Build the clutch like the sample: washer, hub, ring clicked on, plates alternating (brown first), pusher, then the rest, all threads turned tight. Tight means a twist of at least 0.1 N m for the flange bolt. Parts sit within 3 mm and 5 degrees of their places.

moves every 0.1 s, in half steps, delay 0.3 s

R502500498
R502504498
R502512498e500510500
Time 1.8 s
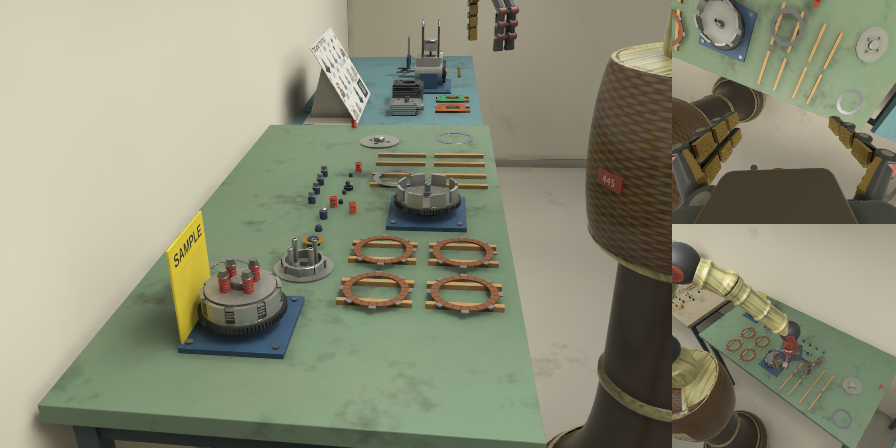C524 R581564631500600500472500596132e620419571

R502522498e500522500
R502532498e500534498
R502540498e500540500
R502550498e497546504
R502552498e497546506
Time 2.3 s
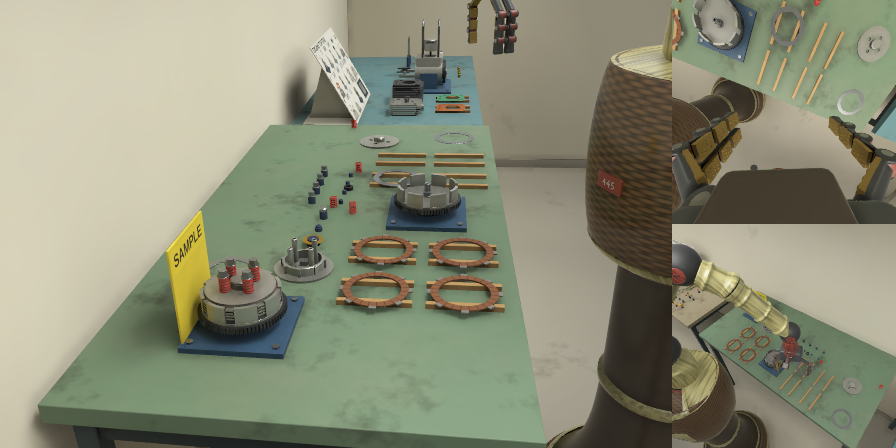C524 R581567631500600500472500596132e620421572

R502548498e497544504
R502542498e500542502
R502540498e500540500
R502542498e500542500
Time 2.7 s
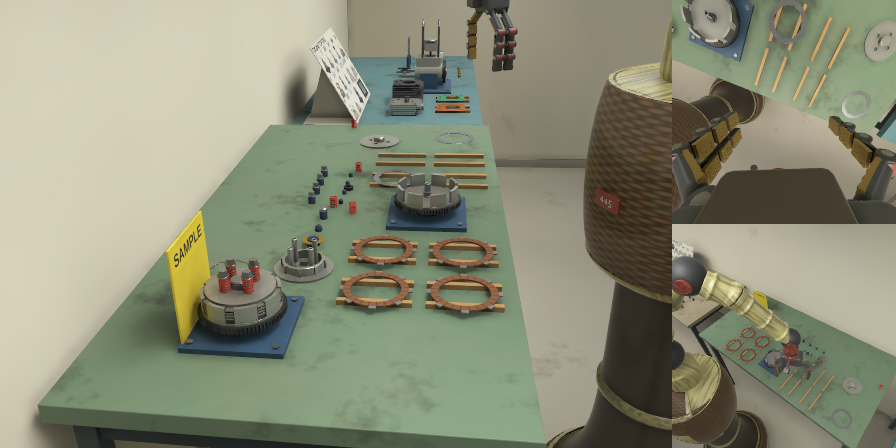C524 R581577631500600500472500596132e620430572

R502540498e500542498
R502542498e500542500
R502540498e500540500
R502540498e500540500
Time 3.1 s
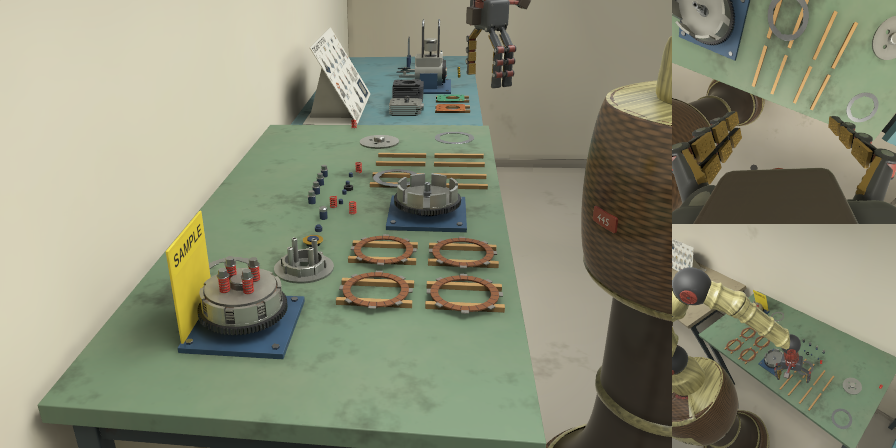C524 R581585631500600500472500596132e619439572

R502540498e500540500
R502542498e500542502
R502540500e500540500
R502542498e500542500
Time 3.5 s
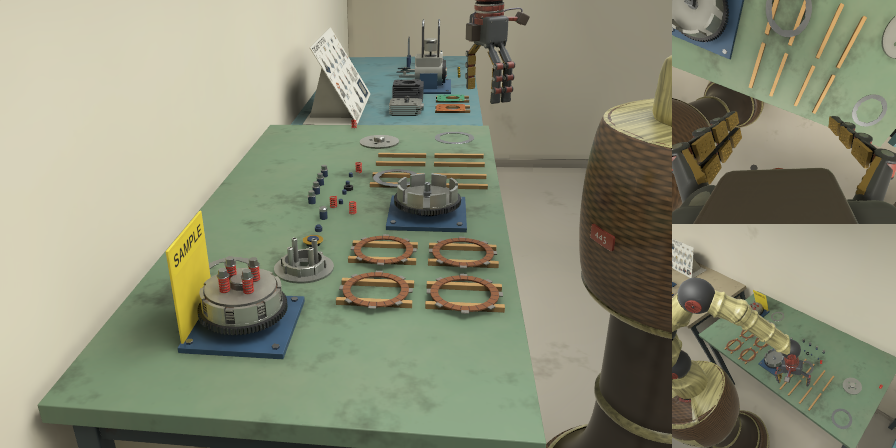C524 R581594631500600500472500596132e620447572

R502542498e500542500
R502542498e500542500
R500540500e500540500
R500540498e500540500
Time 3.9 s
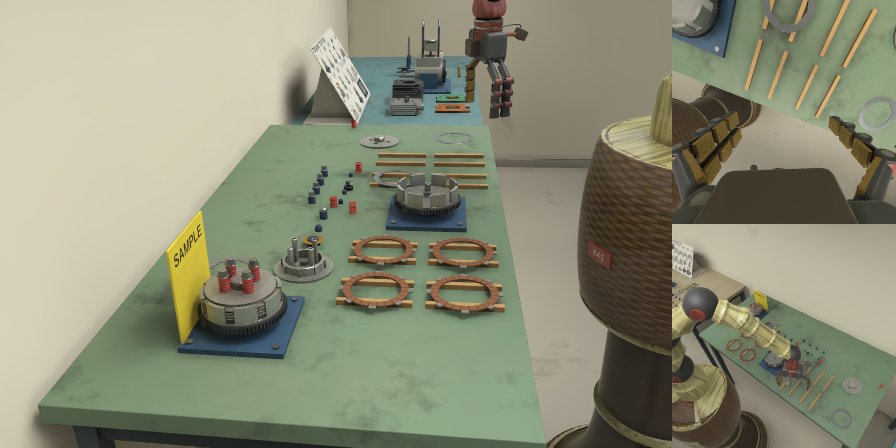C524 R581602631500600500472500596132e620456572

R502540498e500540500
R502540498e500540500
R502536498e502538498
R502530498e503534494
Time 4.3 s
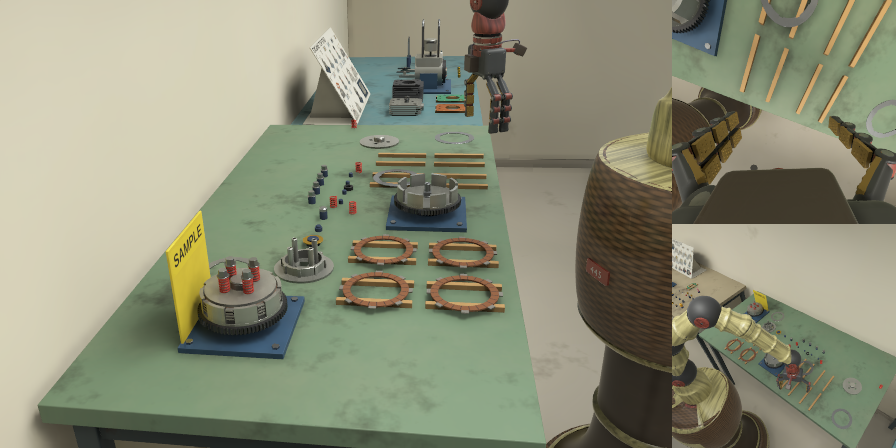C524 R581611631500600500472500596132e619464572

R502518498e503524494
hold
hold
hold
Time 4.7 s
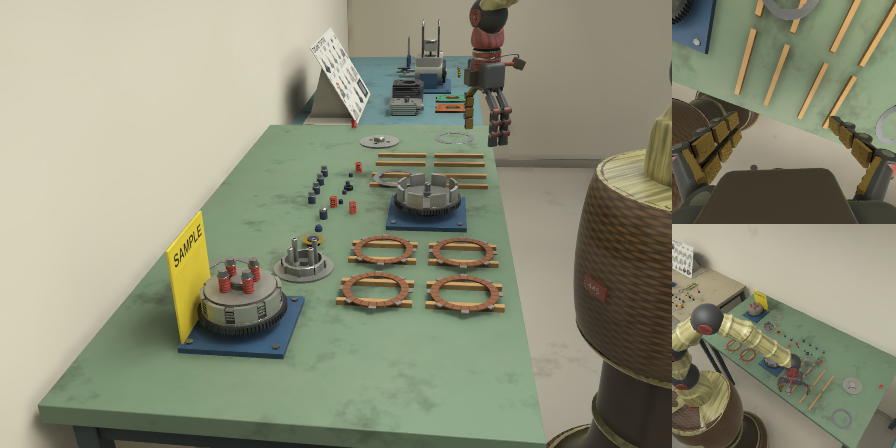C524 R581618631500600500472500596132e620472572

R502504498
hold
hold
R502496498
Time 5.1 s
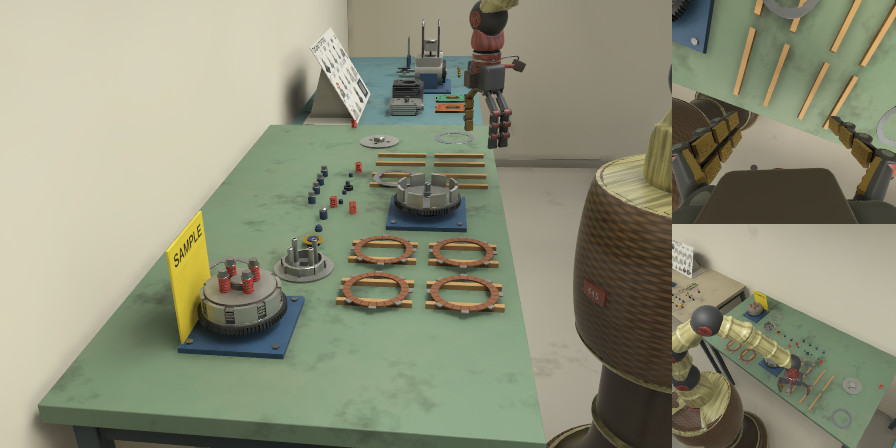C524 R581619631500600500472500596132e620473571

R502492498
hold
hold
hold
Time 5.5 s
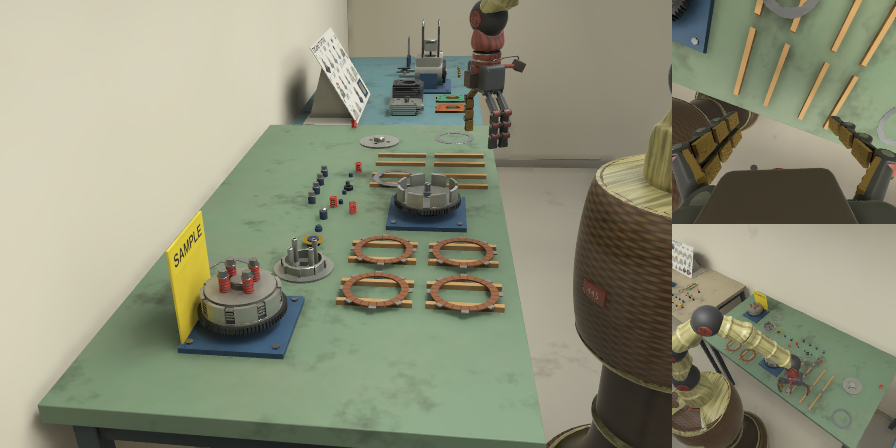C524 R581618631500600500472500596132e620473571

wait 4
B501501500
B506505500
B515513500
B525521500
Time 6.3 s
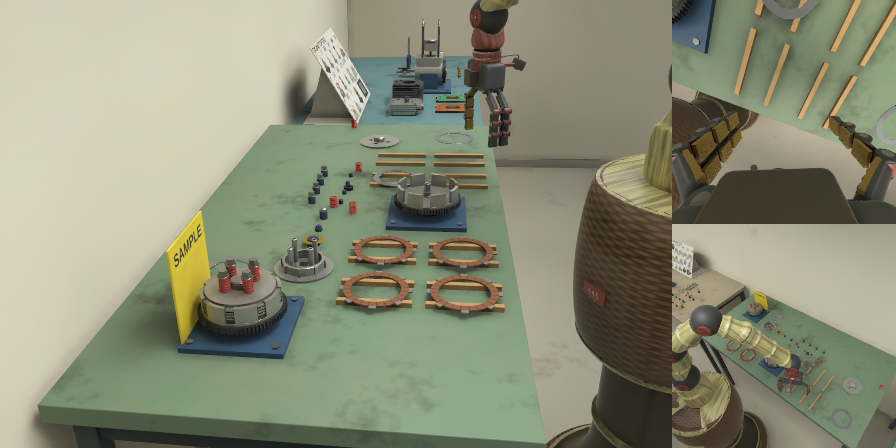C524 R581618631500600500472500596132e620473571

R499500494 B533529500
B540534500
B544538500
B546539500
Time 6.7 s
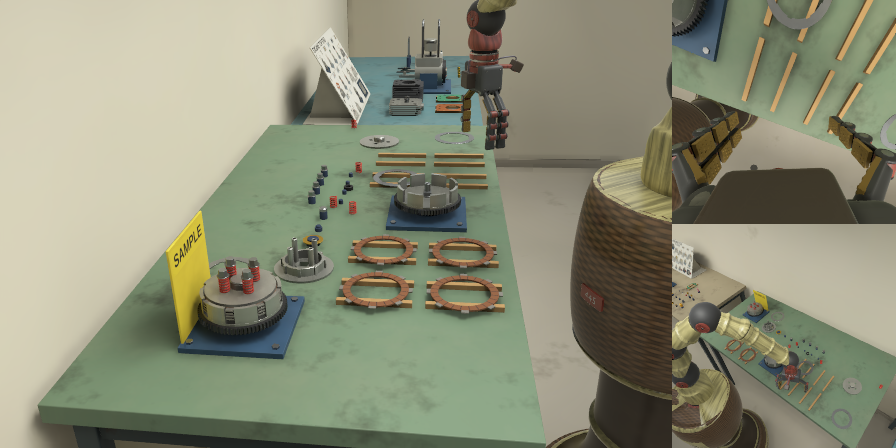C524 R577618625500600500472500596132e617473565

B544538500
B540534501
B534529501
B526522500
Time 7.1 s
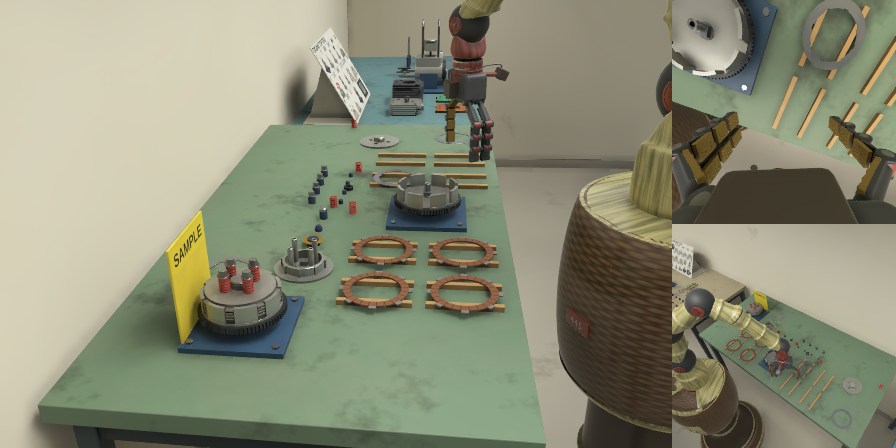C524 R564618605500600500472500596132e604473545

B516513500
hold
hold
hold
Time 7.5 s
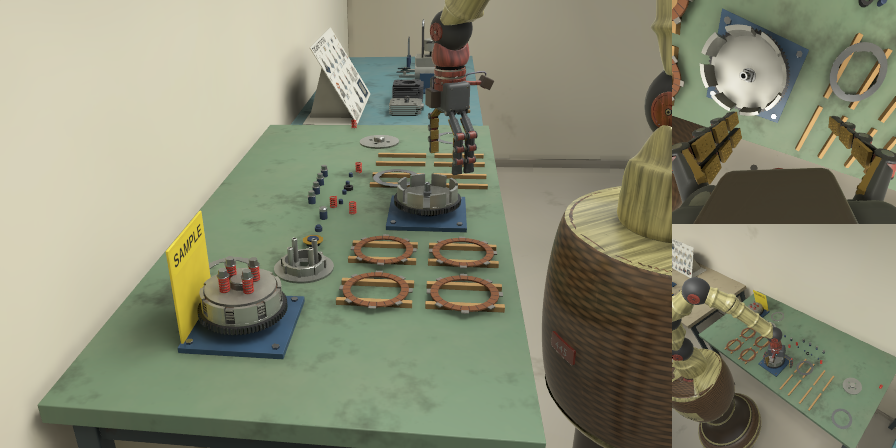C524 R553618589500600500472500596132e593473529

hold
hold
hold
hold
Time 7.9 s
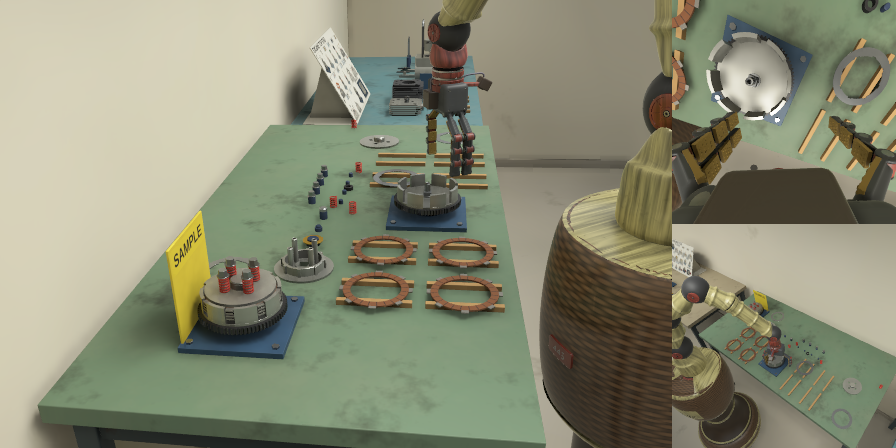C524 R553618588500600500472500596132e592473528

R490484490500502500500
R471470479500504500460
R444472461500508500460
R422490447500512500460
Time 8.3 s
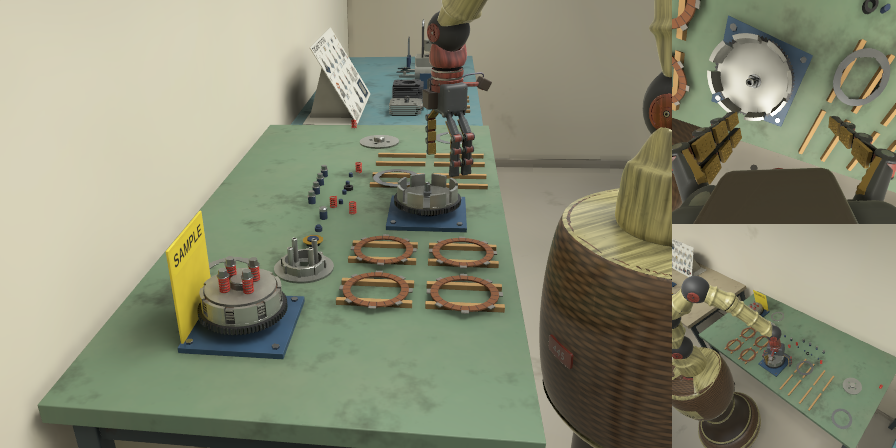C524 R552618587500600500472500596132e592473528

R407500439500514500500
R404502436500514502460
R404500436500512502460
R404502436500512502460
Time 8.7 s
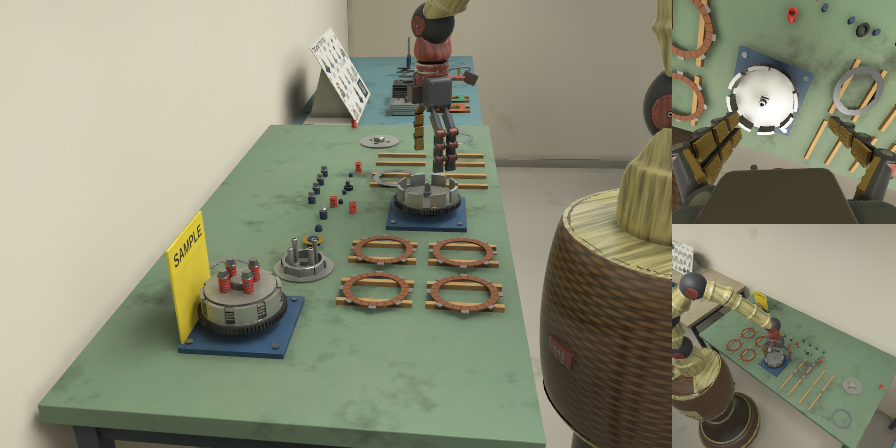C524 R542613581500600500477500597130e589471523

R404502436500514502460
R406504436498514502460
R406508436498514502463
R403514438500514502500
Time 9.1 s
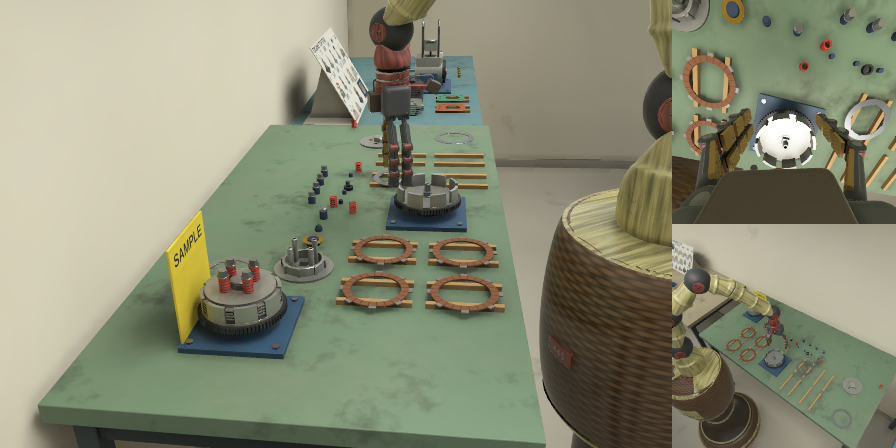C524 R521613568501600501487499599097e579473518

R406520436500514502500
R409522439500514502500
R424536450500510502500
R444548463499508504500
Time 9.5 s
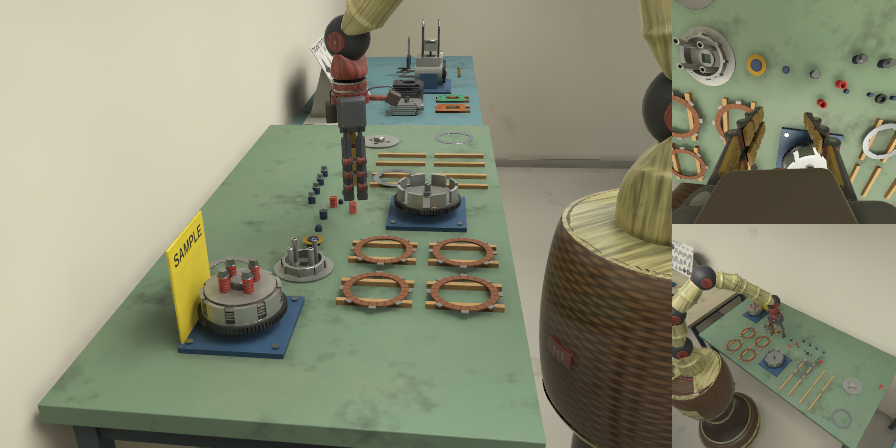C524 R501615555501600501497499600060e568477514

R471554479
R489548492
R502530500
hold
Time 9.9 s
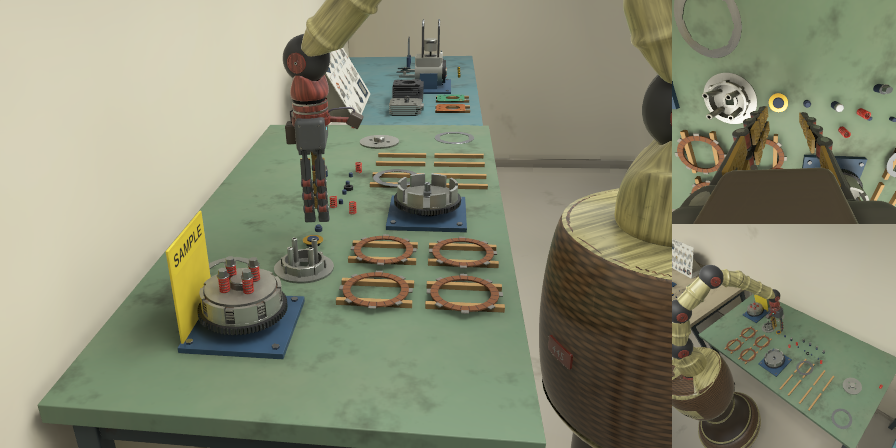C524 R485622544501600501505499600050e556484511

R502500500
R502500498500500500500
hold
hold
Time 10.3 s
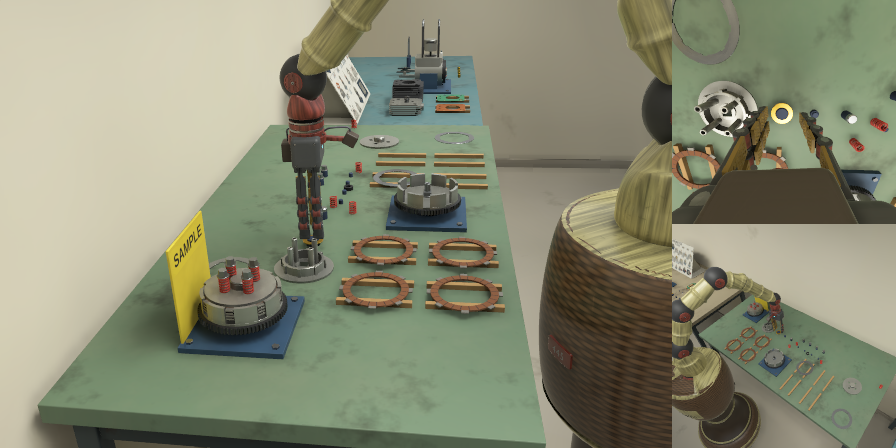C524 R483628543500600500506500600050e553488512

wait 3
R501508496
R499518494
R499524494
R500522498
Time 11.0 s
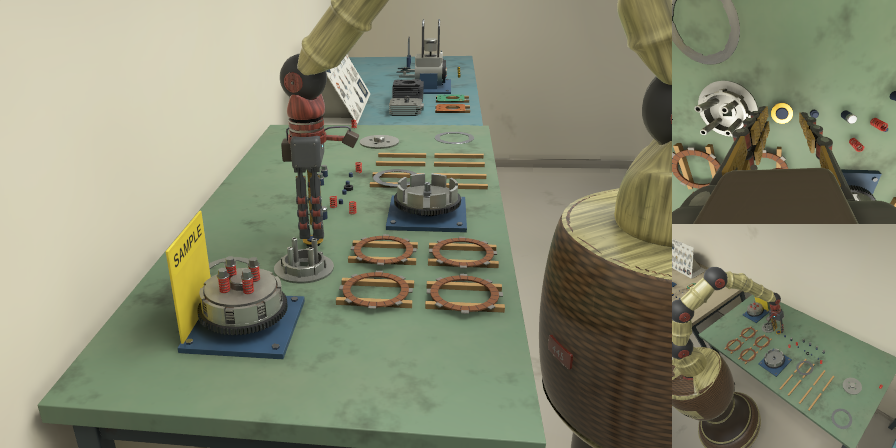C524 R483628543500600500506500600050e553488512

R502516500
R502508500
R502502498
hold
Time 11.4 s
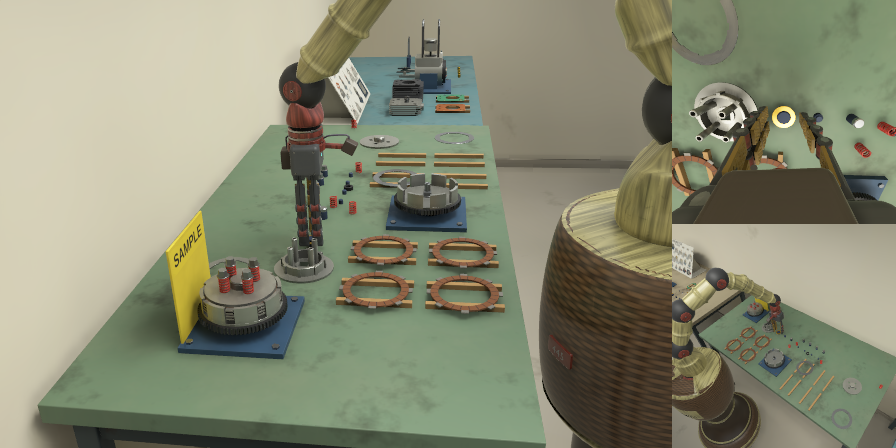C524 R483632542500600500506500600050e551490513

R502500498500500500481
hold
hold
hold
hold
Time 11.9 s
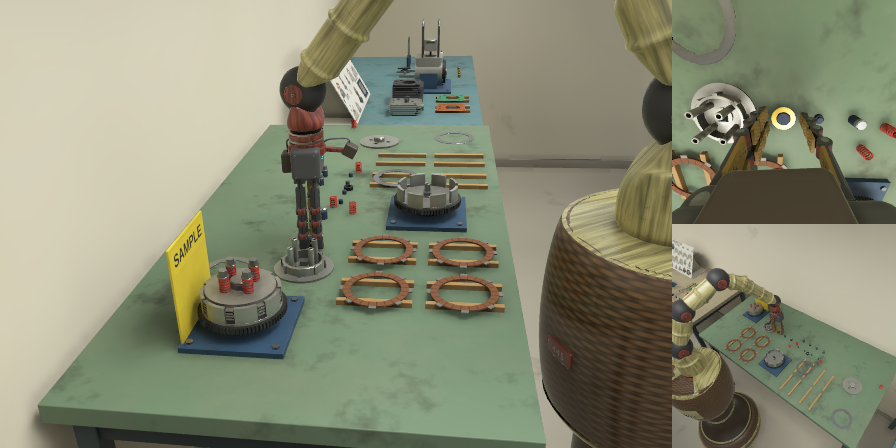C524 R483633543500600500506500600050e551491513

hold
hold
hold
R502500498500500500490
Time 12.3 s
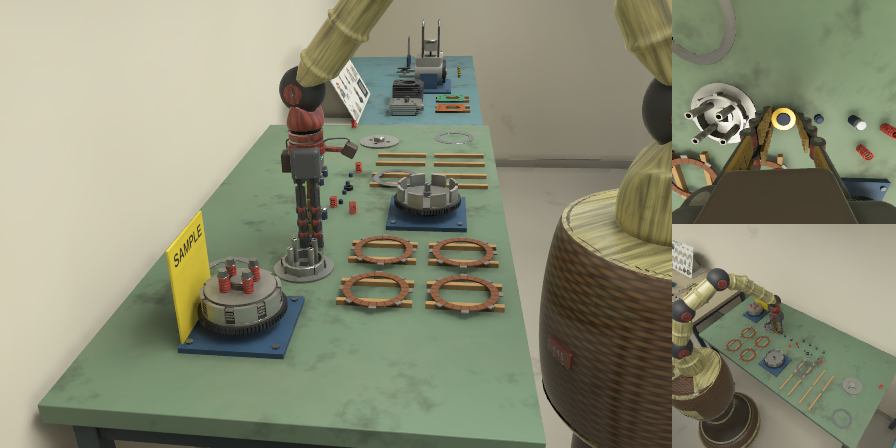C524 R483633543500600500506500600038e551491513

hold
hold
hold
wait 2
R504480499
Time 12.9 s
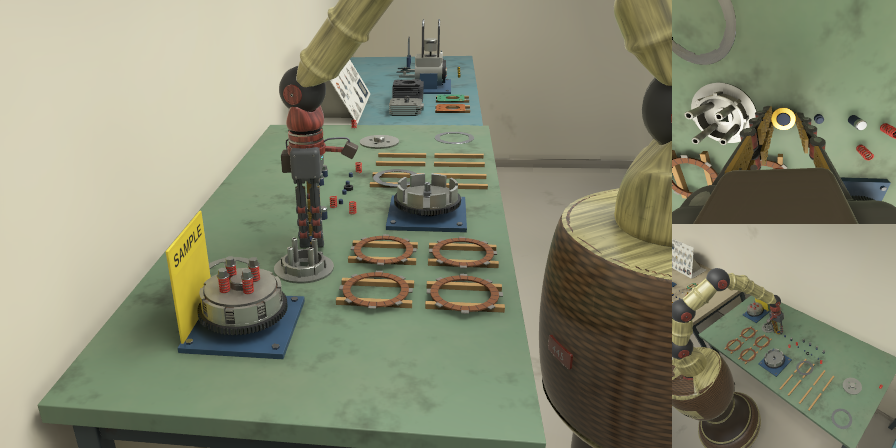C524 R483633543500600500506500600037e551491513

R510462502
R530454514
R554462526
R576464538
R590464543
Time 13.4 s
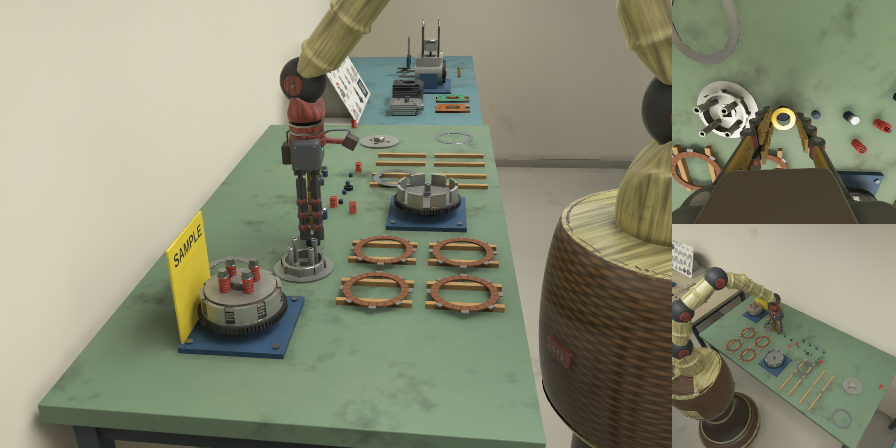C524 R484628543500600500506500600037e553488512

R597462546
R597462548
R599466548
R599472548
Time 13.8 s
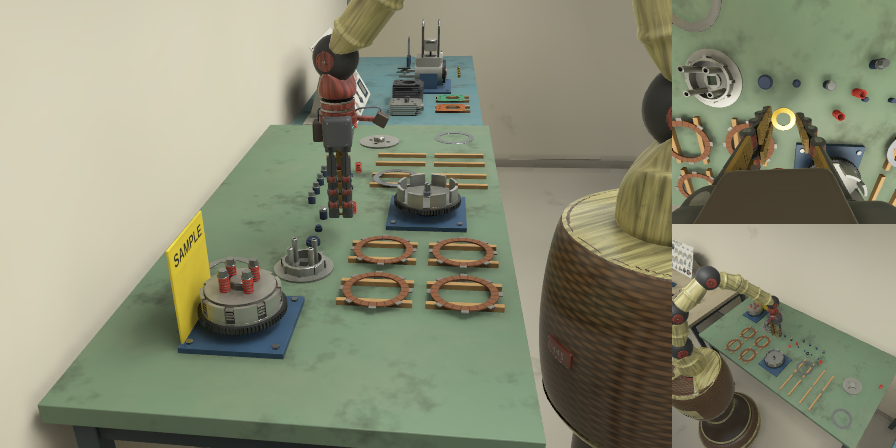C524 R500621551499600500506500600038e564480514

R601480549
R601486551
R599494548
R590498545
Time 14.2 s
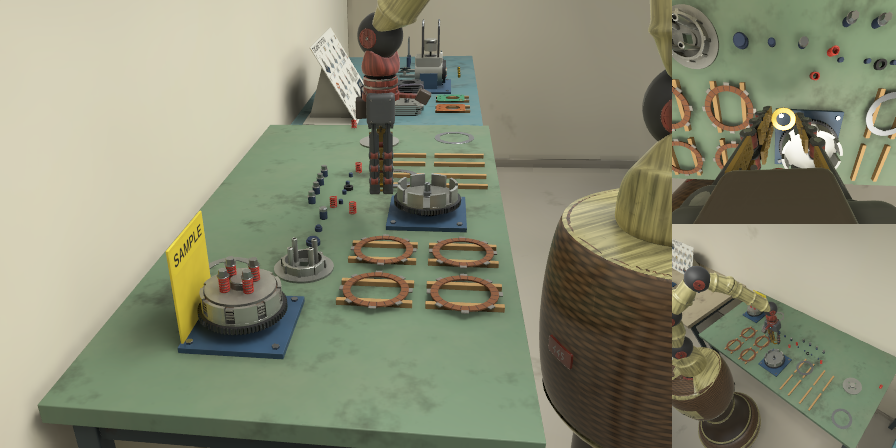C524 R520614561499600500506500600037e578473515

R565512532
R539520519
R517520507
R506508501
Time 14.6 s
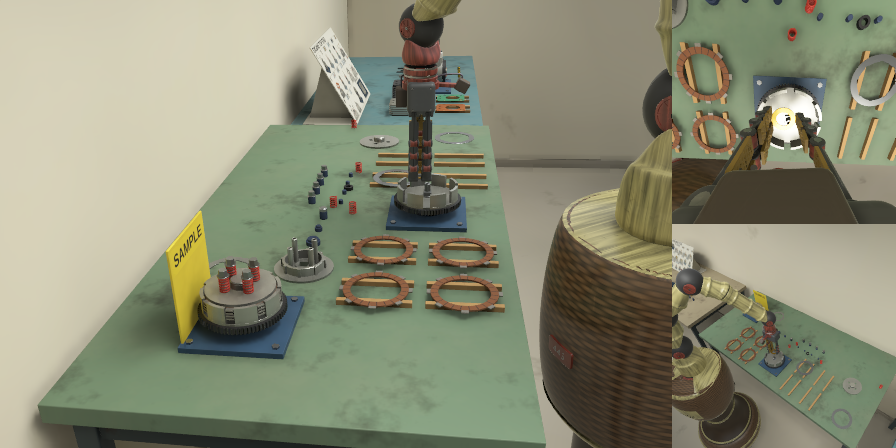C524 R539612571499600500506500600037e588469517

hold
hold
hold
hold
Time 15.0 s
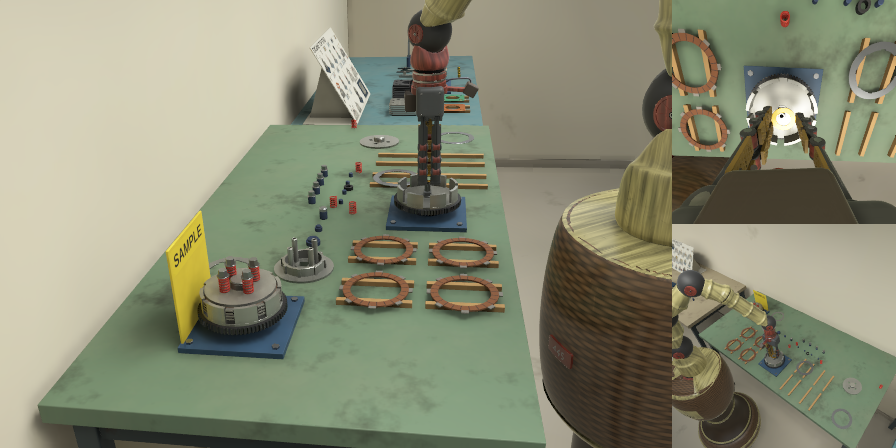C524 R542615573500600500506500600037e589470519

hold
R501502496
R499506494
R499522494
R500536498
R502534500
R502520500500500502500
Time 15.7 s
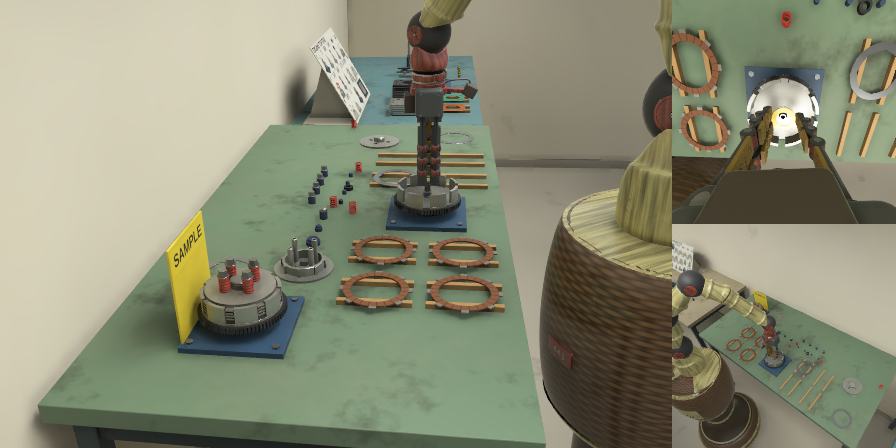C524 R541616572500600500506500600037e589470519

R502514498
R502514498
R502512498
hold
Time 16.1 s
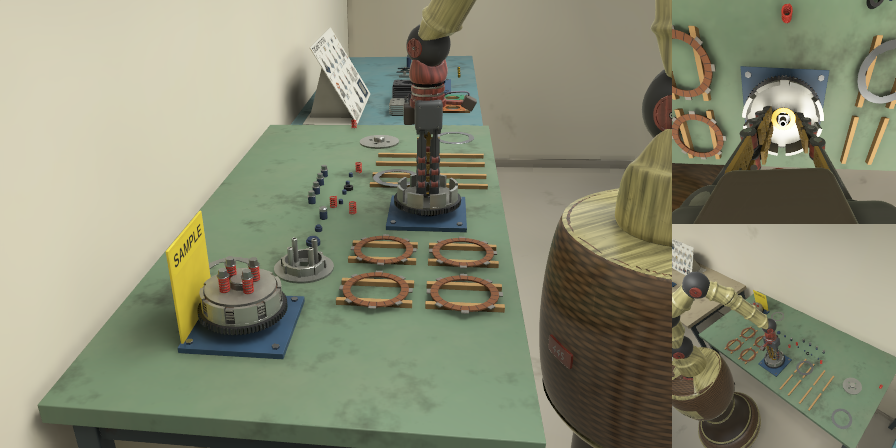C524 R541622572500600500506500600037e586473522

hold
R503502496500500500510
R503502496500500500508
hold
hold
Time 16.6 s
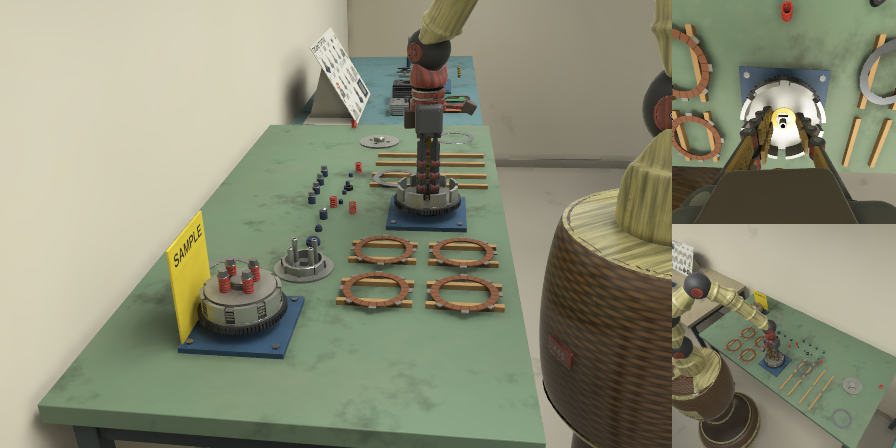C524 R541624572500600500506500600037e586474523

hold
hold
hold
hold
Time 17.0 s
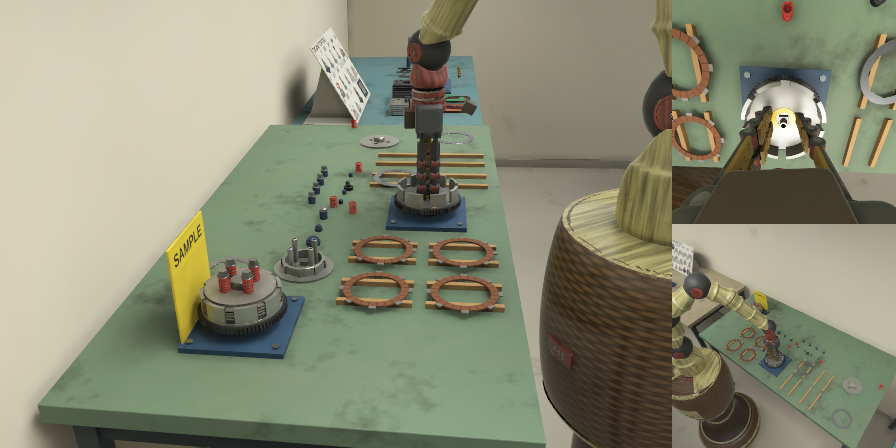C524 R541624572500600500506500600039e586474523

hold
hold
R502474500
R502448498
R499440496
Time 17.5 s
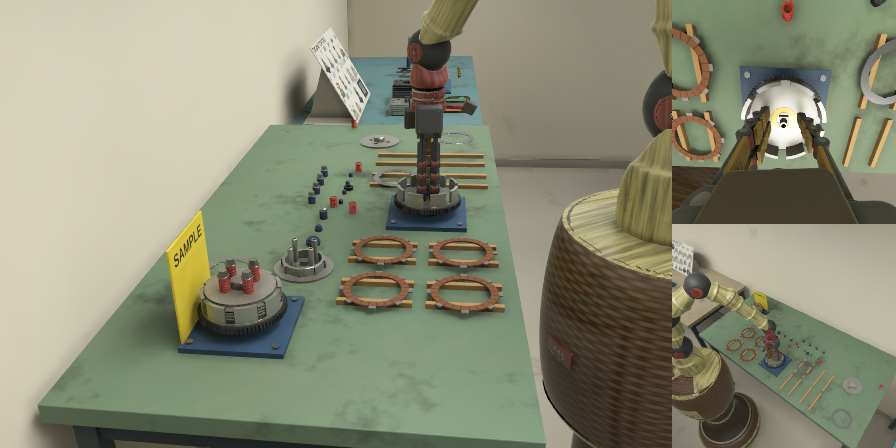C524 R541624572500600500506500600045e586474523

R492458488500496500527
R470476474500490500500
R449490454500484500500
R430500437500478500500
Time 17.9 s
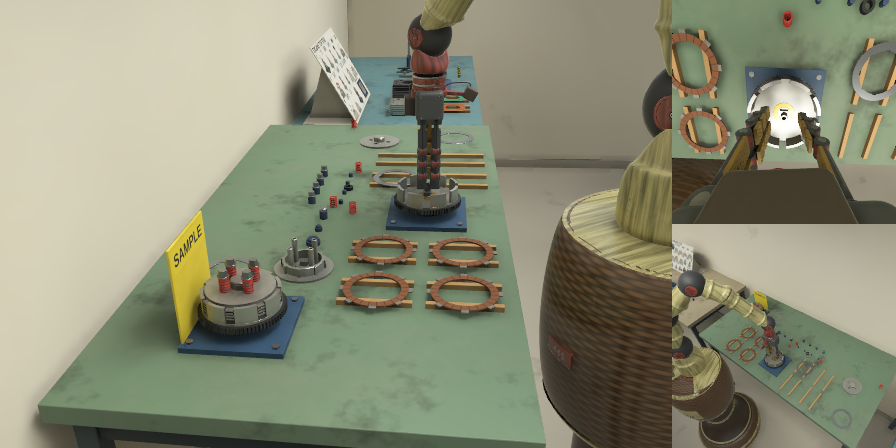C524 R541616572500600500506500600045e589470519

R419504429500474500500
R418506426498472500500
R418506424498472502500
R418504424500472502500
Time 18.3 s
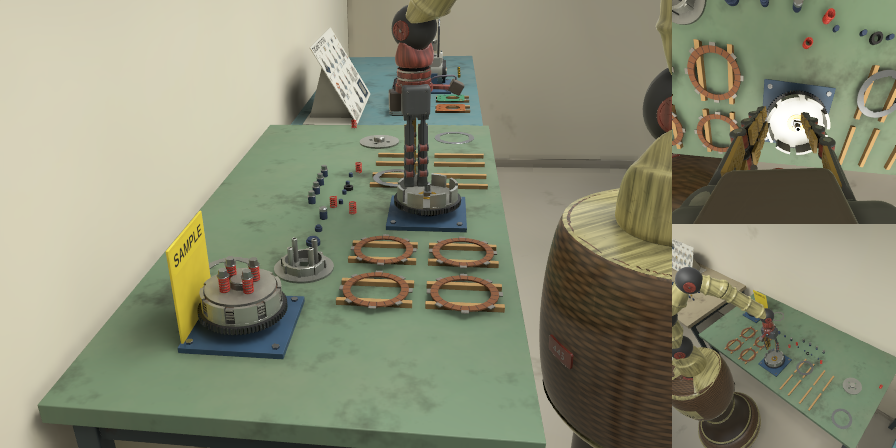C524 R531612563500600500495500600059e586469514

R418504424500472502500
R416506424498472502500
R418506426498472502500
R418506426500472502500
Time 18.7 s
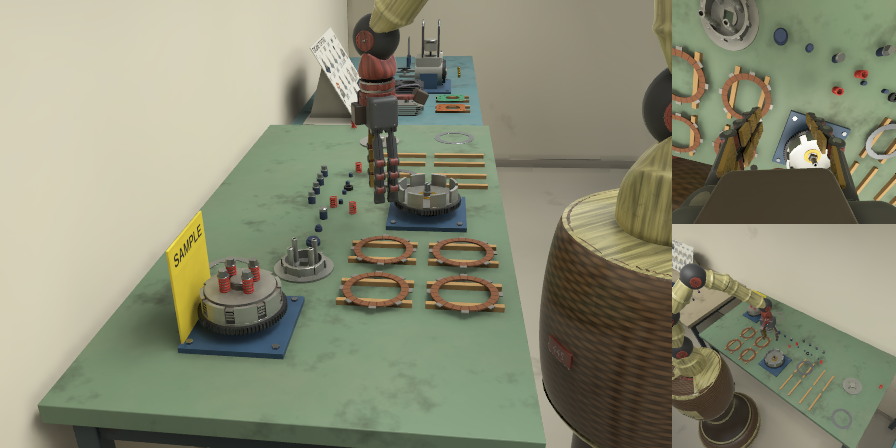C524 R514613548501600501476500597072e577471509

R418506426500472502500
R420506427498472502500
R427510434498476502500
R450520452498482502500
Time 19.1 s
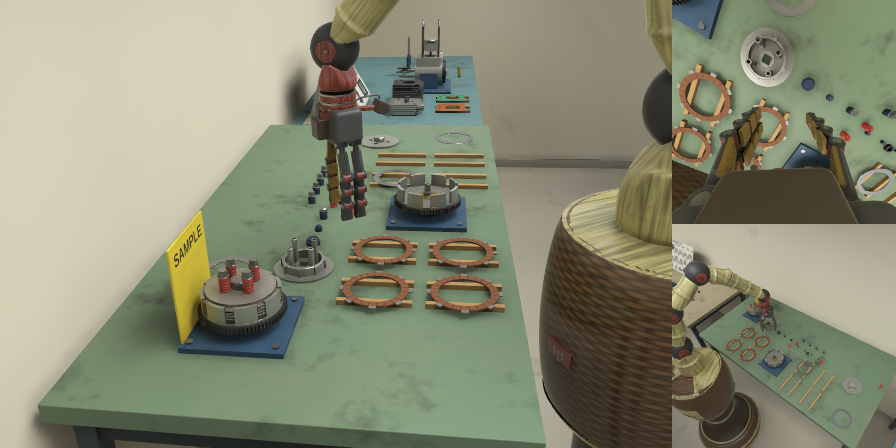C524 R496614533501600501457500590072e567475504

R472526473500490502500
R490518490
hold
hold
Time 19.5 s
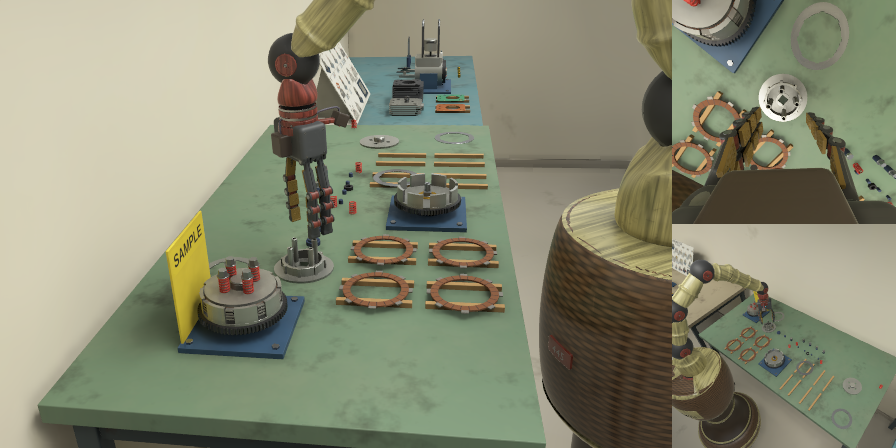C524 R481617519501600500442500581072e557480499

hold
hold
hold
hold
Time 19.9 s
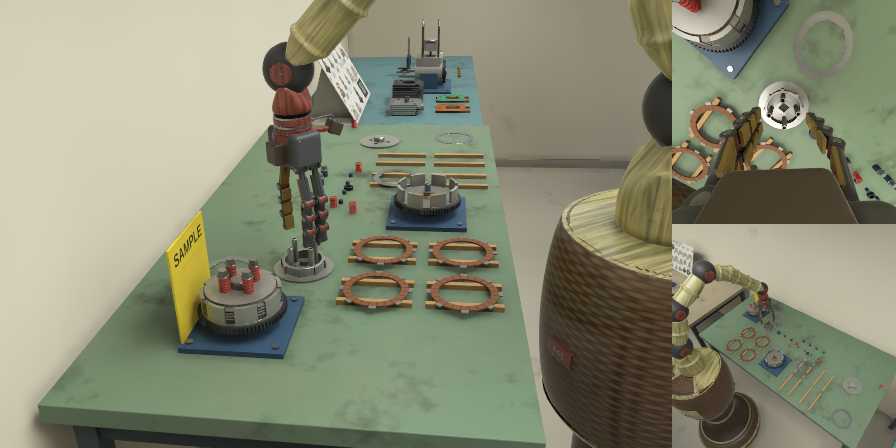C524 R479619518500600500441500580072e556481499

R500518500
R500534500
R502542498
R502534498
R502522498
R502512500
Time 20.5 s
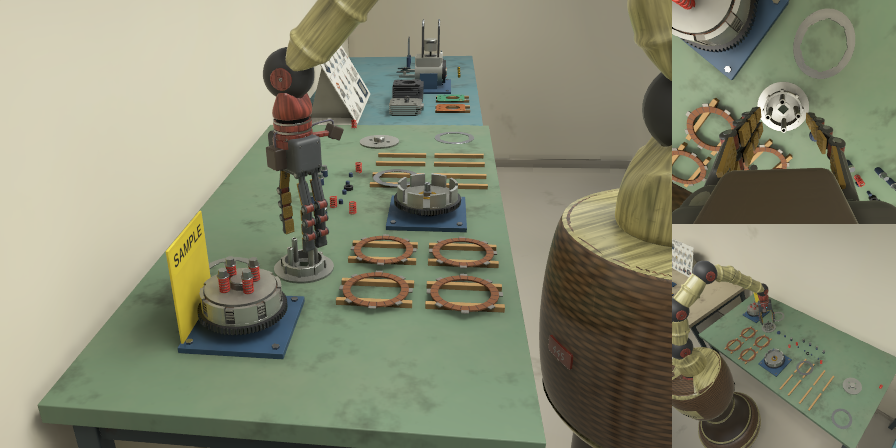C524 R479622518500600500441500581072e554483499

hold
hold
R502500498500498500480
hold
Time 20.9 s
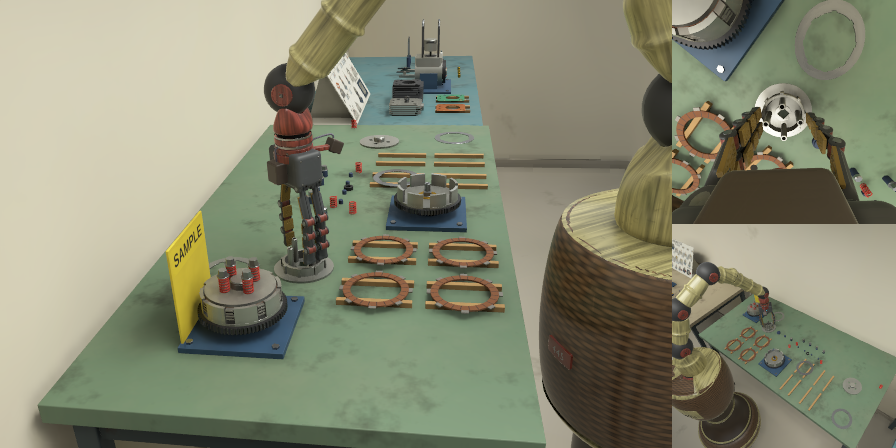C524 R479627518500600500441500581072e552485500

hold
hold
hold
hold
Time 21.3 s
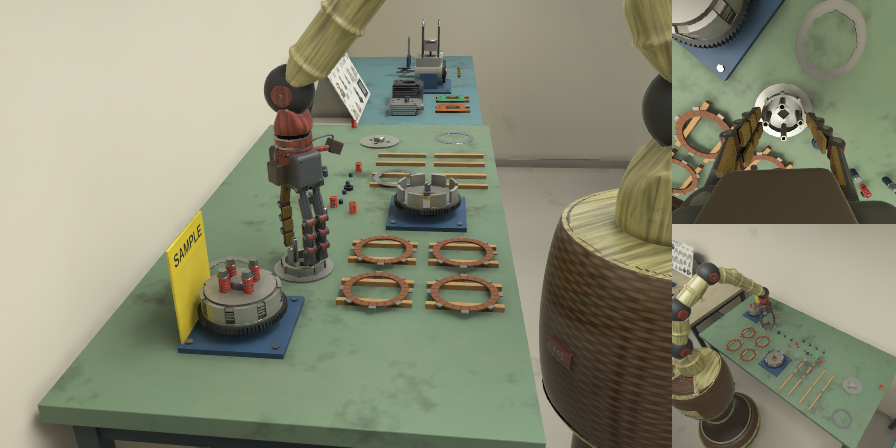C524 R479627518500600500440500580072e552486500

hold
hold
hold
R502500498500502500490
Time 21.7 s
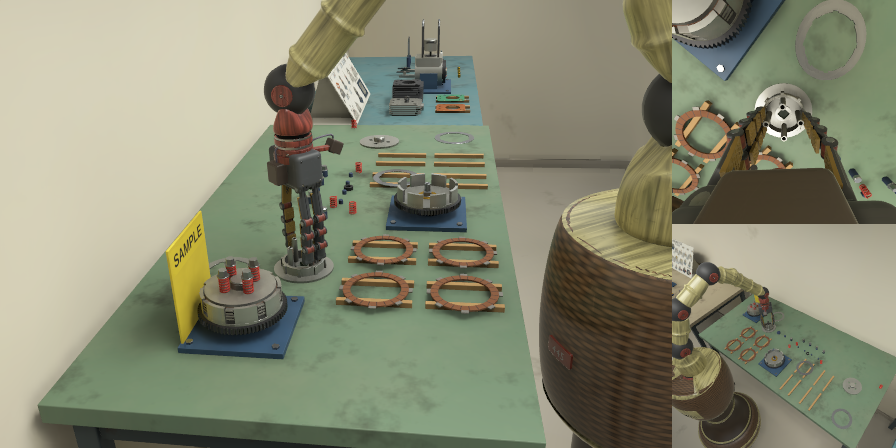C524 R479627518500600500440500580060e552486500

hold
hold
hold
hold
hold
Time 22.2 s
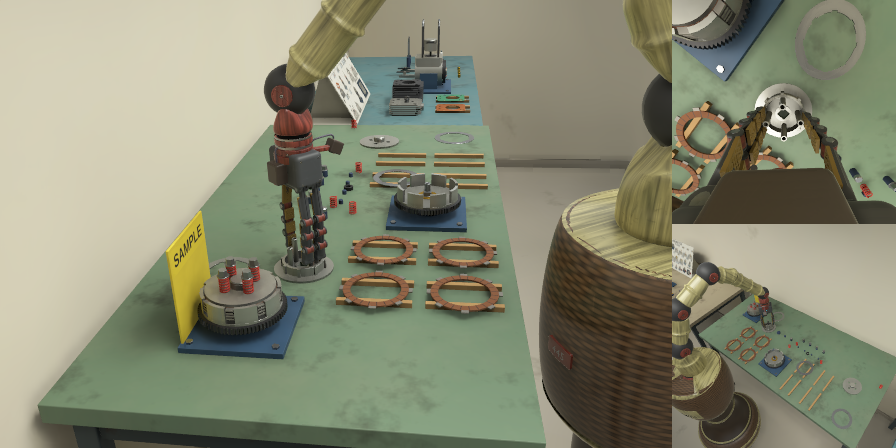C524 R479627518500600500441500581059e552486500

R504482503
R511466508
R532456528
R557462547
R574464562
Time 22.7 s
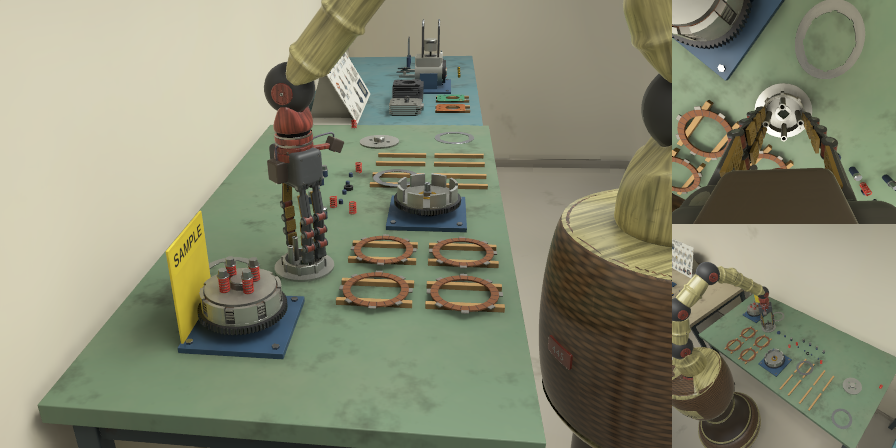C524 R479625518500600500441500580059e552485500

R583466568500500500500
R587466572
R587466572
R585466572
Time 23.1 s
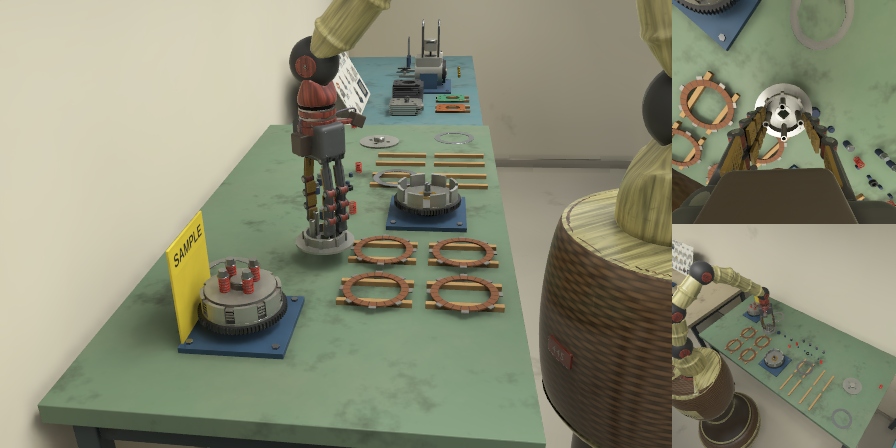C524 R491617529500600500441500580059e562478502

R587468572
R589470573
R588474575
R588480575
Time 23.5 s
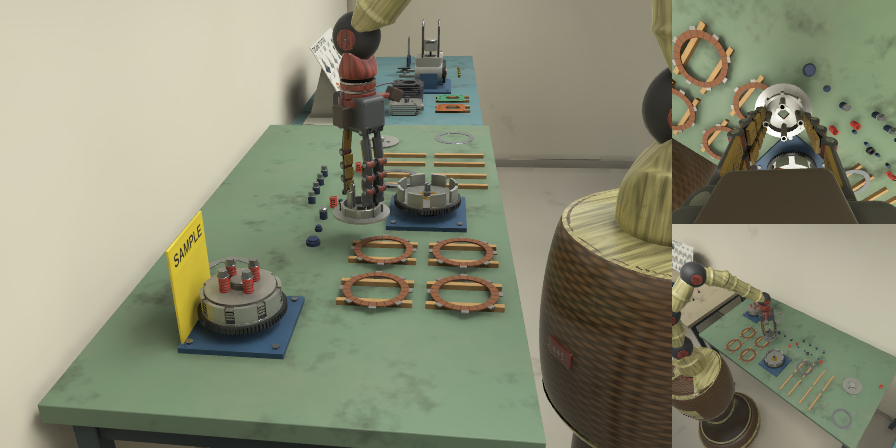C524 R509611544499600500441500580059e575471507

R588488575
R585492572
R580498565
R559510547
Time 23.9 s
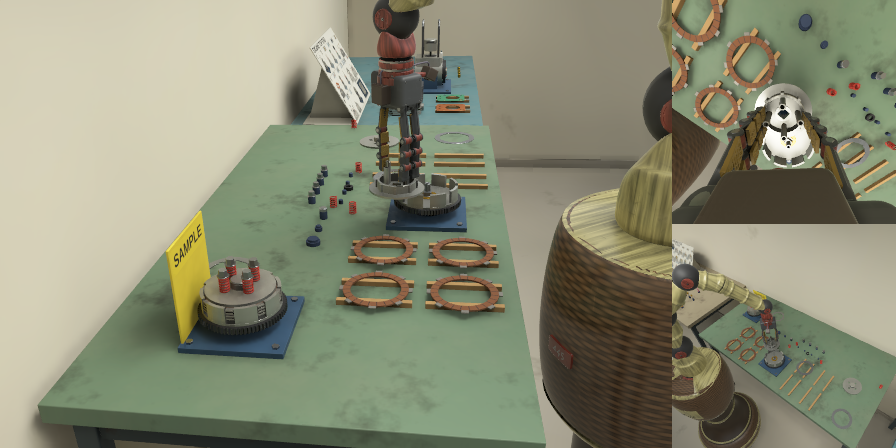C524 R527606559499600499441500580059e586467510

R535520529
R514518513
hold
R502500498500500500500
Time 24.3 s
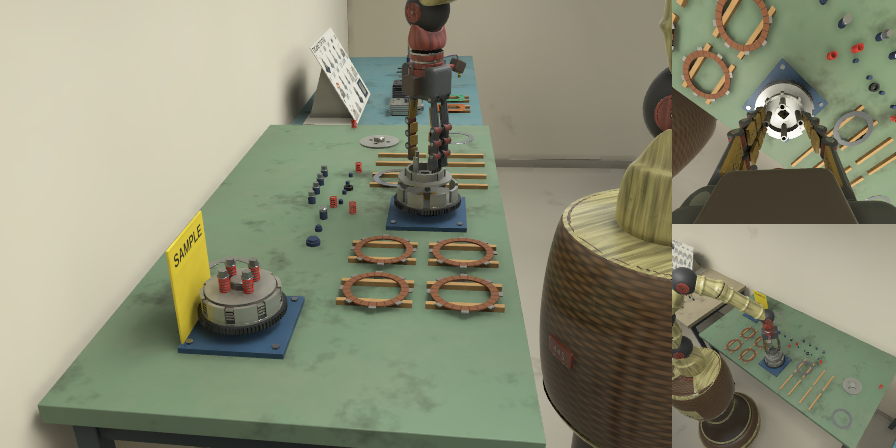C524 R540606571500600500441500580059e592466514

hold
hold
hold
hold
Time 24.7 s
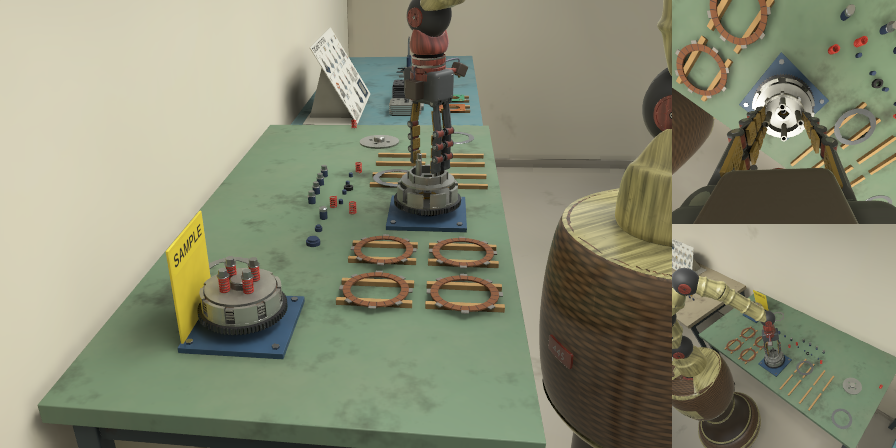C524 R541608572500600500441500580059e592467516

hold
R502500498
R502504498500498500500
R502520498
R502532498
R502530498
R500516498
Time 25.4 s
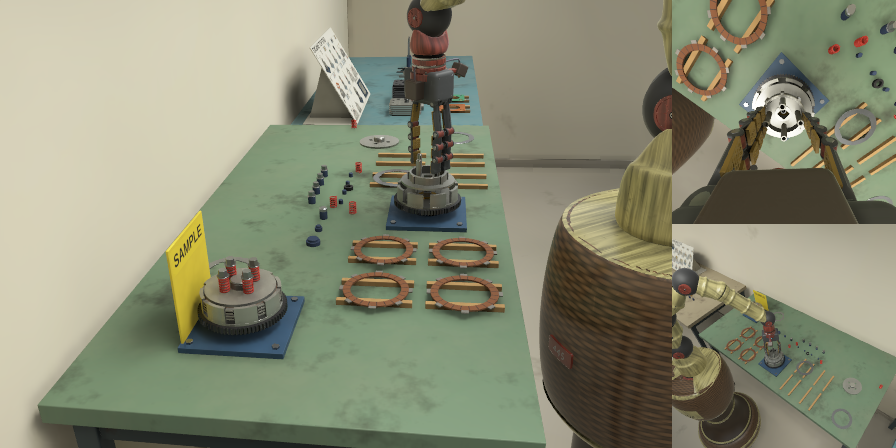C524 R541608572500600500440500580059e592467516

R502514498
R502514498
R502510498
R502502498
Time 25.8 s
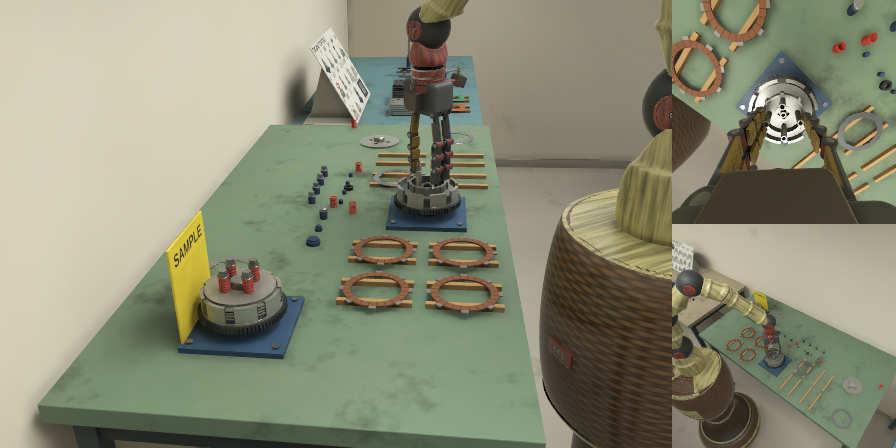C524 R541614572500600500440500580059e589470519

hold
hold
hold
R502502498500500502511
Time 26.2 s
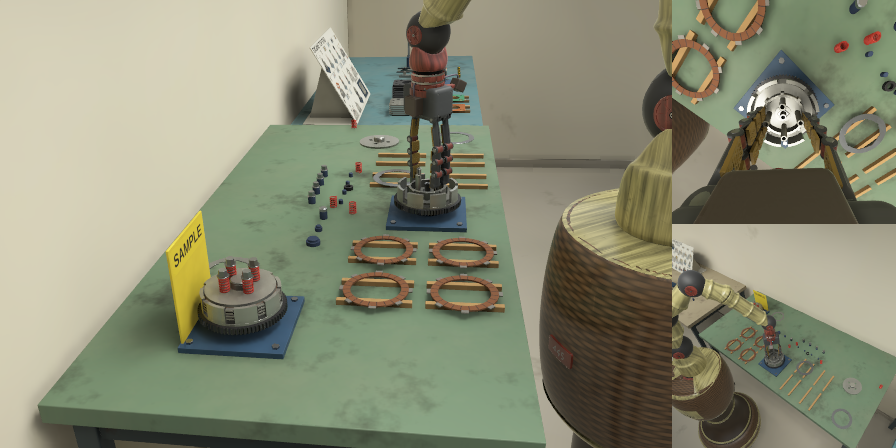C524 R541616572500600500440500580059e589470519

hold
R502502498500500500500
hold
hold
R502500498
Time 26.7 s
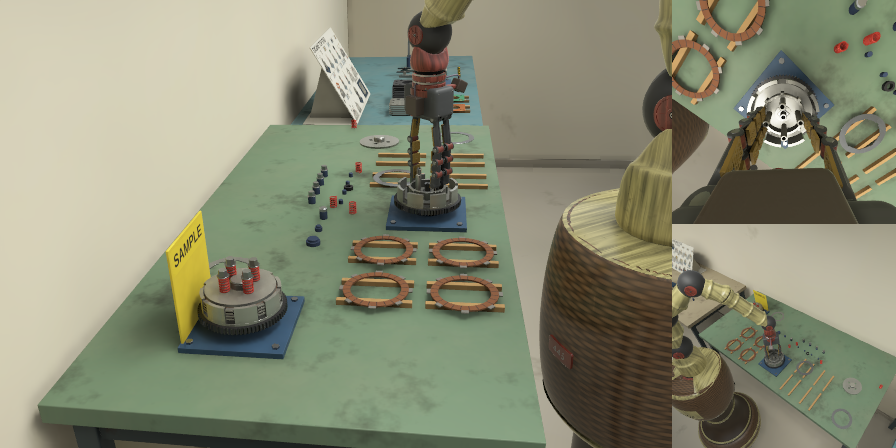C524 R541616572499600500440500580059e589470520

hold
hold
hold
hold
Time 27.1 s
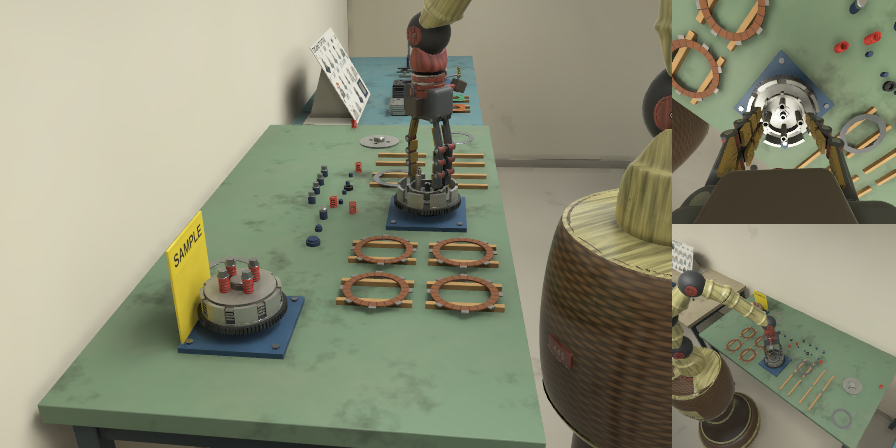C524 R541616572500600500440500580070e589471520

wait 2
R502474498
R502452500
R495448505500498500500
R487466514500494500462
R463482534500486500500
R442496553500478500500
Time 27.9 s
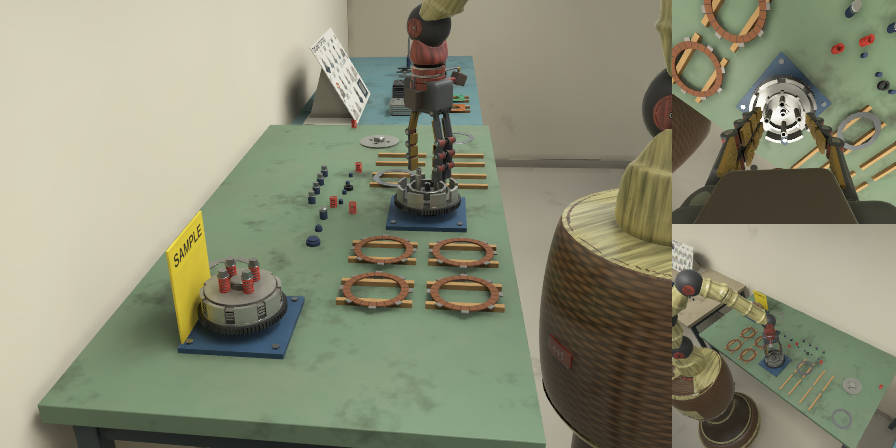C524 R541611572500600500440500580070e591468517

R425506566500474500500
R420514573500472502500
R422528571502472502500
R425542568502472502500
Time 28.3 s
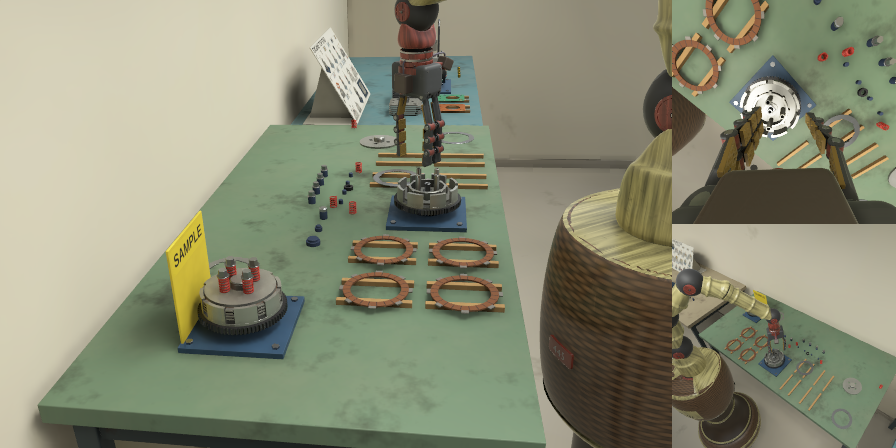C524 R534606579500600499433501574070e587470520

R427552564502472502500
R427554566502472502500
R432556561502474502500
R437556556504478503500
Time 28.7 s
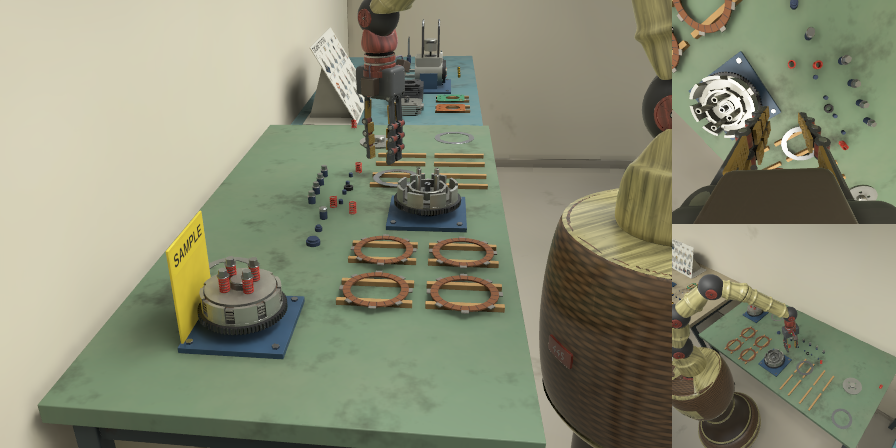C524 R518612593501600499419502559042e575481533

R456550539504484503500
R478542522502490502500
R495524507
hold
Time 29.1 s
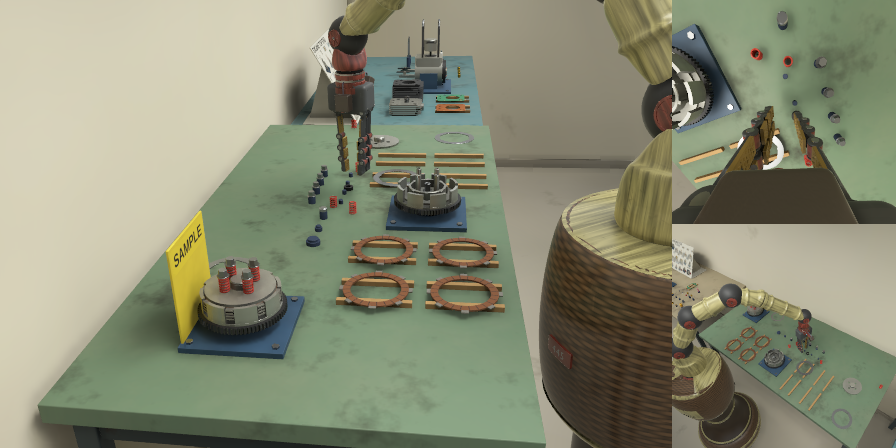C524 R503623607501600499410502543032e563497544

hold
R502500498
hold
hold
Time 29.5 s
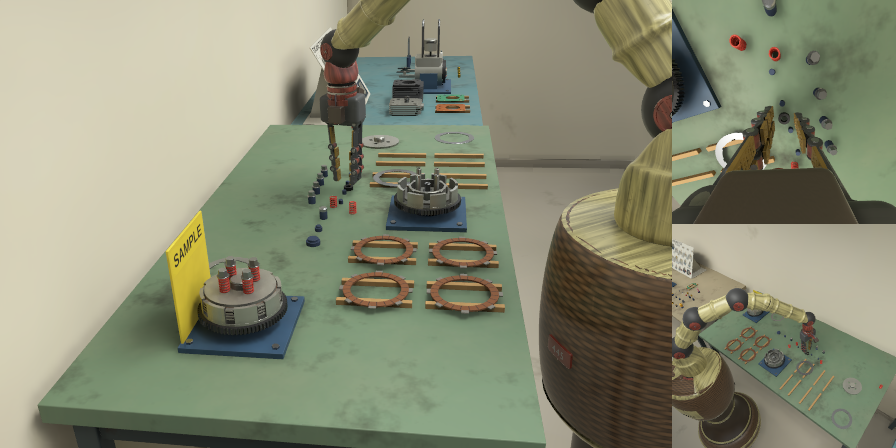C524 R500628610501600499408501539032e560503547

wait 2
R502510498
R502522500
R504528501
R502524500
R502514498
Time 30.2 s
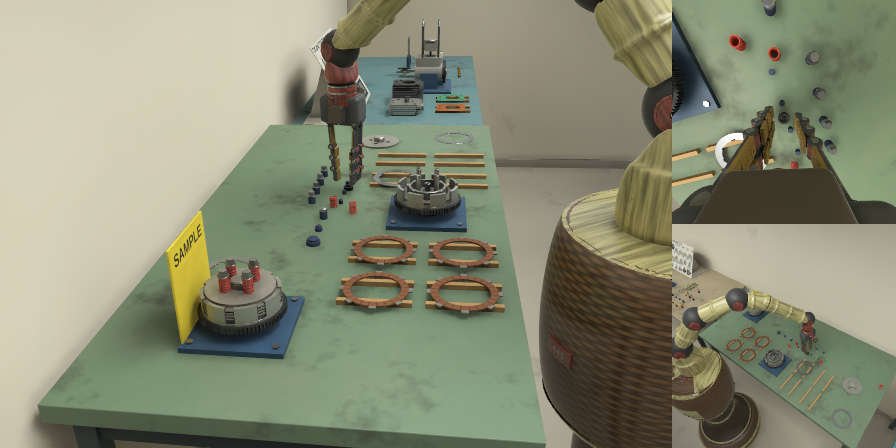C524 R500629610500600500408500539032e560503547

R502506498
R502502498
hold
R502500498500500502482
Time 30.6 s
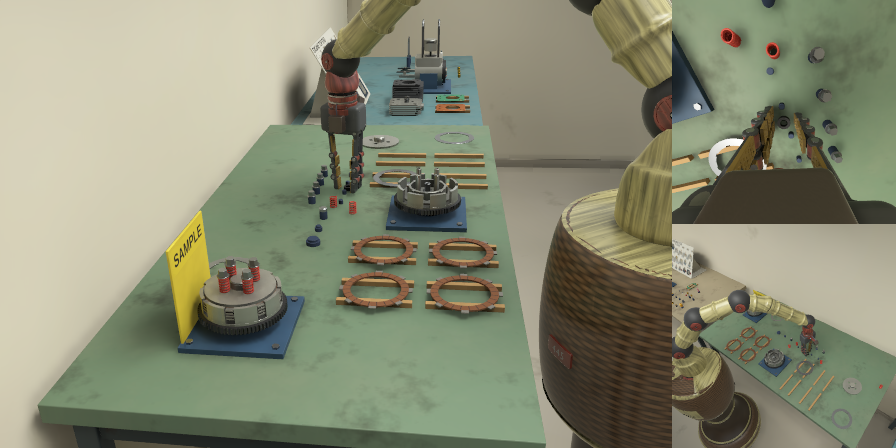C524 R500634610501600499408501539032e559506548

hold
hold
hold
hold
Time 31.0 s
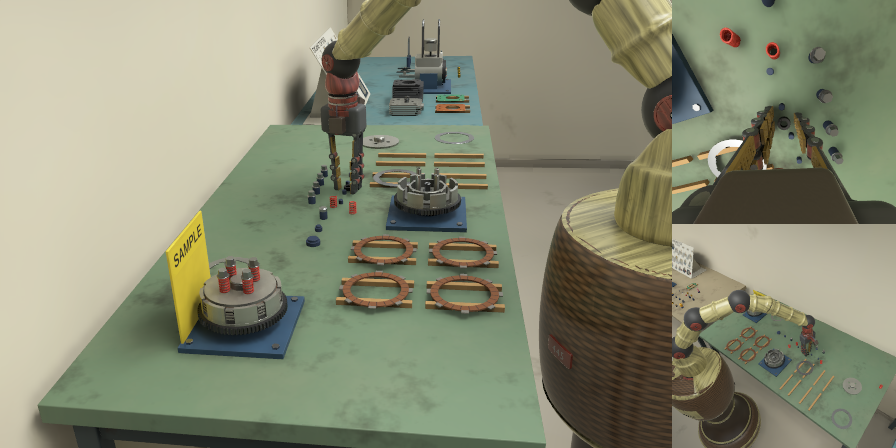C524 R500634610500600499408500539032e559506548

hold
hold
hold
hold
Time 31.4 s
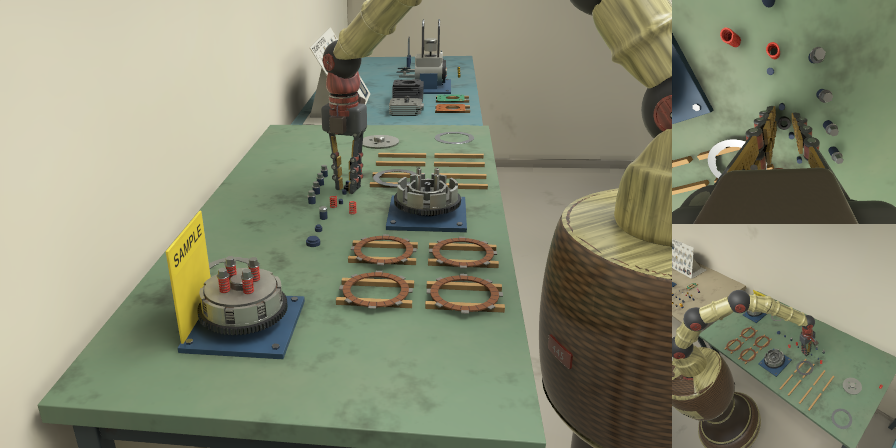C524 R500634610500600499408500539022e560505548

hold
R502500498502500500490
hold
hold
hold
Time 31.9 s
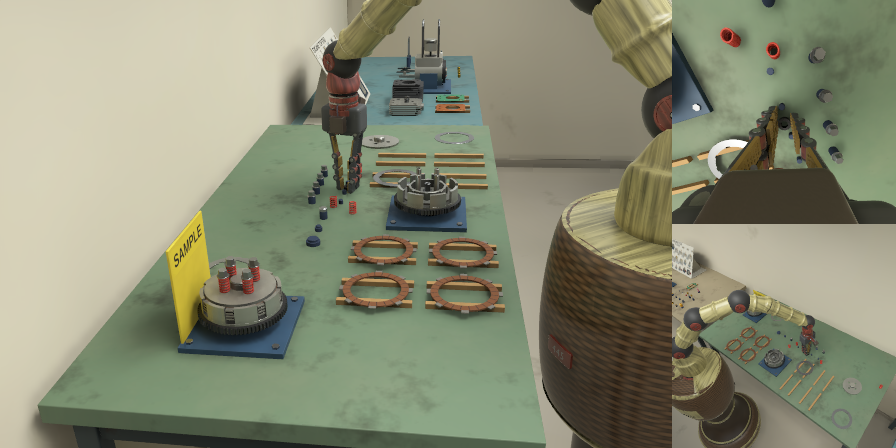C524 R500634610500600499408500539020e560505548

hold
hold
hold
R502476498
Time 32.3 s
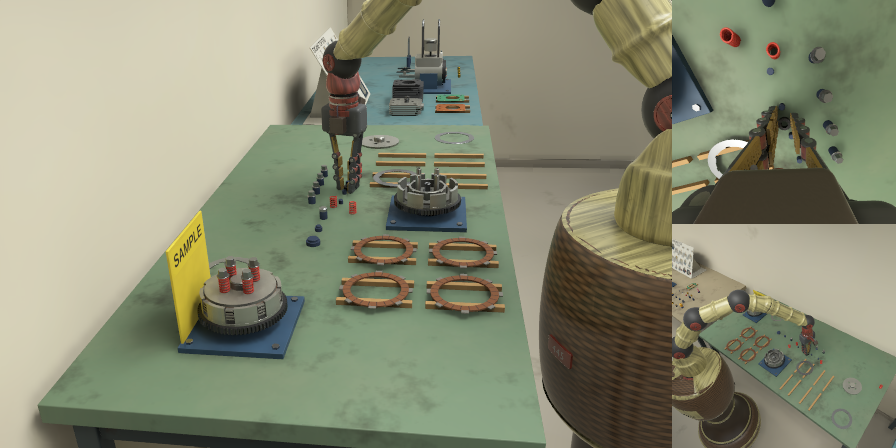C524 R500634610500600500408500539020e560505548

R508452491498502498500
R527436474497504495500
R549440452494506491500
R566442437492510488500
R572442430492512486500
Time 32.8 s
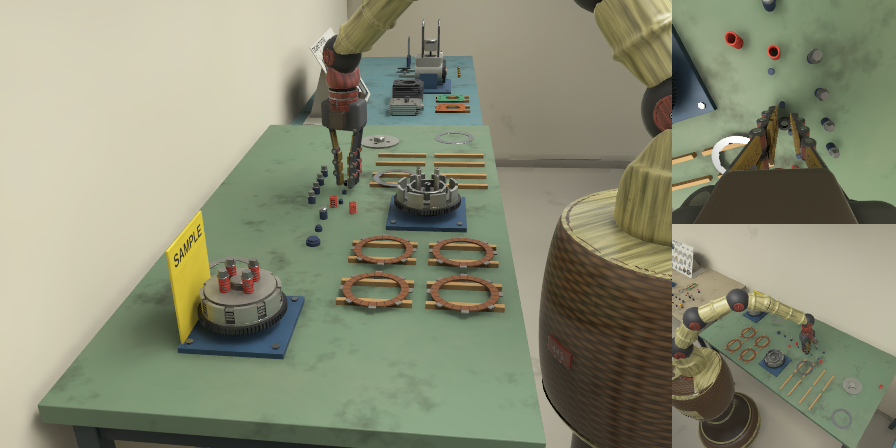C524 R500629609500600500408500540020e561502547

R574442428492512486500
R574442428490510486500
R576448426491510484500
R576456426491512484500
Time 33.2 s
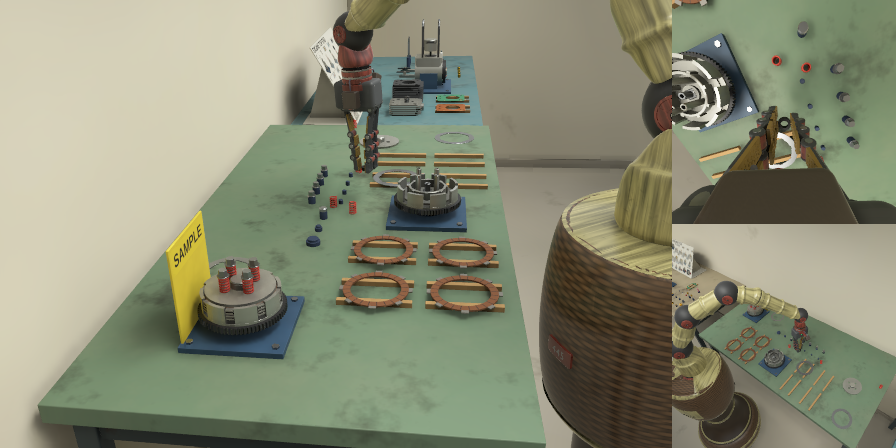C524 R512617598506600496411507545020e568489539

R577474424491512484500
R574494428491510484500
R556514447494508487500
R534524468
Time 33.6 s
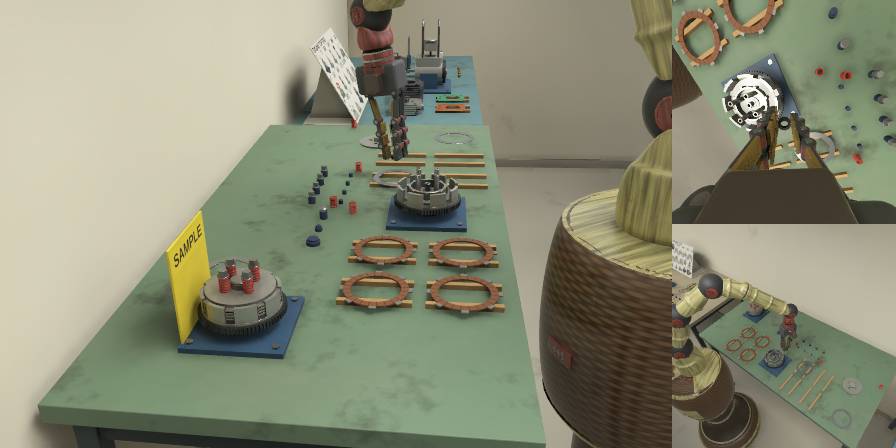C524 R526606583515598490416518551020e576478529

R515520486498502498500
R507510493
hold
hold
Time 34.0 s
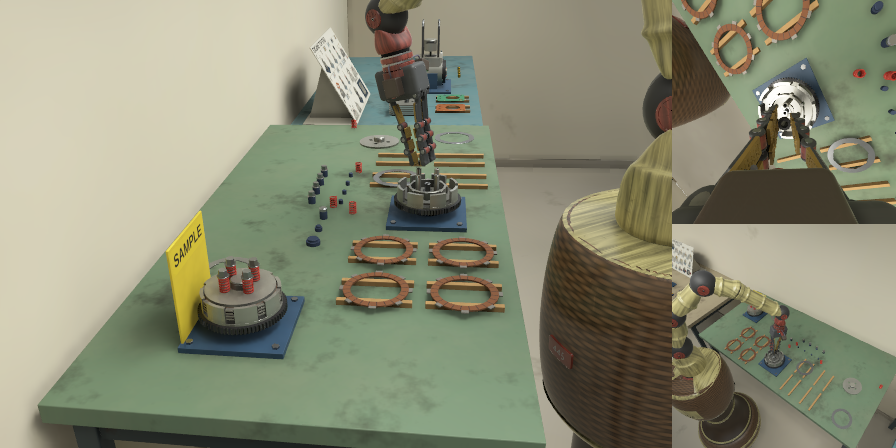C524 R538607572522596485421526555020e579475525

hold
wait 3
R502504498498502498500
R503518496
R505530497500500500500
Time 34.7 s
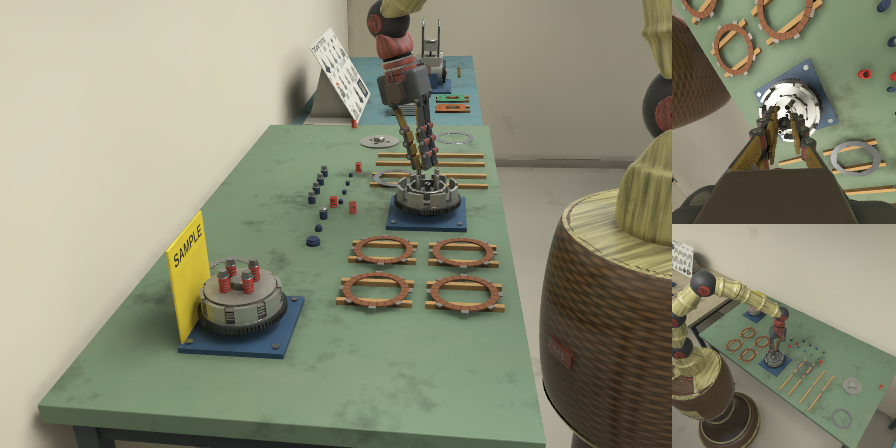C524 R538608571522596485421527555020e579475525

R505534497
R504528499
R504522499
R502514498
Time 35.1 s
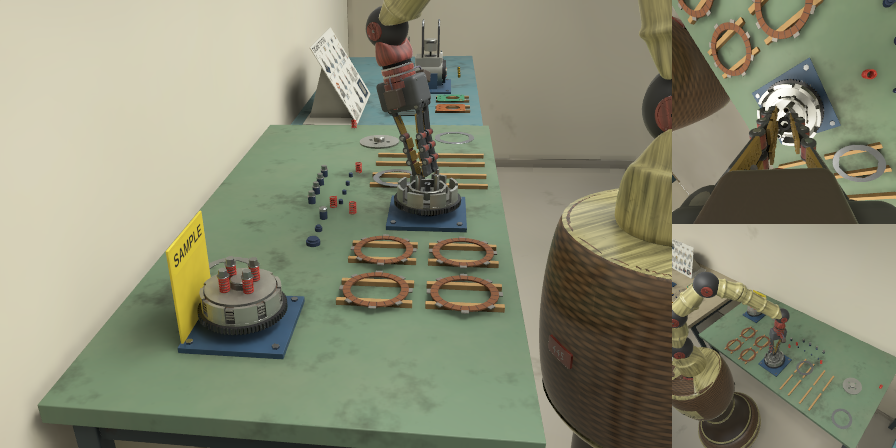C524 R538613571523596484422528555020e578477527

R502510498
R502508498
hold
hold
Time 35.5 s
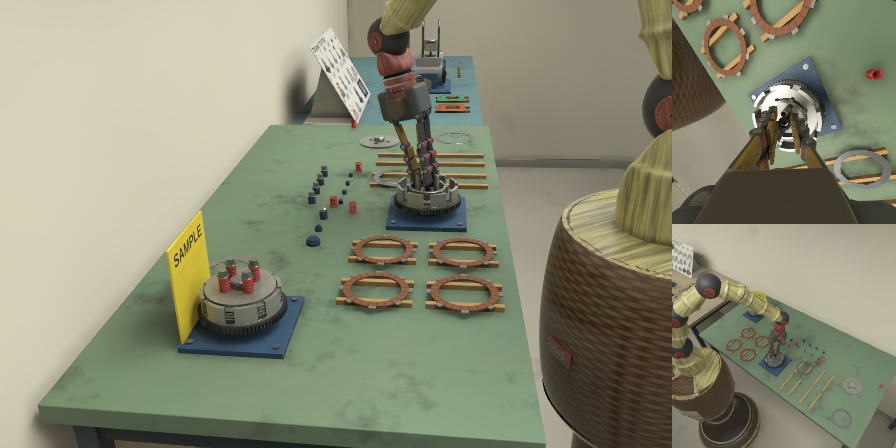C524 R539617571523596484421528555020e577478528

R502502498500500500510
R502502498500500500504
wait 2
R502500498
R500490500
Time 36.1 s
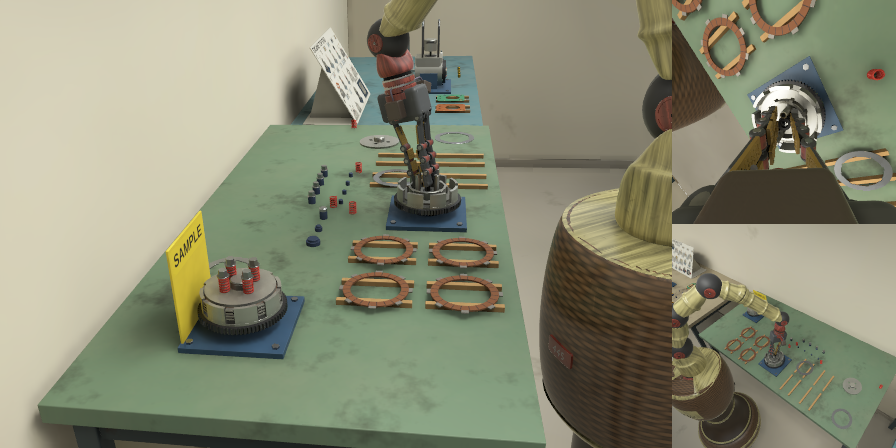C524 R539617571523596484422528555020e576479529

R500482502500500500489
R500484502
hold
hold
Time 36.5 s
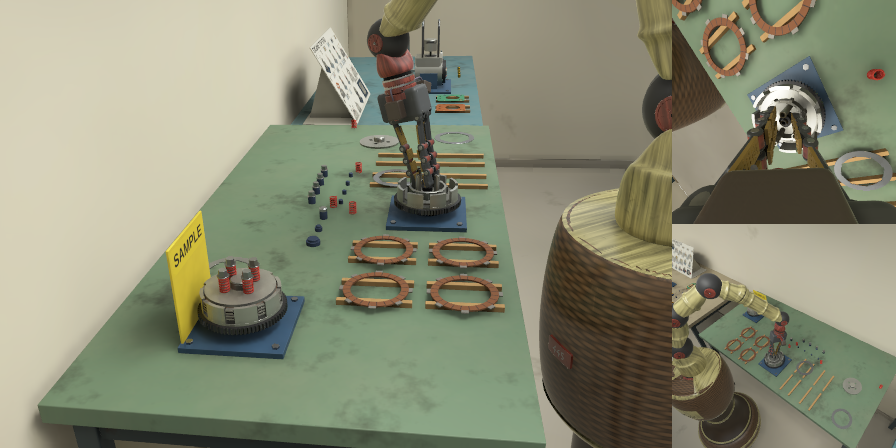C524 R539617571523596484422528555024e576479528

hold
hold
R504502499504500509500
R507502497507500516500
R511502496510500522500
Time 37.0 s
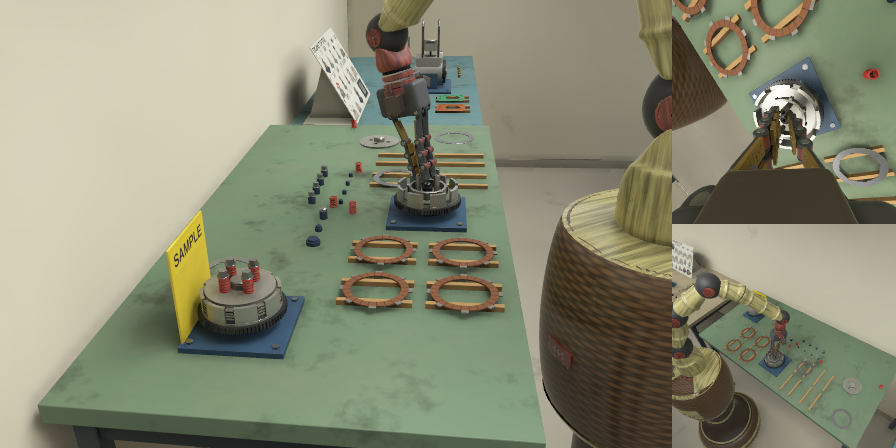C524 R538615571523596484422528555013e577478528

R509502496512500524500
R509504496512500523500
R507508495509500516500
R504516499504500509500
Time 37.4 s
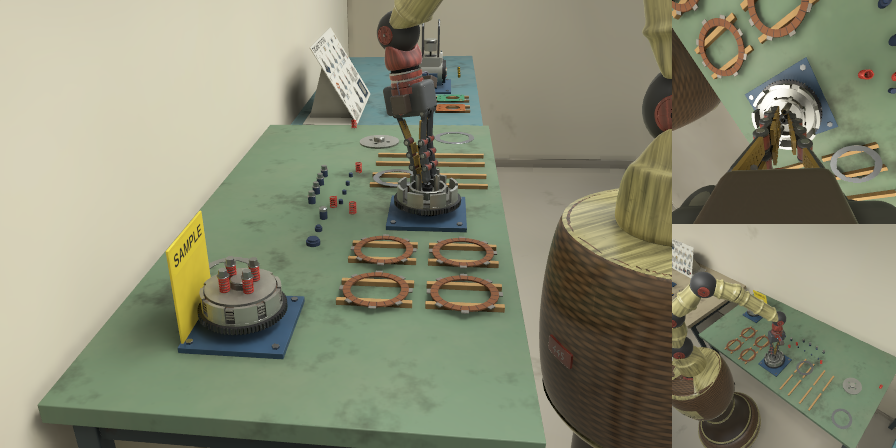C524 R539615571514598488419518556013e581475525

R502522500
R502522498
R502522498
R502528498
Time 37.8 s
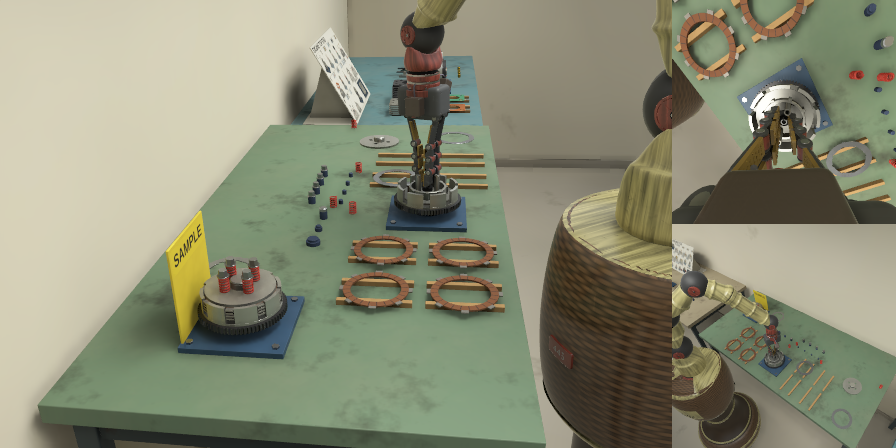C524 R540617571502600495418505557013e587472521

R500534500
R498540500
R498544502
R498544502
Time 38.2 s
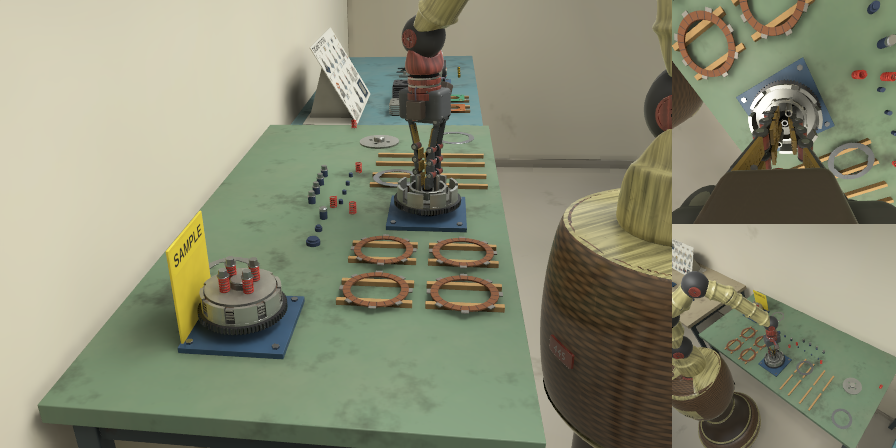C524 R541618570502600494418505557014e586473522

hold
hold
hold
R500540498
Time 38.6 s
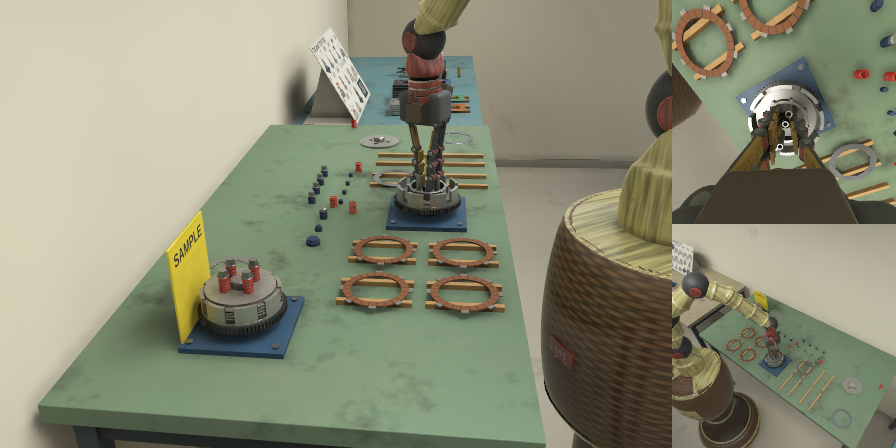C524 R541619570502600495418505557015e585473523

R502544498
hold
hold
R502514498
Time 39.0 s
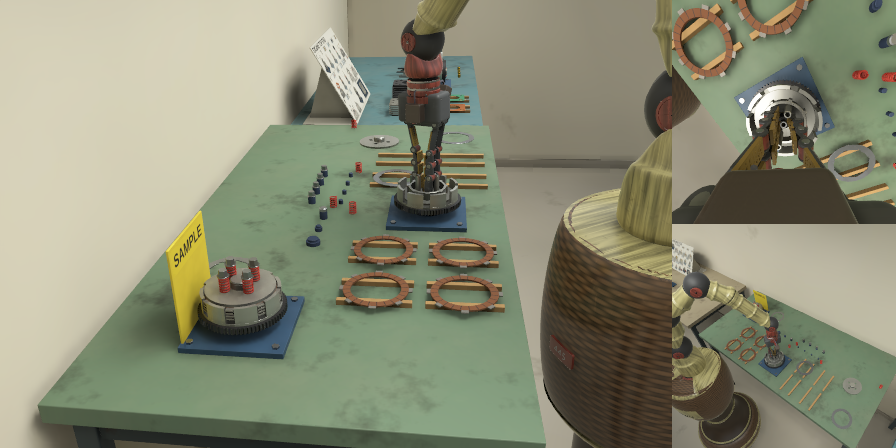C524 R540619571502600495418505557014e585474523

R502484498
R502452498
R503426496
R506436487500496502500
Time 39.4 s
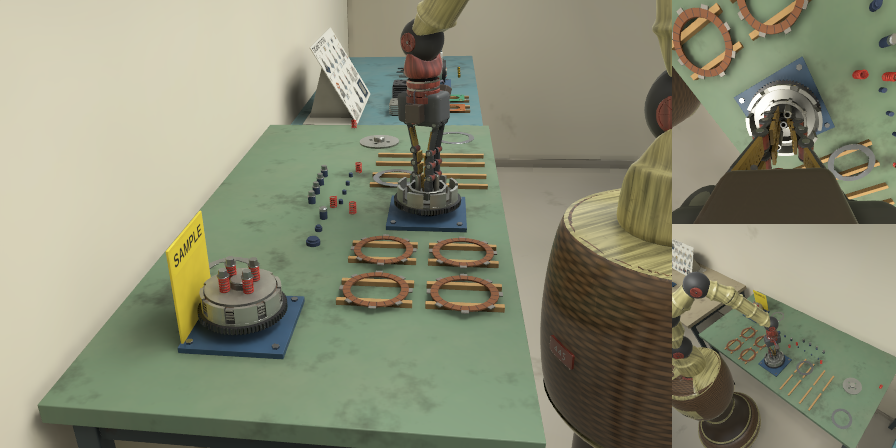C524 R540619571503600495418505557014e585473523

R506464481
R504490487500496500500
hold
R502502498500500500500
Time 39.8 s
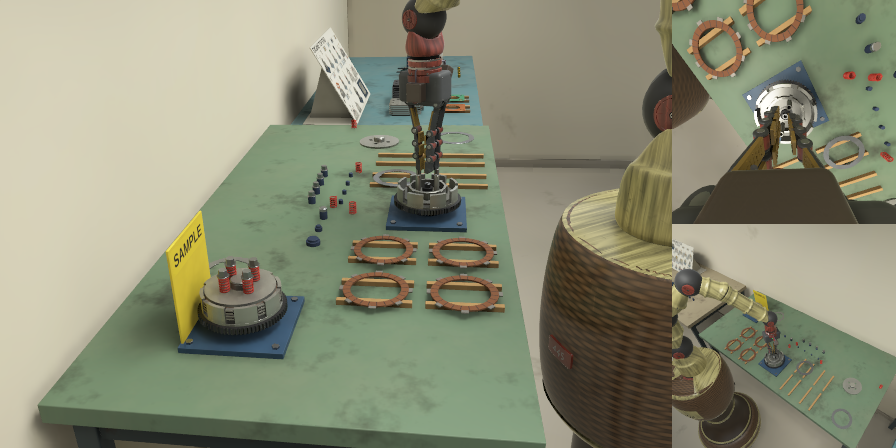C524 R540608570501600495417504556013e591468517

hold
hold
R503498496
R506496489500498500540
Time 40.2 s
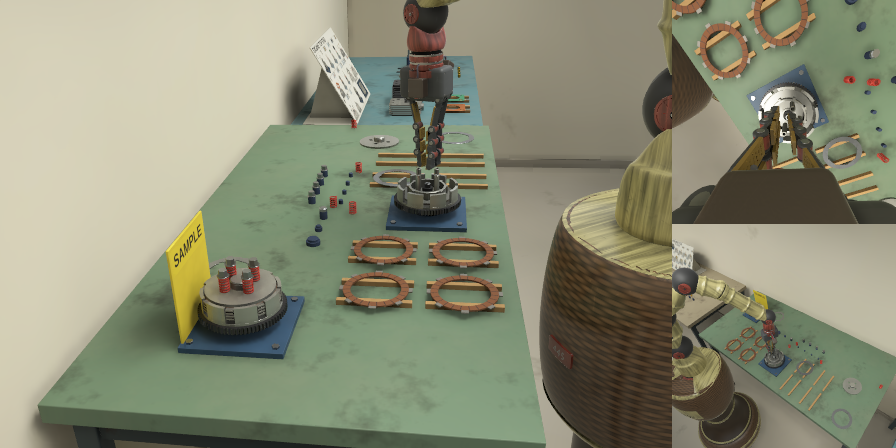C524 R541606568501600495417504555013e592467515

R514498456502488502540
R522500421504478503540
R527500397504472503540
R529502394502470502540
R529518397502470500540
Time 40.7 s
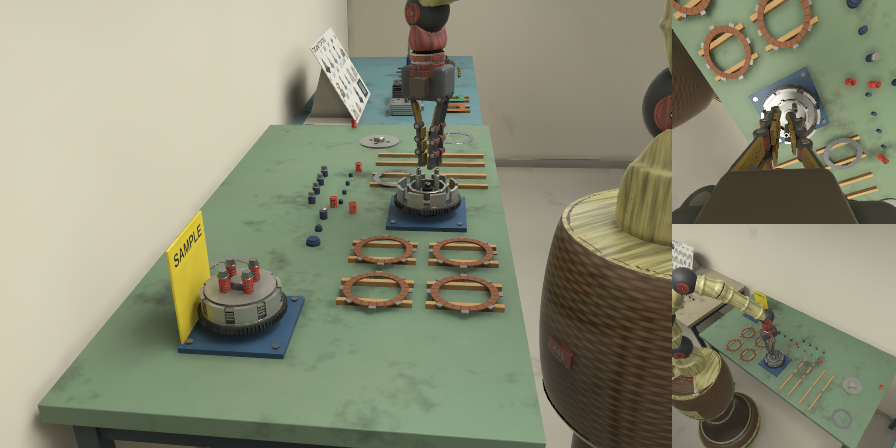C524 R542606565501600495415504552013e593466513

R527536405502472500540
R523560417502476502540
R521578427500480502540
R517588438500482500540
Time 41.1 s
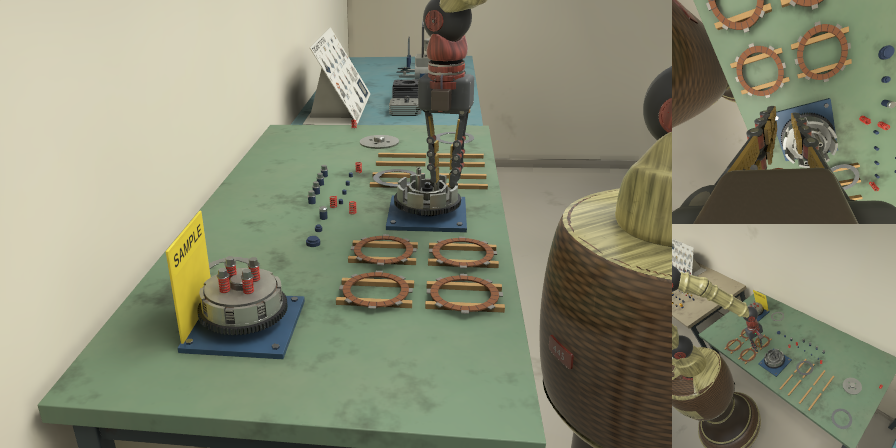C524 R547607544501600498406501534029e601461500

R515586450500486500540
R510562469500492502540
R507536485500496502540
R503516496500498502540
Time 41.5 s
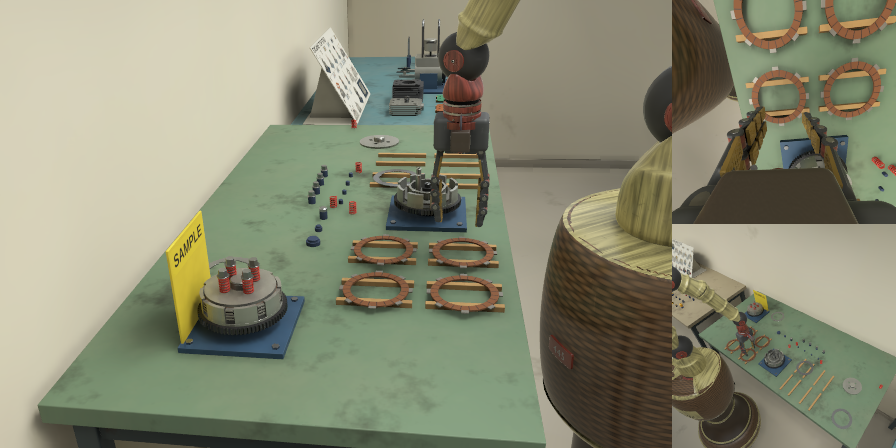C524 R551622528501600500402501519064e597464498

R502510498498500500539
R502506500
R502508500
R502510500
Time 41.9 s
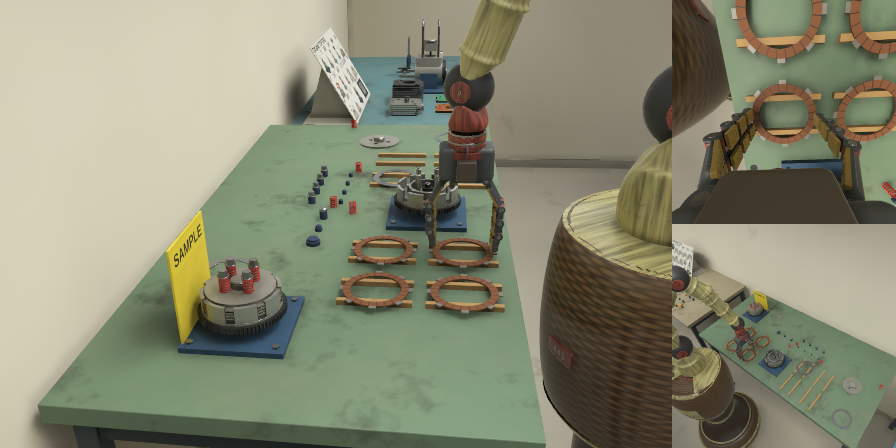C524 R552631523500600500401500514100e591468500

R500510500
R500508500
hold
R502504498
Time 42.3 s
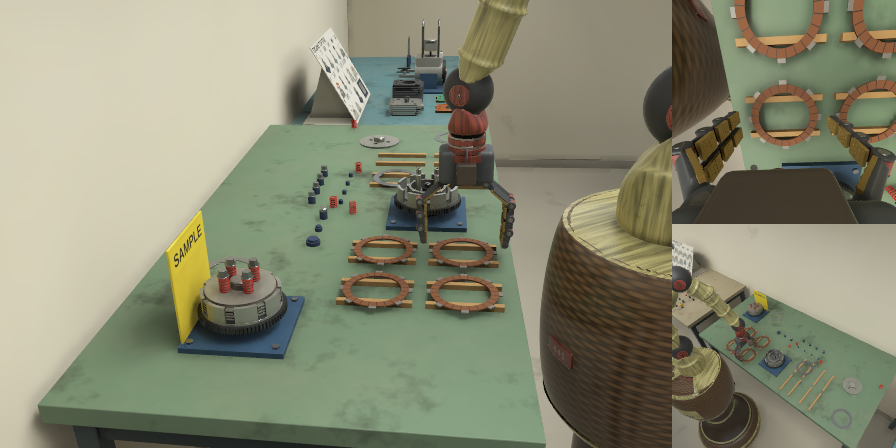C524 R552632523500600500401501515130e590469501

hold
hold
R502500500
hold
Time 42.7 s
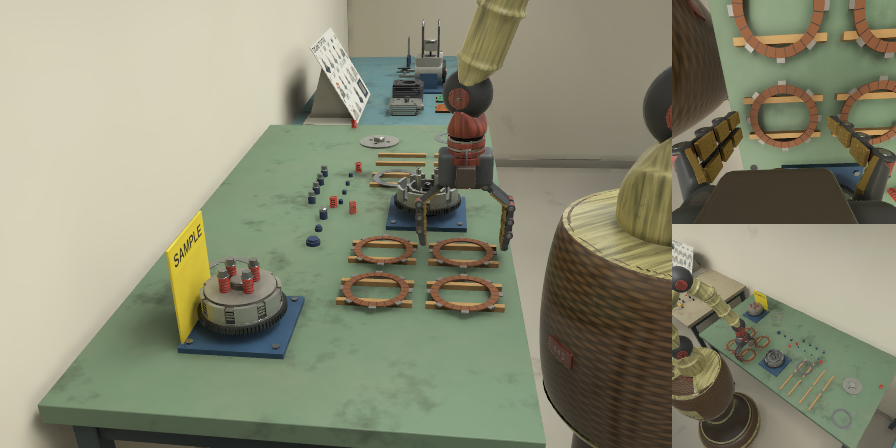C524 R552633523500600500401500515130e589470501

hold
hold
R502500502
hold
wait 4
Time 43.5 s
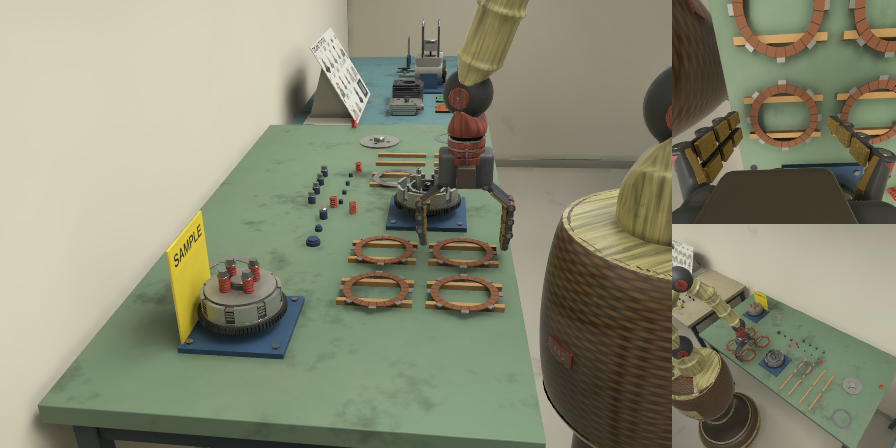C524 R552633524500600500401500515130e589470501

hold
R502514498
R502524498
R502522498
R502512500
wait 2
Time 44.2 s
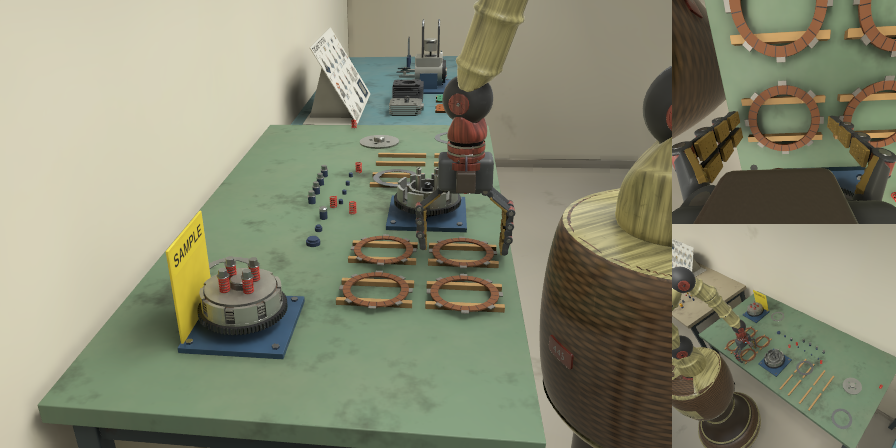C524 R552636524500600500401500515130e588471502

R502500498502500502483
hold
R502500500500500500500
hold
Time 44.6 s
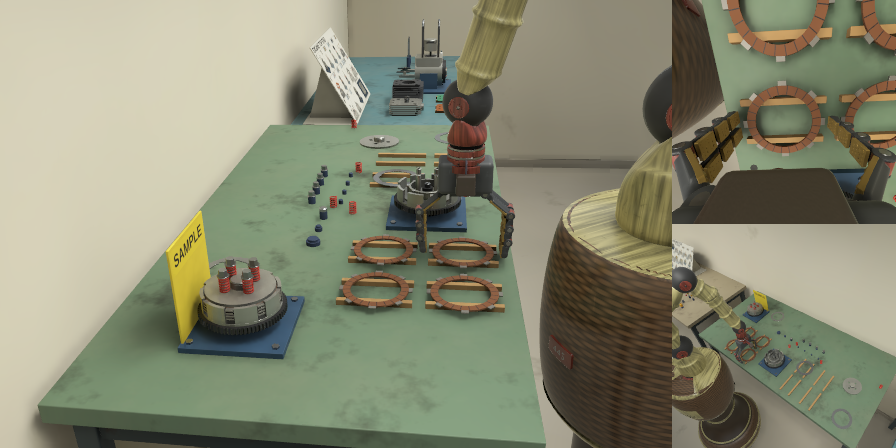C524 R552637524500600500401500515130e587472503

R500502500
hold
hold
hold
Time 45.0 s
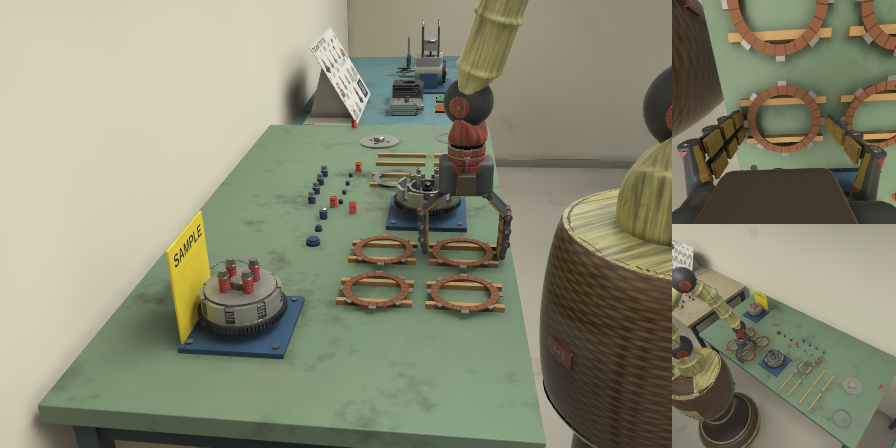C524 R552636524500600500401500515122e587472503

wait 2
R502482502
R501460508
R495440526
R492432543
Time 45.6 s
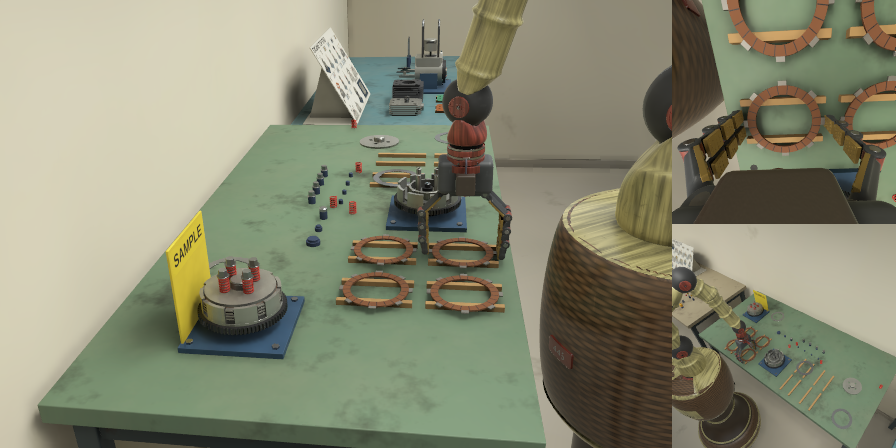C524 R552636523500600500401500515121e587472503

R489426559
R486426569
R485436574
R484452580
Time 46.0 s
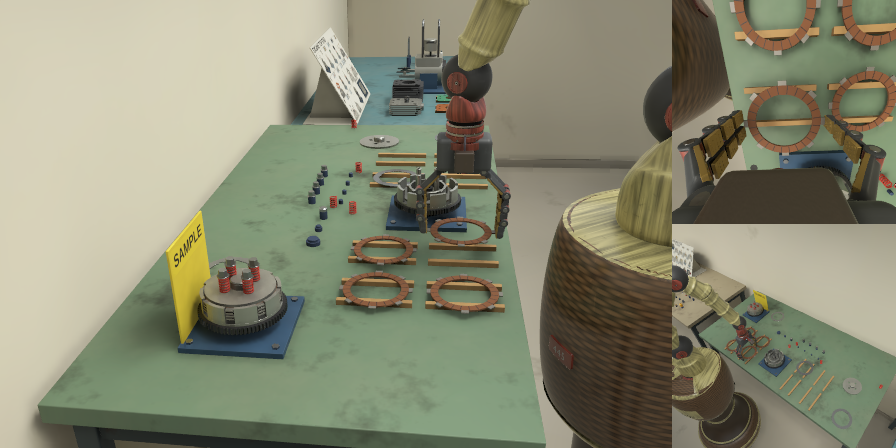C524 R551626528500600500401500515121e594466500

R482474590
R480490600
R478500602
R478506598
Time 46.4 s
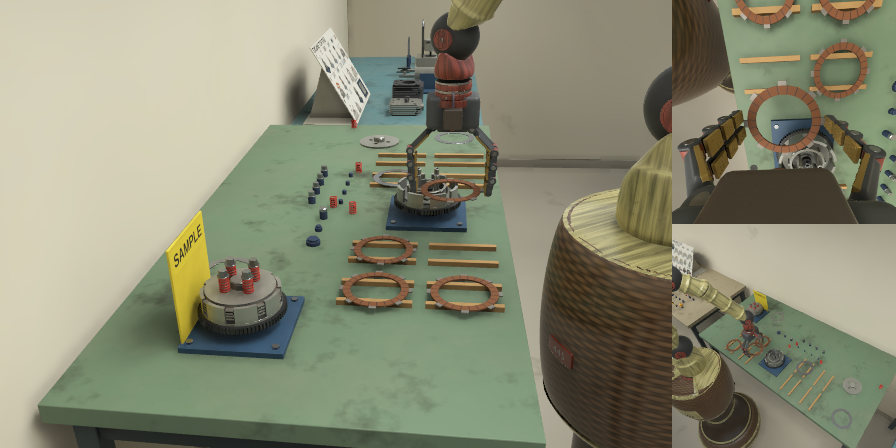C524 R548612543500600499401500515121e599463501

R484520578
R490534557
R495542530
R498540512
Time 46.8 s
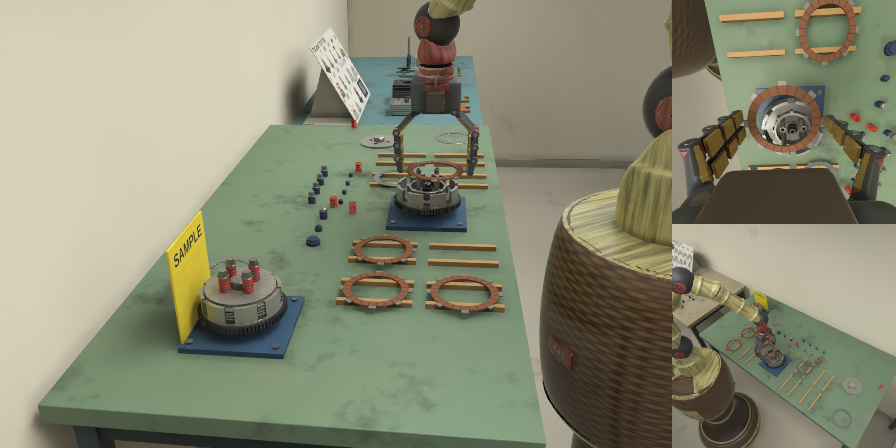C524 R543611564500600499401500515121e593467513

R502526500
hold
hold
hold
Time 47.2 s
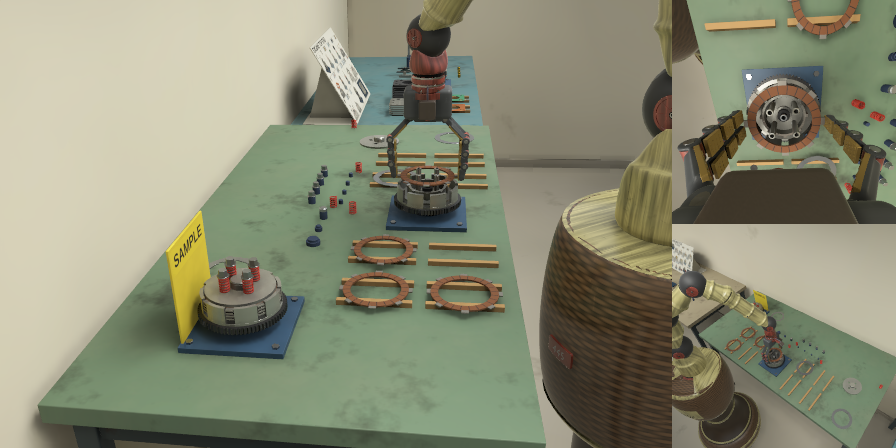C524 R541618572500600499401500515121e588472521

hold
hold
hold
R503500496
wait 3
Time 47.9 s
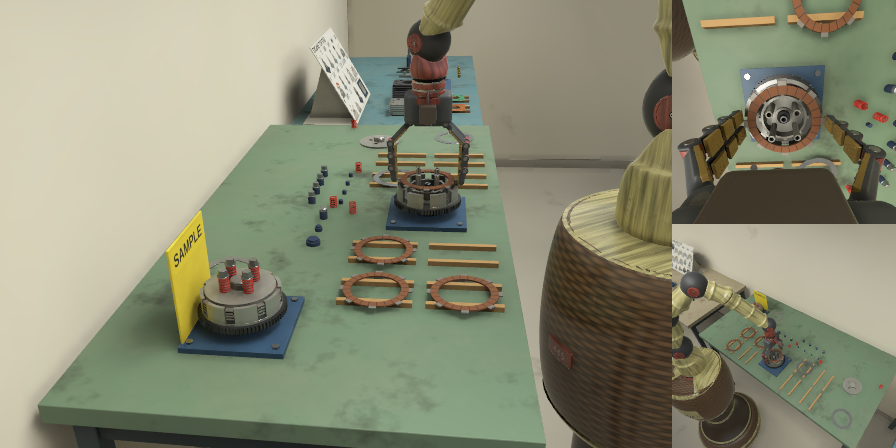C524 R541619572500600500401500515121e587472521

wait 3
R502502498
R502506498
R502508498
R502508498
hold
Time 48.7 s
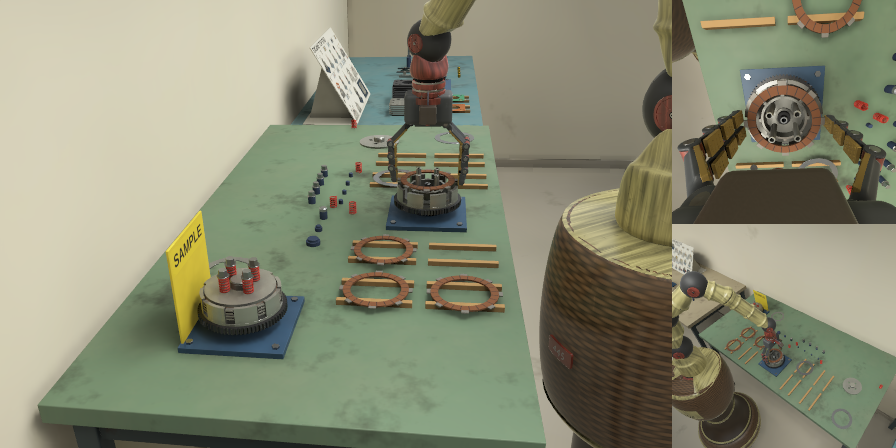C524 R541620572500600500401500515121e587472521

hold
hold
R502502498500500500510
R502502498500500500509
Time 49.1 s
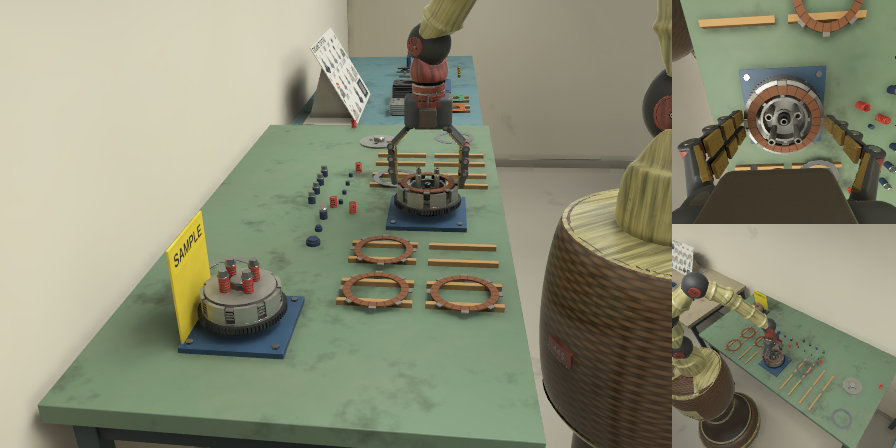C524 R541621572500600500401500515121e587473521

hold
hold
hold
hold
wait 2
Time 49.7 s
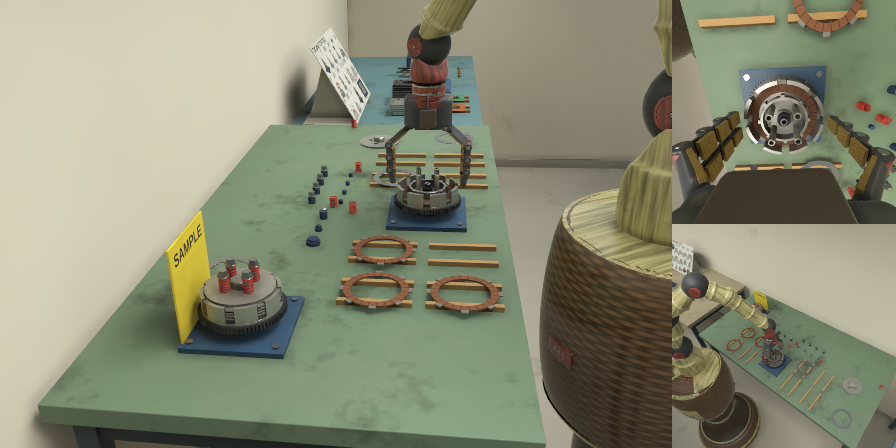C524 R541621572500600500401500515130e587473522

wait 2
R502470500
R500440498
R489428492502504502500
R473444481500508500460
R445466468500516500460
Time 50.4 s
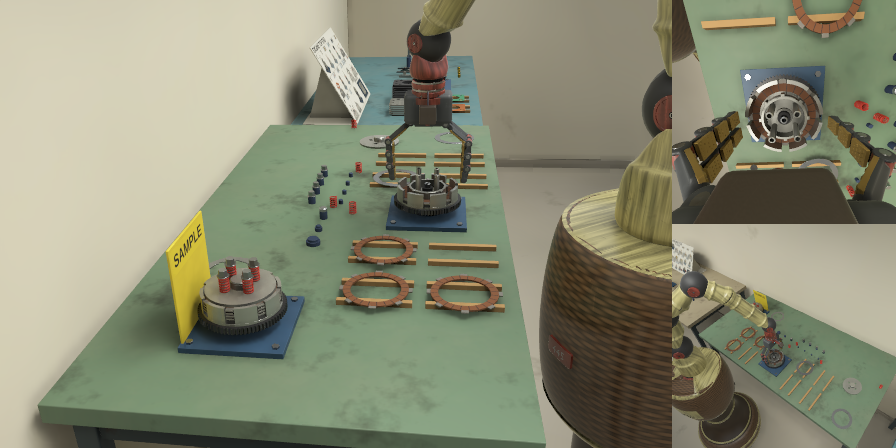C524 R541617572500600500401500515130e587472521

R421486453500522500460
R408498445500526500500
R402502444500528502460
R402508444498528502460
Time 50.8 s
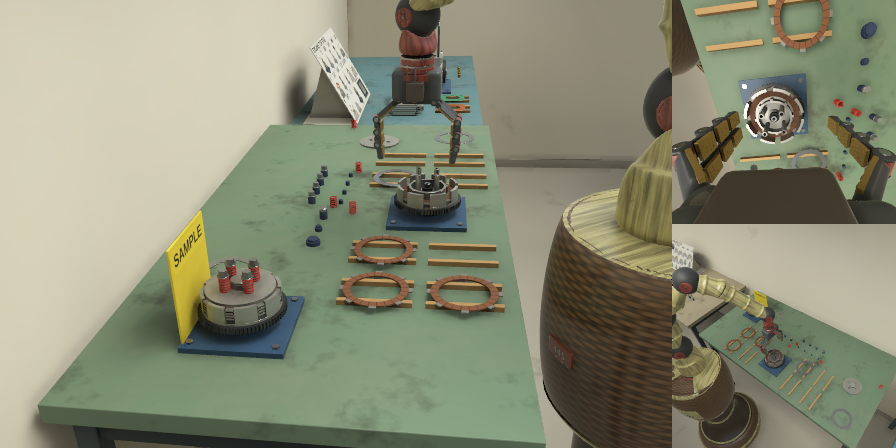C524 R533607567500600501403500523128e590467514

R403512442498528502460
R402518444500528502460
R404522444500528502460
R404524444500528502460
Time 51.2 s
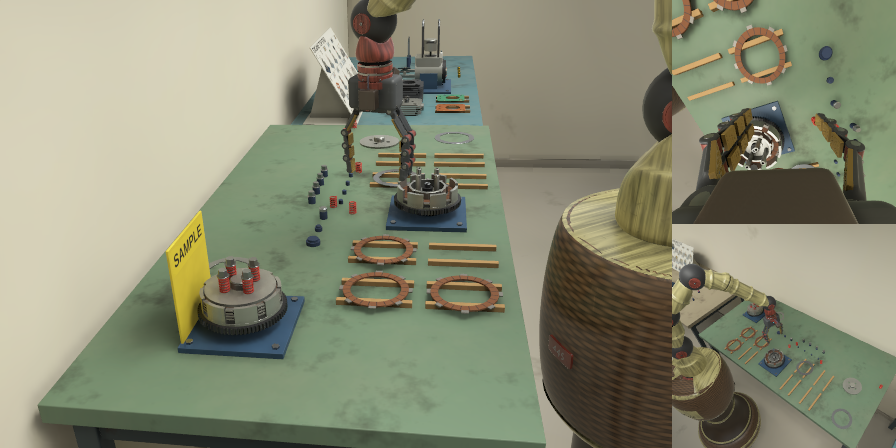C524 R513608556501600500409501542095e580470512

R404524444500528502460
R404526444500528502460
R404526444500528502460
R404524444499528504460
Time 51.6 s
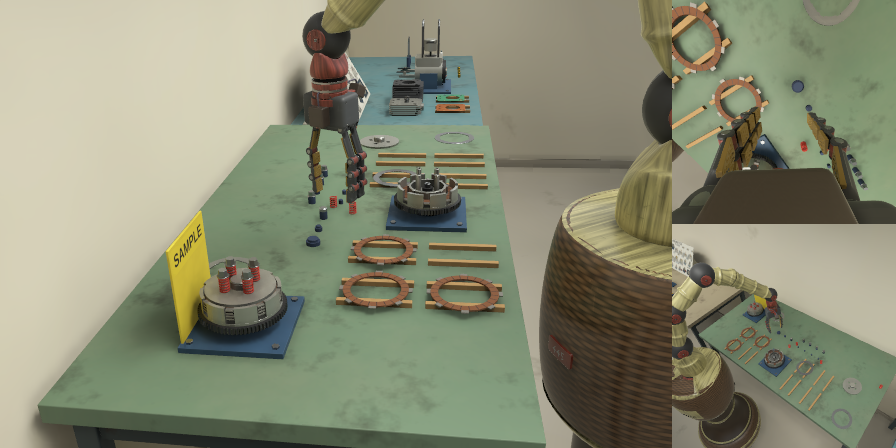C524 R492612544501600500420501560071e567476510

R402524444501528504464
R404524446502528502500
R404526446500528502500
R409536451500522502500
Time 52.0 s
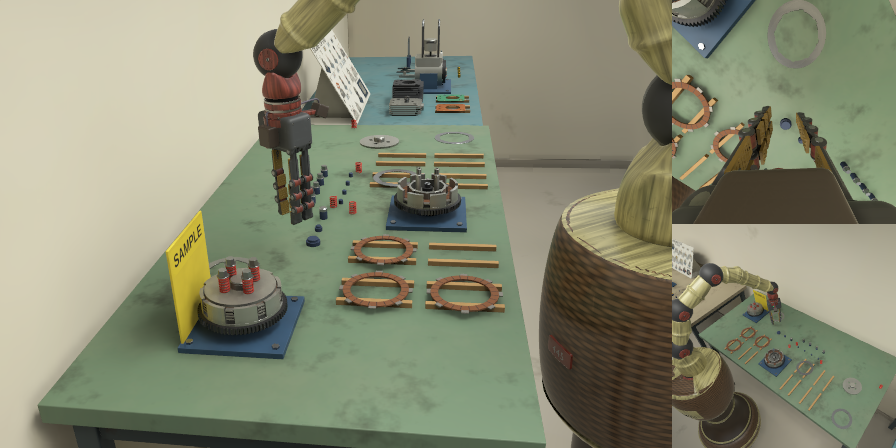C524 R472617533501600500434500575035e553485506

R418542457500516502500
R439542469500508502500
R460534483499504504500
R483520493
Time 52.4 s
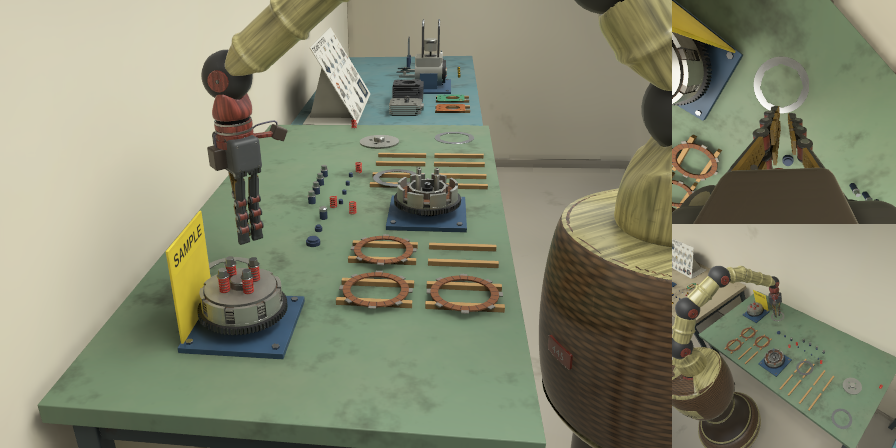C524 R452623522501600501448500585013e539496502

hold
hold
hold
hold
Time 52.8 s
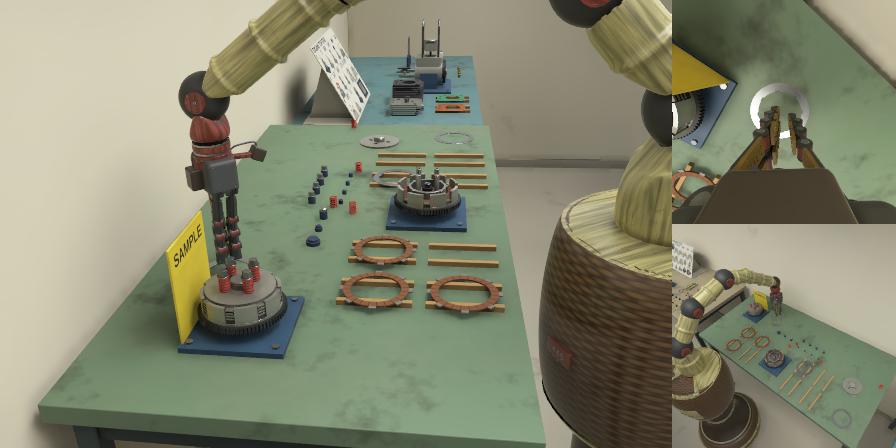C524 R445629519500600500450500587013e532505500

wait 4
R500512498
R500522498
R502528498
R502524498
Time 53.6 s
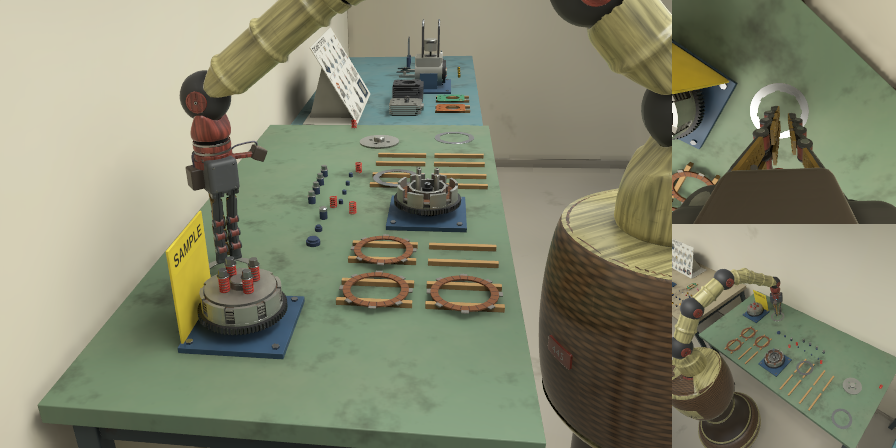C524 R445629519500600500450500587013e532505501

R504518499
R502512498
R502506498
R500506498
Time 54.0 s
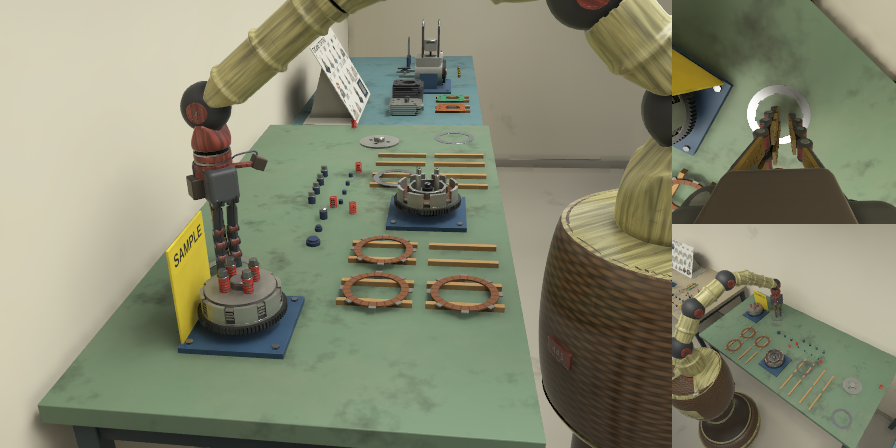C524 R445634519500600500450500587013e531508501

R491506492
R478506486
R471506481
R469506480
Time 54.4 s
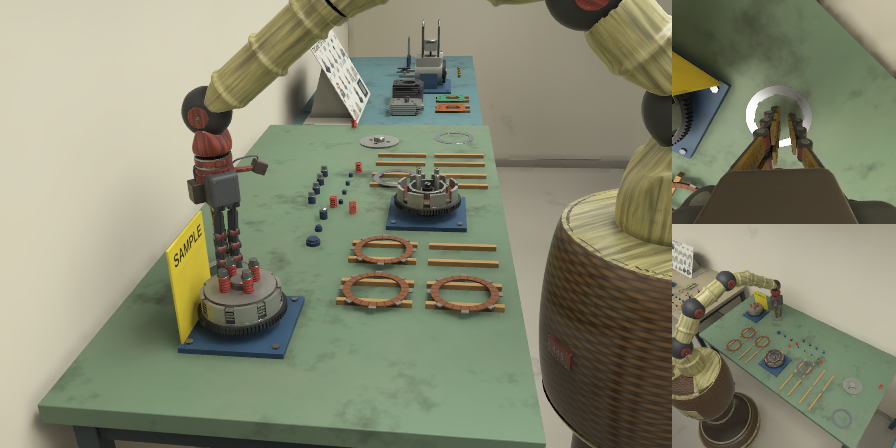C524 R445635519500600500450500587013e530509501

R469506480
R471506481
R471506481
R471506483
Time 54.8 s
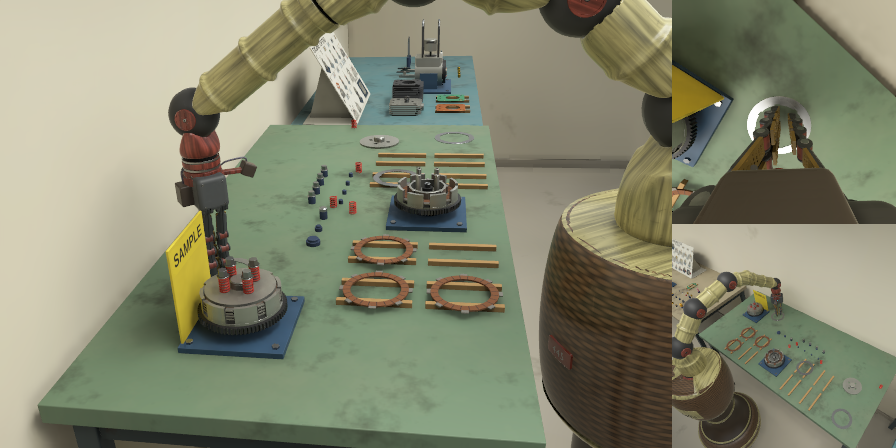C524 R439635516500600500450500587012e528513499

R471506483
R471506481
R471506481
R471506481
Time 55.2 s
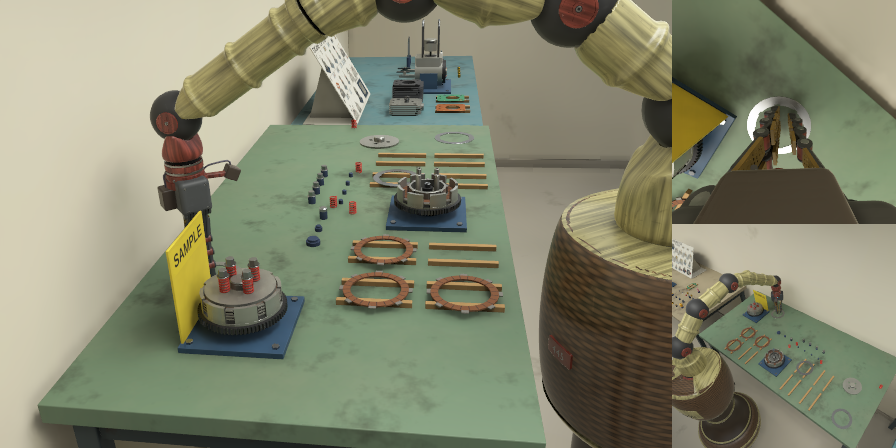C524 R433635512500600500450500587013e524517498

R471506481
R471506481
R475506483
R479506484
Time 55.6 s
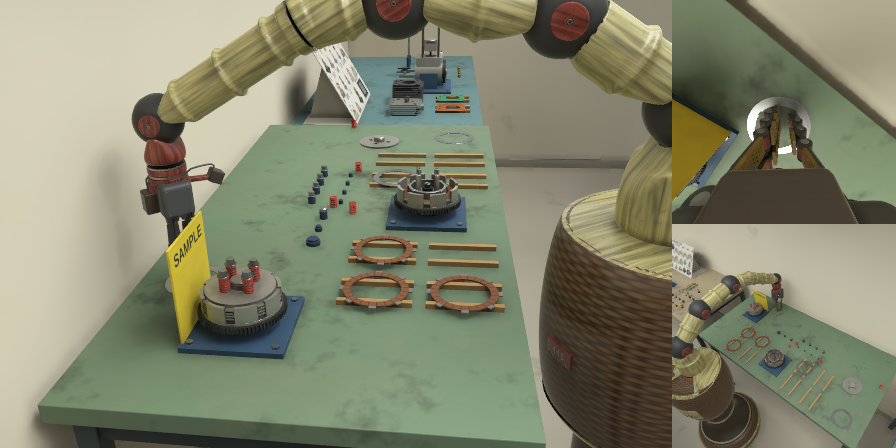C524 R426635509500600500450500587013e521523496

R488506490
hold
hold
hold
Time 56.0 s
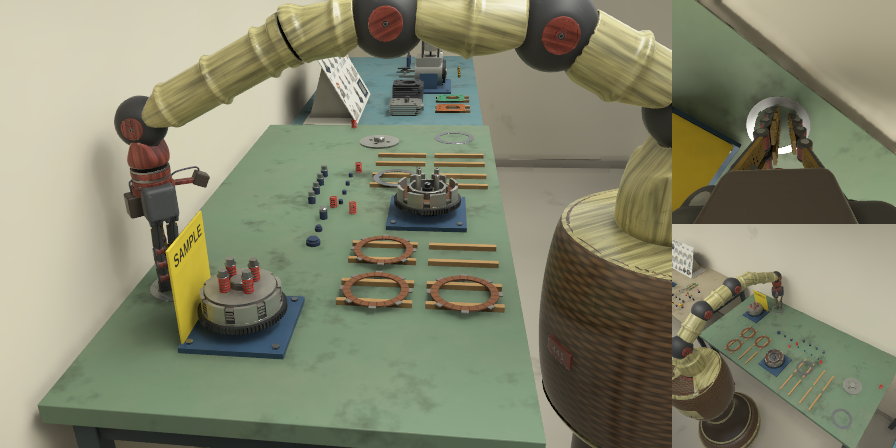C524 R421635506500600500450500587013e518529494

hold
hold
R514506502500478500500
R525506507500454500500
R525506507500438500500
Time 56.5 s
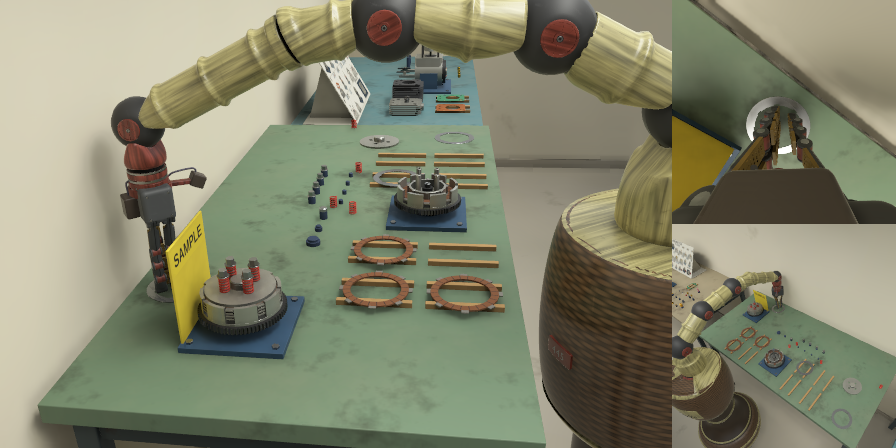C524 R420635506500600500450500587013e518530494

R516506503500432500500
R507506497500424498500
R503506496500420500500
R501506494500430500500
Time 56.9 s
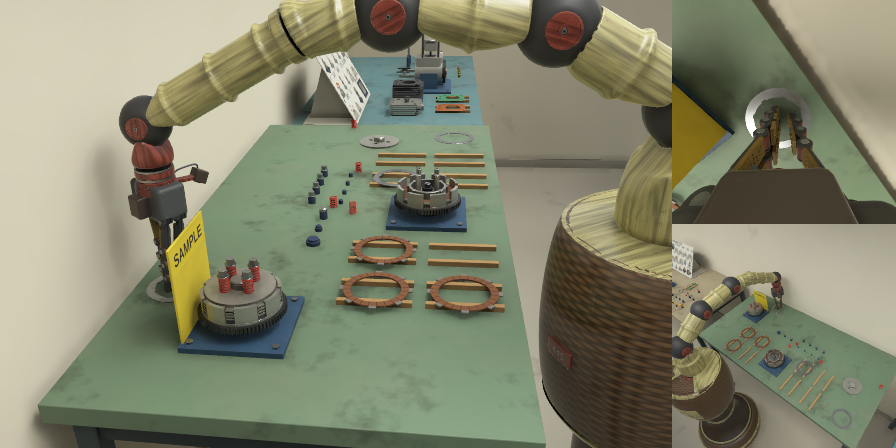C524 R423635506499600500425500566013e519526495

R502506490500446500500
R502506480500470500500
R501506470
R499506461
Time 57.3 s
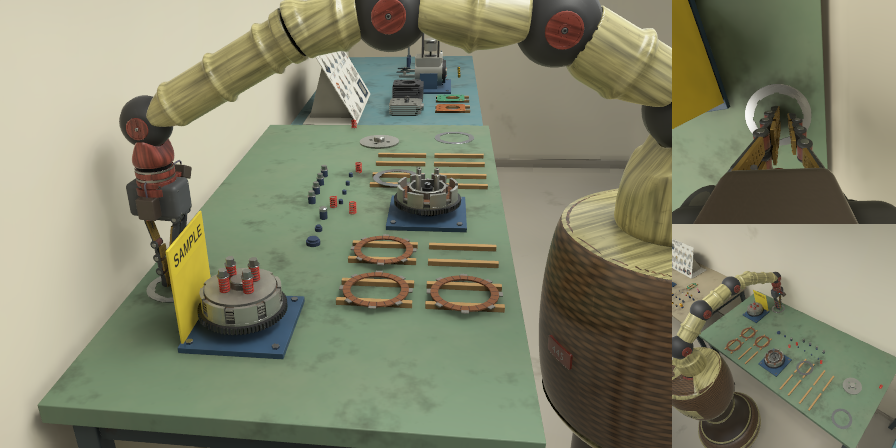C524 R423635506500600500402500522012e519526495

R497506461
R499506461
R499506461
R499506461
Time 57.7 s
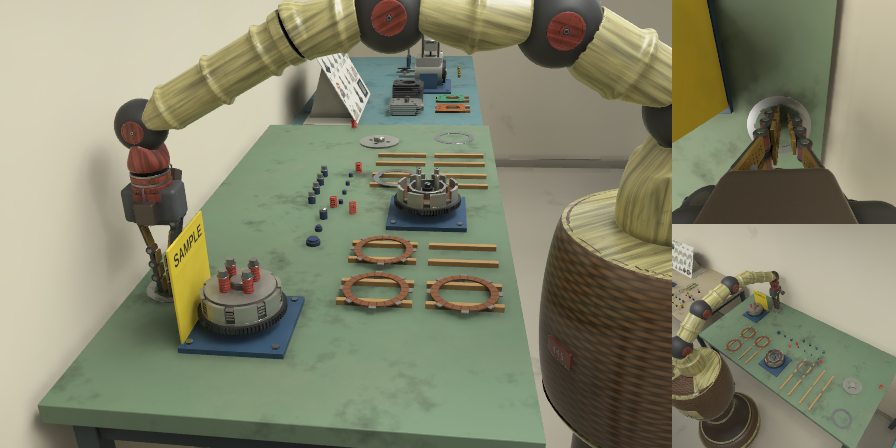C524 R422635501500600500401500513012e519526492

R498506463
R500506464
R501506462
R499506461
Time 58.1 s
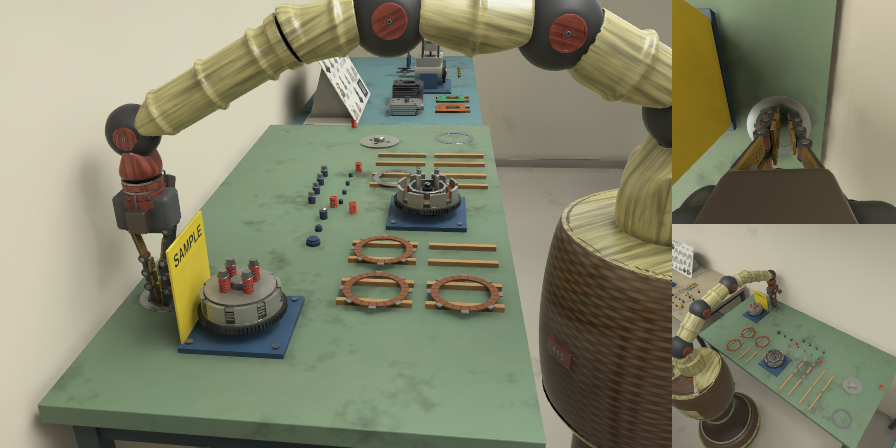C524 R421635494500600500401500513012e518527488

R498506463
R498506463
R500506464
R498506463
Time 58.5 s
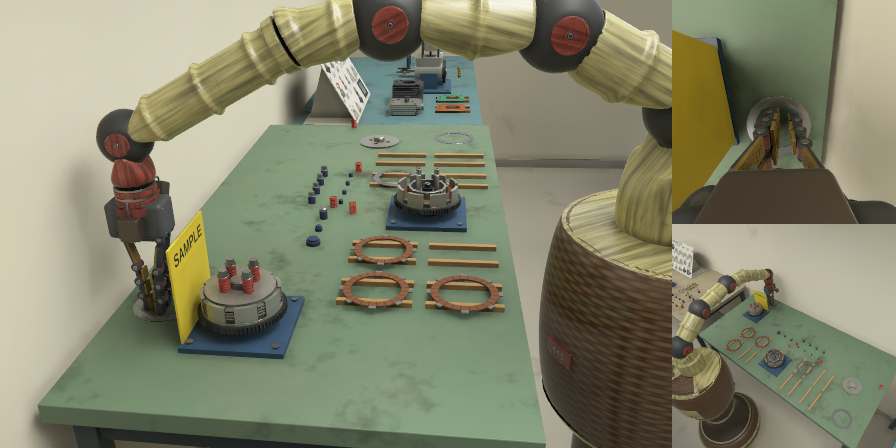C524 R420635486500600500401500513012e518527485

R498506463
R499506461
R500506464
R500506464
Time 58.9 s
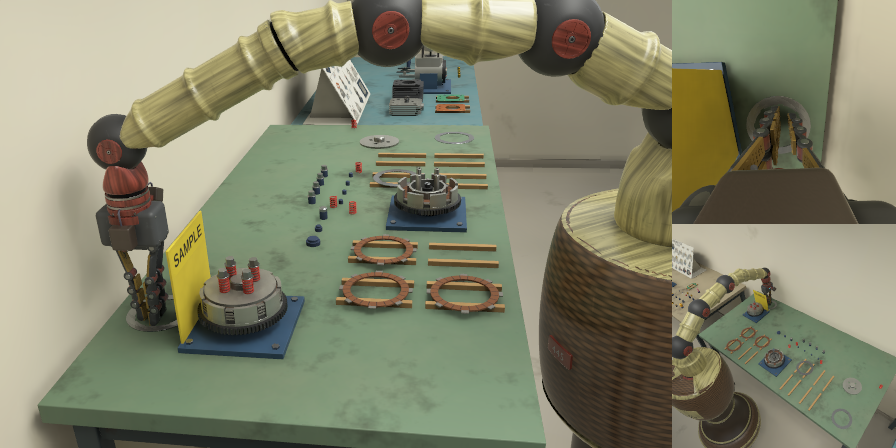C524 R419635479500600500401500513012e517528481

R498506463
R499506461
R498506463
R498506463
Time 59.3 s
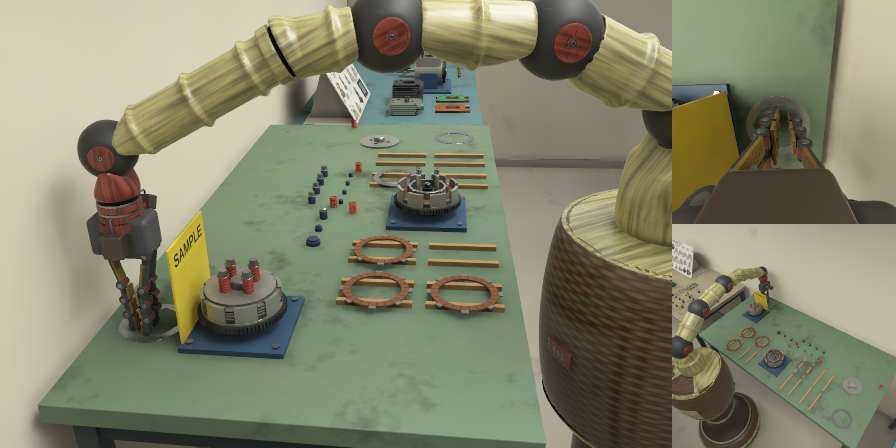C524 R418635472500600500401500513012e517530477

R498506463
R498506463
R500506465
R500506464
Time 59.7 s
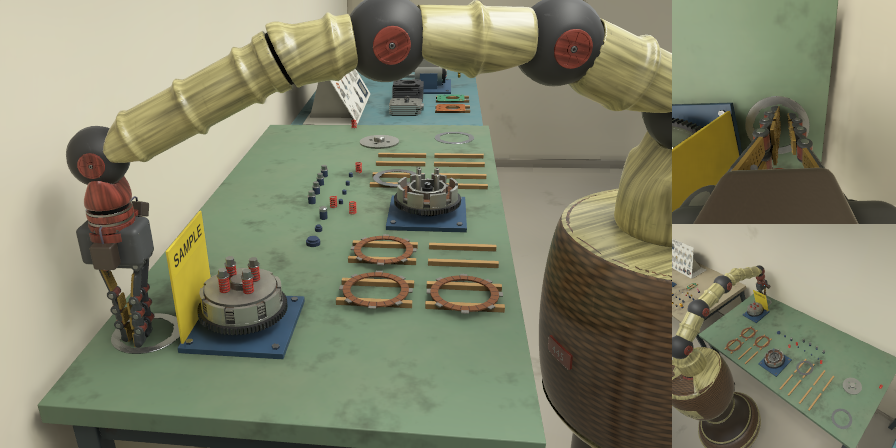C524 R417635465500600500401500513013e516532474

R498506463
R498506463
R498506465
R500506467
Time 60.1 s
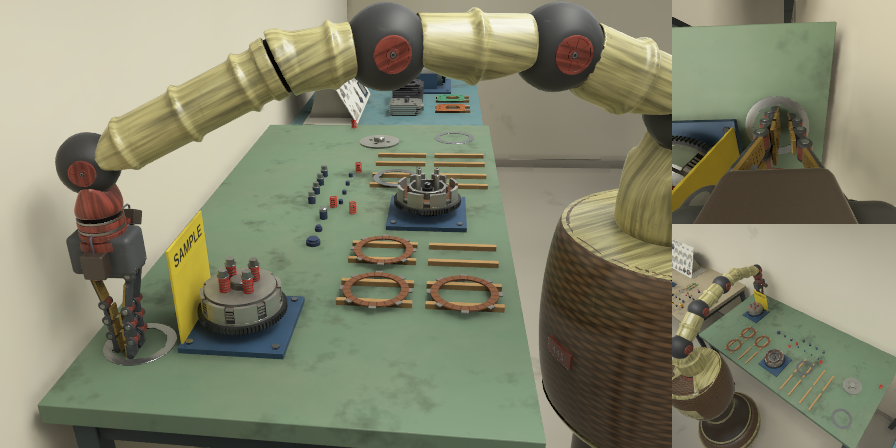C524 R416635458500600500401500513013e516534470

R501506472
R501506482
hold
hold
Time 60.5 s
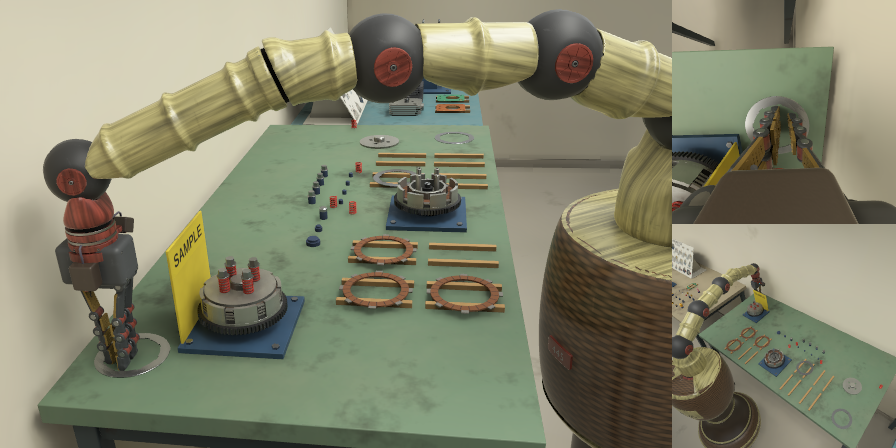C524 R415635451500600500401500513012e515537466

R504506499
hold
hold
hold
hold
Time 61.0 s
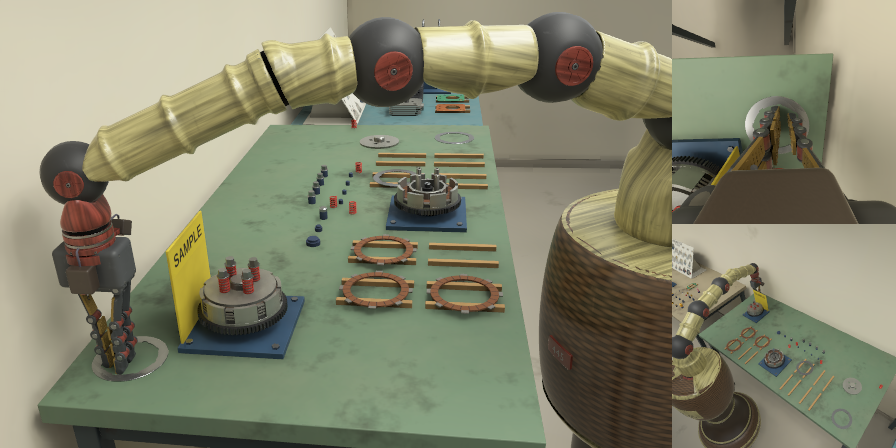C524 R415635450500600500401500513012e515538465

hold
R508506510500476500500
R511506518500454500500
R511506520500448500500
R508506514500454500500
R509506496500472500500
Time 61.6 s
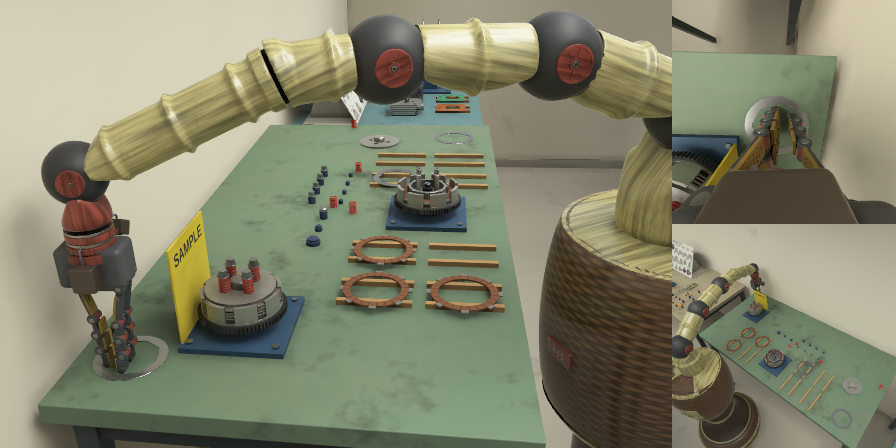C524 R416635450499600500400499502012e515537465

R509506481
R512506470500498500500
R510506465
R511506463
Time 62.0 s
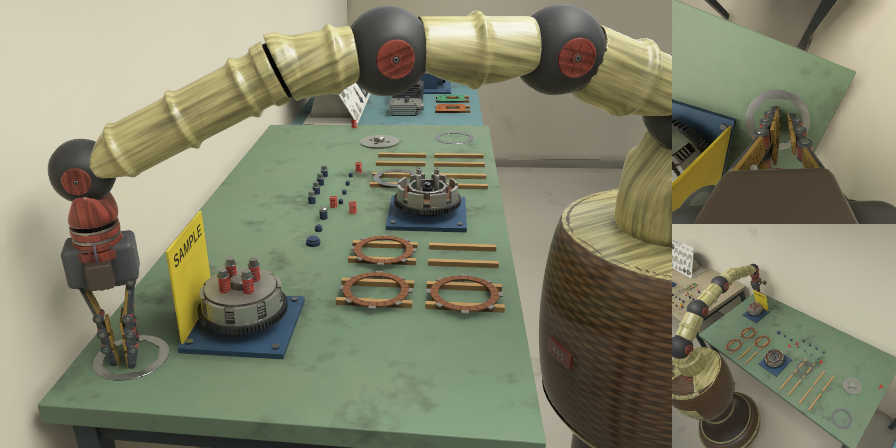C524 R417635451500600500403500477013e516535466

R511506463
R512506466
R512506466
R512506466
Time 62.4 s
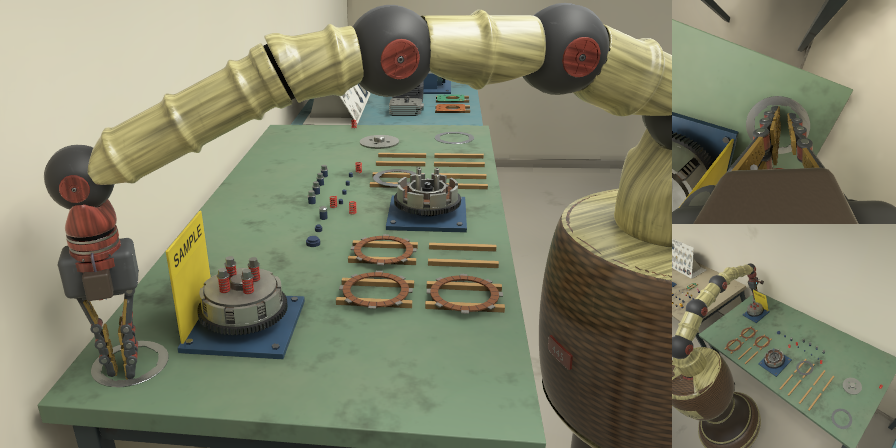C524 R418635445499600500403499476013e517534463

R513506464
R512506466
R510506465
R510506465
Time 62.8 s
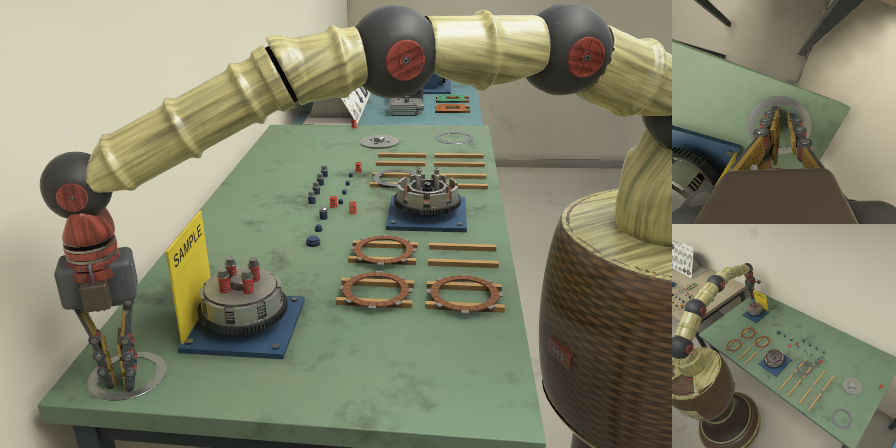C524 R420635438500600500403500476012e517534460

R510506465
R512506466
R512506468
R512506470
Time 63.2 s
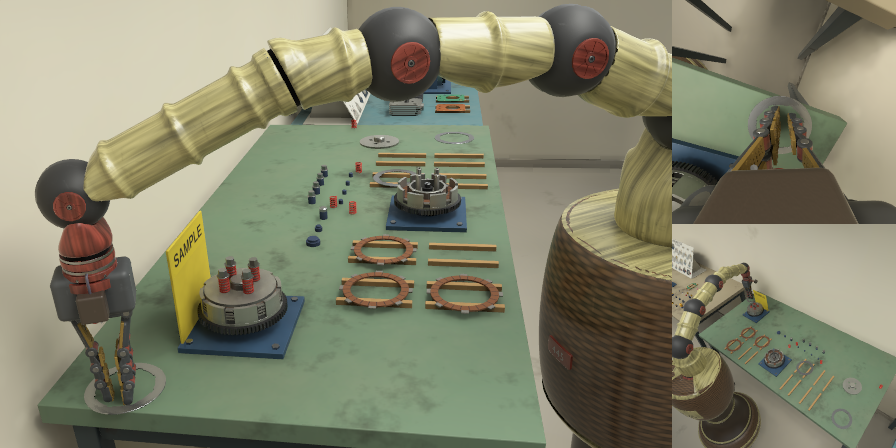C524 R421635431500600500403500476012e518534456

R509506475
R507506483
hold
hold
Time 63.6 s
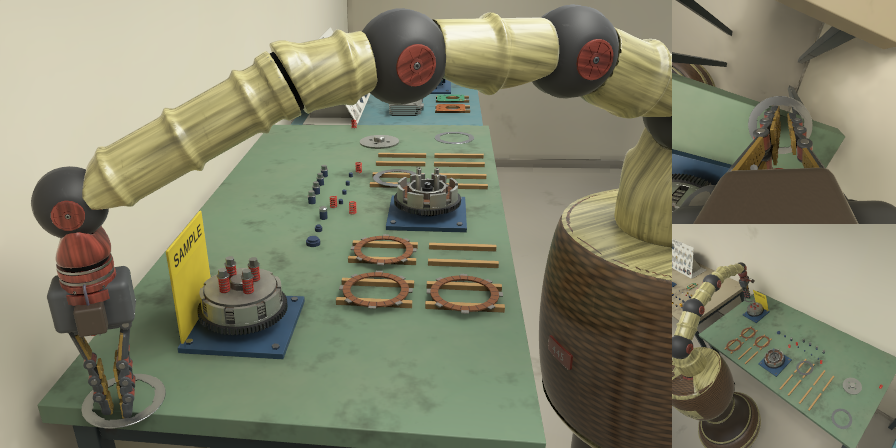C524 R423635425500600500403500476013e519534453

hold
hold
hold
hold
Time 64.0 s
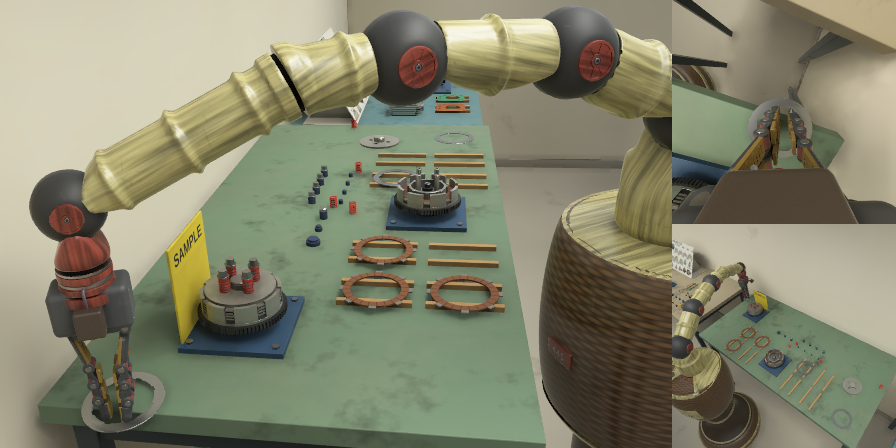C524 R423635424500600500403500476012e519534452

R502494498500506500500
R502484498500516500511
R501480496500538500500
R499486496500558502500
R497498493500576500500
R497500493500588500500
R497500491500592500500
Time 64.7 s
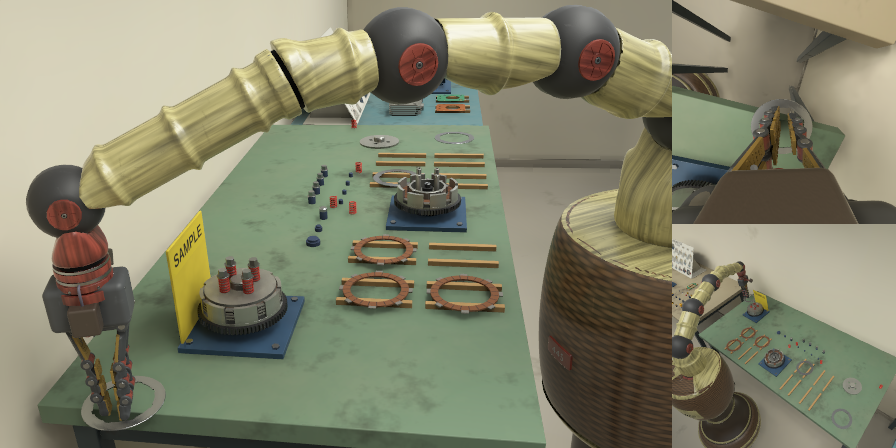C524 R423633423500600500401500489014e519533451

R497498491500592502500
R497500491500594502500
R499502494500594500500
R497500493500592500500
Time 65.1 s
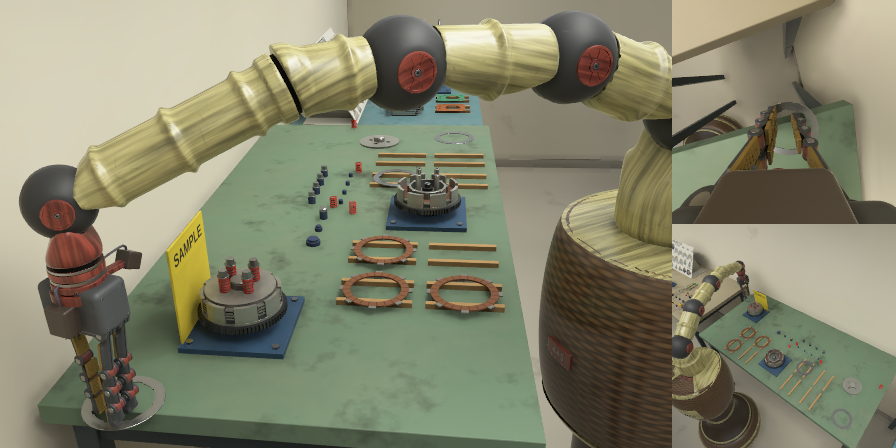C524 R422632421500600500411500547023e519535450

R497500493500592500500
R497500491500590500500
R499500494500582500500
R501500496500564502500
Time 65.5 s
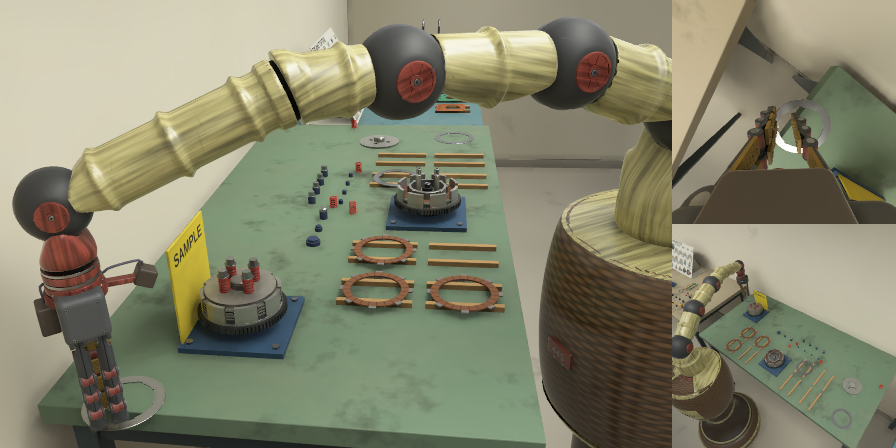C524 R421633419500600500459500591023e518538449

R500500498500544502500
R502500498500524500500
hold
hold
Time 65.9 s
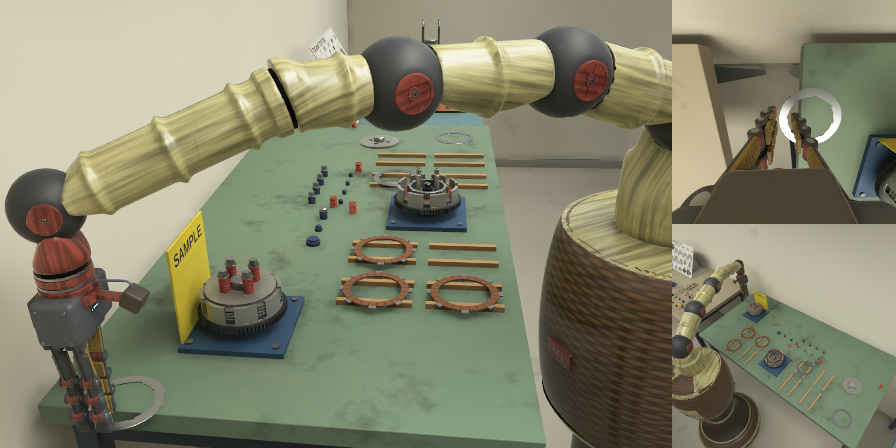C524 R420633418500600500515500599023e518540449

hold
hold
hold
R503500505
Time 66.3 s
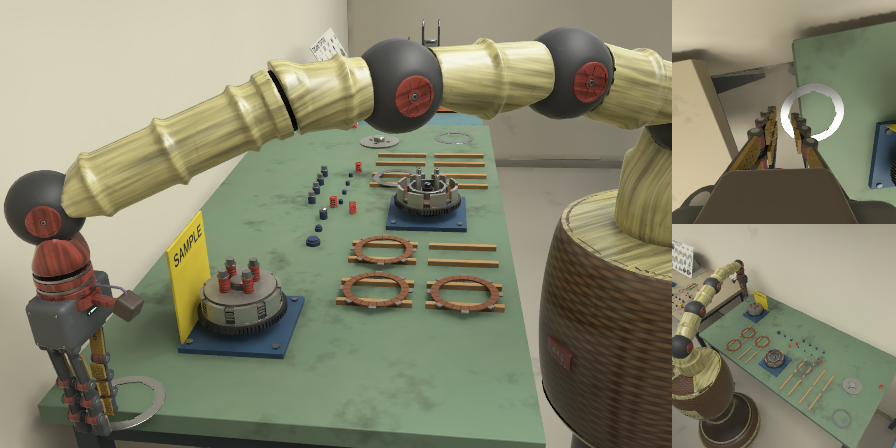C524 R420633417500600500526500597023e518541448

hold
hold
hold
hold
hold
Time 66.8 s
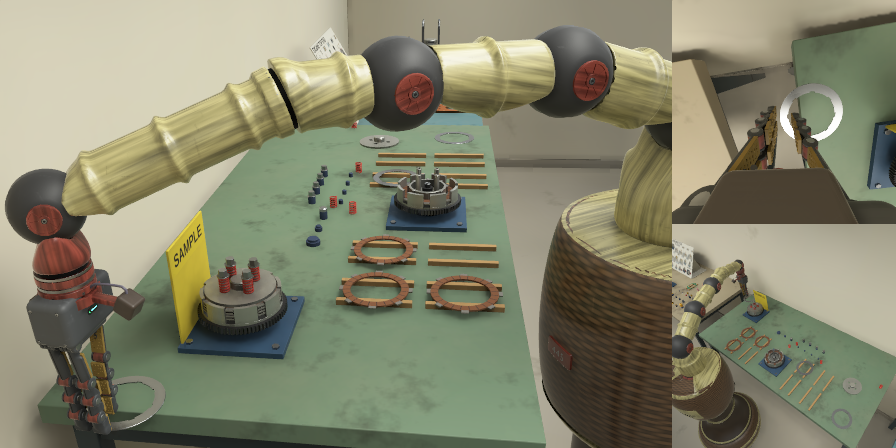C524 R420633418500600500526500597023e518541449

hold
R504510503
R504520503
R504522501
hold
R504502501
R504500503500498500485
hold
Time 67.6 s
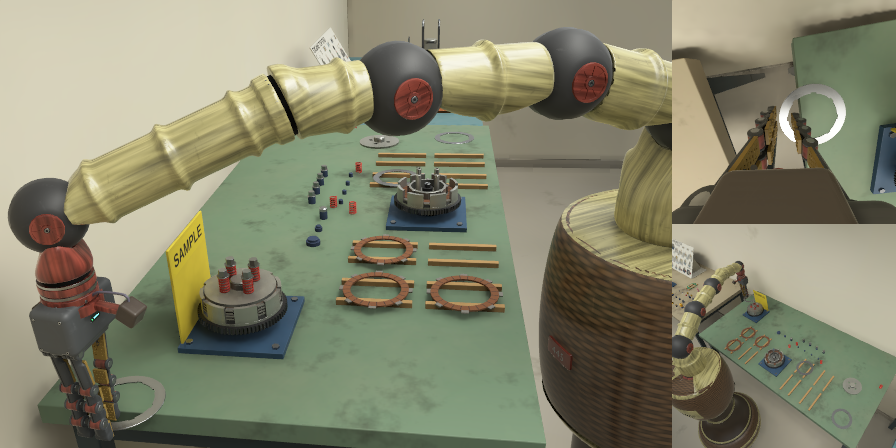C524 R420636418500600500526500597023e517542448

hold
hold
hold
hold
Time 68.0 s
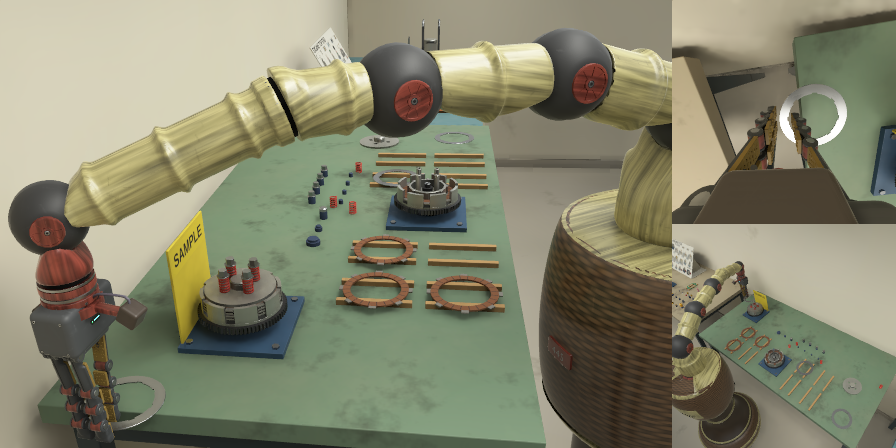C524 R421636417500600500525500597023e517543448

hold
hold
hold
hold
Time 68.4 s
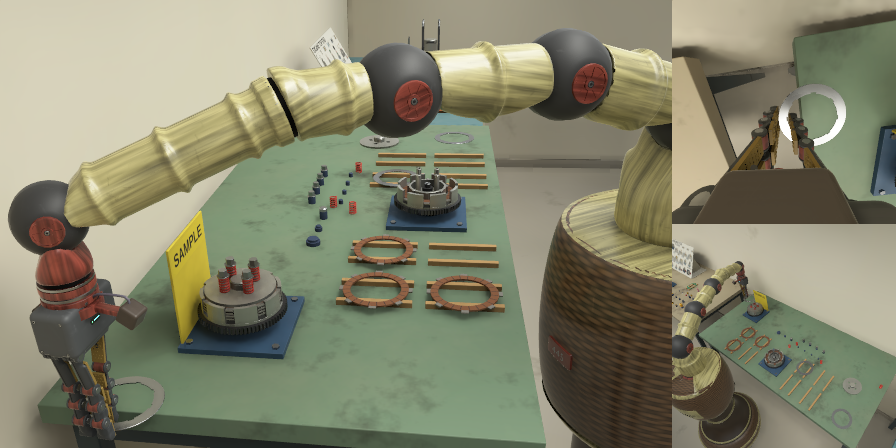C524 R421636418500600500525500597015e517543448

R505472505
R509442508
R515408517
R524398527500500500500
R525388531
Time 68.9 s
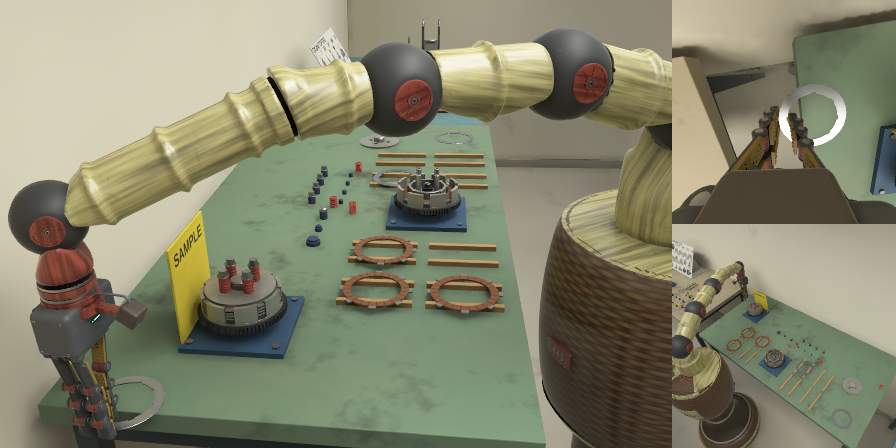C524 R421635418501600500525499597015e518541449

R525388531
R525390529
R525390529
R527388529
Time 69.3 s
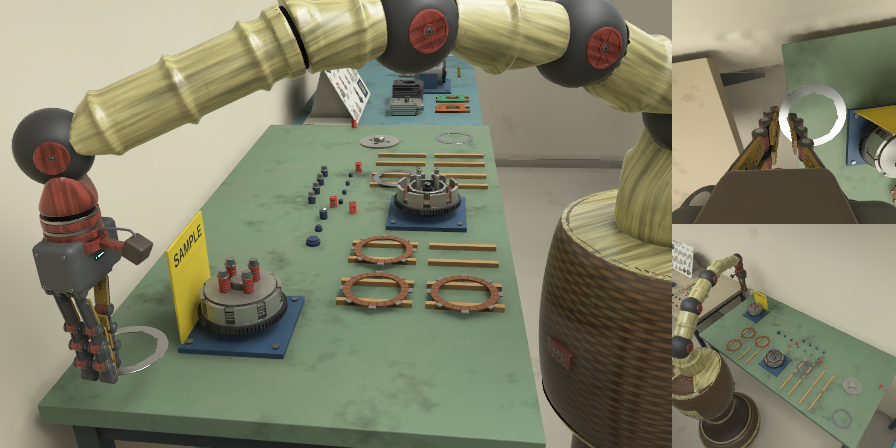C524 R424614422499600500525500597015e523522452

R527390531500498498500
R527400533
R530418538
R543448553
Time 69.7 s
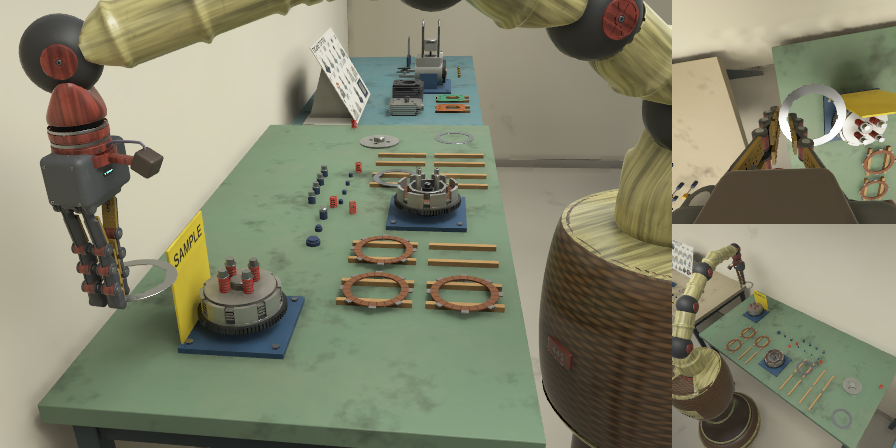C524 R429592428499600500525500597015e529506456

R559476568500498500500
R571494582
R575498589500498500500
R575498591502498498500
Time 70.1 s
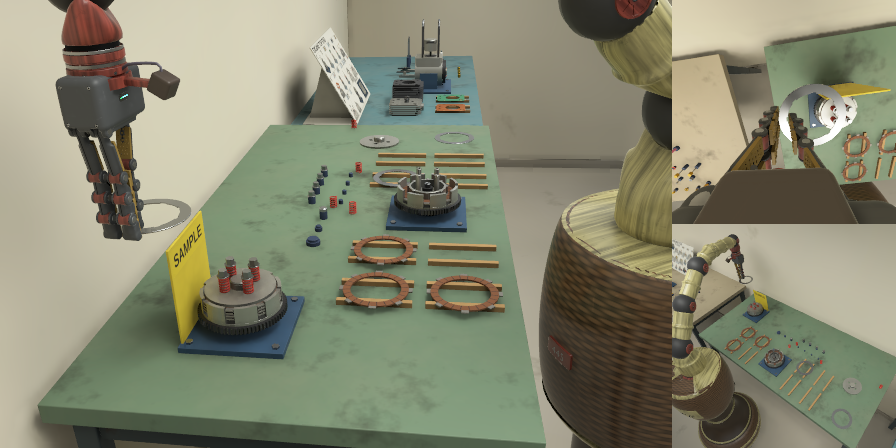C524 R436575436500600500524500597015e537493461

R575500591
R575500591502498498500
R577502591500496498500
R575508589
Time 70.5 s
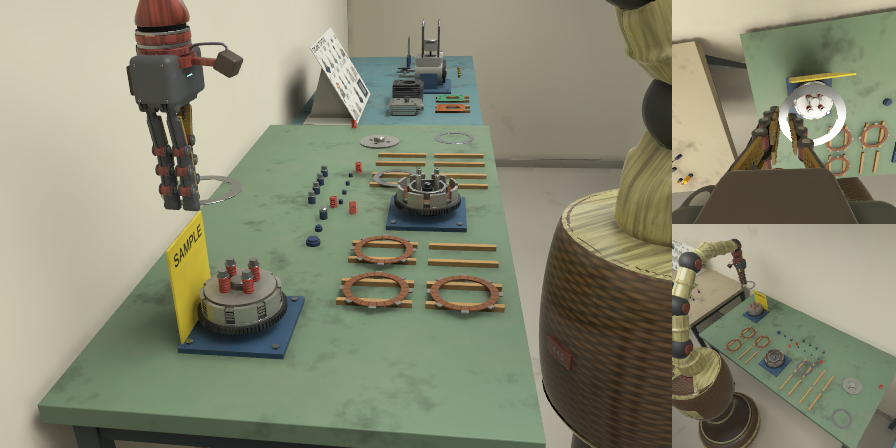C524 R450574453499600499522501597015e551478470

R574518586
R574526586502498498500
R574530586
R574530586
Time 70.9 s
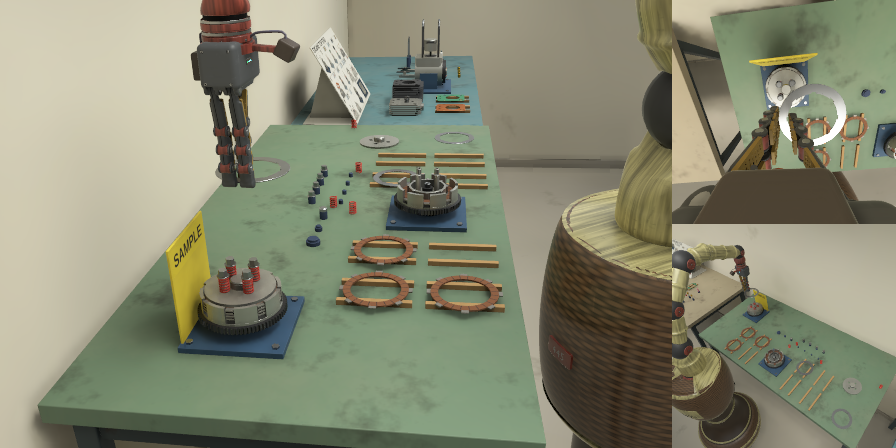C524 R466574472499600499520501598015e564469478

R574530586500498498500
R574530586
R572532586502496500500
R572530586
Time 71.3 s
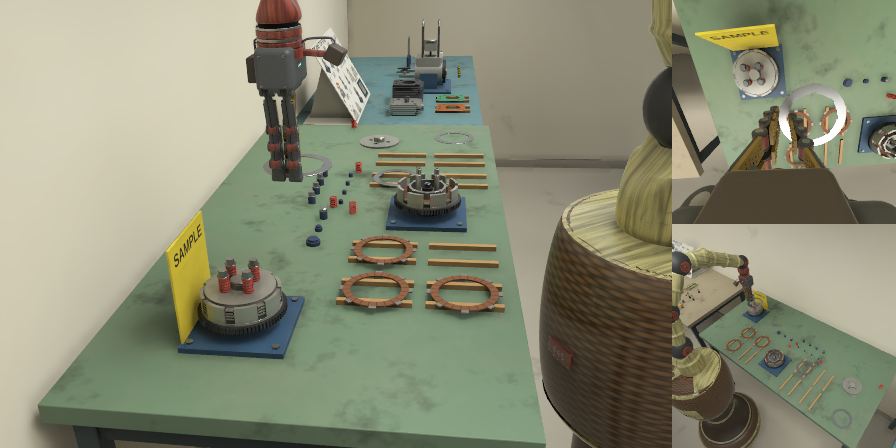C524 R481580490500600500520500598015e575464484

R574530586
R574530586500498498500
R572532584
R572532584502498498500
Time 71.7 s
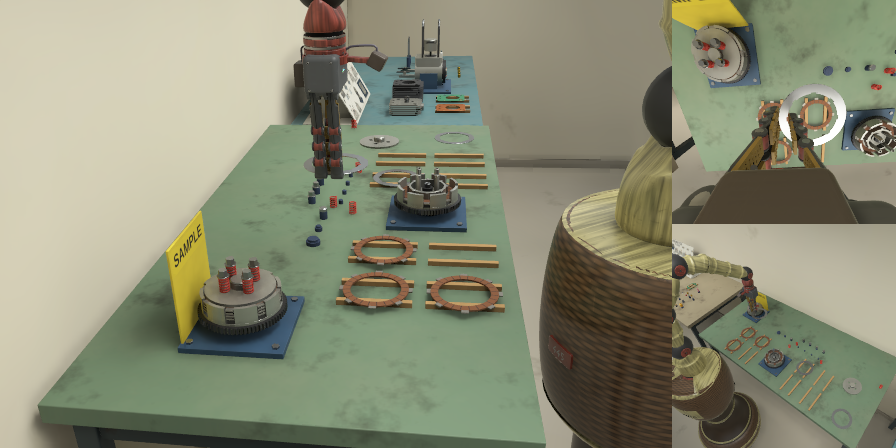C524 R496587508499600500517501598015e583462490

R574532586
R574532586502498498500
R572530586502498500500
R572530586502498500500
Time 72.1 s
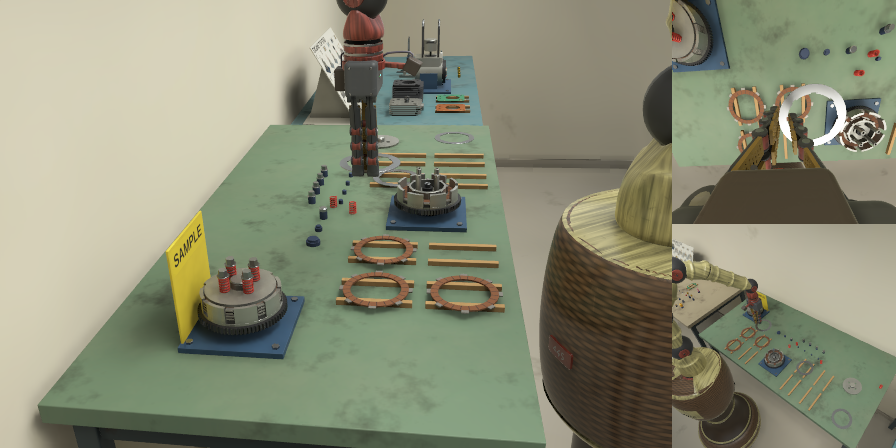C524 R511593526500600499516501599015e588461495

R574532586502498498500
R570534584502498498500
R563534576502498498500
R547536555
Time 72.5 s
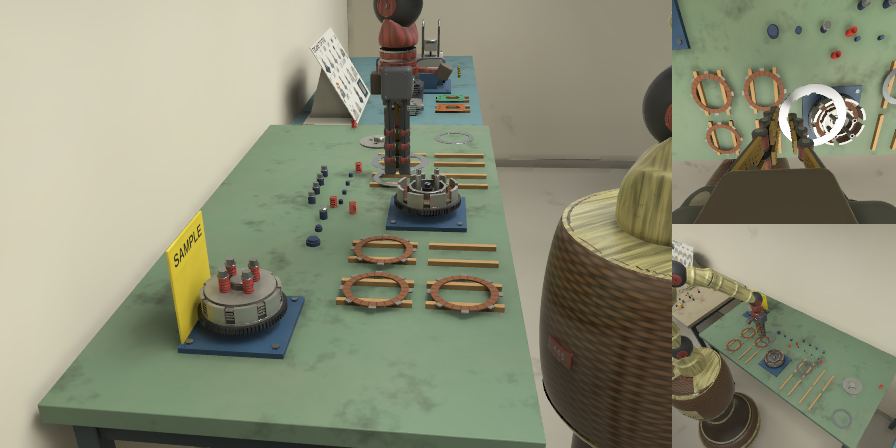C524 R526599544499600499515501599015e592462501

R529534532502498498500
R512524512
hold
R500500500
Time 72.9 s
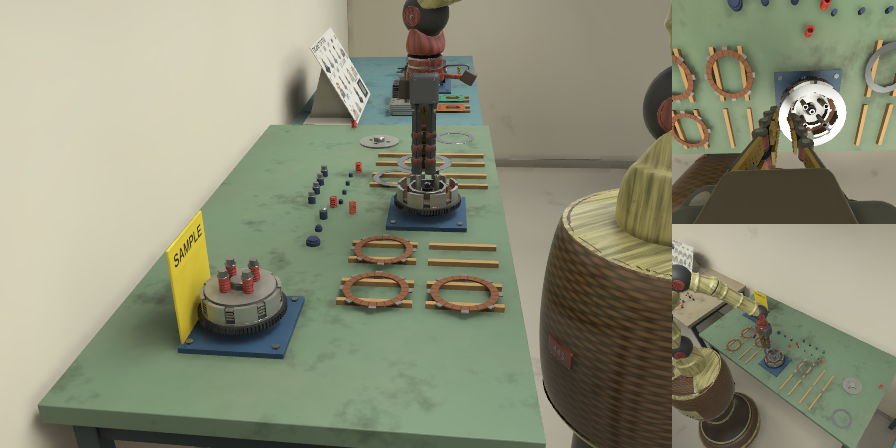C524 R539606559500600499514501599015e593464509

hold
hold
hold
hold
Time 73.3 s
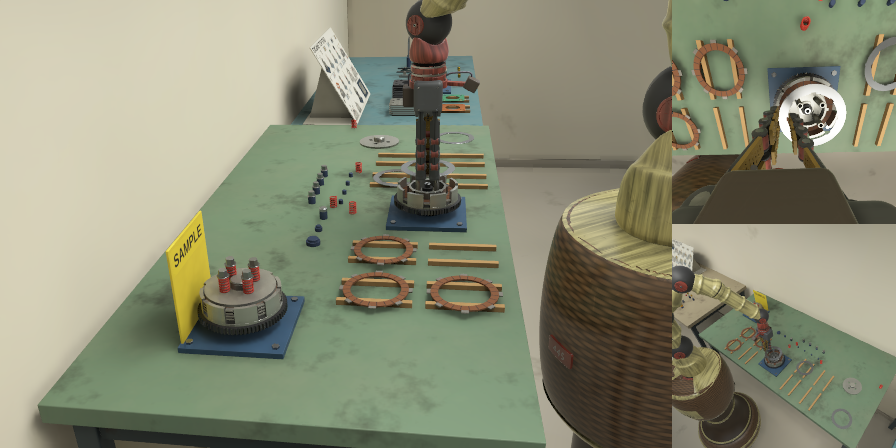C524 R540609561500600500513500599015e592466511

R501500496
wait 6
R504502501
R504508501
R504522501
R502532500
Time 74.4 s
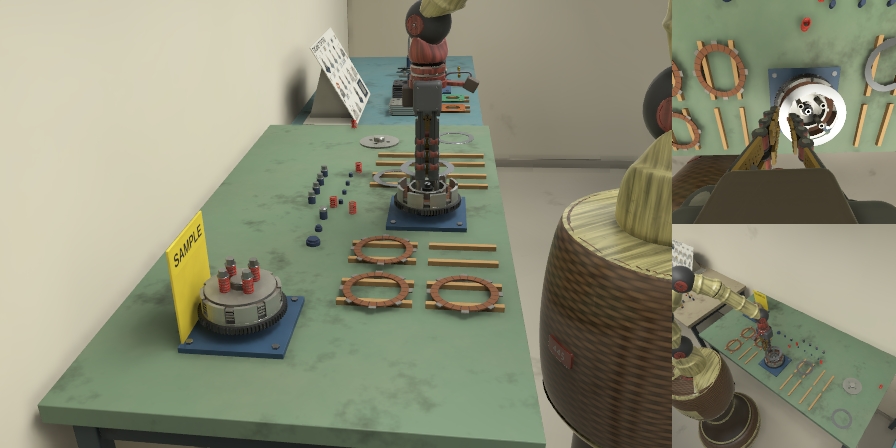C524 R540609560500600500513500599015e592466511

R502536498
R502530498
R502516498
hold
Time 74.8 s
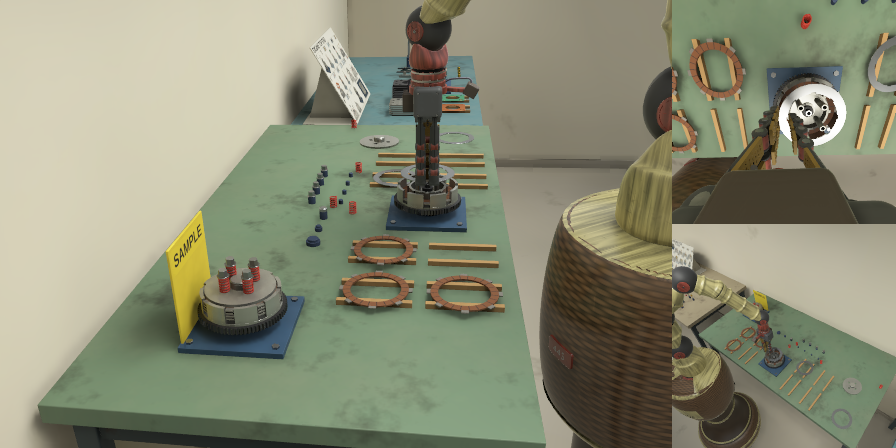C524 R540613561500600500513500599015e590467512

R502500498
hold
R502500498500502500510
R502500498500502500506
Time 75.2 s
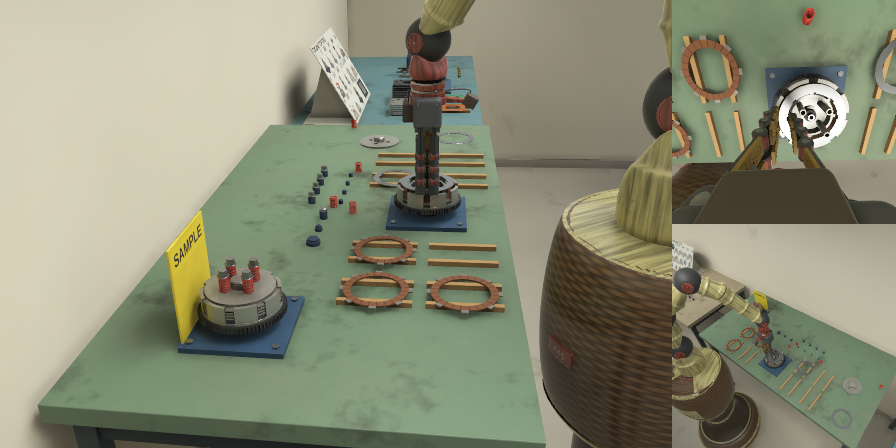C524 R540617561500600500513500599015e588469514

hold
hold
hold
hold
hold
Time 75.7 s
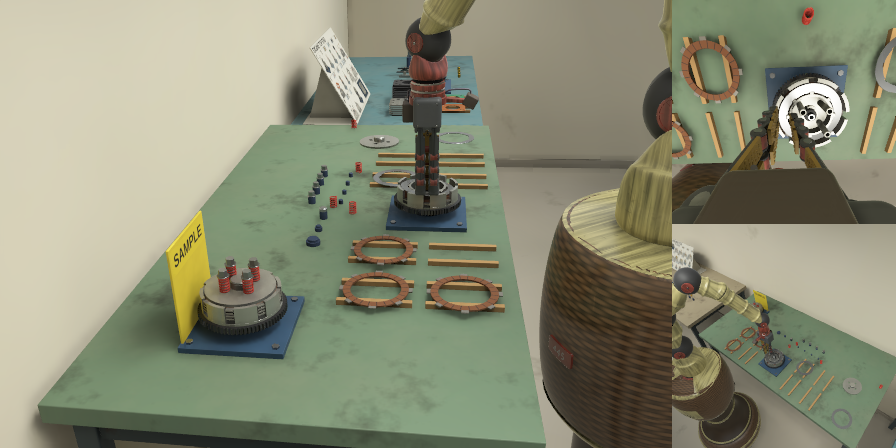C524 R540617560500600500514500599021e588469514

hold
R502476500
R502452500
R500446498
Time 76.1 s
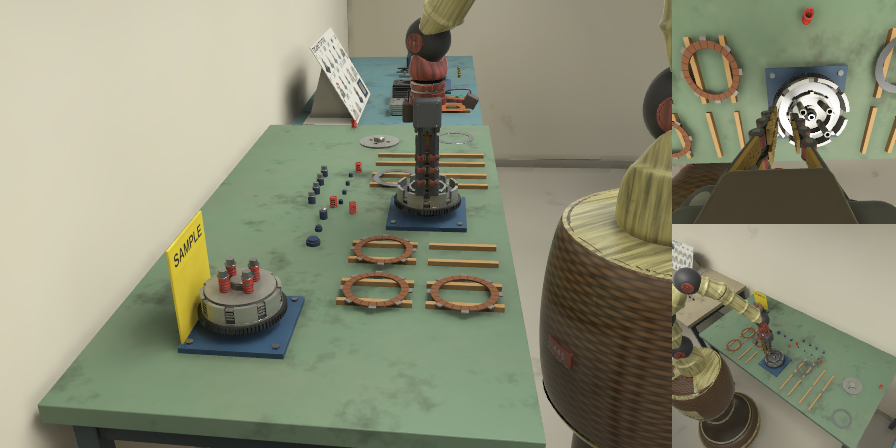C524 R540617560500600500514500599021e588469514

R498460489500500500540
R483476472500500500540
R468488454500500500540
R455500433500500500540
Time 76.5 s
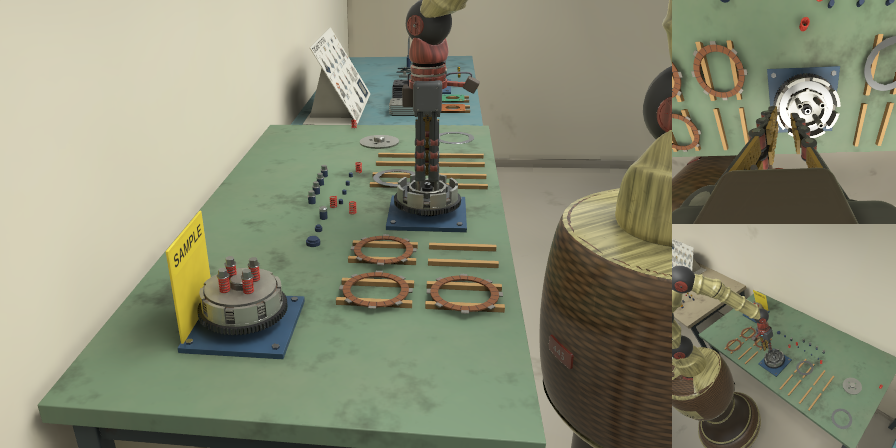C524 R540609560500600500514500599021e592466511

R447508423500500500540
R447526423500500500540
R450546430500500502540
R456566437498500502540
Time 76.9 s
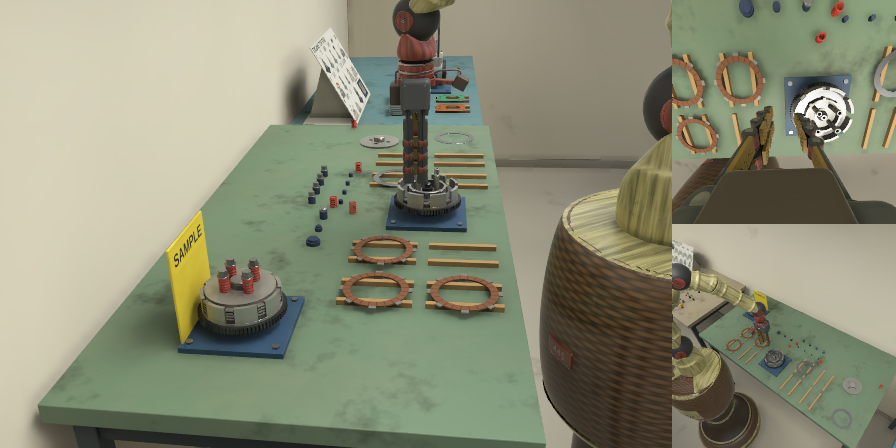C524 R532606550500600501514499599039e591464506

R461576444498502502540
R468582454498502502540
R475578461500500502540
R484556475500500502540
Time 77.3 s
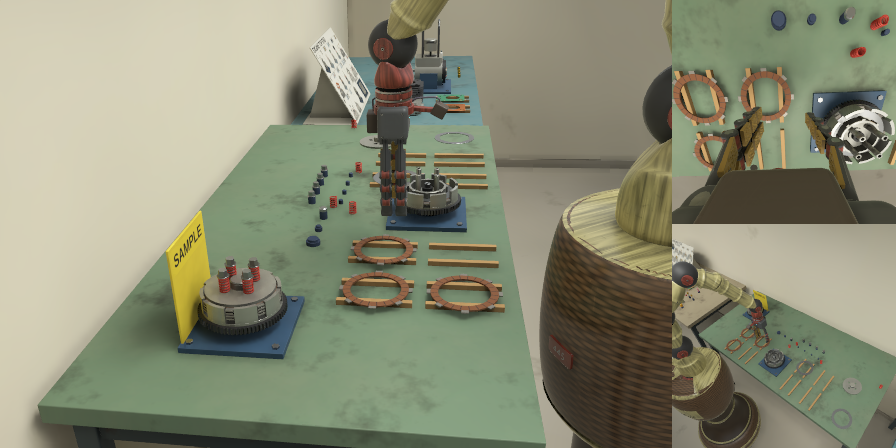C524 R521617536501600501514499599074e583468503

R492530486500500502534
R501514496
R502510498
R502508500
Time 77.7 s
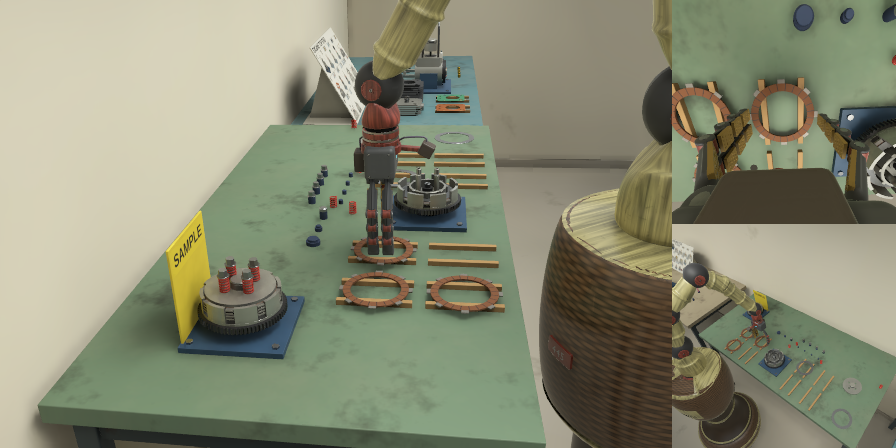C524 R516630529501600501515499599109e571475504

R502508500
R502510500
R502510500
hold
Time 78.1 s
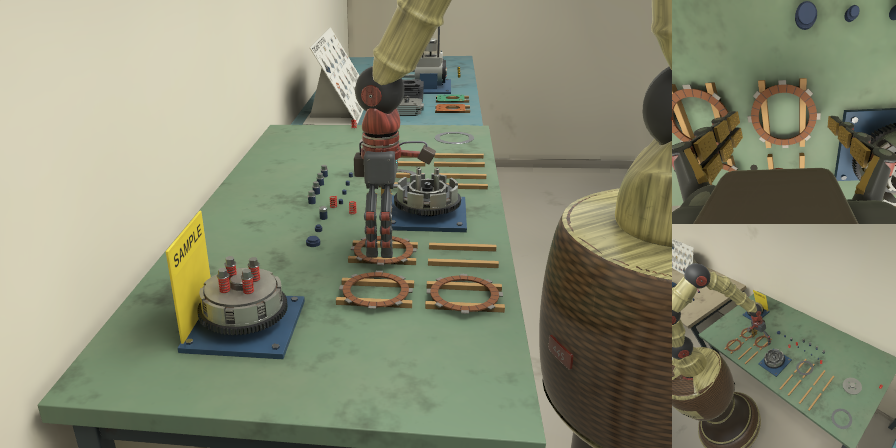C524 R516632529500600500515500599130e570476505

hold
hold
hold
hold
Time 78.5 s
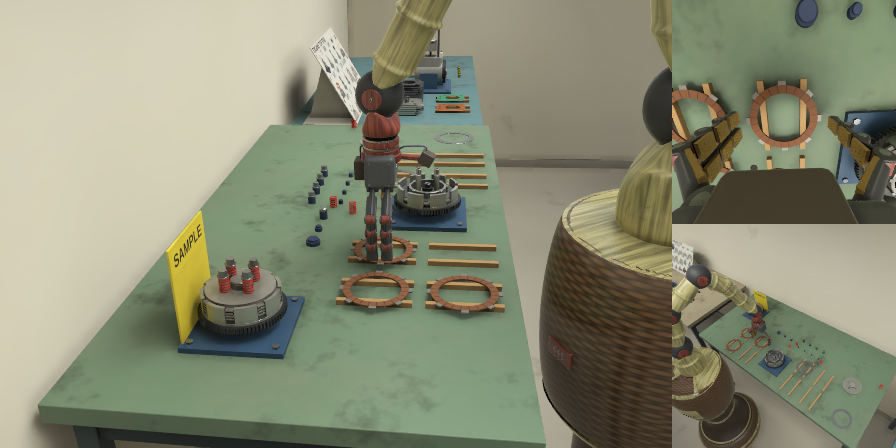C524 R516633529500600500515500599130e569477505

hold
R502512498
R502524498
R502522498
R500510500
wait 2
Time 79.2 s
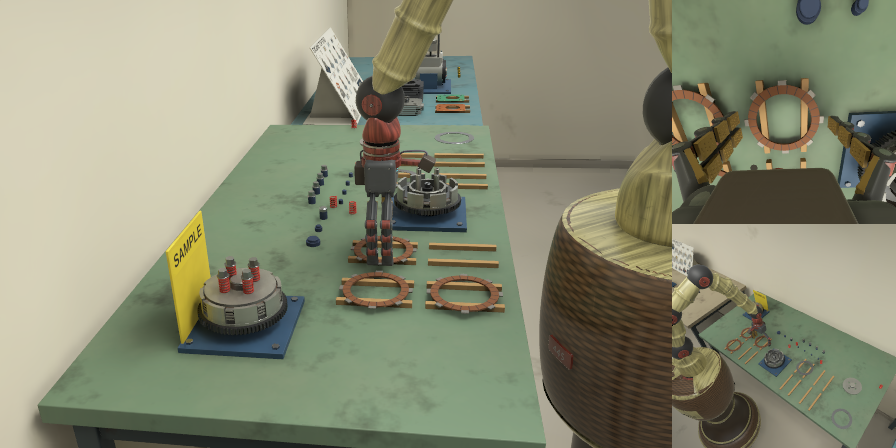C524 R516636529501600500515500599130e567479506

R502502498500498502483
hold
R504500499500500500500
R502500500
hold
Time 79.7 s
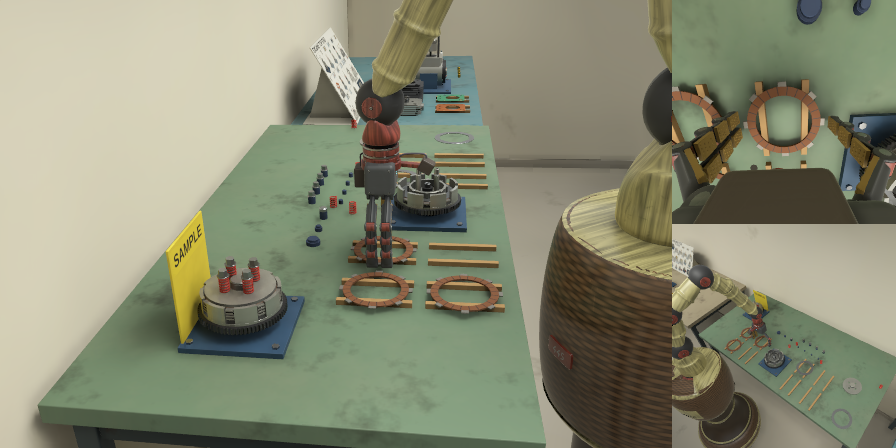C524 R516637529500600500514500599130e567479506

hold
hold
hold
hold
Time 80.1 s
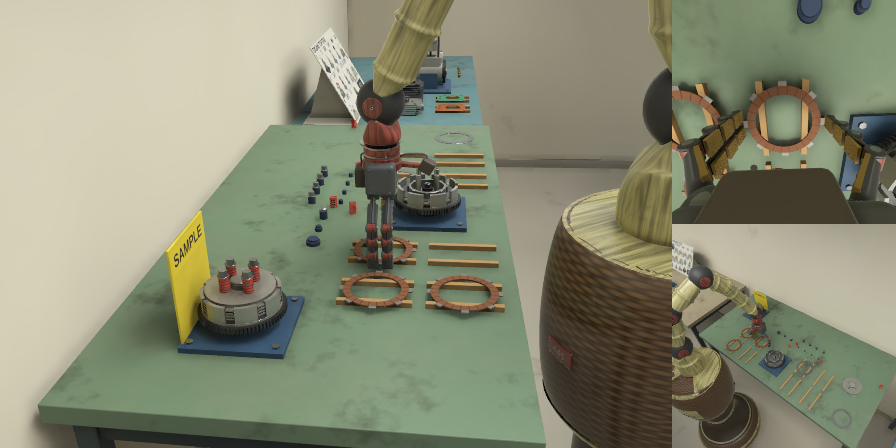C524 R516637529500600500514500599122e567479506

hold
R504482501
R507460507
R514440523
R525434539
R531426552
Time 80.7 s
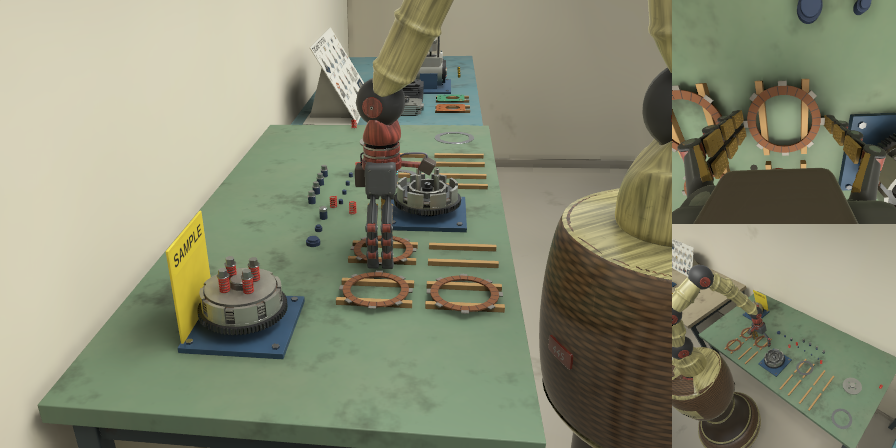C524 R516636529500600500514500599121e568479506

R536426559
R539434564
R545450569
R549472580
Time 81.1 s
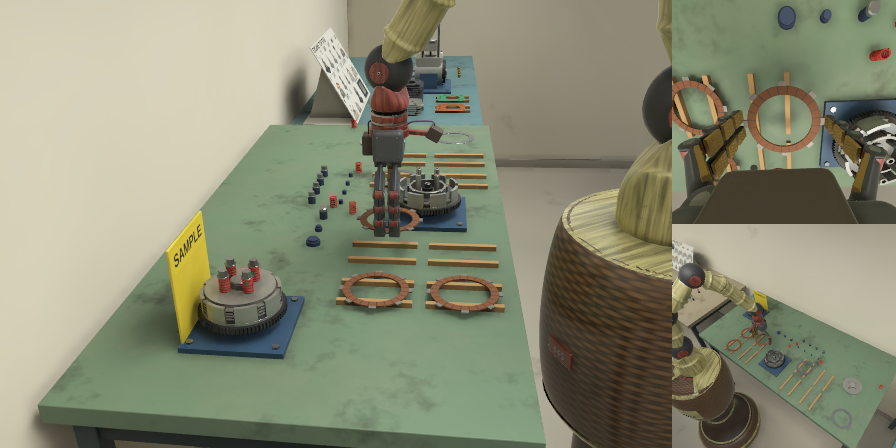C524 R520622536499600500514500599121e578471506

R553492587
R555502591
R552504586
R544516573
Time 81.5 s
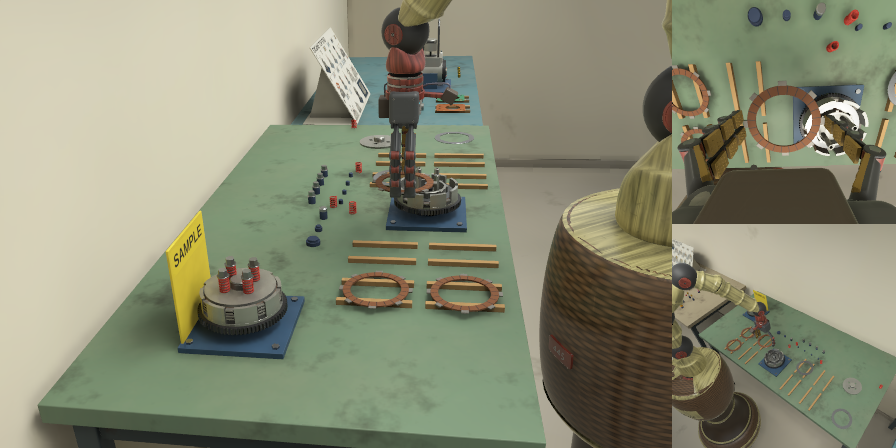C524 R529611550499600500514501599121e587467508

R533532553
R519542528
R508540512
R504526501
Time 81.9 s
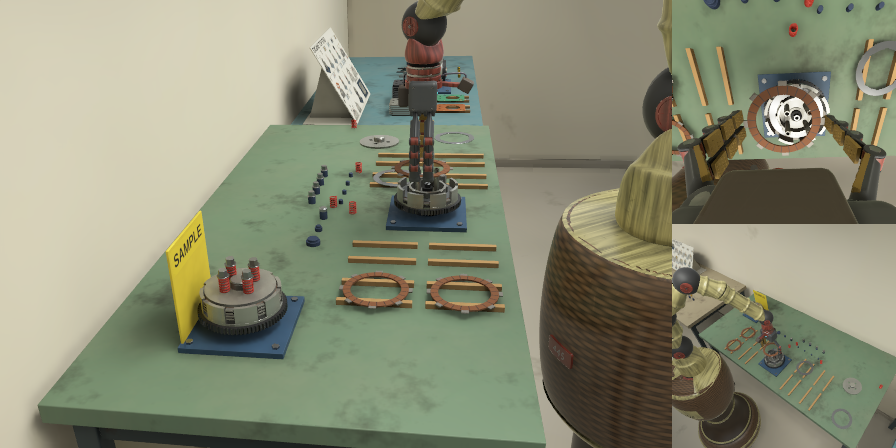C524 R539612568500600499514501599121e590468516

R502510498
hold
hold
hold
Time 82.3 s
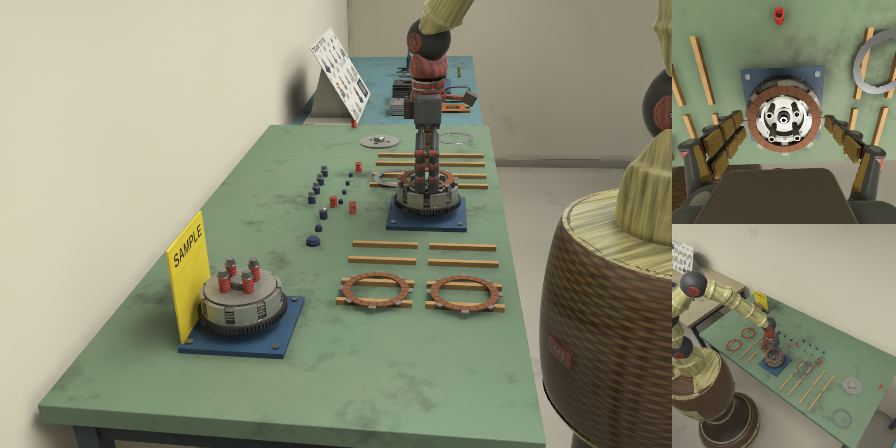C524 R541619572500600500514500599121e587472521

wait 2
R502502498
R502506498
R504510499
R504510499
R502508498
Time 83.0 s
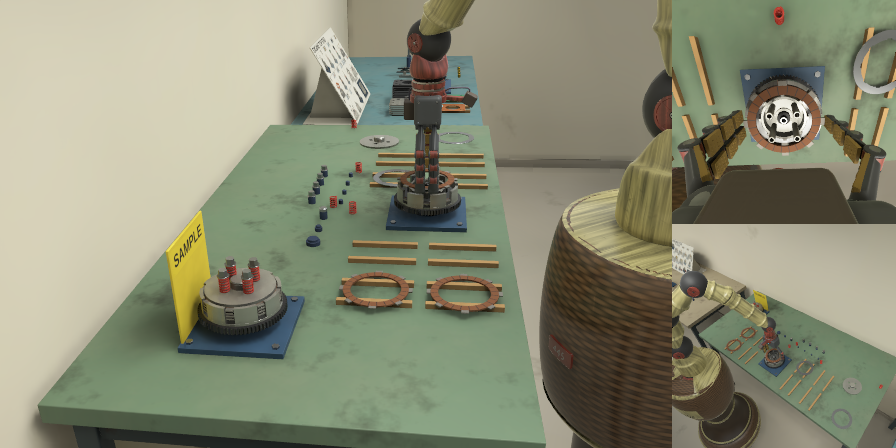C524 R541619572500600500514500599121e587472521

hold
hold
hold
R502500498500500502510
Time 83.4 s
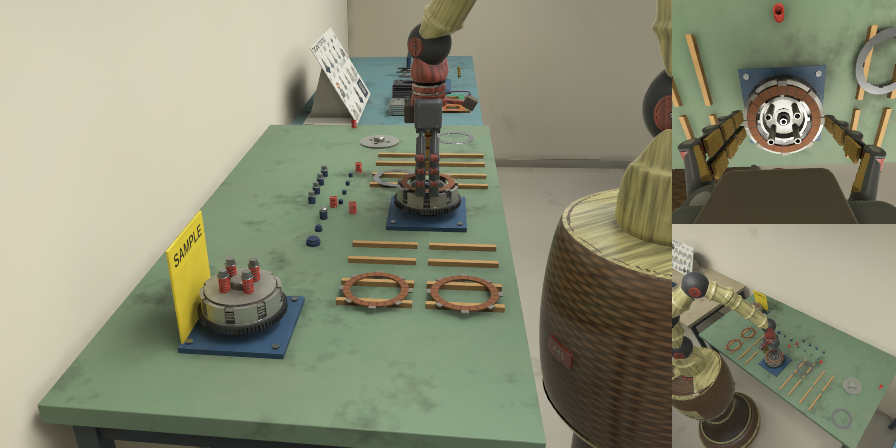C524 R542621572500600500514500599121e587473522

R502500498500500500509
R502500498500500500500
hold
hold
hold
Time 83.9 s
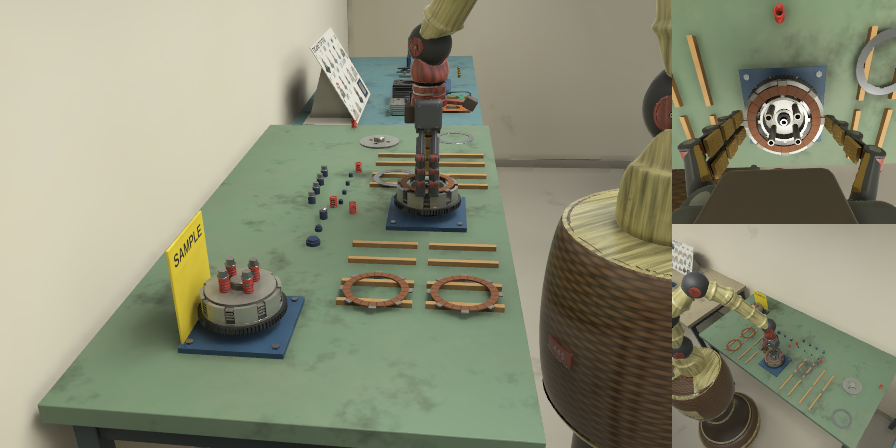C524 R542621572500600500514500599121e587473522

hold
hold
hold
hold
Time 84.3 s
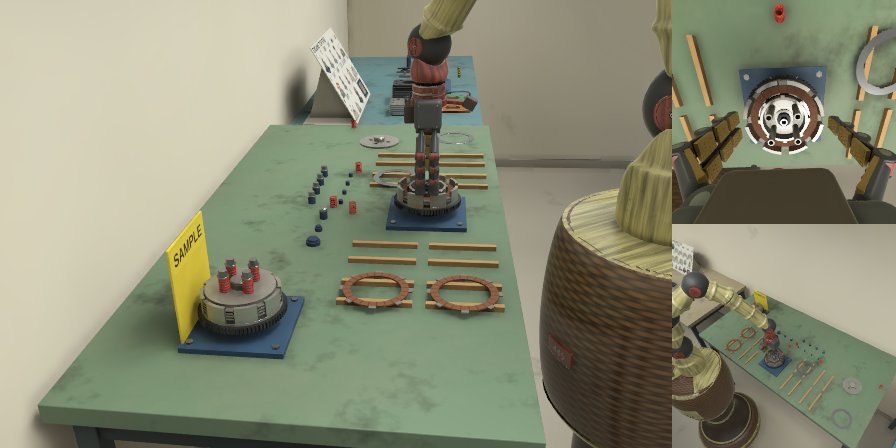C524 R541621572500600500514500599130e587473522

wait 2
R502478498
R502456498
R502446500
R502456500
R502474498
hold
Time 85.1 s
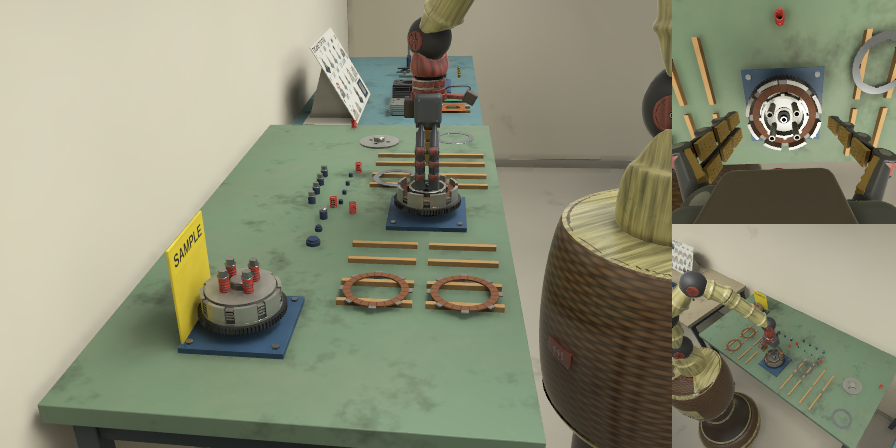C524 R541617572500600500514500599130e589470520

R502500498
hold
hold
B499497500
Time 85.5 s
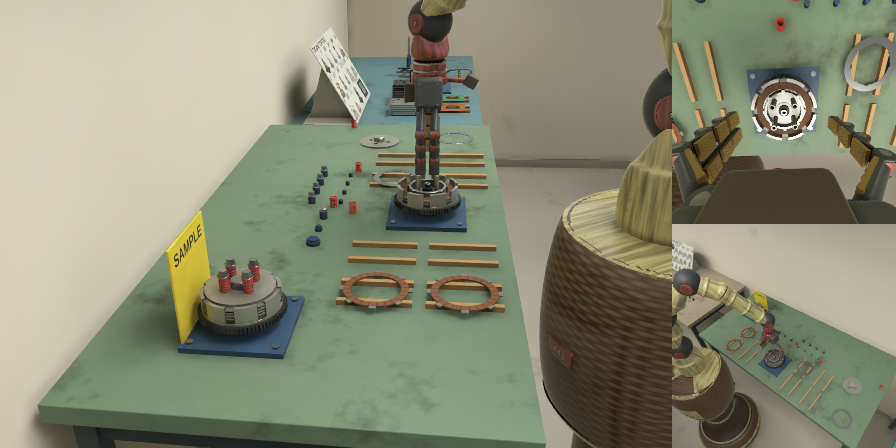C524 R541610572500600500514500599130e591468517

B497493500
B494487500
B492481500
B489476500
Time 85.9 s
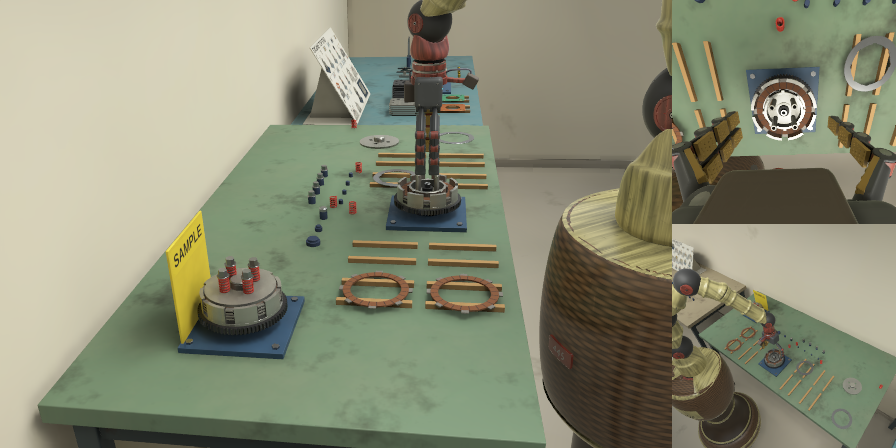C524 R541611572500600500514500599130e591468517

B487471500
B485467500
B484463500
B482459500
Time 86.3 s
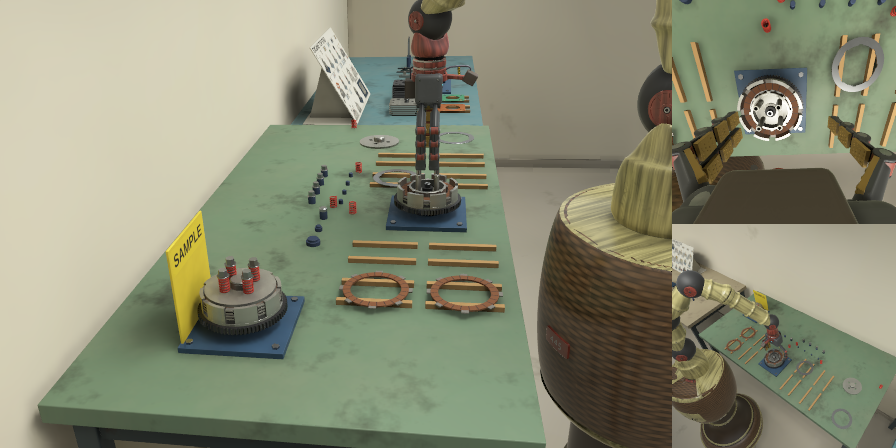C524 R542611580500600500514500599130e592468525

B481456499
B479454499
B479452500
B478450500
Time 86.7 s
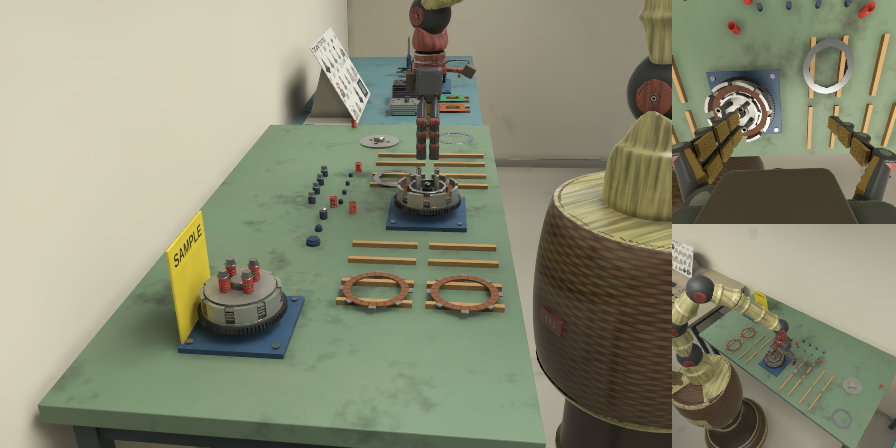C524 R545611596500600500514500599130e594468542

B478450500
B478450500
B478451500
B479452499
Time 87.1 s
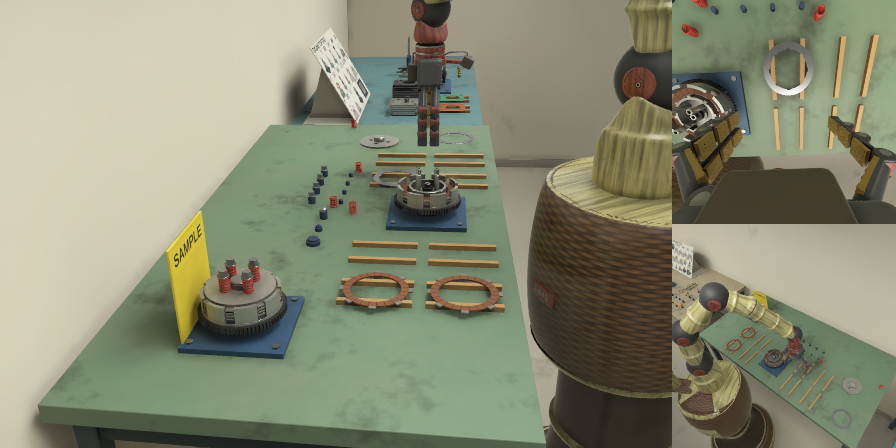C524 R548611618500600500514500599130e597468563

B480454499
B481456500
B482460500
B484464500
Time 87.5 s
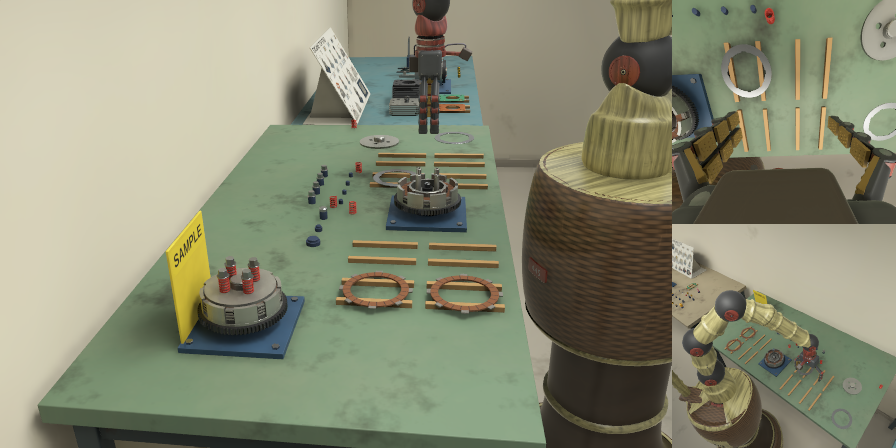C524 R551611640500600500514500599130e600468585

B486468500
B488472500
B490477500
B492483500
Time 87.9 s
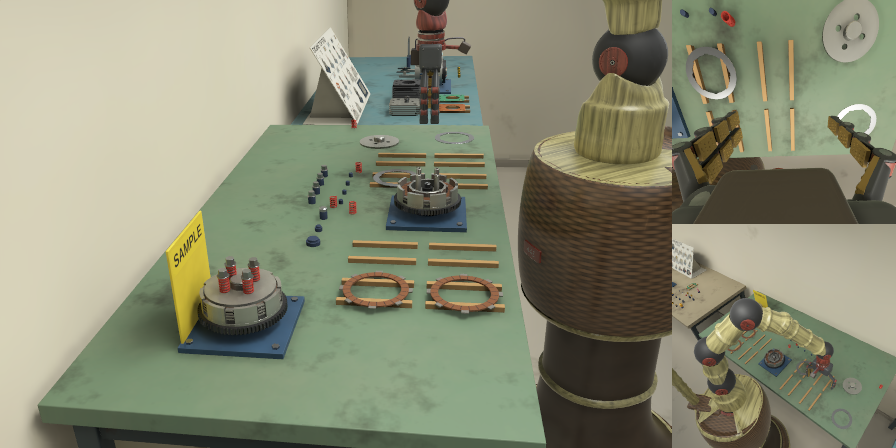C524 R553611659500600500514500599130e603468603

B495488500
B497494500
hold
hold
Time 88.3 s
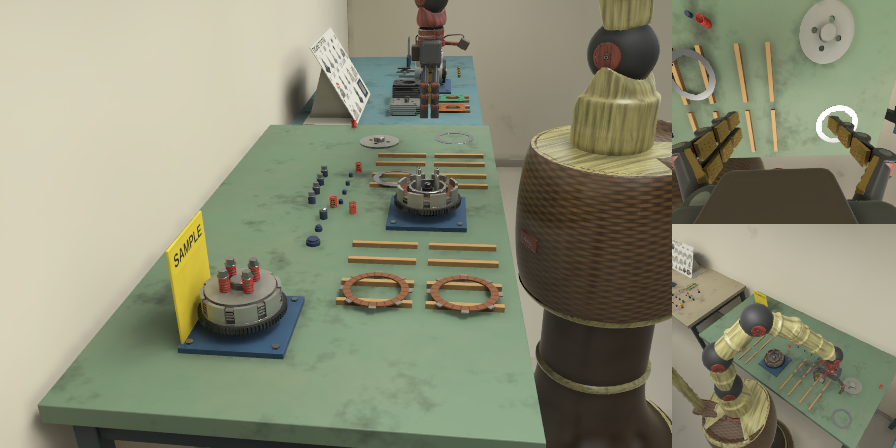C524 R555611669500600500514500599130e604468614

hold
hold
R510494510500504500500
R520490524500508500460
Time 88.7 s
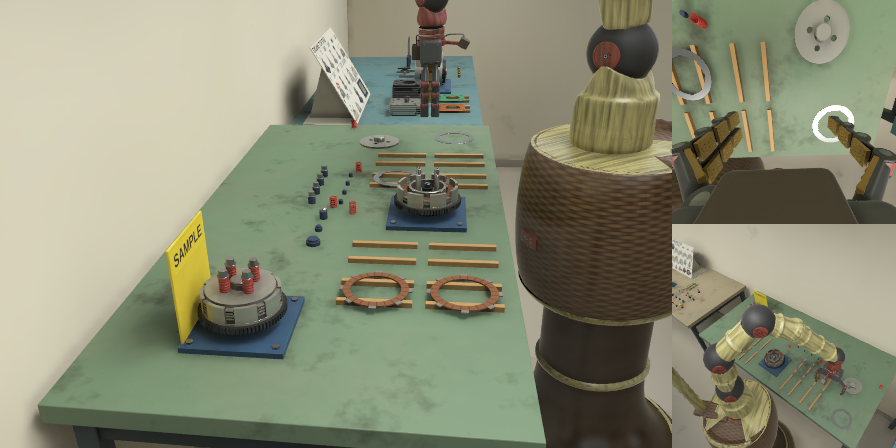C524 R555610671500600500514500599130e604468616

R536506547500514500460
R549532566500518500460
R557550577500522500500
R558554582502524500500
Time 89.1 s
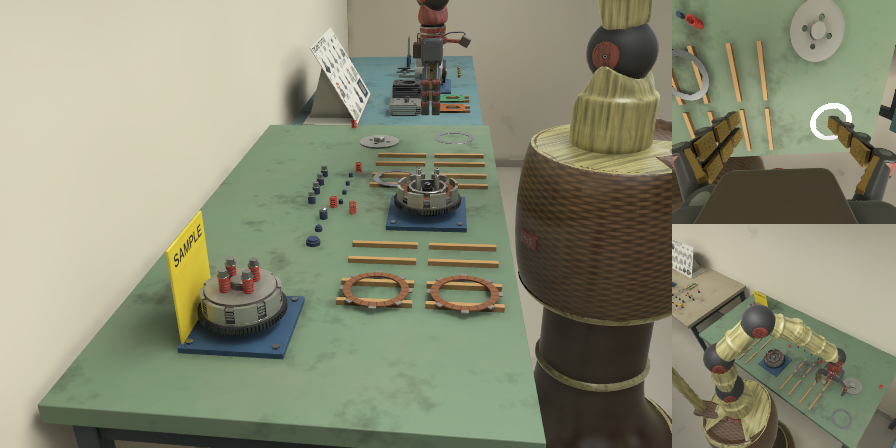C524 R557609673500600500517500599130e605468616

R561554580502524498460
R556552575502522498460
R539548554504516499460
R523542529504508499460
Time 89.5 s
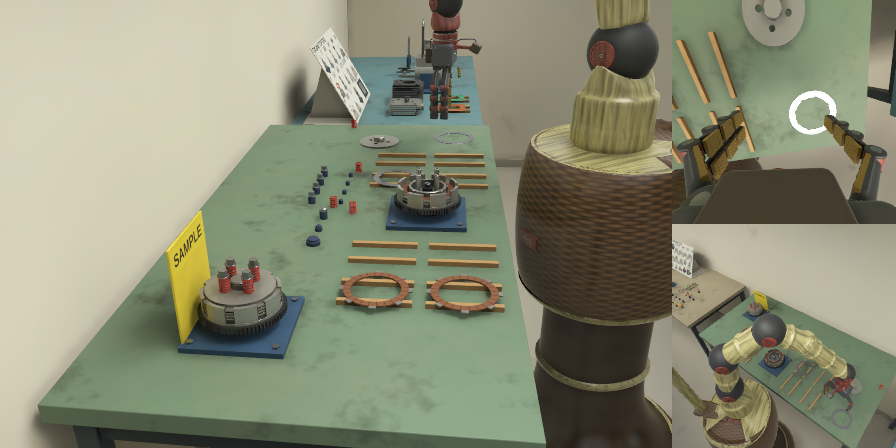C524 R567618688499600499532501595118e606473628

R511526508502502500460
R504510501502500500460
R500502498502500500460
R500500498500500500460
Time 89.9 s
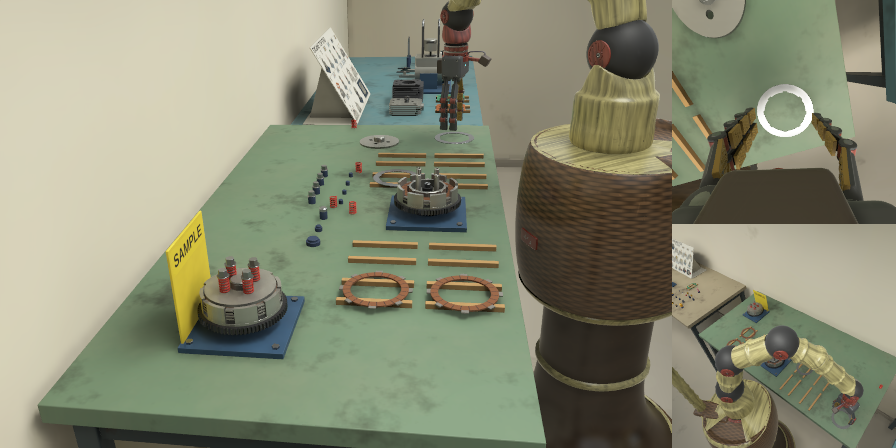C524 R576628700500600499543501591086e607480639

R500500500500500500460
R502500500500500500460
hold
hold
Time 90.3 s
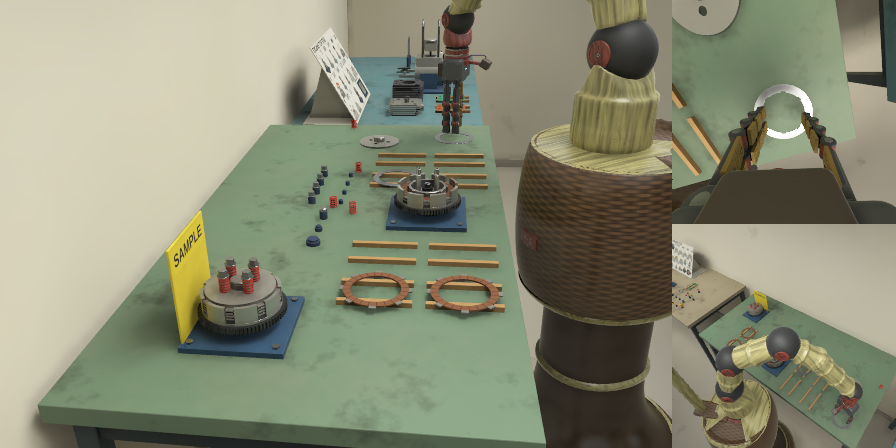C524 R576629700500600500543500590053e607481639

hold
hold
hold
hold
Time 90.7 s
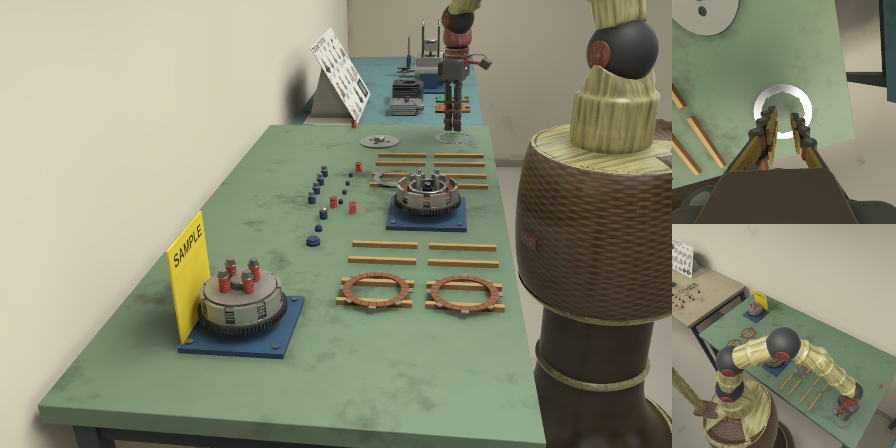C524 R576629700500600500543500590017e607481640

hold
R506510503
R509518508500498500500
R507526507
R504528503502498500500
R502524498
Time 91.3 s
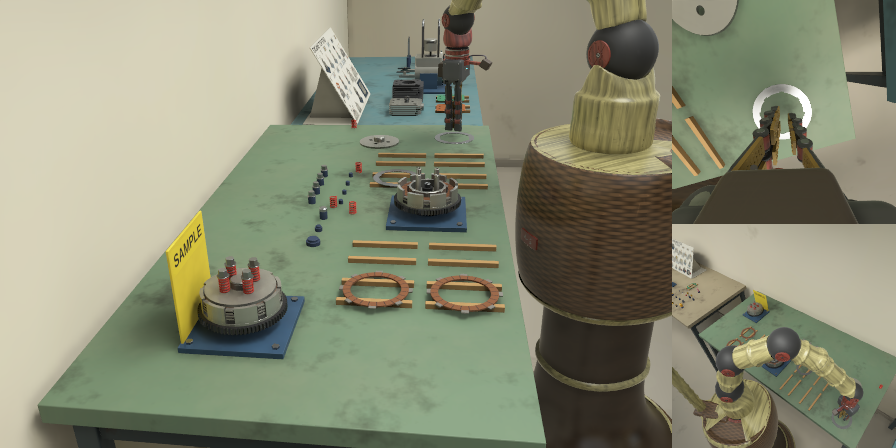C524 R576630701500600500543500590013e607481640

R501514496
R500508498
R502506498
R513506494
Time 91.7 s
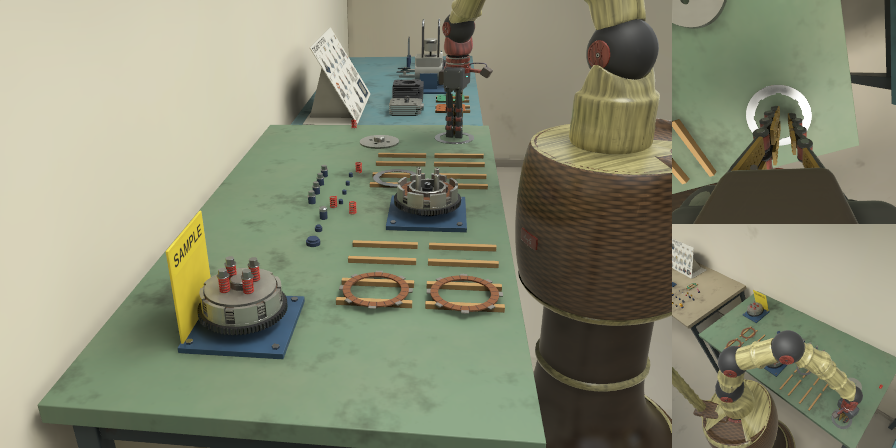C524 R577635702500600500541500591013e606484643

R526506488
R535506484
R536506482
R533506484
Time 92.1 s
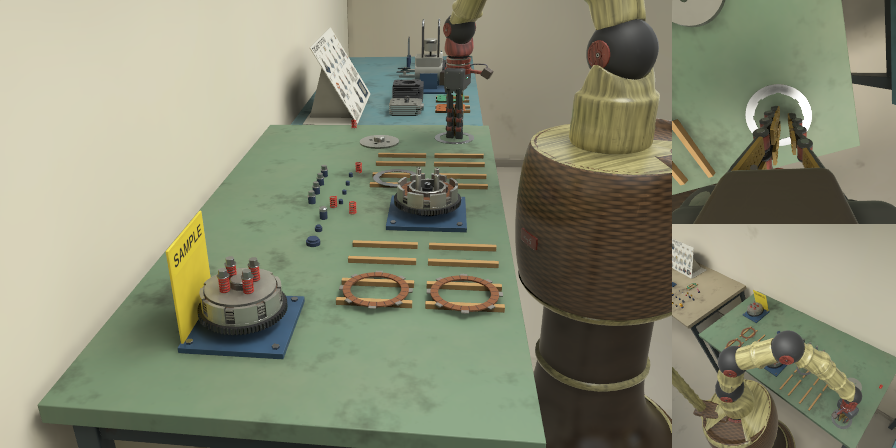C524 R578635701500600501541500591013e606484643

R533506484
R533506484
R533506484
R533506484
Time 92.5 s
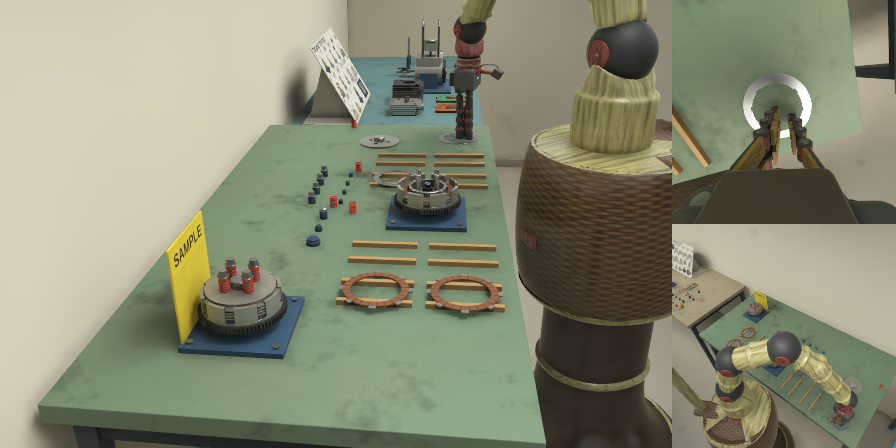C524 R584635699500600500542500591013e609483642

R533506484
R535508484
R533506484
R533506484
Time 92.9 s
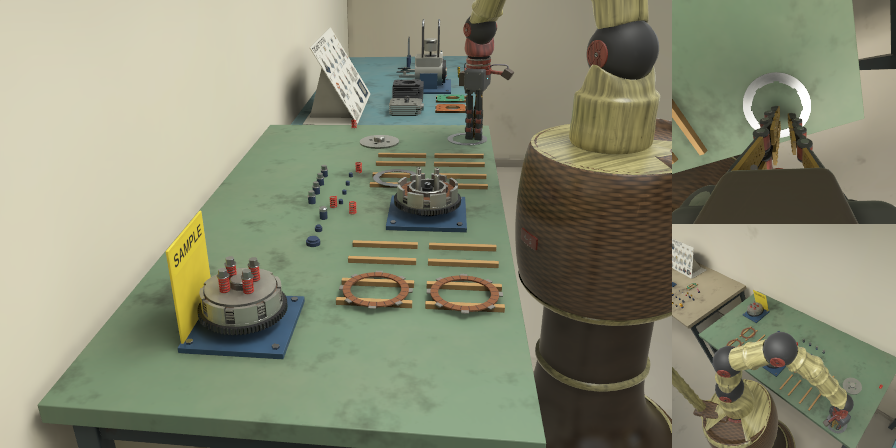C524 R590635696500600500542500591012e613481640

R531506483
R529506485
R524506488
R518506491
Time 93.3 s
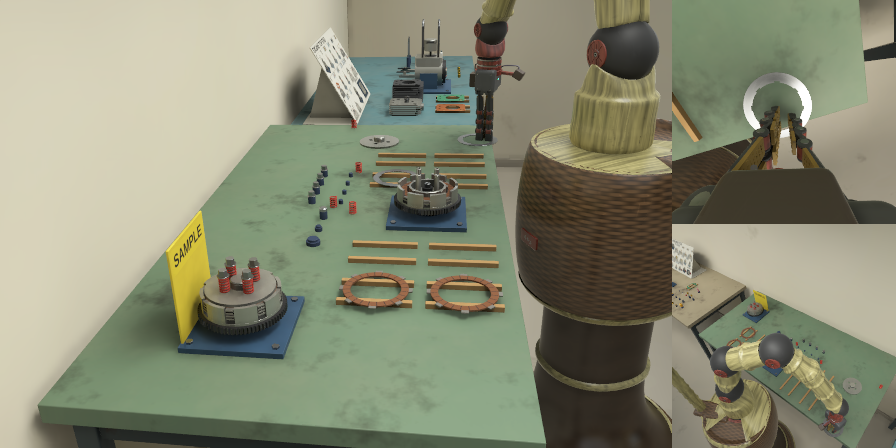C524 R597635693500600500542500591012e616480639

hold
hold
hold
hold
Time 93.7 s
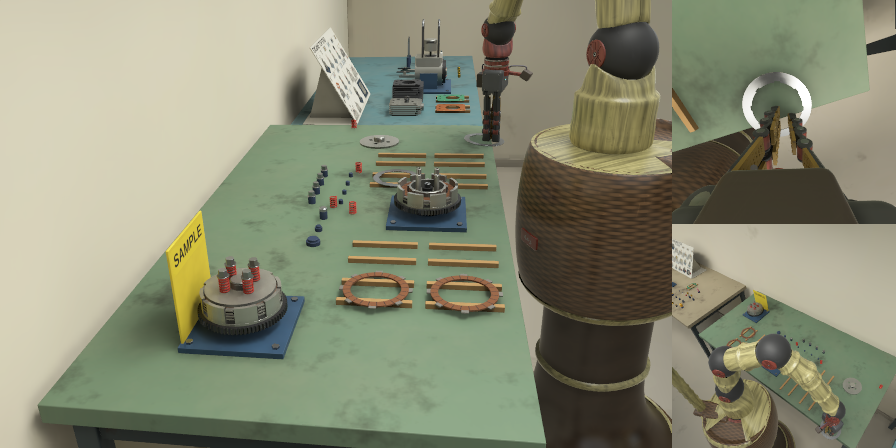C524 R601635692500600501542500591013e618479638

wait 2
R503494494498492498500
R505482493498482498511
R505482495500458500500
R508490491500436502500
R510500488500418500500
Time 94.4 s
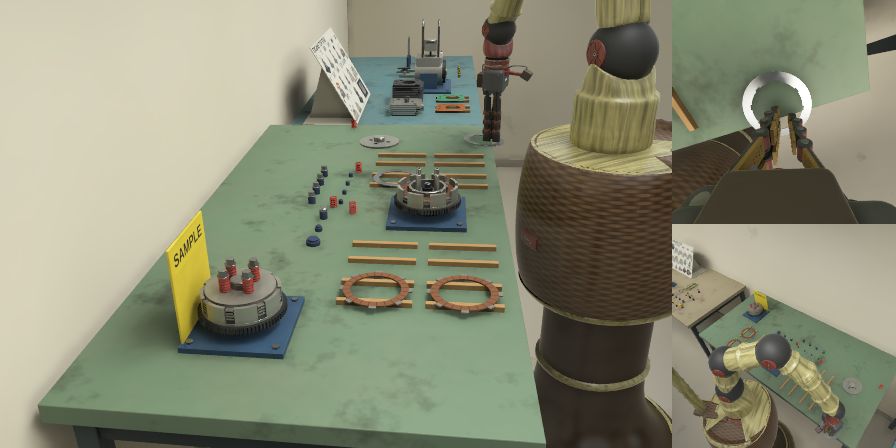C524 R601635692500600500540500592013e618478637

R512500488500408500500
R512500488500402500500
R512500488500402502500
R510502488500406500500
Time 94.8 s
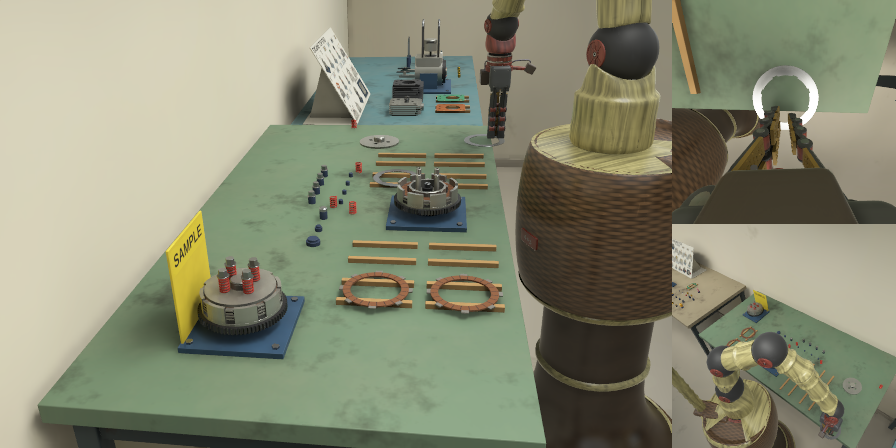C524 R602632690500600500500500600013e619476635

R510502488500412500500
R508502489500430500500
R505502493500450500500
R503500494500474500500
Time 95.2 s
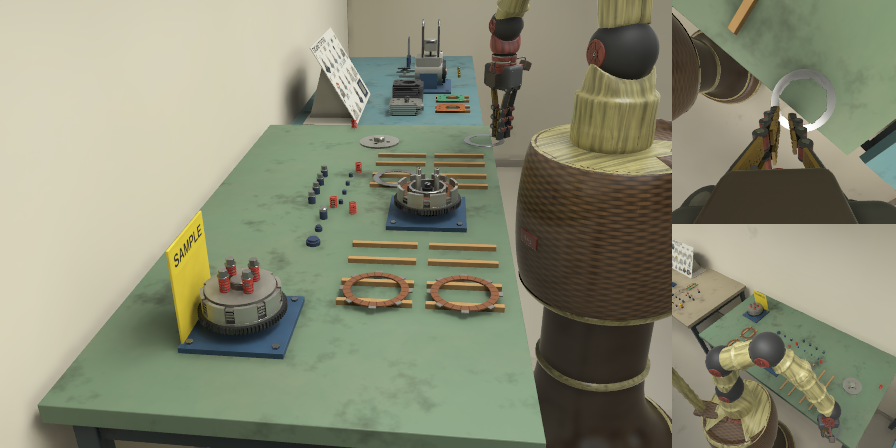C524 R605632688500600500436500577017e621476634

hold
hold
hold
hold
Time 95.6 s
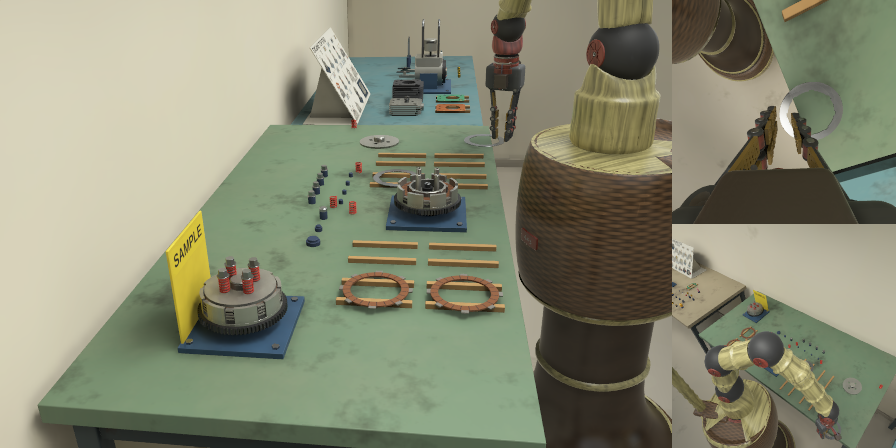C524 R606632686500600500412500547023e621475633

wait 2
R500514500
R500524500
R500522498
R500510498
hold
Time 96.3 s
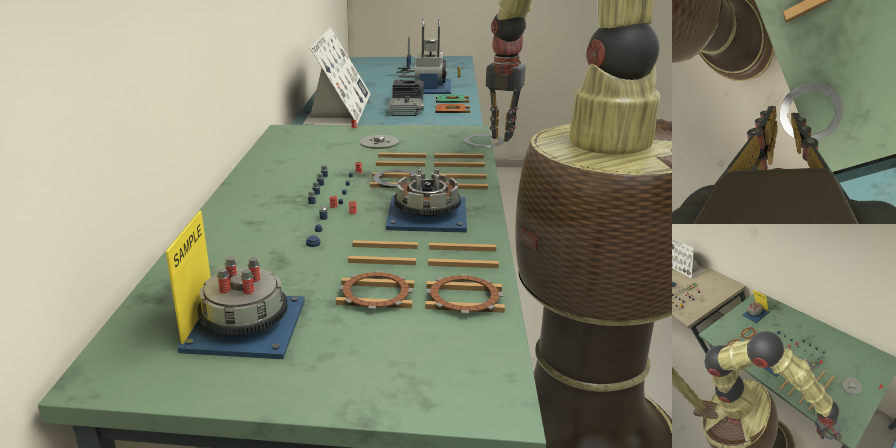C524 R606633686500600500412500547023e621476633

hold
R500502500500500500485
hold
hold
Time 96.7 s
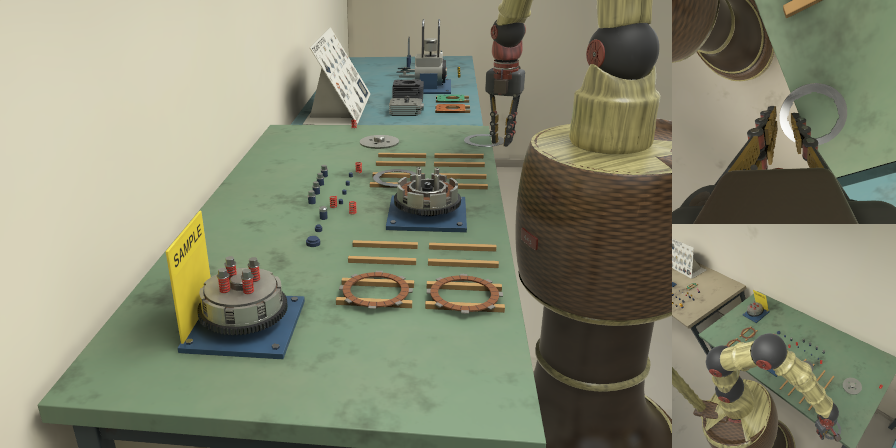C524 R606636686500600500412500547023e621477635

hold
hold
hold
hold
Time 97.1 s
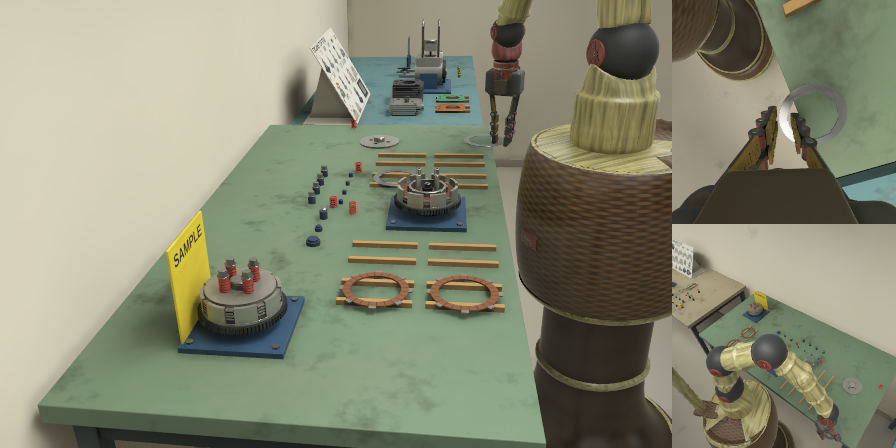C524 R606636687500600500412500547019e620477636

hold
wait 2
R499484494
R496468487
R484462463502496500500
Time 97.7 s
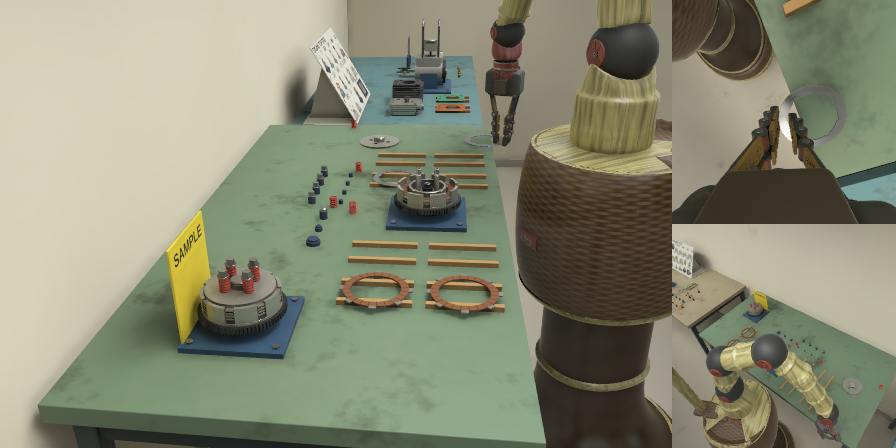C524 R606636686500600500412500547015e620477636

R473470434500494500500
R463474410500492500500
R459474401498492502500
R456474397498490502500
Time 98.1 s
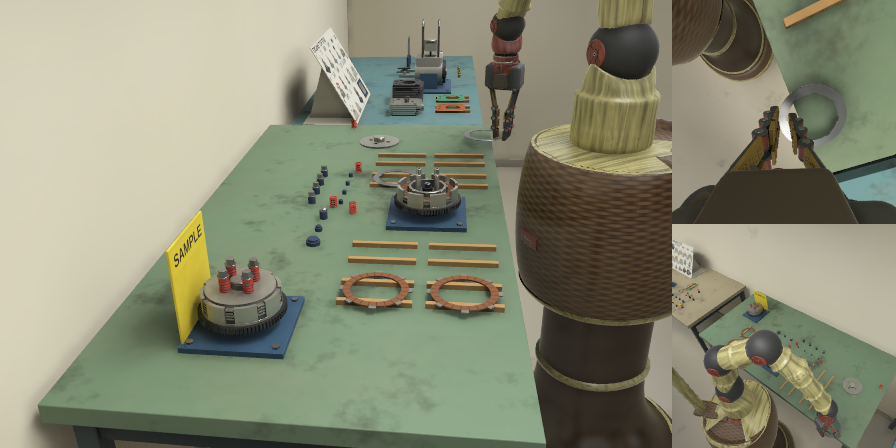C524 R604631683500600500411500546015e621473630

R456474397498490502500
R456474397498490502500
R456476397498492502500
R456476397498492502500
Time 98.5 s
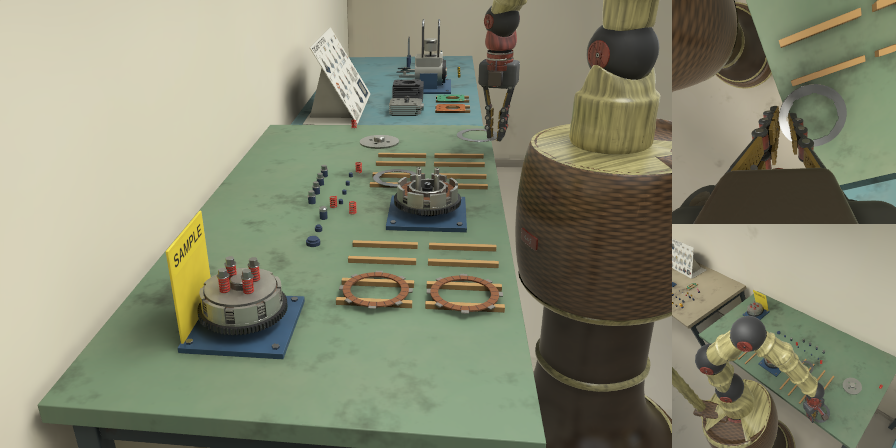C524 R596625664500600501409500541015e619467615

R456476395498492502500
R456474397498490502500
R456474397496490501500
R456474397496492501500
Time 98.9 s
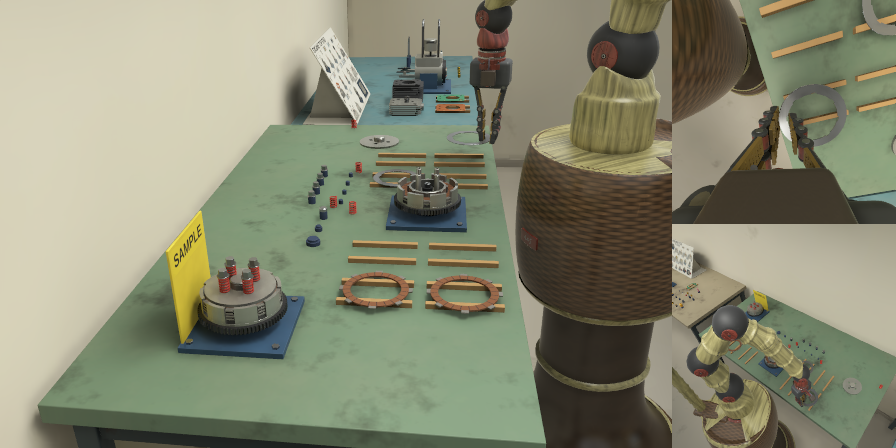C524 R586619643501600501406500535015e620462599

R456476397496492501500
R456476397496490501500
R453474398496490501500
R456476397496492501500
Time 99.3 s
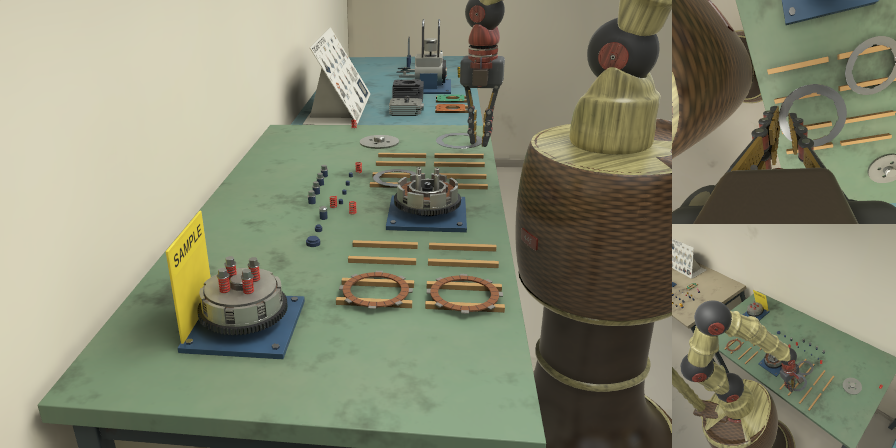C524 R577614622501600502404500529015e625459588

R454482396496492501500
R454490396496490501500
R452494396496490501500
R455498398496492501500
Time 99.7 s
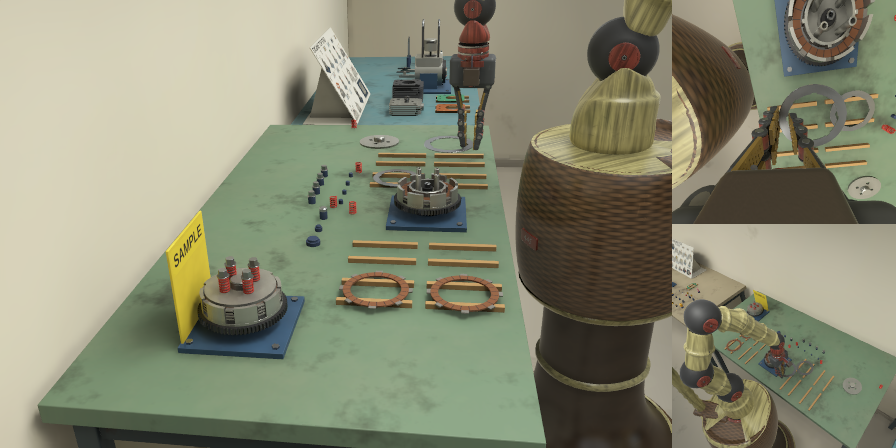C524 R567608600501600502403500523015e628457582

R460504407498492502500
R472516432
R483524460496496501500
R493518484
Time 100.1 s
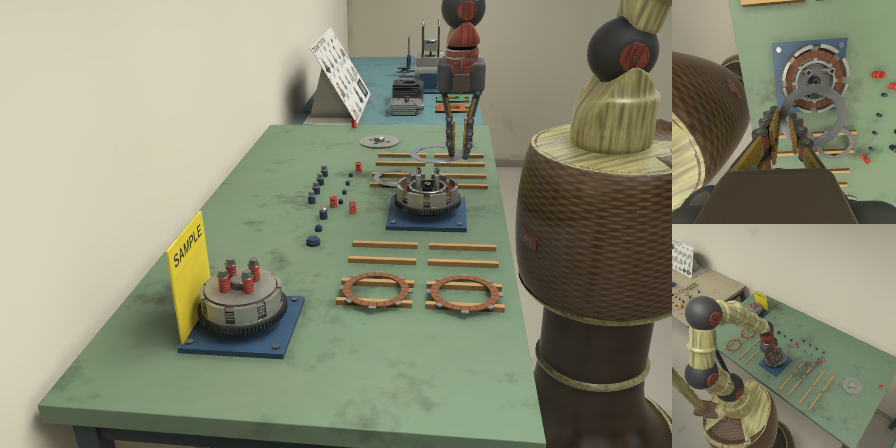C524 R558606579500600501401500516015e624457580

hold
hold
hold
R500502500
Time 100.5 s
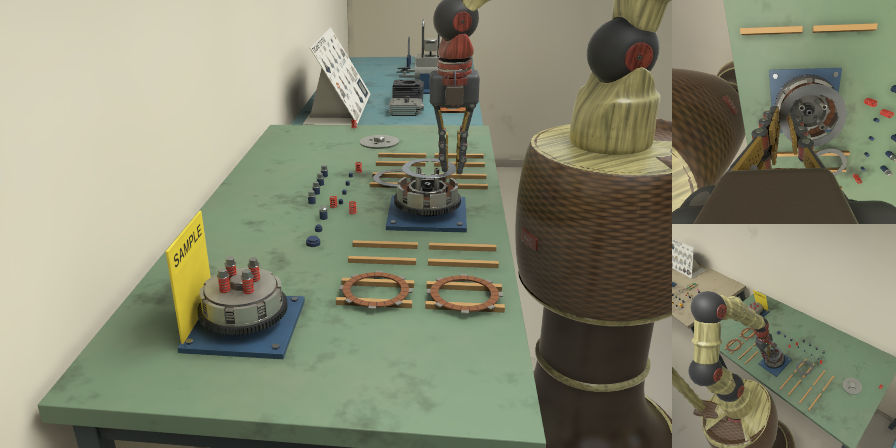C524 R553610569500600500401500513015e617459577

hold
hold
R502502502
hold
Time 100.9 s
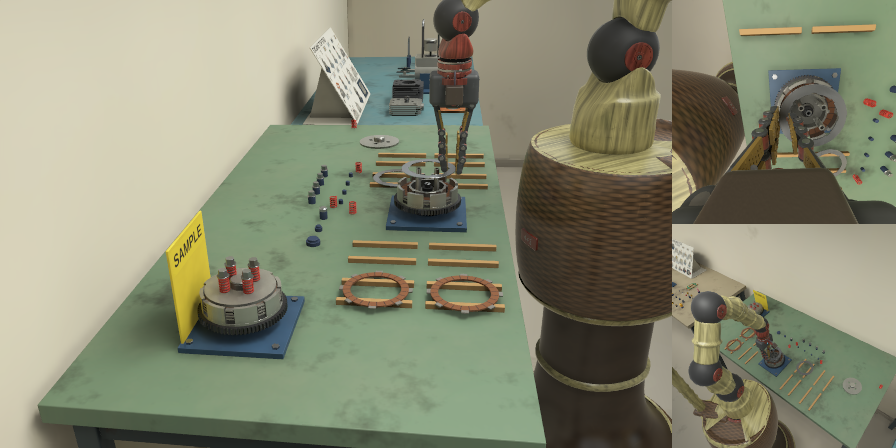C524 R553610569500600500401500513015e617459577

hold
hold
hold
hold
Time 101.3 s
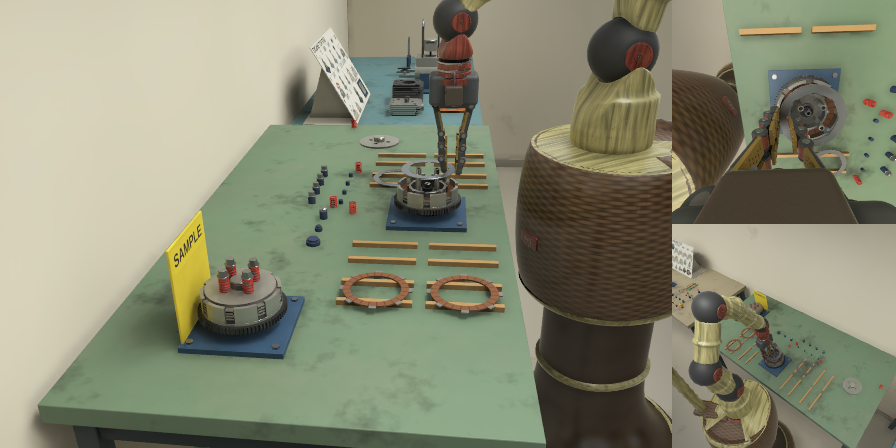C524 R553610569500600500401500513015e617459577

hold
hold
hold
hold
R504500503
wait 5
R502500500
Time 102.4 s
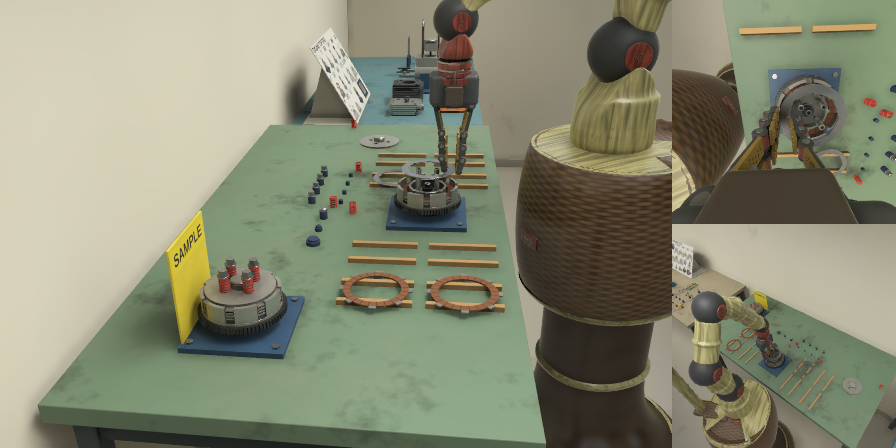C524 R553610569500600500401500513015e617459577

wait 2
R501504504500498500500
R501508508500496500500
R501520508500496500500
R501530504
R502534500
R502528500
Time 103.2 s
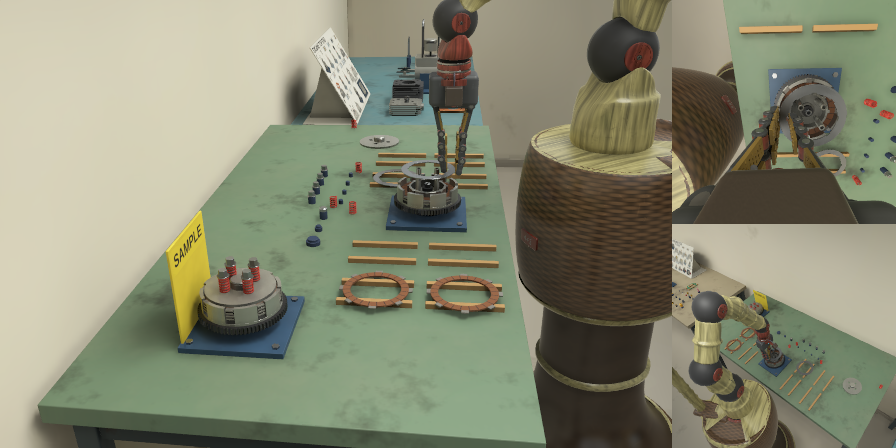C524 R553611570500600500401500512015e616459578

R502516500
hold
hold
hold
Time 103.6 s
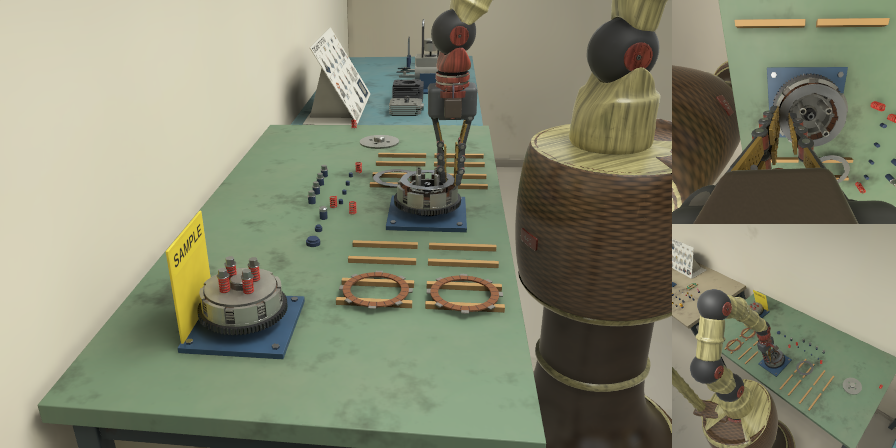C524 R553617570500600500401500511015e611461577

R502500502500500500510
R502500502500500500506
hold
hold
R502502500
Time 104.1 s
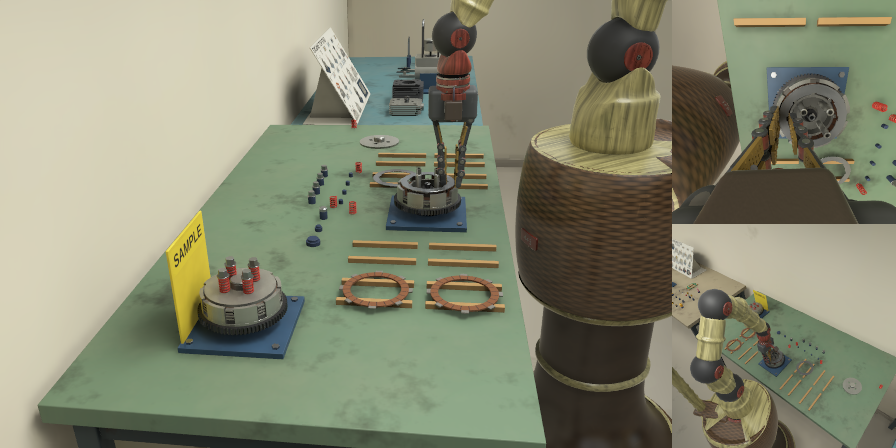C524 R553617570500600500401500511015e610461577

hold
hold
hold
hold
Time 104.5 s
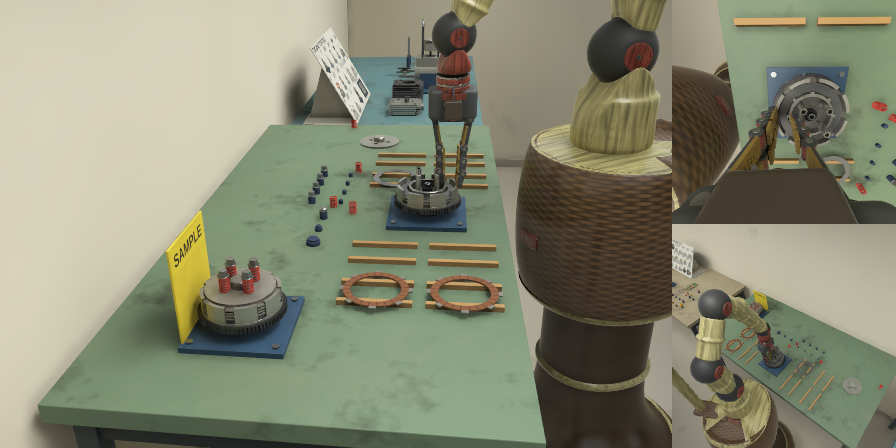C524 R553617570500600500401500511021e610461577

hold
R502472500
R500446500
R499442494
R502462480500500500540
R497480449500500500540
R496494420500502500540
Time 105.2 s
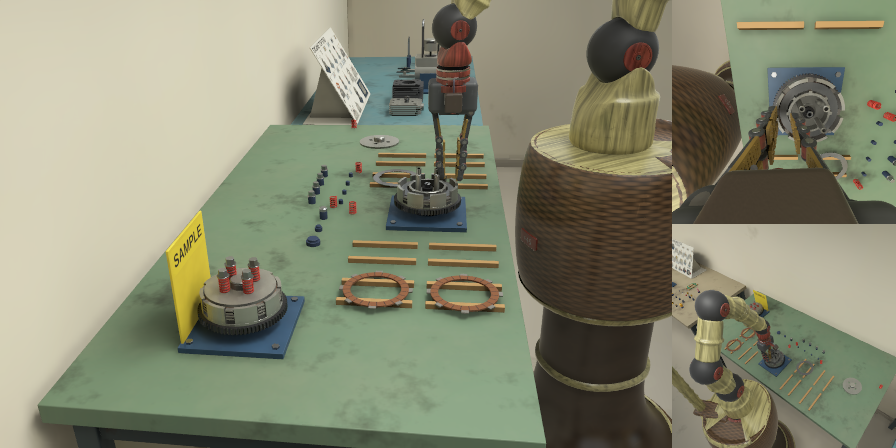C524 R553612570500600500401500511021e615459577

R494504397500502500540
R494506387500502500540
R495516383498500500540
R492524385496500499540
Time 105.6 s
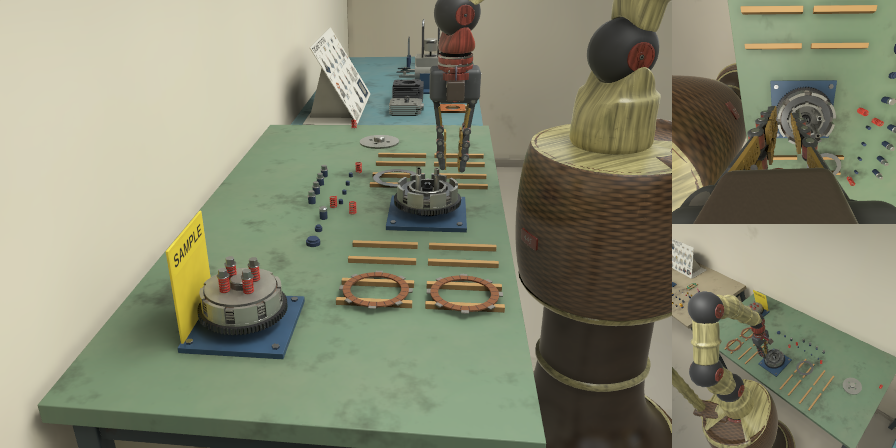C524 R552606560500600500401500511025e618458576

R494536387496502499540
R494542389498502500540
R494546389498502502540
R494546389496502501540
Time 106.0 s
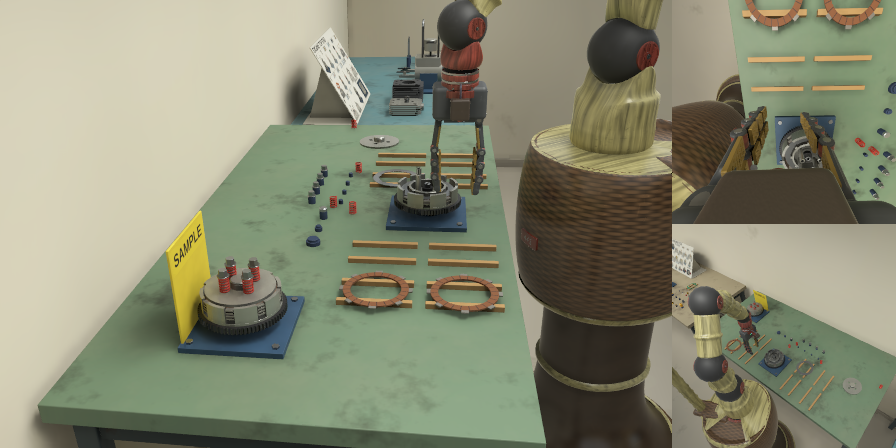C524 R551609537500600501401500512059e611461567

R493546391496502499540
R493546391496500499536
R492548395498500502500
R495548404
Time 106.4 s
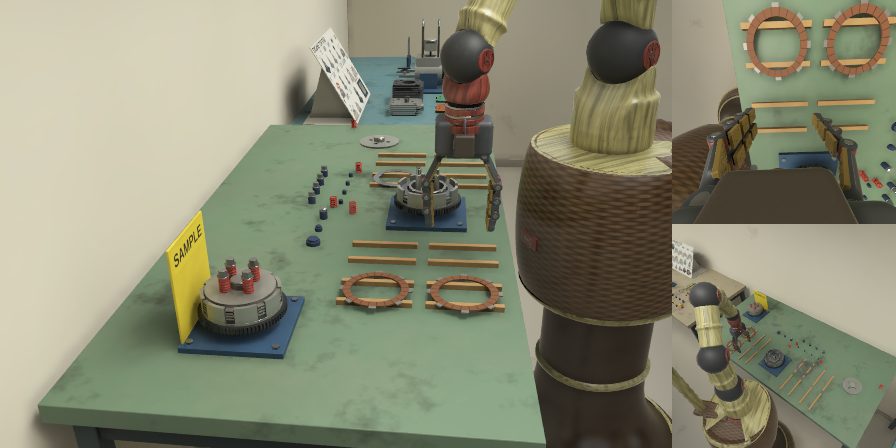C524 R549618513500600501401500514095e601467553

R496544434
R496538465
R498528489
R500516498
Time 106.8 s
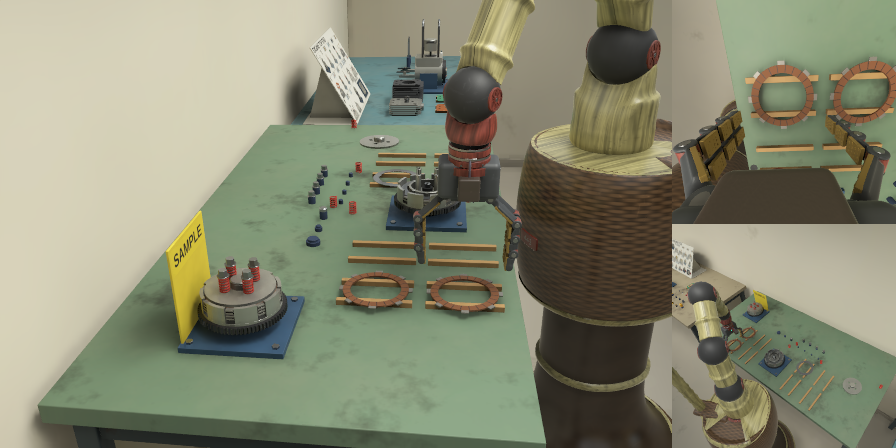C524 R548627492500600502401500514129e593477537

hold
R502502502498500500500
hold
hold
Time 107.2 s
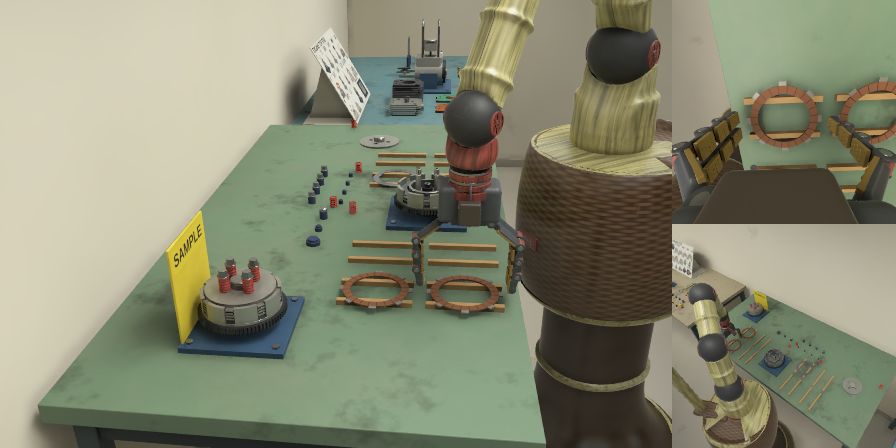C524 R547633487500600501401500514130e591481532

hold
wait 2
R499512504
R499520504
R501520504500502500500
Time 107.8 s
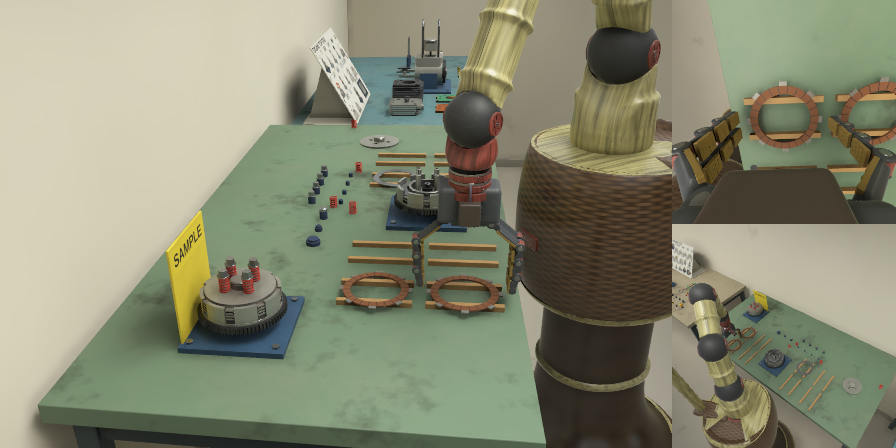C524 R547633487500600500401500514130e590481532

R502510502
hold
hold
R502500502500500500483
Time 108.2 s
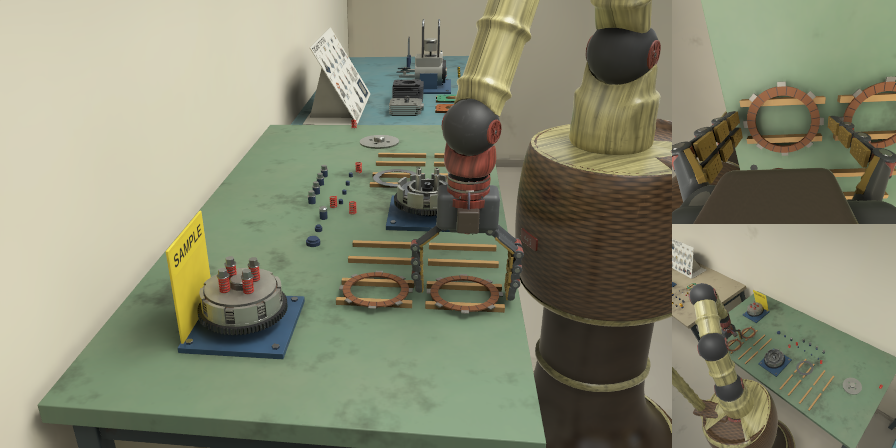C524 R547636487500600500401500515130e589483531

hold
hold
hold
hold
hold
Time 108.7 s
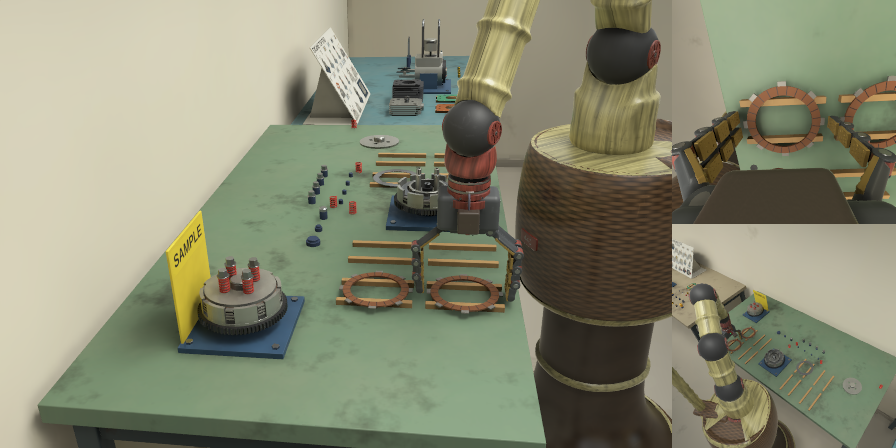C524 R547637487500600500401500515128e589483531

hold
hold
R502502502500500500490
hold
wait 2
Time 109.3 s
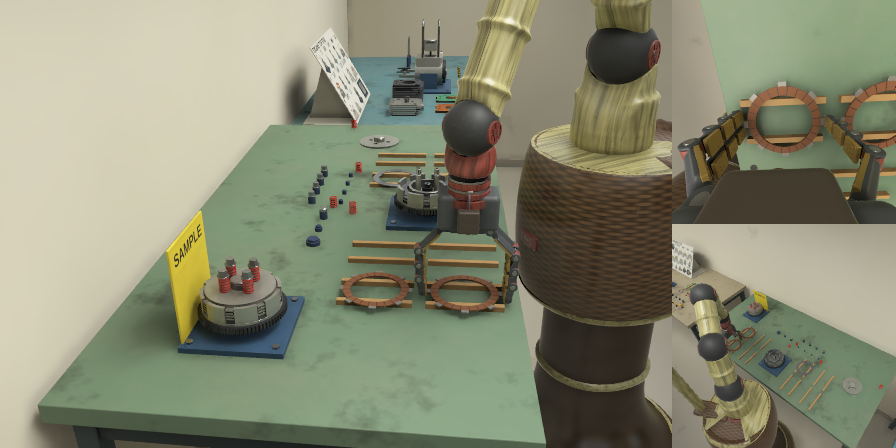C524 R547637487500600500401500515121e589483531

hold
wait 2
R501484506
R499466514
R497454540
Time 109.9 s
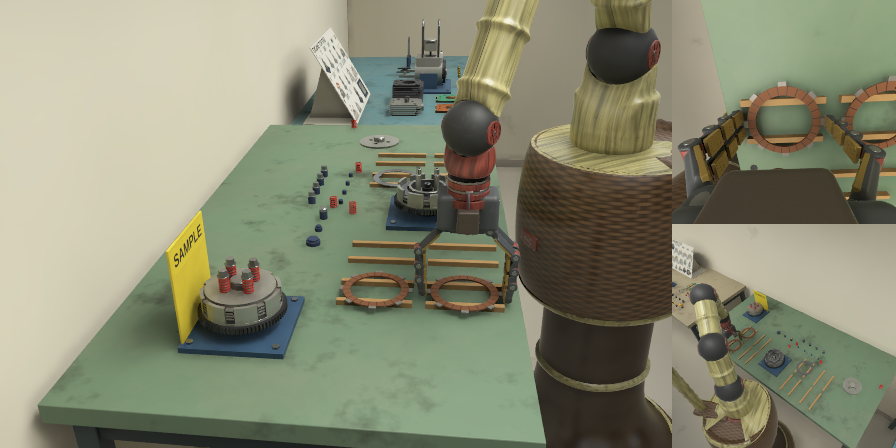C524 R547637487500600500401500515121e589483531

R496458568
R496460593
R494460603500500500500
R495460607
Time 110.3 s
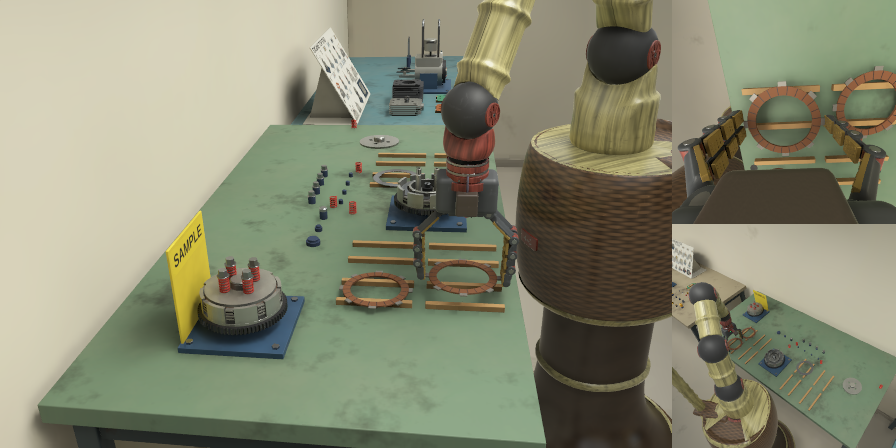C524 R547630492500600500401500515121e591479535

R495460609
R493460608
R493460608
R495462609
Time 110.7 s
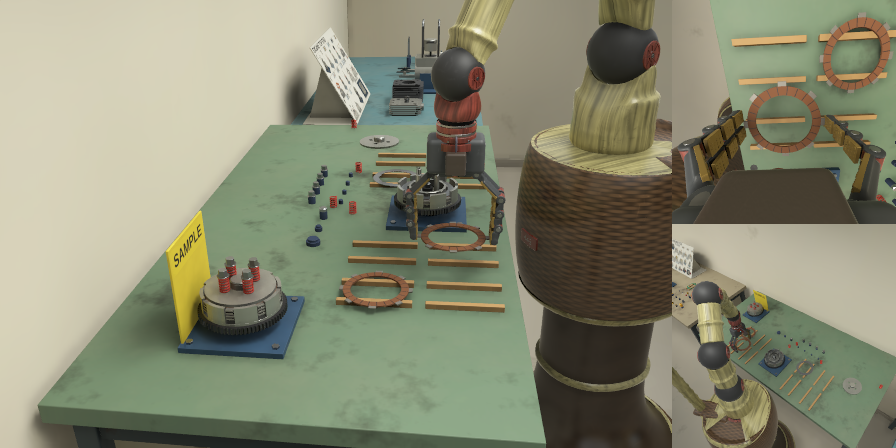C524 R546621513500600499401500515121e596471550

R494464611
R492476612
R492490614
R494500615
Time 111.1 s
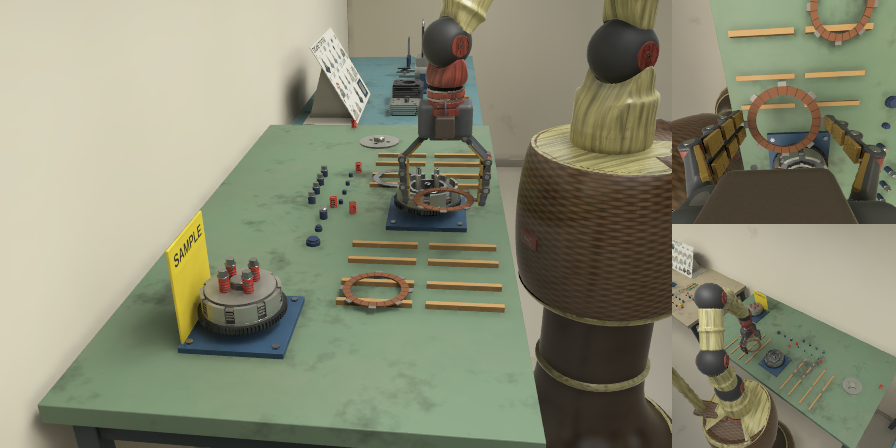C524 R544613535500600499401500515121e603464563

R494502611
R495514595
R495530574
R496542544
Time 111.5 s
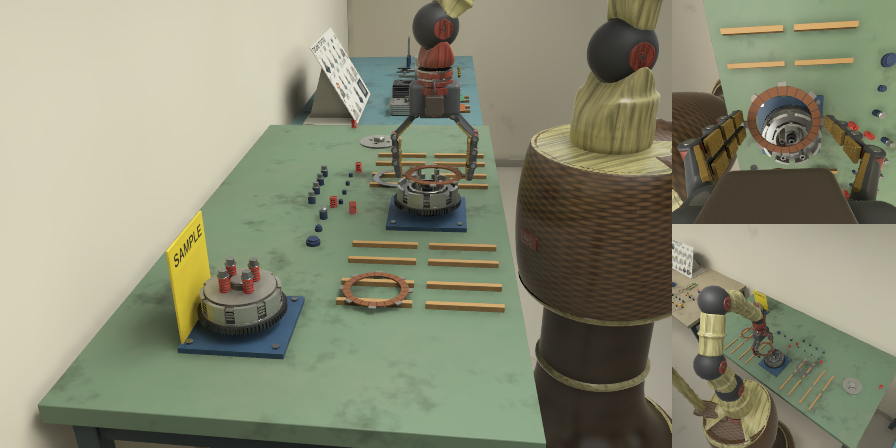C524 R542611558500600499401500515121e607461573

R499544518
R501528504
hold
hold
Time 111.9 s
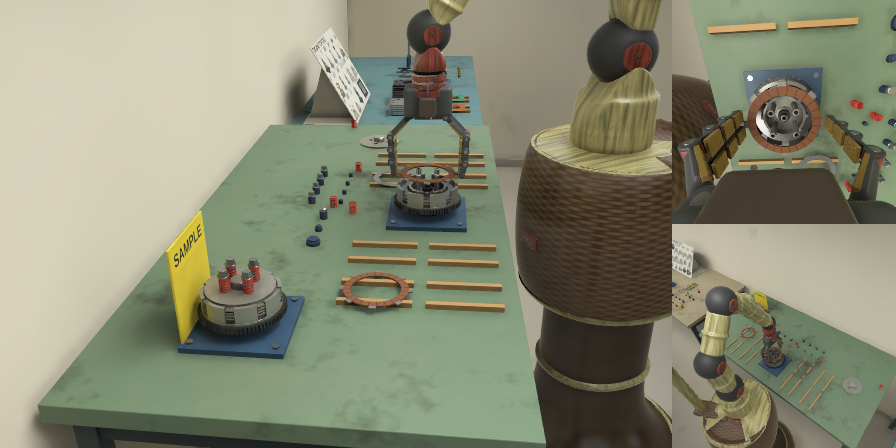C524 R542617571500600500401500515121e603463577

R502502500
hold
hold
hold
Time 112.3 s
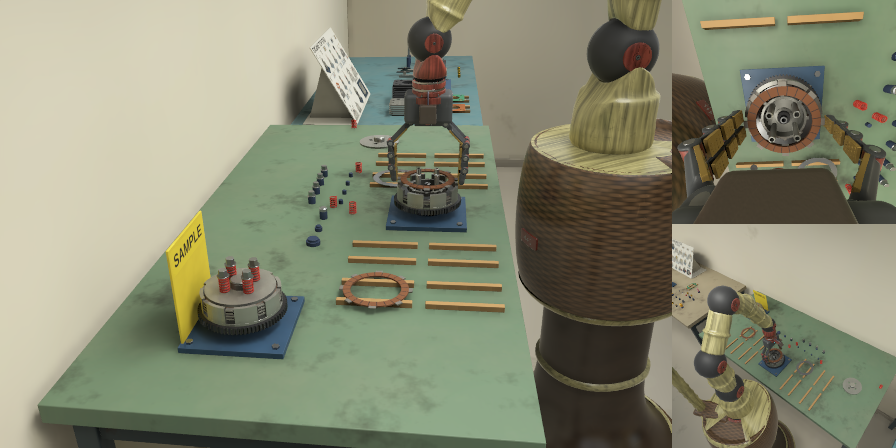C524 R542619571500600500401500515121e601464577

R502504500
R502506500
R502510500
R502510500
hold
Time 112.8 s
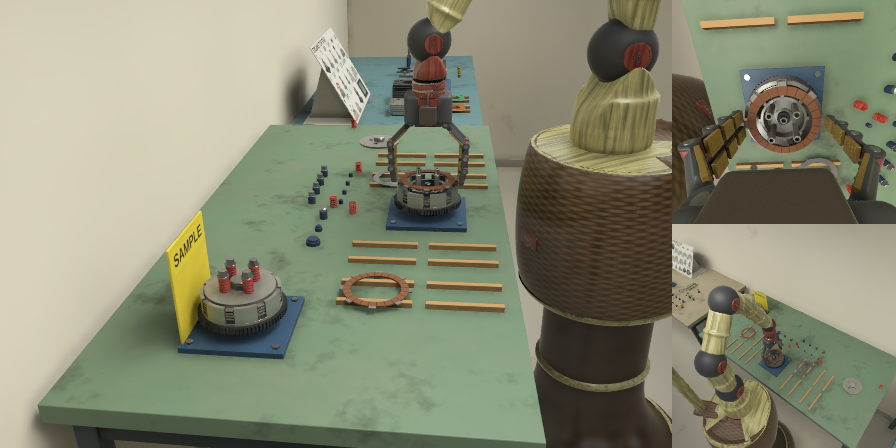C524 R542620571500600500401500515121e600465577

hold
hold
R500502502500500500510
R500502502500500500509
hold
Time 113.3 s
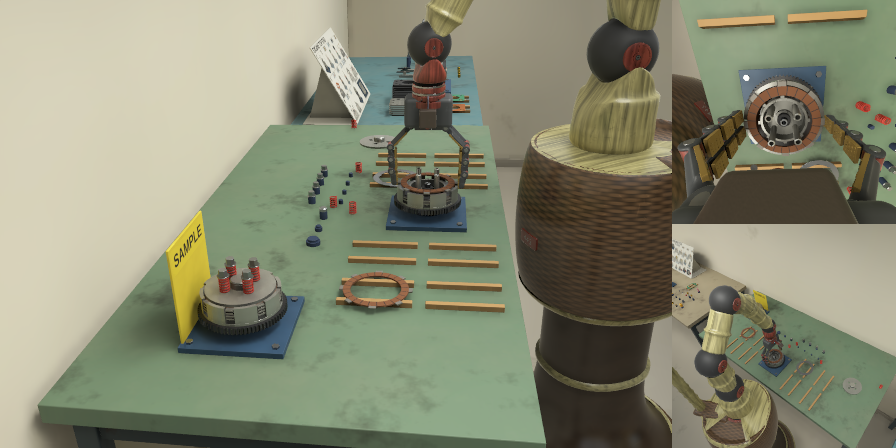C524 R542621571500600500401500515121e599465577

hold
hold
hold
hold
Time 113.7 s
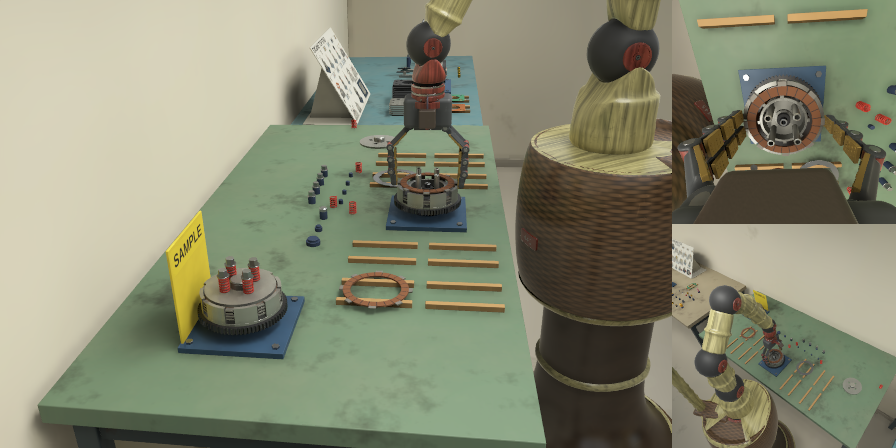C524 R542621571500600500401500515122e599465577

hold
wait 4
R502476500
R502452502500502500500
R499446516500510500500
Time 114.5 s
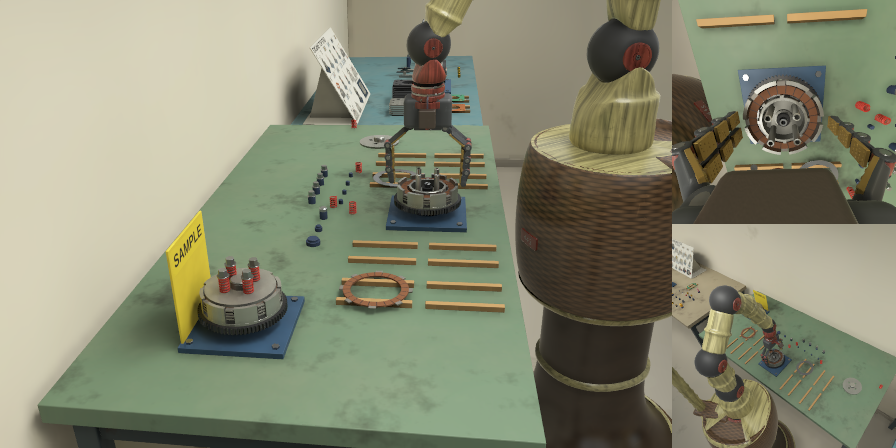C524 R541621571500600500401500515130e599465577

R496460534500524500487
R485478560500544500500
R479492584500560500500
R476500597500568500500
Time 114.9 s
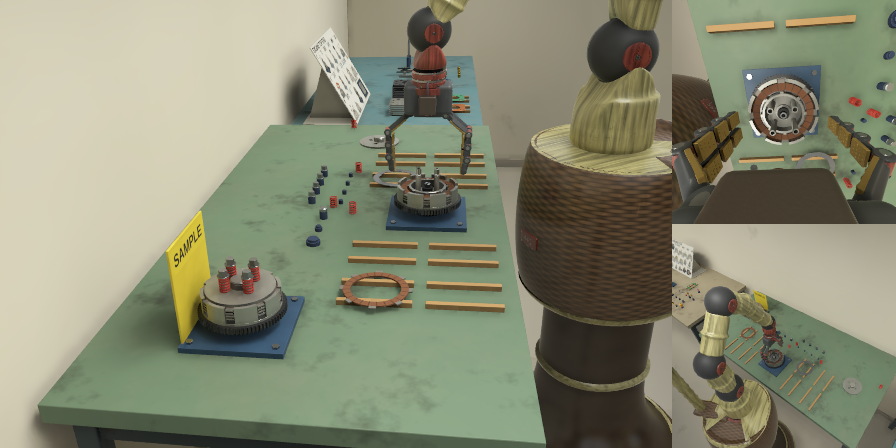C524 R541614572500600500402500518130e605462577

R476502601502570500500
R476512599502570500500
R477526593502566500500
R481548584504560499500
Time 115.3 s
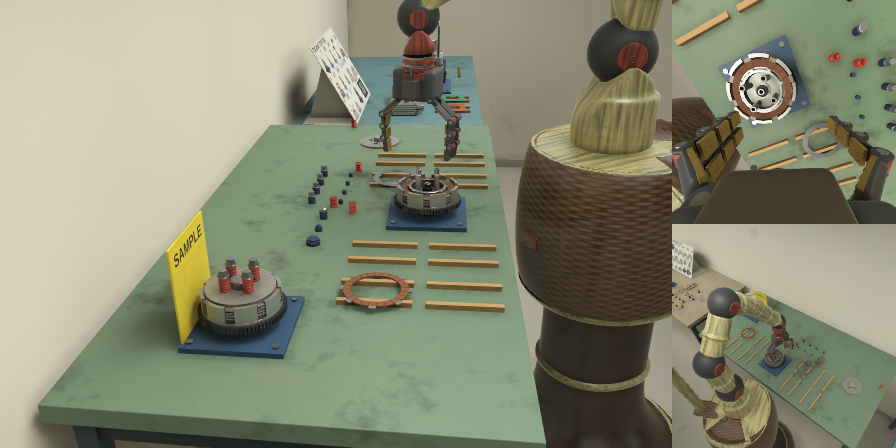C524 R537610588500600499416501554125e604462583

R482564576504554501500
R484572568504550501500
R487568561502542500500
R493558541502528500500
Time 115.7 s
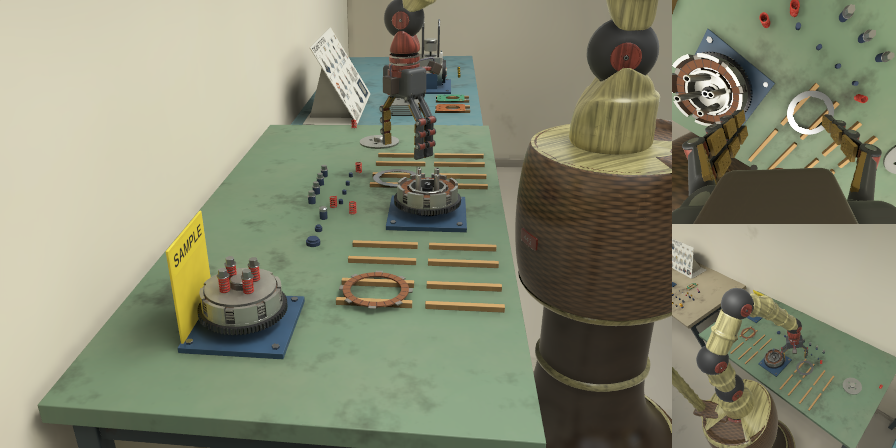C524 R532615607500600499450501586117e596466591

R496544522502516502500
R499526506
hold
hold
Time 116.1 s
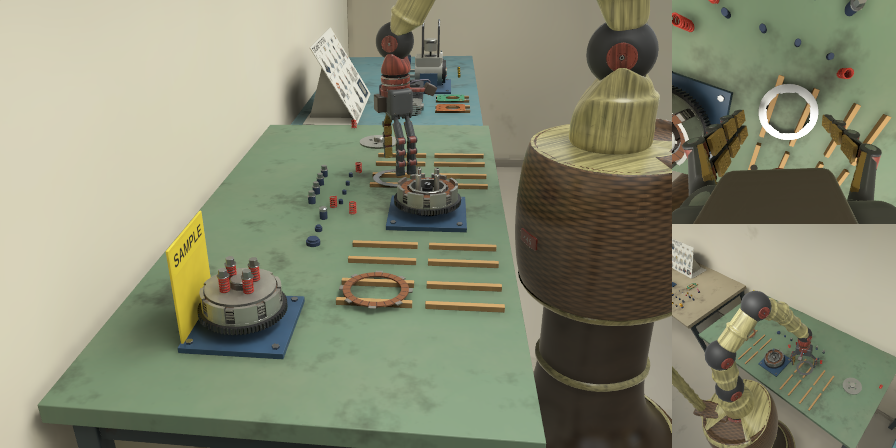C524 R529629619501600499478501597117e585474599

hold
hold
hold
R502500498
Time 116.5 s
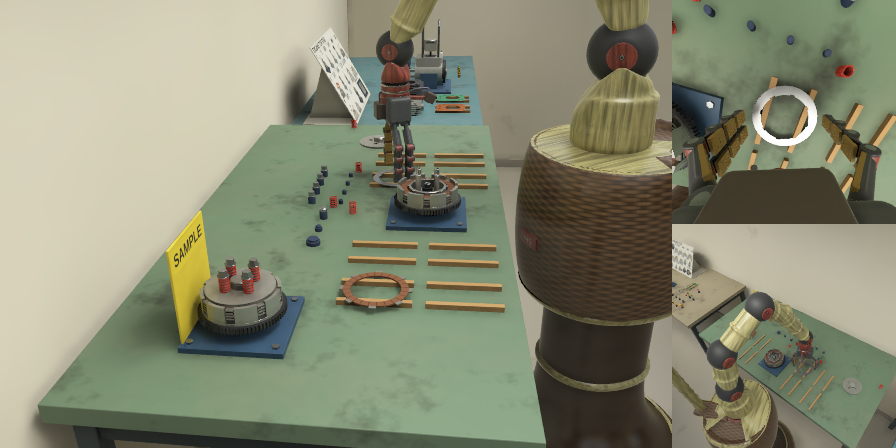C524 R529632620500600500480500598117e583476600

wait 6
R502514500
R504526503
R504524503
hold
R502504500
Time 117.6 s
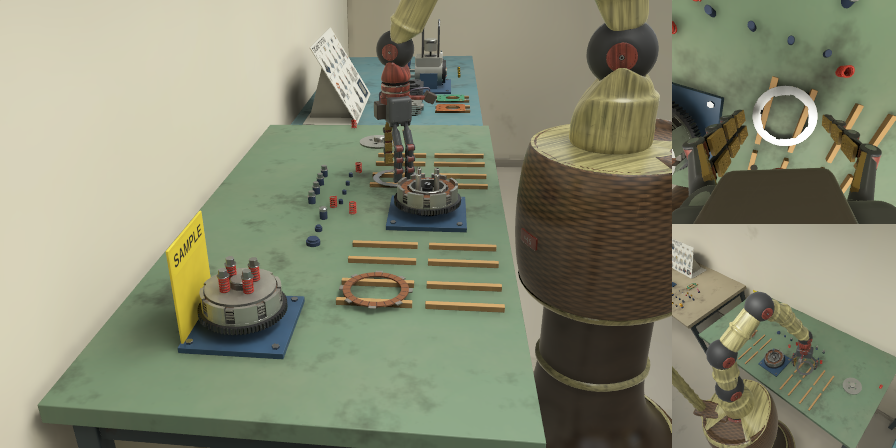C524 R529632620500600500480500598117e583476600

R502502498500500500484
hold
hold
R502500500
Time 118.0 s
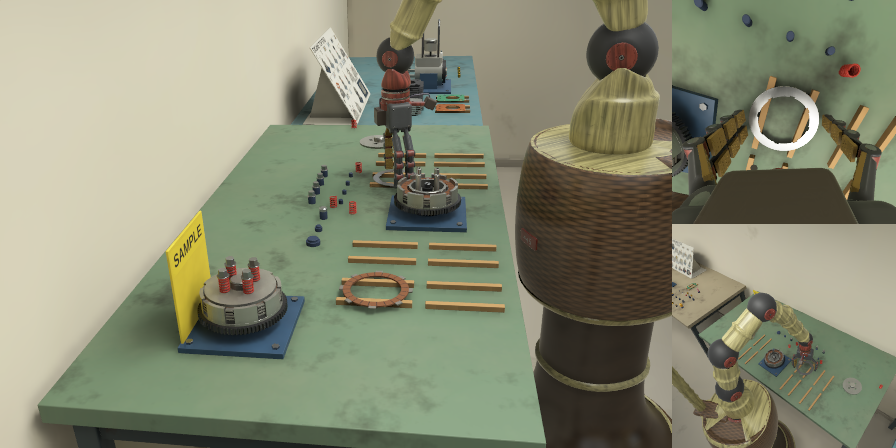C524 R529636621500600500480500598117e581478601

hold
hold
hold
hold
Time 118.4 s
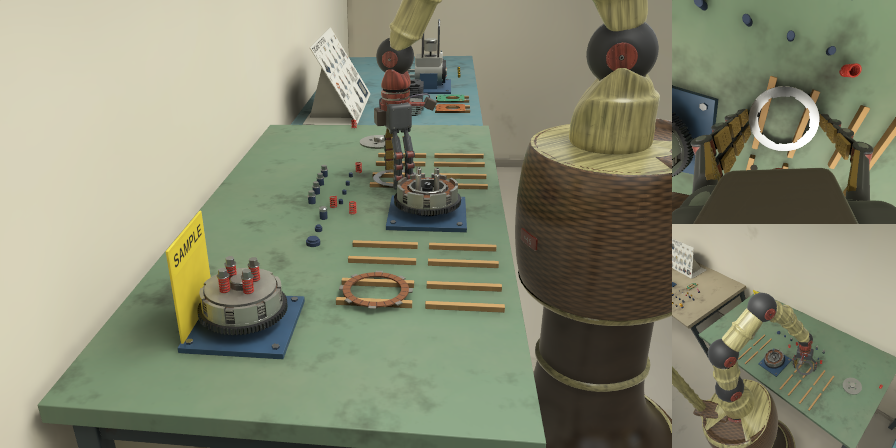C524 R529636620500600500480500598108e581478601

R502502500500500500490
hold
hold
hold
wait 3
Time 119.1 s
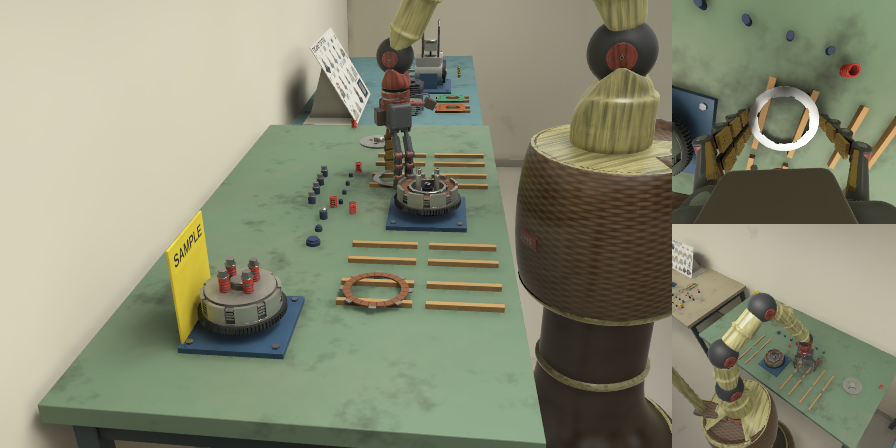C524 R529636621500600500480500598107e581478601

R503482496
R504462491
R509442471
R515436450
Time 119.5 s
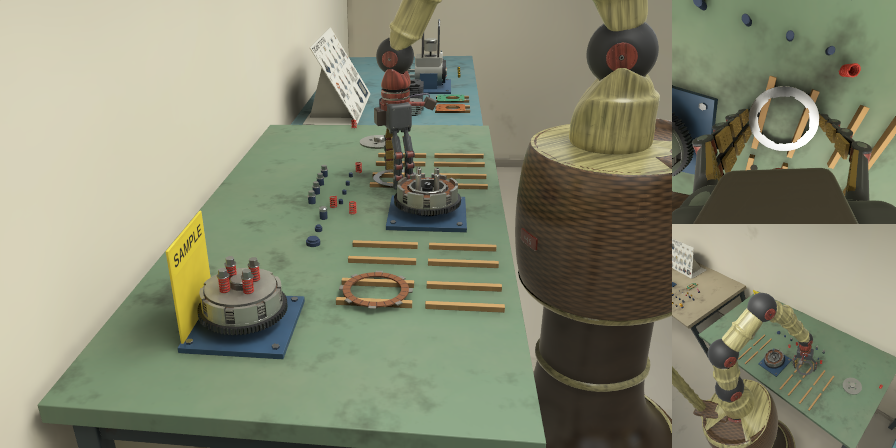C524 R529635621500600500480500598107e581478601

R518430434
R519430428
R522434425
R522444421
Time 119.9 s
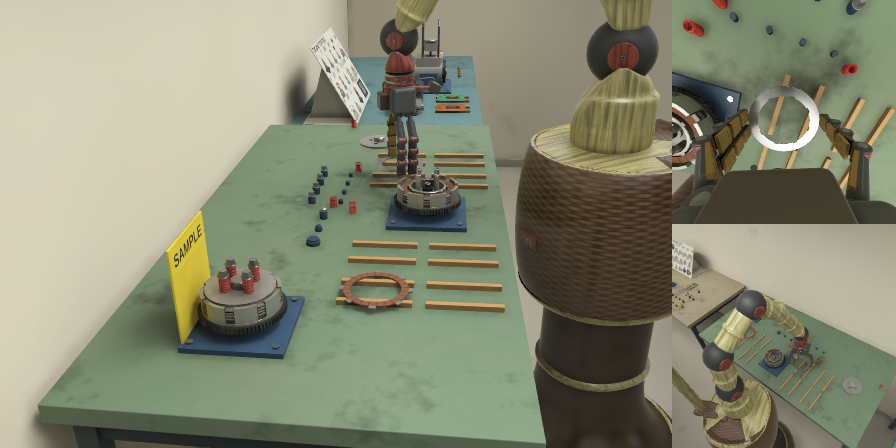C524 R531623613499600500480500598108e588471596

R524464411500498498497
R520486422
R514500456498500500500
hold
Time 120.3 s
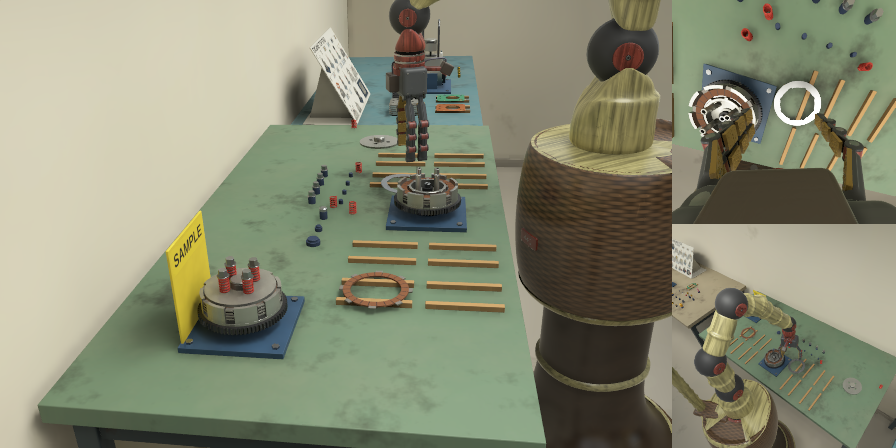C524 R535610598499600501480499598098e601463587

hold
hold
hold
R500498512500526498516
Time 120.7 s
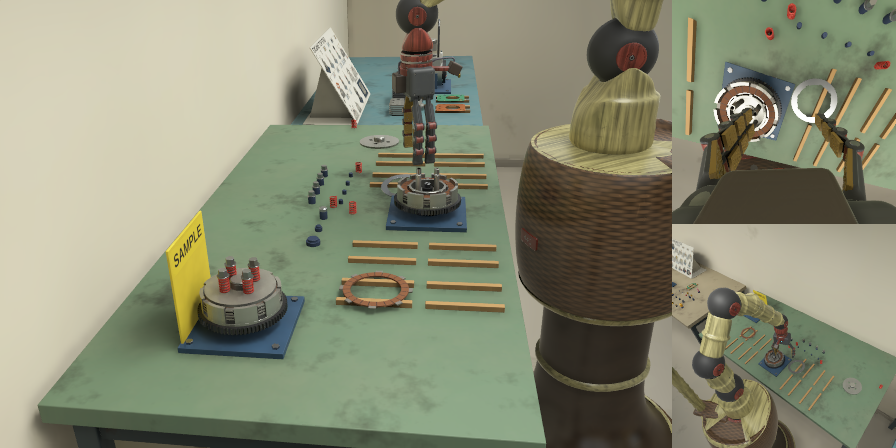C524 R537609589500600501480499598101e605461583

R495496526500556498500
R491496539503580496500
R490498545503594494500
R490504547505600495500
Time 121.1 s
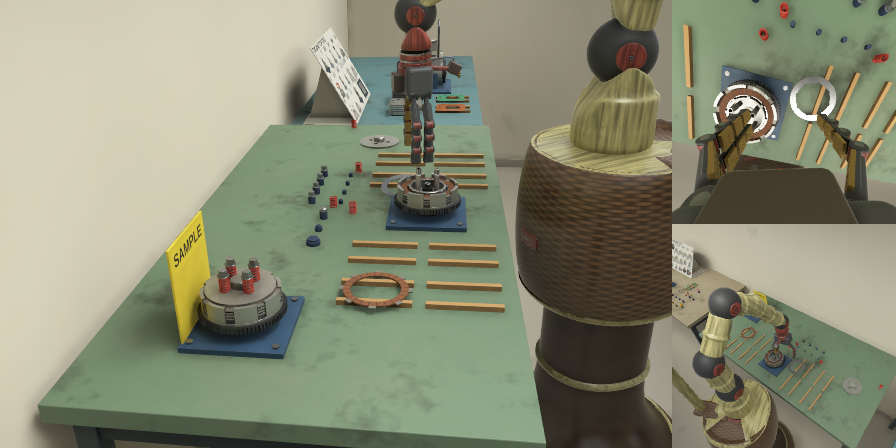C524 R537609591500600500492500600107e605462583

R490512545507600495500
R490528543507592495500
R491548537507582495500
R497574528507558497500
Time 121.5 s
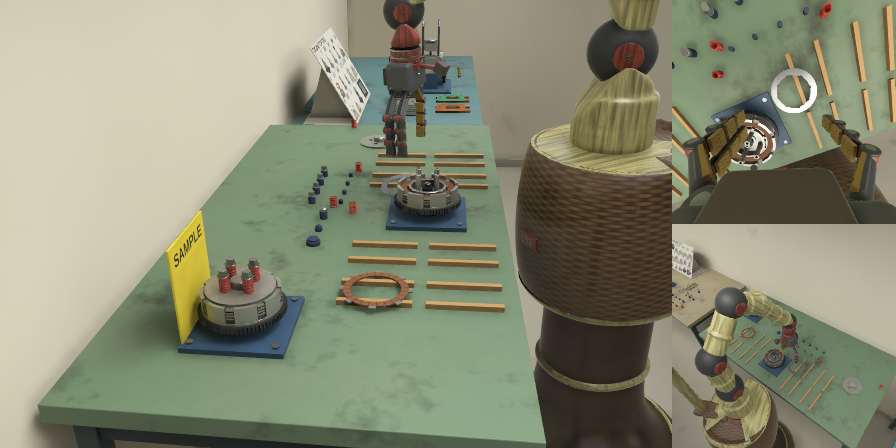C524 R534609600504600501556497583117e601463586

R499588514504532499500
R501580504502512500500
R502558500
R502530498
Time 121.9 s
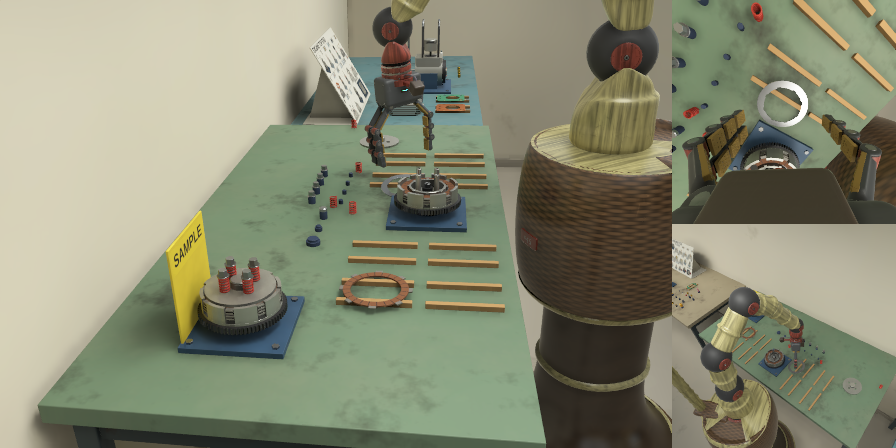C524 R533621607509600501589492544117e591468591

R502512498
hold
hold
hold
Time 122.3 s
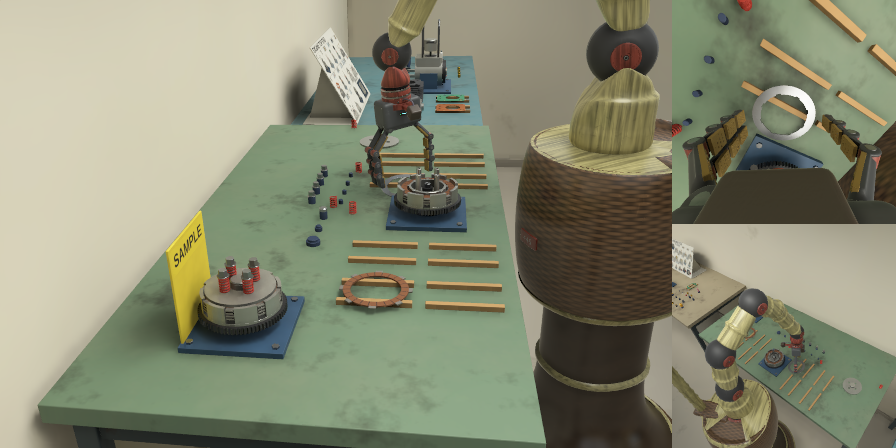C524 R533631607509600501591492541117e582475593

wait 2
R504510501504500503500
R504520499506500503500
R506526499
R504524501
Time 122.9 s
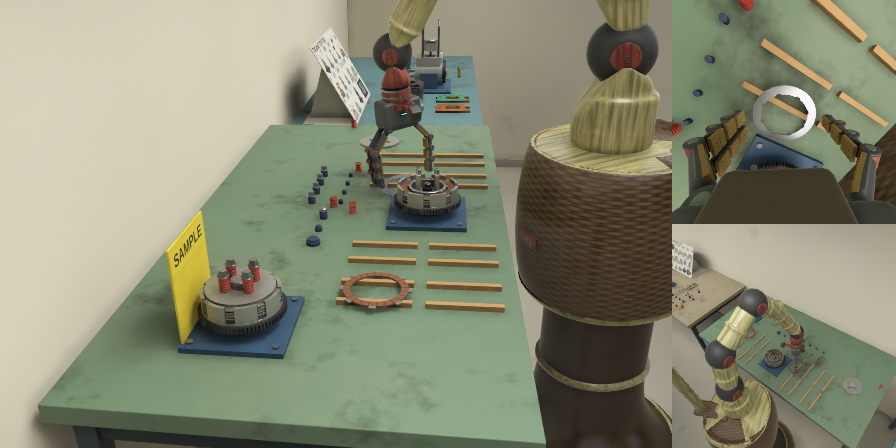C524 R533631607508600502591492542117e582475593

R504518503
R502510500
hold
hold
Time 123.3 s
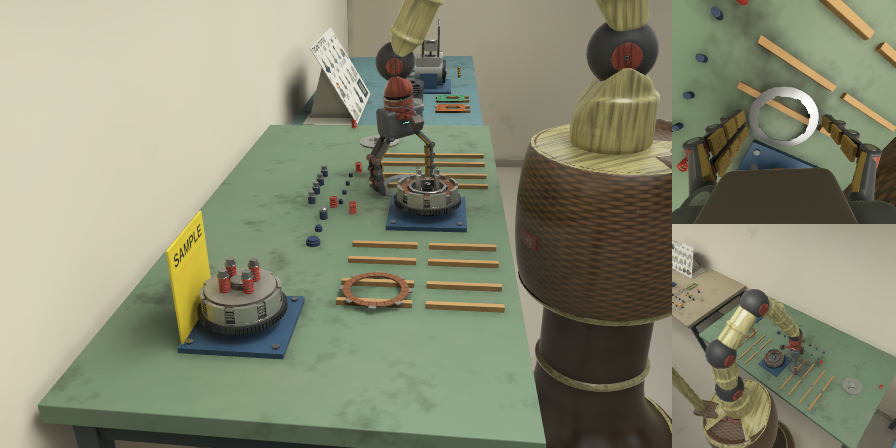C524 R533636607507600504591492542117e580477593

R502500500500500500484
hold
hold
hold
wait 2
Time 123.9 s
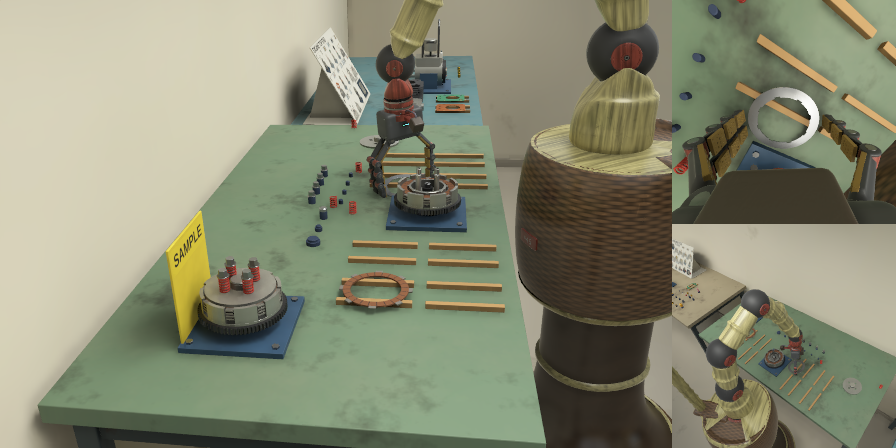C524 R533636607507600504591492542117e580477593

hold
hold
hold
R504504501500500500490
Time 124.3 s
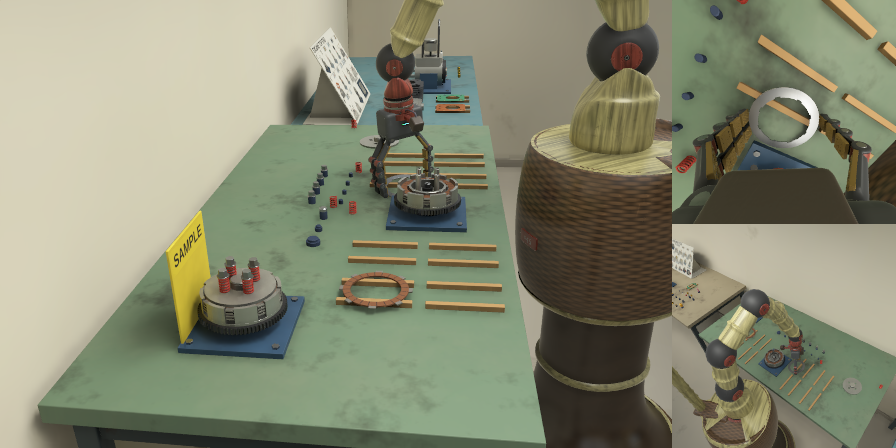C524 R533636607507600504591492541107e580477593

hold
hold
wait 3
R504478501
R504448501
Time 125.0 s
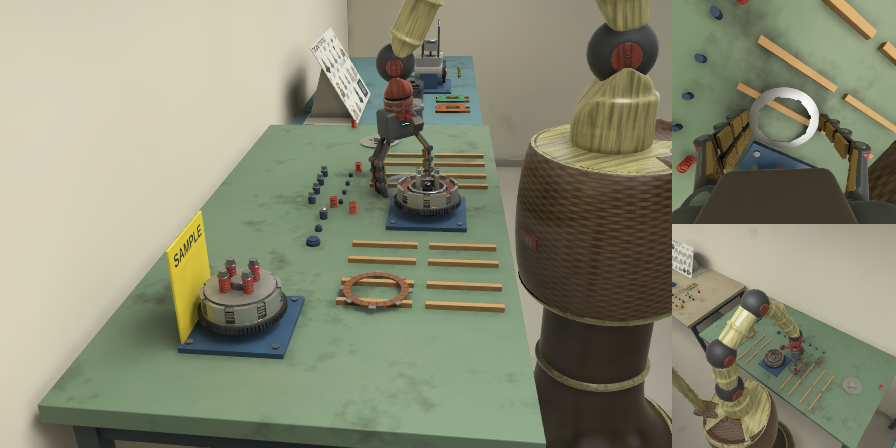C524 R533636607507600504591492541106e580477593

R502416498
R503404494
R503402484
R510414467496498497500
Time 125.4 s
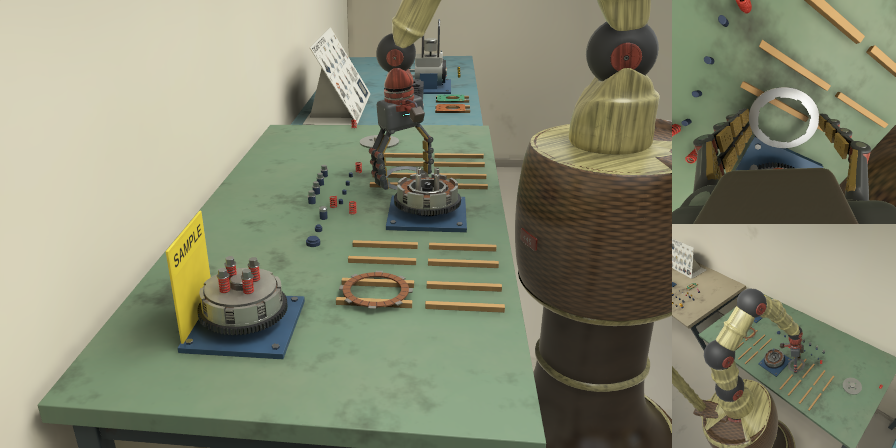C524 R533629607507600504591492542106e584474592

R514434444492498499500
R520456422488498500500
R523480405486498499500
R525494397484498501500
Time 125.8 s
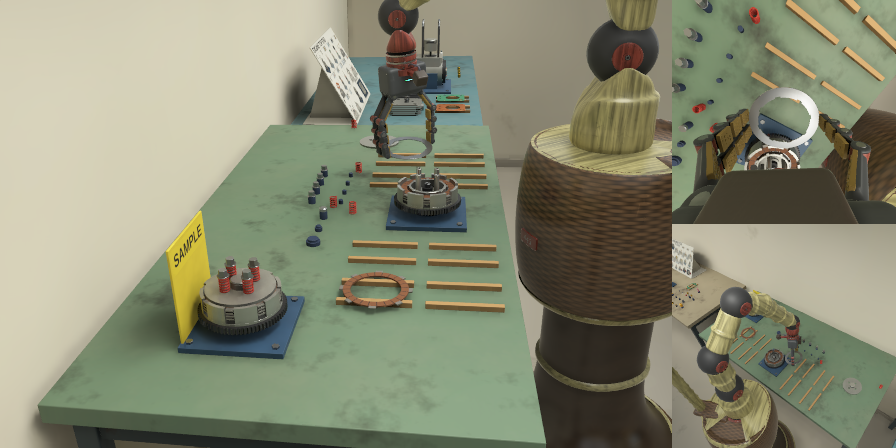C524 R534610603507600503590493543106e597465588

R524506401484498501500
R522514412484498501500
R515534438488498500500
R511554463492498501500
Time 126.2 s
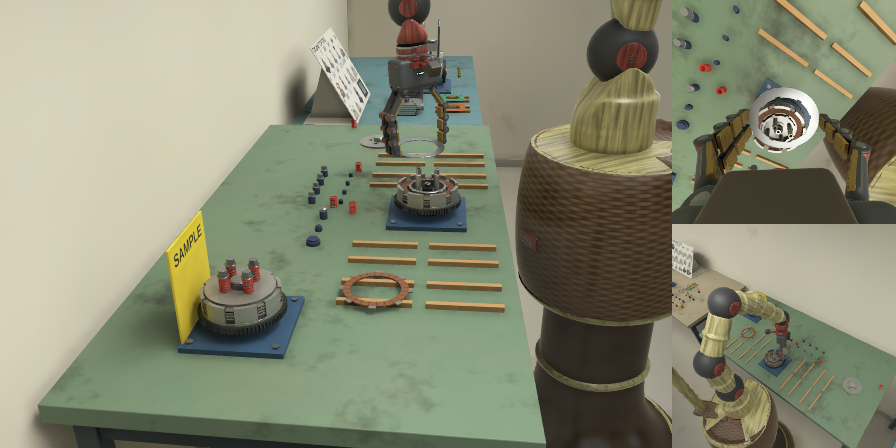C524 R539606583506600494590497544106e605461583

R507558485
R503546496
R502528500
hold
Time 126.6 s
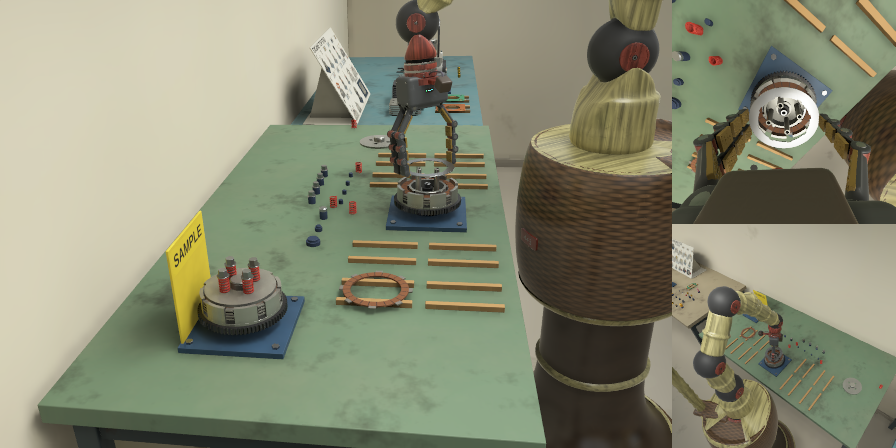C524 R541613572506599488589500546106e603463580

hold
hold
hold
hold
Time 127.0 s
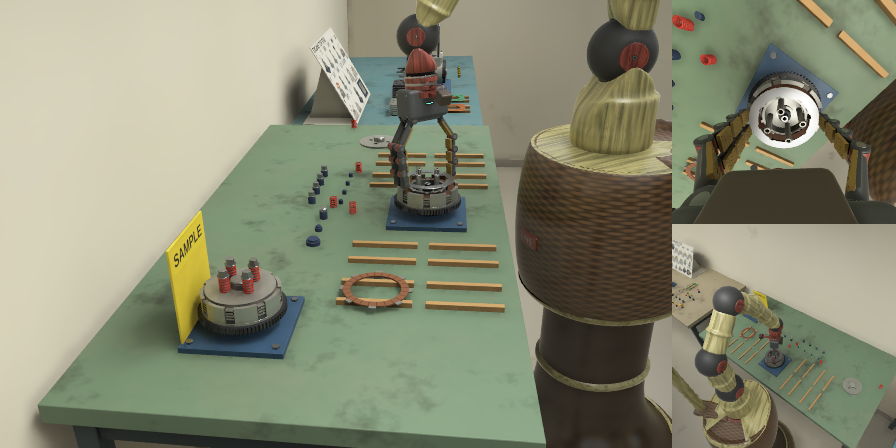C524 R541618572506599487589501546106e599465580

hold
R502504500502502500500
R502506500504502501500
R504506501
hold
R502502502
hold
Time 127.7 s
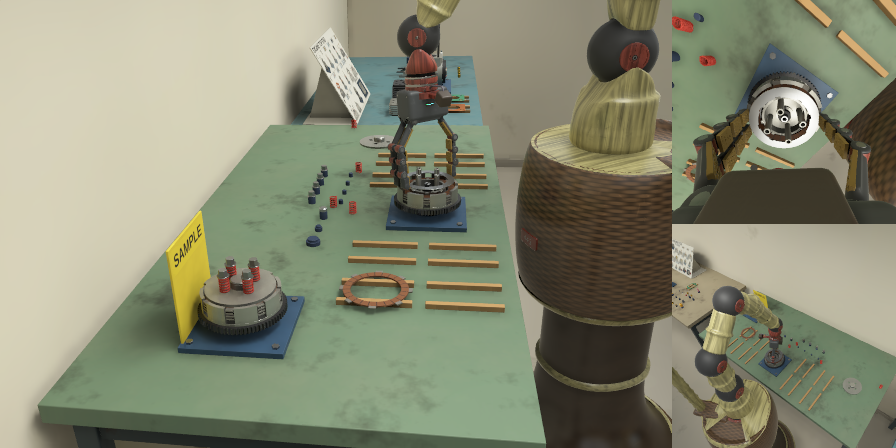C524 R541618572505599489589500545106e598465580

hold
hold
R502502500500500500510
R502502500500500500509
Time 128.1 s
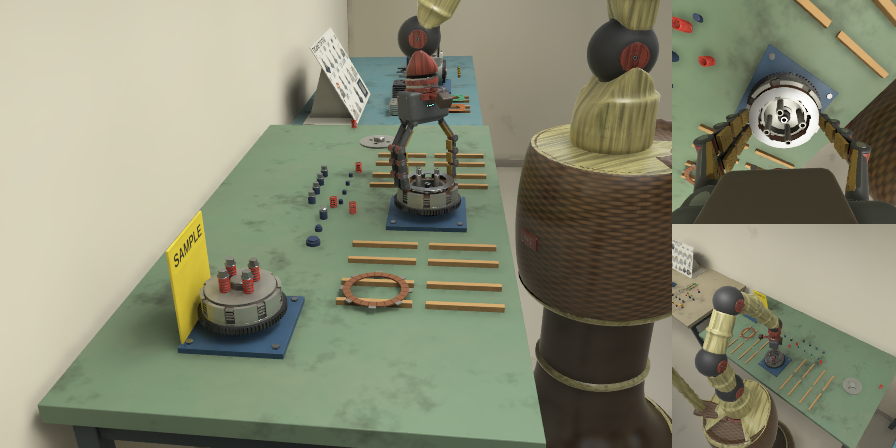C524 R541619572505599489589500545106e598465580

hold
hold
hold
hold
hold
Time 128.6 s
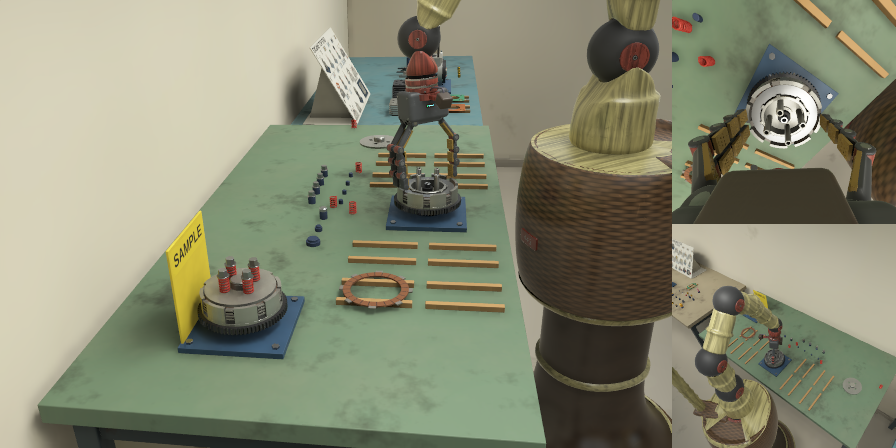C524 R541619572505599489589500545115e598465580

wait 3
R502474500
R501448496500498500500
R493442481502492502500
R487460459502486502515
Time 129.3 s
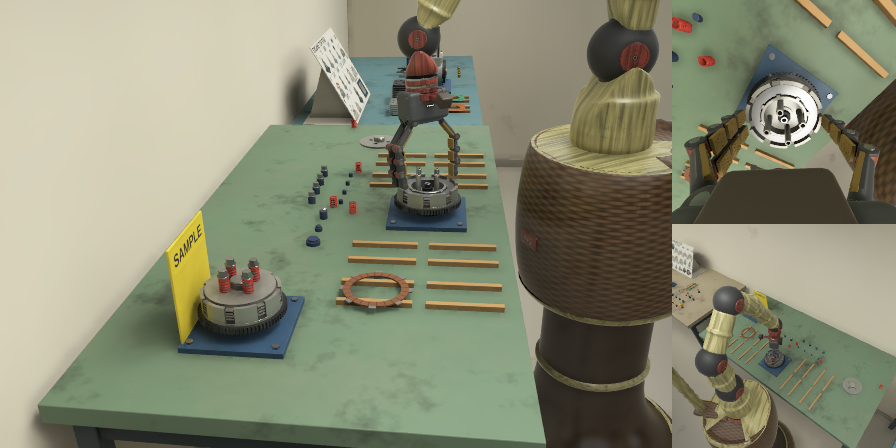C524 R541619572505599489589500545115e598465580

R474480430502476502500
R466494408501468504500
R462502398501464504500
R464504396501464504500
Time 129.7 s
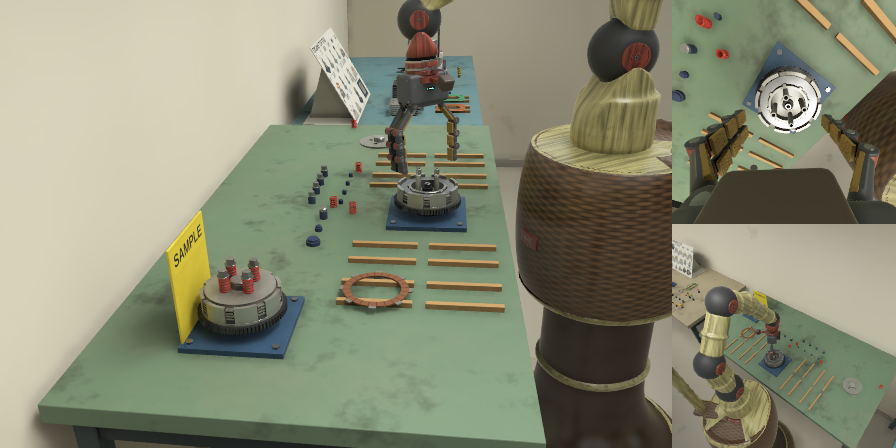C524 R540609568505599490587501549115e605462578

R464512396501464504500
R462524398499464506500
R463536400499466506500
R463542402499466504500
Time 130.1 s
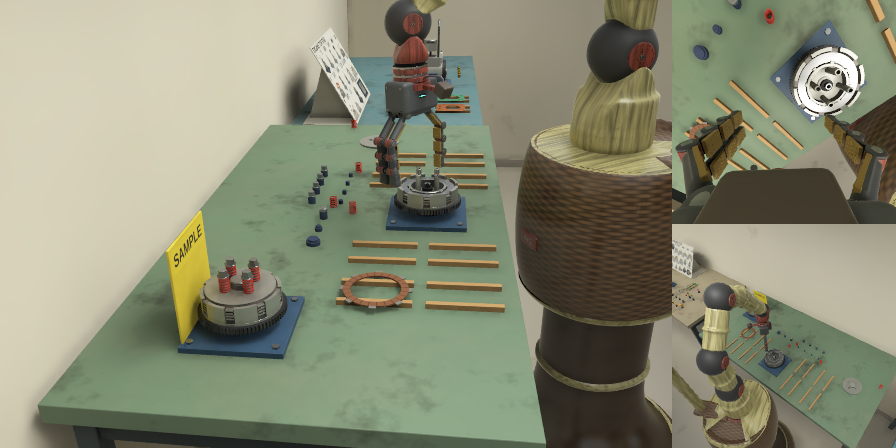C524 R532608548504600494573501569127e599464570

R465544402501466504500
R463544402501466504500
R465544402499466504500
R464546404499466504500
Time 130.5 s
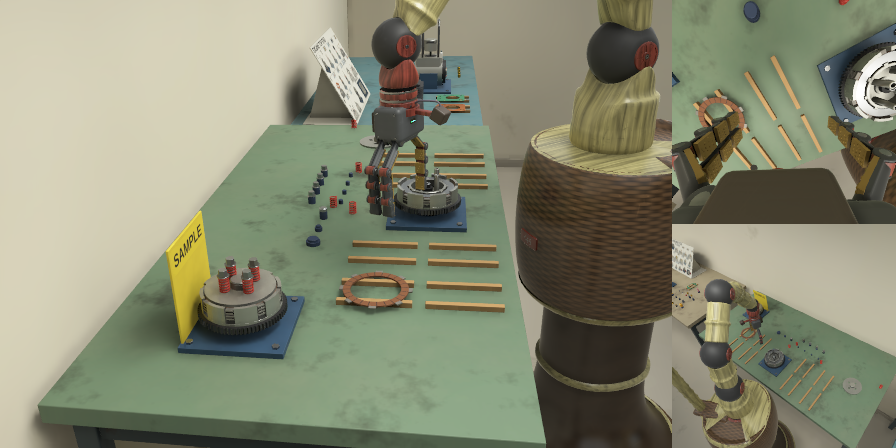C524 R524614526503600496553501585130e588470559

R466546408501468504500
R469546415501470504500
R476544441499478504500
R488540467498488502500
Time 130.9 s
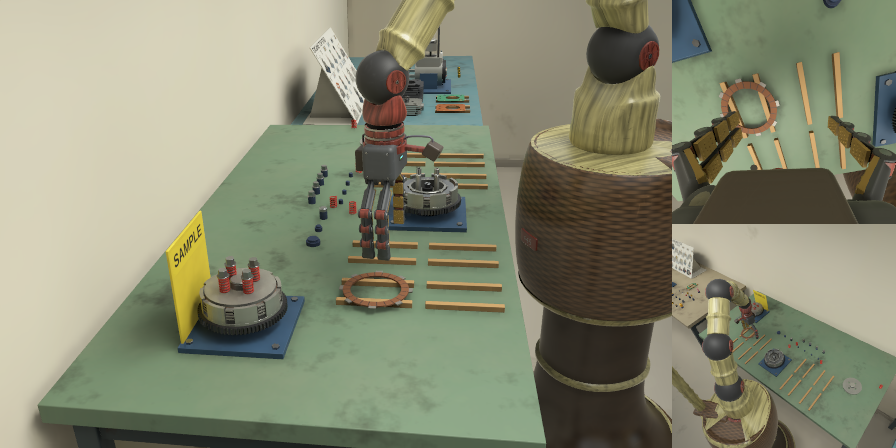C524 R517623506502600499530500595130e578480545

R496524491
R498510500
hold
hold
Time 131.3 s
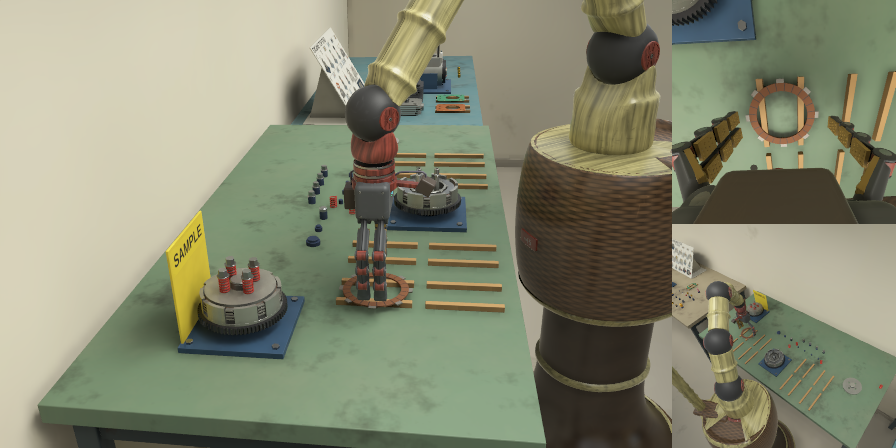C524 R512632492501600501515499599130e572490535

R502500502
hold
R501500504
hold
R501500504
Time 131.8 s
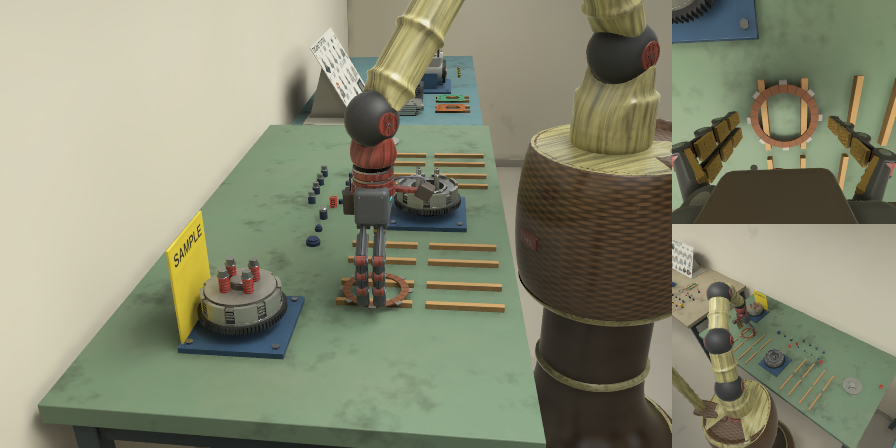C524 R511633492500600500515500599130e572490535

hold
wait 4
R502512502
R500522502
R502520502
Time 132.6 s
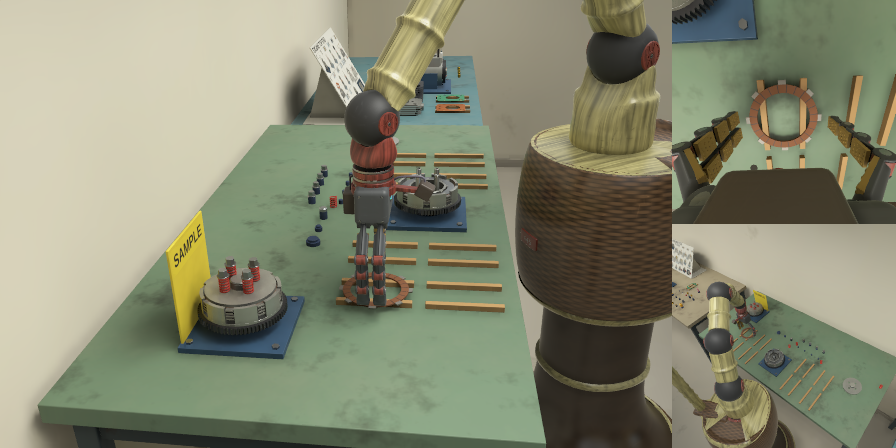C524 R511633492500600500515500599130e572490535

R500508502
R502502502
R502502502500500500483
hold
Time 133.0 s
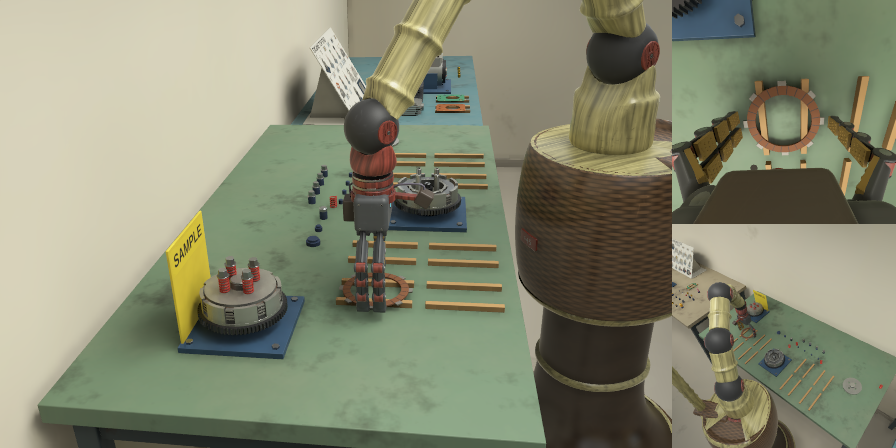C524 R511636492500600500515500599130e571492534

hold
hold
hold
hold
hold
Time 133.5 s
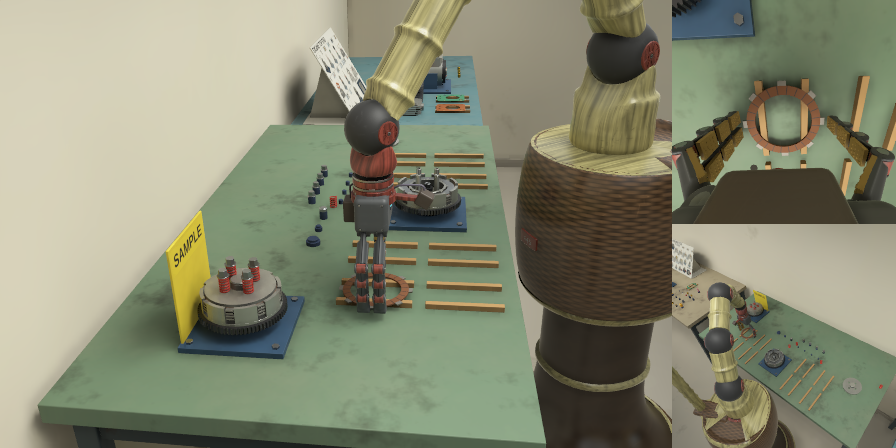C524 R511637492500600500515500599126e571492534

hold
R500500502500500502490
hold
hold
hold
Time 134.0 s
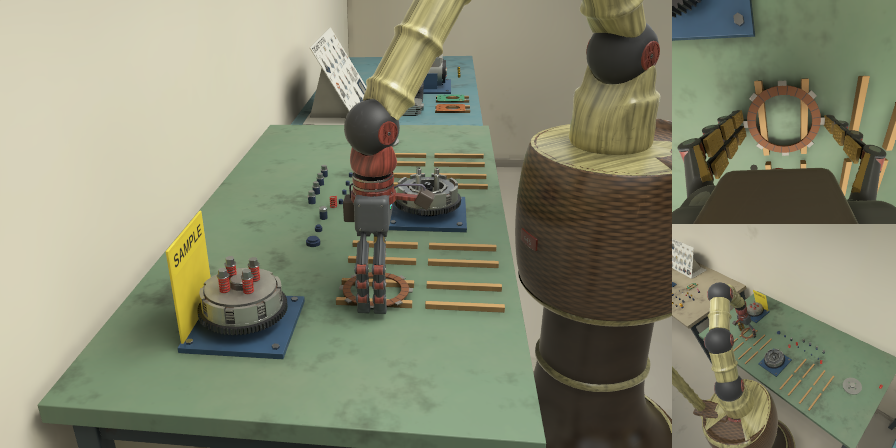C524 R511637492500600500515500599121e571492534

hold
hold
hold
R503484507
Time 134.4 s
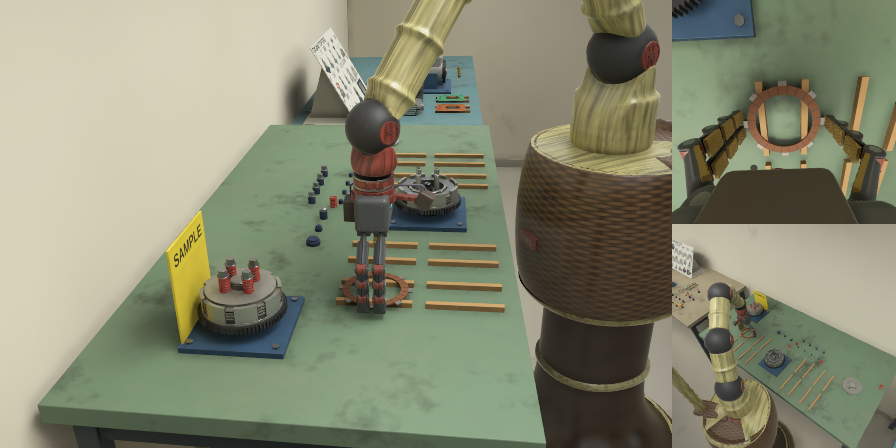C524 R511637492500600500515500599121e571492534

R506466513
R516454537
R527458566
R533460587
R537460598500500498500
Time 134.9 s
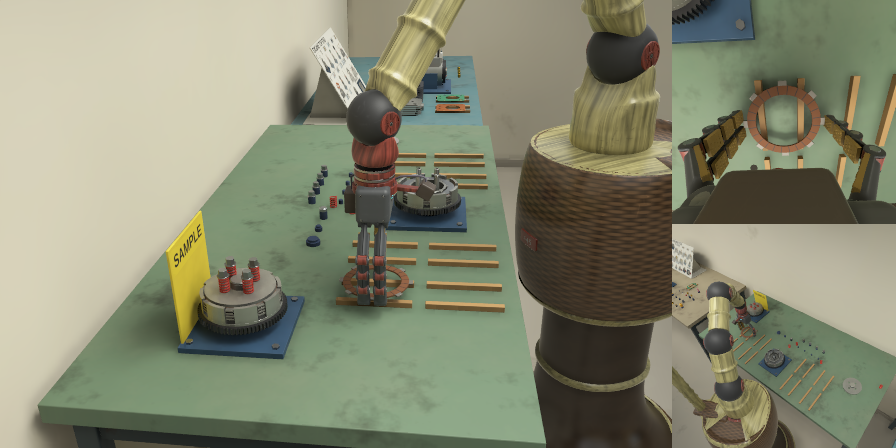C524 R512632494499600500515500599121e572490536

R541460601
R541460601
R539460600
R538460602
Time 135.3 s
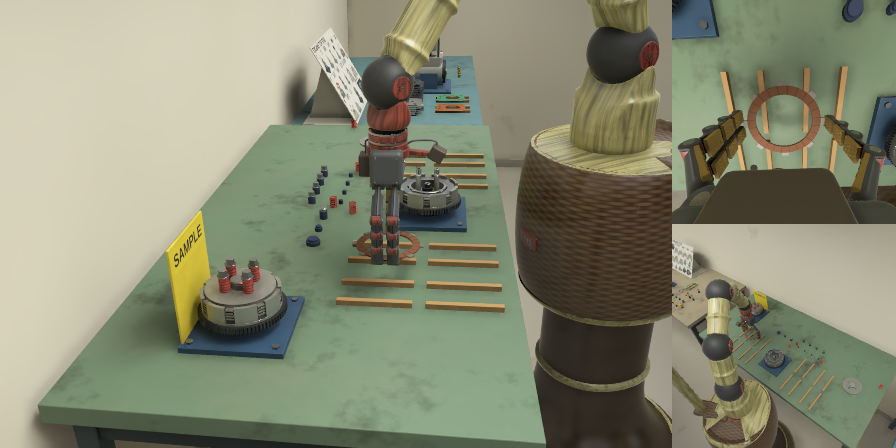C524 R519623512499600499514501599121e580479547

R540462603
R540466603
R542478605
R542490607
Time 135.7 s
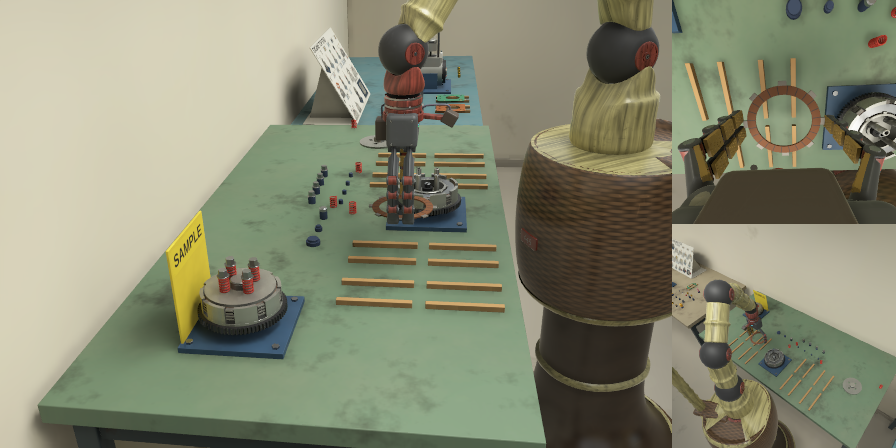C524 R527615532499600499514501599121e590470560

R541498609
R540502605
R535516590
R528530570
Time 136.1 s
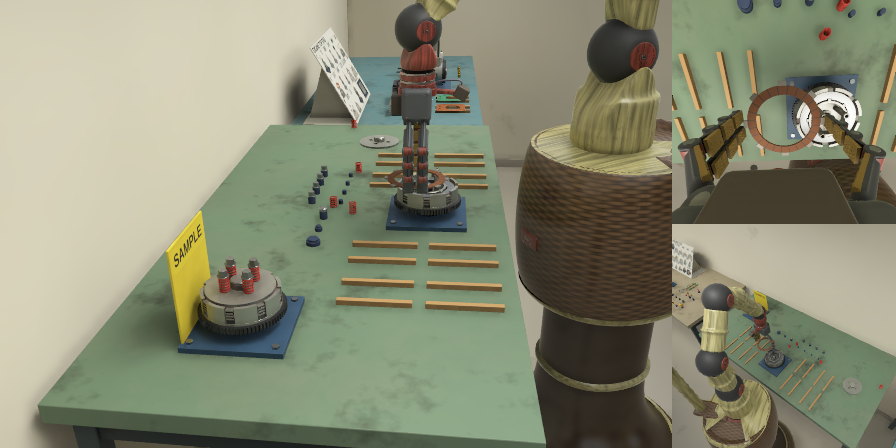C524 R535611554499600499514501599121e601464570

R517542542
R507542519
R503530505
hold
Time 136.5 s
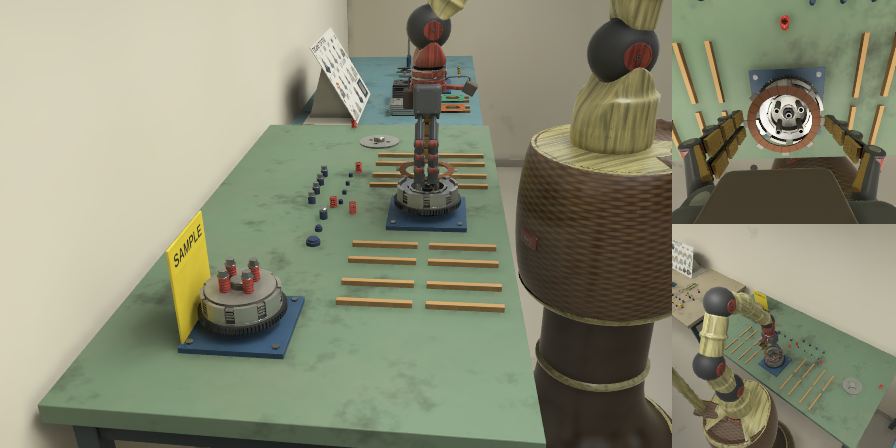C524 R541614571500600499515501599121e605463577

hold
hold
hold
hold
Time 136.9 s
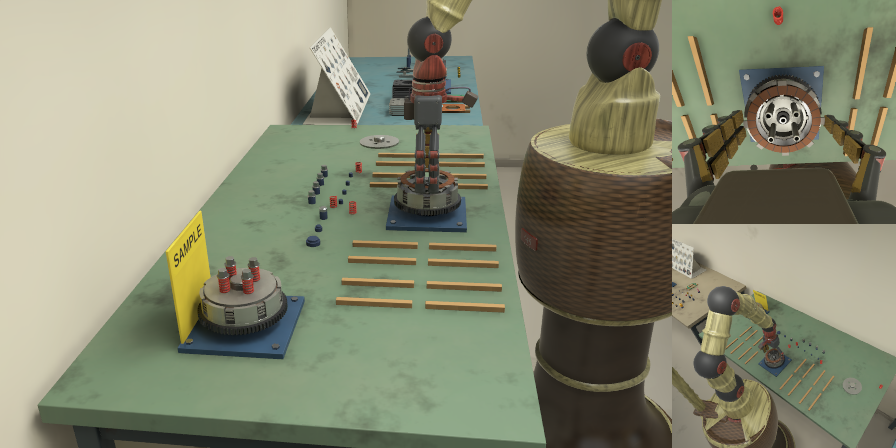C524 R542619572500600500514500599121e601465577

hold
R500502500
hold
hold
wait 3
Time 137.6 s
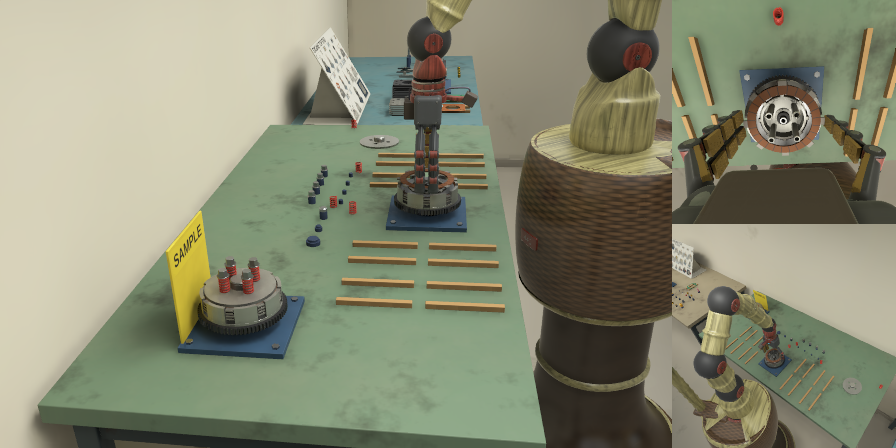C524 R542619572500600500515500599121e601465577

hold
R502504500
R504506499
R504508499
R502510500
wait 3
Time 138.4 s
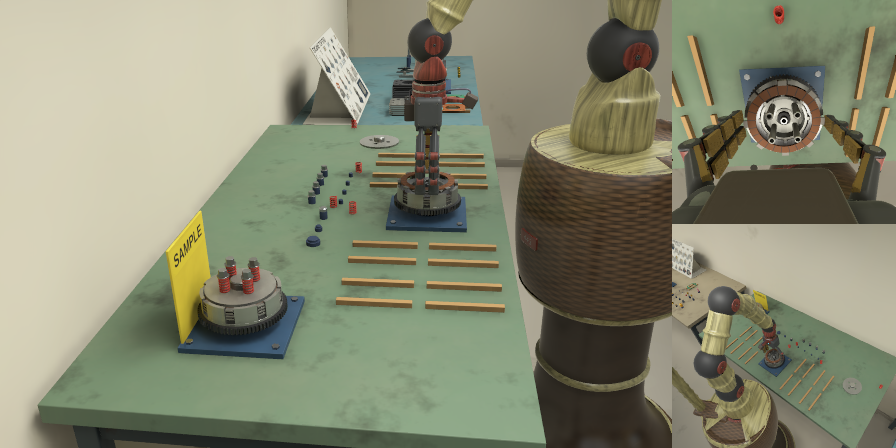C524 R542620571500600500515500599121e600465577

hold
hold
R502502500500500500510
R502502500500500500509
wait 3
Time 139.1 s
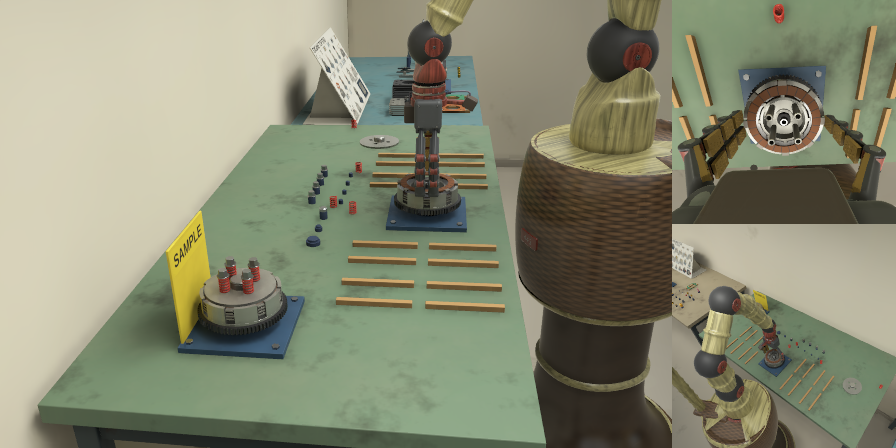C524 R542621571500600500515500599121e600465577

hold
hold
hold
hold
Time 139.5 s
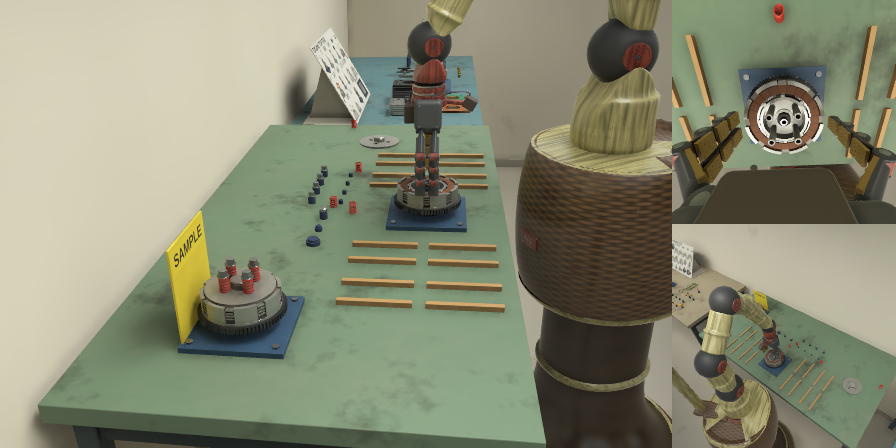C524 R542621571500600500515500599130e600466577

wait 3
R502472502
R500444502
R490432500500504500500
R475444502500508500460
R441464502500514500460
R414484501500518500460
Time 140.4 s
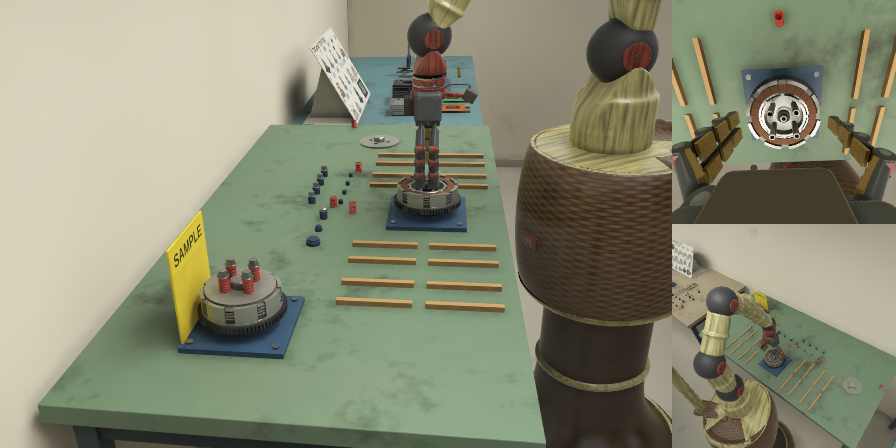C524 R541615572500600500514500599130e604463577

R398498502500522498500
R394502503500524500500
R394510503500524502460
R398520502499524504460
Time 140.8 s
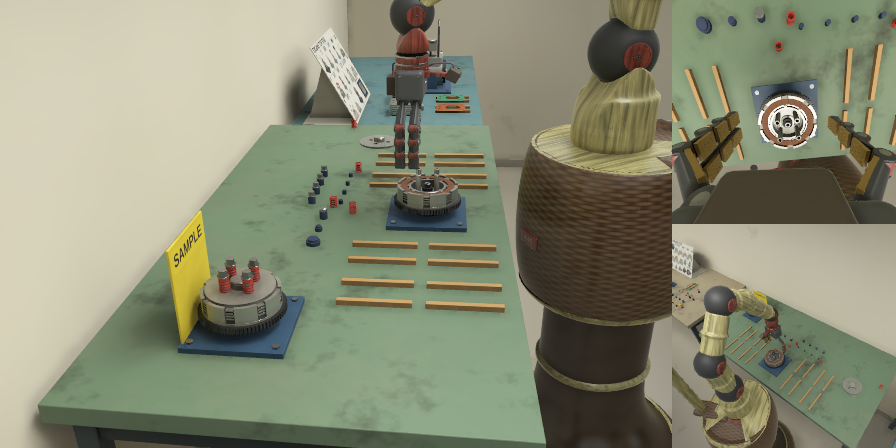C524 R531607571500600500523500597130e602462577

R402538503500522502460
R406550501500520502460
R413558501500520502460
R423558500501518504460
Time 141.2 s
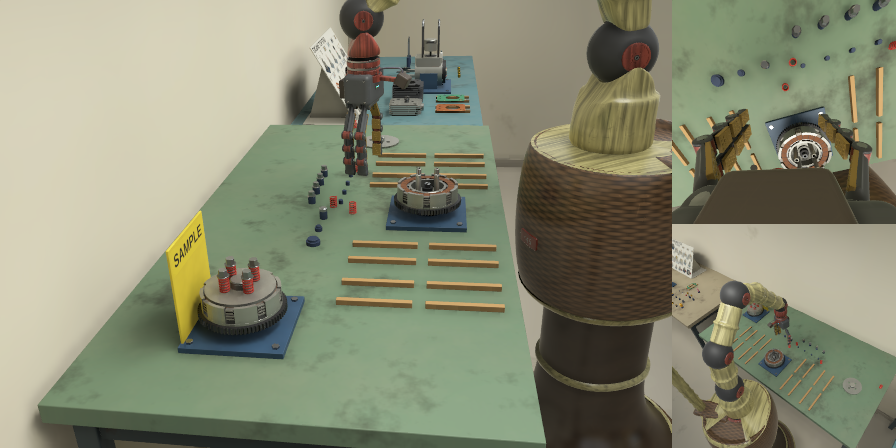C524 R508609572501600500540500592103e585469577

R447552503501512504460
R471542501499506504461
R490522500
R500508500
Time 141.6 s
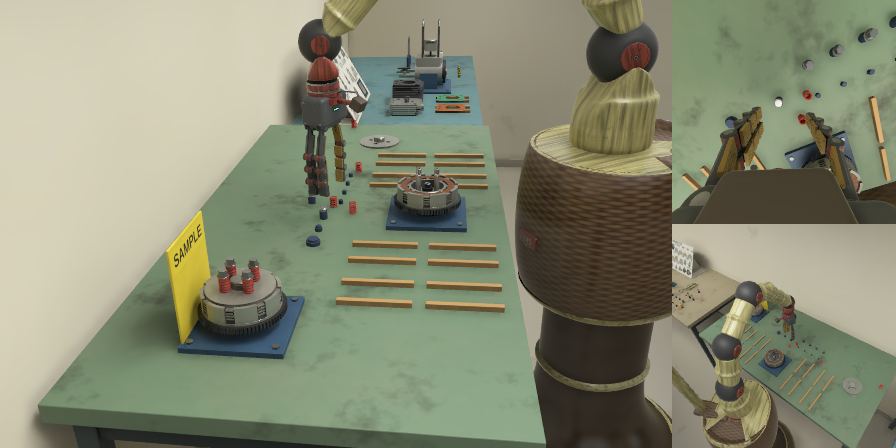C524 R490620572501600500553499585066e567481577

hold
hold
hold
hold
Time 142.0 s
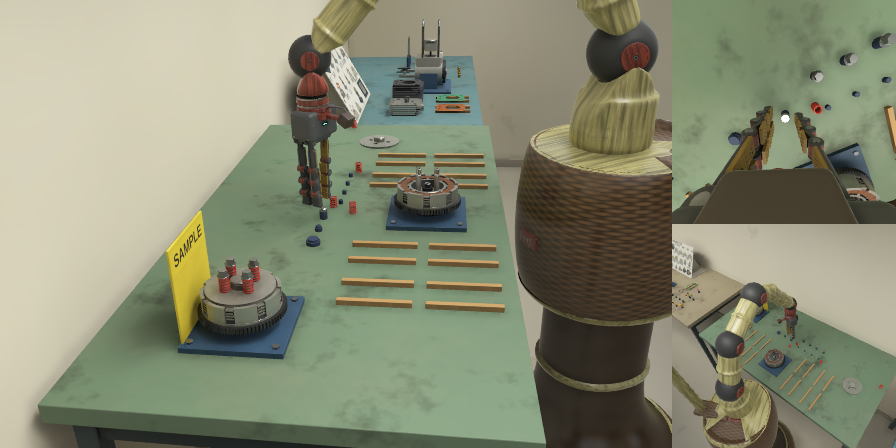C524 R486625572500600500555500583030e563485577

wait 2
R502518502
R501534506
R503532505
R502514502
hold
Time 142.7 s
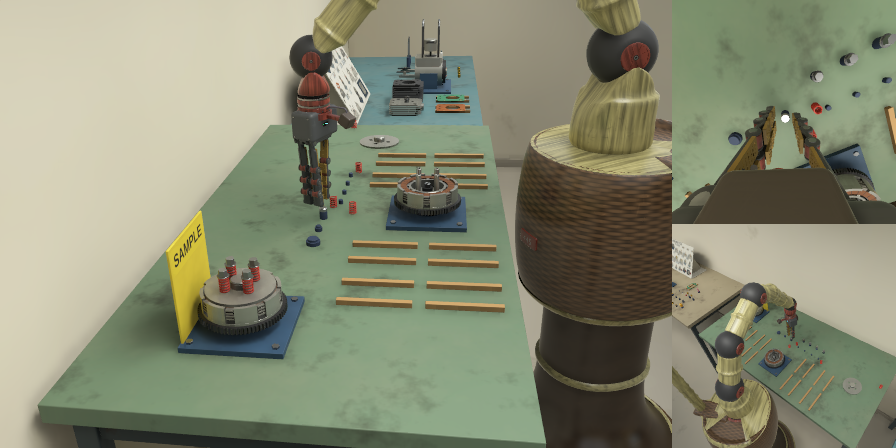C524 R486626572500600500555501583027e562486577

hold
R502500500500500500483
hold
hold
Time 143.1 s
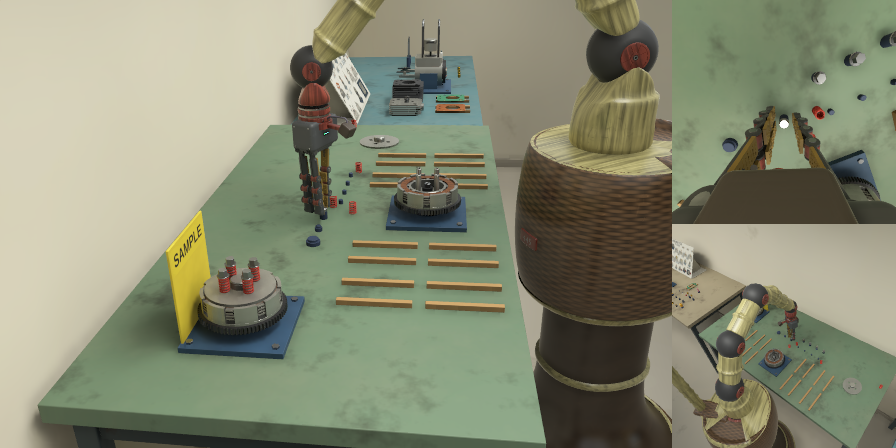C524 R486630573500600500555500583027e560488577

hold
hold
hold
hold
hold
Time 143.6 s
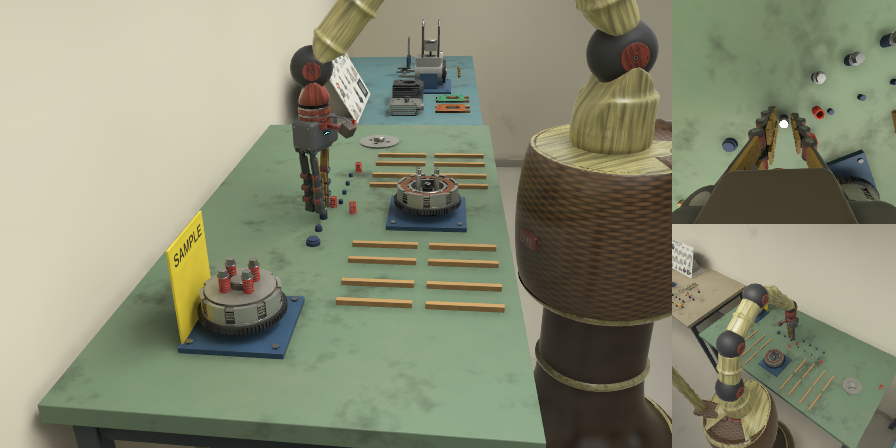C524 R486630573500600500555500584018e560488577

hold
R500500500500500500490
hold
hold
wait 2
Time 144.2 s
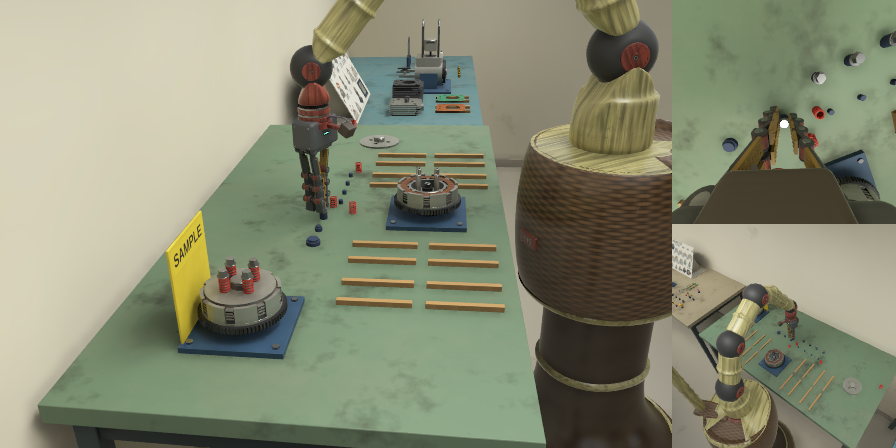C524 R486630573500600500555500583016e560488577

hold
hold
R502478500
R506456501
R518448501
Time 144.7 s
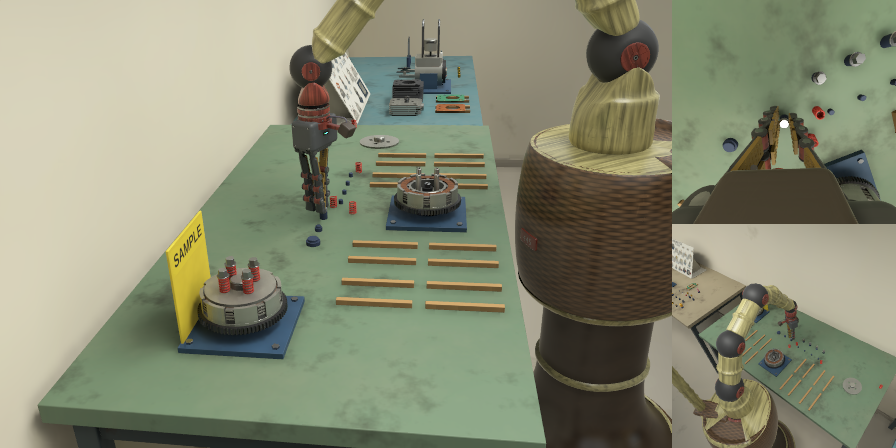C524 R486630573500600500555500584015e560488577

R536456500
R561458499500502500500
R584454499
R598452499500502498500
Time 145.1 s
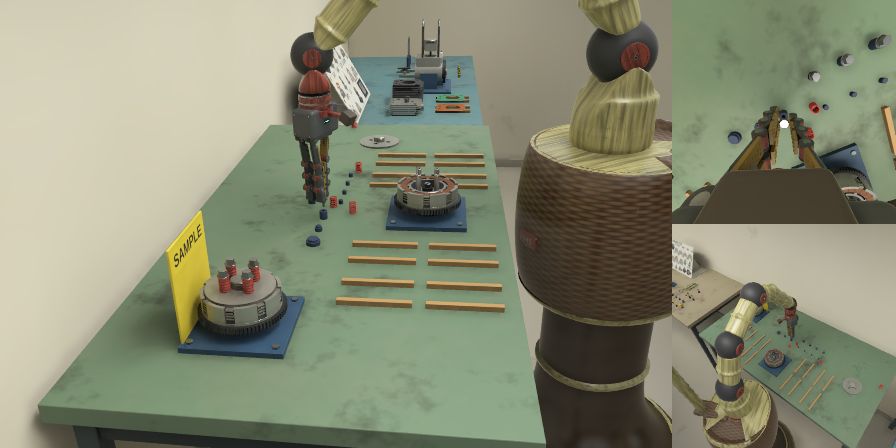C524 R487623573500600500555501584015e564483577

R600452500
R599454502500502498500
R602456500
R604464500500502498500
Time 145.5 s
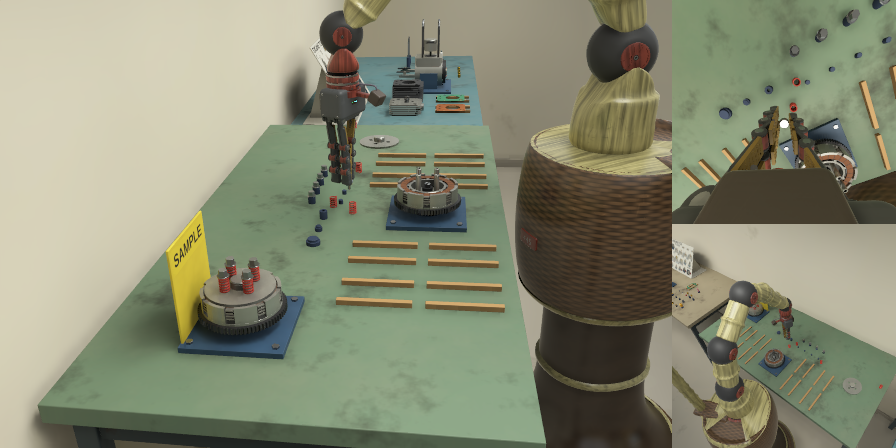C524 R502614573499600500556501583015e579473577

R606480499
R596500499
R579516500
R551530501
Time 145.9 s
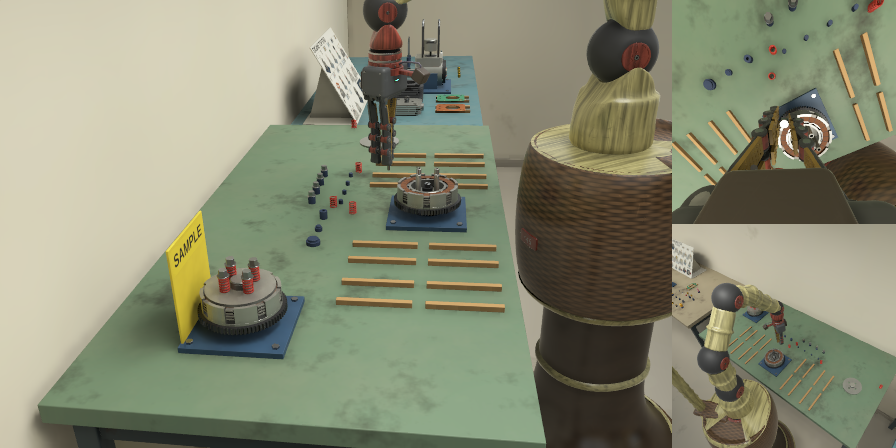C524 R523604573498600500557501582015e599463578

R526536501500502498500
R508526501
hold
hold
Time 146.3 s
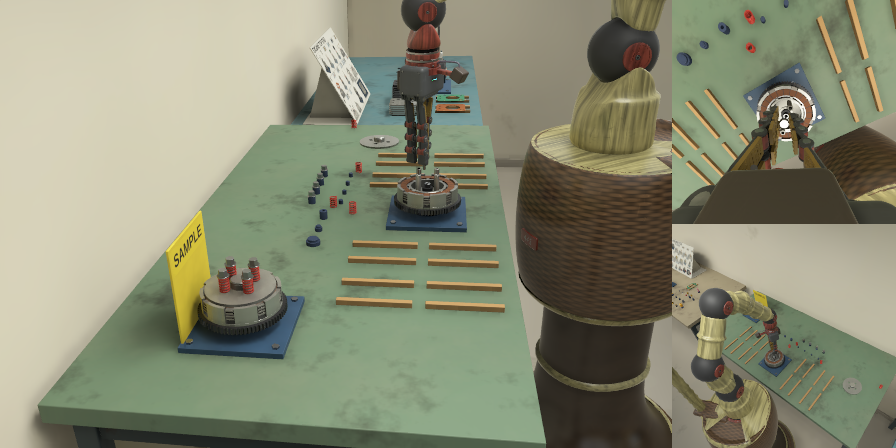C524 R539606573499600500557500582015e609461578

hold
R502502500
R502502500
hold
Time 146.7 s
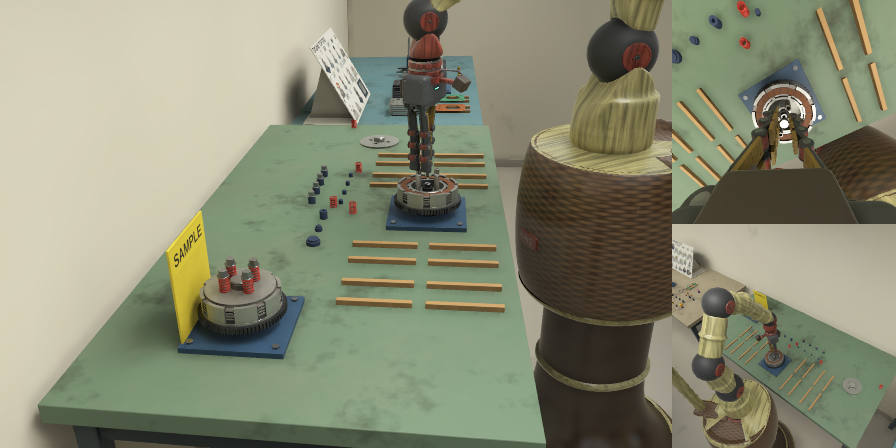C524 R540610573500600500558500582015e608461578

hold
R502502500
R502504498
R502512498
R502518500
R502518500
R500512500
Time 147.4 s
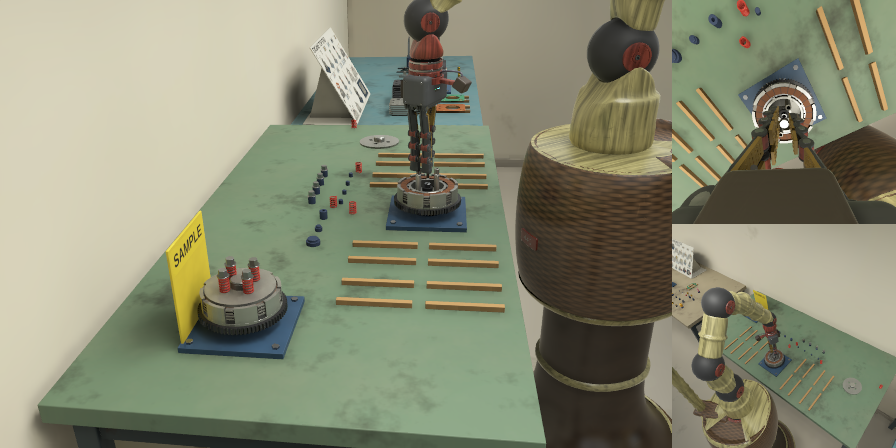C524 R540610572500600500558500582015e607462578

R500512500
R502514502
R502520500
R502516500
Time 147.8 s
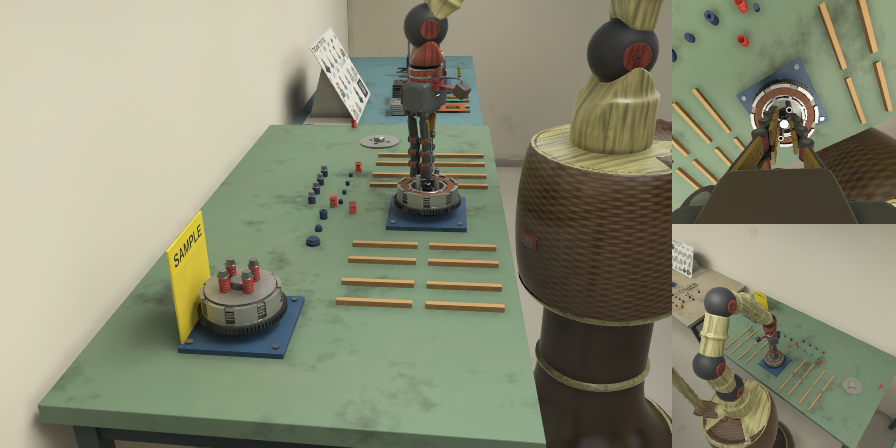C524 R540613572500600500558500582015e605463577

R502510500
hold
hold
hold
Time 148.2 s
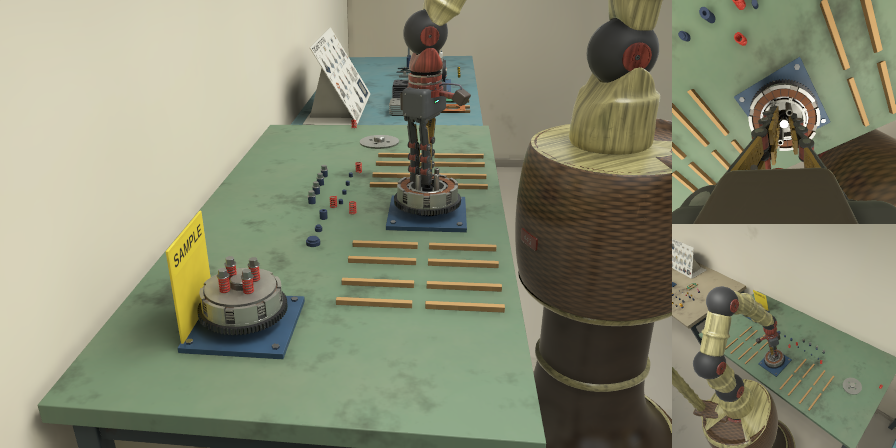C524 R540616572500600500558500582015e603464577

R502500500498500500510
R502500500498500500503
hold
hold
hold
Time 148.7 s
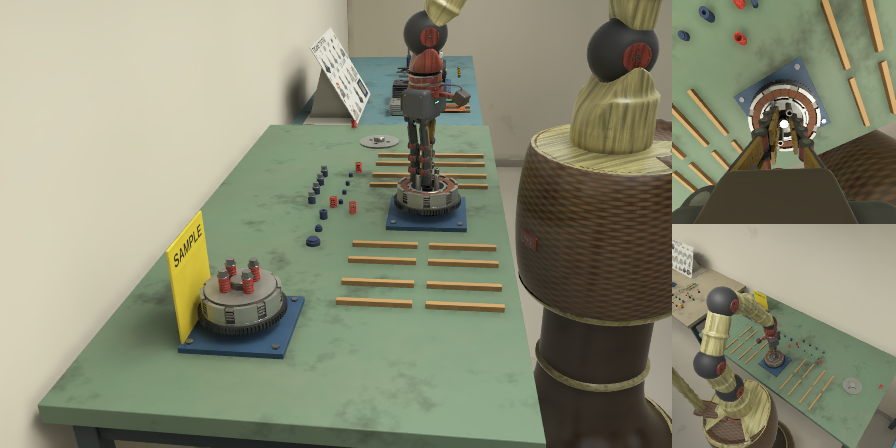C524 R540616572500600500558500582015e602464577

hold
hold
hold
hold
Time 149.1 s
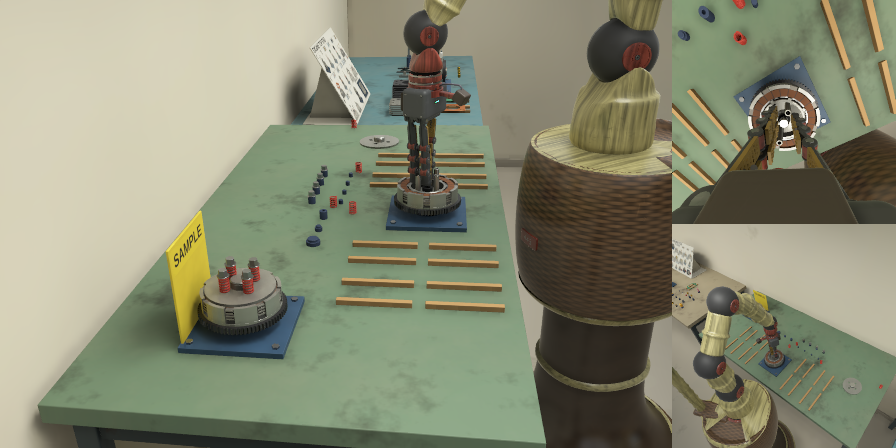C524 R540616572500600500558500582019e602464577

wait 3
R502474500
R502448502
R500444510
R498462524500500500540
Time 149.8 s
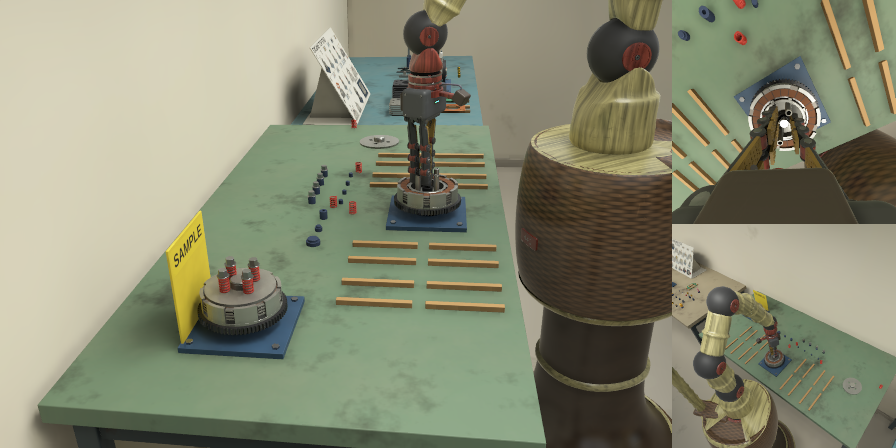C524 R540616572500600500558500582019e602464577

R494484556500500500540
R489496585500500500540
R487504607500500500540
R485508615502500500540
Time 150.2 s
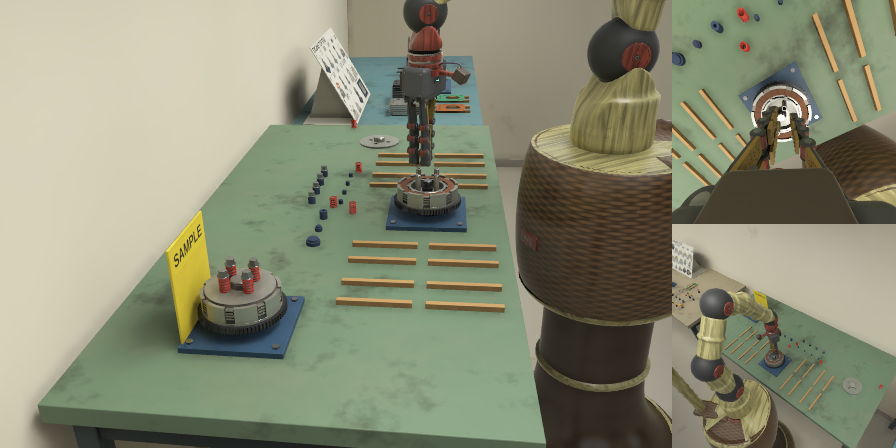C524 R540606576500600499558501582019e610460579

R487514618502500498540
R485518617502500500540
R485522617502500500540
R487524618504500501540
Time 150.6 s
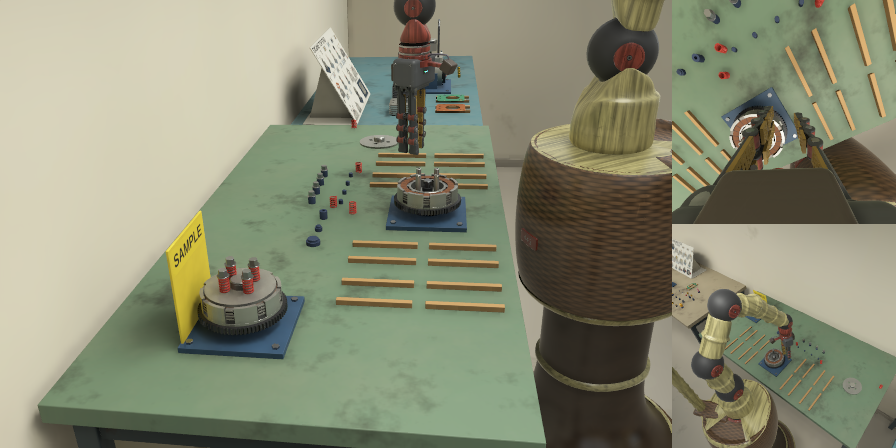C524 R537607598500600499558501582037e607461585

R487526618504500501540
R485526615502500500540
R485526615502500500540
R485526617
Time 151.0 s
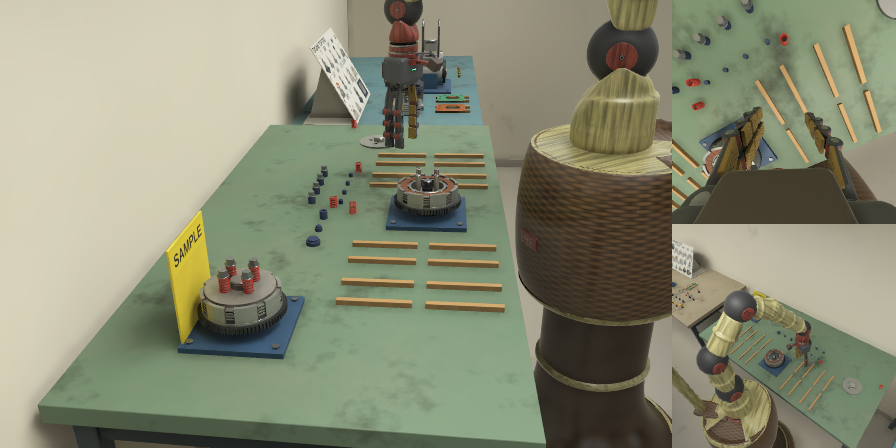C524 R533611622500600499558501581073e600465594

R487526618
R485526615
R485526615
R485526615
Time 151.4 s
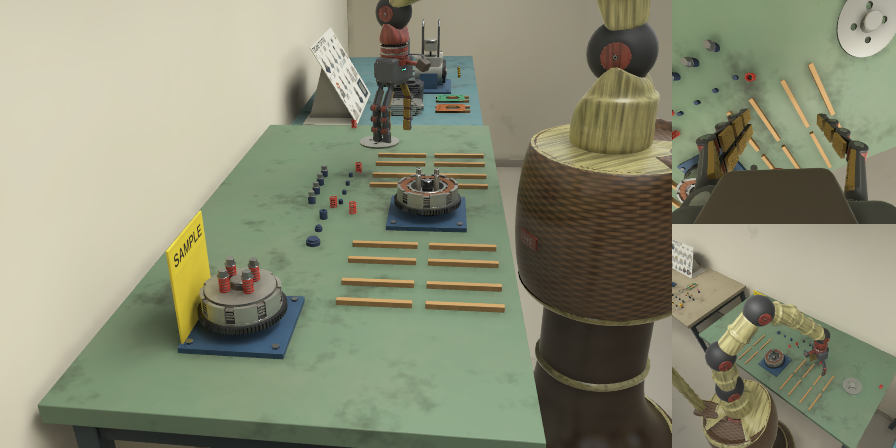C524 R530616646500600498558501581108e592471607

R485526615
R486526613
R486526611
R488528603
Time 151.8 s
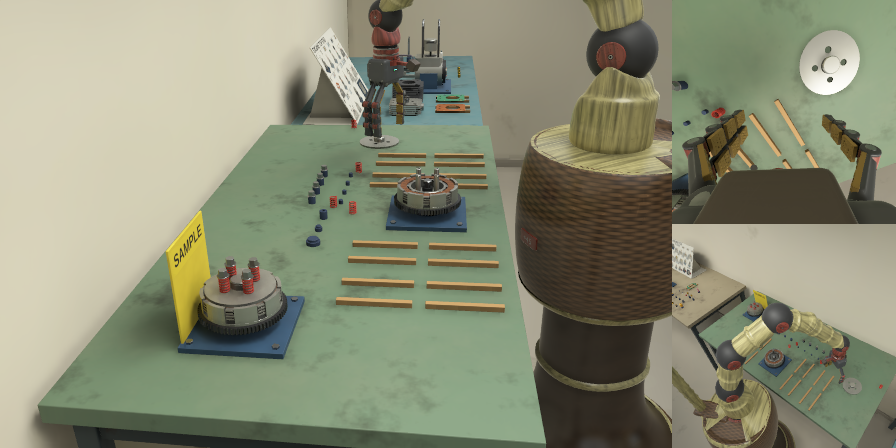C524 R527621670500600499558501581117e586479621

R490534576
R496534544
R499524516
hold
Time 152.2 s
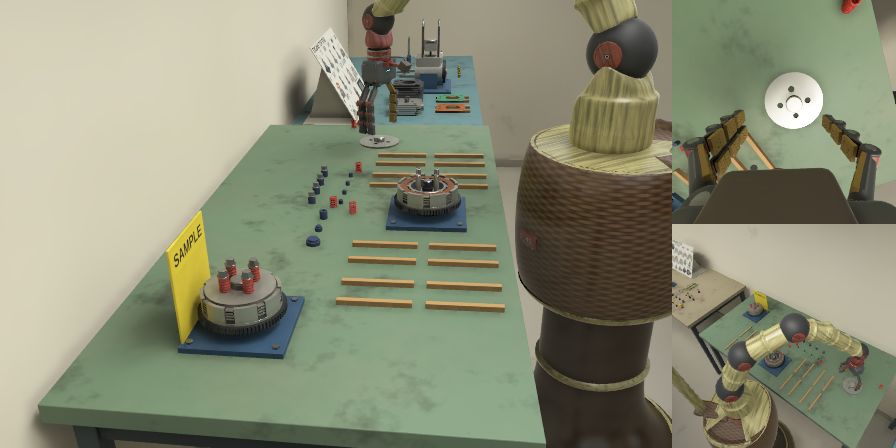C524 R524627692500600499558501581117e581489635

hold
hold
hold
hold
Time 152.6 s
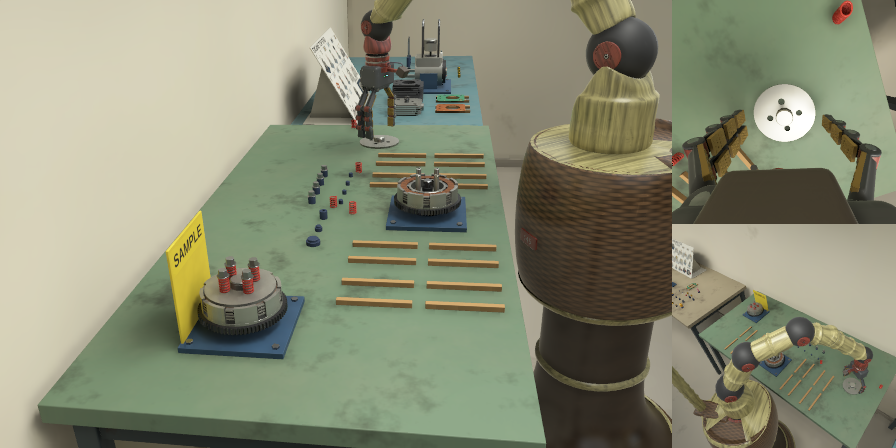C524 R523630696500600499558500581117e579494639

R503500496
hold
hold
hold
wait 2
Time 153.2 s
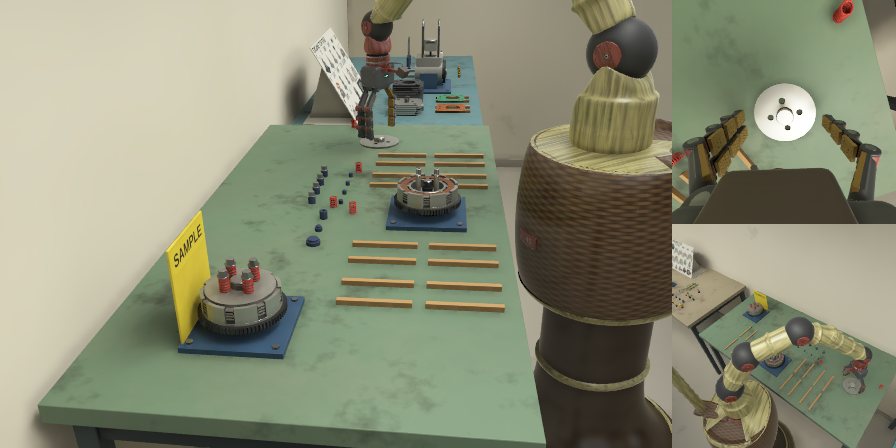C524 R523630696500600500558500581117e579494639

hold
R504512501
R504524503
R504532501
R502528500
R502520498
R502510500
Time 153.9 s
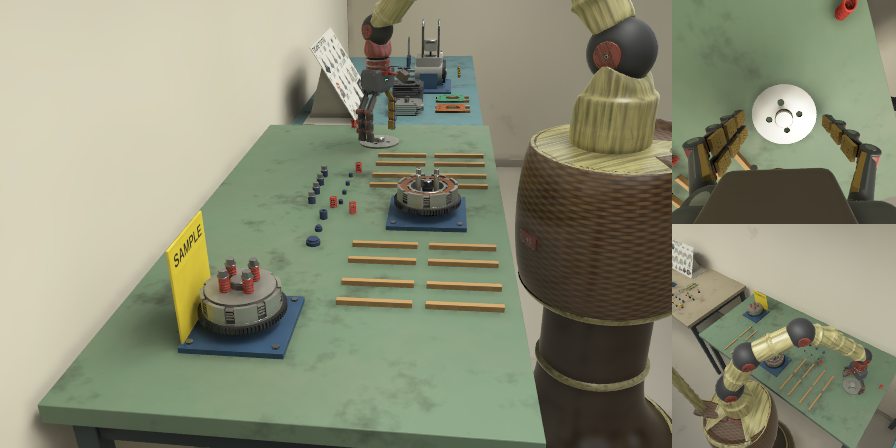C524 R523634696500600500558500581117e579495640

hold
hold
R502500498500500500484
hold
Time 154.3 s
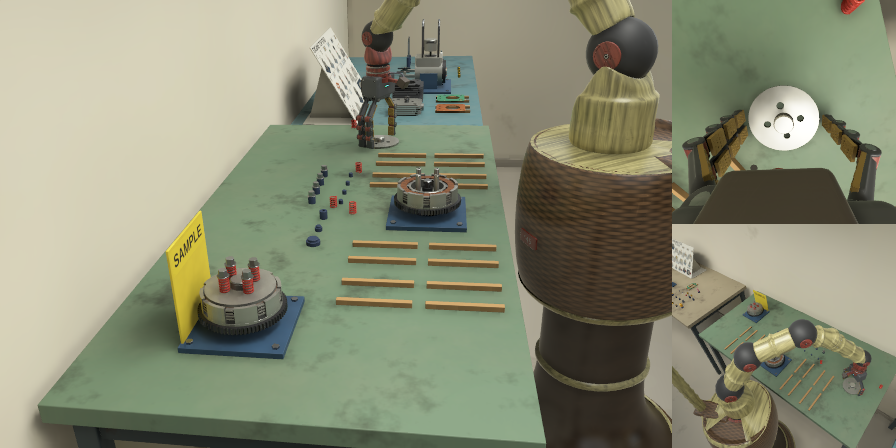C524 R524637696500600500558500581117e577498641

hold
hold
hold
hold
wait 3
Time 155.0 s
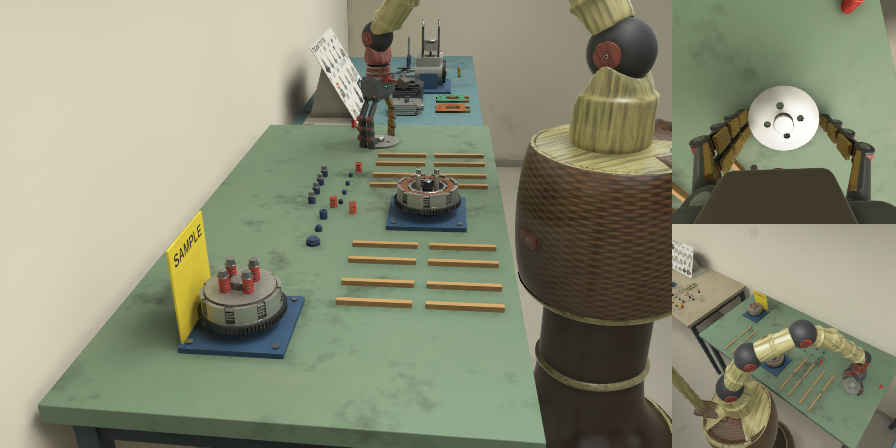C524 R524637696500600500558500581109e577498641

R500500498500500500490
hold
hold
hold
hold
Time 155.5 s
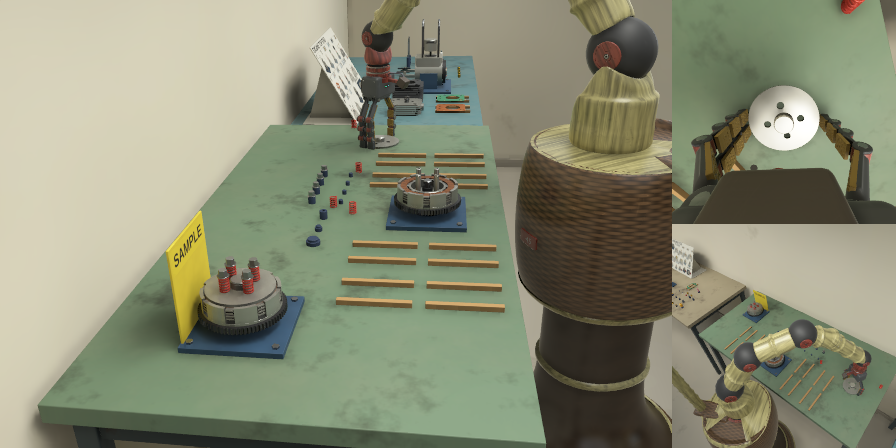C524 R524637696500600500558500581108e577498641

hold
hold
R503482496
R504466489
R509460461502504500500
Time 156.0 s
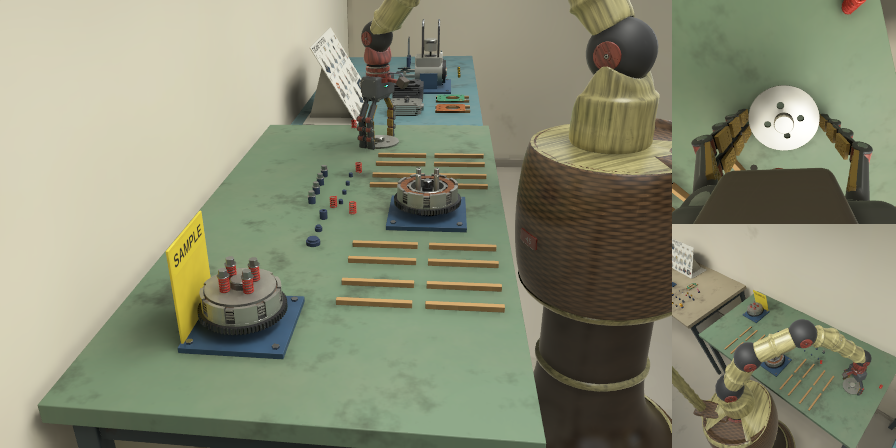C524 R523637696500600500558500581108e577498641

R514468431500508500500
R515472407500510500500
R517472395498510500500
R518474389498510500500
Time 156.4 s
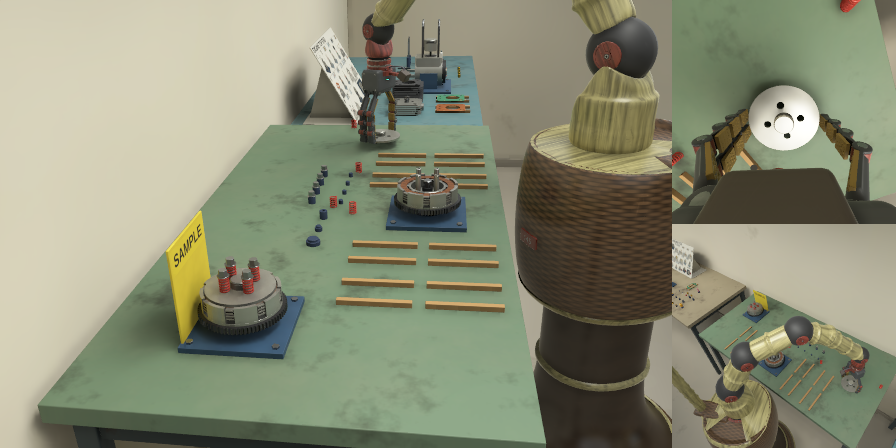C524 R524631691500600500560500580108e579493638

R520474390498512500500
R520474390498512500500
R518474389498510500500
R518474389498510500500
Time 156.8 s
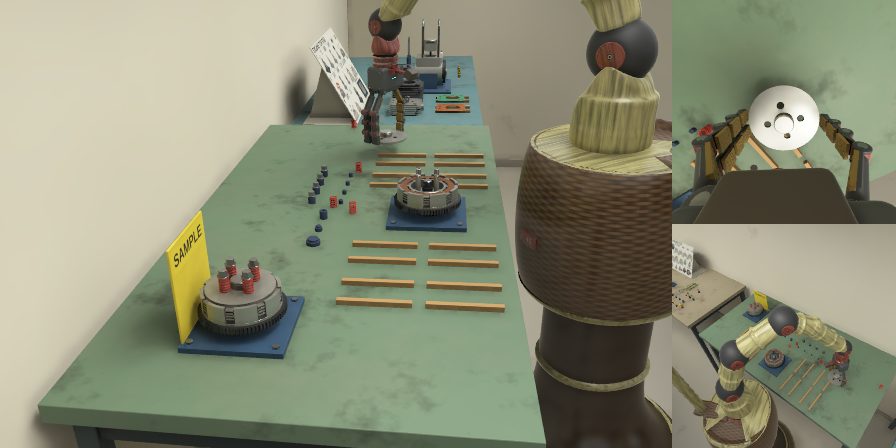C524 R527626669500600501565500576108e583483625

R518474389498512500500
R518474389498512500500
R517474391498512500500
R519474392498512500500
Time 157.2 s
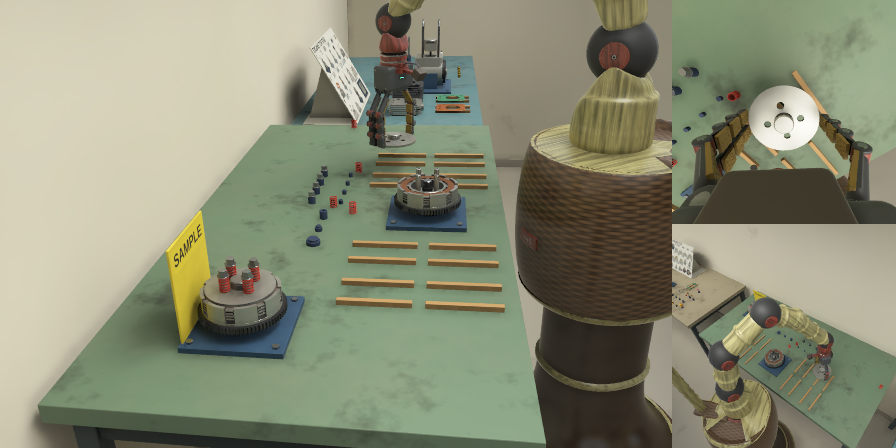C524 R531620647500600501571500570108e589474611

R520474390498510500500
R518474389498510500500
R518476389498512500500
R518478389498512500500
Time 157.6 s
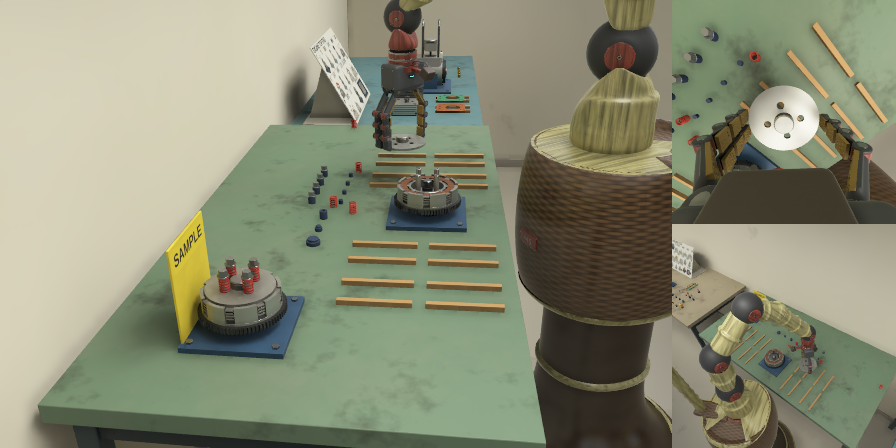C524 R534615624500600501577500563108e596467598

R518480389496512499500
R516484389496510499500
R516490389498510500500
R517496393498512500500
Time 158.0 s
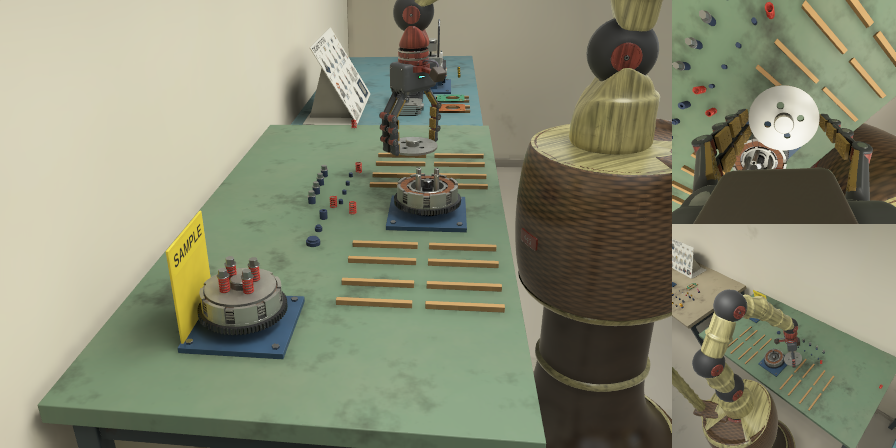C524 R538610601500600501582499557108e604463588

R515500403496510499500
R512510431496508499500
R507520459
R503518482
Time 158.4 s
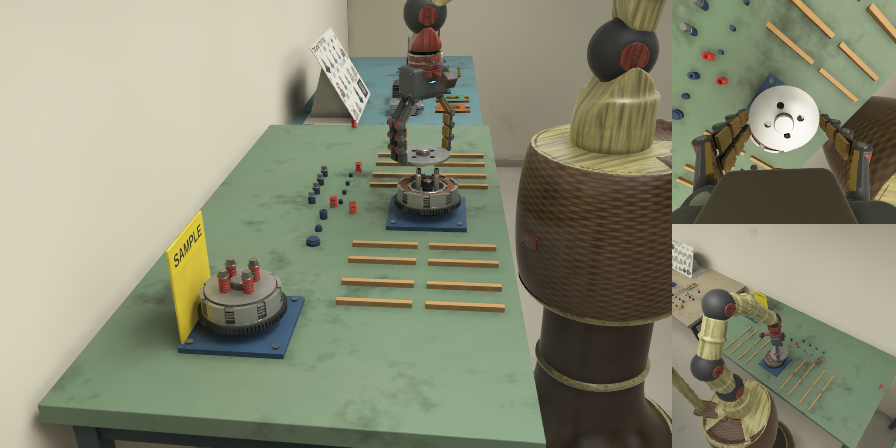C524 R541608579500600501587499550108e609461580

hold
hold
hold
hold
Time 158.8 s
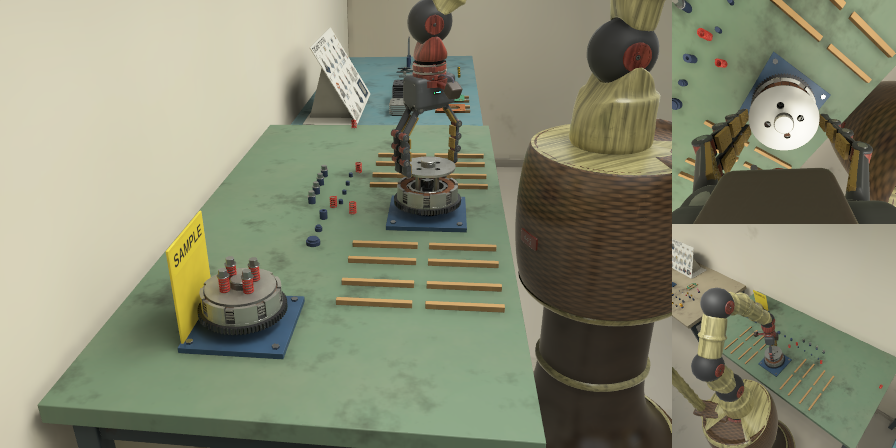C524 R542611571500600500588500548108e608462577

R502502500
R502502502
hold
hold
hold
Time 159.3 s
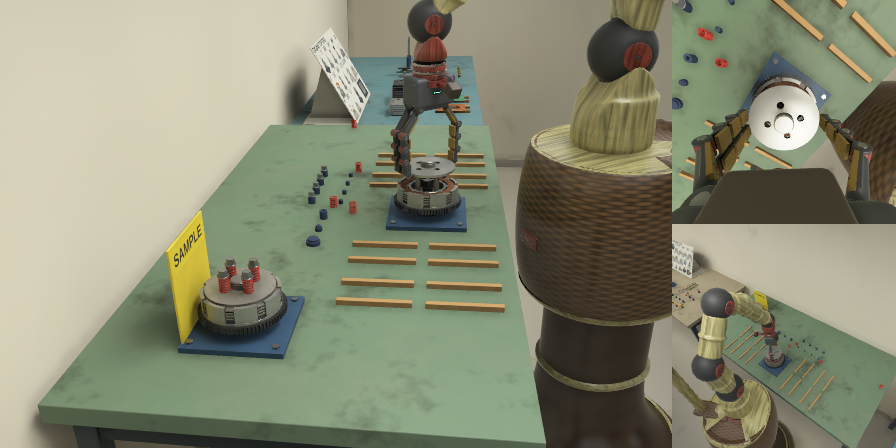C524 R542611571500600500588500548108e608462577

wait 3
R500502500
R500504500500502500500
R502506500
R502506500
R502508502
R502510502
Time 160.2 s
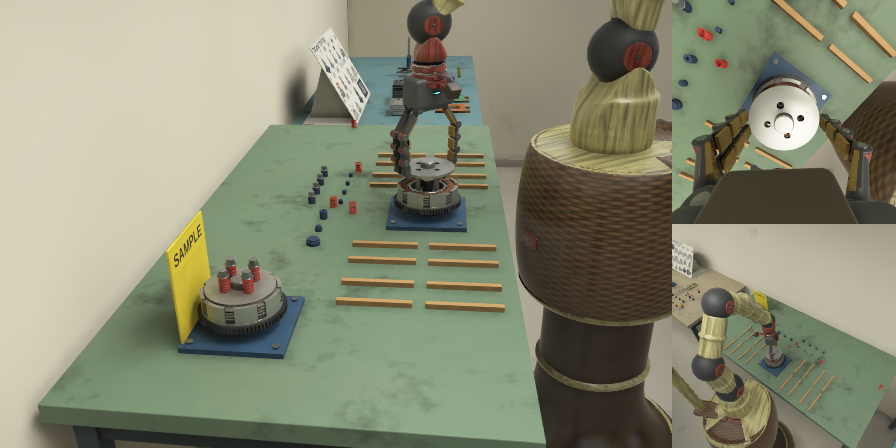C524 R542611571500600500588500547108e607462577

R502510500
R500508500
hold
hold
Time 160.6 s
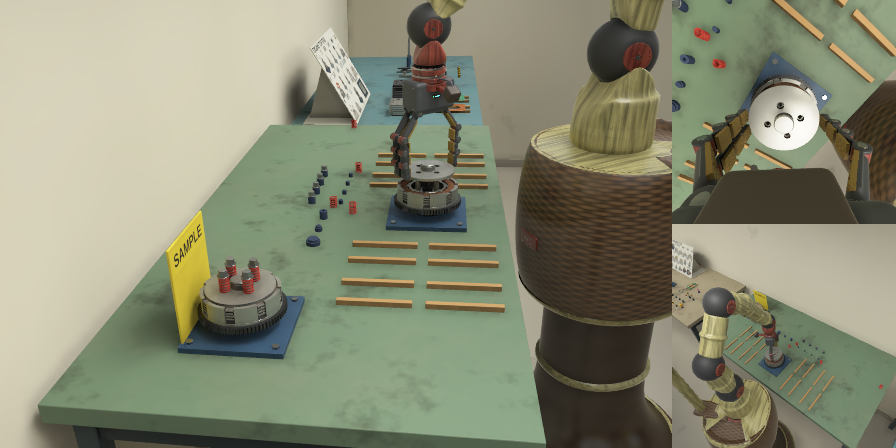C524 R542613571500600500588500547108e606462577

hold
R502514500
R502526500
R502530500
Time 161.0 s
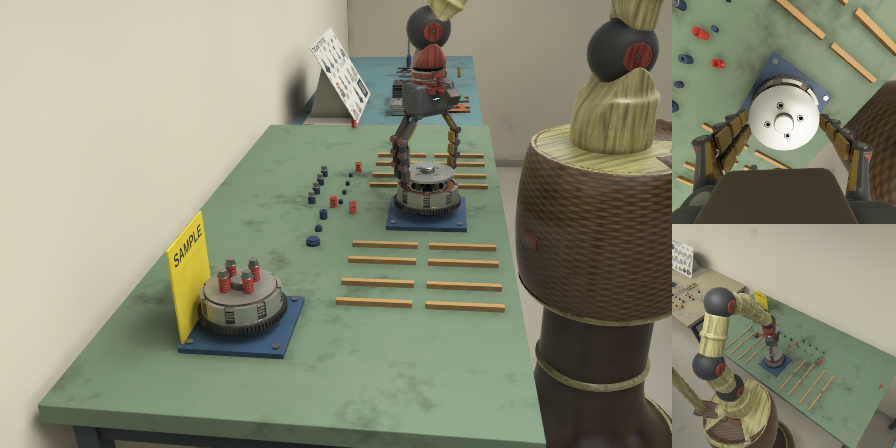C524 R542614571500600500588500547108e605463577

R502522500
hold
hold
R502500502
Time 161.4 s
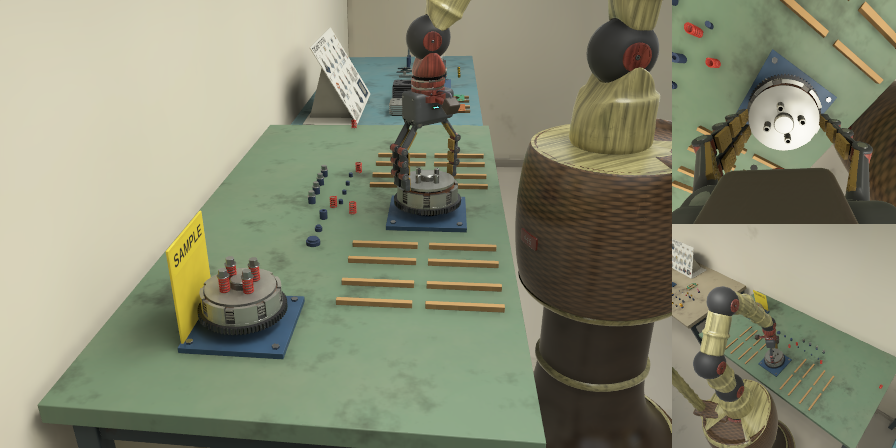C524 R542619571501600500588500547108e602465577

hold
hold
hold
R502502500500500500510
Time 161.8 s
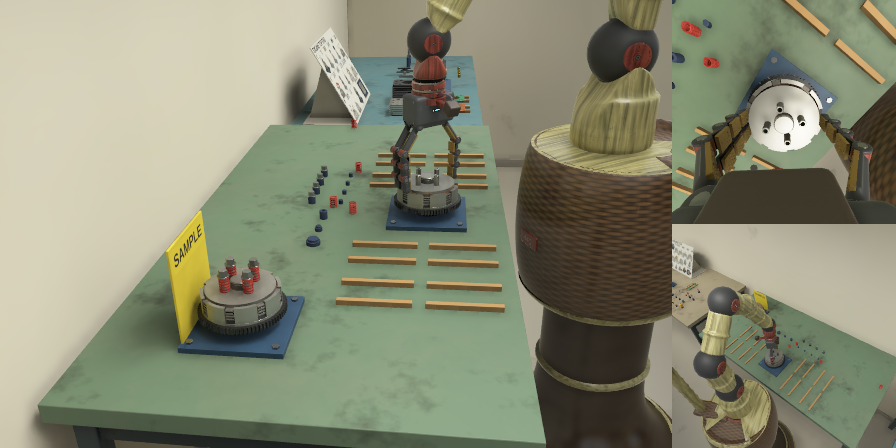C524 R542620571500600500588500547108e601465577

R502502500500500500508
hold
hold
hold
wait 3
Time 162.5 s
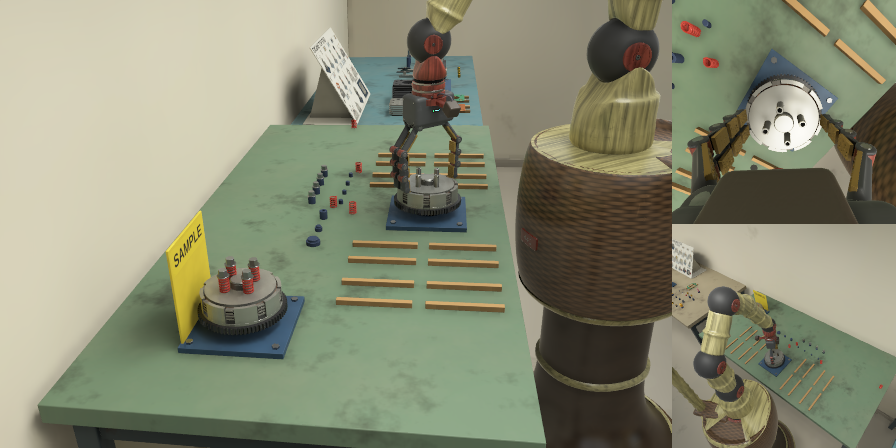C524 R542620571500600500588500547115e601465577

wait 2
R502472500
R498446502
R485436503500504502500
R471450505500508500460
R441470510500516500460
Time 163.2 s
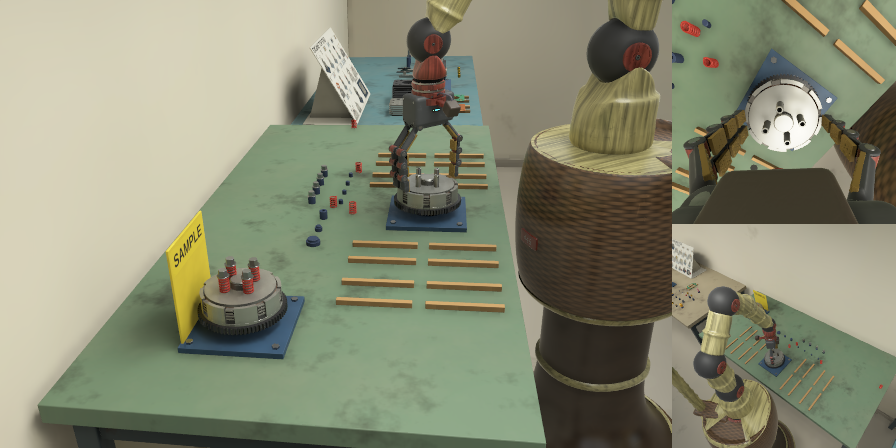C524 R542618571501600500588500547116e602464577

R416490513500522498460
R399500516500526500500
R396504516500526502460
R404518515502526502460
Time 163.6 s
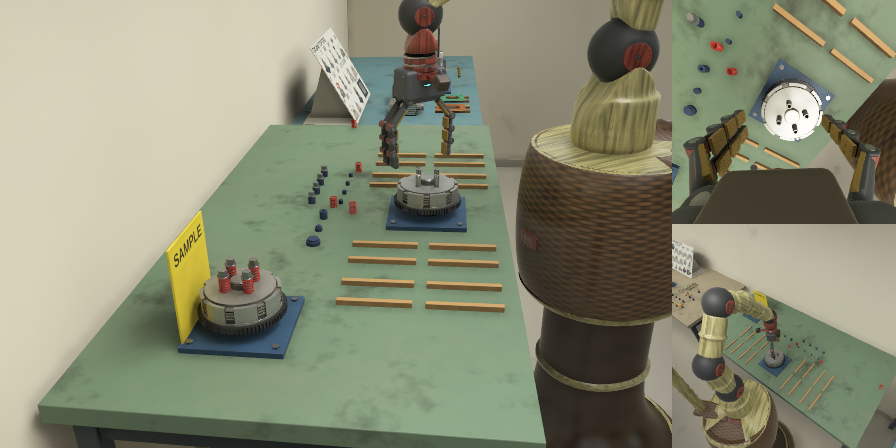C524 R535607572500600500591500542116e606462578

R414536515502524502460
R435562511500518502460
R456576506500512502460
R479572502502506502460
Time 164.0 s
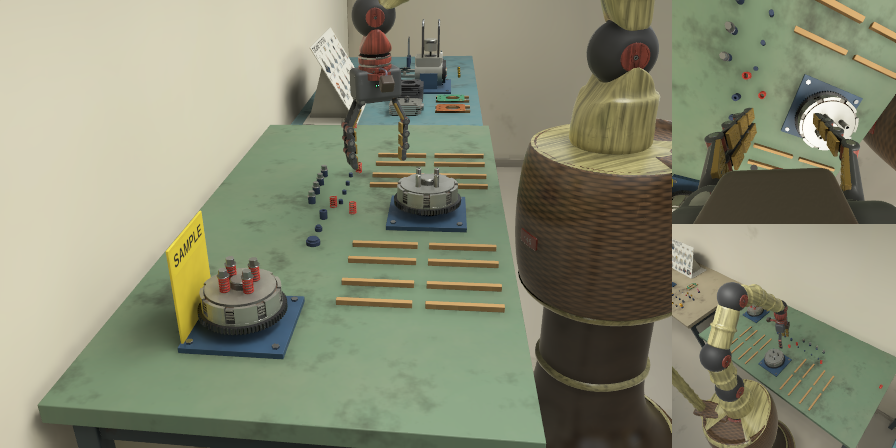C524 R514608575501600500597499524088e589467578

R492552501501502504463
R502526500
R504510501
hold
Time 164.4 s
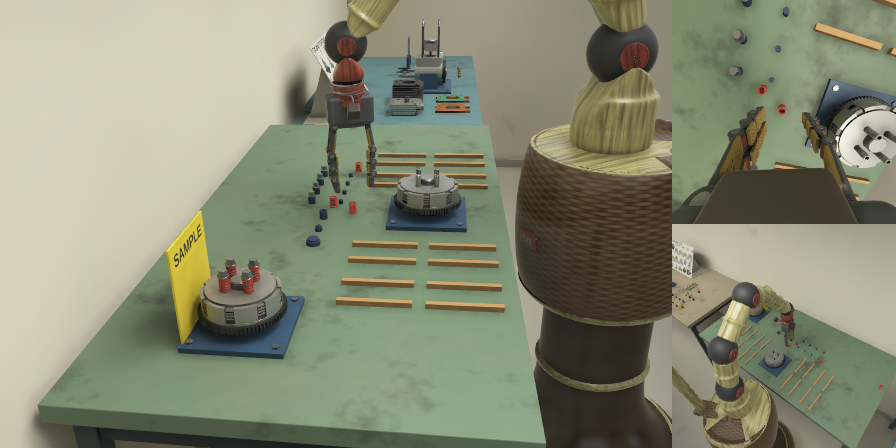C524 R503622577501600500599499514054e574477579

R502500500500500500500
R502500500
hold
hold
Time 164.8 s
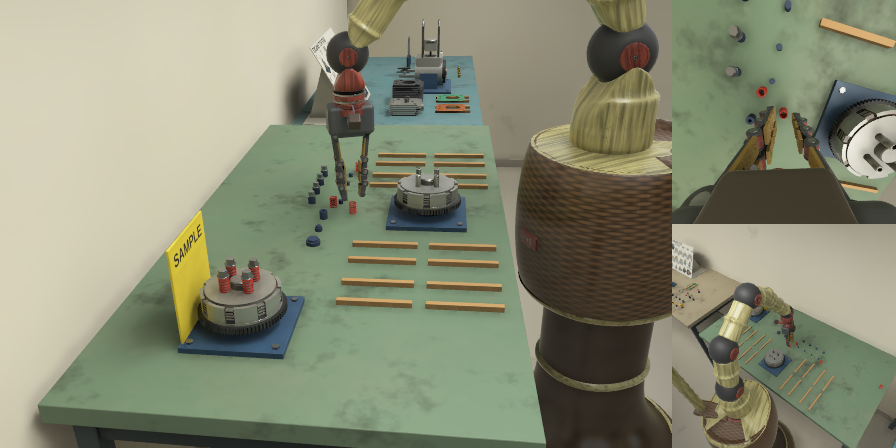C524 R503625577500600500599500514026e573478579

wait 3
R502512500
R502522500
R502528500
R502524500
R502518500
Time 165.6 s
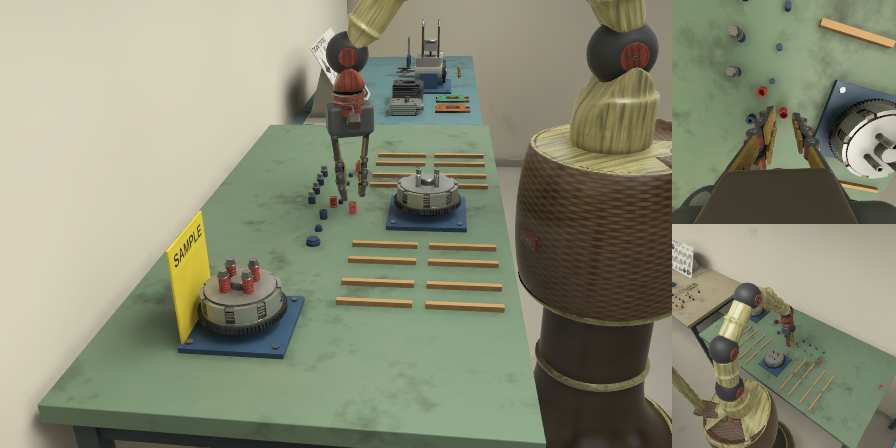C524 R503625577500600500599500514026e573479579

hold
R502502500
R502502500500500500484
hold
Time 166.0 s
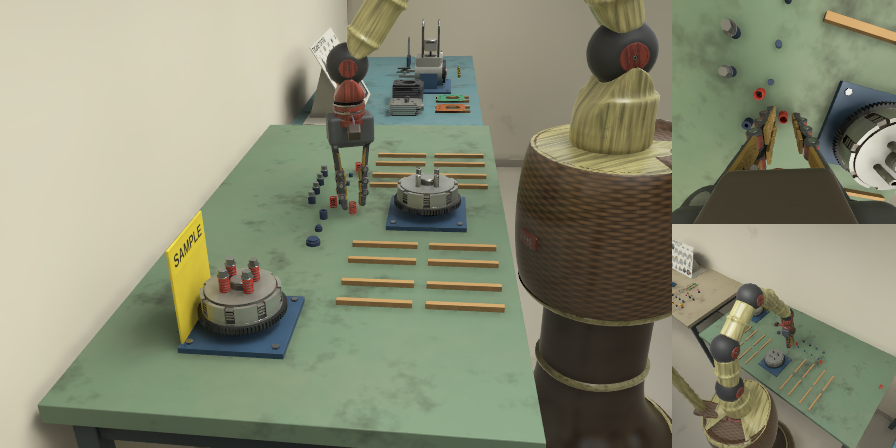C524 R503630577500600500599500514026e570481579

hold
hold
hold
hold
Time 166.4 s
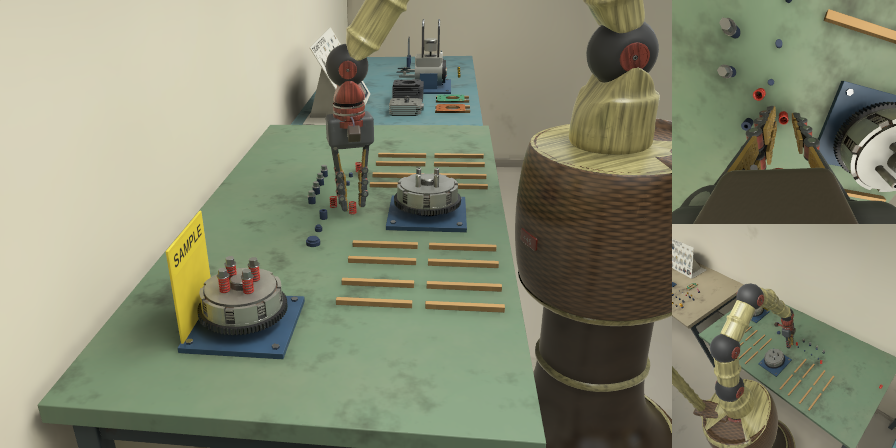C524 R503631577500600500599500514026e570481579

hold
hold
hold
R502500500500500500490
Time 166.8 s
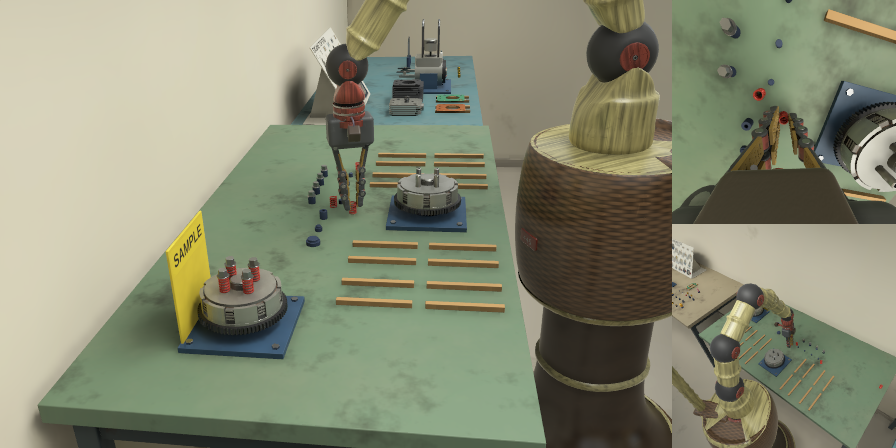C524 R503631577500600500599500514015e570481579

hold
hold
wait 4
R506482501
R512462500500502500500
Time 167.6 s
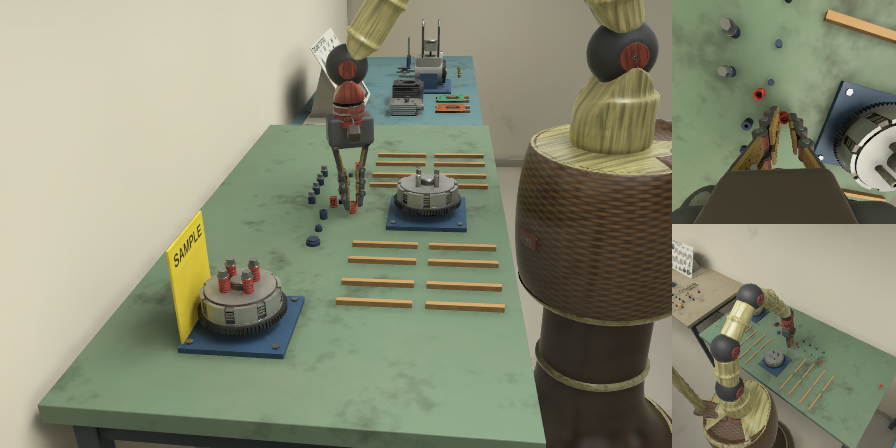C524 R503631577500600500599500514014e570481579

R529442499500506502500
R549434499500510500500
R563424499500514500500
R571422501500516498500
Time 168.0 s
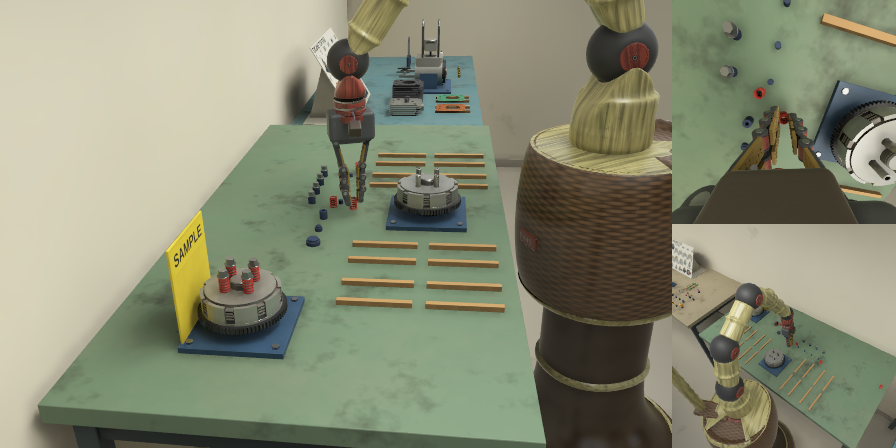C524 R504627577500600500599500514014e573479579

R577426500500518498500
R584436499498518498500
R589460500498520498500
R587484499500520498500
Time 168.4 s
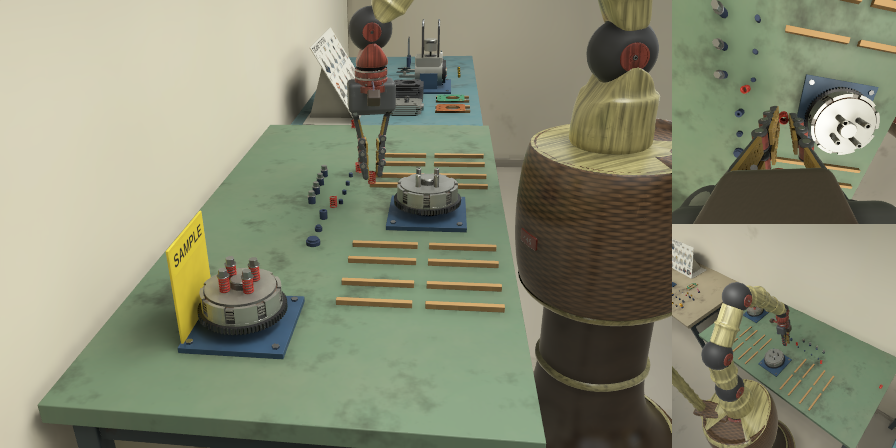C524 R516612577499600500600501505015e589468579

R565508500501514496500
R539520499500508498500
R518520501
R508508501500502500500
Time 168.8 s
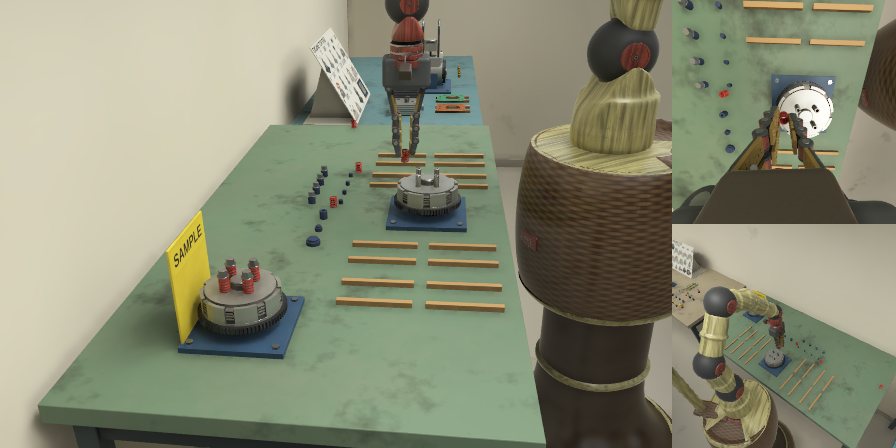C524 R533602577499600500600501491014e608460579

hold
hold
hold
hold
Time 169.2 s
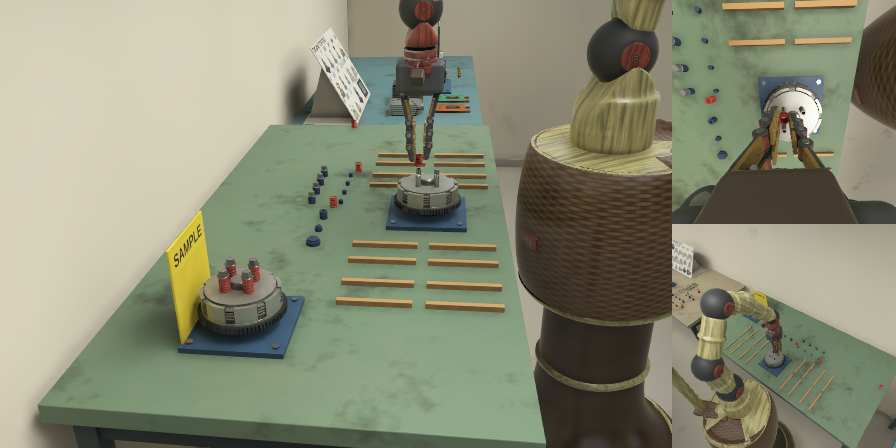C524 R538605576500600500599500487014e610460579

hold
R500502500
R500504500
R500510502
R502514502
R502522500
R502528500
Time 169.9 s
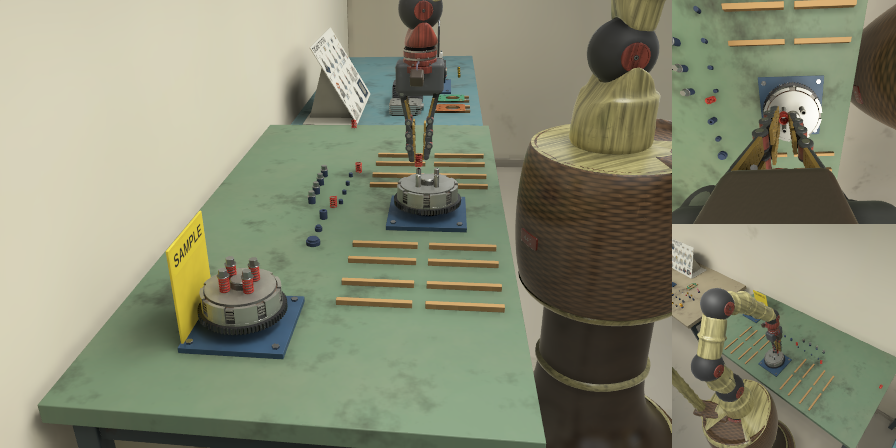C524 R538605576500600500599500487014e609461579

R502530500
R502524500
R502514500
hold
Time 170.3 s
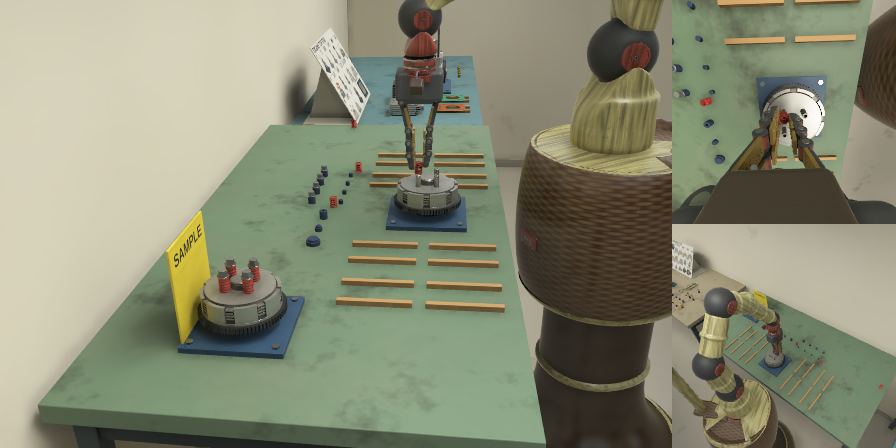C524 R538610576500600500599500487014e606462579

hold
hold
R502502500500500500510
R502502500500500500507
hold
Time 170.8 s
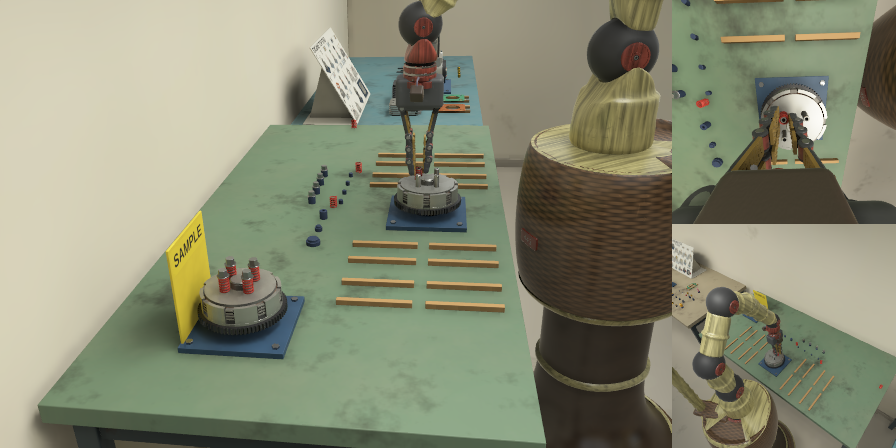C524 R538613576500600500599500487014e604463579

hold
hold
hold
hold
hold
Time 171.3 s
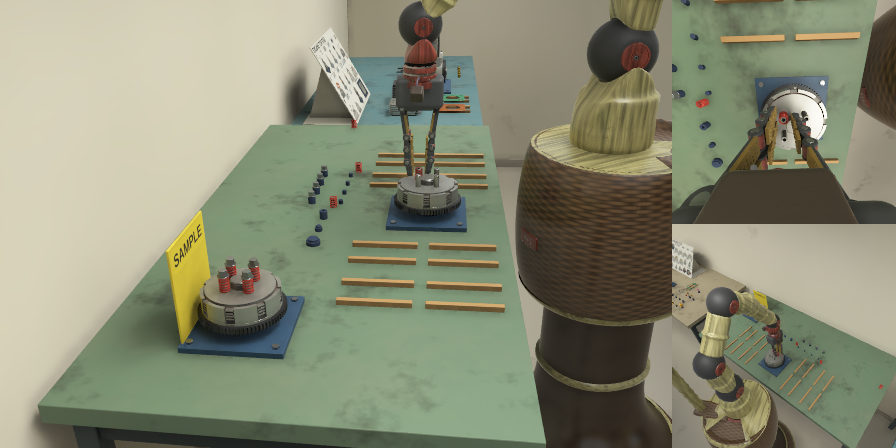C524 R538613576500600500599500487021e604463579

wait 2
R500480502
R498462502
R485464505
R468482508500500500505
R437500513
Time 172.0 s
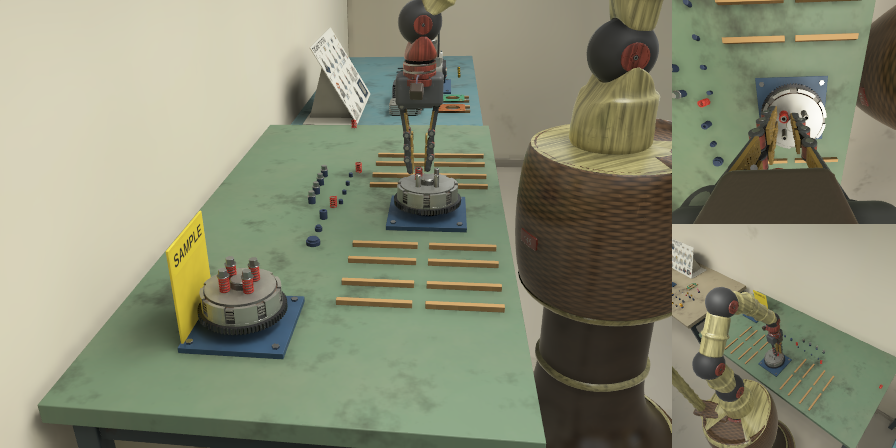C524 R538610576500600500599500487021e605463579

R418514518
R407528520
R405538521500500500500
R405542521
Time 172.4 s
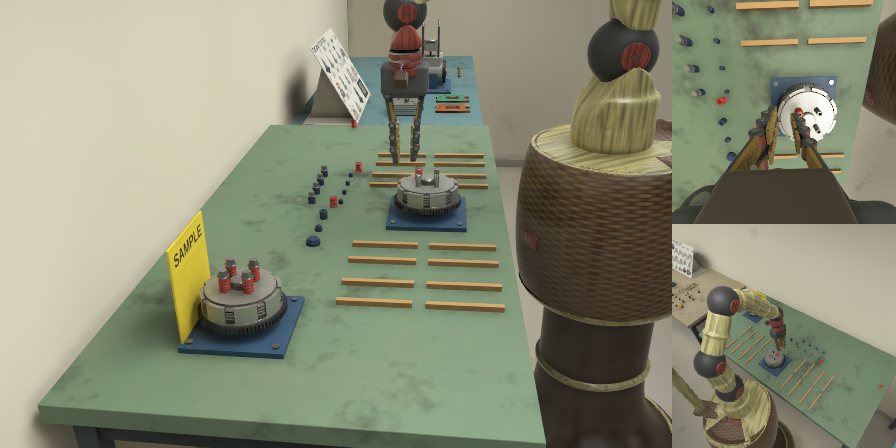C524 R528607578500600500599500487023e603462579

R407544520
R411544519
R420544518
R445542512
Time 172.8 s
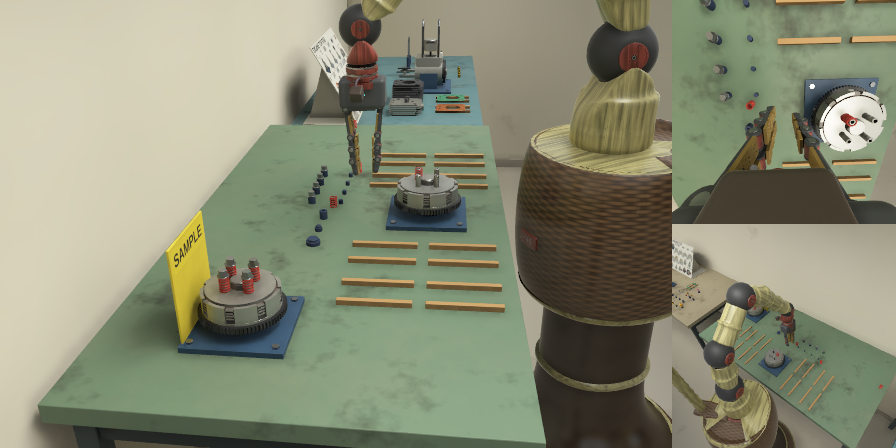C524 R508614583501600500599499487026e584471581

R470538507
R491522503
hold
R502500500
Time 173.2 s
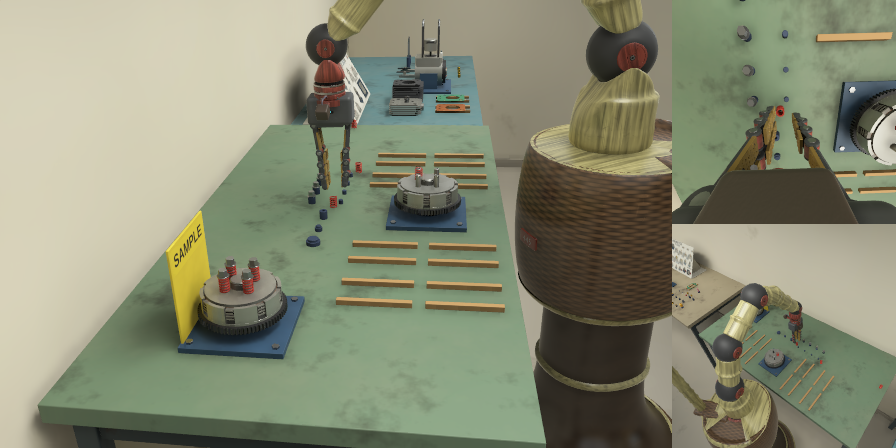C524 R494623586501600500599499487026e569481583

hold
hold
hold
hold
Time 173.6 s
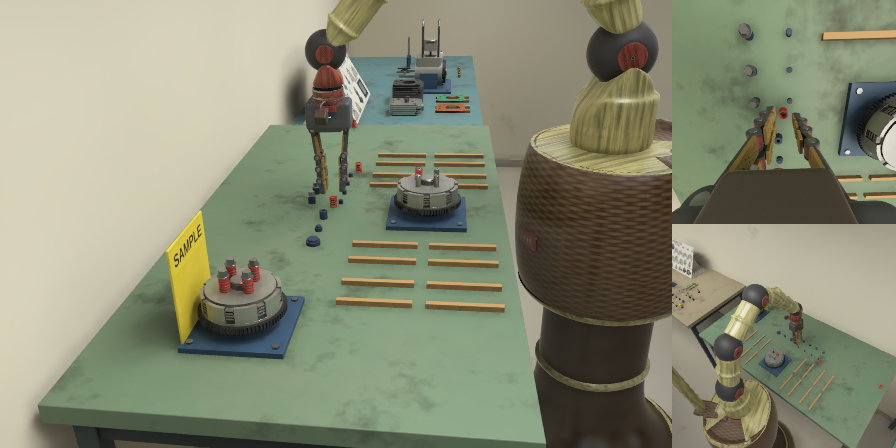C524 R493625586500600500599500487026e567482583

hold
R500512500
R500522500
R502528498
R502522498
R502516500
hold
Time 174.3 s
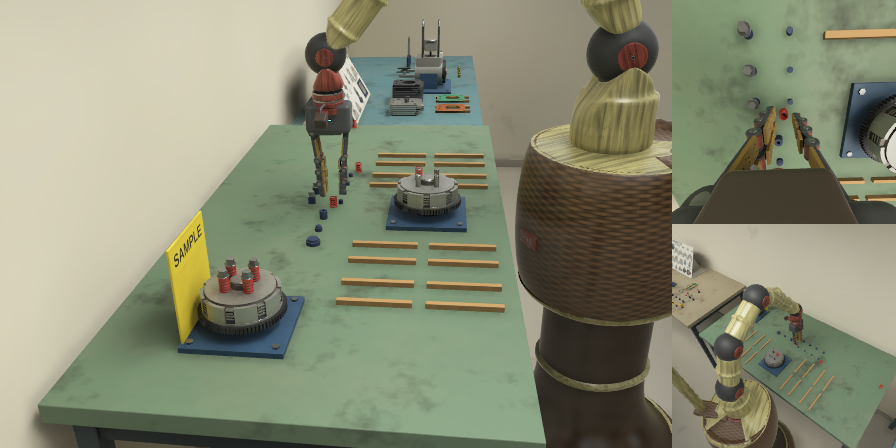C524 R493627586500600500599500487026e566484583

R502504500
R502502500500500500483
hold
hold
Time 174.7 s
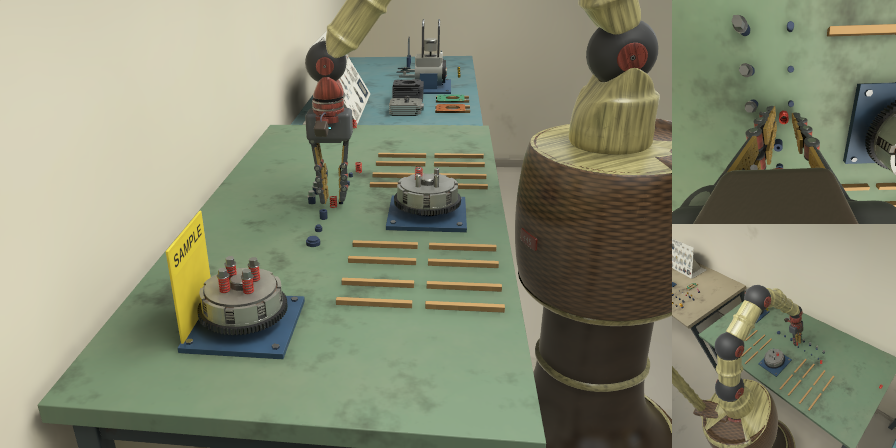C524 R493631586500600500599500487026e564485583

hold
hold
hold
hold
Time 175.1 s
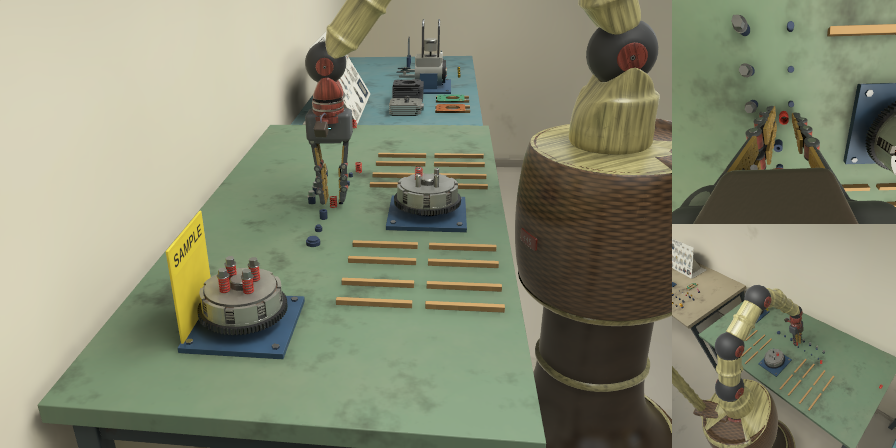C524 R493631586500600500599500487026e564486583

hold
hold
hold
R507478497
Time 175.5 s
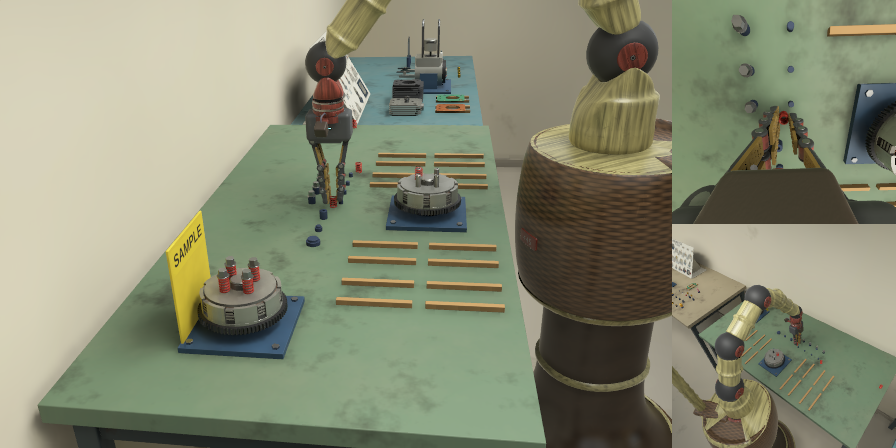C524 R493631586500600500599500487015e564486583

R515456495
R539440485
R565440475
R585438469
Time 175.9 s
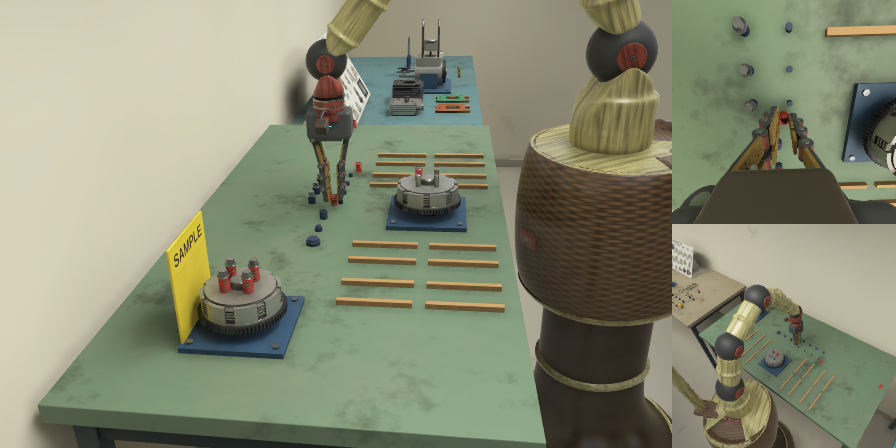C524 R493628586500600500599500487015e565485583

R593436468
R595436466
R596438464
R602454463
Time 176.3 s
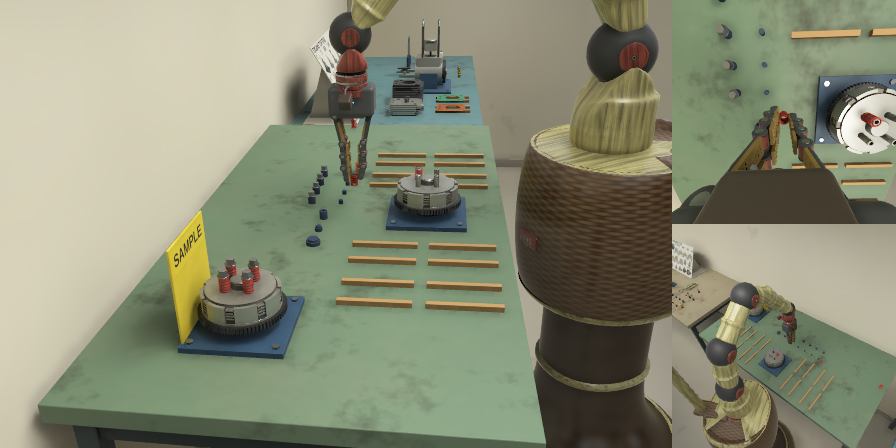C524 R507615581499600500599501487015e579474581

R606470462
R606486462
R600496463
R576512473498500498500
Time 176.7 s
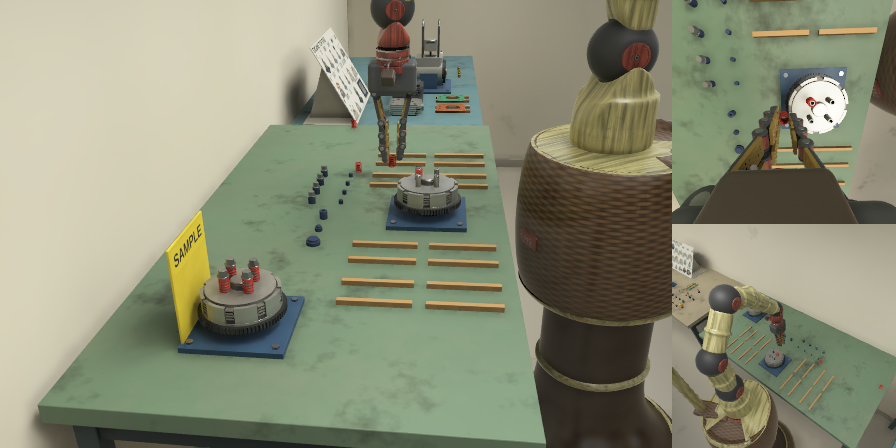C524 R527604573499600501599501487015e600463578

R545524486
R519520495
hold
hold
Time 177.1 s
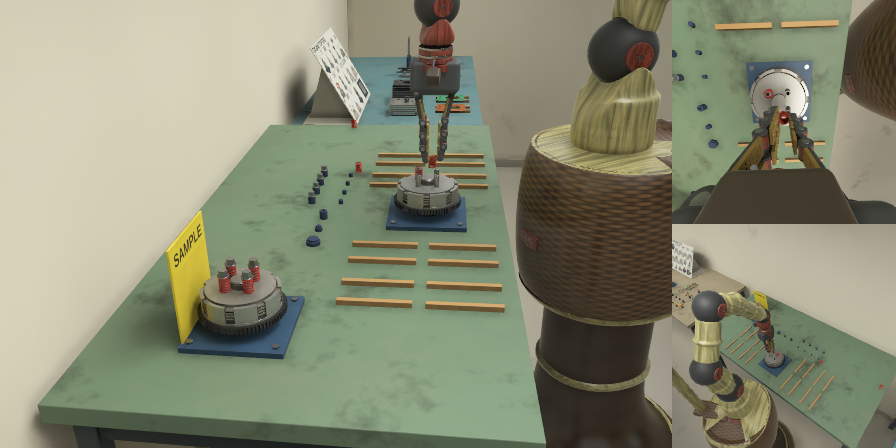C524 R545603566499600500599501487015e616459577

hold
R502502500
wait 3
R502502502
R502506502
R502510502
R500514502
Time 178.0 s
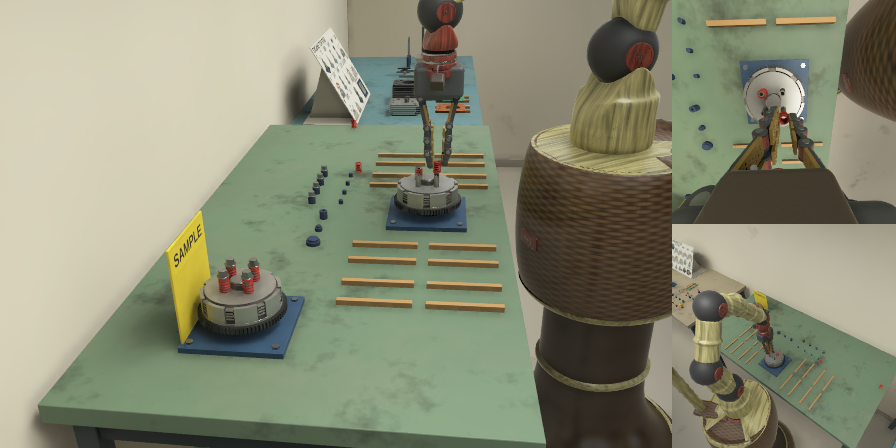C524 R546605566500600500599500487015e615459577

R500520500
R502528500
R502528500
R502524502
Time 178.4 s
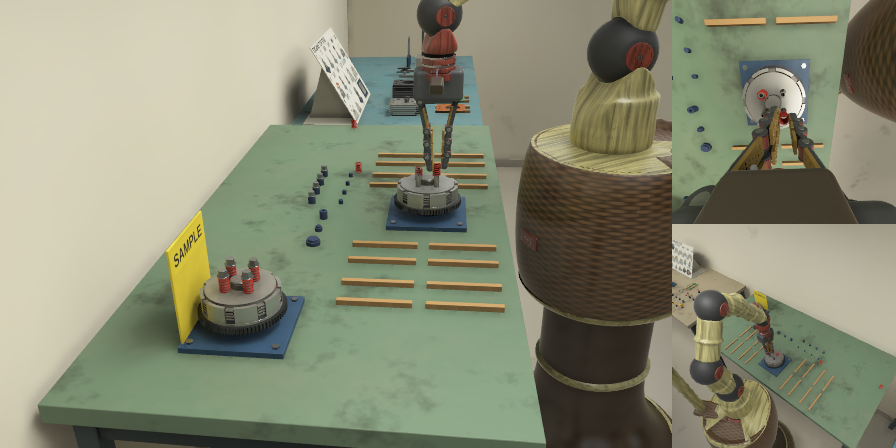C524 R546607566500600500599500487015e614460577

R502516500
hold
hold
hold
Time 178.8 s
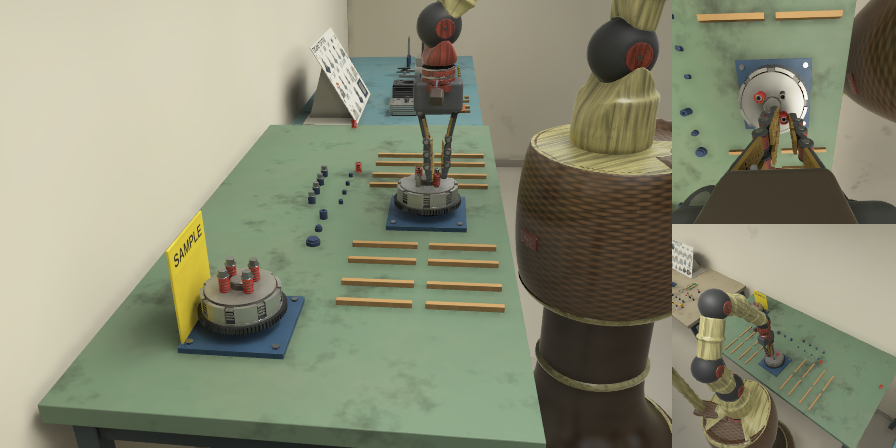C524 R546613566500600500599500487015e610462576

R502502502500500500510
R502502502500500500506
hold
hold
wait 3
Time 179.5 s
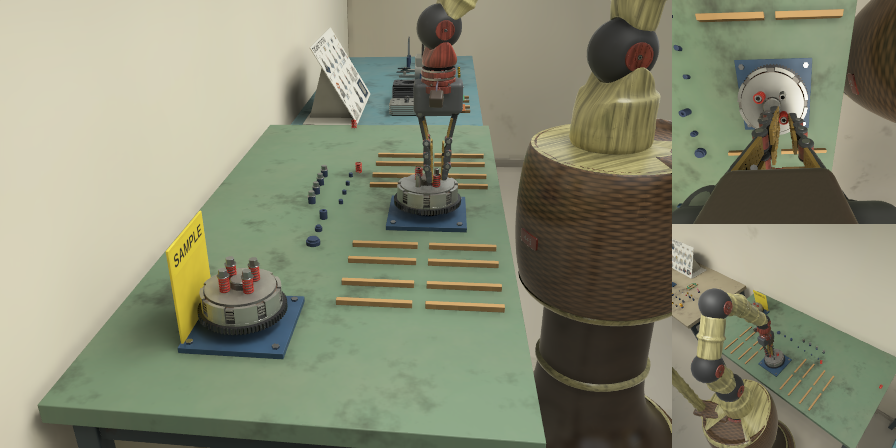C524 R546613566500600500599500487016e609462576

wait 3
R502480500
R500462502
R493462515
R486478534500500500505
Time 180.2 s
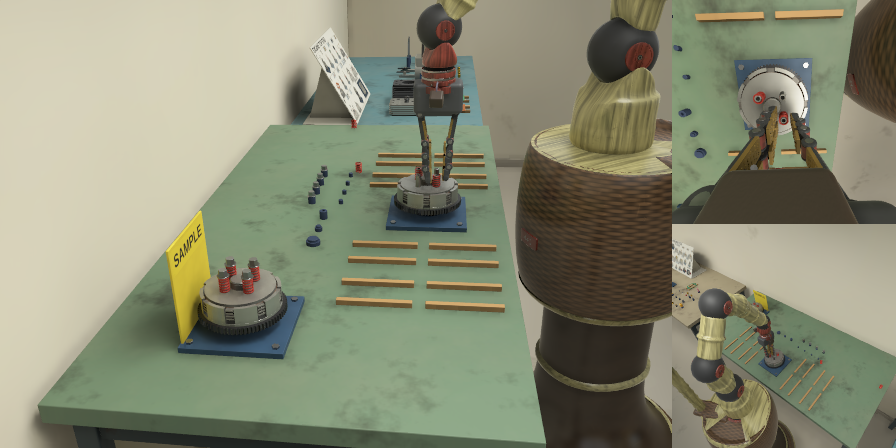C524 R546613566500600500599500487021e609462576

R471494558
R460504578
R455510591
R452512597
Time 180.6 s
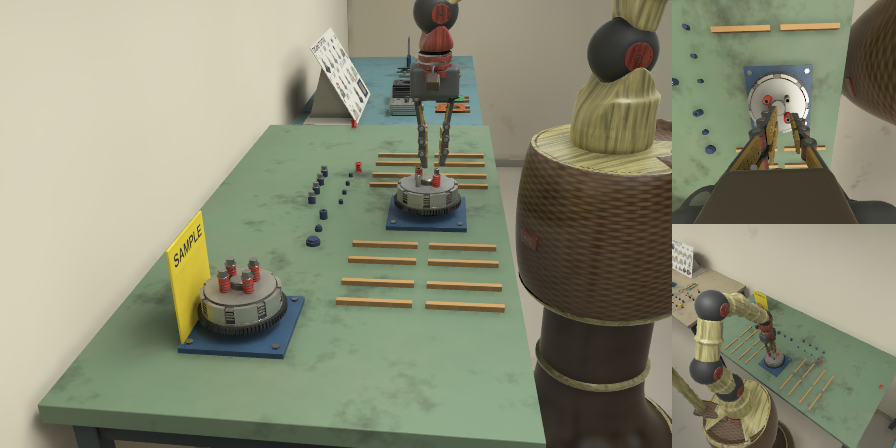C524 R543606571500600500599500487021e613460577

R452518597
R452524595
R452526595
R452528595
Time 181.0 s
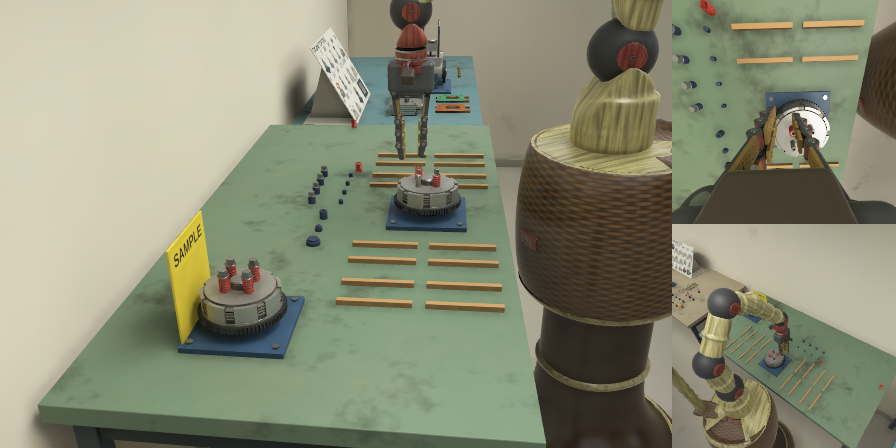C524 R533608589500600499599500487026e605462582

R452528595
R453528593
R453528593
R453528593
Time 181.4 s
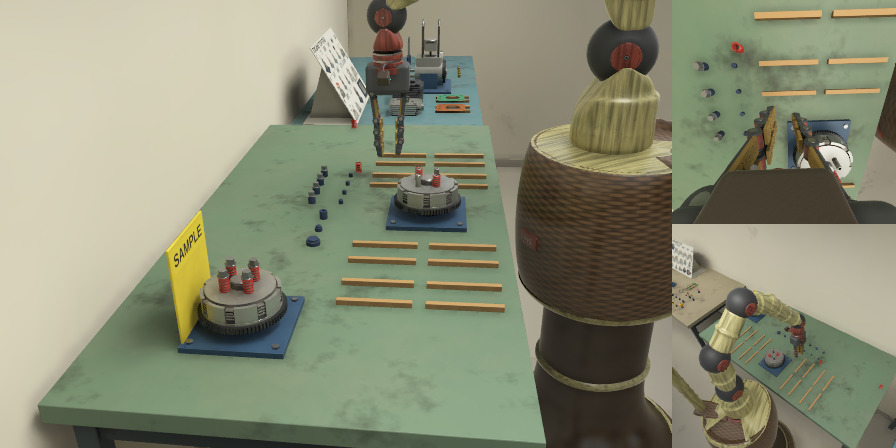C524 R523613609501600499599499487026e593467590

R455530590
R459530580
R472534556
R484532532
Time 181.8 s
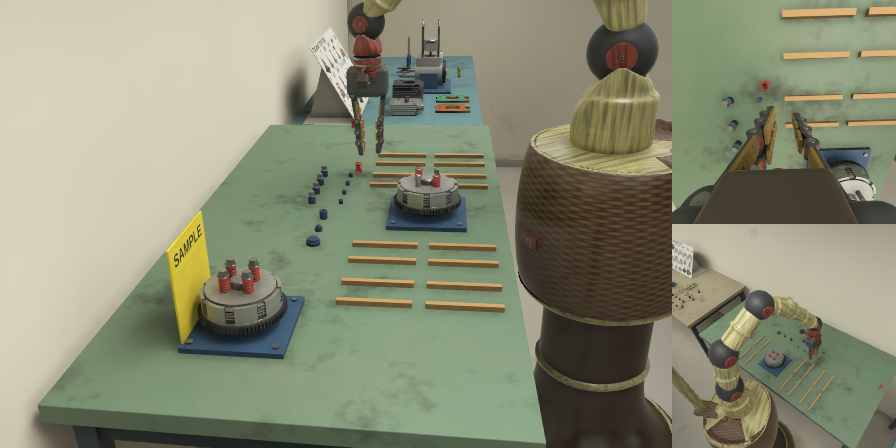C524 R513618628501600499599499487026e582474600

R496522511
hold
hold
hold
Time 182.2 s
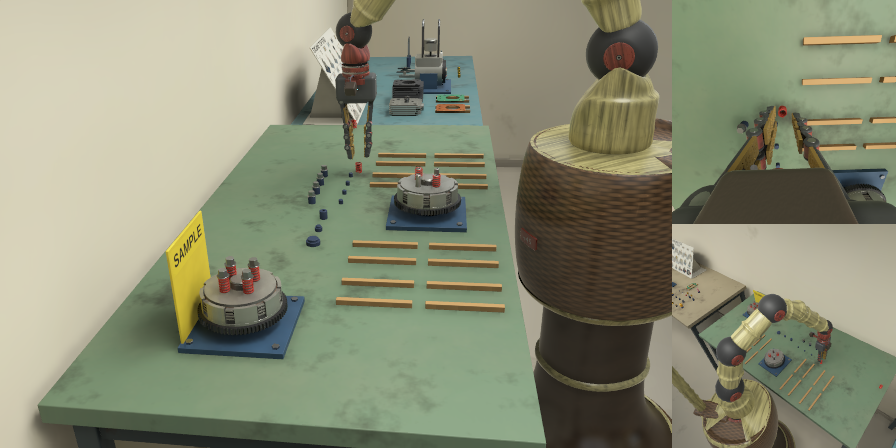C524 R508625639501600499599499487026e575481608

hold
hold
hold
R503500496
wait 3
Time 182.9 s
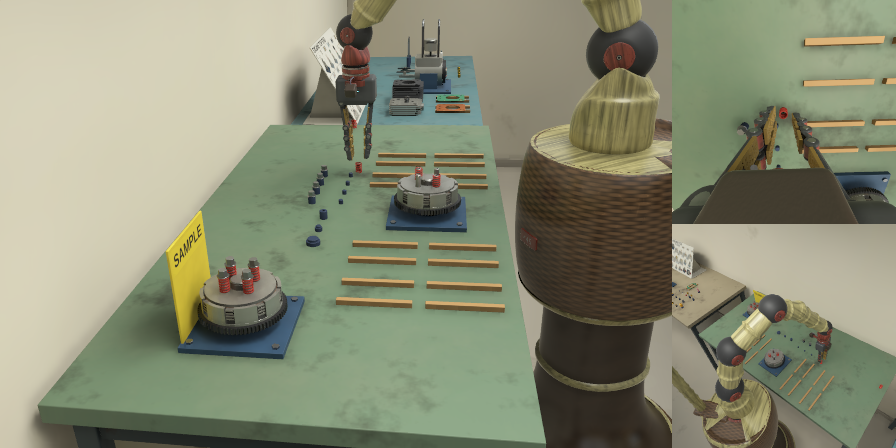C524 R508625639500600500599500487026e575482608

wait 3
R502510500
R502520502
R502526500
R502524498
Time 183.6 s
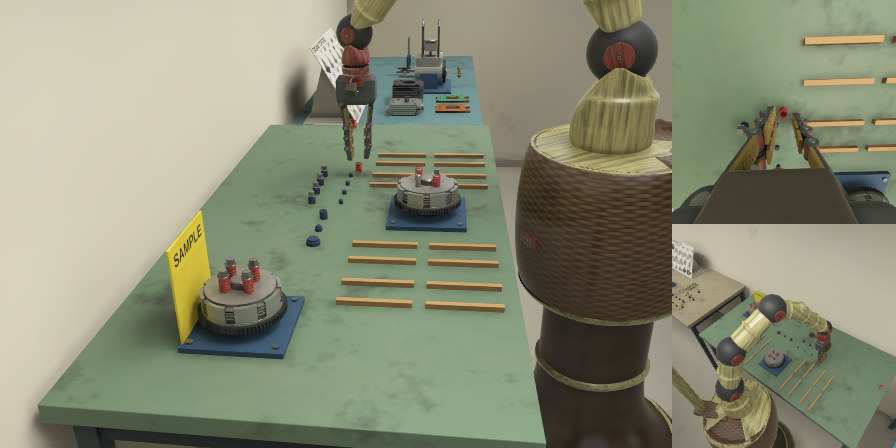C524 R508625638500600500599500487026e575482608

R502518498
hold
R502502500
R502500498500500500484
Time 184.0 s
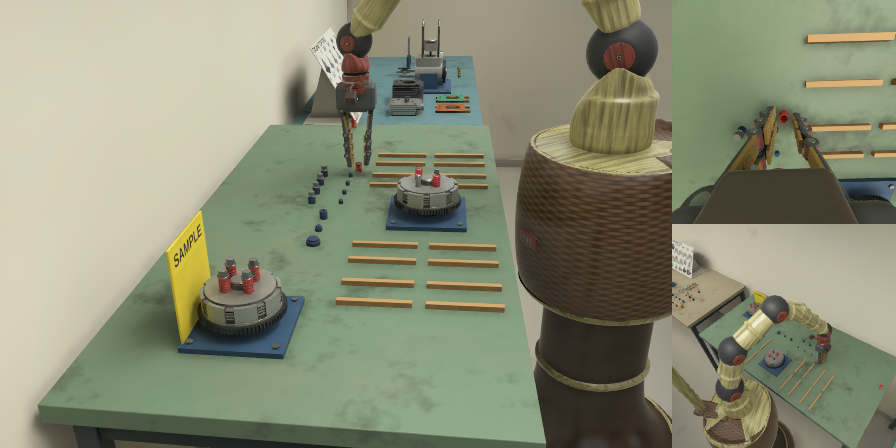C524 R508630639500600500599500487026e572484609

hold
hold
hold
hold
hold
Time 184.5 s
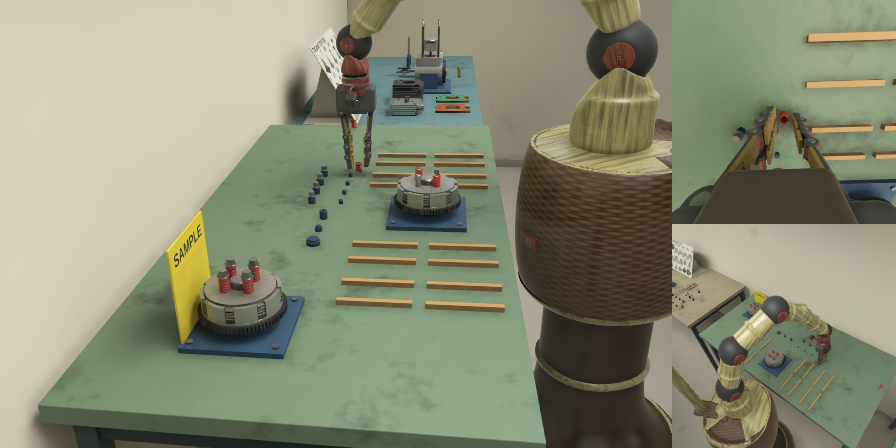C524 R508631639500600500599500487024e572485610

hold
hold
R502500498500500502490
hold
hold
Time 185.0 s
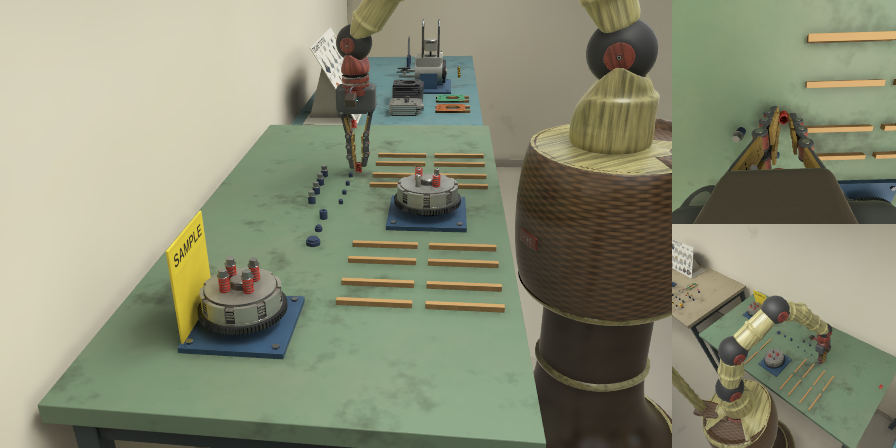C524 R508631639500600500599500487015e572485610

hold
hold
hold
hold
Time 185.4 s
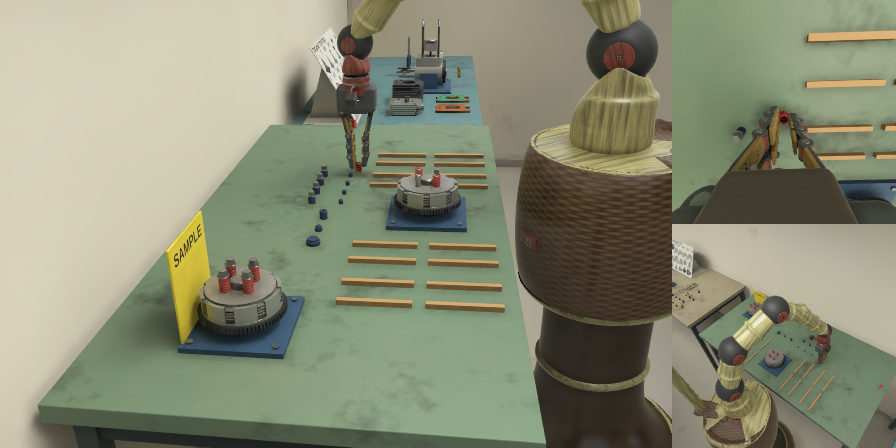C524 R508631639500600500599500487015e572484610

R505482497
R506464489
R517454464
R527460438
R538460415
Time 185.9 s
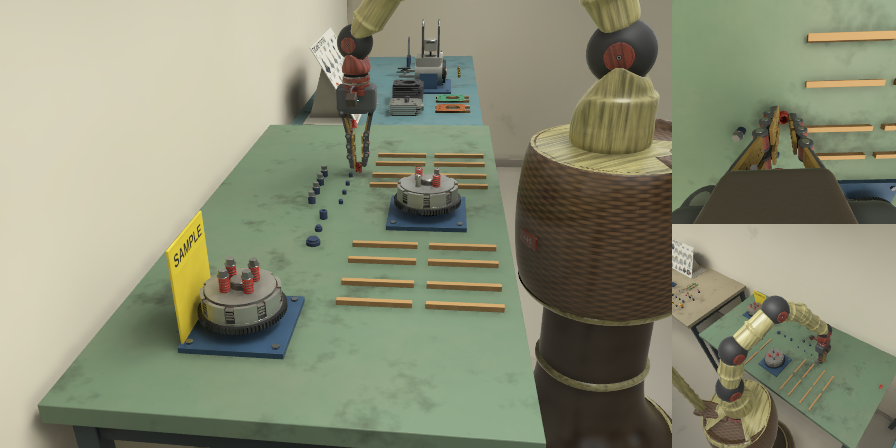C524 R508630639500600500599500487014e573484609

R539460405
R542460402
R542462402
R542462402
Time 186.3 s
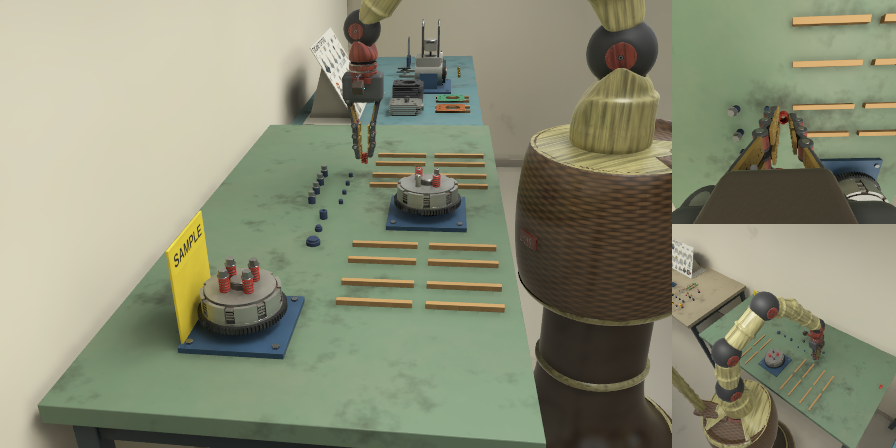C524 R512621627499600500599501487014e580476602

R542460402
R540460402
R540462402
R542468400
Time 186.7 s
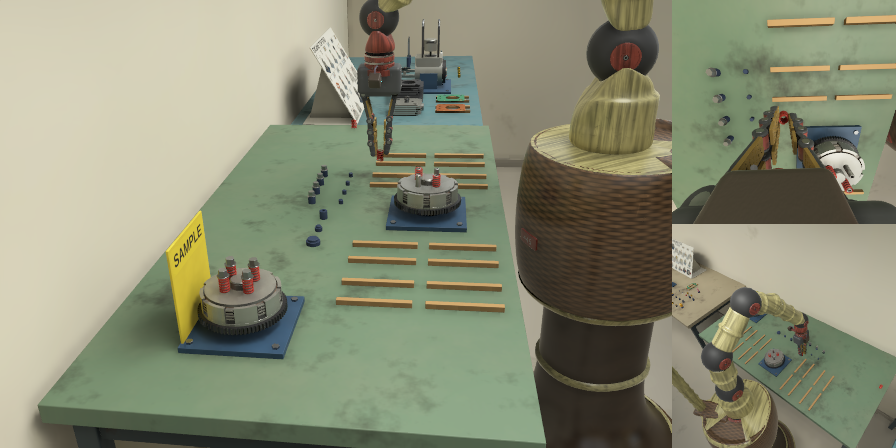C524 R521612607499600501599501487014e592468590

R542474400
R542484402
R536496411
R528512436
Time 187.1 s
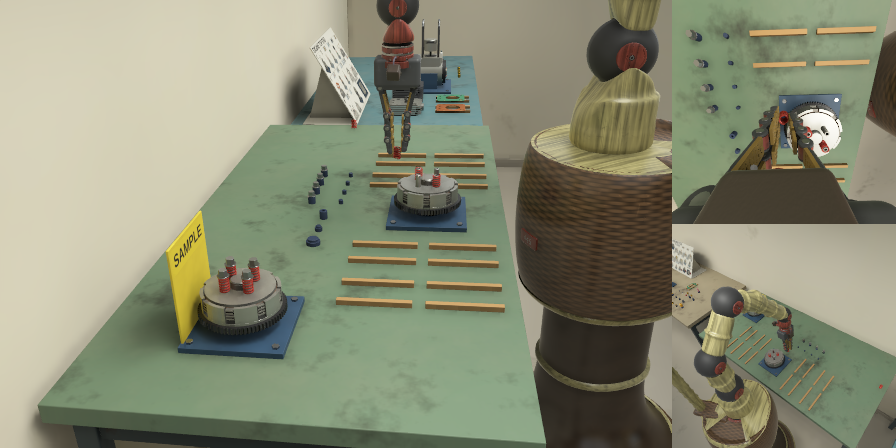C524 R529604587499600501599501487014e604462582

R517522462
R509518485
R503508496
hold
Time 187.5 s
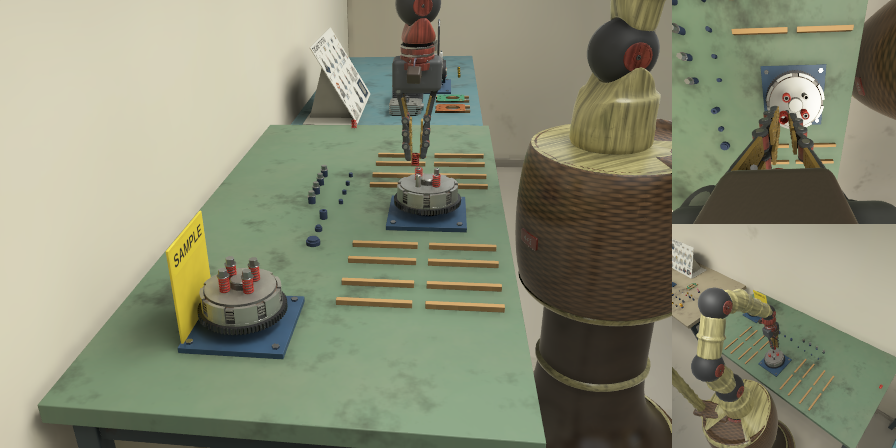C524 R536603569499600501599501487014e610460577

hold
hold
hold
R500502502
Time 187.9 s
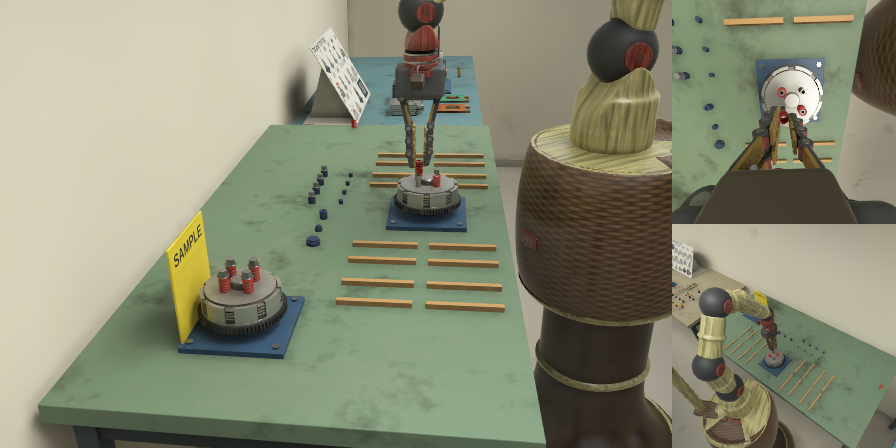C524 R537605567500600500599500487014e609461576

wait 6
R502502502
R502504502
R502508502
R502512500
R502520500
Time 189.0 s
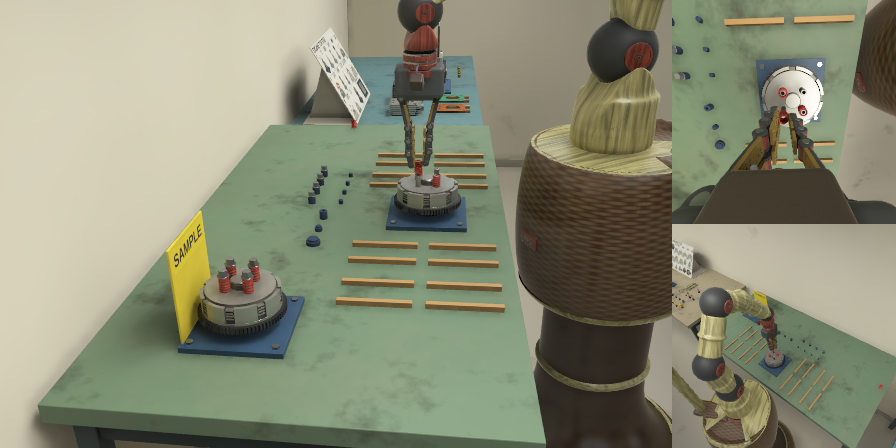C524 R537605567500600500599500487014e608461576

R502528500
R502530502
R502526502500502500500
R502514500
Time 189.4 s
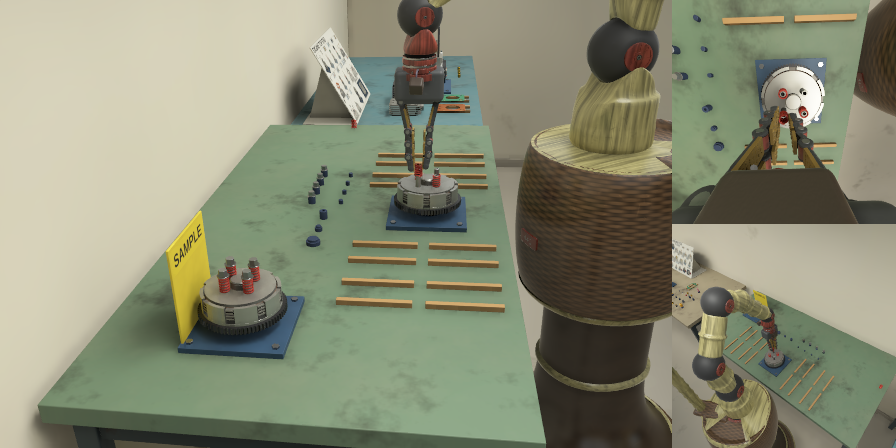C524 R537608567500600500599500487014e607462576

R502506500500500500500
hold
hold
R502500500500500500510
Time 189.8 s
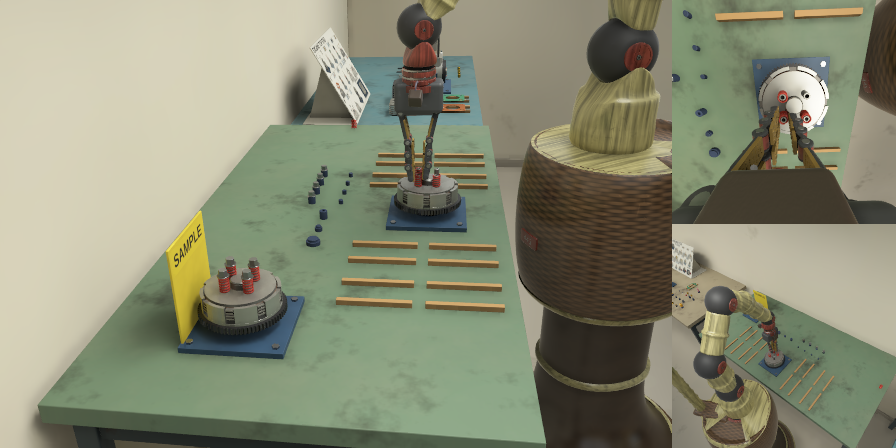C524 R537613567500600500599500486014e603464576

R502500500500500500507
hold
hold
hold
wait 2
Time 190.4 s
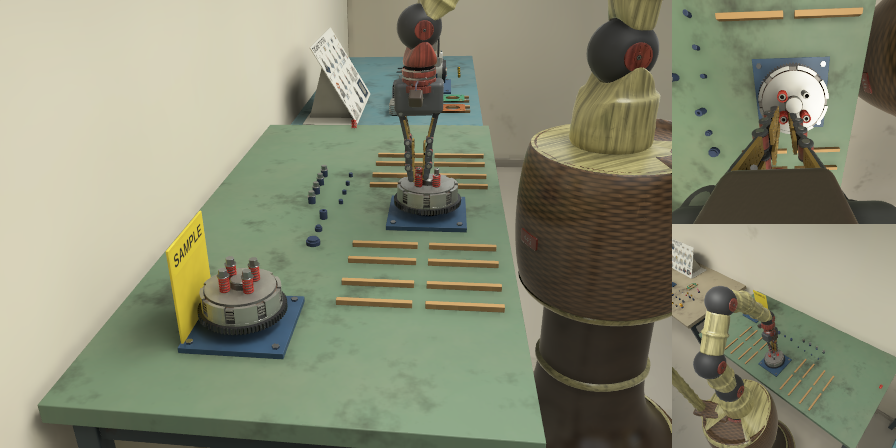C524 R537613567500600500599500486016e603464576

hold
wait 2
R502480502
R501462506
R495464526
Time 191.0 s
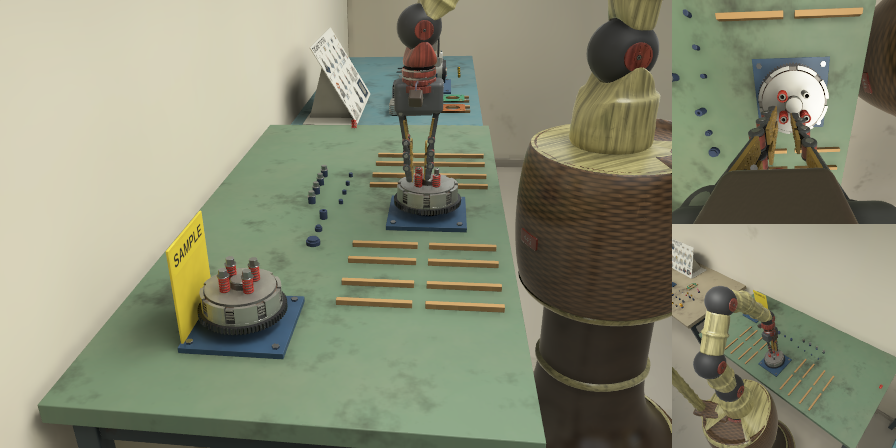C524 R537613567500600500599500486021e603464576

R493484552500500500505
R485498583
R484506603
R481510615
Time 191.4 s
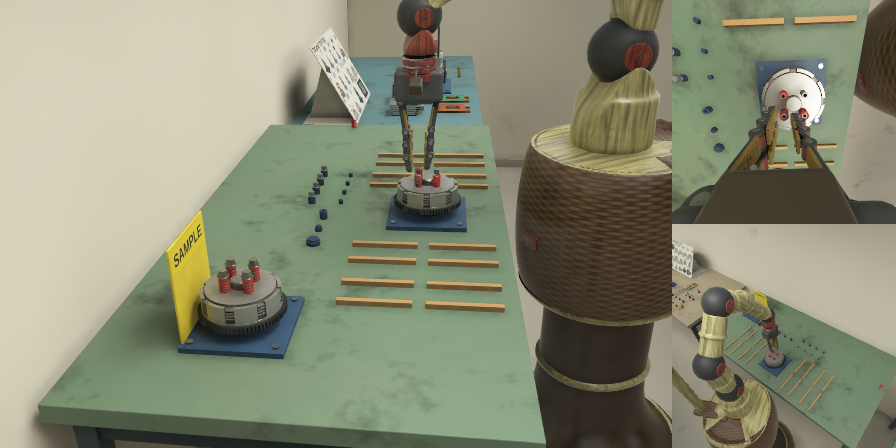C524 R536607569500600500599500487021e607462577

R479512618
R479512618
R479514616
R481514616
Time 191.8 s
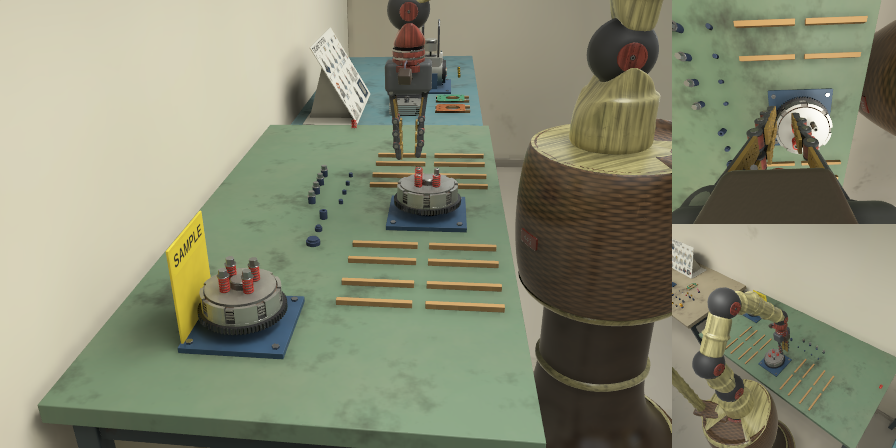C524 R533607588500600499599500486026e604462583

R481512618
R479512618
R479512616
R479514616
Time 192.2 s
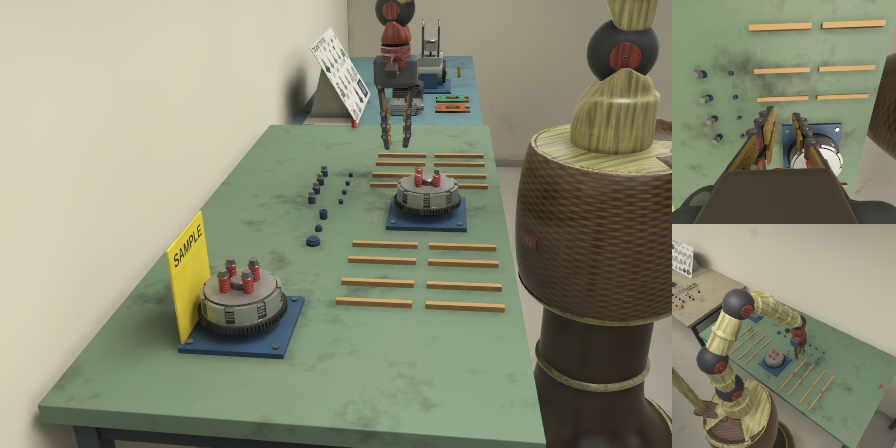C524 R528610613500600499599500486026e597465592

R479512616
R479512616
R479512616
R479514616
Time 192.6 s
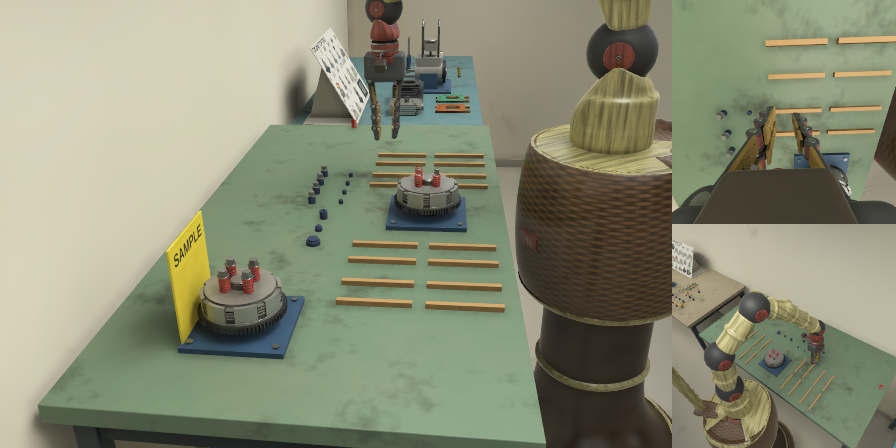C524 R524612637500600499599500486026e590470604

R479514616
R479512616
R479512616
R479512616
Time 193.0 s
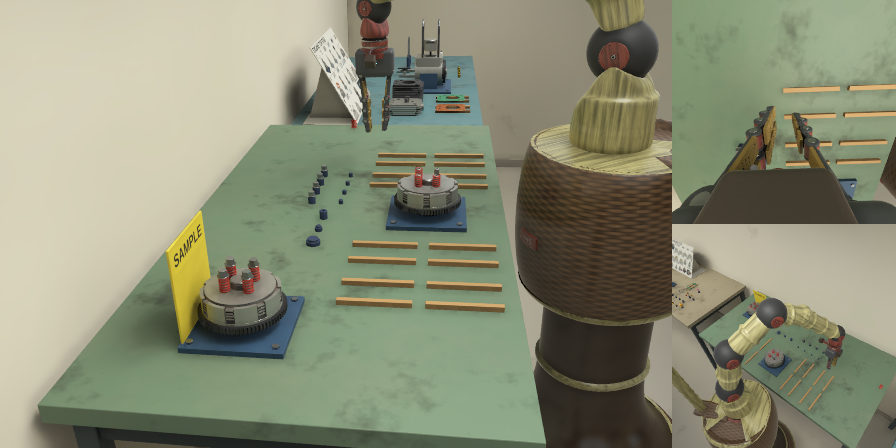C524 R519614661500600499599500487026e584477617

R479512616
R479512614
R479512614
R479512614
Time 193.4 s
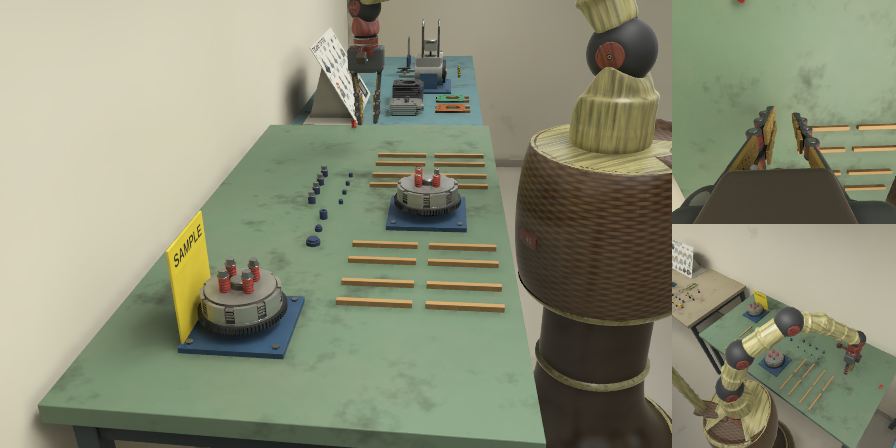C524 R515617685500600499599500487026e579487630

R479512614
R480514610
R482516602
R489524575
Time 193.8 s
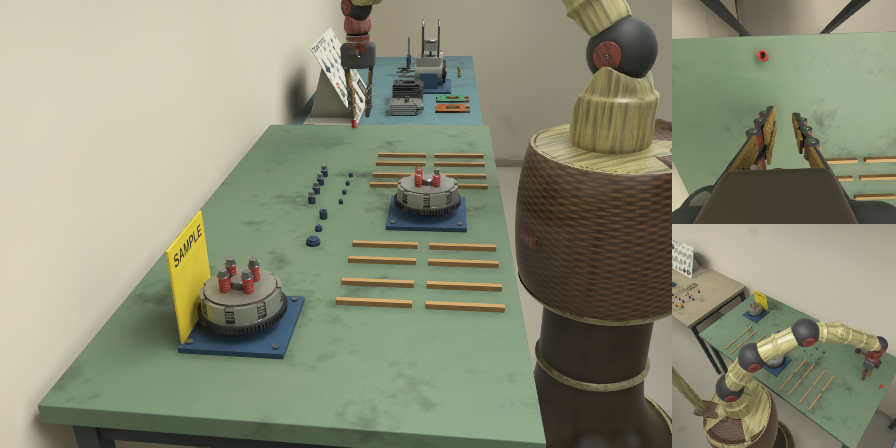C524 R511619709500600499599499487026e574500644

R492528543
R497520516
hold
hold
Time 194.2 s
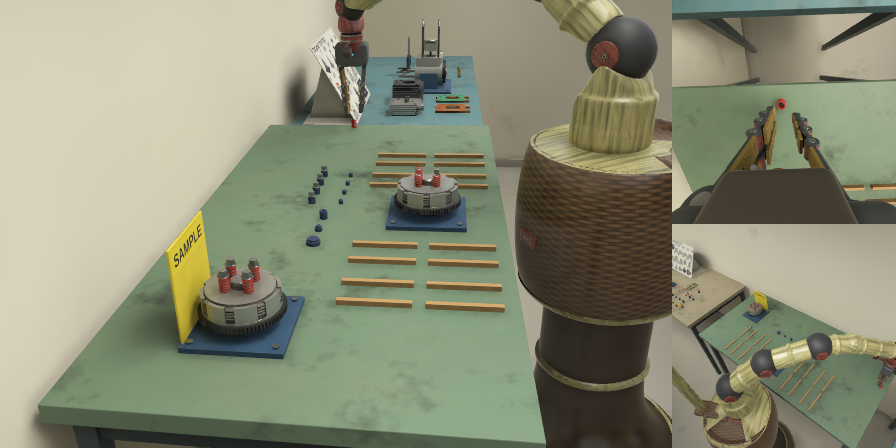C524 R507623730500600499599499487026e571517656

hold
hold
hold
hold
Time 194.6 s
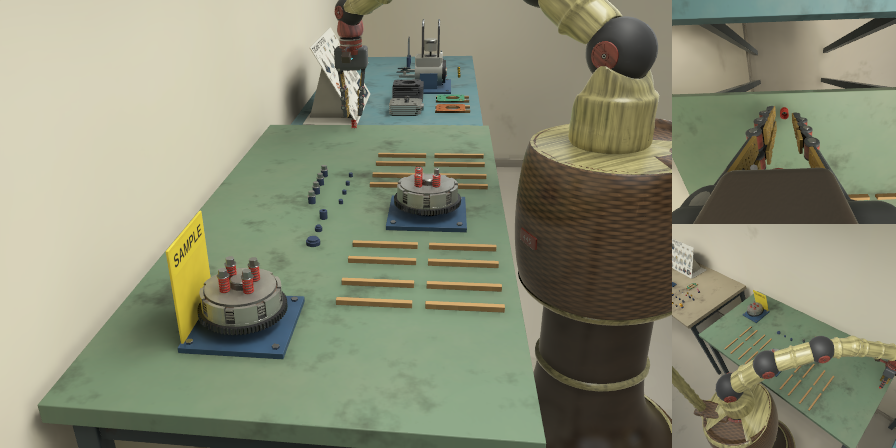C524 R506625732500600500599500487026e570520658

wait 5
R505510497
R505520497
R504526499
R502522500
R502514498
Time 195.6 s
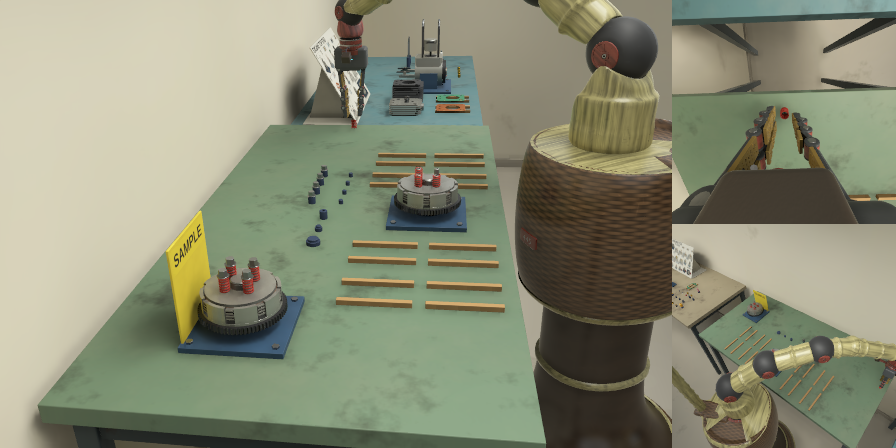C524 R506626732500600500599500487026e570520658

R502508498
hold
R504502499500500500483
hold
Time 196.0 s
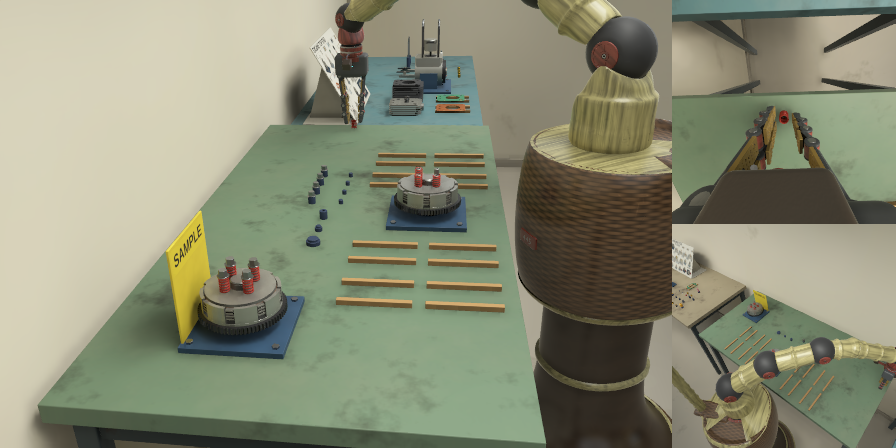C524 R507630732500600500599500487026e570522658

R502500498
hold
hold
hold
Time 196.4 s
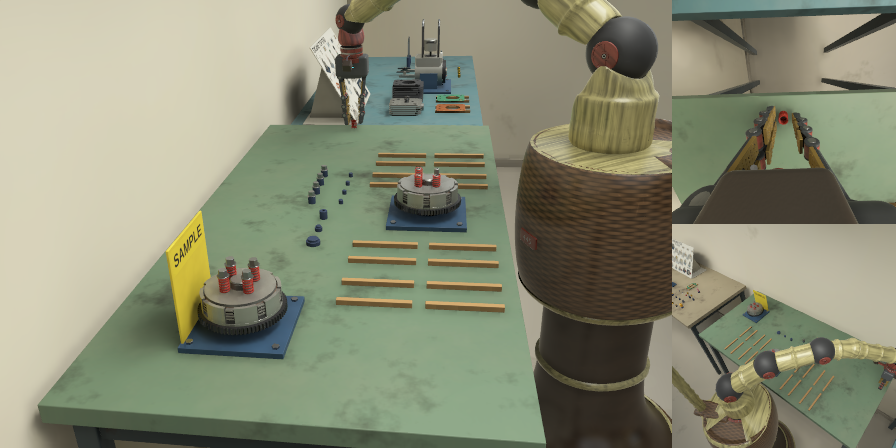C524 R507631732500600500599500487026e570522659

hold
hold
hold
hold
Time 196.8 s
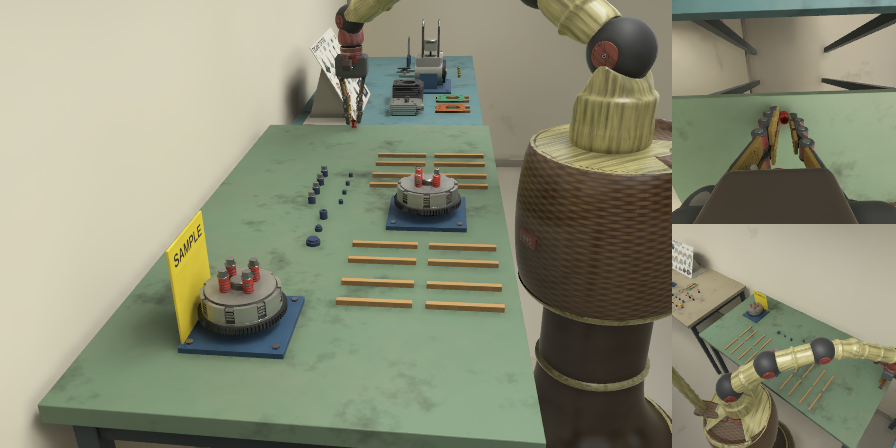C524 R507631732500600500599500487015e570522659

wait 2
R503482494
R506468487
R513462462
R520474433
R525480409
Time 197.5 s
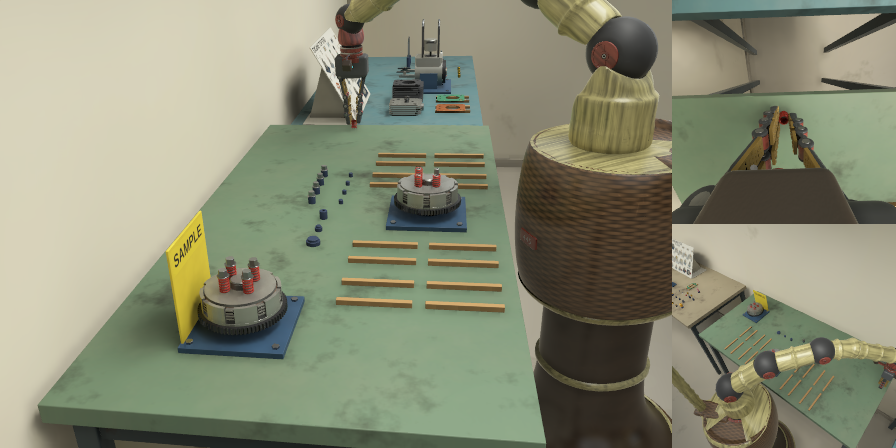C524 R507630732500600500599500487015e570522658

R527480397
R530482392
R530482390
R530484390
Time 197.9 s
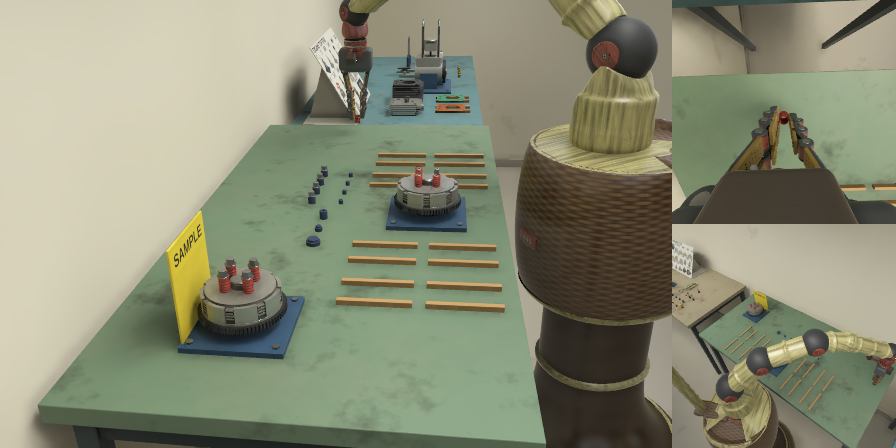C524 R510624720500600501599500487015e573508650

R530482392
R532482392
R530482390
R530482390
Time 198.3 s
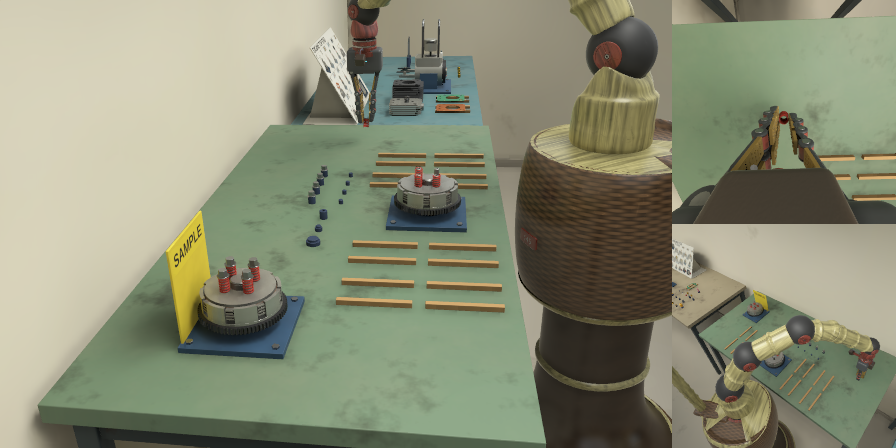C524 R515620698500600501599501487015e578492637

R530482392
R530482392
R530482392
R530484390
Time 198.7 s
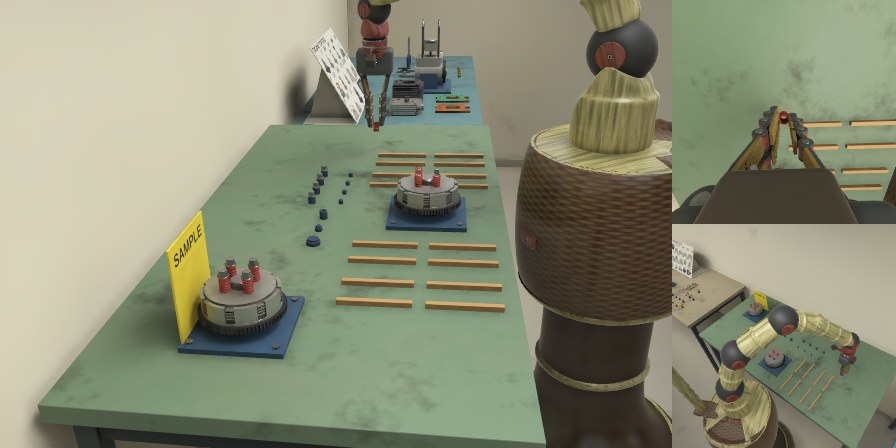C524 R521616675500600501599500487015e584481623

R530484392
R530482392
R530482392
R530482390
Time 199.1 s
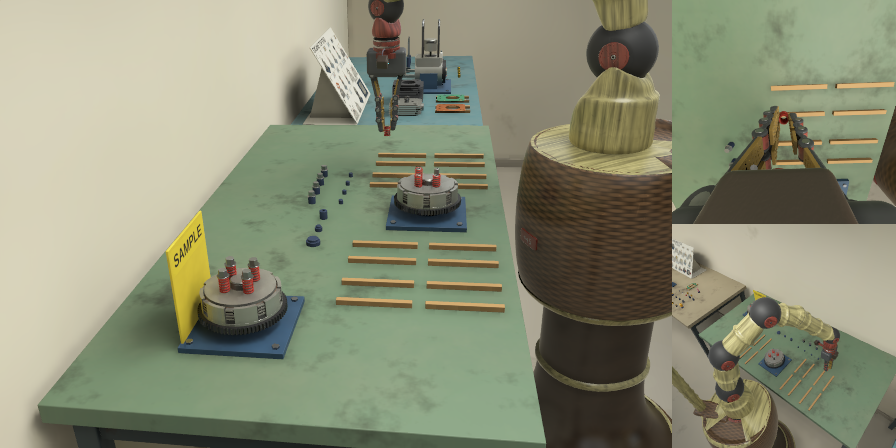C524 R527613652500600501599500487015e591472610

R528484391
R528482391
R528482391
R530482392
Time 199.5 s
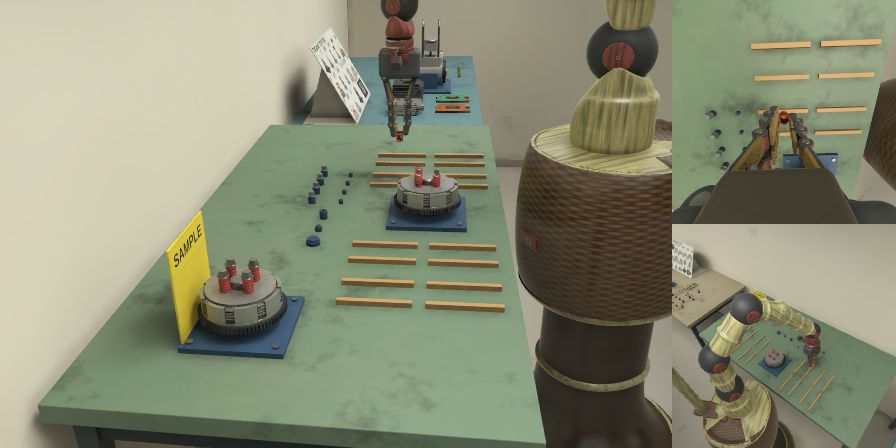C524 R533609630500600501599500486015e599466598

R530484392
R528484391
R527484393
R527488397
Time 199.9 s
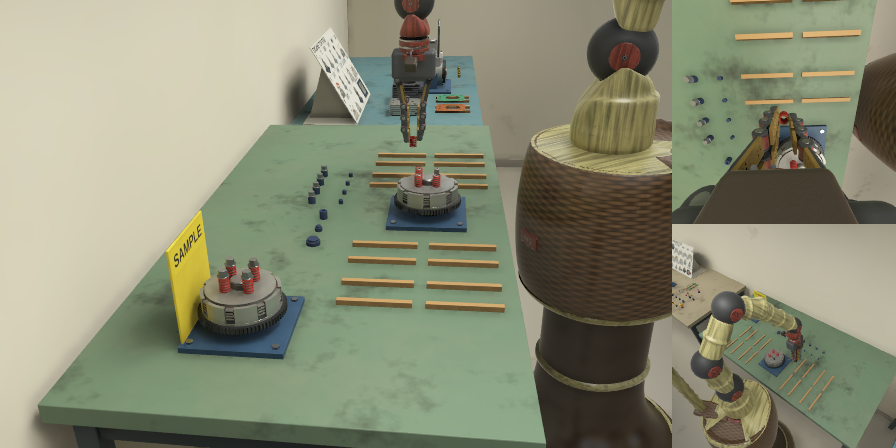C524 R539606607500600501599500487015e609461587

R525496405
R516508432
R509520461
R503516484
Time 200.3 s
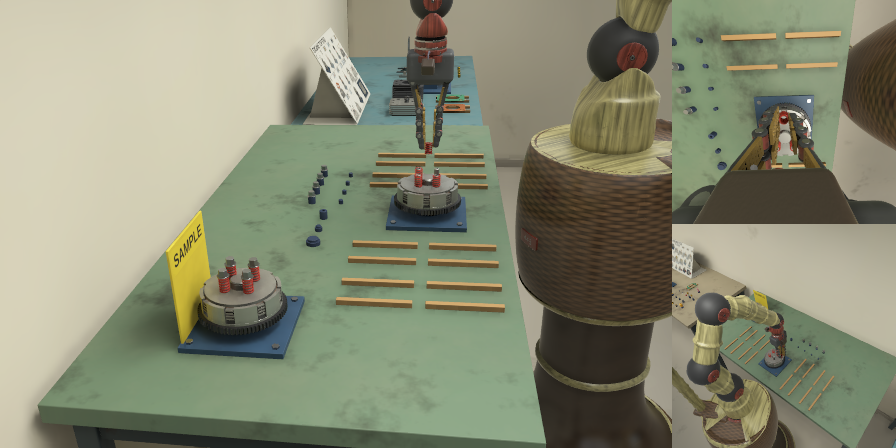C524 R545602585500600501599500487015e618459581

hold
R500500500
hold
hold
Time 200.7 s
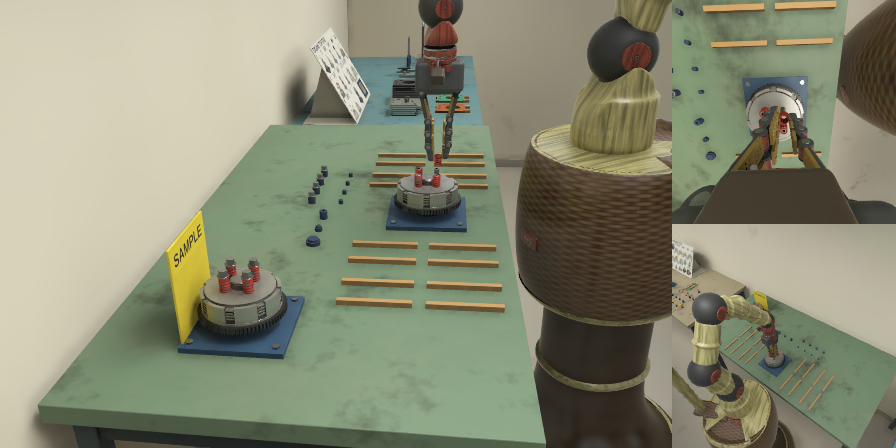C524 R547605575500600500599500487015e618459579

hold
R502502502
hold
hold
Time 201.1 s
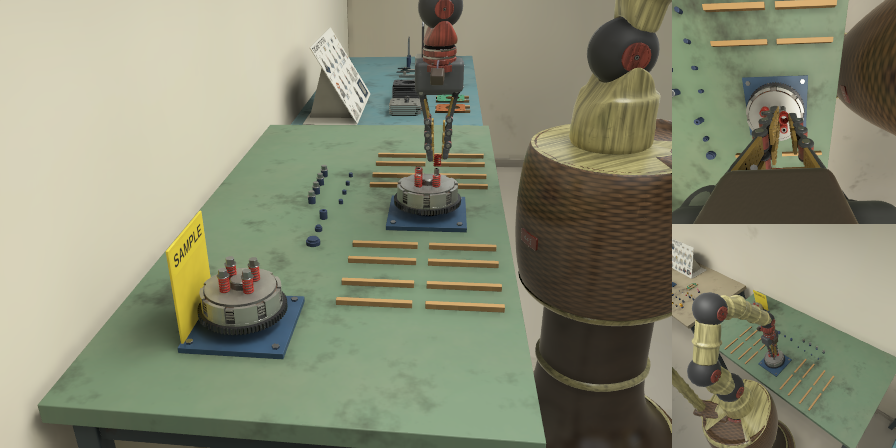C524 R547605575500600500599500487015e617459579

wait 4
R500502502
R500504502
R502508502
R502514500
R502522500
R502528500
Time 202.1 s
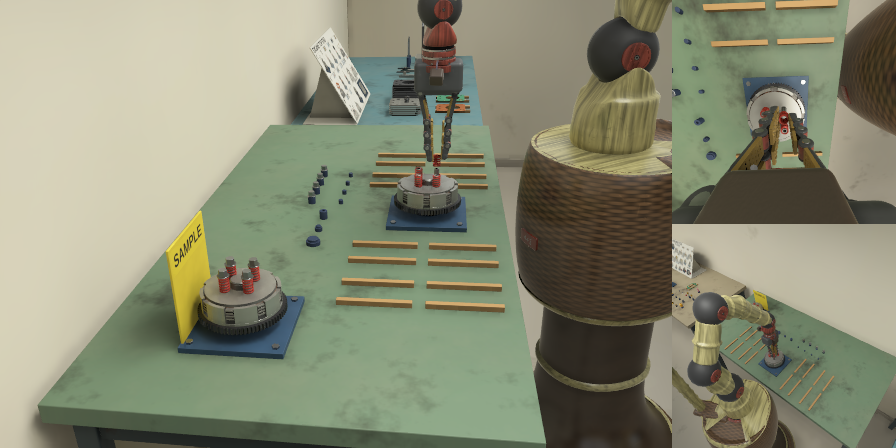C524 R547605575500600500599500487015e617459579

R502528500
R502524500
R502516500
hold
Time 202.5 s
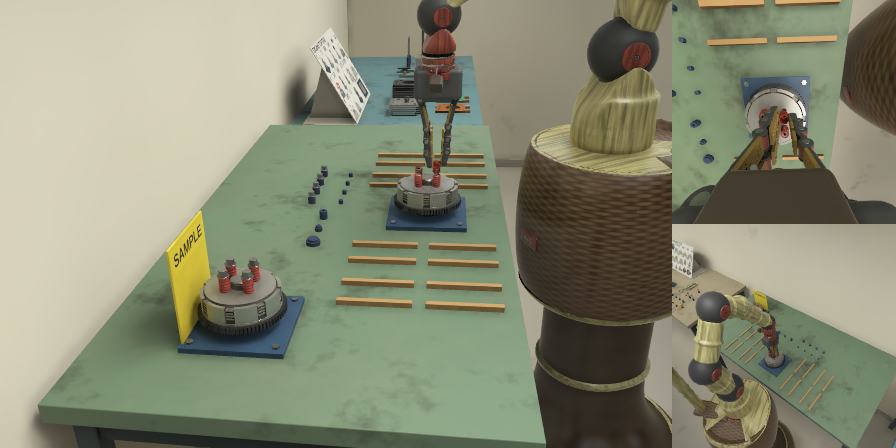C524 R547609575500600500599500487015e614461579

hold
hold
R502500502500498500510
R502500502500498500506
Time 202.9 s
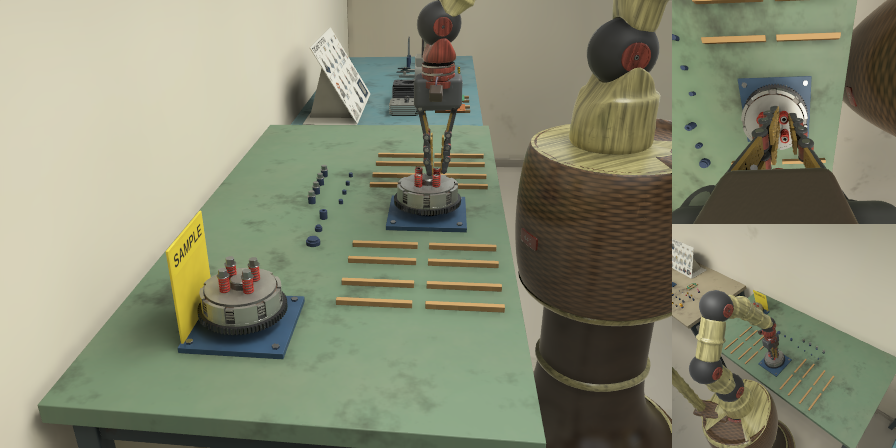C524 R547613575500600500599500487015e611462579

hold
hold
hold
hold
hold
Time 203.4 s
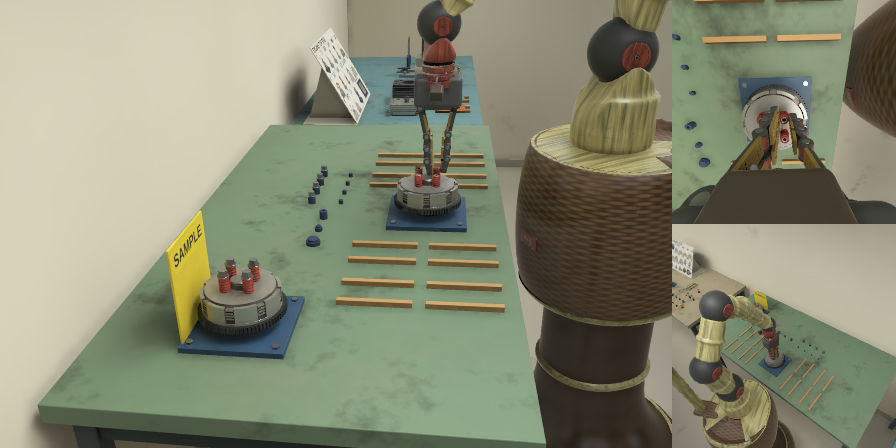C524 R547612575500600500599500487015e611462579

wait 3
R502482500
R500464500500498500500
R485464503500484500500
R470482509500464500500
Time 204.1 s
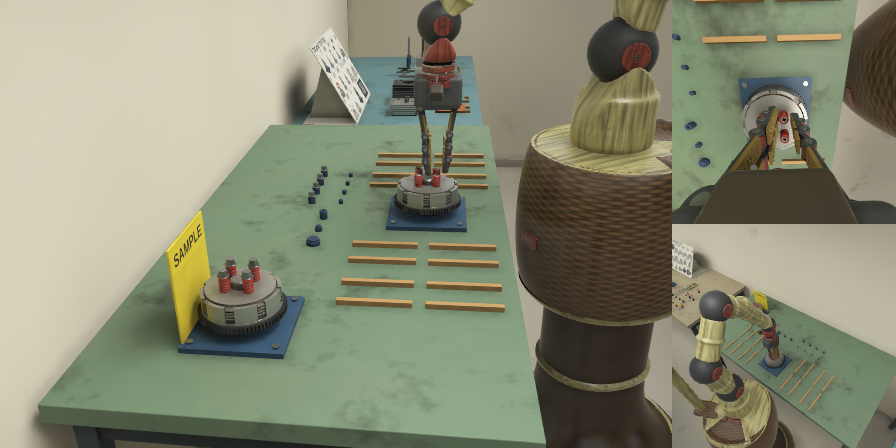C524 R547612575500600500599500487021e611462579

R446496517500440500500
R429502522500420500500
R421508522500410500500
R418512524500406500500
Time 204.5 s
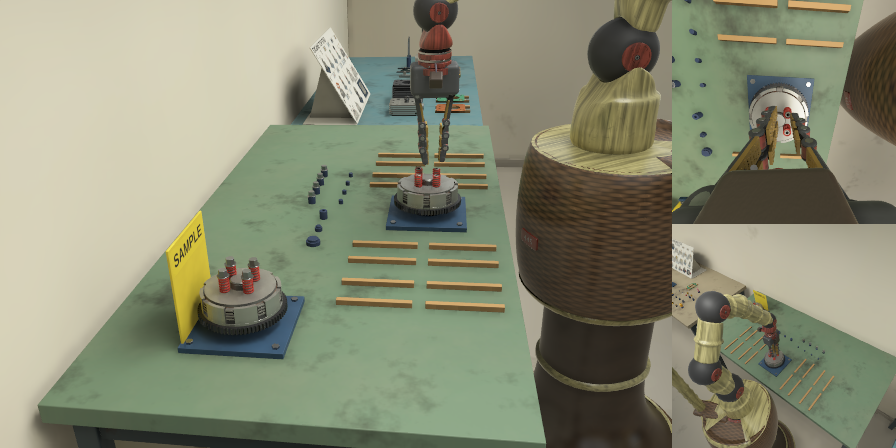C524 R544606576500600500600500500021e613460579

R418516524500404502500
R417520524500404502500
R417524524500404502500
R417526524500404502500
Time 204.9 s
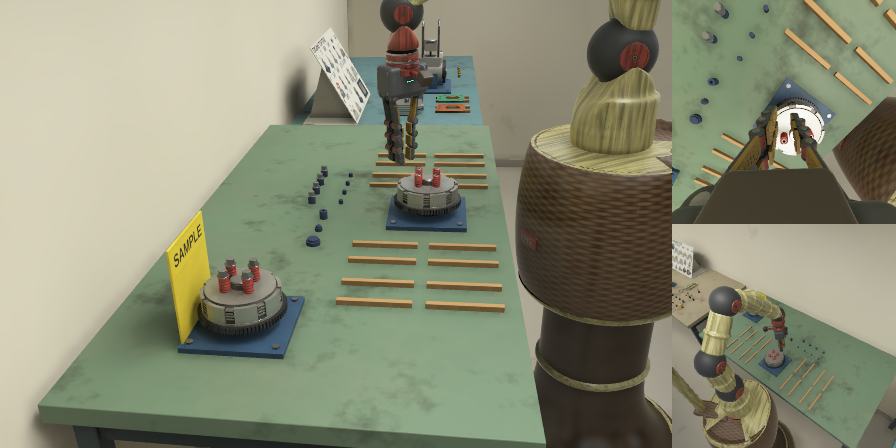C524 R528607580501600500582499557021e600464580

R417526522500404502500
R419526522500404502500
R418526524500404502500
R418526524500404502500
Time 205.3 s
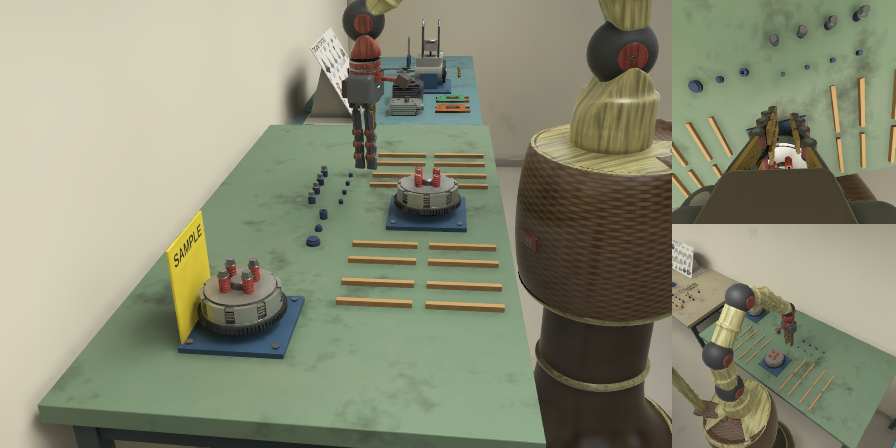C524 R510612585501600500527500596021e585470582

R421528522500406502500
R427530519500414502500
R447532515500438502500
R470532509500464502500
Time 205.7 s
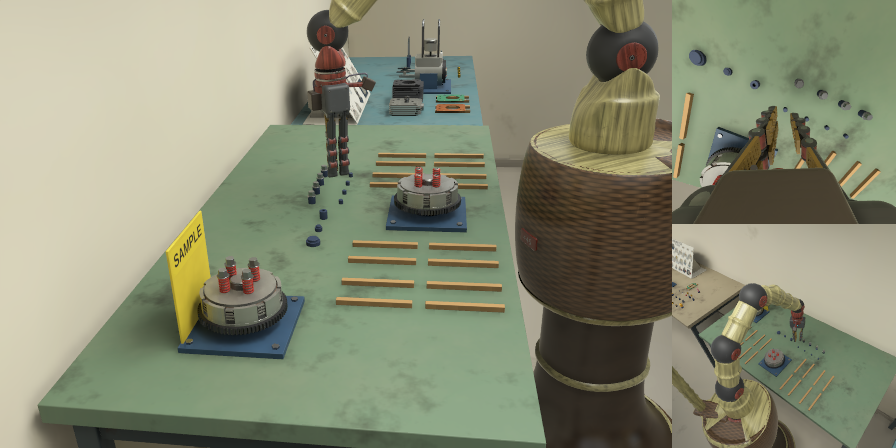C524 R492617590501600500460501592021e570479585

R489522502501484504500
hold
hold
hold
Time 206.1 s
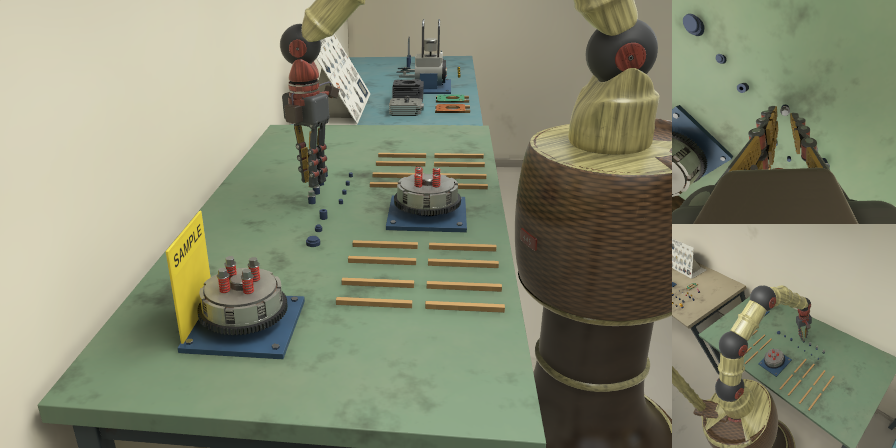C524 R481624593502600500423501564021e560488587

hold
hold
hold
R504500499
hold
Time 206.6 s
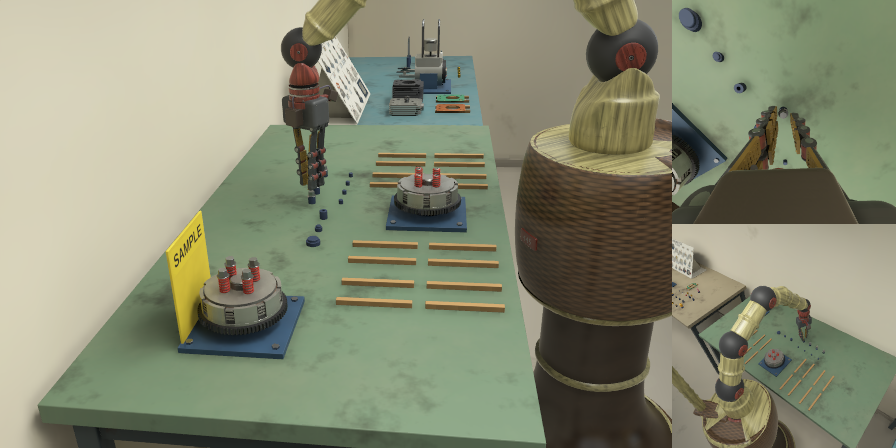C524 R480625593500600500422500562021e560488587

hold
R502500500
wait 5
R502518500
R502534500
R502532500
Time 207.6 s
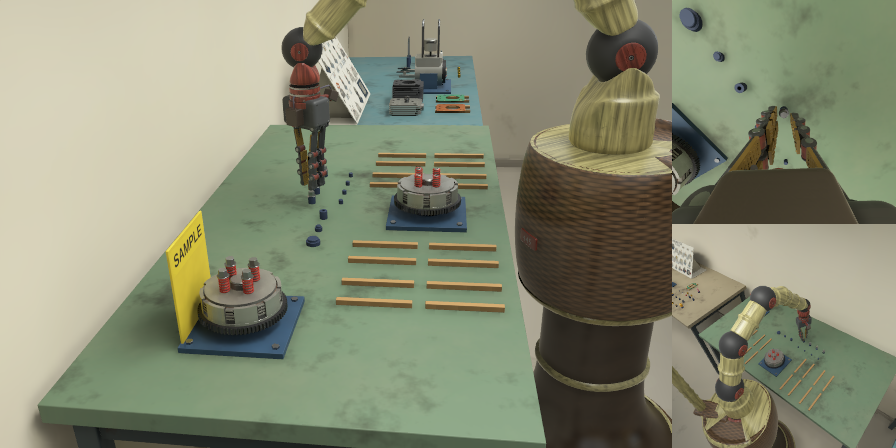C524 R480625593500600500422500562021e560488587

R502514500
R502502500500500500500
R502500500
hold
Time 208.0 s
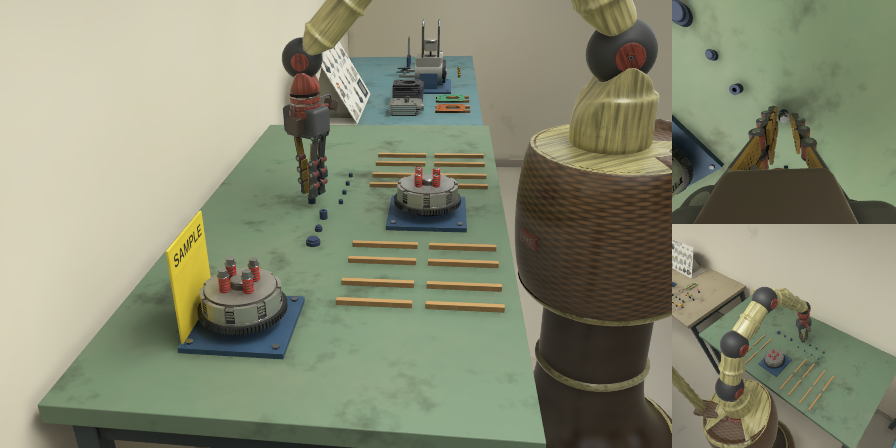C524 R480630593500600500422500562021e558491587

R500500500500500500479
hold
hold
hold
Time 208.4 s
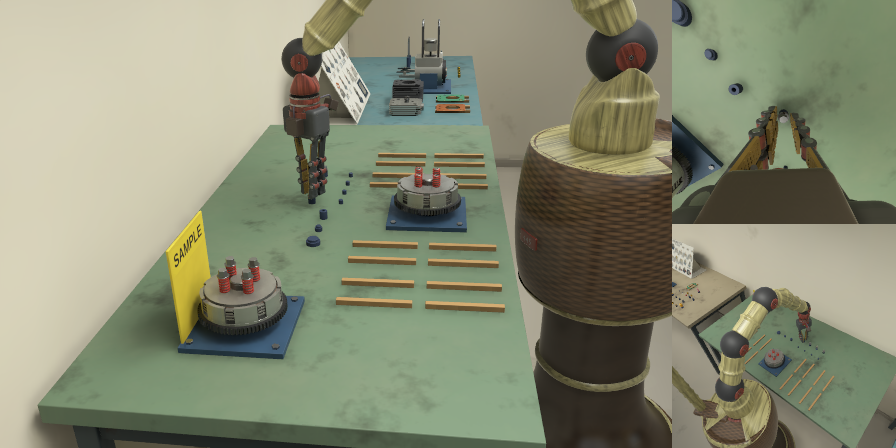C524 R480630593500600500422500562021e558491587

hold
hold
hold
hold
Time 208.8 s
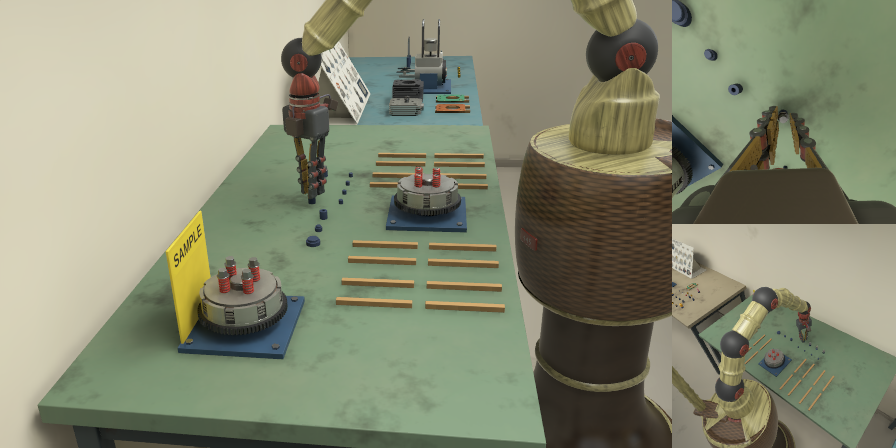C524 R480630593500600500422500562016e558491587

hold
hold
R502478498
R506456499500498500500
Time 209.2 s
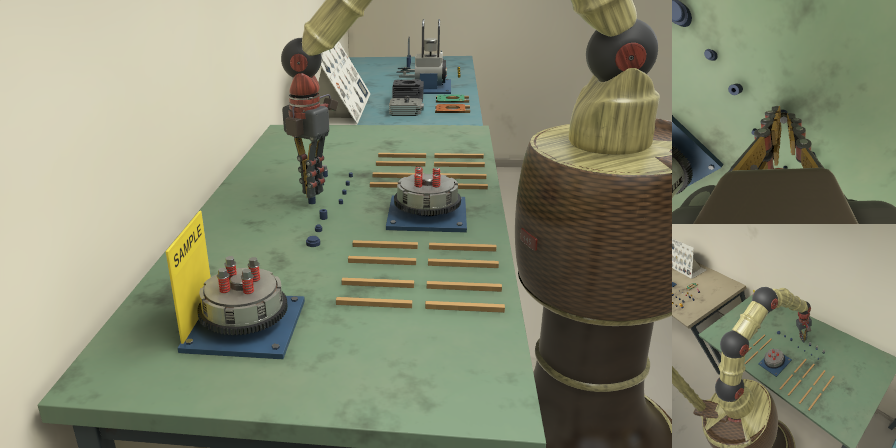C524 R480630593500600500422500562010e558491587

R519446495500484500500
R539458489500468500500
R564462481500442500500
R586460475500422500500
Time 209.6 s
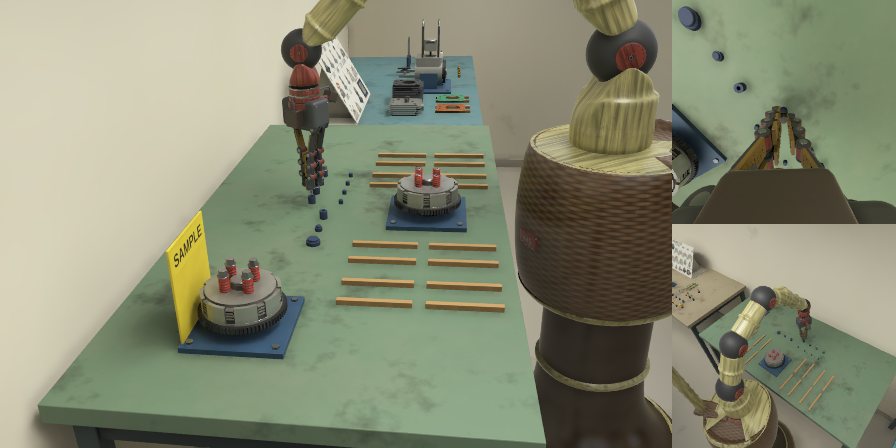C524 R481624593500600500421500561009e560488587

R599458471498410498500
R603460470498408498500
R603462470500406498500
R601460469500406498500
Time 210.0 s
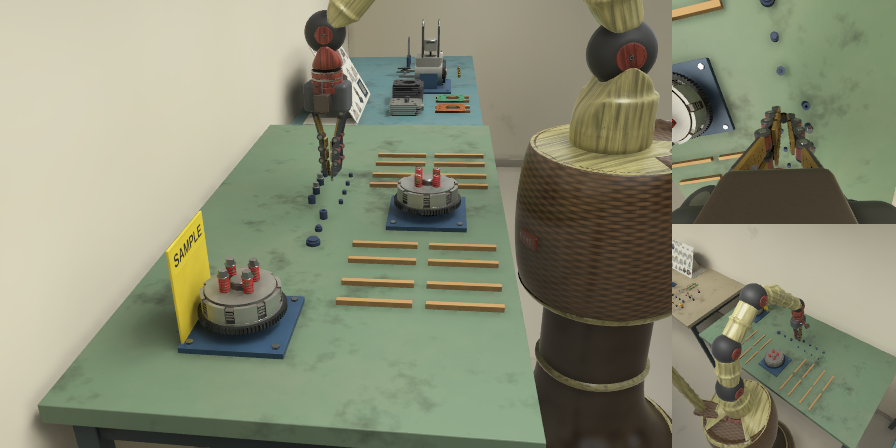C524 R495615589499600500402499521009e571478585

R603460470500406498500
R603464470499406496500
R599476471499408496500
R588488475498416498500
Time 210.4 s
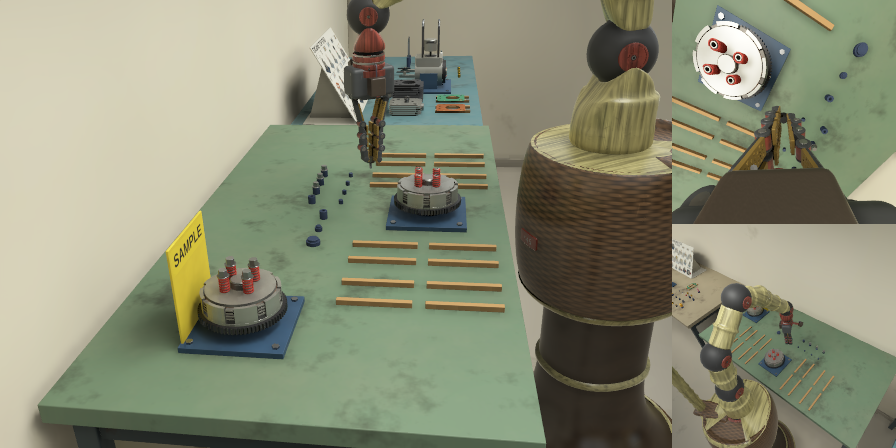C524 R515607583499600501411499455009e590468581

R566508483498440498500
R538518491500466498500
R515518495500486498500
hold
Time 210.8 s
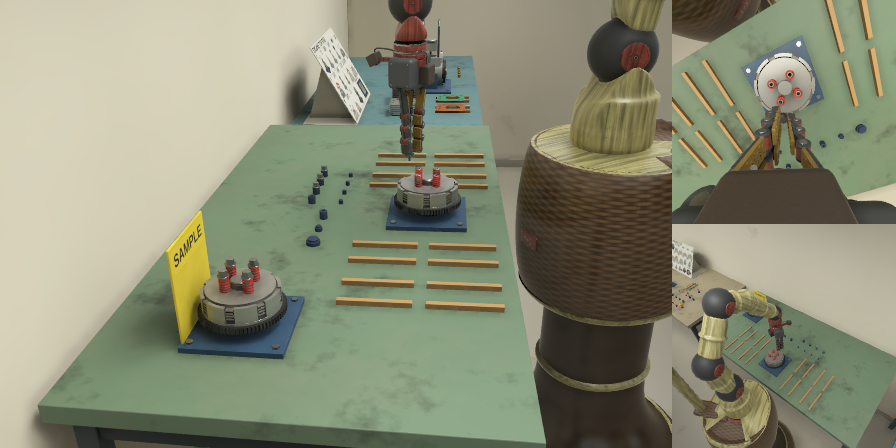C524 R535602577499600500453500412009e608461579

hold
hold
hold
R502502500
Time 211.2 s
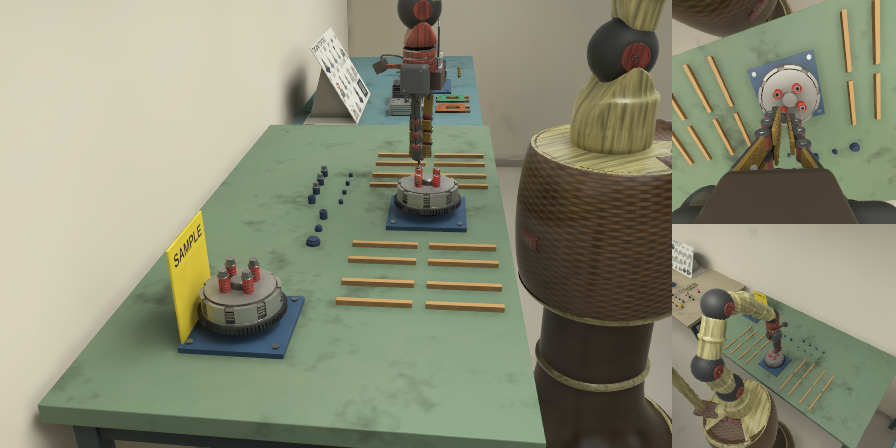C524 R538605576500600500462501407009e610461579

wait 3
R502502502
R502504502
R500508502
R500512500
R502518500
R504520501
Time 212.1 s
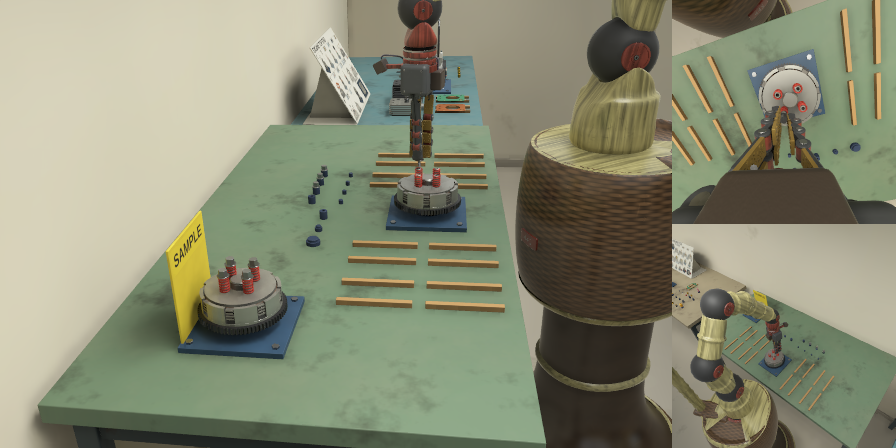C524 R538605576500600500462500407009e610461579

hold
R502506500
hold
hold
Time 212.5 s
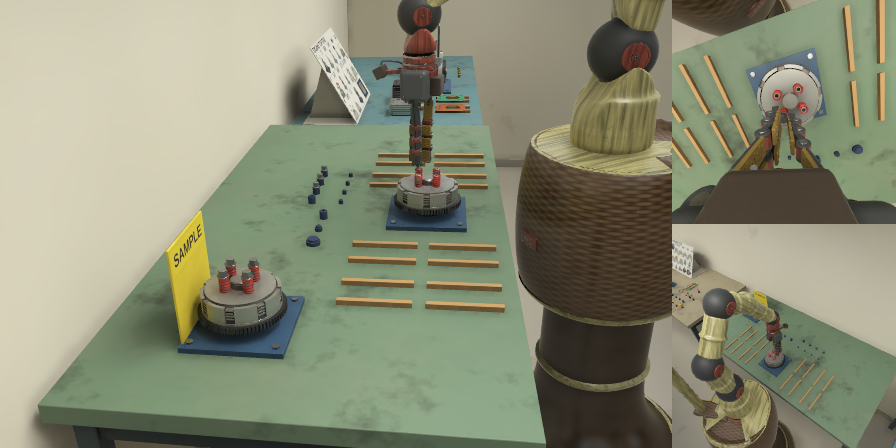C524 R538608576500600500462500407009e607462579

R502502500500546500500
R502502500500594500500
R502502500500618500500
R502502500500620500500
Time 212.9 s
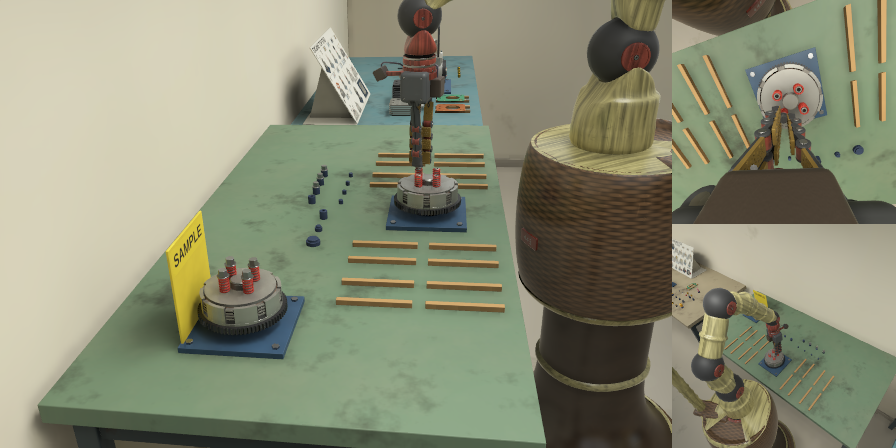C524 R538609576500600500460500408009e607462579

R502502500500620500500
R502502500500620500500
R502502500502622500500
R502502500502622500500
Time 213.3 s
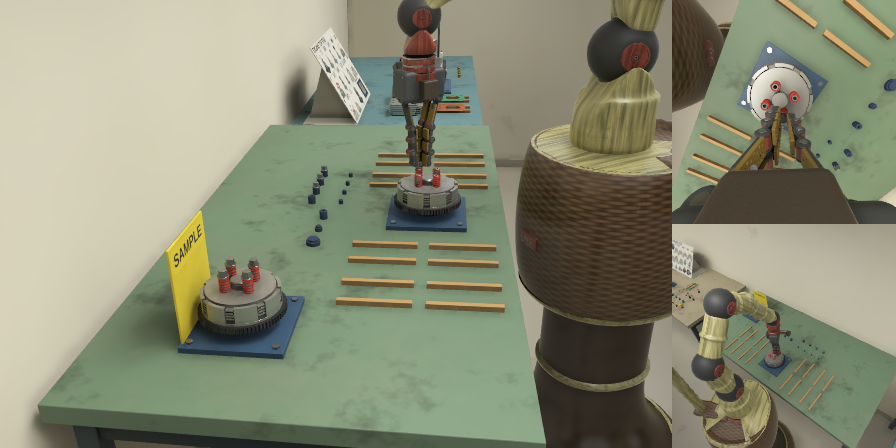C524 R537609576500600500405500468009e607462579

R502502500500620500500
R502502500500620500500
R502502500500620500500
R502502500500620500500
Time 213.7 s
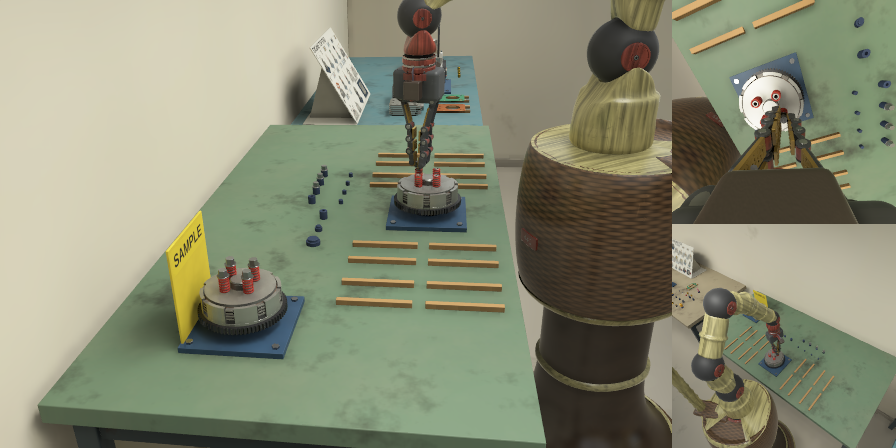C524 R537609576500600500414500551009e607462579

R502502500500620500500
R502502500502620500500
R502502500502620500500
R502502500500622500500
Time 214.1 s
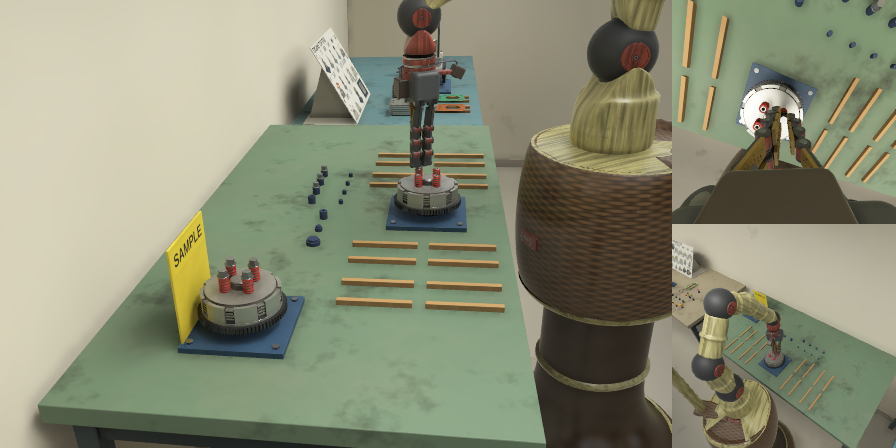C524 R538609577500600500483500598009e607462579

R502502500500622502500
R502502498502620500500
R502502498502620500500
R502502500500620500500
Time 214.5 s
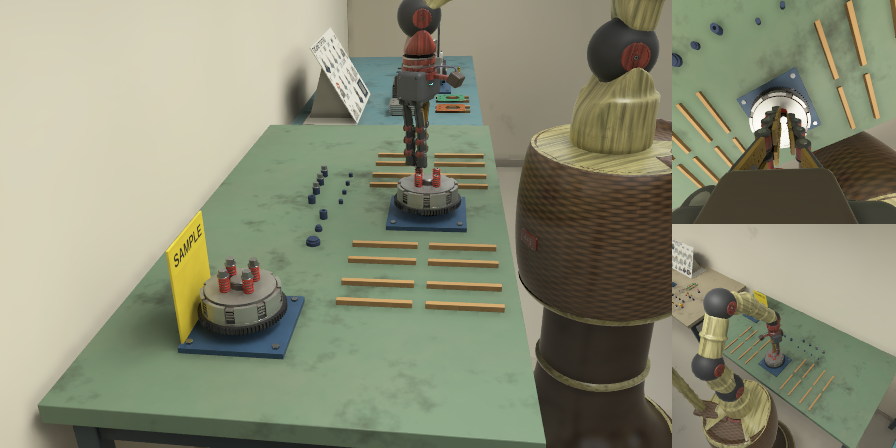C524 R538609577500600500564500577009e607462579

R502502500500620502500
R502502500500620500500
R502502500502620500500
R502502500502620500500
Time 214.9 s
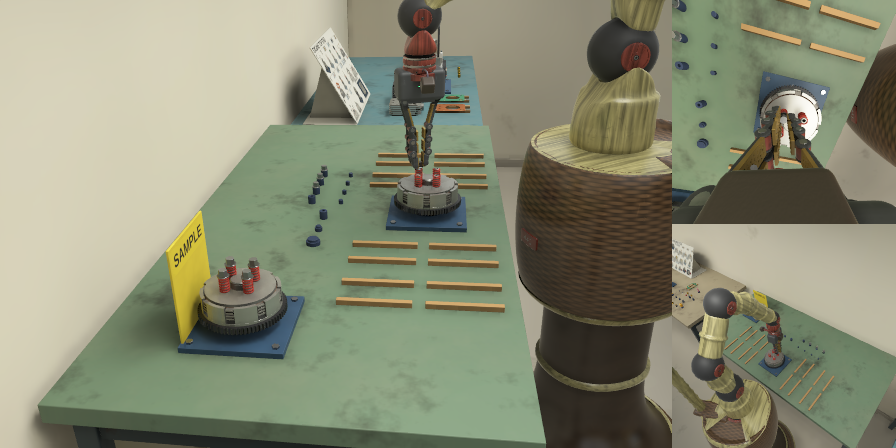C524 R538609576500600500600500502009e607462579

R500502500502620500500
R500502500500614500500
R502502500500574500500
R502502500500528500510
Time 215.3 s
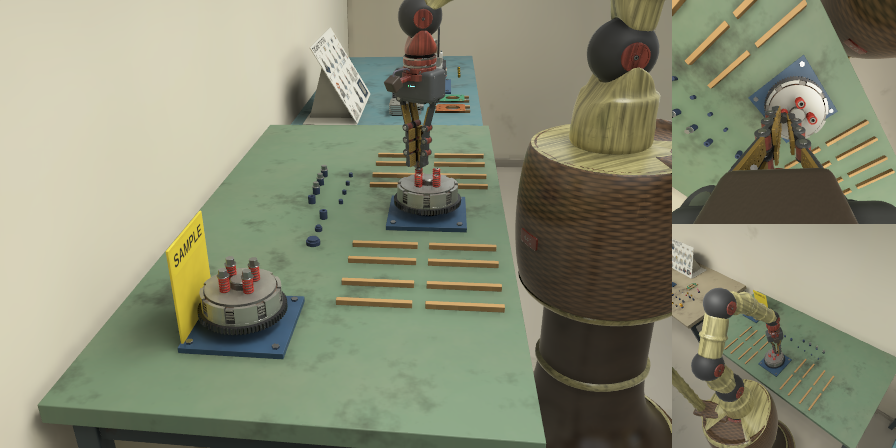C524 R538609576500600500567500426009e607462579

R502502500500504500507
hold
hold
hold
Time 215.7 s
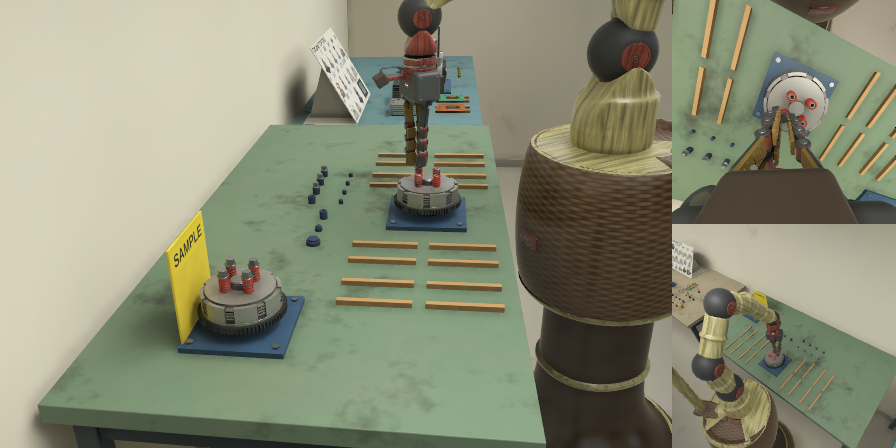C524 R538609576500600500529500404009e607462579

hold
R502498500500492500500
R502496500500452500500
R502492500500408502500
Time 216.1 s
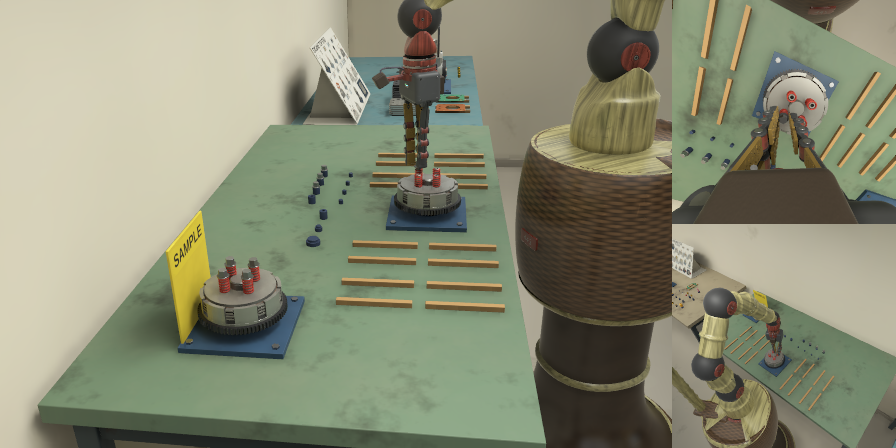C524 R538609576500600500529500404017e607462579

R502492502500384502500
R502494502500378500500
R502498502500378498500
R502500500498378500500
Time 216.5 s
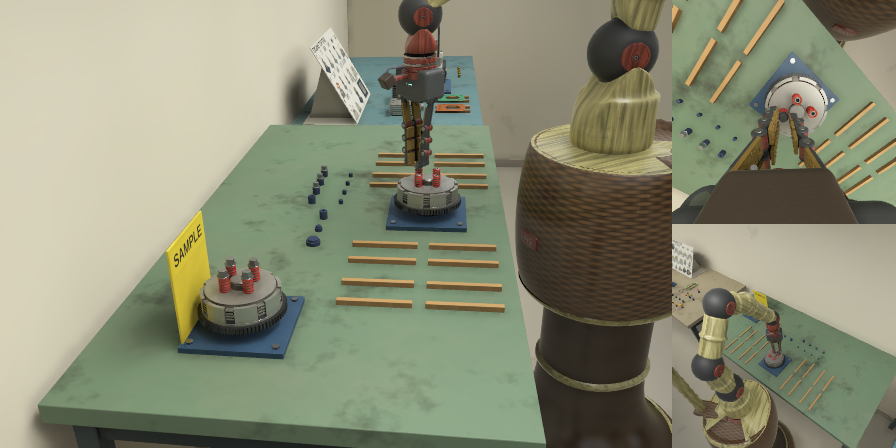C524 R538608576500600500567500426016e608462579

R502502500498378500500
R502502502500378500500
R502502502500378500500
R502502502500378500500
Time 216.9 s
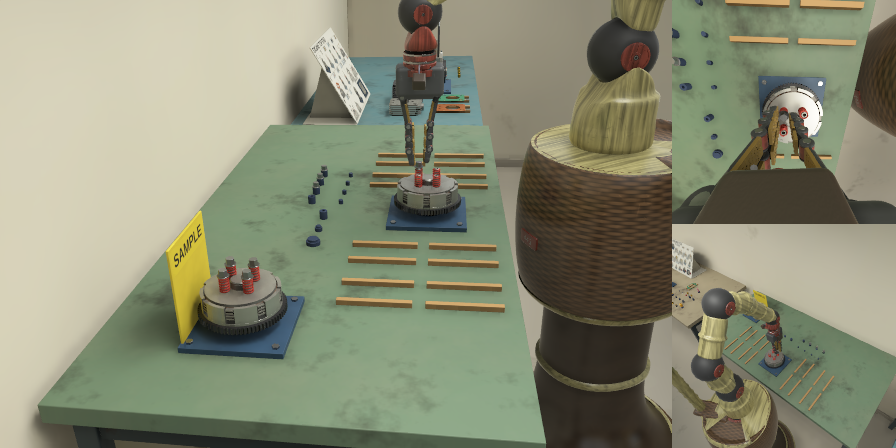C524 R538607576500600500600500503016e608461579

R502502500500378500500
R502502500500378500500
R502500500498378500500
R500500502498378500500
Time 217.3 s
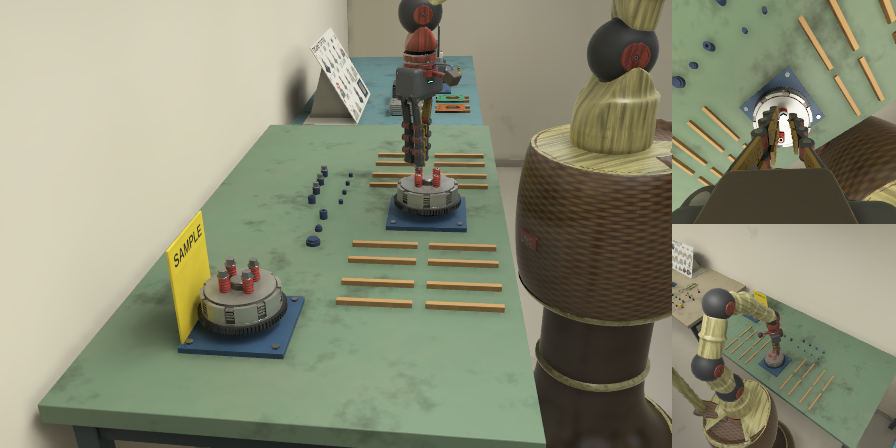C524 R538607577500600500562500579016e608461579

R500502502500378500500
R502502500500378500500
R502502500500378500500
R500500500500378500500
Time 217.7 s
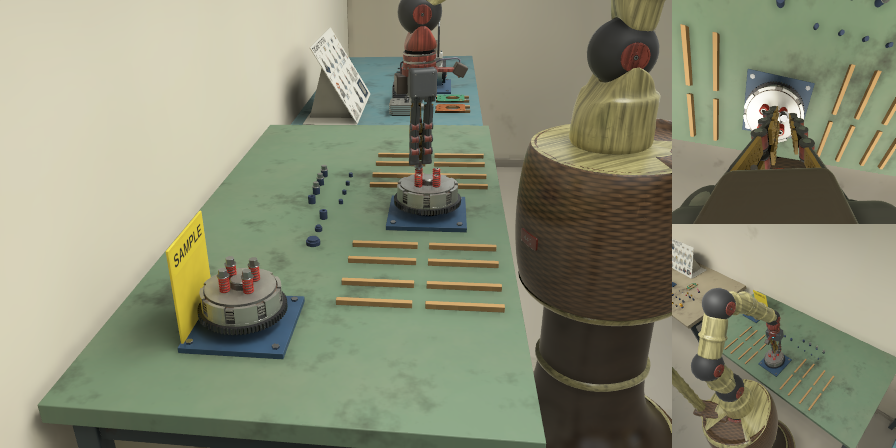C524 R538607577500600500479500598016e608461579

R500504500500378500500
R502506500500378500500
R502510500500380500500
R502510500498380500500
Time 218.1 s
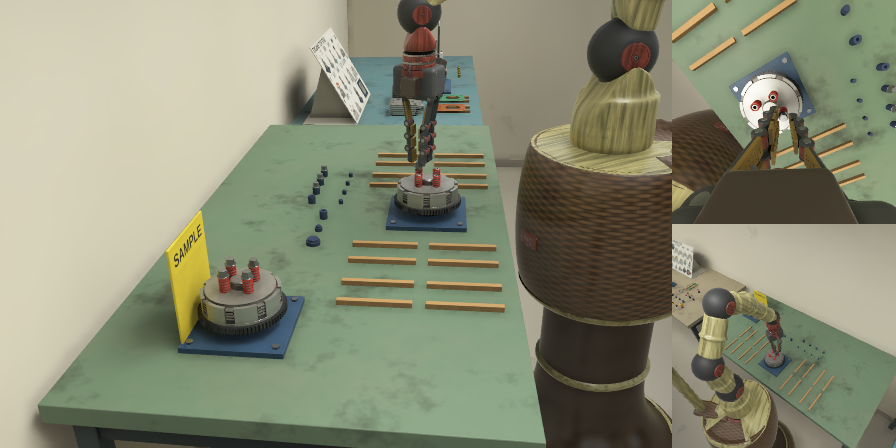C524 R537607576500600500412500547016e608461579

R502508500498378500500
R502502500500386500484
R502500498500426502500
hold
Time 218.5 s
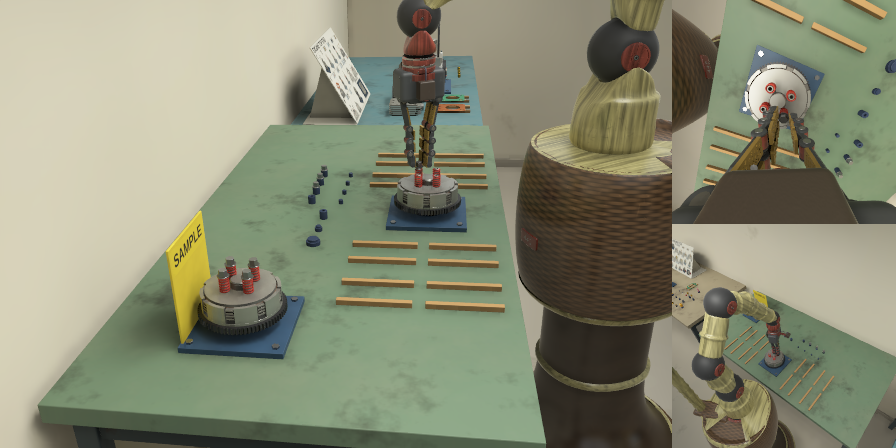C524 R537609576501600500407500463016e606462579

R502502502500496500500
hold
R502500500500500500500
hold
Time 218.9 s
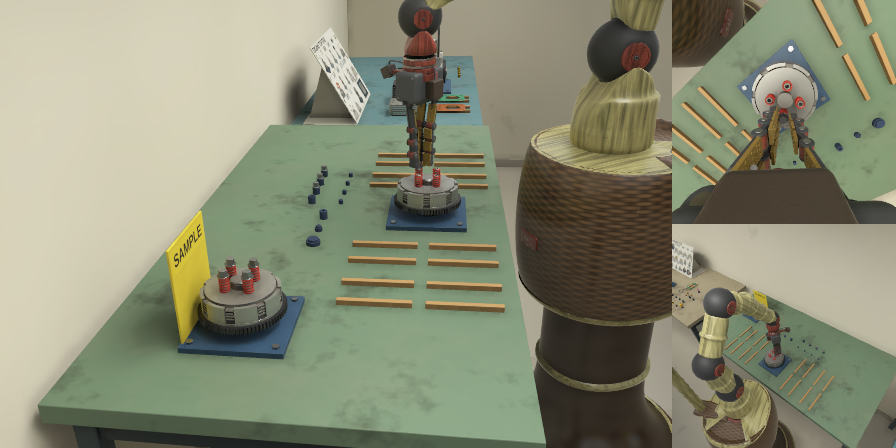C524 R538609576500600500432500427016e607462579

hold
R502500500
hold
hold
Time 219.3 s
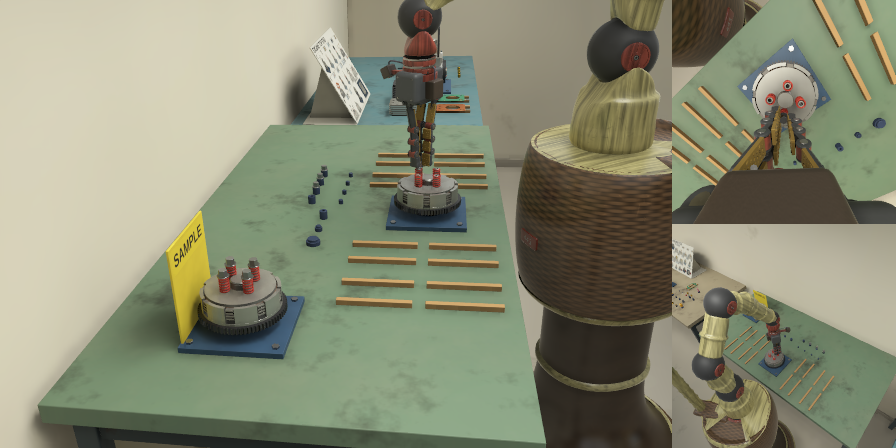C524 R538609576500600500432500427010e606462579

R502500500500548500500
R502500500500596500500
R502500502500620500500
R502500502500622500500
R502500502500622500500
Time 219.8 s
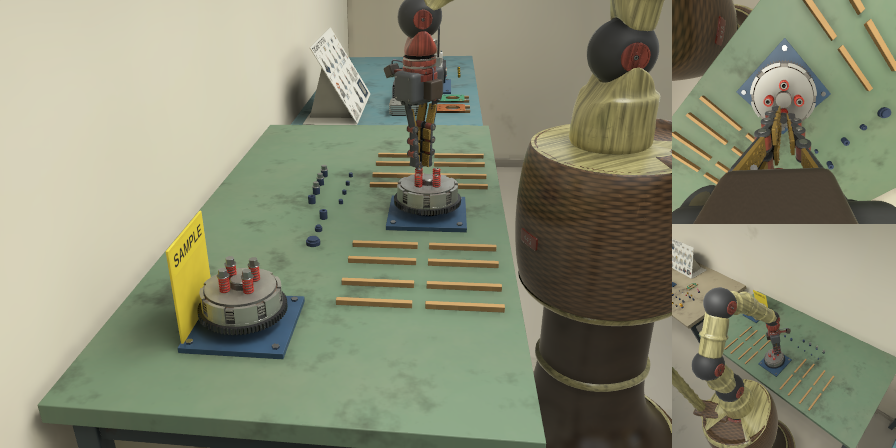C524 R538609576500600500417500444009e606462579

R502500500500622500500
R502500500500622500500
R502500500500622500500
R502500500500622500500
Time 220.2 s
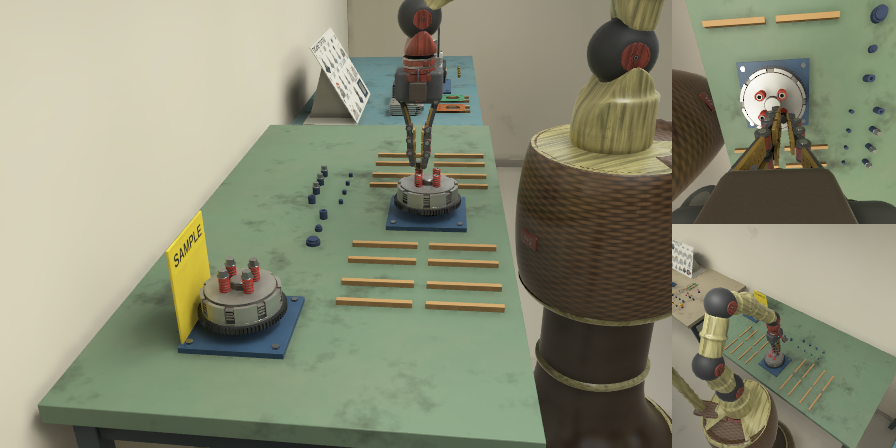C524 R538609577500600500404500527009e606462579

R502500500500622500500
R502500500500622500500
R502500500500622500500
R502500500500622500500
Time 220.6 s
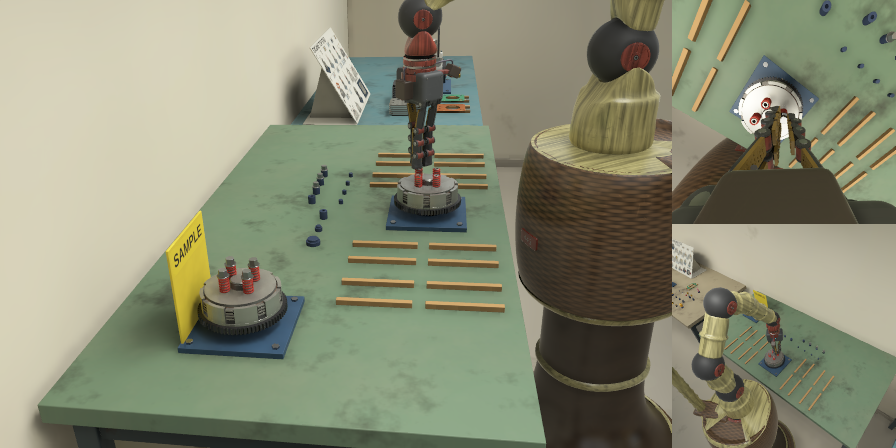C524 R538609577500600500459500591009e607462579

R502500500500622500500
R502500500500622500500
R504500501500622500500
R502502500500622500500
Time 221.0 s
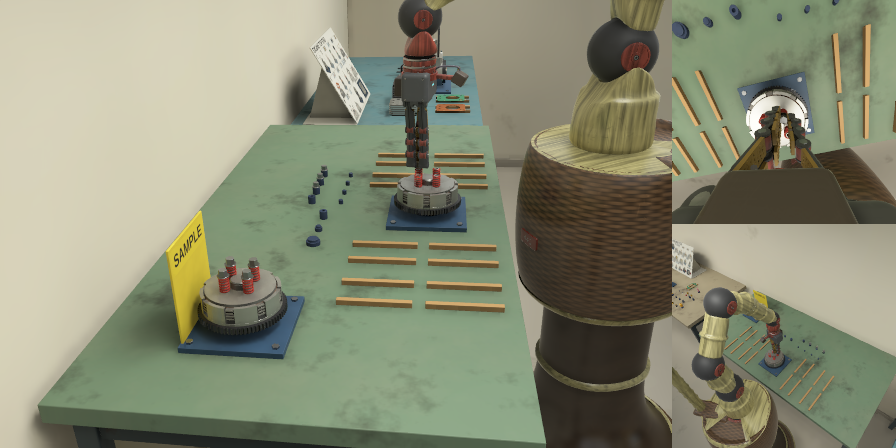C524 R538609577500600500543500590009e606462579

R502502500500622500500
R502502500500622500500
R502500498500622500500
R502500498500622500500
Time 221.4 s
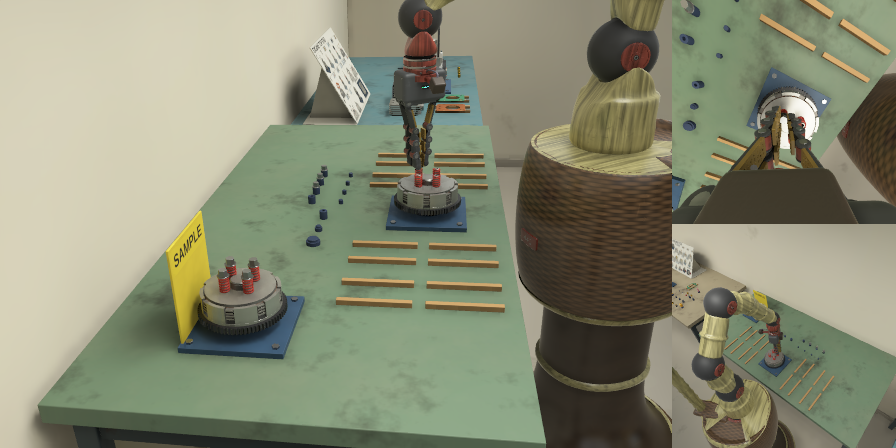C524 R538609577500600500597500525009e606462579

R502502500502622500500
R502502500500622500500
R500502500500614500500
R502502500500574500500
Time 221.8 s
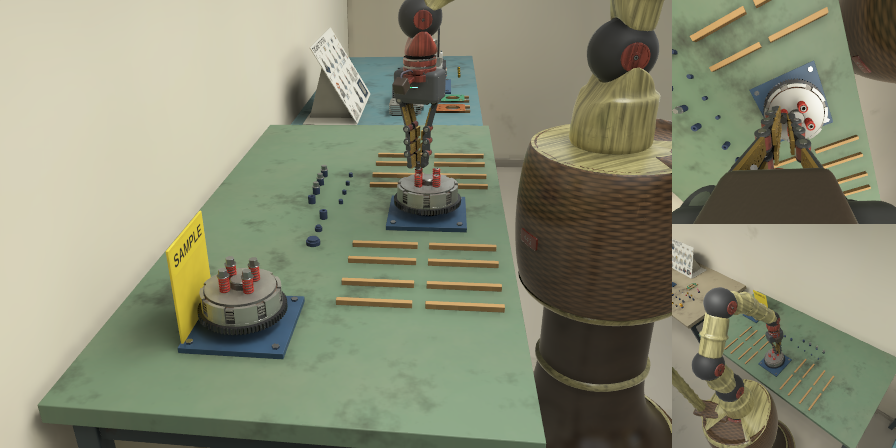C524 R538609576500600500581500442009e606462579

R502502500500528500510
R502502500500504500507
hold
hold
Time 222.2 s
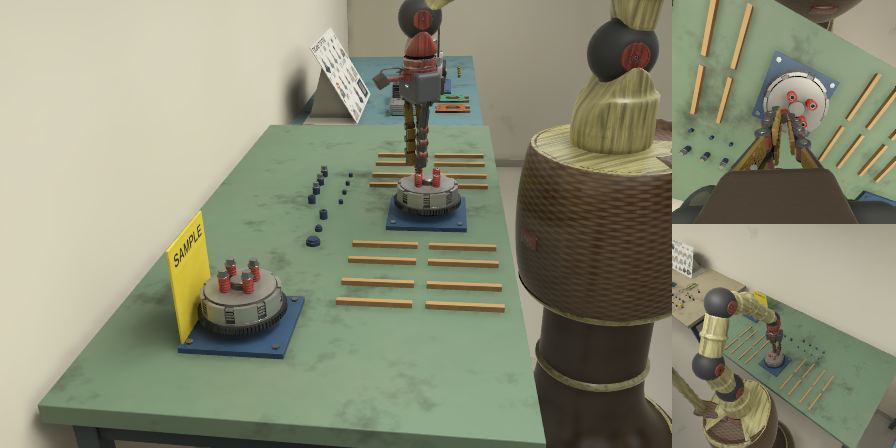C524 R538609576500600500529500404009e606462579

hold
R502500500
R502500500500492500500
R502496500500452500500
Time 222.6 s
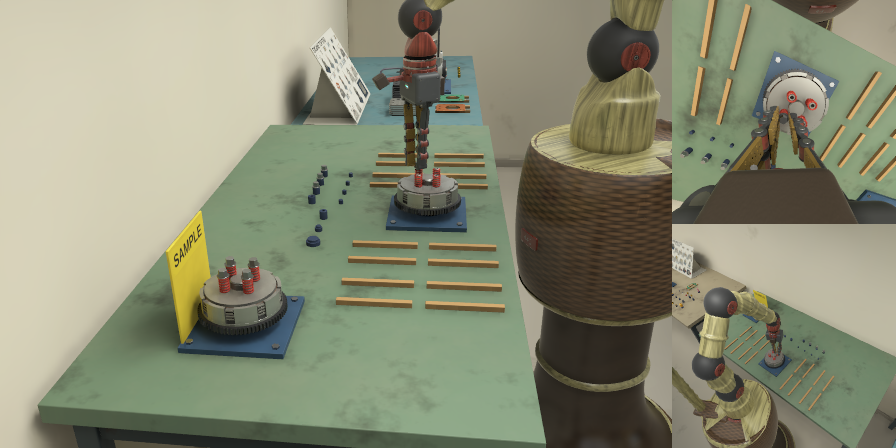C524 R538610576500600500529500404017e606462579

R502492500500408500500
R502492502500384500500
R502494502500378500500
R502498502498378500500
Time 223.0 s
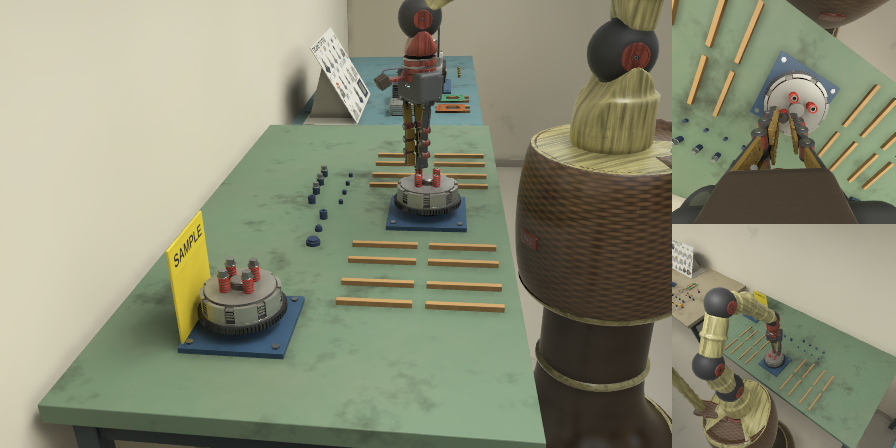C524 R538609576500600500550500413016e606462579

R502500500498378500500
R502500502500378500500
R502500502500378500500
R502500500498378500500
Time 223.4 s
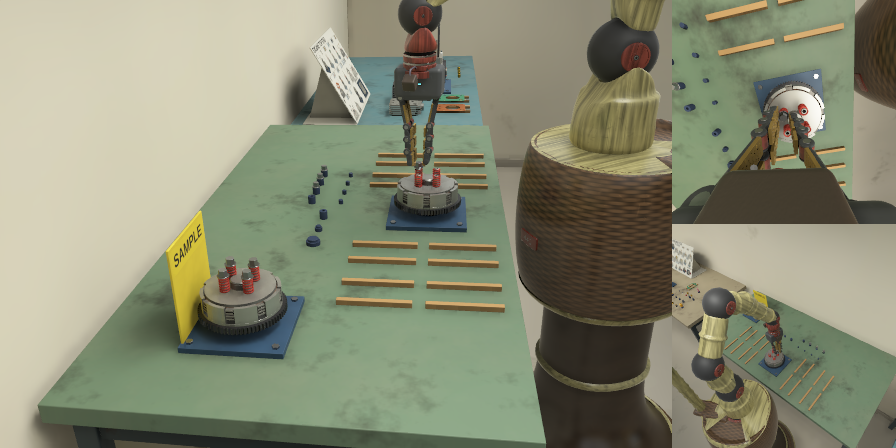C524 R538608576500600500598500482016e608461579

R502502500498378500500
R500502502500378500500
R502502502500378500500
R502500500500378500500
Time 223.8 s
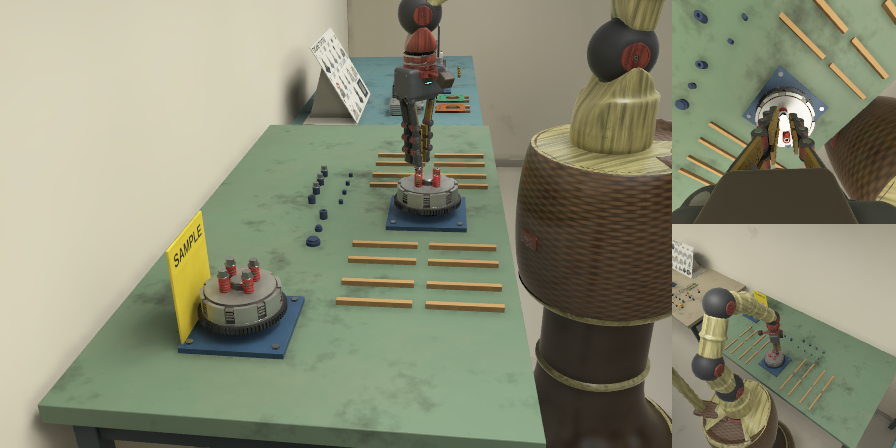C524 R538608576500600500577500564016e608461579

R502500500500378500500
R500500500498378500500
R500502500498378500500
R500502502500378500500
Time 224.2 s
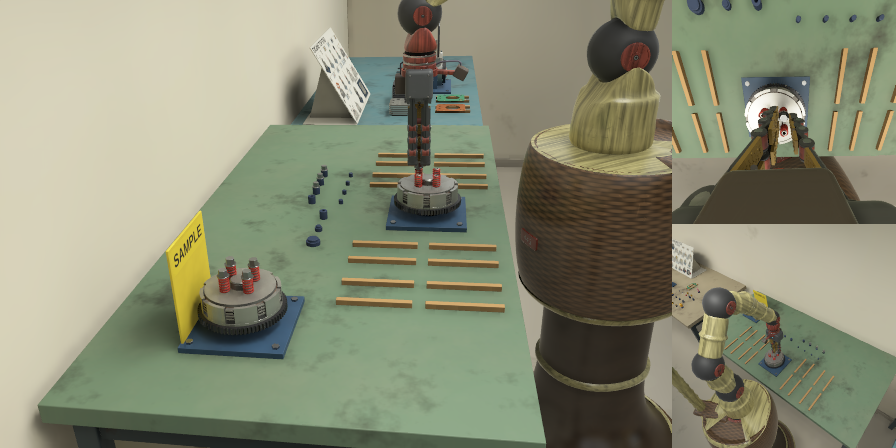C524 R538608577500600500501500600016e607461579

R502502500500378500500
R502502500500380500500
R502504500498380500500
R502508500498378500500
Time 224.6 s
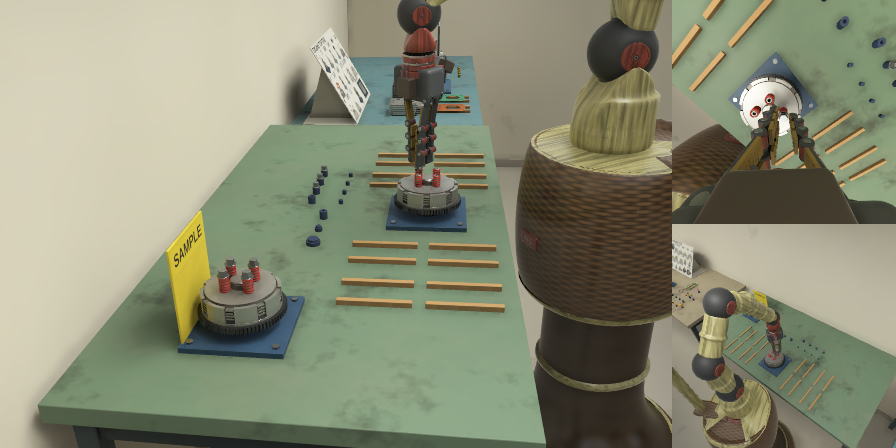C524 R538608577500600500424500565016e607461579

R502510500500378500500
R502508500500378502500
R502504498500386500484
R502502500500426500500
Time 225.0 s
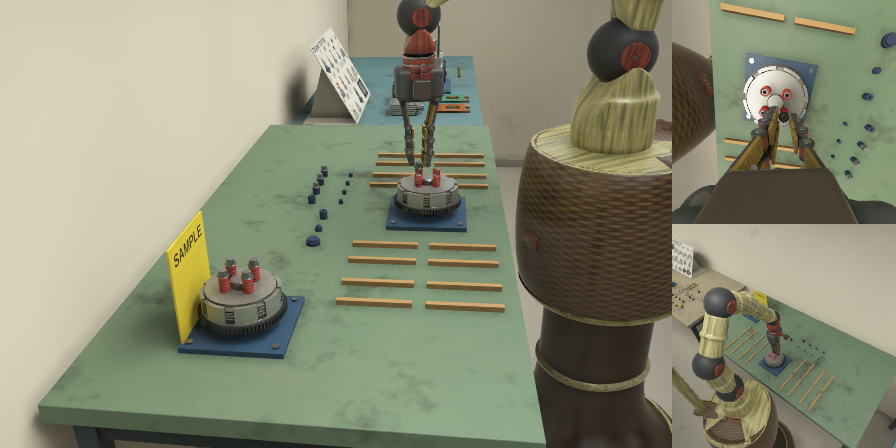C524 R538609576501600500401501484016e606462579

hold
hold
R502500500498500500500
R502500500
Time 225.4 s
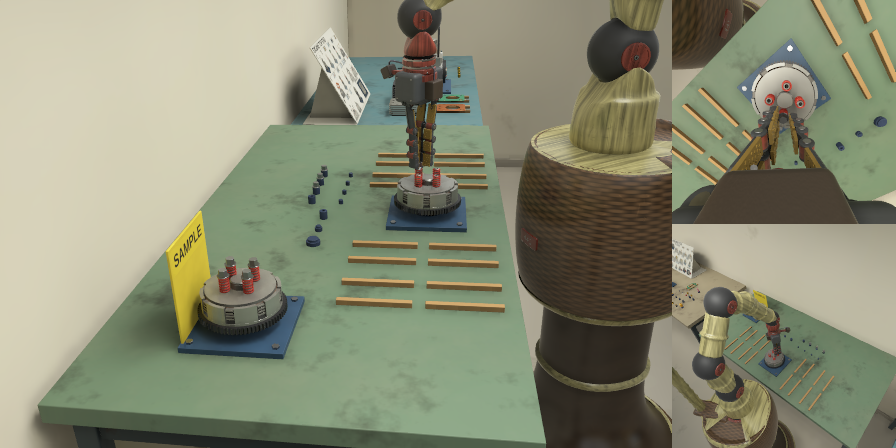C524 R537609576500600501432500427016e606462579

R502500500500500500500
hold
hold
hold
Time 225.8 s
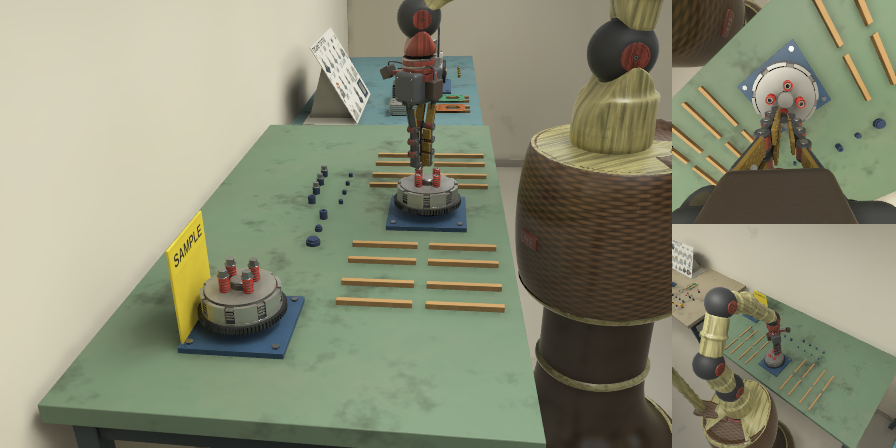C524 R538609576500600500432500427010e606462579

R502500500500548500500
R502500500500596500500
R502500500500620500500
R502502502500622500500
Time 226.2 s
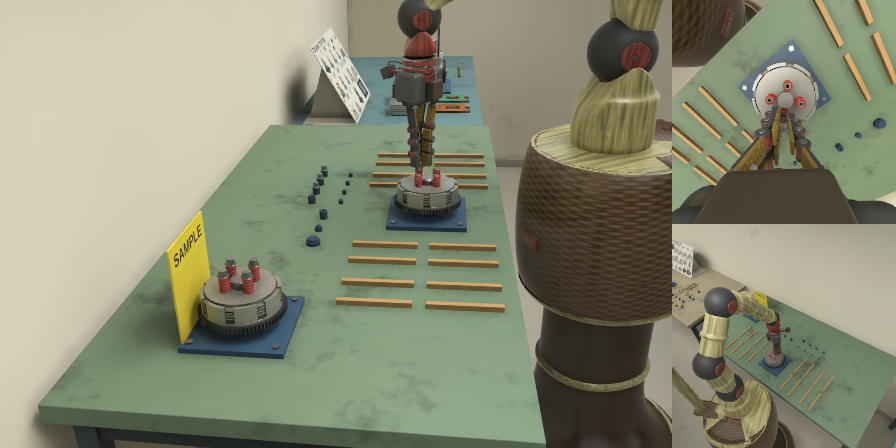C524 R538609576500600500430500429009e606462579

R502502502500622500500
R502500500500622500500
R502500500502622500500
R502500500502622500500
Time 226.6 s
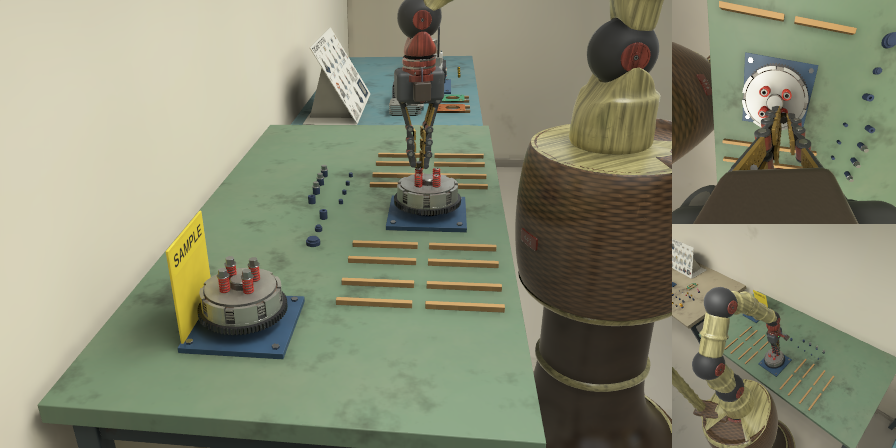C524 R537609576500600500400500505009e606462579

R502502500500622500500
R502502500500622500500
R502502500500622500500
R504502501500622500500
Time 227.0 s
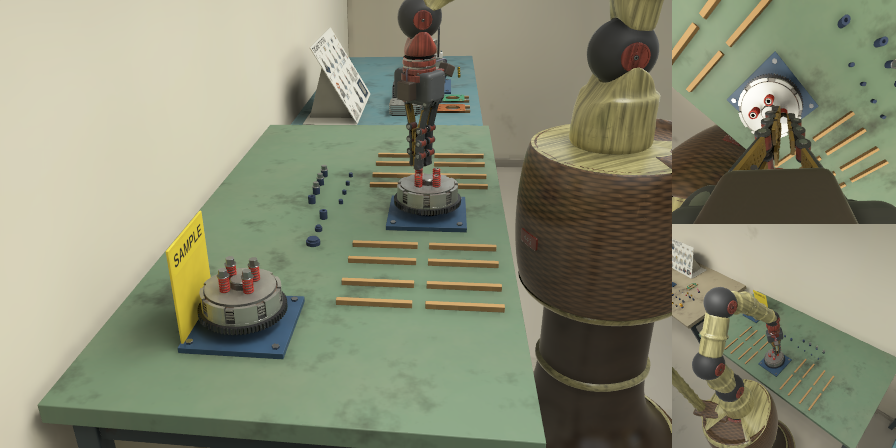C524 R538609576500600501440500580009e606462579

R504502501500622500500
R502502500500622500500
R502502500502622500500
R502502498502622500500
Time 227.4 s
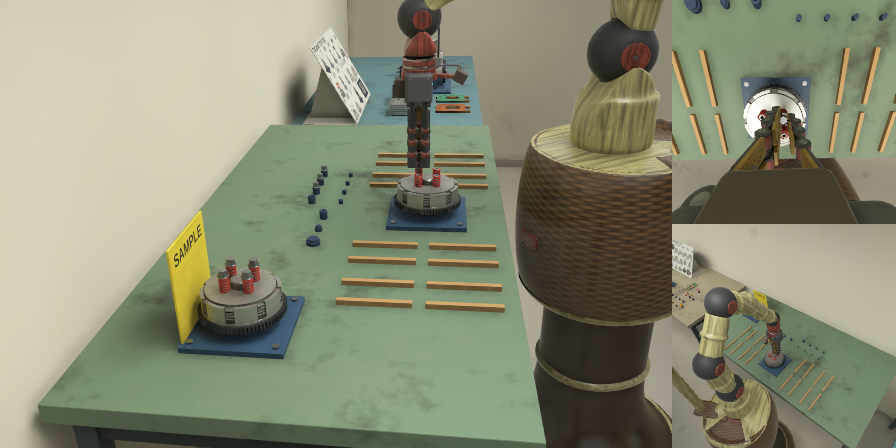C524 R538609577500600500522500597009e606462579

R502502498500622500500
R502502500500622500500
R502502500500622500500
R502502498502622500500
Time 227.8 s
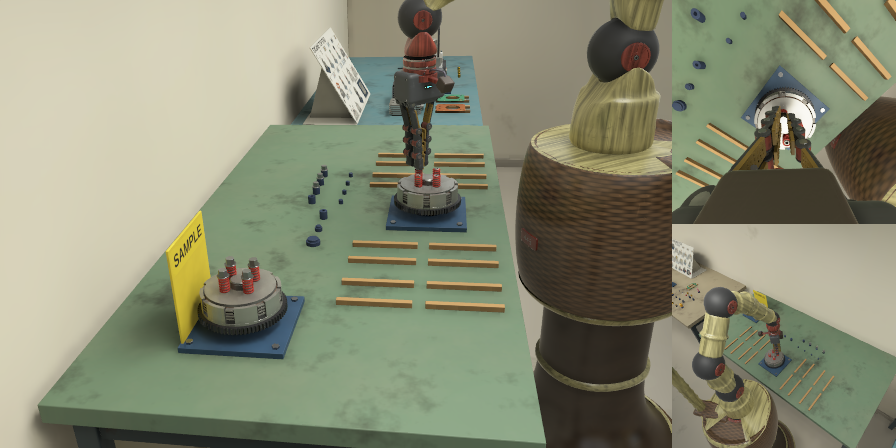C524 R538609576500600500589500545009e606462579

R502502500502622500500
R502502500500622500500
R502502500500622500500
R500502500502614500500
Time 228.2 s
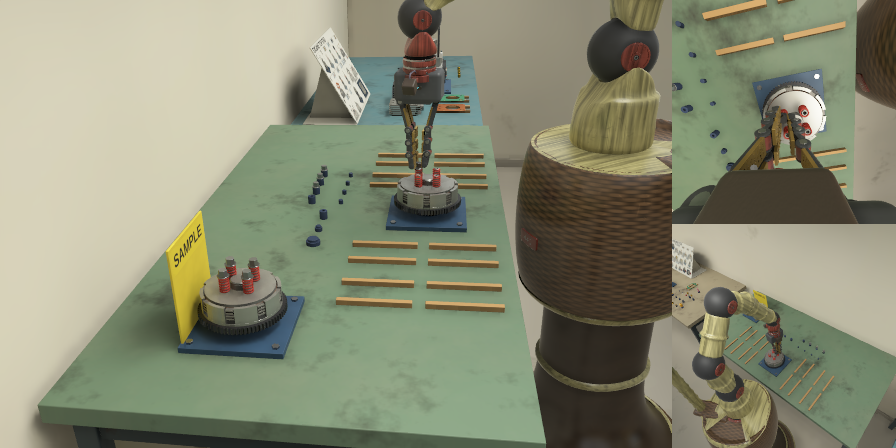C524 R538610576500600500592500461009e606462579

R502502500502572500500
R502502500500528500510
R502502500500506500507
hold
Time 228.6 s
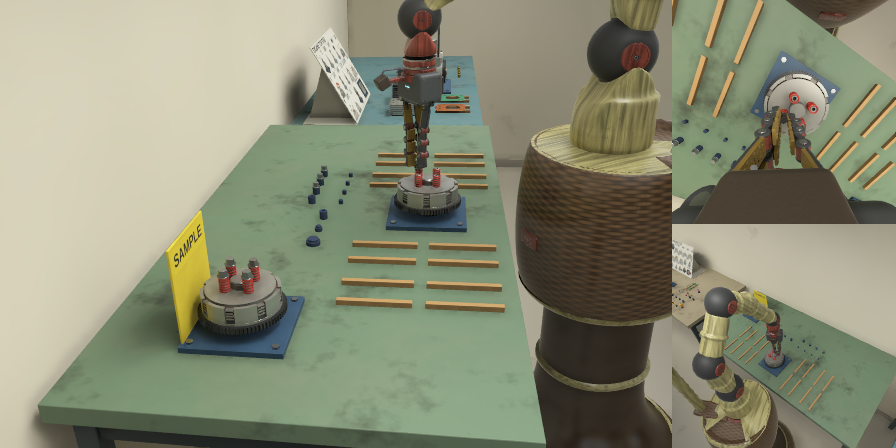C524 R538610576500600500534500406009e606462579

hold
hold
hold
R502500500500492502500
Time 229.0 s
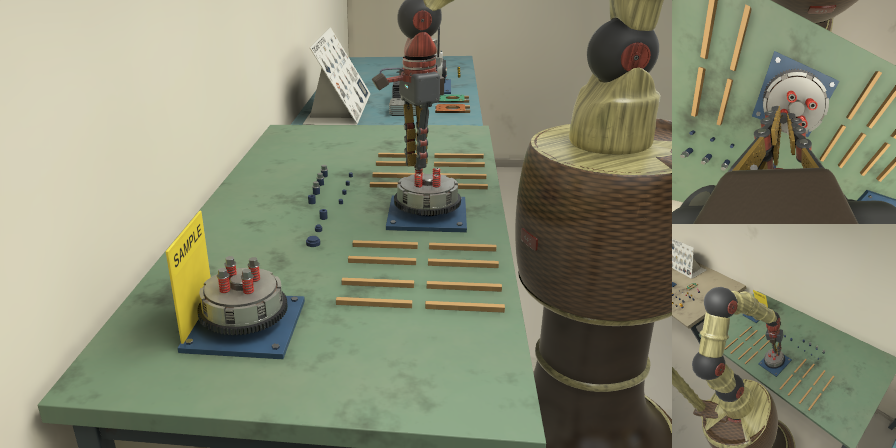C524 R538610576500600500529500404012e606462579

R502496500500452502500
R502492500500406500500
R502492502500382500500
R502494502498378500500
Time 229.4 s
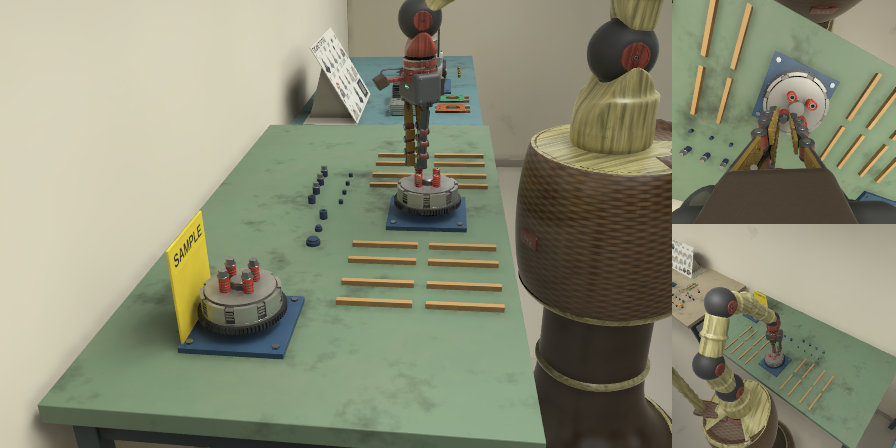C524 R538610576500600500534500406016e606462579

R502496502498378500500
R502498500500378500500
R502500500500378500500
R502502502500378500500
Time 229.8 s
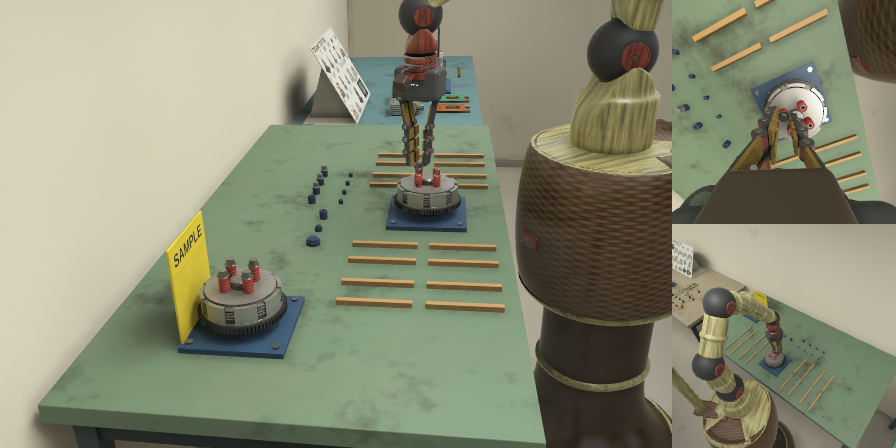C524 R538608576500600500592500461016e607461579

R500502502500380500500
R502502502500378500500
R502500500498378500500
R502500502498378500500
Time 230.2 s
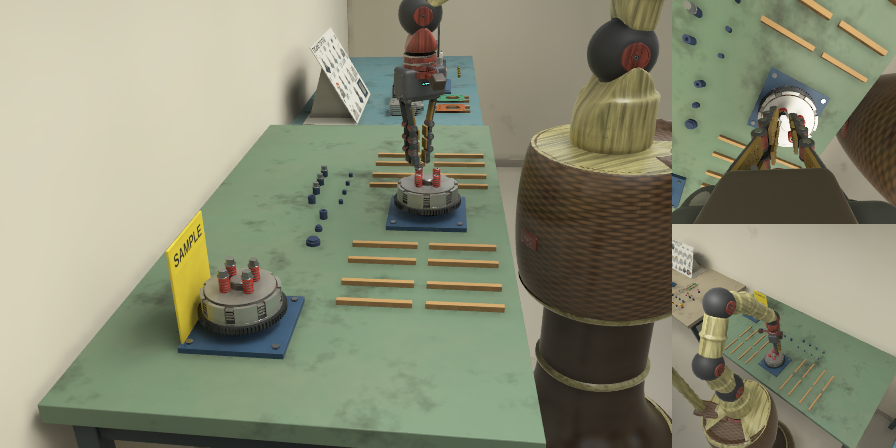C524 R538608577500600500589500546016e607461579

R500500502500378500500
R500502500500378500500
R500502500500378500500
R502500500500378500500
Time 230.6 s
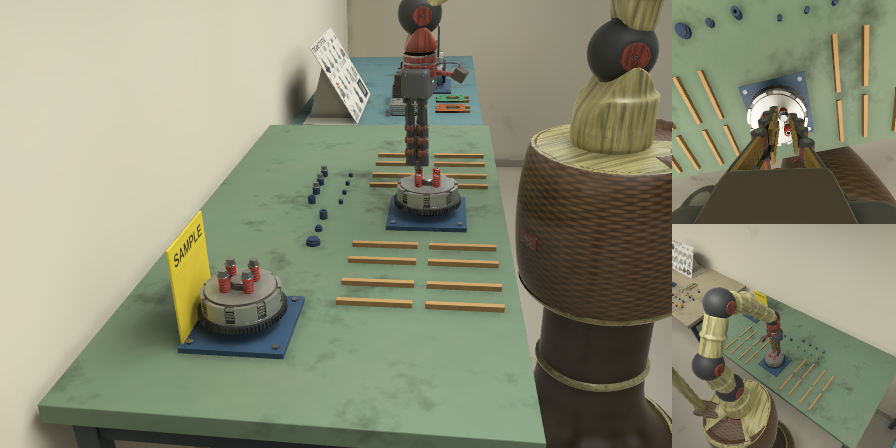C524 R538608577500600500523500597016e607461579

R502500500500378500500
R502502500500378500500
R500504500498378500500
R502506500498378500500
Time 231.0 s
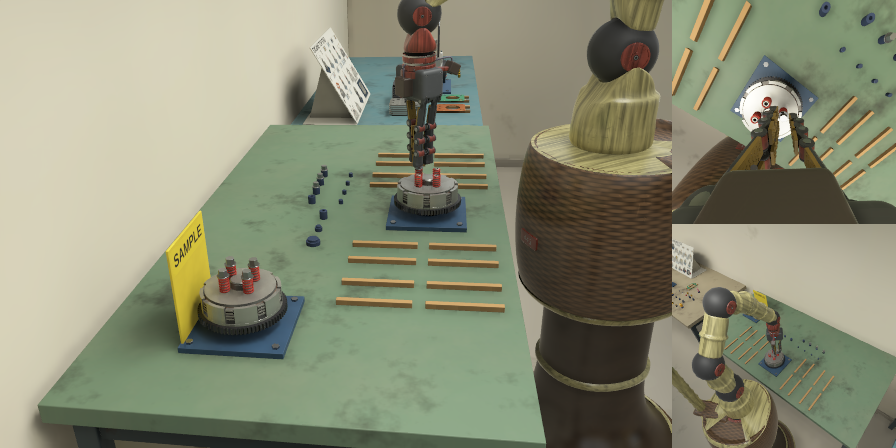C524 R538608577500600500440500580016e607461579

R502508500500380500500
R502510500500380500500
R502508498500378500500
R502504500498386500484
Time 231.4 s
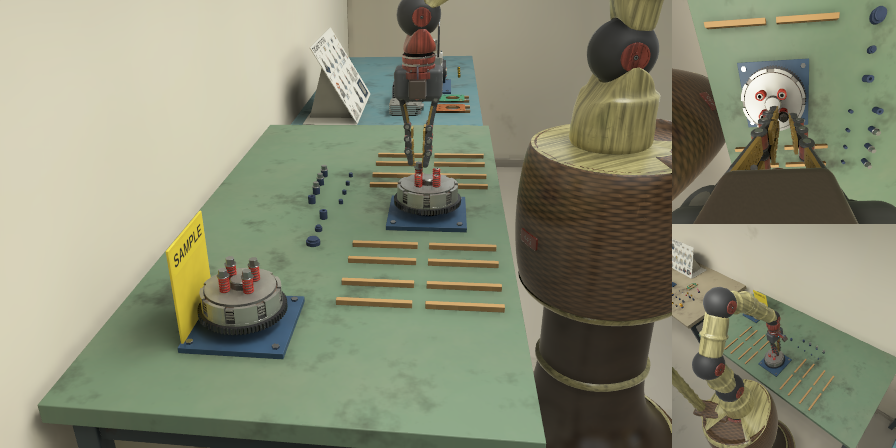C524 R537608576500600500400500505016e607461579

R502502500498426500500
hold
R502500500500496502500
hold
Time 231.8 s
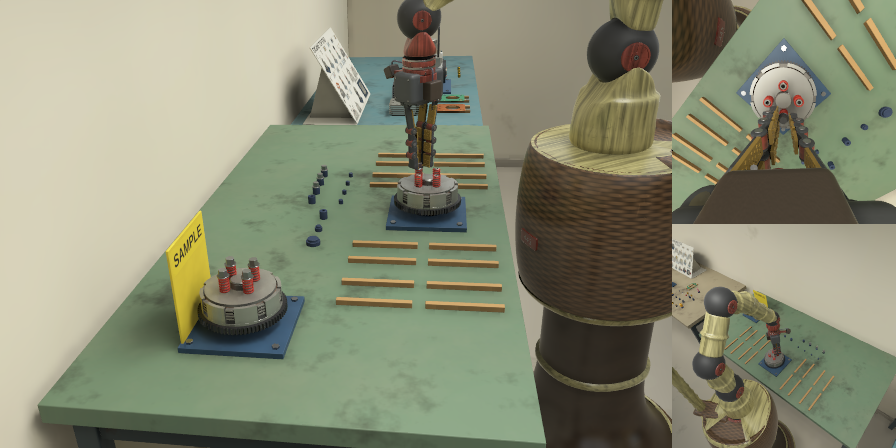C524 R537609576500600500428500431016e606462579

R502500500500500500500
hold
hold
hold
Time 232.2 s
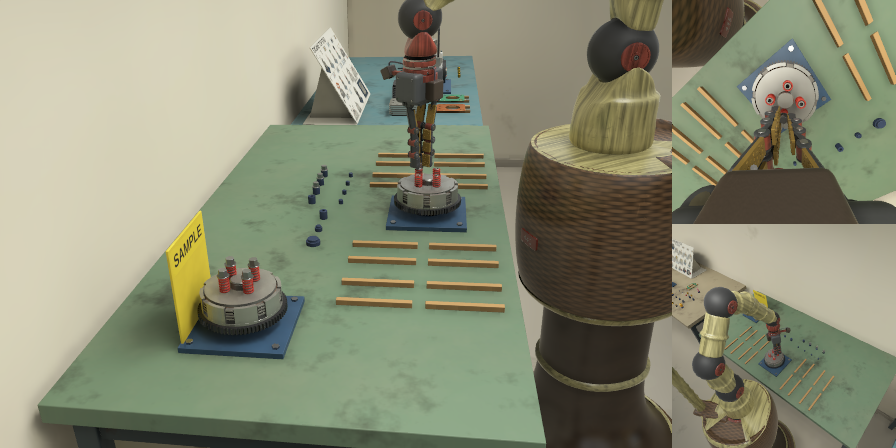C524 R538610576500600500432500427010e606462579

hold
R502500500500548500500
R502500500500596500500
R502500500502620500500
R502500500502622500500
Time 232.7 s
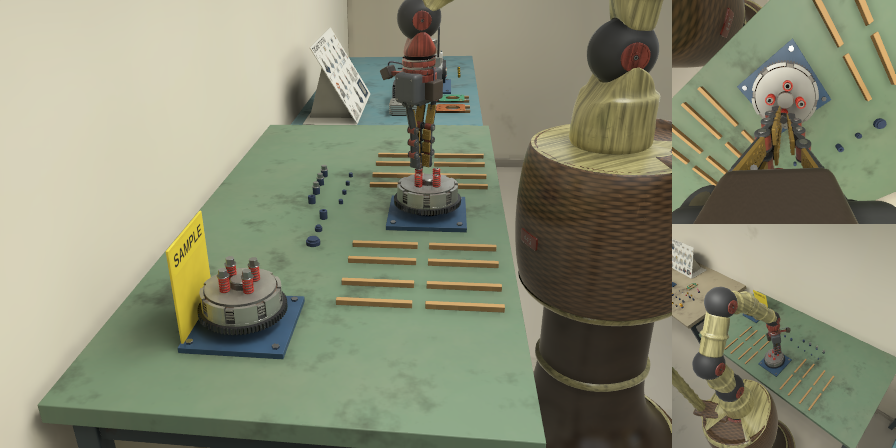C524 R538610576500600500430500429009e606462579

R502500502500622500500
R502500502500622500500
R502500502500622500500
R502500500502622500500
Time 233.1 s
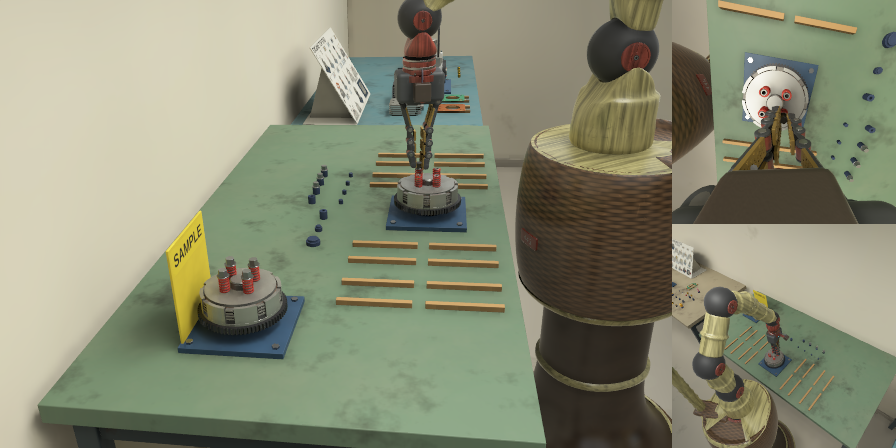C524 R538610576500600501400500505009e606462579

R502500500500622500500
R502500500500622500500
R502500500500622500500
R502500500500622500500
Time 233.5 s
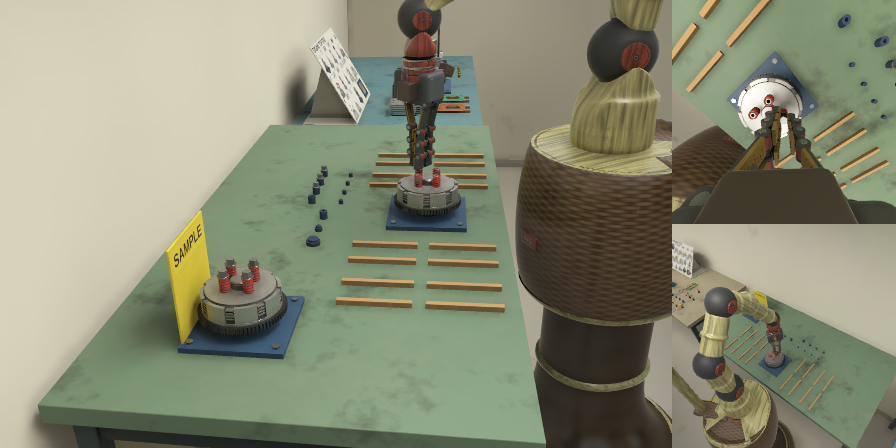C524 R538610576500600500440500580009e606462579

R504500501500622500500
R504500501500622500500
R502500500500622500500
R502500500500622500500
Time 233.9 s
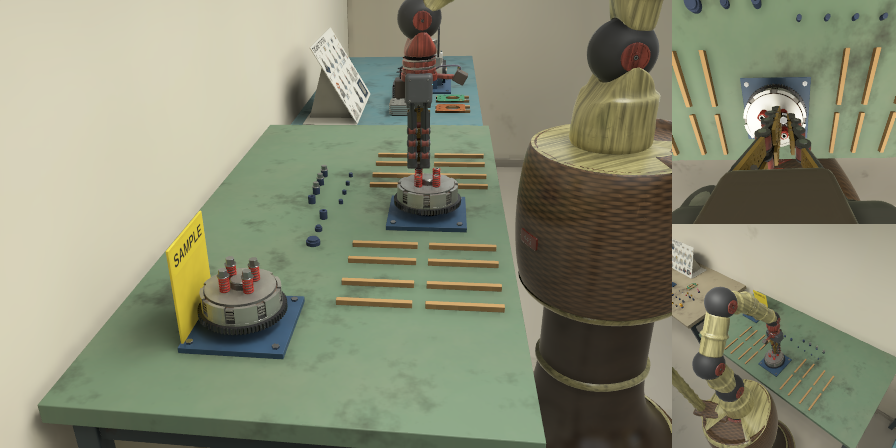C524 R538610577500600500522500597009e606462579

R502500500500622500500
R502500500502622500500
R502500500502622500500
R502500498500622500500
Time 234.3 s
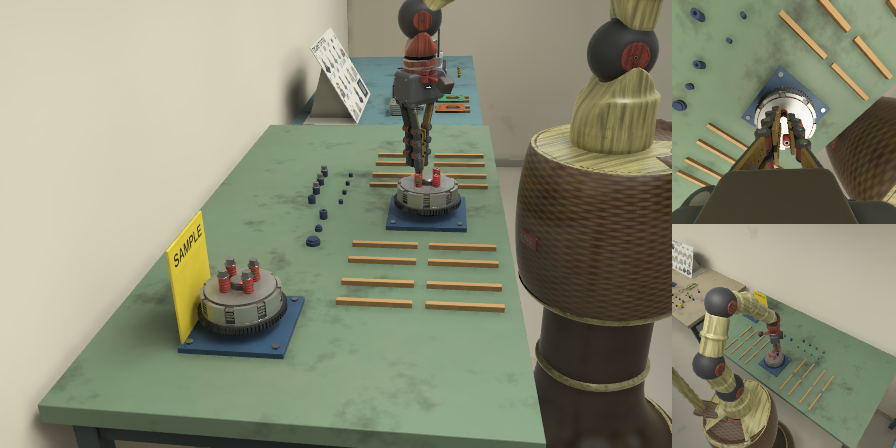C524 R538610577500600500589500545009e606462579

R502500500500622500500
R502500500500622500500
R500500500500622500500
R500500500502614500500
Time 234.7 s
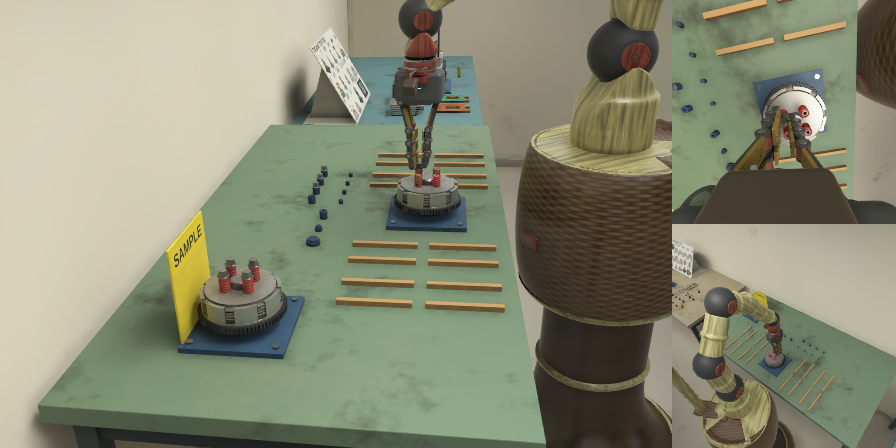C524 R538610576500600500592500461009e606462579

R500500500502574500500
R502500500500528500510
R502502500500504500507
hold
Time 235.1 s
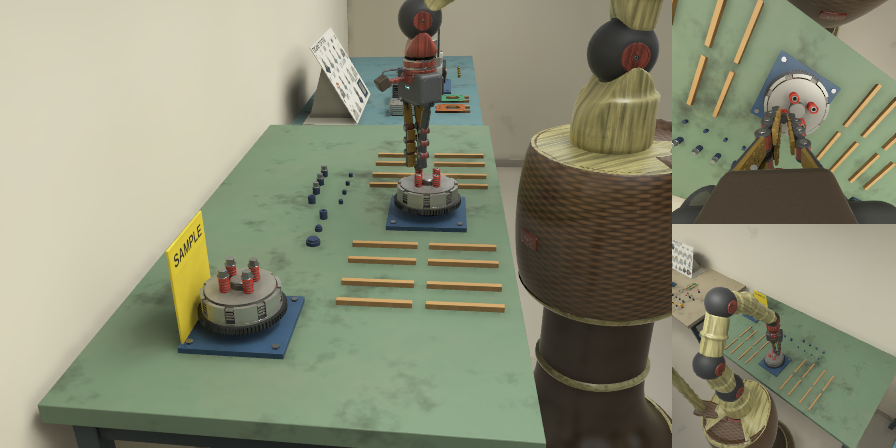C524 R538610576500600500534500406009e606462579

hold
hold
hold
R502500500500492500500
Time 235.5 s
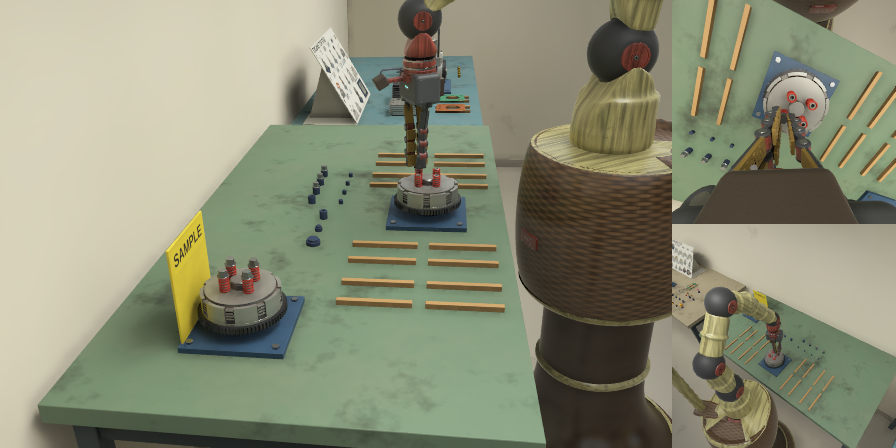C524 R538610576500600500529500404010e606462579

R502496500500452500500
R502492502498408500500
R504492503498384500500
R504494503498378500500
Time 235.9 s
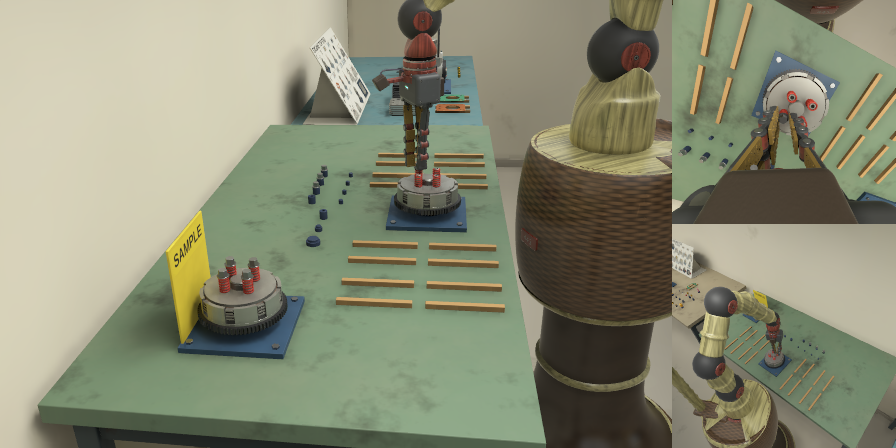C524 R538610576500600500534500406016e605462579

R502498500500378500500
R502500500500378500500
R502500500500378500500
R502500502498378500500
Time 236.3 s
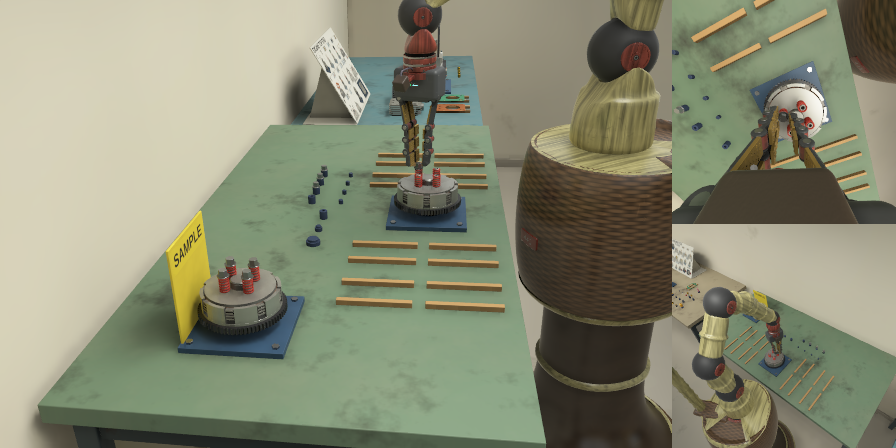C524 R538608576500600500592500461016e607461579

R502500502498378500500
R502502502498378500500
R502502500500378500500
R500500500500378500500
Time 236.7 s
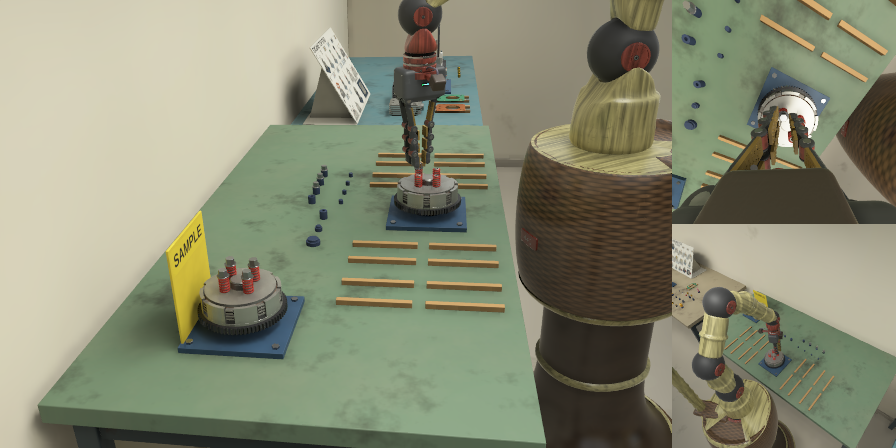C524 R538608576500600500589500545016e607461579

R500500500500378500500
R500500502498378500500
R502502502498378500500
R502502502500378500500
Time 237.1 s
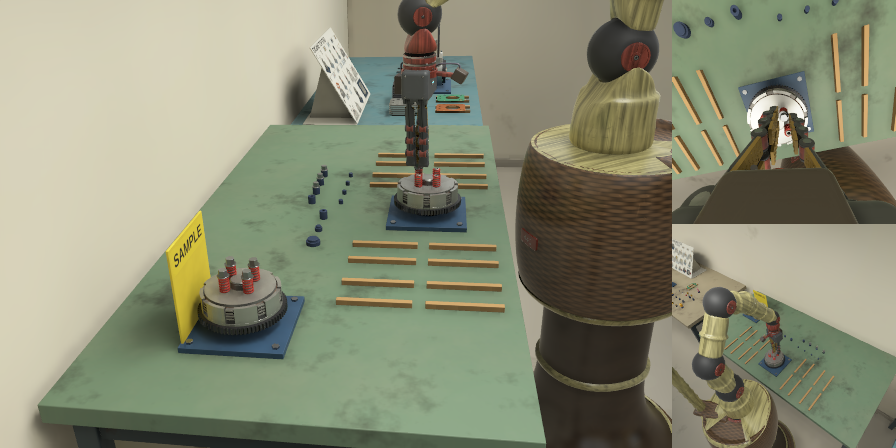C524 R538608576500600500522500597016e607461579

R502502500500378500500
R500500498500378500500
R500502500498378500500
R502506500498378500500
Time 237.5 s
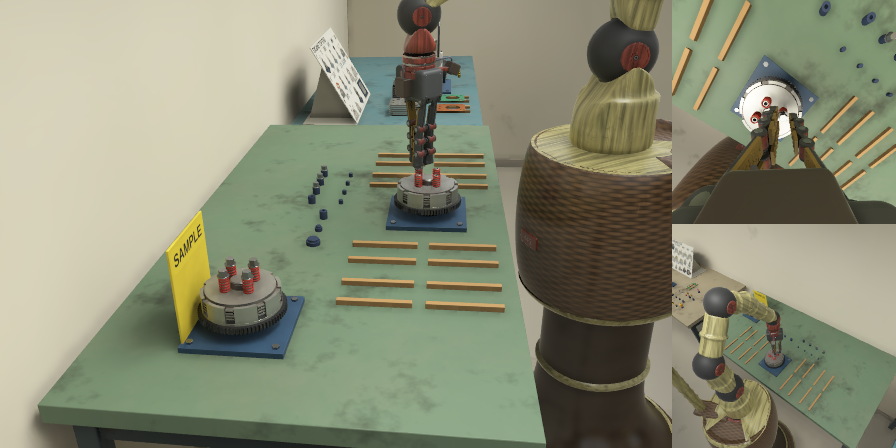C524 R538608577500600500440500580016e607461579

R502510500500380500500
R502510500500380502500
R502508500498378500500
R502504500498386500484
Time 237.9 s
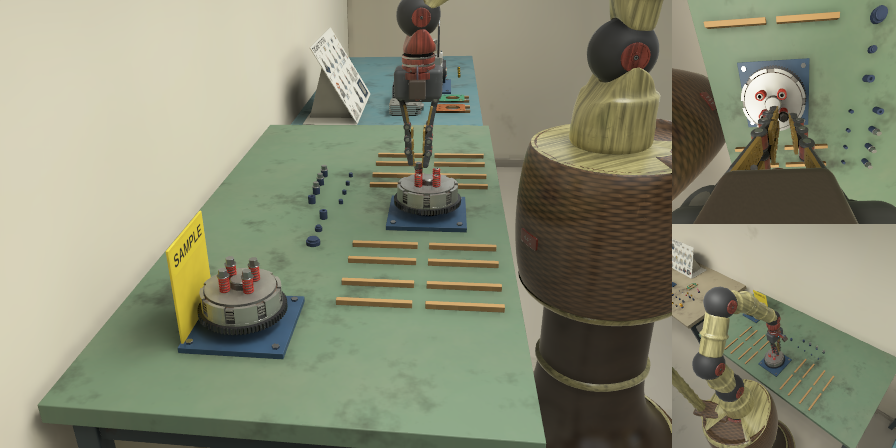C524 R537609576501600500400501505016e606461579

R502500500500426500500
hold
hold
R502502500500500500500
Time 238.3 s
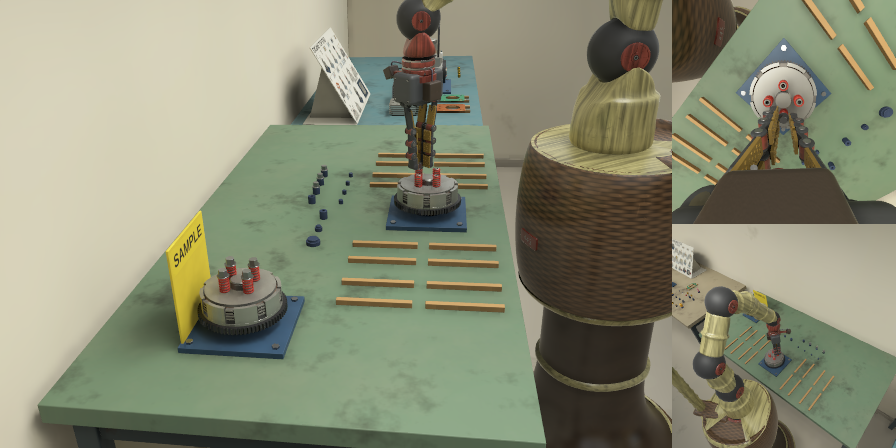C524 R537610576500600500428500431016e605462579

hold
hold
hold
hold
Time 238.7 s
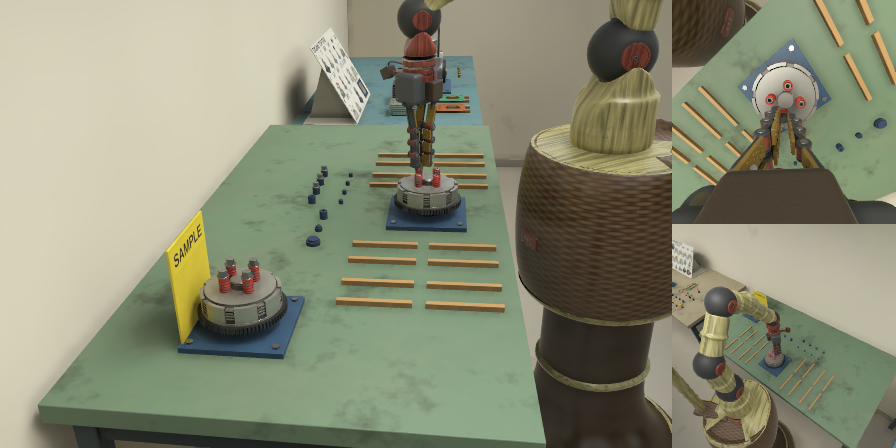C524 R538610576500600500432500427010e605462579

hold
R502502500500544502500
R502502500500590502500
R502502500500612500500
R502502500500614500500
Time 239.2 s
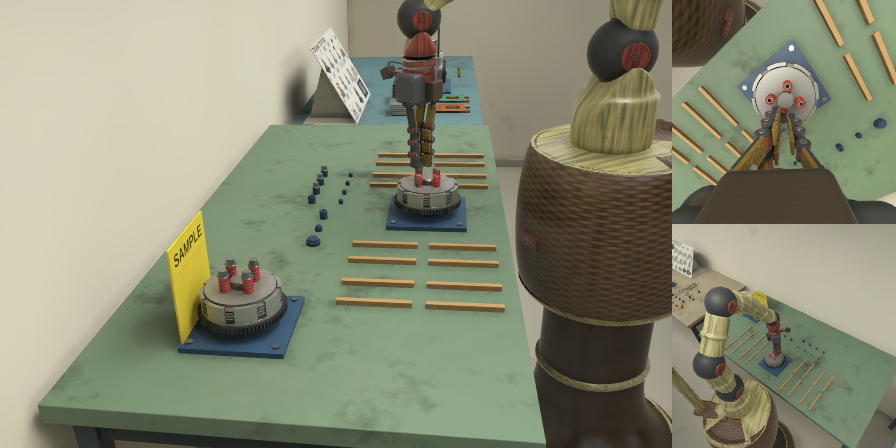C524 R537610576500600500432500427009e605462579

R502502500500614500500
R502502500500614500500
R502502500500614500500
R502502500500616500500
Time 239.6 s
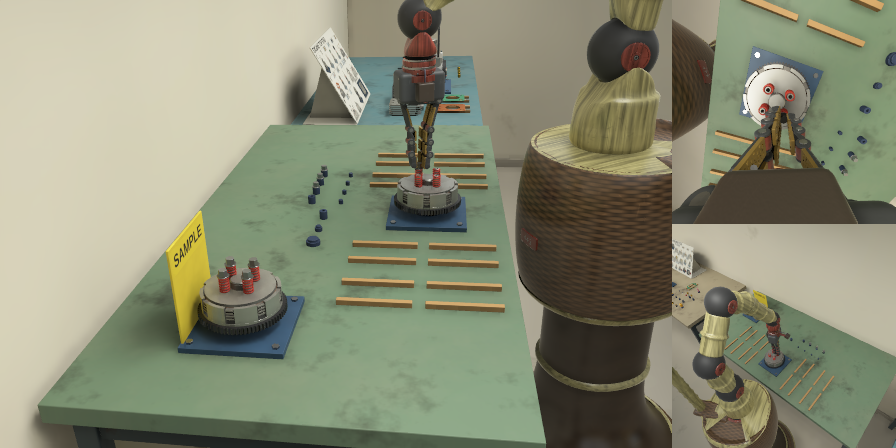C524 R537610576500600500401500489009e606462579

R502502500500616500500
R502502500500614500500
R502502500500614500500
R502502500500614500500
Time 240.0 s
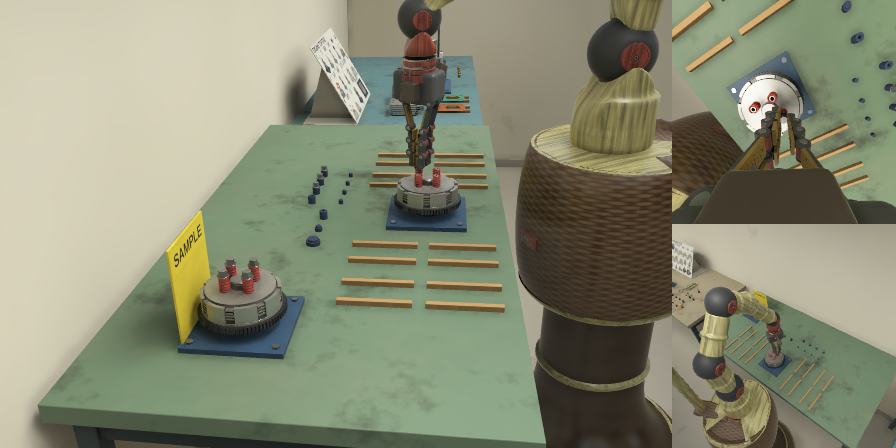C524 R538610577500600500424500565009e606462579

R502502500500614500500
R502502500502614500500
R502502500502614500500
R502504500500614500500
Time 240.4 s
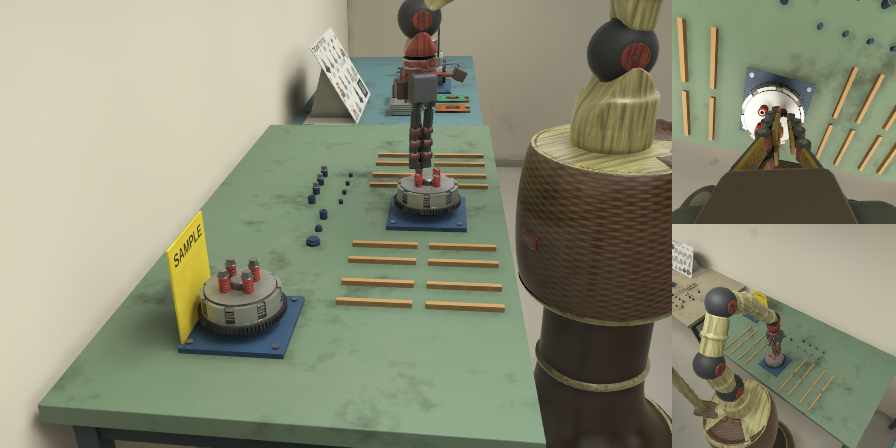C524 R538610577500600500496500600009e606462579

R502504500500614500500
R502504498500610500500
R502504498500586500500
R502504500500560502500
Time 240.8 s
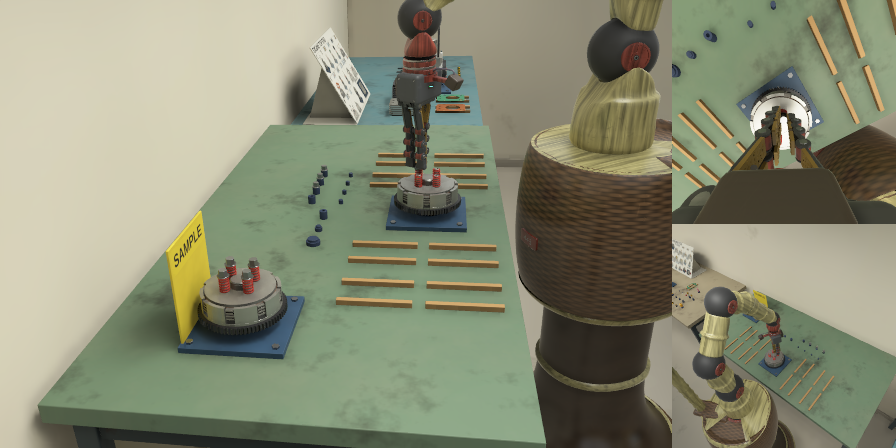C524 R538610577500600500570500571009e605462579

R502504500500546500500
R502502500500542500500
R502502500500542500500
R502502500500542502500
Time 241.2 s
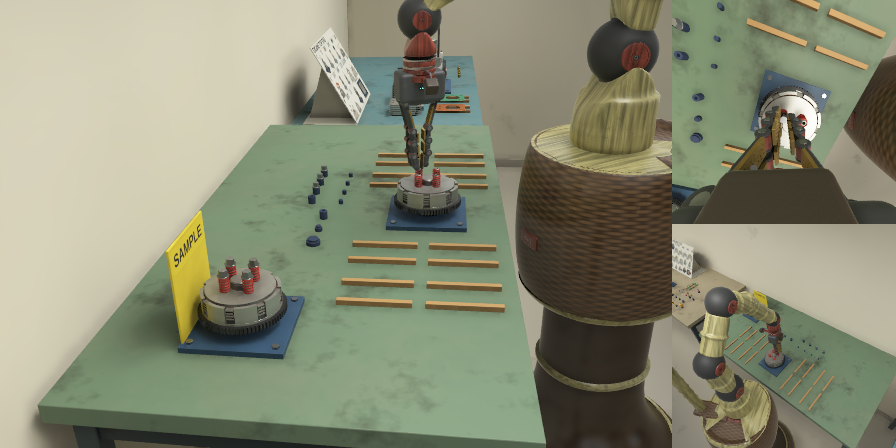C524 R538610577500600500598500517009e606462579

R502502500500542500500
R502502500500540500500
R502502500502540500500
R502502500502538500500
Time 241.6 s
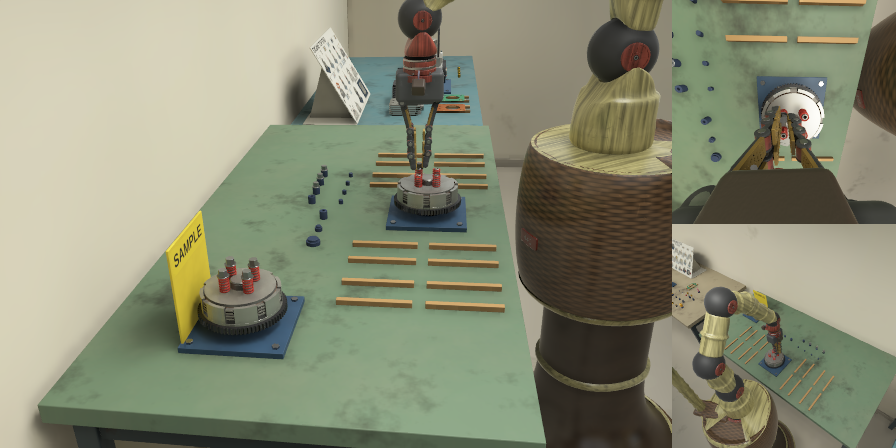C524 R538610576500600500599500488010e606462579

R502502500500526500500
hold
hold
R502502502500502500510
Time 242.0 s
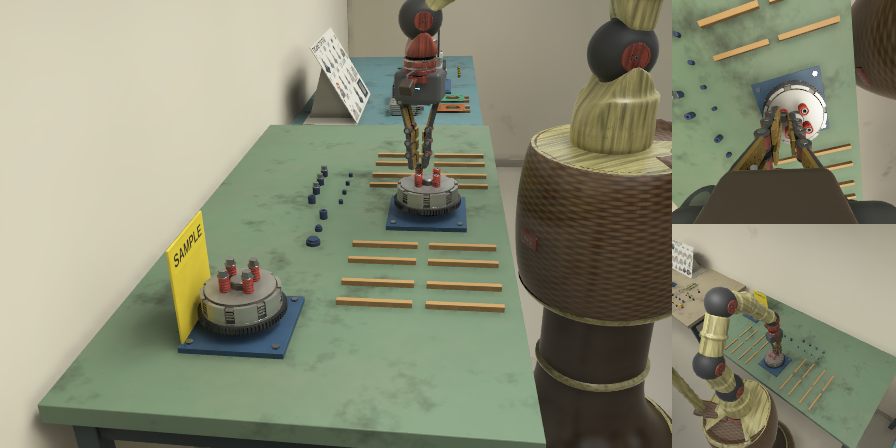C524 R538610576500600500592500461011e606462579

R502502502500502500506
hold
hold
hold
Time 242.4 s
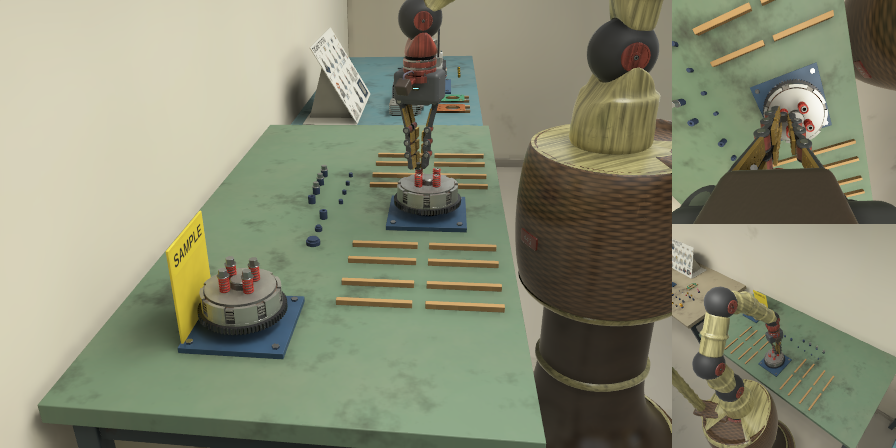C524 R538610576500600500590500456011e606462579

R502502500
hold
hold
hold
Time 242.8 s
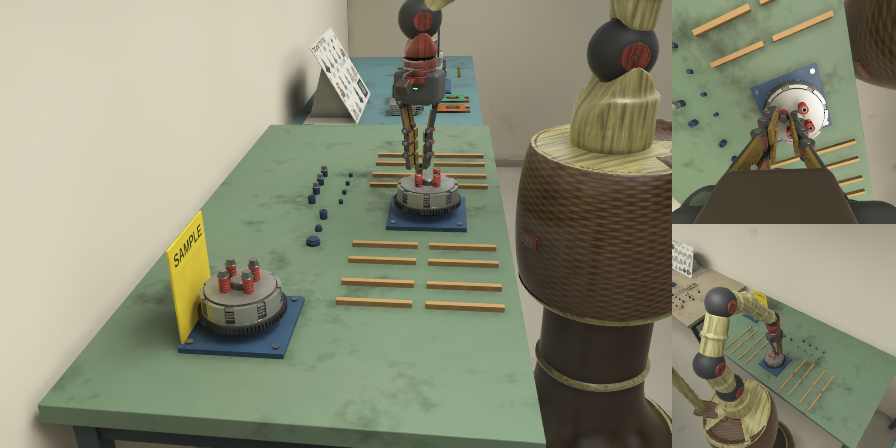C524 R538610576500600500590500456017e606462579

R502480500500498500500
R498462502500494500500
R486464510500478500500
R472482517500456500503
R453498526498430500500
R439506534498410500500
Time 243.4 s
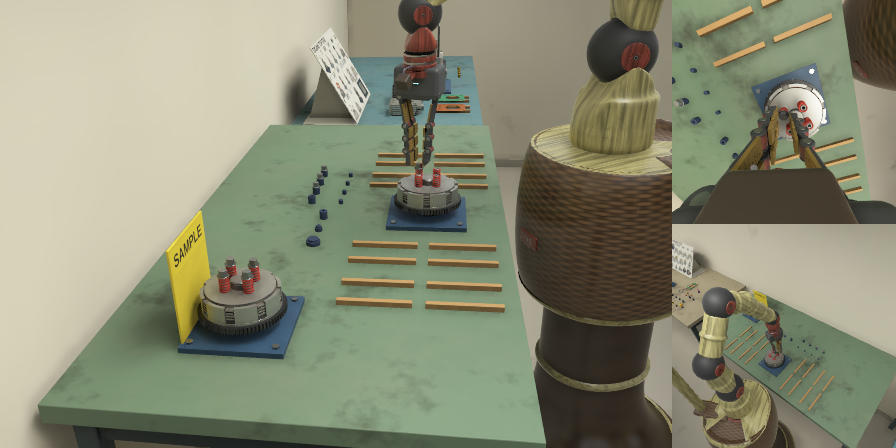C524 R538606576500600500590500457017e608460579

R436516539500400500500
R434522539500398502500
R434526539500396502500
R432526539500396502500
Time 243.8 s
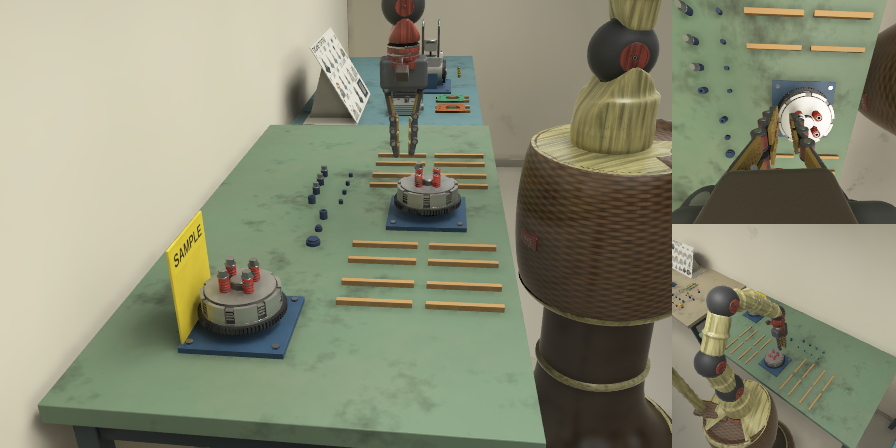C524 R529604581500600499600500502017e602462581

R432526539502396502500
R434526539502396502500
R434526537500396502500
R432526537500396502500
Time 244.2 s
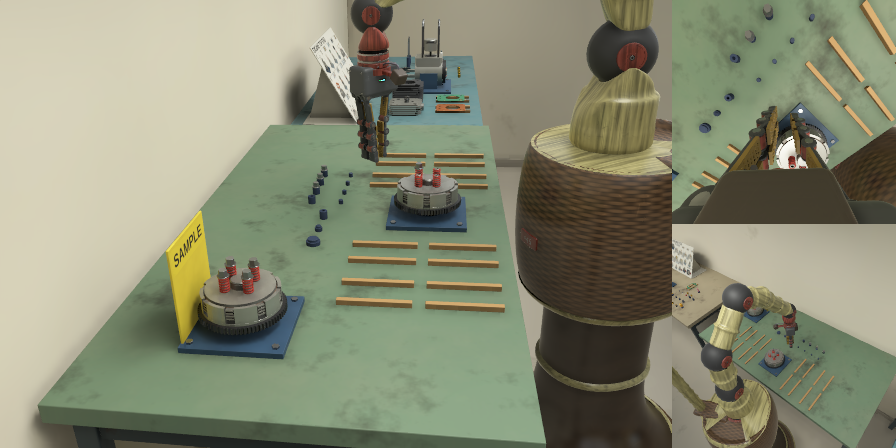C524 R514609589501600499573500569020e589467584

R432526539500396502500
R434526537500396502500
R437528535500398502500
R439530534502406502500
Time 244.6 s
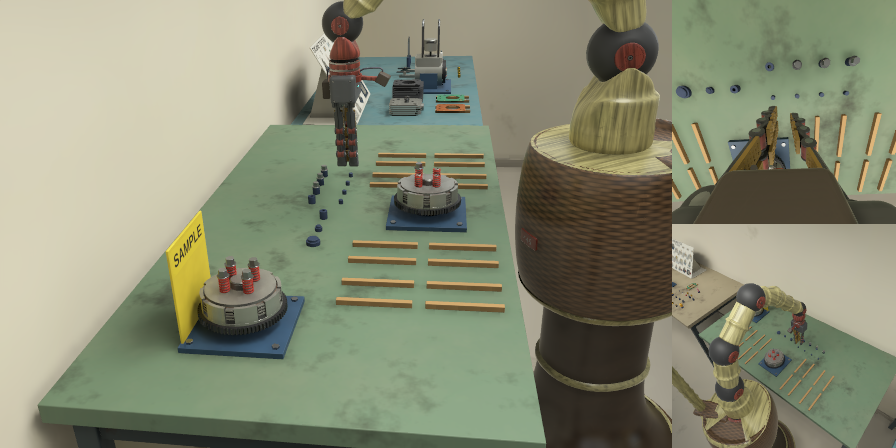C524 R500614597501600499507501600020e576475588

R455534524502430502500
R475534516502456502500
R491522506500478502500
hold
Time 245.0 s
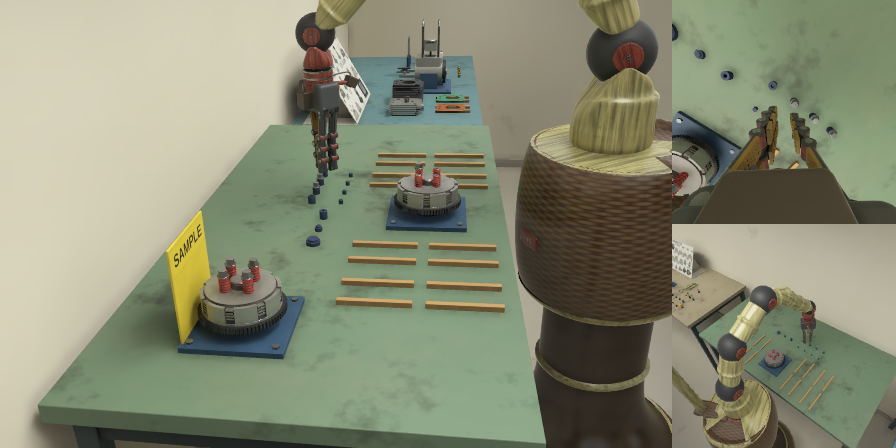C524 R486620605501600500440501580020e565484592

hold
hold
hold
hold
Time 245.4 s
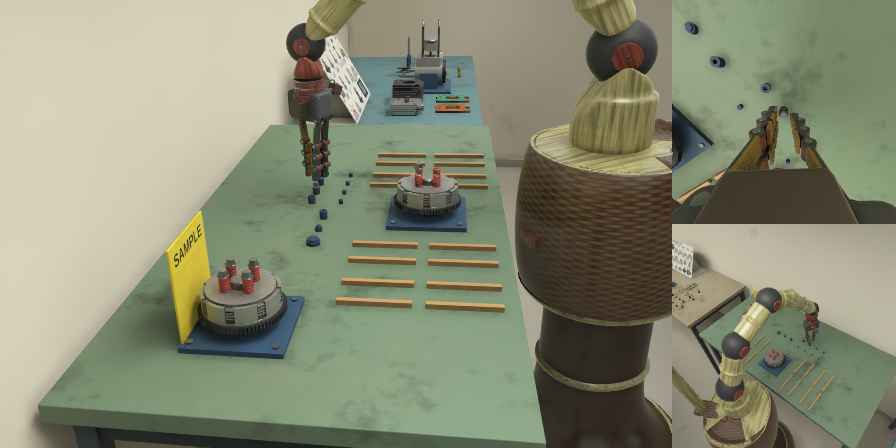C524 R482625607501600500424501565020e560488594

hold
R502508500500494500500
R502518500500490500500
R502524500500492500500
R502522500
R502516500
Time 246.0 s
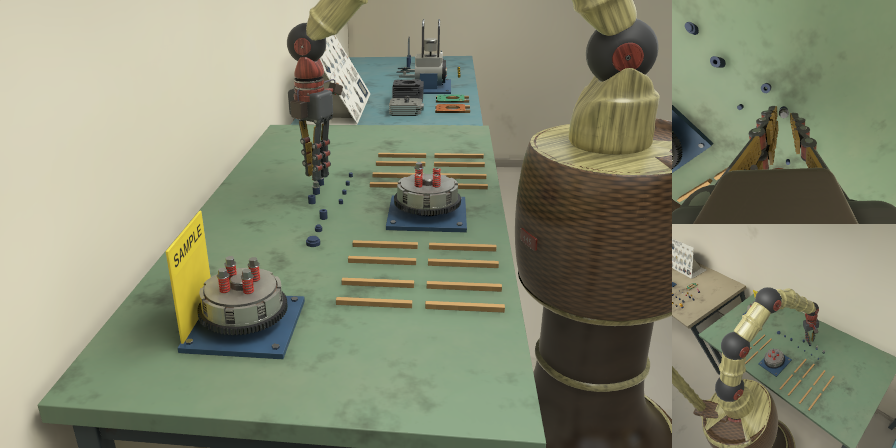C524 R482625607500600500424500565020e560488594

R502510500
hold
hold
R502500498502500500480
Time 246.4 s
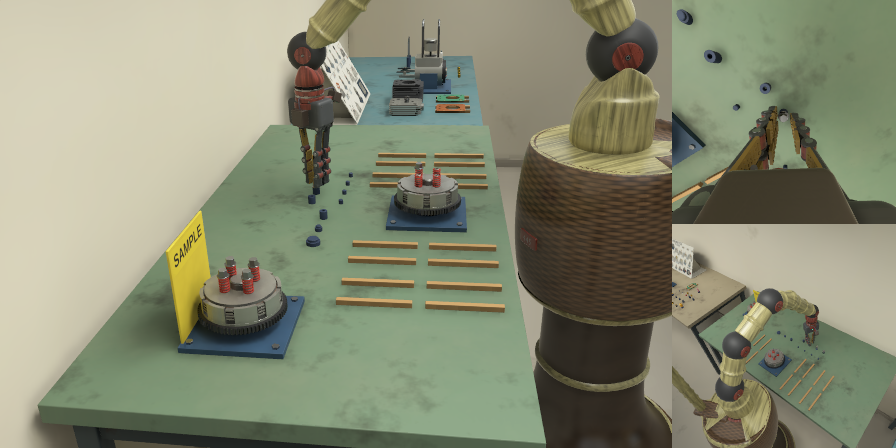C524 R482629607500600500421501562020e559490594

hold
hold
hold
hold
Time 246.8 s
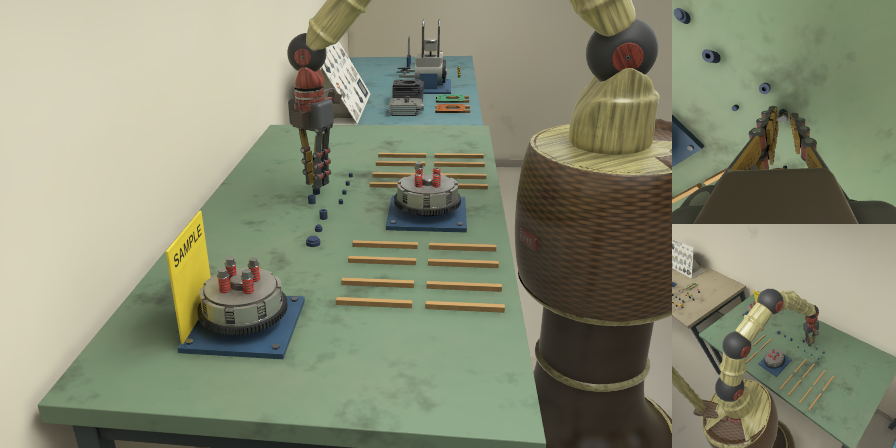C524 R482630607500600500421500562020e558490594

hold
hold
hold
hold
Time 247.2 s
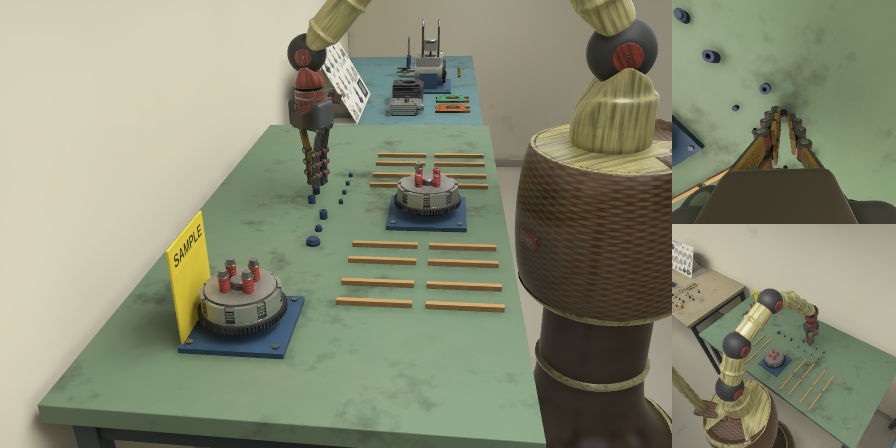C524 R482630607500600500421500562011e558490594

hold
R502476500500500500500
R505454497500498500500
R520444489500486500500
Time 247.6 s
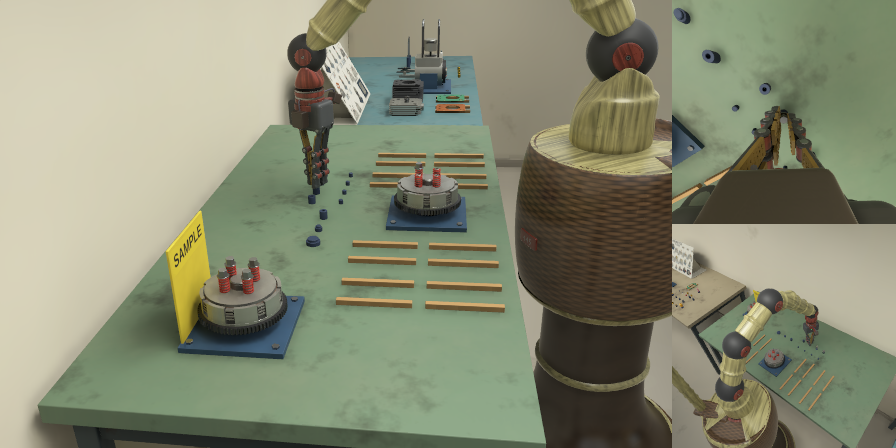C524 R482630607500600500421500562010e559490594

R541454477500468500500
R564458459500446500500
R581456445498428500500
R592454439498420498500
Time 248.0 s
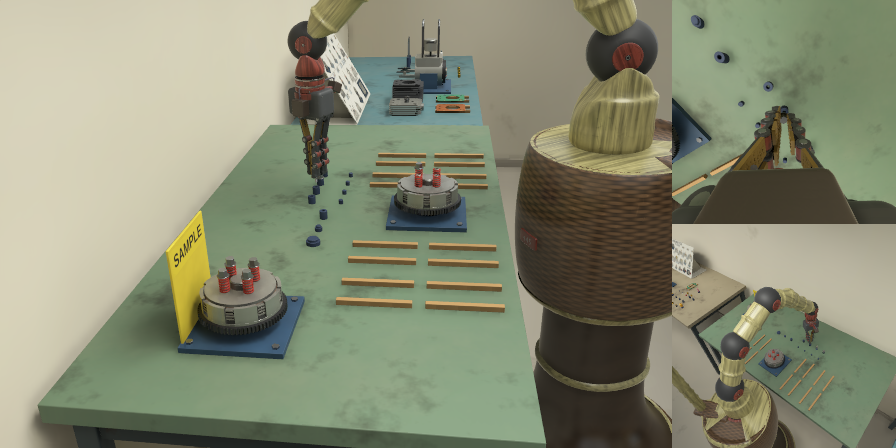C524 R484622606500600500419500559009e562486593

R594454442498418498500
R594456440500418498500
R592456439498418498500
R594458440498418498500
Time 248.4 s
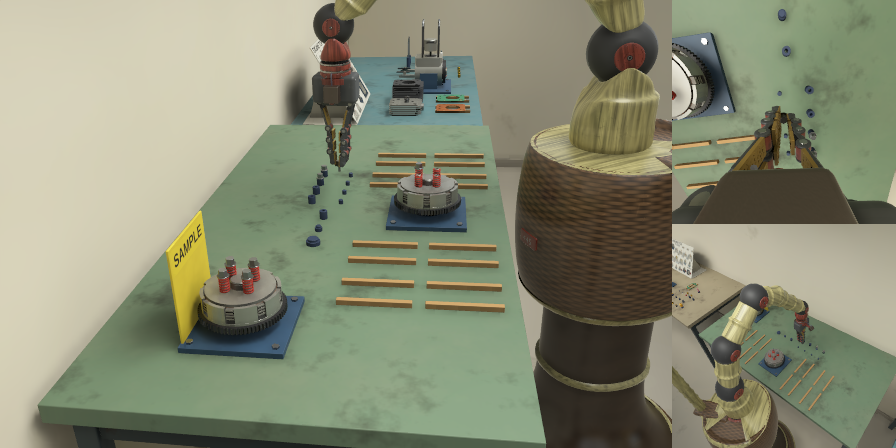C524 R499613596499600500401499516009e577474587

R594462440498416498500
R598474438498414498500
R599488436498414498500
R596502440498418498500
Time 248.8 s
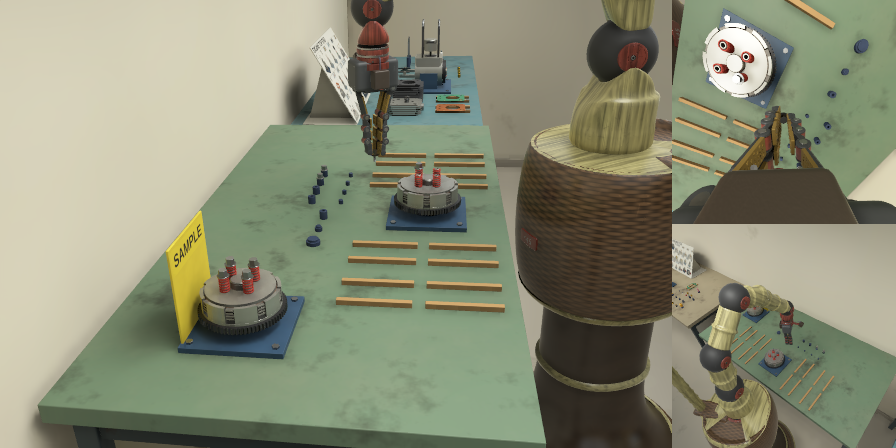C524 R518604584499600500409499459009e595464581

R585512446498424498500
R559524464498446498500
R532532481498472498500
R513524494498490498500
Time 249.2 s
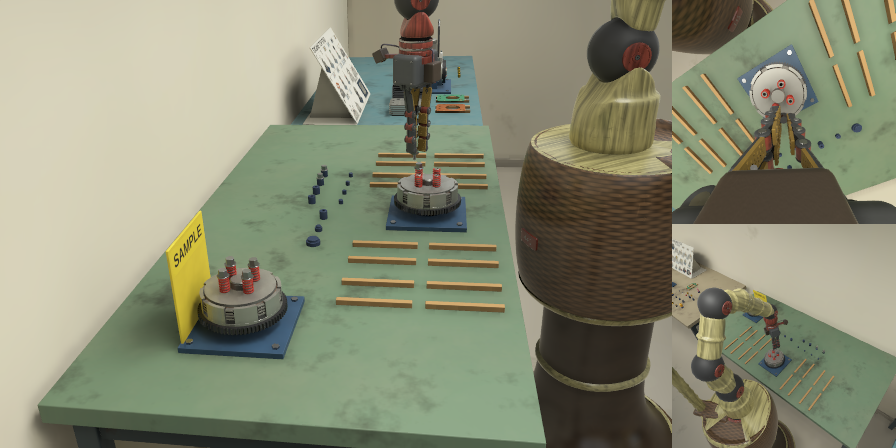C524 R537600571499600500449500414009e613459578

hold
R502500500
hold
hold
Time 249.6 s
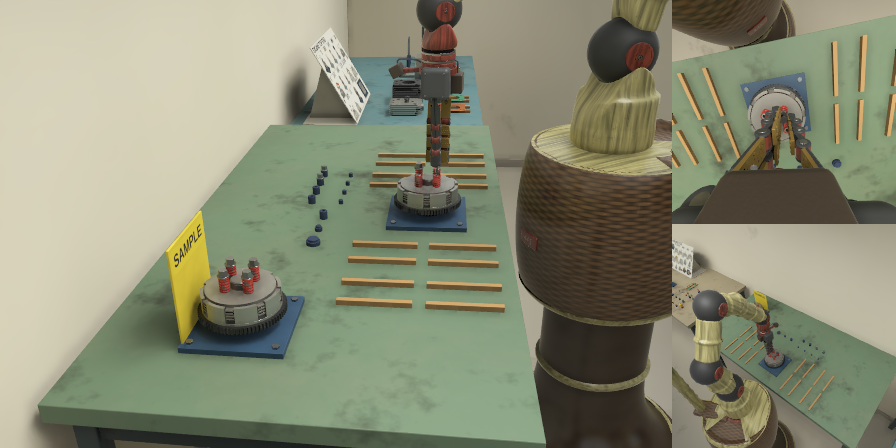C524 R545605566500600500472500404009e615459577

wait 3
R502504500
hold
R502506500
R502508502
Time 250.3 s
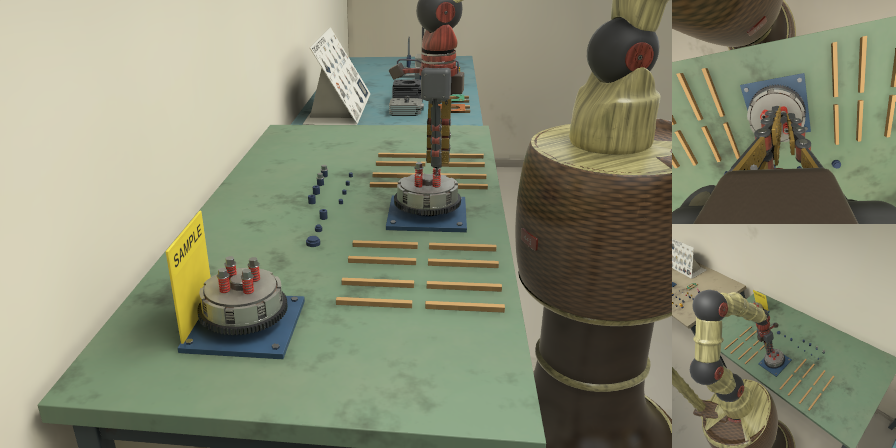C524 R546605566500600500472500404009e615459577

R502516502
R500520502
R502514500
R502506500
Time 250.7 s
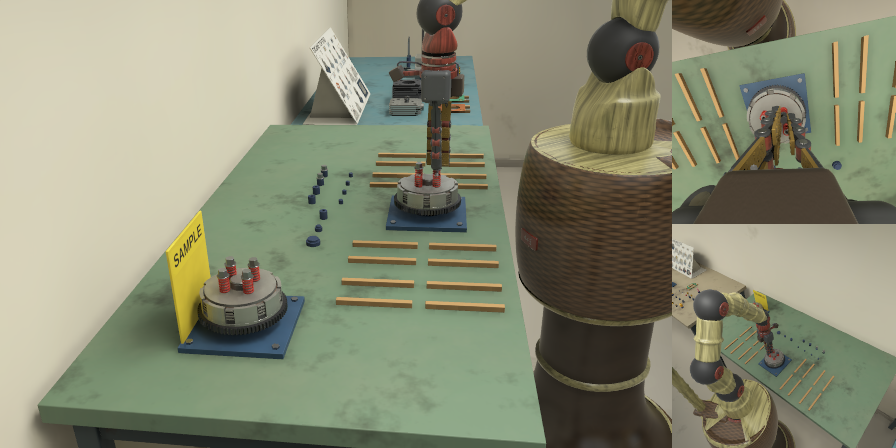C524 R546607566500600500472500404009e614460577

R502504500500500502500
hold
hold
R502504500500548500500
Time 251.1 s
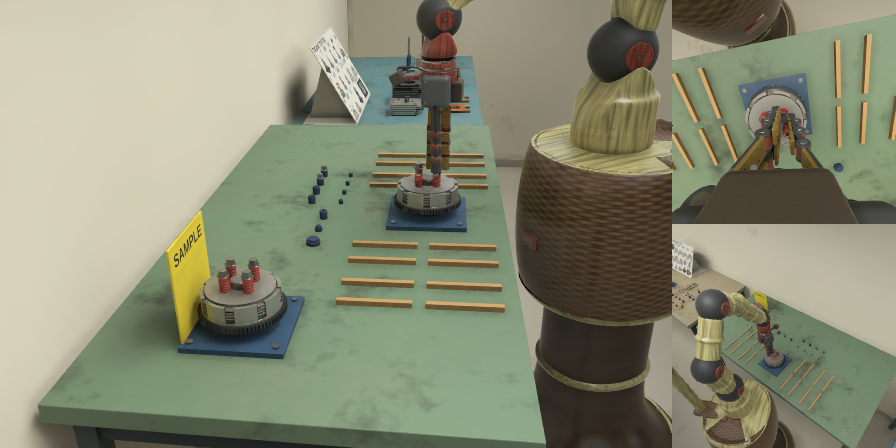C524 R546609566500600500472500404009e612460576

R502504500500596500500
R502504500502618500500
R502504500502620500500
R502504502500622500500
R502504502500622502500
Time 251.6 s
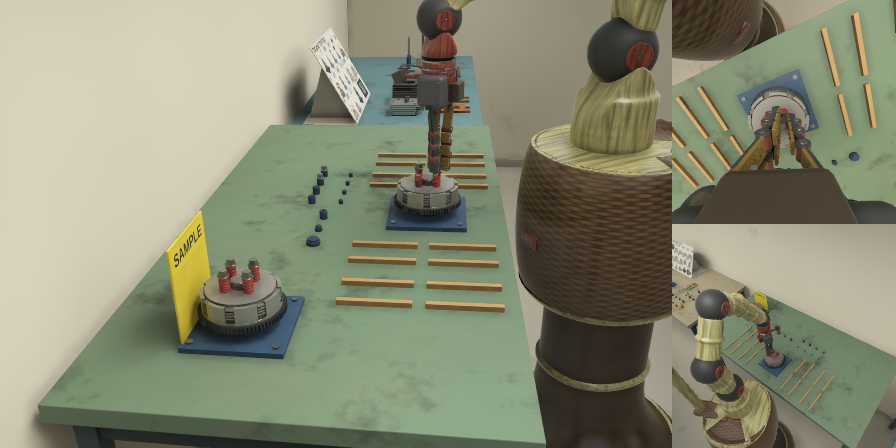C524 R545609566500600500443500417009e612460576

R502504502500622500500
R502504500502622500500
R502502500500622500500
R502502500500620500500
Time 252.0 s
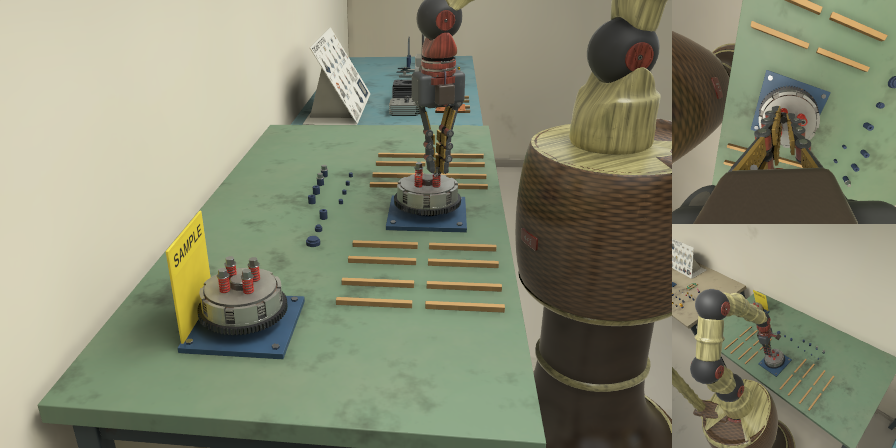C524 R545609566500600500401500489009e612460576

R502502500500620500500
R502502500500620500500
R502502500500622500500
R504502501500622500500
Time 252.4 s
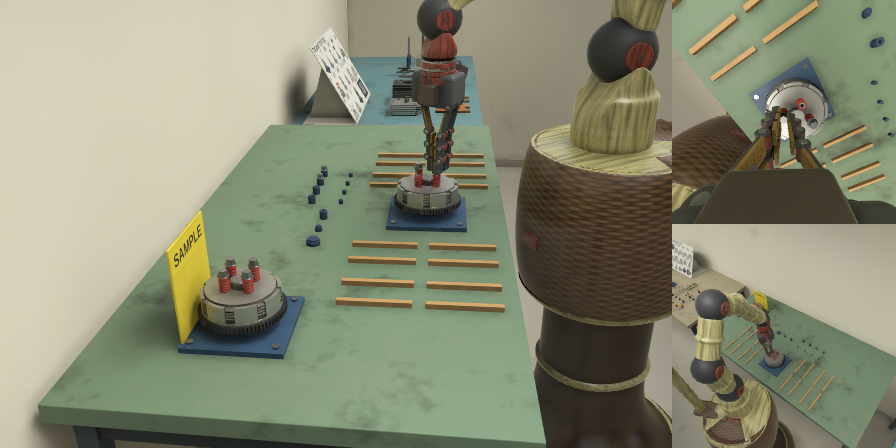C524 R545609566500600500427500568009e612460576

R504502501500620500500
R502502500500620500500
R502502500500620500500
R502502500500620500500
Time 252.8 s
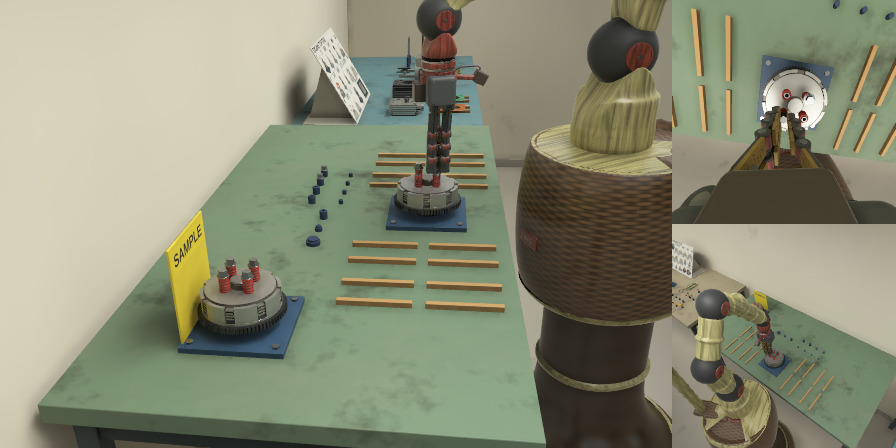C524 R545609566500600500505500600009e612460576

R502502500500620500500
R502502500500620500500
R502502500500620500500
R502502500500620500500
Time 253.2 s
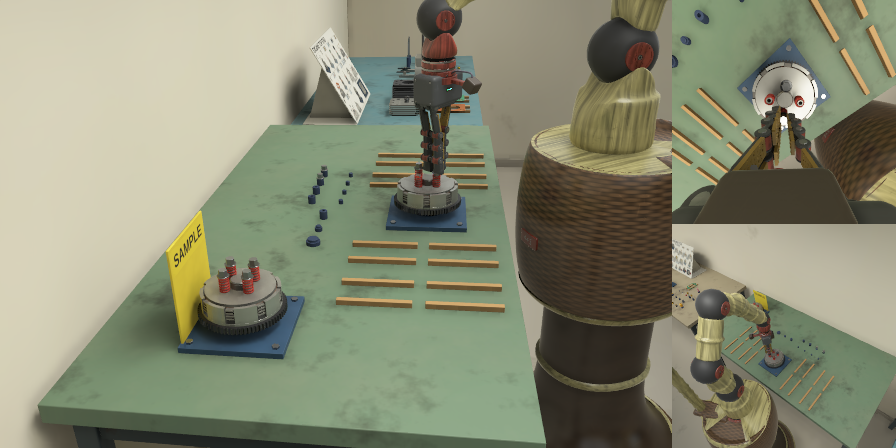C524 R546609566500600500579500562009e612460576

R502502500502622500500
R502502500502622500500
R500502500500620500500
R500502500500612500500
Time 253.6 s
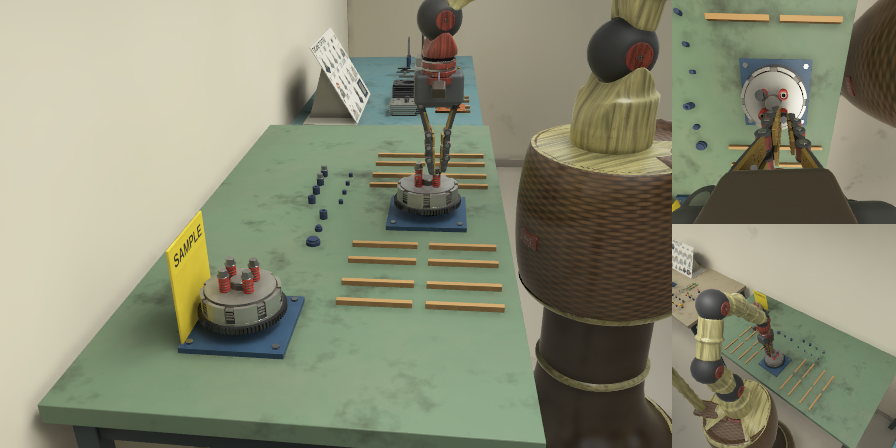C524 R546609566500600499598500481009e612460576

R502502500500572500500
R502502500500528500510
R502502500500506500507
hold
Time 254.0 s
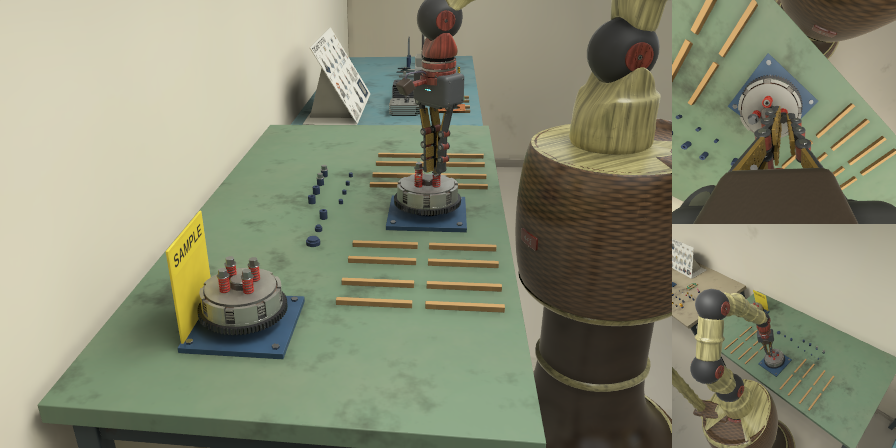C524 R546609566500600500551500414009e612460576

hold
hold
hold
R502500500500492500500
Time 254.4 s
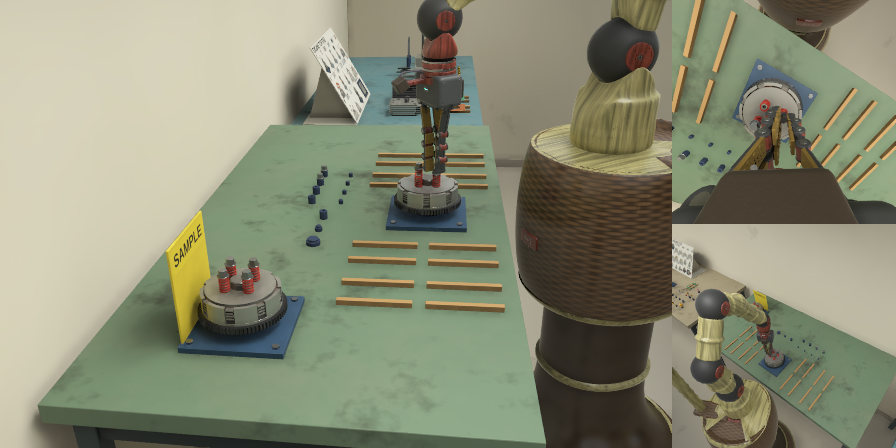C524 R546609566500600500539500408010e612460576

R502496500500450500500
R502492502500406500500
R502492502500384500500
R502496502498380500500
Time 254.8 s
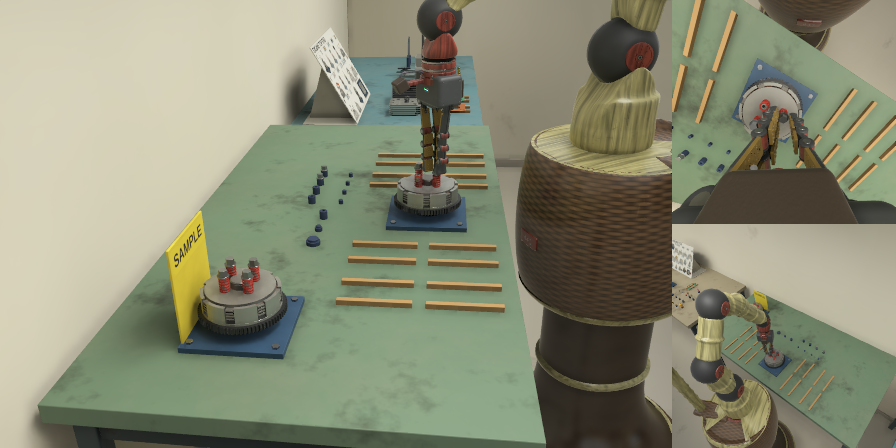C524 R546609566500600500541500409016e612460576

R502498500498378500500
R502500502498378500500
R502500502500378500500
R502502502500378500500
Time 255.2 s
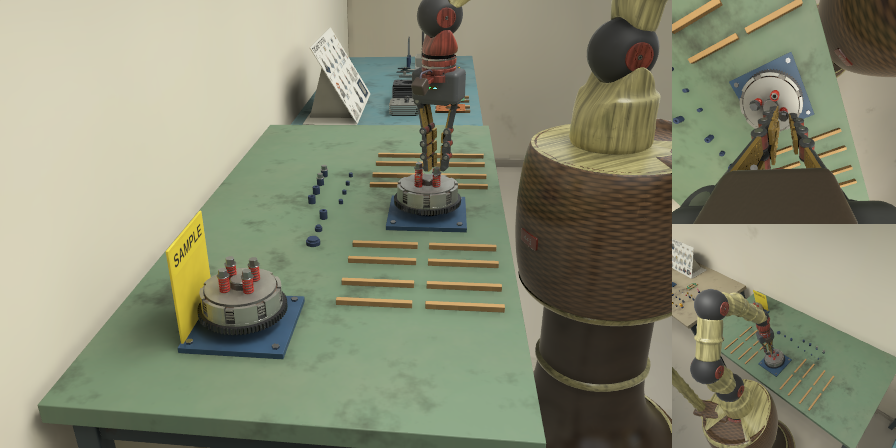C524 R546607566500600500592500460016e613460576

R502502500500378500500
R502502502498378500500
R502500502498378500500
R502500502500378500500
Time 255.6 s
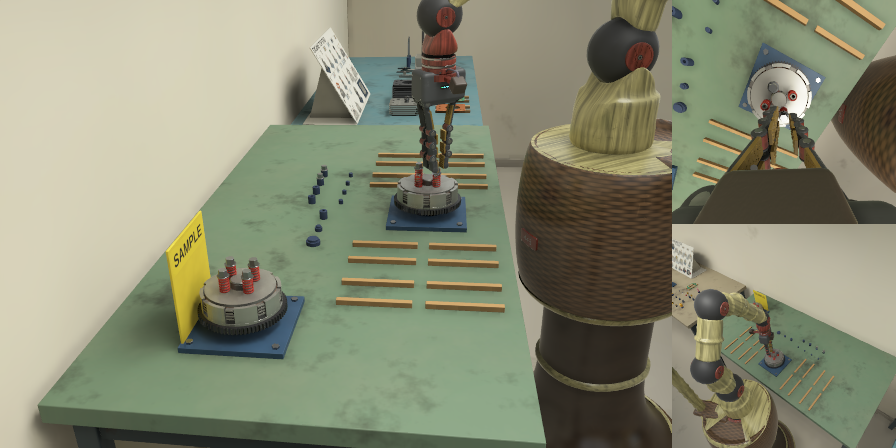C524 R546607566500600500589500545016e613460576

R500500500500378500500
R500502500500378500500
R500502502500378500500
R502502502500378500500
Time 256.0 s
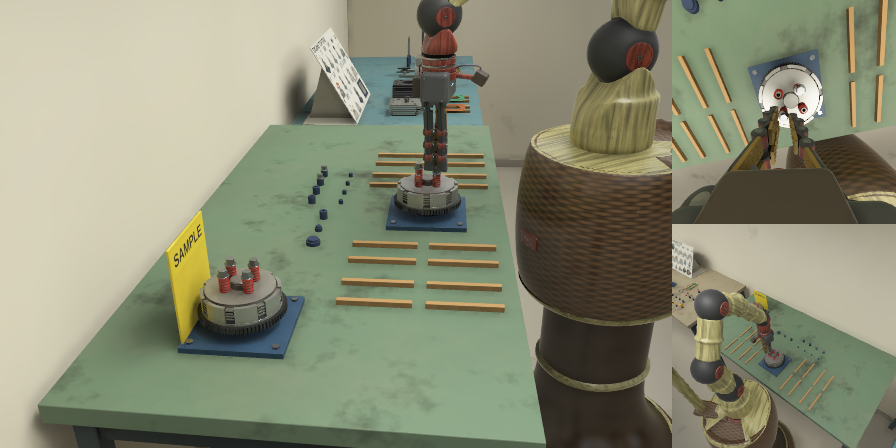C524 R546607566500600500523500597016e613460576

R502502500498378500500
R502502500498378500500
R502504500500378500500
R500506500500378500500
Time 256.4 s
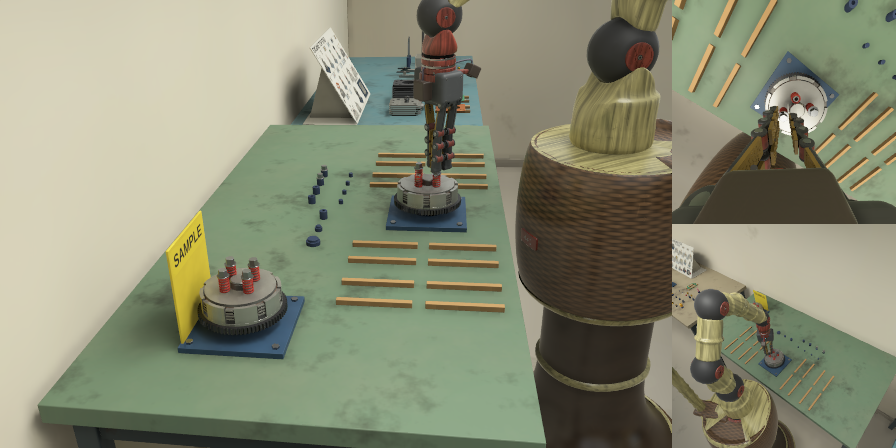C524 R545607566500600500440500580016e613460576

R502508500500378500500
R502510500500380500500
R502508500500380500500
R502504500498386500484
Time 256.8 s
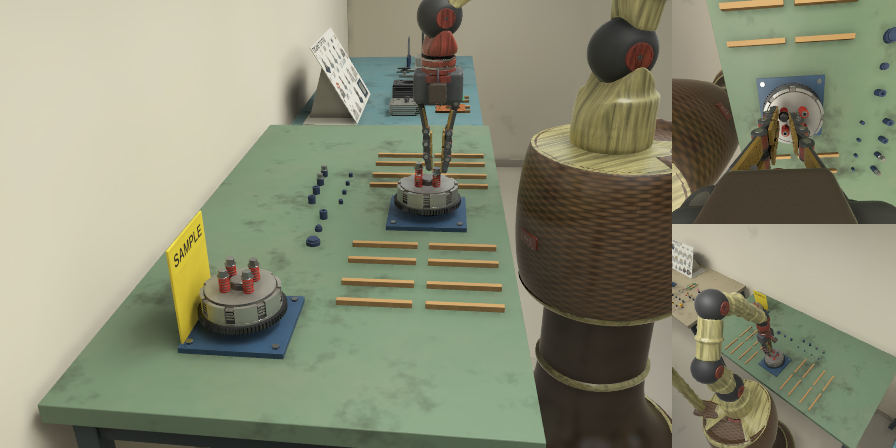C524 R545608566500600500400500505016e613460576

R502502500498426500500
R502502500500470500500
hold
hold
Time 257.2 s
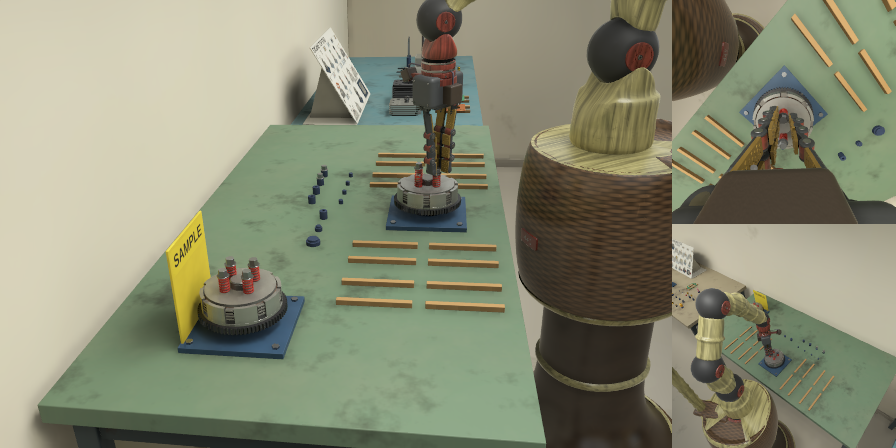C524 R545609566500600500430500428016e611460576

hold
R502500500
hold
hold
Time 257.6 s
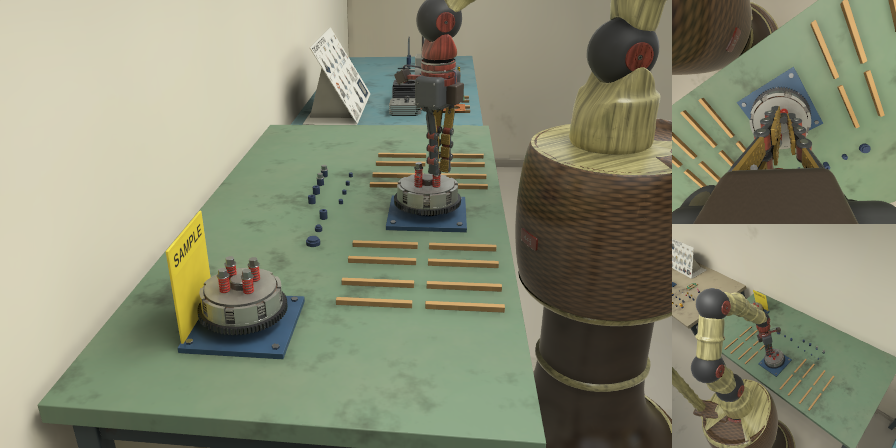C524 R545609566500600500440500420011e611460576

hold
R502500500500548502500
R502500500500598502500
R502500502500620500500
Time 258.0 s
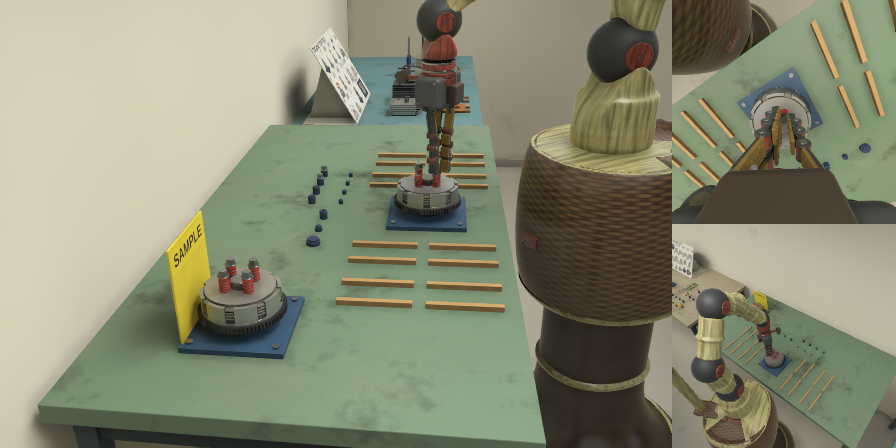C524 R545609566500600500440500420009e611460576

R502500502500622500500
R502500500500622500500
R502500500500622500500
R502500500500622500500
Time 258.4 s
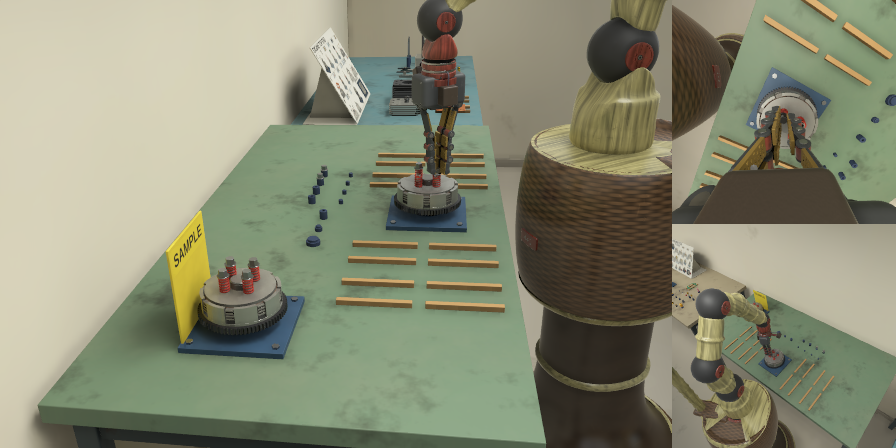C524 R545609566500600500404500473009e612460576

R502500500500622500500
R502500500500622500500
R502500500500622500500
R502500500500622500500
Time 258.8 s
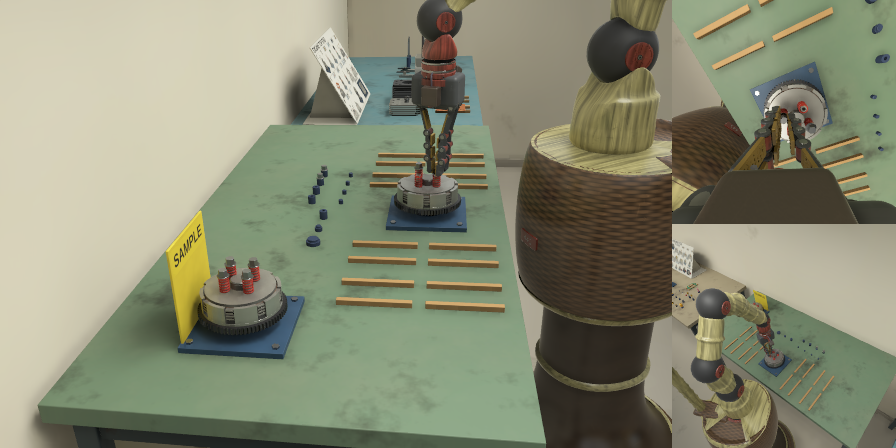C524 R545609566500600500418500557009e611460576

R502500500500622500500
R502500500500622500500
R502500500500622500500
R502500500500622500500
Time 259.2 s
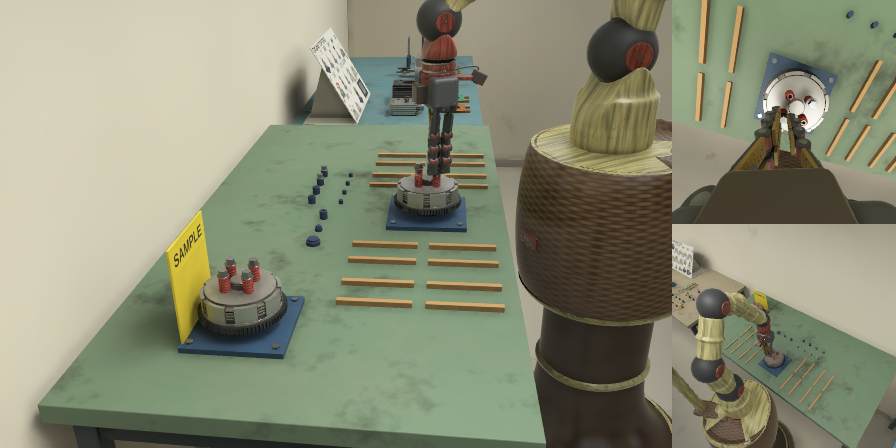C524 R545609566500600500490500600009e611460576

R502502500500622500500
R502502500500622500500
R502502500502622500500
R502502498502622500500
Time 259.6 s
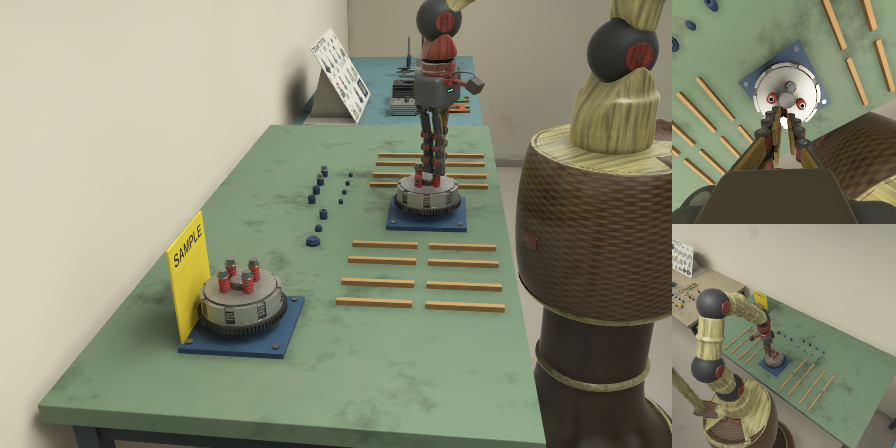C524 R546609566500600500570500571009e611460576

R502502498500622500500
R502502500500622502500
R502502500500622500500
R500502500500622500500
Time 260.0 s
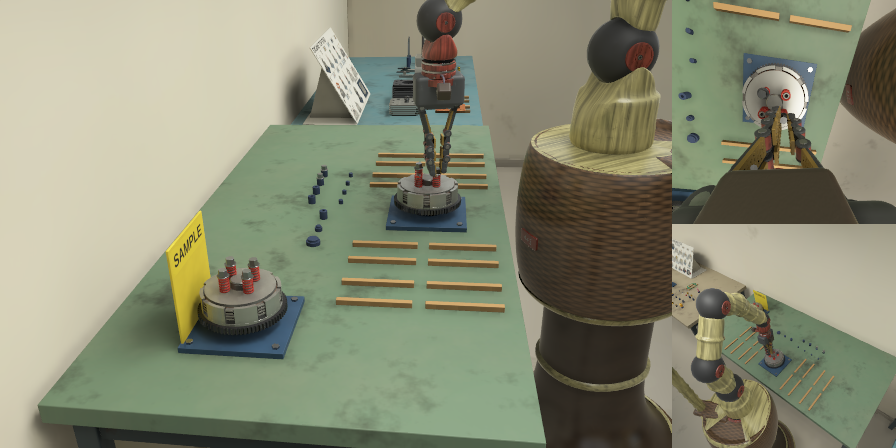C524 R546609566500600500600500492009e611460576

R500502500500614500500
R502502500500572500500
R502502500500528500510
R502502500500506500507
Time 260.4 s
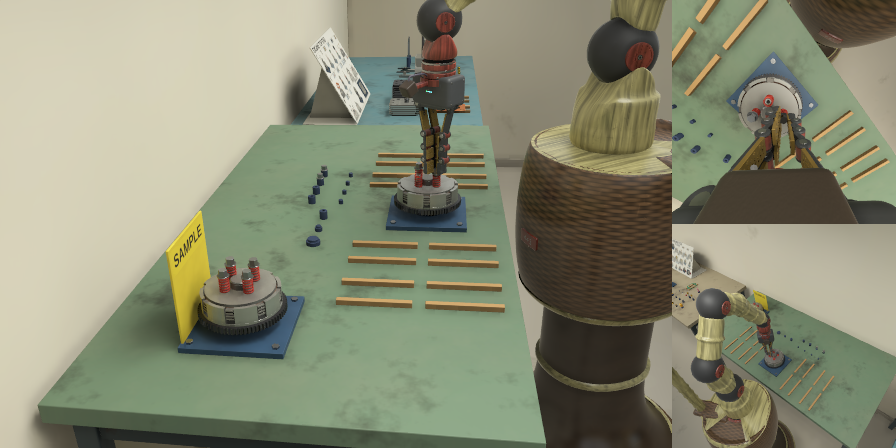C524 R546609566500600500558500419009e611460576

hold
hold
hold
hold
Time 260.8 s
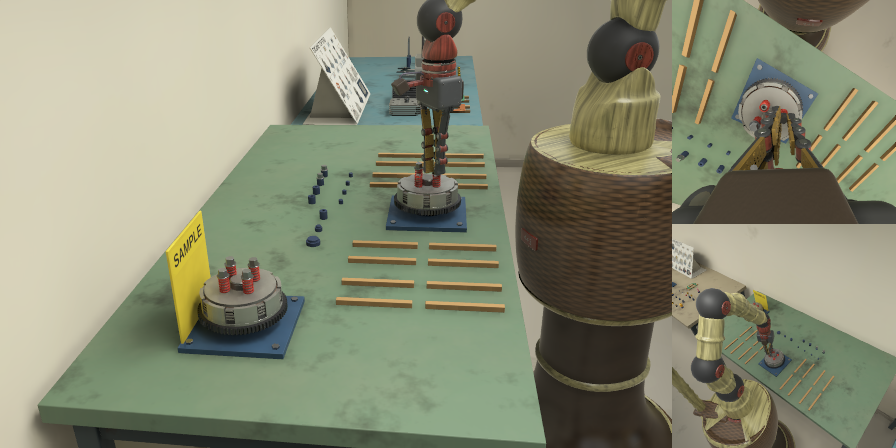C524 R546609566500600500539500408009e611460576

R502500500500490500500
R502496500500450500500
R502492502500408500500
R502492502500384500500
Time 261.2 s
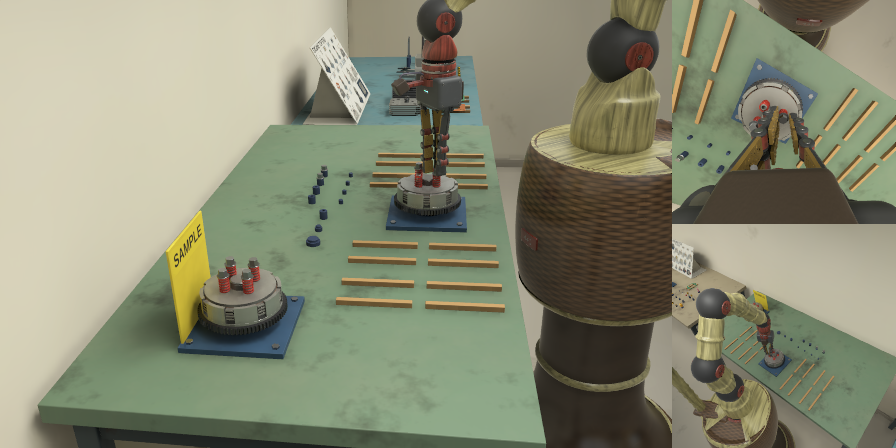C524 R546610566500600500539500408016e611460576

R502494502498378500500
R502498500498378500500
R502500502498378500500
R502500502500378500500
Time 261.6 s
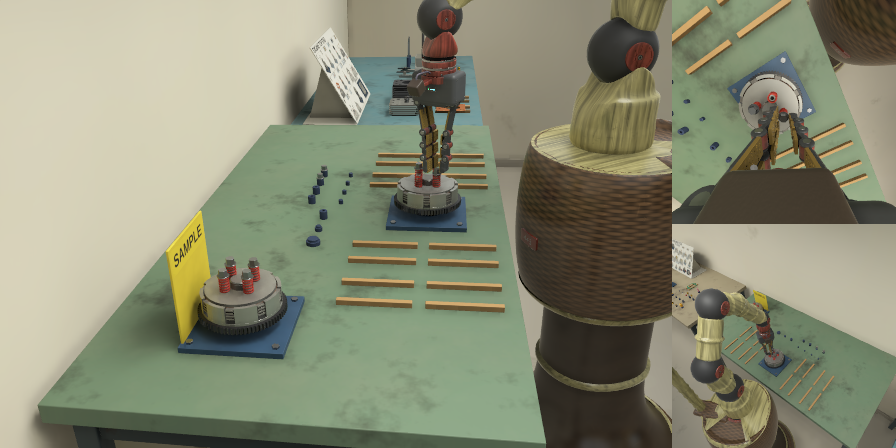C524 R546608566500600500587500451016e612460576

R502500502500378500500
R502502500500378500500
R502502502498378500500
R500502502498378500500
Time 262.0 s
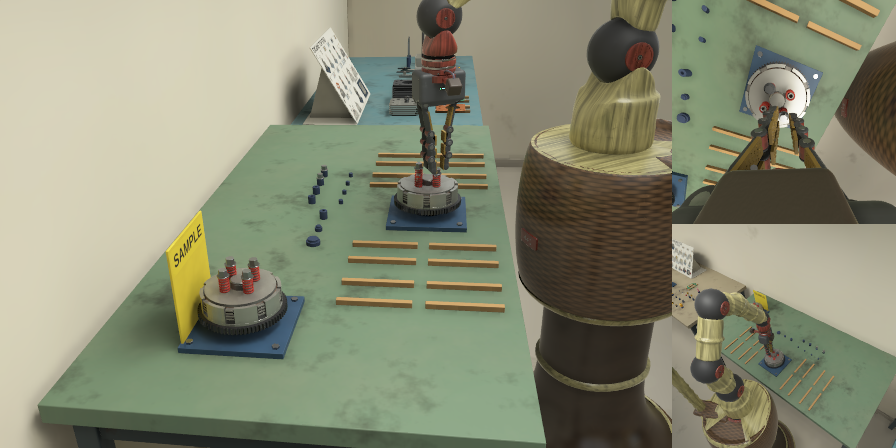C524 R546608566500600500594500535016e613460576

R500500502498378500500
R502500500500378500500
R502500500500380500500
R502502500500378500500
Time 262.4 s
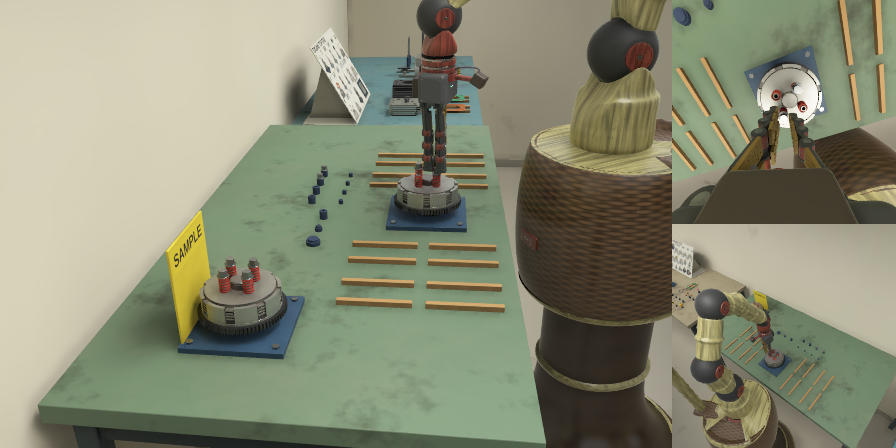C524 R546608566500600500533500594016e613460576

R500502502500378500500
R500502500498378500500
R500500500498378500500
R502502500500378500500
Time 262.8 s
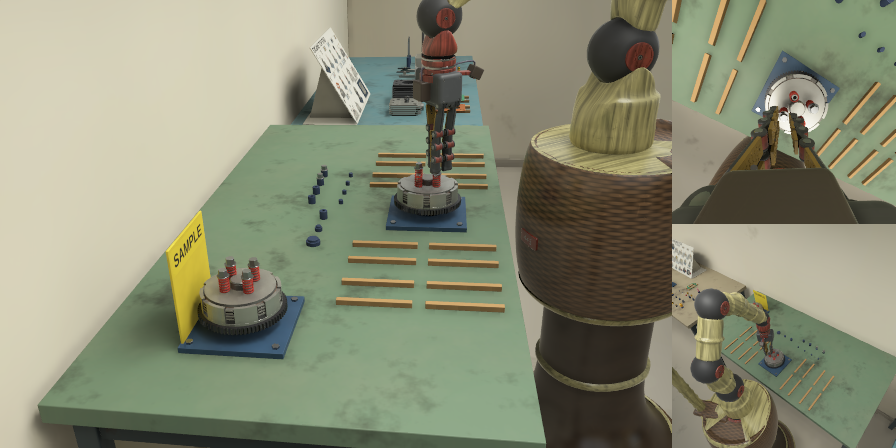C524 R546608566500600500449500586016e613460576

R502506500500378500500
R502510500500378500500
R502510500498378500500
R502506500498378500500
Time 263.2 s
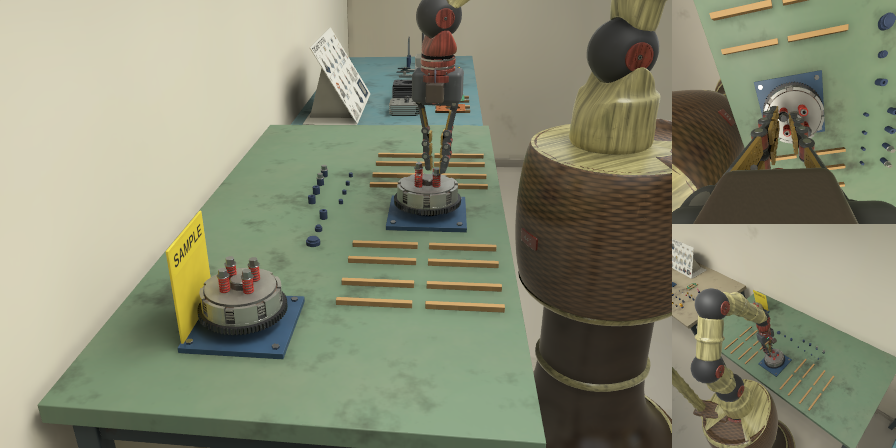C524 R545608566500600500401500516016e612460576

R502504500498386502484
R502502500500428502500
R502500500500472500500
hold
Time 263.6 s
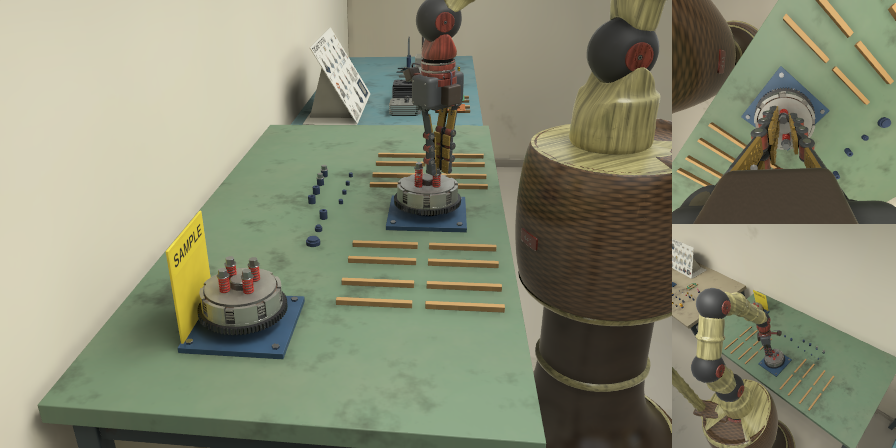C524 R545609566500600500424500435016e611460576

R502500502500500500500
hold
hold
hold
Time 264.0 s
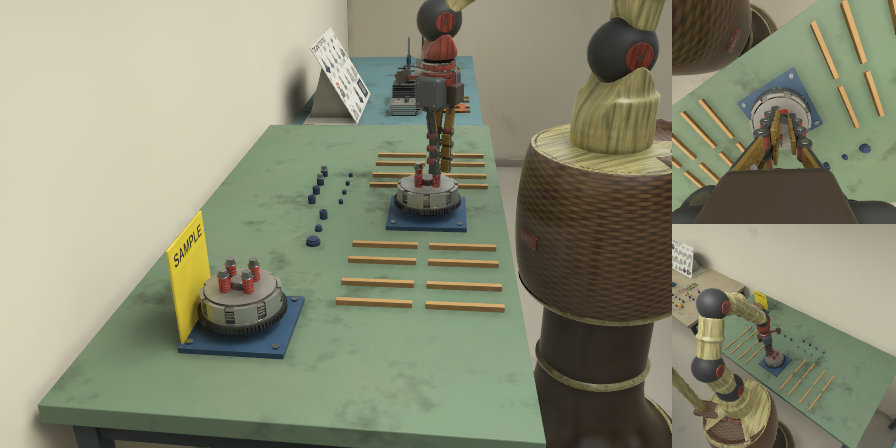C524 R546609566500600500440500420012e611460576

hold
hold
R502500500500548500500
R502500500500596500500
R502502500500620500500
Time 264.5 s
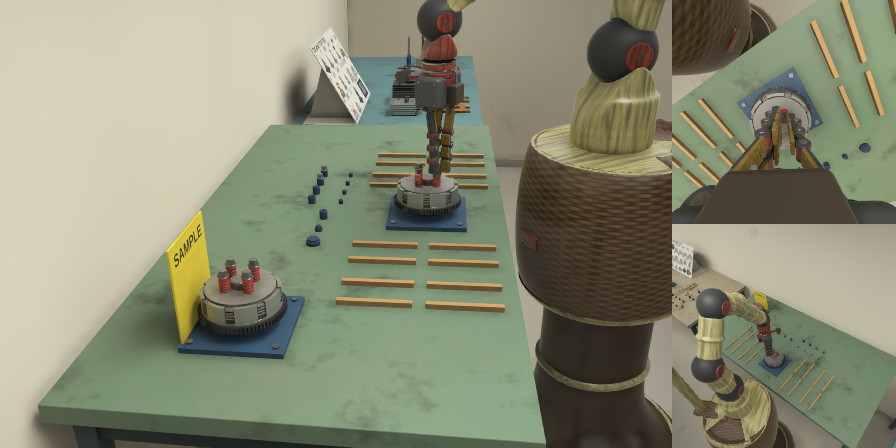C524 R545609566500600500440500420009e611460576

R502502500500622500500
R502502500500622500500
R502502502500622500500
R502502502500622500500
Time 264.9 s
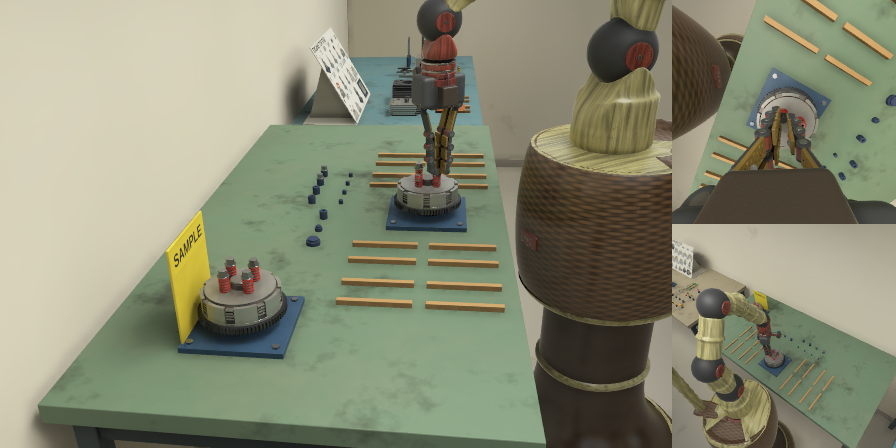C524 R545609566500600500404500473009e611460576

R502502500502622500500
R502502500502622500500
R502502500500622500500
R502502500500622500500
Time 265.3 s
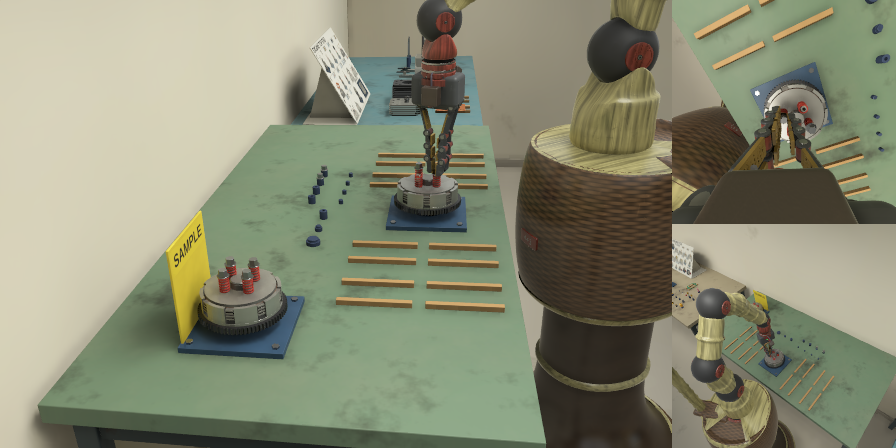C524 R545609566500600500417500556009e611460576

R502502500500622500500
R502502500500622500500
R502502500500622500500
R502502500500622500500
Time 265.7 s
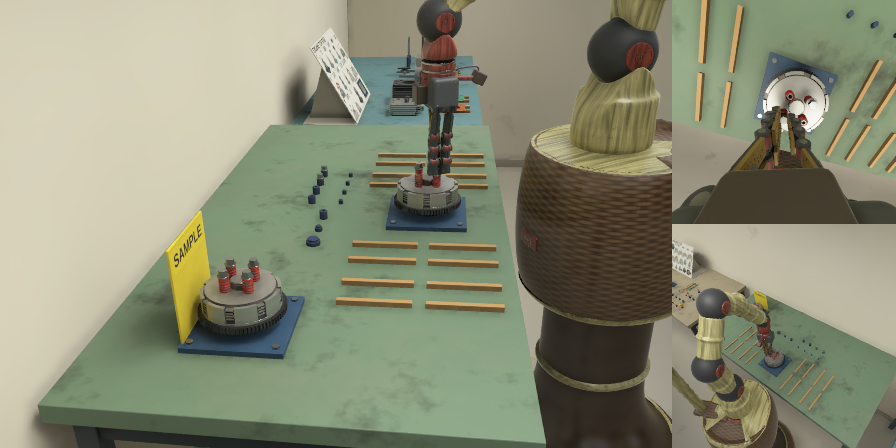C524 R546609566500600500490500600009e611460576

R502502500500622500500
R502502500500622500500
R502502500502622500500
R502502500502622500500
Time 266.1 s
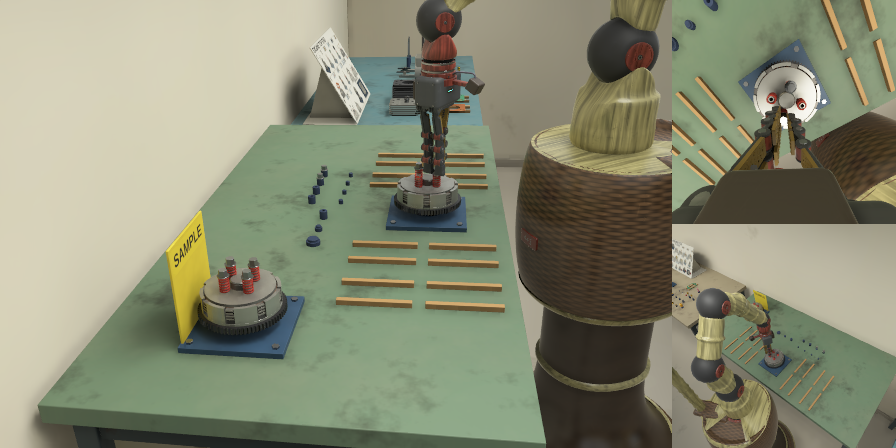C524 R546609566501600500570500572009e611460576

R502502500500622500500
R502502500500622500500
R500502500502622500500
R500502500502622500500
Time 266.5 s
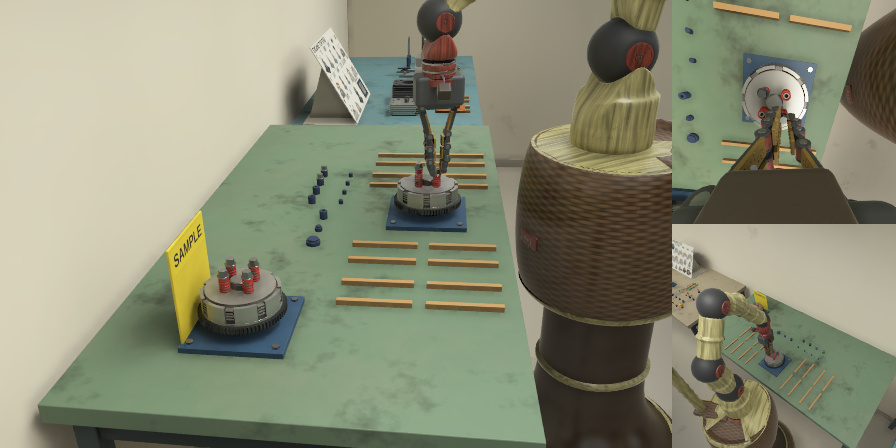C524 R546609566500600500600500492009e611460576

R500502500502614500500
R502502500500574502500
R502502500500528502510
R502502500500504500507
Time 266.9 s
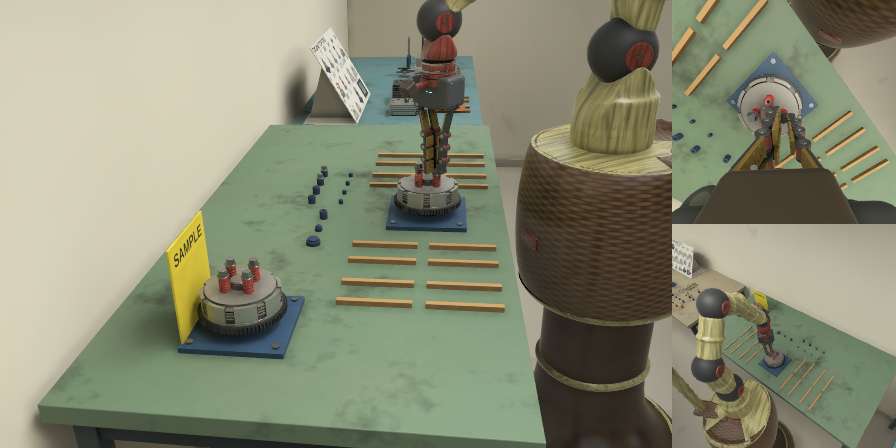C524 R546610566500600500558500419009e611460576

hold
hold
hold
hold
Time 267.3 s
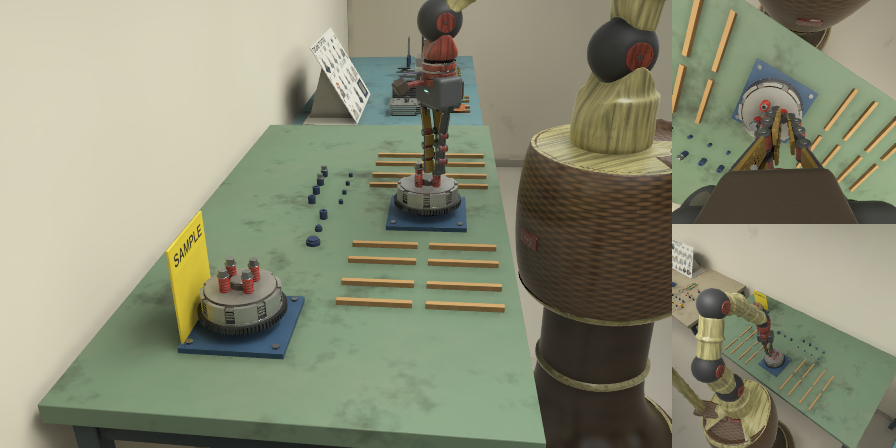C524 R546610566500600500539500408010e611460576

R502500500500492500500
R502496500500452500500
R502492502500408500500
R502492502500384500500
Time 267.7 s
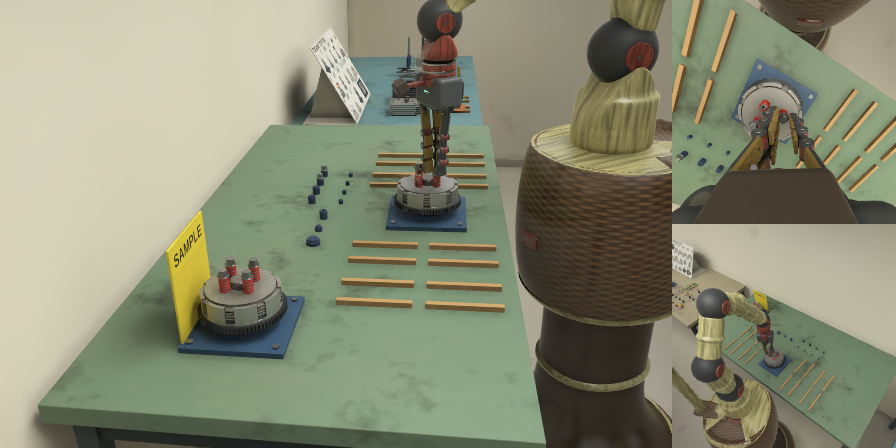C524 R546610566500600500540500408017e611460576

R502494502498378500500
R502498500498378500500
R502500502498378500500
R502502502500378500500
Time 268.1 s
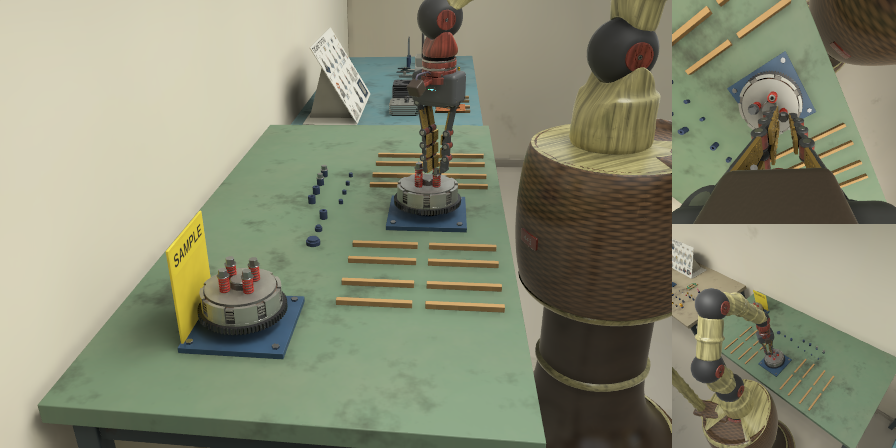C524 R546608566500600500587500451016e612460576

R502502502500378500500e502504500
R502502502500378500500
R502500502498378500500
R500500502498378500500
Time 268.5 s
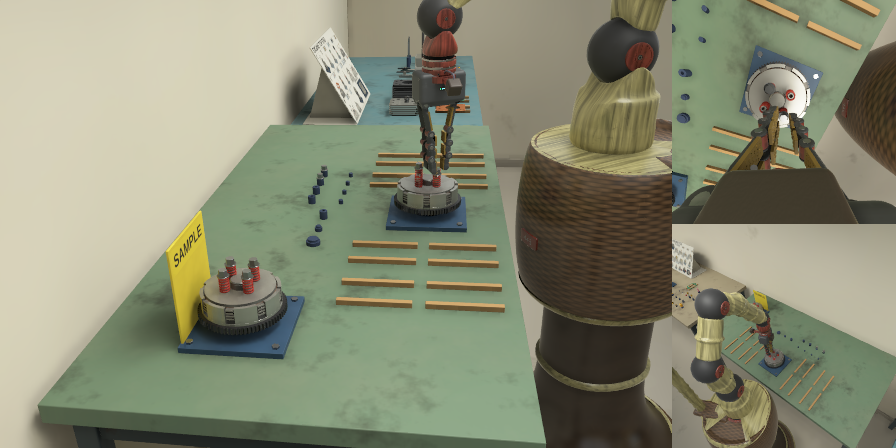C524 R546608566500600500594500535016e613460576

R500502500500378500500
R502502500500378500500
R502500500500378500500
R502500502500378500500
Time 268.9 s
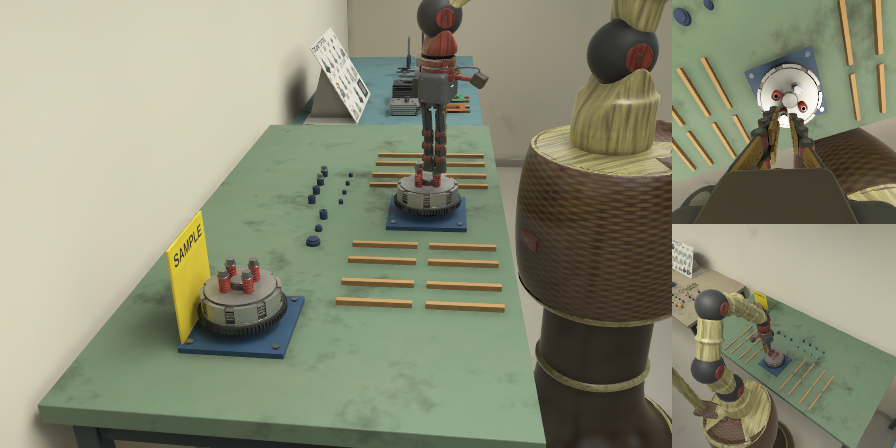C524 R546608566500600500533500594016e613460576

R500502502500378500500
R500502500500378500500
R500502500498378500500
R502502500498378500500
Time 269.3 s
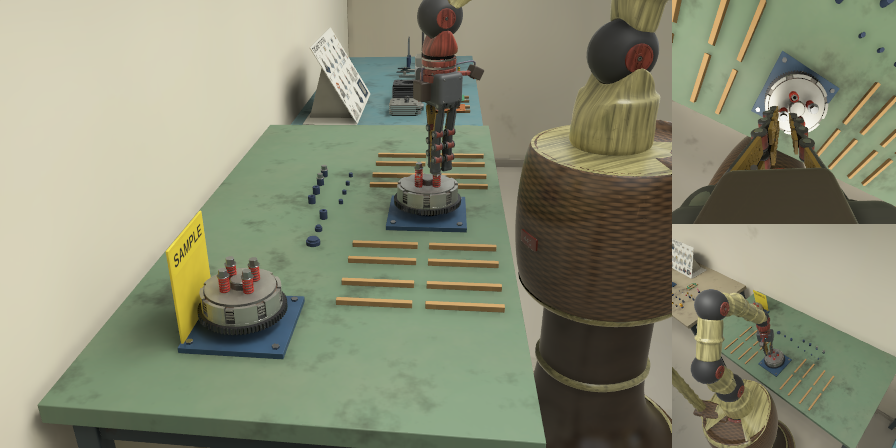C524 R546608566500600500449500586016e613460576

R502506500500380500500
R502510500500380500500
R502510500500378500500
R502506500500378500500
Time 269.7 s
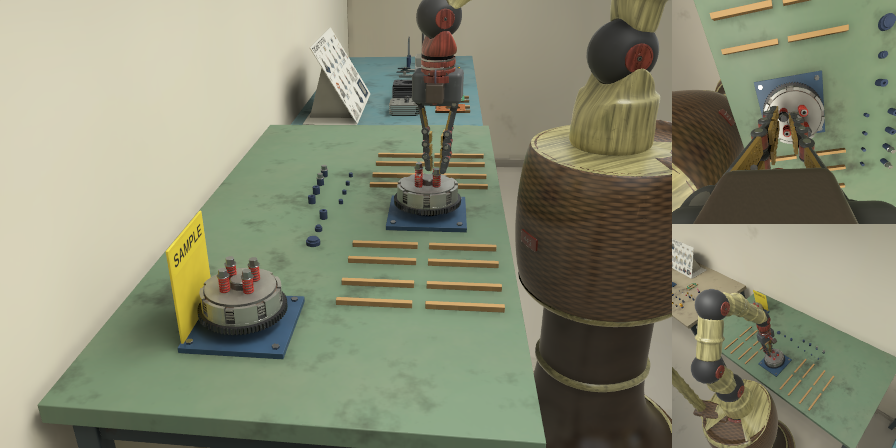C524 R545608566500600500401500516016e613460576

R502502500500386500484
R502502500500426500500
hold
hold
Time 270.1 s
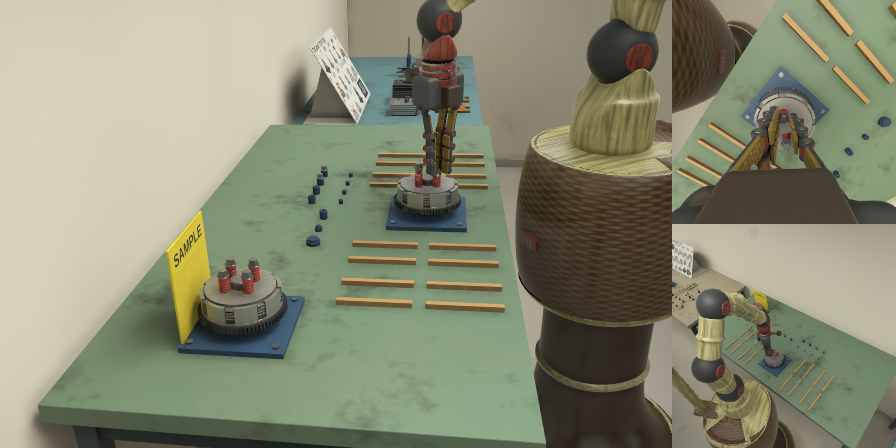C524 R545609566500600500424500435016e611461576

R502500500498500500500
hold
hold
hold
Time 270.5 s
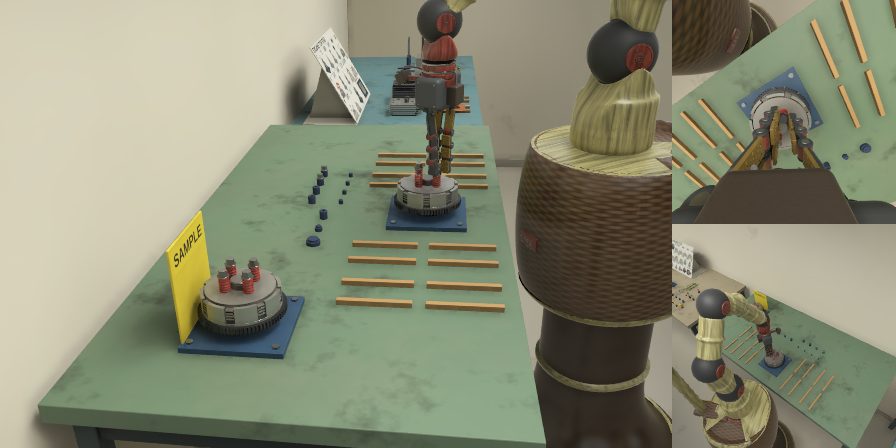C524 R546610566500600501440500420011e611461576

hold
hold
R502500500500548502500
R502500500502596502500
R502500502502620500500
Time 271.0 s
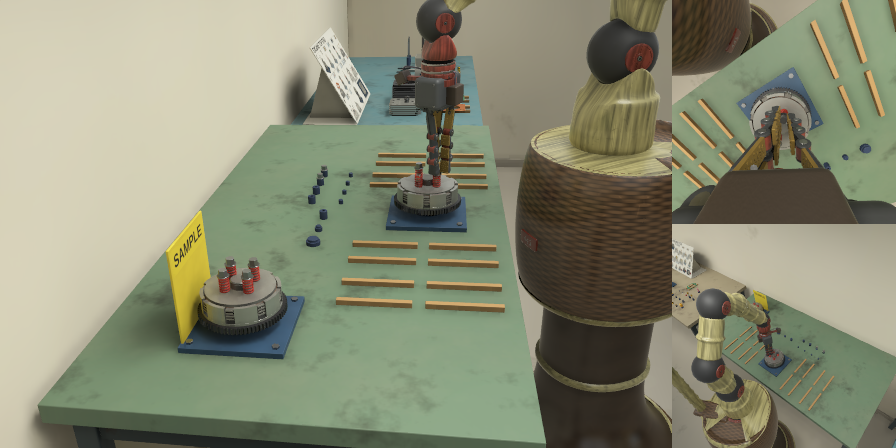C524 R545610566500600500440500420010e611461576

R502500502500622500500
R502500502500622500500
R502500500500622500500
R502500500500622500500
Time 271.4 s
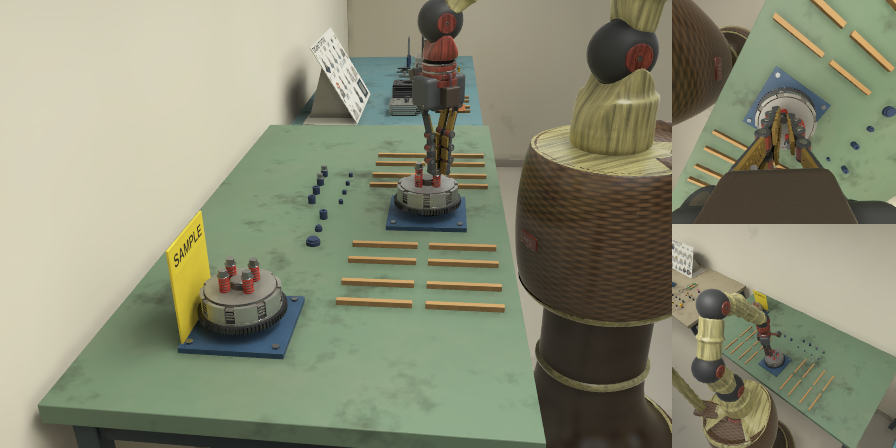C524 R545610566500600500407500462009e611461576

R502500500500622500500
R502500500500622500500
R502500500500622500500
R502500500500622500500
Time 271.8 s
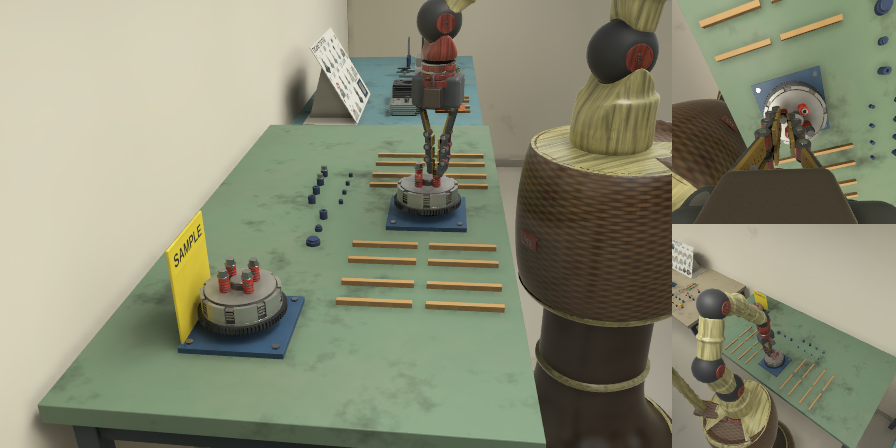C524 R545610566500600500412500547009e611461576

R502500500500622500500
R502500500500622500500
R502500500500622500500
R502500500502622500500
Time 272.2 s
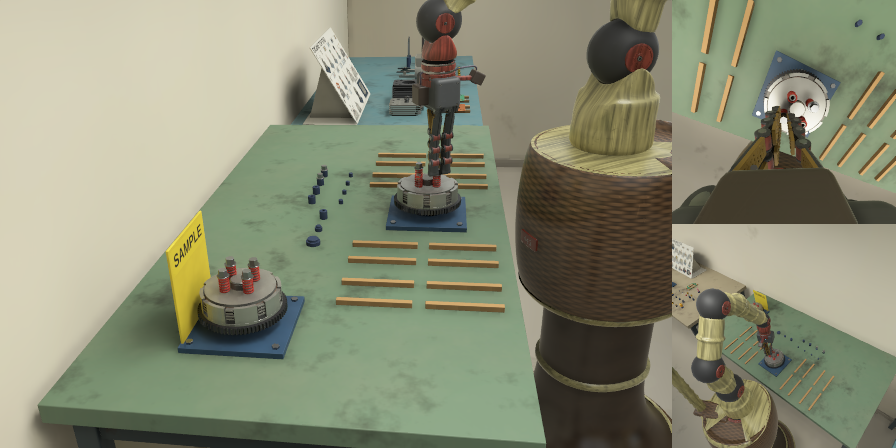C524 R546610566500600500479500598009e611461576

R502500500502622500500
R502502500500622500500
R502502500500622502500
R502502500500622500500
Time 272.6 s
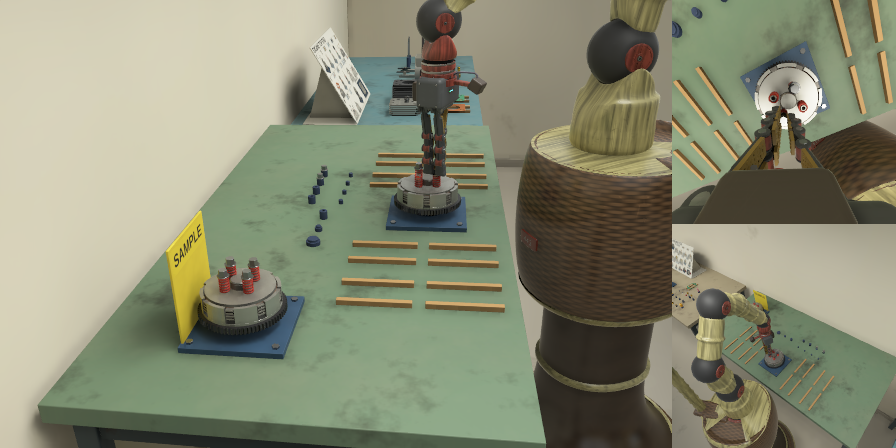C524 R546610566500600500562500579009e611461576

R502502500500622500500
R502502500500622500500
R502502500502622500500
R500502500502622500500
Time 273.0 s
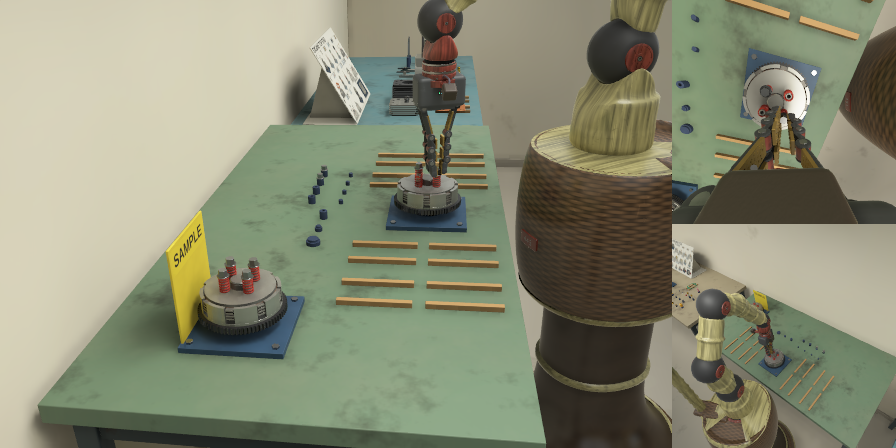C524 R546610566500600500600500503009e611461576

R500502500502614500500
R500502500500574500500
R502502500500528500510
R502502500500504500507
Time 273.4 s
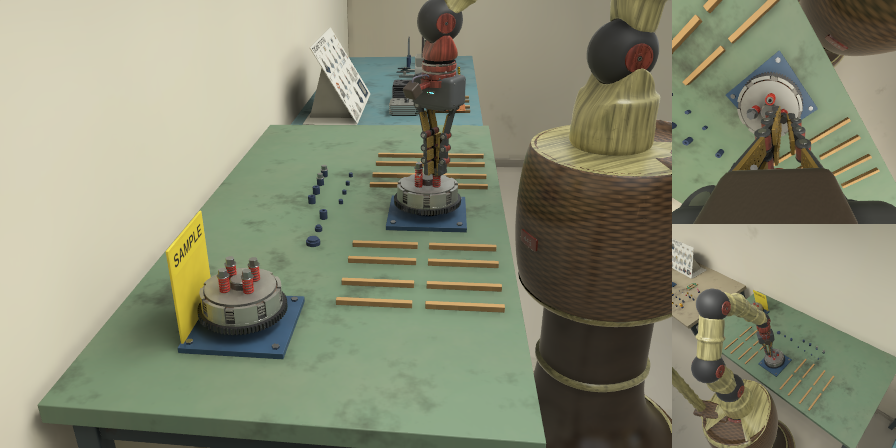C524 R546610566500600500567500426009e611461576

hold
hold
hold
hold
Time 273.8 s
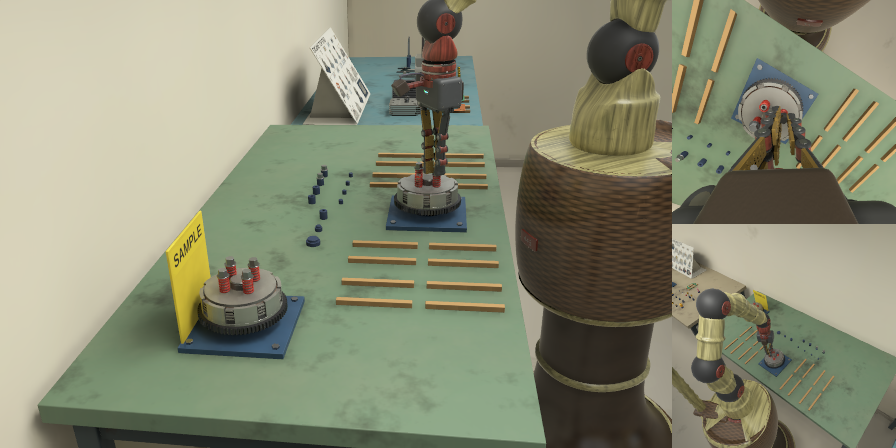C524 R546610566500600500539500408009e611461576

R502500500500492500500
R502496500500452500500
R502492502500408500500
R502492502498384500500
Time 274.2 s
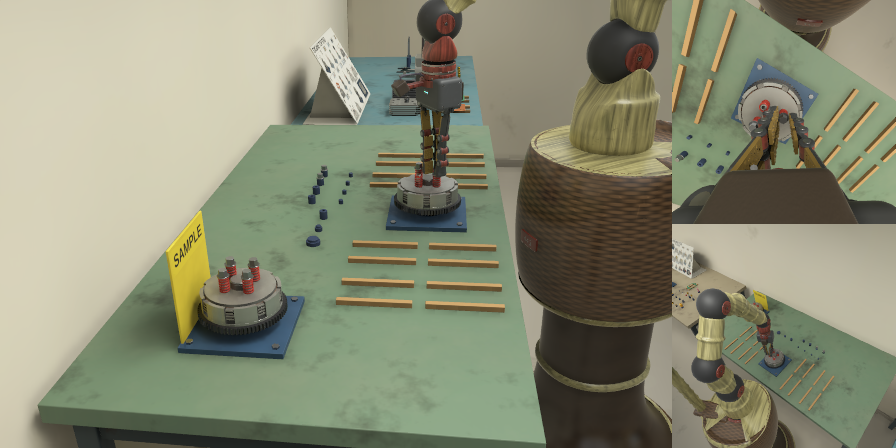C524 R546610566500600500539500408016e611461576

R502494502498378500500
R502498502498378500500
R502500502500378500500
R502502502500378500500
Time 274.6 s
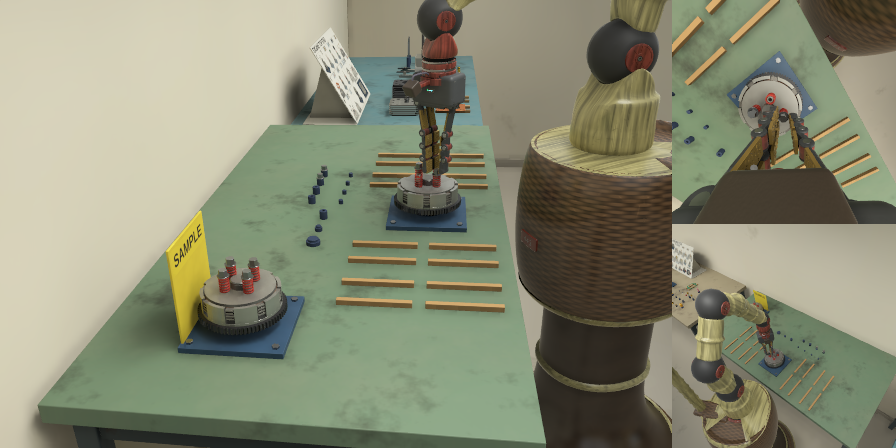C524 R546609566500600500581500442016e612460576

R502502500498378500500
R502500500498378500500
R502500502500378500500
R502500502500378500500
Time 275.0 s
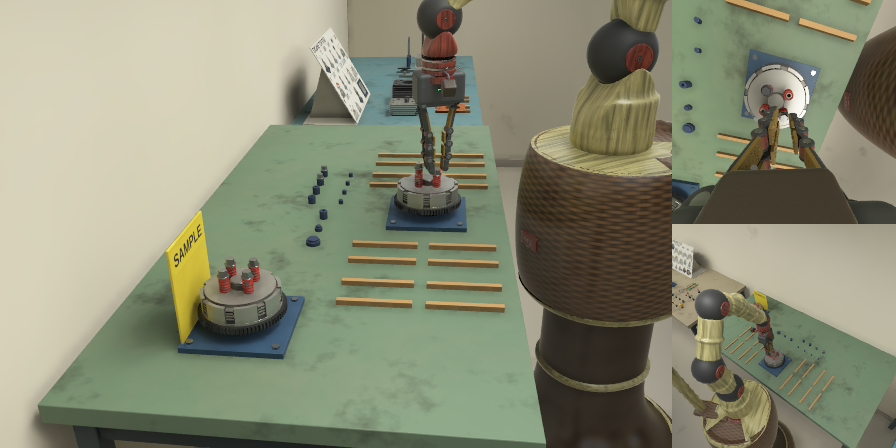C524 R546608566500600500597500525016e613460576

R502502502500378500500
R500502502498378500500
R500502500498378500500
R500500500500378500500
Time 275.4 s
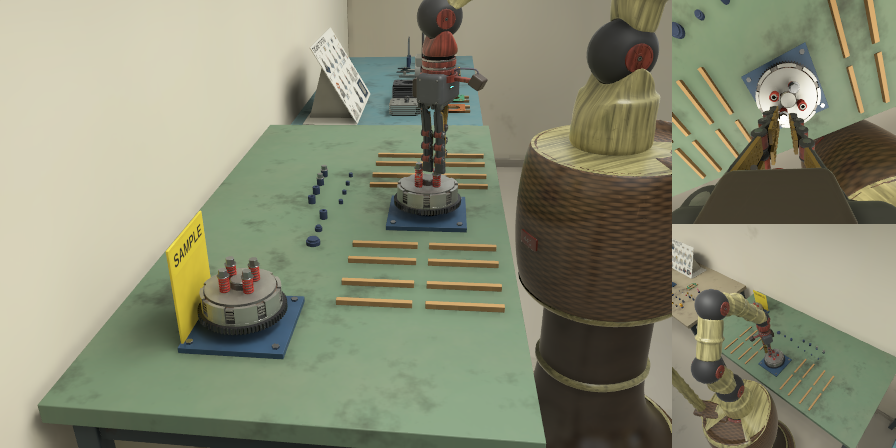C524 R546608566500600500543500590016e613460576

R502500500500378500500
R502500500500378500500
R502502500500378500500
R502504500500378500500
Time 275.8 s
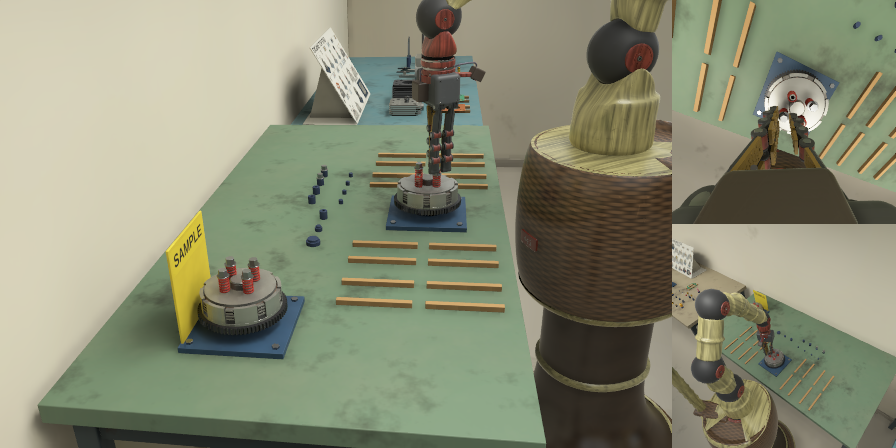C524 R545608566500600500458500591016e612460576

R502506500498380500500
R502510500498380500500
R500510500500378500500
R502508500500378500500
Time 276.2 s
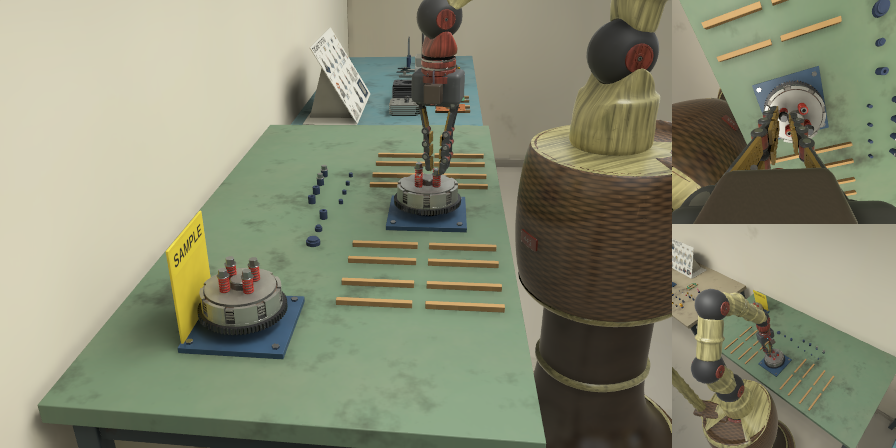C524 R545608566500600501404500527016e612460576

R502502500498386500484
R502500502498426500500
R502500502500470502500
hold
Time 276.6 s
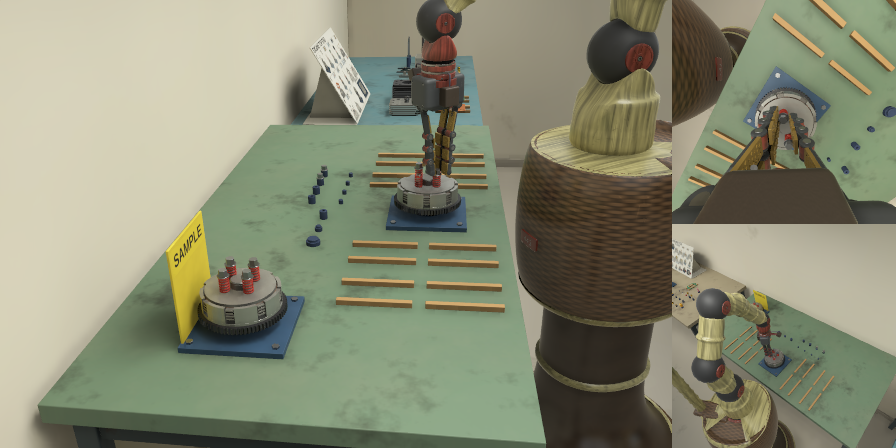C524 R545610566500600500417500444016e611461576

hold
hold
hold
hold
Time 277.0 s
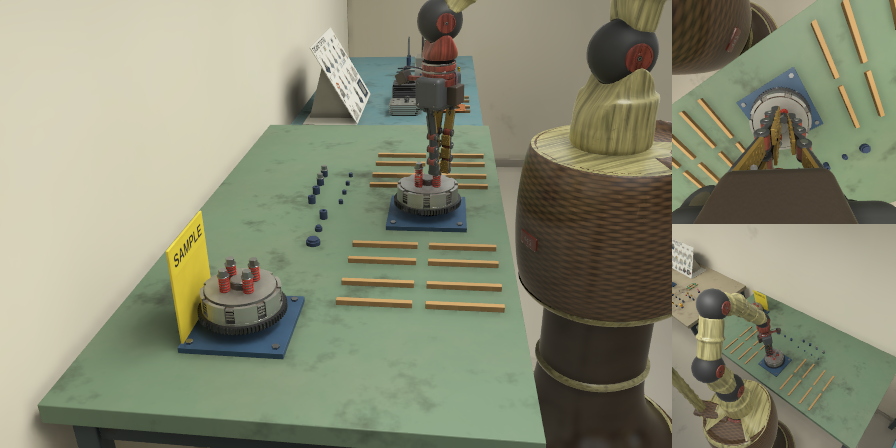C524 R546610566500600500440500420011e611461576

hold
hold
R502500500500546500500
R500500500500592500500
R500500500500612500500
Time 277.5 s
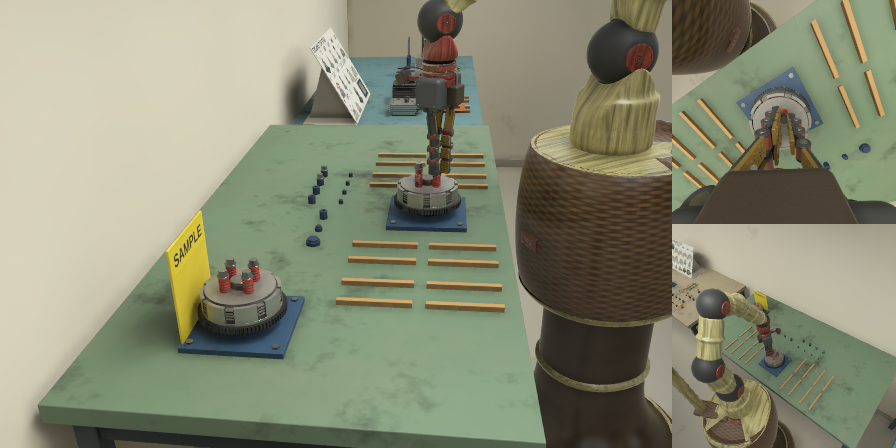C524 R545610566500600500440500420009e611461576

R502500500500614500500
R502500502500614500500
R502500502500614500500
R502502500500614500500
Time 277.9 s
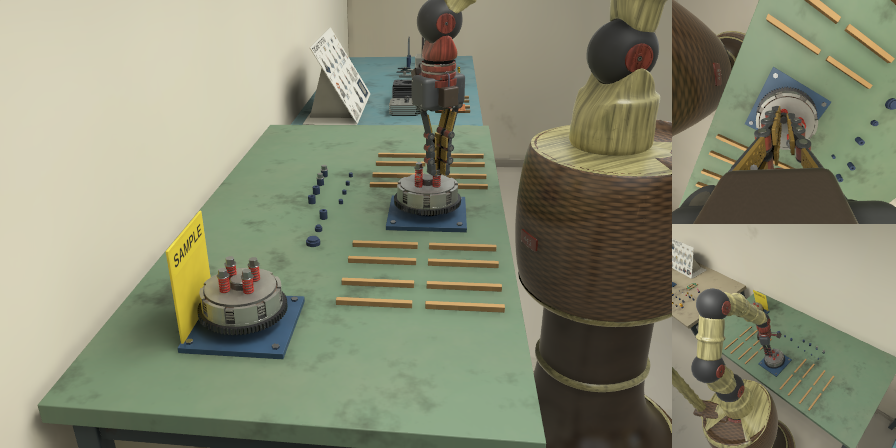C524 R545610566500600500405500469009e611461576

R502502500500614500500
R502502500500614500500
R502502500500614500500
R502502500500614500500
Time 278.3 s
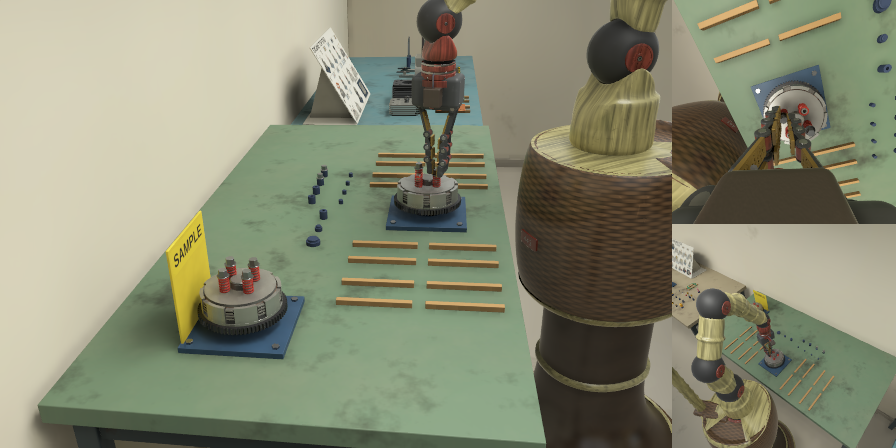C524 R545610566500600500412500548009e611461576

R502502500500614500500
R502502500500614500500
R502502500500616500500
R502502500500616500500
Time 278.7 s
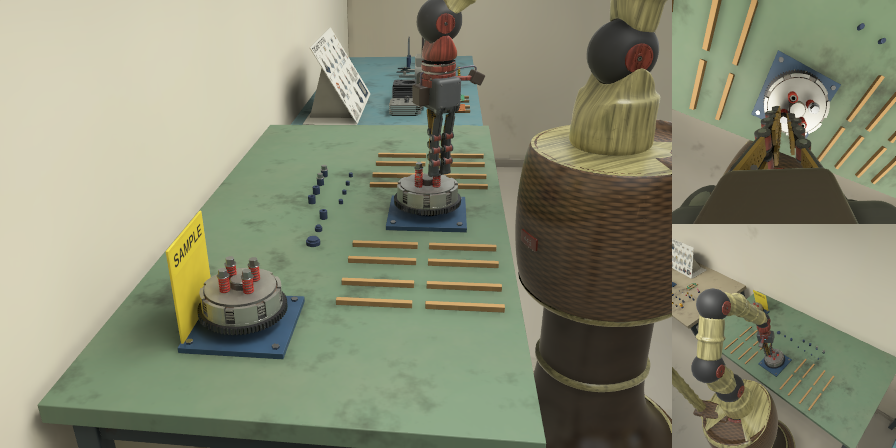C524 R546610566500600500475500597009e611461576

R502502500500614500500
R502502500500614500500
R502502500500610500500
R502502500500586500500
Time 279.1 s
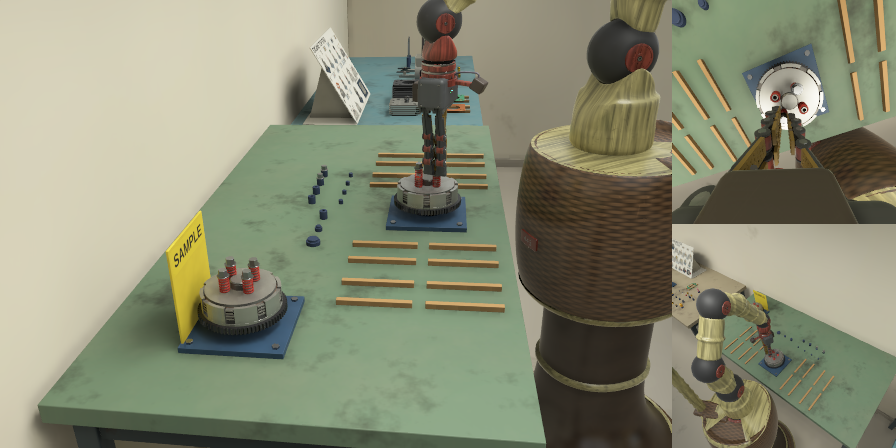C524 R546610566500600500554500584009e611461576

R502502500500558500500
R502502500500544500500
R502502500500542500500
R502502500500542500500
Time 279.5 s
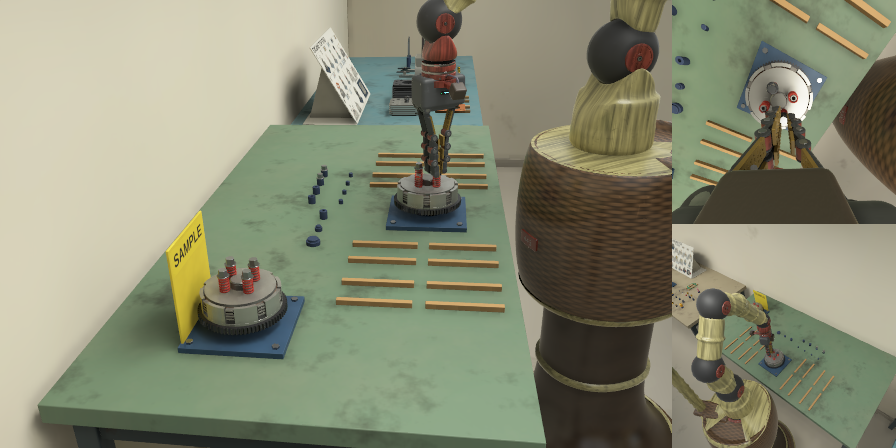C524 R546610566500600500595500531009e611461576

R502502500500540500500
R502502500500540500500
R502502500502542502500
R502502500502542502500
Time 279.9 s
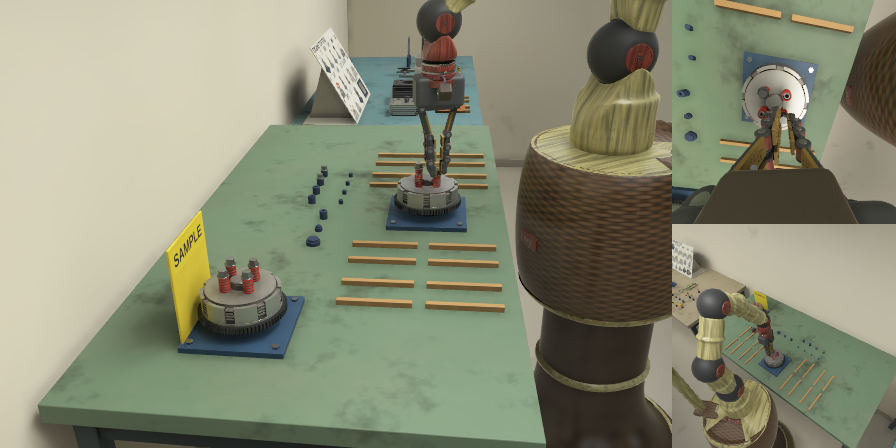C524 R546610566501600500600499502010e611461576

R502502500500540500500
R502502502498526500500
R502502502
hold
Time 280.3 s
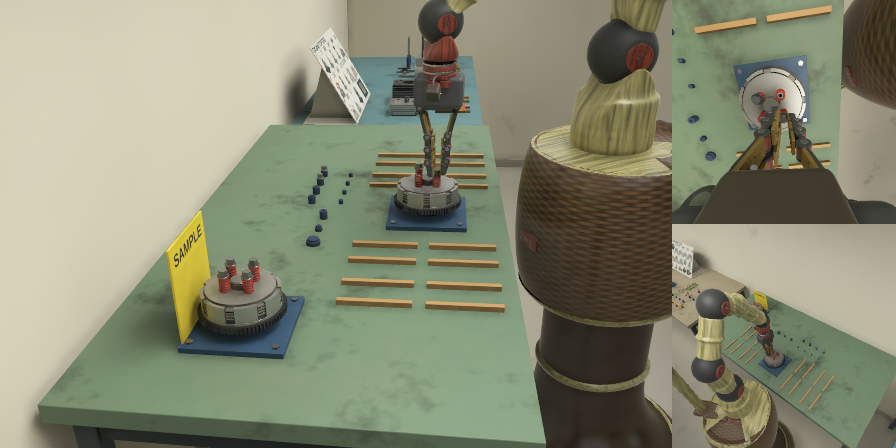C524 R546610566500600500596500474011e611461576

hold
R502502502500500500510
R502502502500500500506
hold
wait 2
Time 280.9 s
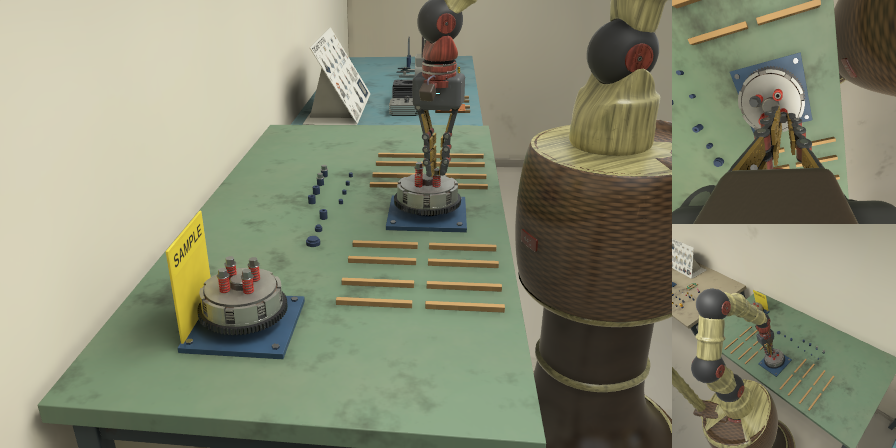C524 R546610566500600500594500466011e611461576

hold
hold
hold
R502480500
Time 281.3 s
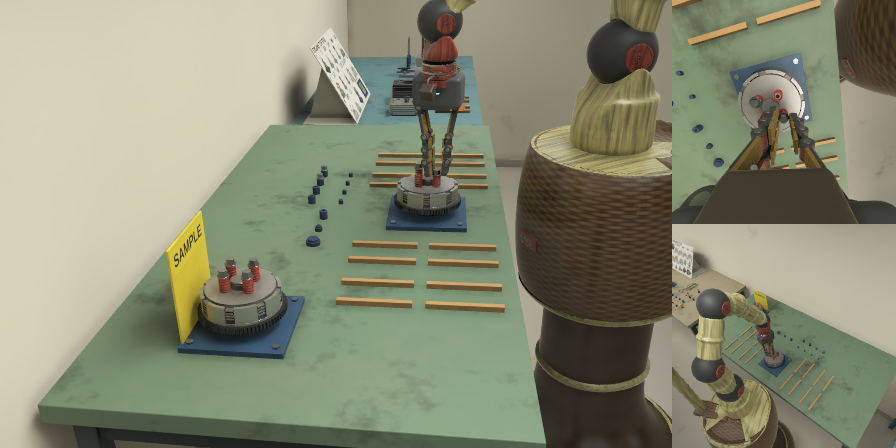C524 R546610566500600500594500466017e611461576

R500462502500496500500
R487464514500482500500
R470482529500462498503
R447496547500436500500
R434504559500418500500
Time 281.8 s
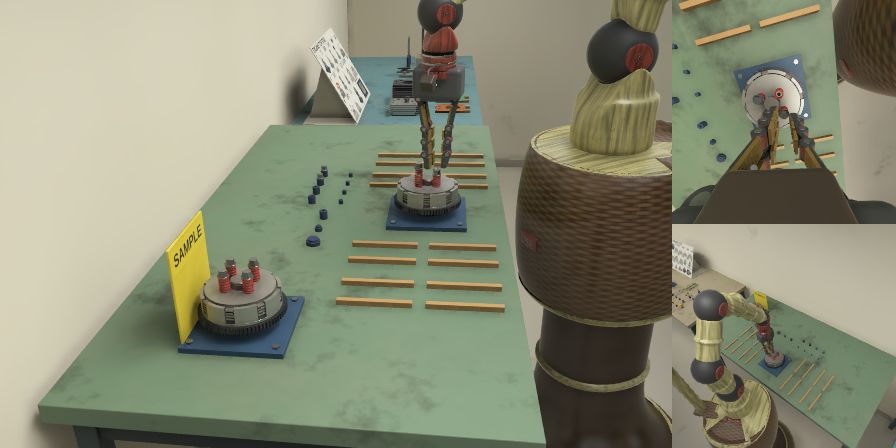C524 R546605566500600500595500468017e615459577

R427508568500406500500
R424510570500402500500
R424518570500402502500
R424526570500402502500
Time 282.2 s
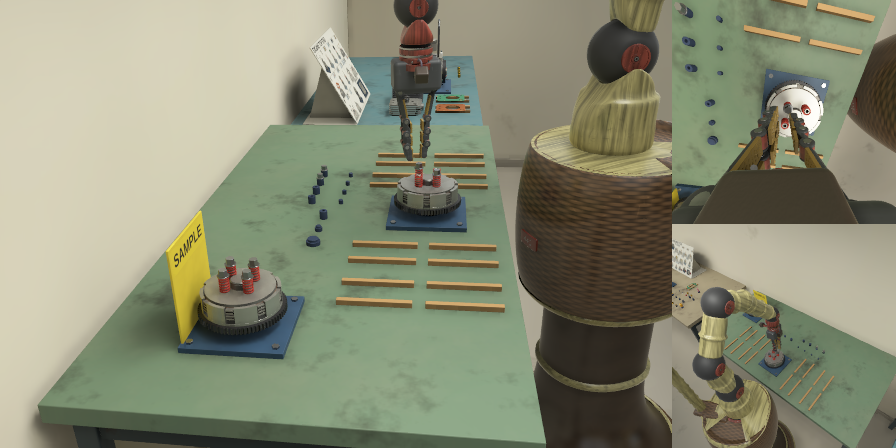C524 R534604576500600499599500515018e608460579

R424530570502402502500
R422532571502402502500
R423532569502402502500
R423532569502400502500
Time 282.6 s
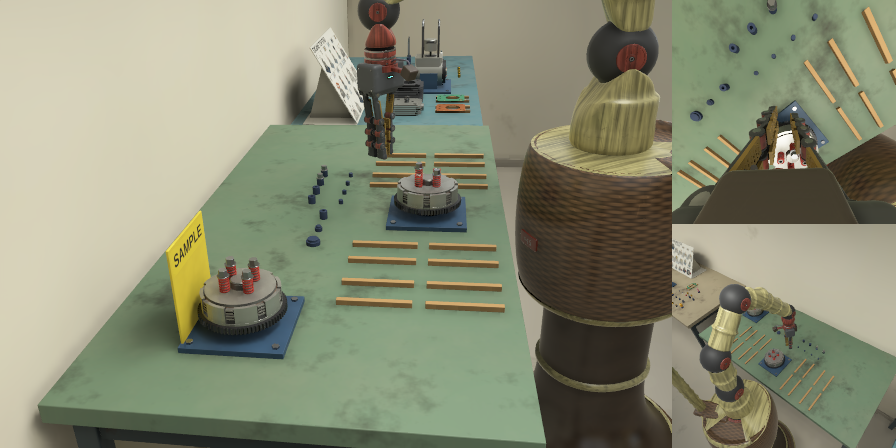C524 R518608591501600499565500576020e594465584

R423532569502400502500
R424532570500402502500
R427532566500406502500
R432534559500414502500
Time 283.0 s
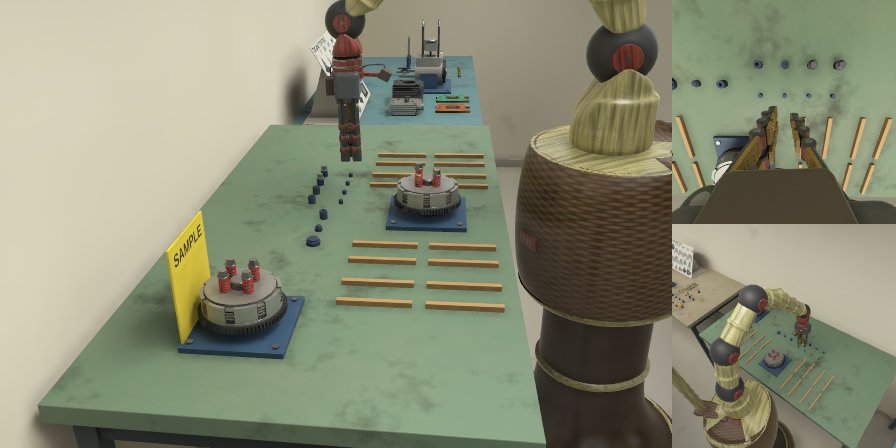C524 R501614605501600500500500600020e578474590

R452536540502438502500
R473534524501464504500
R490522508501484504500
hold
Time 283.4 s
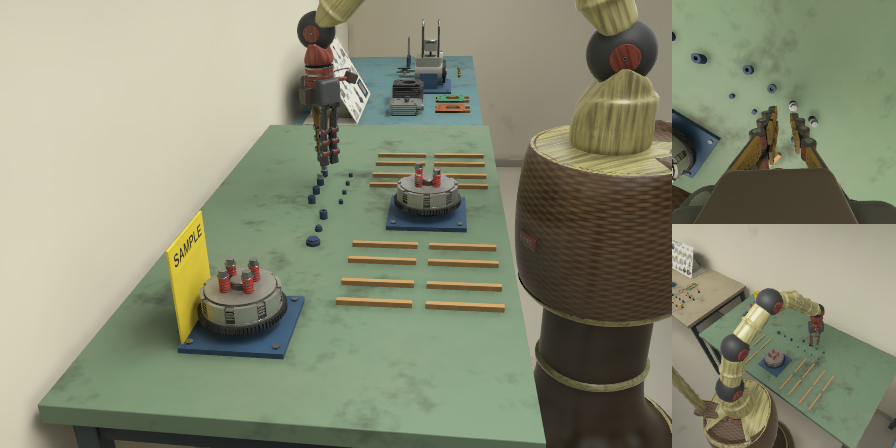C524 R487621619502600499441502581020e565484598

hold
hold
hold
R502500498
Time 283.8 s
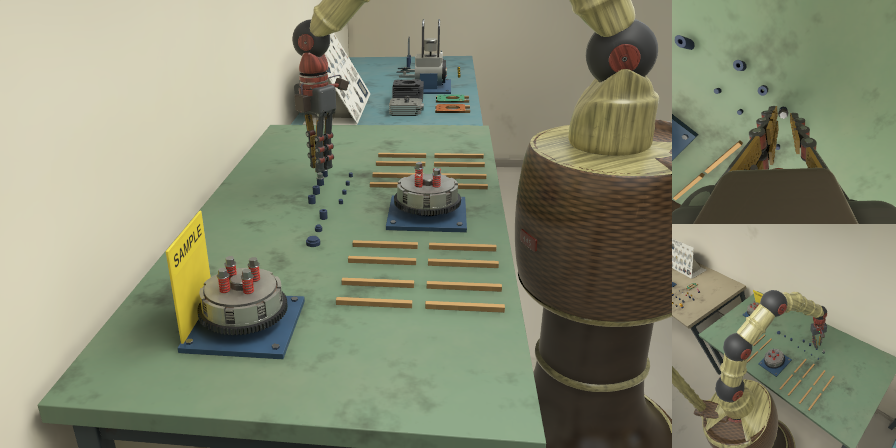C524 R484625621500600500432500574020e561488600

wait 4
R502504500500484500500
R502508500500470500500
R502520500500474500500
R502528500500488500500
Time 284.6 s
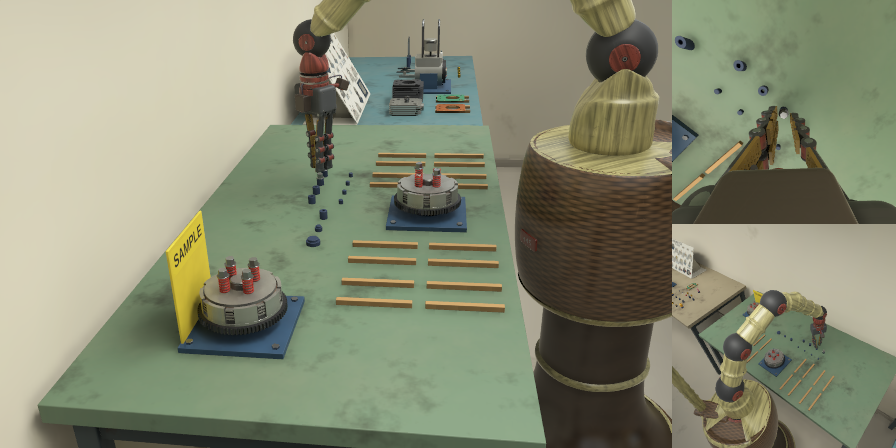C524 R484625621500600500433500574020e562488600

R502524498500496500500
R502512498
hold
hold
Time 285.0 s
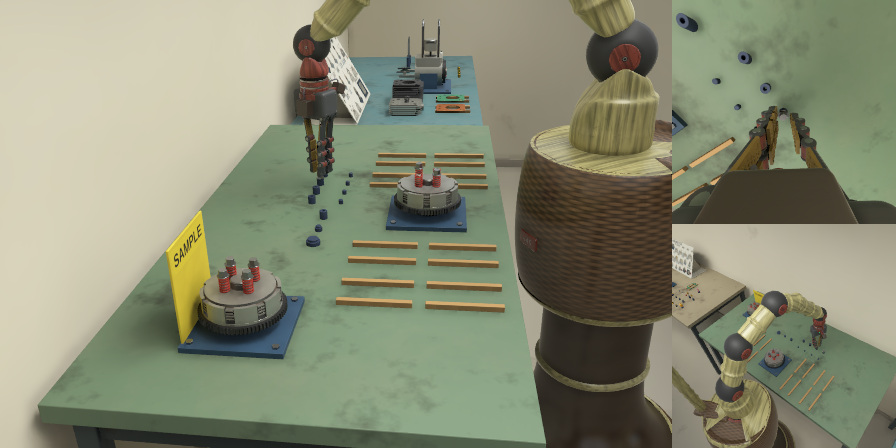C524 R484628621500600500422500562020e560490601

R502500500500500500480
hold
hold
hold
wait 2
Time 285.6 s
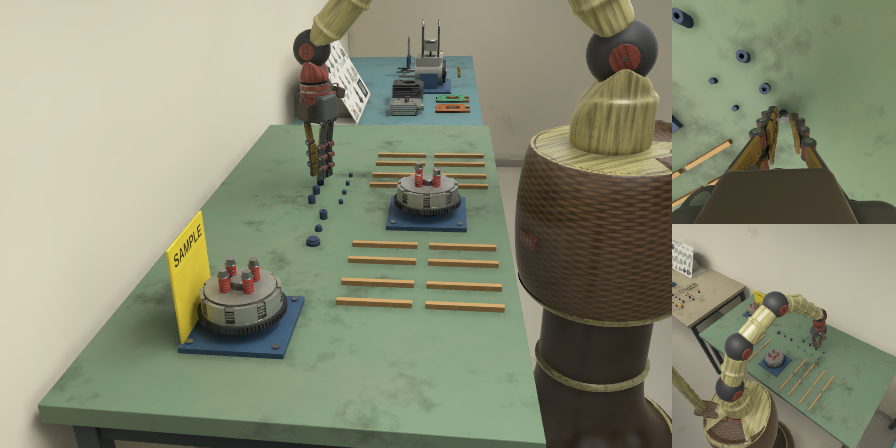C524 R484630621500600500421500562020e559491601

hold
hold
hold
hold
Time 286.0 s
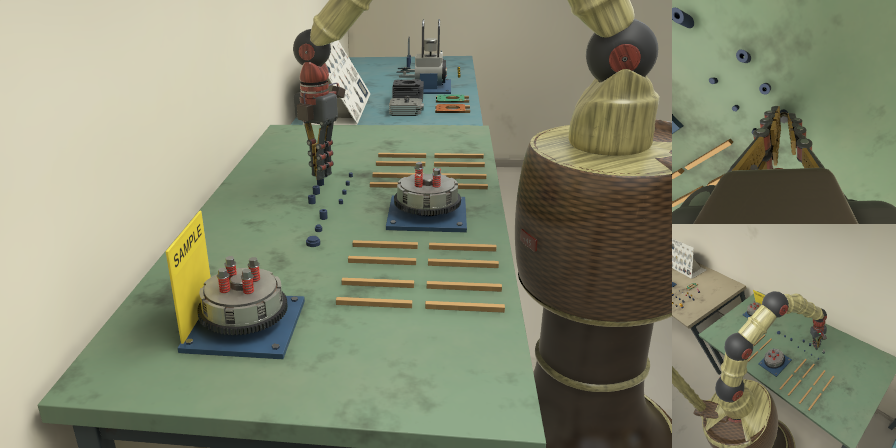C524 R484630621500600500421500562012e559491601

R502476498
R505454497502498500500
R515446484502486500500
R532458469500470500500
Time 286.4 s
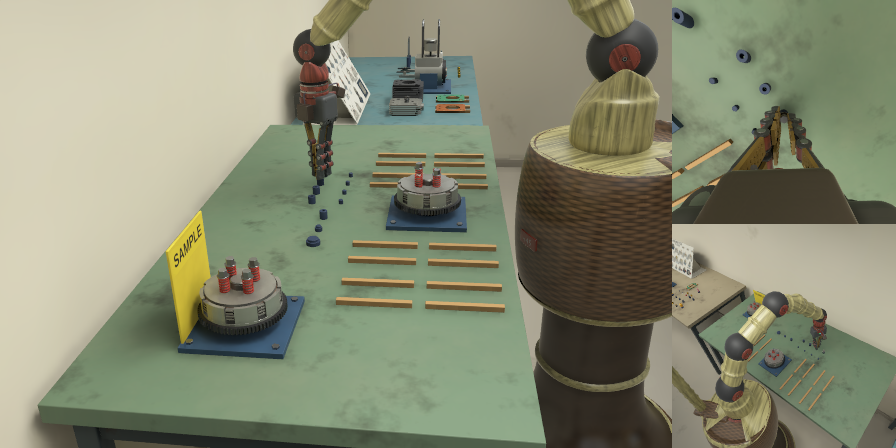C524 R484630621500600500421501562011e559491601

R552462448500446500500
R567460431498430500500
R577460422498420498500
R579462421498418498500
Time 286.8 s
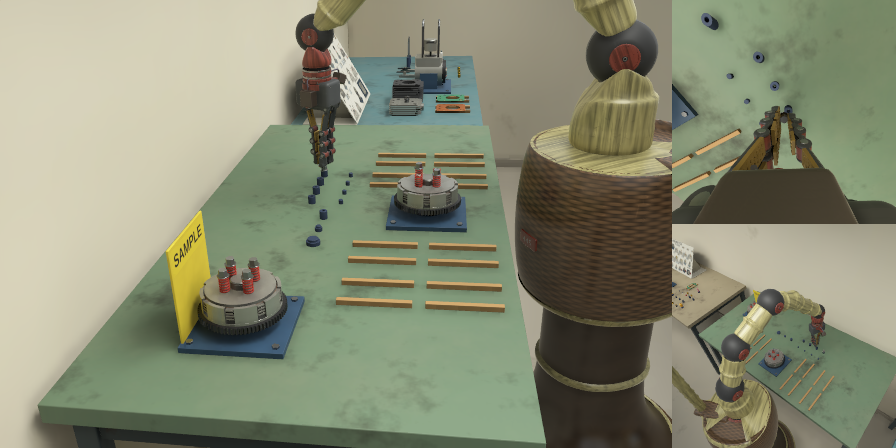C524 R487621618500600501415500553011e565484598

R579462421500418498500
R579460421498418498500
R579460421498418498500
R579462421498418498500
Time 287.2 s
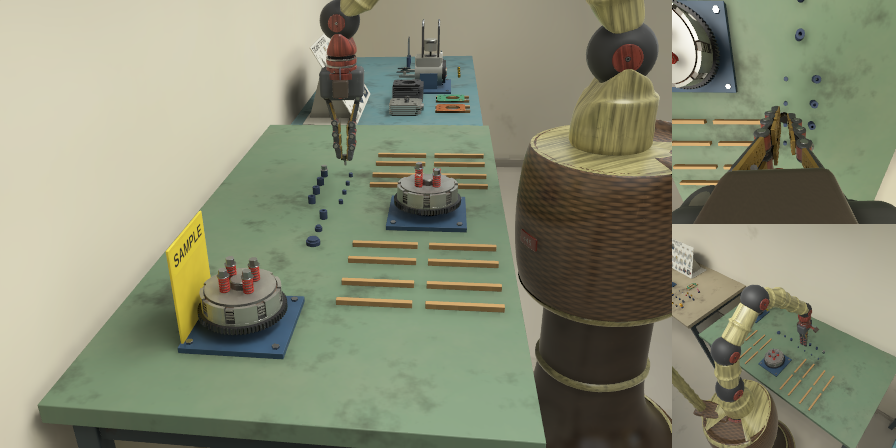C524 R502612603499600501400499502011e579473590

R580468419498416498500
R580476419498416498500
R577490422498420498500
R571504432498426498500
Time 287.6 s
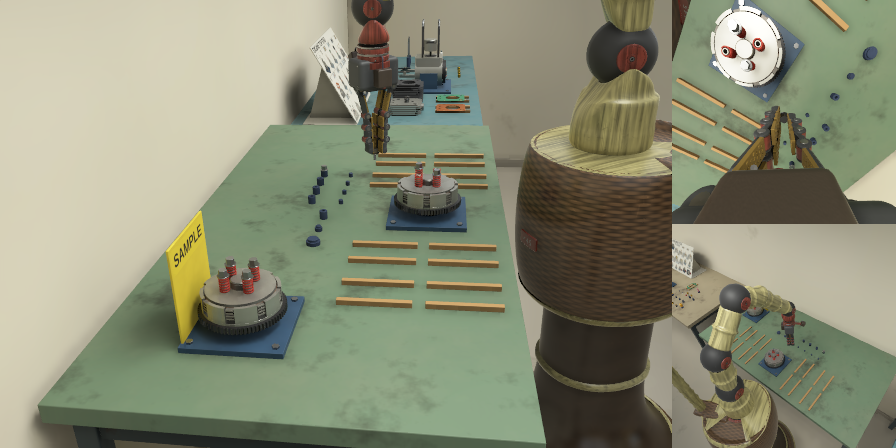C524 R518604586499600501416500446011e595464582

R549522452498448498500
R527532474496472497500
R512526492496488497500
R504510499
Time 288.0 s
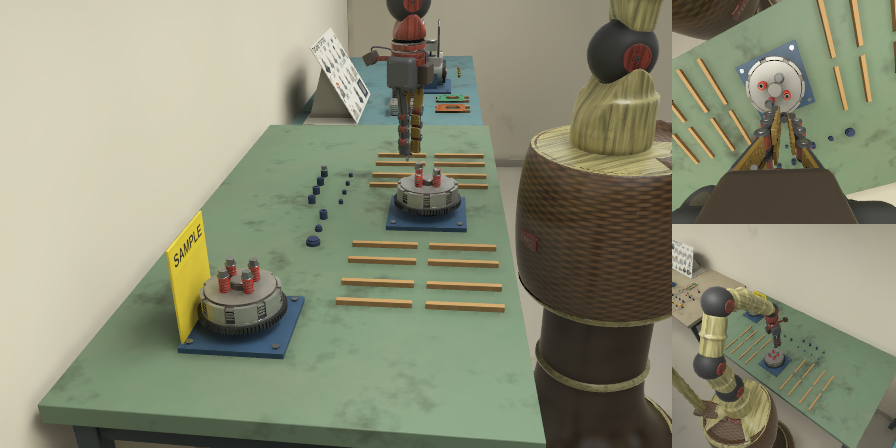C524 R533601570499600501458501409011e609460577

R502500500500500502500
hold
hold
hold
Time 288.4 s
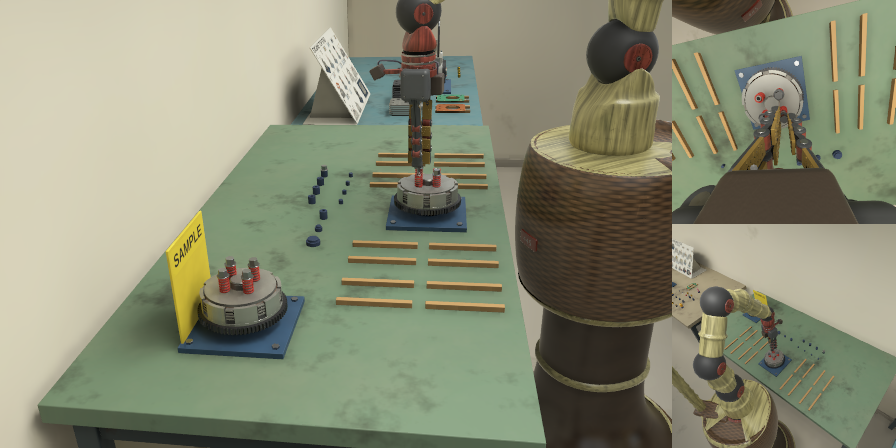C524 R536605567500600500471500404011e608461576

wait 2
R500486502500502500500
R493474503500506500500
R471480505500520500500
R448498509500534500500
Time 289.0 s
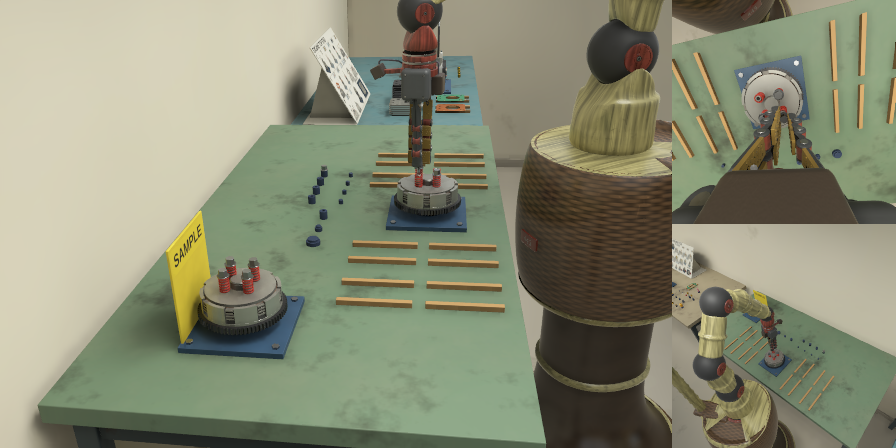C524 R536605567500600500470500404011e608461576

R423514512500550500500
R408520516500560500500
R405524518500562500500
R412526517502558502500
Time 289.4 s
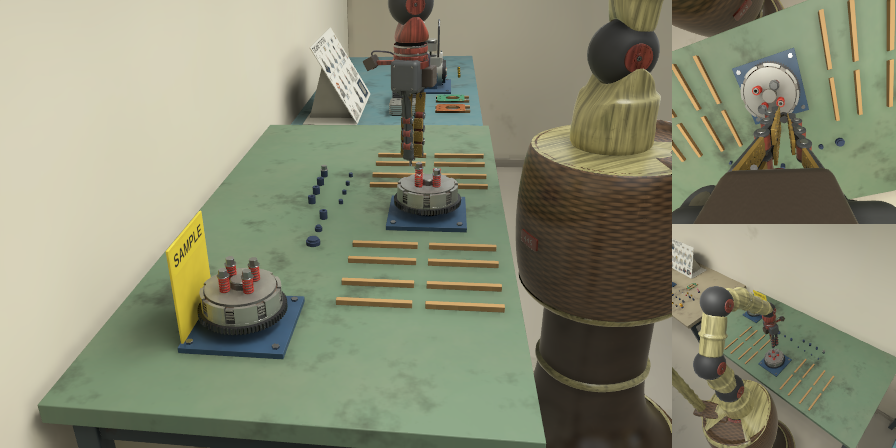C524 R531602568500600500458500409011e605461576

R437528511502542502500
R464532506502524502500
R487540502500510502500
R500550502
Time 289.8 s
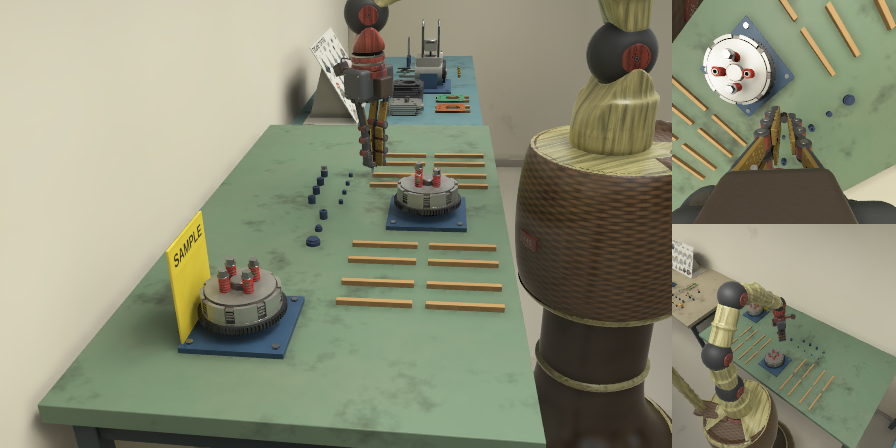C524 R511606571501600500424501435011e588468577

R504554501500500502500
R502552500
R502548500
R502542500
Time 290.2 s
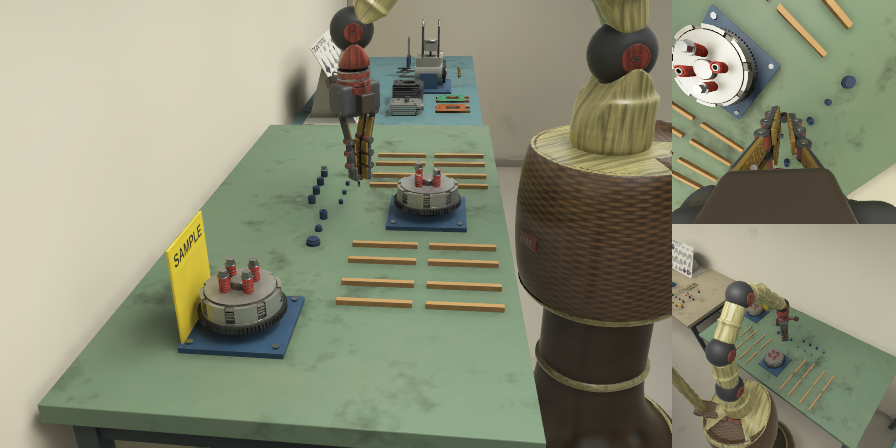C524 R506615572501600500417501444011e580473577

R502524500
hold
hold
hold
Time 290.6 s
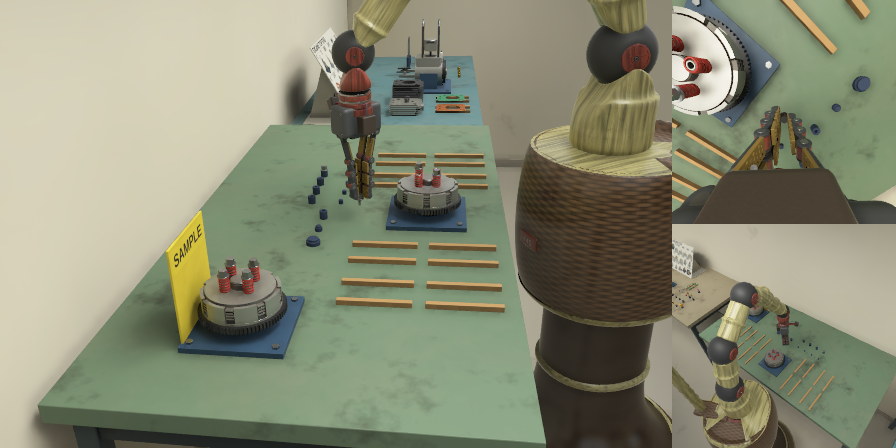C524 R506625572500600500417500444011e575477576

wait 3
R502512500498500502500
R502522502496500501500
R502524502
R500514502
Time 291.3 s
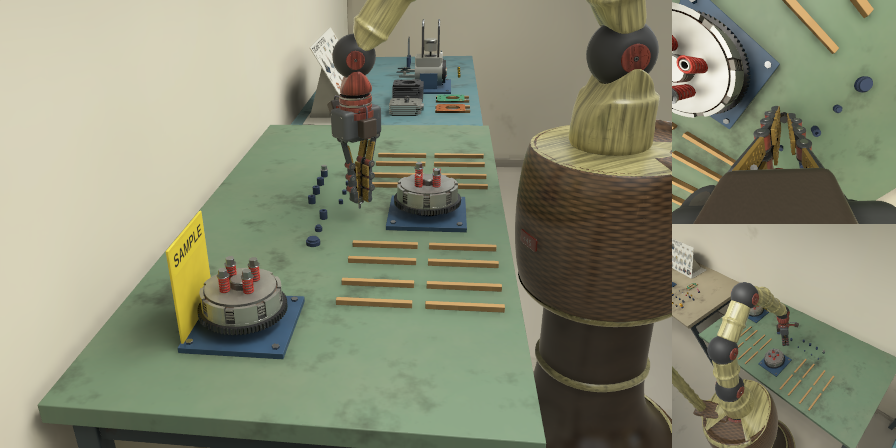C524 R506625572500600500417500444011e575477576

hold
hold
R502500500
hold
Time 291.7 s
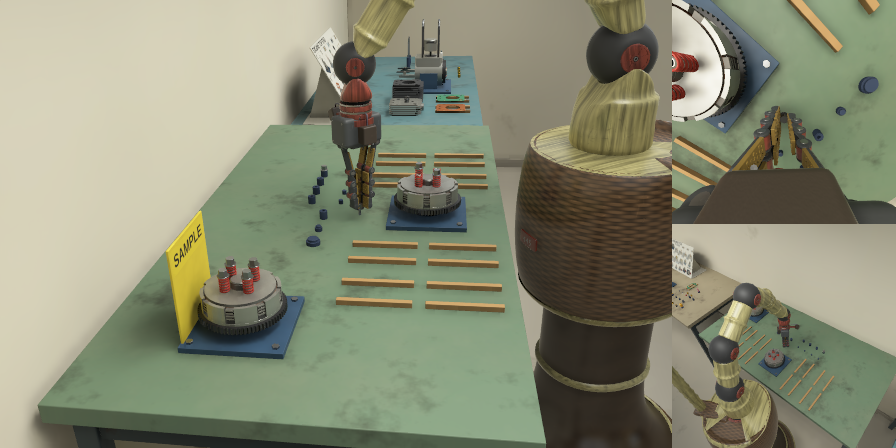C524 R506629572500600498417499444011e572479577

R502500500500500500517
hold
hold
hold
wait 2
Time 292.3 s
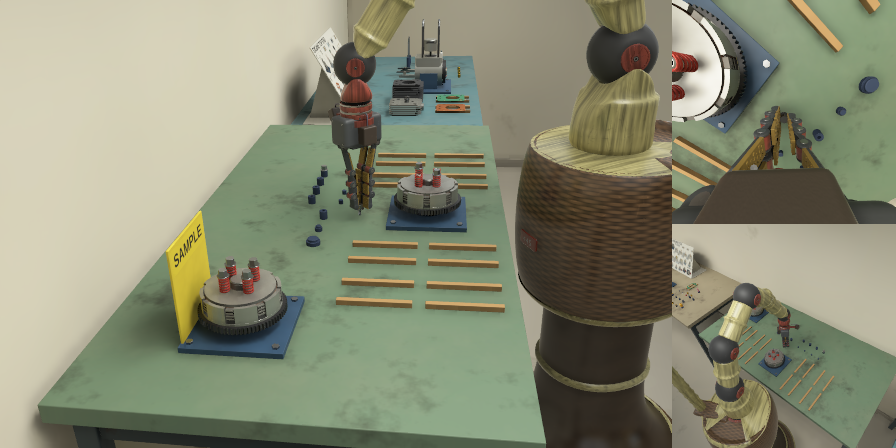C524 R506629572500600498417499444012e572479577

hold
hold
hold
hold
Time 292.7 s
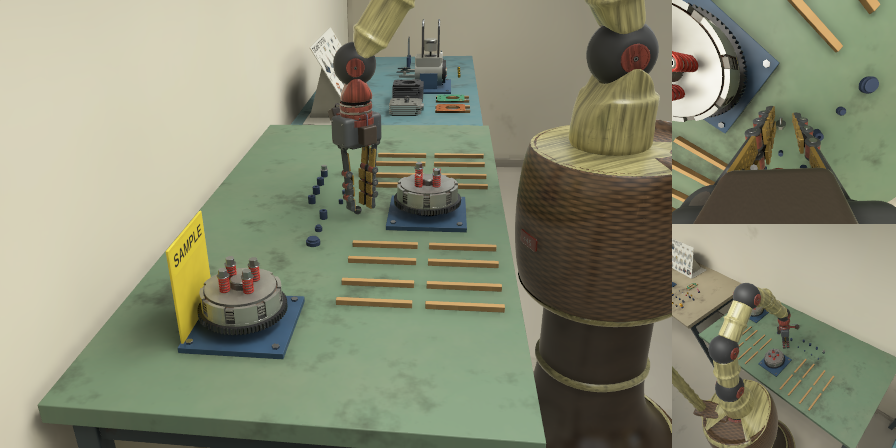C524 R506629572500600498417499444028e572479577

R502484500
R502468500
R502456500
R504462501
R502478498
R503496496504500499500
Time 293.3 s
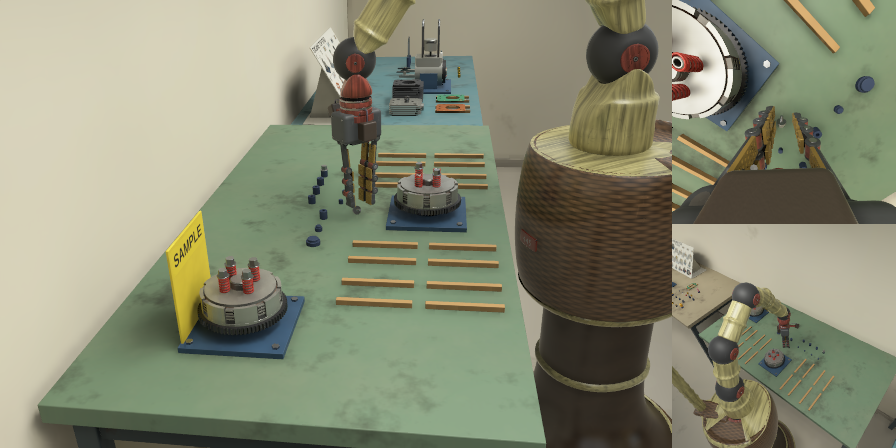C524 R506626572499600498417498444028e574478577

R503516496
R502526498
R502522500
R502508500
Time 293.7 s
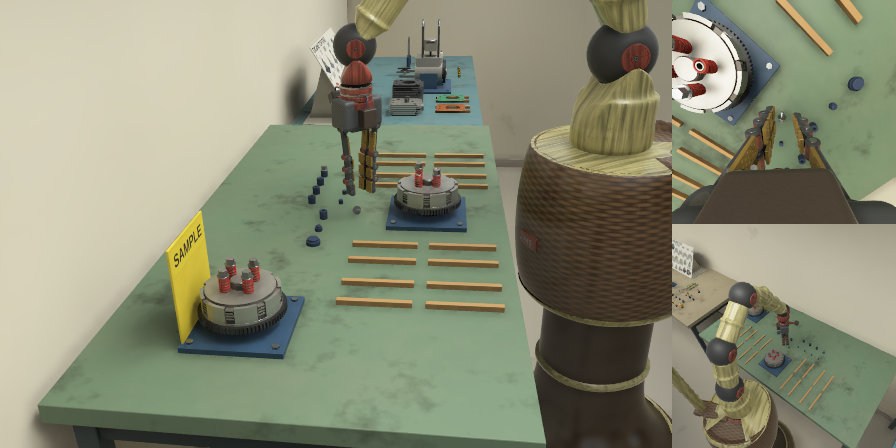C524 R507621572500600499417499444028e577475577

hold
hold
hold
hold
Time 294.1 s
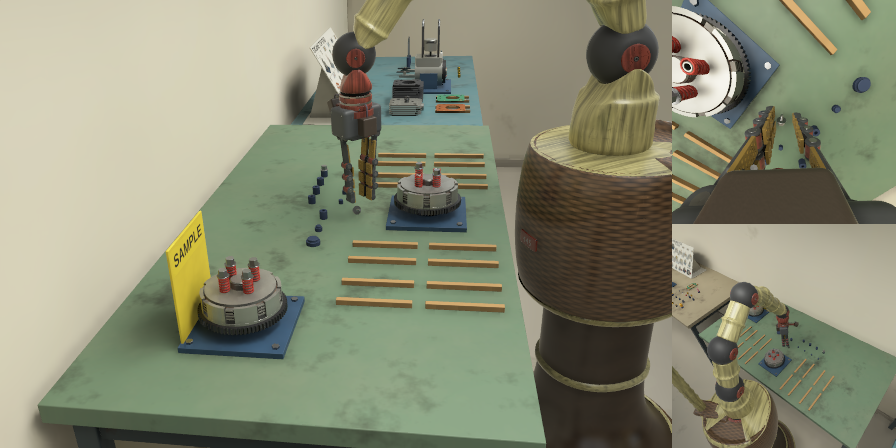C524 R506624571500600500417500444028e575477576

hold
R502500502500524500503
R501498506500552500500
R501498508500574500500
R502498511502586500500
R502500511502592500503
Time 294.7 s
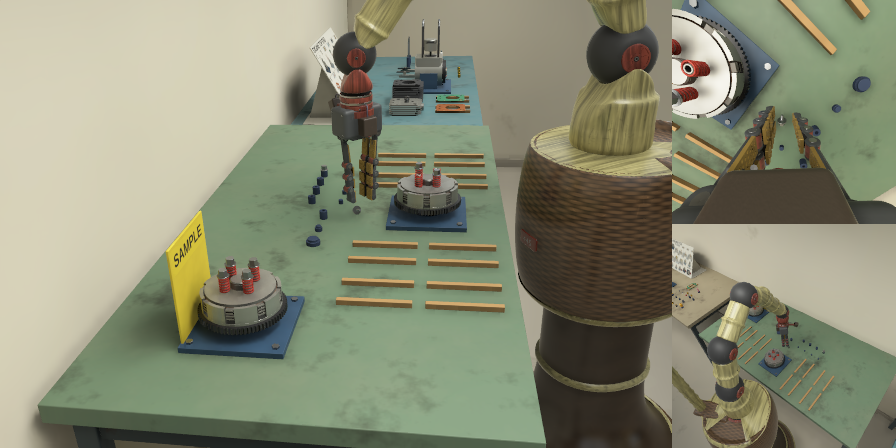C524 R507624571500600500414500448028e575477576

R502498511500594500500
R500498510500596500500
R500498512500596500500
R500502510502592500500
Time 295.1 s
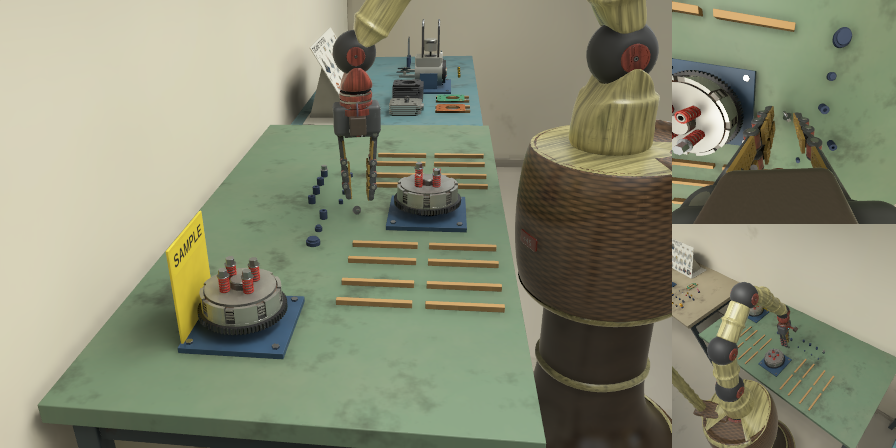C524 R507624573500600500400500504031e576477577

R502504511502584500500
R503508507500566500500
R501510506500546500500
R502508502500524500500
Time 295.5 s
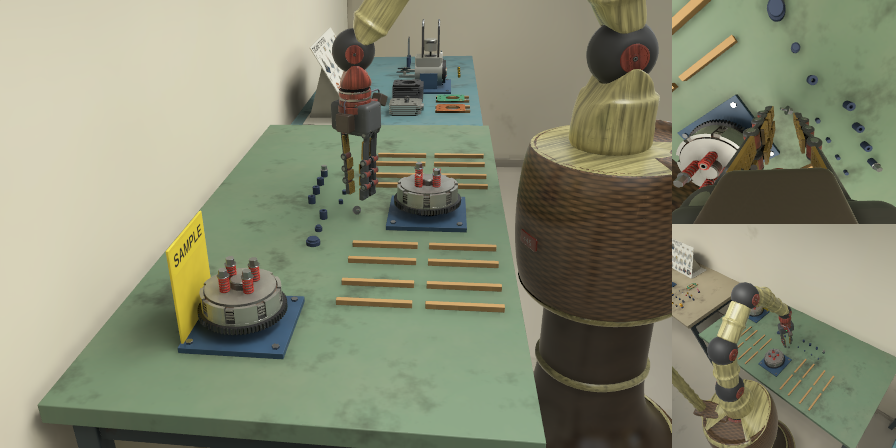C524 R506624576500600500425500566031e576477578

hold
hold
hold
hold
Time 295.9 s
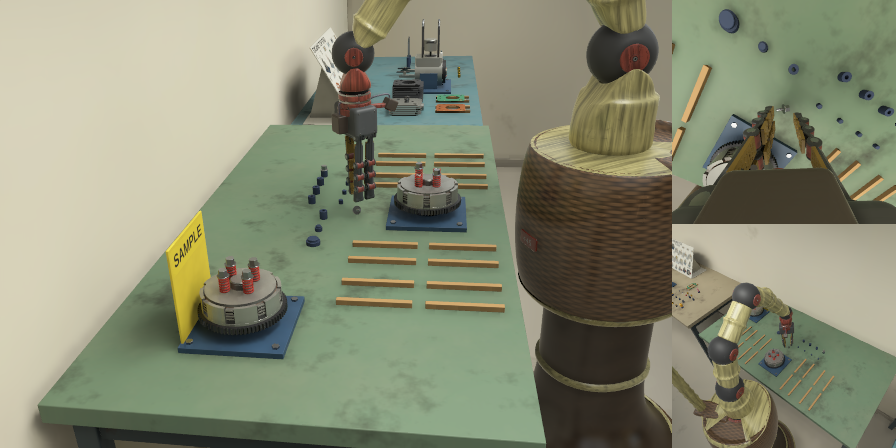C524 R506625577501600500453500588031e575477579

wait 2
R503502494492500497500
R504502487483500493500
R505502483476500488500
R507502481472500485500
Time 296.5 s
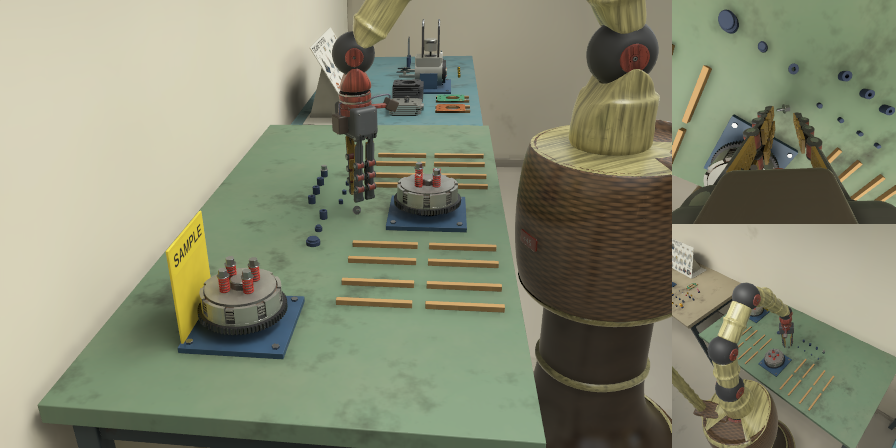C524 R506625577501600500453500588031e575477579

R506504481474500487500
R505506485479500490500
R504514491489500496500
R503522496
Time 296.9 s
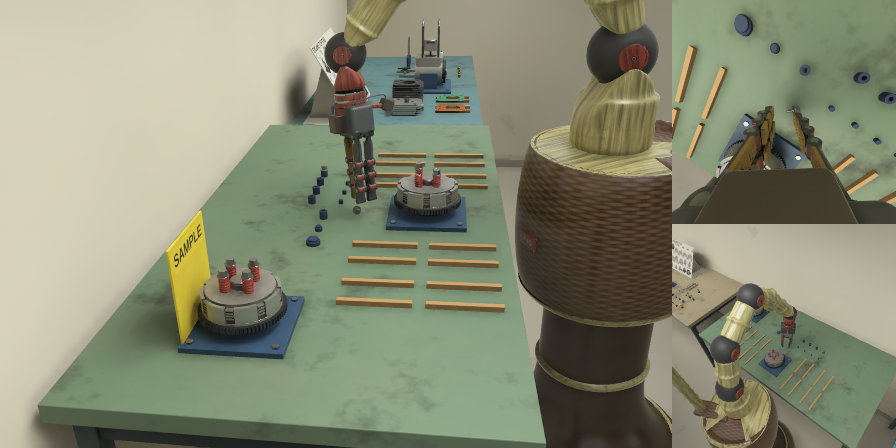C524 R507625573508599485454517587031e571480582

R502520498498500500500
R502512498
R504506499
R505504497
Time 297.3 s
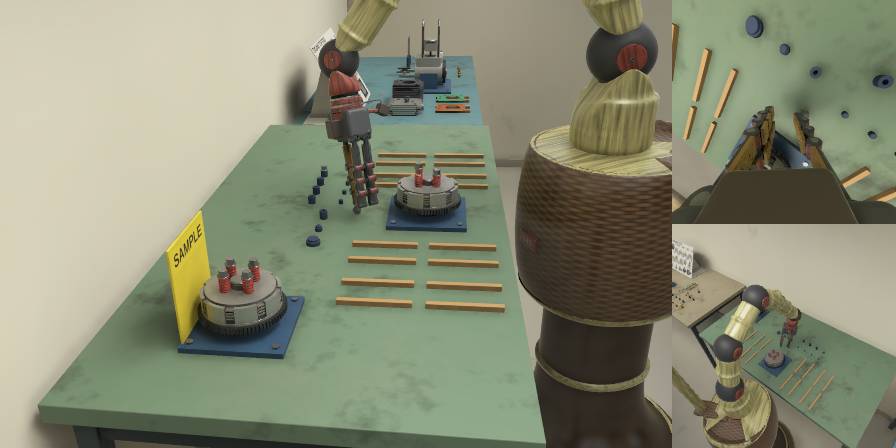C524 R508628571513596476455527585031e568483584

R505504495
R505504493
R505504493
R505504495
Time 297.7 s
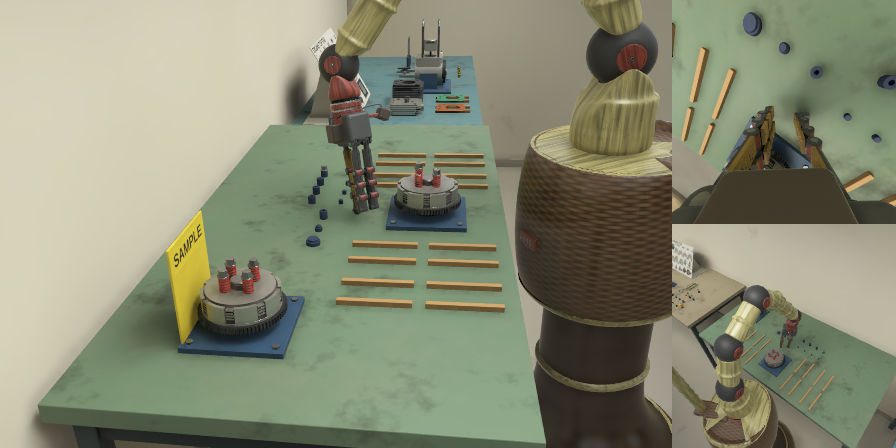C524 R508630571513596476455528585031e567484584

R505506497
R505506497
R505506495
R505506495
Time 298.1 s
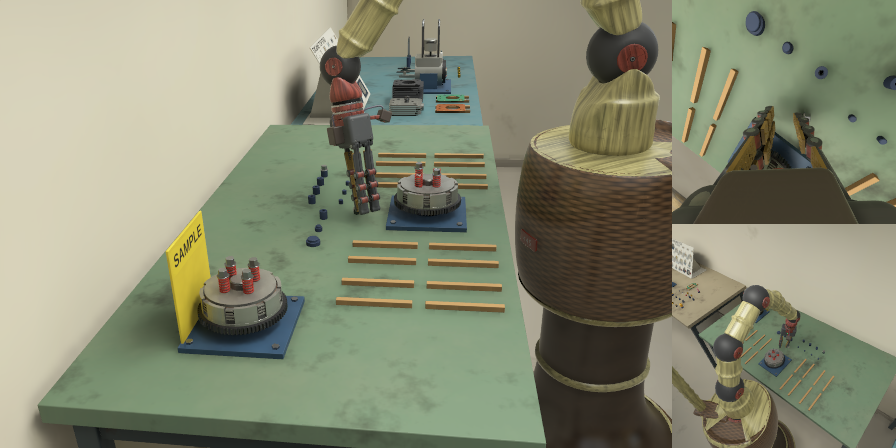C524 R509630569513596476455528585031e567484583

R505508497
R503508496
R502506498
hold
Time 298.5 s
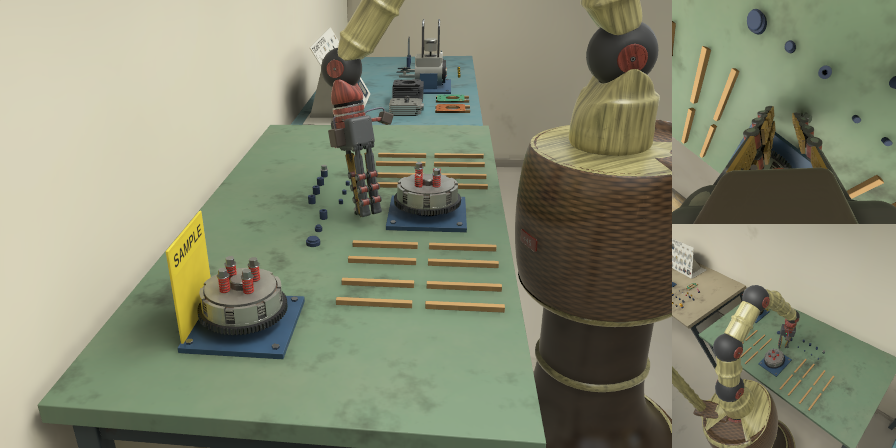C524 R509631568513596476455528585031e567484583

hold
R502498498
R502496498
R505492497
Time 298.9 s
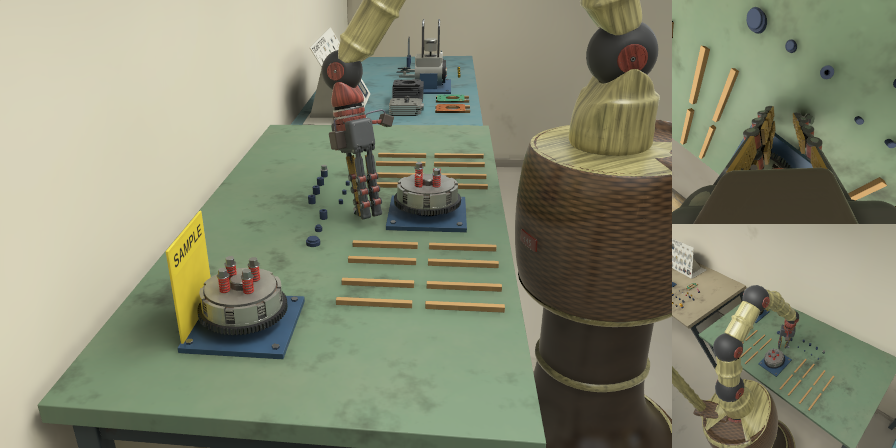C524 R509632568513596476455528585031e566485583

R504480499
R502470498
R500468500
R502474502502500500500
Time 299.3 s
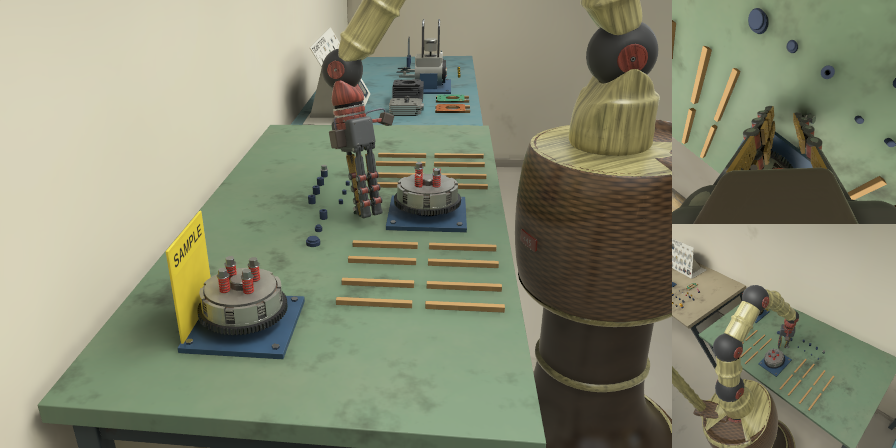C524 R510631567513596476455528585031e567484582

R498486510509500504500
R496498520519500509500
R495504528526500513500
R492504533530500516500
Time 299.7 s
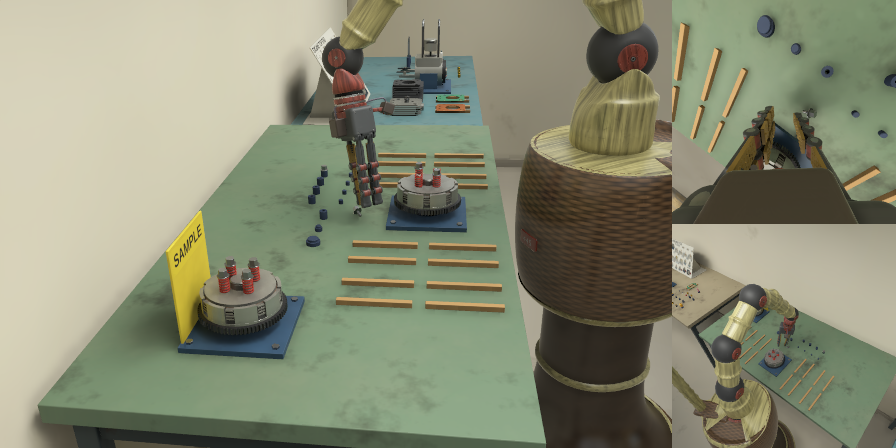C524 R510625568513596476455527585031e570480582

R493502527524500514500
R494502519517500509500
R498502510509500506500
hold
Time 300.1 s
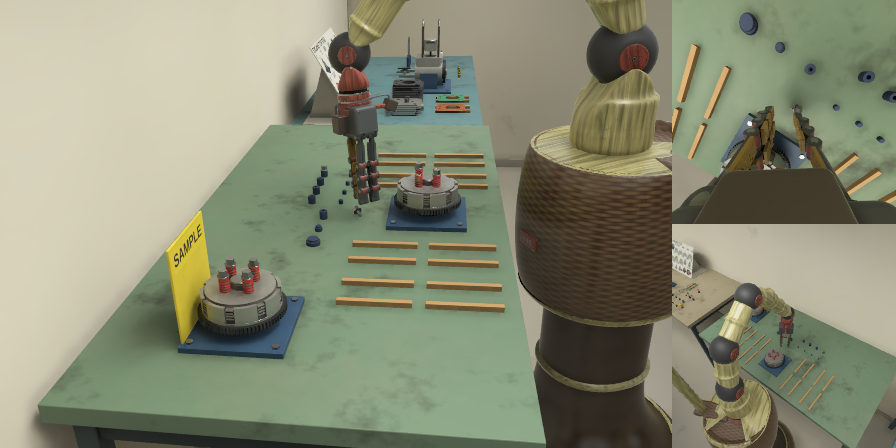C524 R508625573505600492453509588031e574478579

R504500501502500500500
R502500500
hold
hold
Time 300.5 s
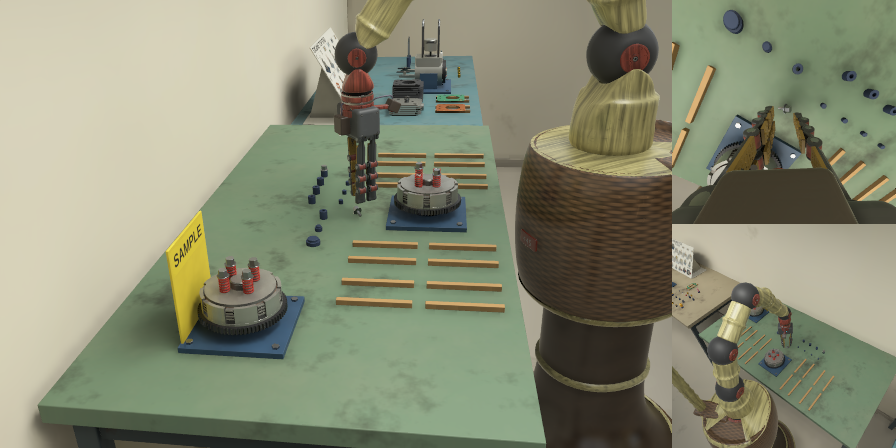C524 R507625575500600500453500588031e575477578

hold
R500500502500478500500
R500498502500454500500
R497498504500432500500
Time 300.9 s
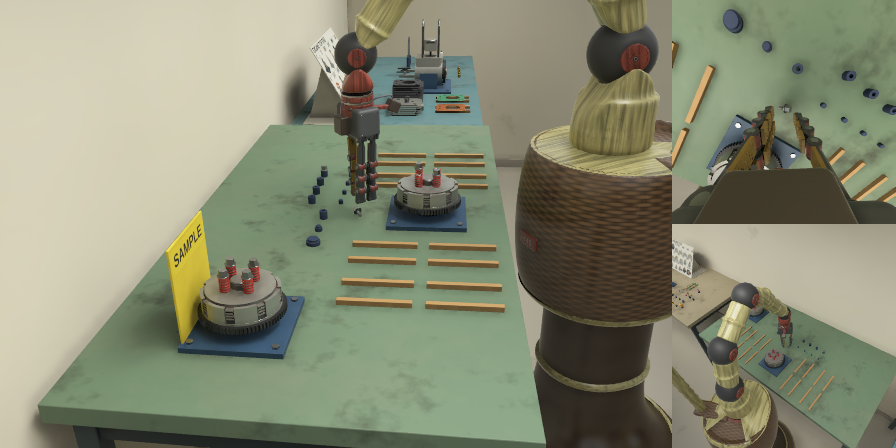C524 R507625575500600500453500588031e575477578

R497498504500420500500
R495498503498414500500
R496496501498412500500
R495496503500412500500
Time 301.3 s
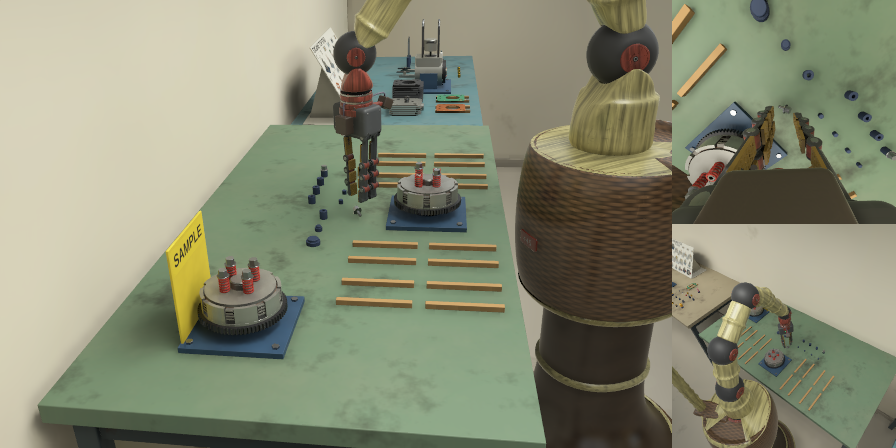C524 R507625575500600500425500566031e575477578

R495498503500412502500
R496500501500416502500
R498502502500424500500
R500506502500440500500
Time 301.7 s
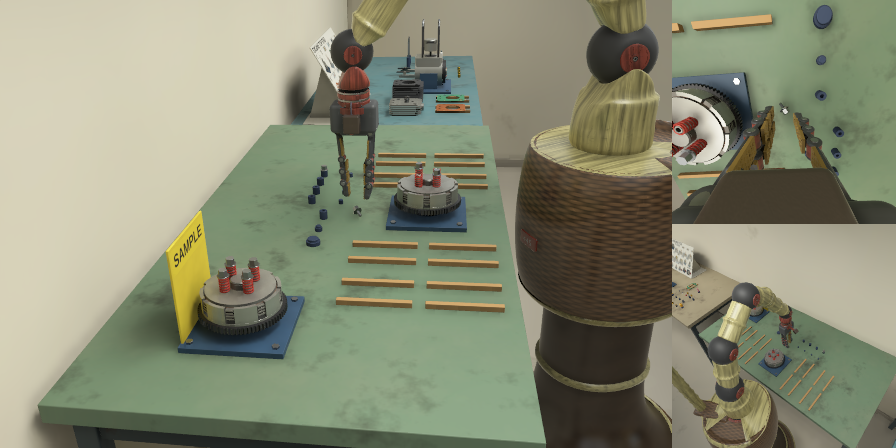C524 R506624576500600500400500509031e575477578

R500510502500460500500
R500508502500480500500
R502504500
hold
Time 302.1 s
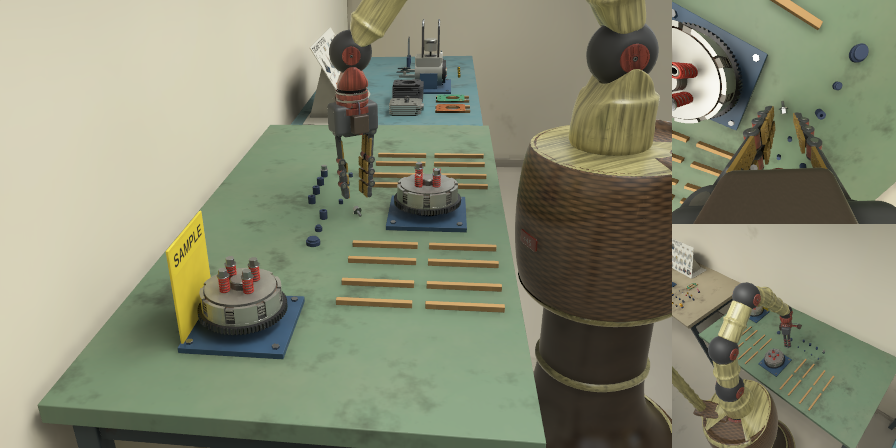C524 R505624576500600500408500461031e574477578

hold
hold
hold
hold
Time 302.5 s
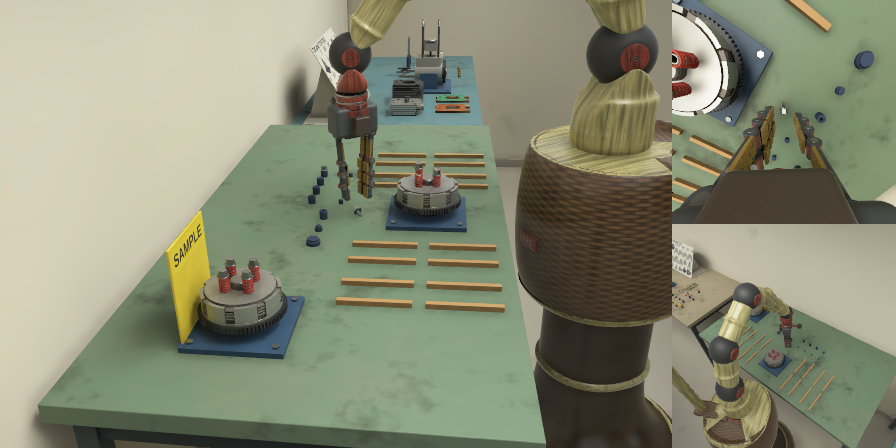C524 R505625576500600500410500456031e574478578

R500516500500498500496
R500530500
R502536500500498500500
R502530500
R502526500
R502522500
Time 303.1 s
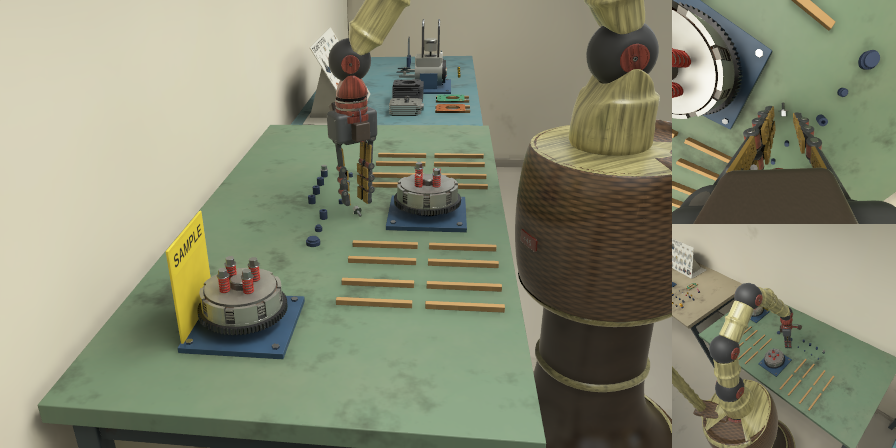C524 R504629576500600500411500455028e572480578

R500516500
R502510500
R502504500
hold
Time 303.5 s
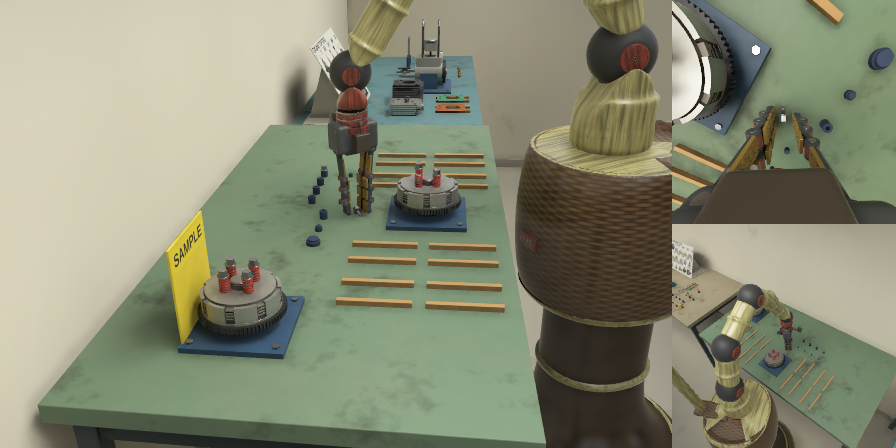C524 R505634576500600500411500455027e569483578

R502502500500500500483
hold
hold
hold
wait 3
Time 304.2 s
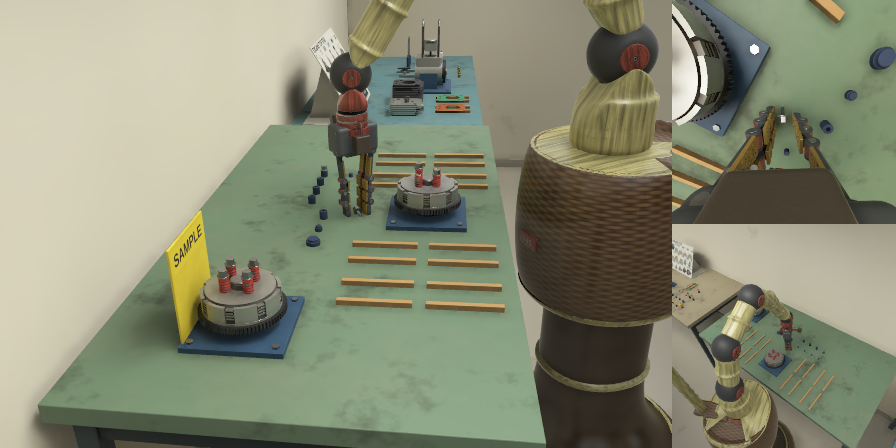C524 R504635576500600500411500455027e568483578

hold
hold
hold
R502478498500504500500
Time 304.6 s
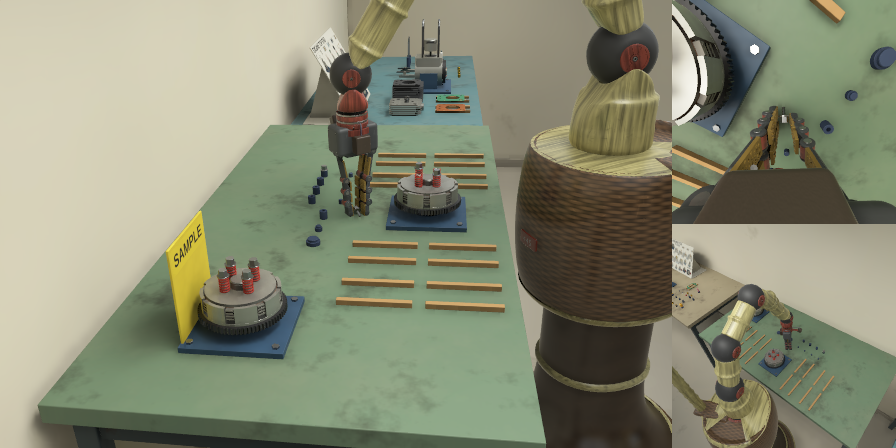C524 R504635576500600500411500455018e568483578

R503452496500510500500
R504426491500520500500
R505418485500530500500
R505430483500530500500
R504454487500524500500
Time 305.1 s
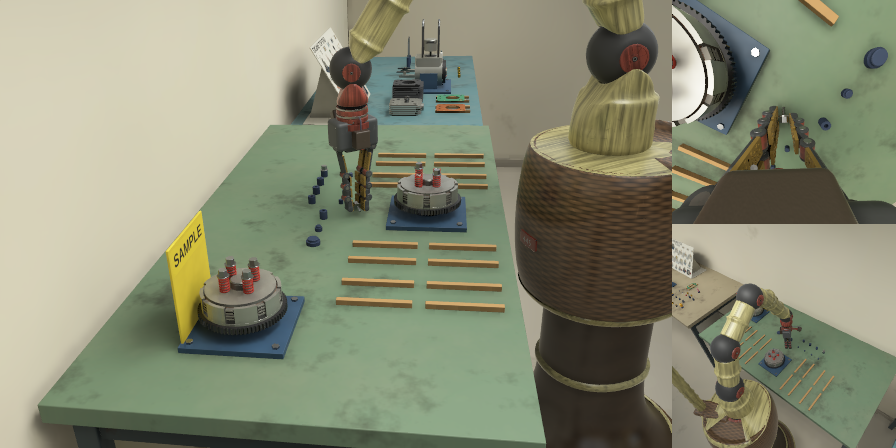C524 R505630576500600500409500458017e571480578

R503482494508514501500
R502498500520506504500
R502504502530502505500
R501504504535500508500
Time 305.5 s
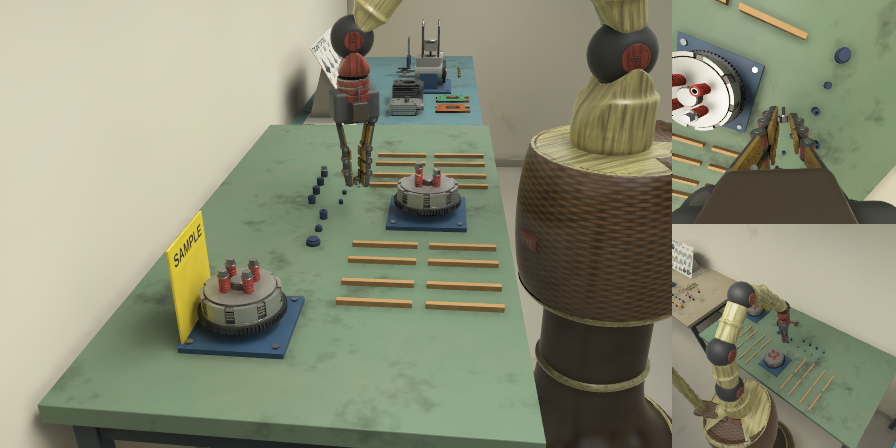C524 R505616573499600500403499476017e579473577

R501504504537500509500
R499504504537500509500
R499504504537500509500
R499504504539498509500
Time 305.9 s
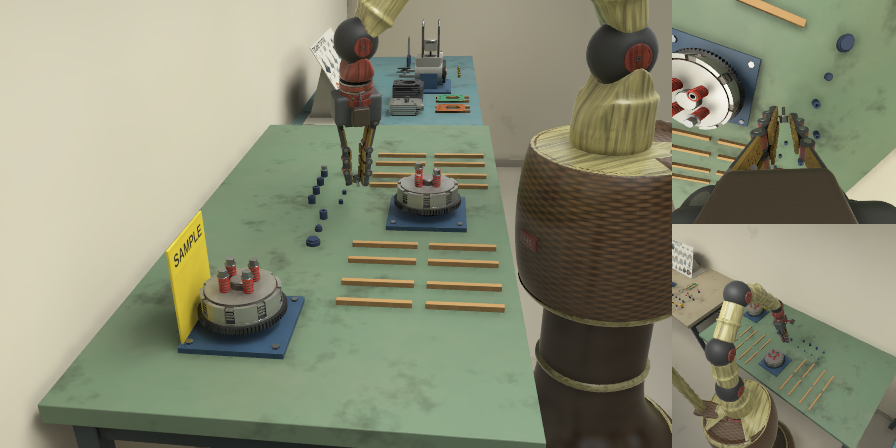C524 R505616573496598518402500479017e580474572

R502504502539498509500
R502504502537500509500
R500504502537500509500
R501504504537500509500
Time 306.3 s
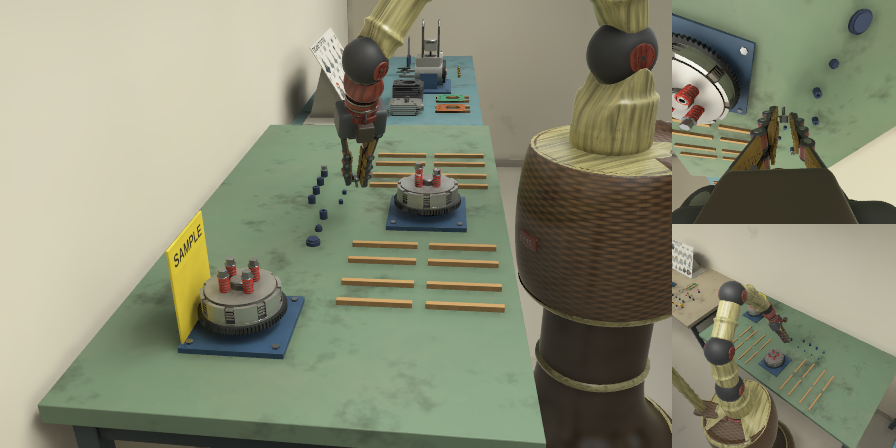C524 R505617574491590543402500479017e579477563

R501504504539500509500
R501504504537500509500
R500502502537500509500
R502504502535500508500
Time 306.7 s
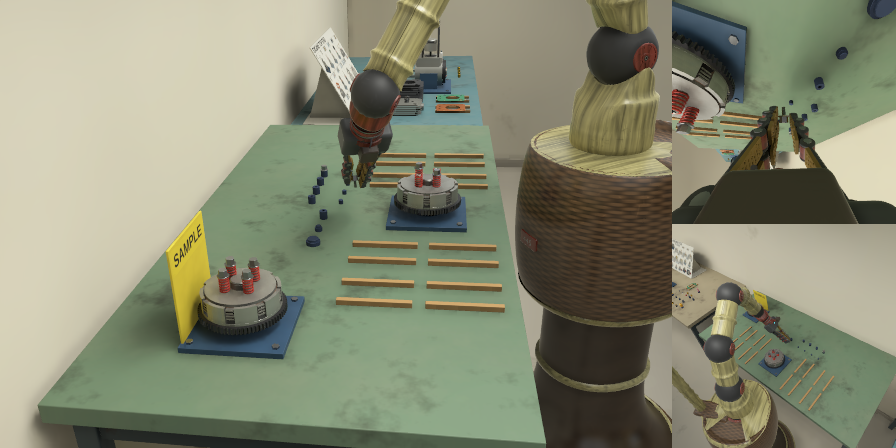C524 R505617574486574565402500479017e575484554

R502510502529498507500
R502518502519498506500
R502534502510500502500
R502546502504500501500
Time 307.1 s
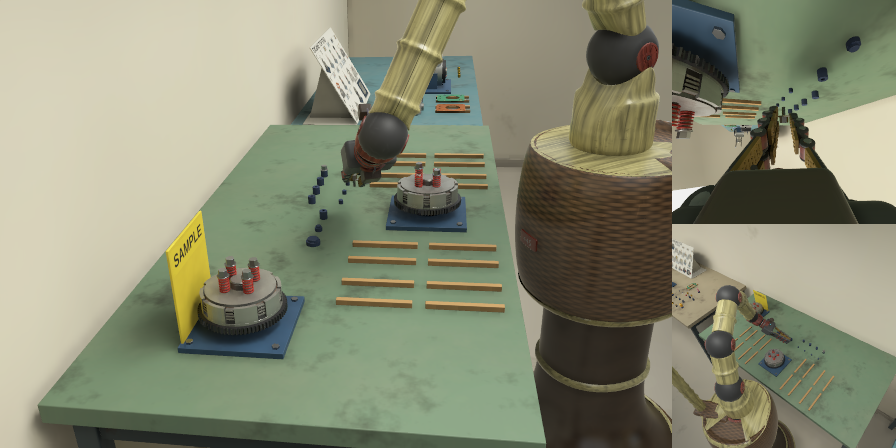C524 R505618574482554582402500479017e569494545

R502550502
R502542502
R502524502
hold
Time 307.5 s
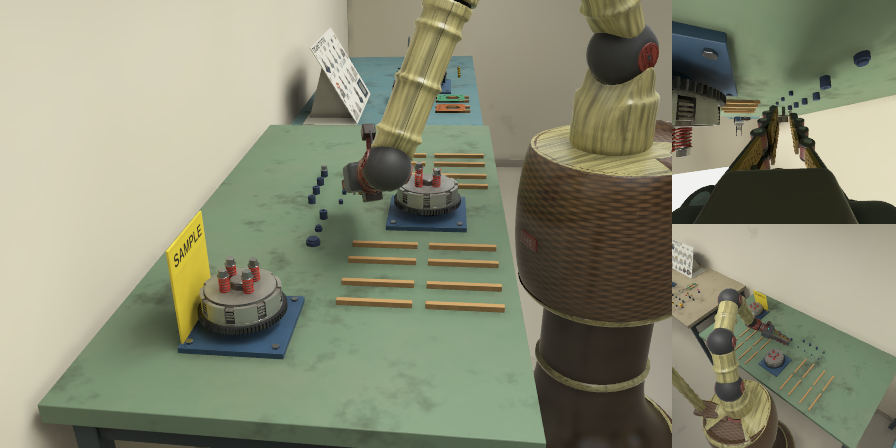C524 R505624574481545587402500479017e564503540

R502502500
hold
hold
R502500502
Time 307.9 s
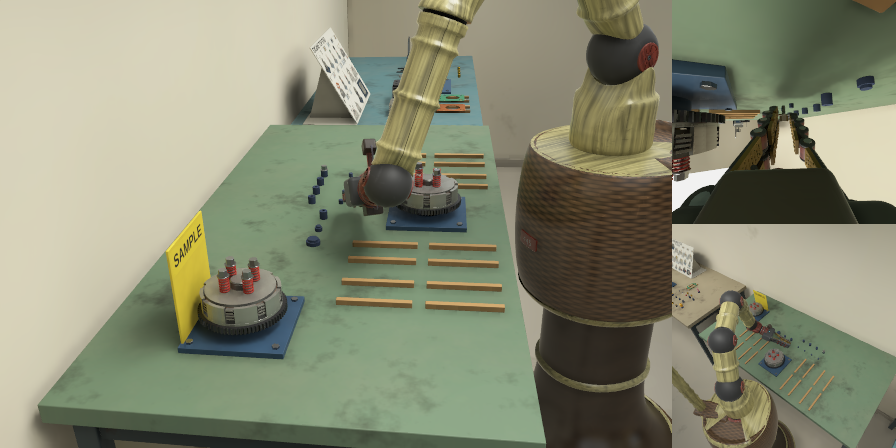C524 R505629574481545587402500478017e563507539

R501500504
hold
R501500504
hold
hold
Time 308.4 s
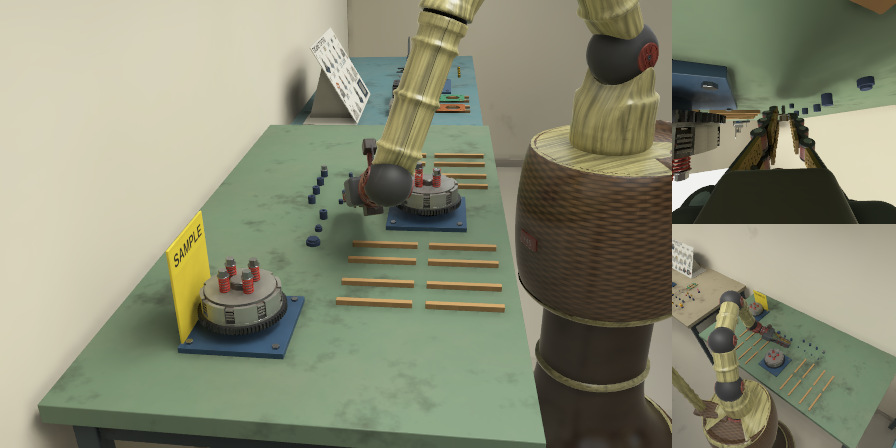C524 R505629574481545587402500478017e563507539

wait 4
R500510502498500500500
R500518502494500499500
R502518502
R502512502
hold
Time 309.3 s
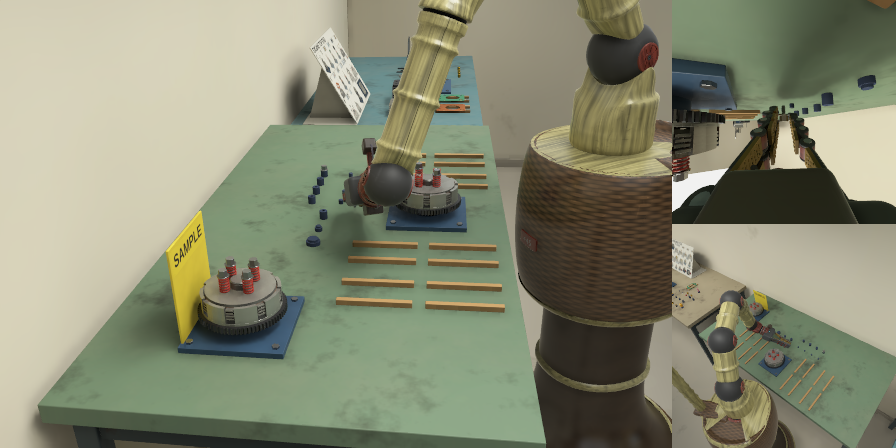C524 R505630575481546587402500478017e562507539

hold
hold
R502502502500500500510
hold
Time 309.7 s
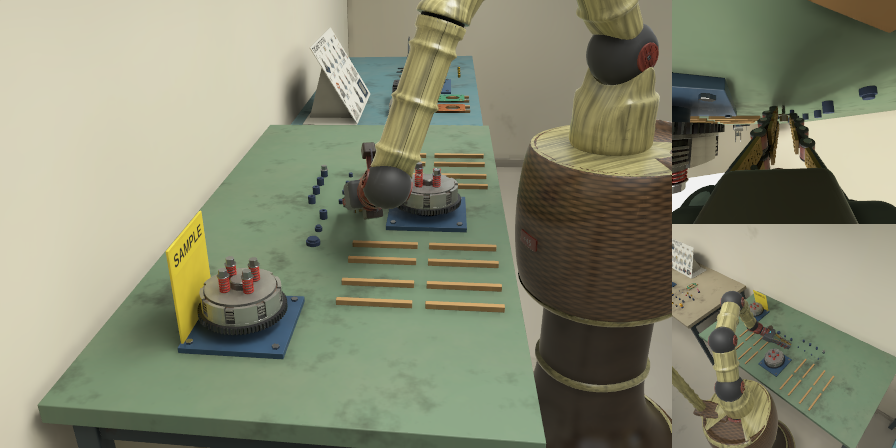C524 R505633575481547586402500478017e562508540

hold
hold
R502500500
hold
hold
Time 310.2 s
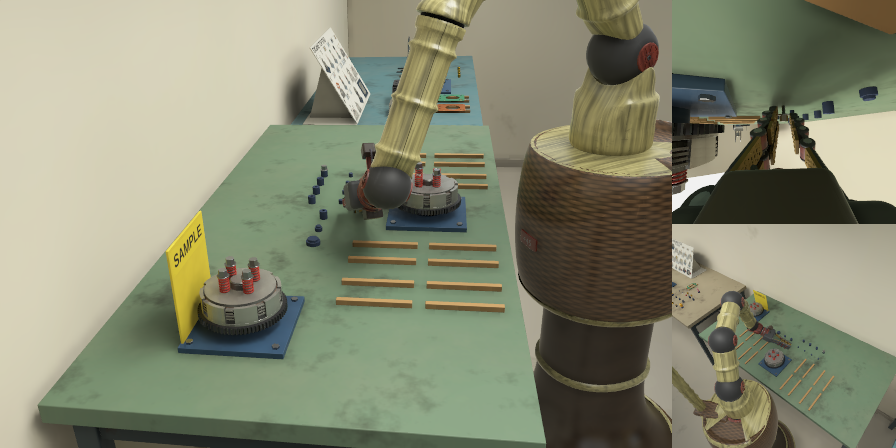C524 R505633575481547586402500478020e562508540

hold
hold
hold
hold
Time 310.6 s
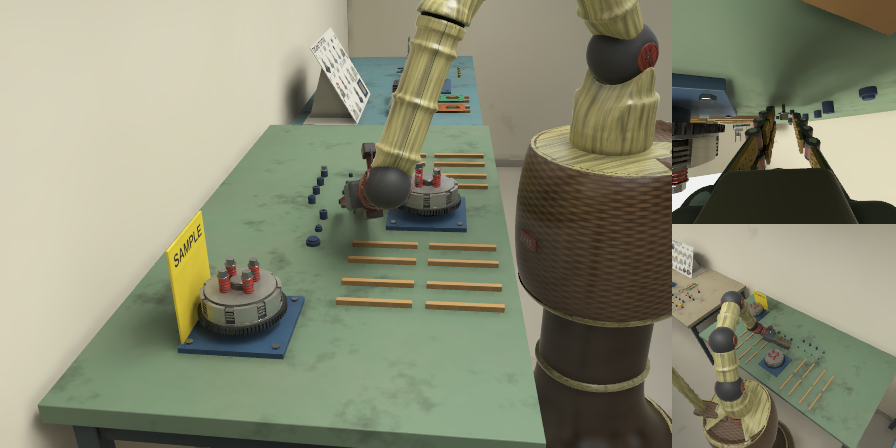C524 R505633575481547586402500478028e562508540

hold
hold
R502480502
R502460502
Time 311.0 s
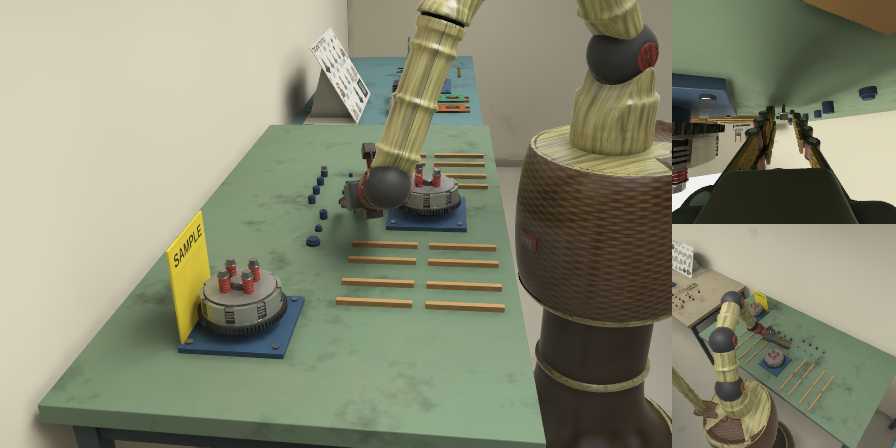C524 R505633575481547586402500478028e562508540

R500448502
R502454502498500500500
R500470502490500498500
R501486504482502497500
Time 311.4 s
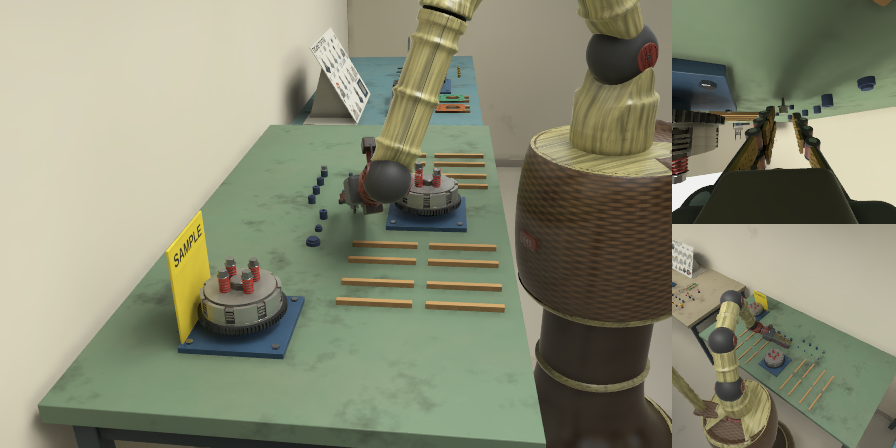C524 R505628575481547586402500478028e563505540

R501496504473502493500
R501500504465500492500
R501500504461500491500
R501502506461500491500
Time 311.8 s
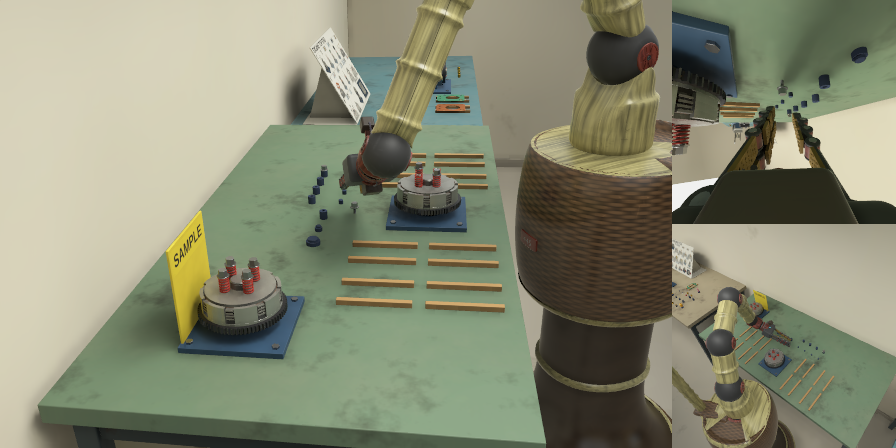C524 R505622575481553583402500478028e567497544

R501502506459500491500
R501502504459502491500
R502500502459502491500
R502502502461500491500
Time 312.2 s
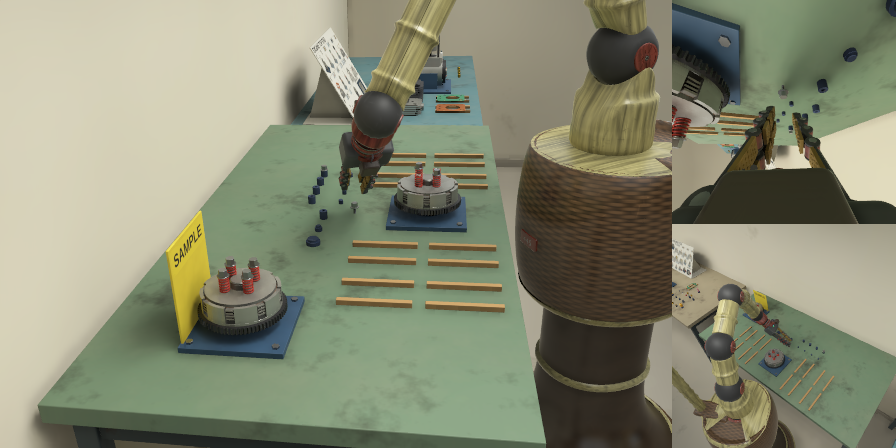C524 R505622576485573566402500478028e572487554

R501500504461500491500
R501502504461500491500
R502500502459500491500
R502500502461500491500
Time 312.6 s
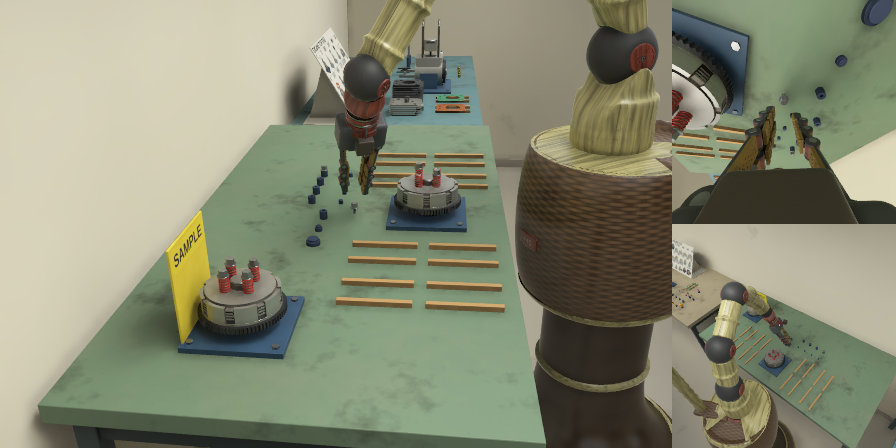C524 R504622576491590543402500479028e576479564

R504500503465500492500
R504504501469500492500
R502512500478500496500
R500522500488500498500
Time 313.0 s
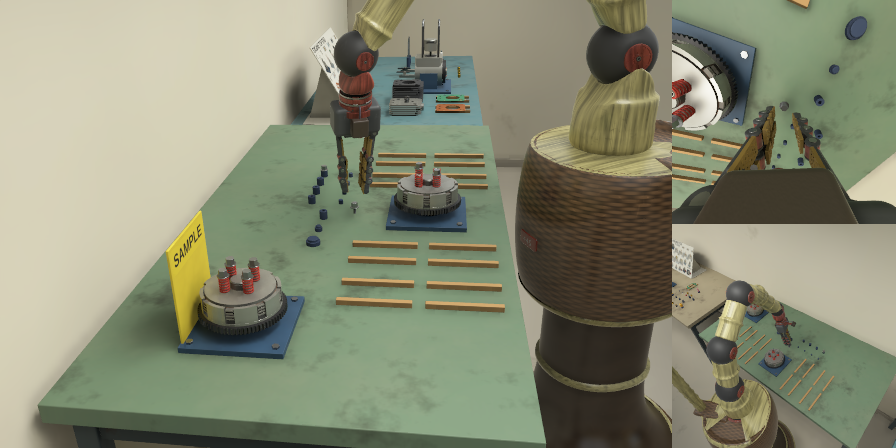C524 R504621576496599516402500479028e576476573

R502518500
hold
hold
hold
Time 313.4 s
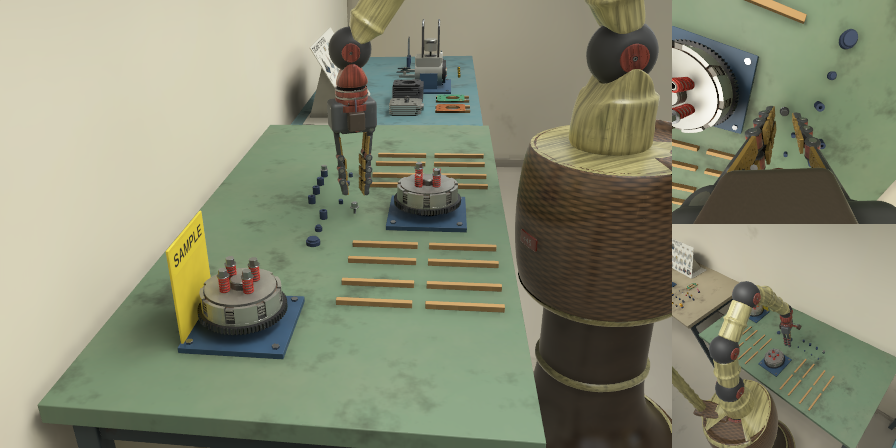C524 R504623577500600500402500479028e574476579

hold
R502502498
R503502496
hold
hold
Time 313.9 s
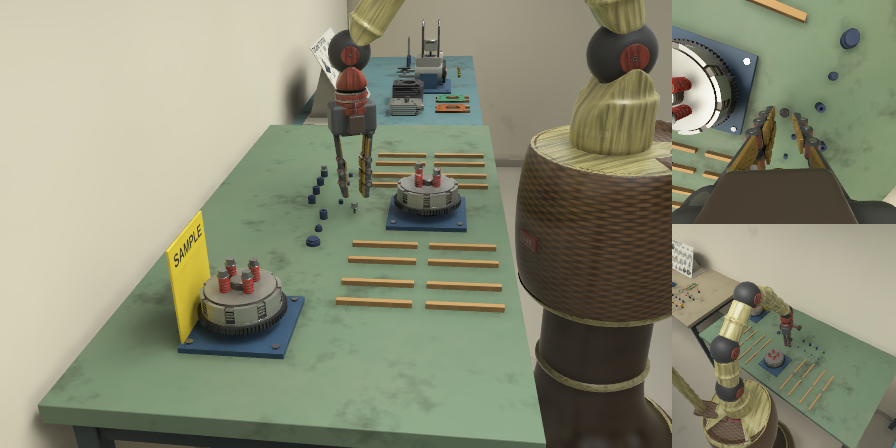C524 R504624577500600500402500479028e573477579

hold
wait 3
R502500502500482500492
R500500502500464500500
R500500502500450500500
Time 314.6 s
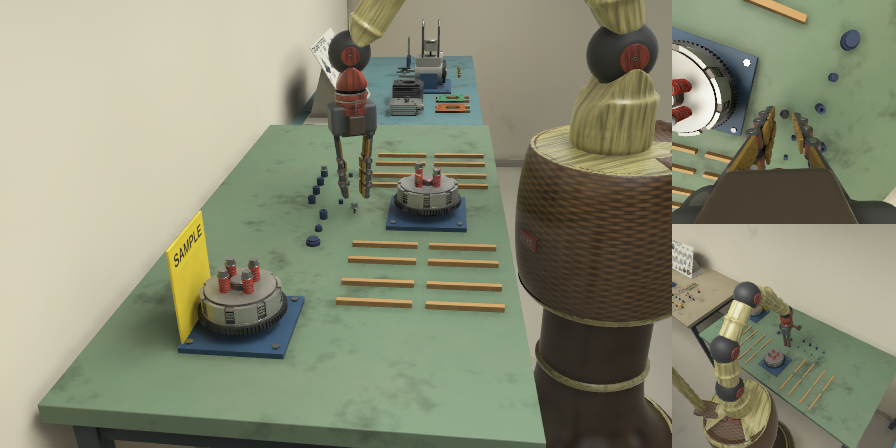C524 R504624576500600500402500479028e573477578

R500500502500448500500
R500504502500456500500
R500508502500470500500
R500508500500484500500
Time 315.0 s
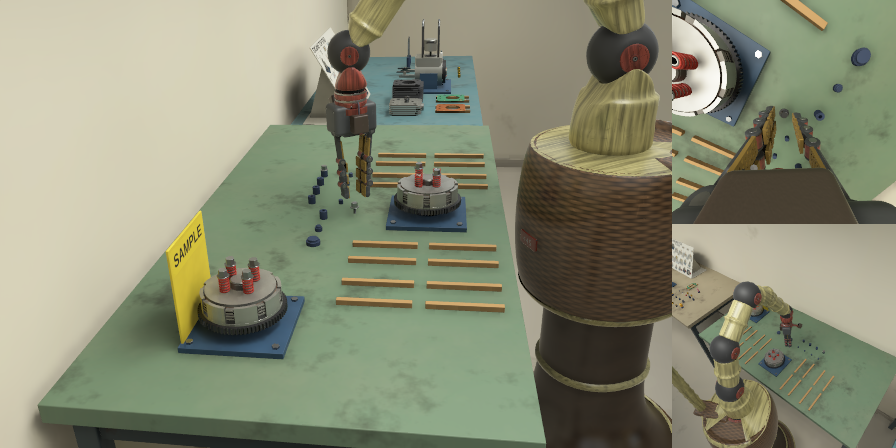C524 R504624577500600500411500454026e573477579

hold
hold
hold
hold
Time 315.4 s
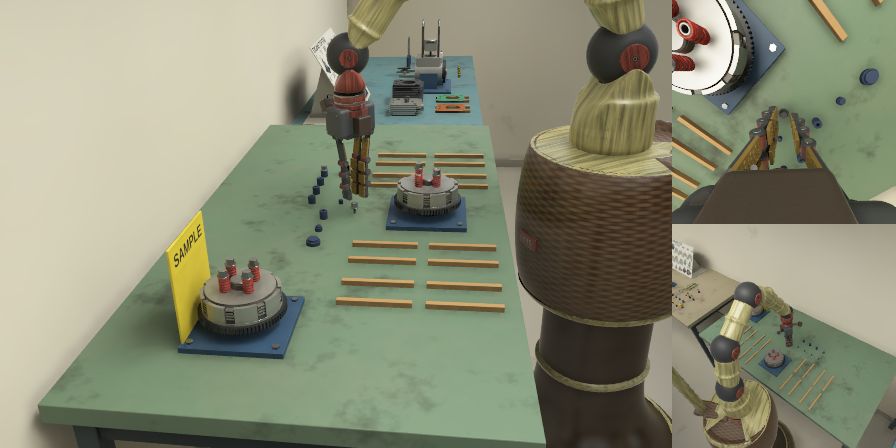C524 R504625577500600500422501438020e572478579

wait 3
R502520500
R502536500500498500500
R502534500
R500514500
hold
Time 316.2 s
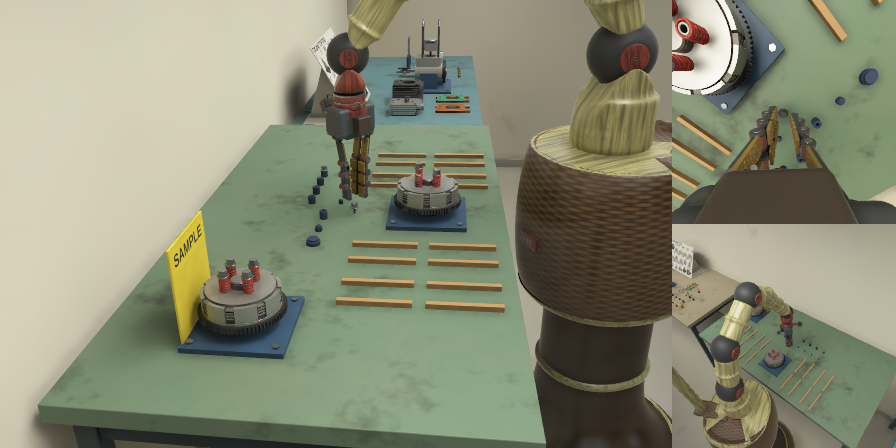C524 R504626577500600500422500438020e572478578

R504500501500500502480
hold
hold
hold
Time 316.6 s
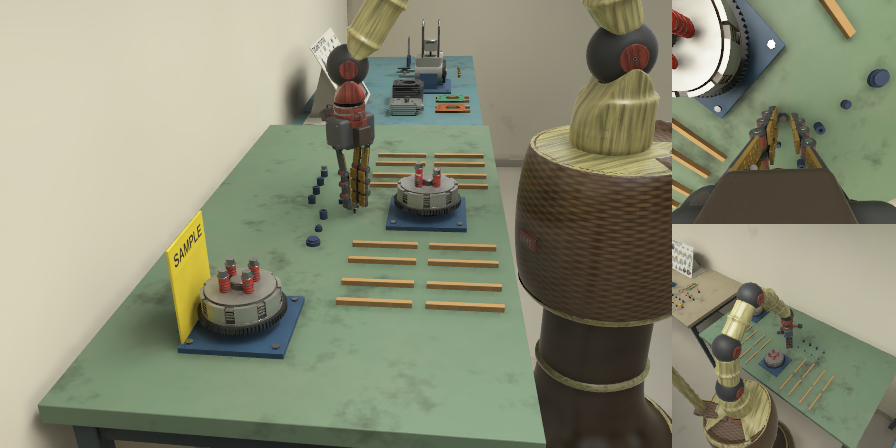C524 R504631577500600500422501437020e569481578

hold
hold
hold
hold
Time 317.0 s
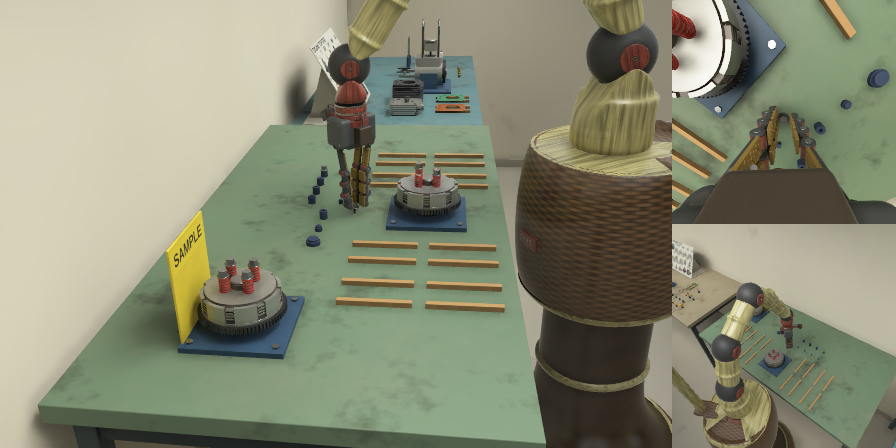C524 R504631577500600500422500437017e570480578

hold
hold
R506480499500498500500
R513458498500494500500
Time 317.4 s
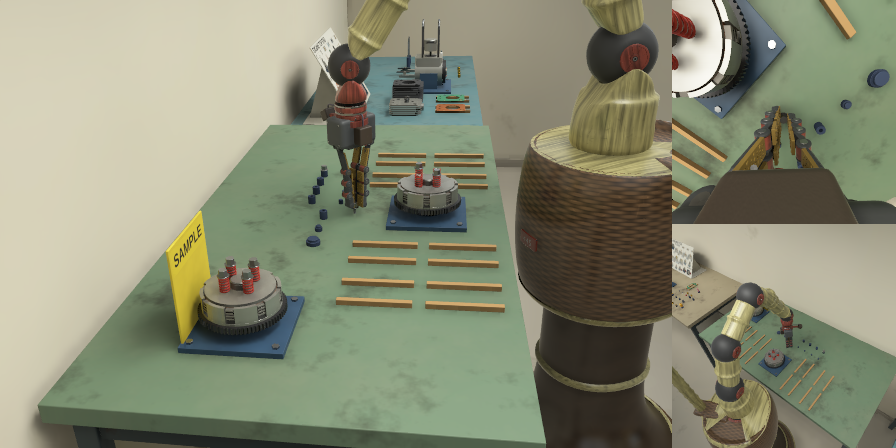C524 R504631577500600500422500437010e570480578

R530434491500486500500
R551424487498476498500
R562414483498468500500
R568414482500466498500
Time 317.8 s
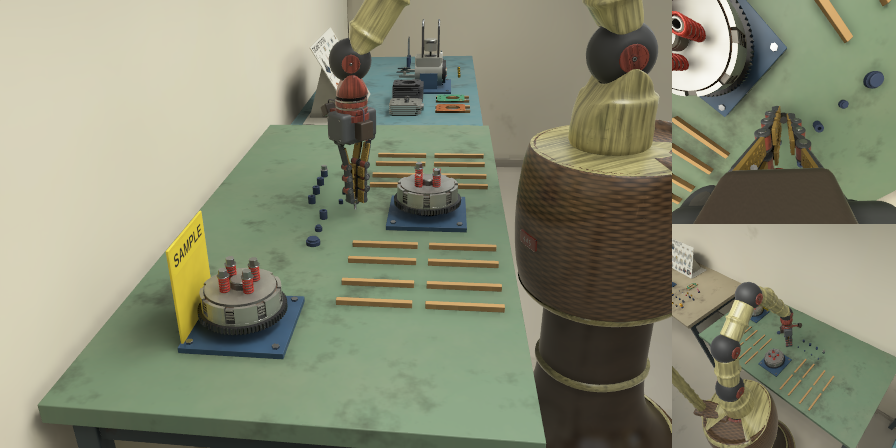C524 R504626577499600500423500436009e573478578

R571422478500464498500
R575436477500462498500
R582464476498458498500
R583494478498458498500
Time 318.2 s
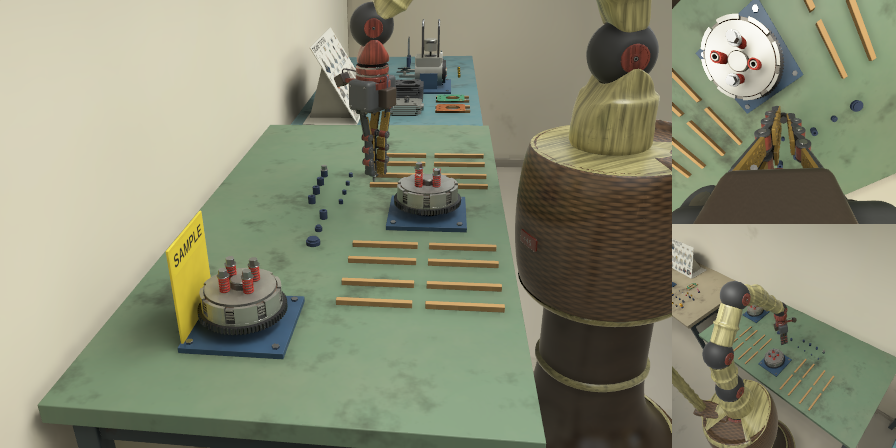C524 R516610573499600500438499422009e590466577

R562520485498468498500
R534530492500482498500
R515524497
R506512499
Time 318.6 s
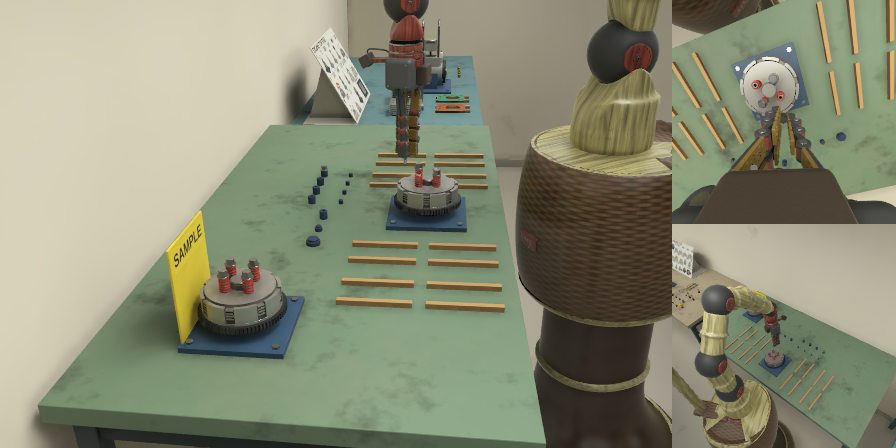C524 R532601568499600500462500407009e607460577

hold
hold
hold
hold
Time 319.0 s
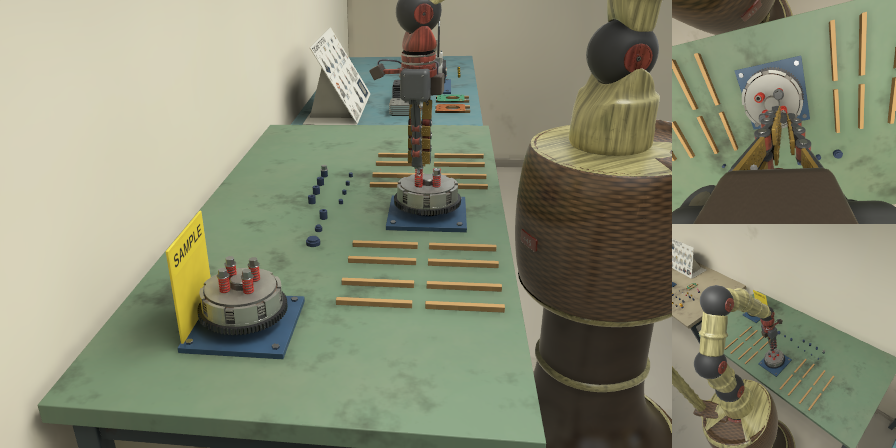C524 R536605567500600500470500405009e607460576

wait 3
R502502500500498500500
R502504500
R502508500
R502512502
R502516502
R502518500
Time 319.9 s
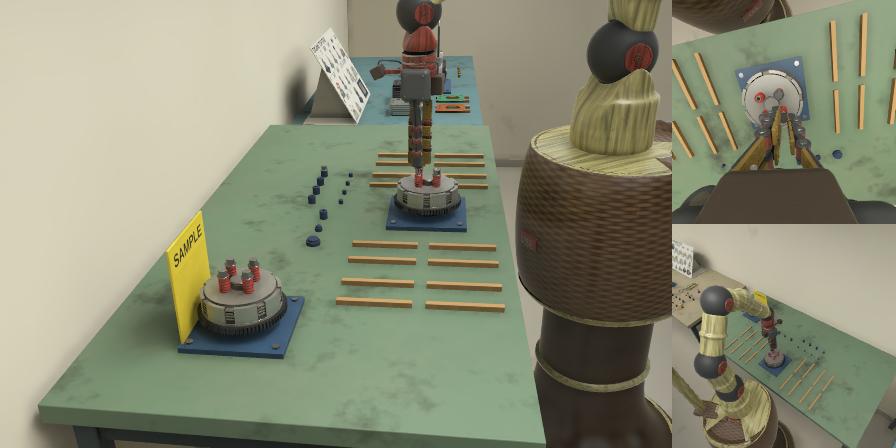C524 R536606567500600500471500404009e607460576

R502514500
hold
hold
R502504500500548500500
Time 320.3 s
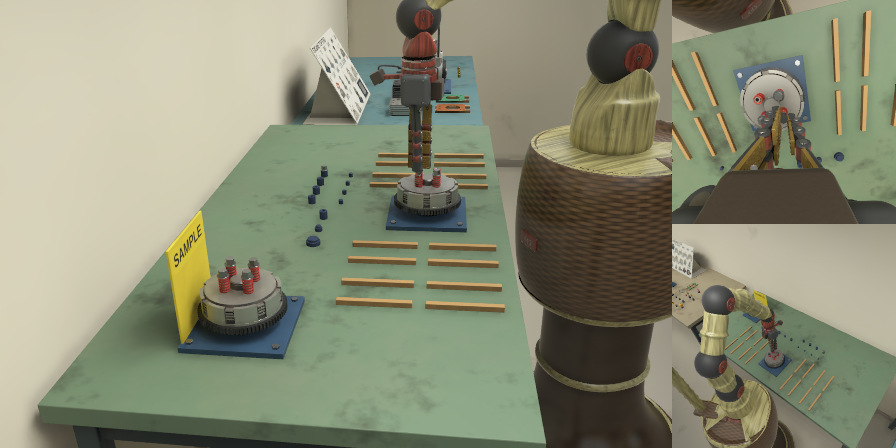C524 R536608567500600500471500404009e605461576

R502504500500596500500
R502504500500620500500
R502504500500620500500
R502504500500622500500
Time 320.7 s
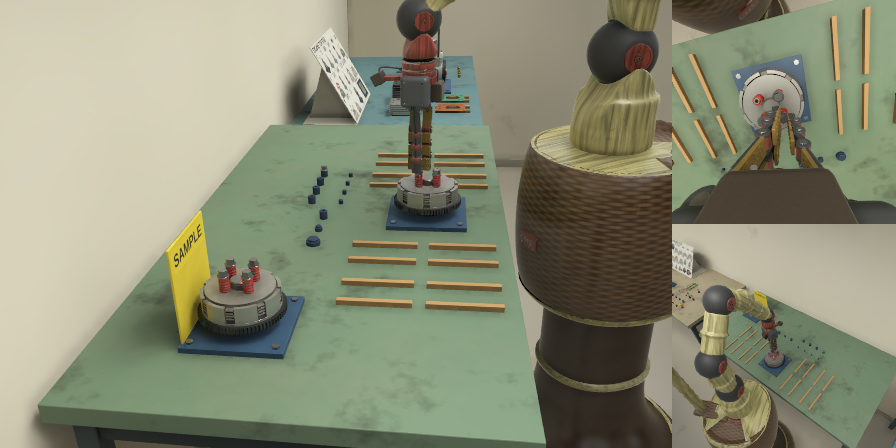C524 R536609567500600500460500408009e604461576

R502504502500622500500
R502504500500622500500
R502504500500622500500
R502502500500622500500
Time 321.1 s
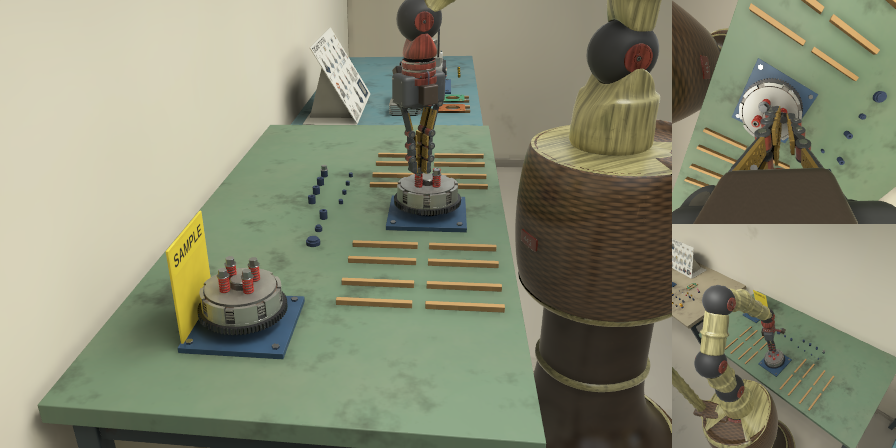C524 R536609567500600500405500470009e605461576

R502502500500622500500
R502502500500620500500
R502502500500620500500
R502502500500620500500
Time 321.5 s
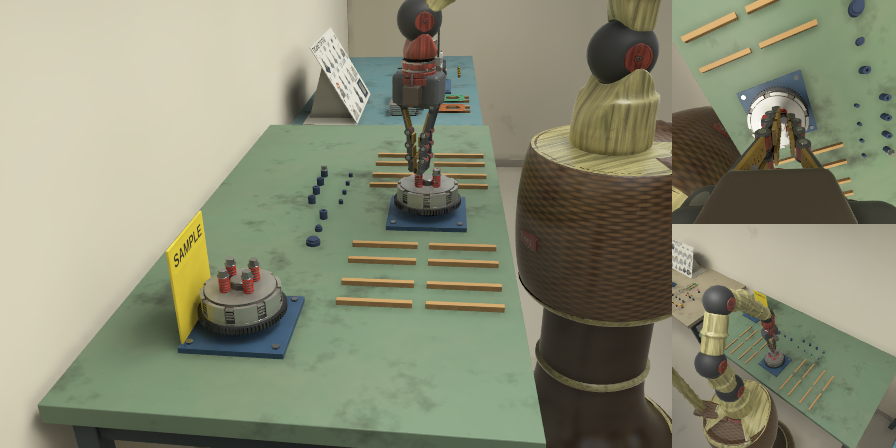C524 R536609567500600500415500553009e605462576

R502502500500620500500
R502502500500620500500
R504502501500620502500
R502502500500620502500
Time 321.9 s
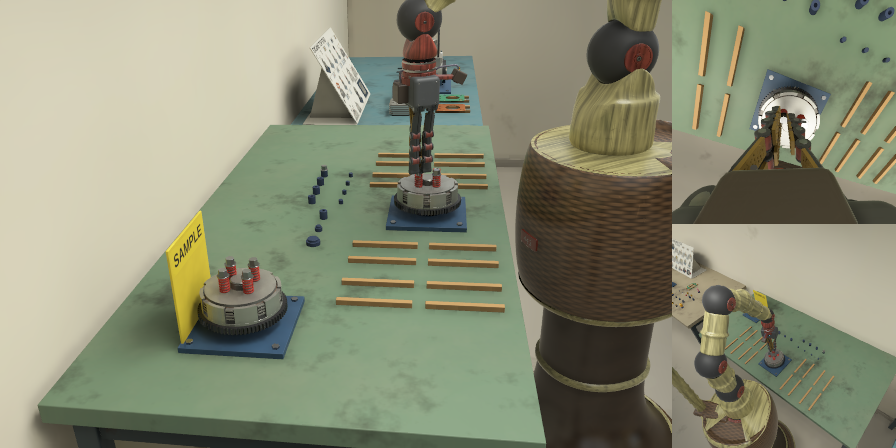C524 R536609567500600501485499599009e605462576

R502502500500622500500
R502502500500622500500
R502502498500620500500
R502502498500620502500
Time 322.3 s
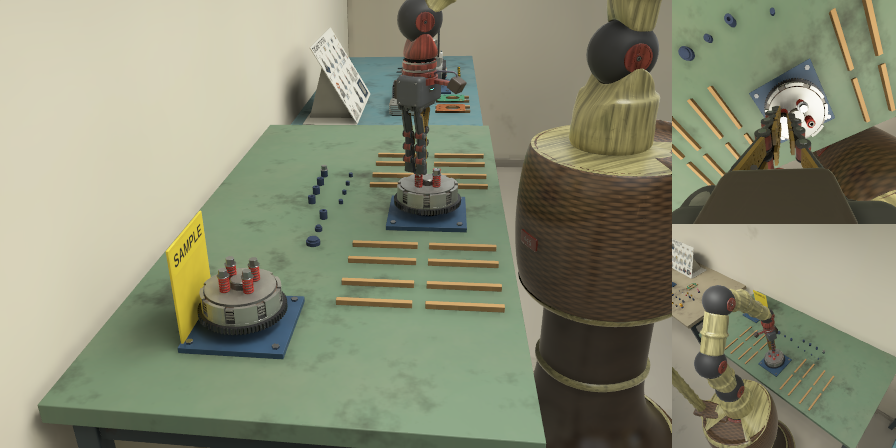C524 R537609567500600501565500576009e605462576

R502502500500620500500
R502502500500620500500
R500502500500620500500
R500502500502620500500
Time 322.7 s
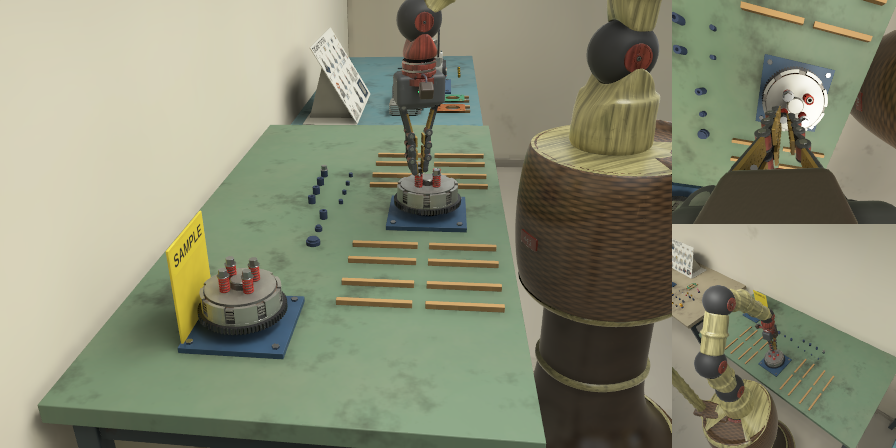C524 R537609567500600500600500500009e605462576

R500502500500612500500
R502502500500574500500
R502502500500530500510
R502502500500504500507
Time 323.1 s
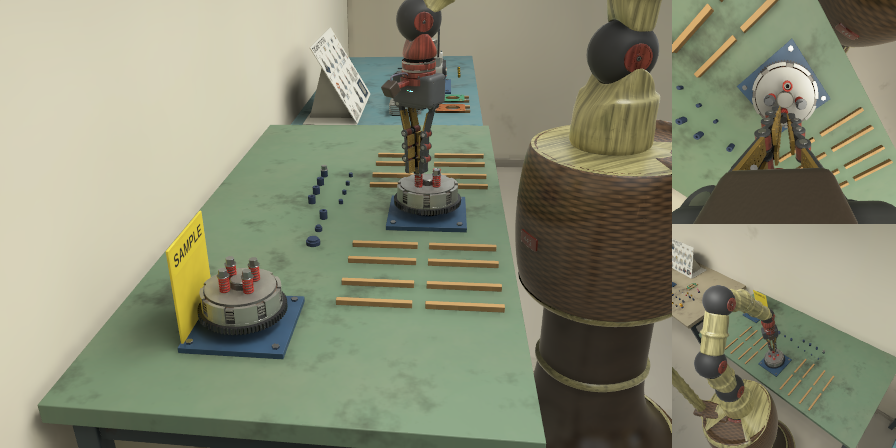C524 R537609567500600500565500424009e604462576

hold
hold
hold
hold
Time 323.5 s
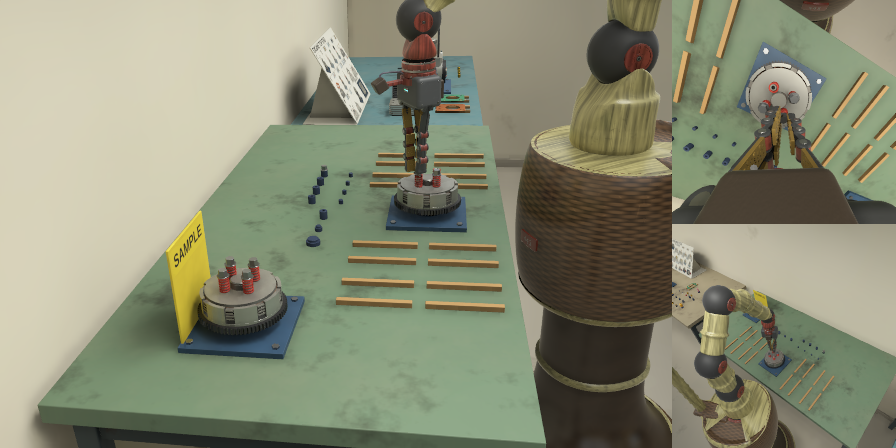C524 R536609567500600500537500407009e604462576

R502500500500492500500
R502496500500452500500
R502492500500408500500
R502492502500384500500
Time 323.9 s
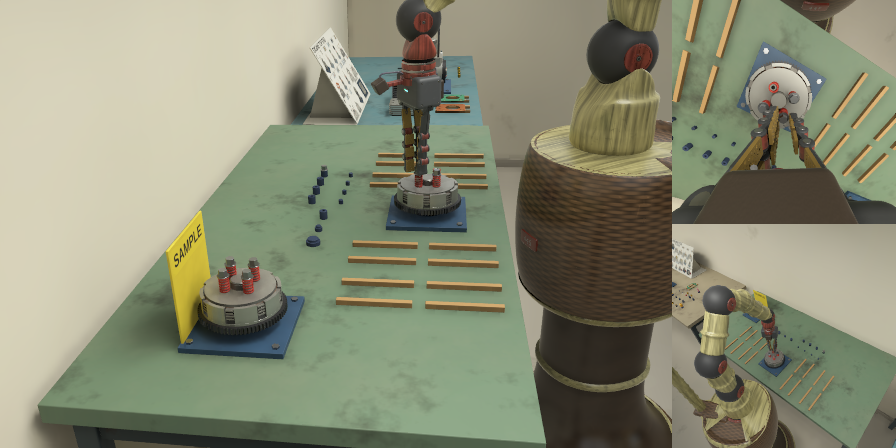C524 R536609567500600500537499407016e604462576

R502494502500378500500
R502498502498378500500
R502500500498378500500
R502502502498378500500
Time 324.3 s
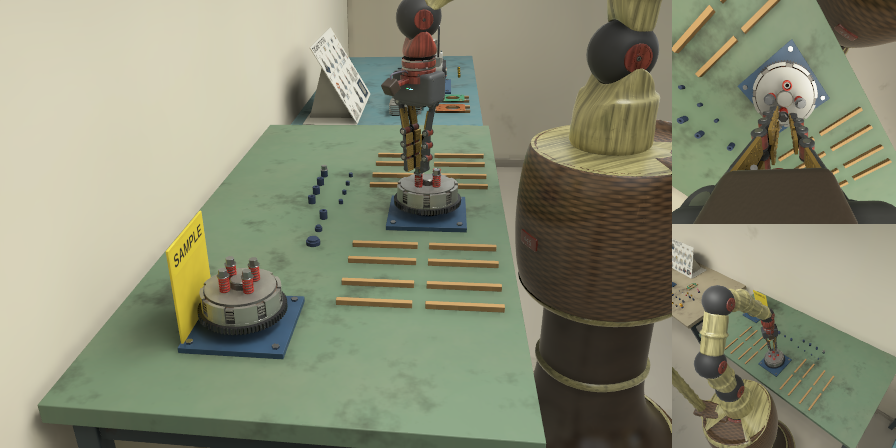C524 R537608567501600500580500440016e605461576

R502502502500378500500
R502502502500378500500
R502500500498378500500
R502500500498378500500
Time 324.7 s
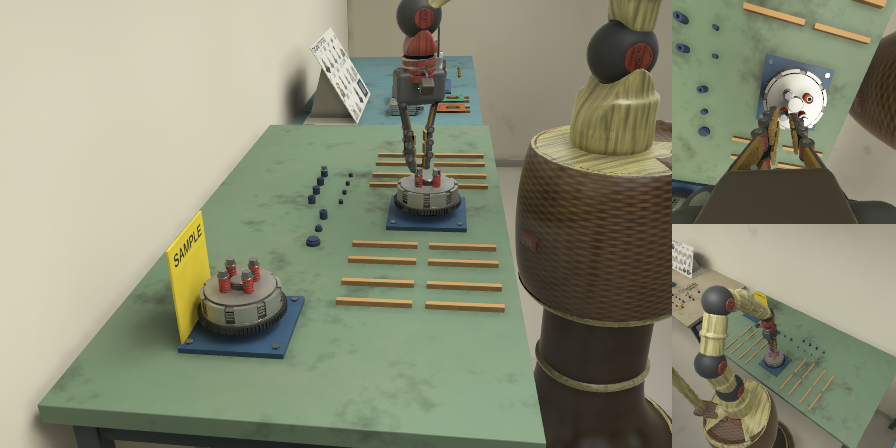C524 R537607567500600500597500523016e606461576

R500500502500378500500
R500502502500378500500
R500502500500378500500
R502502500498380500500
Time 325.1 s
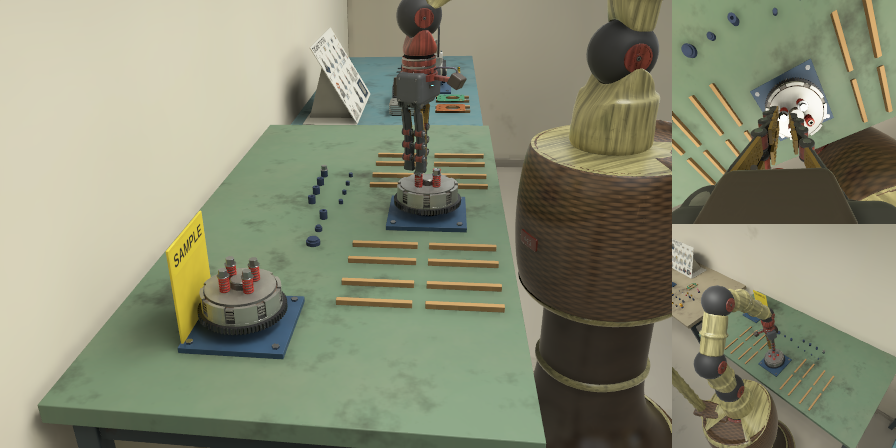C524 R537607567500600500545500589016e606461576

R502500500498378500500
R502500502500378500500
R500502500500378500500
R502504500500378500500
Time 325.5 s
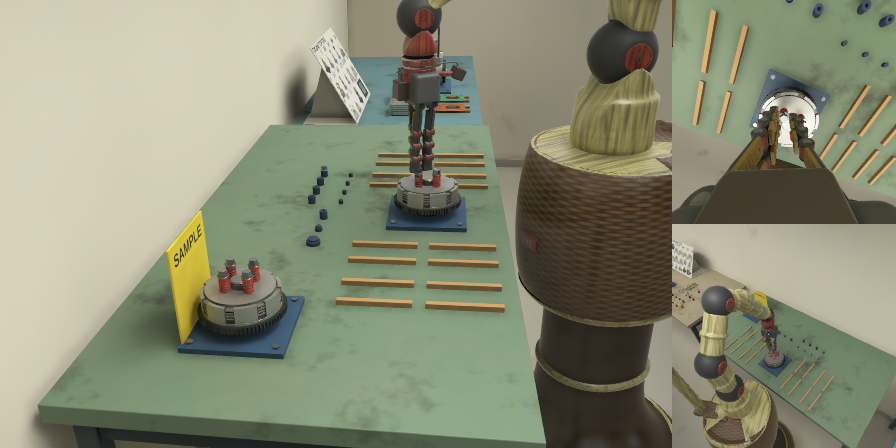C524 R536607567500600500461500592017e606461576

R502506500498378500500
R502508500498378500500
R502510500500378500500
R502508500500378502500
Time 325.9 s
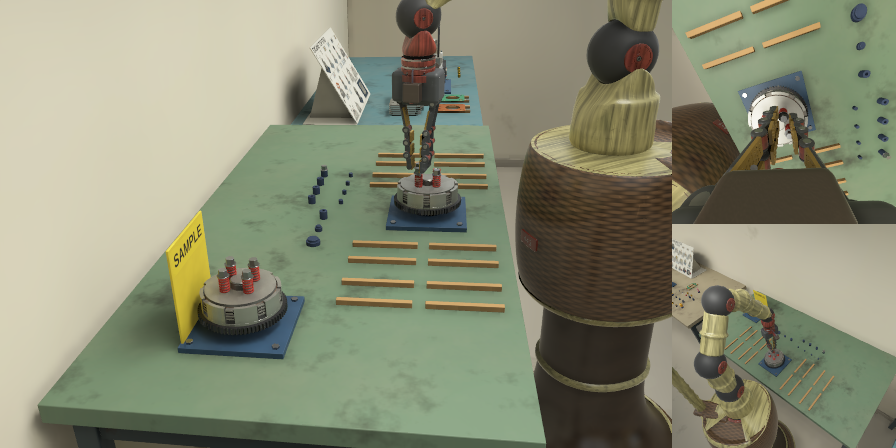C524 R536608567500600500404500529016e606461576

R502504500498386500484
R502500500500428500500
R502500500500472500500
hold
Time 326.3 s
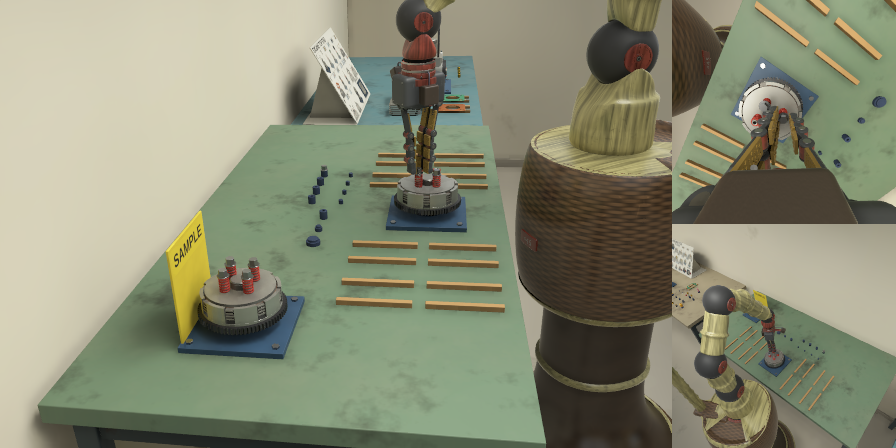C524 R536609567500600500416500445017e605462576

hold
hold
hold
hold
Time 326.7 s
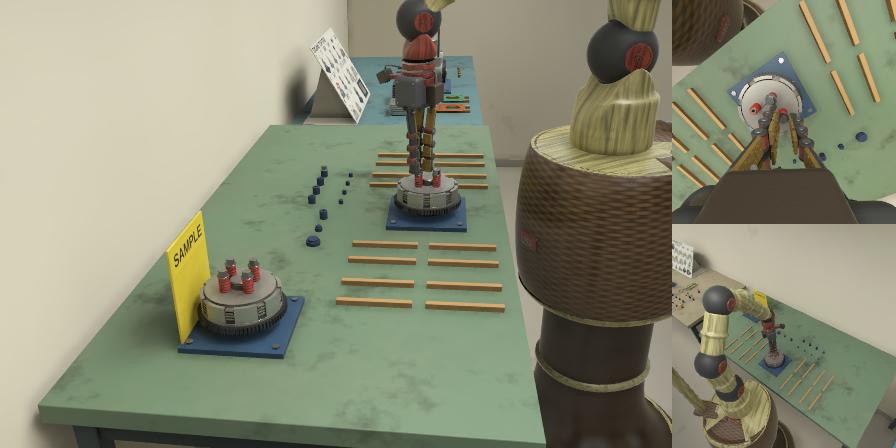C524 R536609567500600500438500421014e605462576

hold
hold
R502502500500548500500
R502502500500596500500
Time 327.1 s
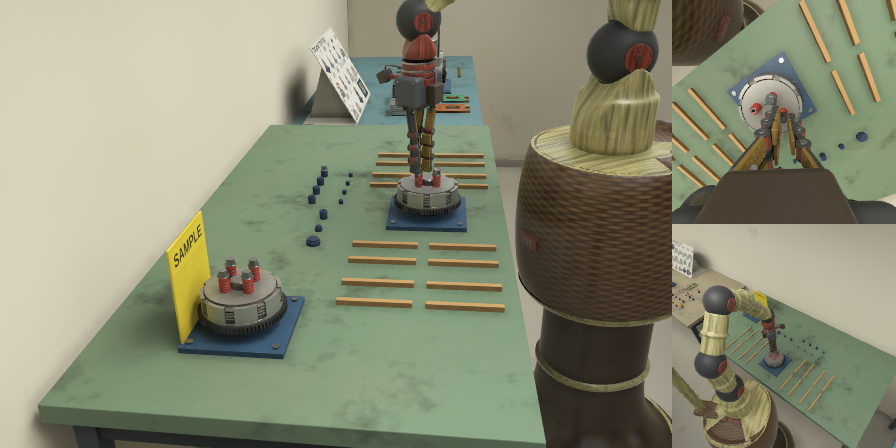C524 R536609567500600500438500421010e604462576

R502502500500620500500
R502502500500622500500
R502502500502622500500
R502502500502622500500
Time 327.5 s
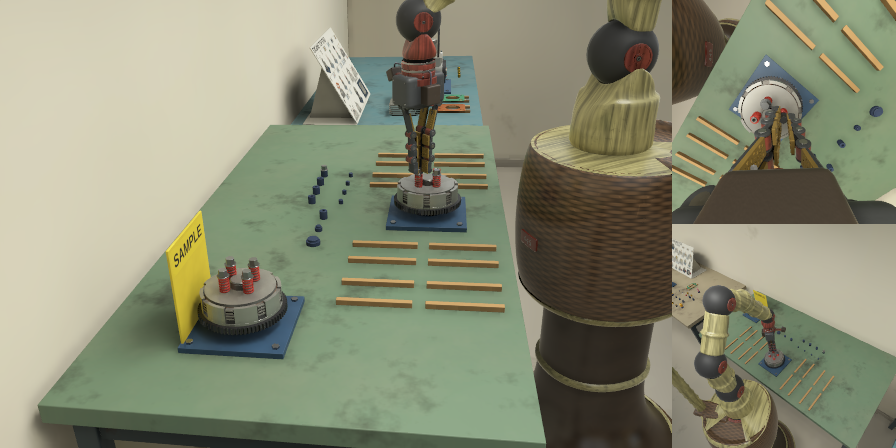C524 R536609567500600500411500455009e604462576

R502502500500622500500
R502502502500622500500
R502502500500622500500
R502502500500622500500
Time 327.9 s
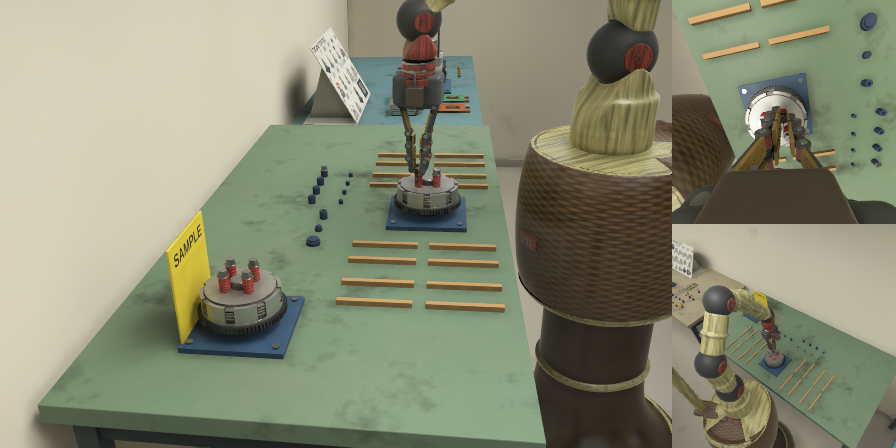C524 R536609567500600500408500539009e605462576

R502502500500622500500
R502502500500622500500
R502502500502622500500
R502502500502622500500
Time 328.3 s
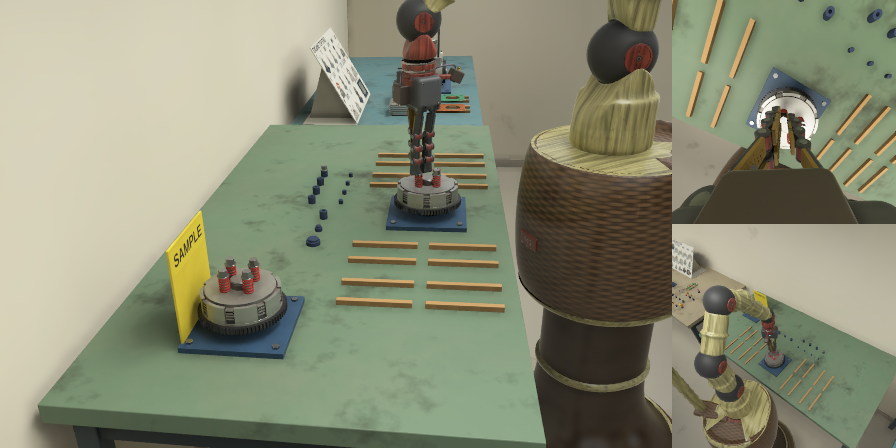C524 R536609567500600500471500596009e604462576

R502502500500622500500
R502502500500622502500
R502502500502622502500
R502502500502622500500
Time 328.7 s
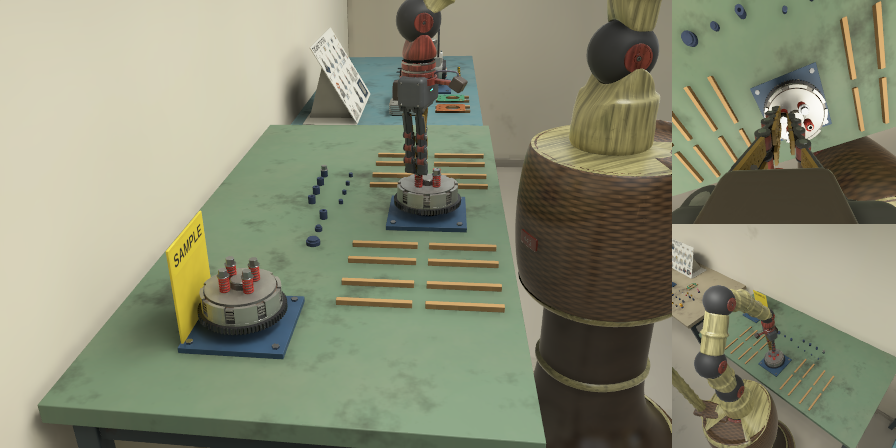C524 R536609567501600500555499584009e604462576

R502502500500622500500
R502502500500622500500
R502502498500622500500
R502502498500622500500
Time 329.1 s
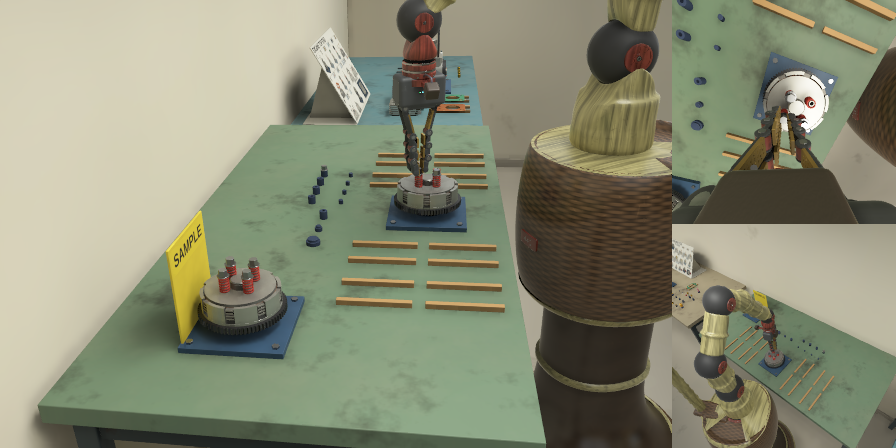C524 R537609567500600500599500512009e605462576

R502502500500622500500
R500502500500614500500
R502502500500572500500
R502502500502528500510
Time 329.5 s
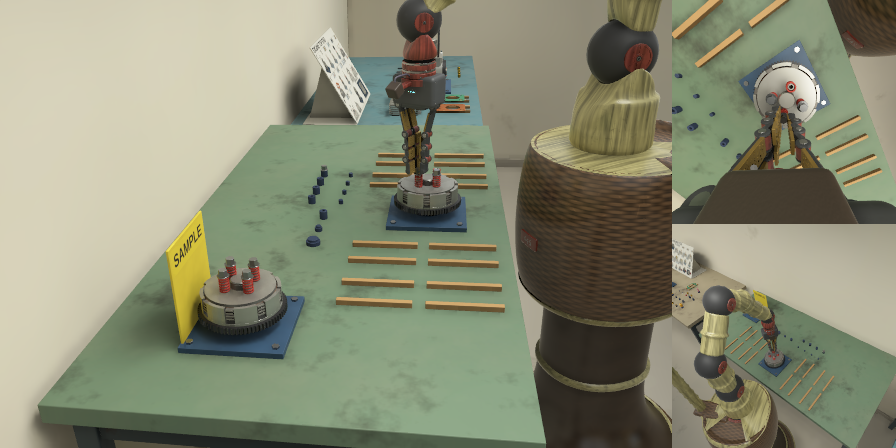C524 R537609567500600500573500431009e605462576

R502502500500506500507
hold
hold
hold
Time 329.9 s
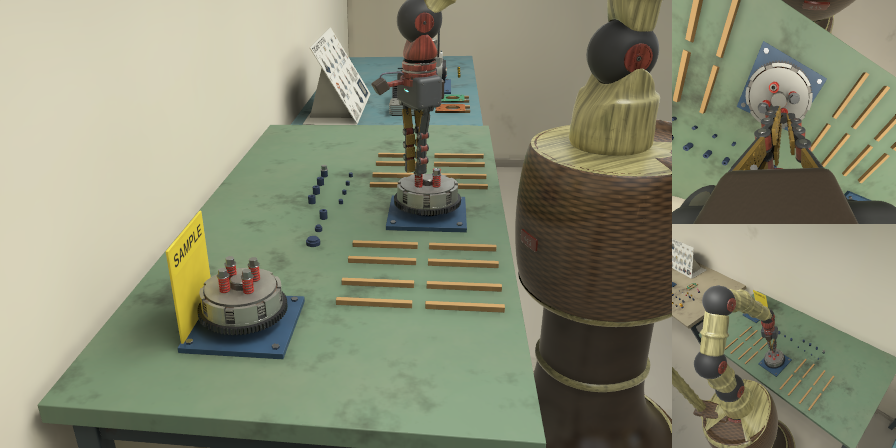C524 R537609567500600500537500407009e605462576

hold
R502500500500492500500
R502496500500450500500
R502492500500406500500
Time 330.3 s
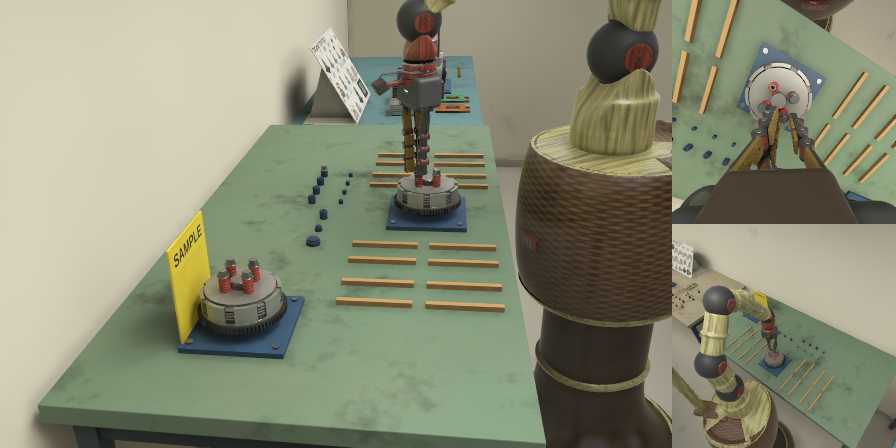C524 R537609567500600500537500407016e605462576

R502492502500384500500
R502494502500380500500
R502498502498378500500
R502500502498378500500
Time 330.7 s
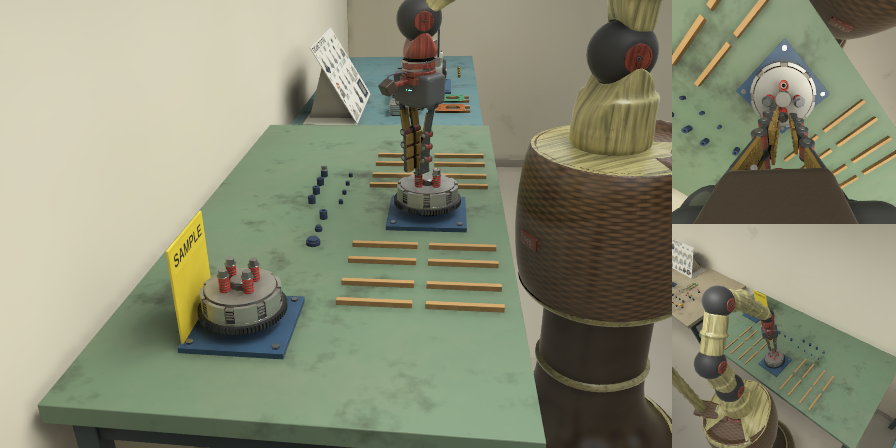C524 R537608567500600500573500432016e605462576

R502500502500378500500
R502500500500378500500
R502500500500378500500
R500502502498378500500
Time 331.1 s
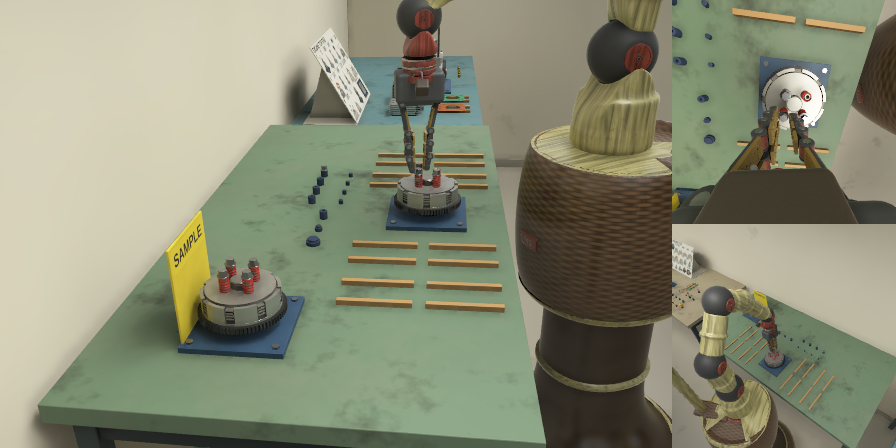C524 R537608567500600500599500512016e606461576

R500502502498378500500
R500502502500378500500
R502500500500378500500
R502500500500378500500
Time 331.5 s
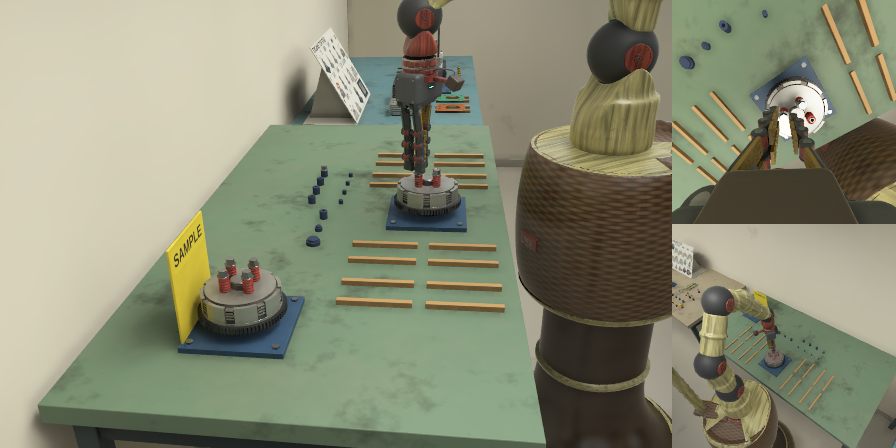C524 R537608567500600500555500584016e606461576

R502500502500378500500
R500502502500378500500
R500502500498378500500
R500502500498378500500
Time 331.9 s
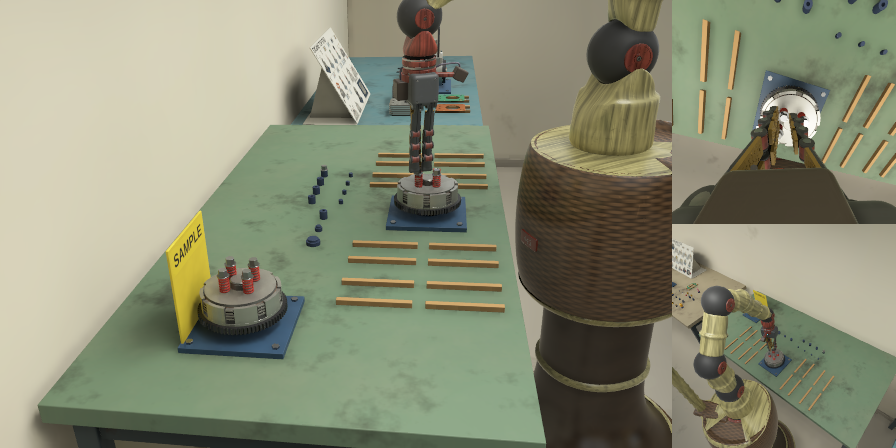C524 R536608567500600500471500596016e606461576

R502502500500378500500
R502506500500378500500
R502508498500378500500
R502510500500380500500
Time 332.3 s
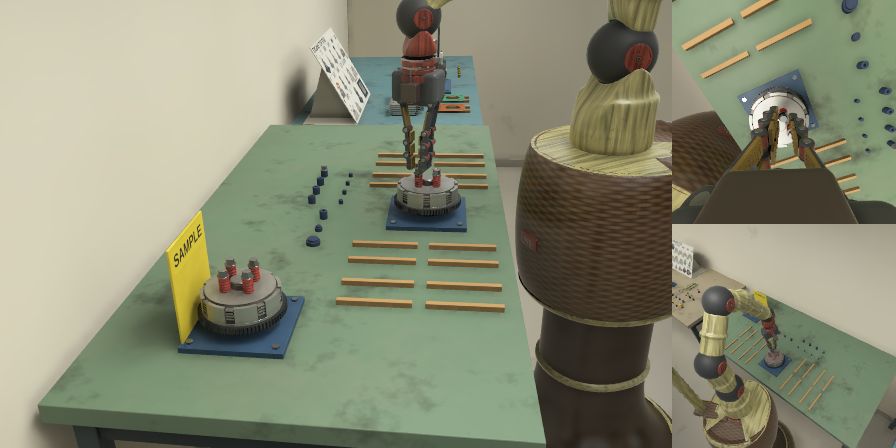C524 R536608567500600500408500539016e606461576

R502508500500380500500
R502504500498386500484
R502500500498426500500
R502500500500470500500
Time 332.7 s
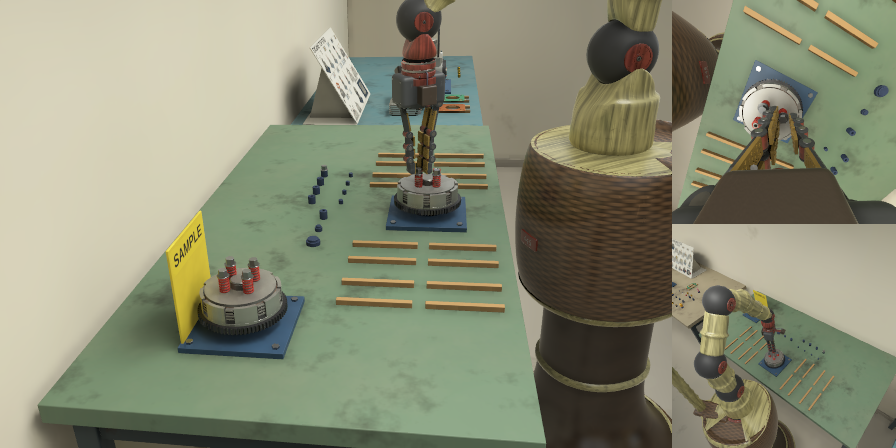C524 R536609567500600500411500455016e605462576

hold
hold
hold
hold
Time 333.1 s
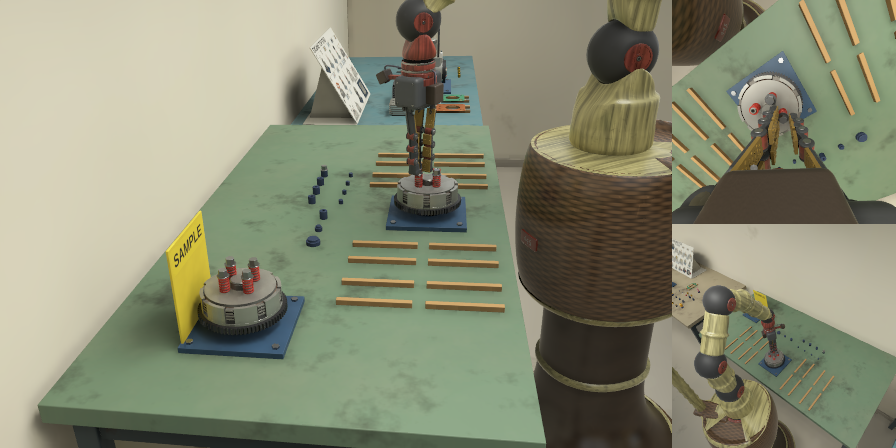C524 R536609567500600500439500421016e604462576

hold
R502500500
hold
hold
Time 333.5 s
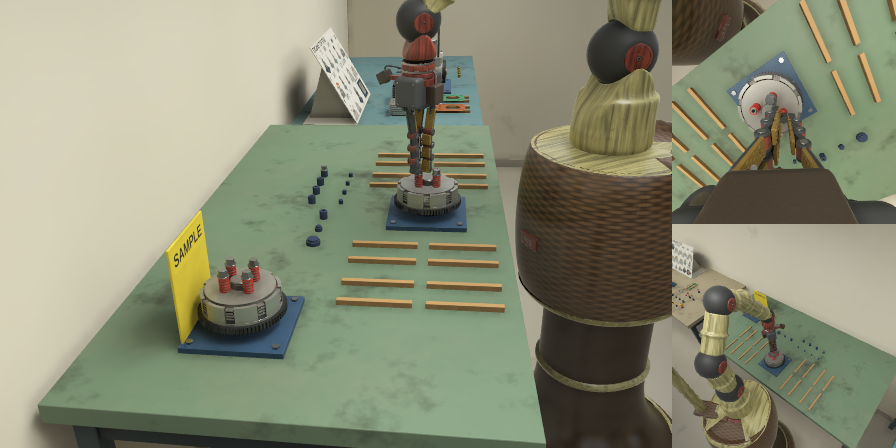C524 R536609567500600500438500421010e604462576

R502500500500548500500
R502500500500598500500
R502502502500620500500
R502502502500622500500
R502502500500622500500
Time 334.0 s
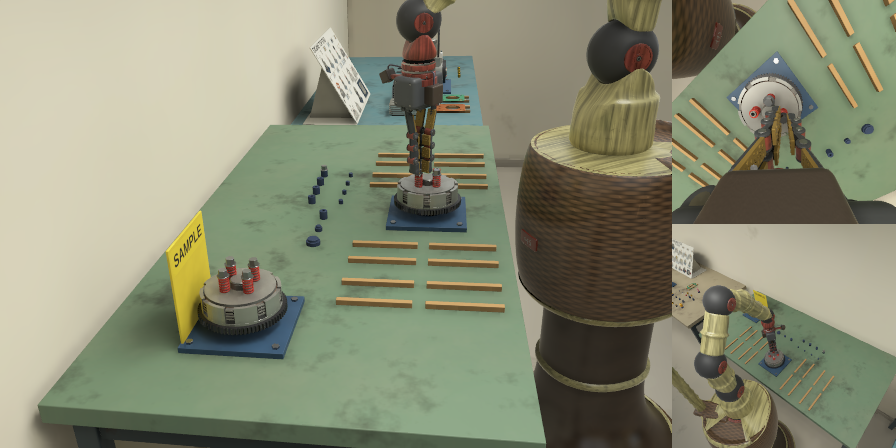C524 R536609567500600500423500437009e604462576

R502502500502622500500
R502502500502622500500
R502502500500622500500
R502502500500622500500
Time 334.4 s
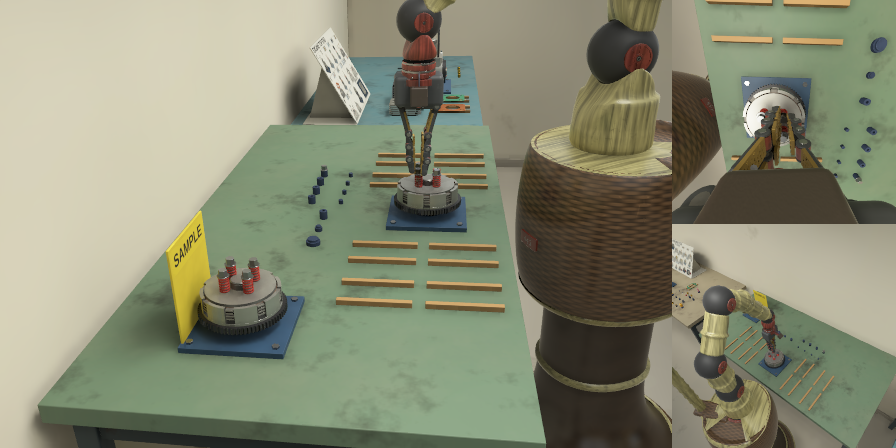C524 R536609567500600500402500518009e605462576

R502502500500622500500
R502502500500622500500
R502502500500622502500
R502502500500622502500
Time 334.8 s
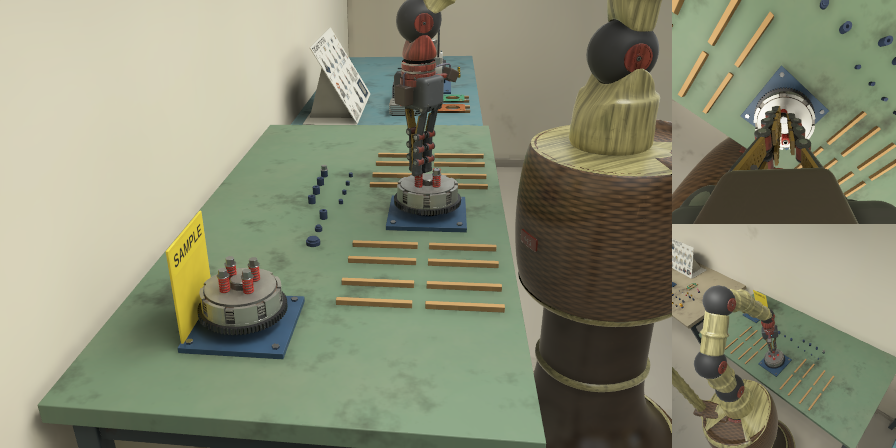C524 R536609567500600500451500587009e604462576

R502502500500622500500
R502502500500622500500
R502502500500622500500
R502502500500622500500
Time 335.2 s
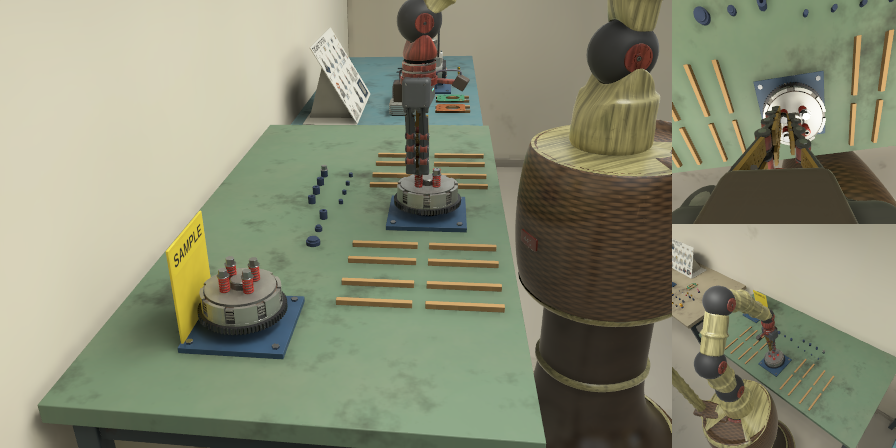C524 R536609567500600500535500594009e605462576

R502502500502622500500
R502502498502622500500
R502502498500622500500
R502502500500622500500
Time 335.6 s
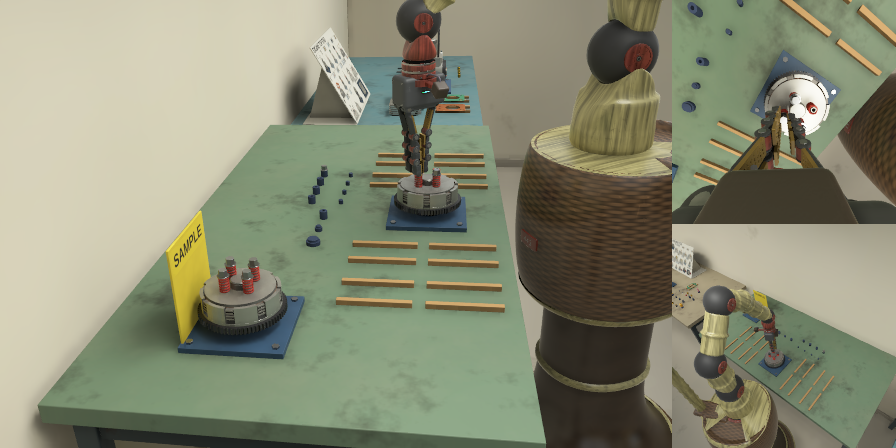C524 R536610567500600500594500533009e604462576

R502502500500622500500
R502502500502622500500
R502502500502614500500
R502502500500572500500
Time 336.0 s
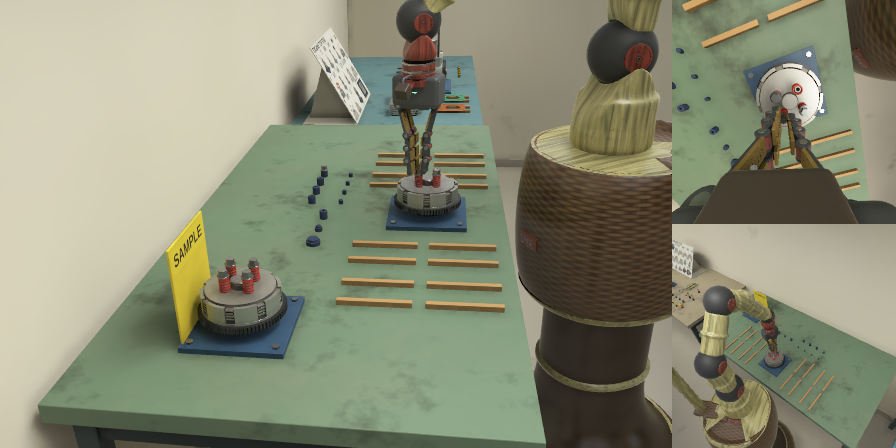C524 R537610567501600500586499449009e604462576

R502502500500528500510
R502502500500506500507
hold
hold
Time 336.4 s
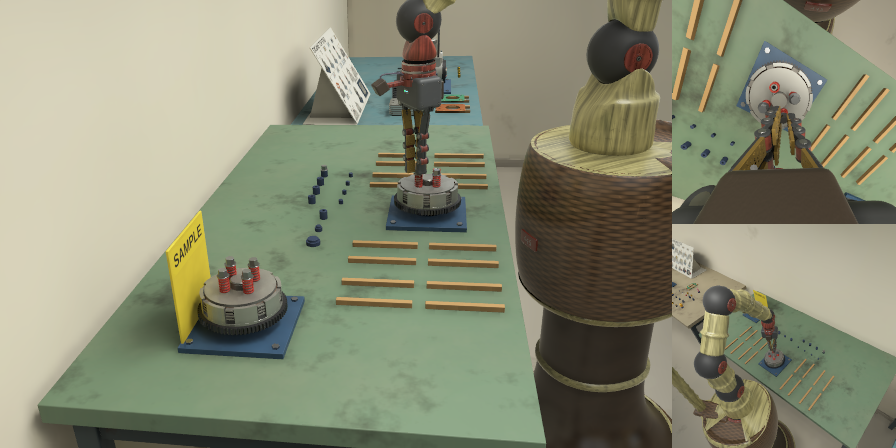C524 R536610567500600500538499407009e604462576

hold
hold
R502500500500492500500
R502496500500450500500
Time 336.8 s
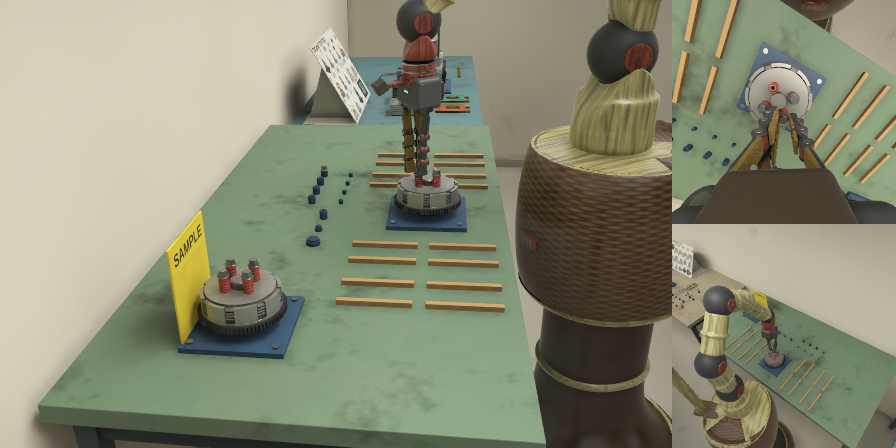C524 R537610567500600500537500407017e604462576

R502492500500406500500
R502492502500384500500
R502494502498380500500
R502498502498378500500
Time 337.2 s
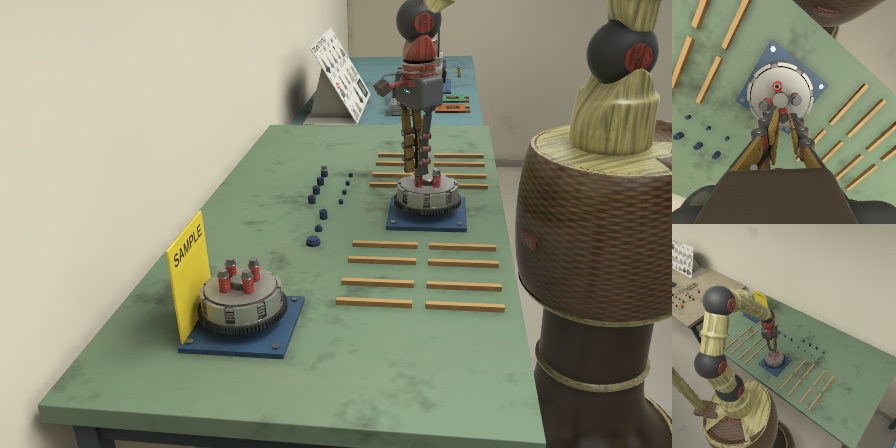C524 R537609567501600500557500418016e605462576

R502500502498378500500
R502500502500378500500
R500500502500378500500
R500500500498378500500
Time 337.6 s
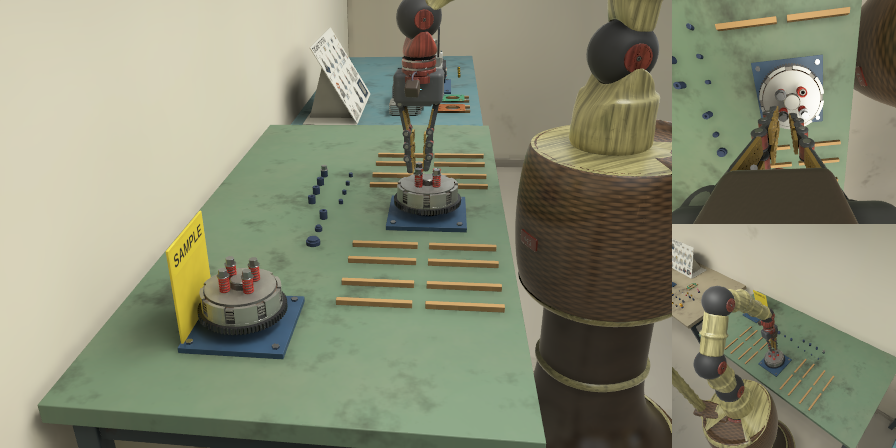C524 R537608567501600500600499490016e606462576

R502502500498378500500
R502502502498378500500
R502500502500378500500
R500500502500378500500
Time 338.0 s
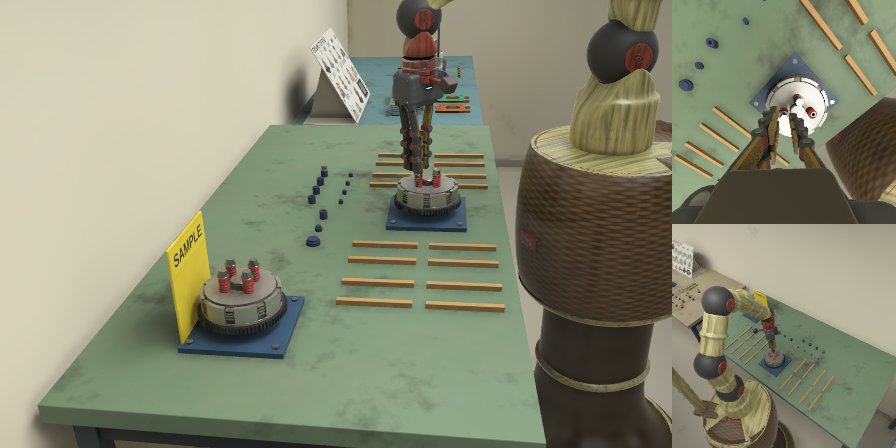C524 R537608567500600500572500570016e606462576

R500500500500378500500
R500502500498378500500
R502502500498378500500
R502502500500378500500
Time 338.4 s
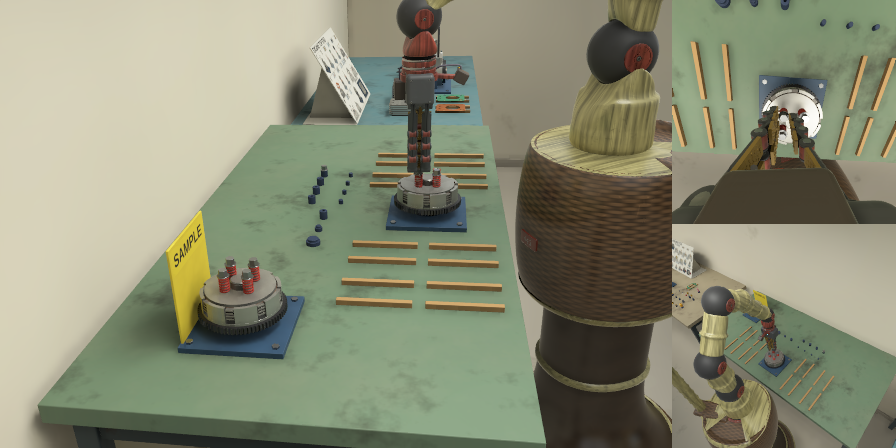C524 R536608567500600500492500600016e606462576

R502500500500378500500
R500502500500378500500
R500506500498380500500
R502510500498378500500
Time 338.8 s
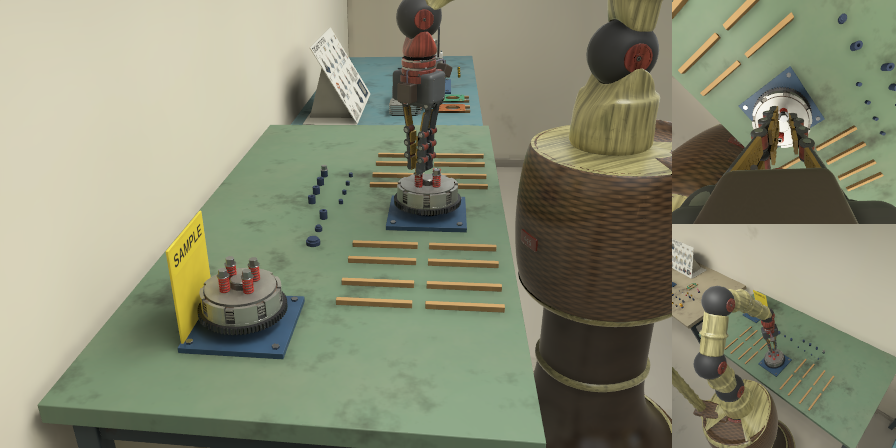C524 R536608567500600500419500558016e606462576

R502510500498378500500
R502506500500378502500
R502504500500386502484
R504502501500426500500
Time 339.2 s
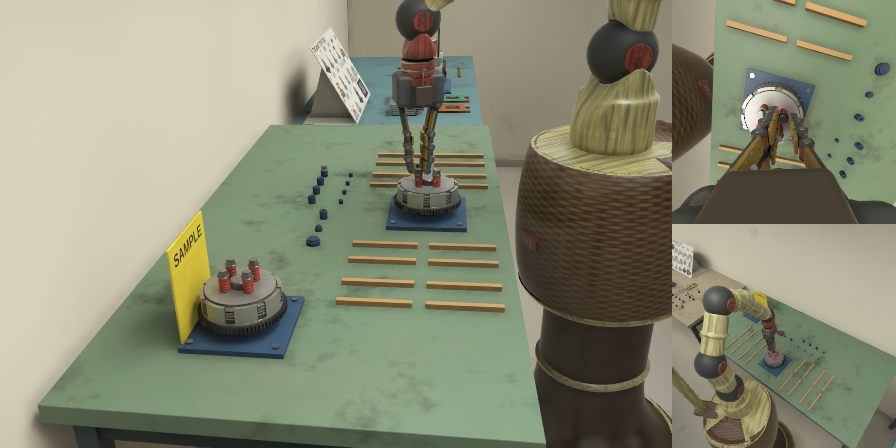C524 R536609567500600500403500475016e605462576

hold
R502500500500496500500
hold
hold
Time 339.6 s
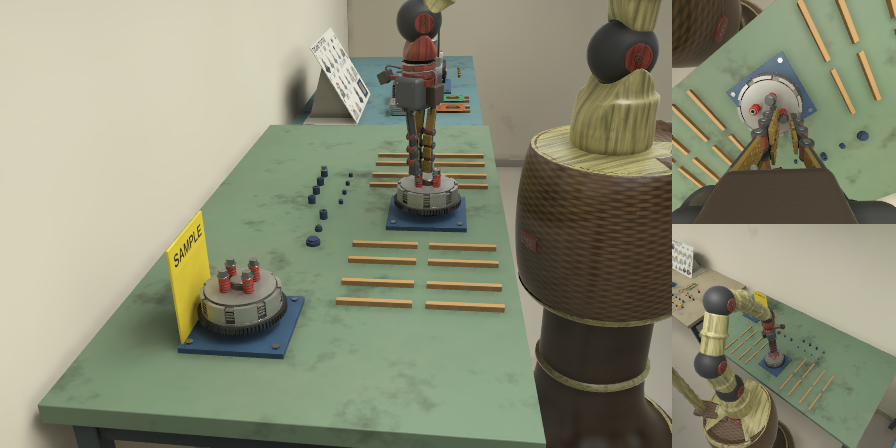C524 R536610567500600500438500421014e604462576

hold
hold
R502500500500548500500
R502500500500596500500
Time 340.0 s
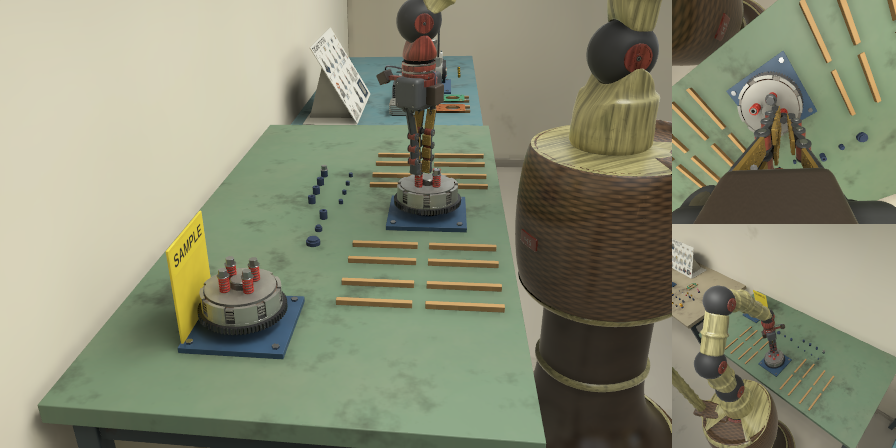C524 R536610567500600500438500421010e604462576

R502500500500620500500
R502500500500622500500
R502500502500622500500
R502500502500622500500
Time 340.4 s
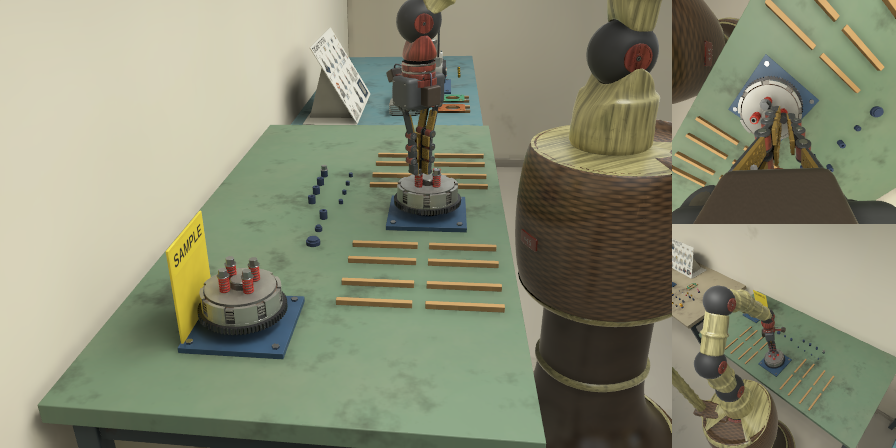C524 R536610567500600500411500455009e604462576

R502500500500622500500
R502500500502622500500
R502500500502622500500
R502500500500622500500
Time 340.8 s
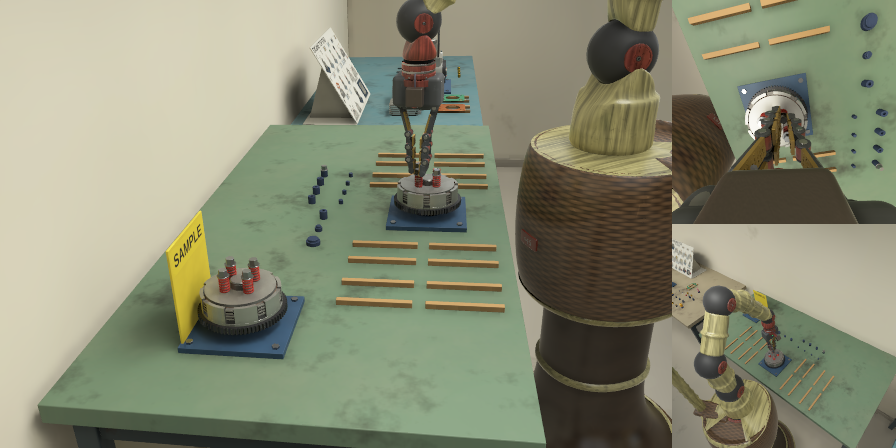C524 R536610567500600500408500539009e605462576

R502500500500622500500
R502500500500622500500
R502500500500622500500
R502500500500622500500
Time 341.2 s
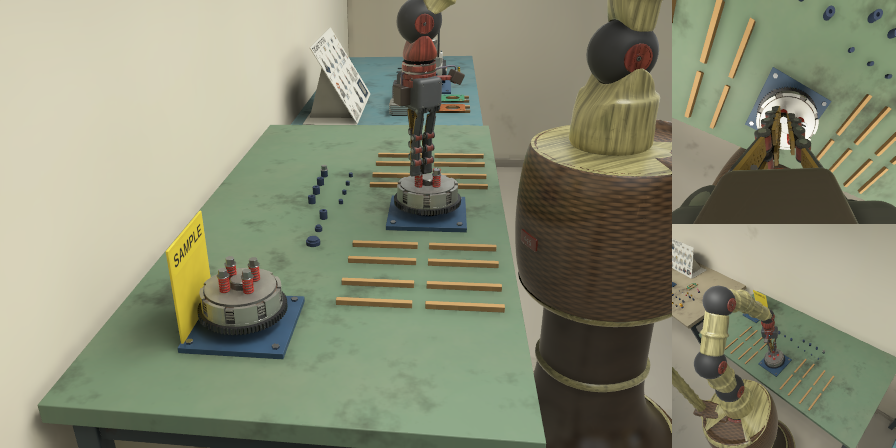C524 R536610567500600500471500596009e605462576

R502500500500622500500
R502502500502622500500
R502502500502622500500
R502502500502622500500
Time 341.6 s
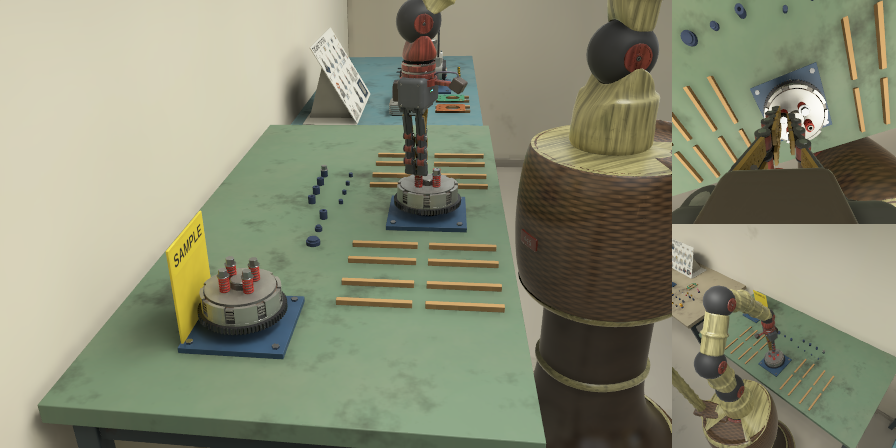C524 R536610567500600500555500584009e604462576

R502502500500622502500
R502502500500622502500
R502502498500622500500
R502502498502622500500
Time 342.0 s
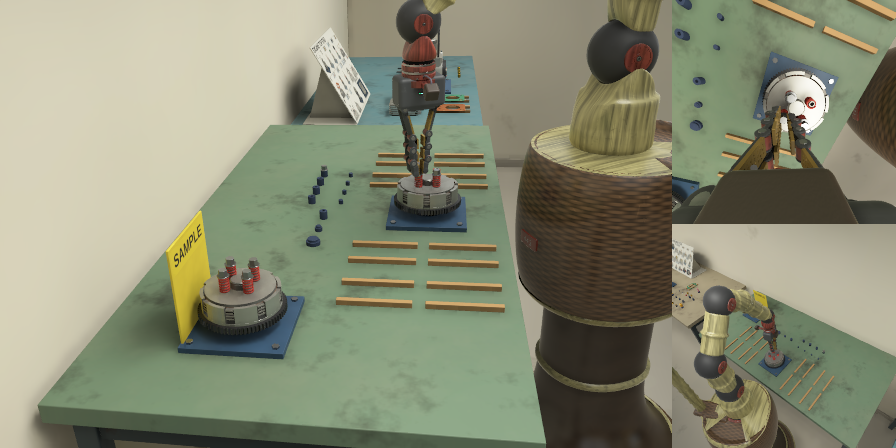C524 R537610567501600500599499512009e604462576

R502502498502622500500
R502502500500614500500
R502502500500574500500
R502502500500530500510
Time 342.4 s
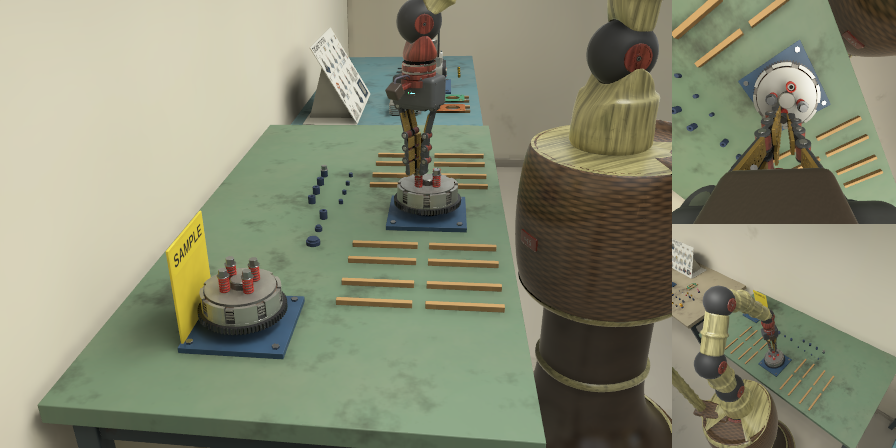C524 R537610567500600500573500432009e604462576

R502502500500504500507
hold
hold
hold
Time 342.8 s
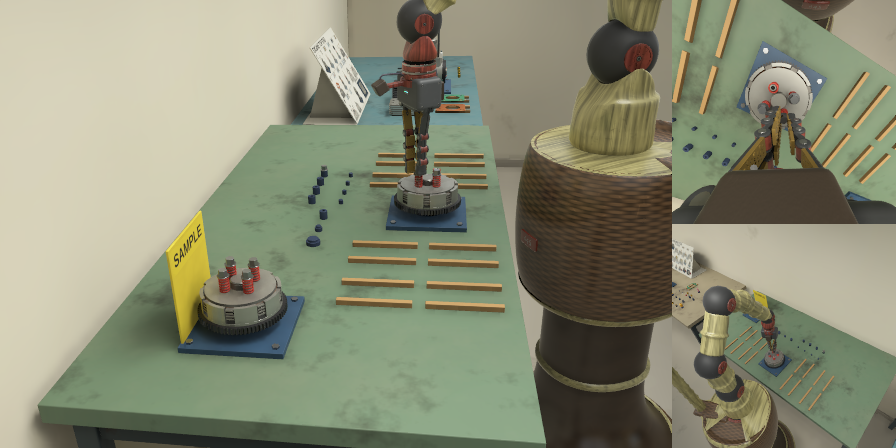C524 R537610567500600500537500407009e604462576

hold
R502500500500492500500
R502496500500452500500
R502492500500408500500
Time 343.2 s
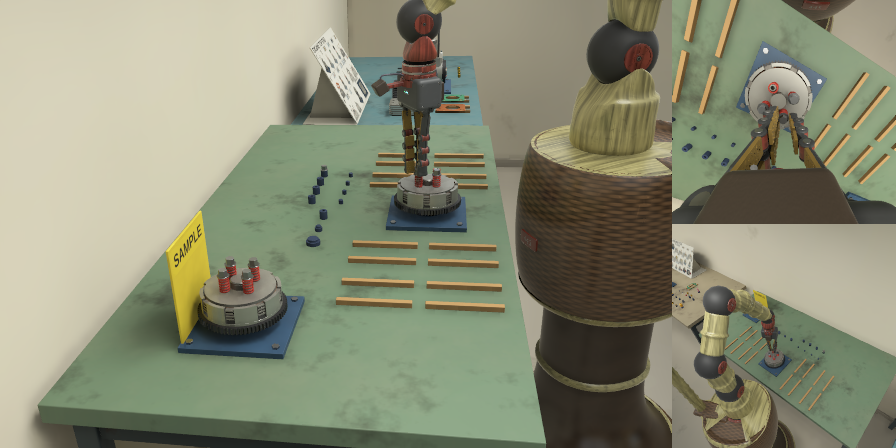C524 R537610567500600500537500407016e604462576

R502492502500384500500
R502494502498378500500
R502498502498378500500
R502500502500378500500
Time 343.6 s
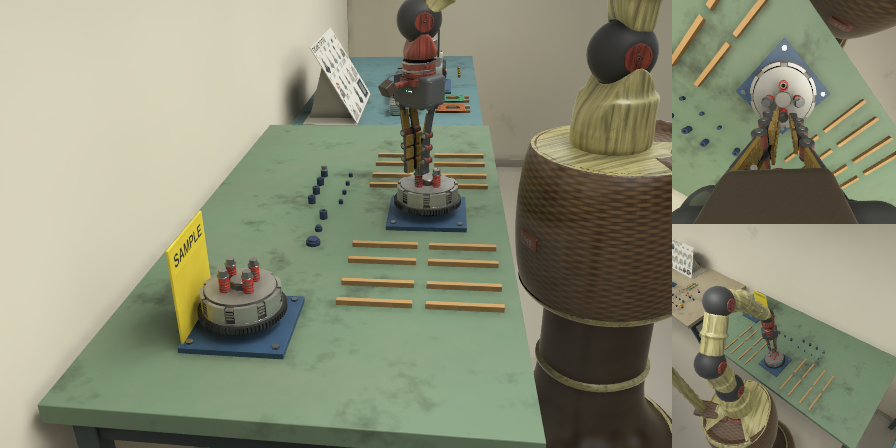C524 R537609567500600500573500431016e605462576

R502500502500378500500
R502500502498378500500
R500500502498378500500
R500502502500378500500
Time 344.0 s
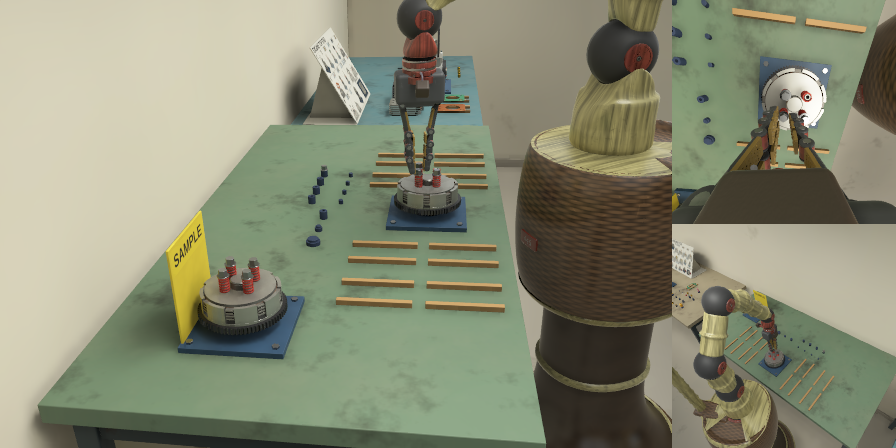C524 R537608567500600500599500512016e606462576

R500502500500378500500
R502502500500378500500
R502500500500378500500
R502500502500378500500
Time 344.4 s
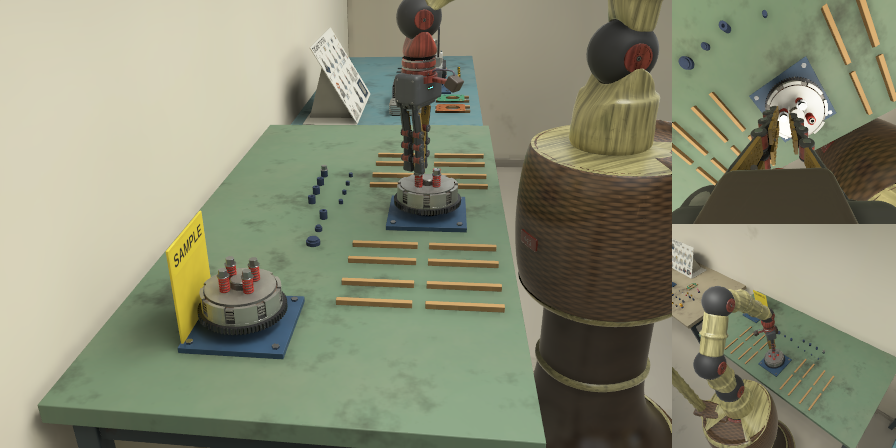C524 R536608567500600500555500584016e606462576

R500500502498378500500
R500502500498378500500
R502502500500378500500
R502502500500378500500
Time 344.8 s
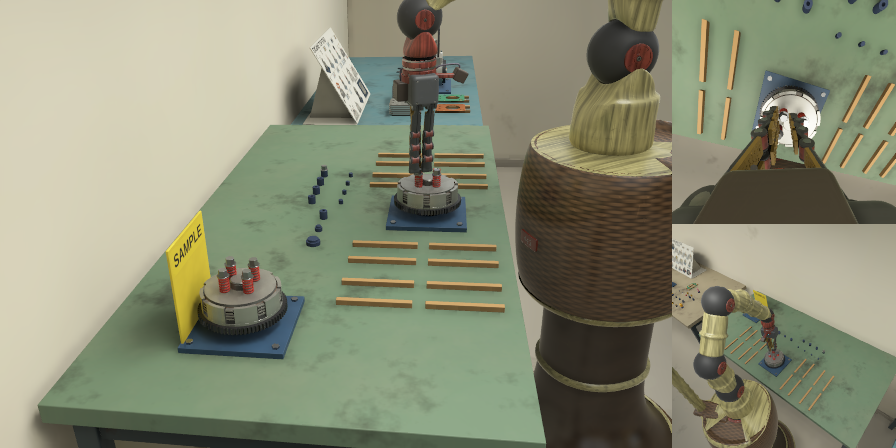C524 R536608567500600500471499596017e606462576

R502502500500378500500
R500504500500380500500
R502508500500380500500
R502510500498378500500
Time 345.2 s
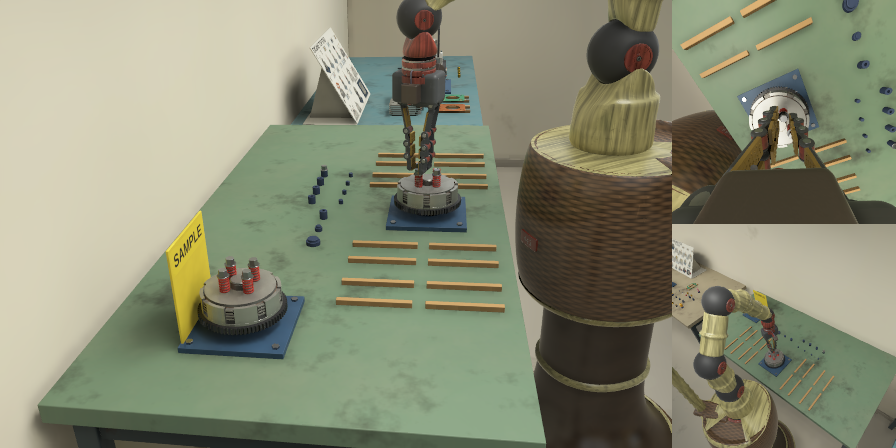C524 R536608567500600500408500539016e606462576

R502508500498378500500
R502504500500386500484
R502502500500426500500
R502502500500470500500
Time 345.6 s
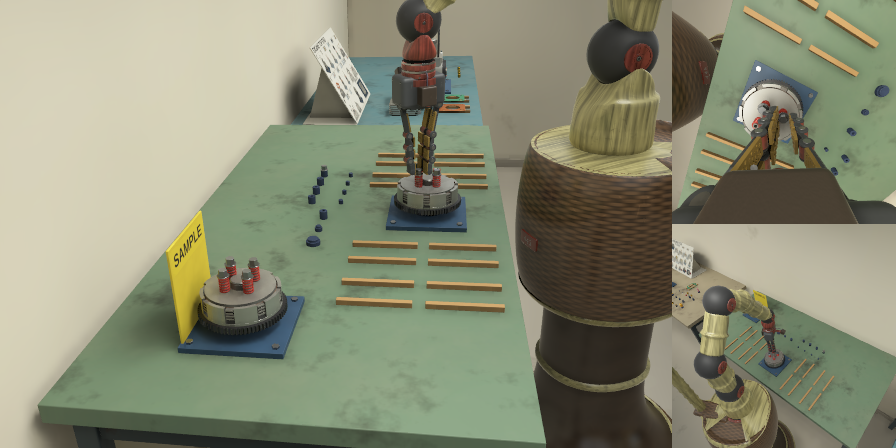C524 R536610567500600500411500455016e605462576

hold
R502500500
hold
hold
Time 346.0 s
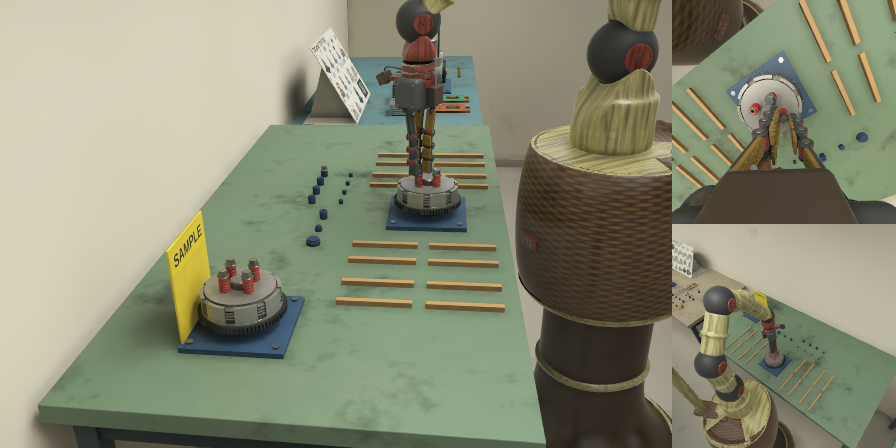C524 R536610567500600500439500421012e604462576

hold
hold
hold
R502500500500546502500
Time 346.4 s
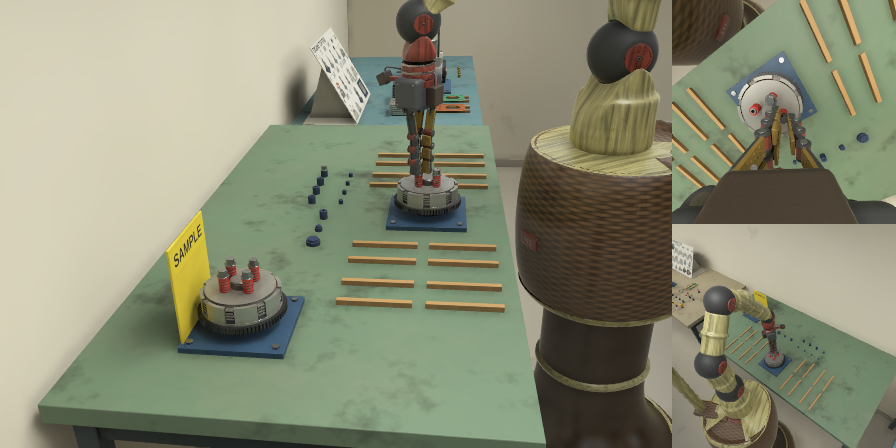C524 R536610567500600500438500421009e604462576

R502500500500592502500
R502500500500614500500
R502500500500614500500
R502500500500614500500
R502500500500614500500
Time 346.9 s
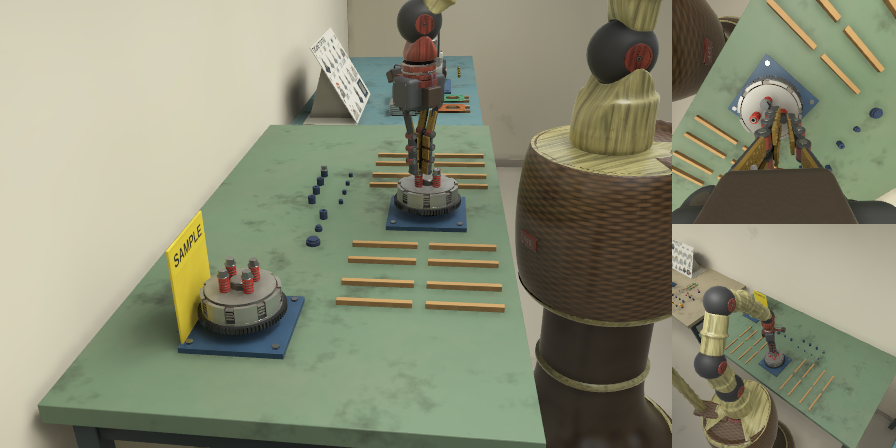C524 R536610567500600500412500453009e605462576

R502500500500614500500
R502500500500614500500
R502500500500614500500
R502500500500614500500
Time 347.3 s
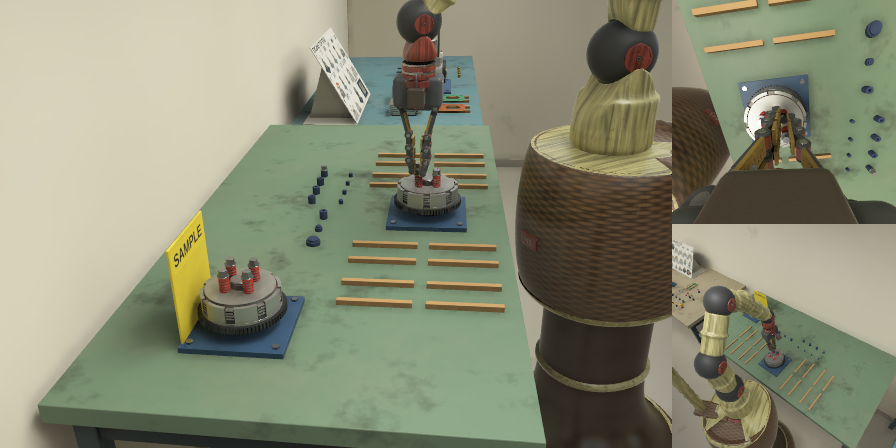C524 R536610567500600500405500532009e604462576

R502500500500614500500
R502500500500614500500
R502500500500614500500
R502500500500614500500
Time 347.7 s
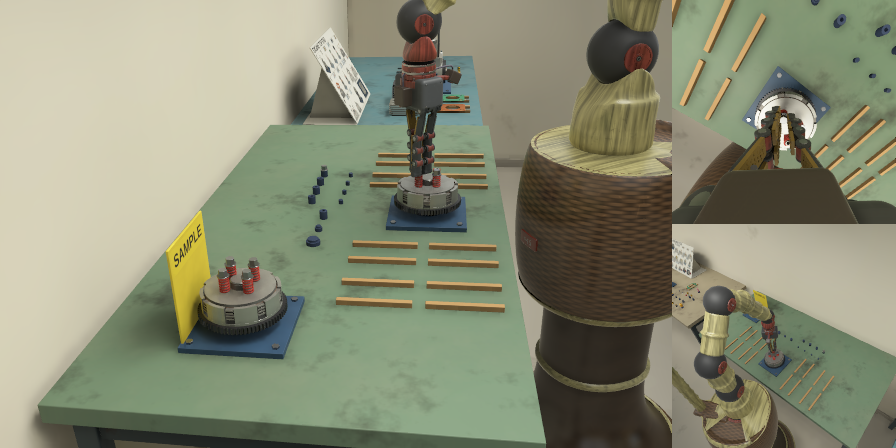C524 R536610567500600500458500591009e604462576

R502500500500614500500
R502500500500614500500
R502500500500614500500
R502500500500610500500
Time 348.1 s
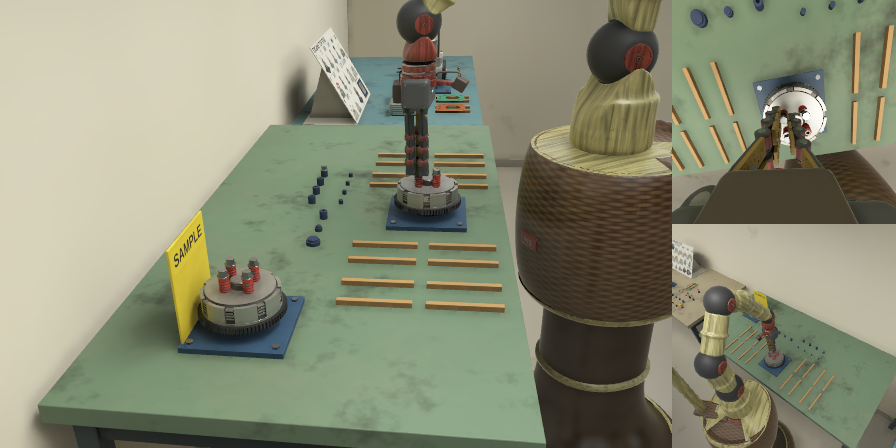C524 R536610567500600500538500593009e604462576

R502500500500584500500
R502500500500554500500
R502500500500538500500
R502500500500534500500
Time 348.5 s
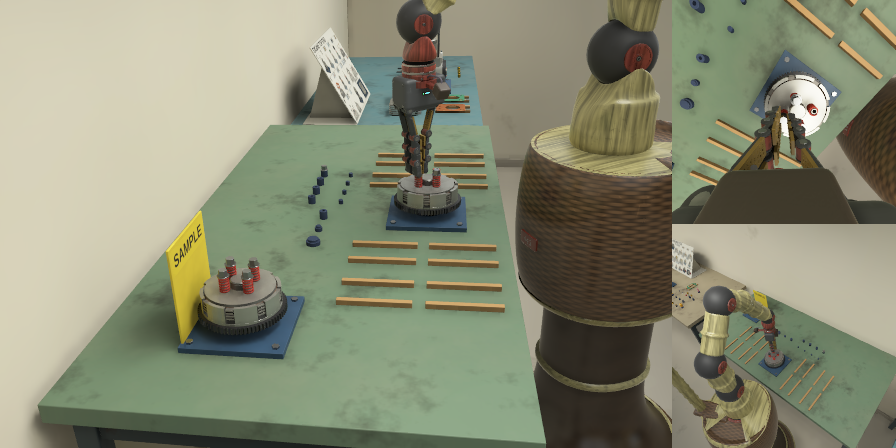C524 R537610567500600500592500539009e604462576

R502500500500534500500
R502500500500534500500
R502500500500534500500
R502500500500532500500
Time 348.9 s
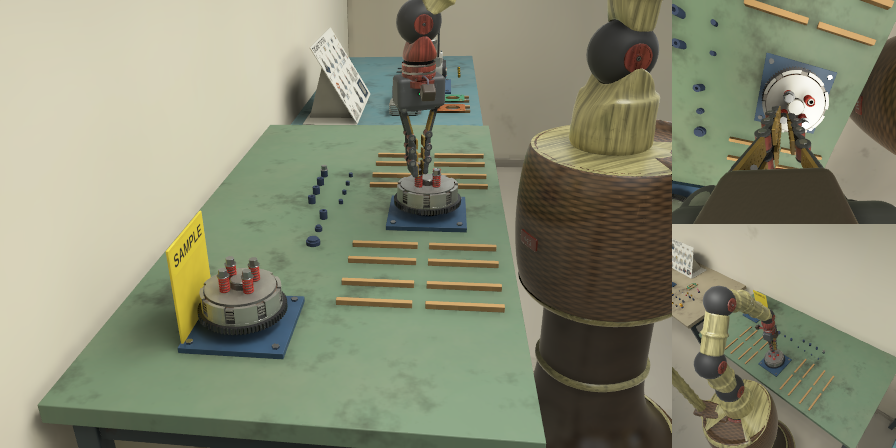C524 R537610567500600500599500512009e604462576

R502500500500522500500
hold
hold
R502502500500510500500
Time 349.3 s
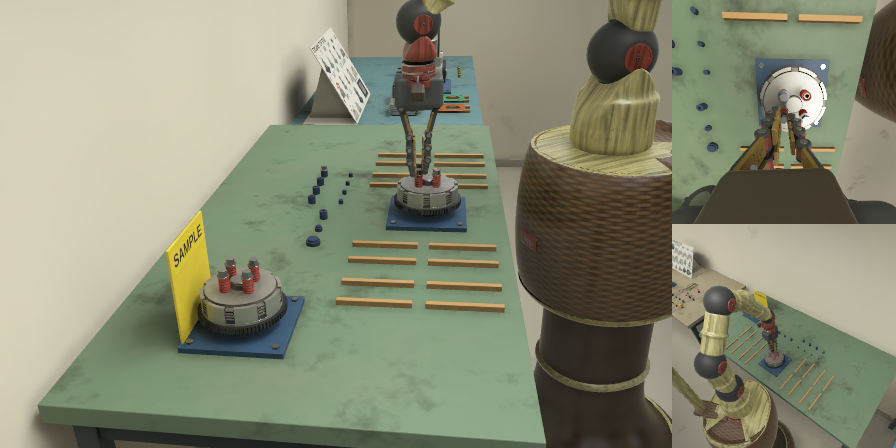C524 R537610567501600500599499490010e604462576

R502502500500520500500
R502502500500526500500
R502502500500524500500
R502502500500516500500
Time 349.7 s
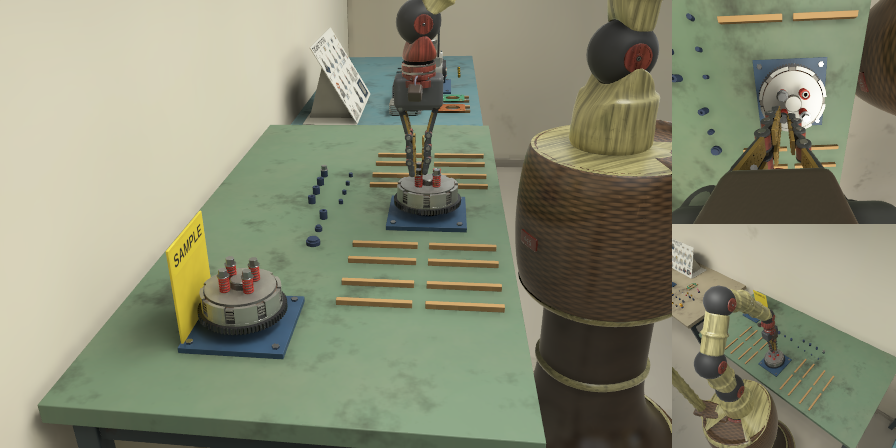C524 R537610567501600500599499484010e604462576

hold
hold
R502502500500500500510
R502502500500500500507
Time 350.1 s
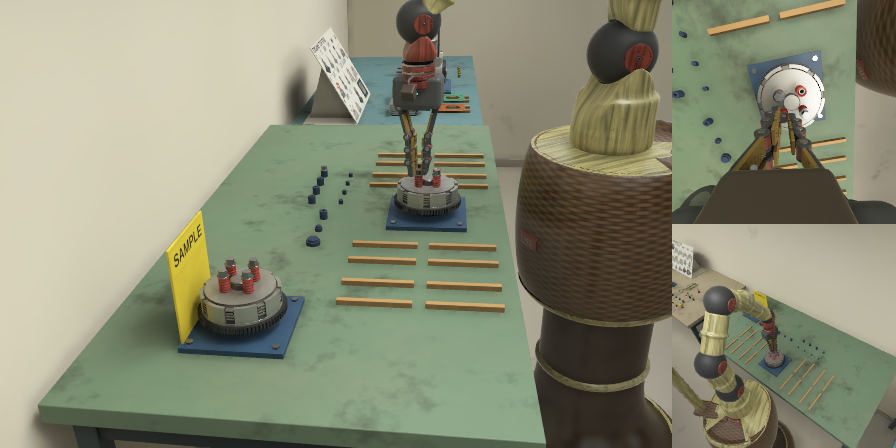C524 R537610567501600500596499471010e604462576

hold
hold
hold
hold
hold
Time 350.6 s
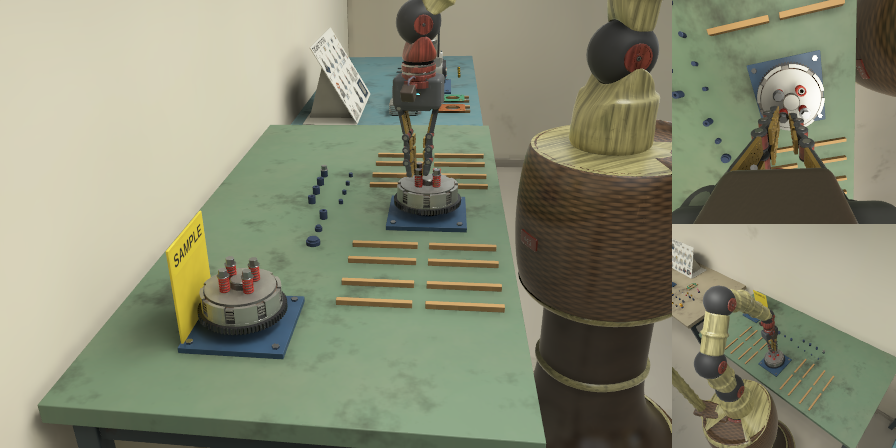C524 R537610567501600500596499471018e604463576

hold
R502500500500476502500
R500500498500454502500
R503500496500448500500
R501500496500458500482
R502500498500474500500
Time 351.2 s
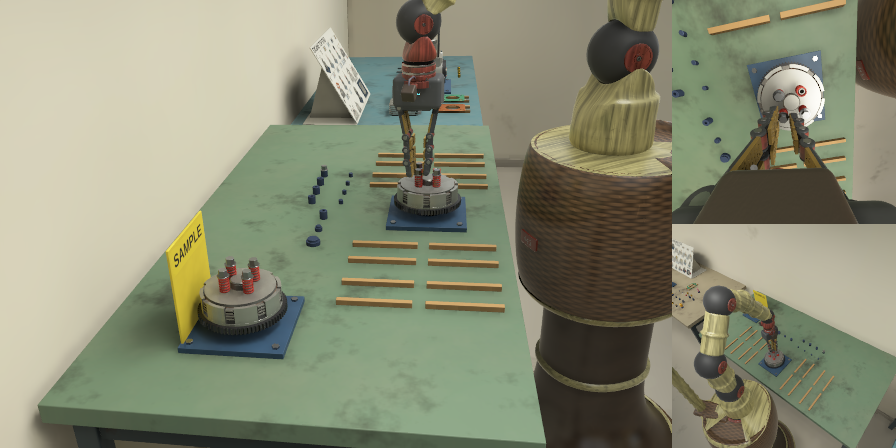C524 R537610567500600500597500476018e604462576

hold
hold
hold
hold
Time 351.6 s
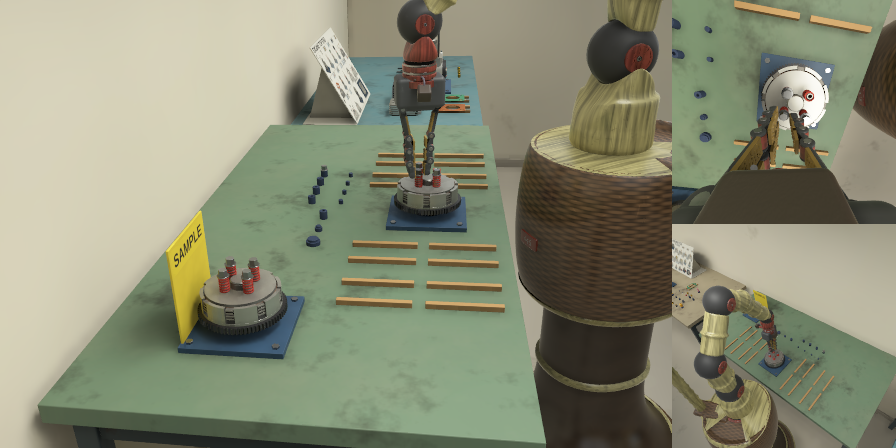C524 R537610566500600500600500506018e605462576

hold
hold
hold
hold
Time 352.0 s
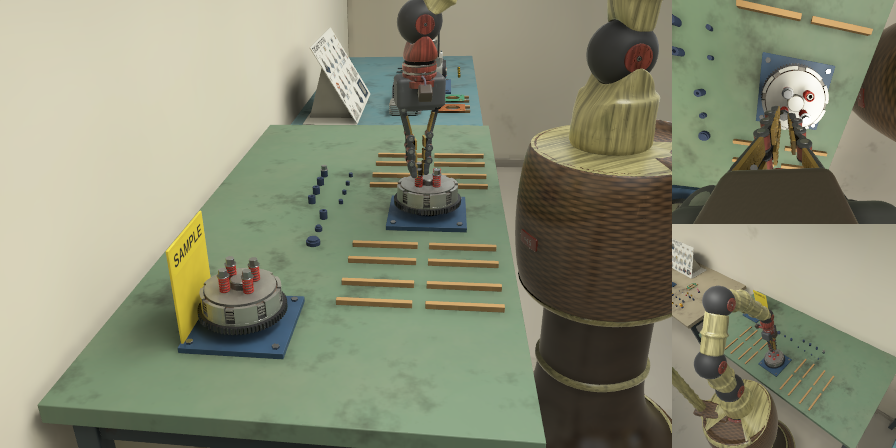C524 R537610566500600500600500507011e605462576

R502500502500516500500
R500500502500532500500
R500502502500540500500
R500502500500540500500
R502502500500540500500
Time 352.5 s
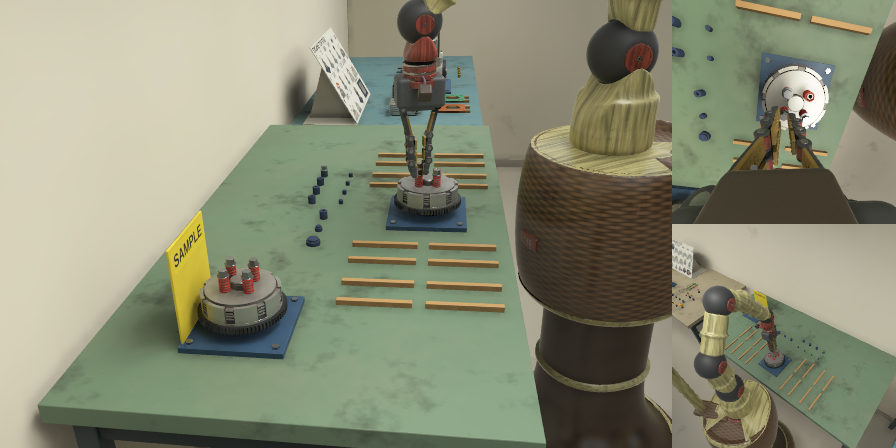C524 R537610566500600500600500503011e605462576

R502502500500538500500
R502502502500524500500
R502502502500510500500
hold
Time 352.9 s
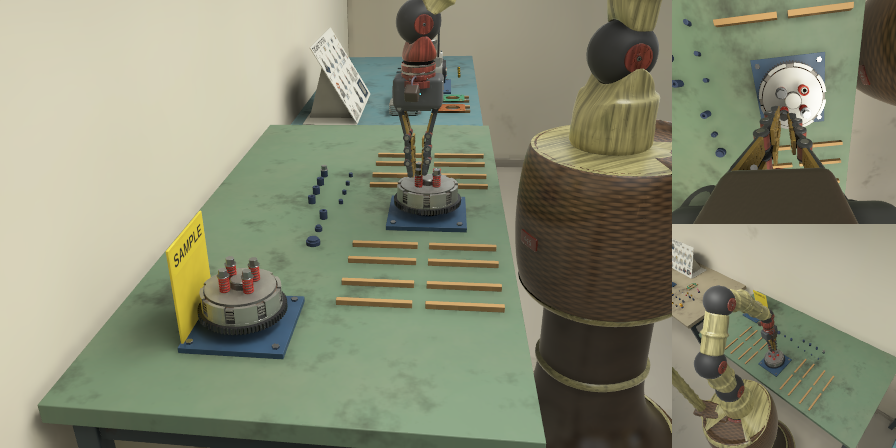C524 R536610566500600500597500476012e604462576

hold
R504502501500500500510
R504502501500500500505
hold
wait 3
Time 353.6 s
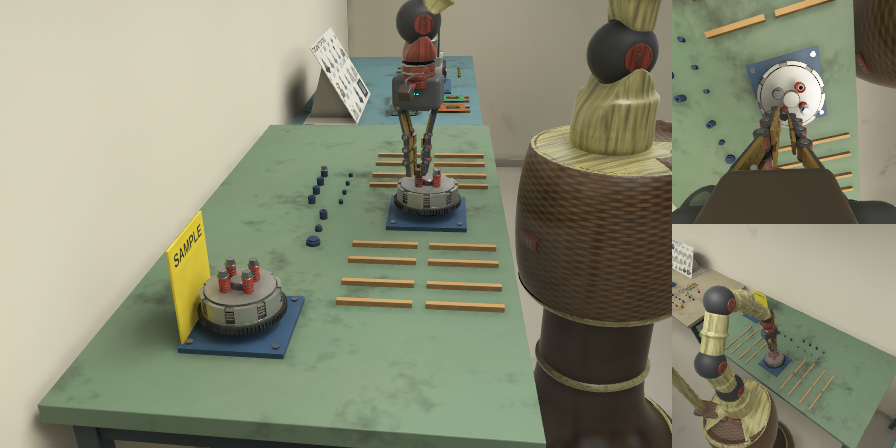C524 R536610566500600500594500466012e604462576

R500500502
hold
hold
hold
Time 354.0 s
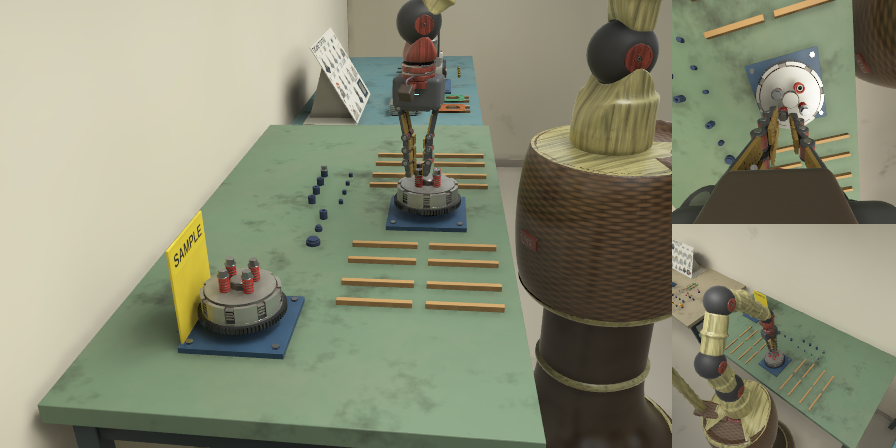C524 R536610566500600500594500466017e604463576

R502480500
R500464502500498500500
R489464516500488500500
R478482535500476500503
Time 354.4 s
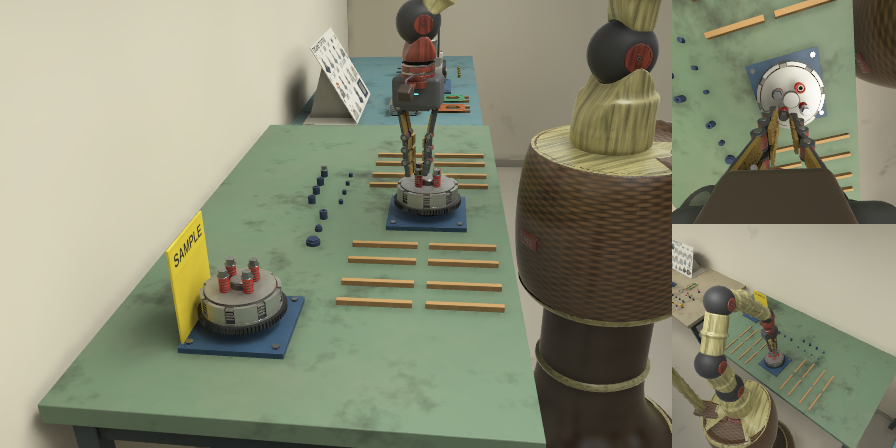C524 R536610566500600500594500465018e604463576

R459496558500458500500
R448508576500444500500
R438516586500436500500
R437522588500434500500
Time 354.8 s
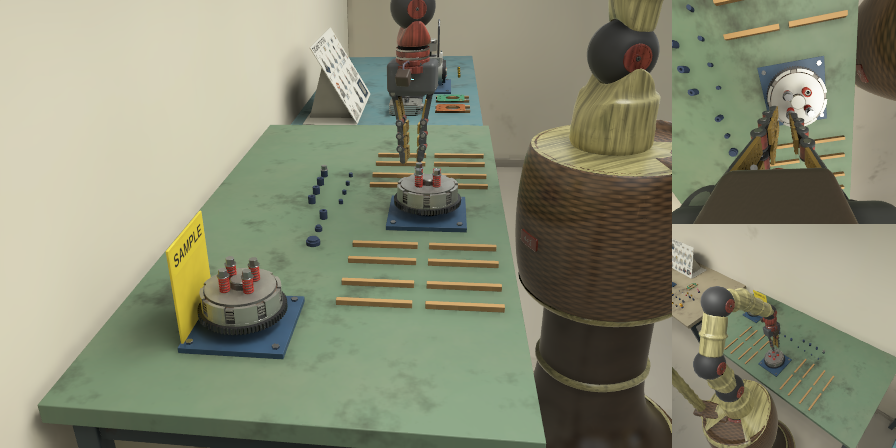C524 R533604571500600500597500477018e607461577

R438524586502434500500
R438526586502434502500
R438528586502434502500
R439528589500434502500
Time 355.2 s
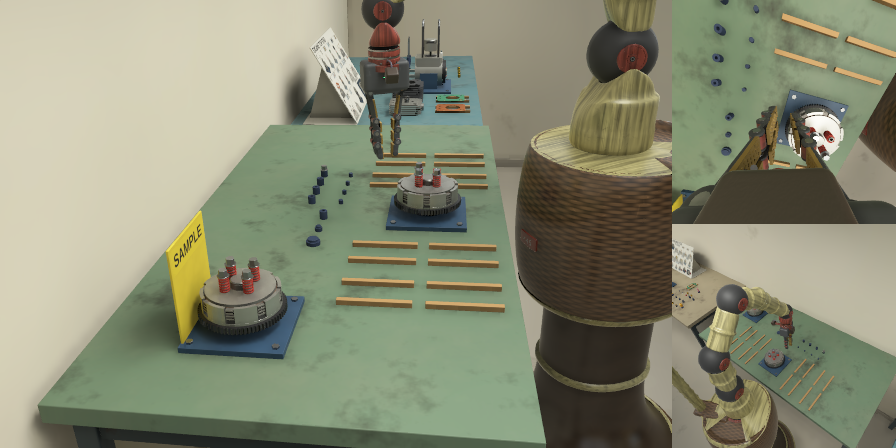C524 R520607588501600499598499522020e596464582

R438528586502434502500
R438528586502434502500
R438528586502434502500
R438528586502434502500
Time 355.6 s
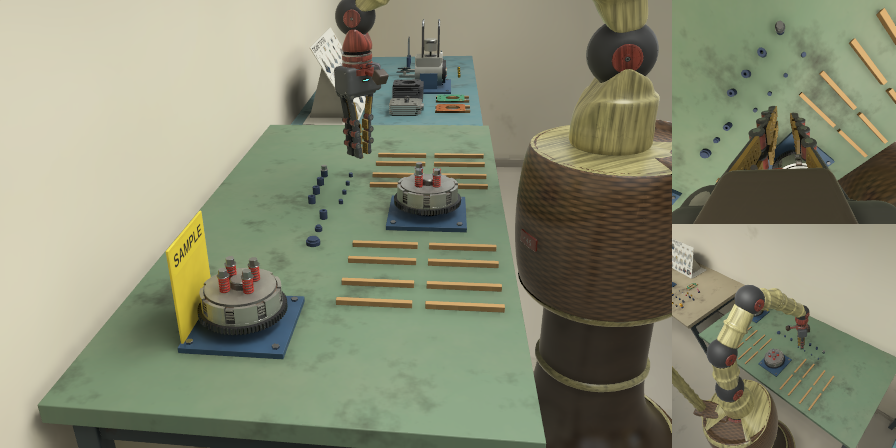C524 R507612606501600499577500564021e583471590

R440530583502438502500
R446532574502442502500
R462534552502458502500
R479532529502476502500
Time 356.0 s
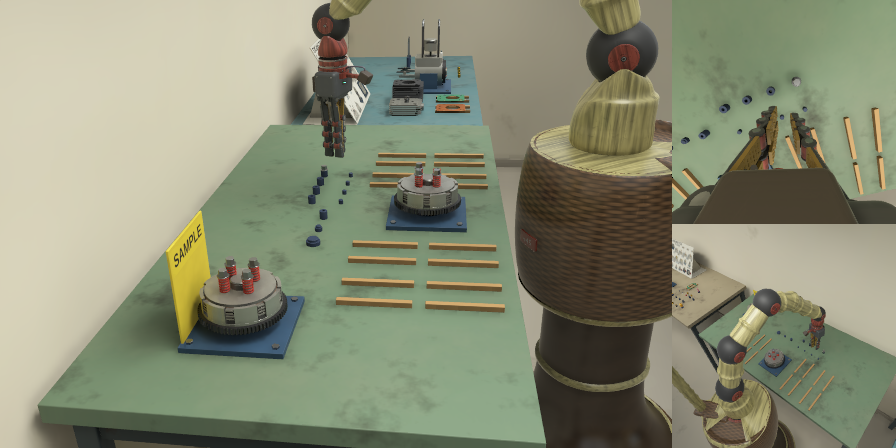C524 R494618624500600499539500592020e571480600

R494520509
R500508500
hold
hold
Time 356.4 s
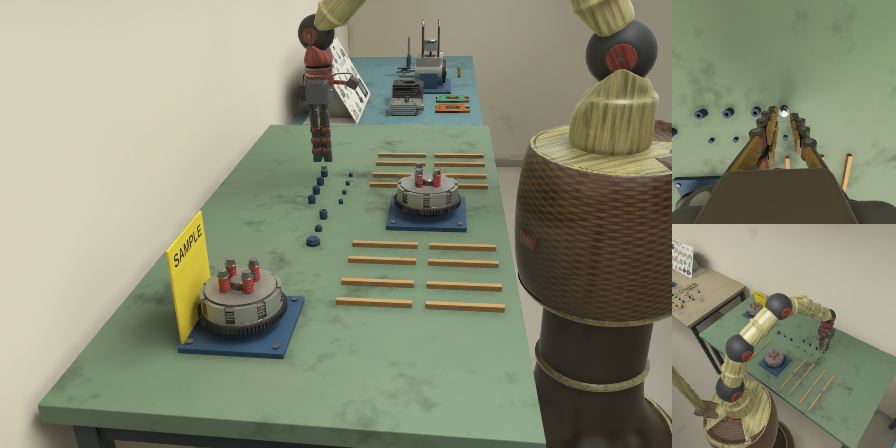C524 R487624634500600499514501599021e563489607

hold
hold
R502498498
R503498496
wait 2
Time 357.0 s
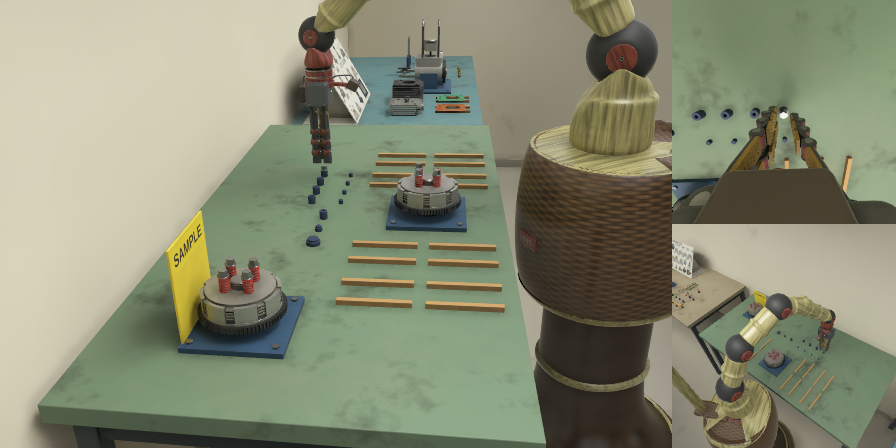C524 R487625634500600500514500599021e563489607

hold
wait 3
R502518500
R502534502
R502532500
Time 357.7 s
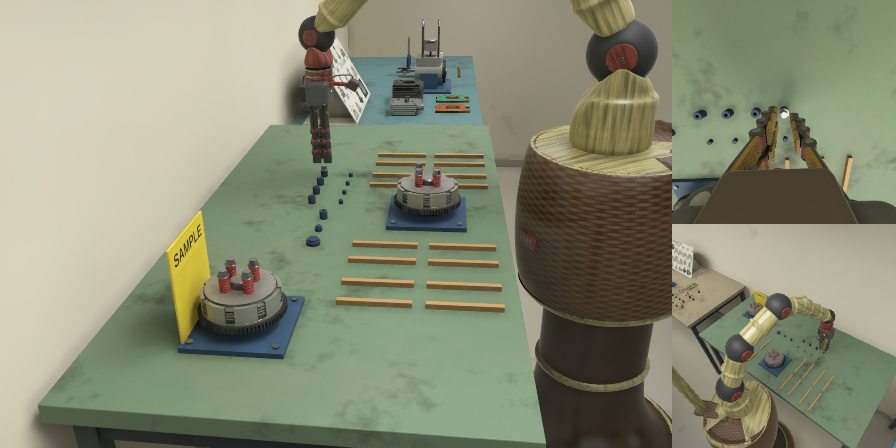C524 R487625634500600500515500599021e563489607

R500514500
hold
hold
R502500498500500500480
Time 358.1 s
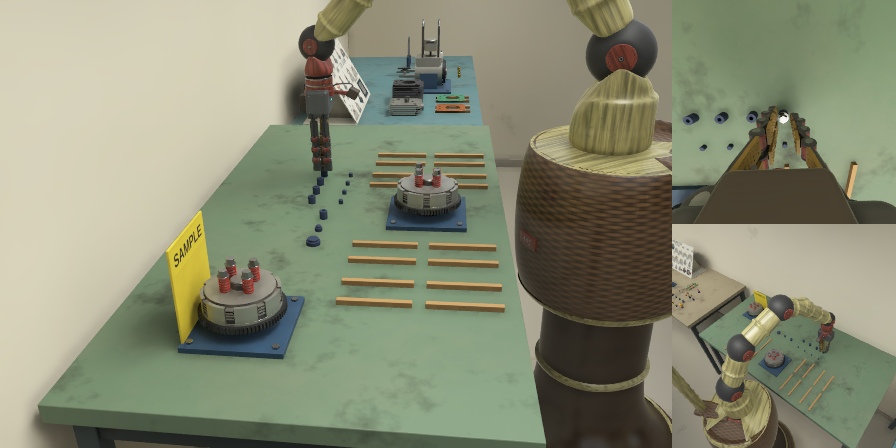C524 R486630634500600500515500599020e561492608

hold
hold
hold
hold
hold
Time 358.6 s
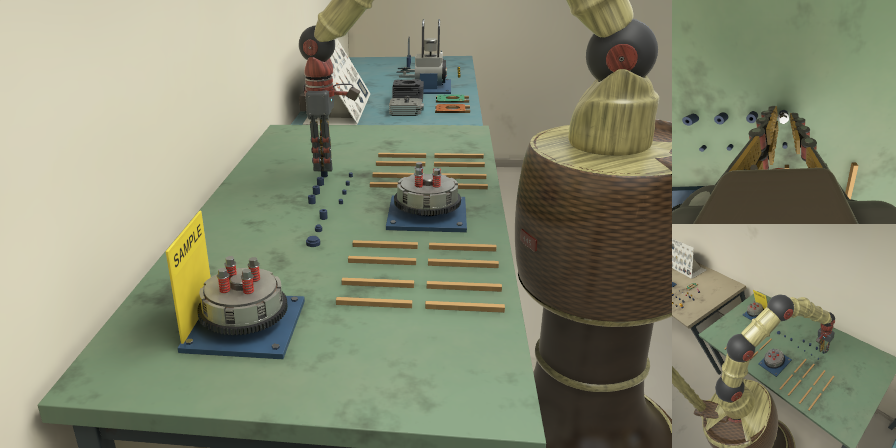C524 R487630634500600500515500599019e561492608

hold
hold
hold
hold
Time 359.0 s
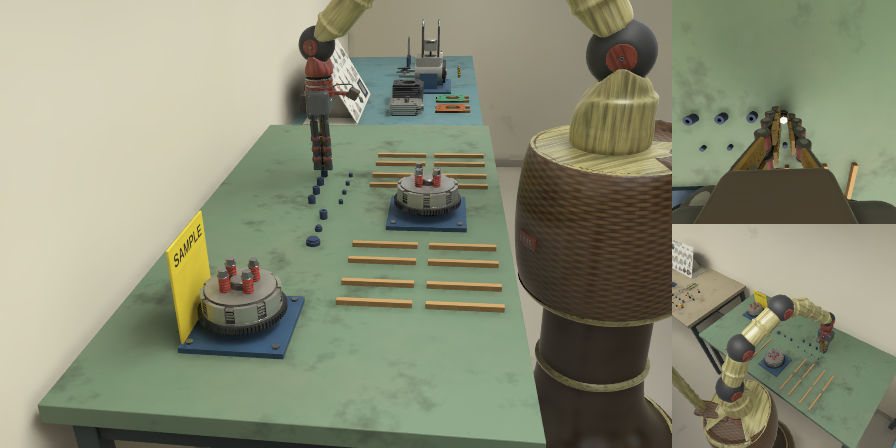C524 R487630634500600500515500599010e561492608

R502476500
R504456499500496500500
R512448488500484500500
R527460474500466500500
R545468455500442500500
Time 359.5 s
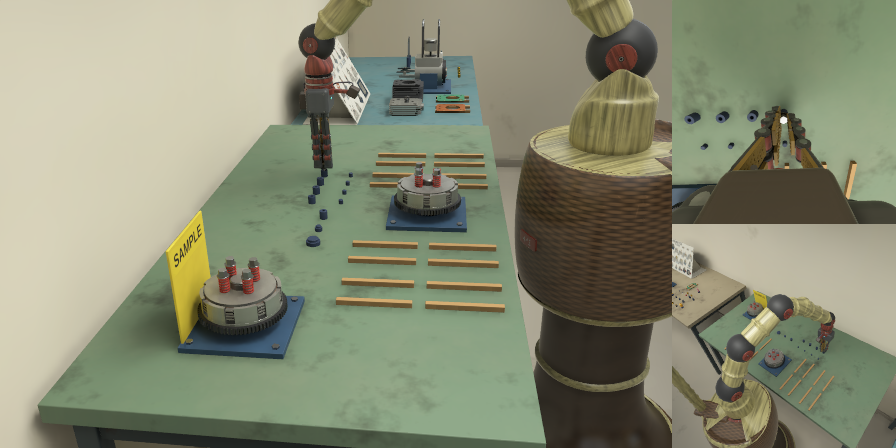C524 R487627634500600500514500599009e561491608

R561468442500420500500
R571468433500408500500
R571468432500404498500
R571470432498404498500
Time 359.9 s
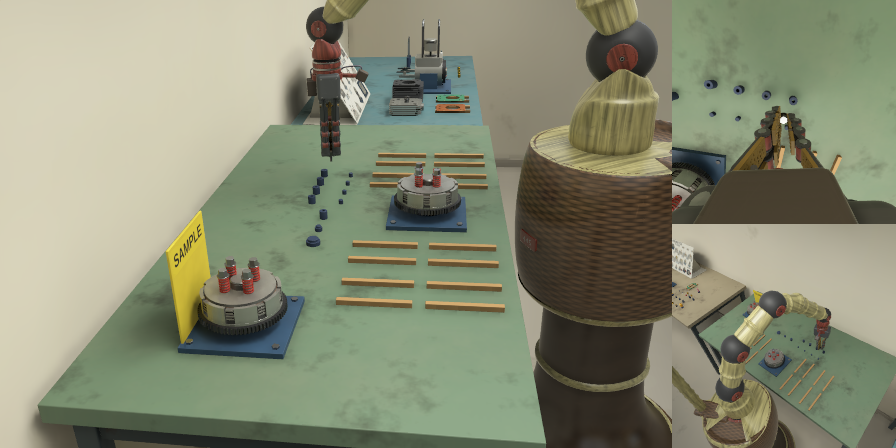C524 R493619628500600500483500599009e568484604

R571470432498402498500
R571470432498402498500
R572468430498402498500
R571470432498404498500
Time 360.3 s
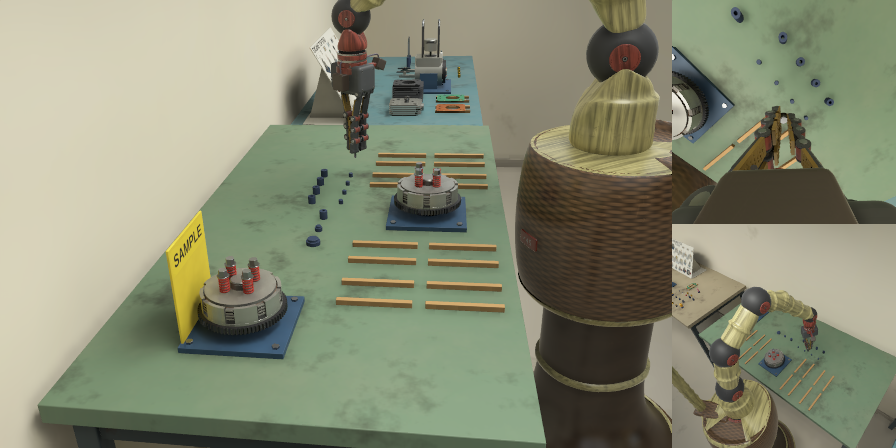C524 R507612614499600501425499566009e580473595

R571470432498404500500
R571470432498402500500
R571472432498402498500
R571482432498404498500e561476478
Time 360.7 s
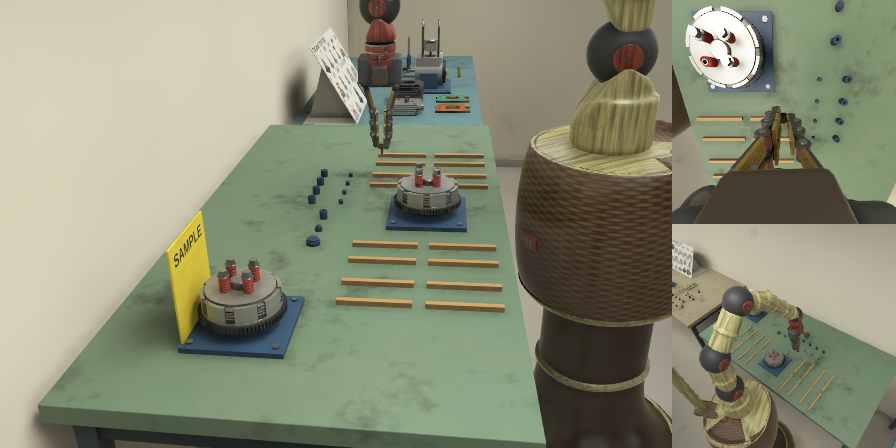C524 R522606600499600501400499502009e595465588

R569492433498404498500e554482481
R564502436498410498500e548488484
R559512446498420498500e537496488
R541522463498444500500e514500492
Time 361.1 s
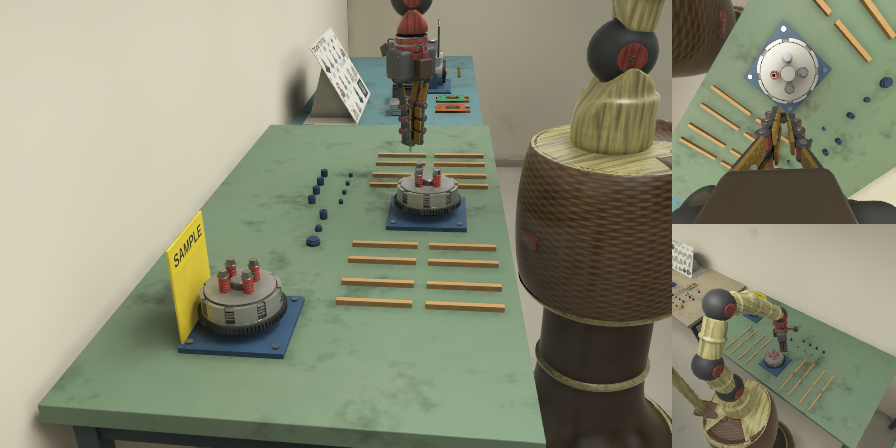C524 R536601585499600500422500437009e610460582

R524528480498470500500e492504497
R507522493498488500500e486504498
Re492502501
R502502500
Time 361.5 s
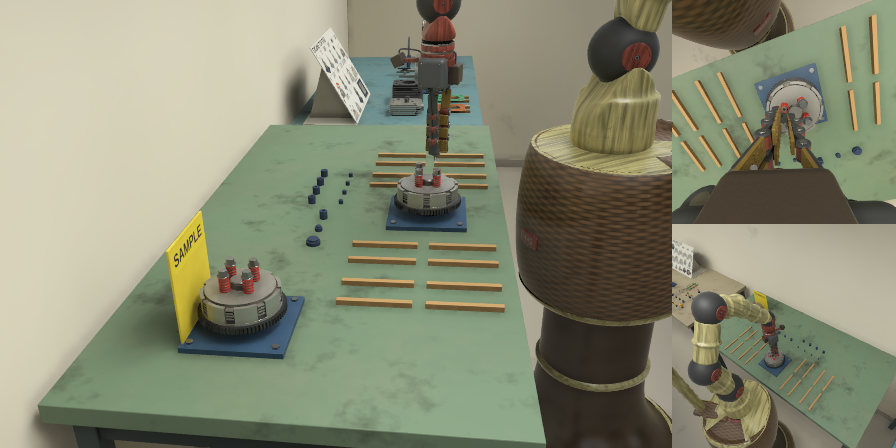C524 R546603575499600500462500408009e618458579

hold
hold
hold
R502502502
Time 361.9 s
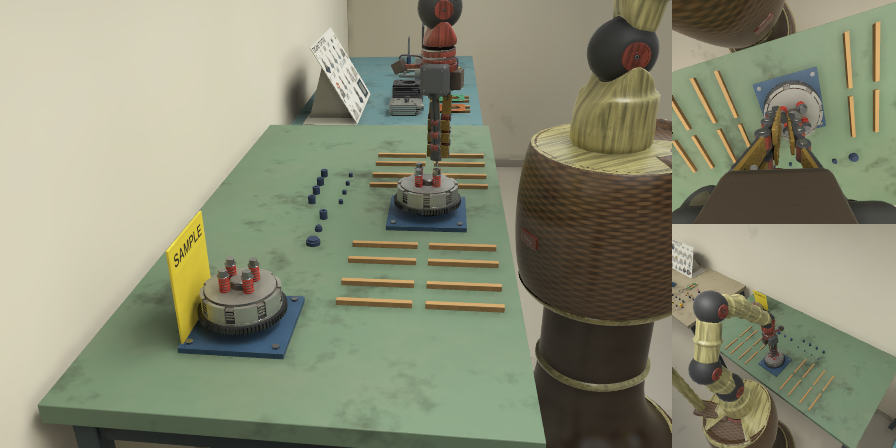C524 R547605575500600500464500407009e616458579

R501502504
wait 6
R502502500
R502504500
R502508500
R502512500
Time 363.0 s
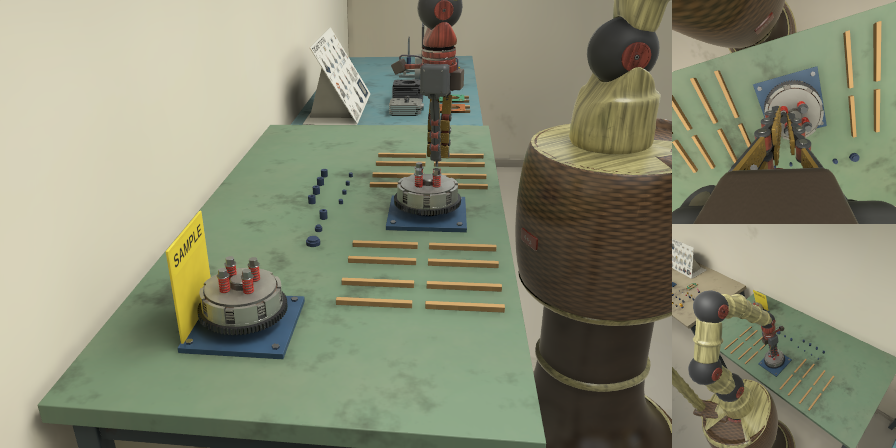C524 R547605575500600500464500407009e616459579

R502516500
R502518502
R500512502
hold
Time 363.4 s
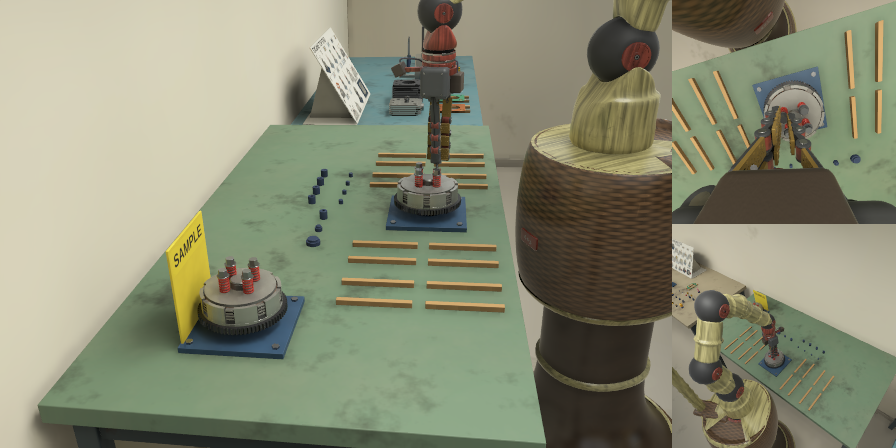C524 R547607575500600500464500407009e615459579

R500502500
hold
R500502500500508500500
R500502500500548500500
R500502500500592500500
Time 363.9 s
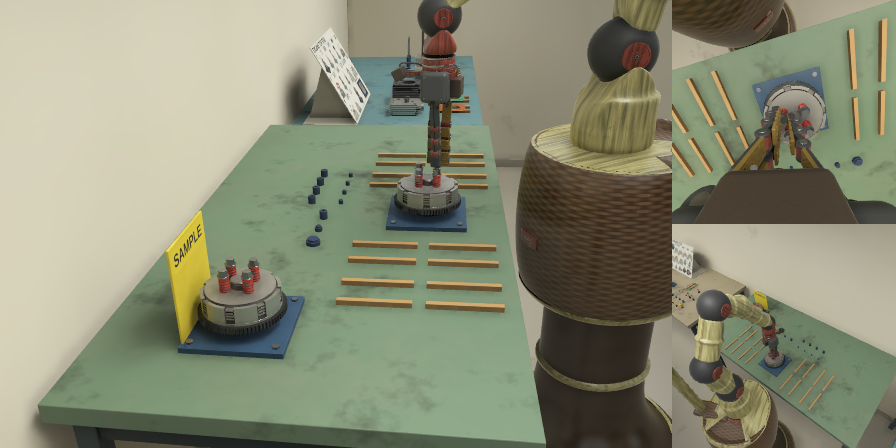C524 R547609575500600500464500407009e613460579

R502502502500616500500
R502502502500620500500
R502502502502622500500
R502502502502620500500
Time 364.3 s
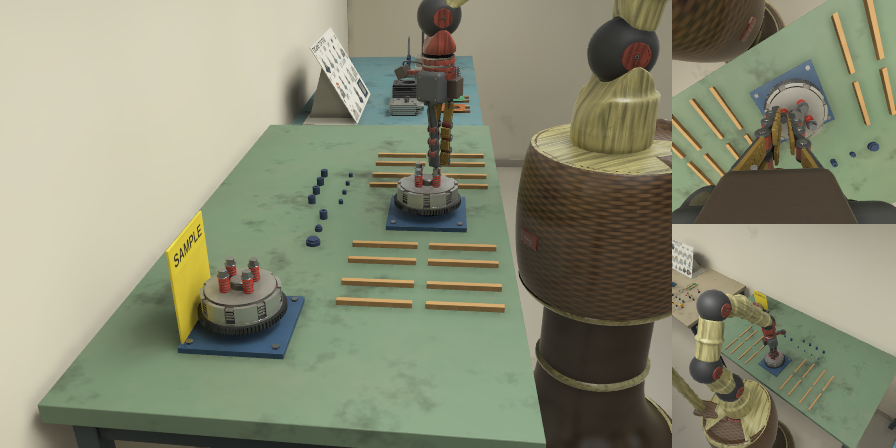C524 R547609575500600500437500423009e613460579

R502502502500620500500
R502502502500620500500
R502502500502620500500
R502502500502620500500
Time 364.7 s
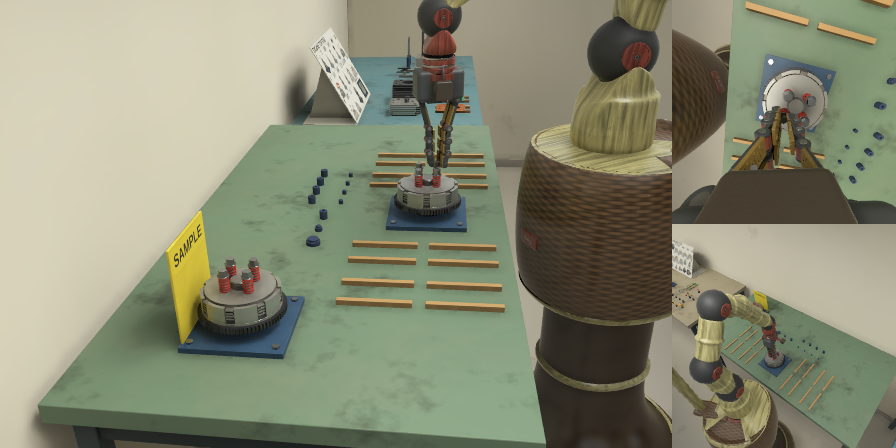C524 R547609575500600500400500498009e613460579

R502502500500622500500
R502502502500622502500
R502502500500620502500
R502502500500620500500
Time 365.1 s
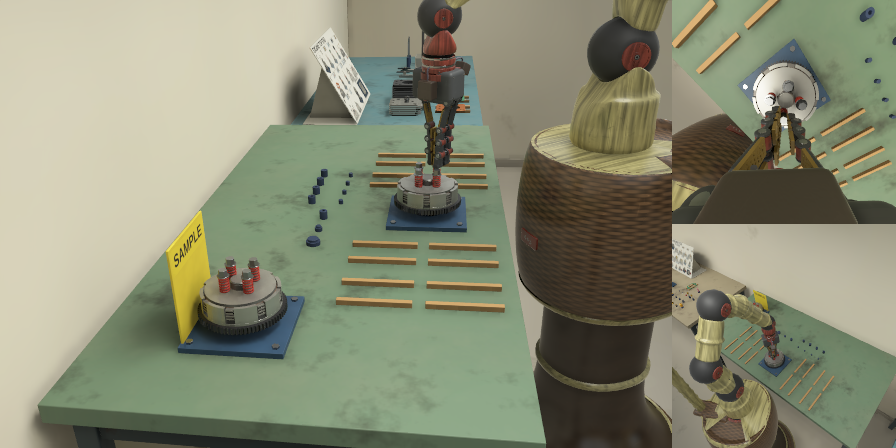C524 R547609575500600501433500574009e613460579

R502502500500620500500
R502502500500620500500
R502502500502620500500
R502502500502620500500
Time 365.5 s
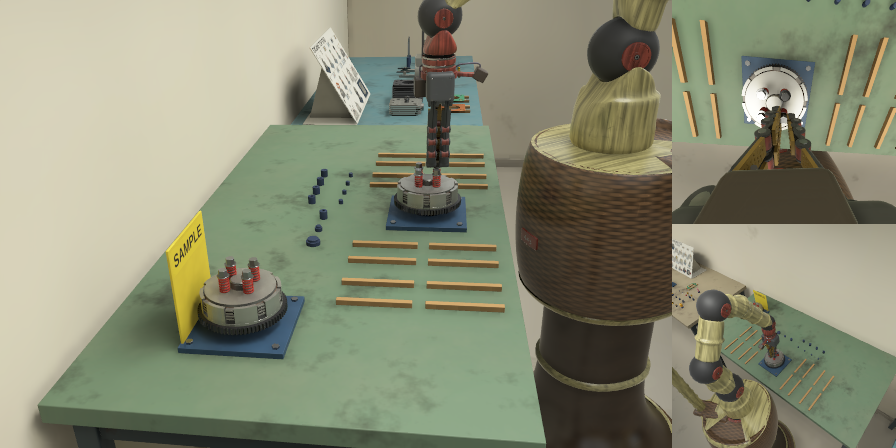C524 R547609575500600500513500599009e613460579

R502502500500620500500
R502502500500622502500
R502502500500622500500
R502502500502620500500
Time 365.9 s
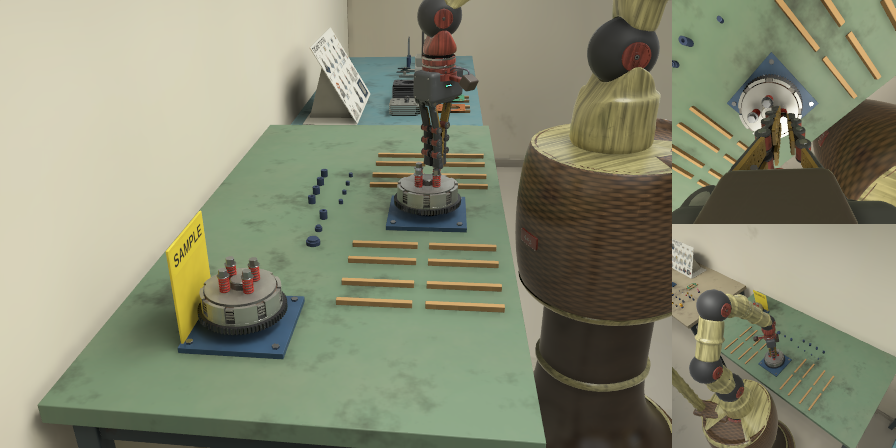C524 R547609575500600500584499555009e613460579

R500502500502620500500
R500502500502620500500
R500502500500620502500
R500502500500612502500
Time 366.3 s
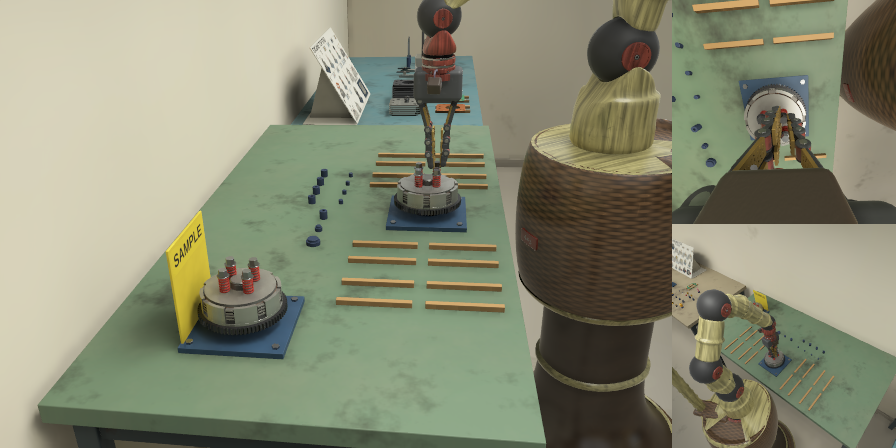C524 R547609575501600500596499472009e613460579

R502500500500574500500
R502500500500530500510
R502500500500504500507
hold
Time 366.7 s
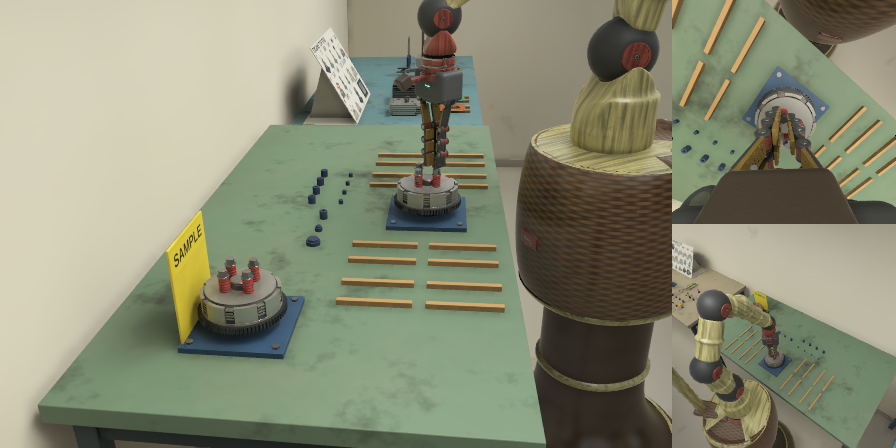C524 R547609575500600500543500410009e613460579

hold
hold
hold
R502502500500492500500
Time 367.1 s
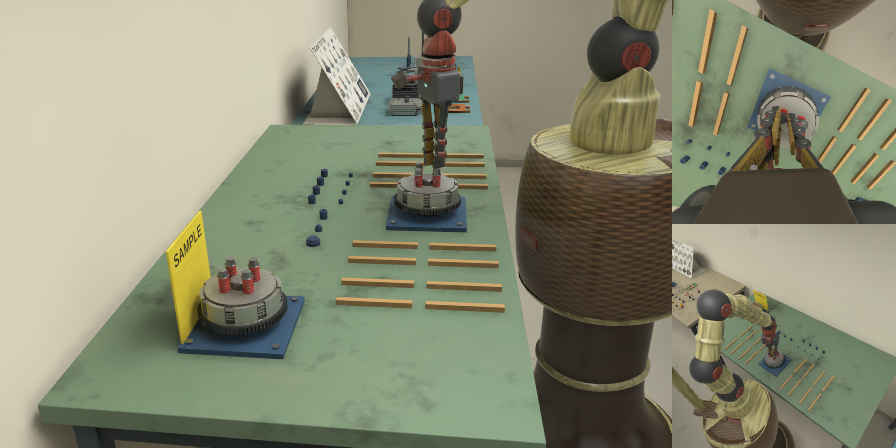C524 R547609575500600500531500405009e613460579

R502498502500452500500
R502494502500408500500
R502492502500384500500
R502494500500378500500
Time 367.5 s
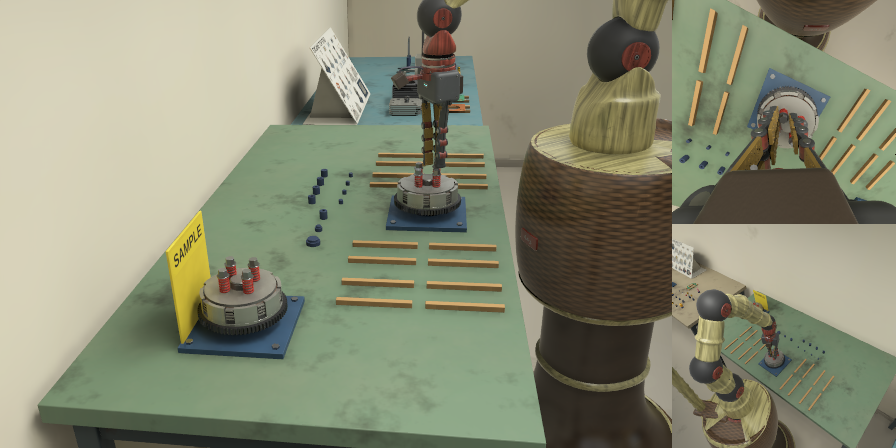C524 R547609575500600500533500406016e613460579

R502498500498378500500
R502500500498378500500
R502500502498378500500
R502500502500378500500
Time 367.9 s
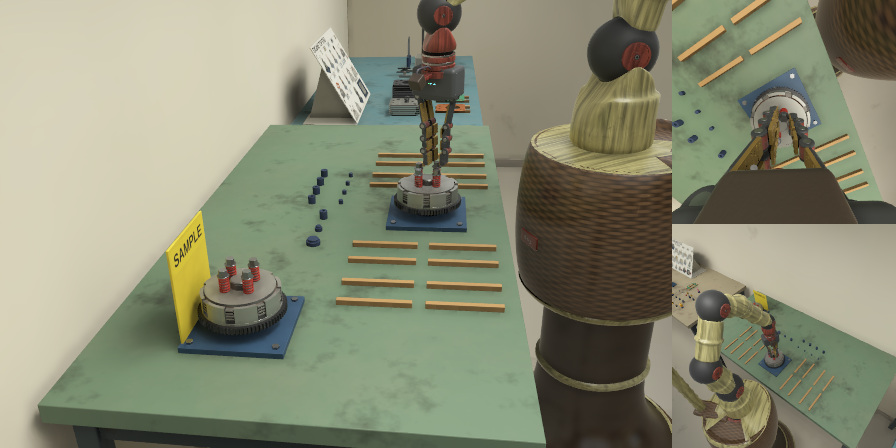C524 R547608575500600500588500453016e614459579

R502502502500378500500
R502502502498378500500
R502502502498378500500
R502500502500378500500
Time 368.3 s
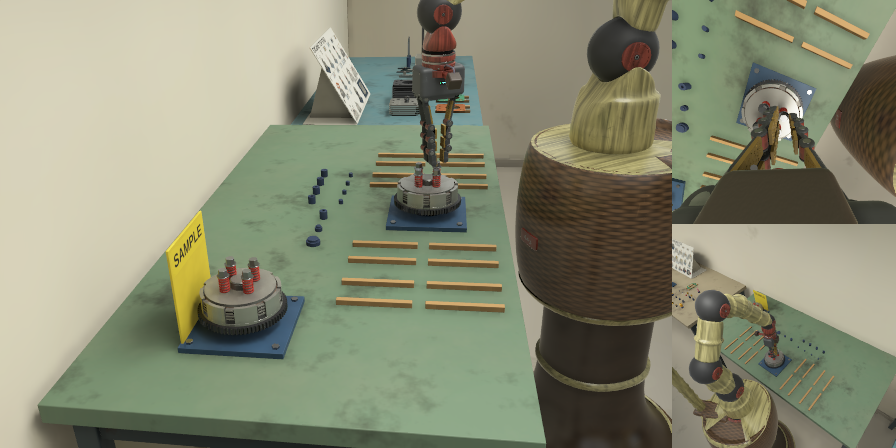C524 R547607575500600500593500537016e614459579

R502500500500378500500
R500500500500378500500
R500502500498378500500
R500502500498378500500
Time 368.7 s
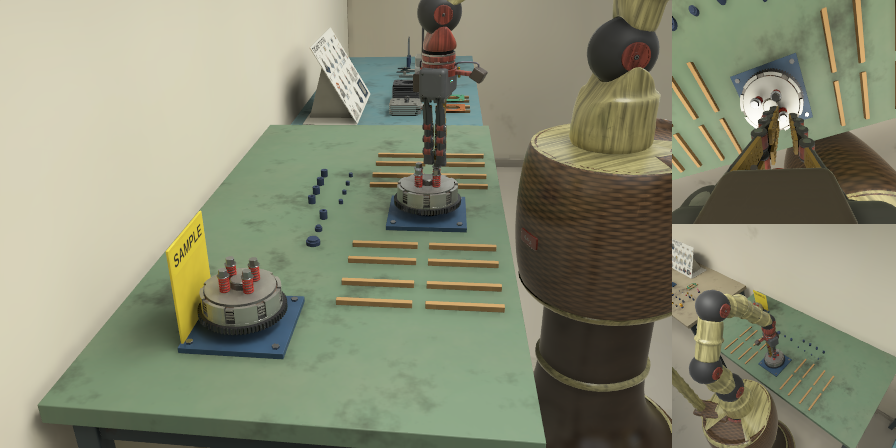C524 R547607576500600500531500595016e614459579

R502502500500380500500
R502502500500380500500
R502504500500378500500
R500506500498378500500
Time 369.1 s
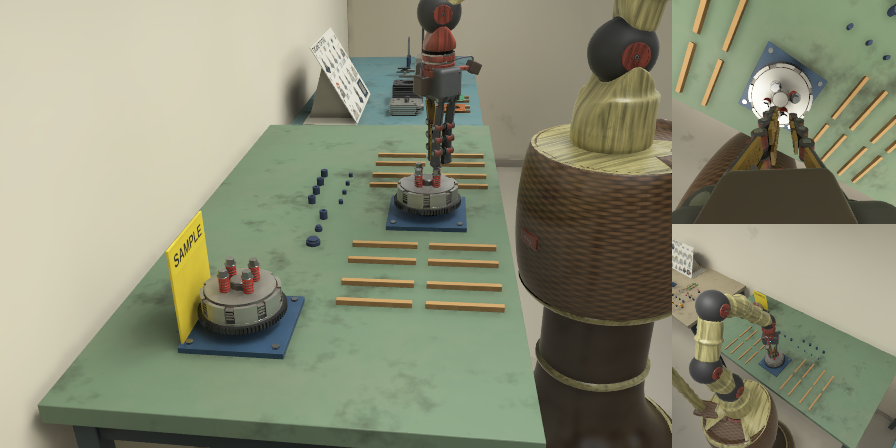C524 R547607575500600500447500585016e614459579

R502508500498378500500
R502510500500378500500
R502508500500378502500
R502504500498386500484
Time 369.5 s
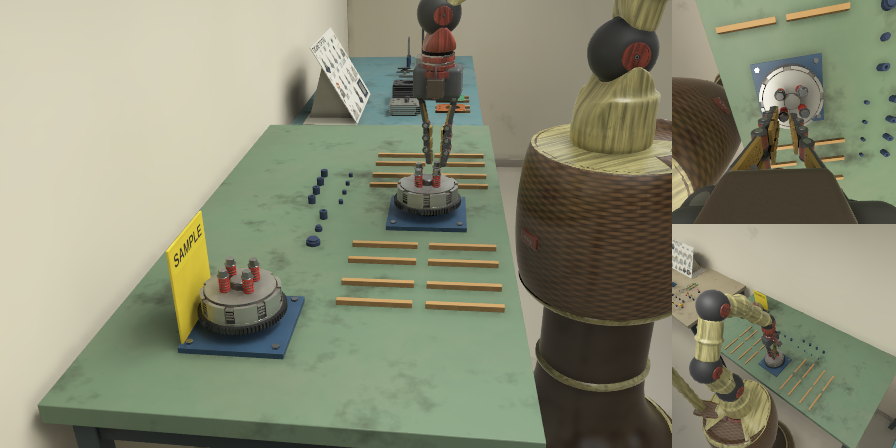C524 R547608575500600500401500514016e613459579

R502500500498426500500
hold
hold
hold
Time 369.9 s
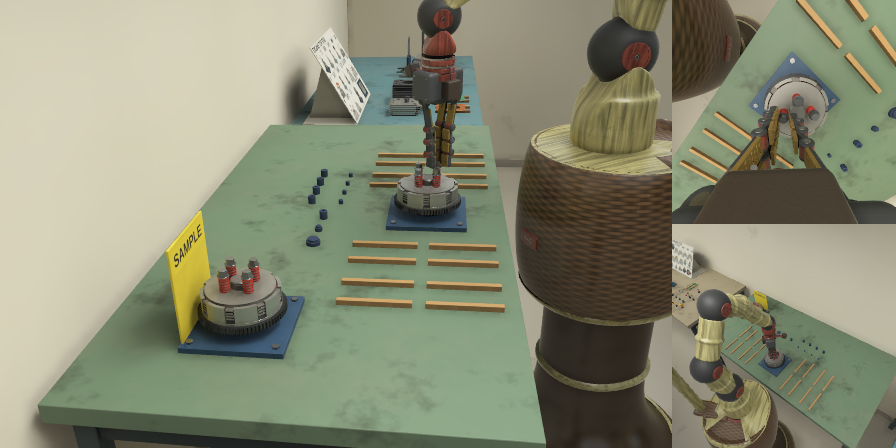C524 R547609575500600500424500435016e612460579

hold
hold
hold
hold
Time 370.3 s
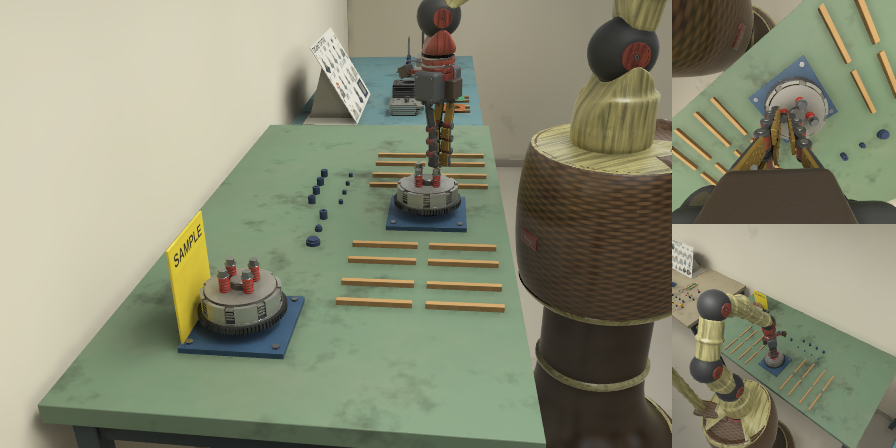C524 R547609575500600500433500426011e613460579

hold
R502502500500548500500
R502502502502596500500
R502502502502620500500
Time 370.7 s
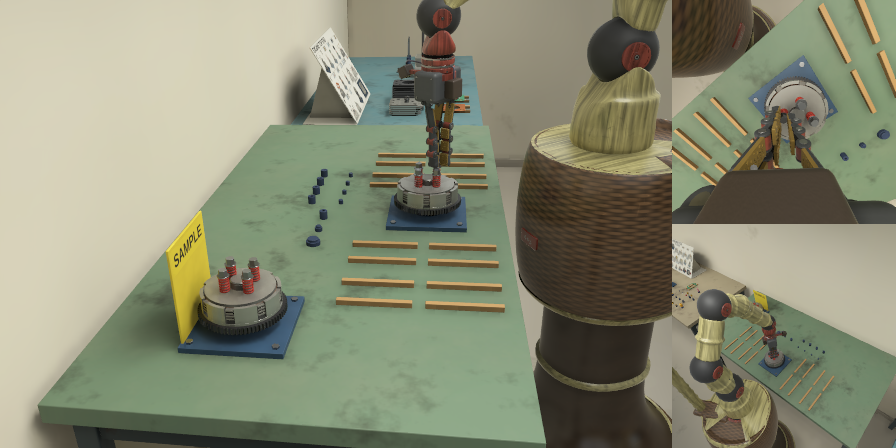C524 R547609575500600500433500426009e612460579

R502502502502622500500
R502502502500622500500
R502502502500622500500
R502502500502622500500
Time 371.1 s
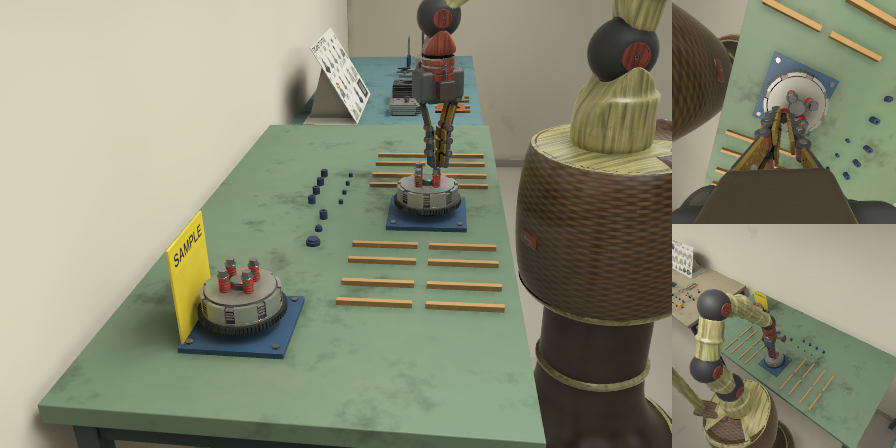C524 R547609575500600500402500482009e612460579

R502502500502622500500
R502502500502622500500
R502502502500622502500
R502502500500622502500
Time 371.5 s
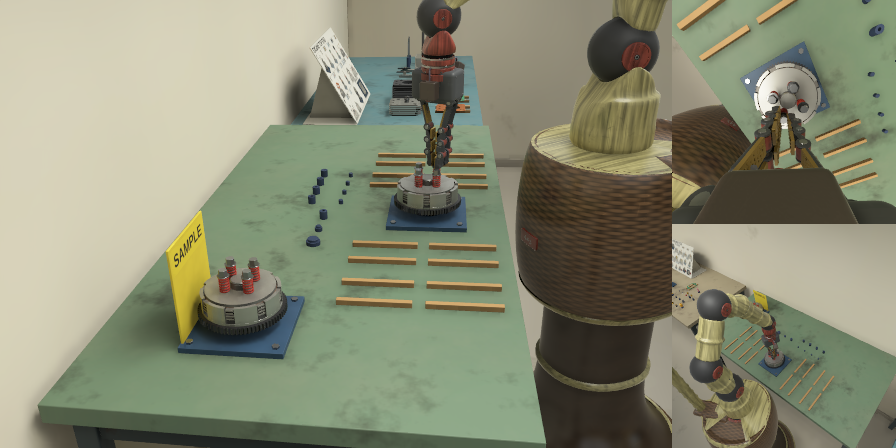C524 R547609575500600500423500564009e612460579

R502502500500622500500
R502502500500622500500
R502502500502622500500
R502502500502622500500
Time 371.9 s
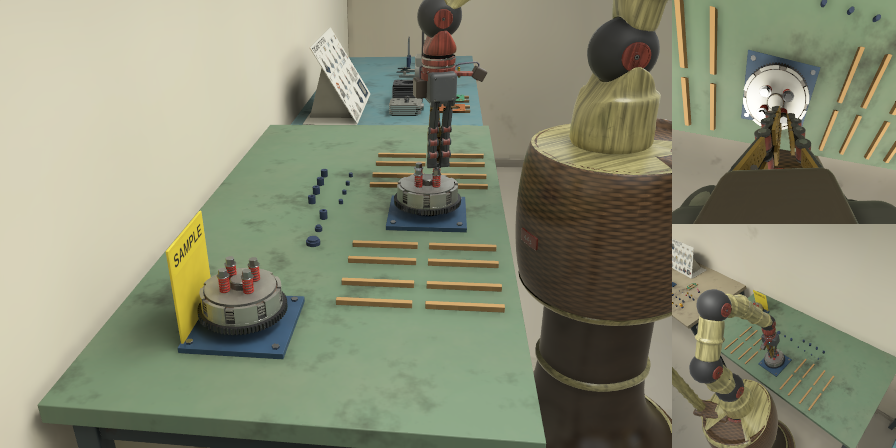C524 R547609575500600500499500600009e613460579

R502502500500622500500
R502502500500622502500
R502502500502622500500
R502502500502622500500
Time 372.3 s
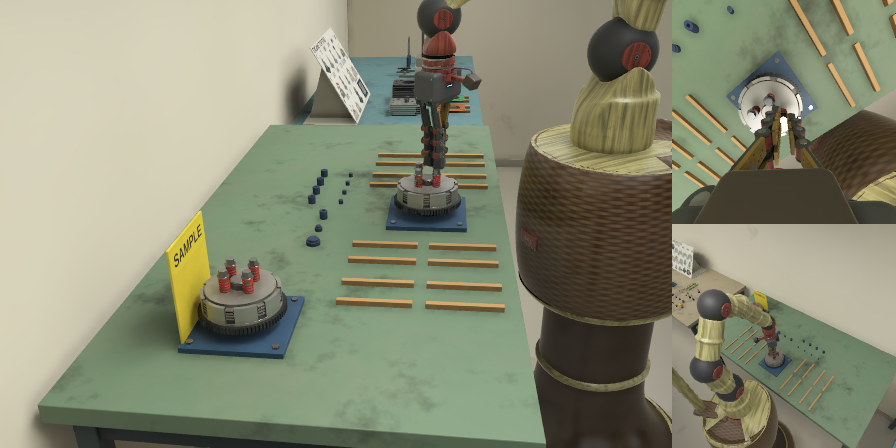C524 R547609575501600500576499565009e612460579

R502502500500622500500
R502502500500622502500
R502502500502622500500
R502502500502622500500
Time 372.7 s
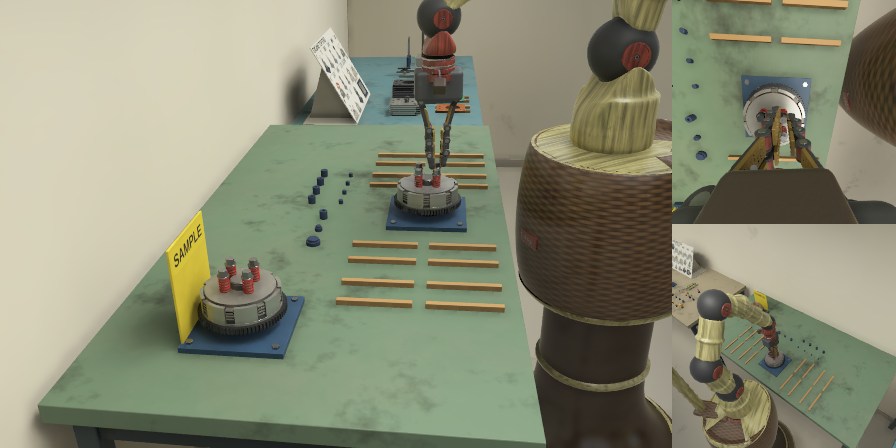C524 R547609575501600500599499483009e612460579

R500502500502614500500
R502502500500572500500
R502502500500528500510
R502502500500506500507
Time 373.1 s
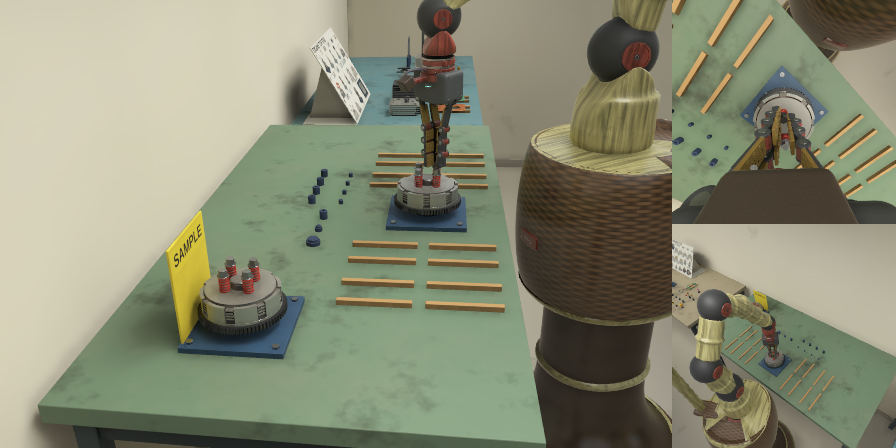C524 R547609575500600500551500414009e612460579

hold
hold
hold
hold
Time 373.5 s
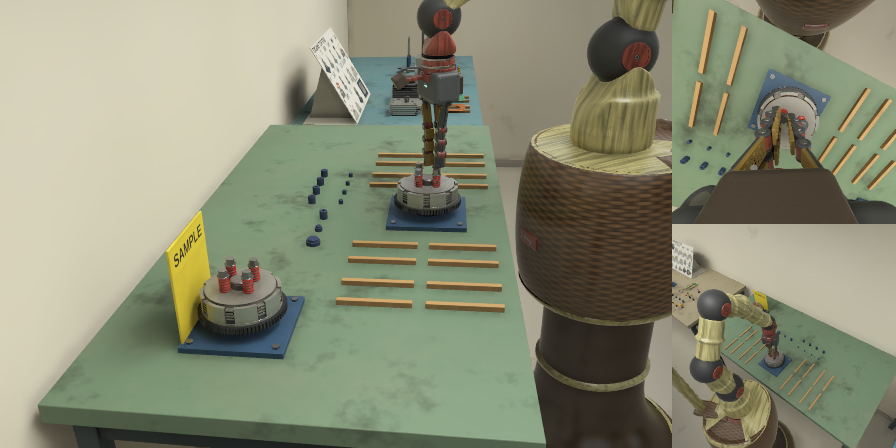C524 R547609575500600500530500405010e612460579

R502500502500492500500
R502496502500450500500
R502492500500406502500
R502492500500384502500
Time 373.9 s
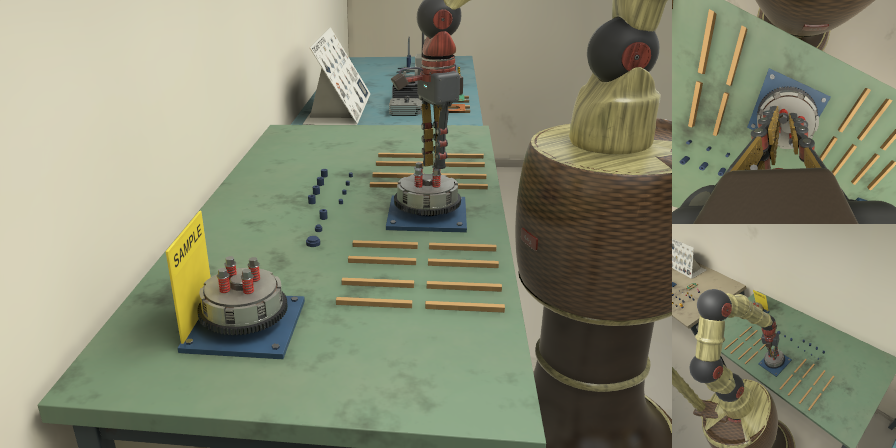C524 R547609575501600500531500405016e612460579

R502494500500380500500
R502498502500378498500
R502500502498378500500
R502502502498378500500
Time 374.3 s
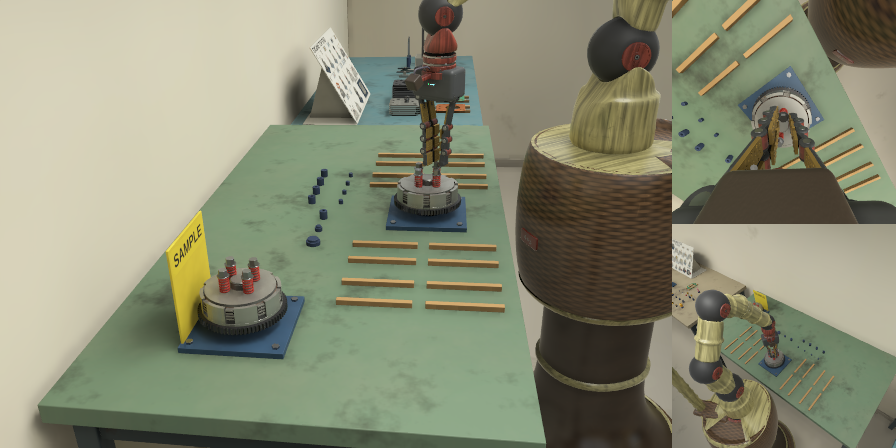C524 R547608575500600500582500443016e614459579

R502500502498378500500
R502500502500378500500
R502502502500378500500
R502502500500378500500
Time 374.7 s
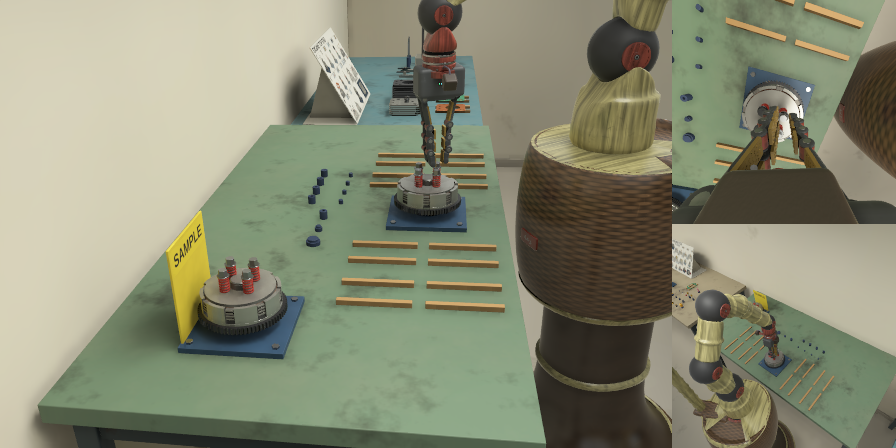C524 R547608575500600500596500527016e614459579

R500502500500378500500
R500500500498378500500
R502500502498378500500
R500500502500378500500
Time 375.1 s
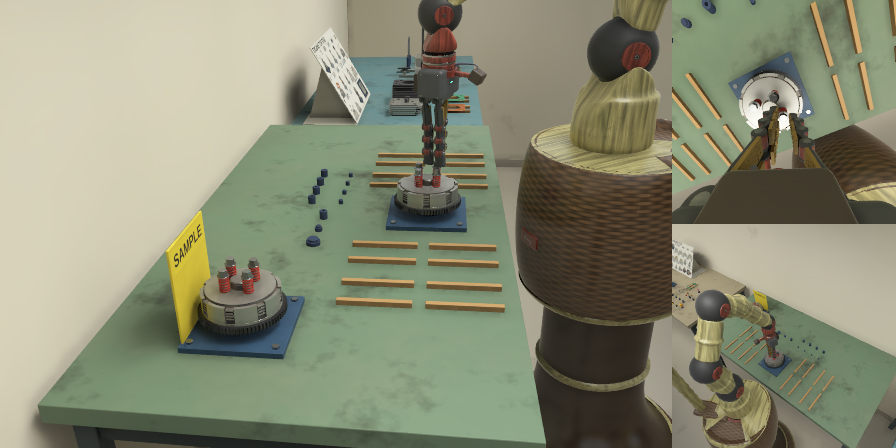C524 R547608575500600500542500591016e614459579

R500502500500378500500
R500502500500378500500
R502502500500378500500
R502502500500378500500
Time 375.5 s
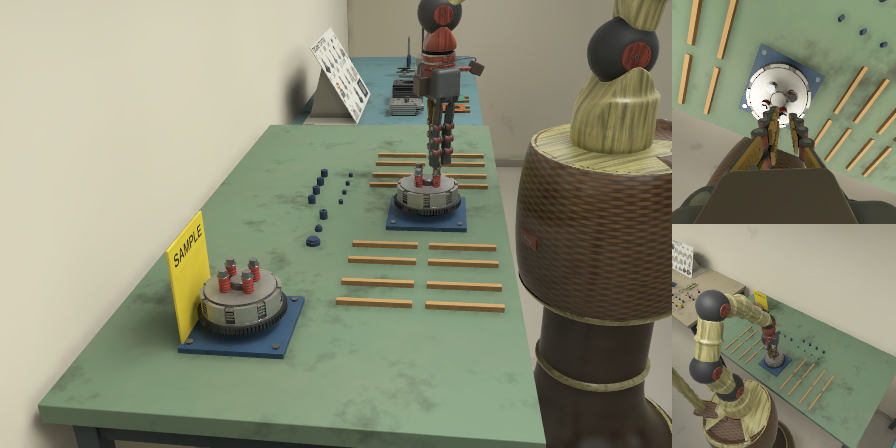C524 R547607575500600500457500590016e614459579

R502506500498378500500
R502510500498378500500
R502510500500380500500
R502506500500378500500
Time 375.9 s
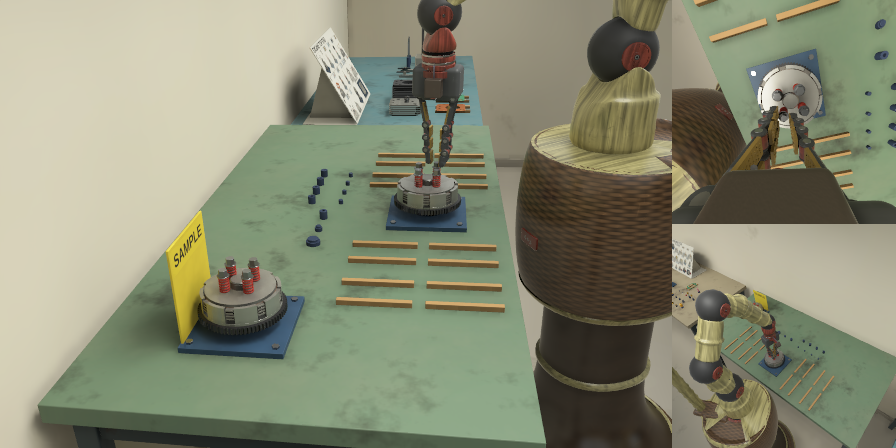C524 R547608575500600500403500525016e614459579

R502504500500386500484
R502502500498426500500
hold
hold
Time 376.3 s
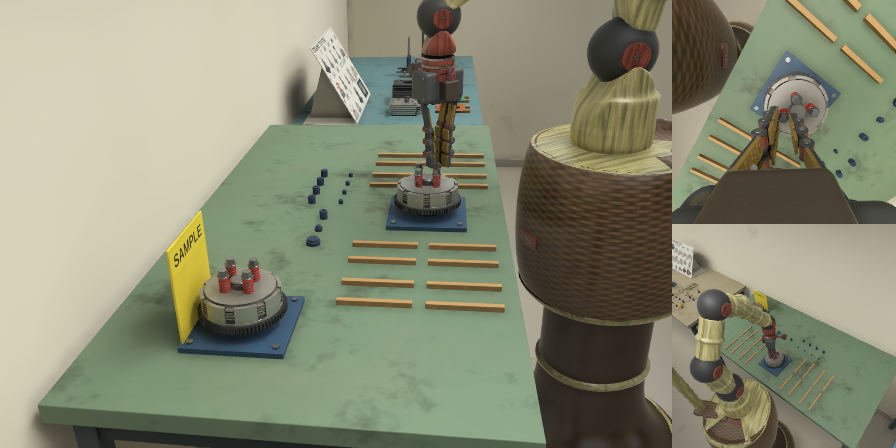C524 R546609575500600500418500442016e612460579

hold
hold
hold
hold
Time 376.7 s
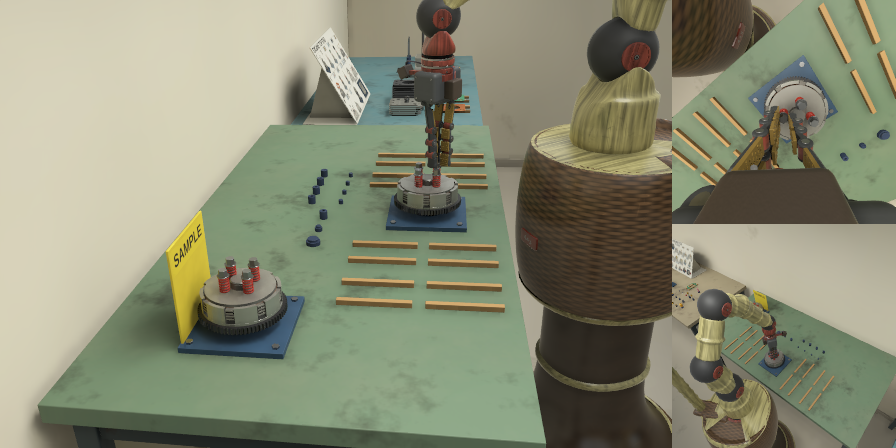C524 R547609575500600500433500426011e612460579

hold
hold
R502500500502548502500
R502500500502596502500
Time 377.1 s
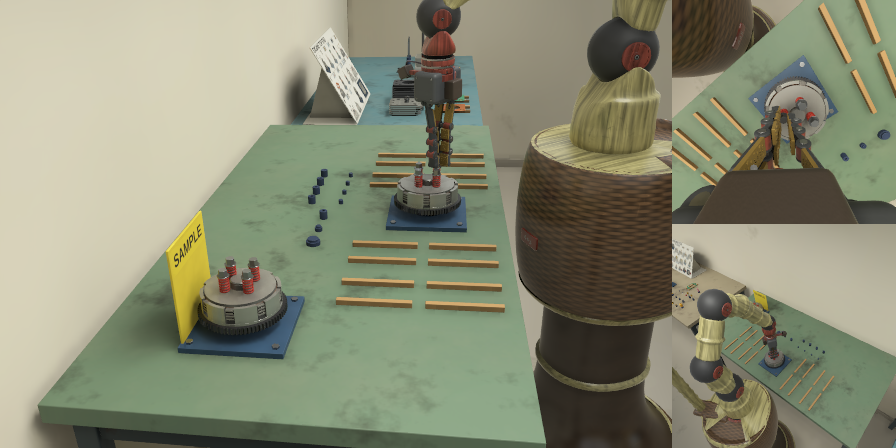C524 R547609575500600500433500426010e612460579

R502500502500620500500
R502502502500622500500
R502500502500622500500
R502502500500622500500
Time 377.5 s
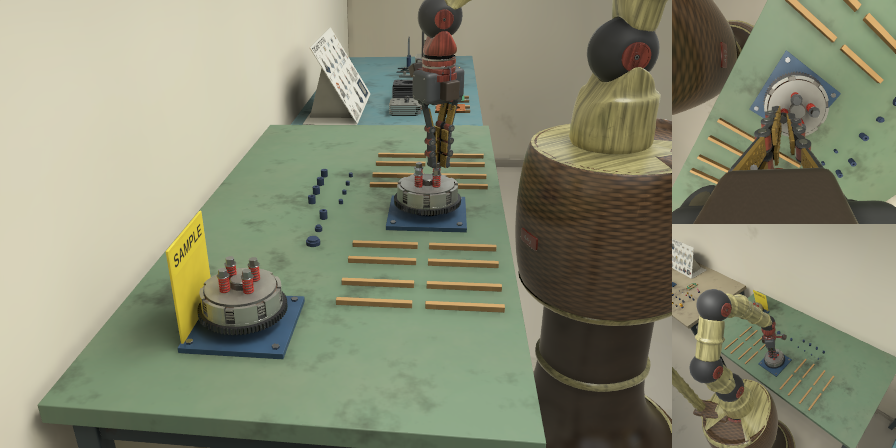C524 R547609575500600500408500461009e613460579

R502502502500622500500
R502502502500622500500
R502502500502622500500
R502502500502622500500
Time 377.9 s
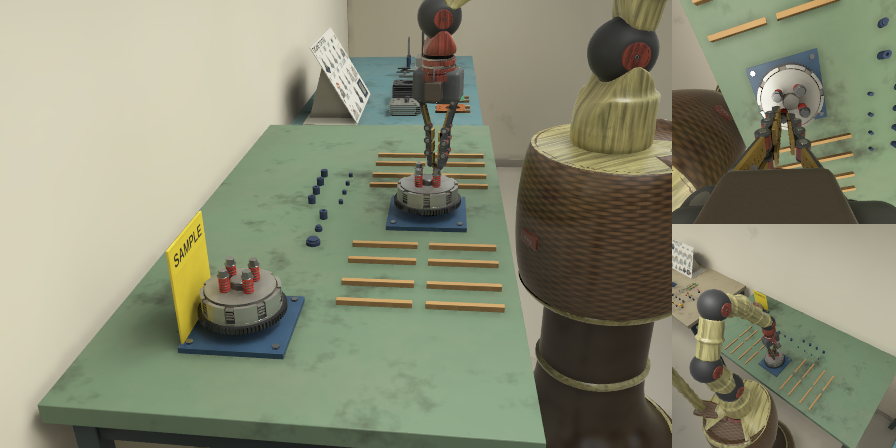C524 R547609575500600500411500546009e612460579

R502502500500622500500
R502502500500622500500
R502502500500622500500
R502502500500622500500
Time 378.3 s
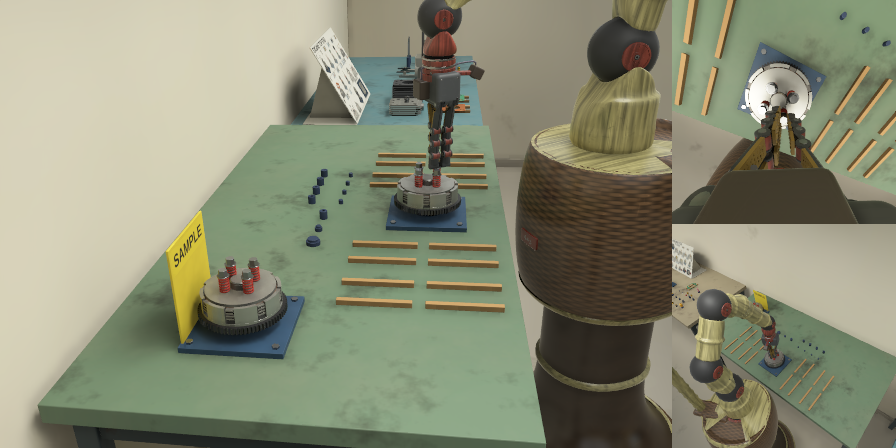C524 R547609575500600501478500597009e612460579

R502502500500622500500
R502502500502622500500
R502502500502622500500
R502502500502622500500
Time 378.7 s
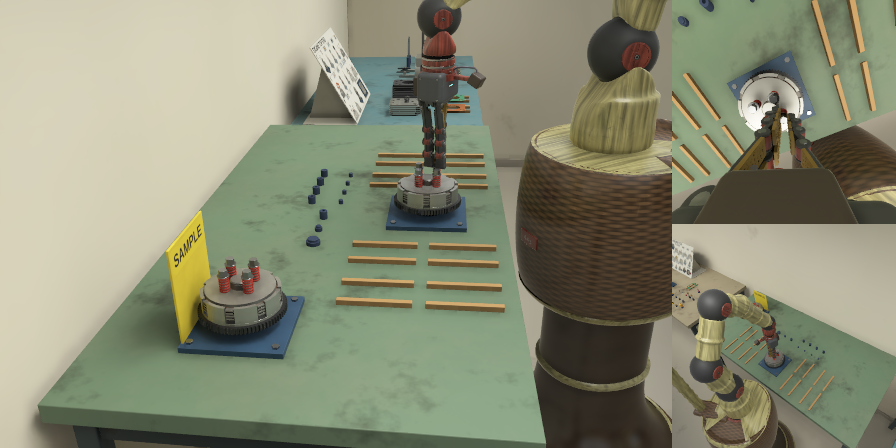C524 R547609575500600500560500580009e612460579

R502502500500622502500
R502502500502622502500
R500502500502622500500
R500502500500620500500
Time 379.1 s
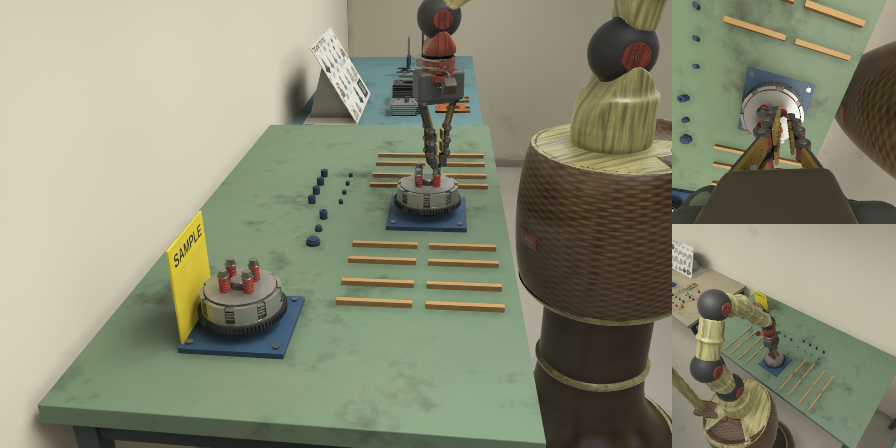C524 R547609575501600500600499505009e612460579

R500502500500622500500
R502502500500614500500
R502502500500574500500
R502502500500530500510
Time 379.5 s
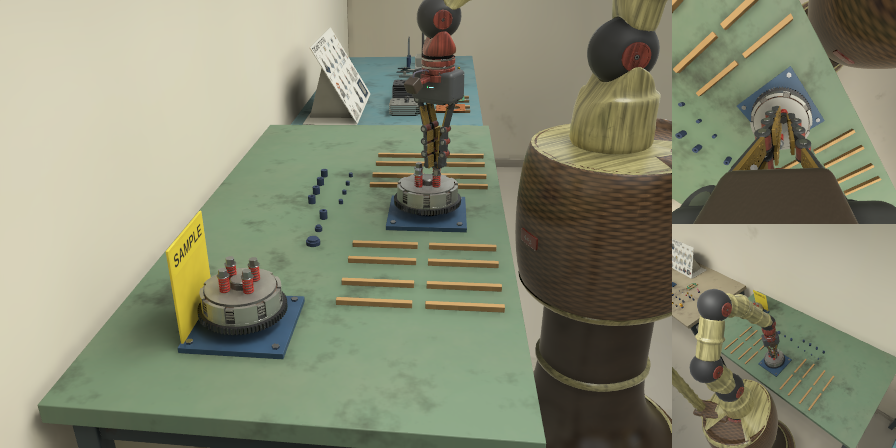C524 R547609575500600500568500427009e612460579

R502502500500504500507
hold
hold
hold
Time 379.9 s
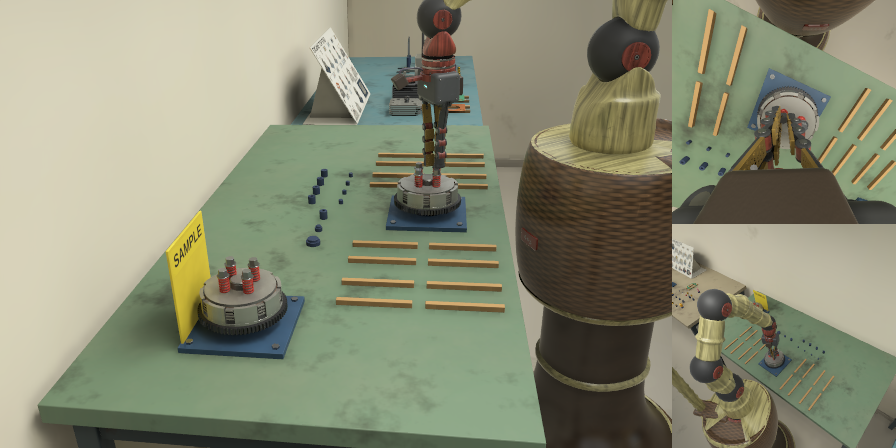C524 R547610575500600500530499405009e612460579

hold
R502500500500492500500
R502496502500452500500
R502492502500408500500
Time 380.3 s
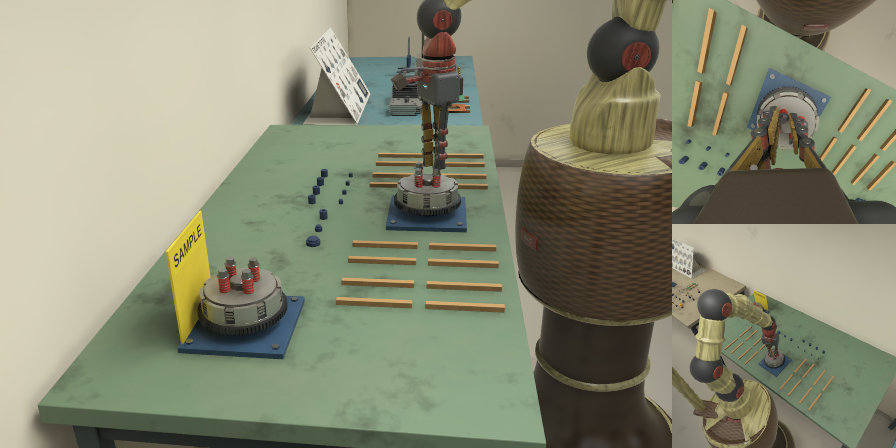C524 R547610575500600500531499405016e612460579

R502492502500384500500
R502494500500378500500
R502498500498378500500
R502500500498378500500
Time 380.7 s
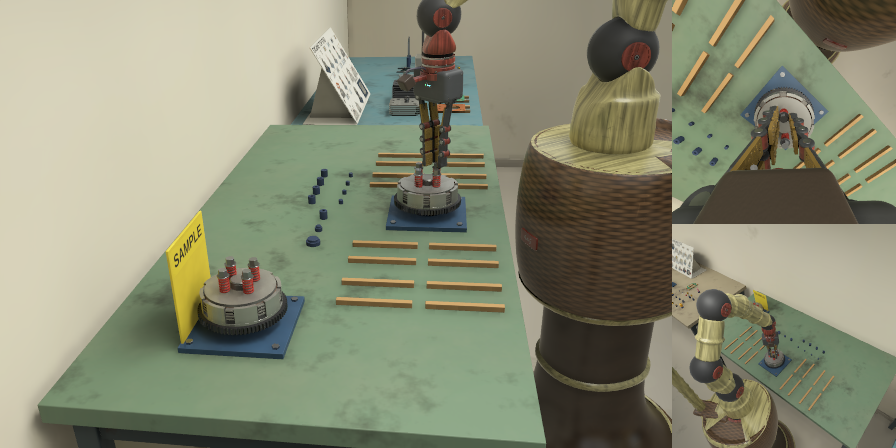C524 R547608575501600500568500427016e613459579

R502502502498378500500
R502502502500378500500
R502502502500378500500
R502500500498378500500
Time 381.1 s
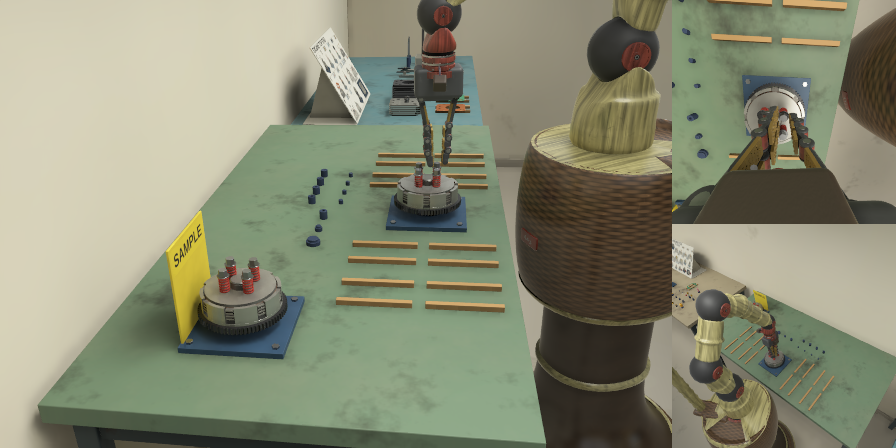C524 R547608575500600500600500505016e614459579

R502500502498378500500
R502500502500378500500
R500502502500378500500
R500502500498378500500
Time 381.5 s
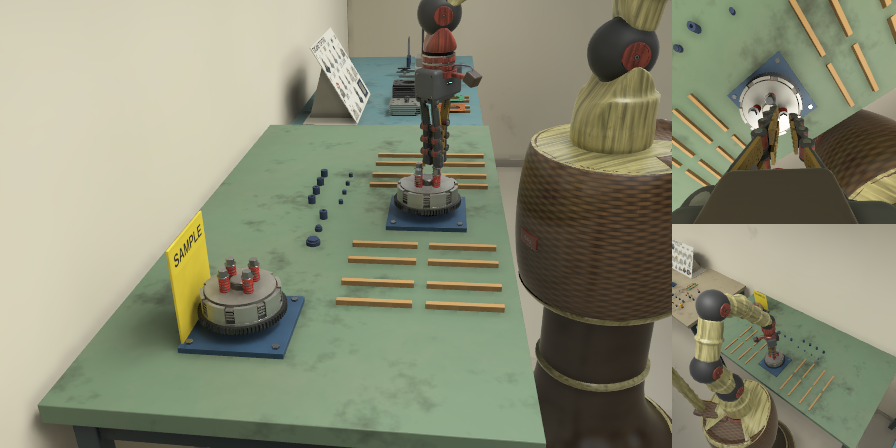C524 R547608575500600500560500580016e614459579

R500502500498380500500
R502500500500380500500
R502500500500378500500
R502502500500378500500
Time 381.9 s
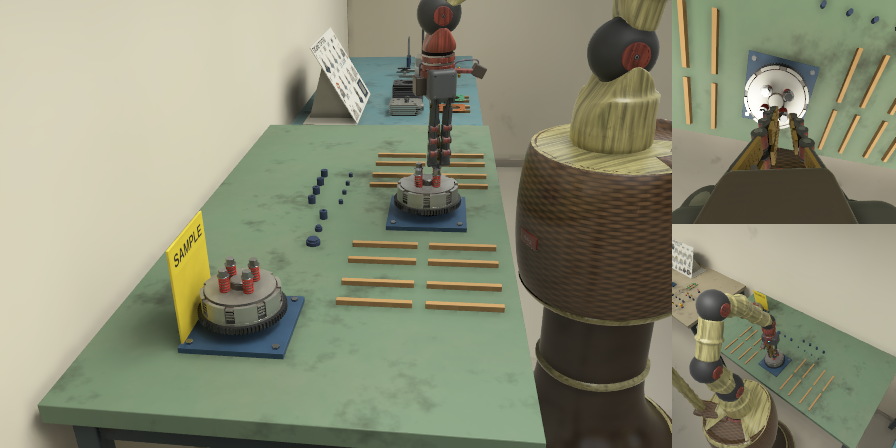C524 R547608575500600500477500597016e613459579

R500504500498378500500
R502506500498378500500
R502508500500378500500
R502510500500378502500
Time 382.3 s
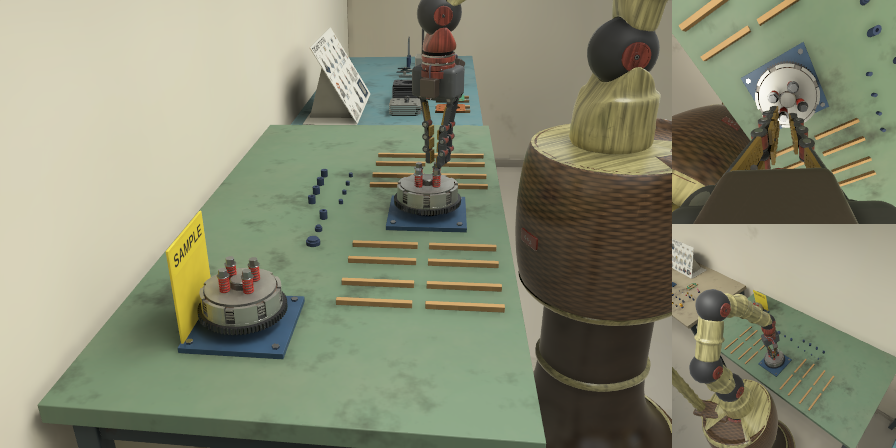C524 R547608575500600500411500546016e614459579

R502508500498378500500
R502504500498386500484
R502500500500426500500
hold
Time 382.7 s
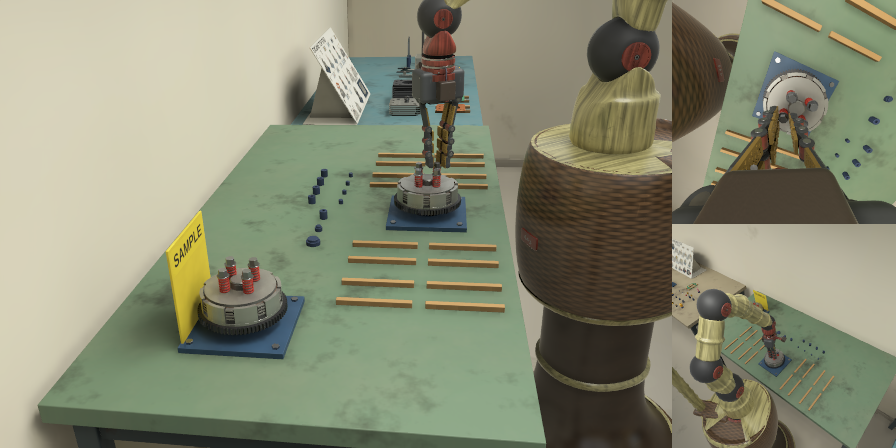C524 R547609575500600500408500461016e612459579

hold
hold
hold
hold
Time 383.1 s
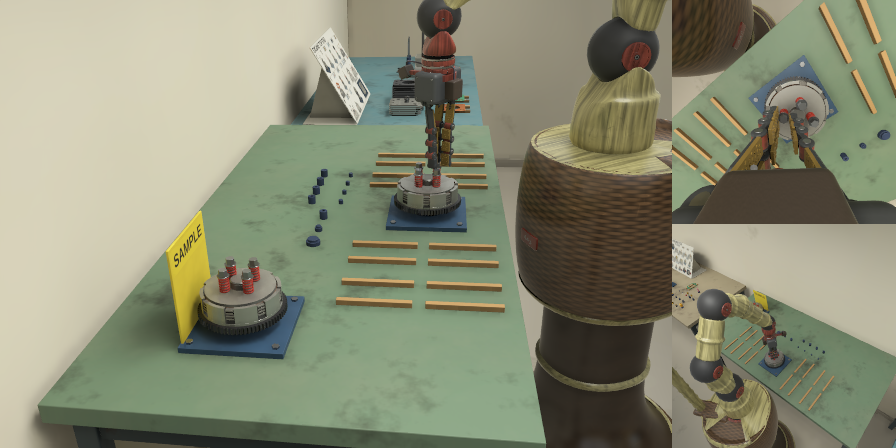C524 R547609575500600500433500426016e612460579

hold
hold
hold
R502502500500548500500
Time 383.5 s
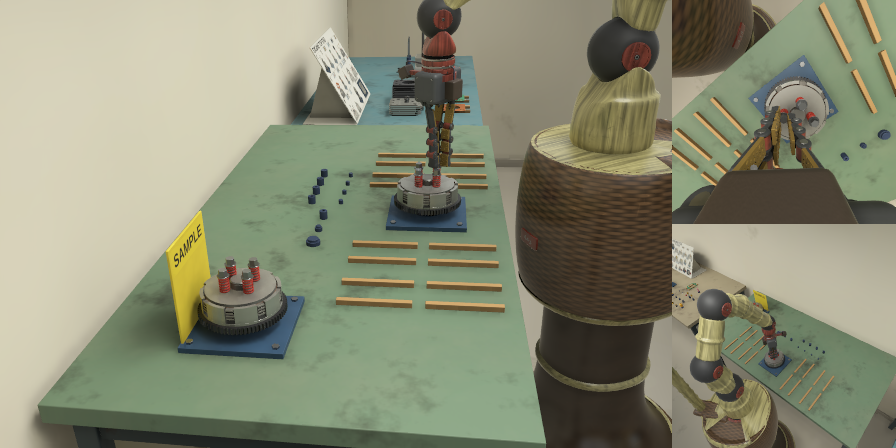C524 R547609575500600500433500426010e612460579

R502502502500596500500
R502502502500620500500
R502502502502620500500
R502502502502622500500
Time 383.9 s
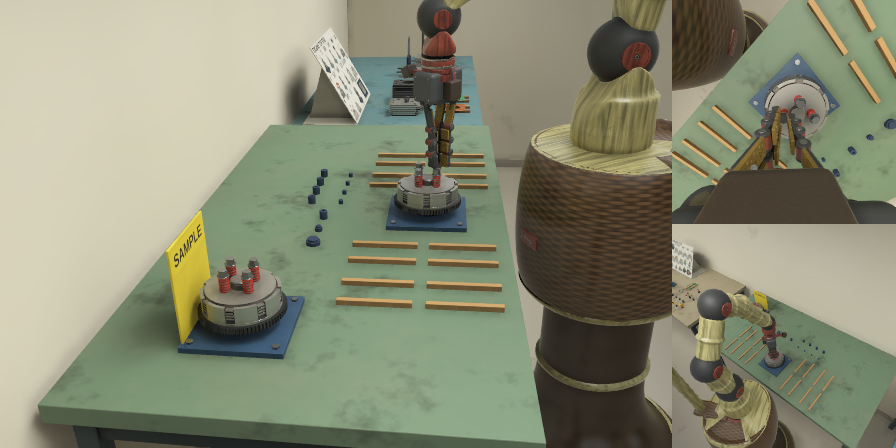C524 R547609575500600500418500442009e612460579

R502502502502622500500
R502502502500622500500
R502502502500622500500
R502502500502622500500
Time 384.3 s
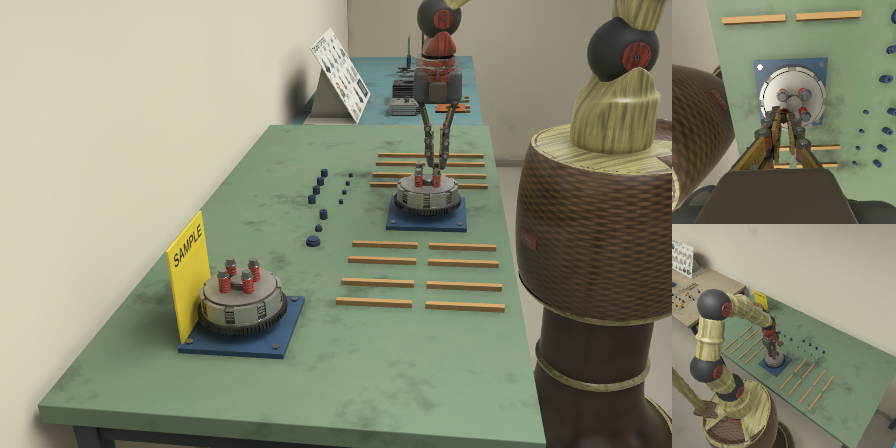C524 R547609575500600500403500525009e612460579

R502502500502622500500
R502502500500622500500
R502502500500622502500
R502502500502622502500
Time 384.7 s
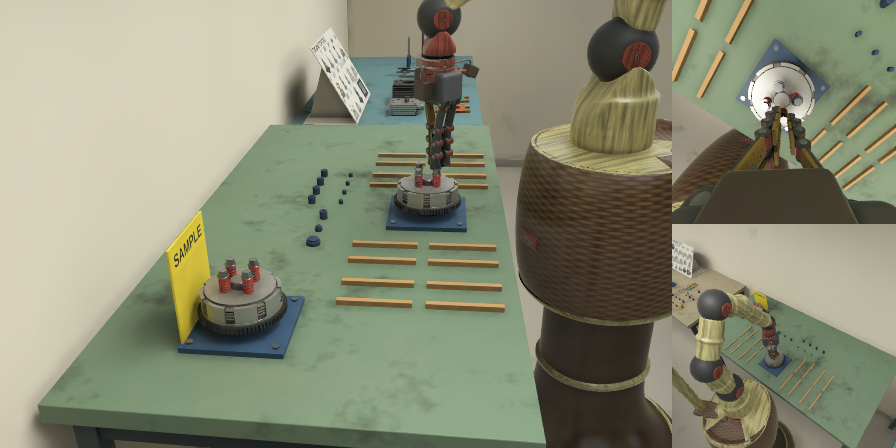C524 R547609575500600500457500590009e612460579

R502502500502622500500
R502502500500622500500
R502502500500622500500
R502502500500622502500
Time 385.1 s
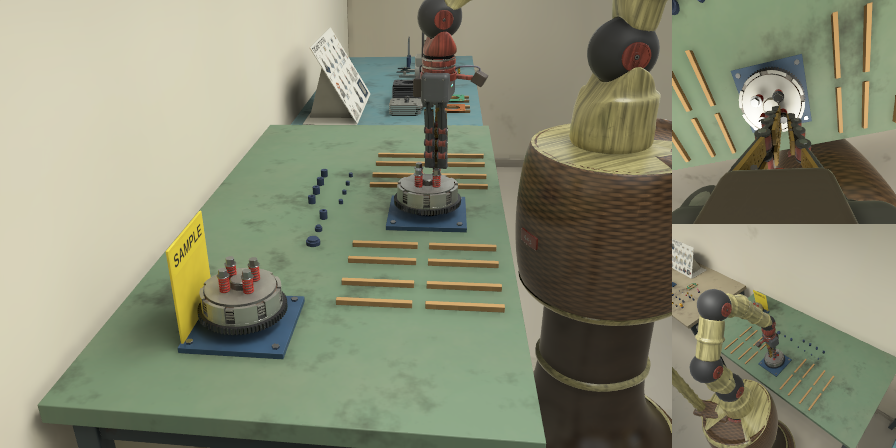C524 R547610575500600501541499591009e612460579

R502502500502622502500
R502502500502622500500
R502502500500622500500
R502502500500622500500
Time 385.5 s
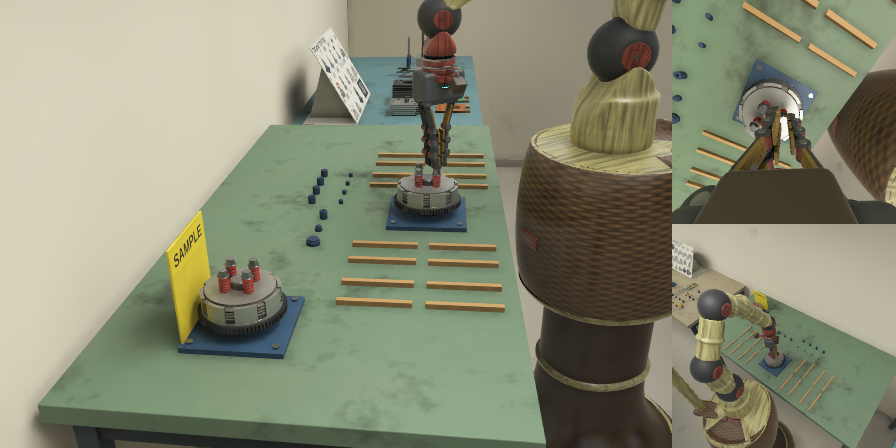C524 R547610575500600500596500527009e612460579

R500502500500622500500
R500502500502622500500
R500504500502614500500
R502504500500574500500
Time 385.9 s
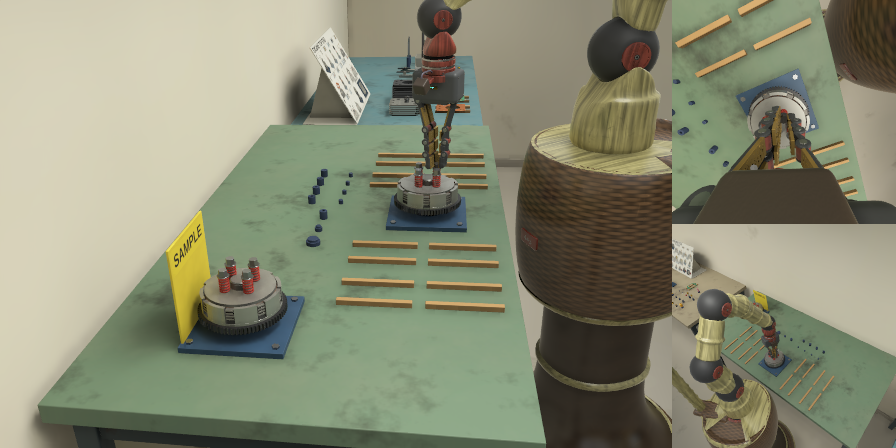C524 R547610575501600500582499443009e612460579

R502502500500530502510
R502502500500504502507
hold
hold
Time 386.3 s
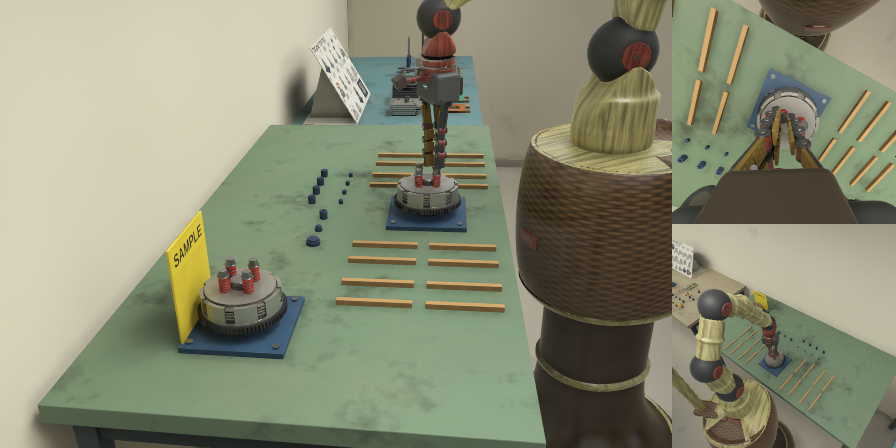C524 R547610575501600500531499405009e612460579

R502502500500500500500
hold
R502500500500492500500
R502498500500452500500
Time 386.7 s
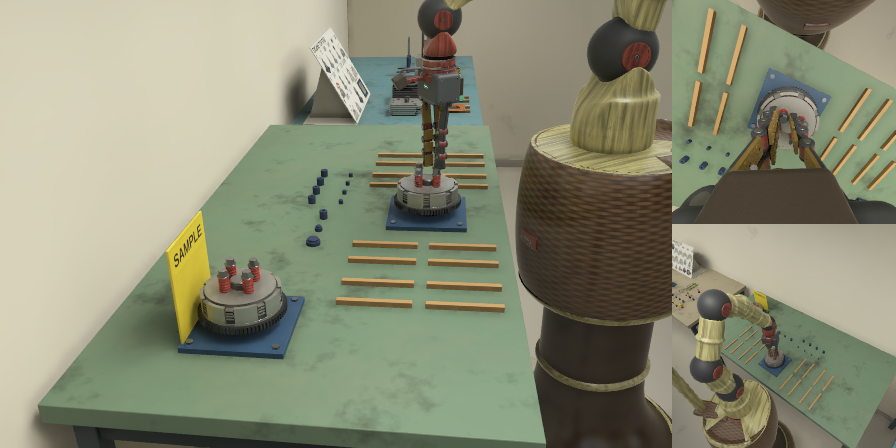C524 R547610575500600500531500405019e612460579

R502494502500406500500
R502492502500382500500
R502494502498380500500
R502498500498378500500
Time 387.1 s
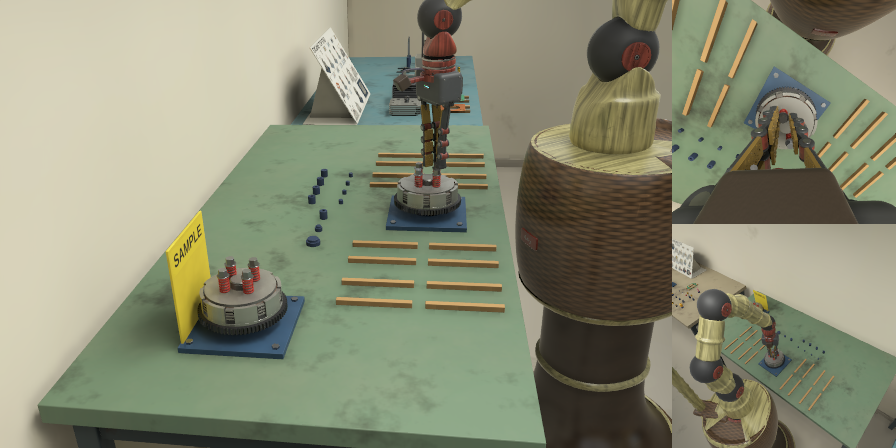C524 R547609575500600500551500414016e612460579

R502500502500378500500
R502500502500378500500
R502500502500378500500
R502500500498378500500
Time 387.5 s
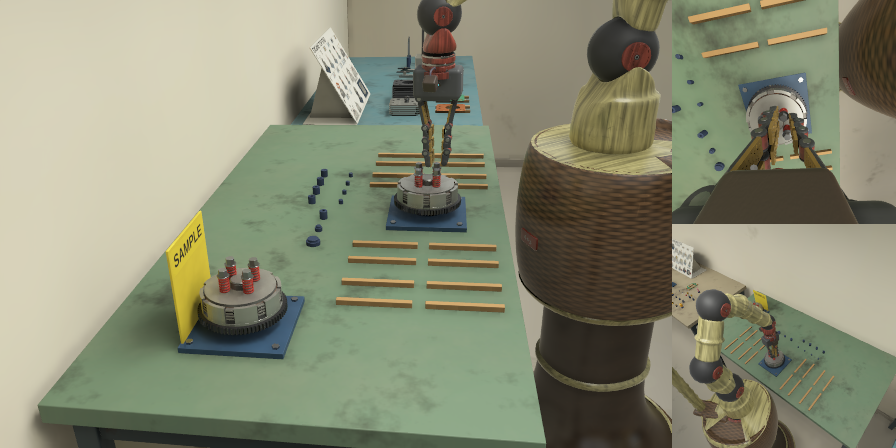C524 R547608575500600500599500484016e613459579

R502502500498378500500
R502502502500378500500
R502502502500378500500
R502500500500378500500
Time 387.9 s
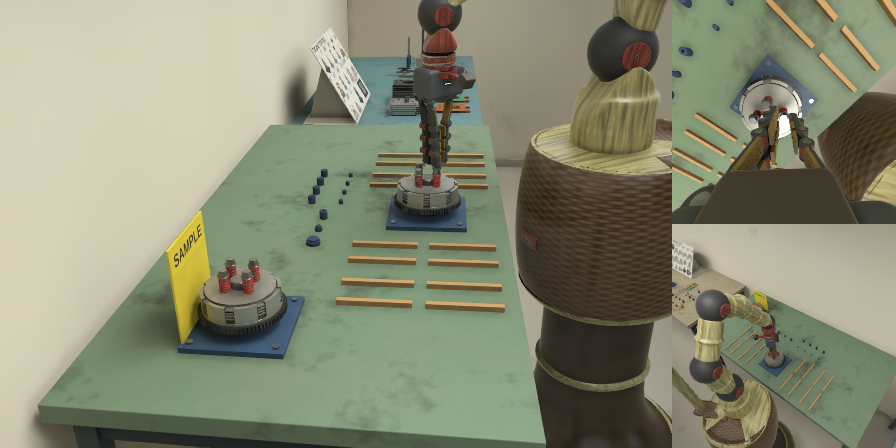C524 R547608575500600500576500565016e614459579

R500500500500378500500
R500500502500378500500
R500502502498378500500
R502502500498380500500
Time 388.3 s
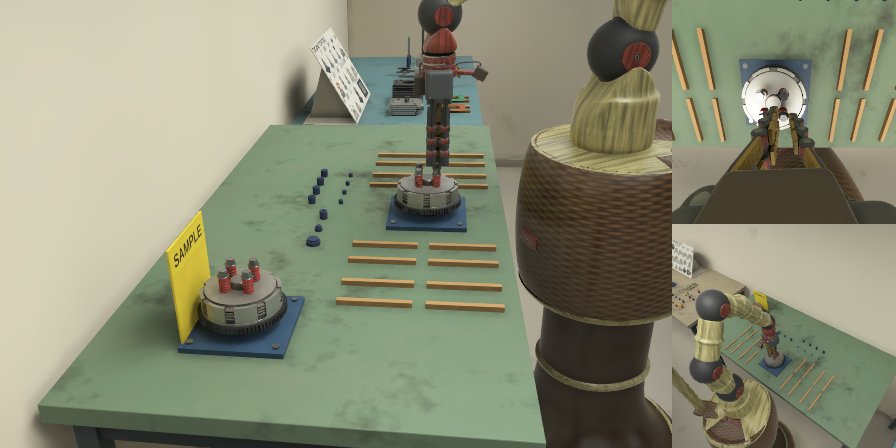C524 R547608575500600500499500600016e614459579

R502502500500380500500
R502502500500378500500
R502506500500378500500
R502510500500378500500
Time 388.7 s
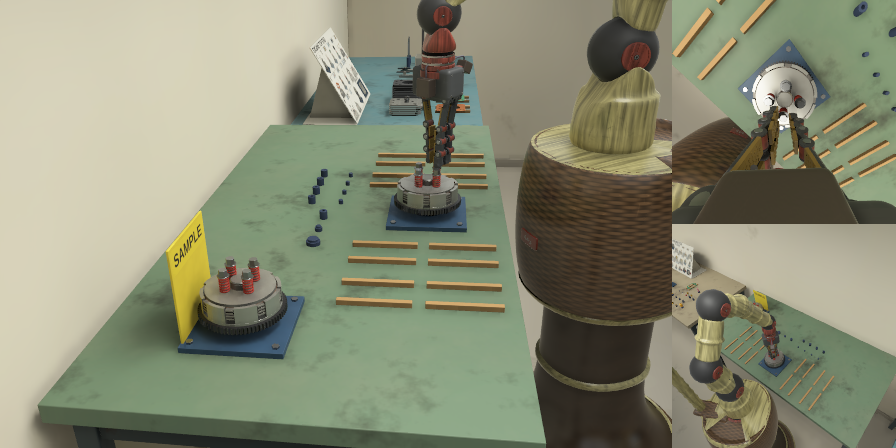C524 R547608575500600500423500564016e613459579

R502510500500378500500
R502506500498378500500
R502504500498386500484
R502502500500426500500
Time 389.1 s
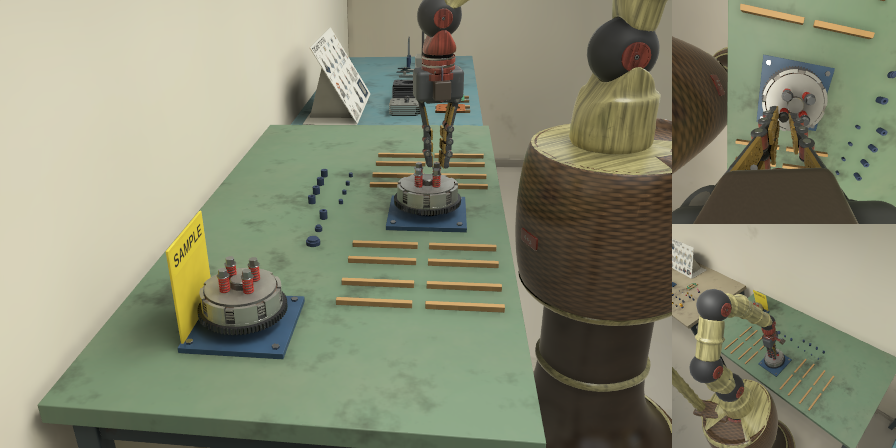C524 R547609575500600500402500482016e613459579

hold
hold
hold
hold
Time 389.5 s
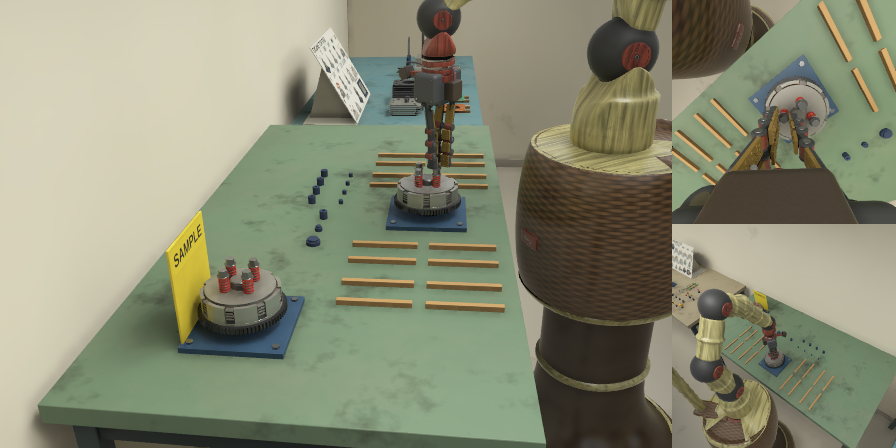C524 R547610575500600500433500426016e612460579

hold
hold
hold
hold
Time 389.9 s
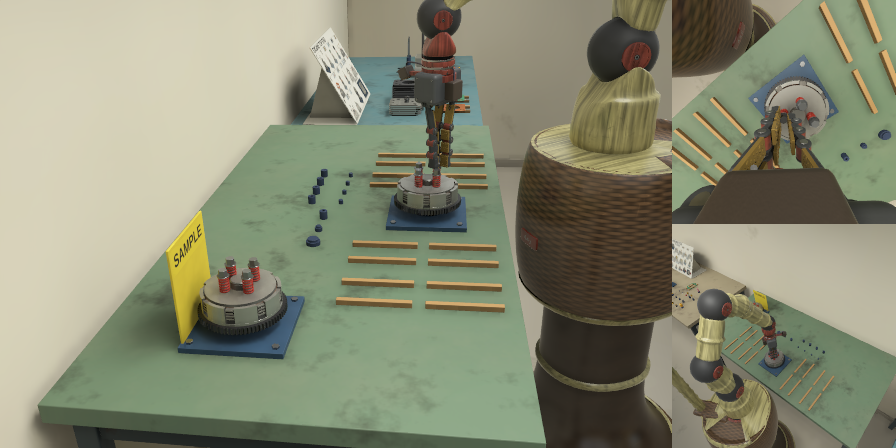C524 R547610575500600500433500426010e612460579

R502500500500548500500
R502500500500598500500
R502502502500622502500
R502502502500622502500
R502502502500622500500
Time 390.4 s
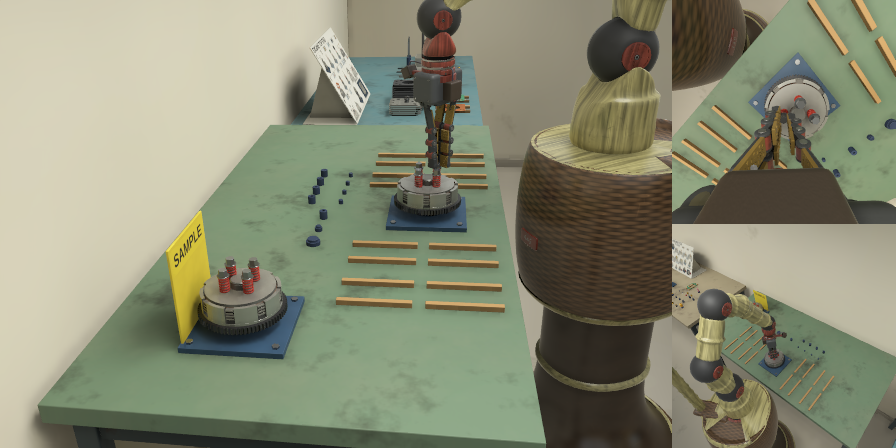C524 R547610575500600500418500443009e612460579

R502502502500624500500
R502502502500624500500
R502502502500624500500
R502502500502624500500
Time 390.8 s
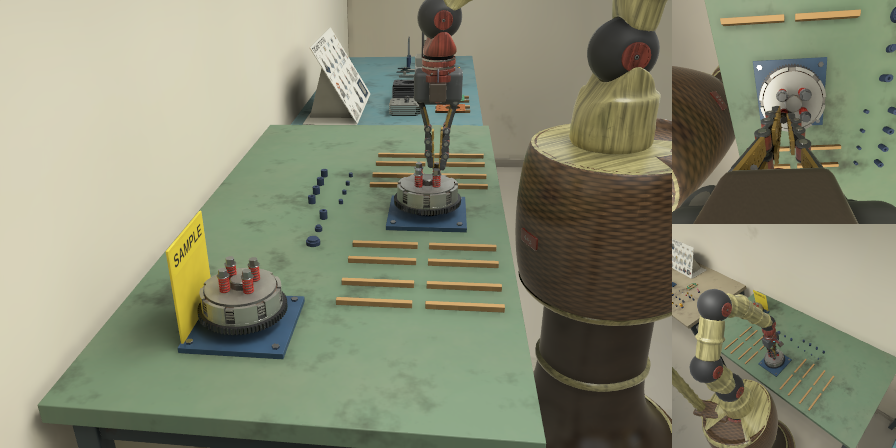C524 R547610575500600500403500526009e612460579

R502502500502624500500
R502502500500624500500
R502502500500624500500
R502502500500622500500
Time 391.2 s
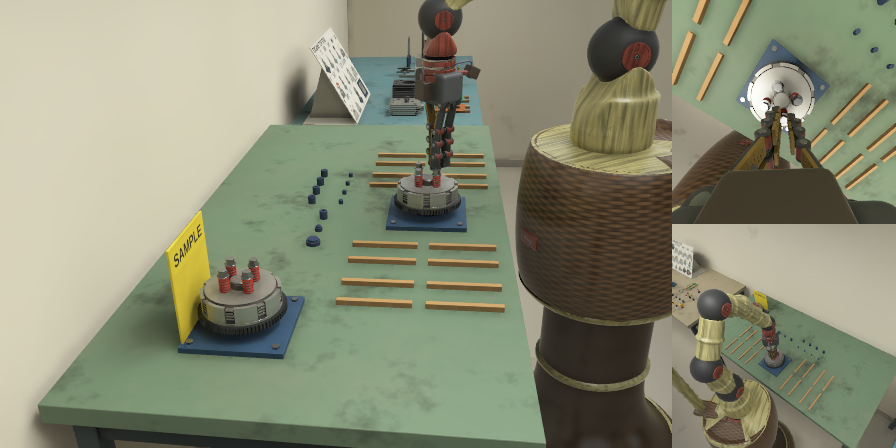C524 R547610575500600501459499591009e612460579

R502502500500622500500
R502502500500624500500
R502502500500624500500
R502502500502624500500
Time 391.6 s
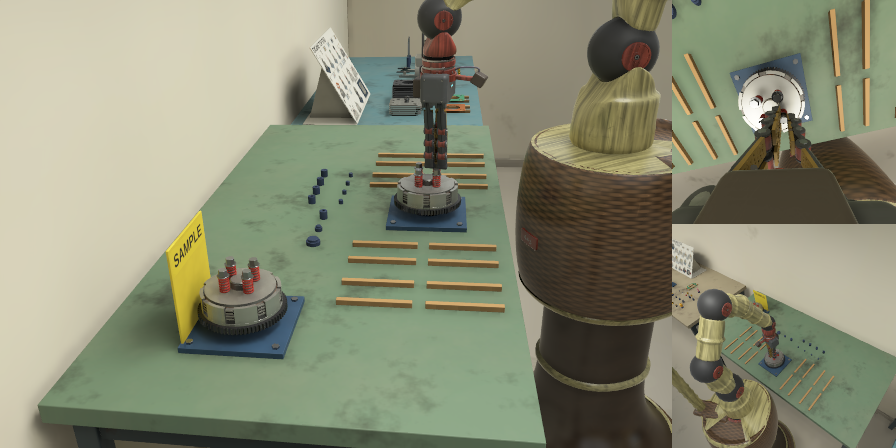C524 R547610575500600500544500590009e612460579

R502502500502616500500
R502502500500574500500
R502502500500530502510
R502502500500506502508
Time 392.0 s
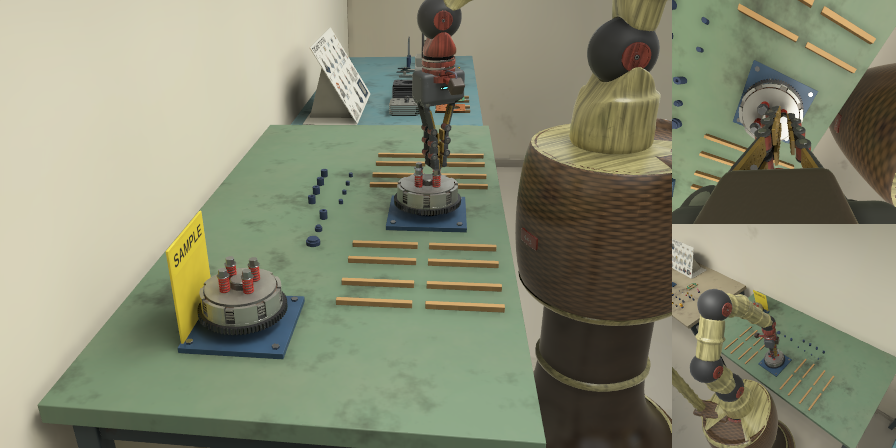C524 R547610575501600500597499522009e612460579

hold
hold
hold
hold
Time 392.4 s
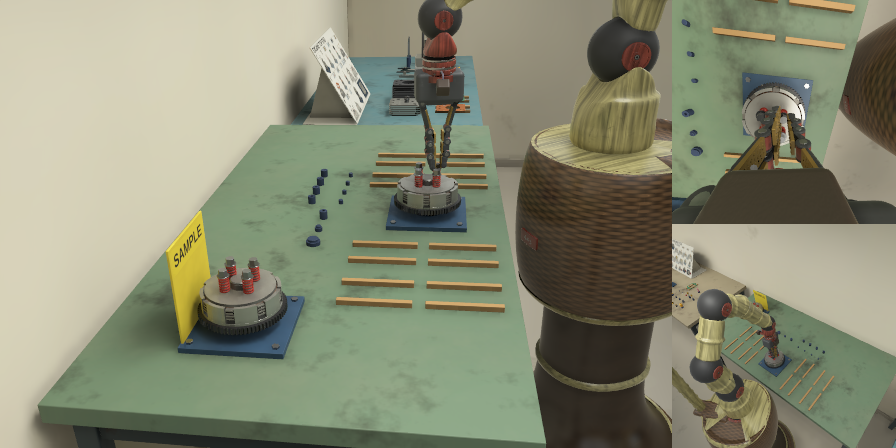C524 R547610575500600500600500500010e612460579

hold
hold
R500500498500494500500
R501500494500488500483
R501500494500490500500
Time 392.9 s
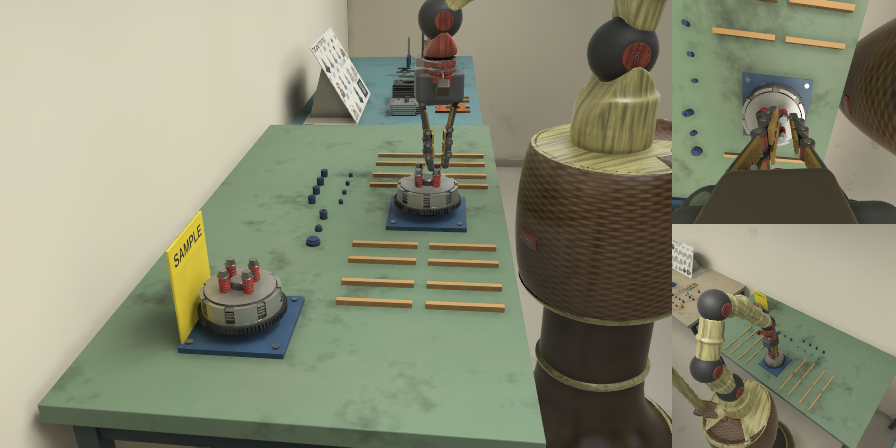C524 R547610575500600500600500500018e612460579

hold
R502500500
hold
hold
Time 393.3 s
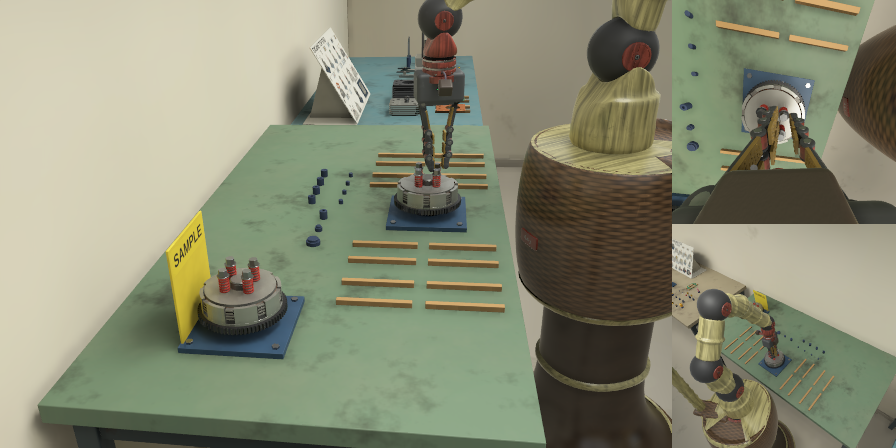C524 R547610574500600500600500506017e612460578

hold
hold
hold
hold
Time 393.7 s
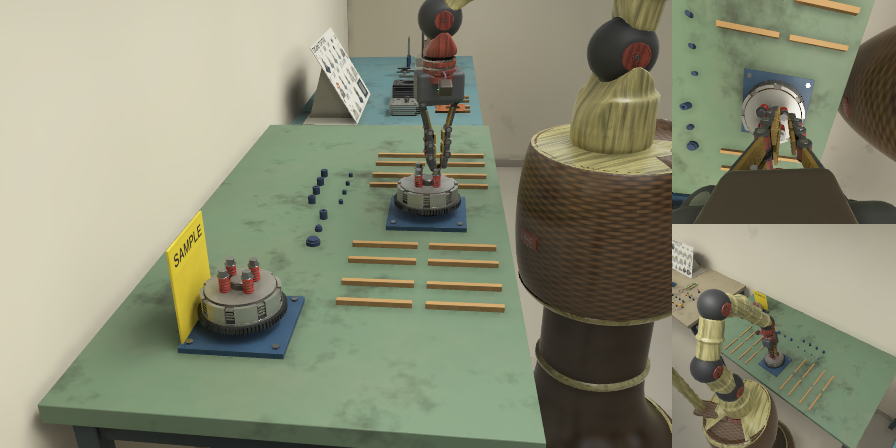C524 R547610574500600500600500506011e612460578

R502500500500516500500
R502500500500530500500
R500500502500538500500
R502500502500540500500
R502502502500542500500
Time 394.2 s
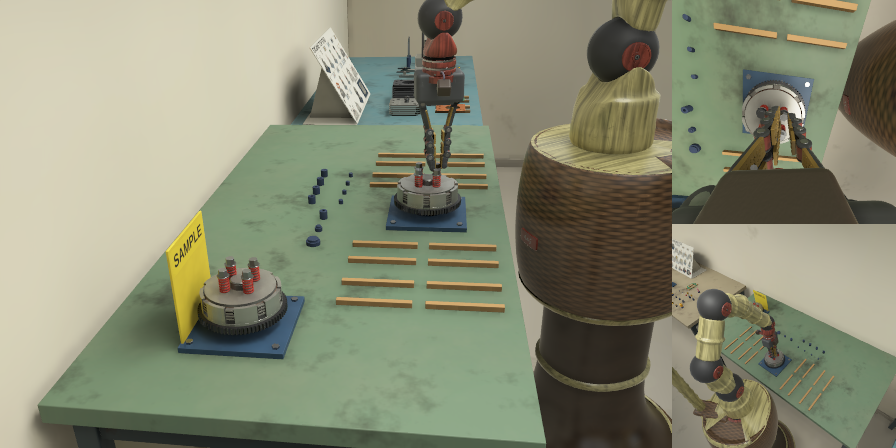C524 R547610574500600500600500499011e612460578

R502502502500538500500
R502502500500524500500
hold
hold
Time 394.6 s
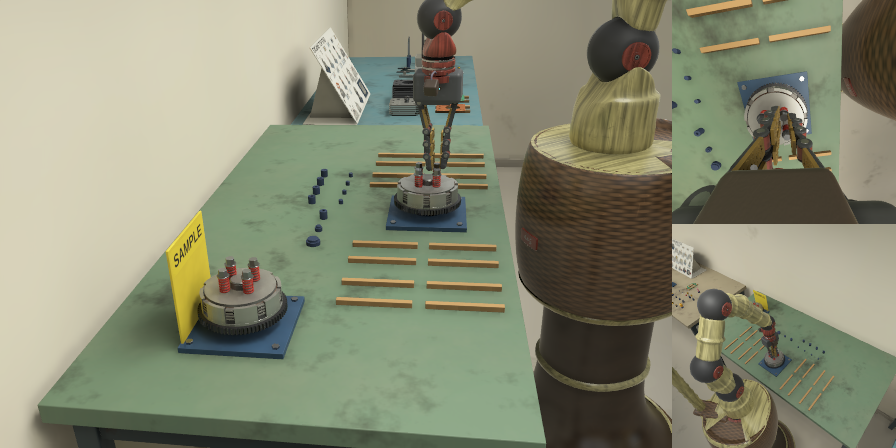C524 R547610574500600500596500472012e612460578

R502502500500502500510
R502502500500502500505
hold
hold
hold
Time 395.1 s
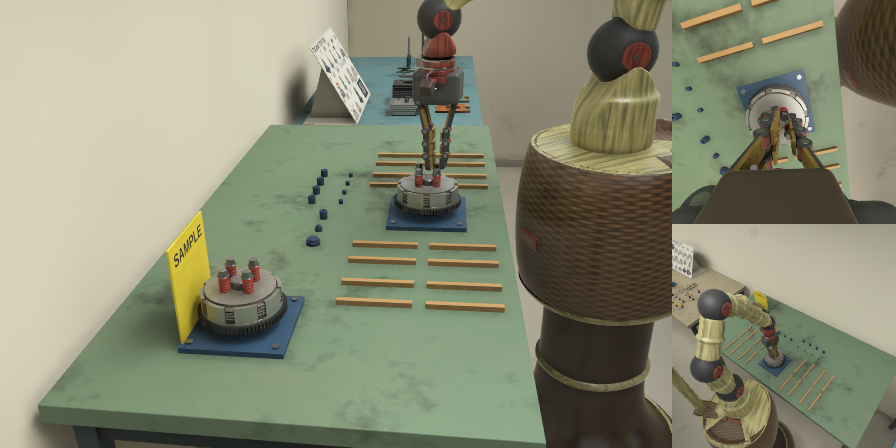C524 R547610574500600500594500465012e612460578

hold
hold
hold
hold
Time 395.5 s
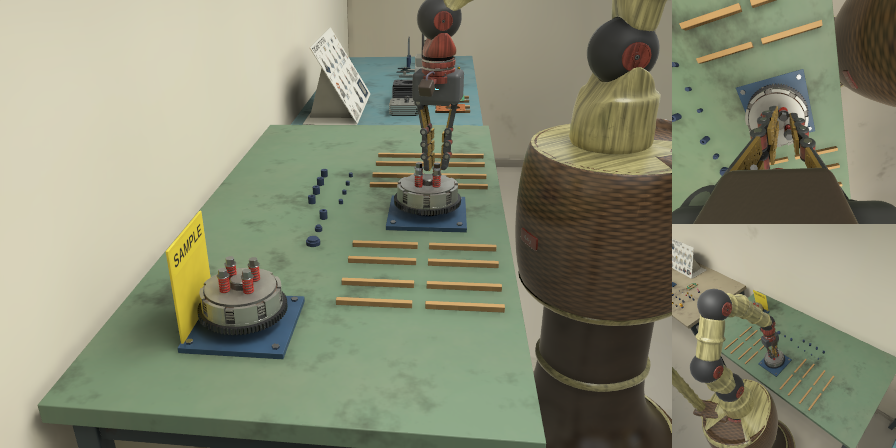C524 R547610574500600500594500465017e612460578

hold
R502486500500498500500
R500474498500494500500
R500476488500482500500
R500492478500468500500
R497502469500454500500
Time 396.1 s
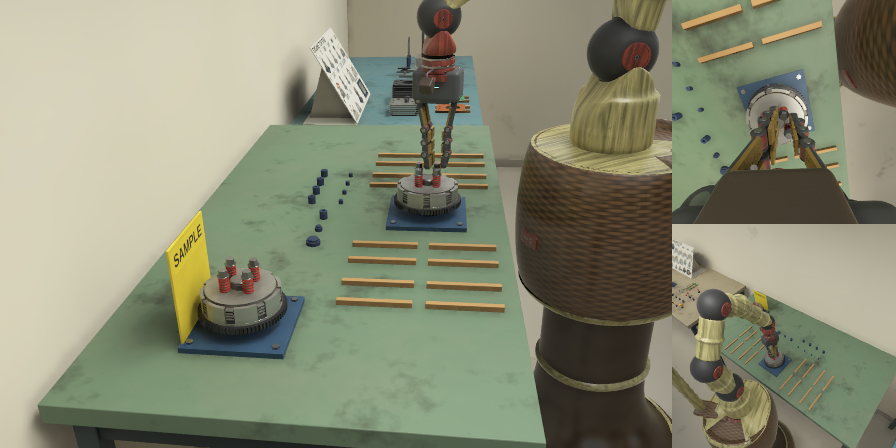C524 R546608574500600500594500466017e612460578

R498506467500446500500
R499504471500452500500
R500502478498466500500
R500502490498482500500
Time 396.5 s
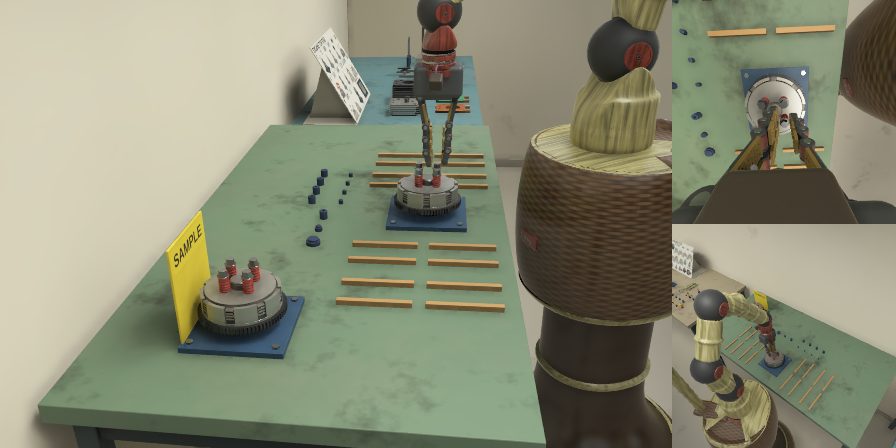C524 R546606569500600500600500490017e614459577

hold
hold
hold
hold
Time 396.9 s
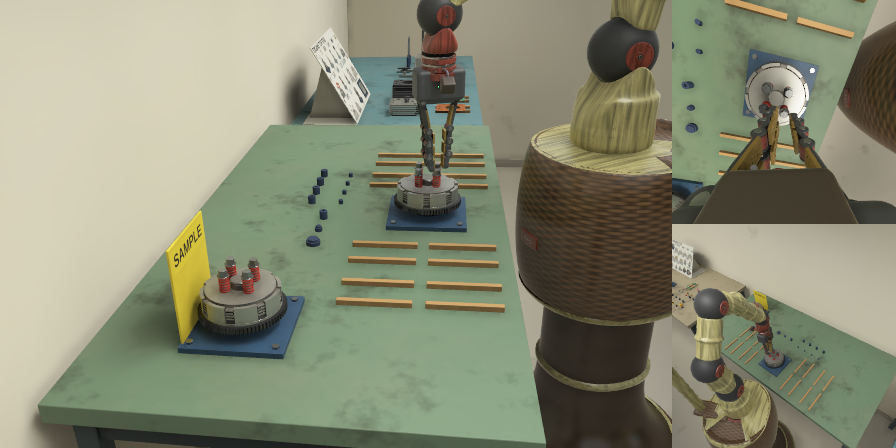C524 R545607565500600500599500512017e613459576

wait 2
R502508498
R504514499
R504518501
R502514500
R500510500
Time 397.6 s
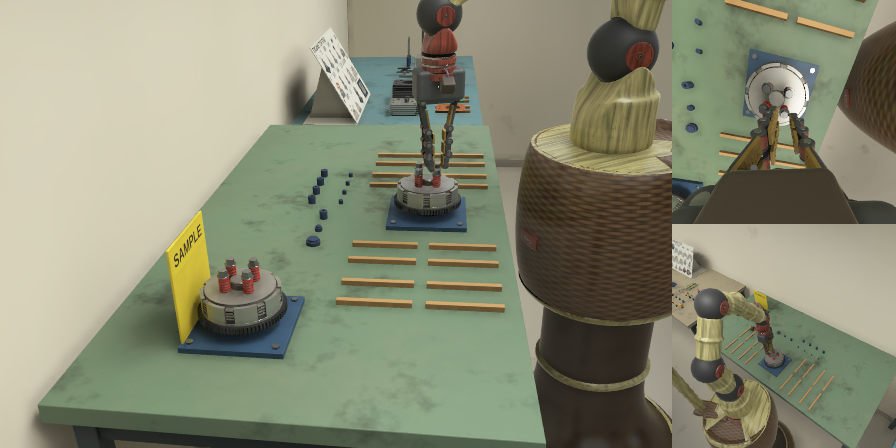C524 R545607565500600500599500512017e613459576

hold
R502500502
R502500502500500500483
hold
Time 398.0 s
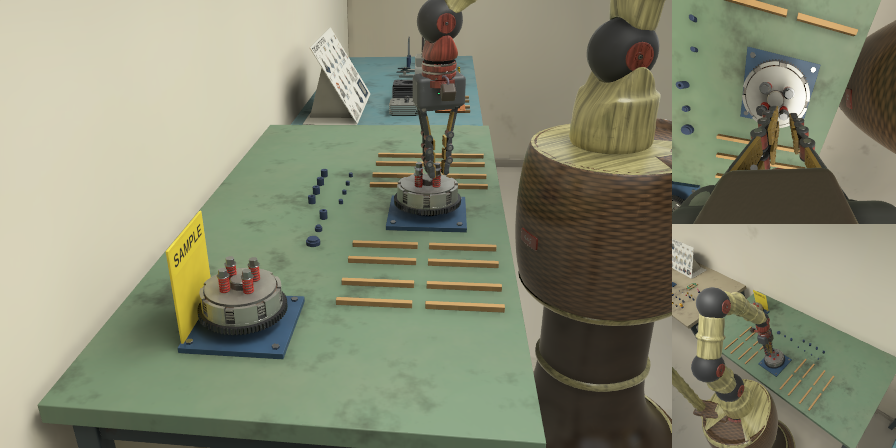C524 R546610565500600500599500512017e610460576

hold
hold
hold
hold
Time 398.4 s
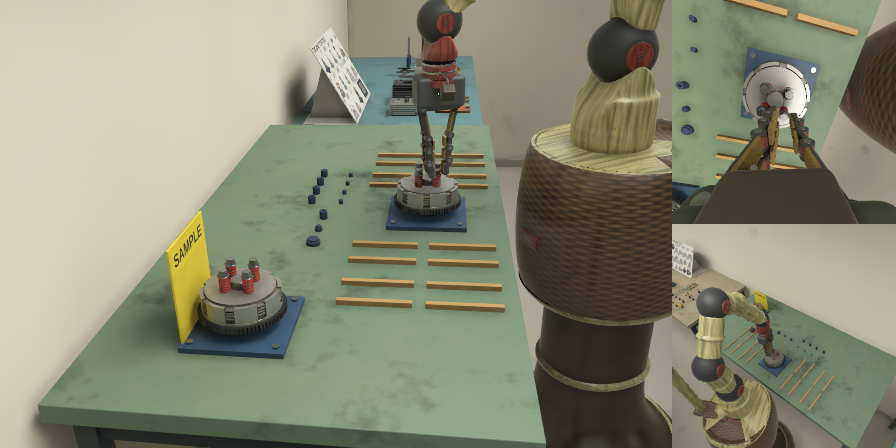C524 R546610565500600500599500512017e610460576

hold
R502500500
hold
hold
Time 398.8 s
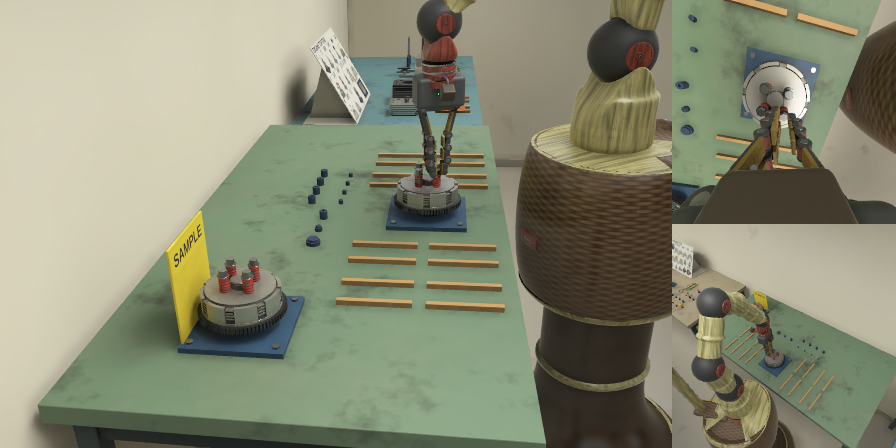C524 R546610565501600500599499512011e610460576

R502500500500514502500
R500500500500530502500
R500500502500540500500
R500500502500540500500
R500500502500540500500
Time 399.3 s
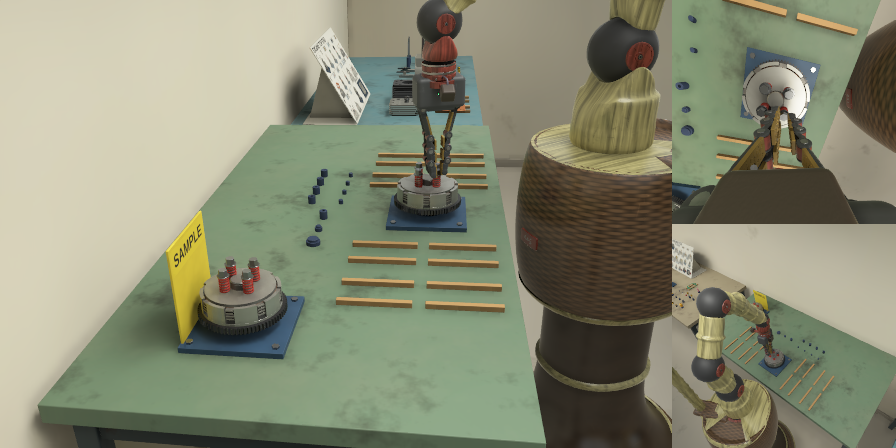C524 R546610565500600500600500509011e611460576

R502500500500538500500
R502500500500524500500
R502502500500510500500
hold
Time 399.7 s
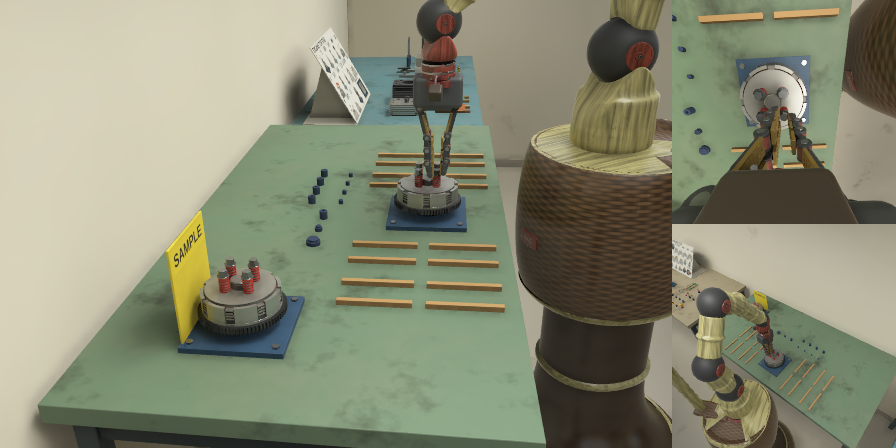C524 R545610565500600500598500481012e610460576

hold
R502502500500500500510
R502502500500500500505
hold
hold
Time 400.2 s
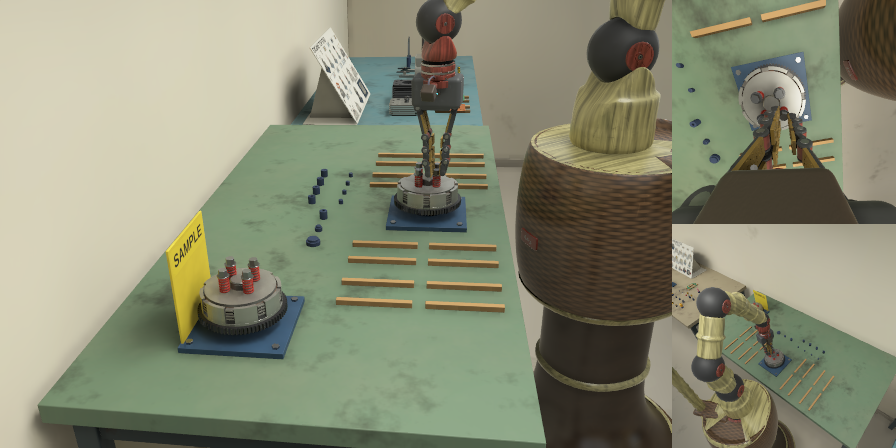C524 R545610565500600500596500471012e610460576

hold
R502500502
R502500502
hold
hold
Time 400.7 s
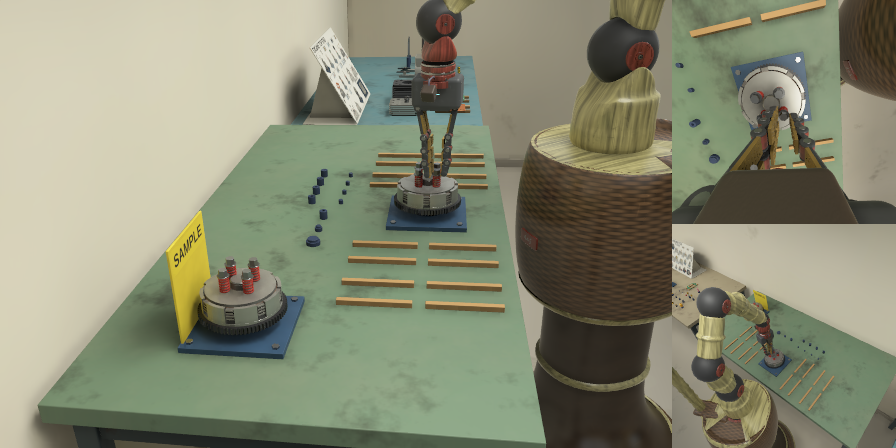C524 R545610565500600500596500471017e610460576

R502486500
R499474504500498500500
R491476515500488500500
R483492525500476500500
R475502536500466500500
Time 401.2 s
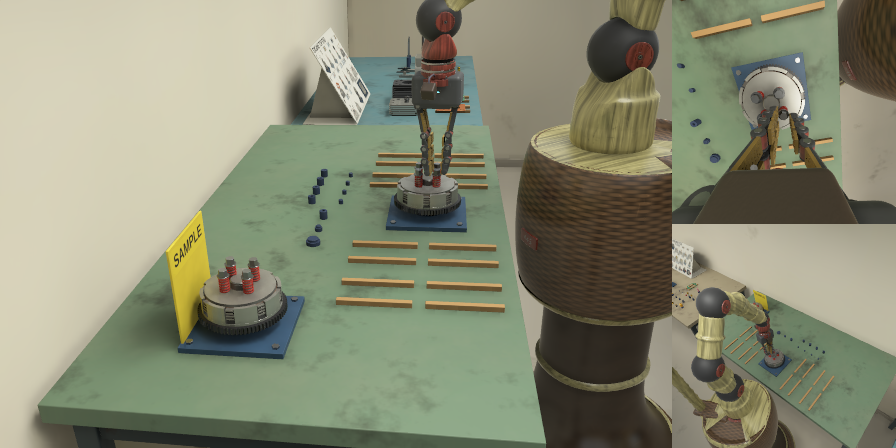C524 R545608565500600500596500471017e611460576

R472506542500462500500
R475504538500464500500
R483504529500472500500
R491502517502484502500
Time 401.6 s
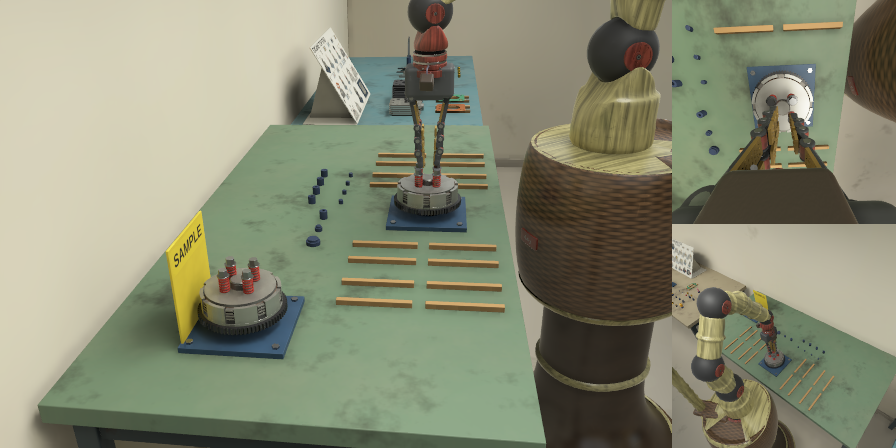C524 R541606571500600500599500489017e611459577

hold
hold
hold
hold
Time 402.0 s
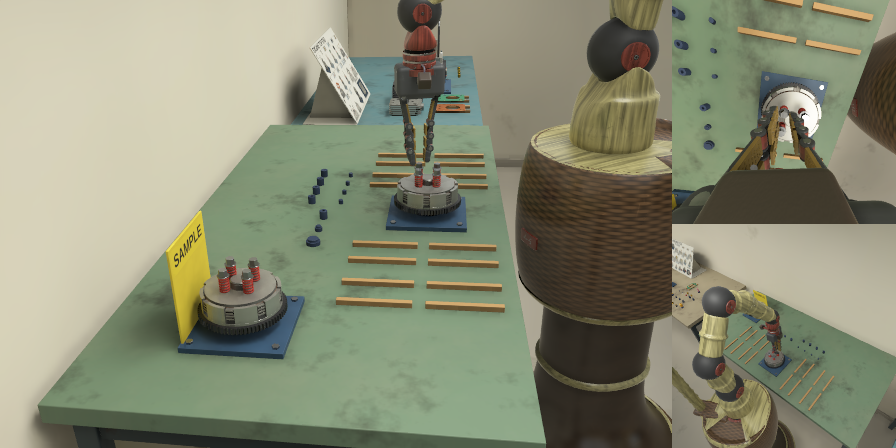C524 R538607576500600500600500506017e607460579

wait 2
R502508500498498500500
R502514500498496500500
R502516500
R504514501
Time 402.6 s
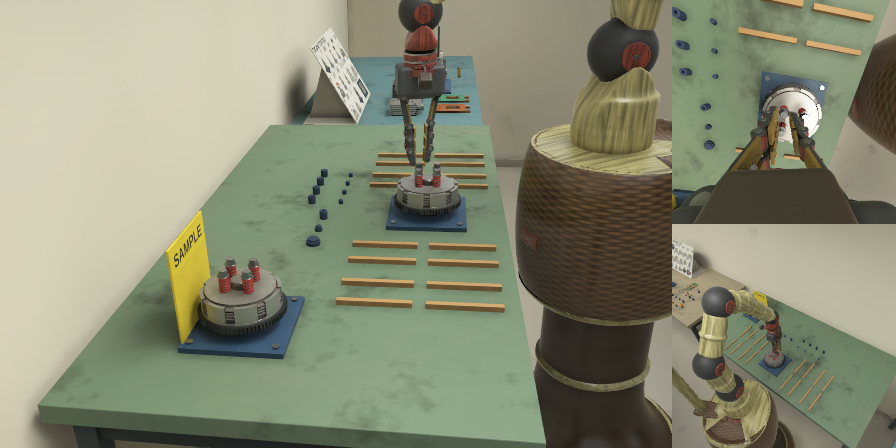C524 R538607576500600500600500506017e608460579

R504510501
hold
hold
R500500500500500500483
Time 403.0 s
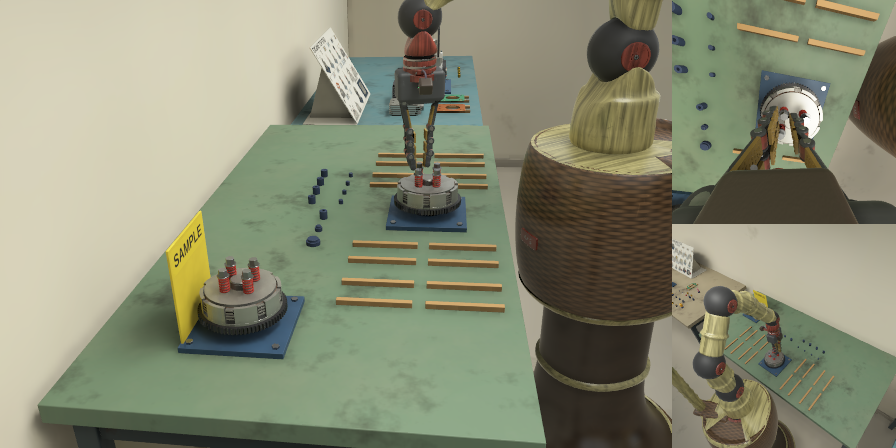C524 R538609575500600500600500508017e606461579

hold
hold
hold
hold
hold
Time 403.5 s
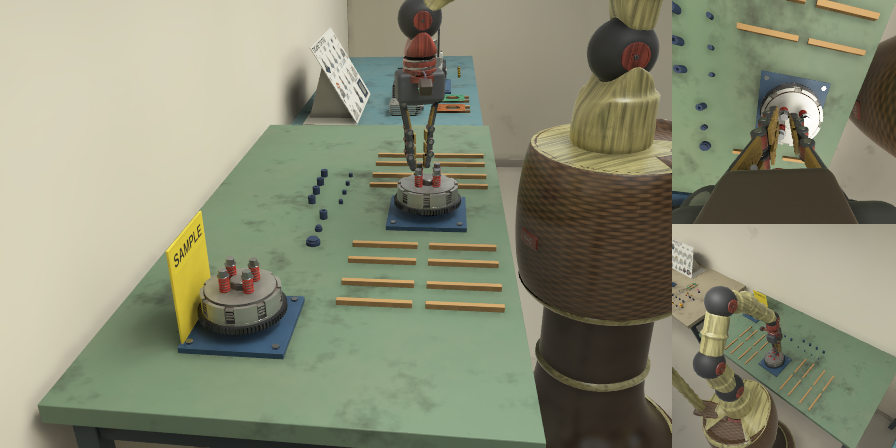C524 R538610575500600500600500508017e605461579

hold
hold
R502502500500516500500
R502502500500530500500
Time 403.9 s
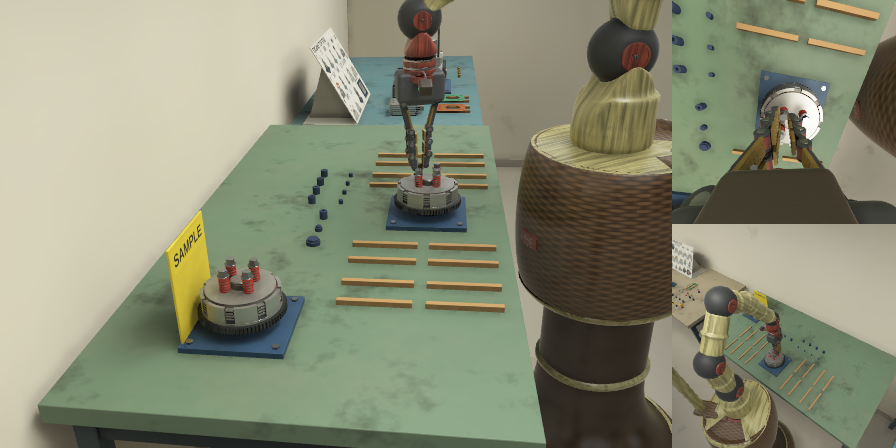C524 R538610575500600500600500508011e605461579

R502502502502538500500
R500502502502540500500
R500502502500540500500
R500502502500538500500
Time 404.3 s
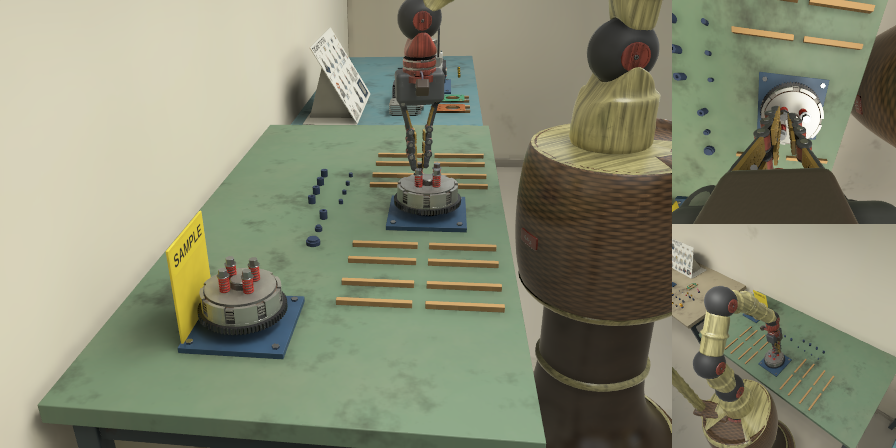C524 R538610575500600500600500498011e605461579

R502502500500526502500
R502502500
hold
hold
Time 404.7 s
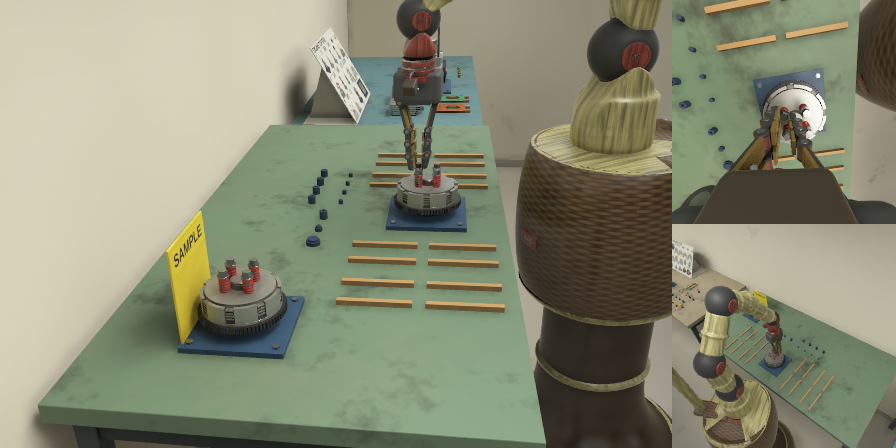C524 R537610576501600500596499471012e605461579

R502502500500500500510
R502502500500500500505
hold
hold
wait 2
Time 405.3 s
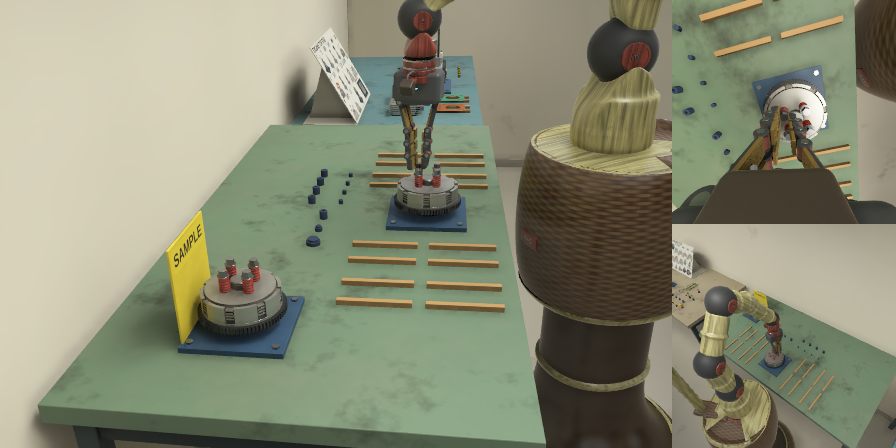C524 R537610575500600500594500467012e605461579

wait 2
R504478501
R508456501500500500540
R522440502500500500540
R538440503500500500540
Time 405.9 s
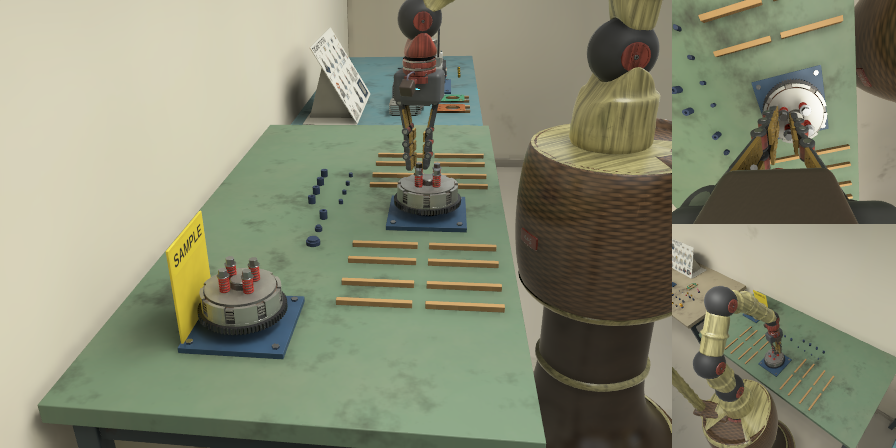C524 R537610575500600500594500467017e605461579

R548440505500500500540
R548444505500500498540
R540456503500500498540
R528470501500500498540
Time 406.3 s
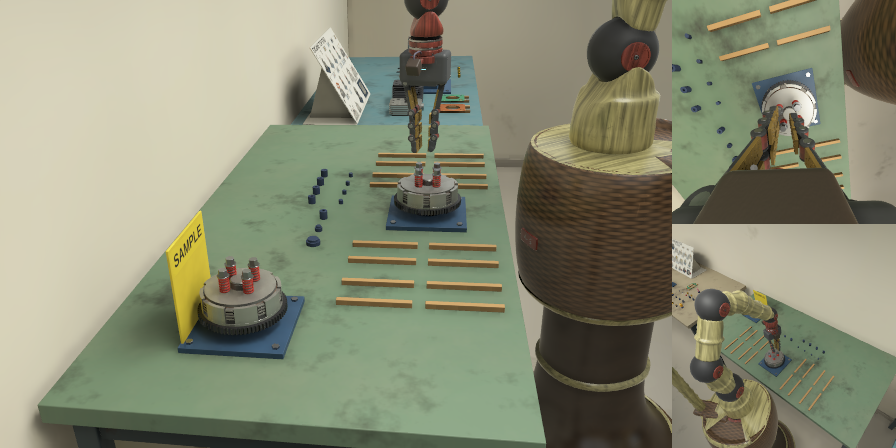C524 R541599576500600500594500467017e617457579

R514486502500500498536
hold
hold
R502502500
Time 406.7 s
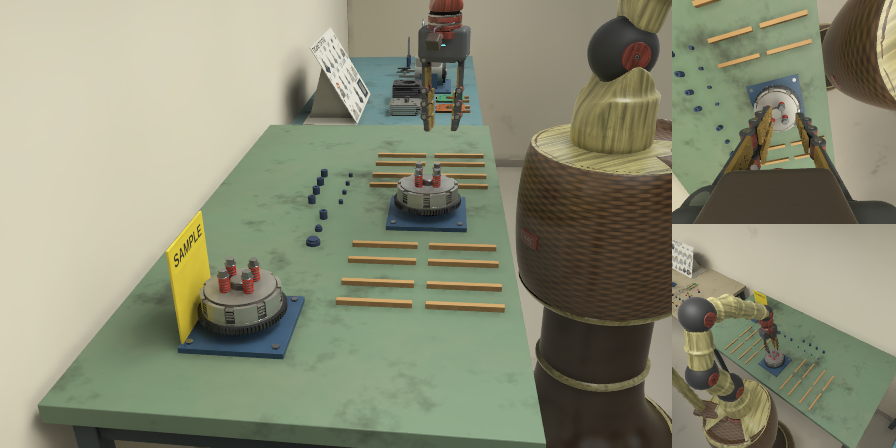C524 R549589576499600500594501467043e631455580

hold
hold
hold
hold
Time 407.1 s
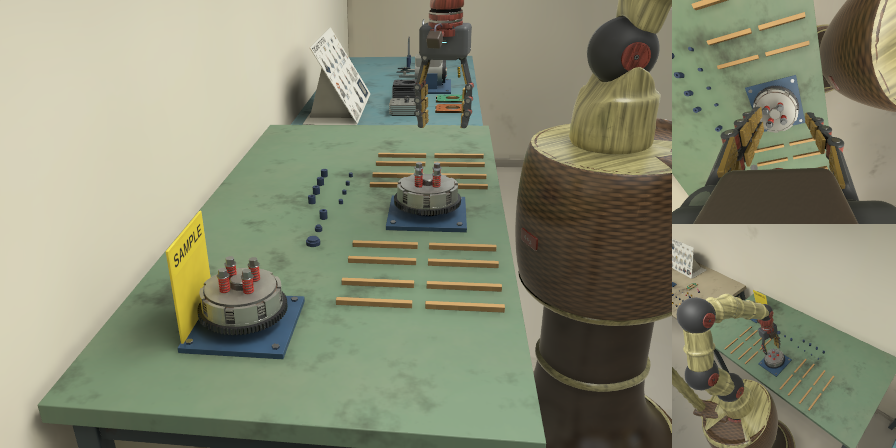C524 R550589576500600500594500467070e631455580

hold
hold
hold
hold
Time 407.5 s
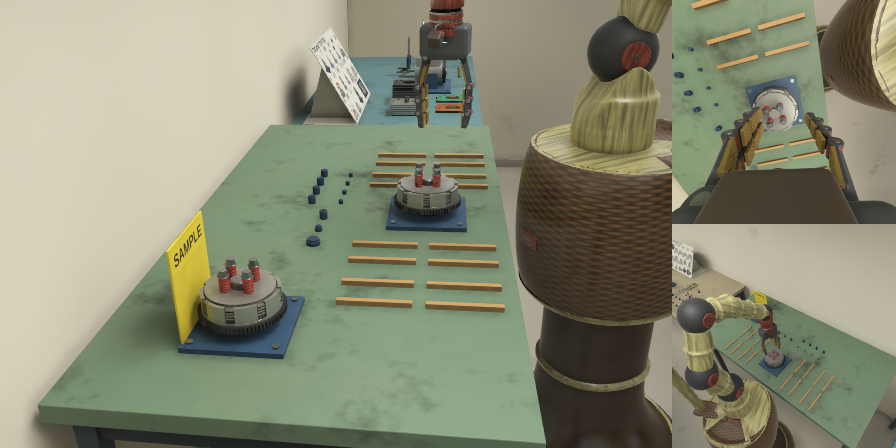C524 R550589576500600500594500467070e631455580

hold
hold
hold
hold
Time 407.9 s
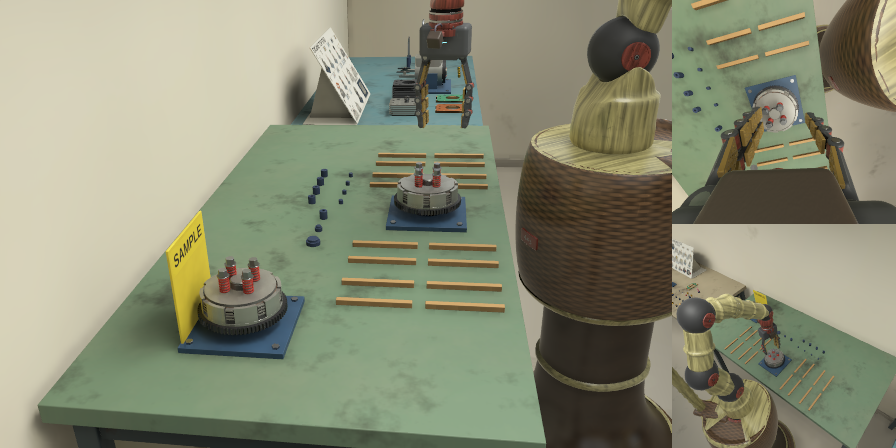C524 R550589576500600500594500467070e631455580

done
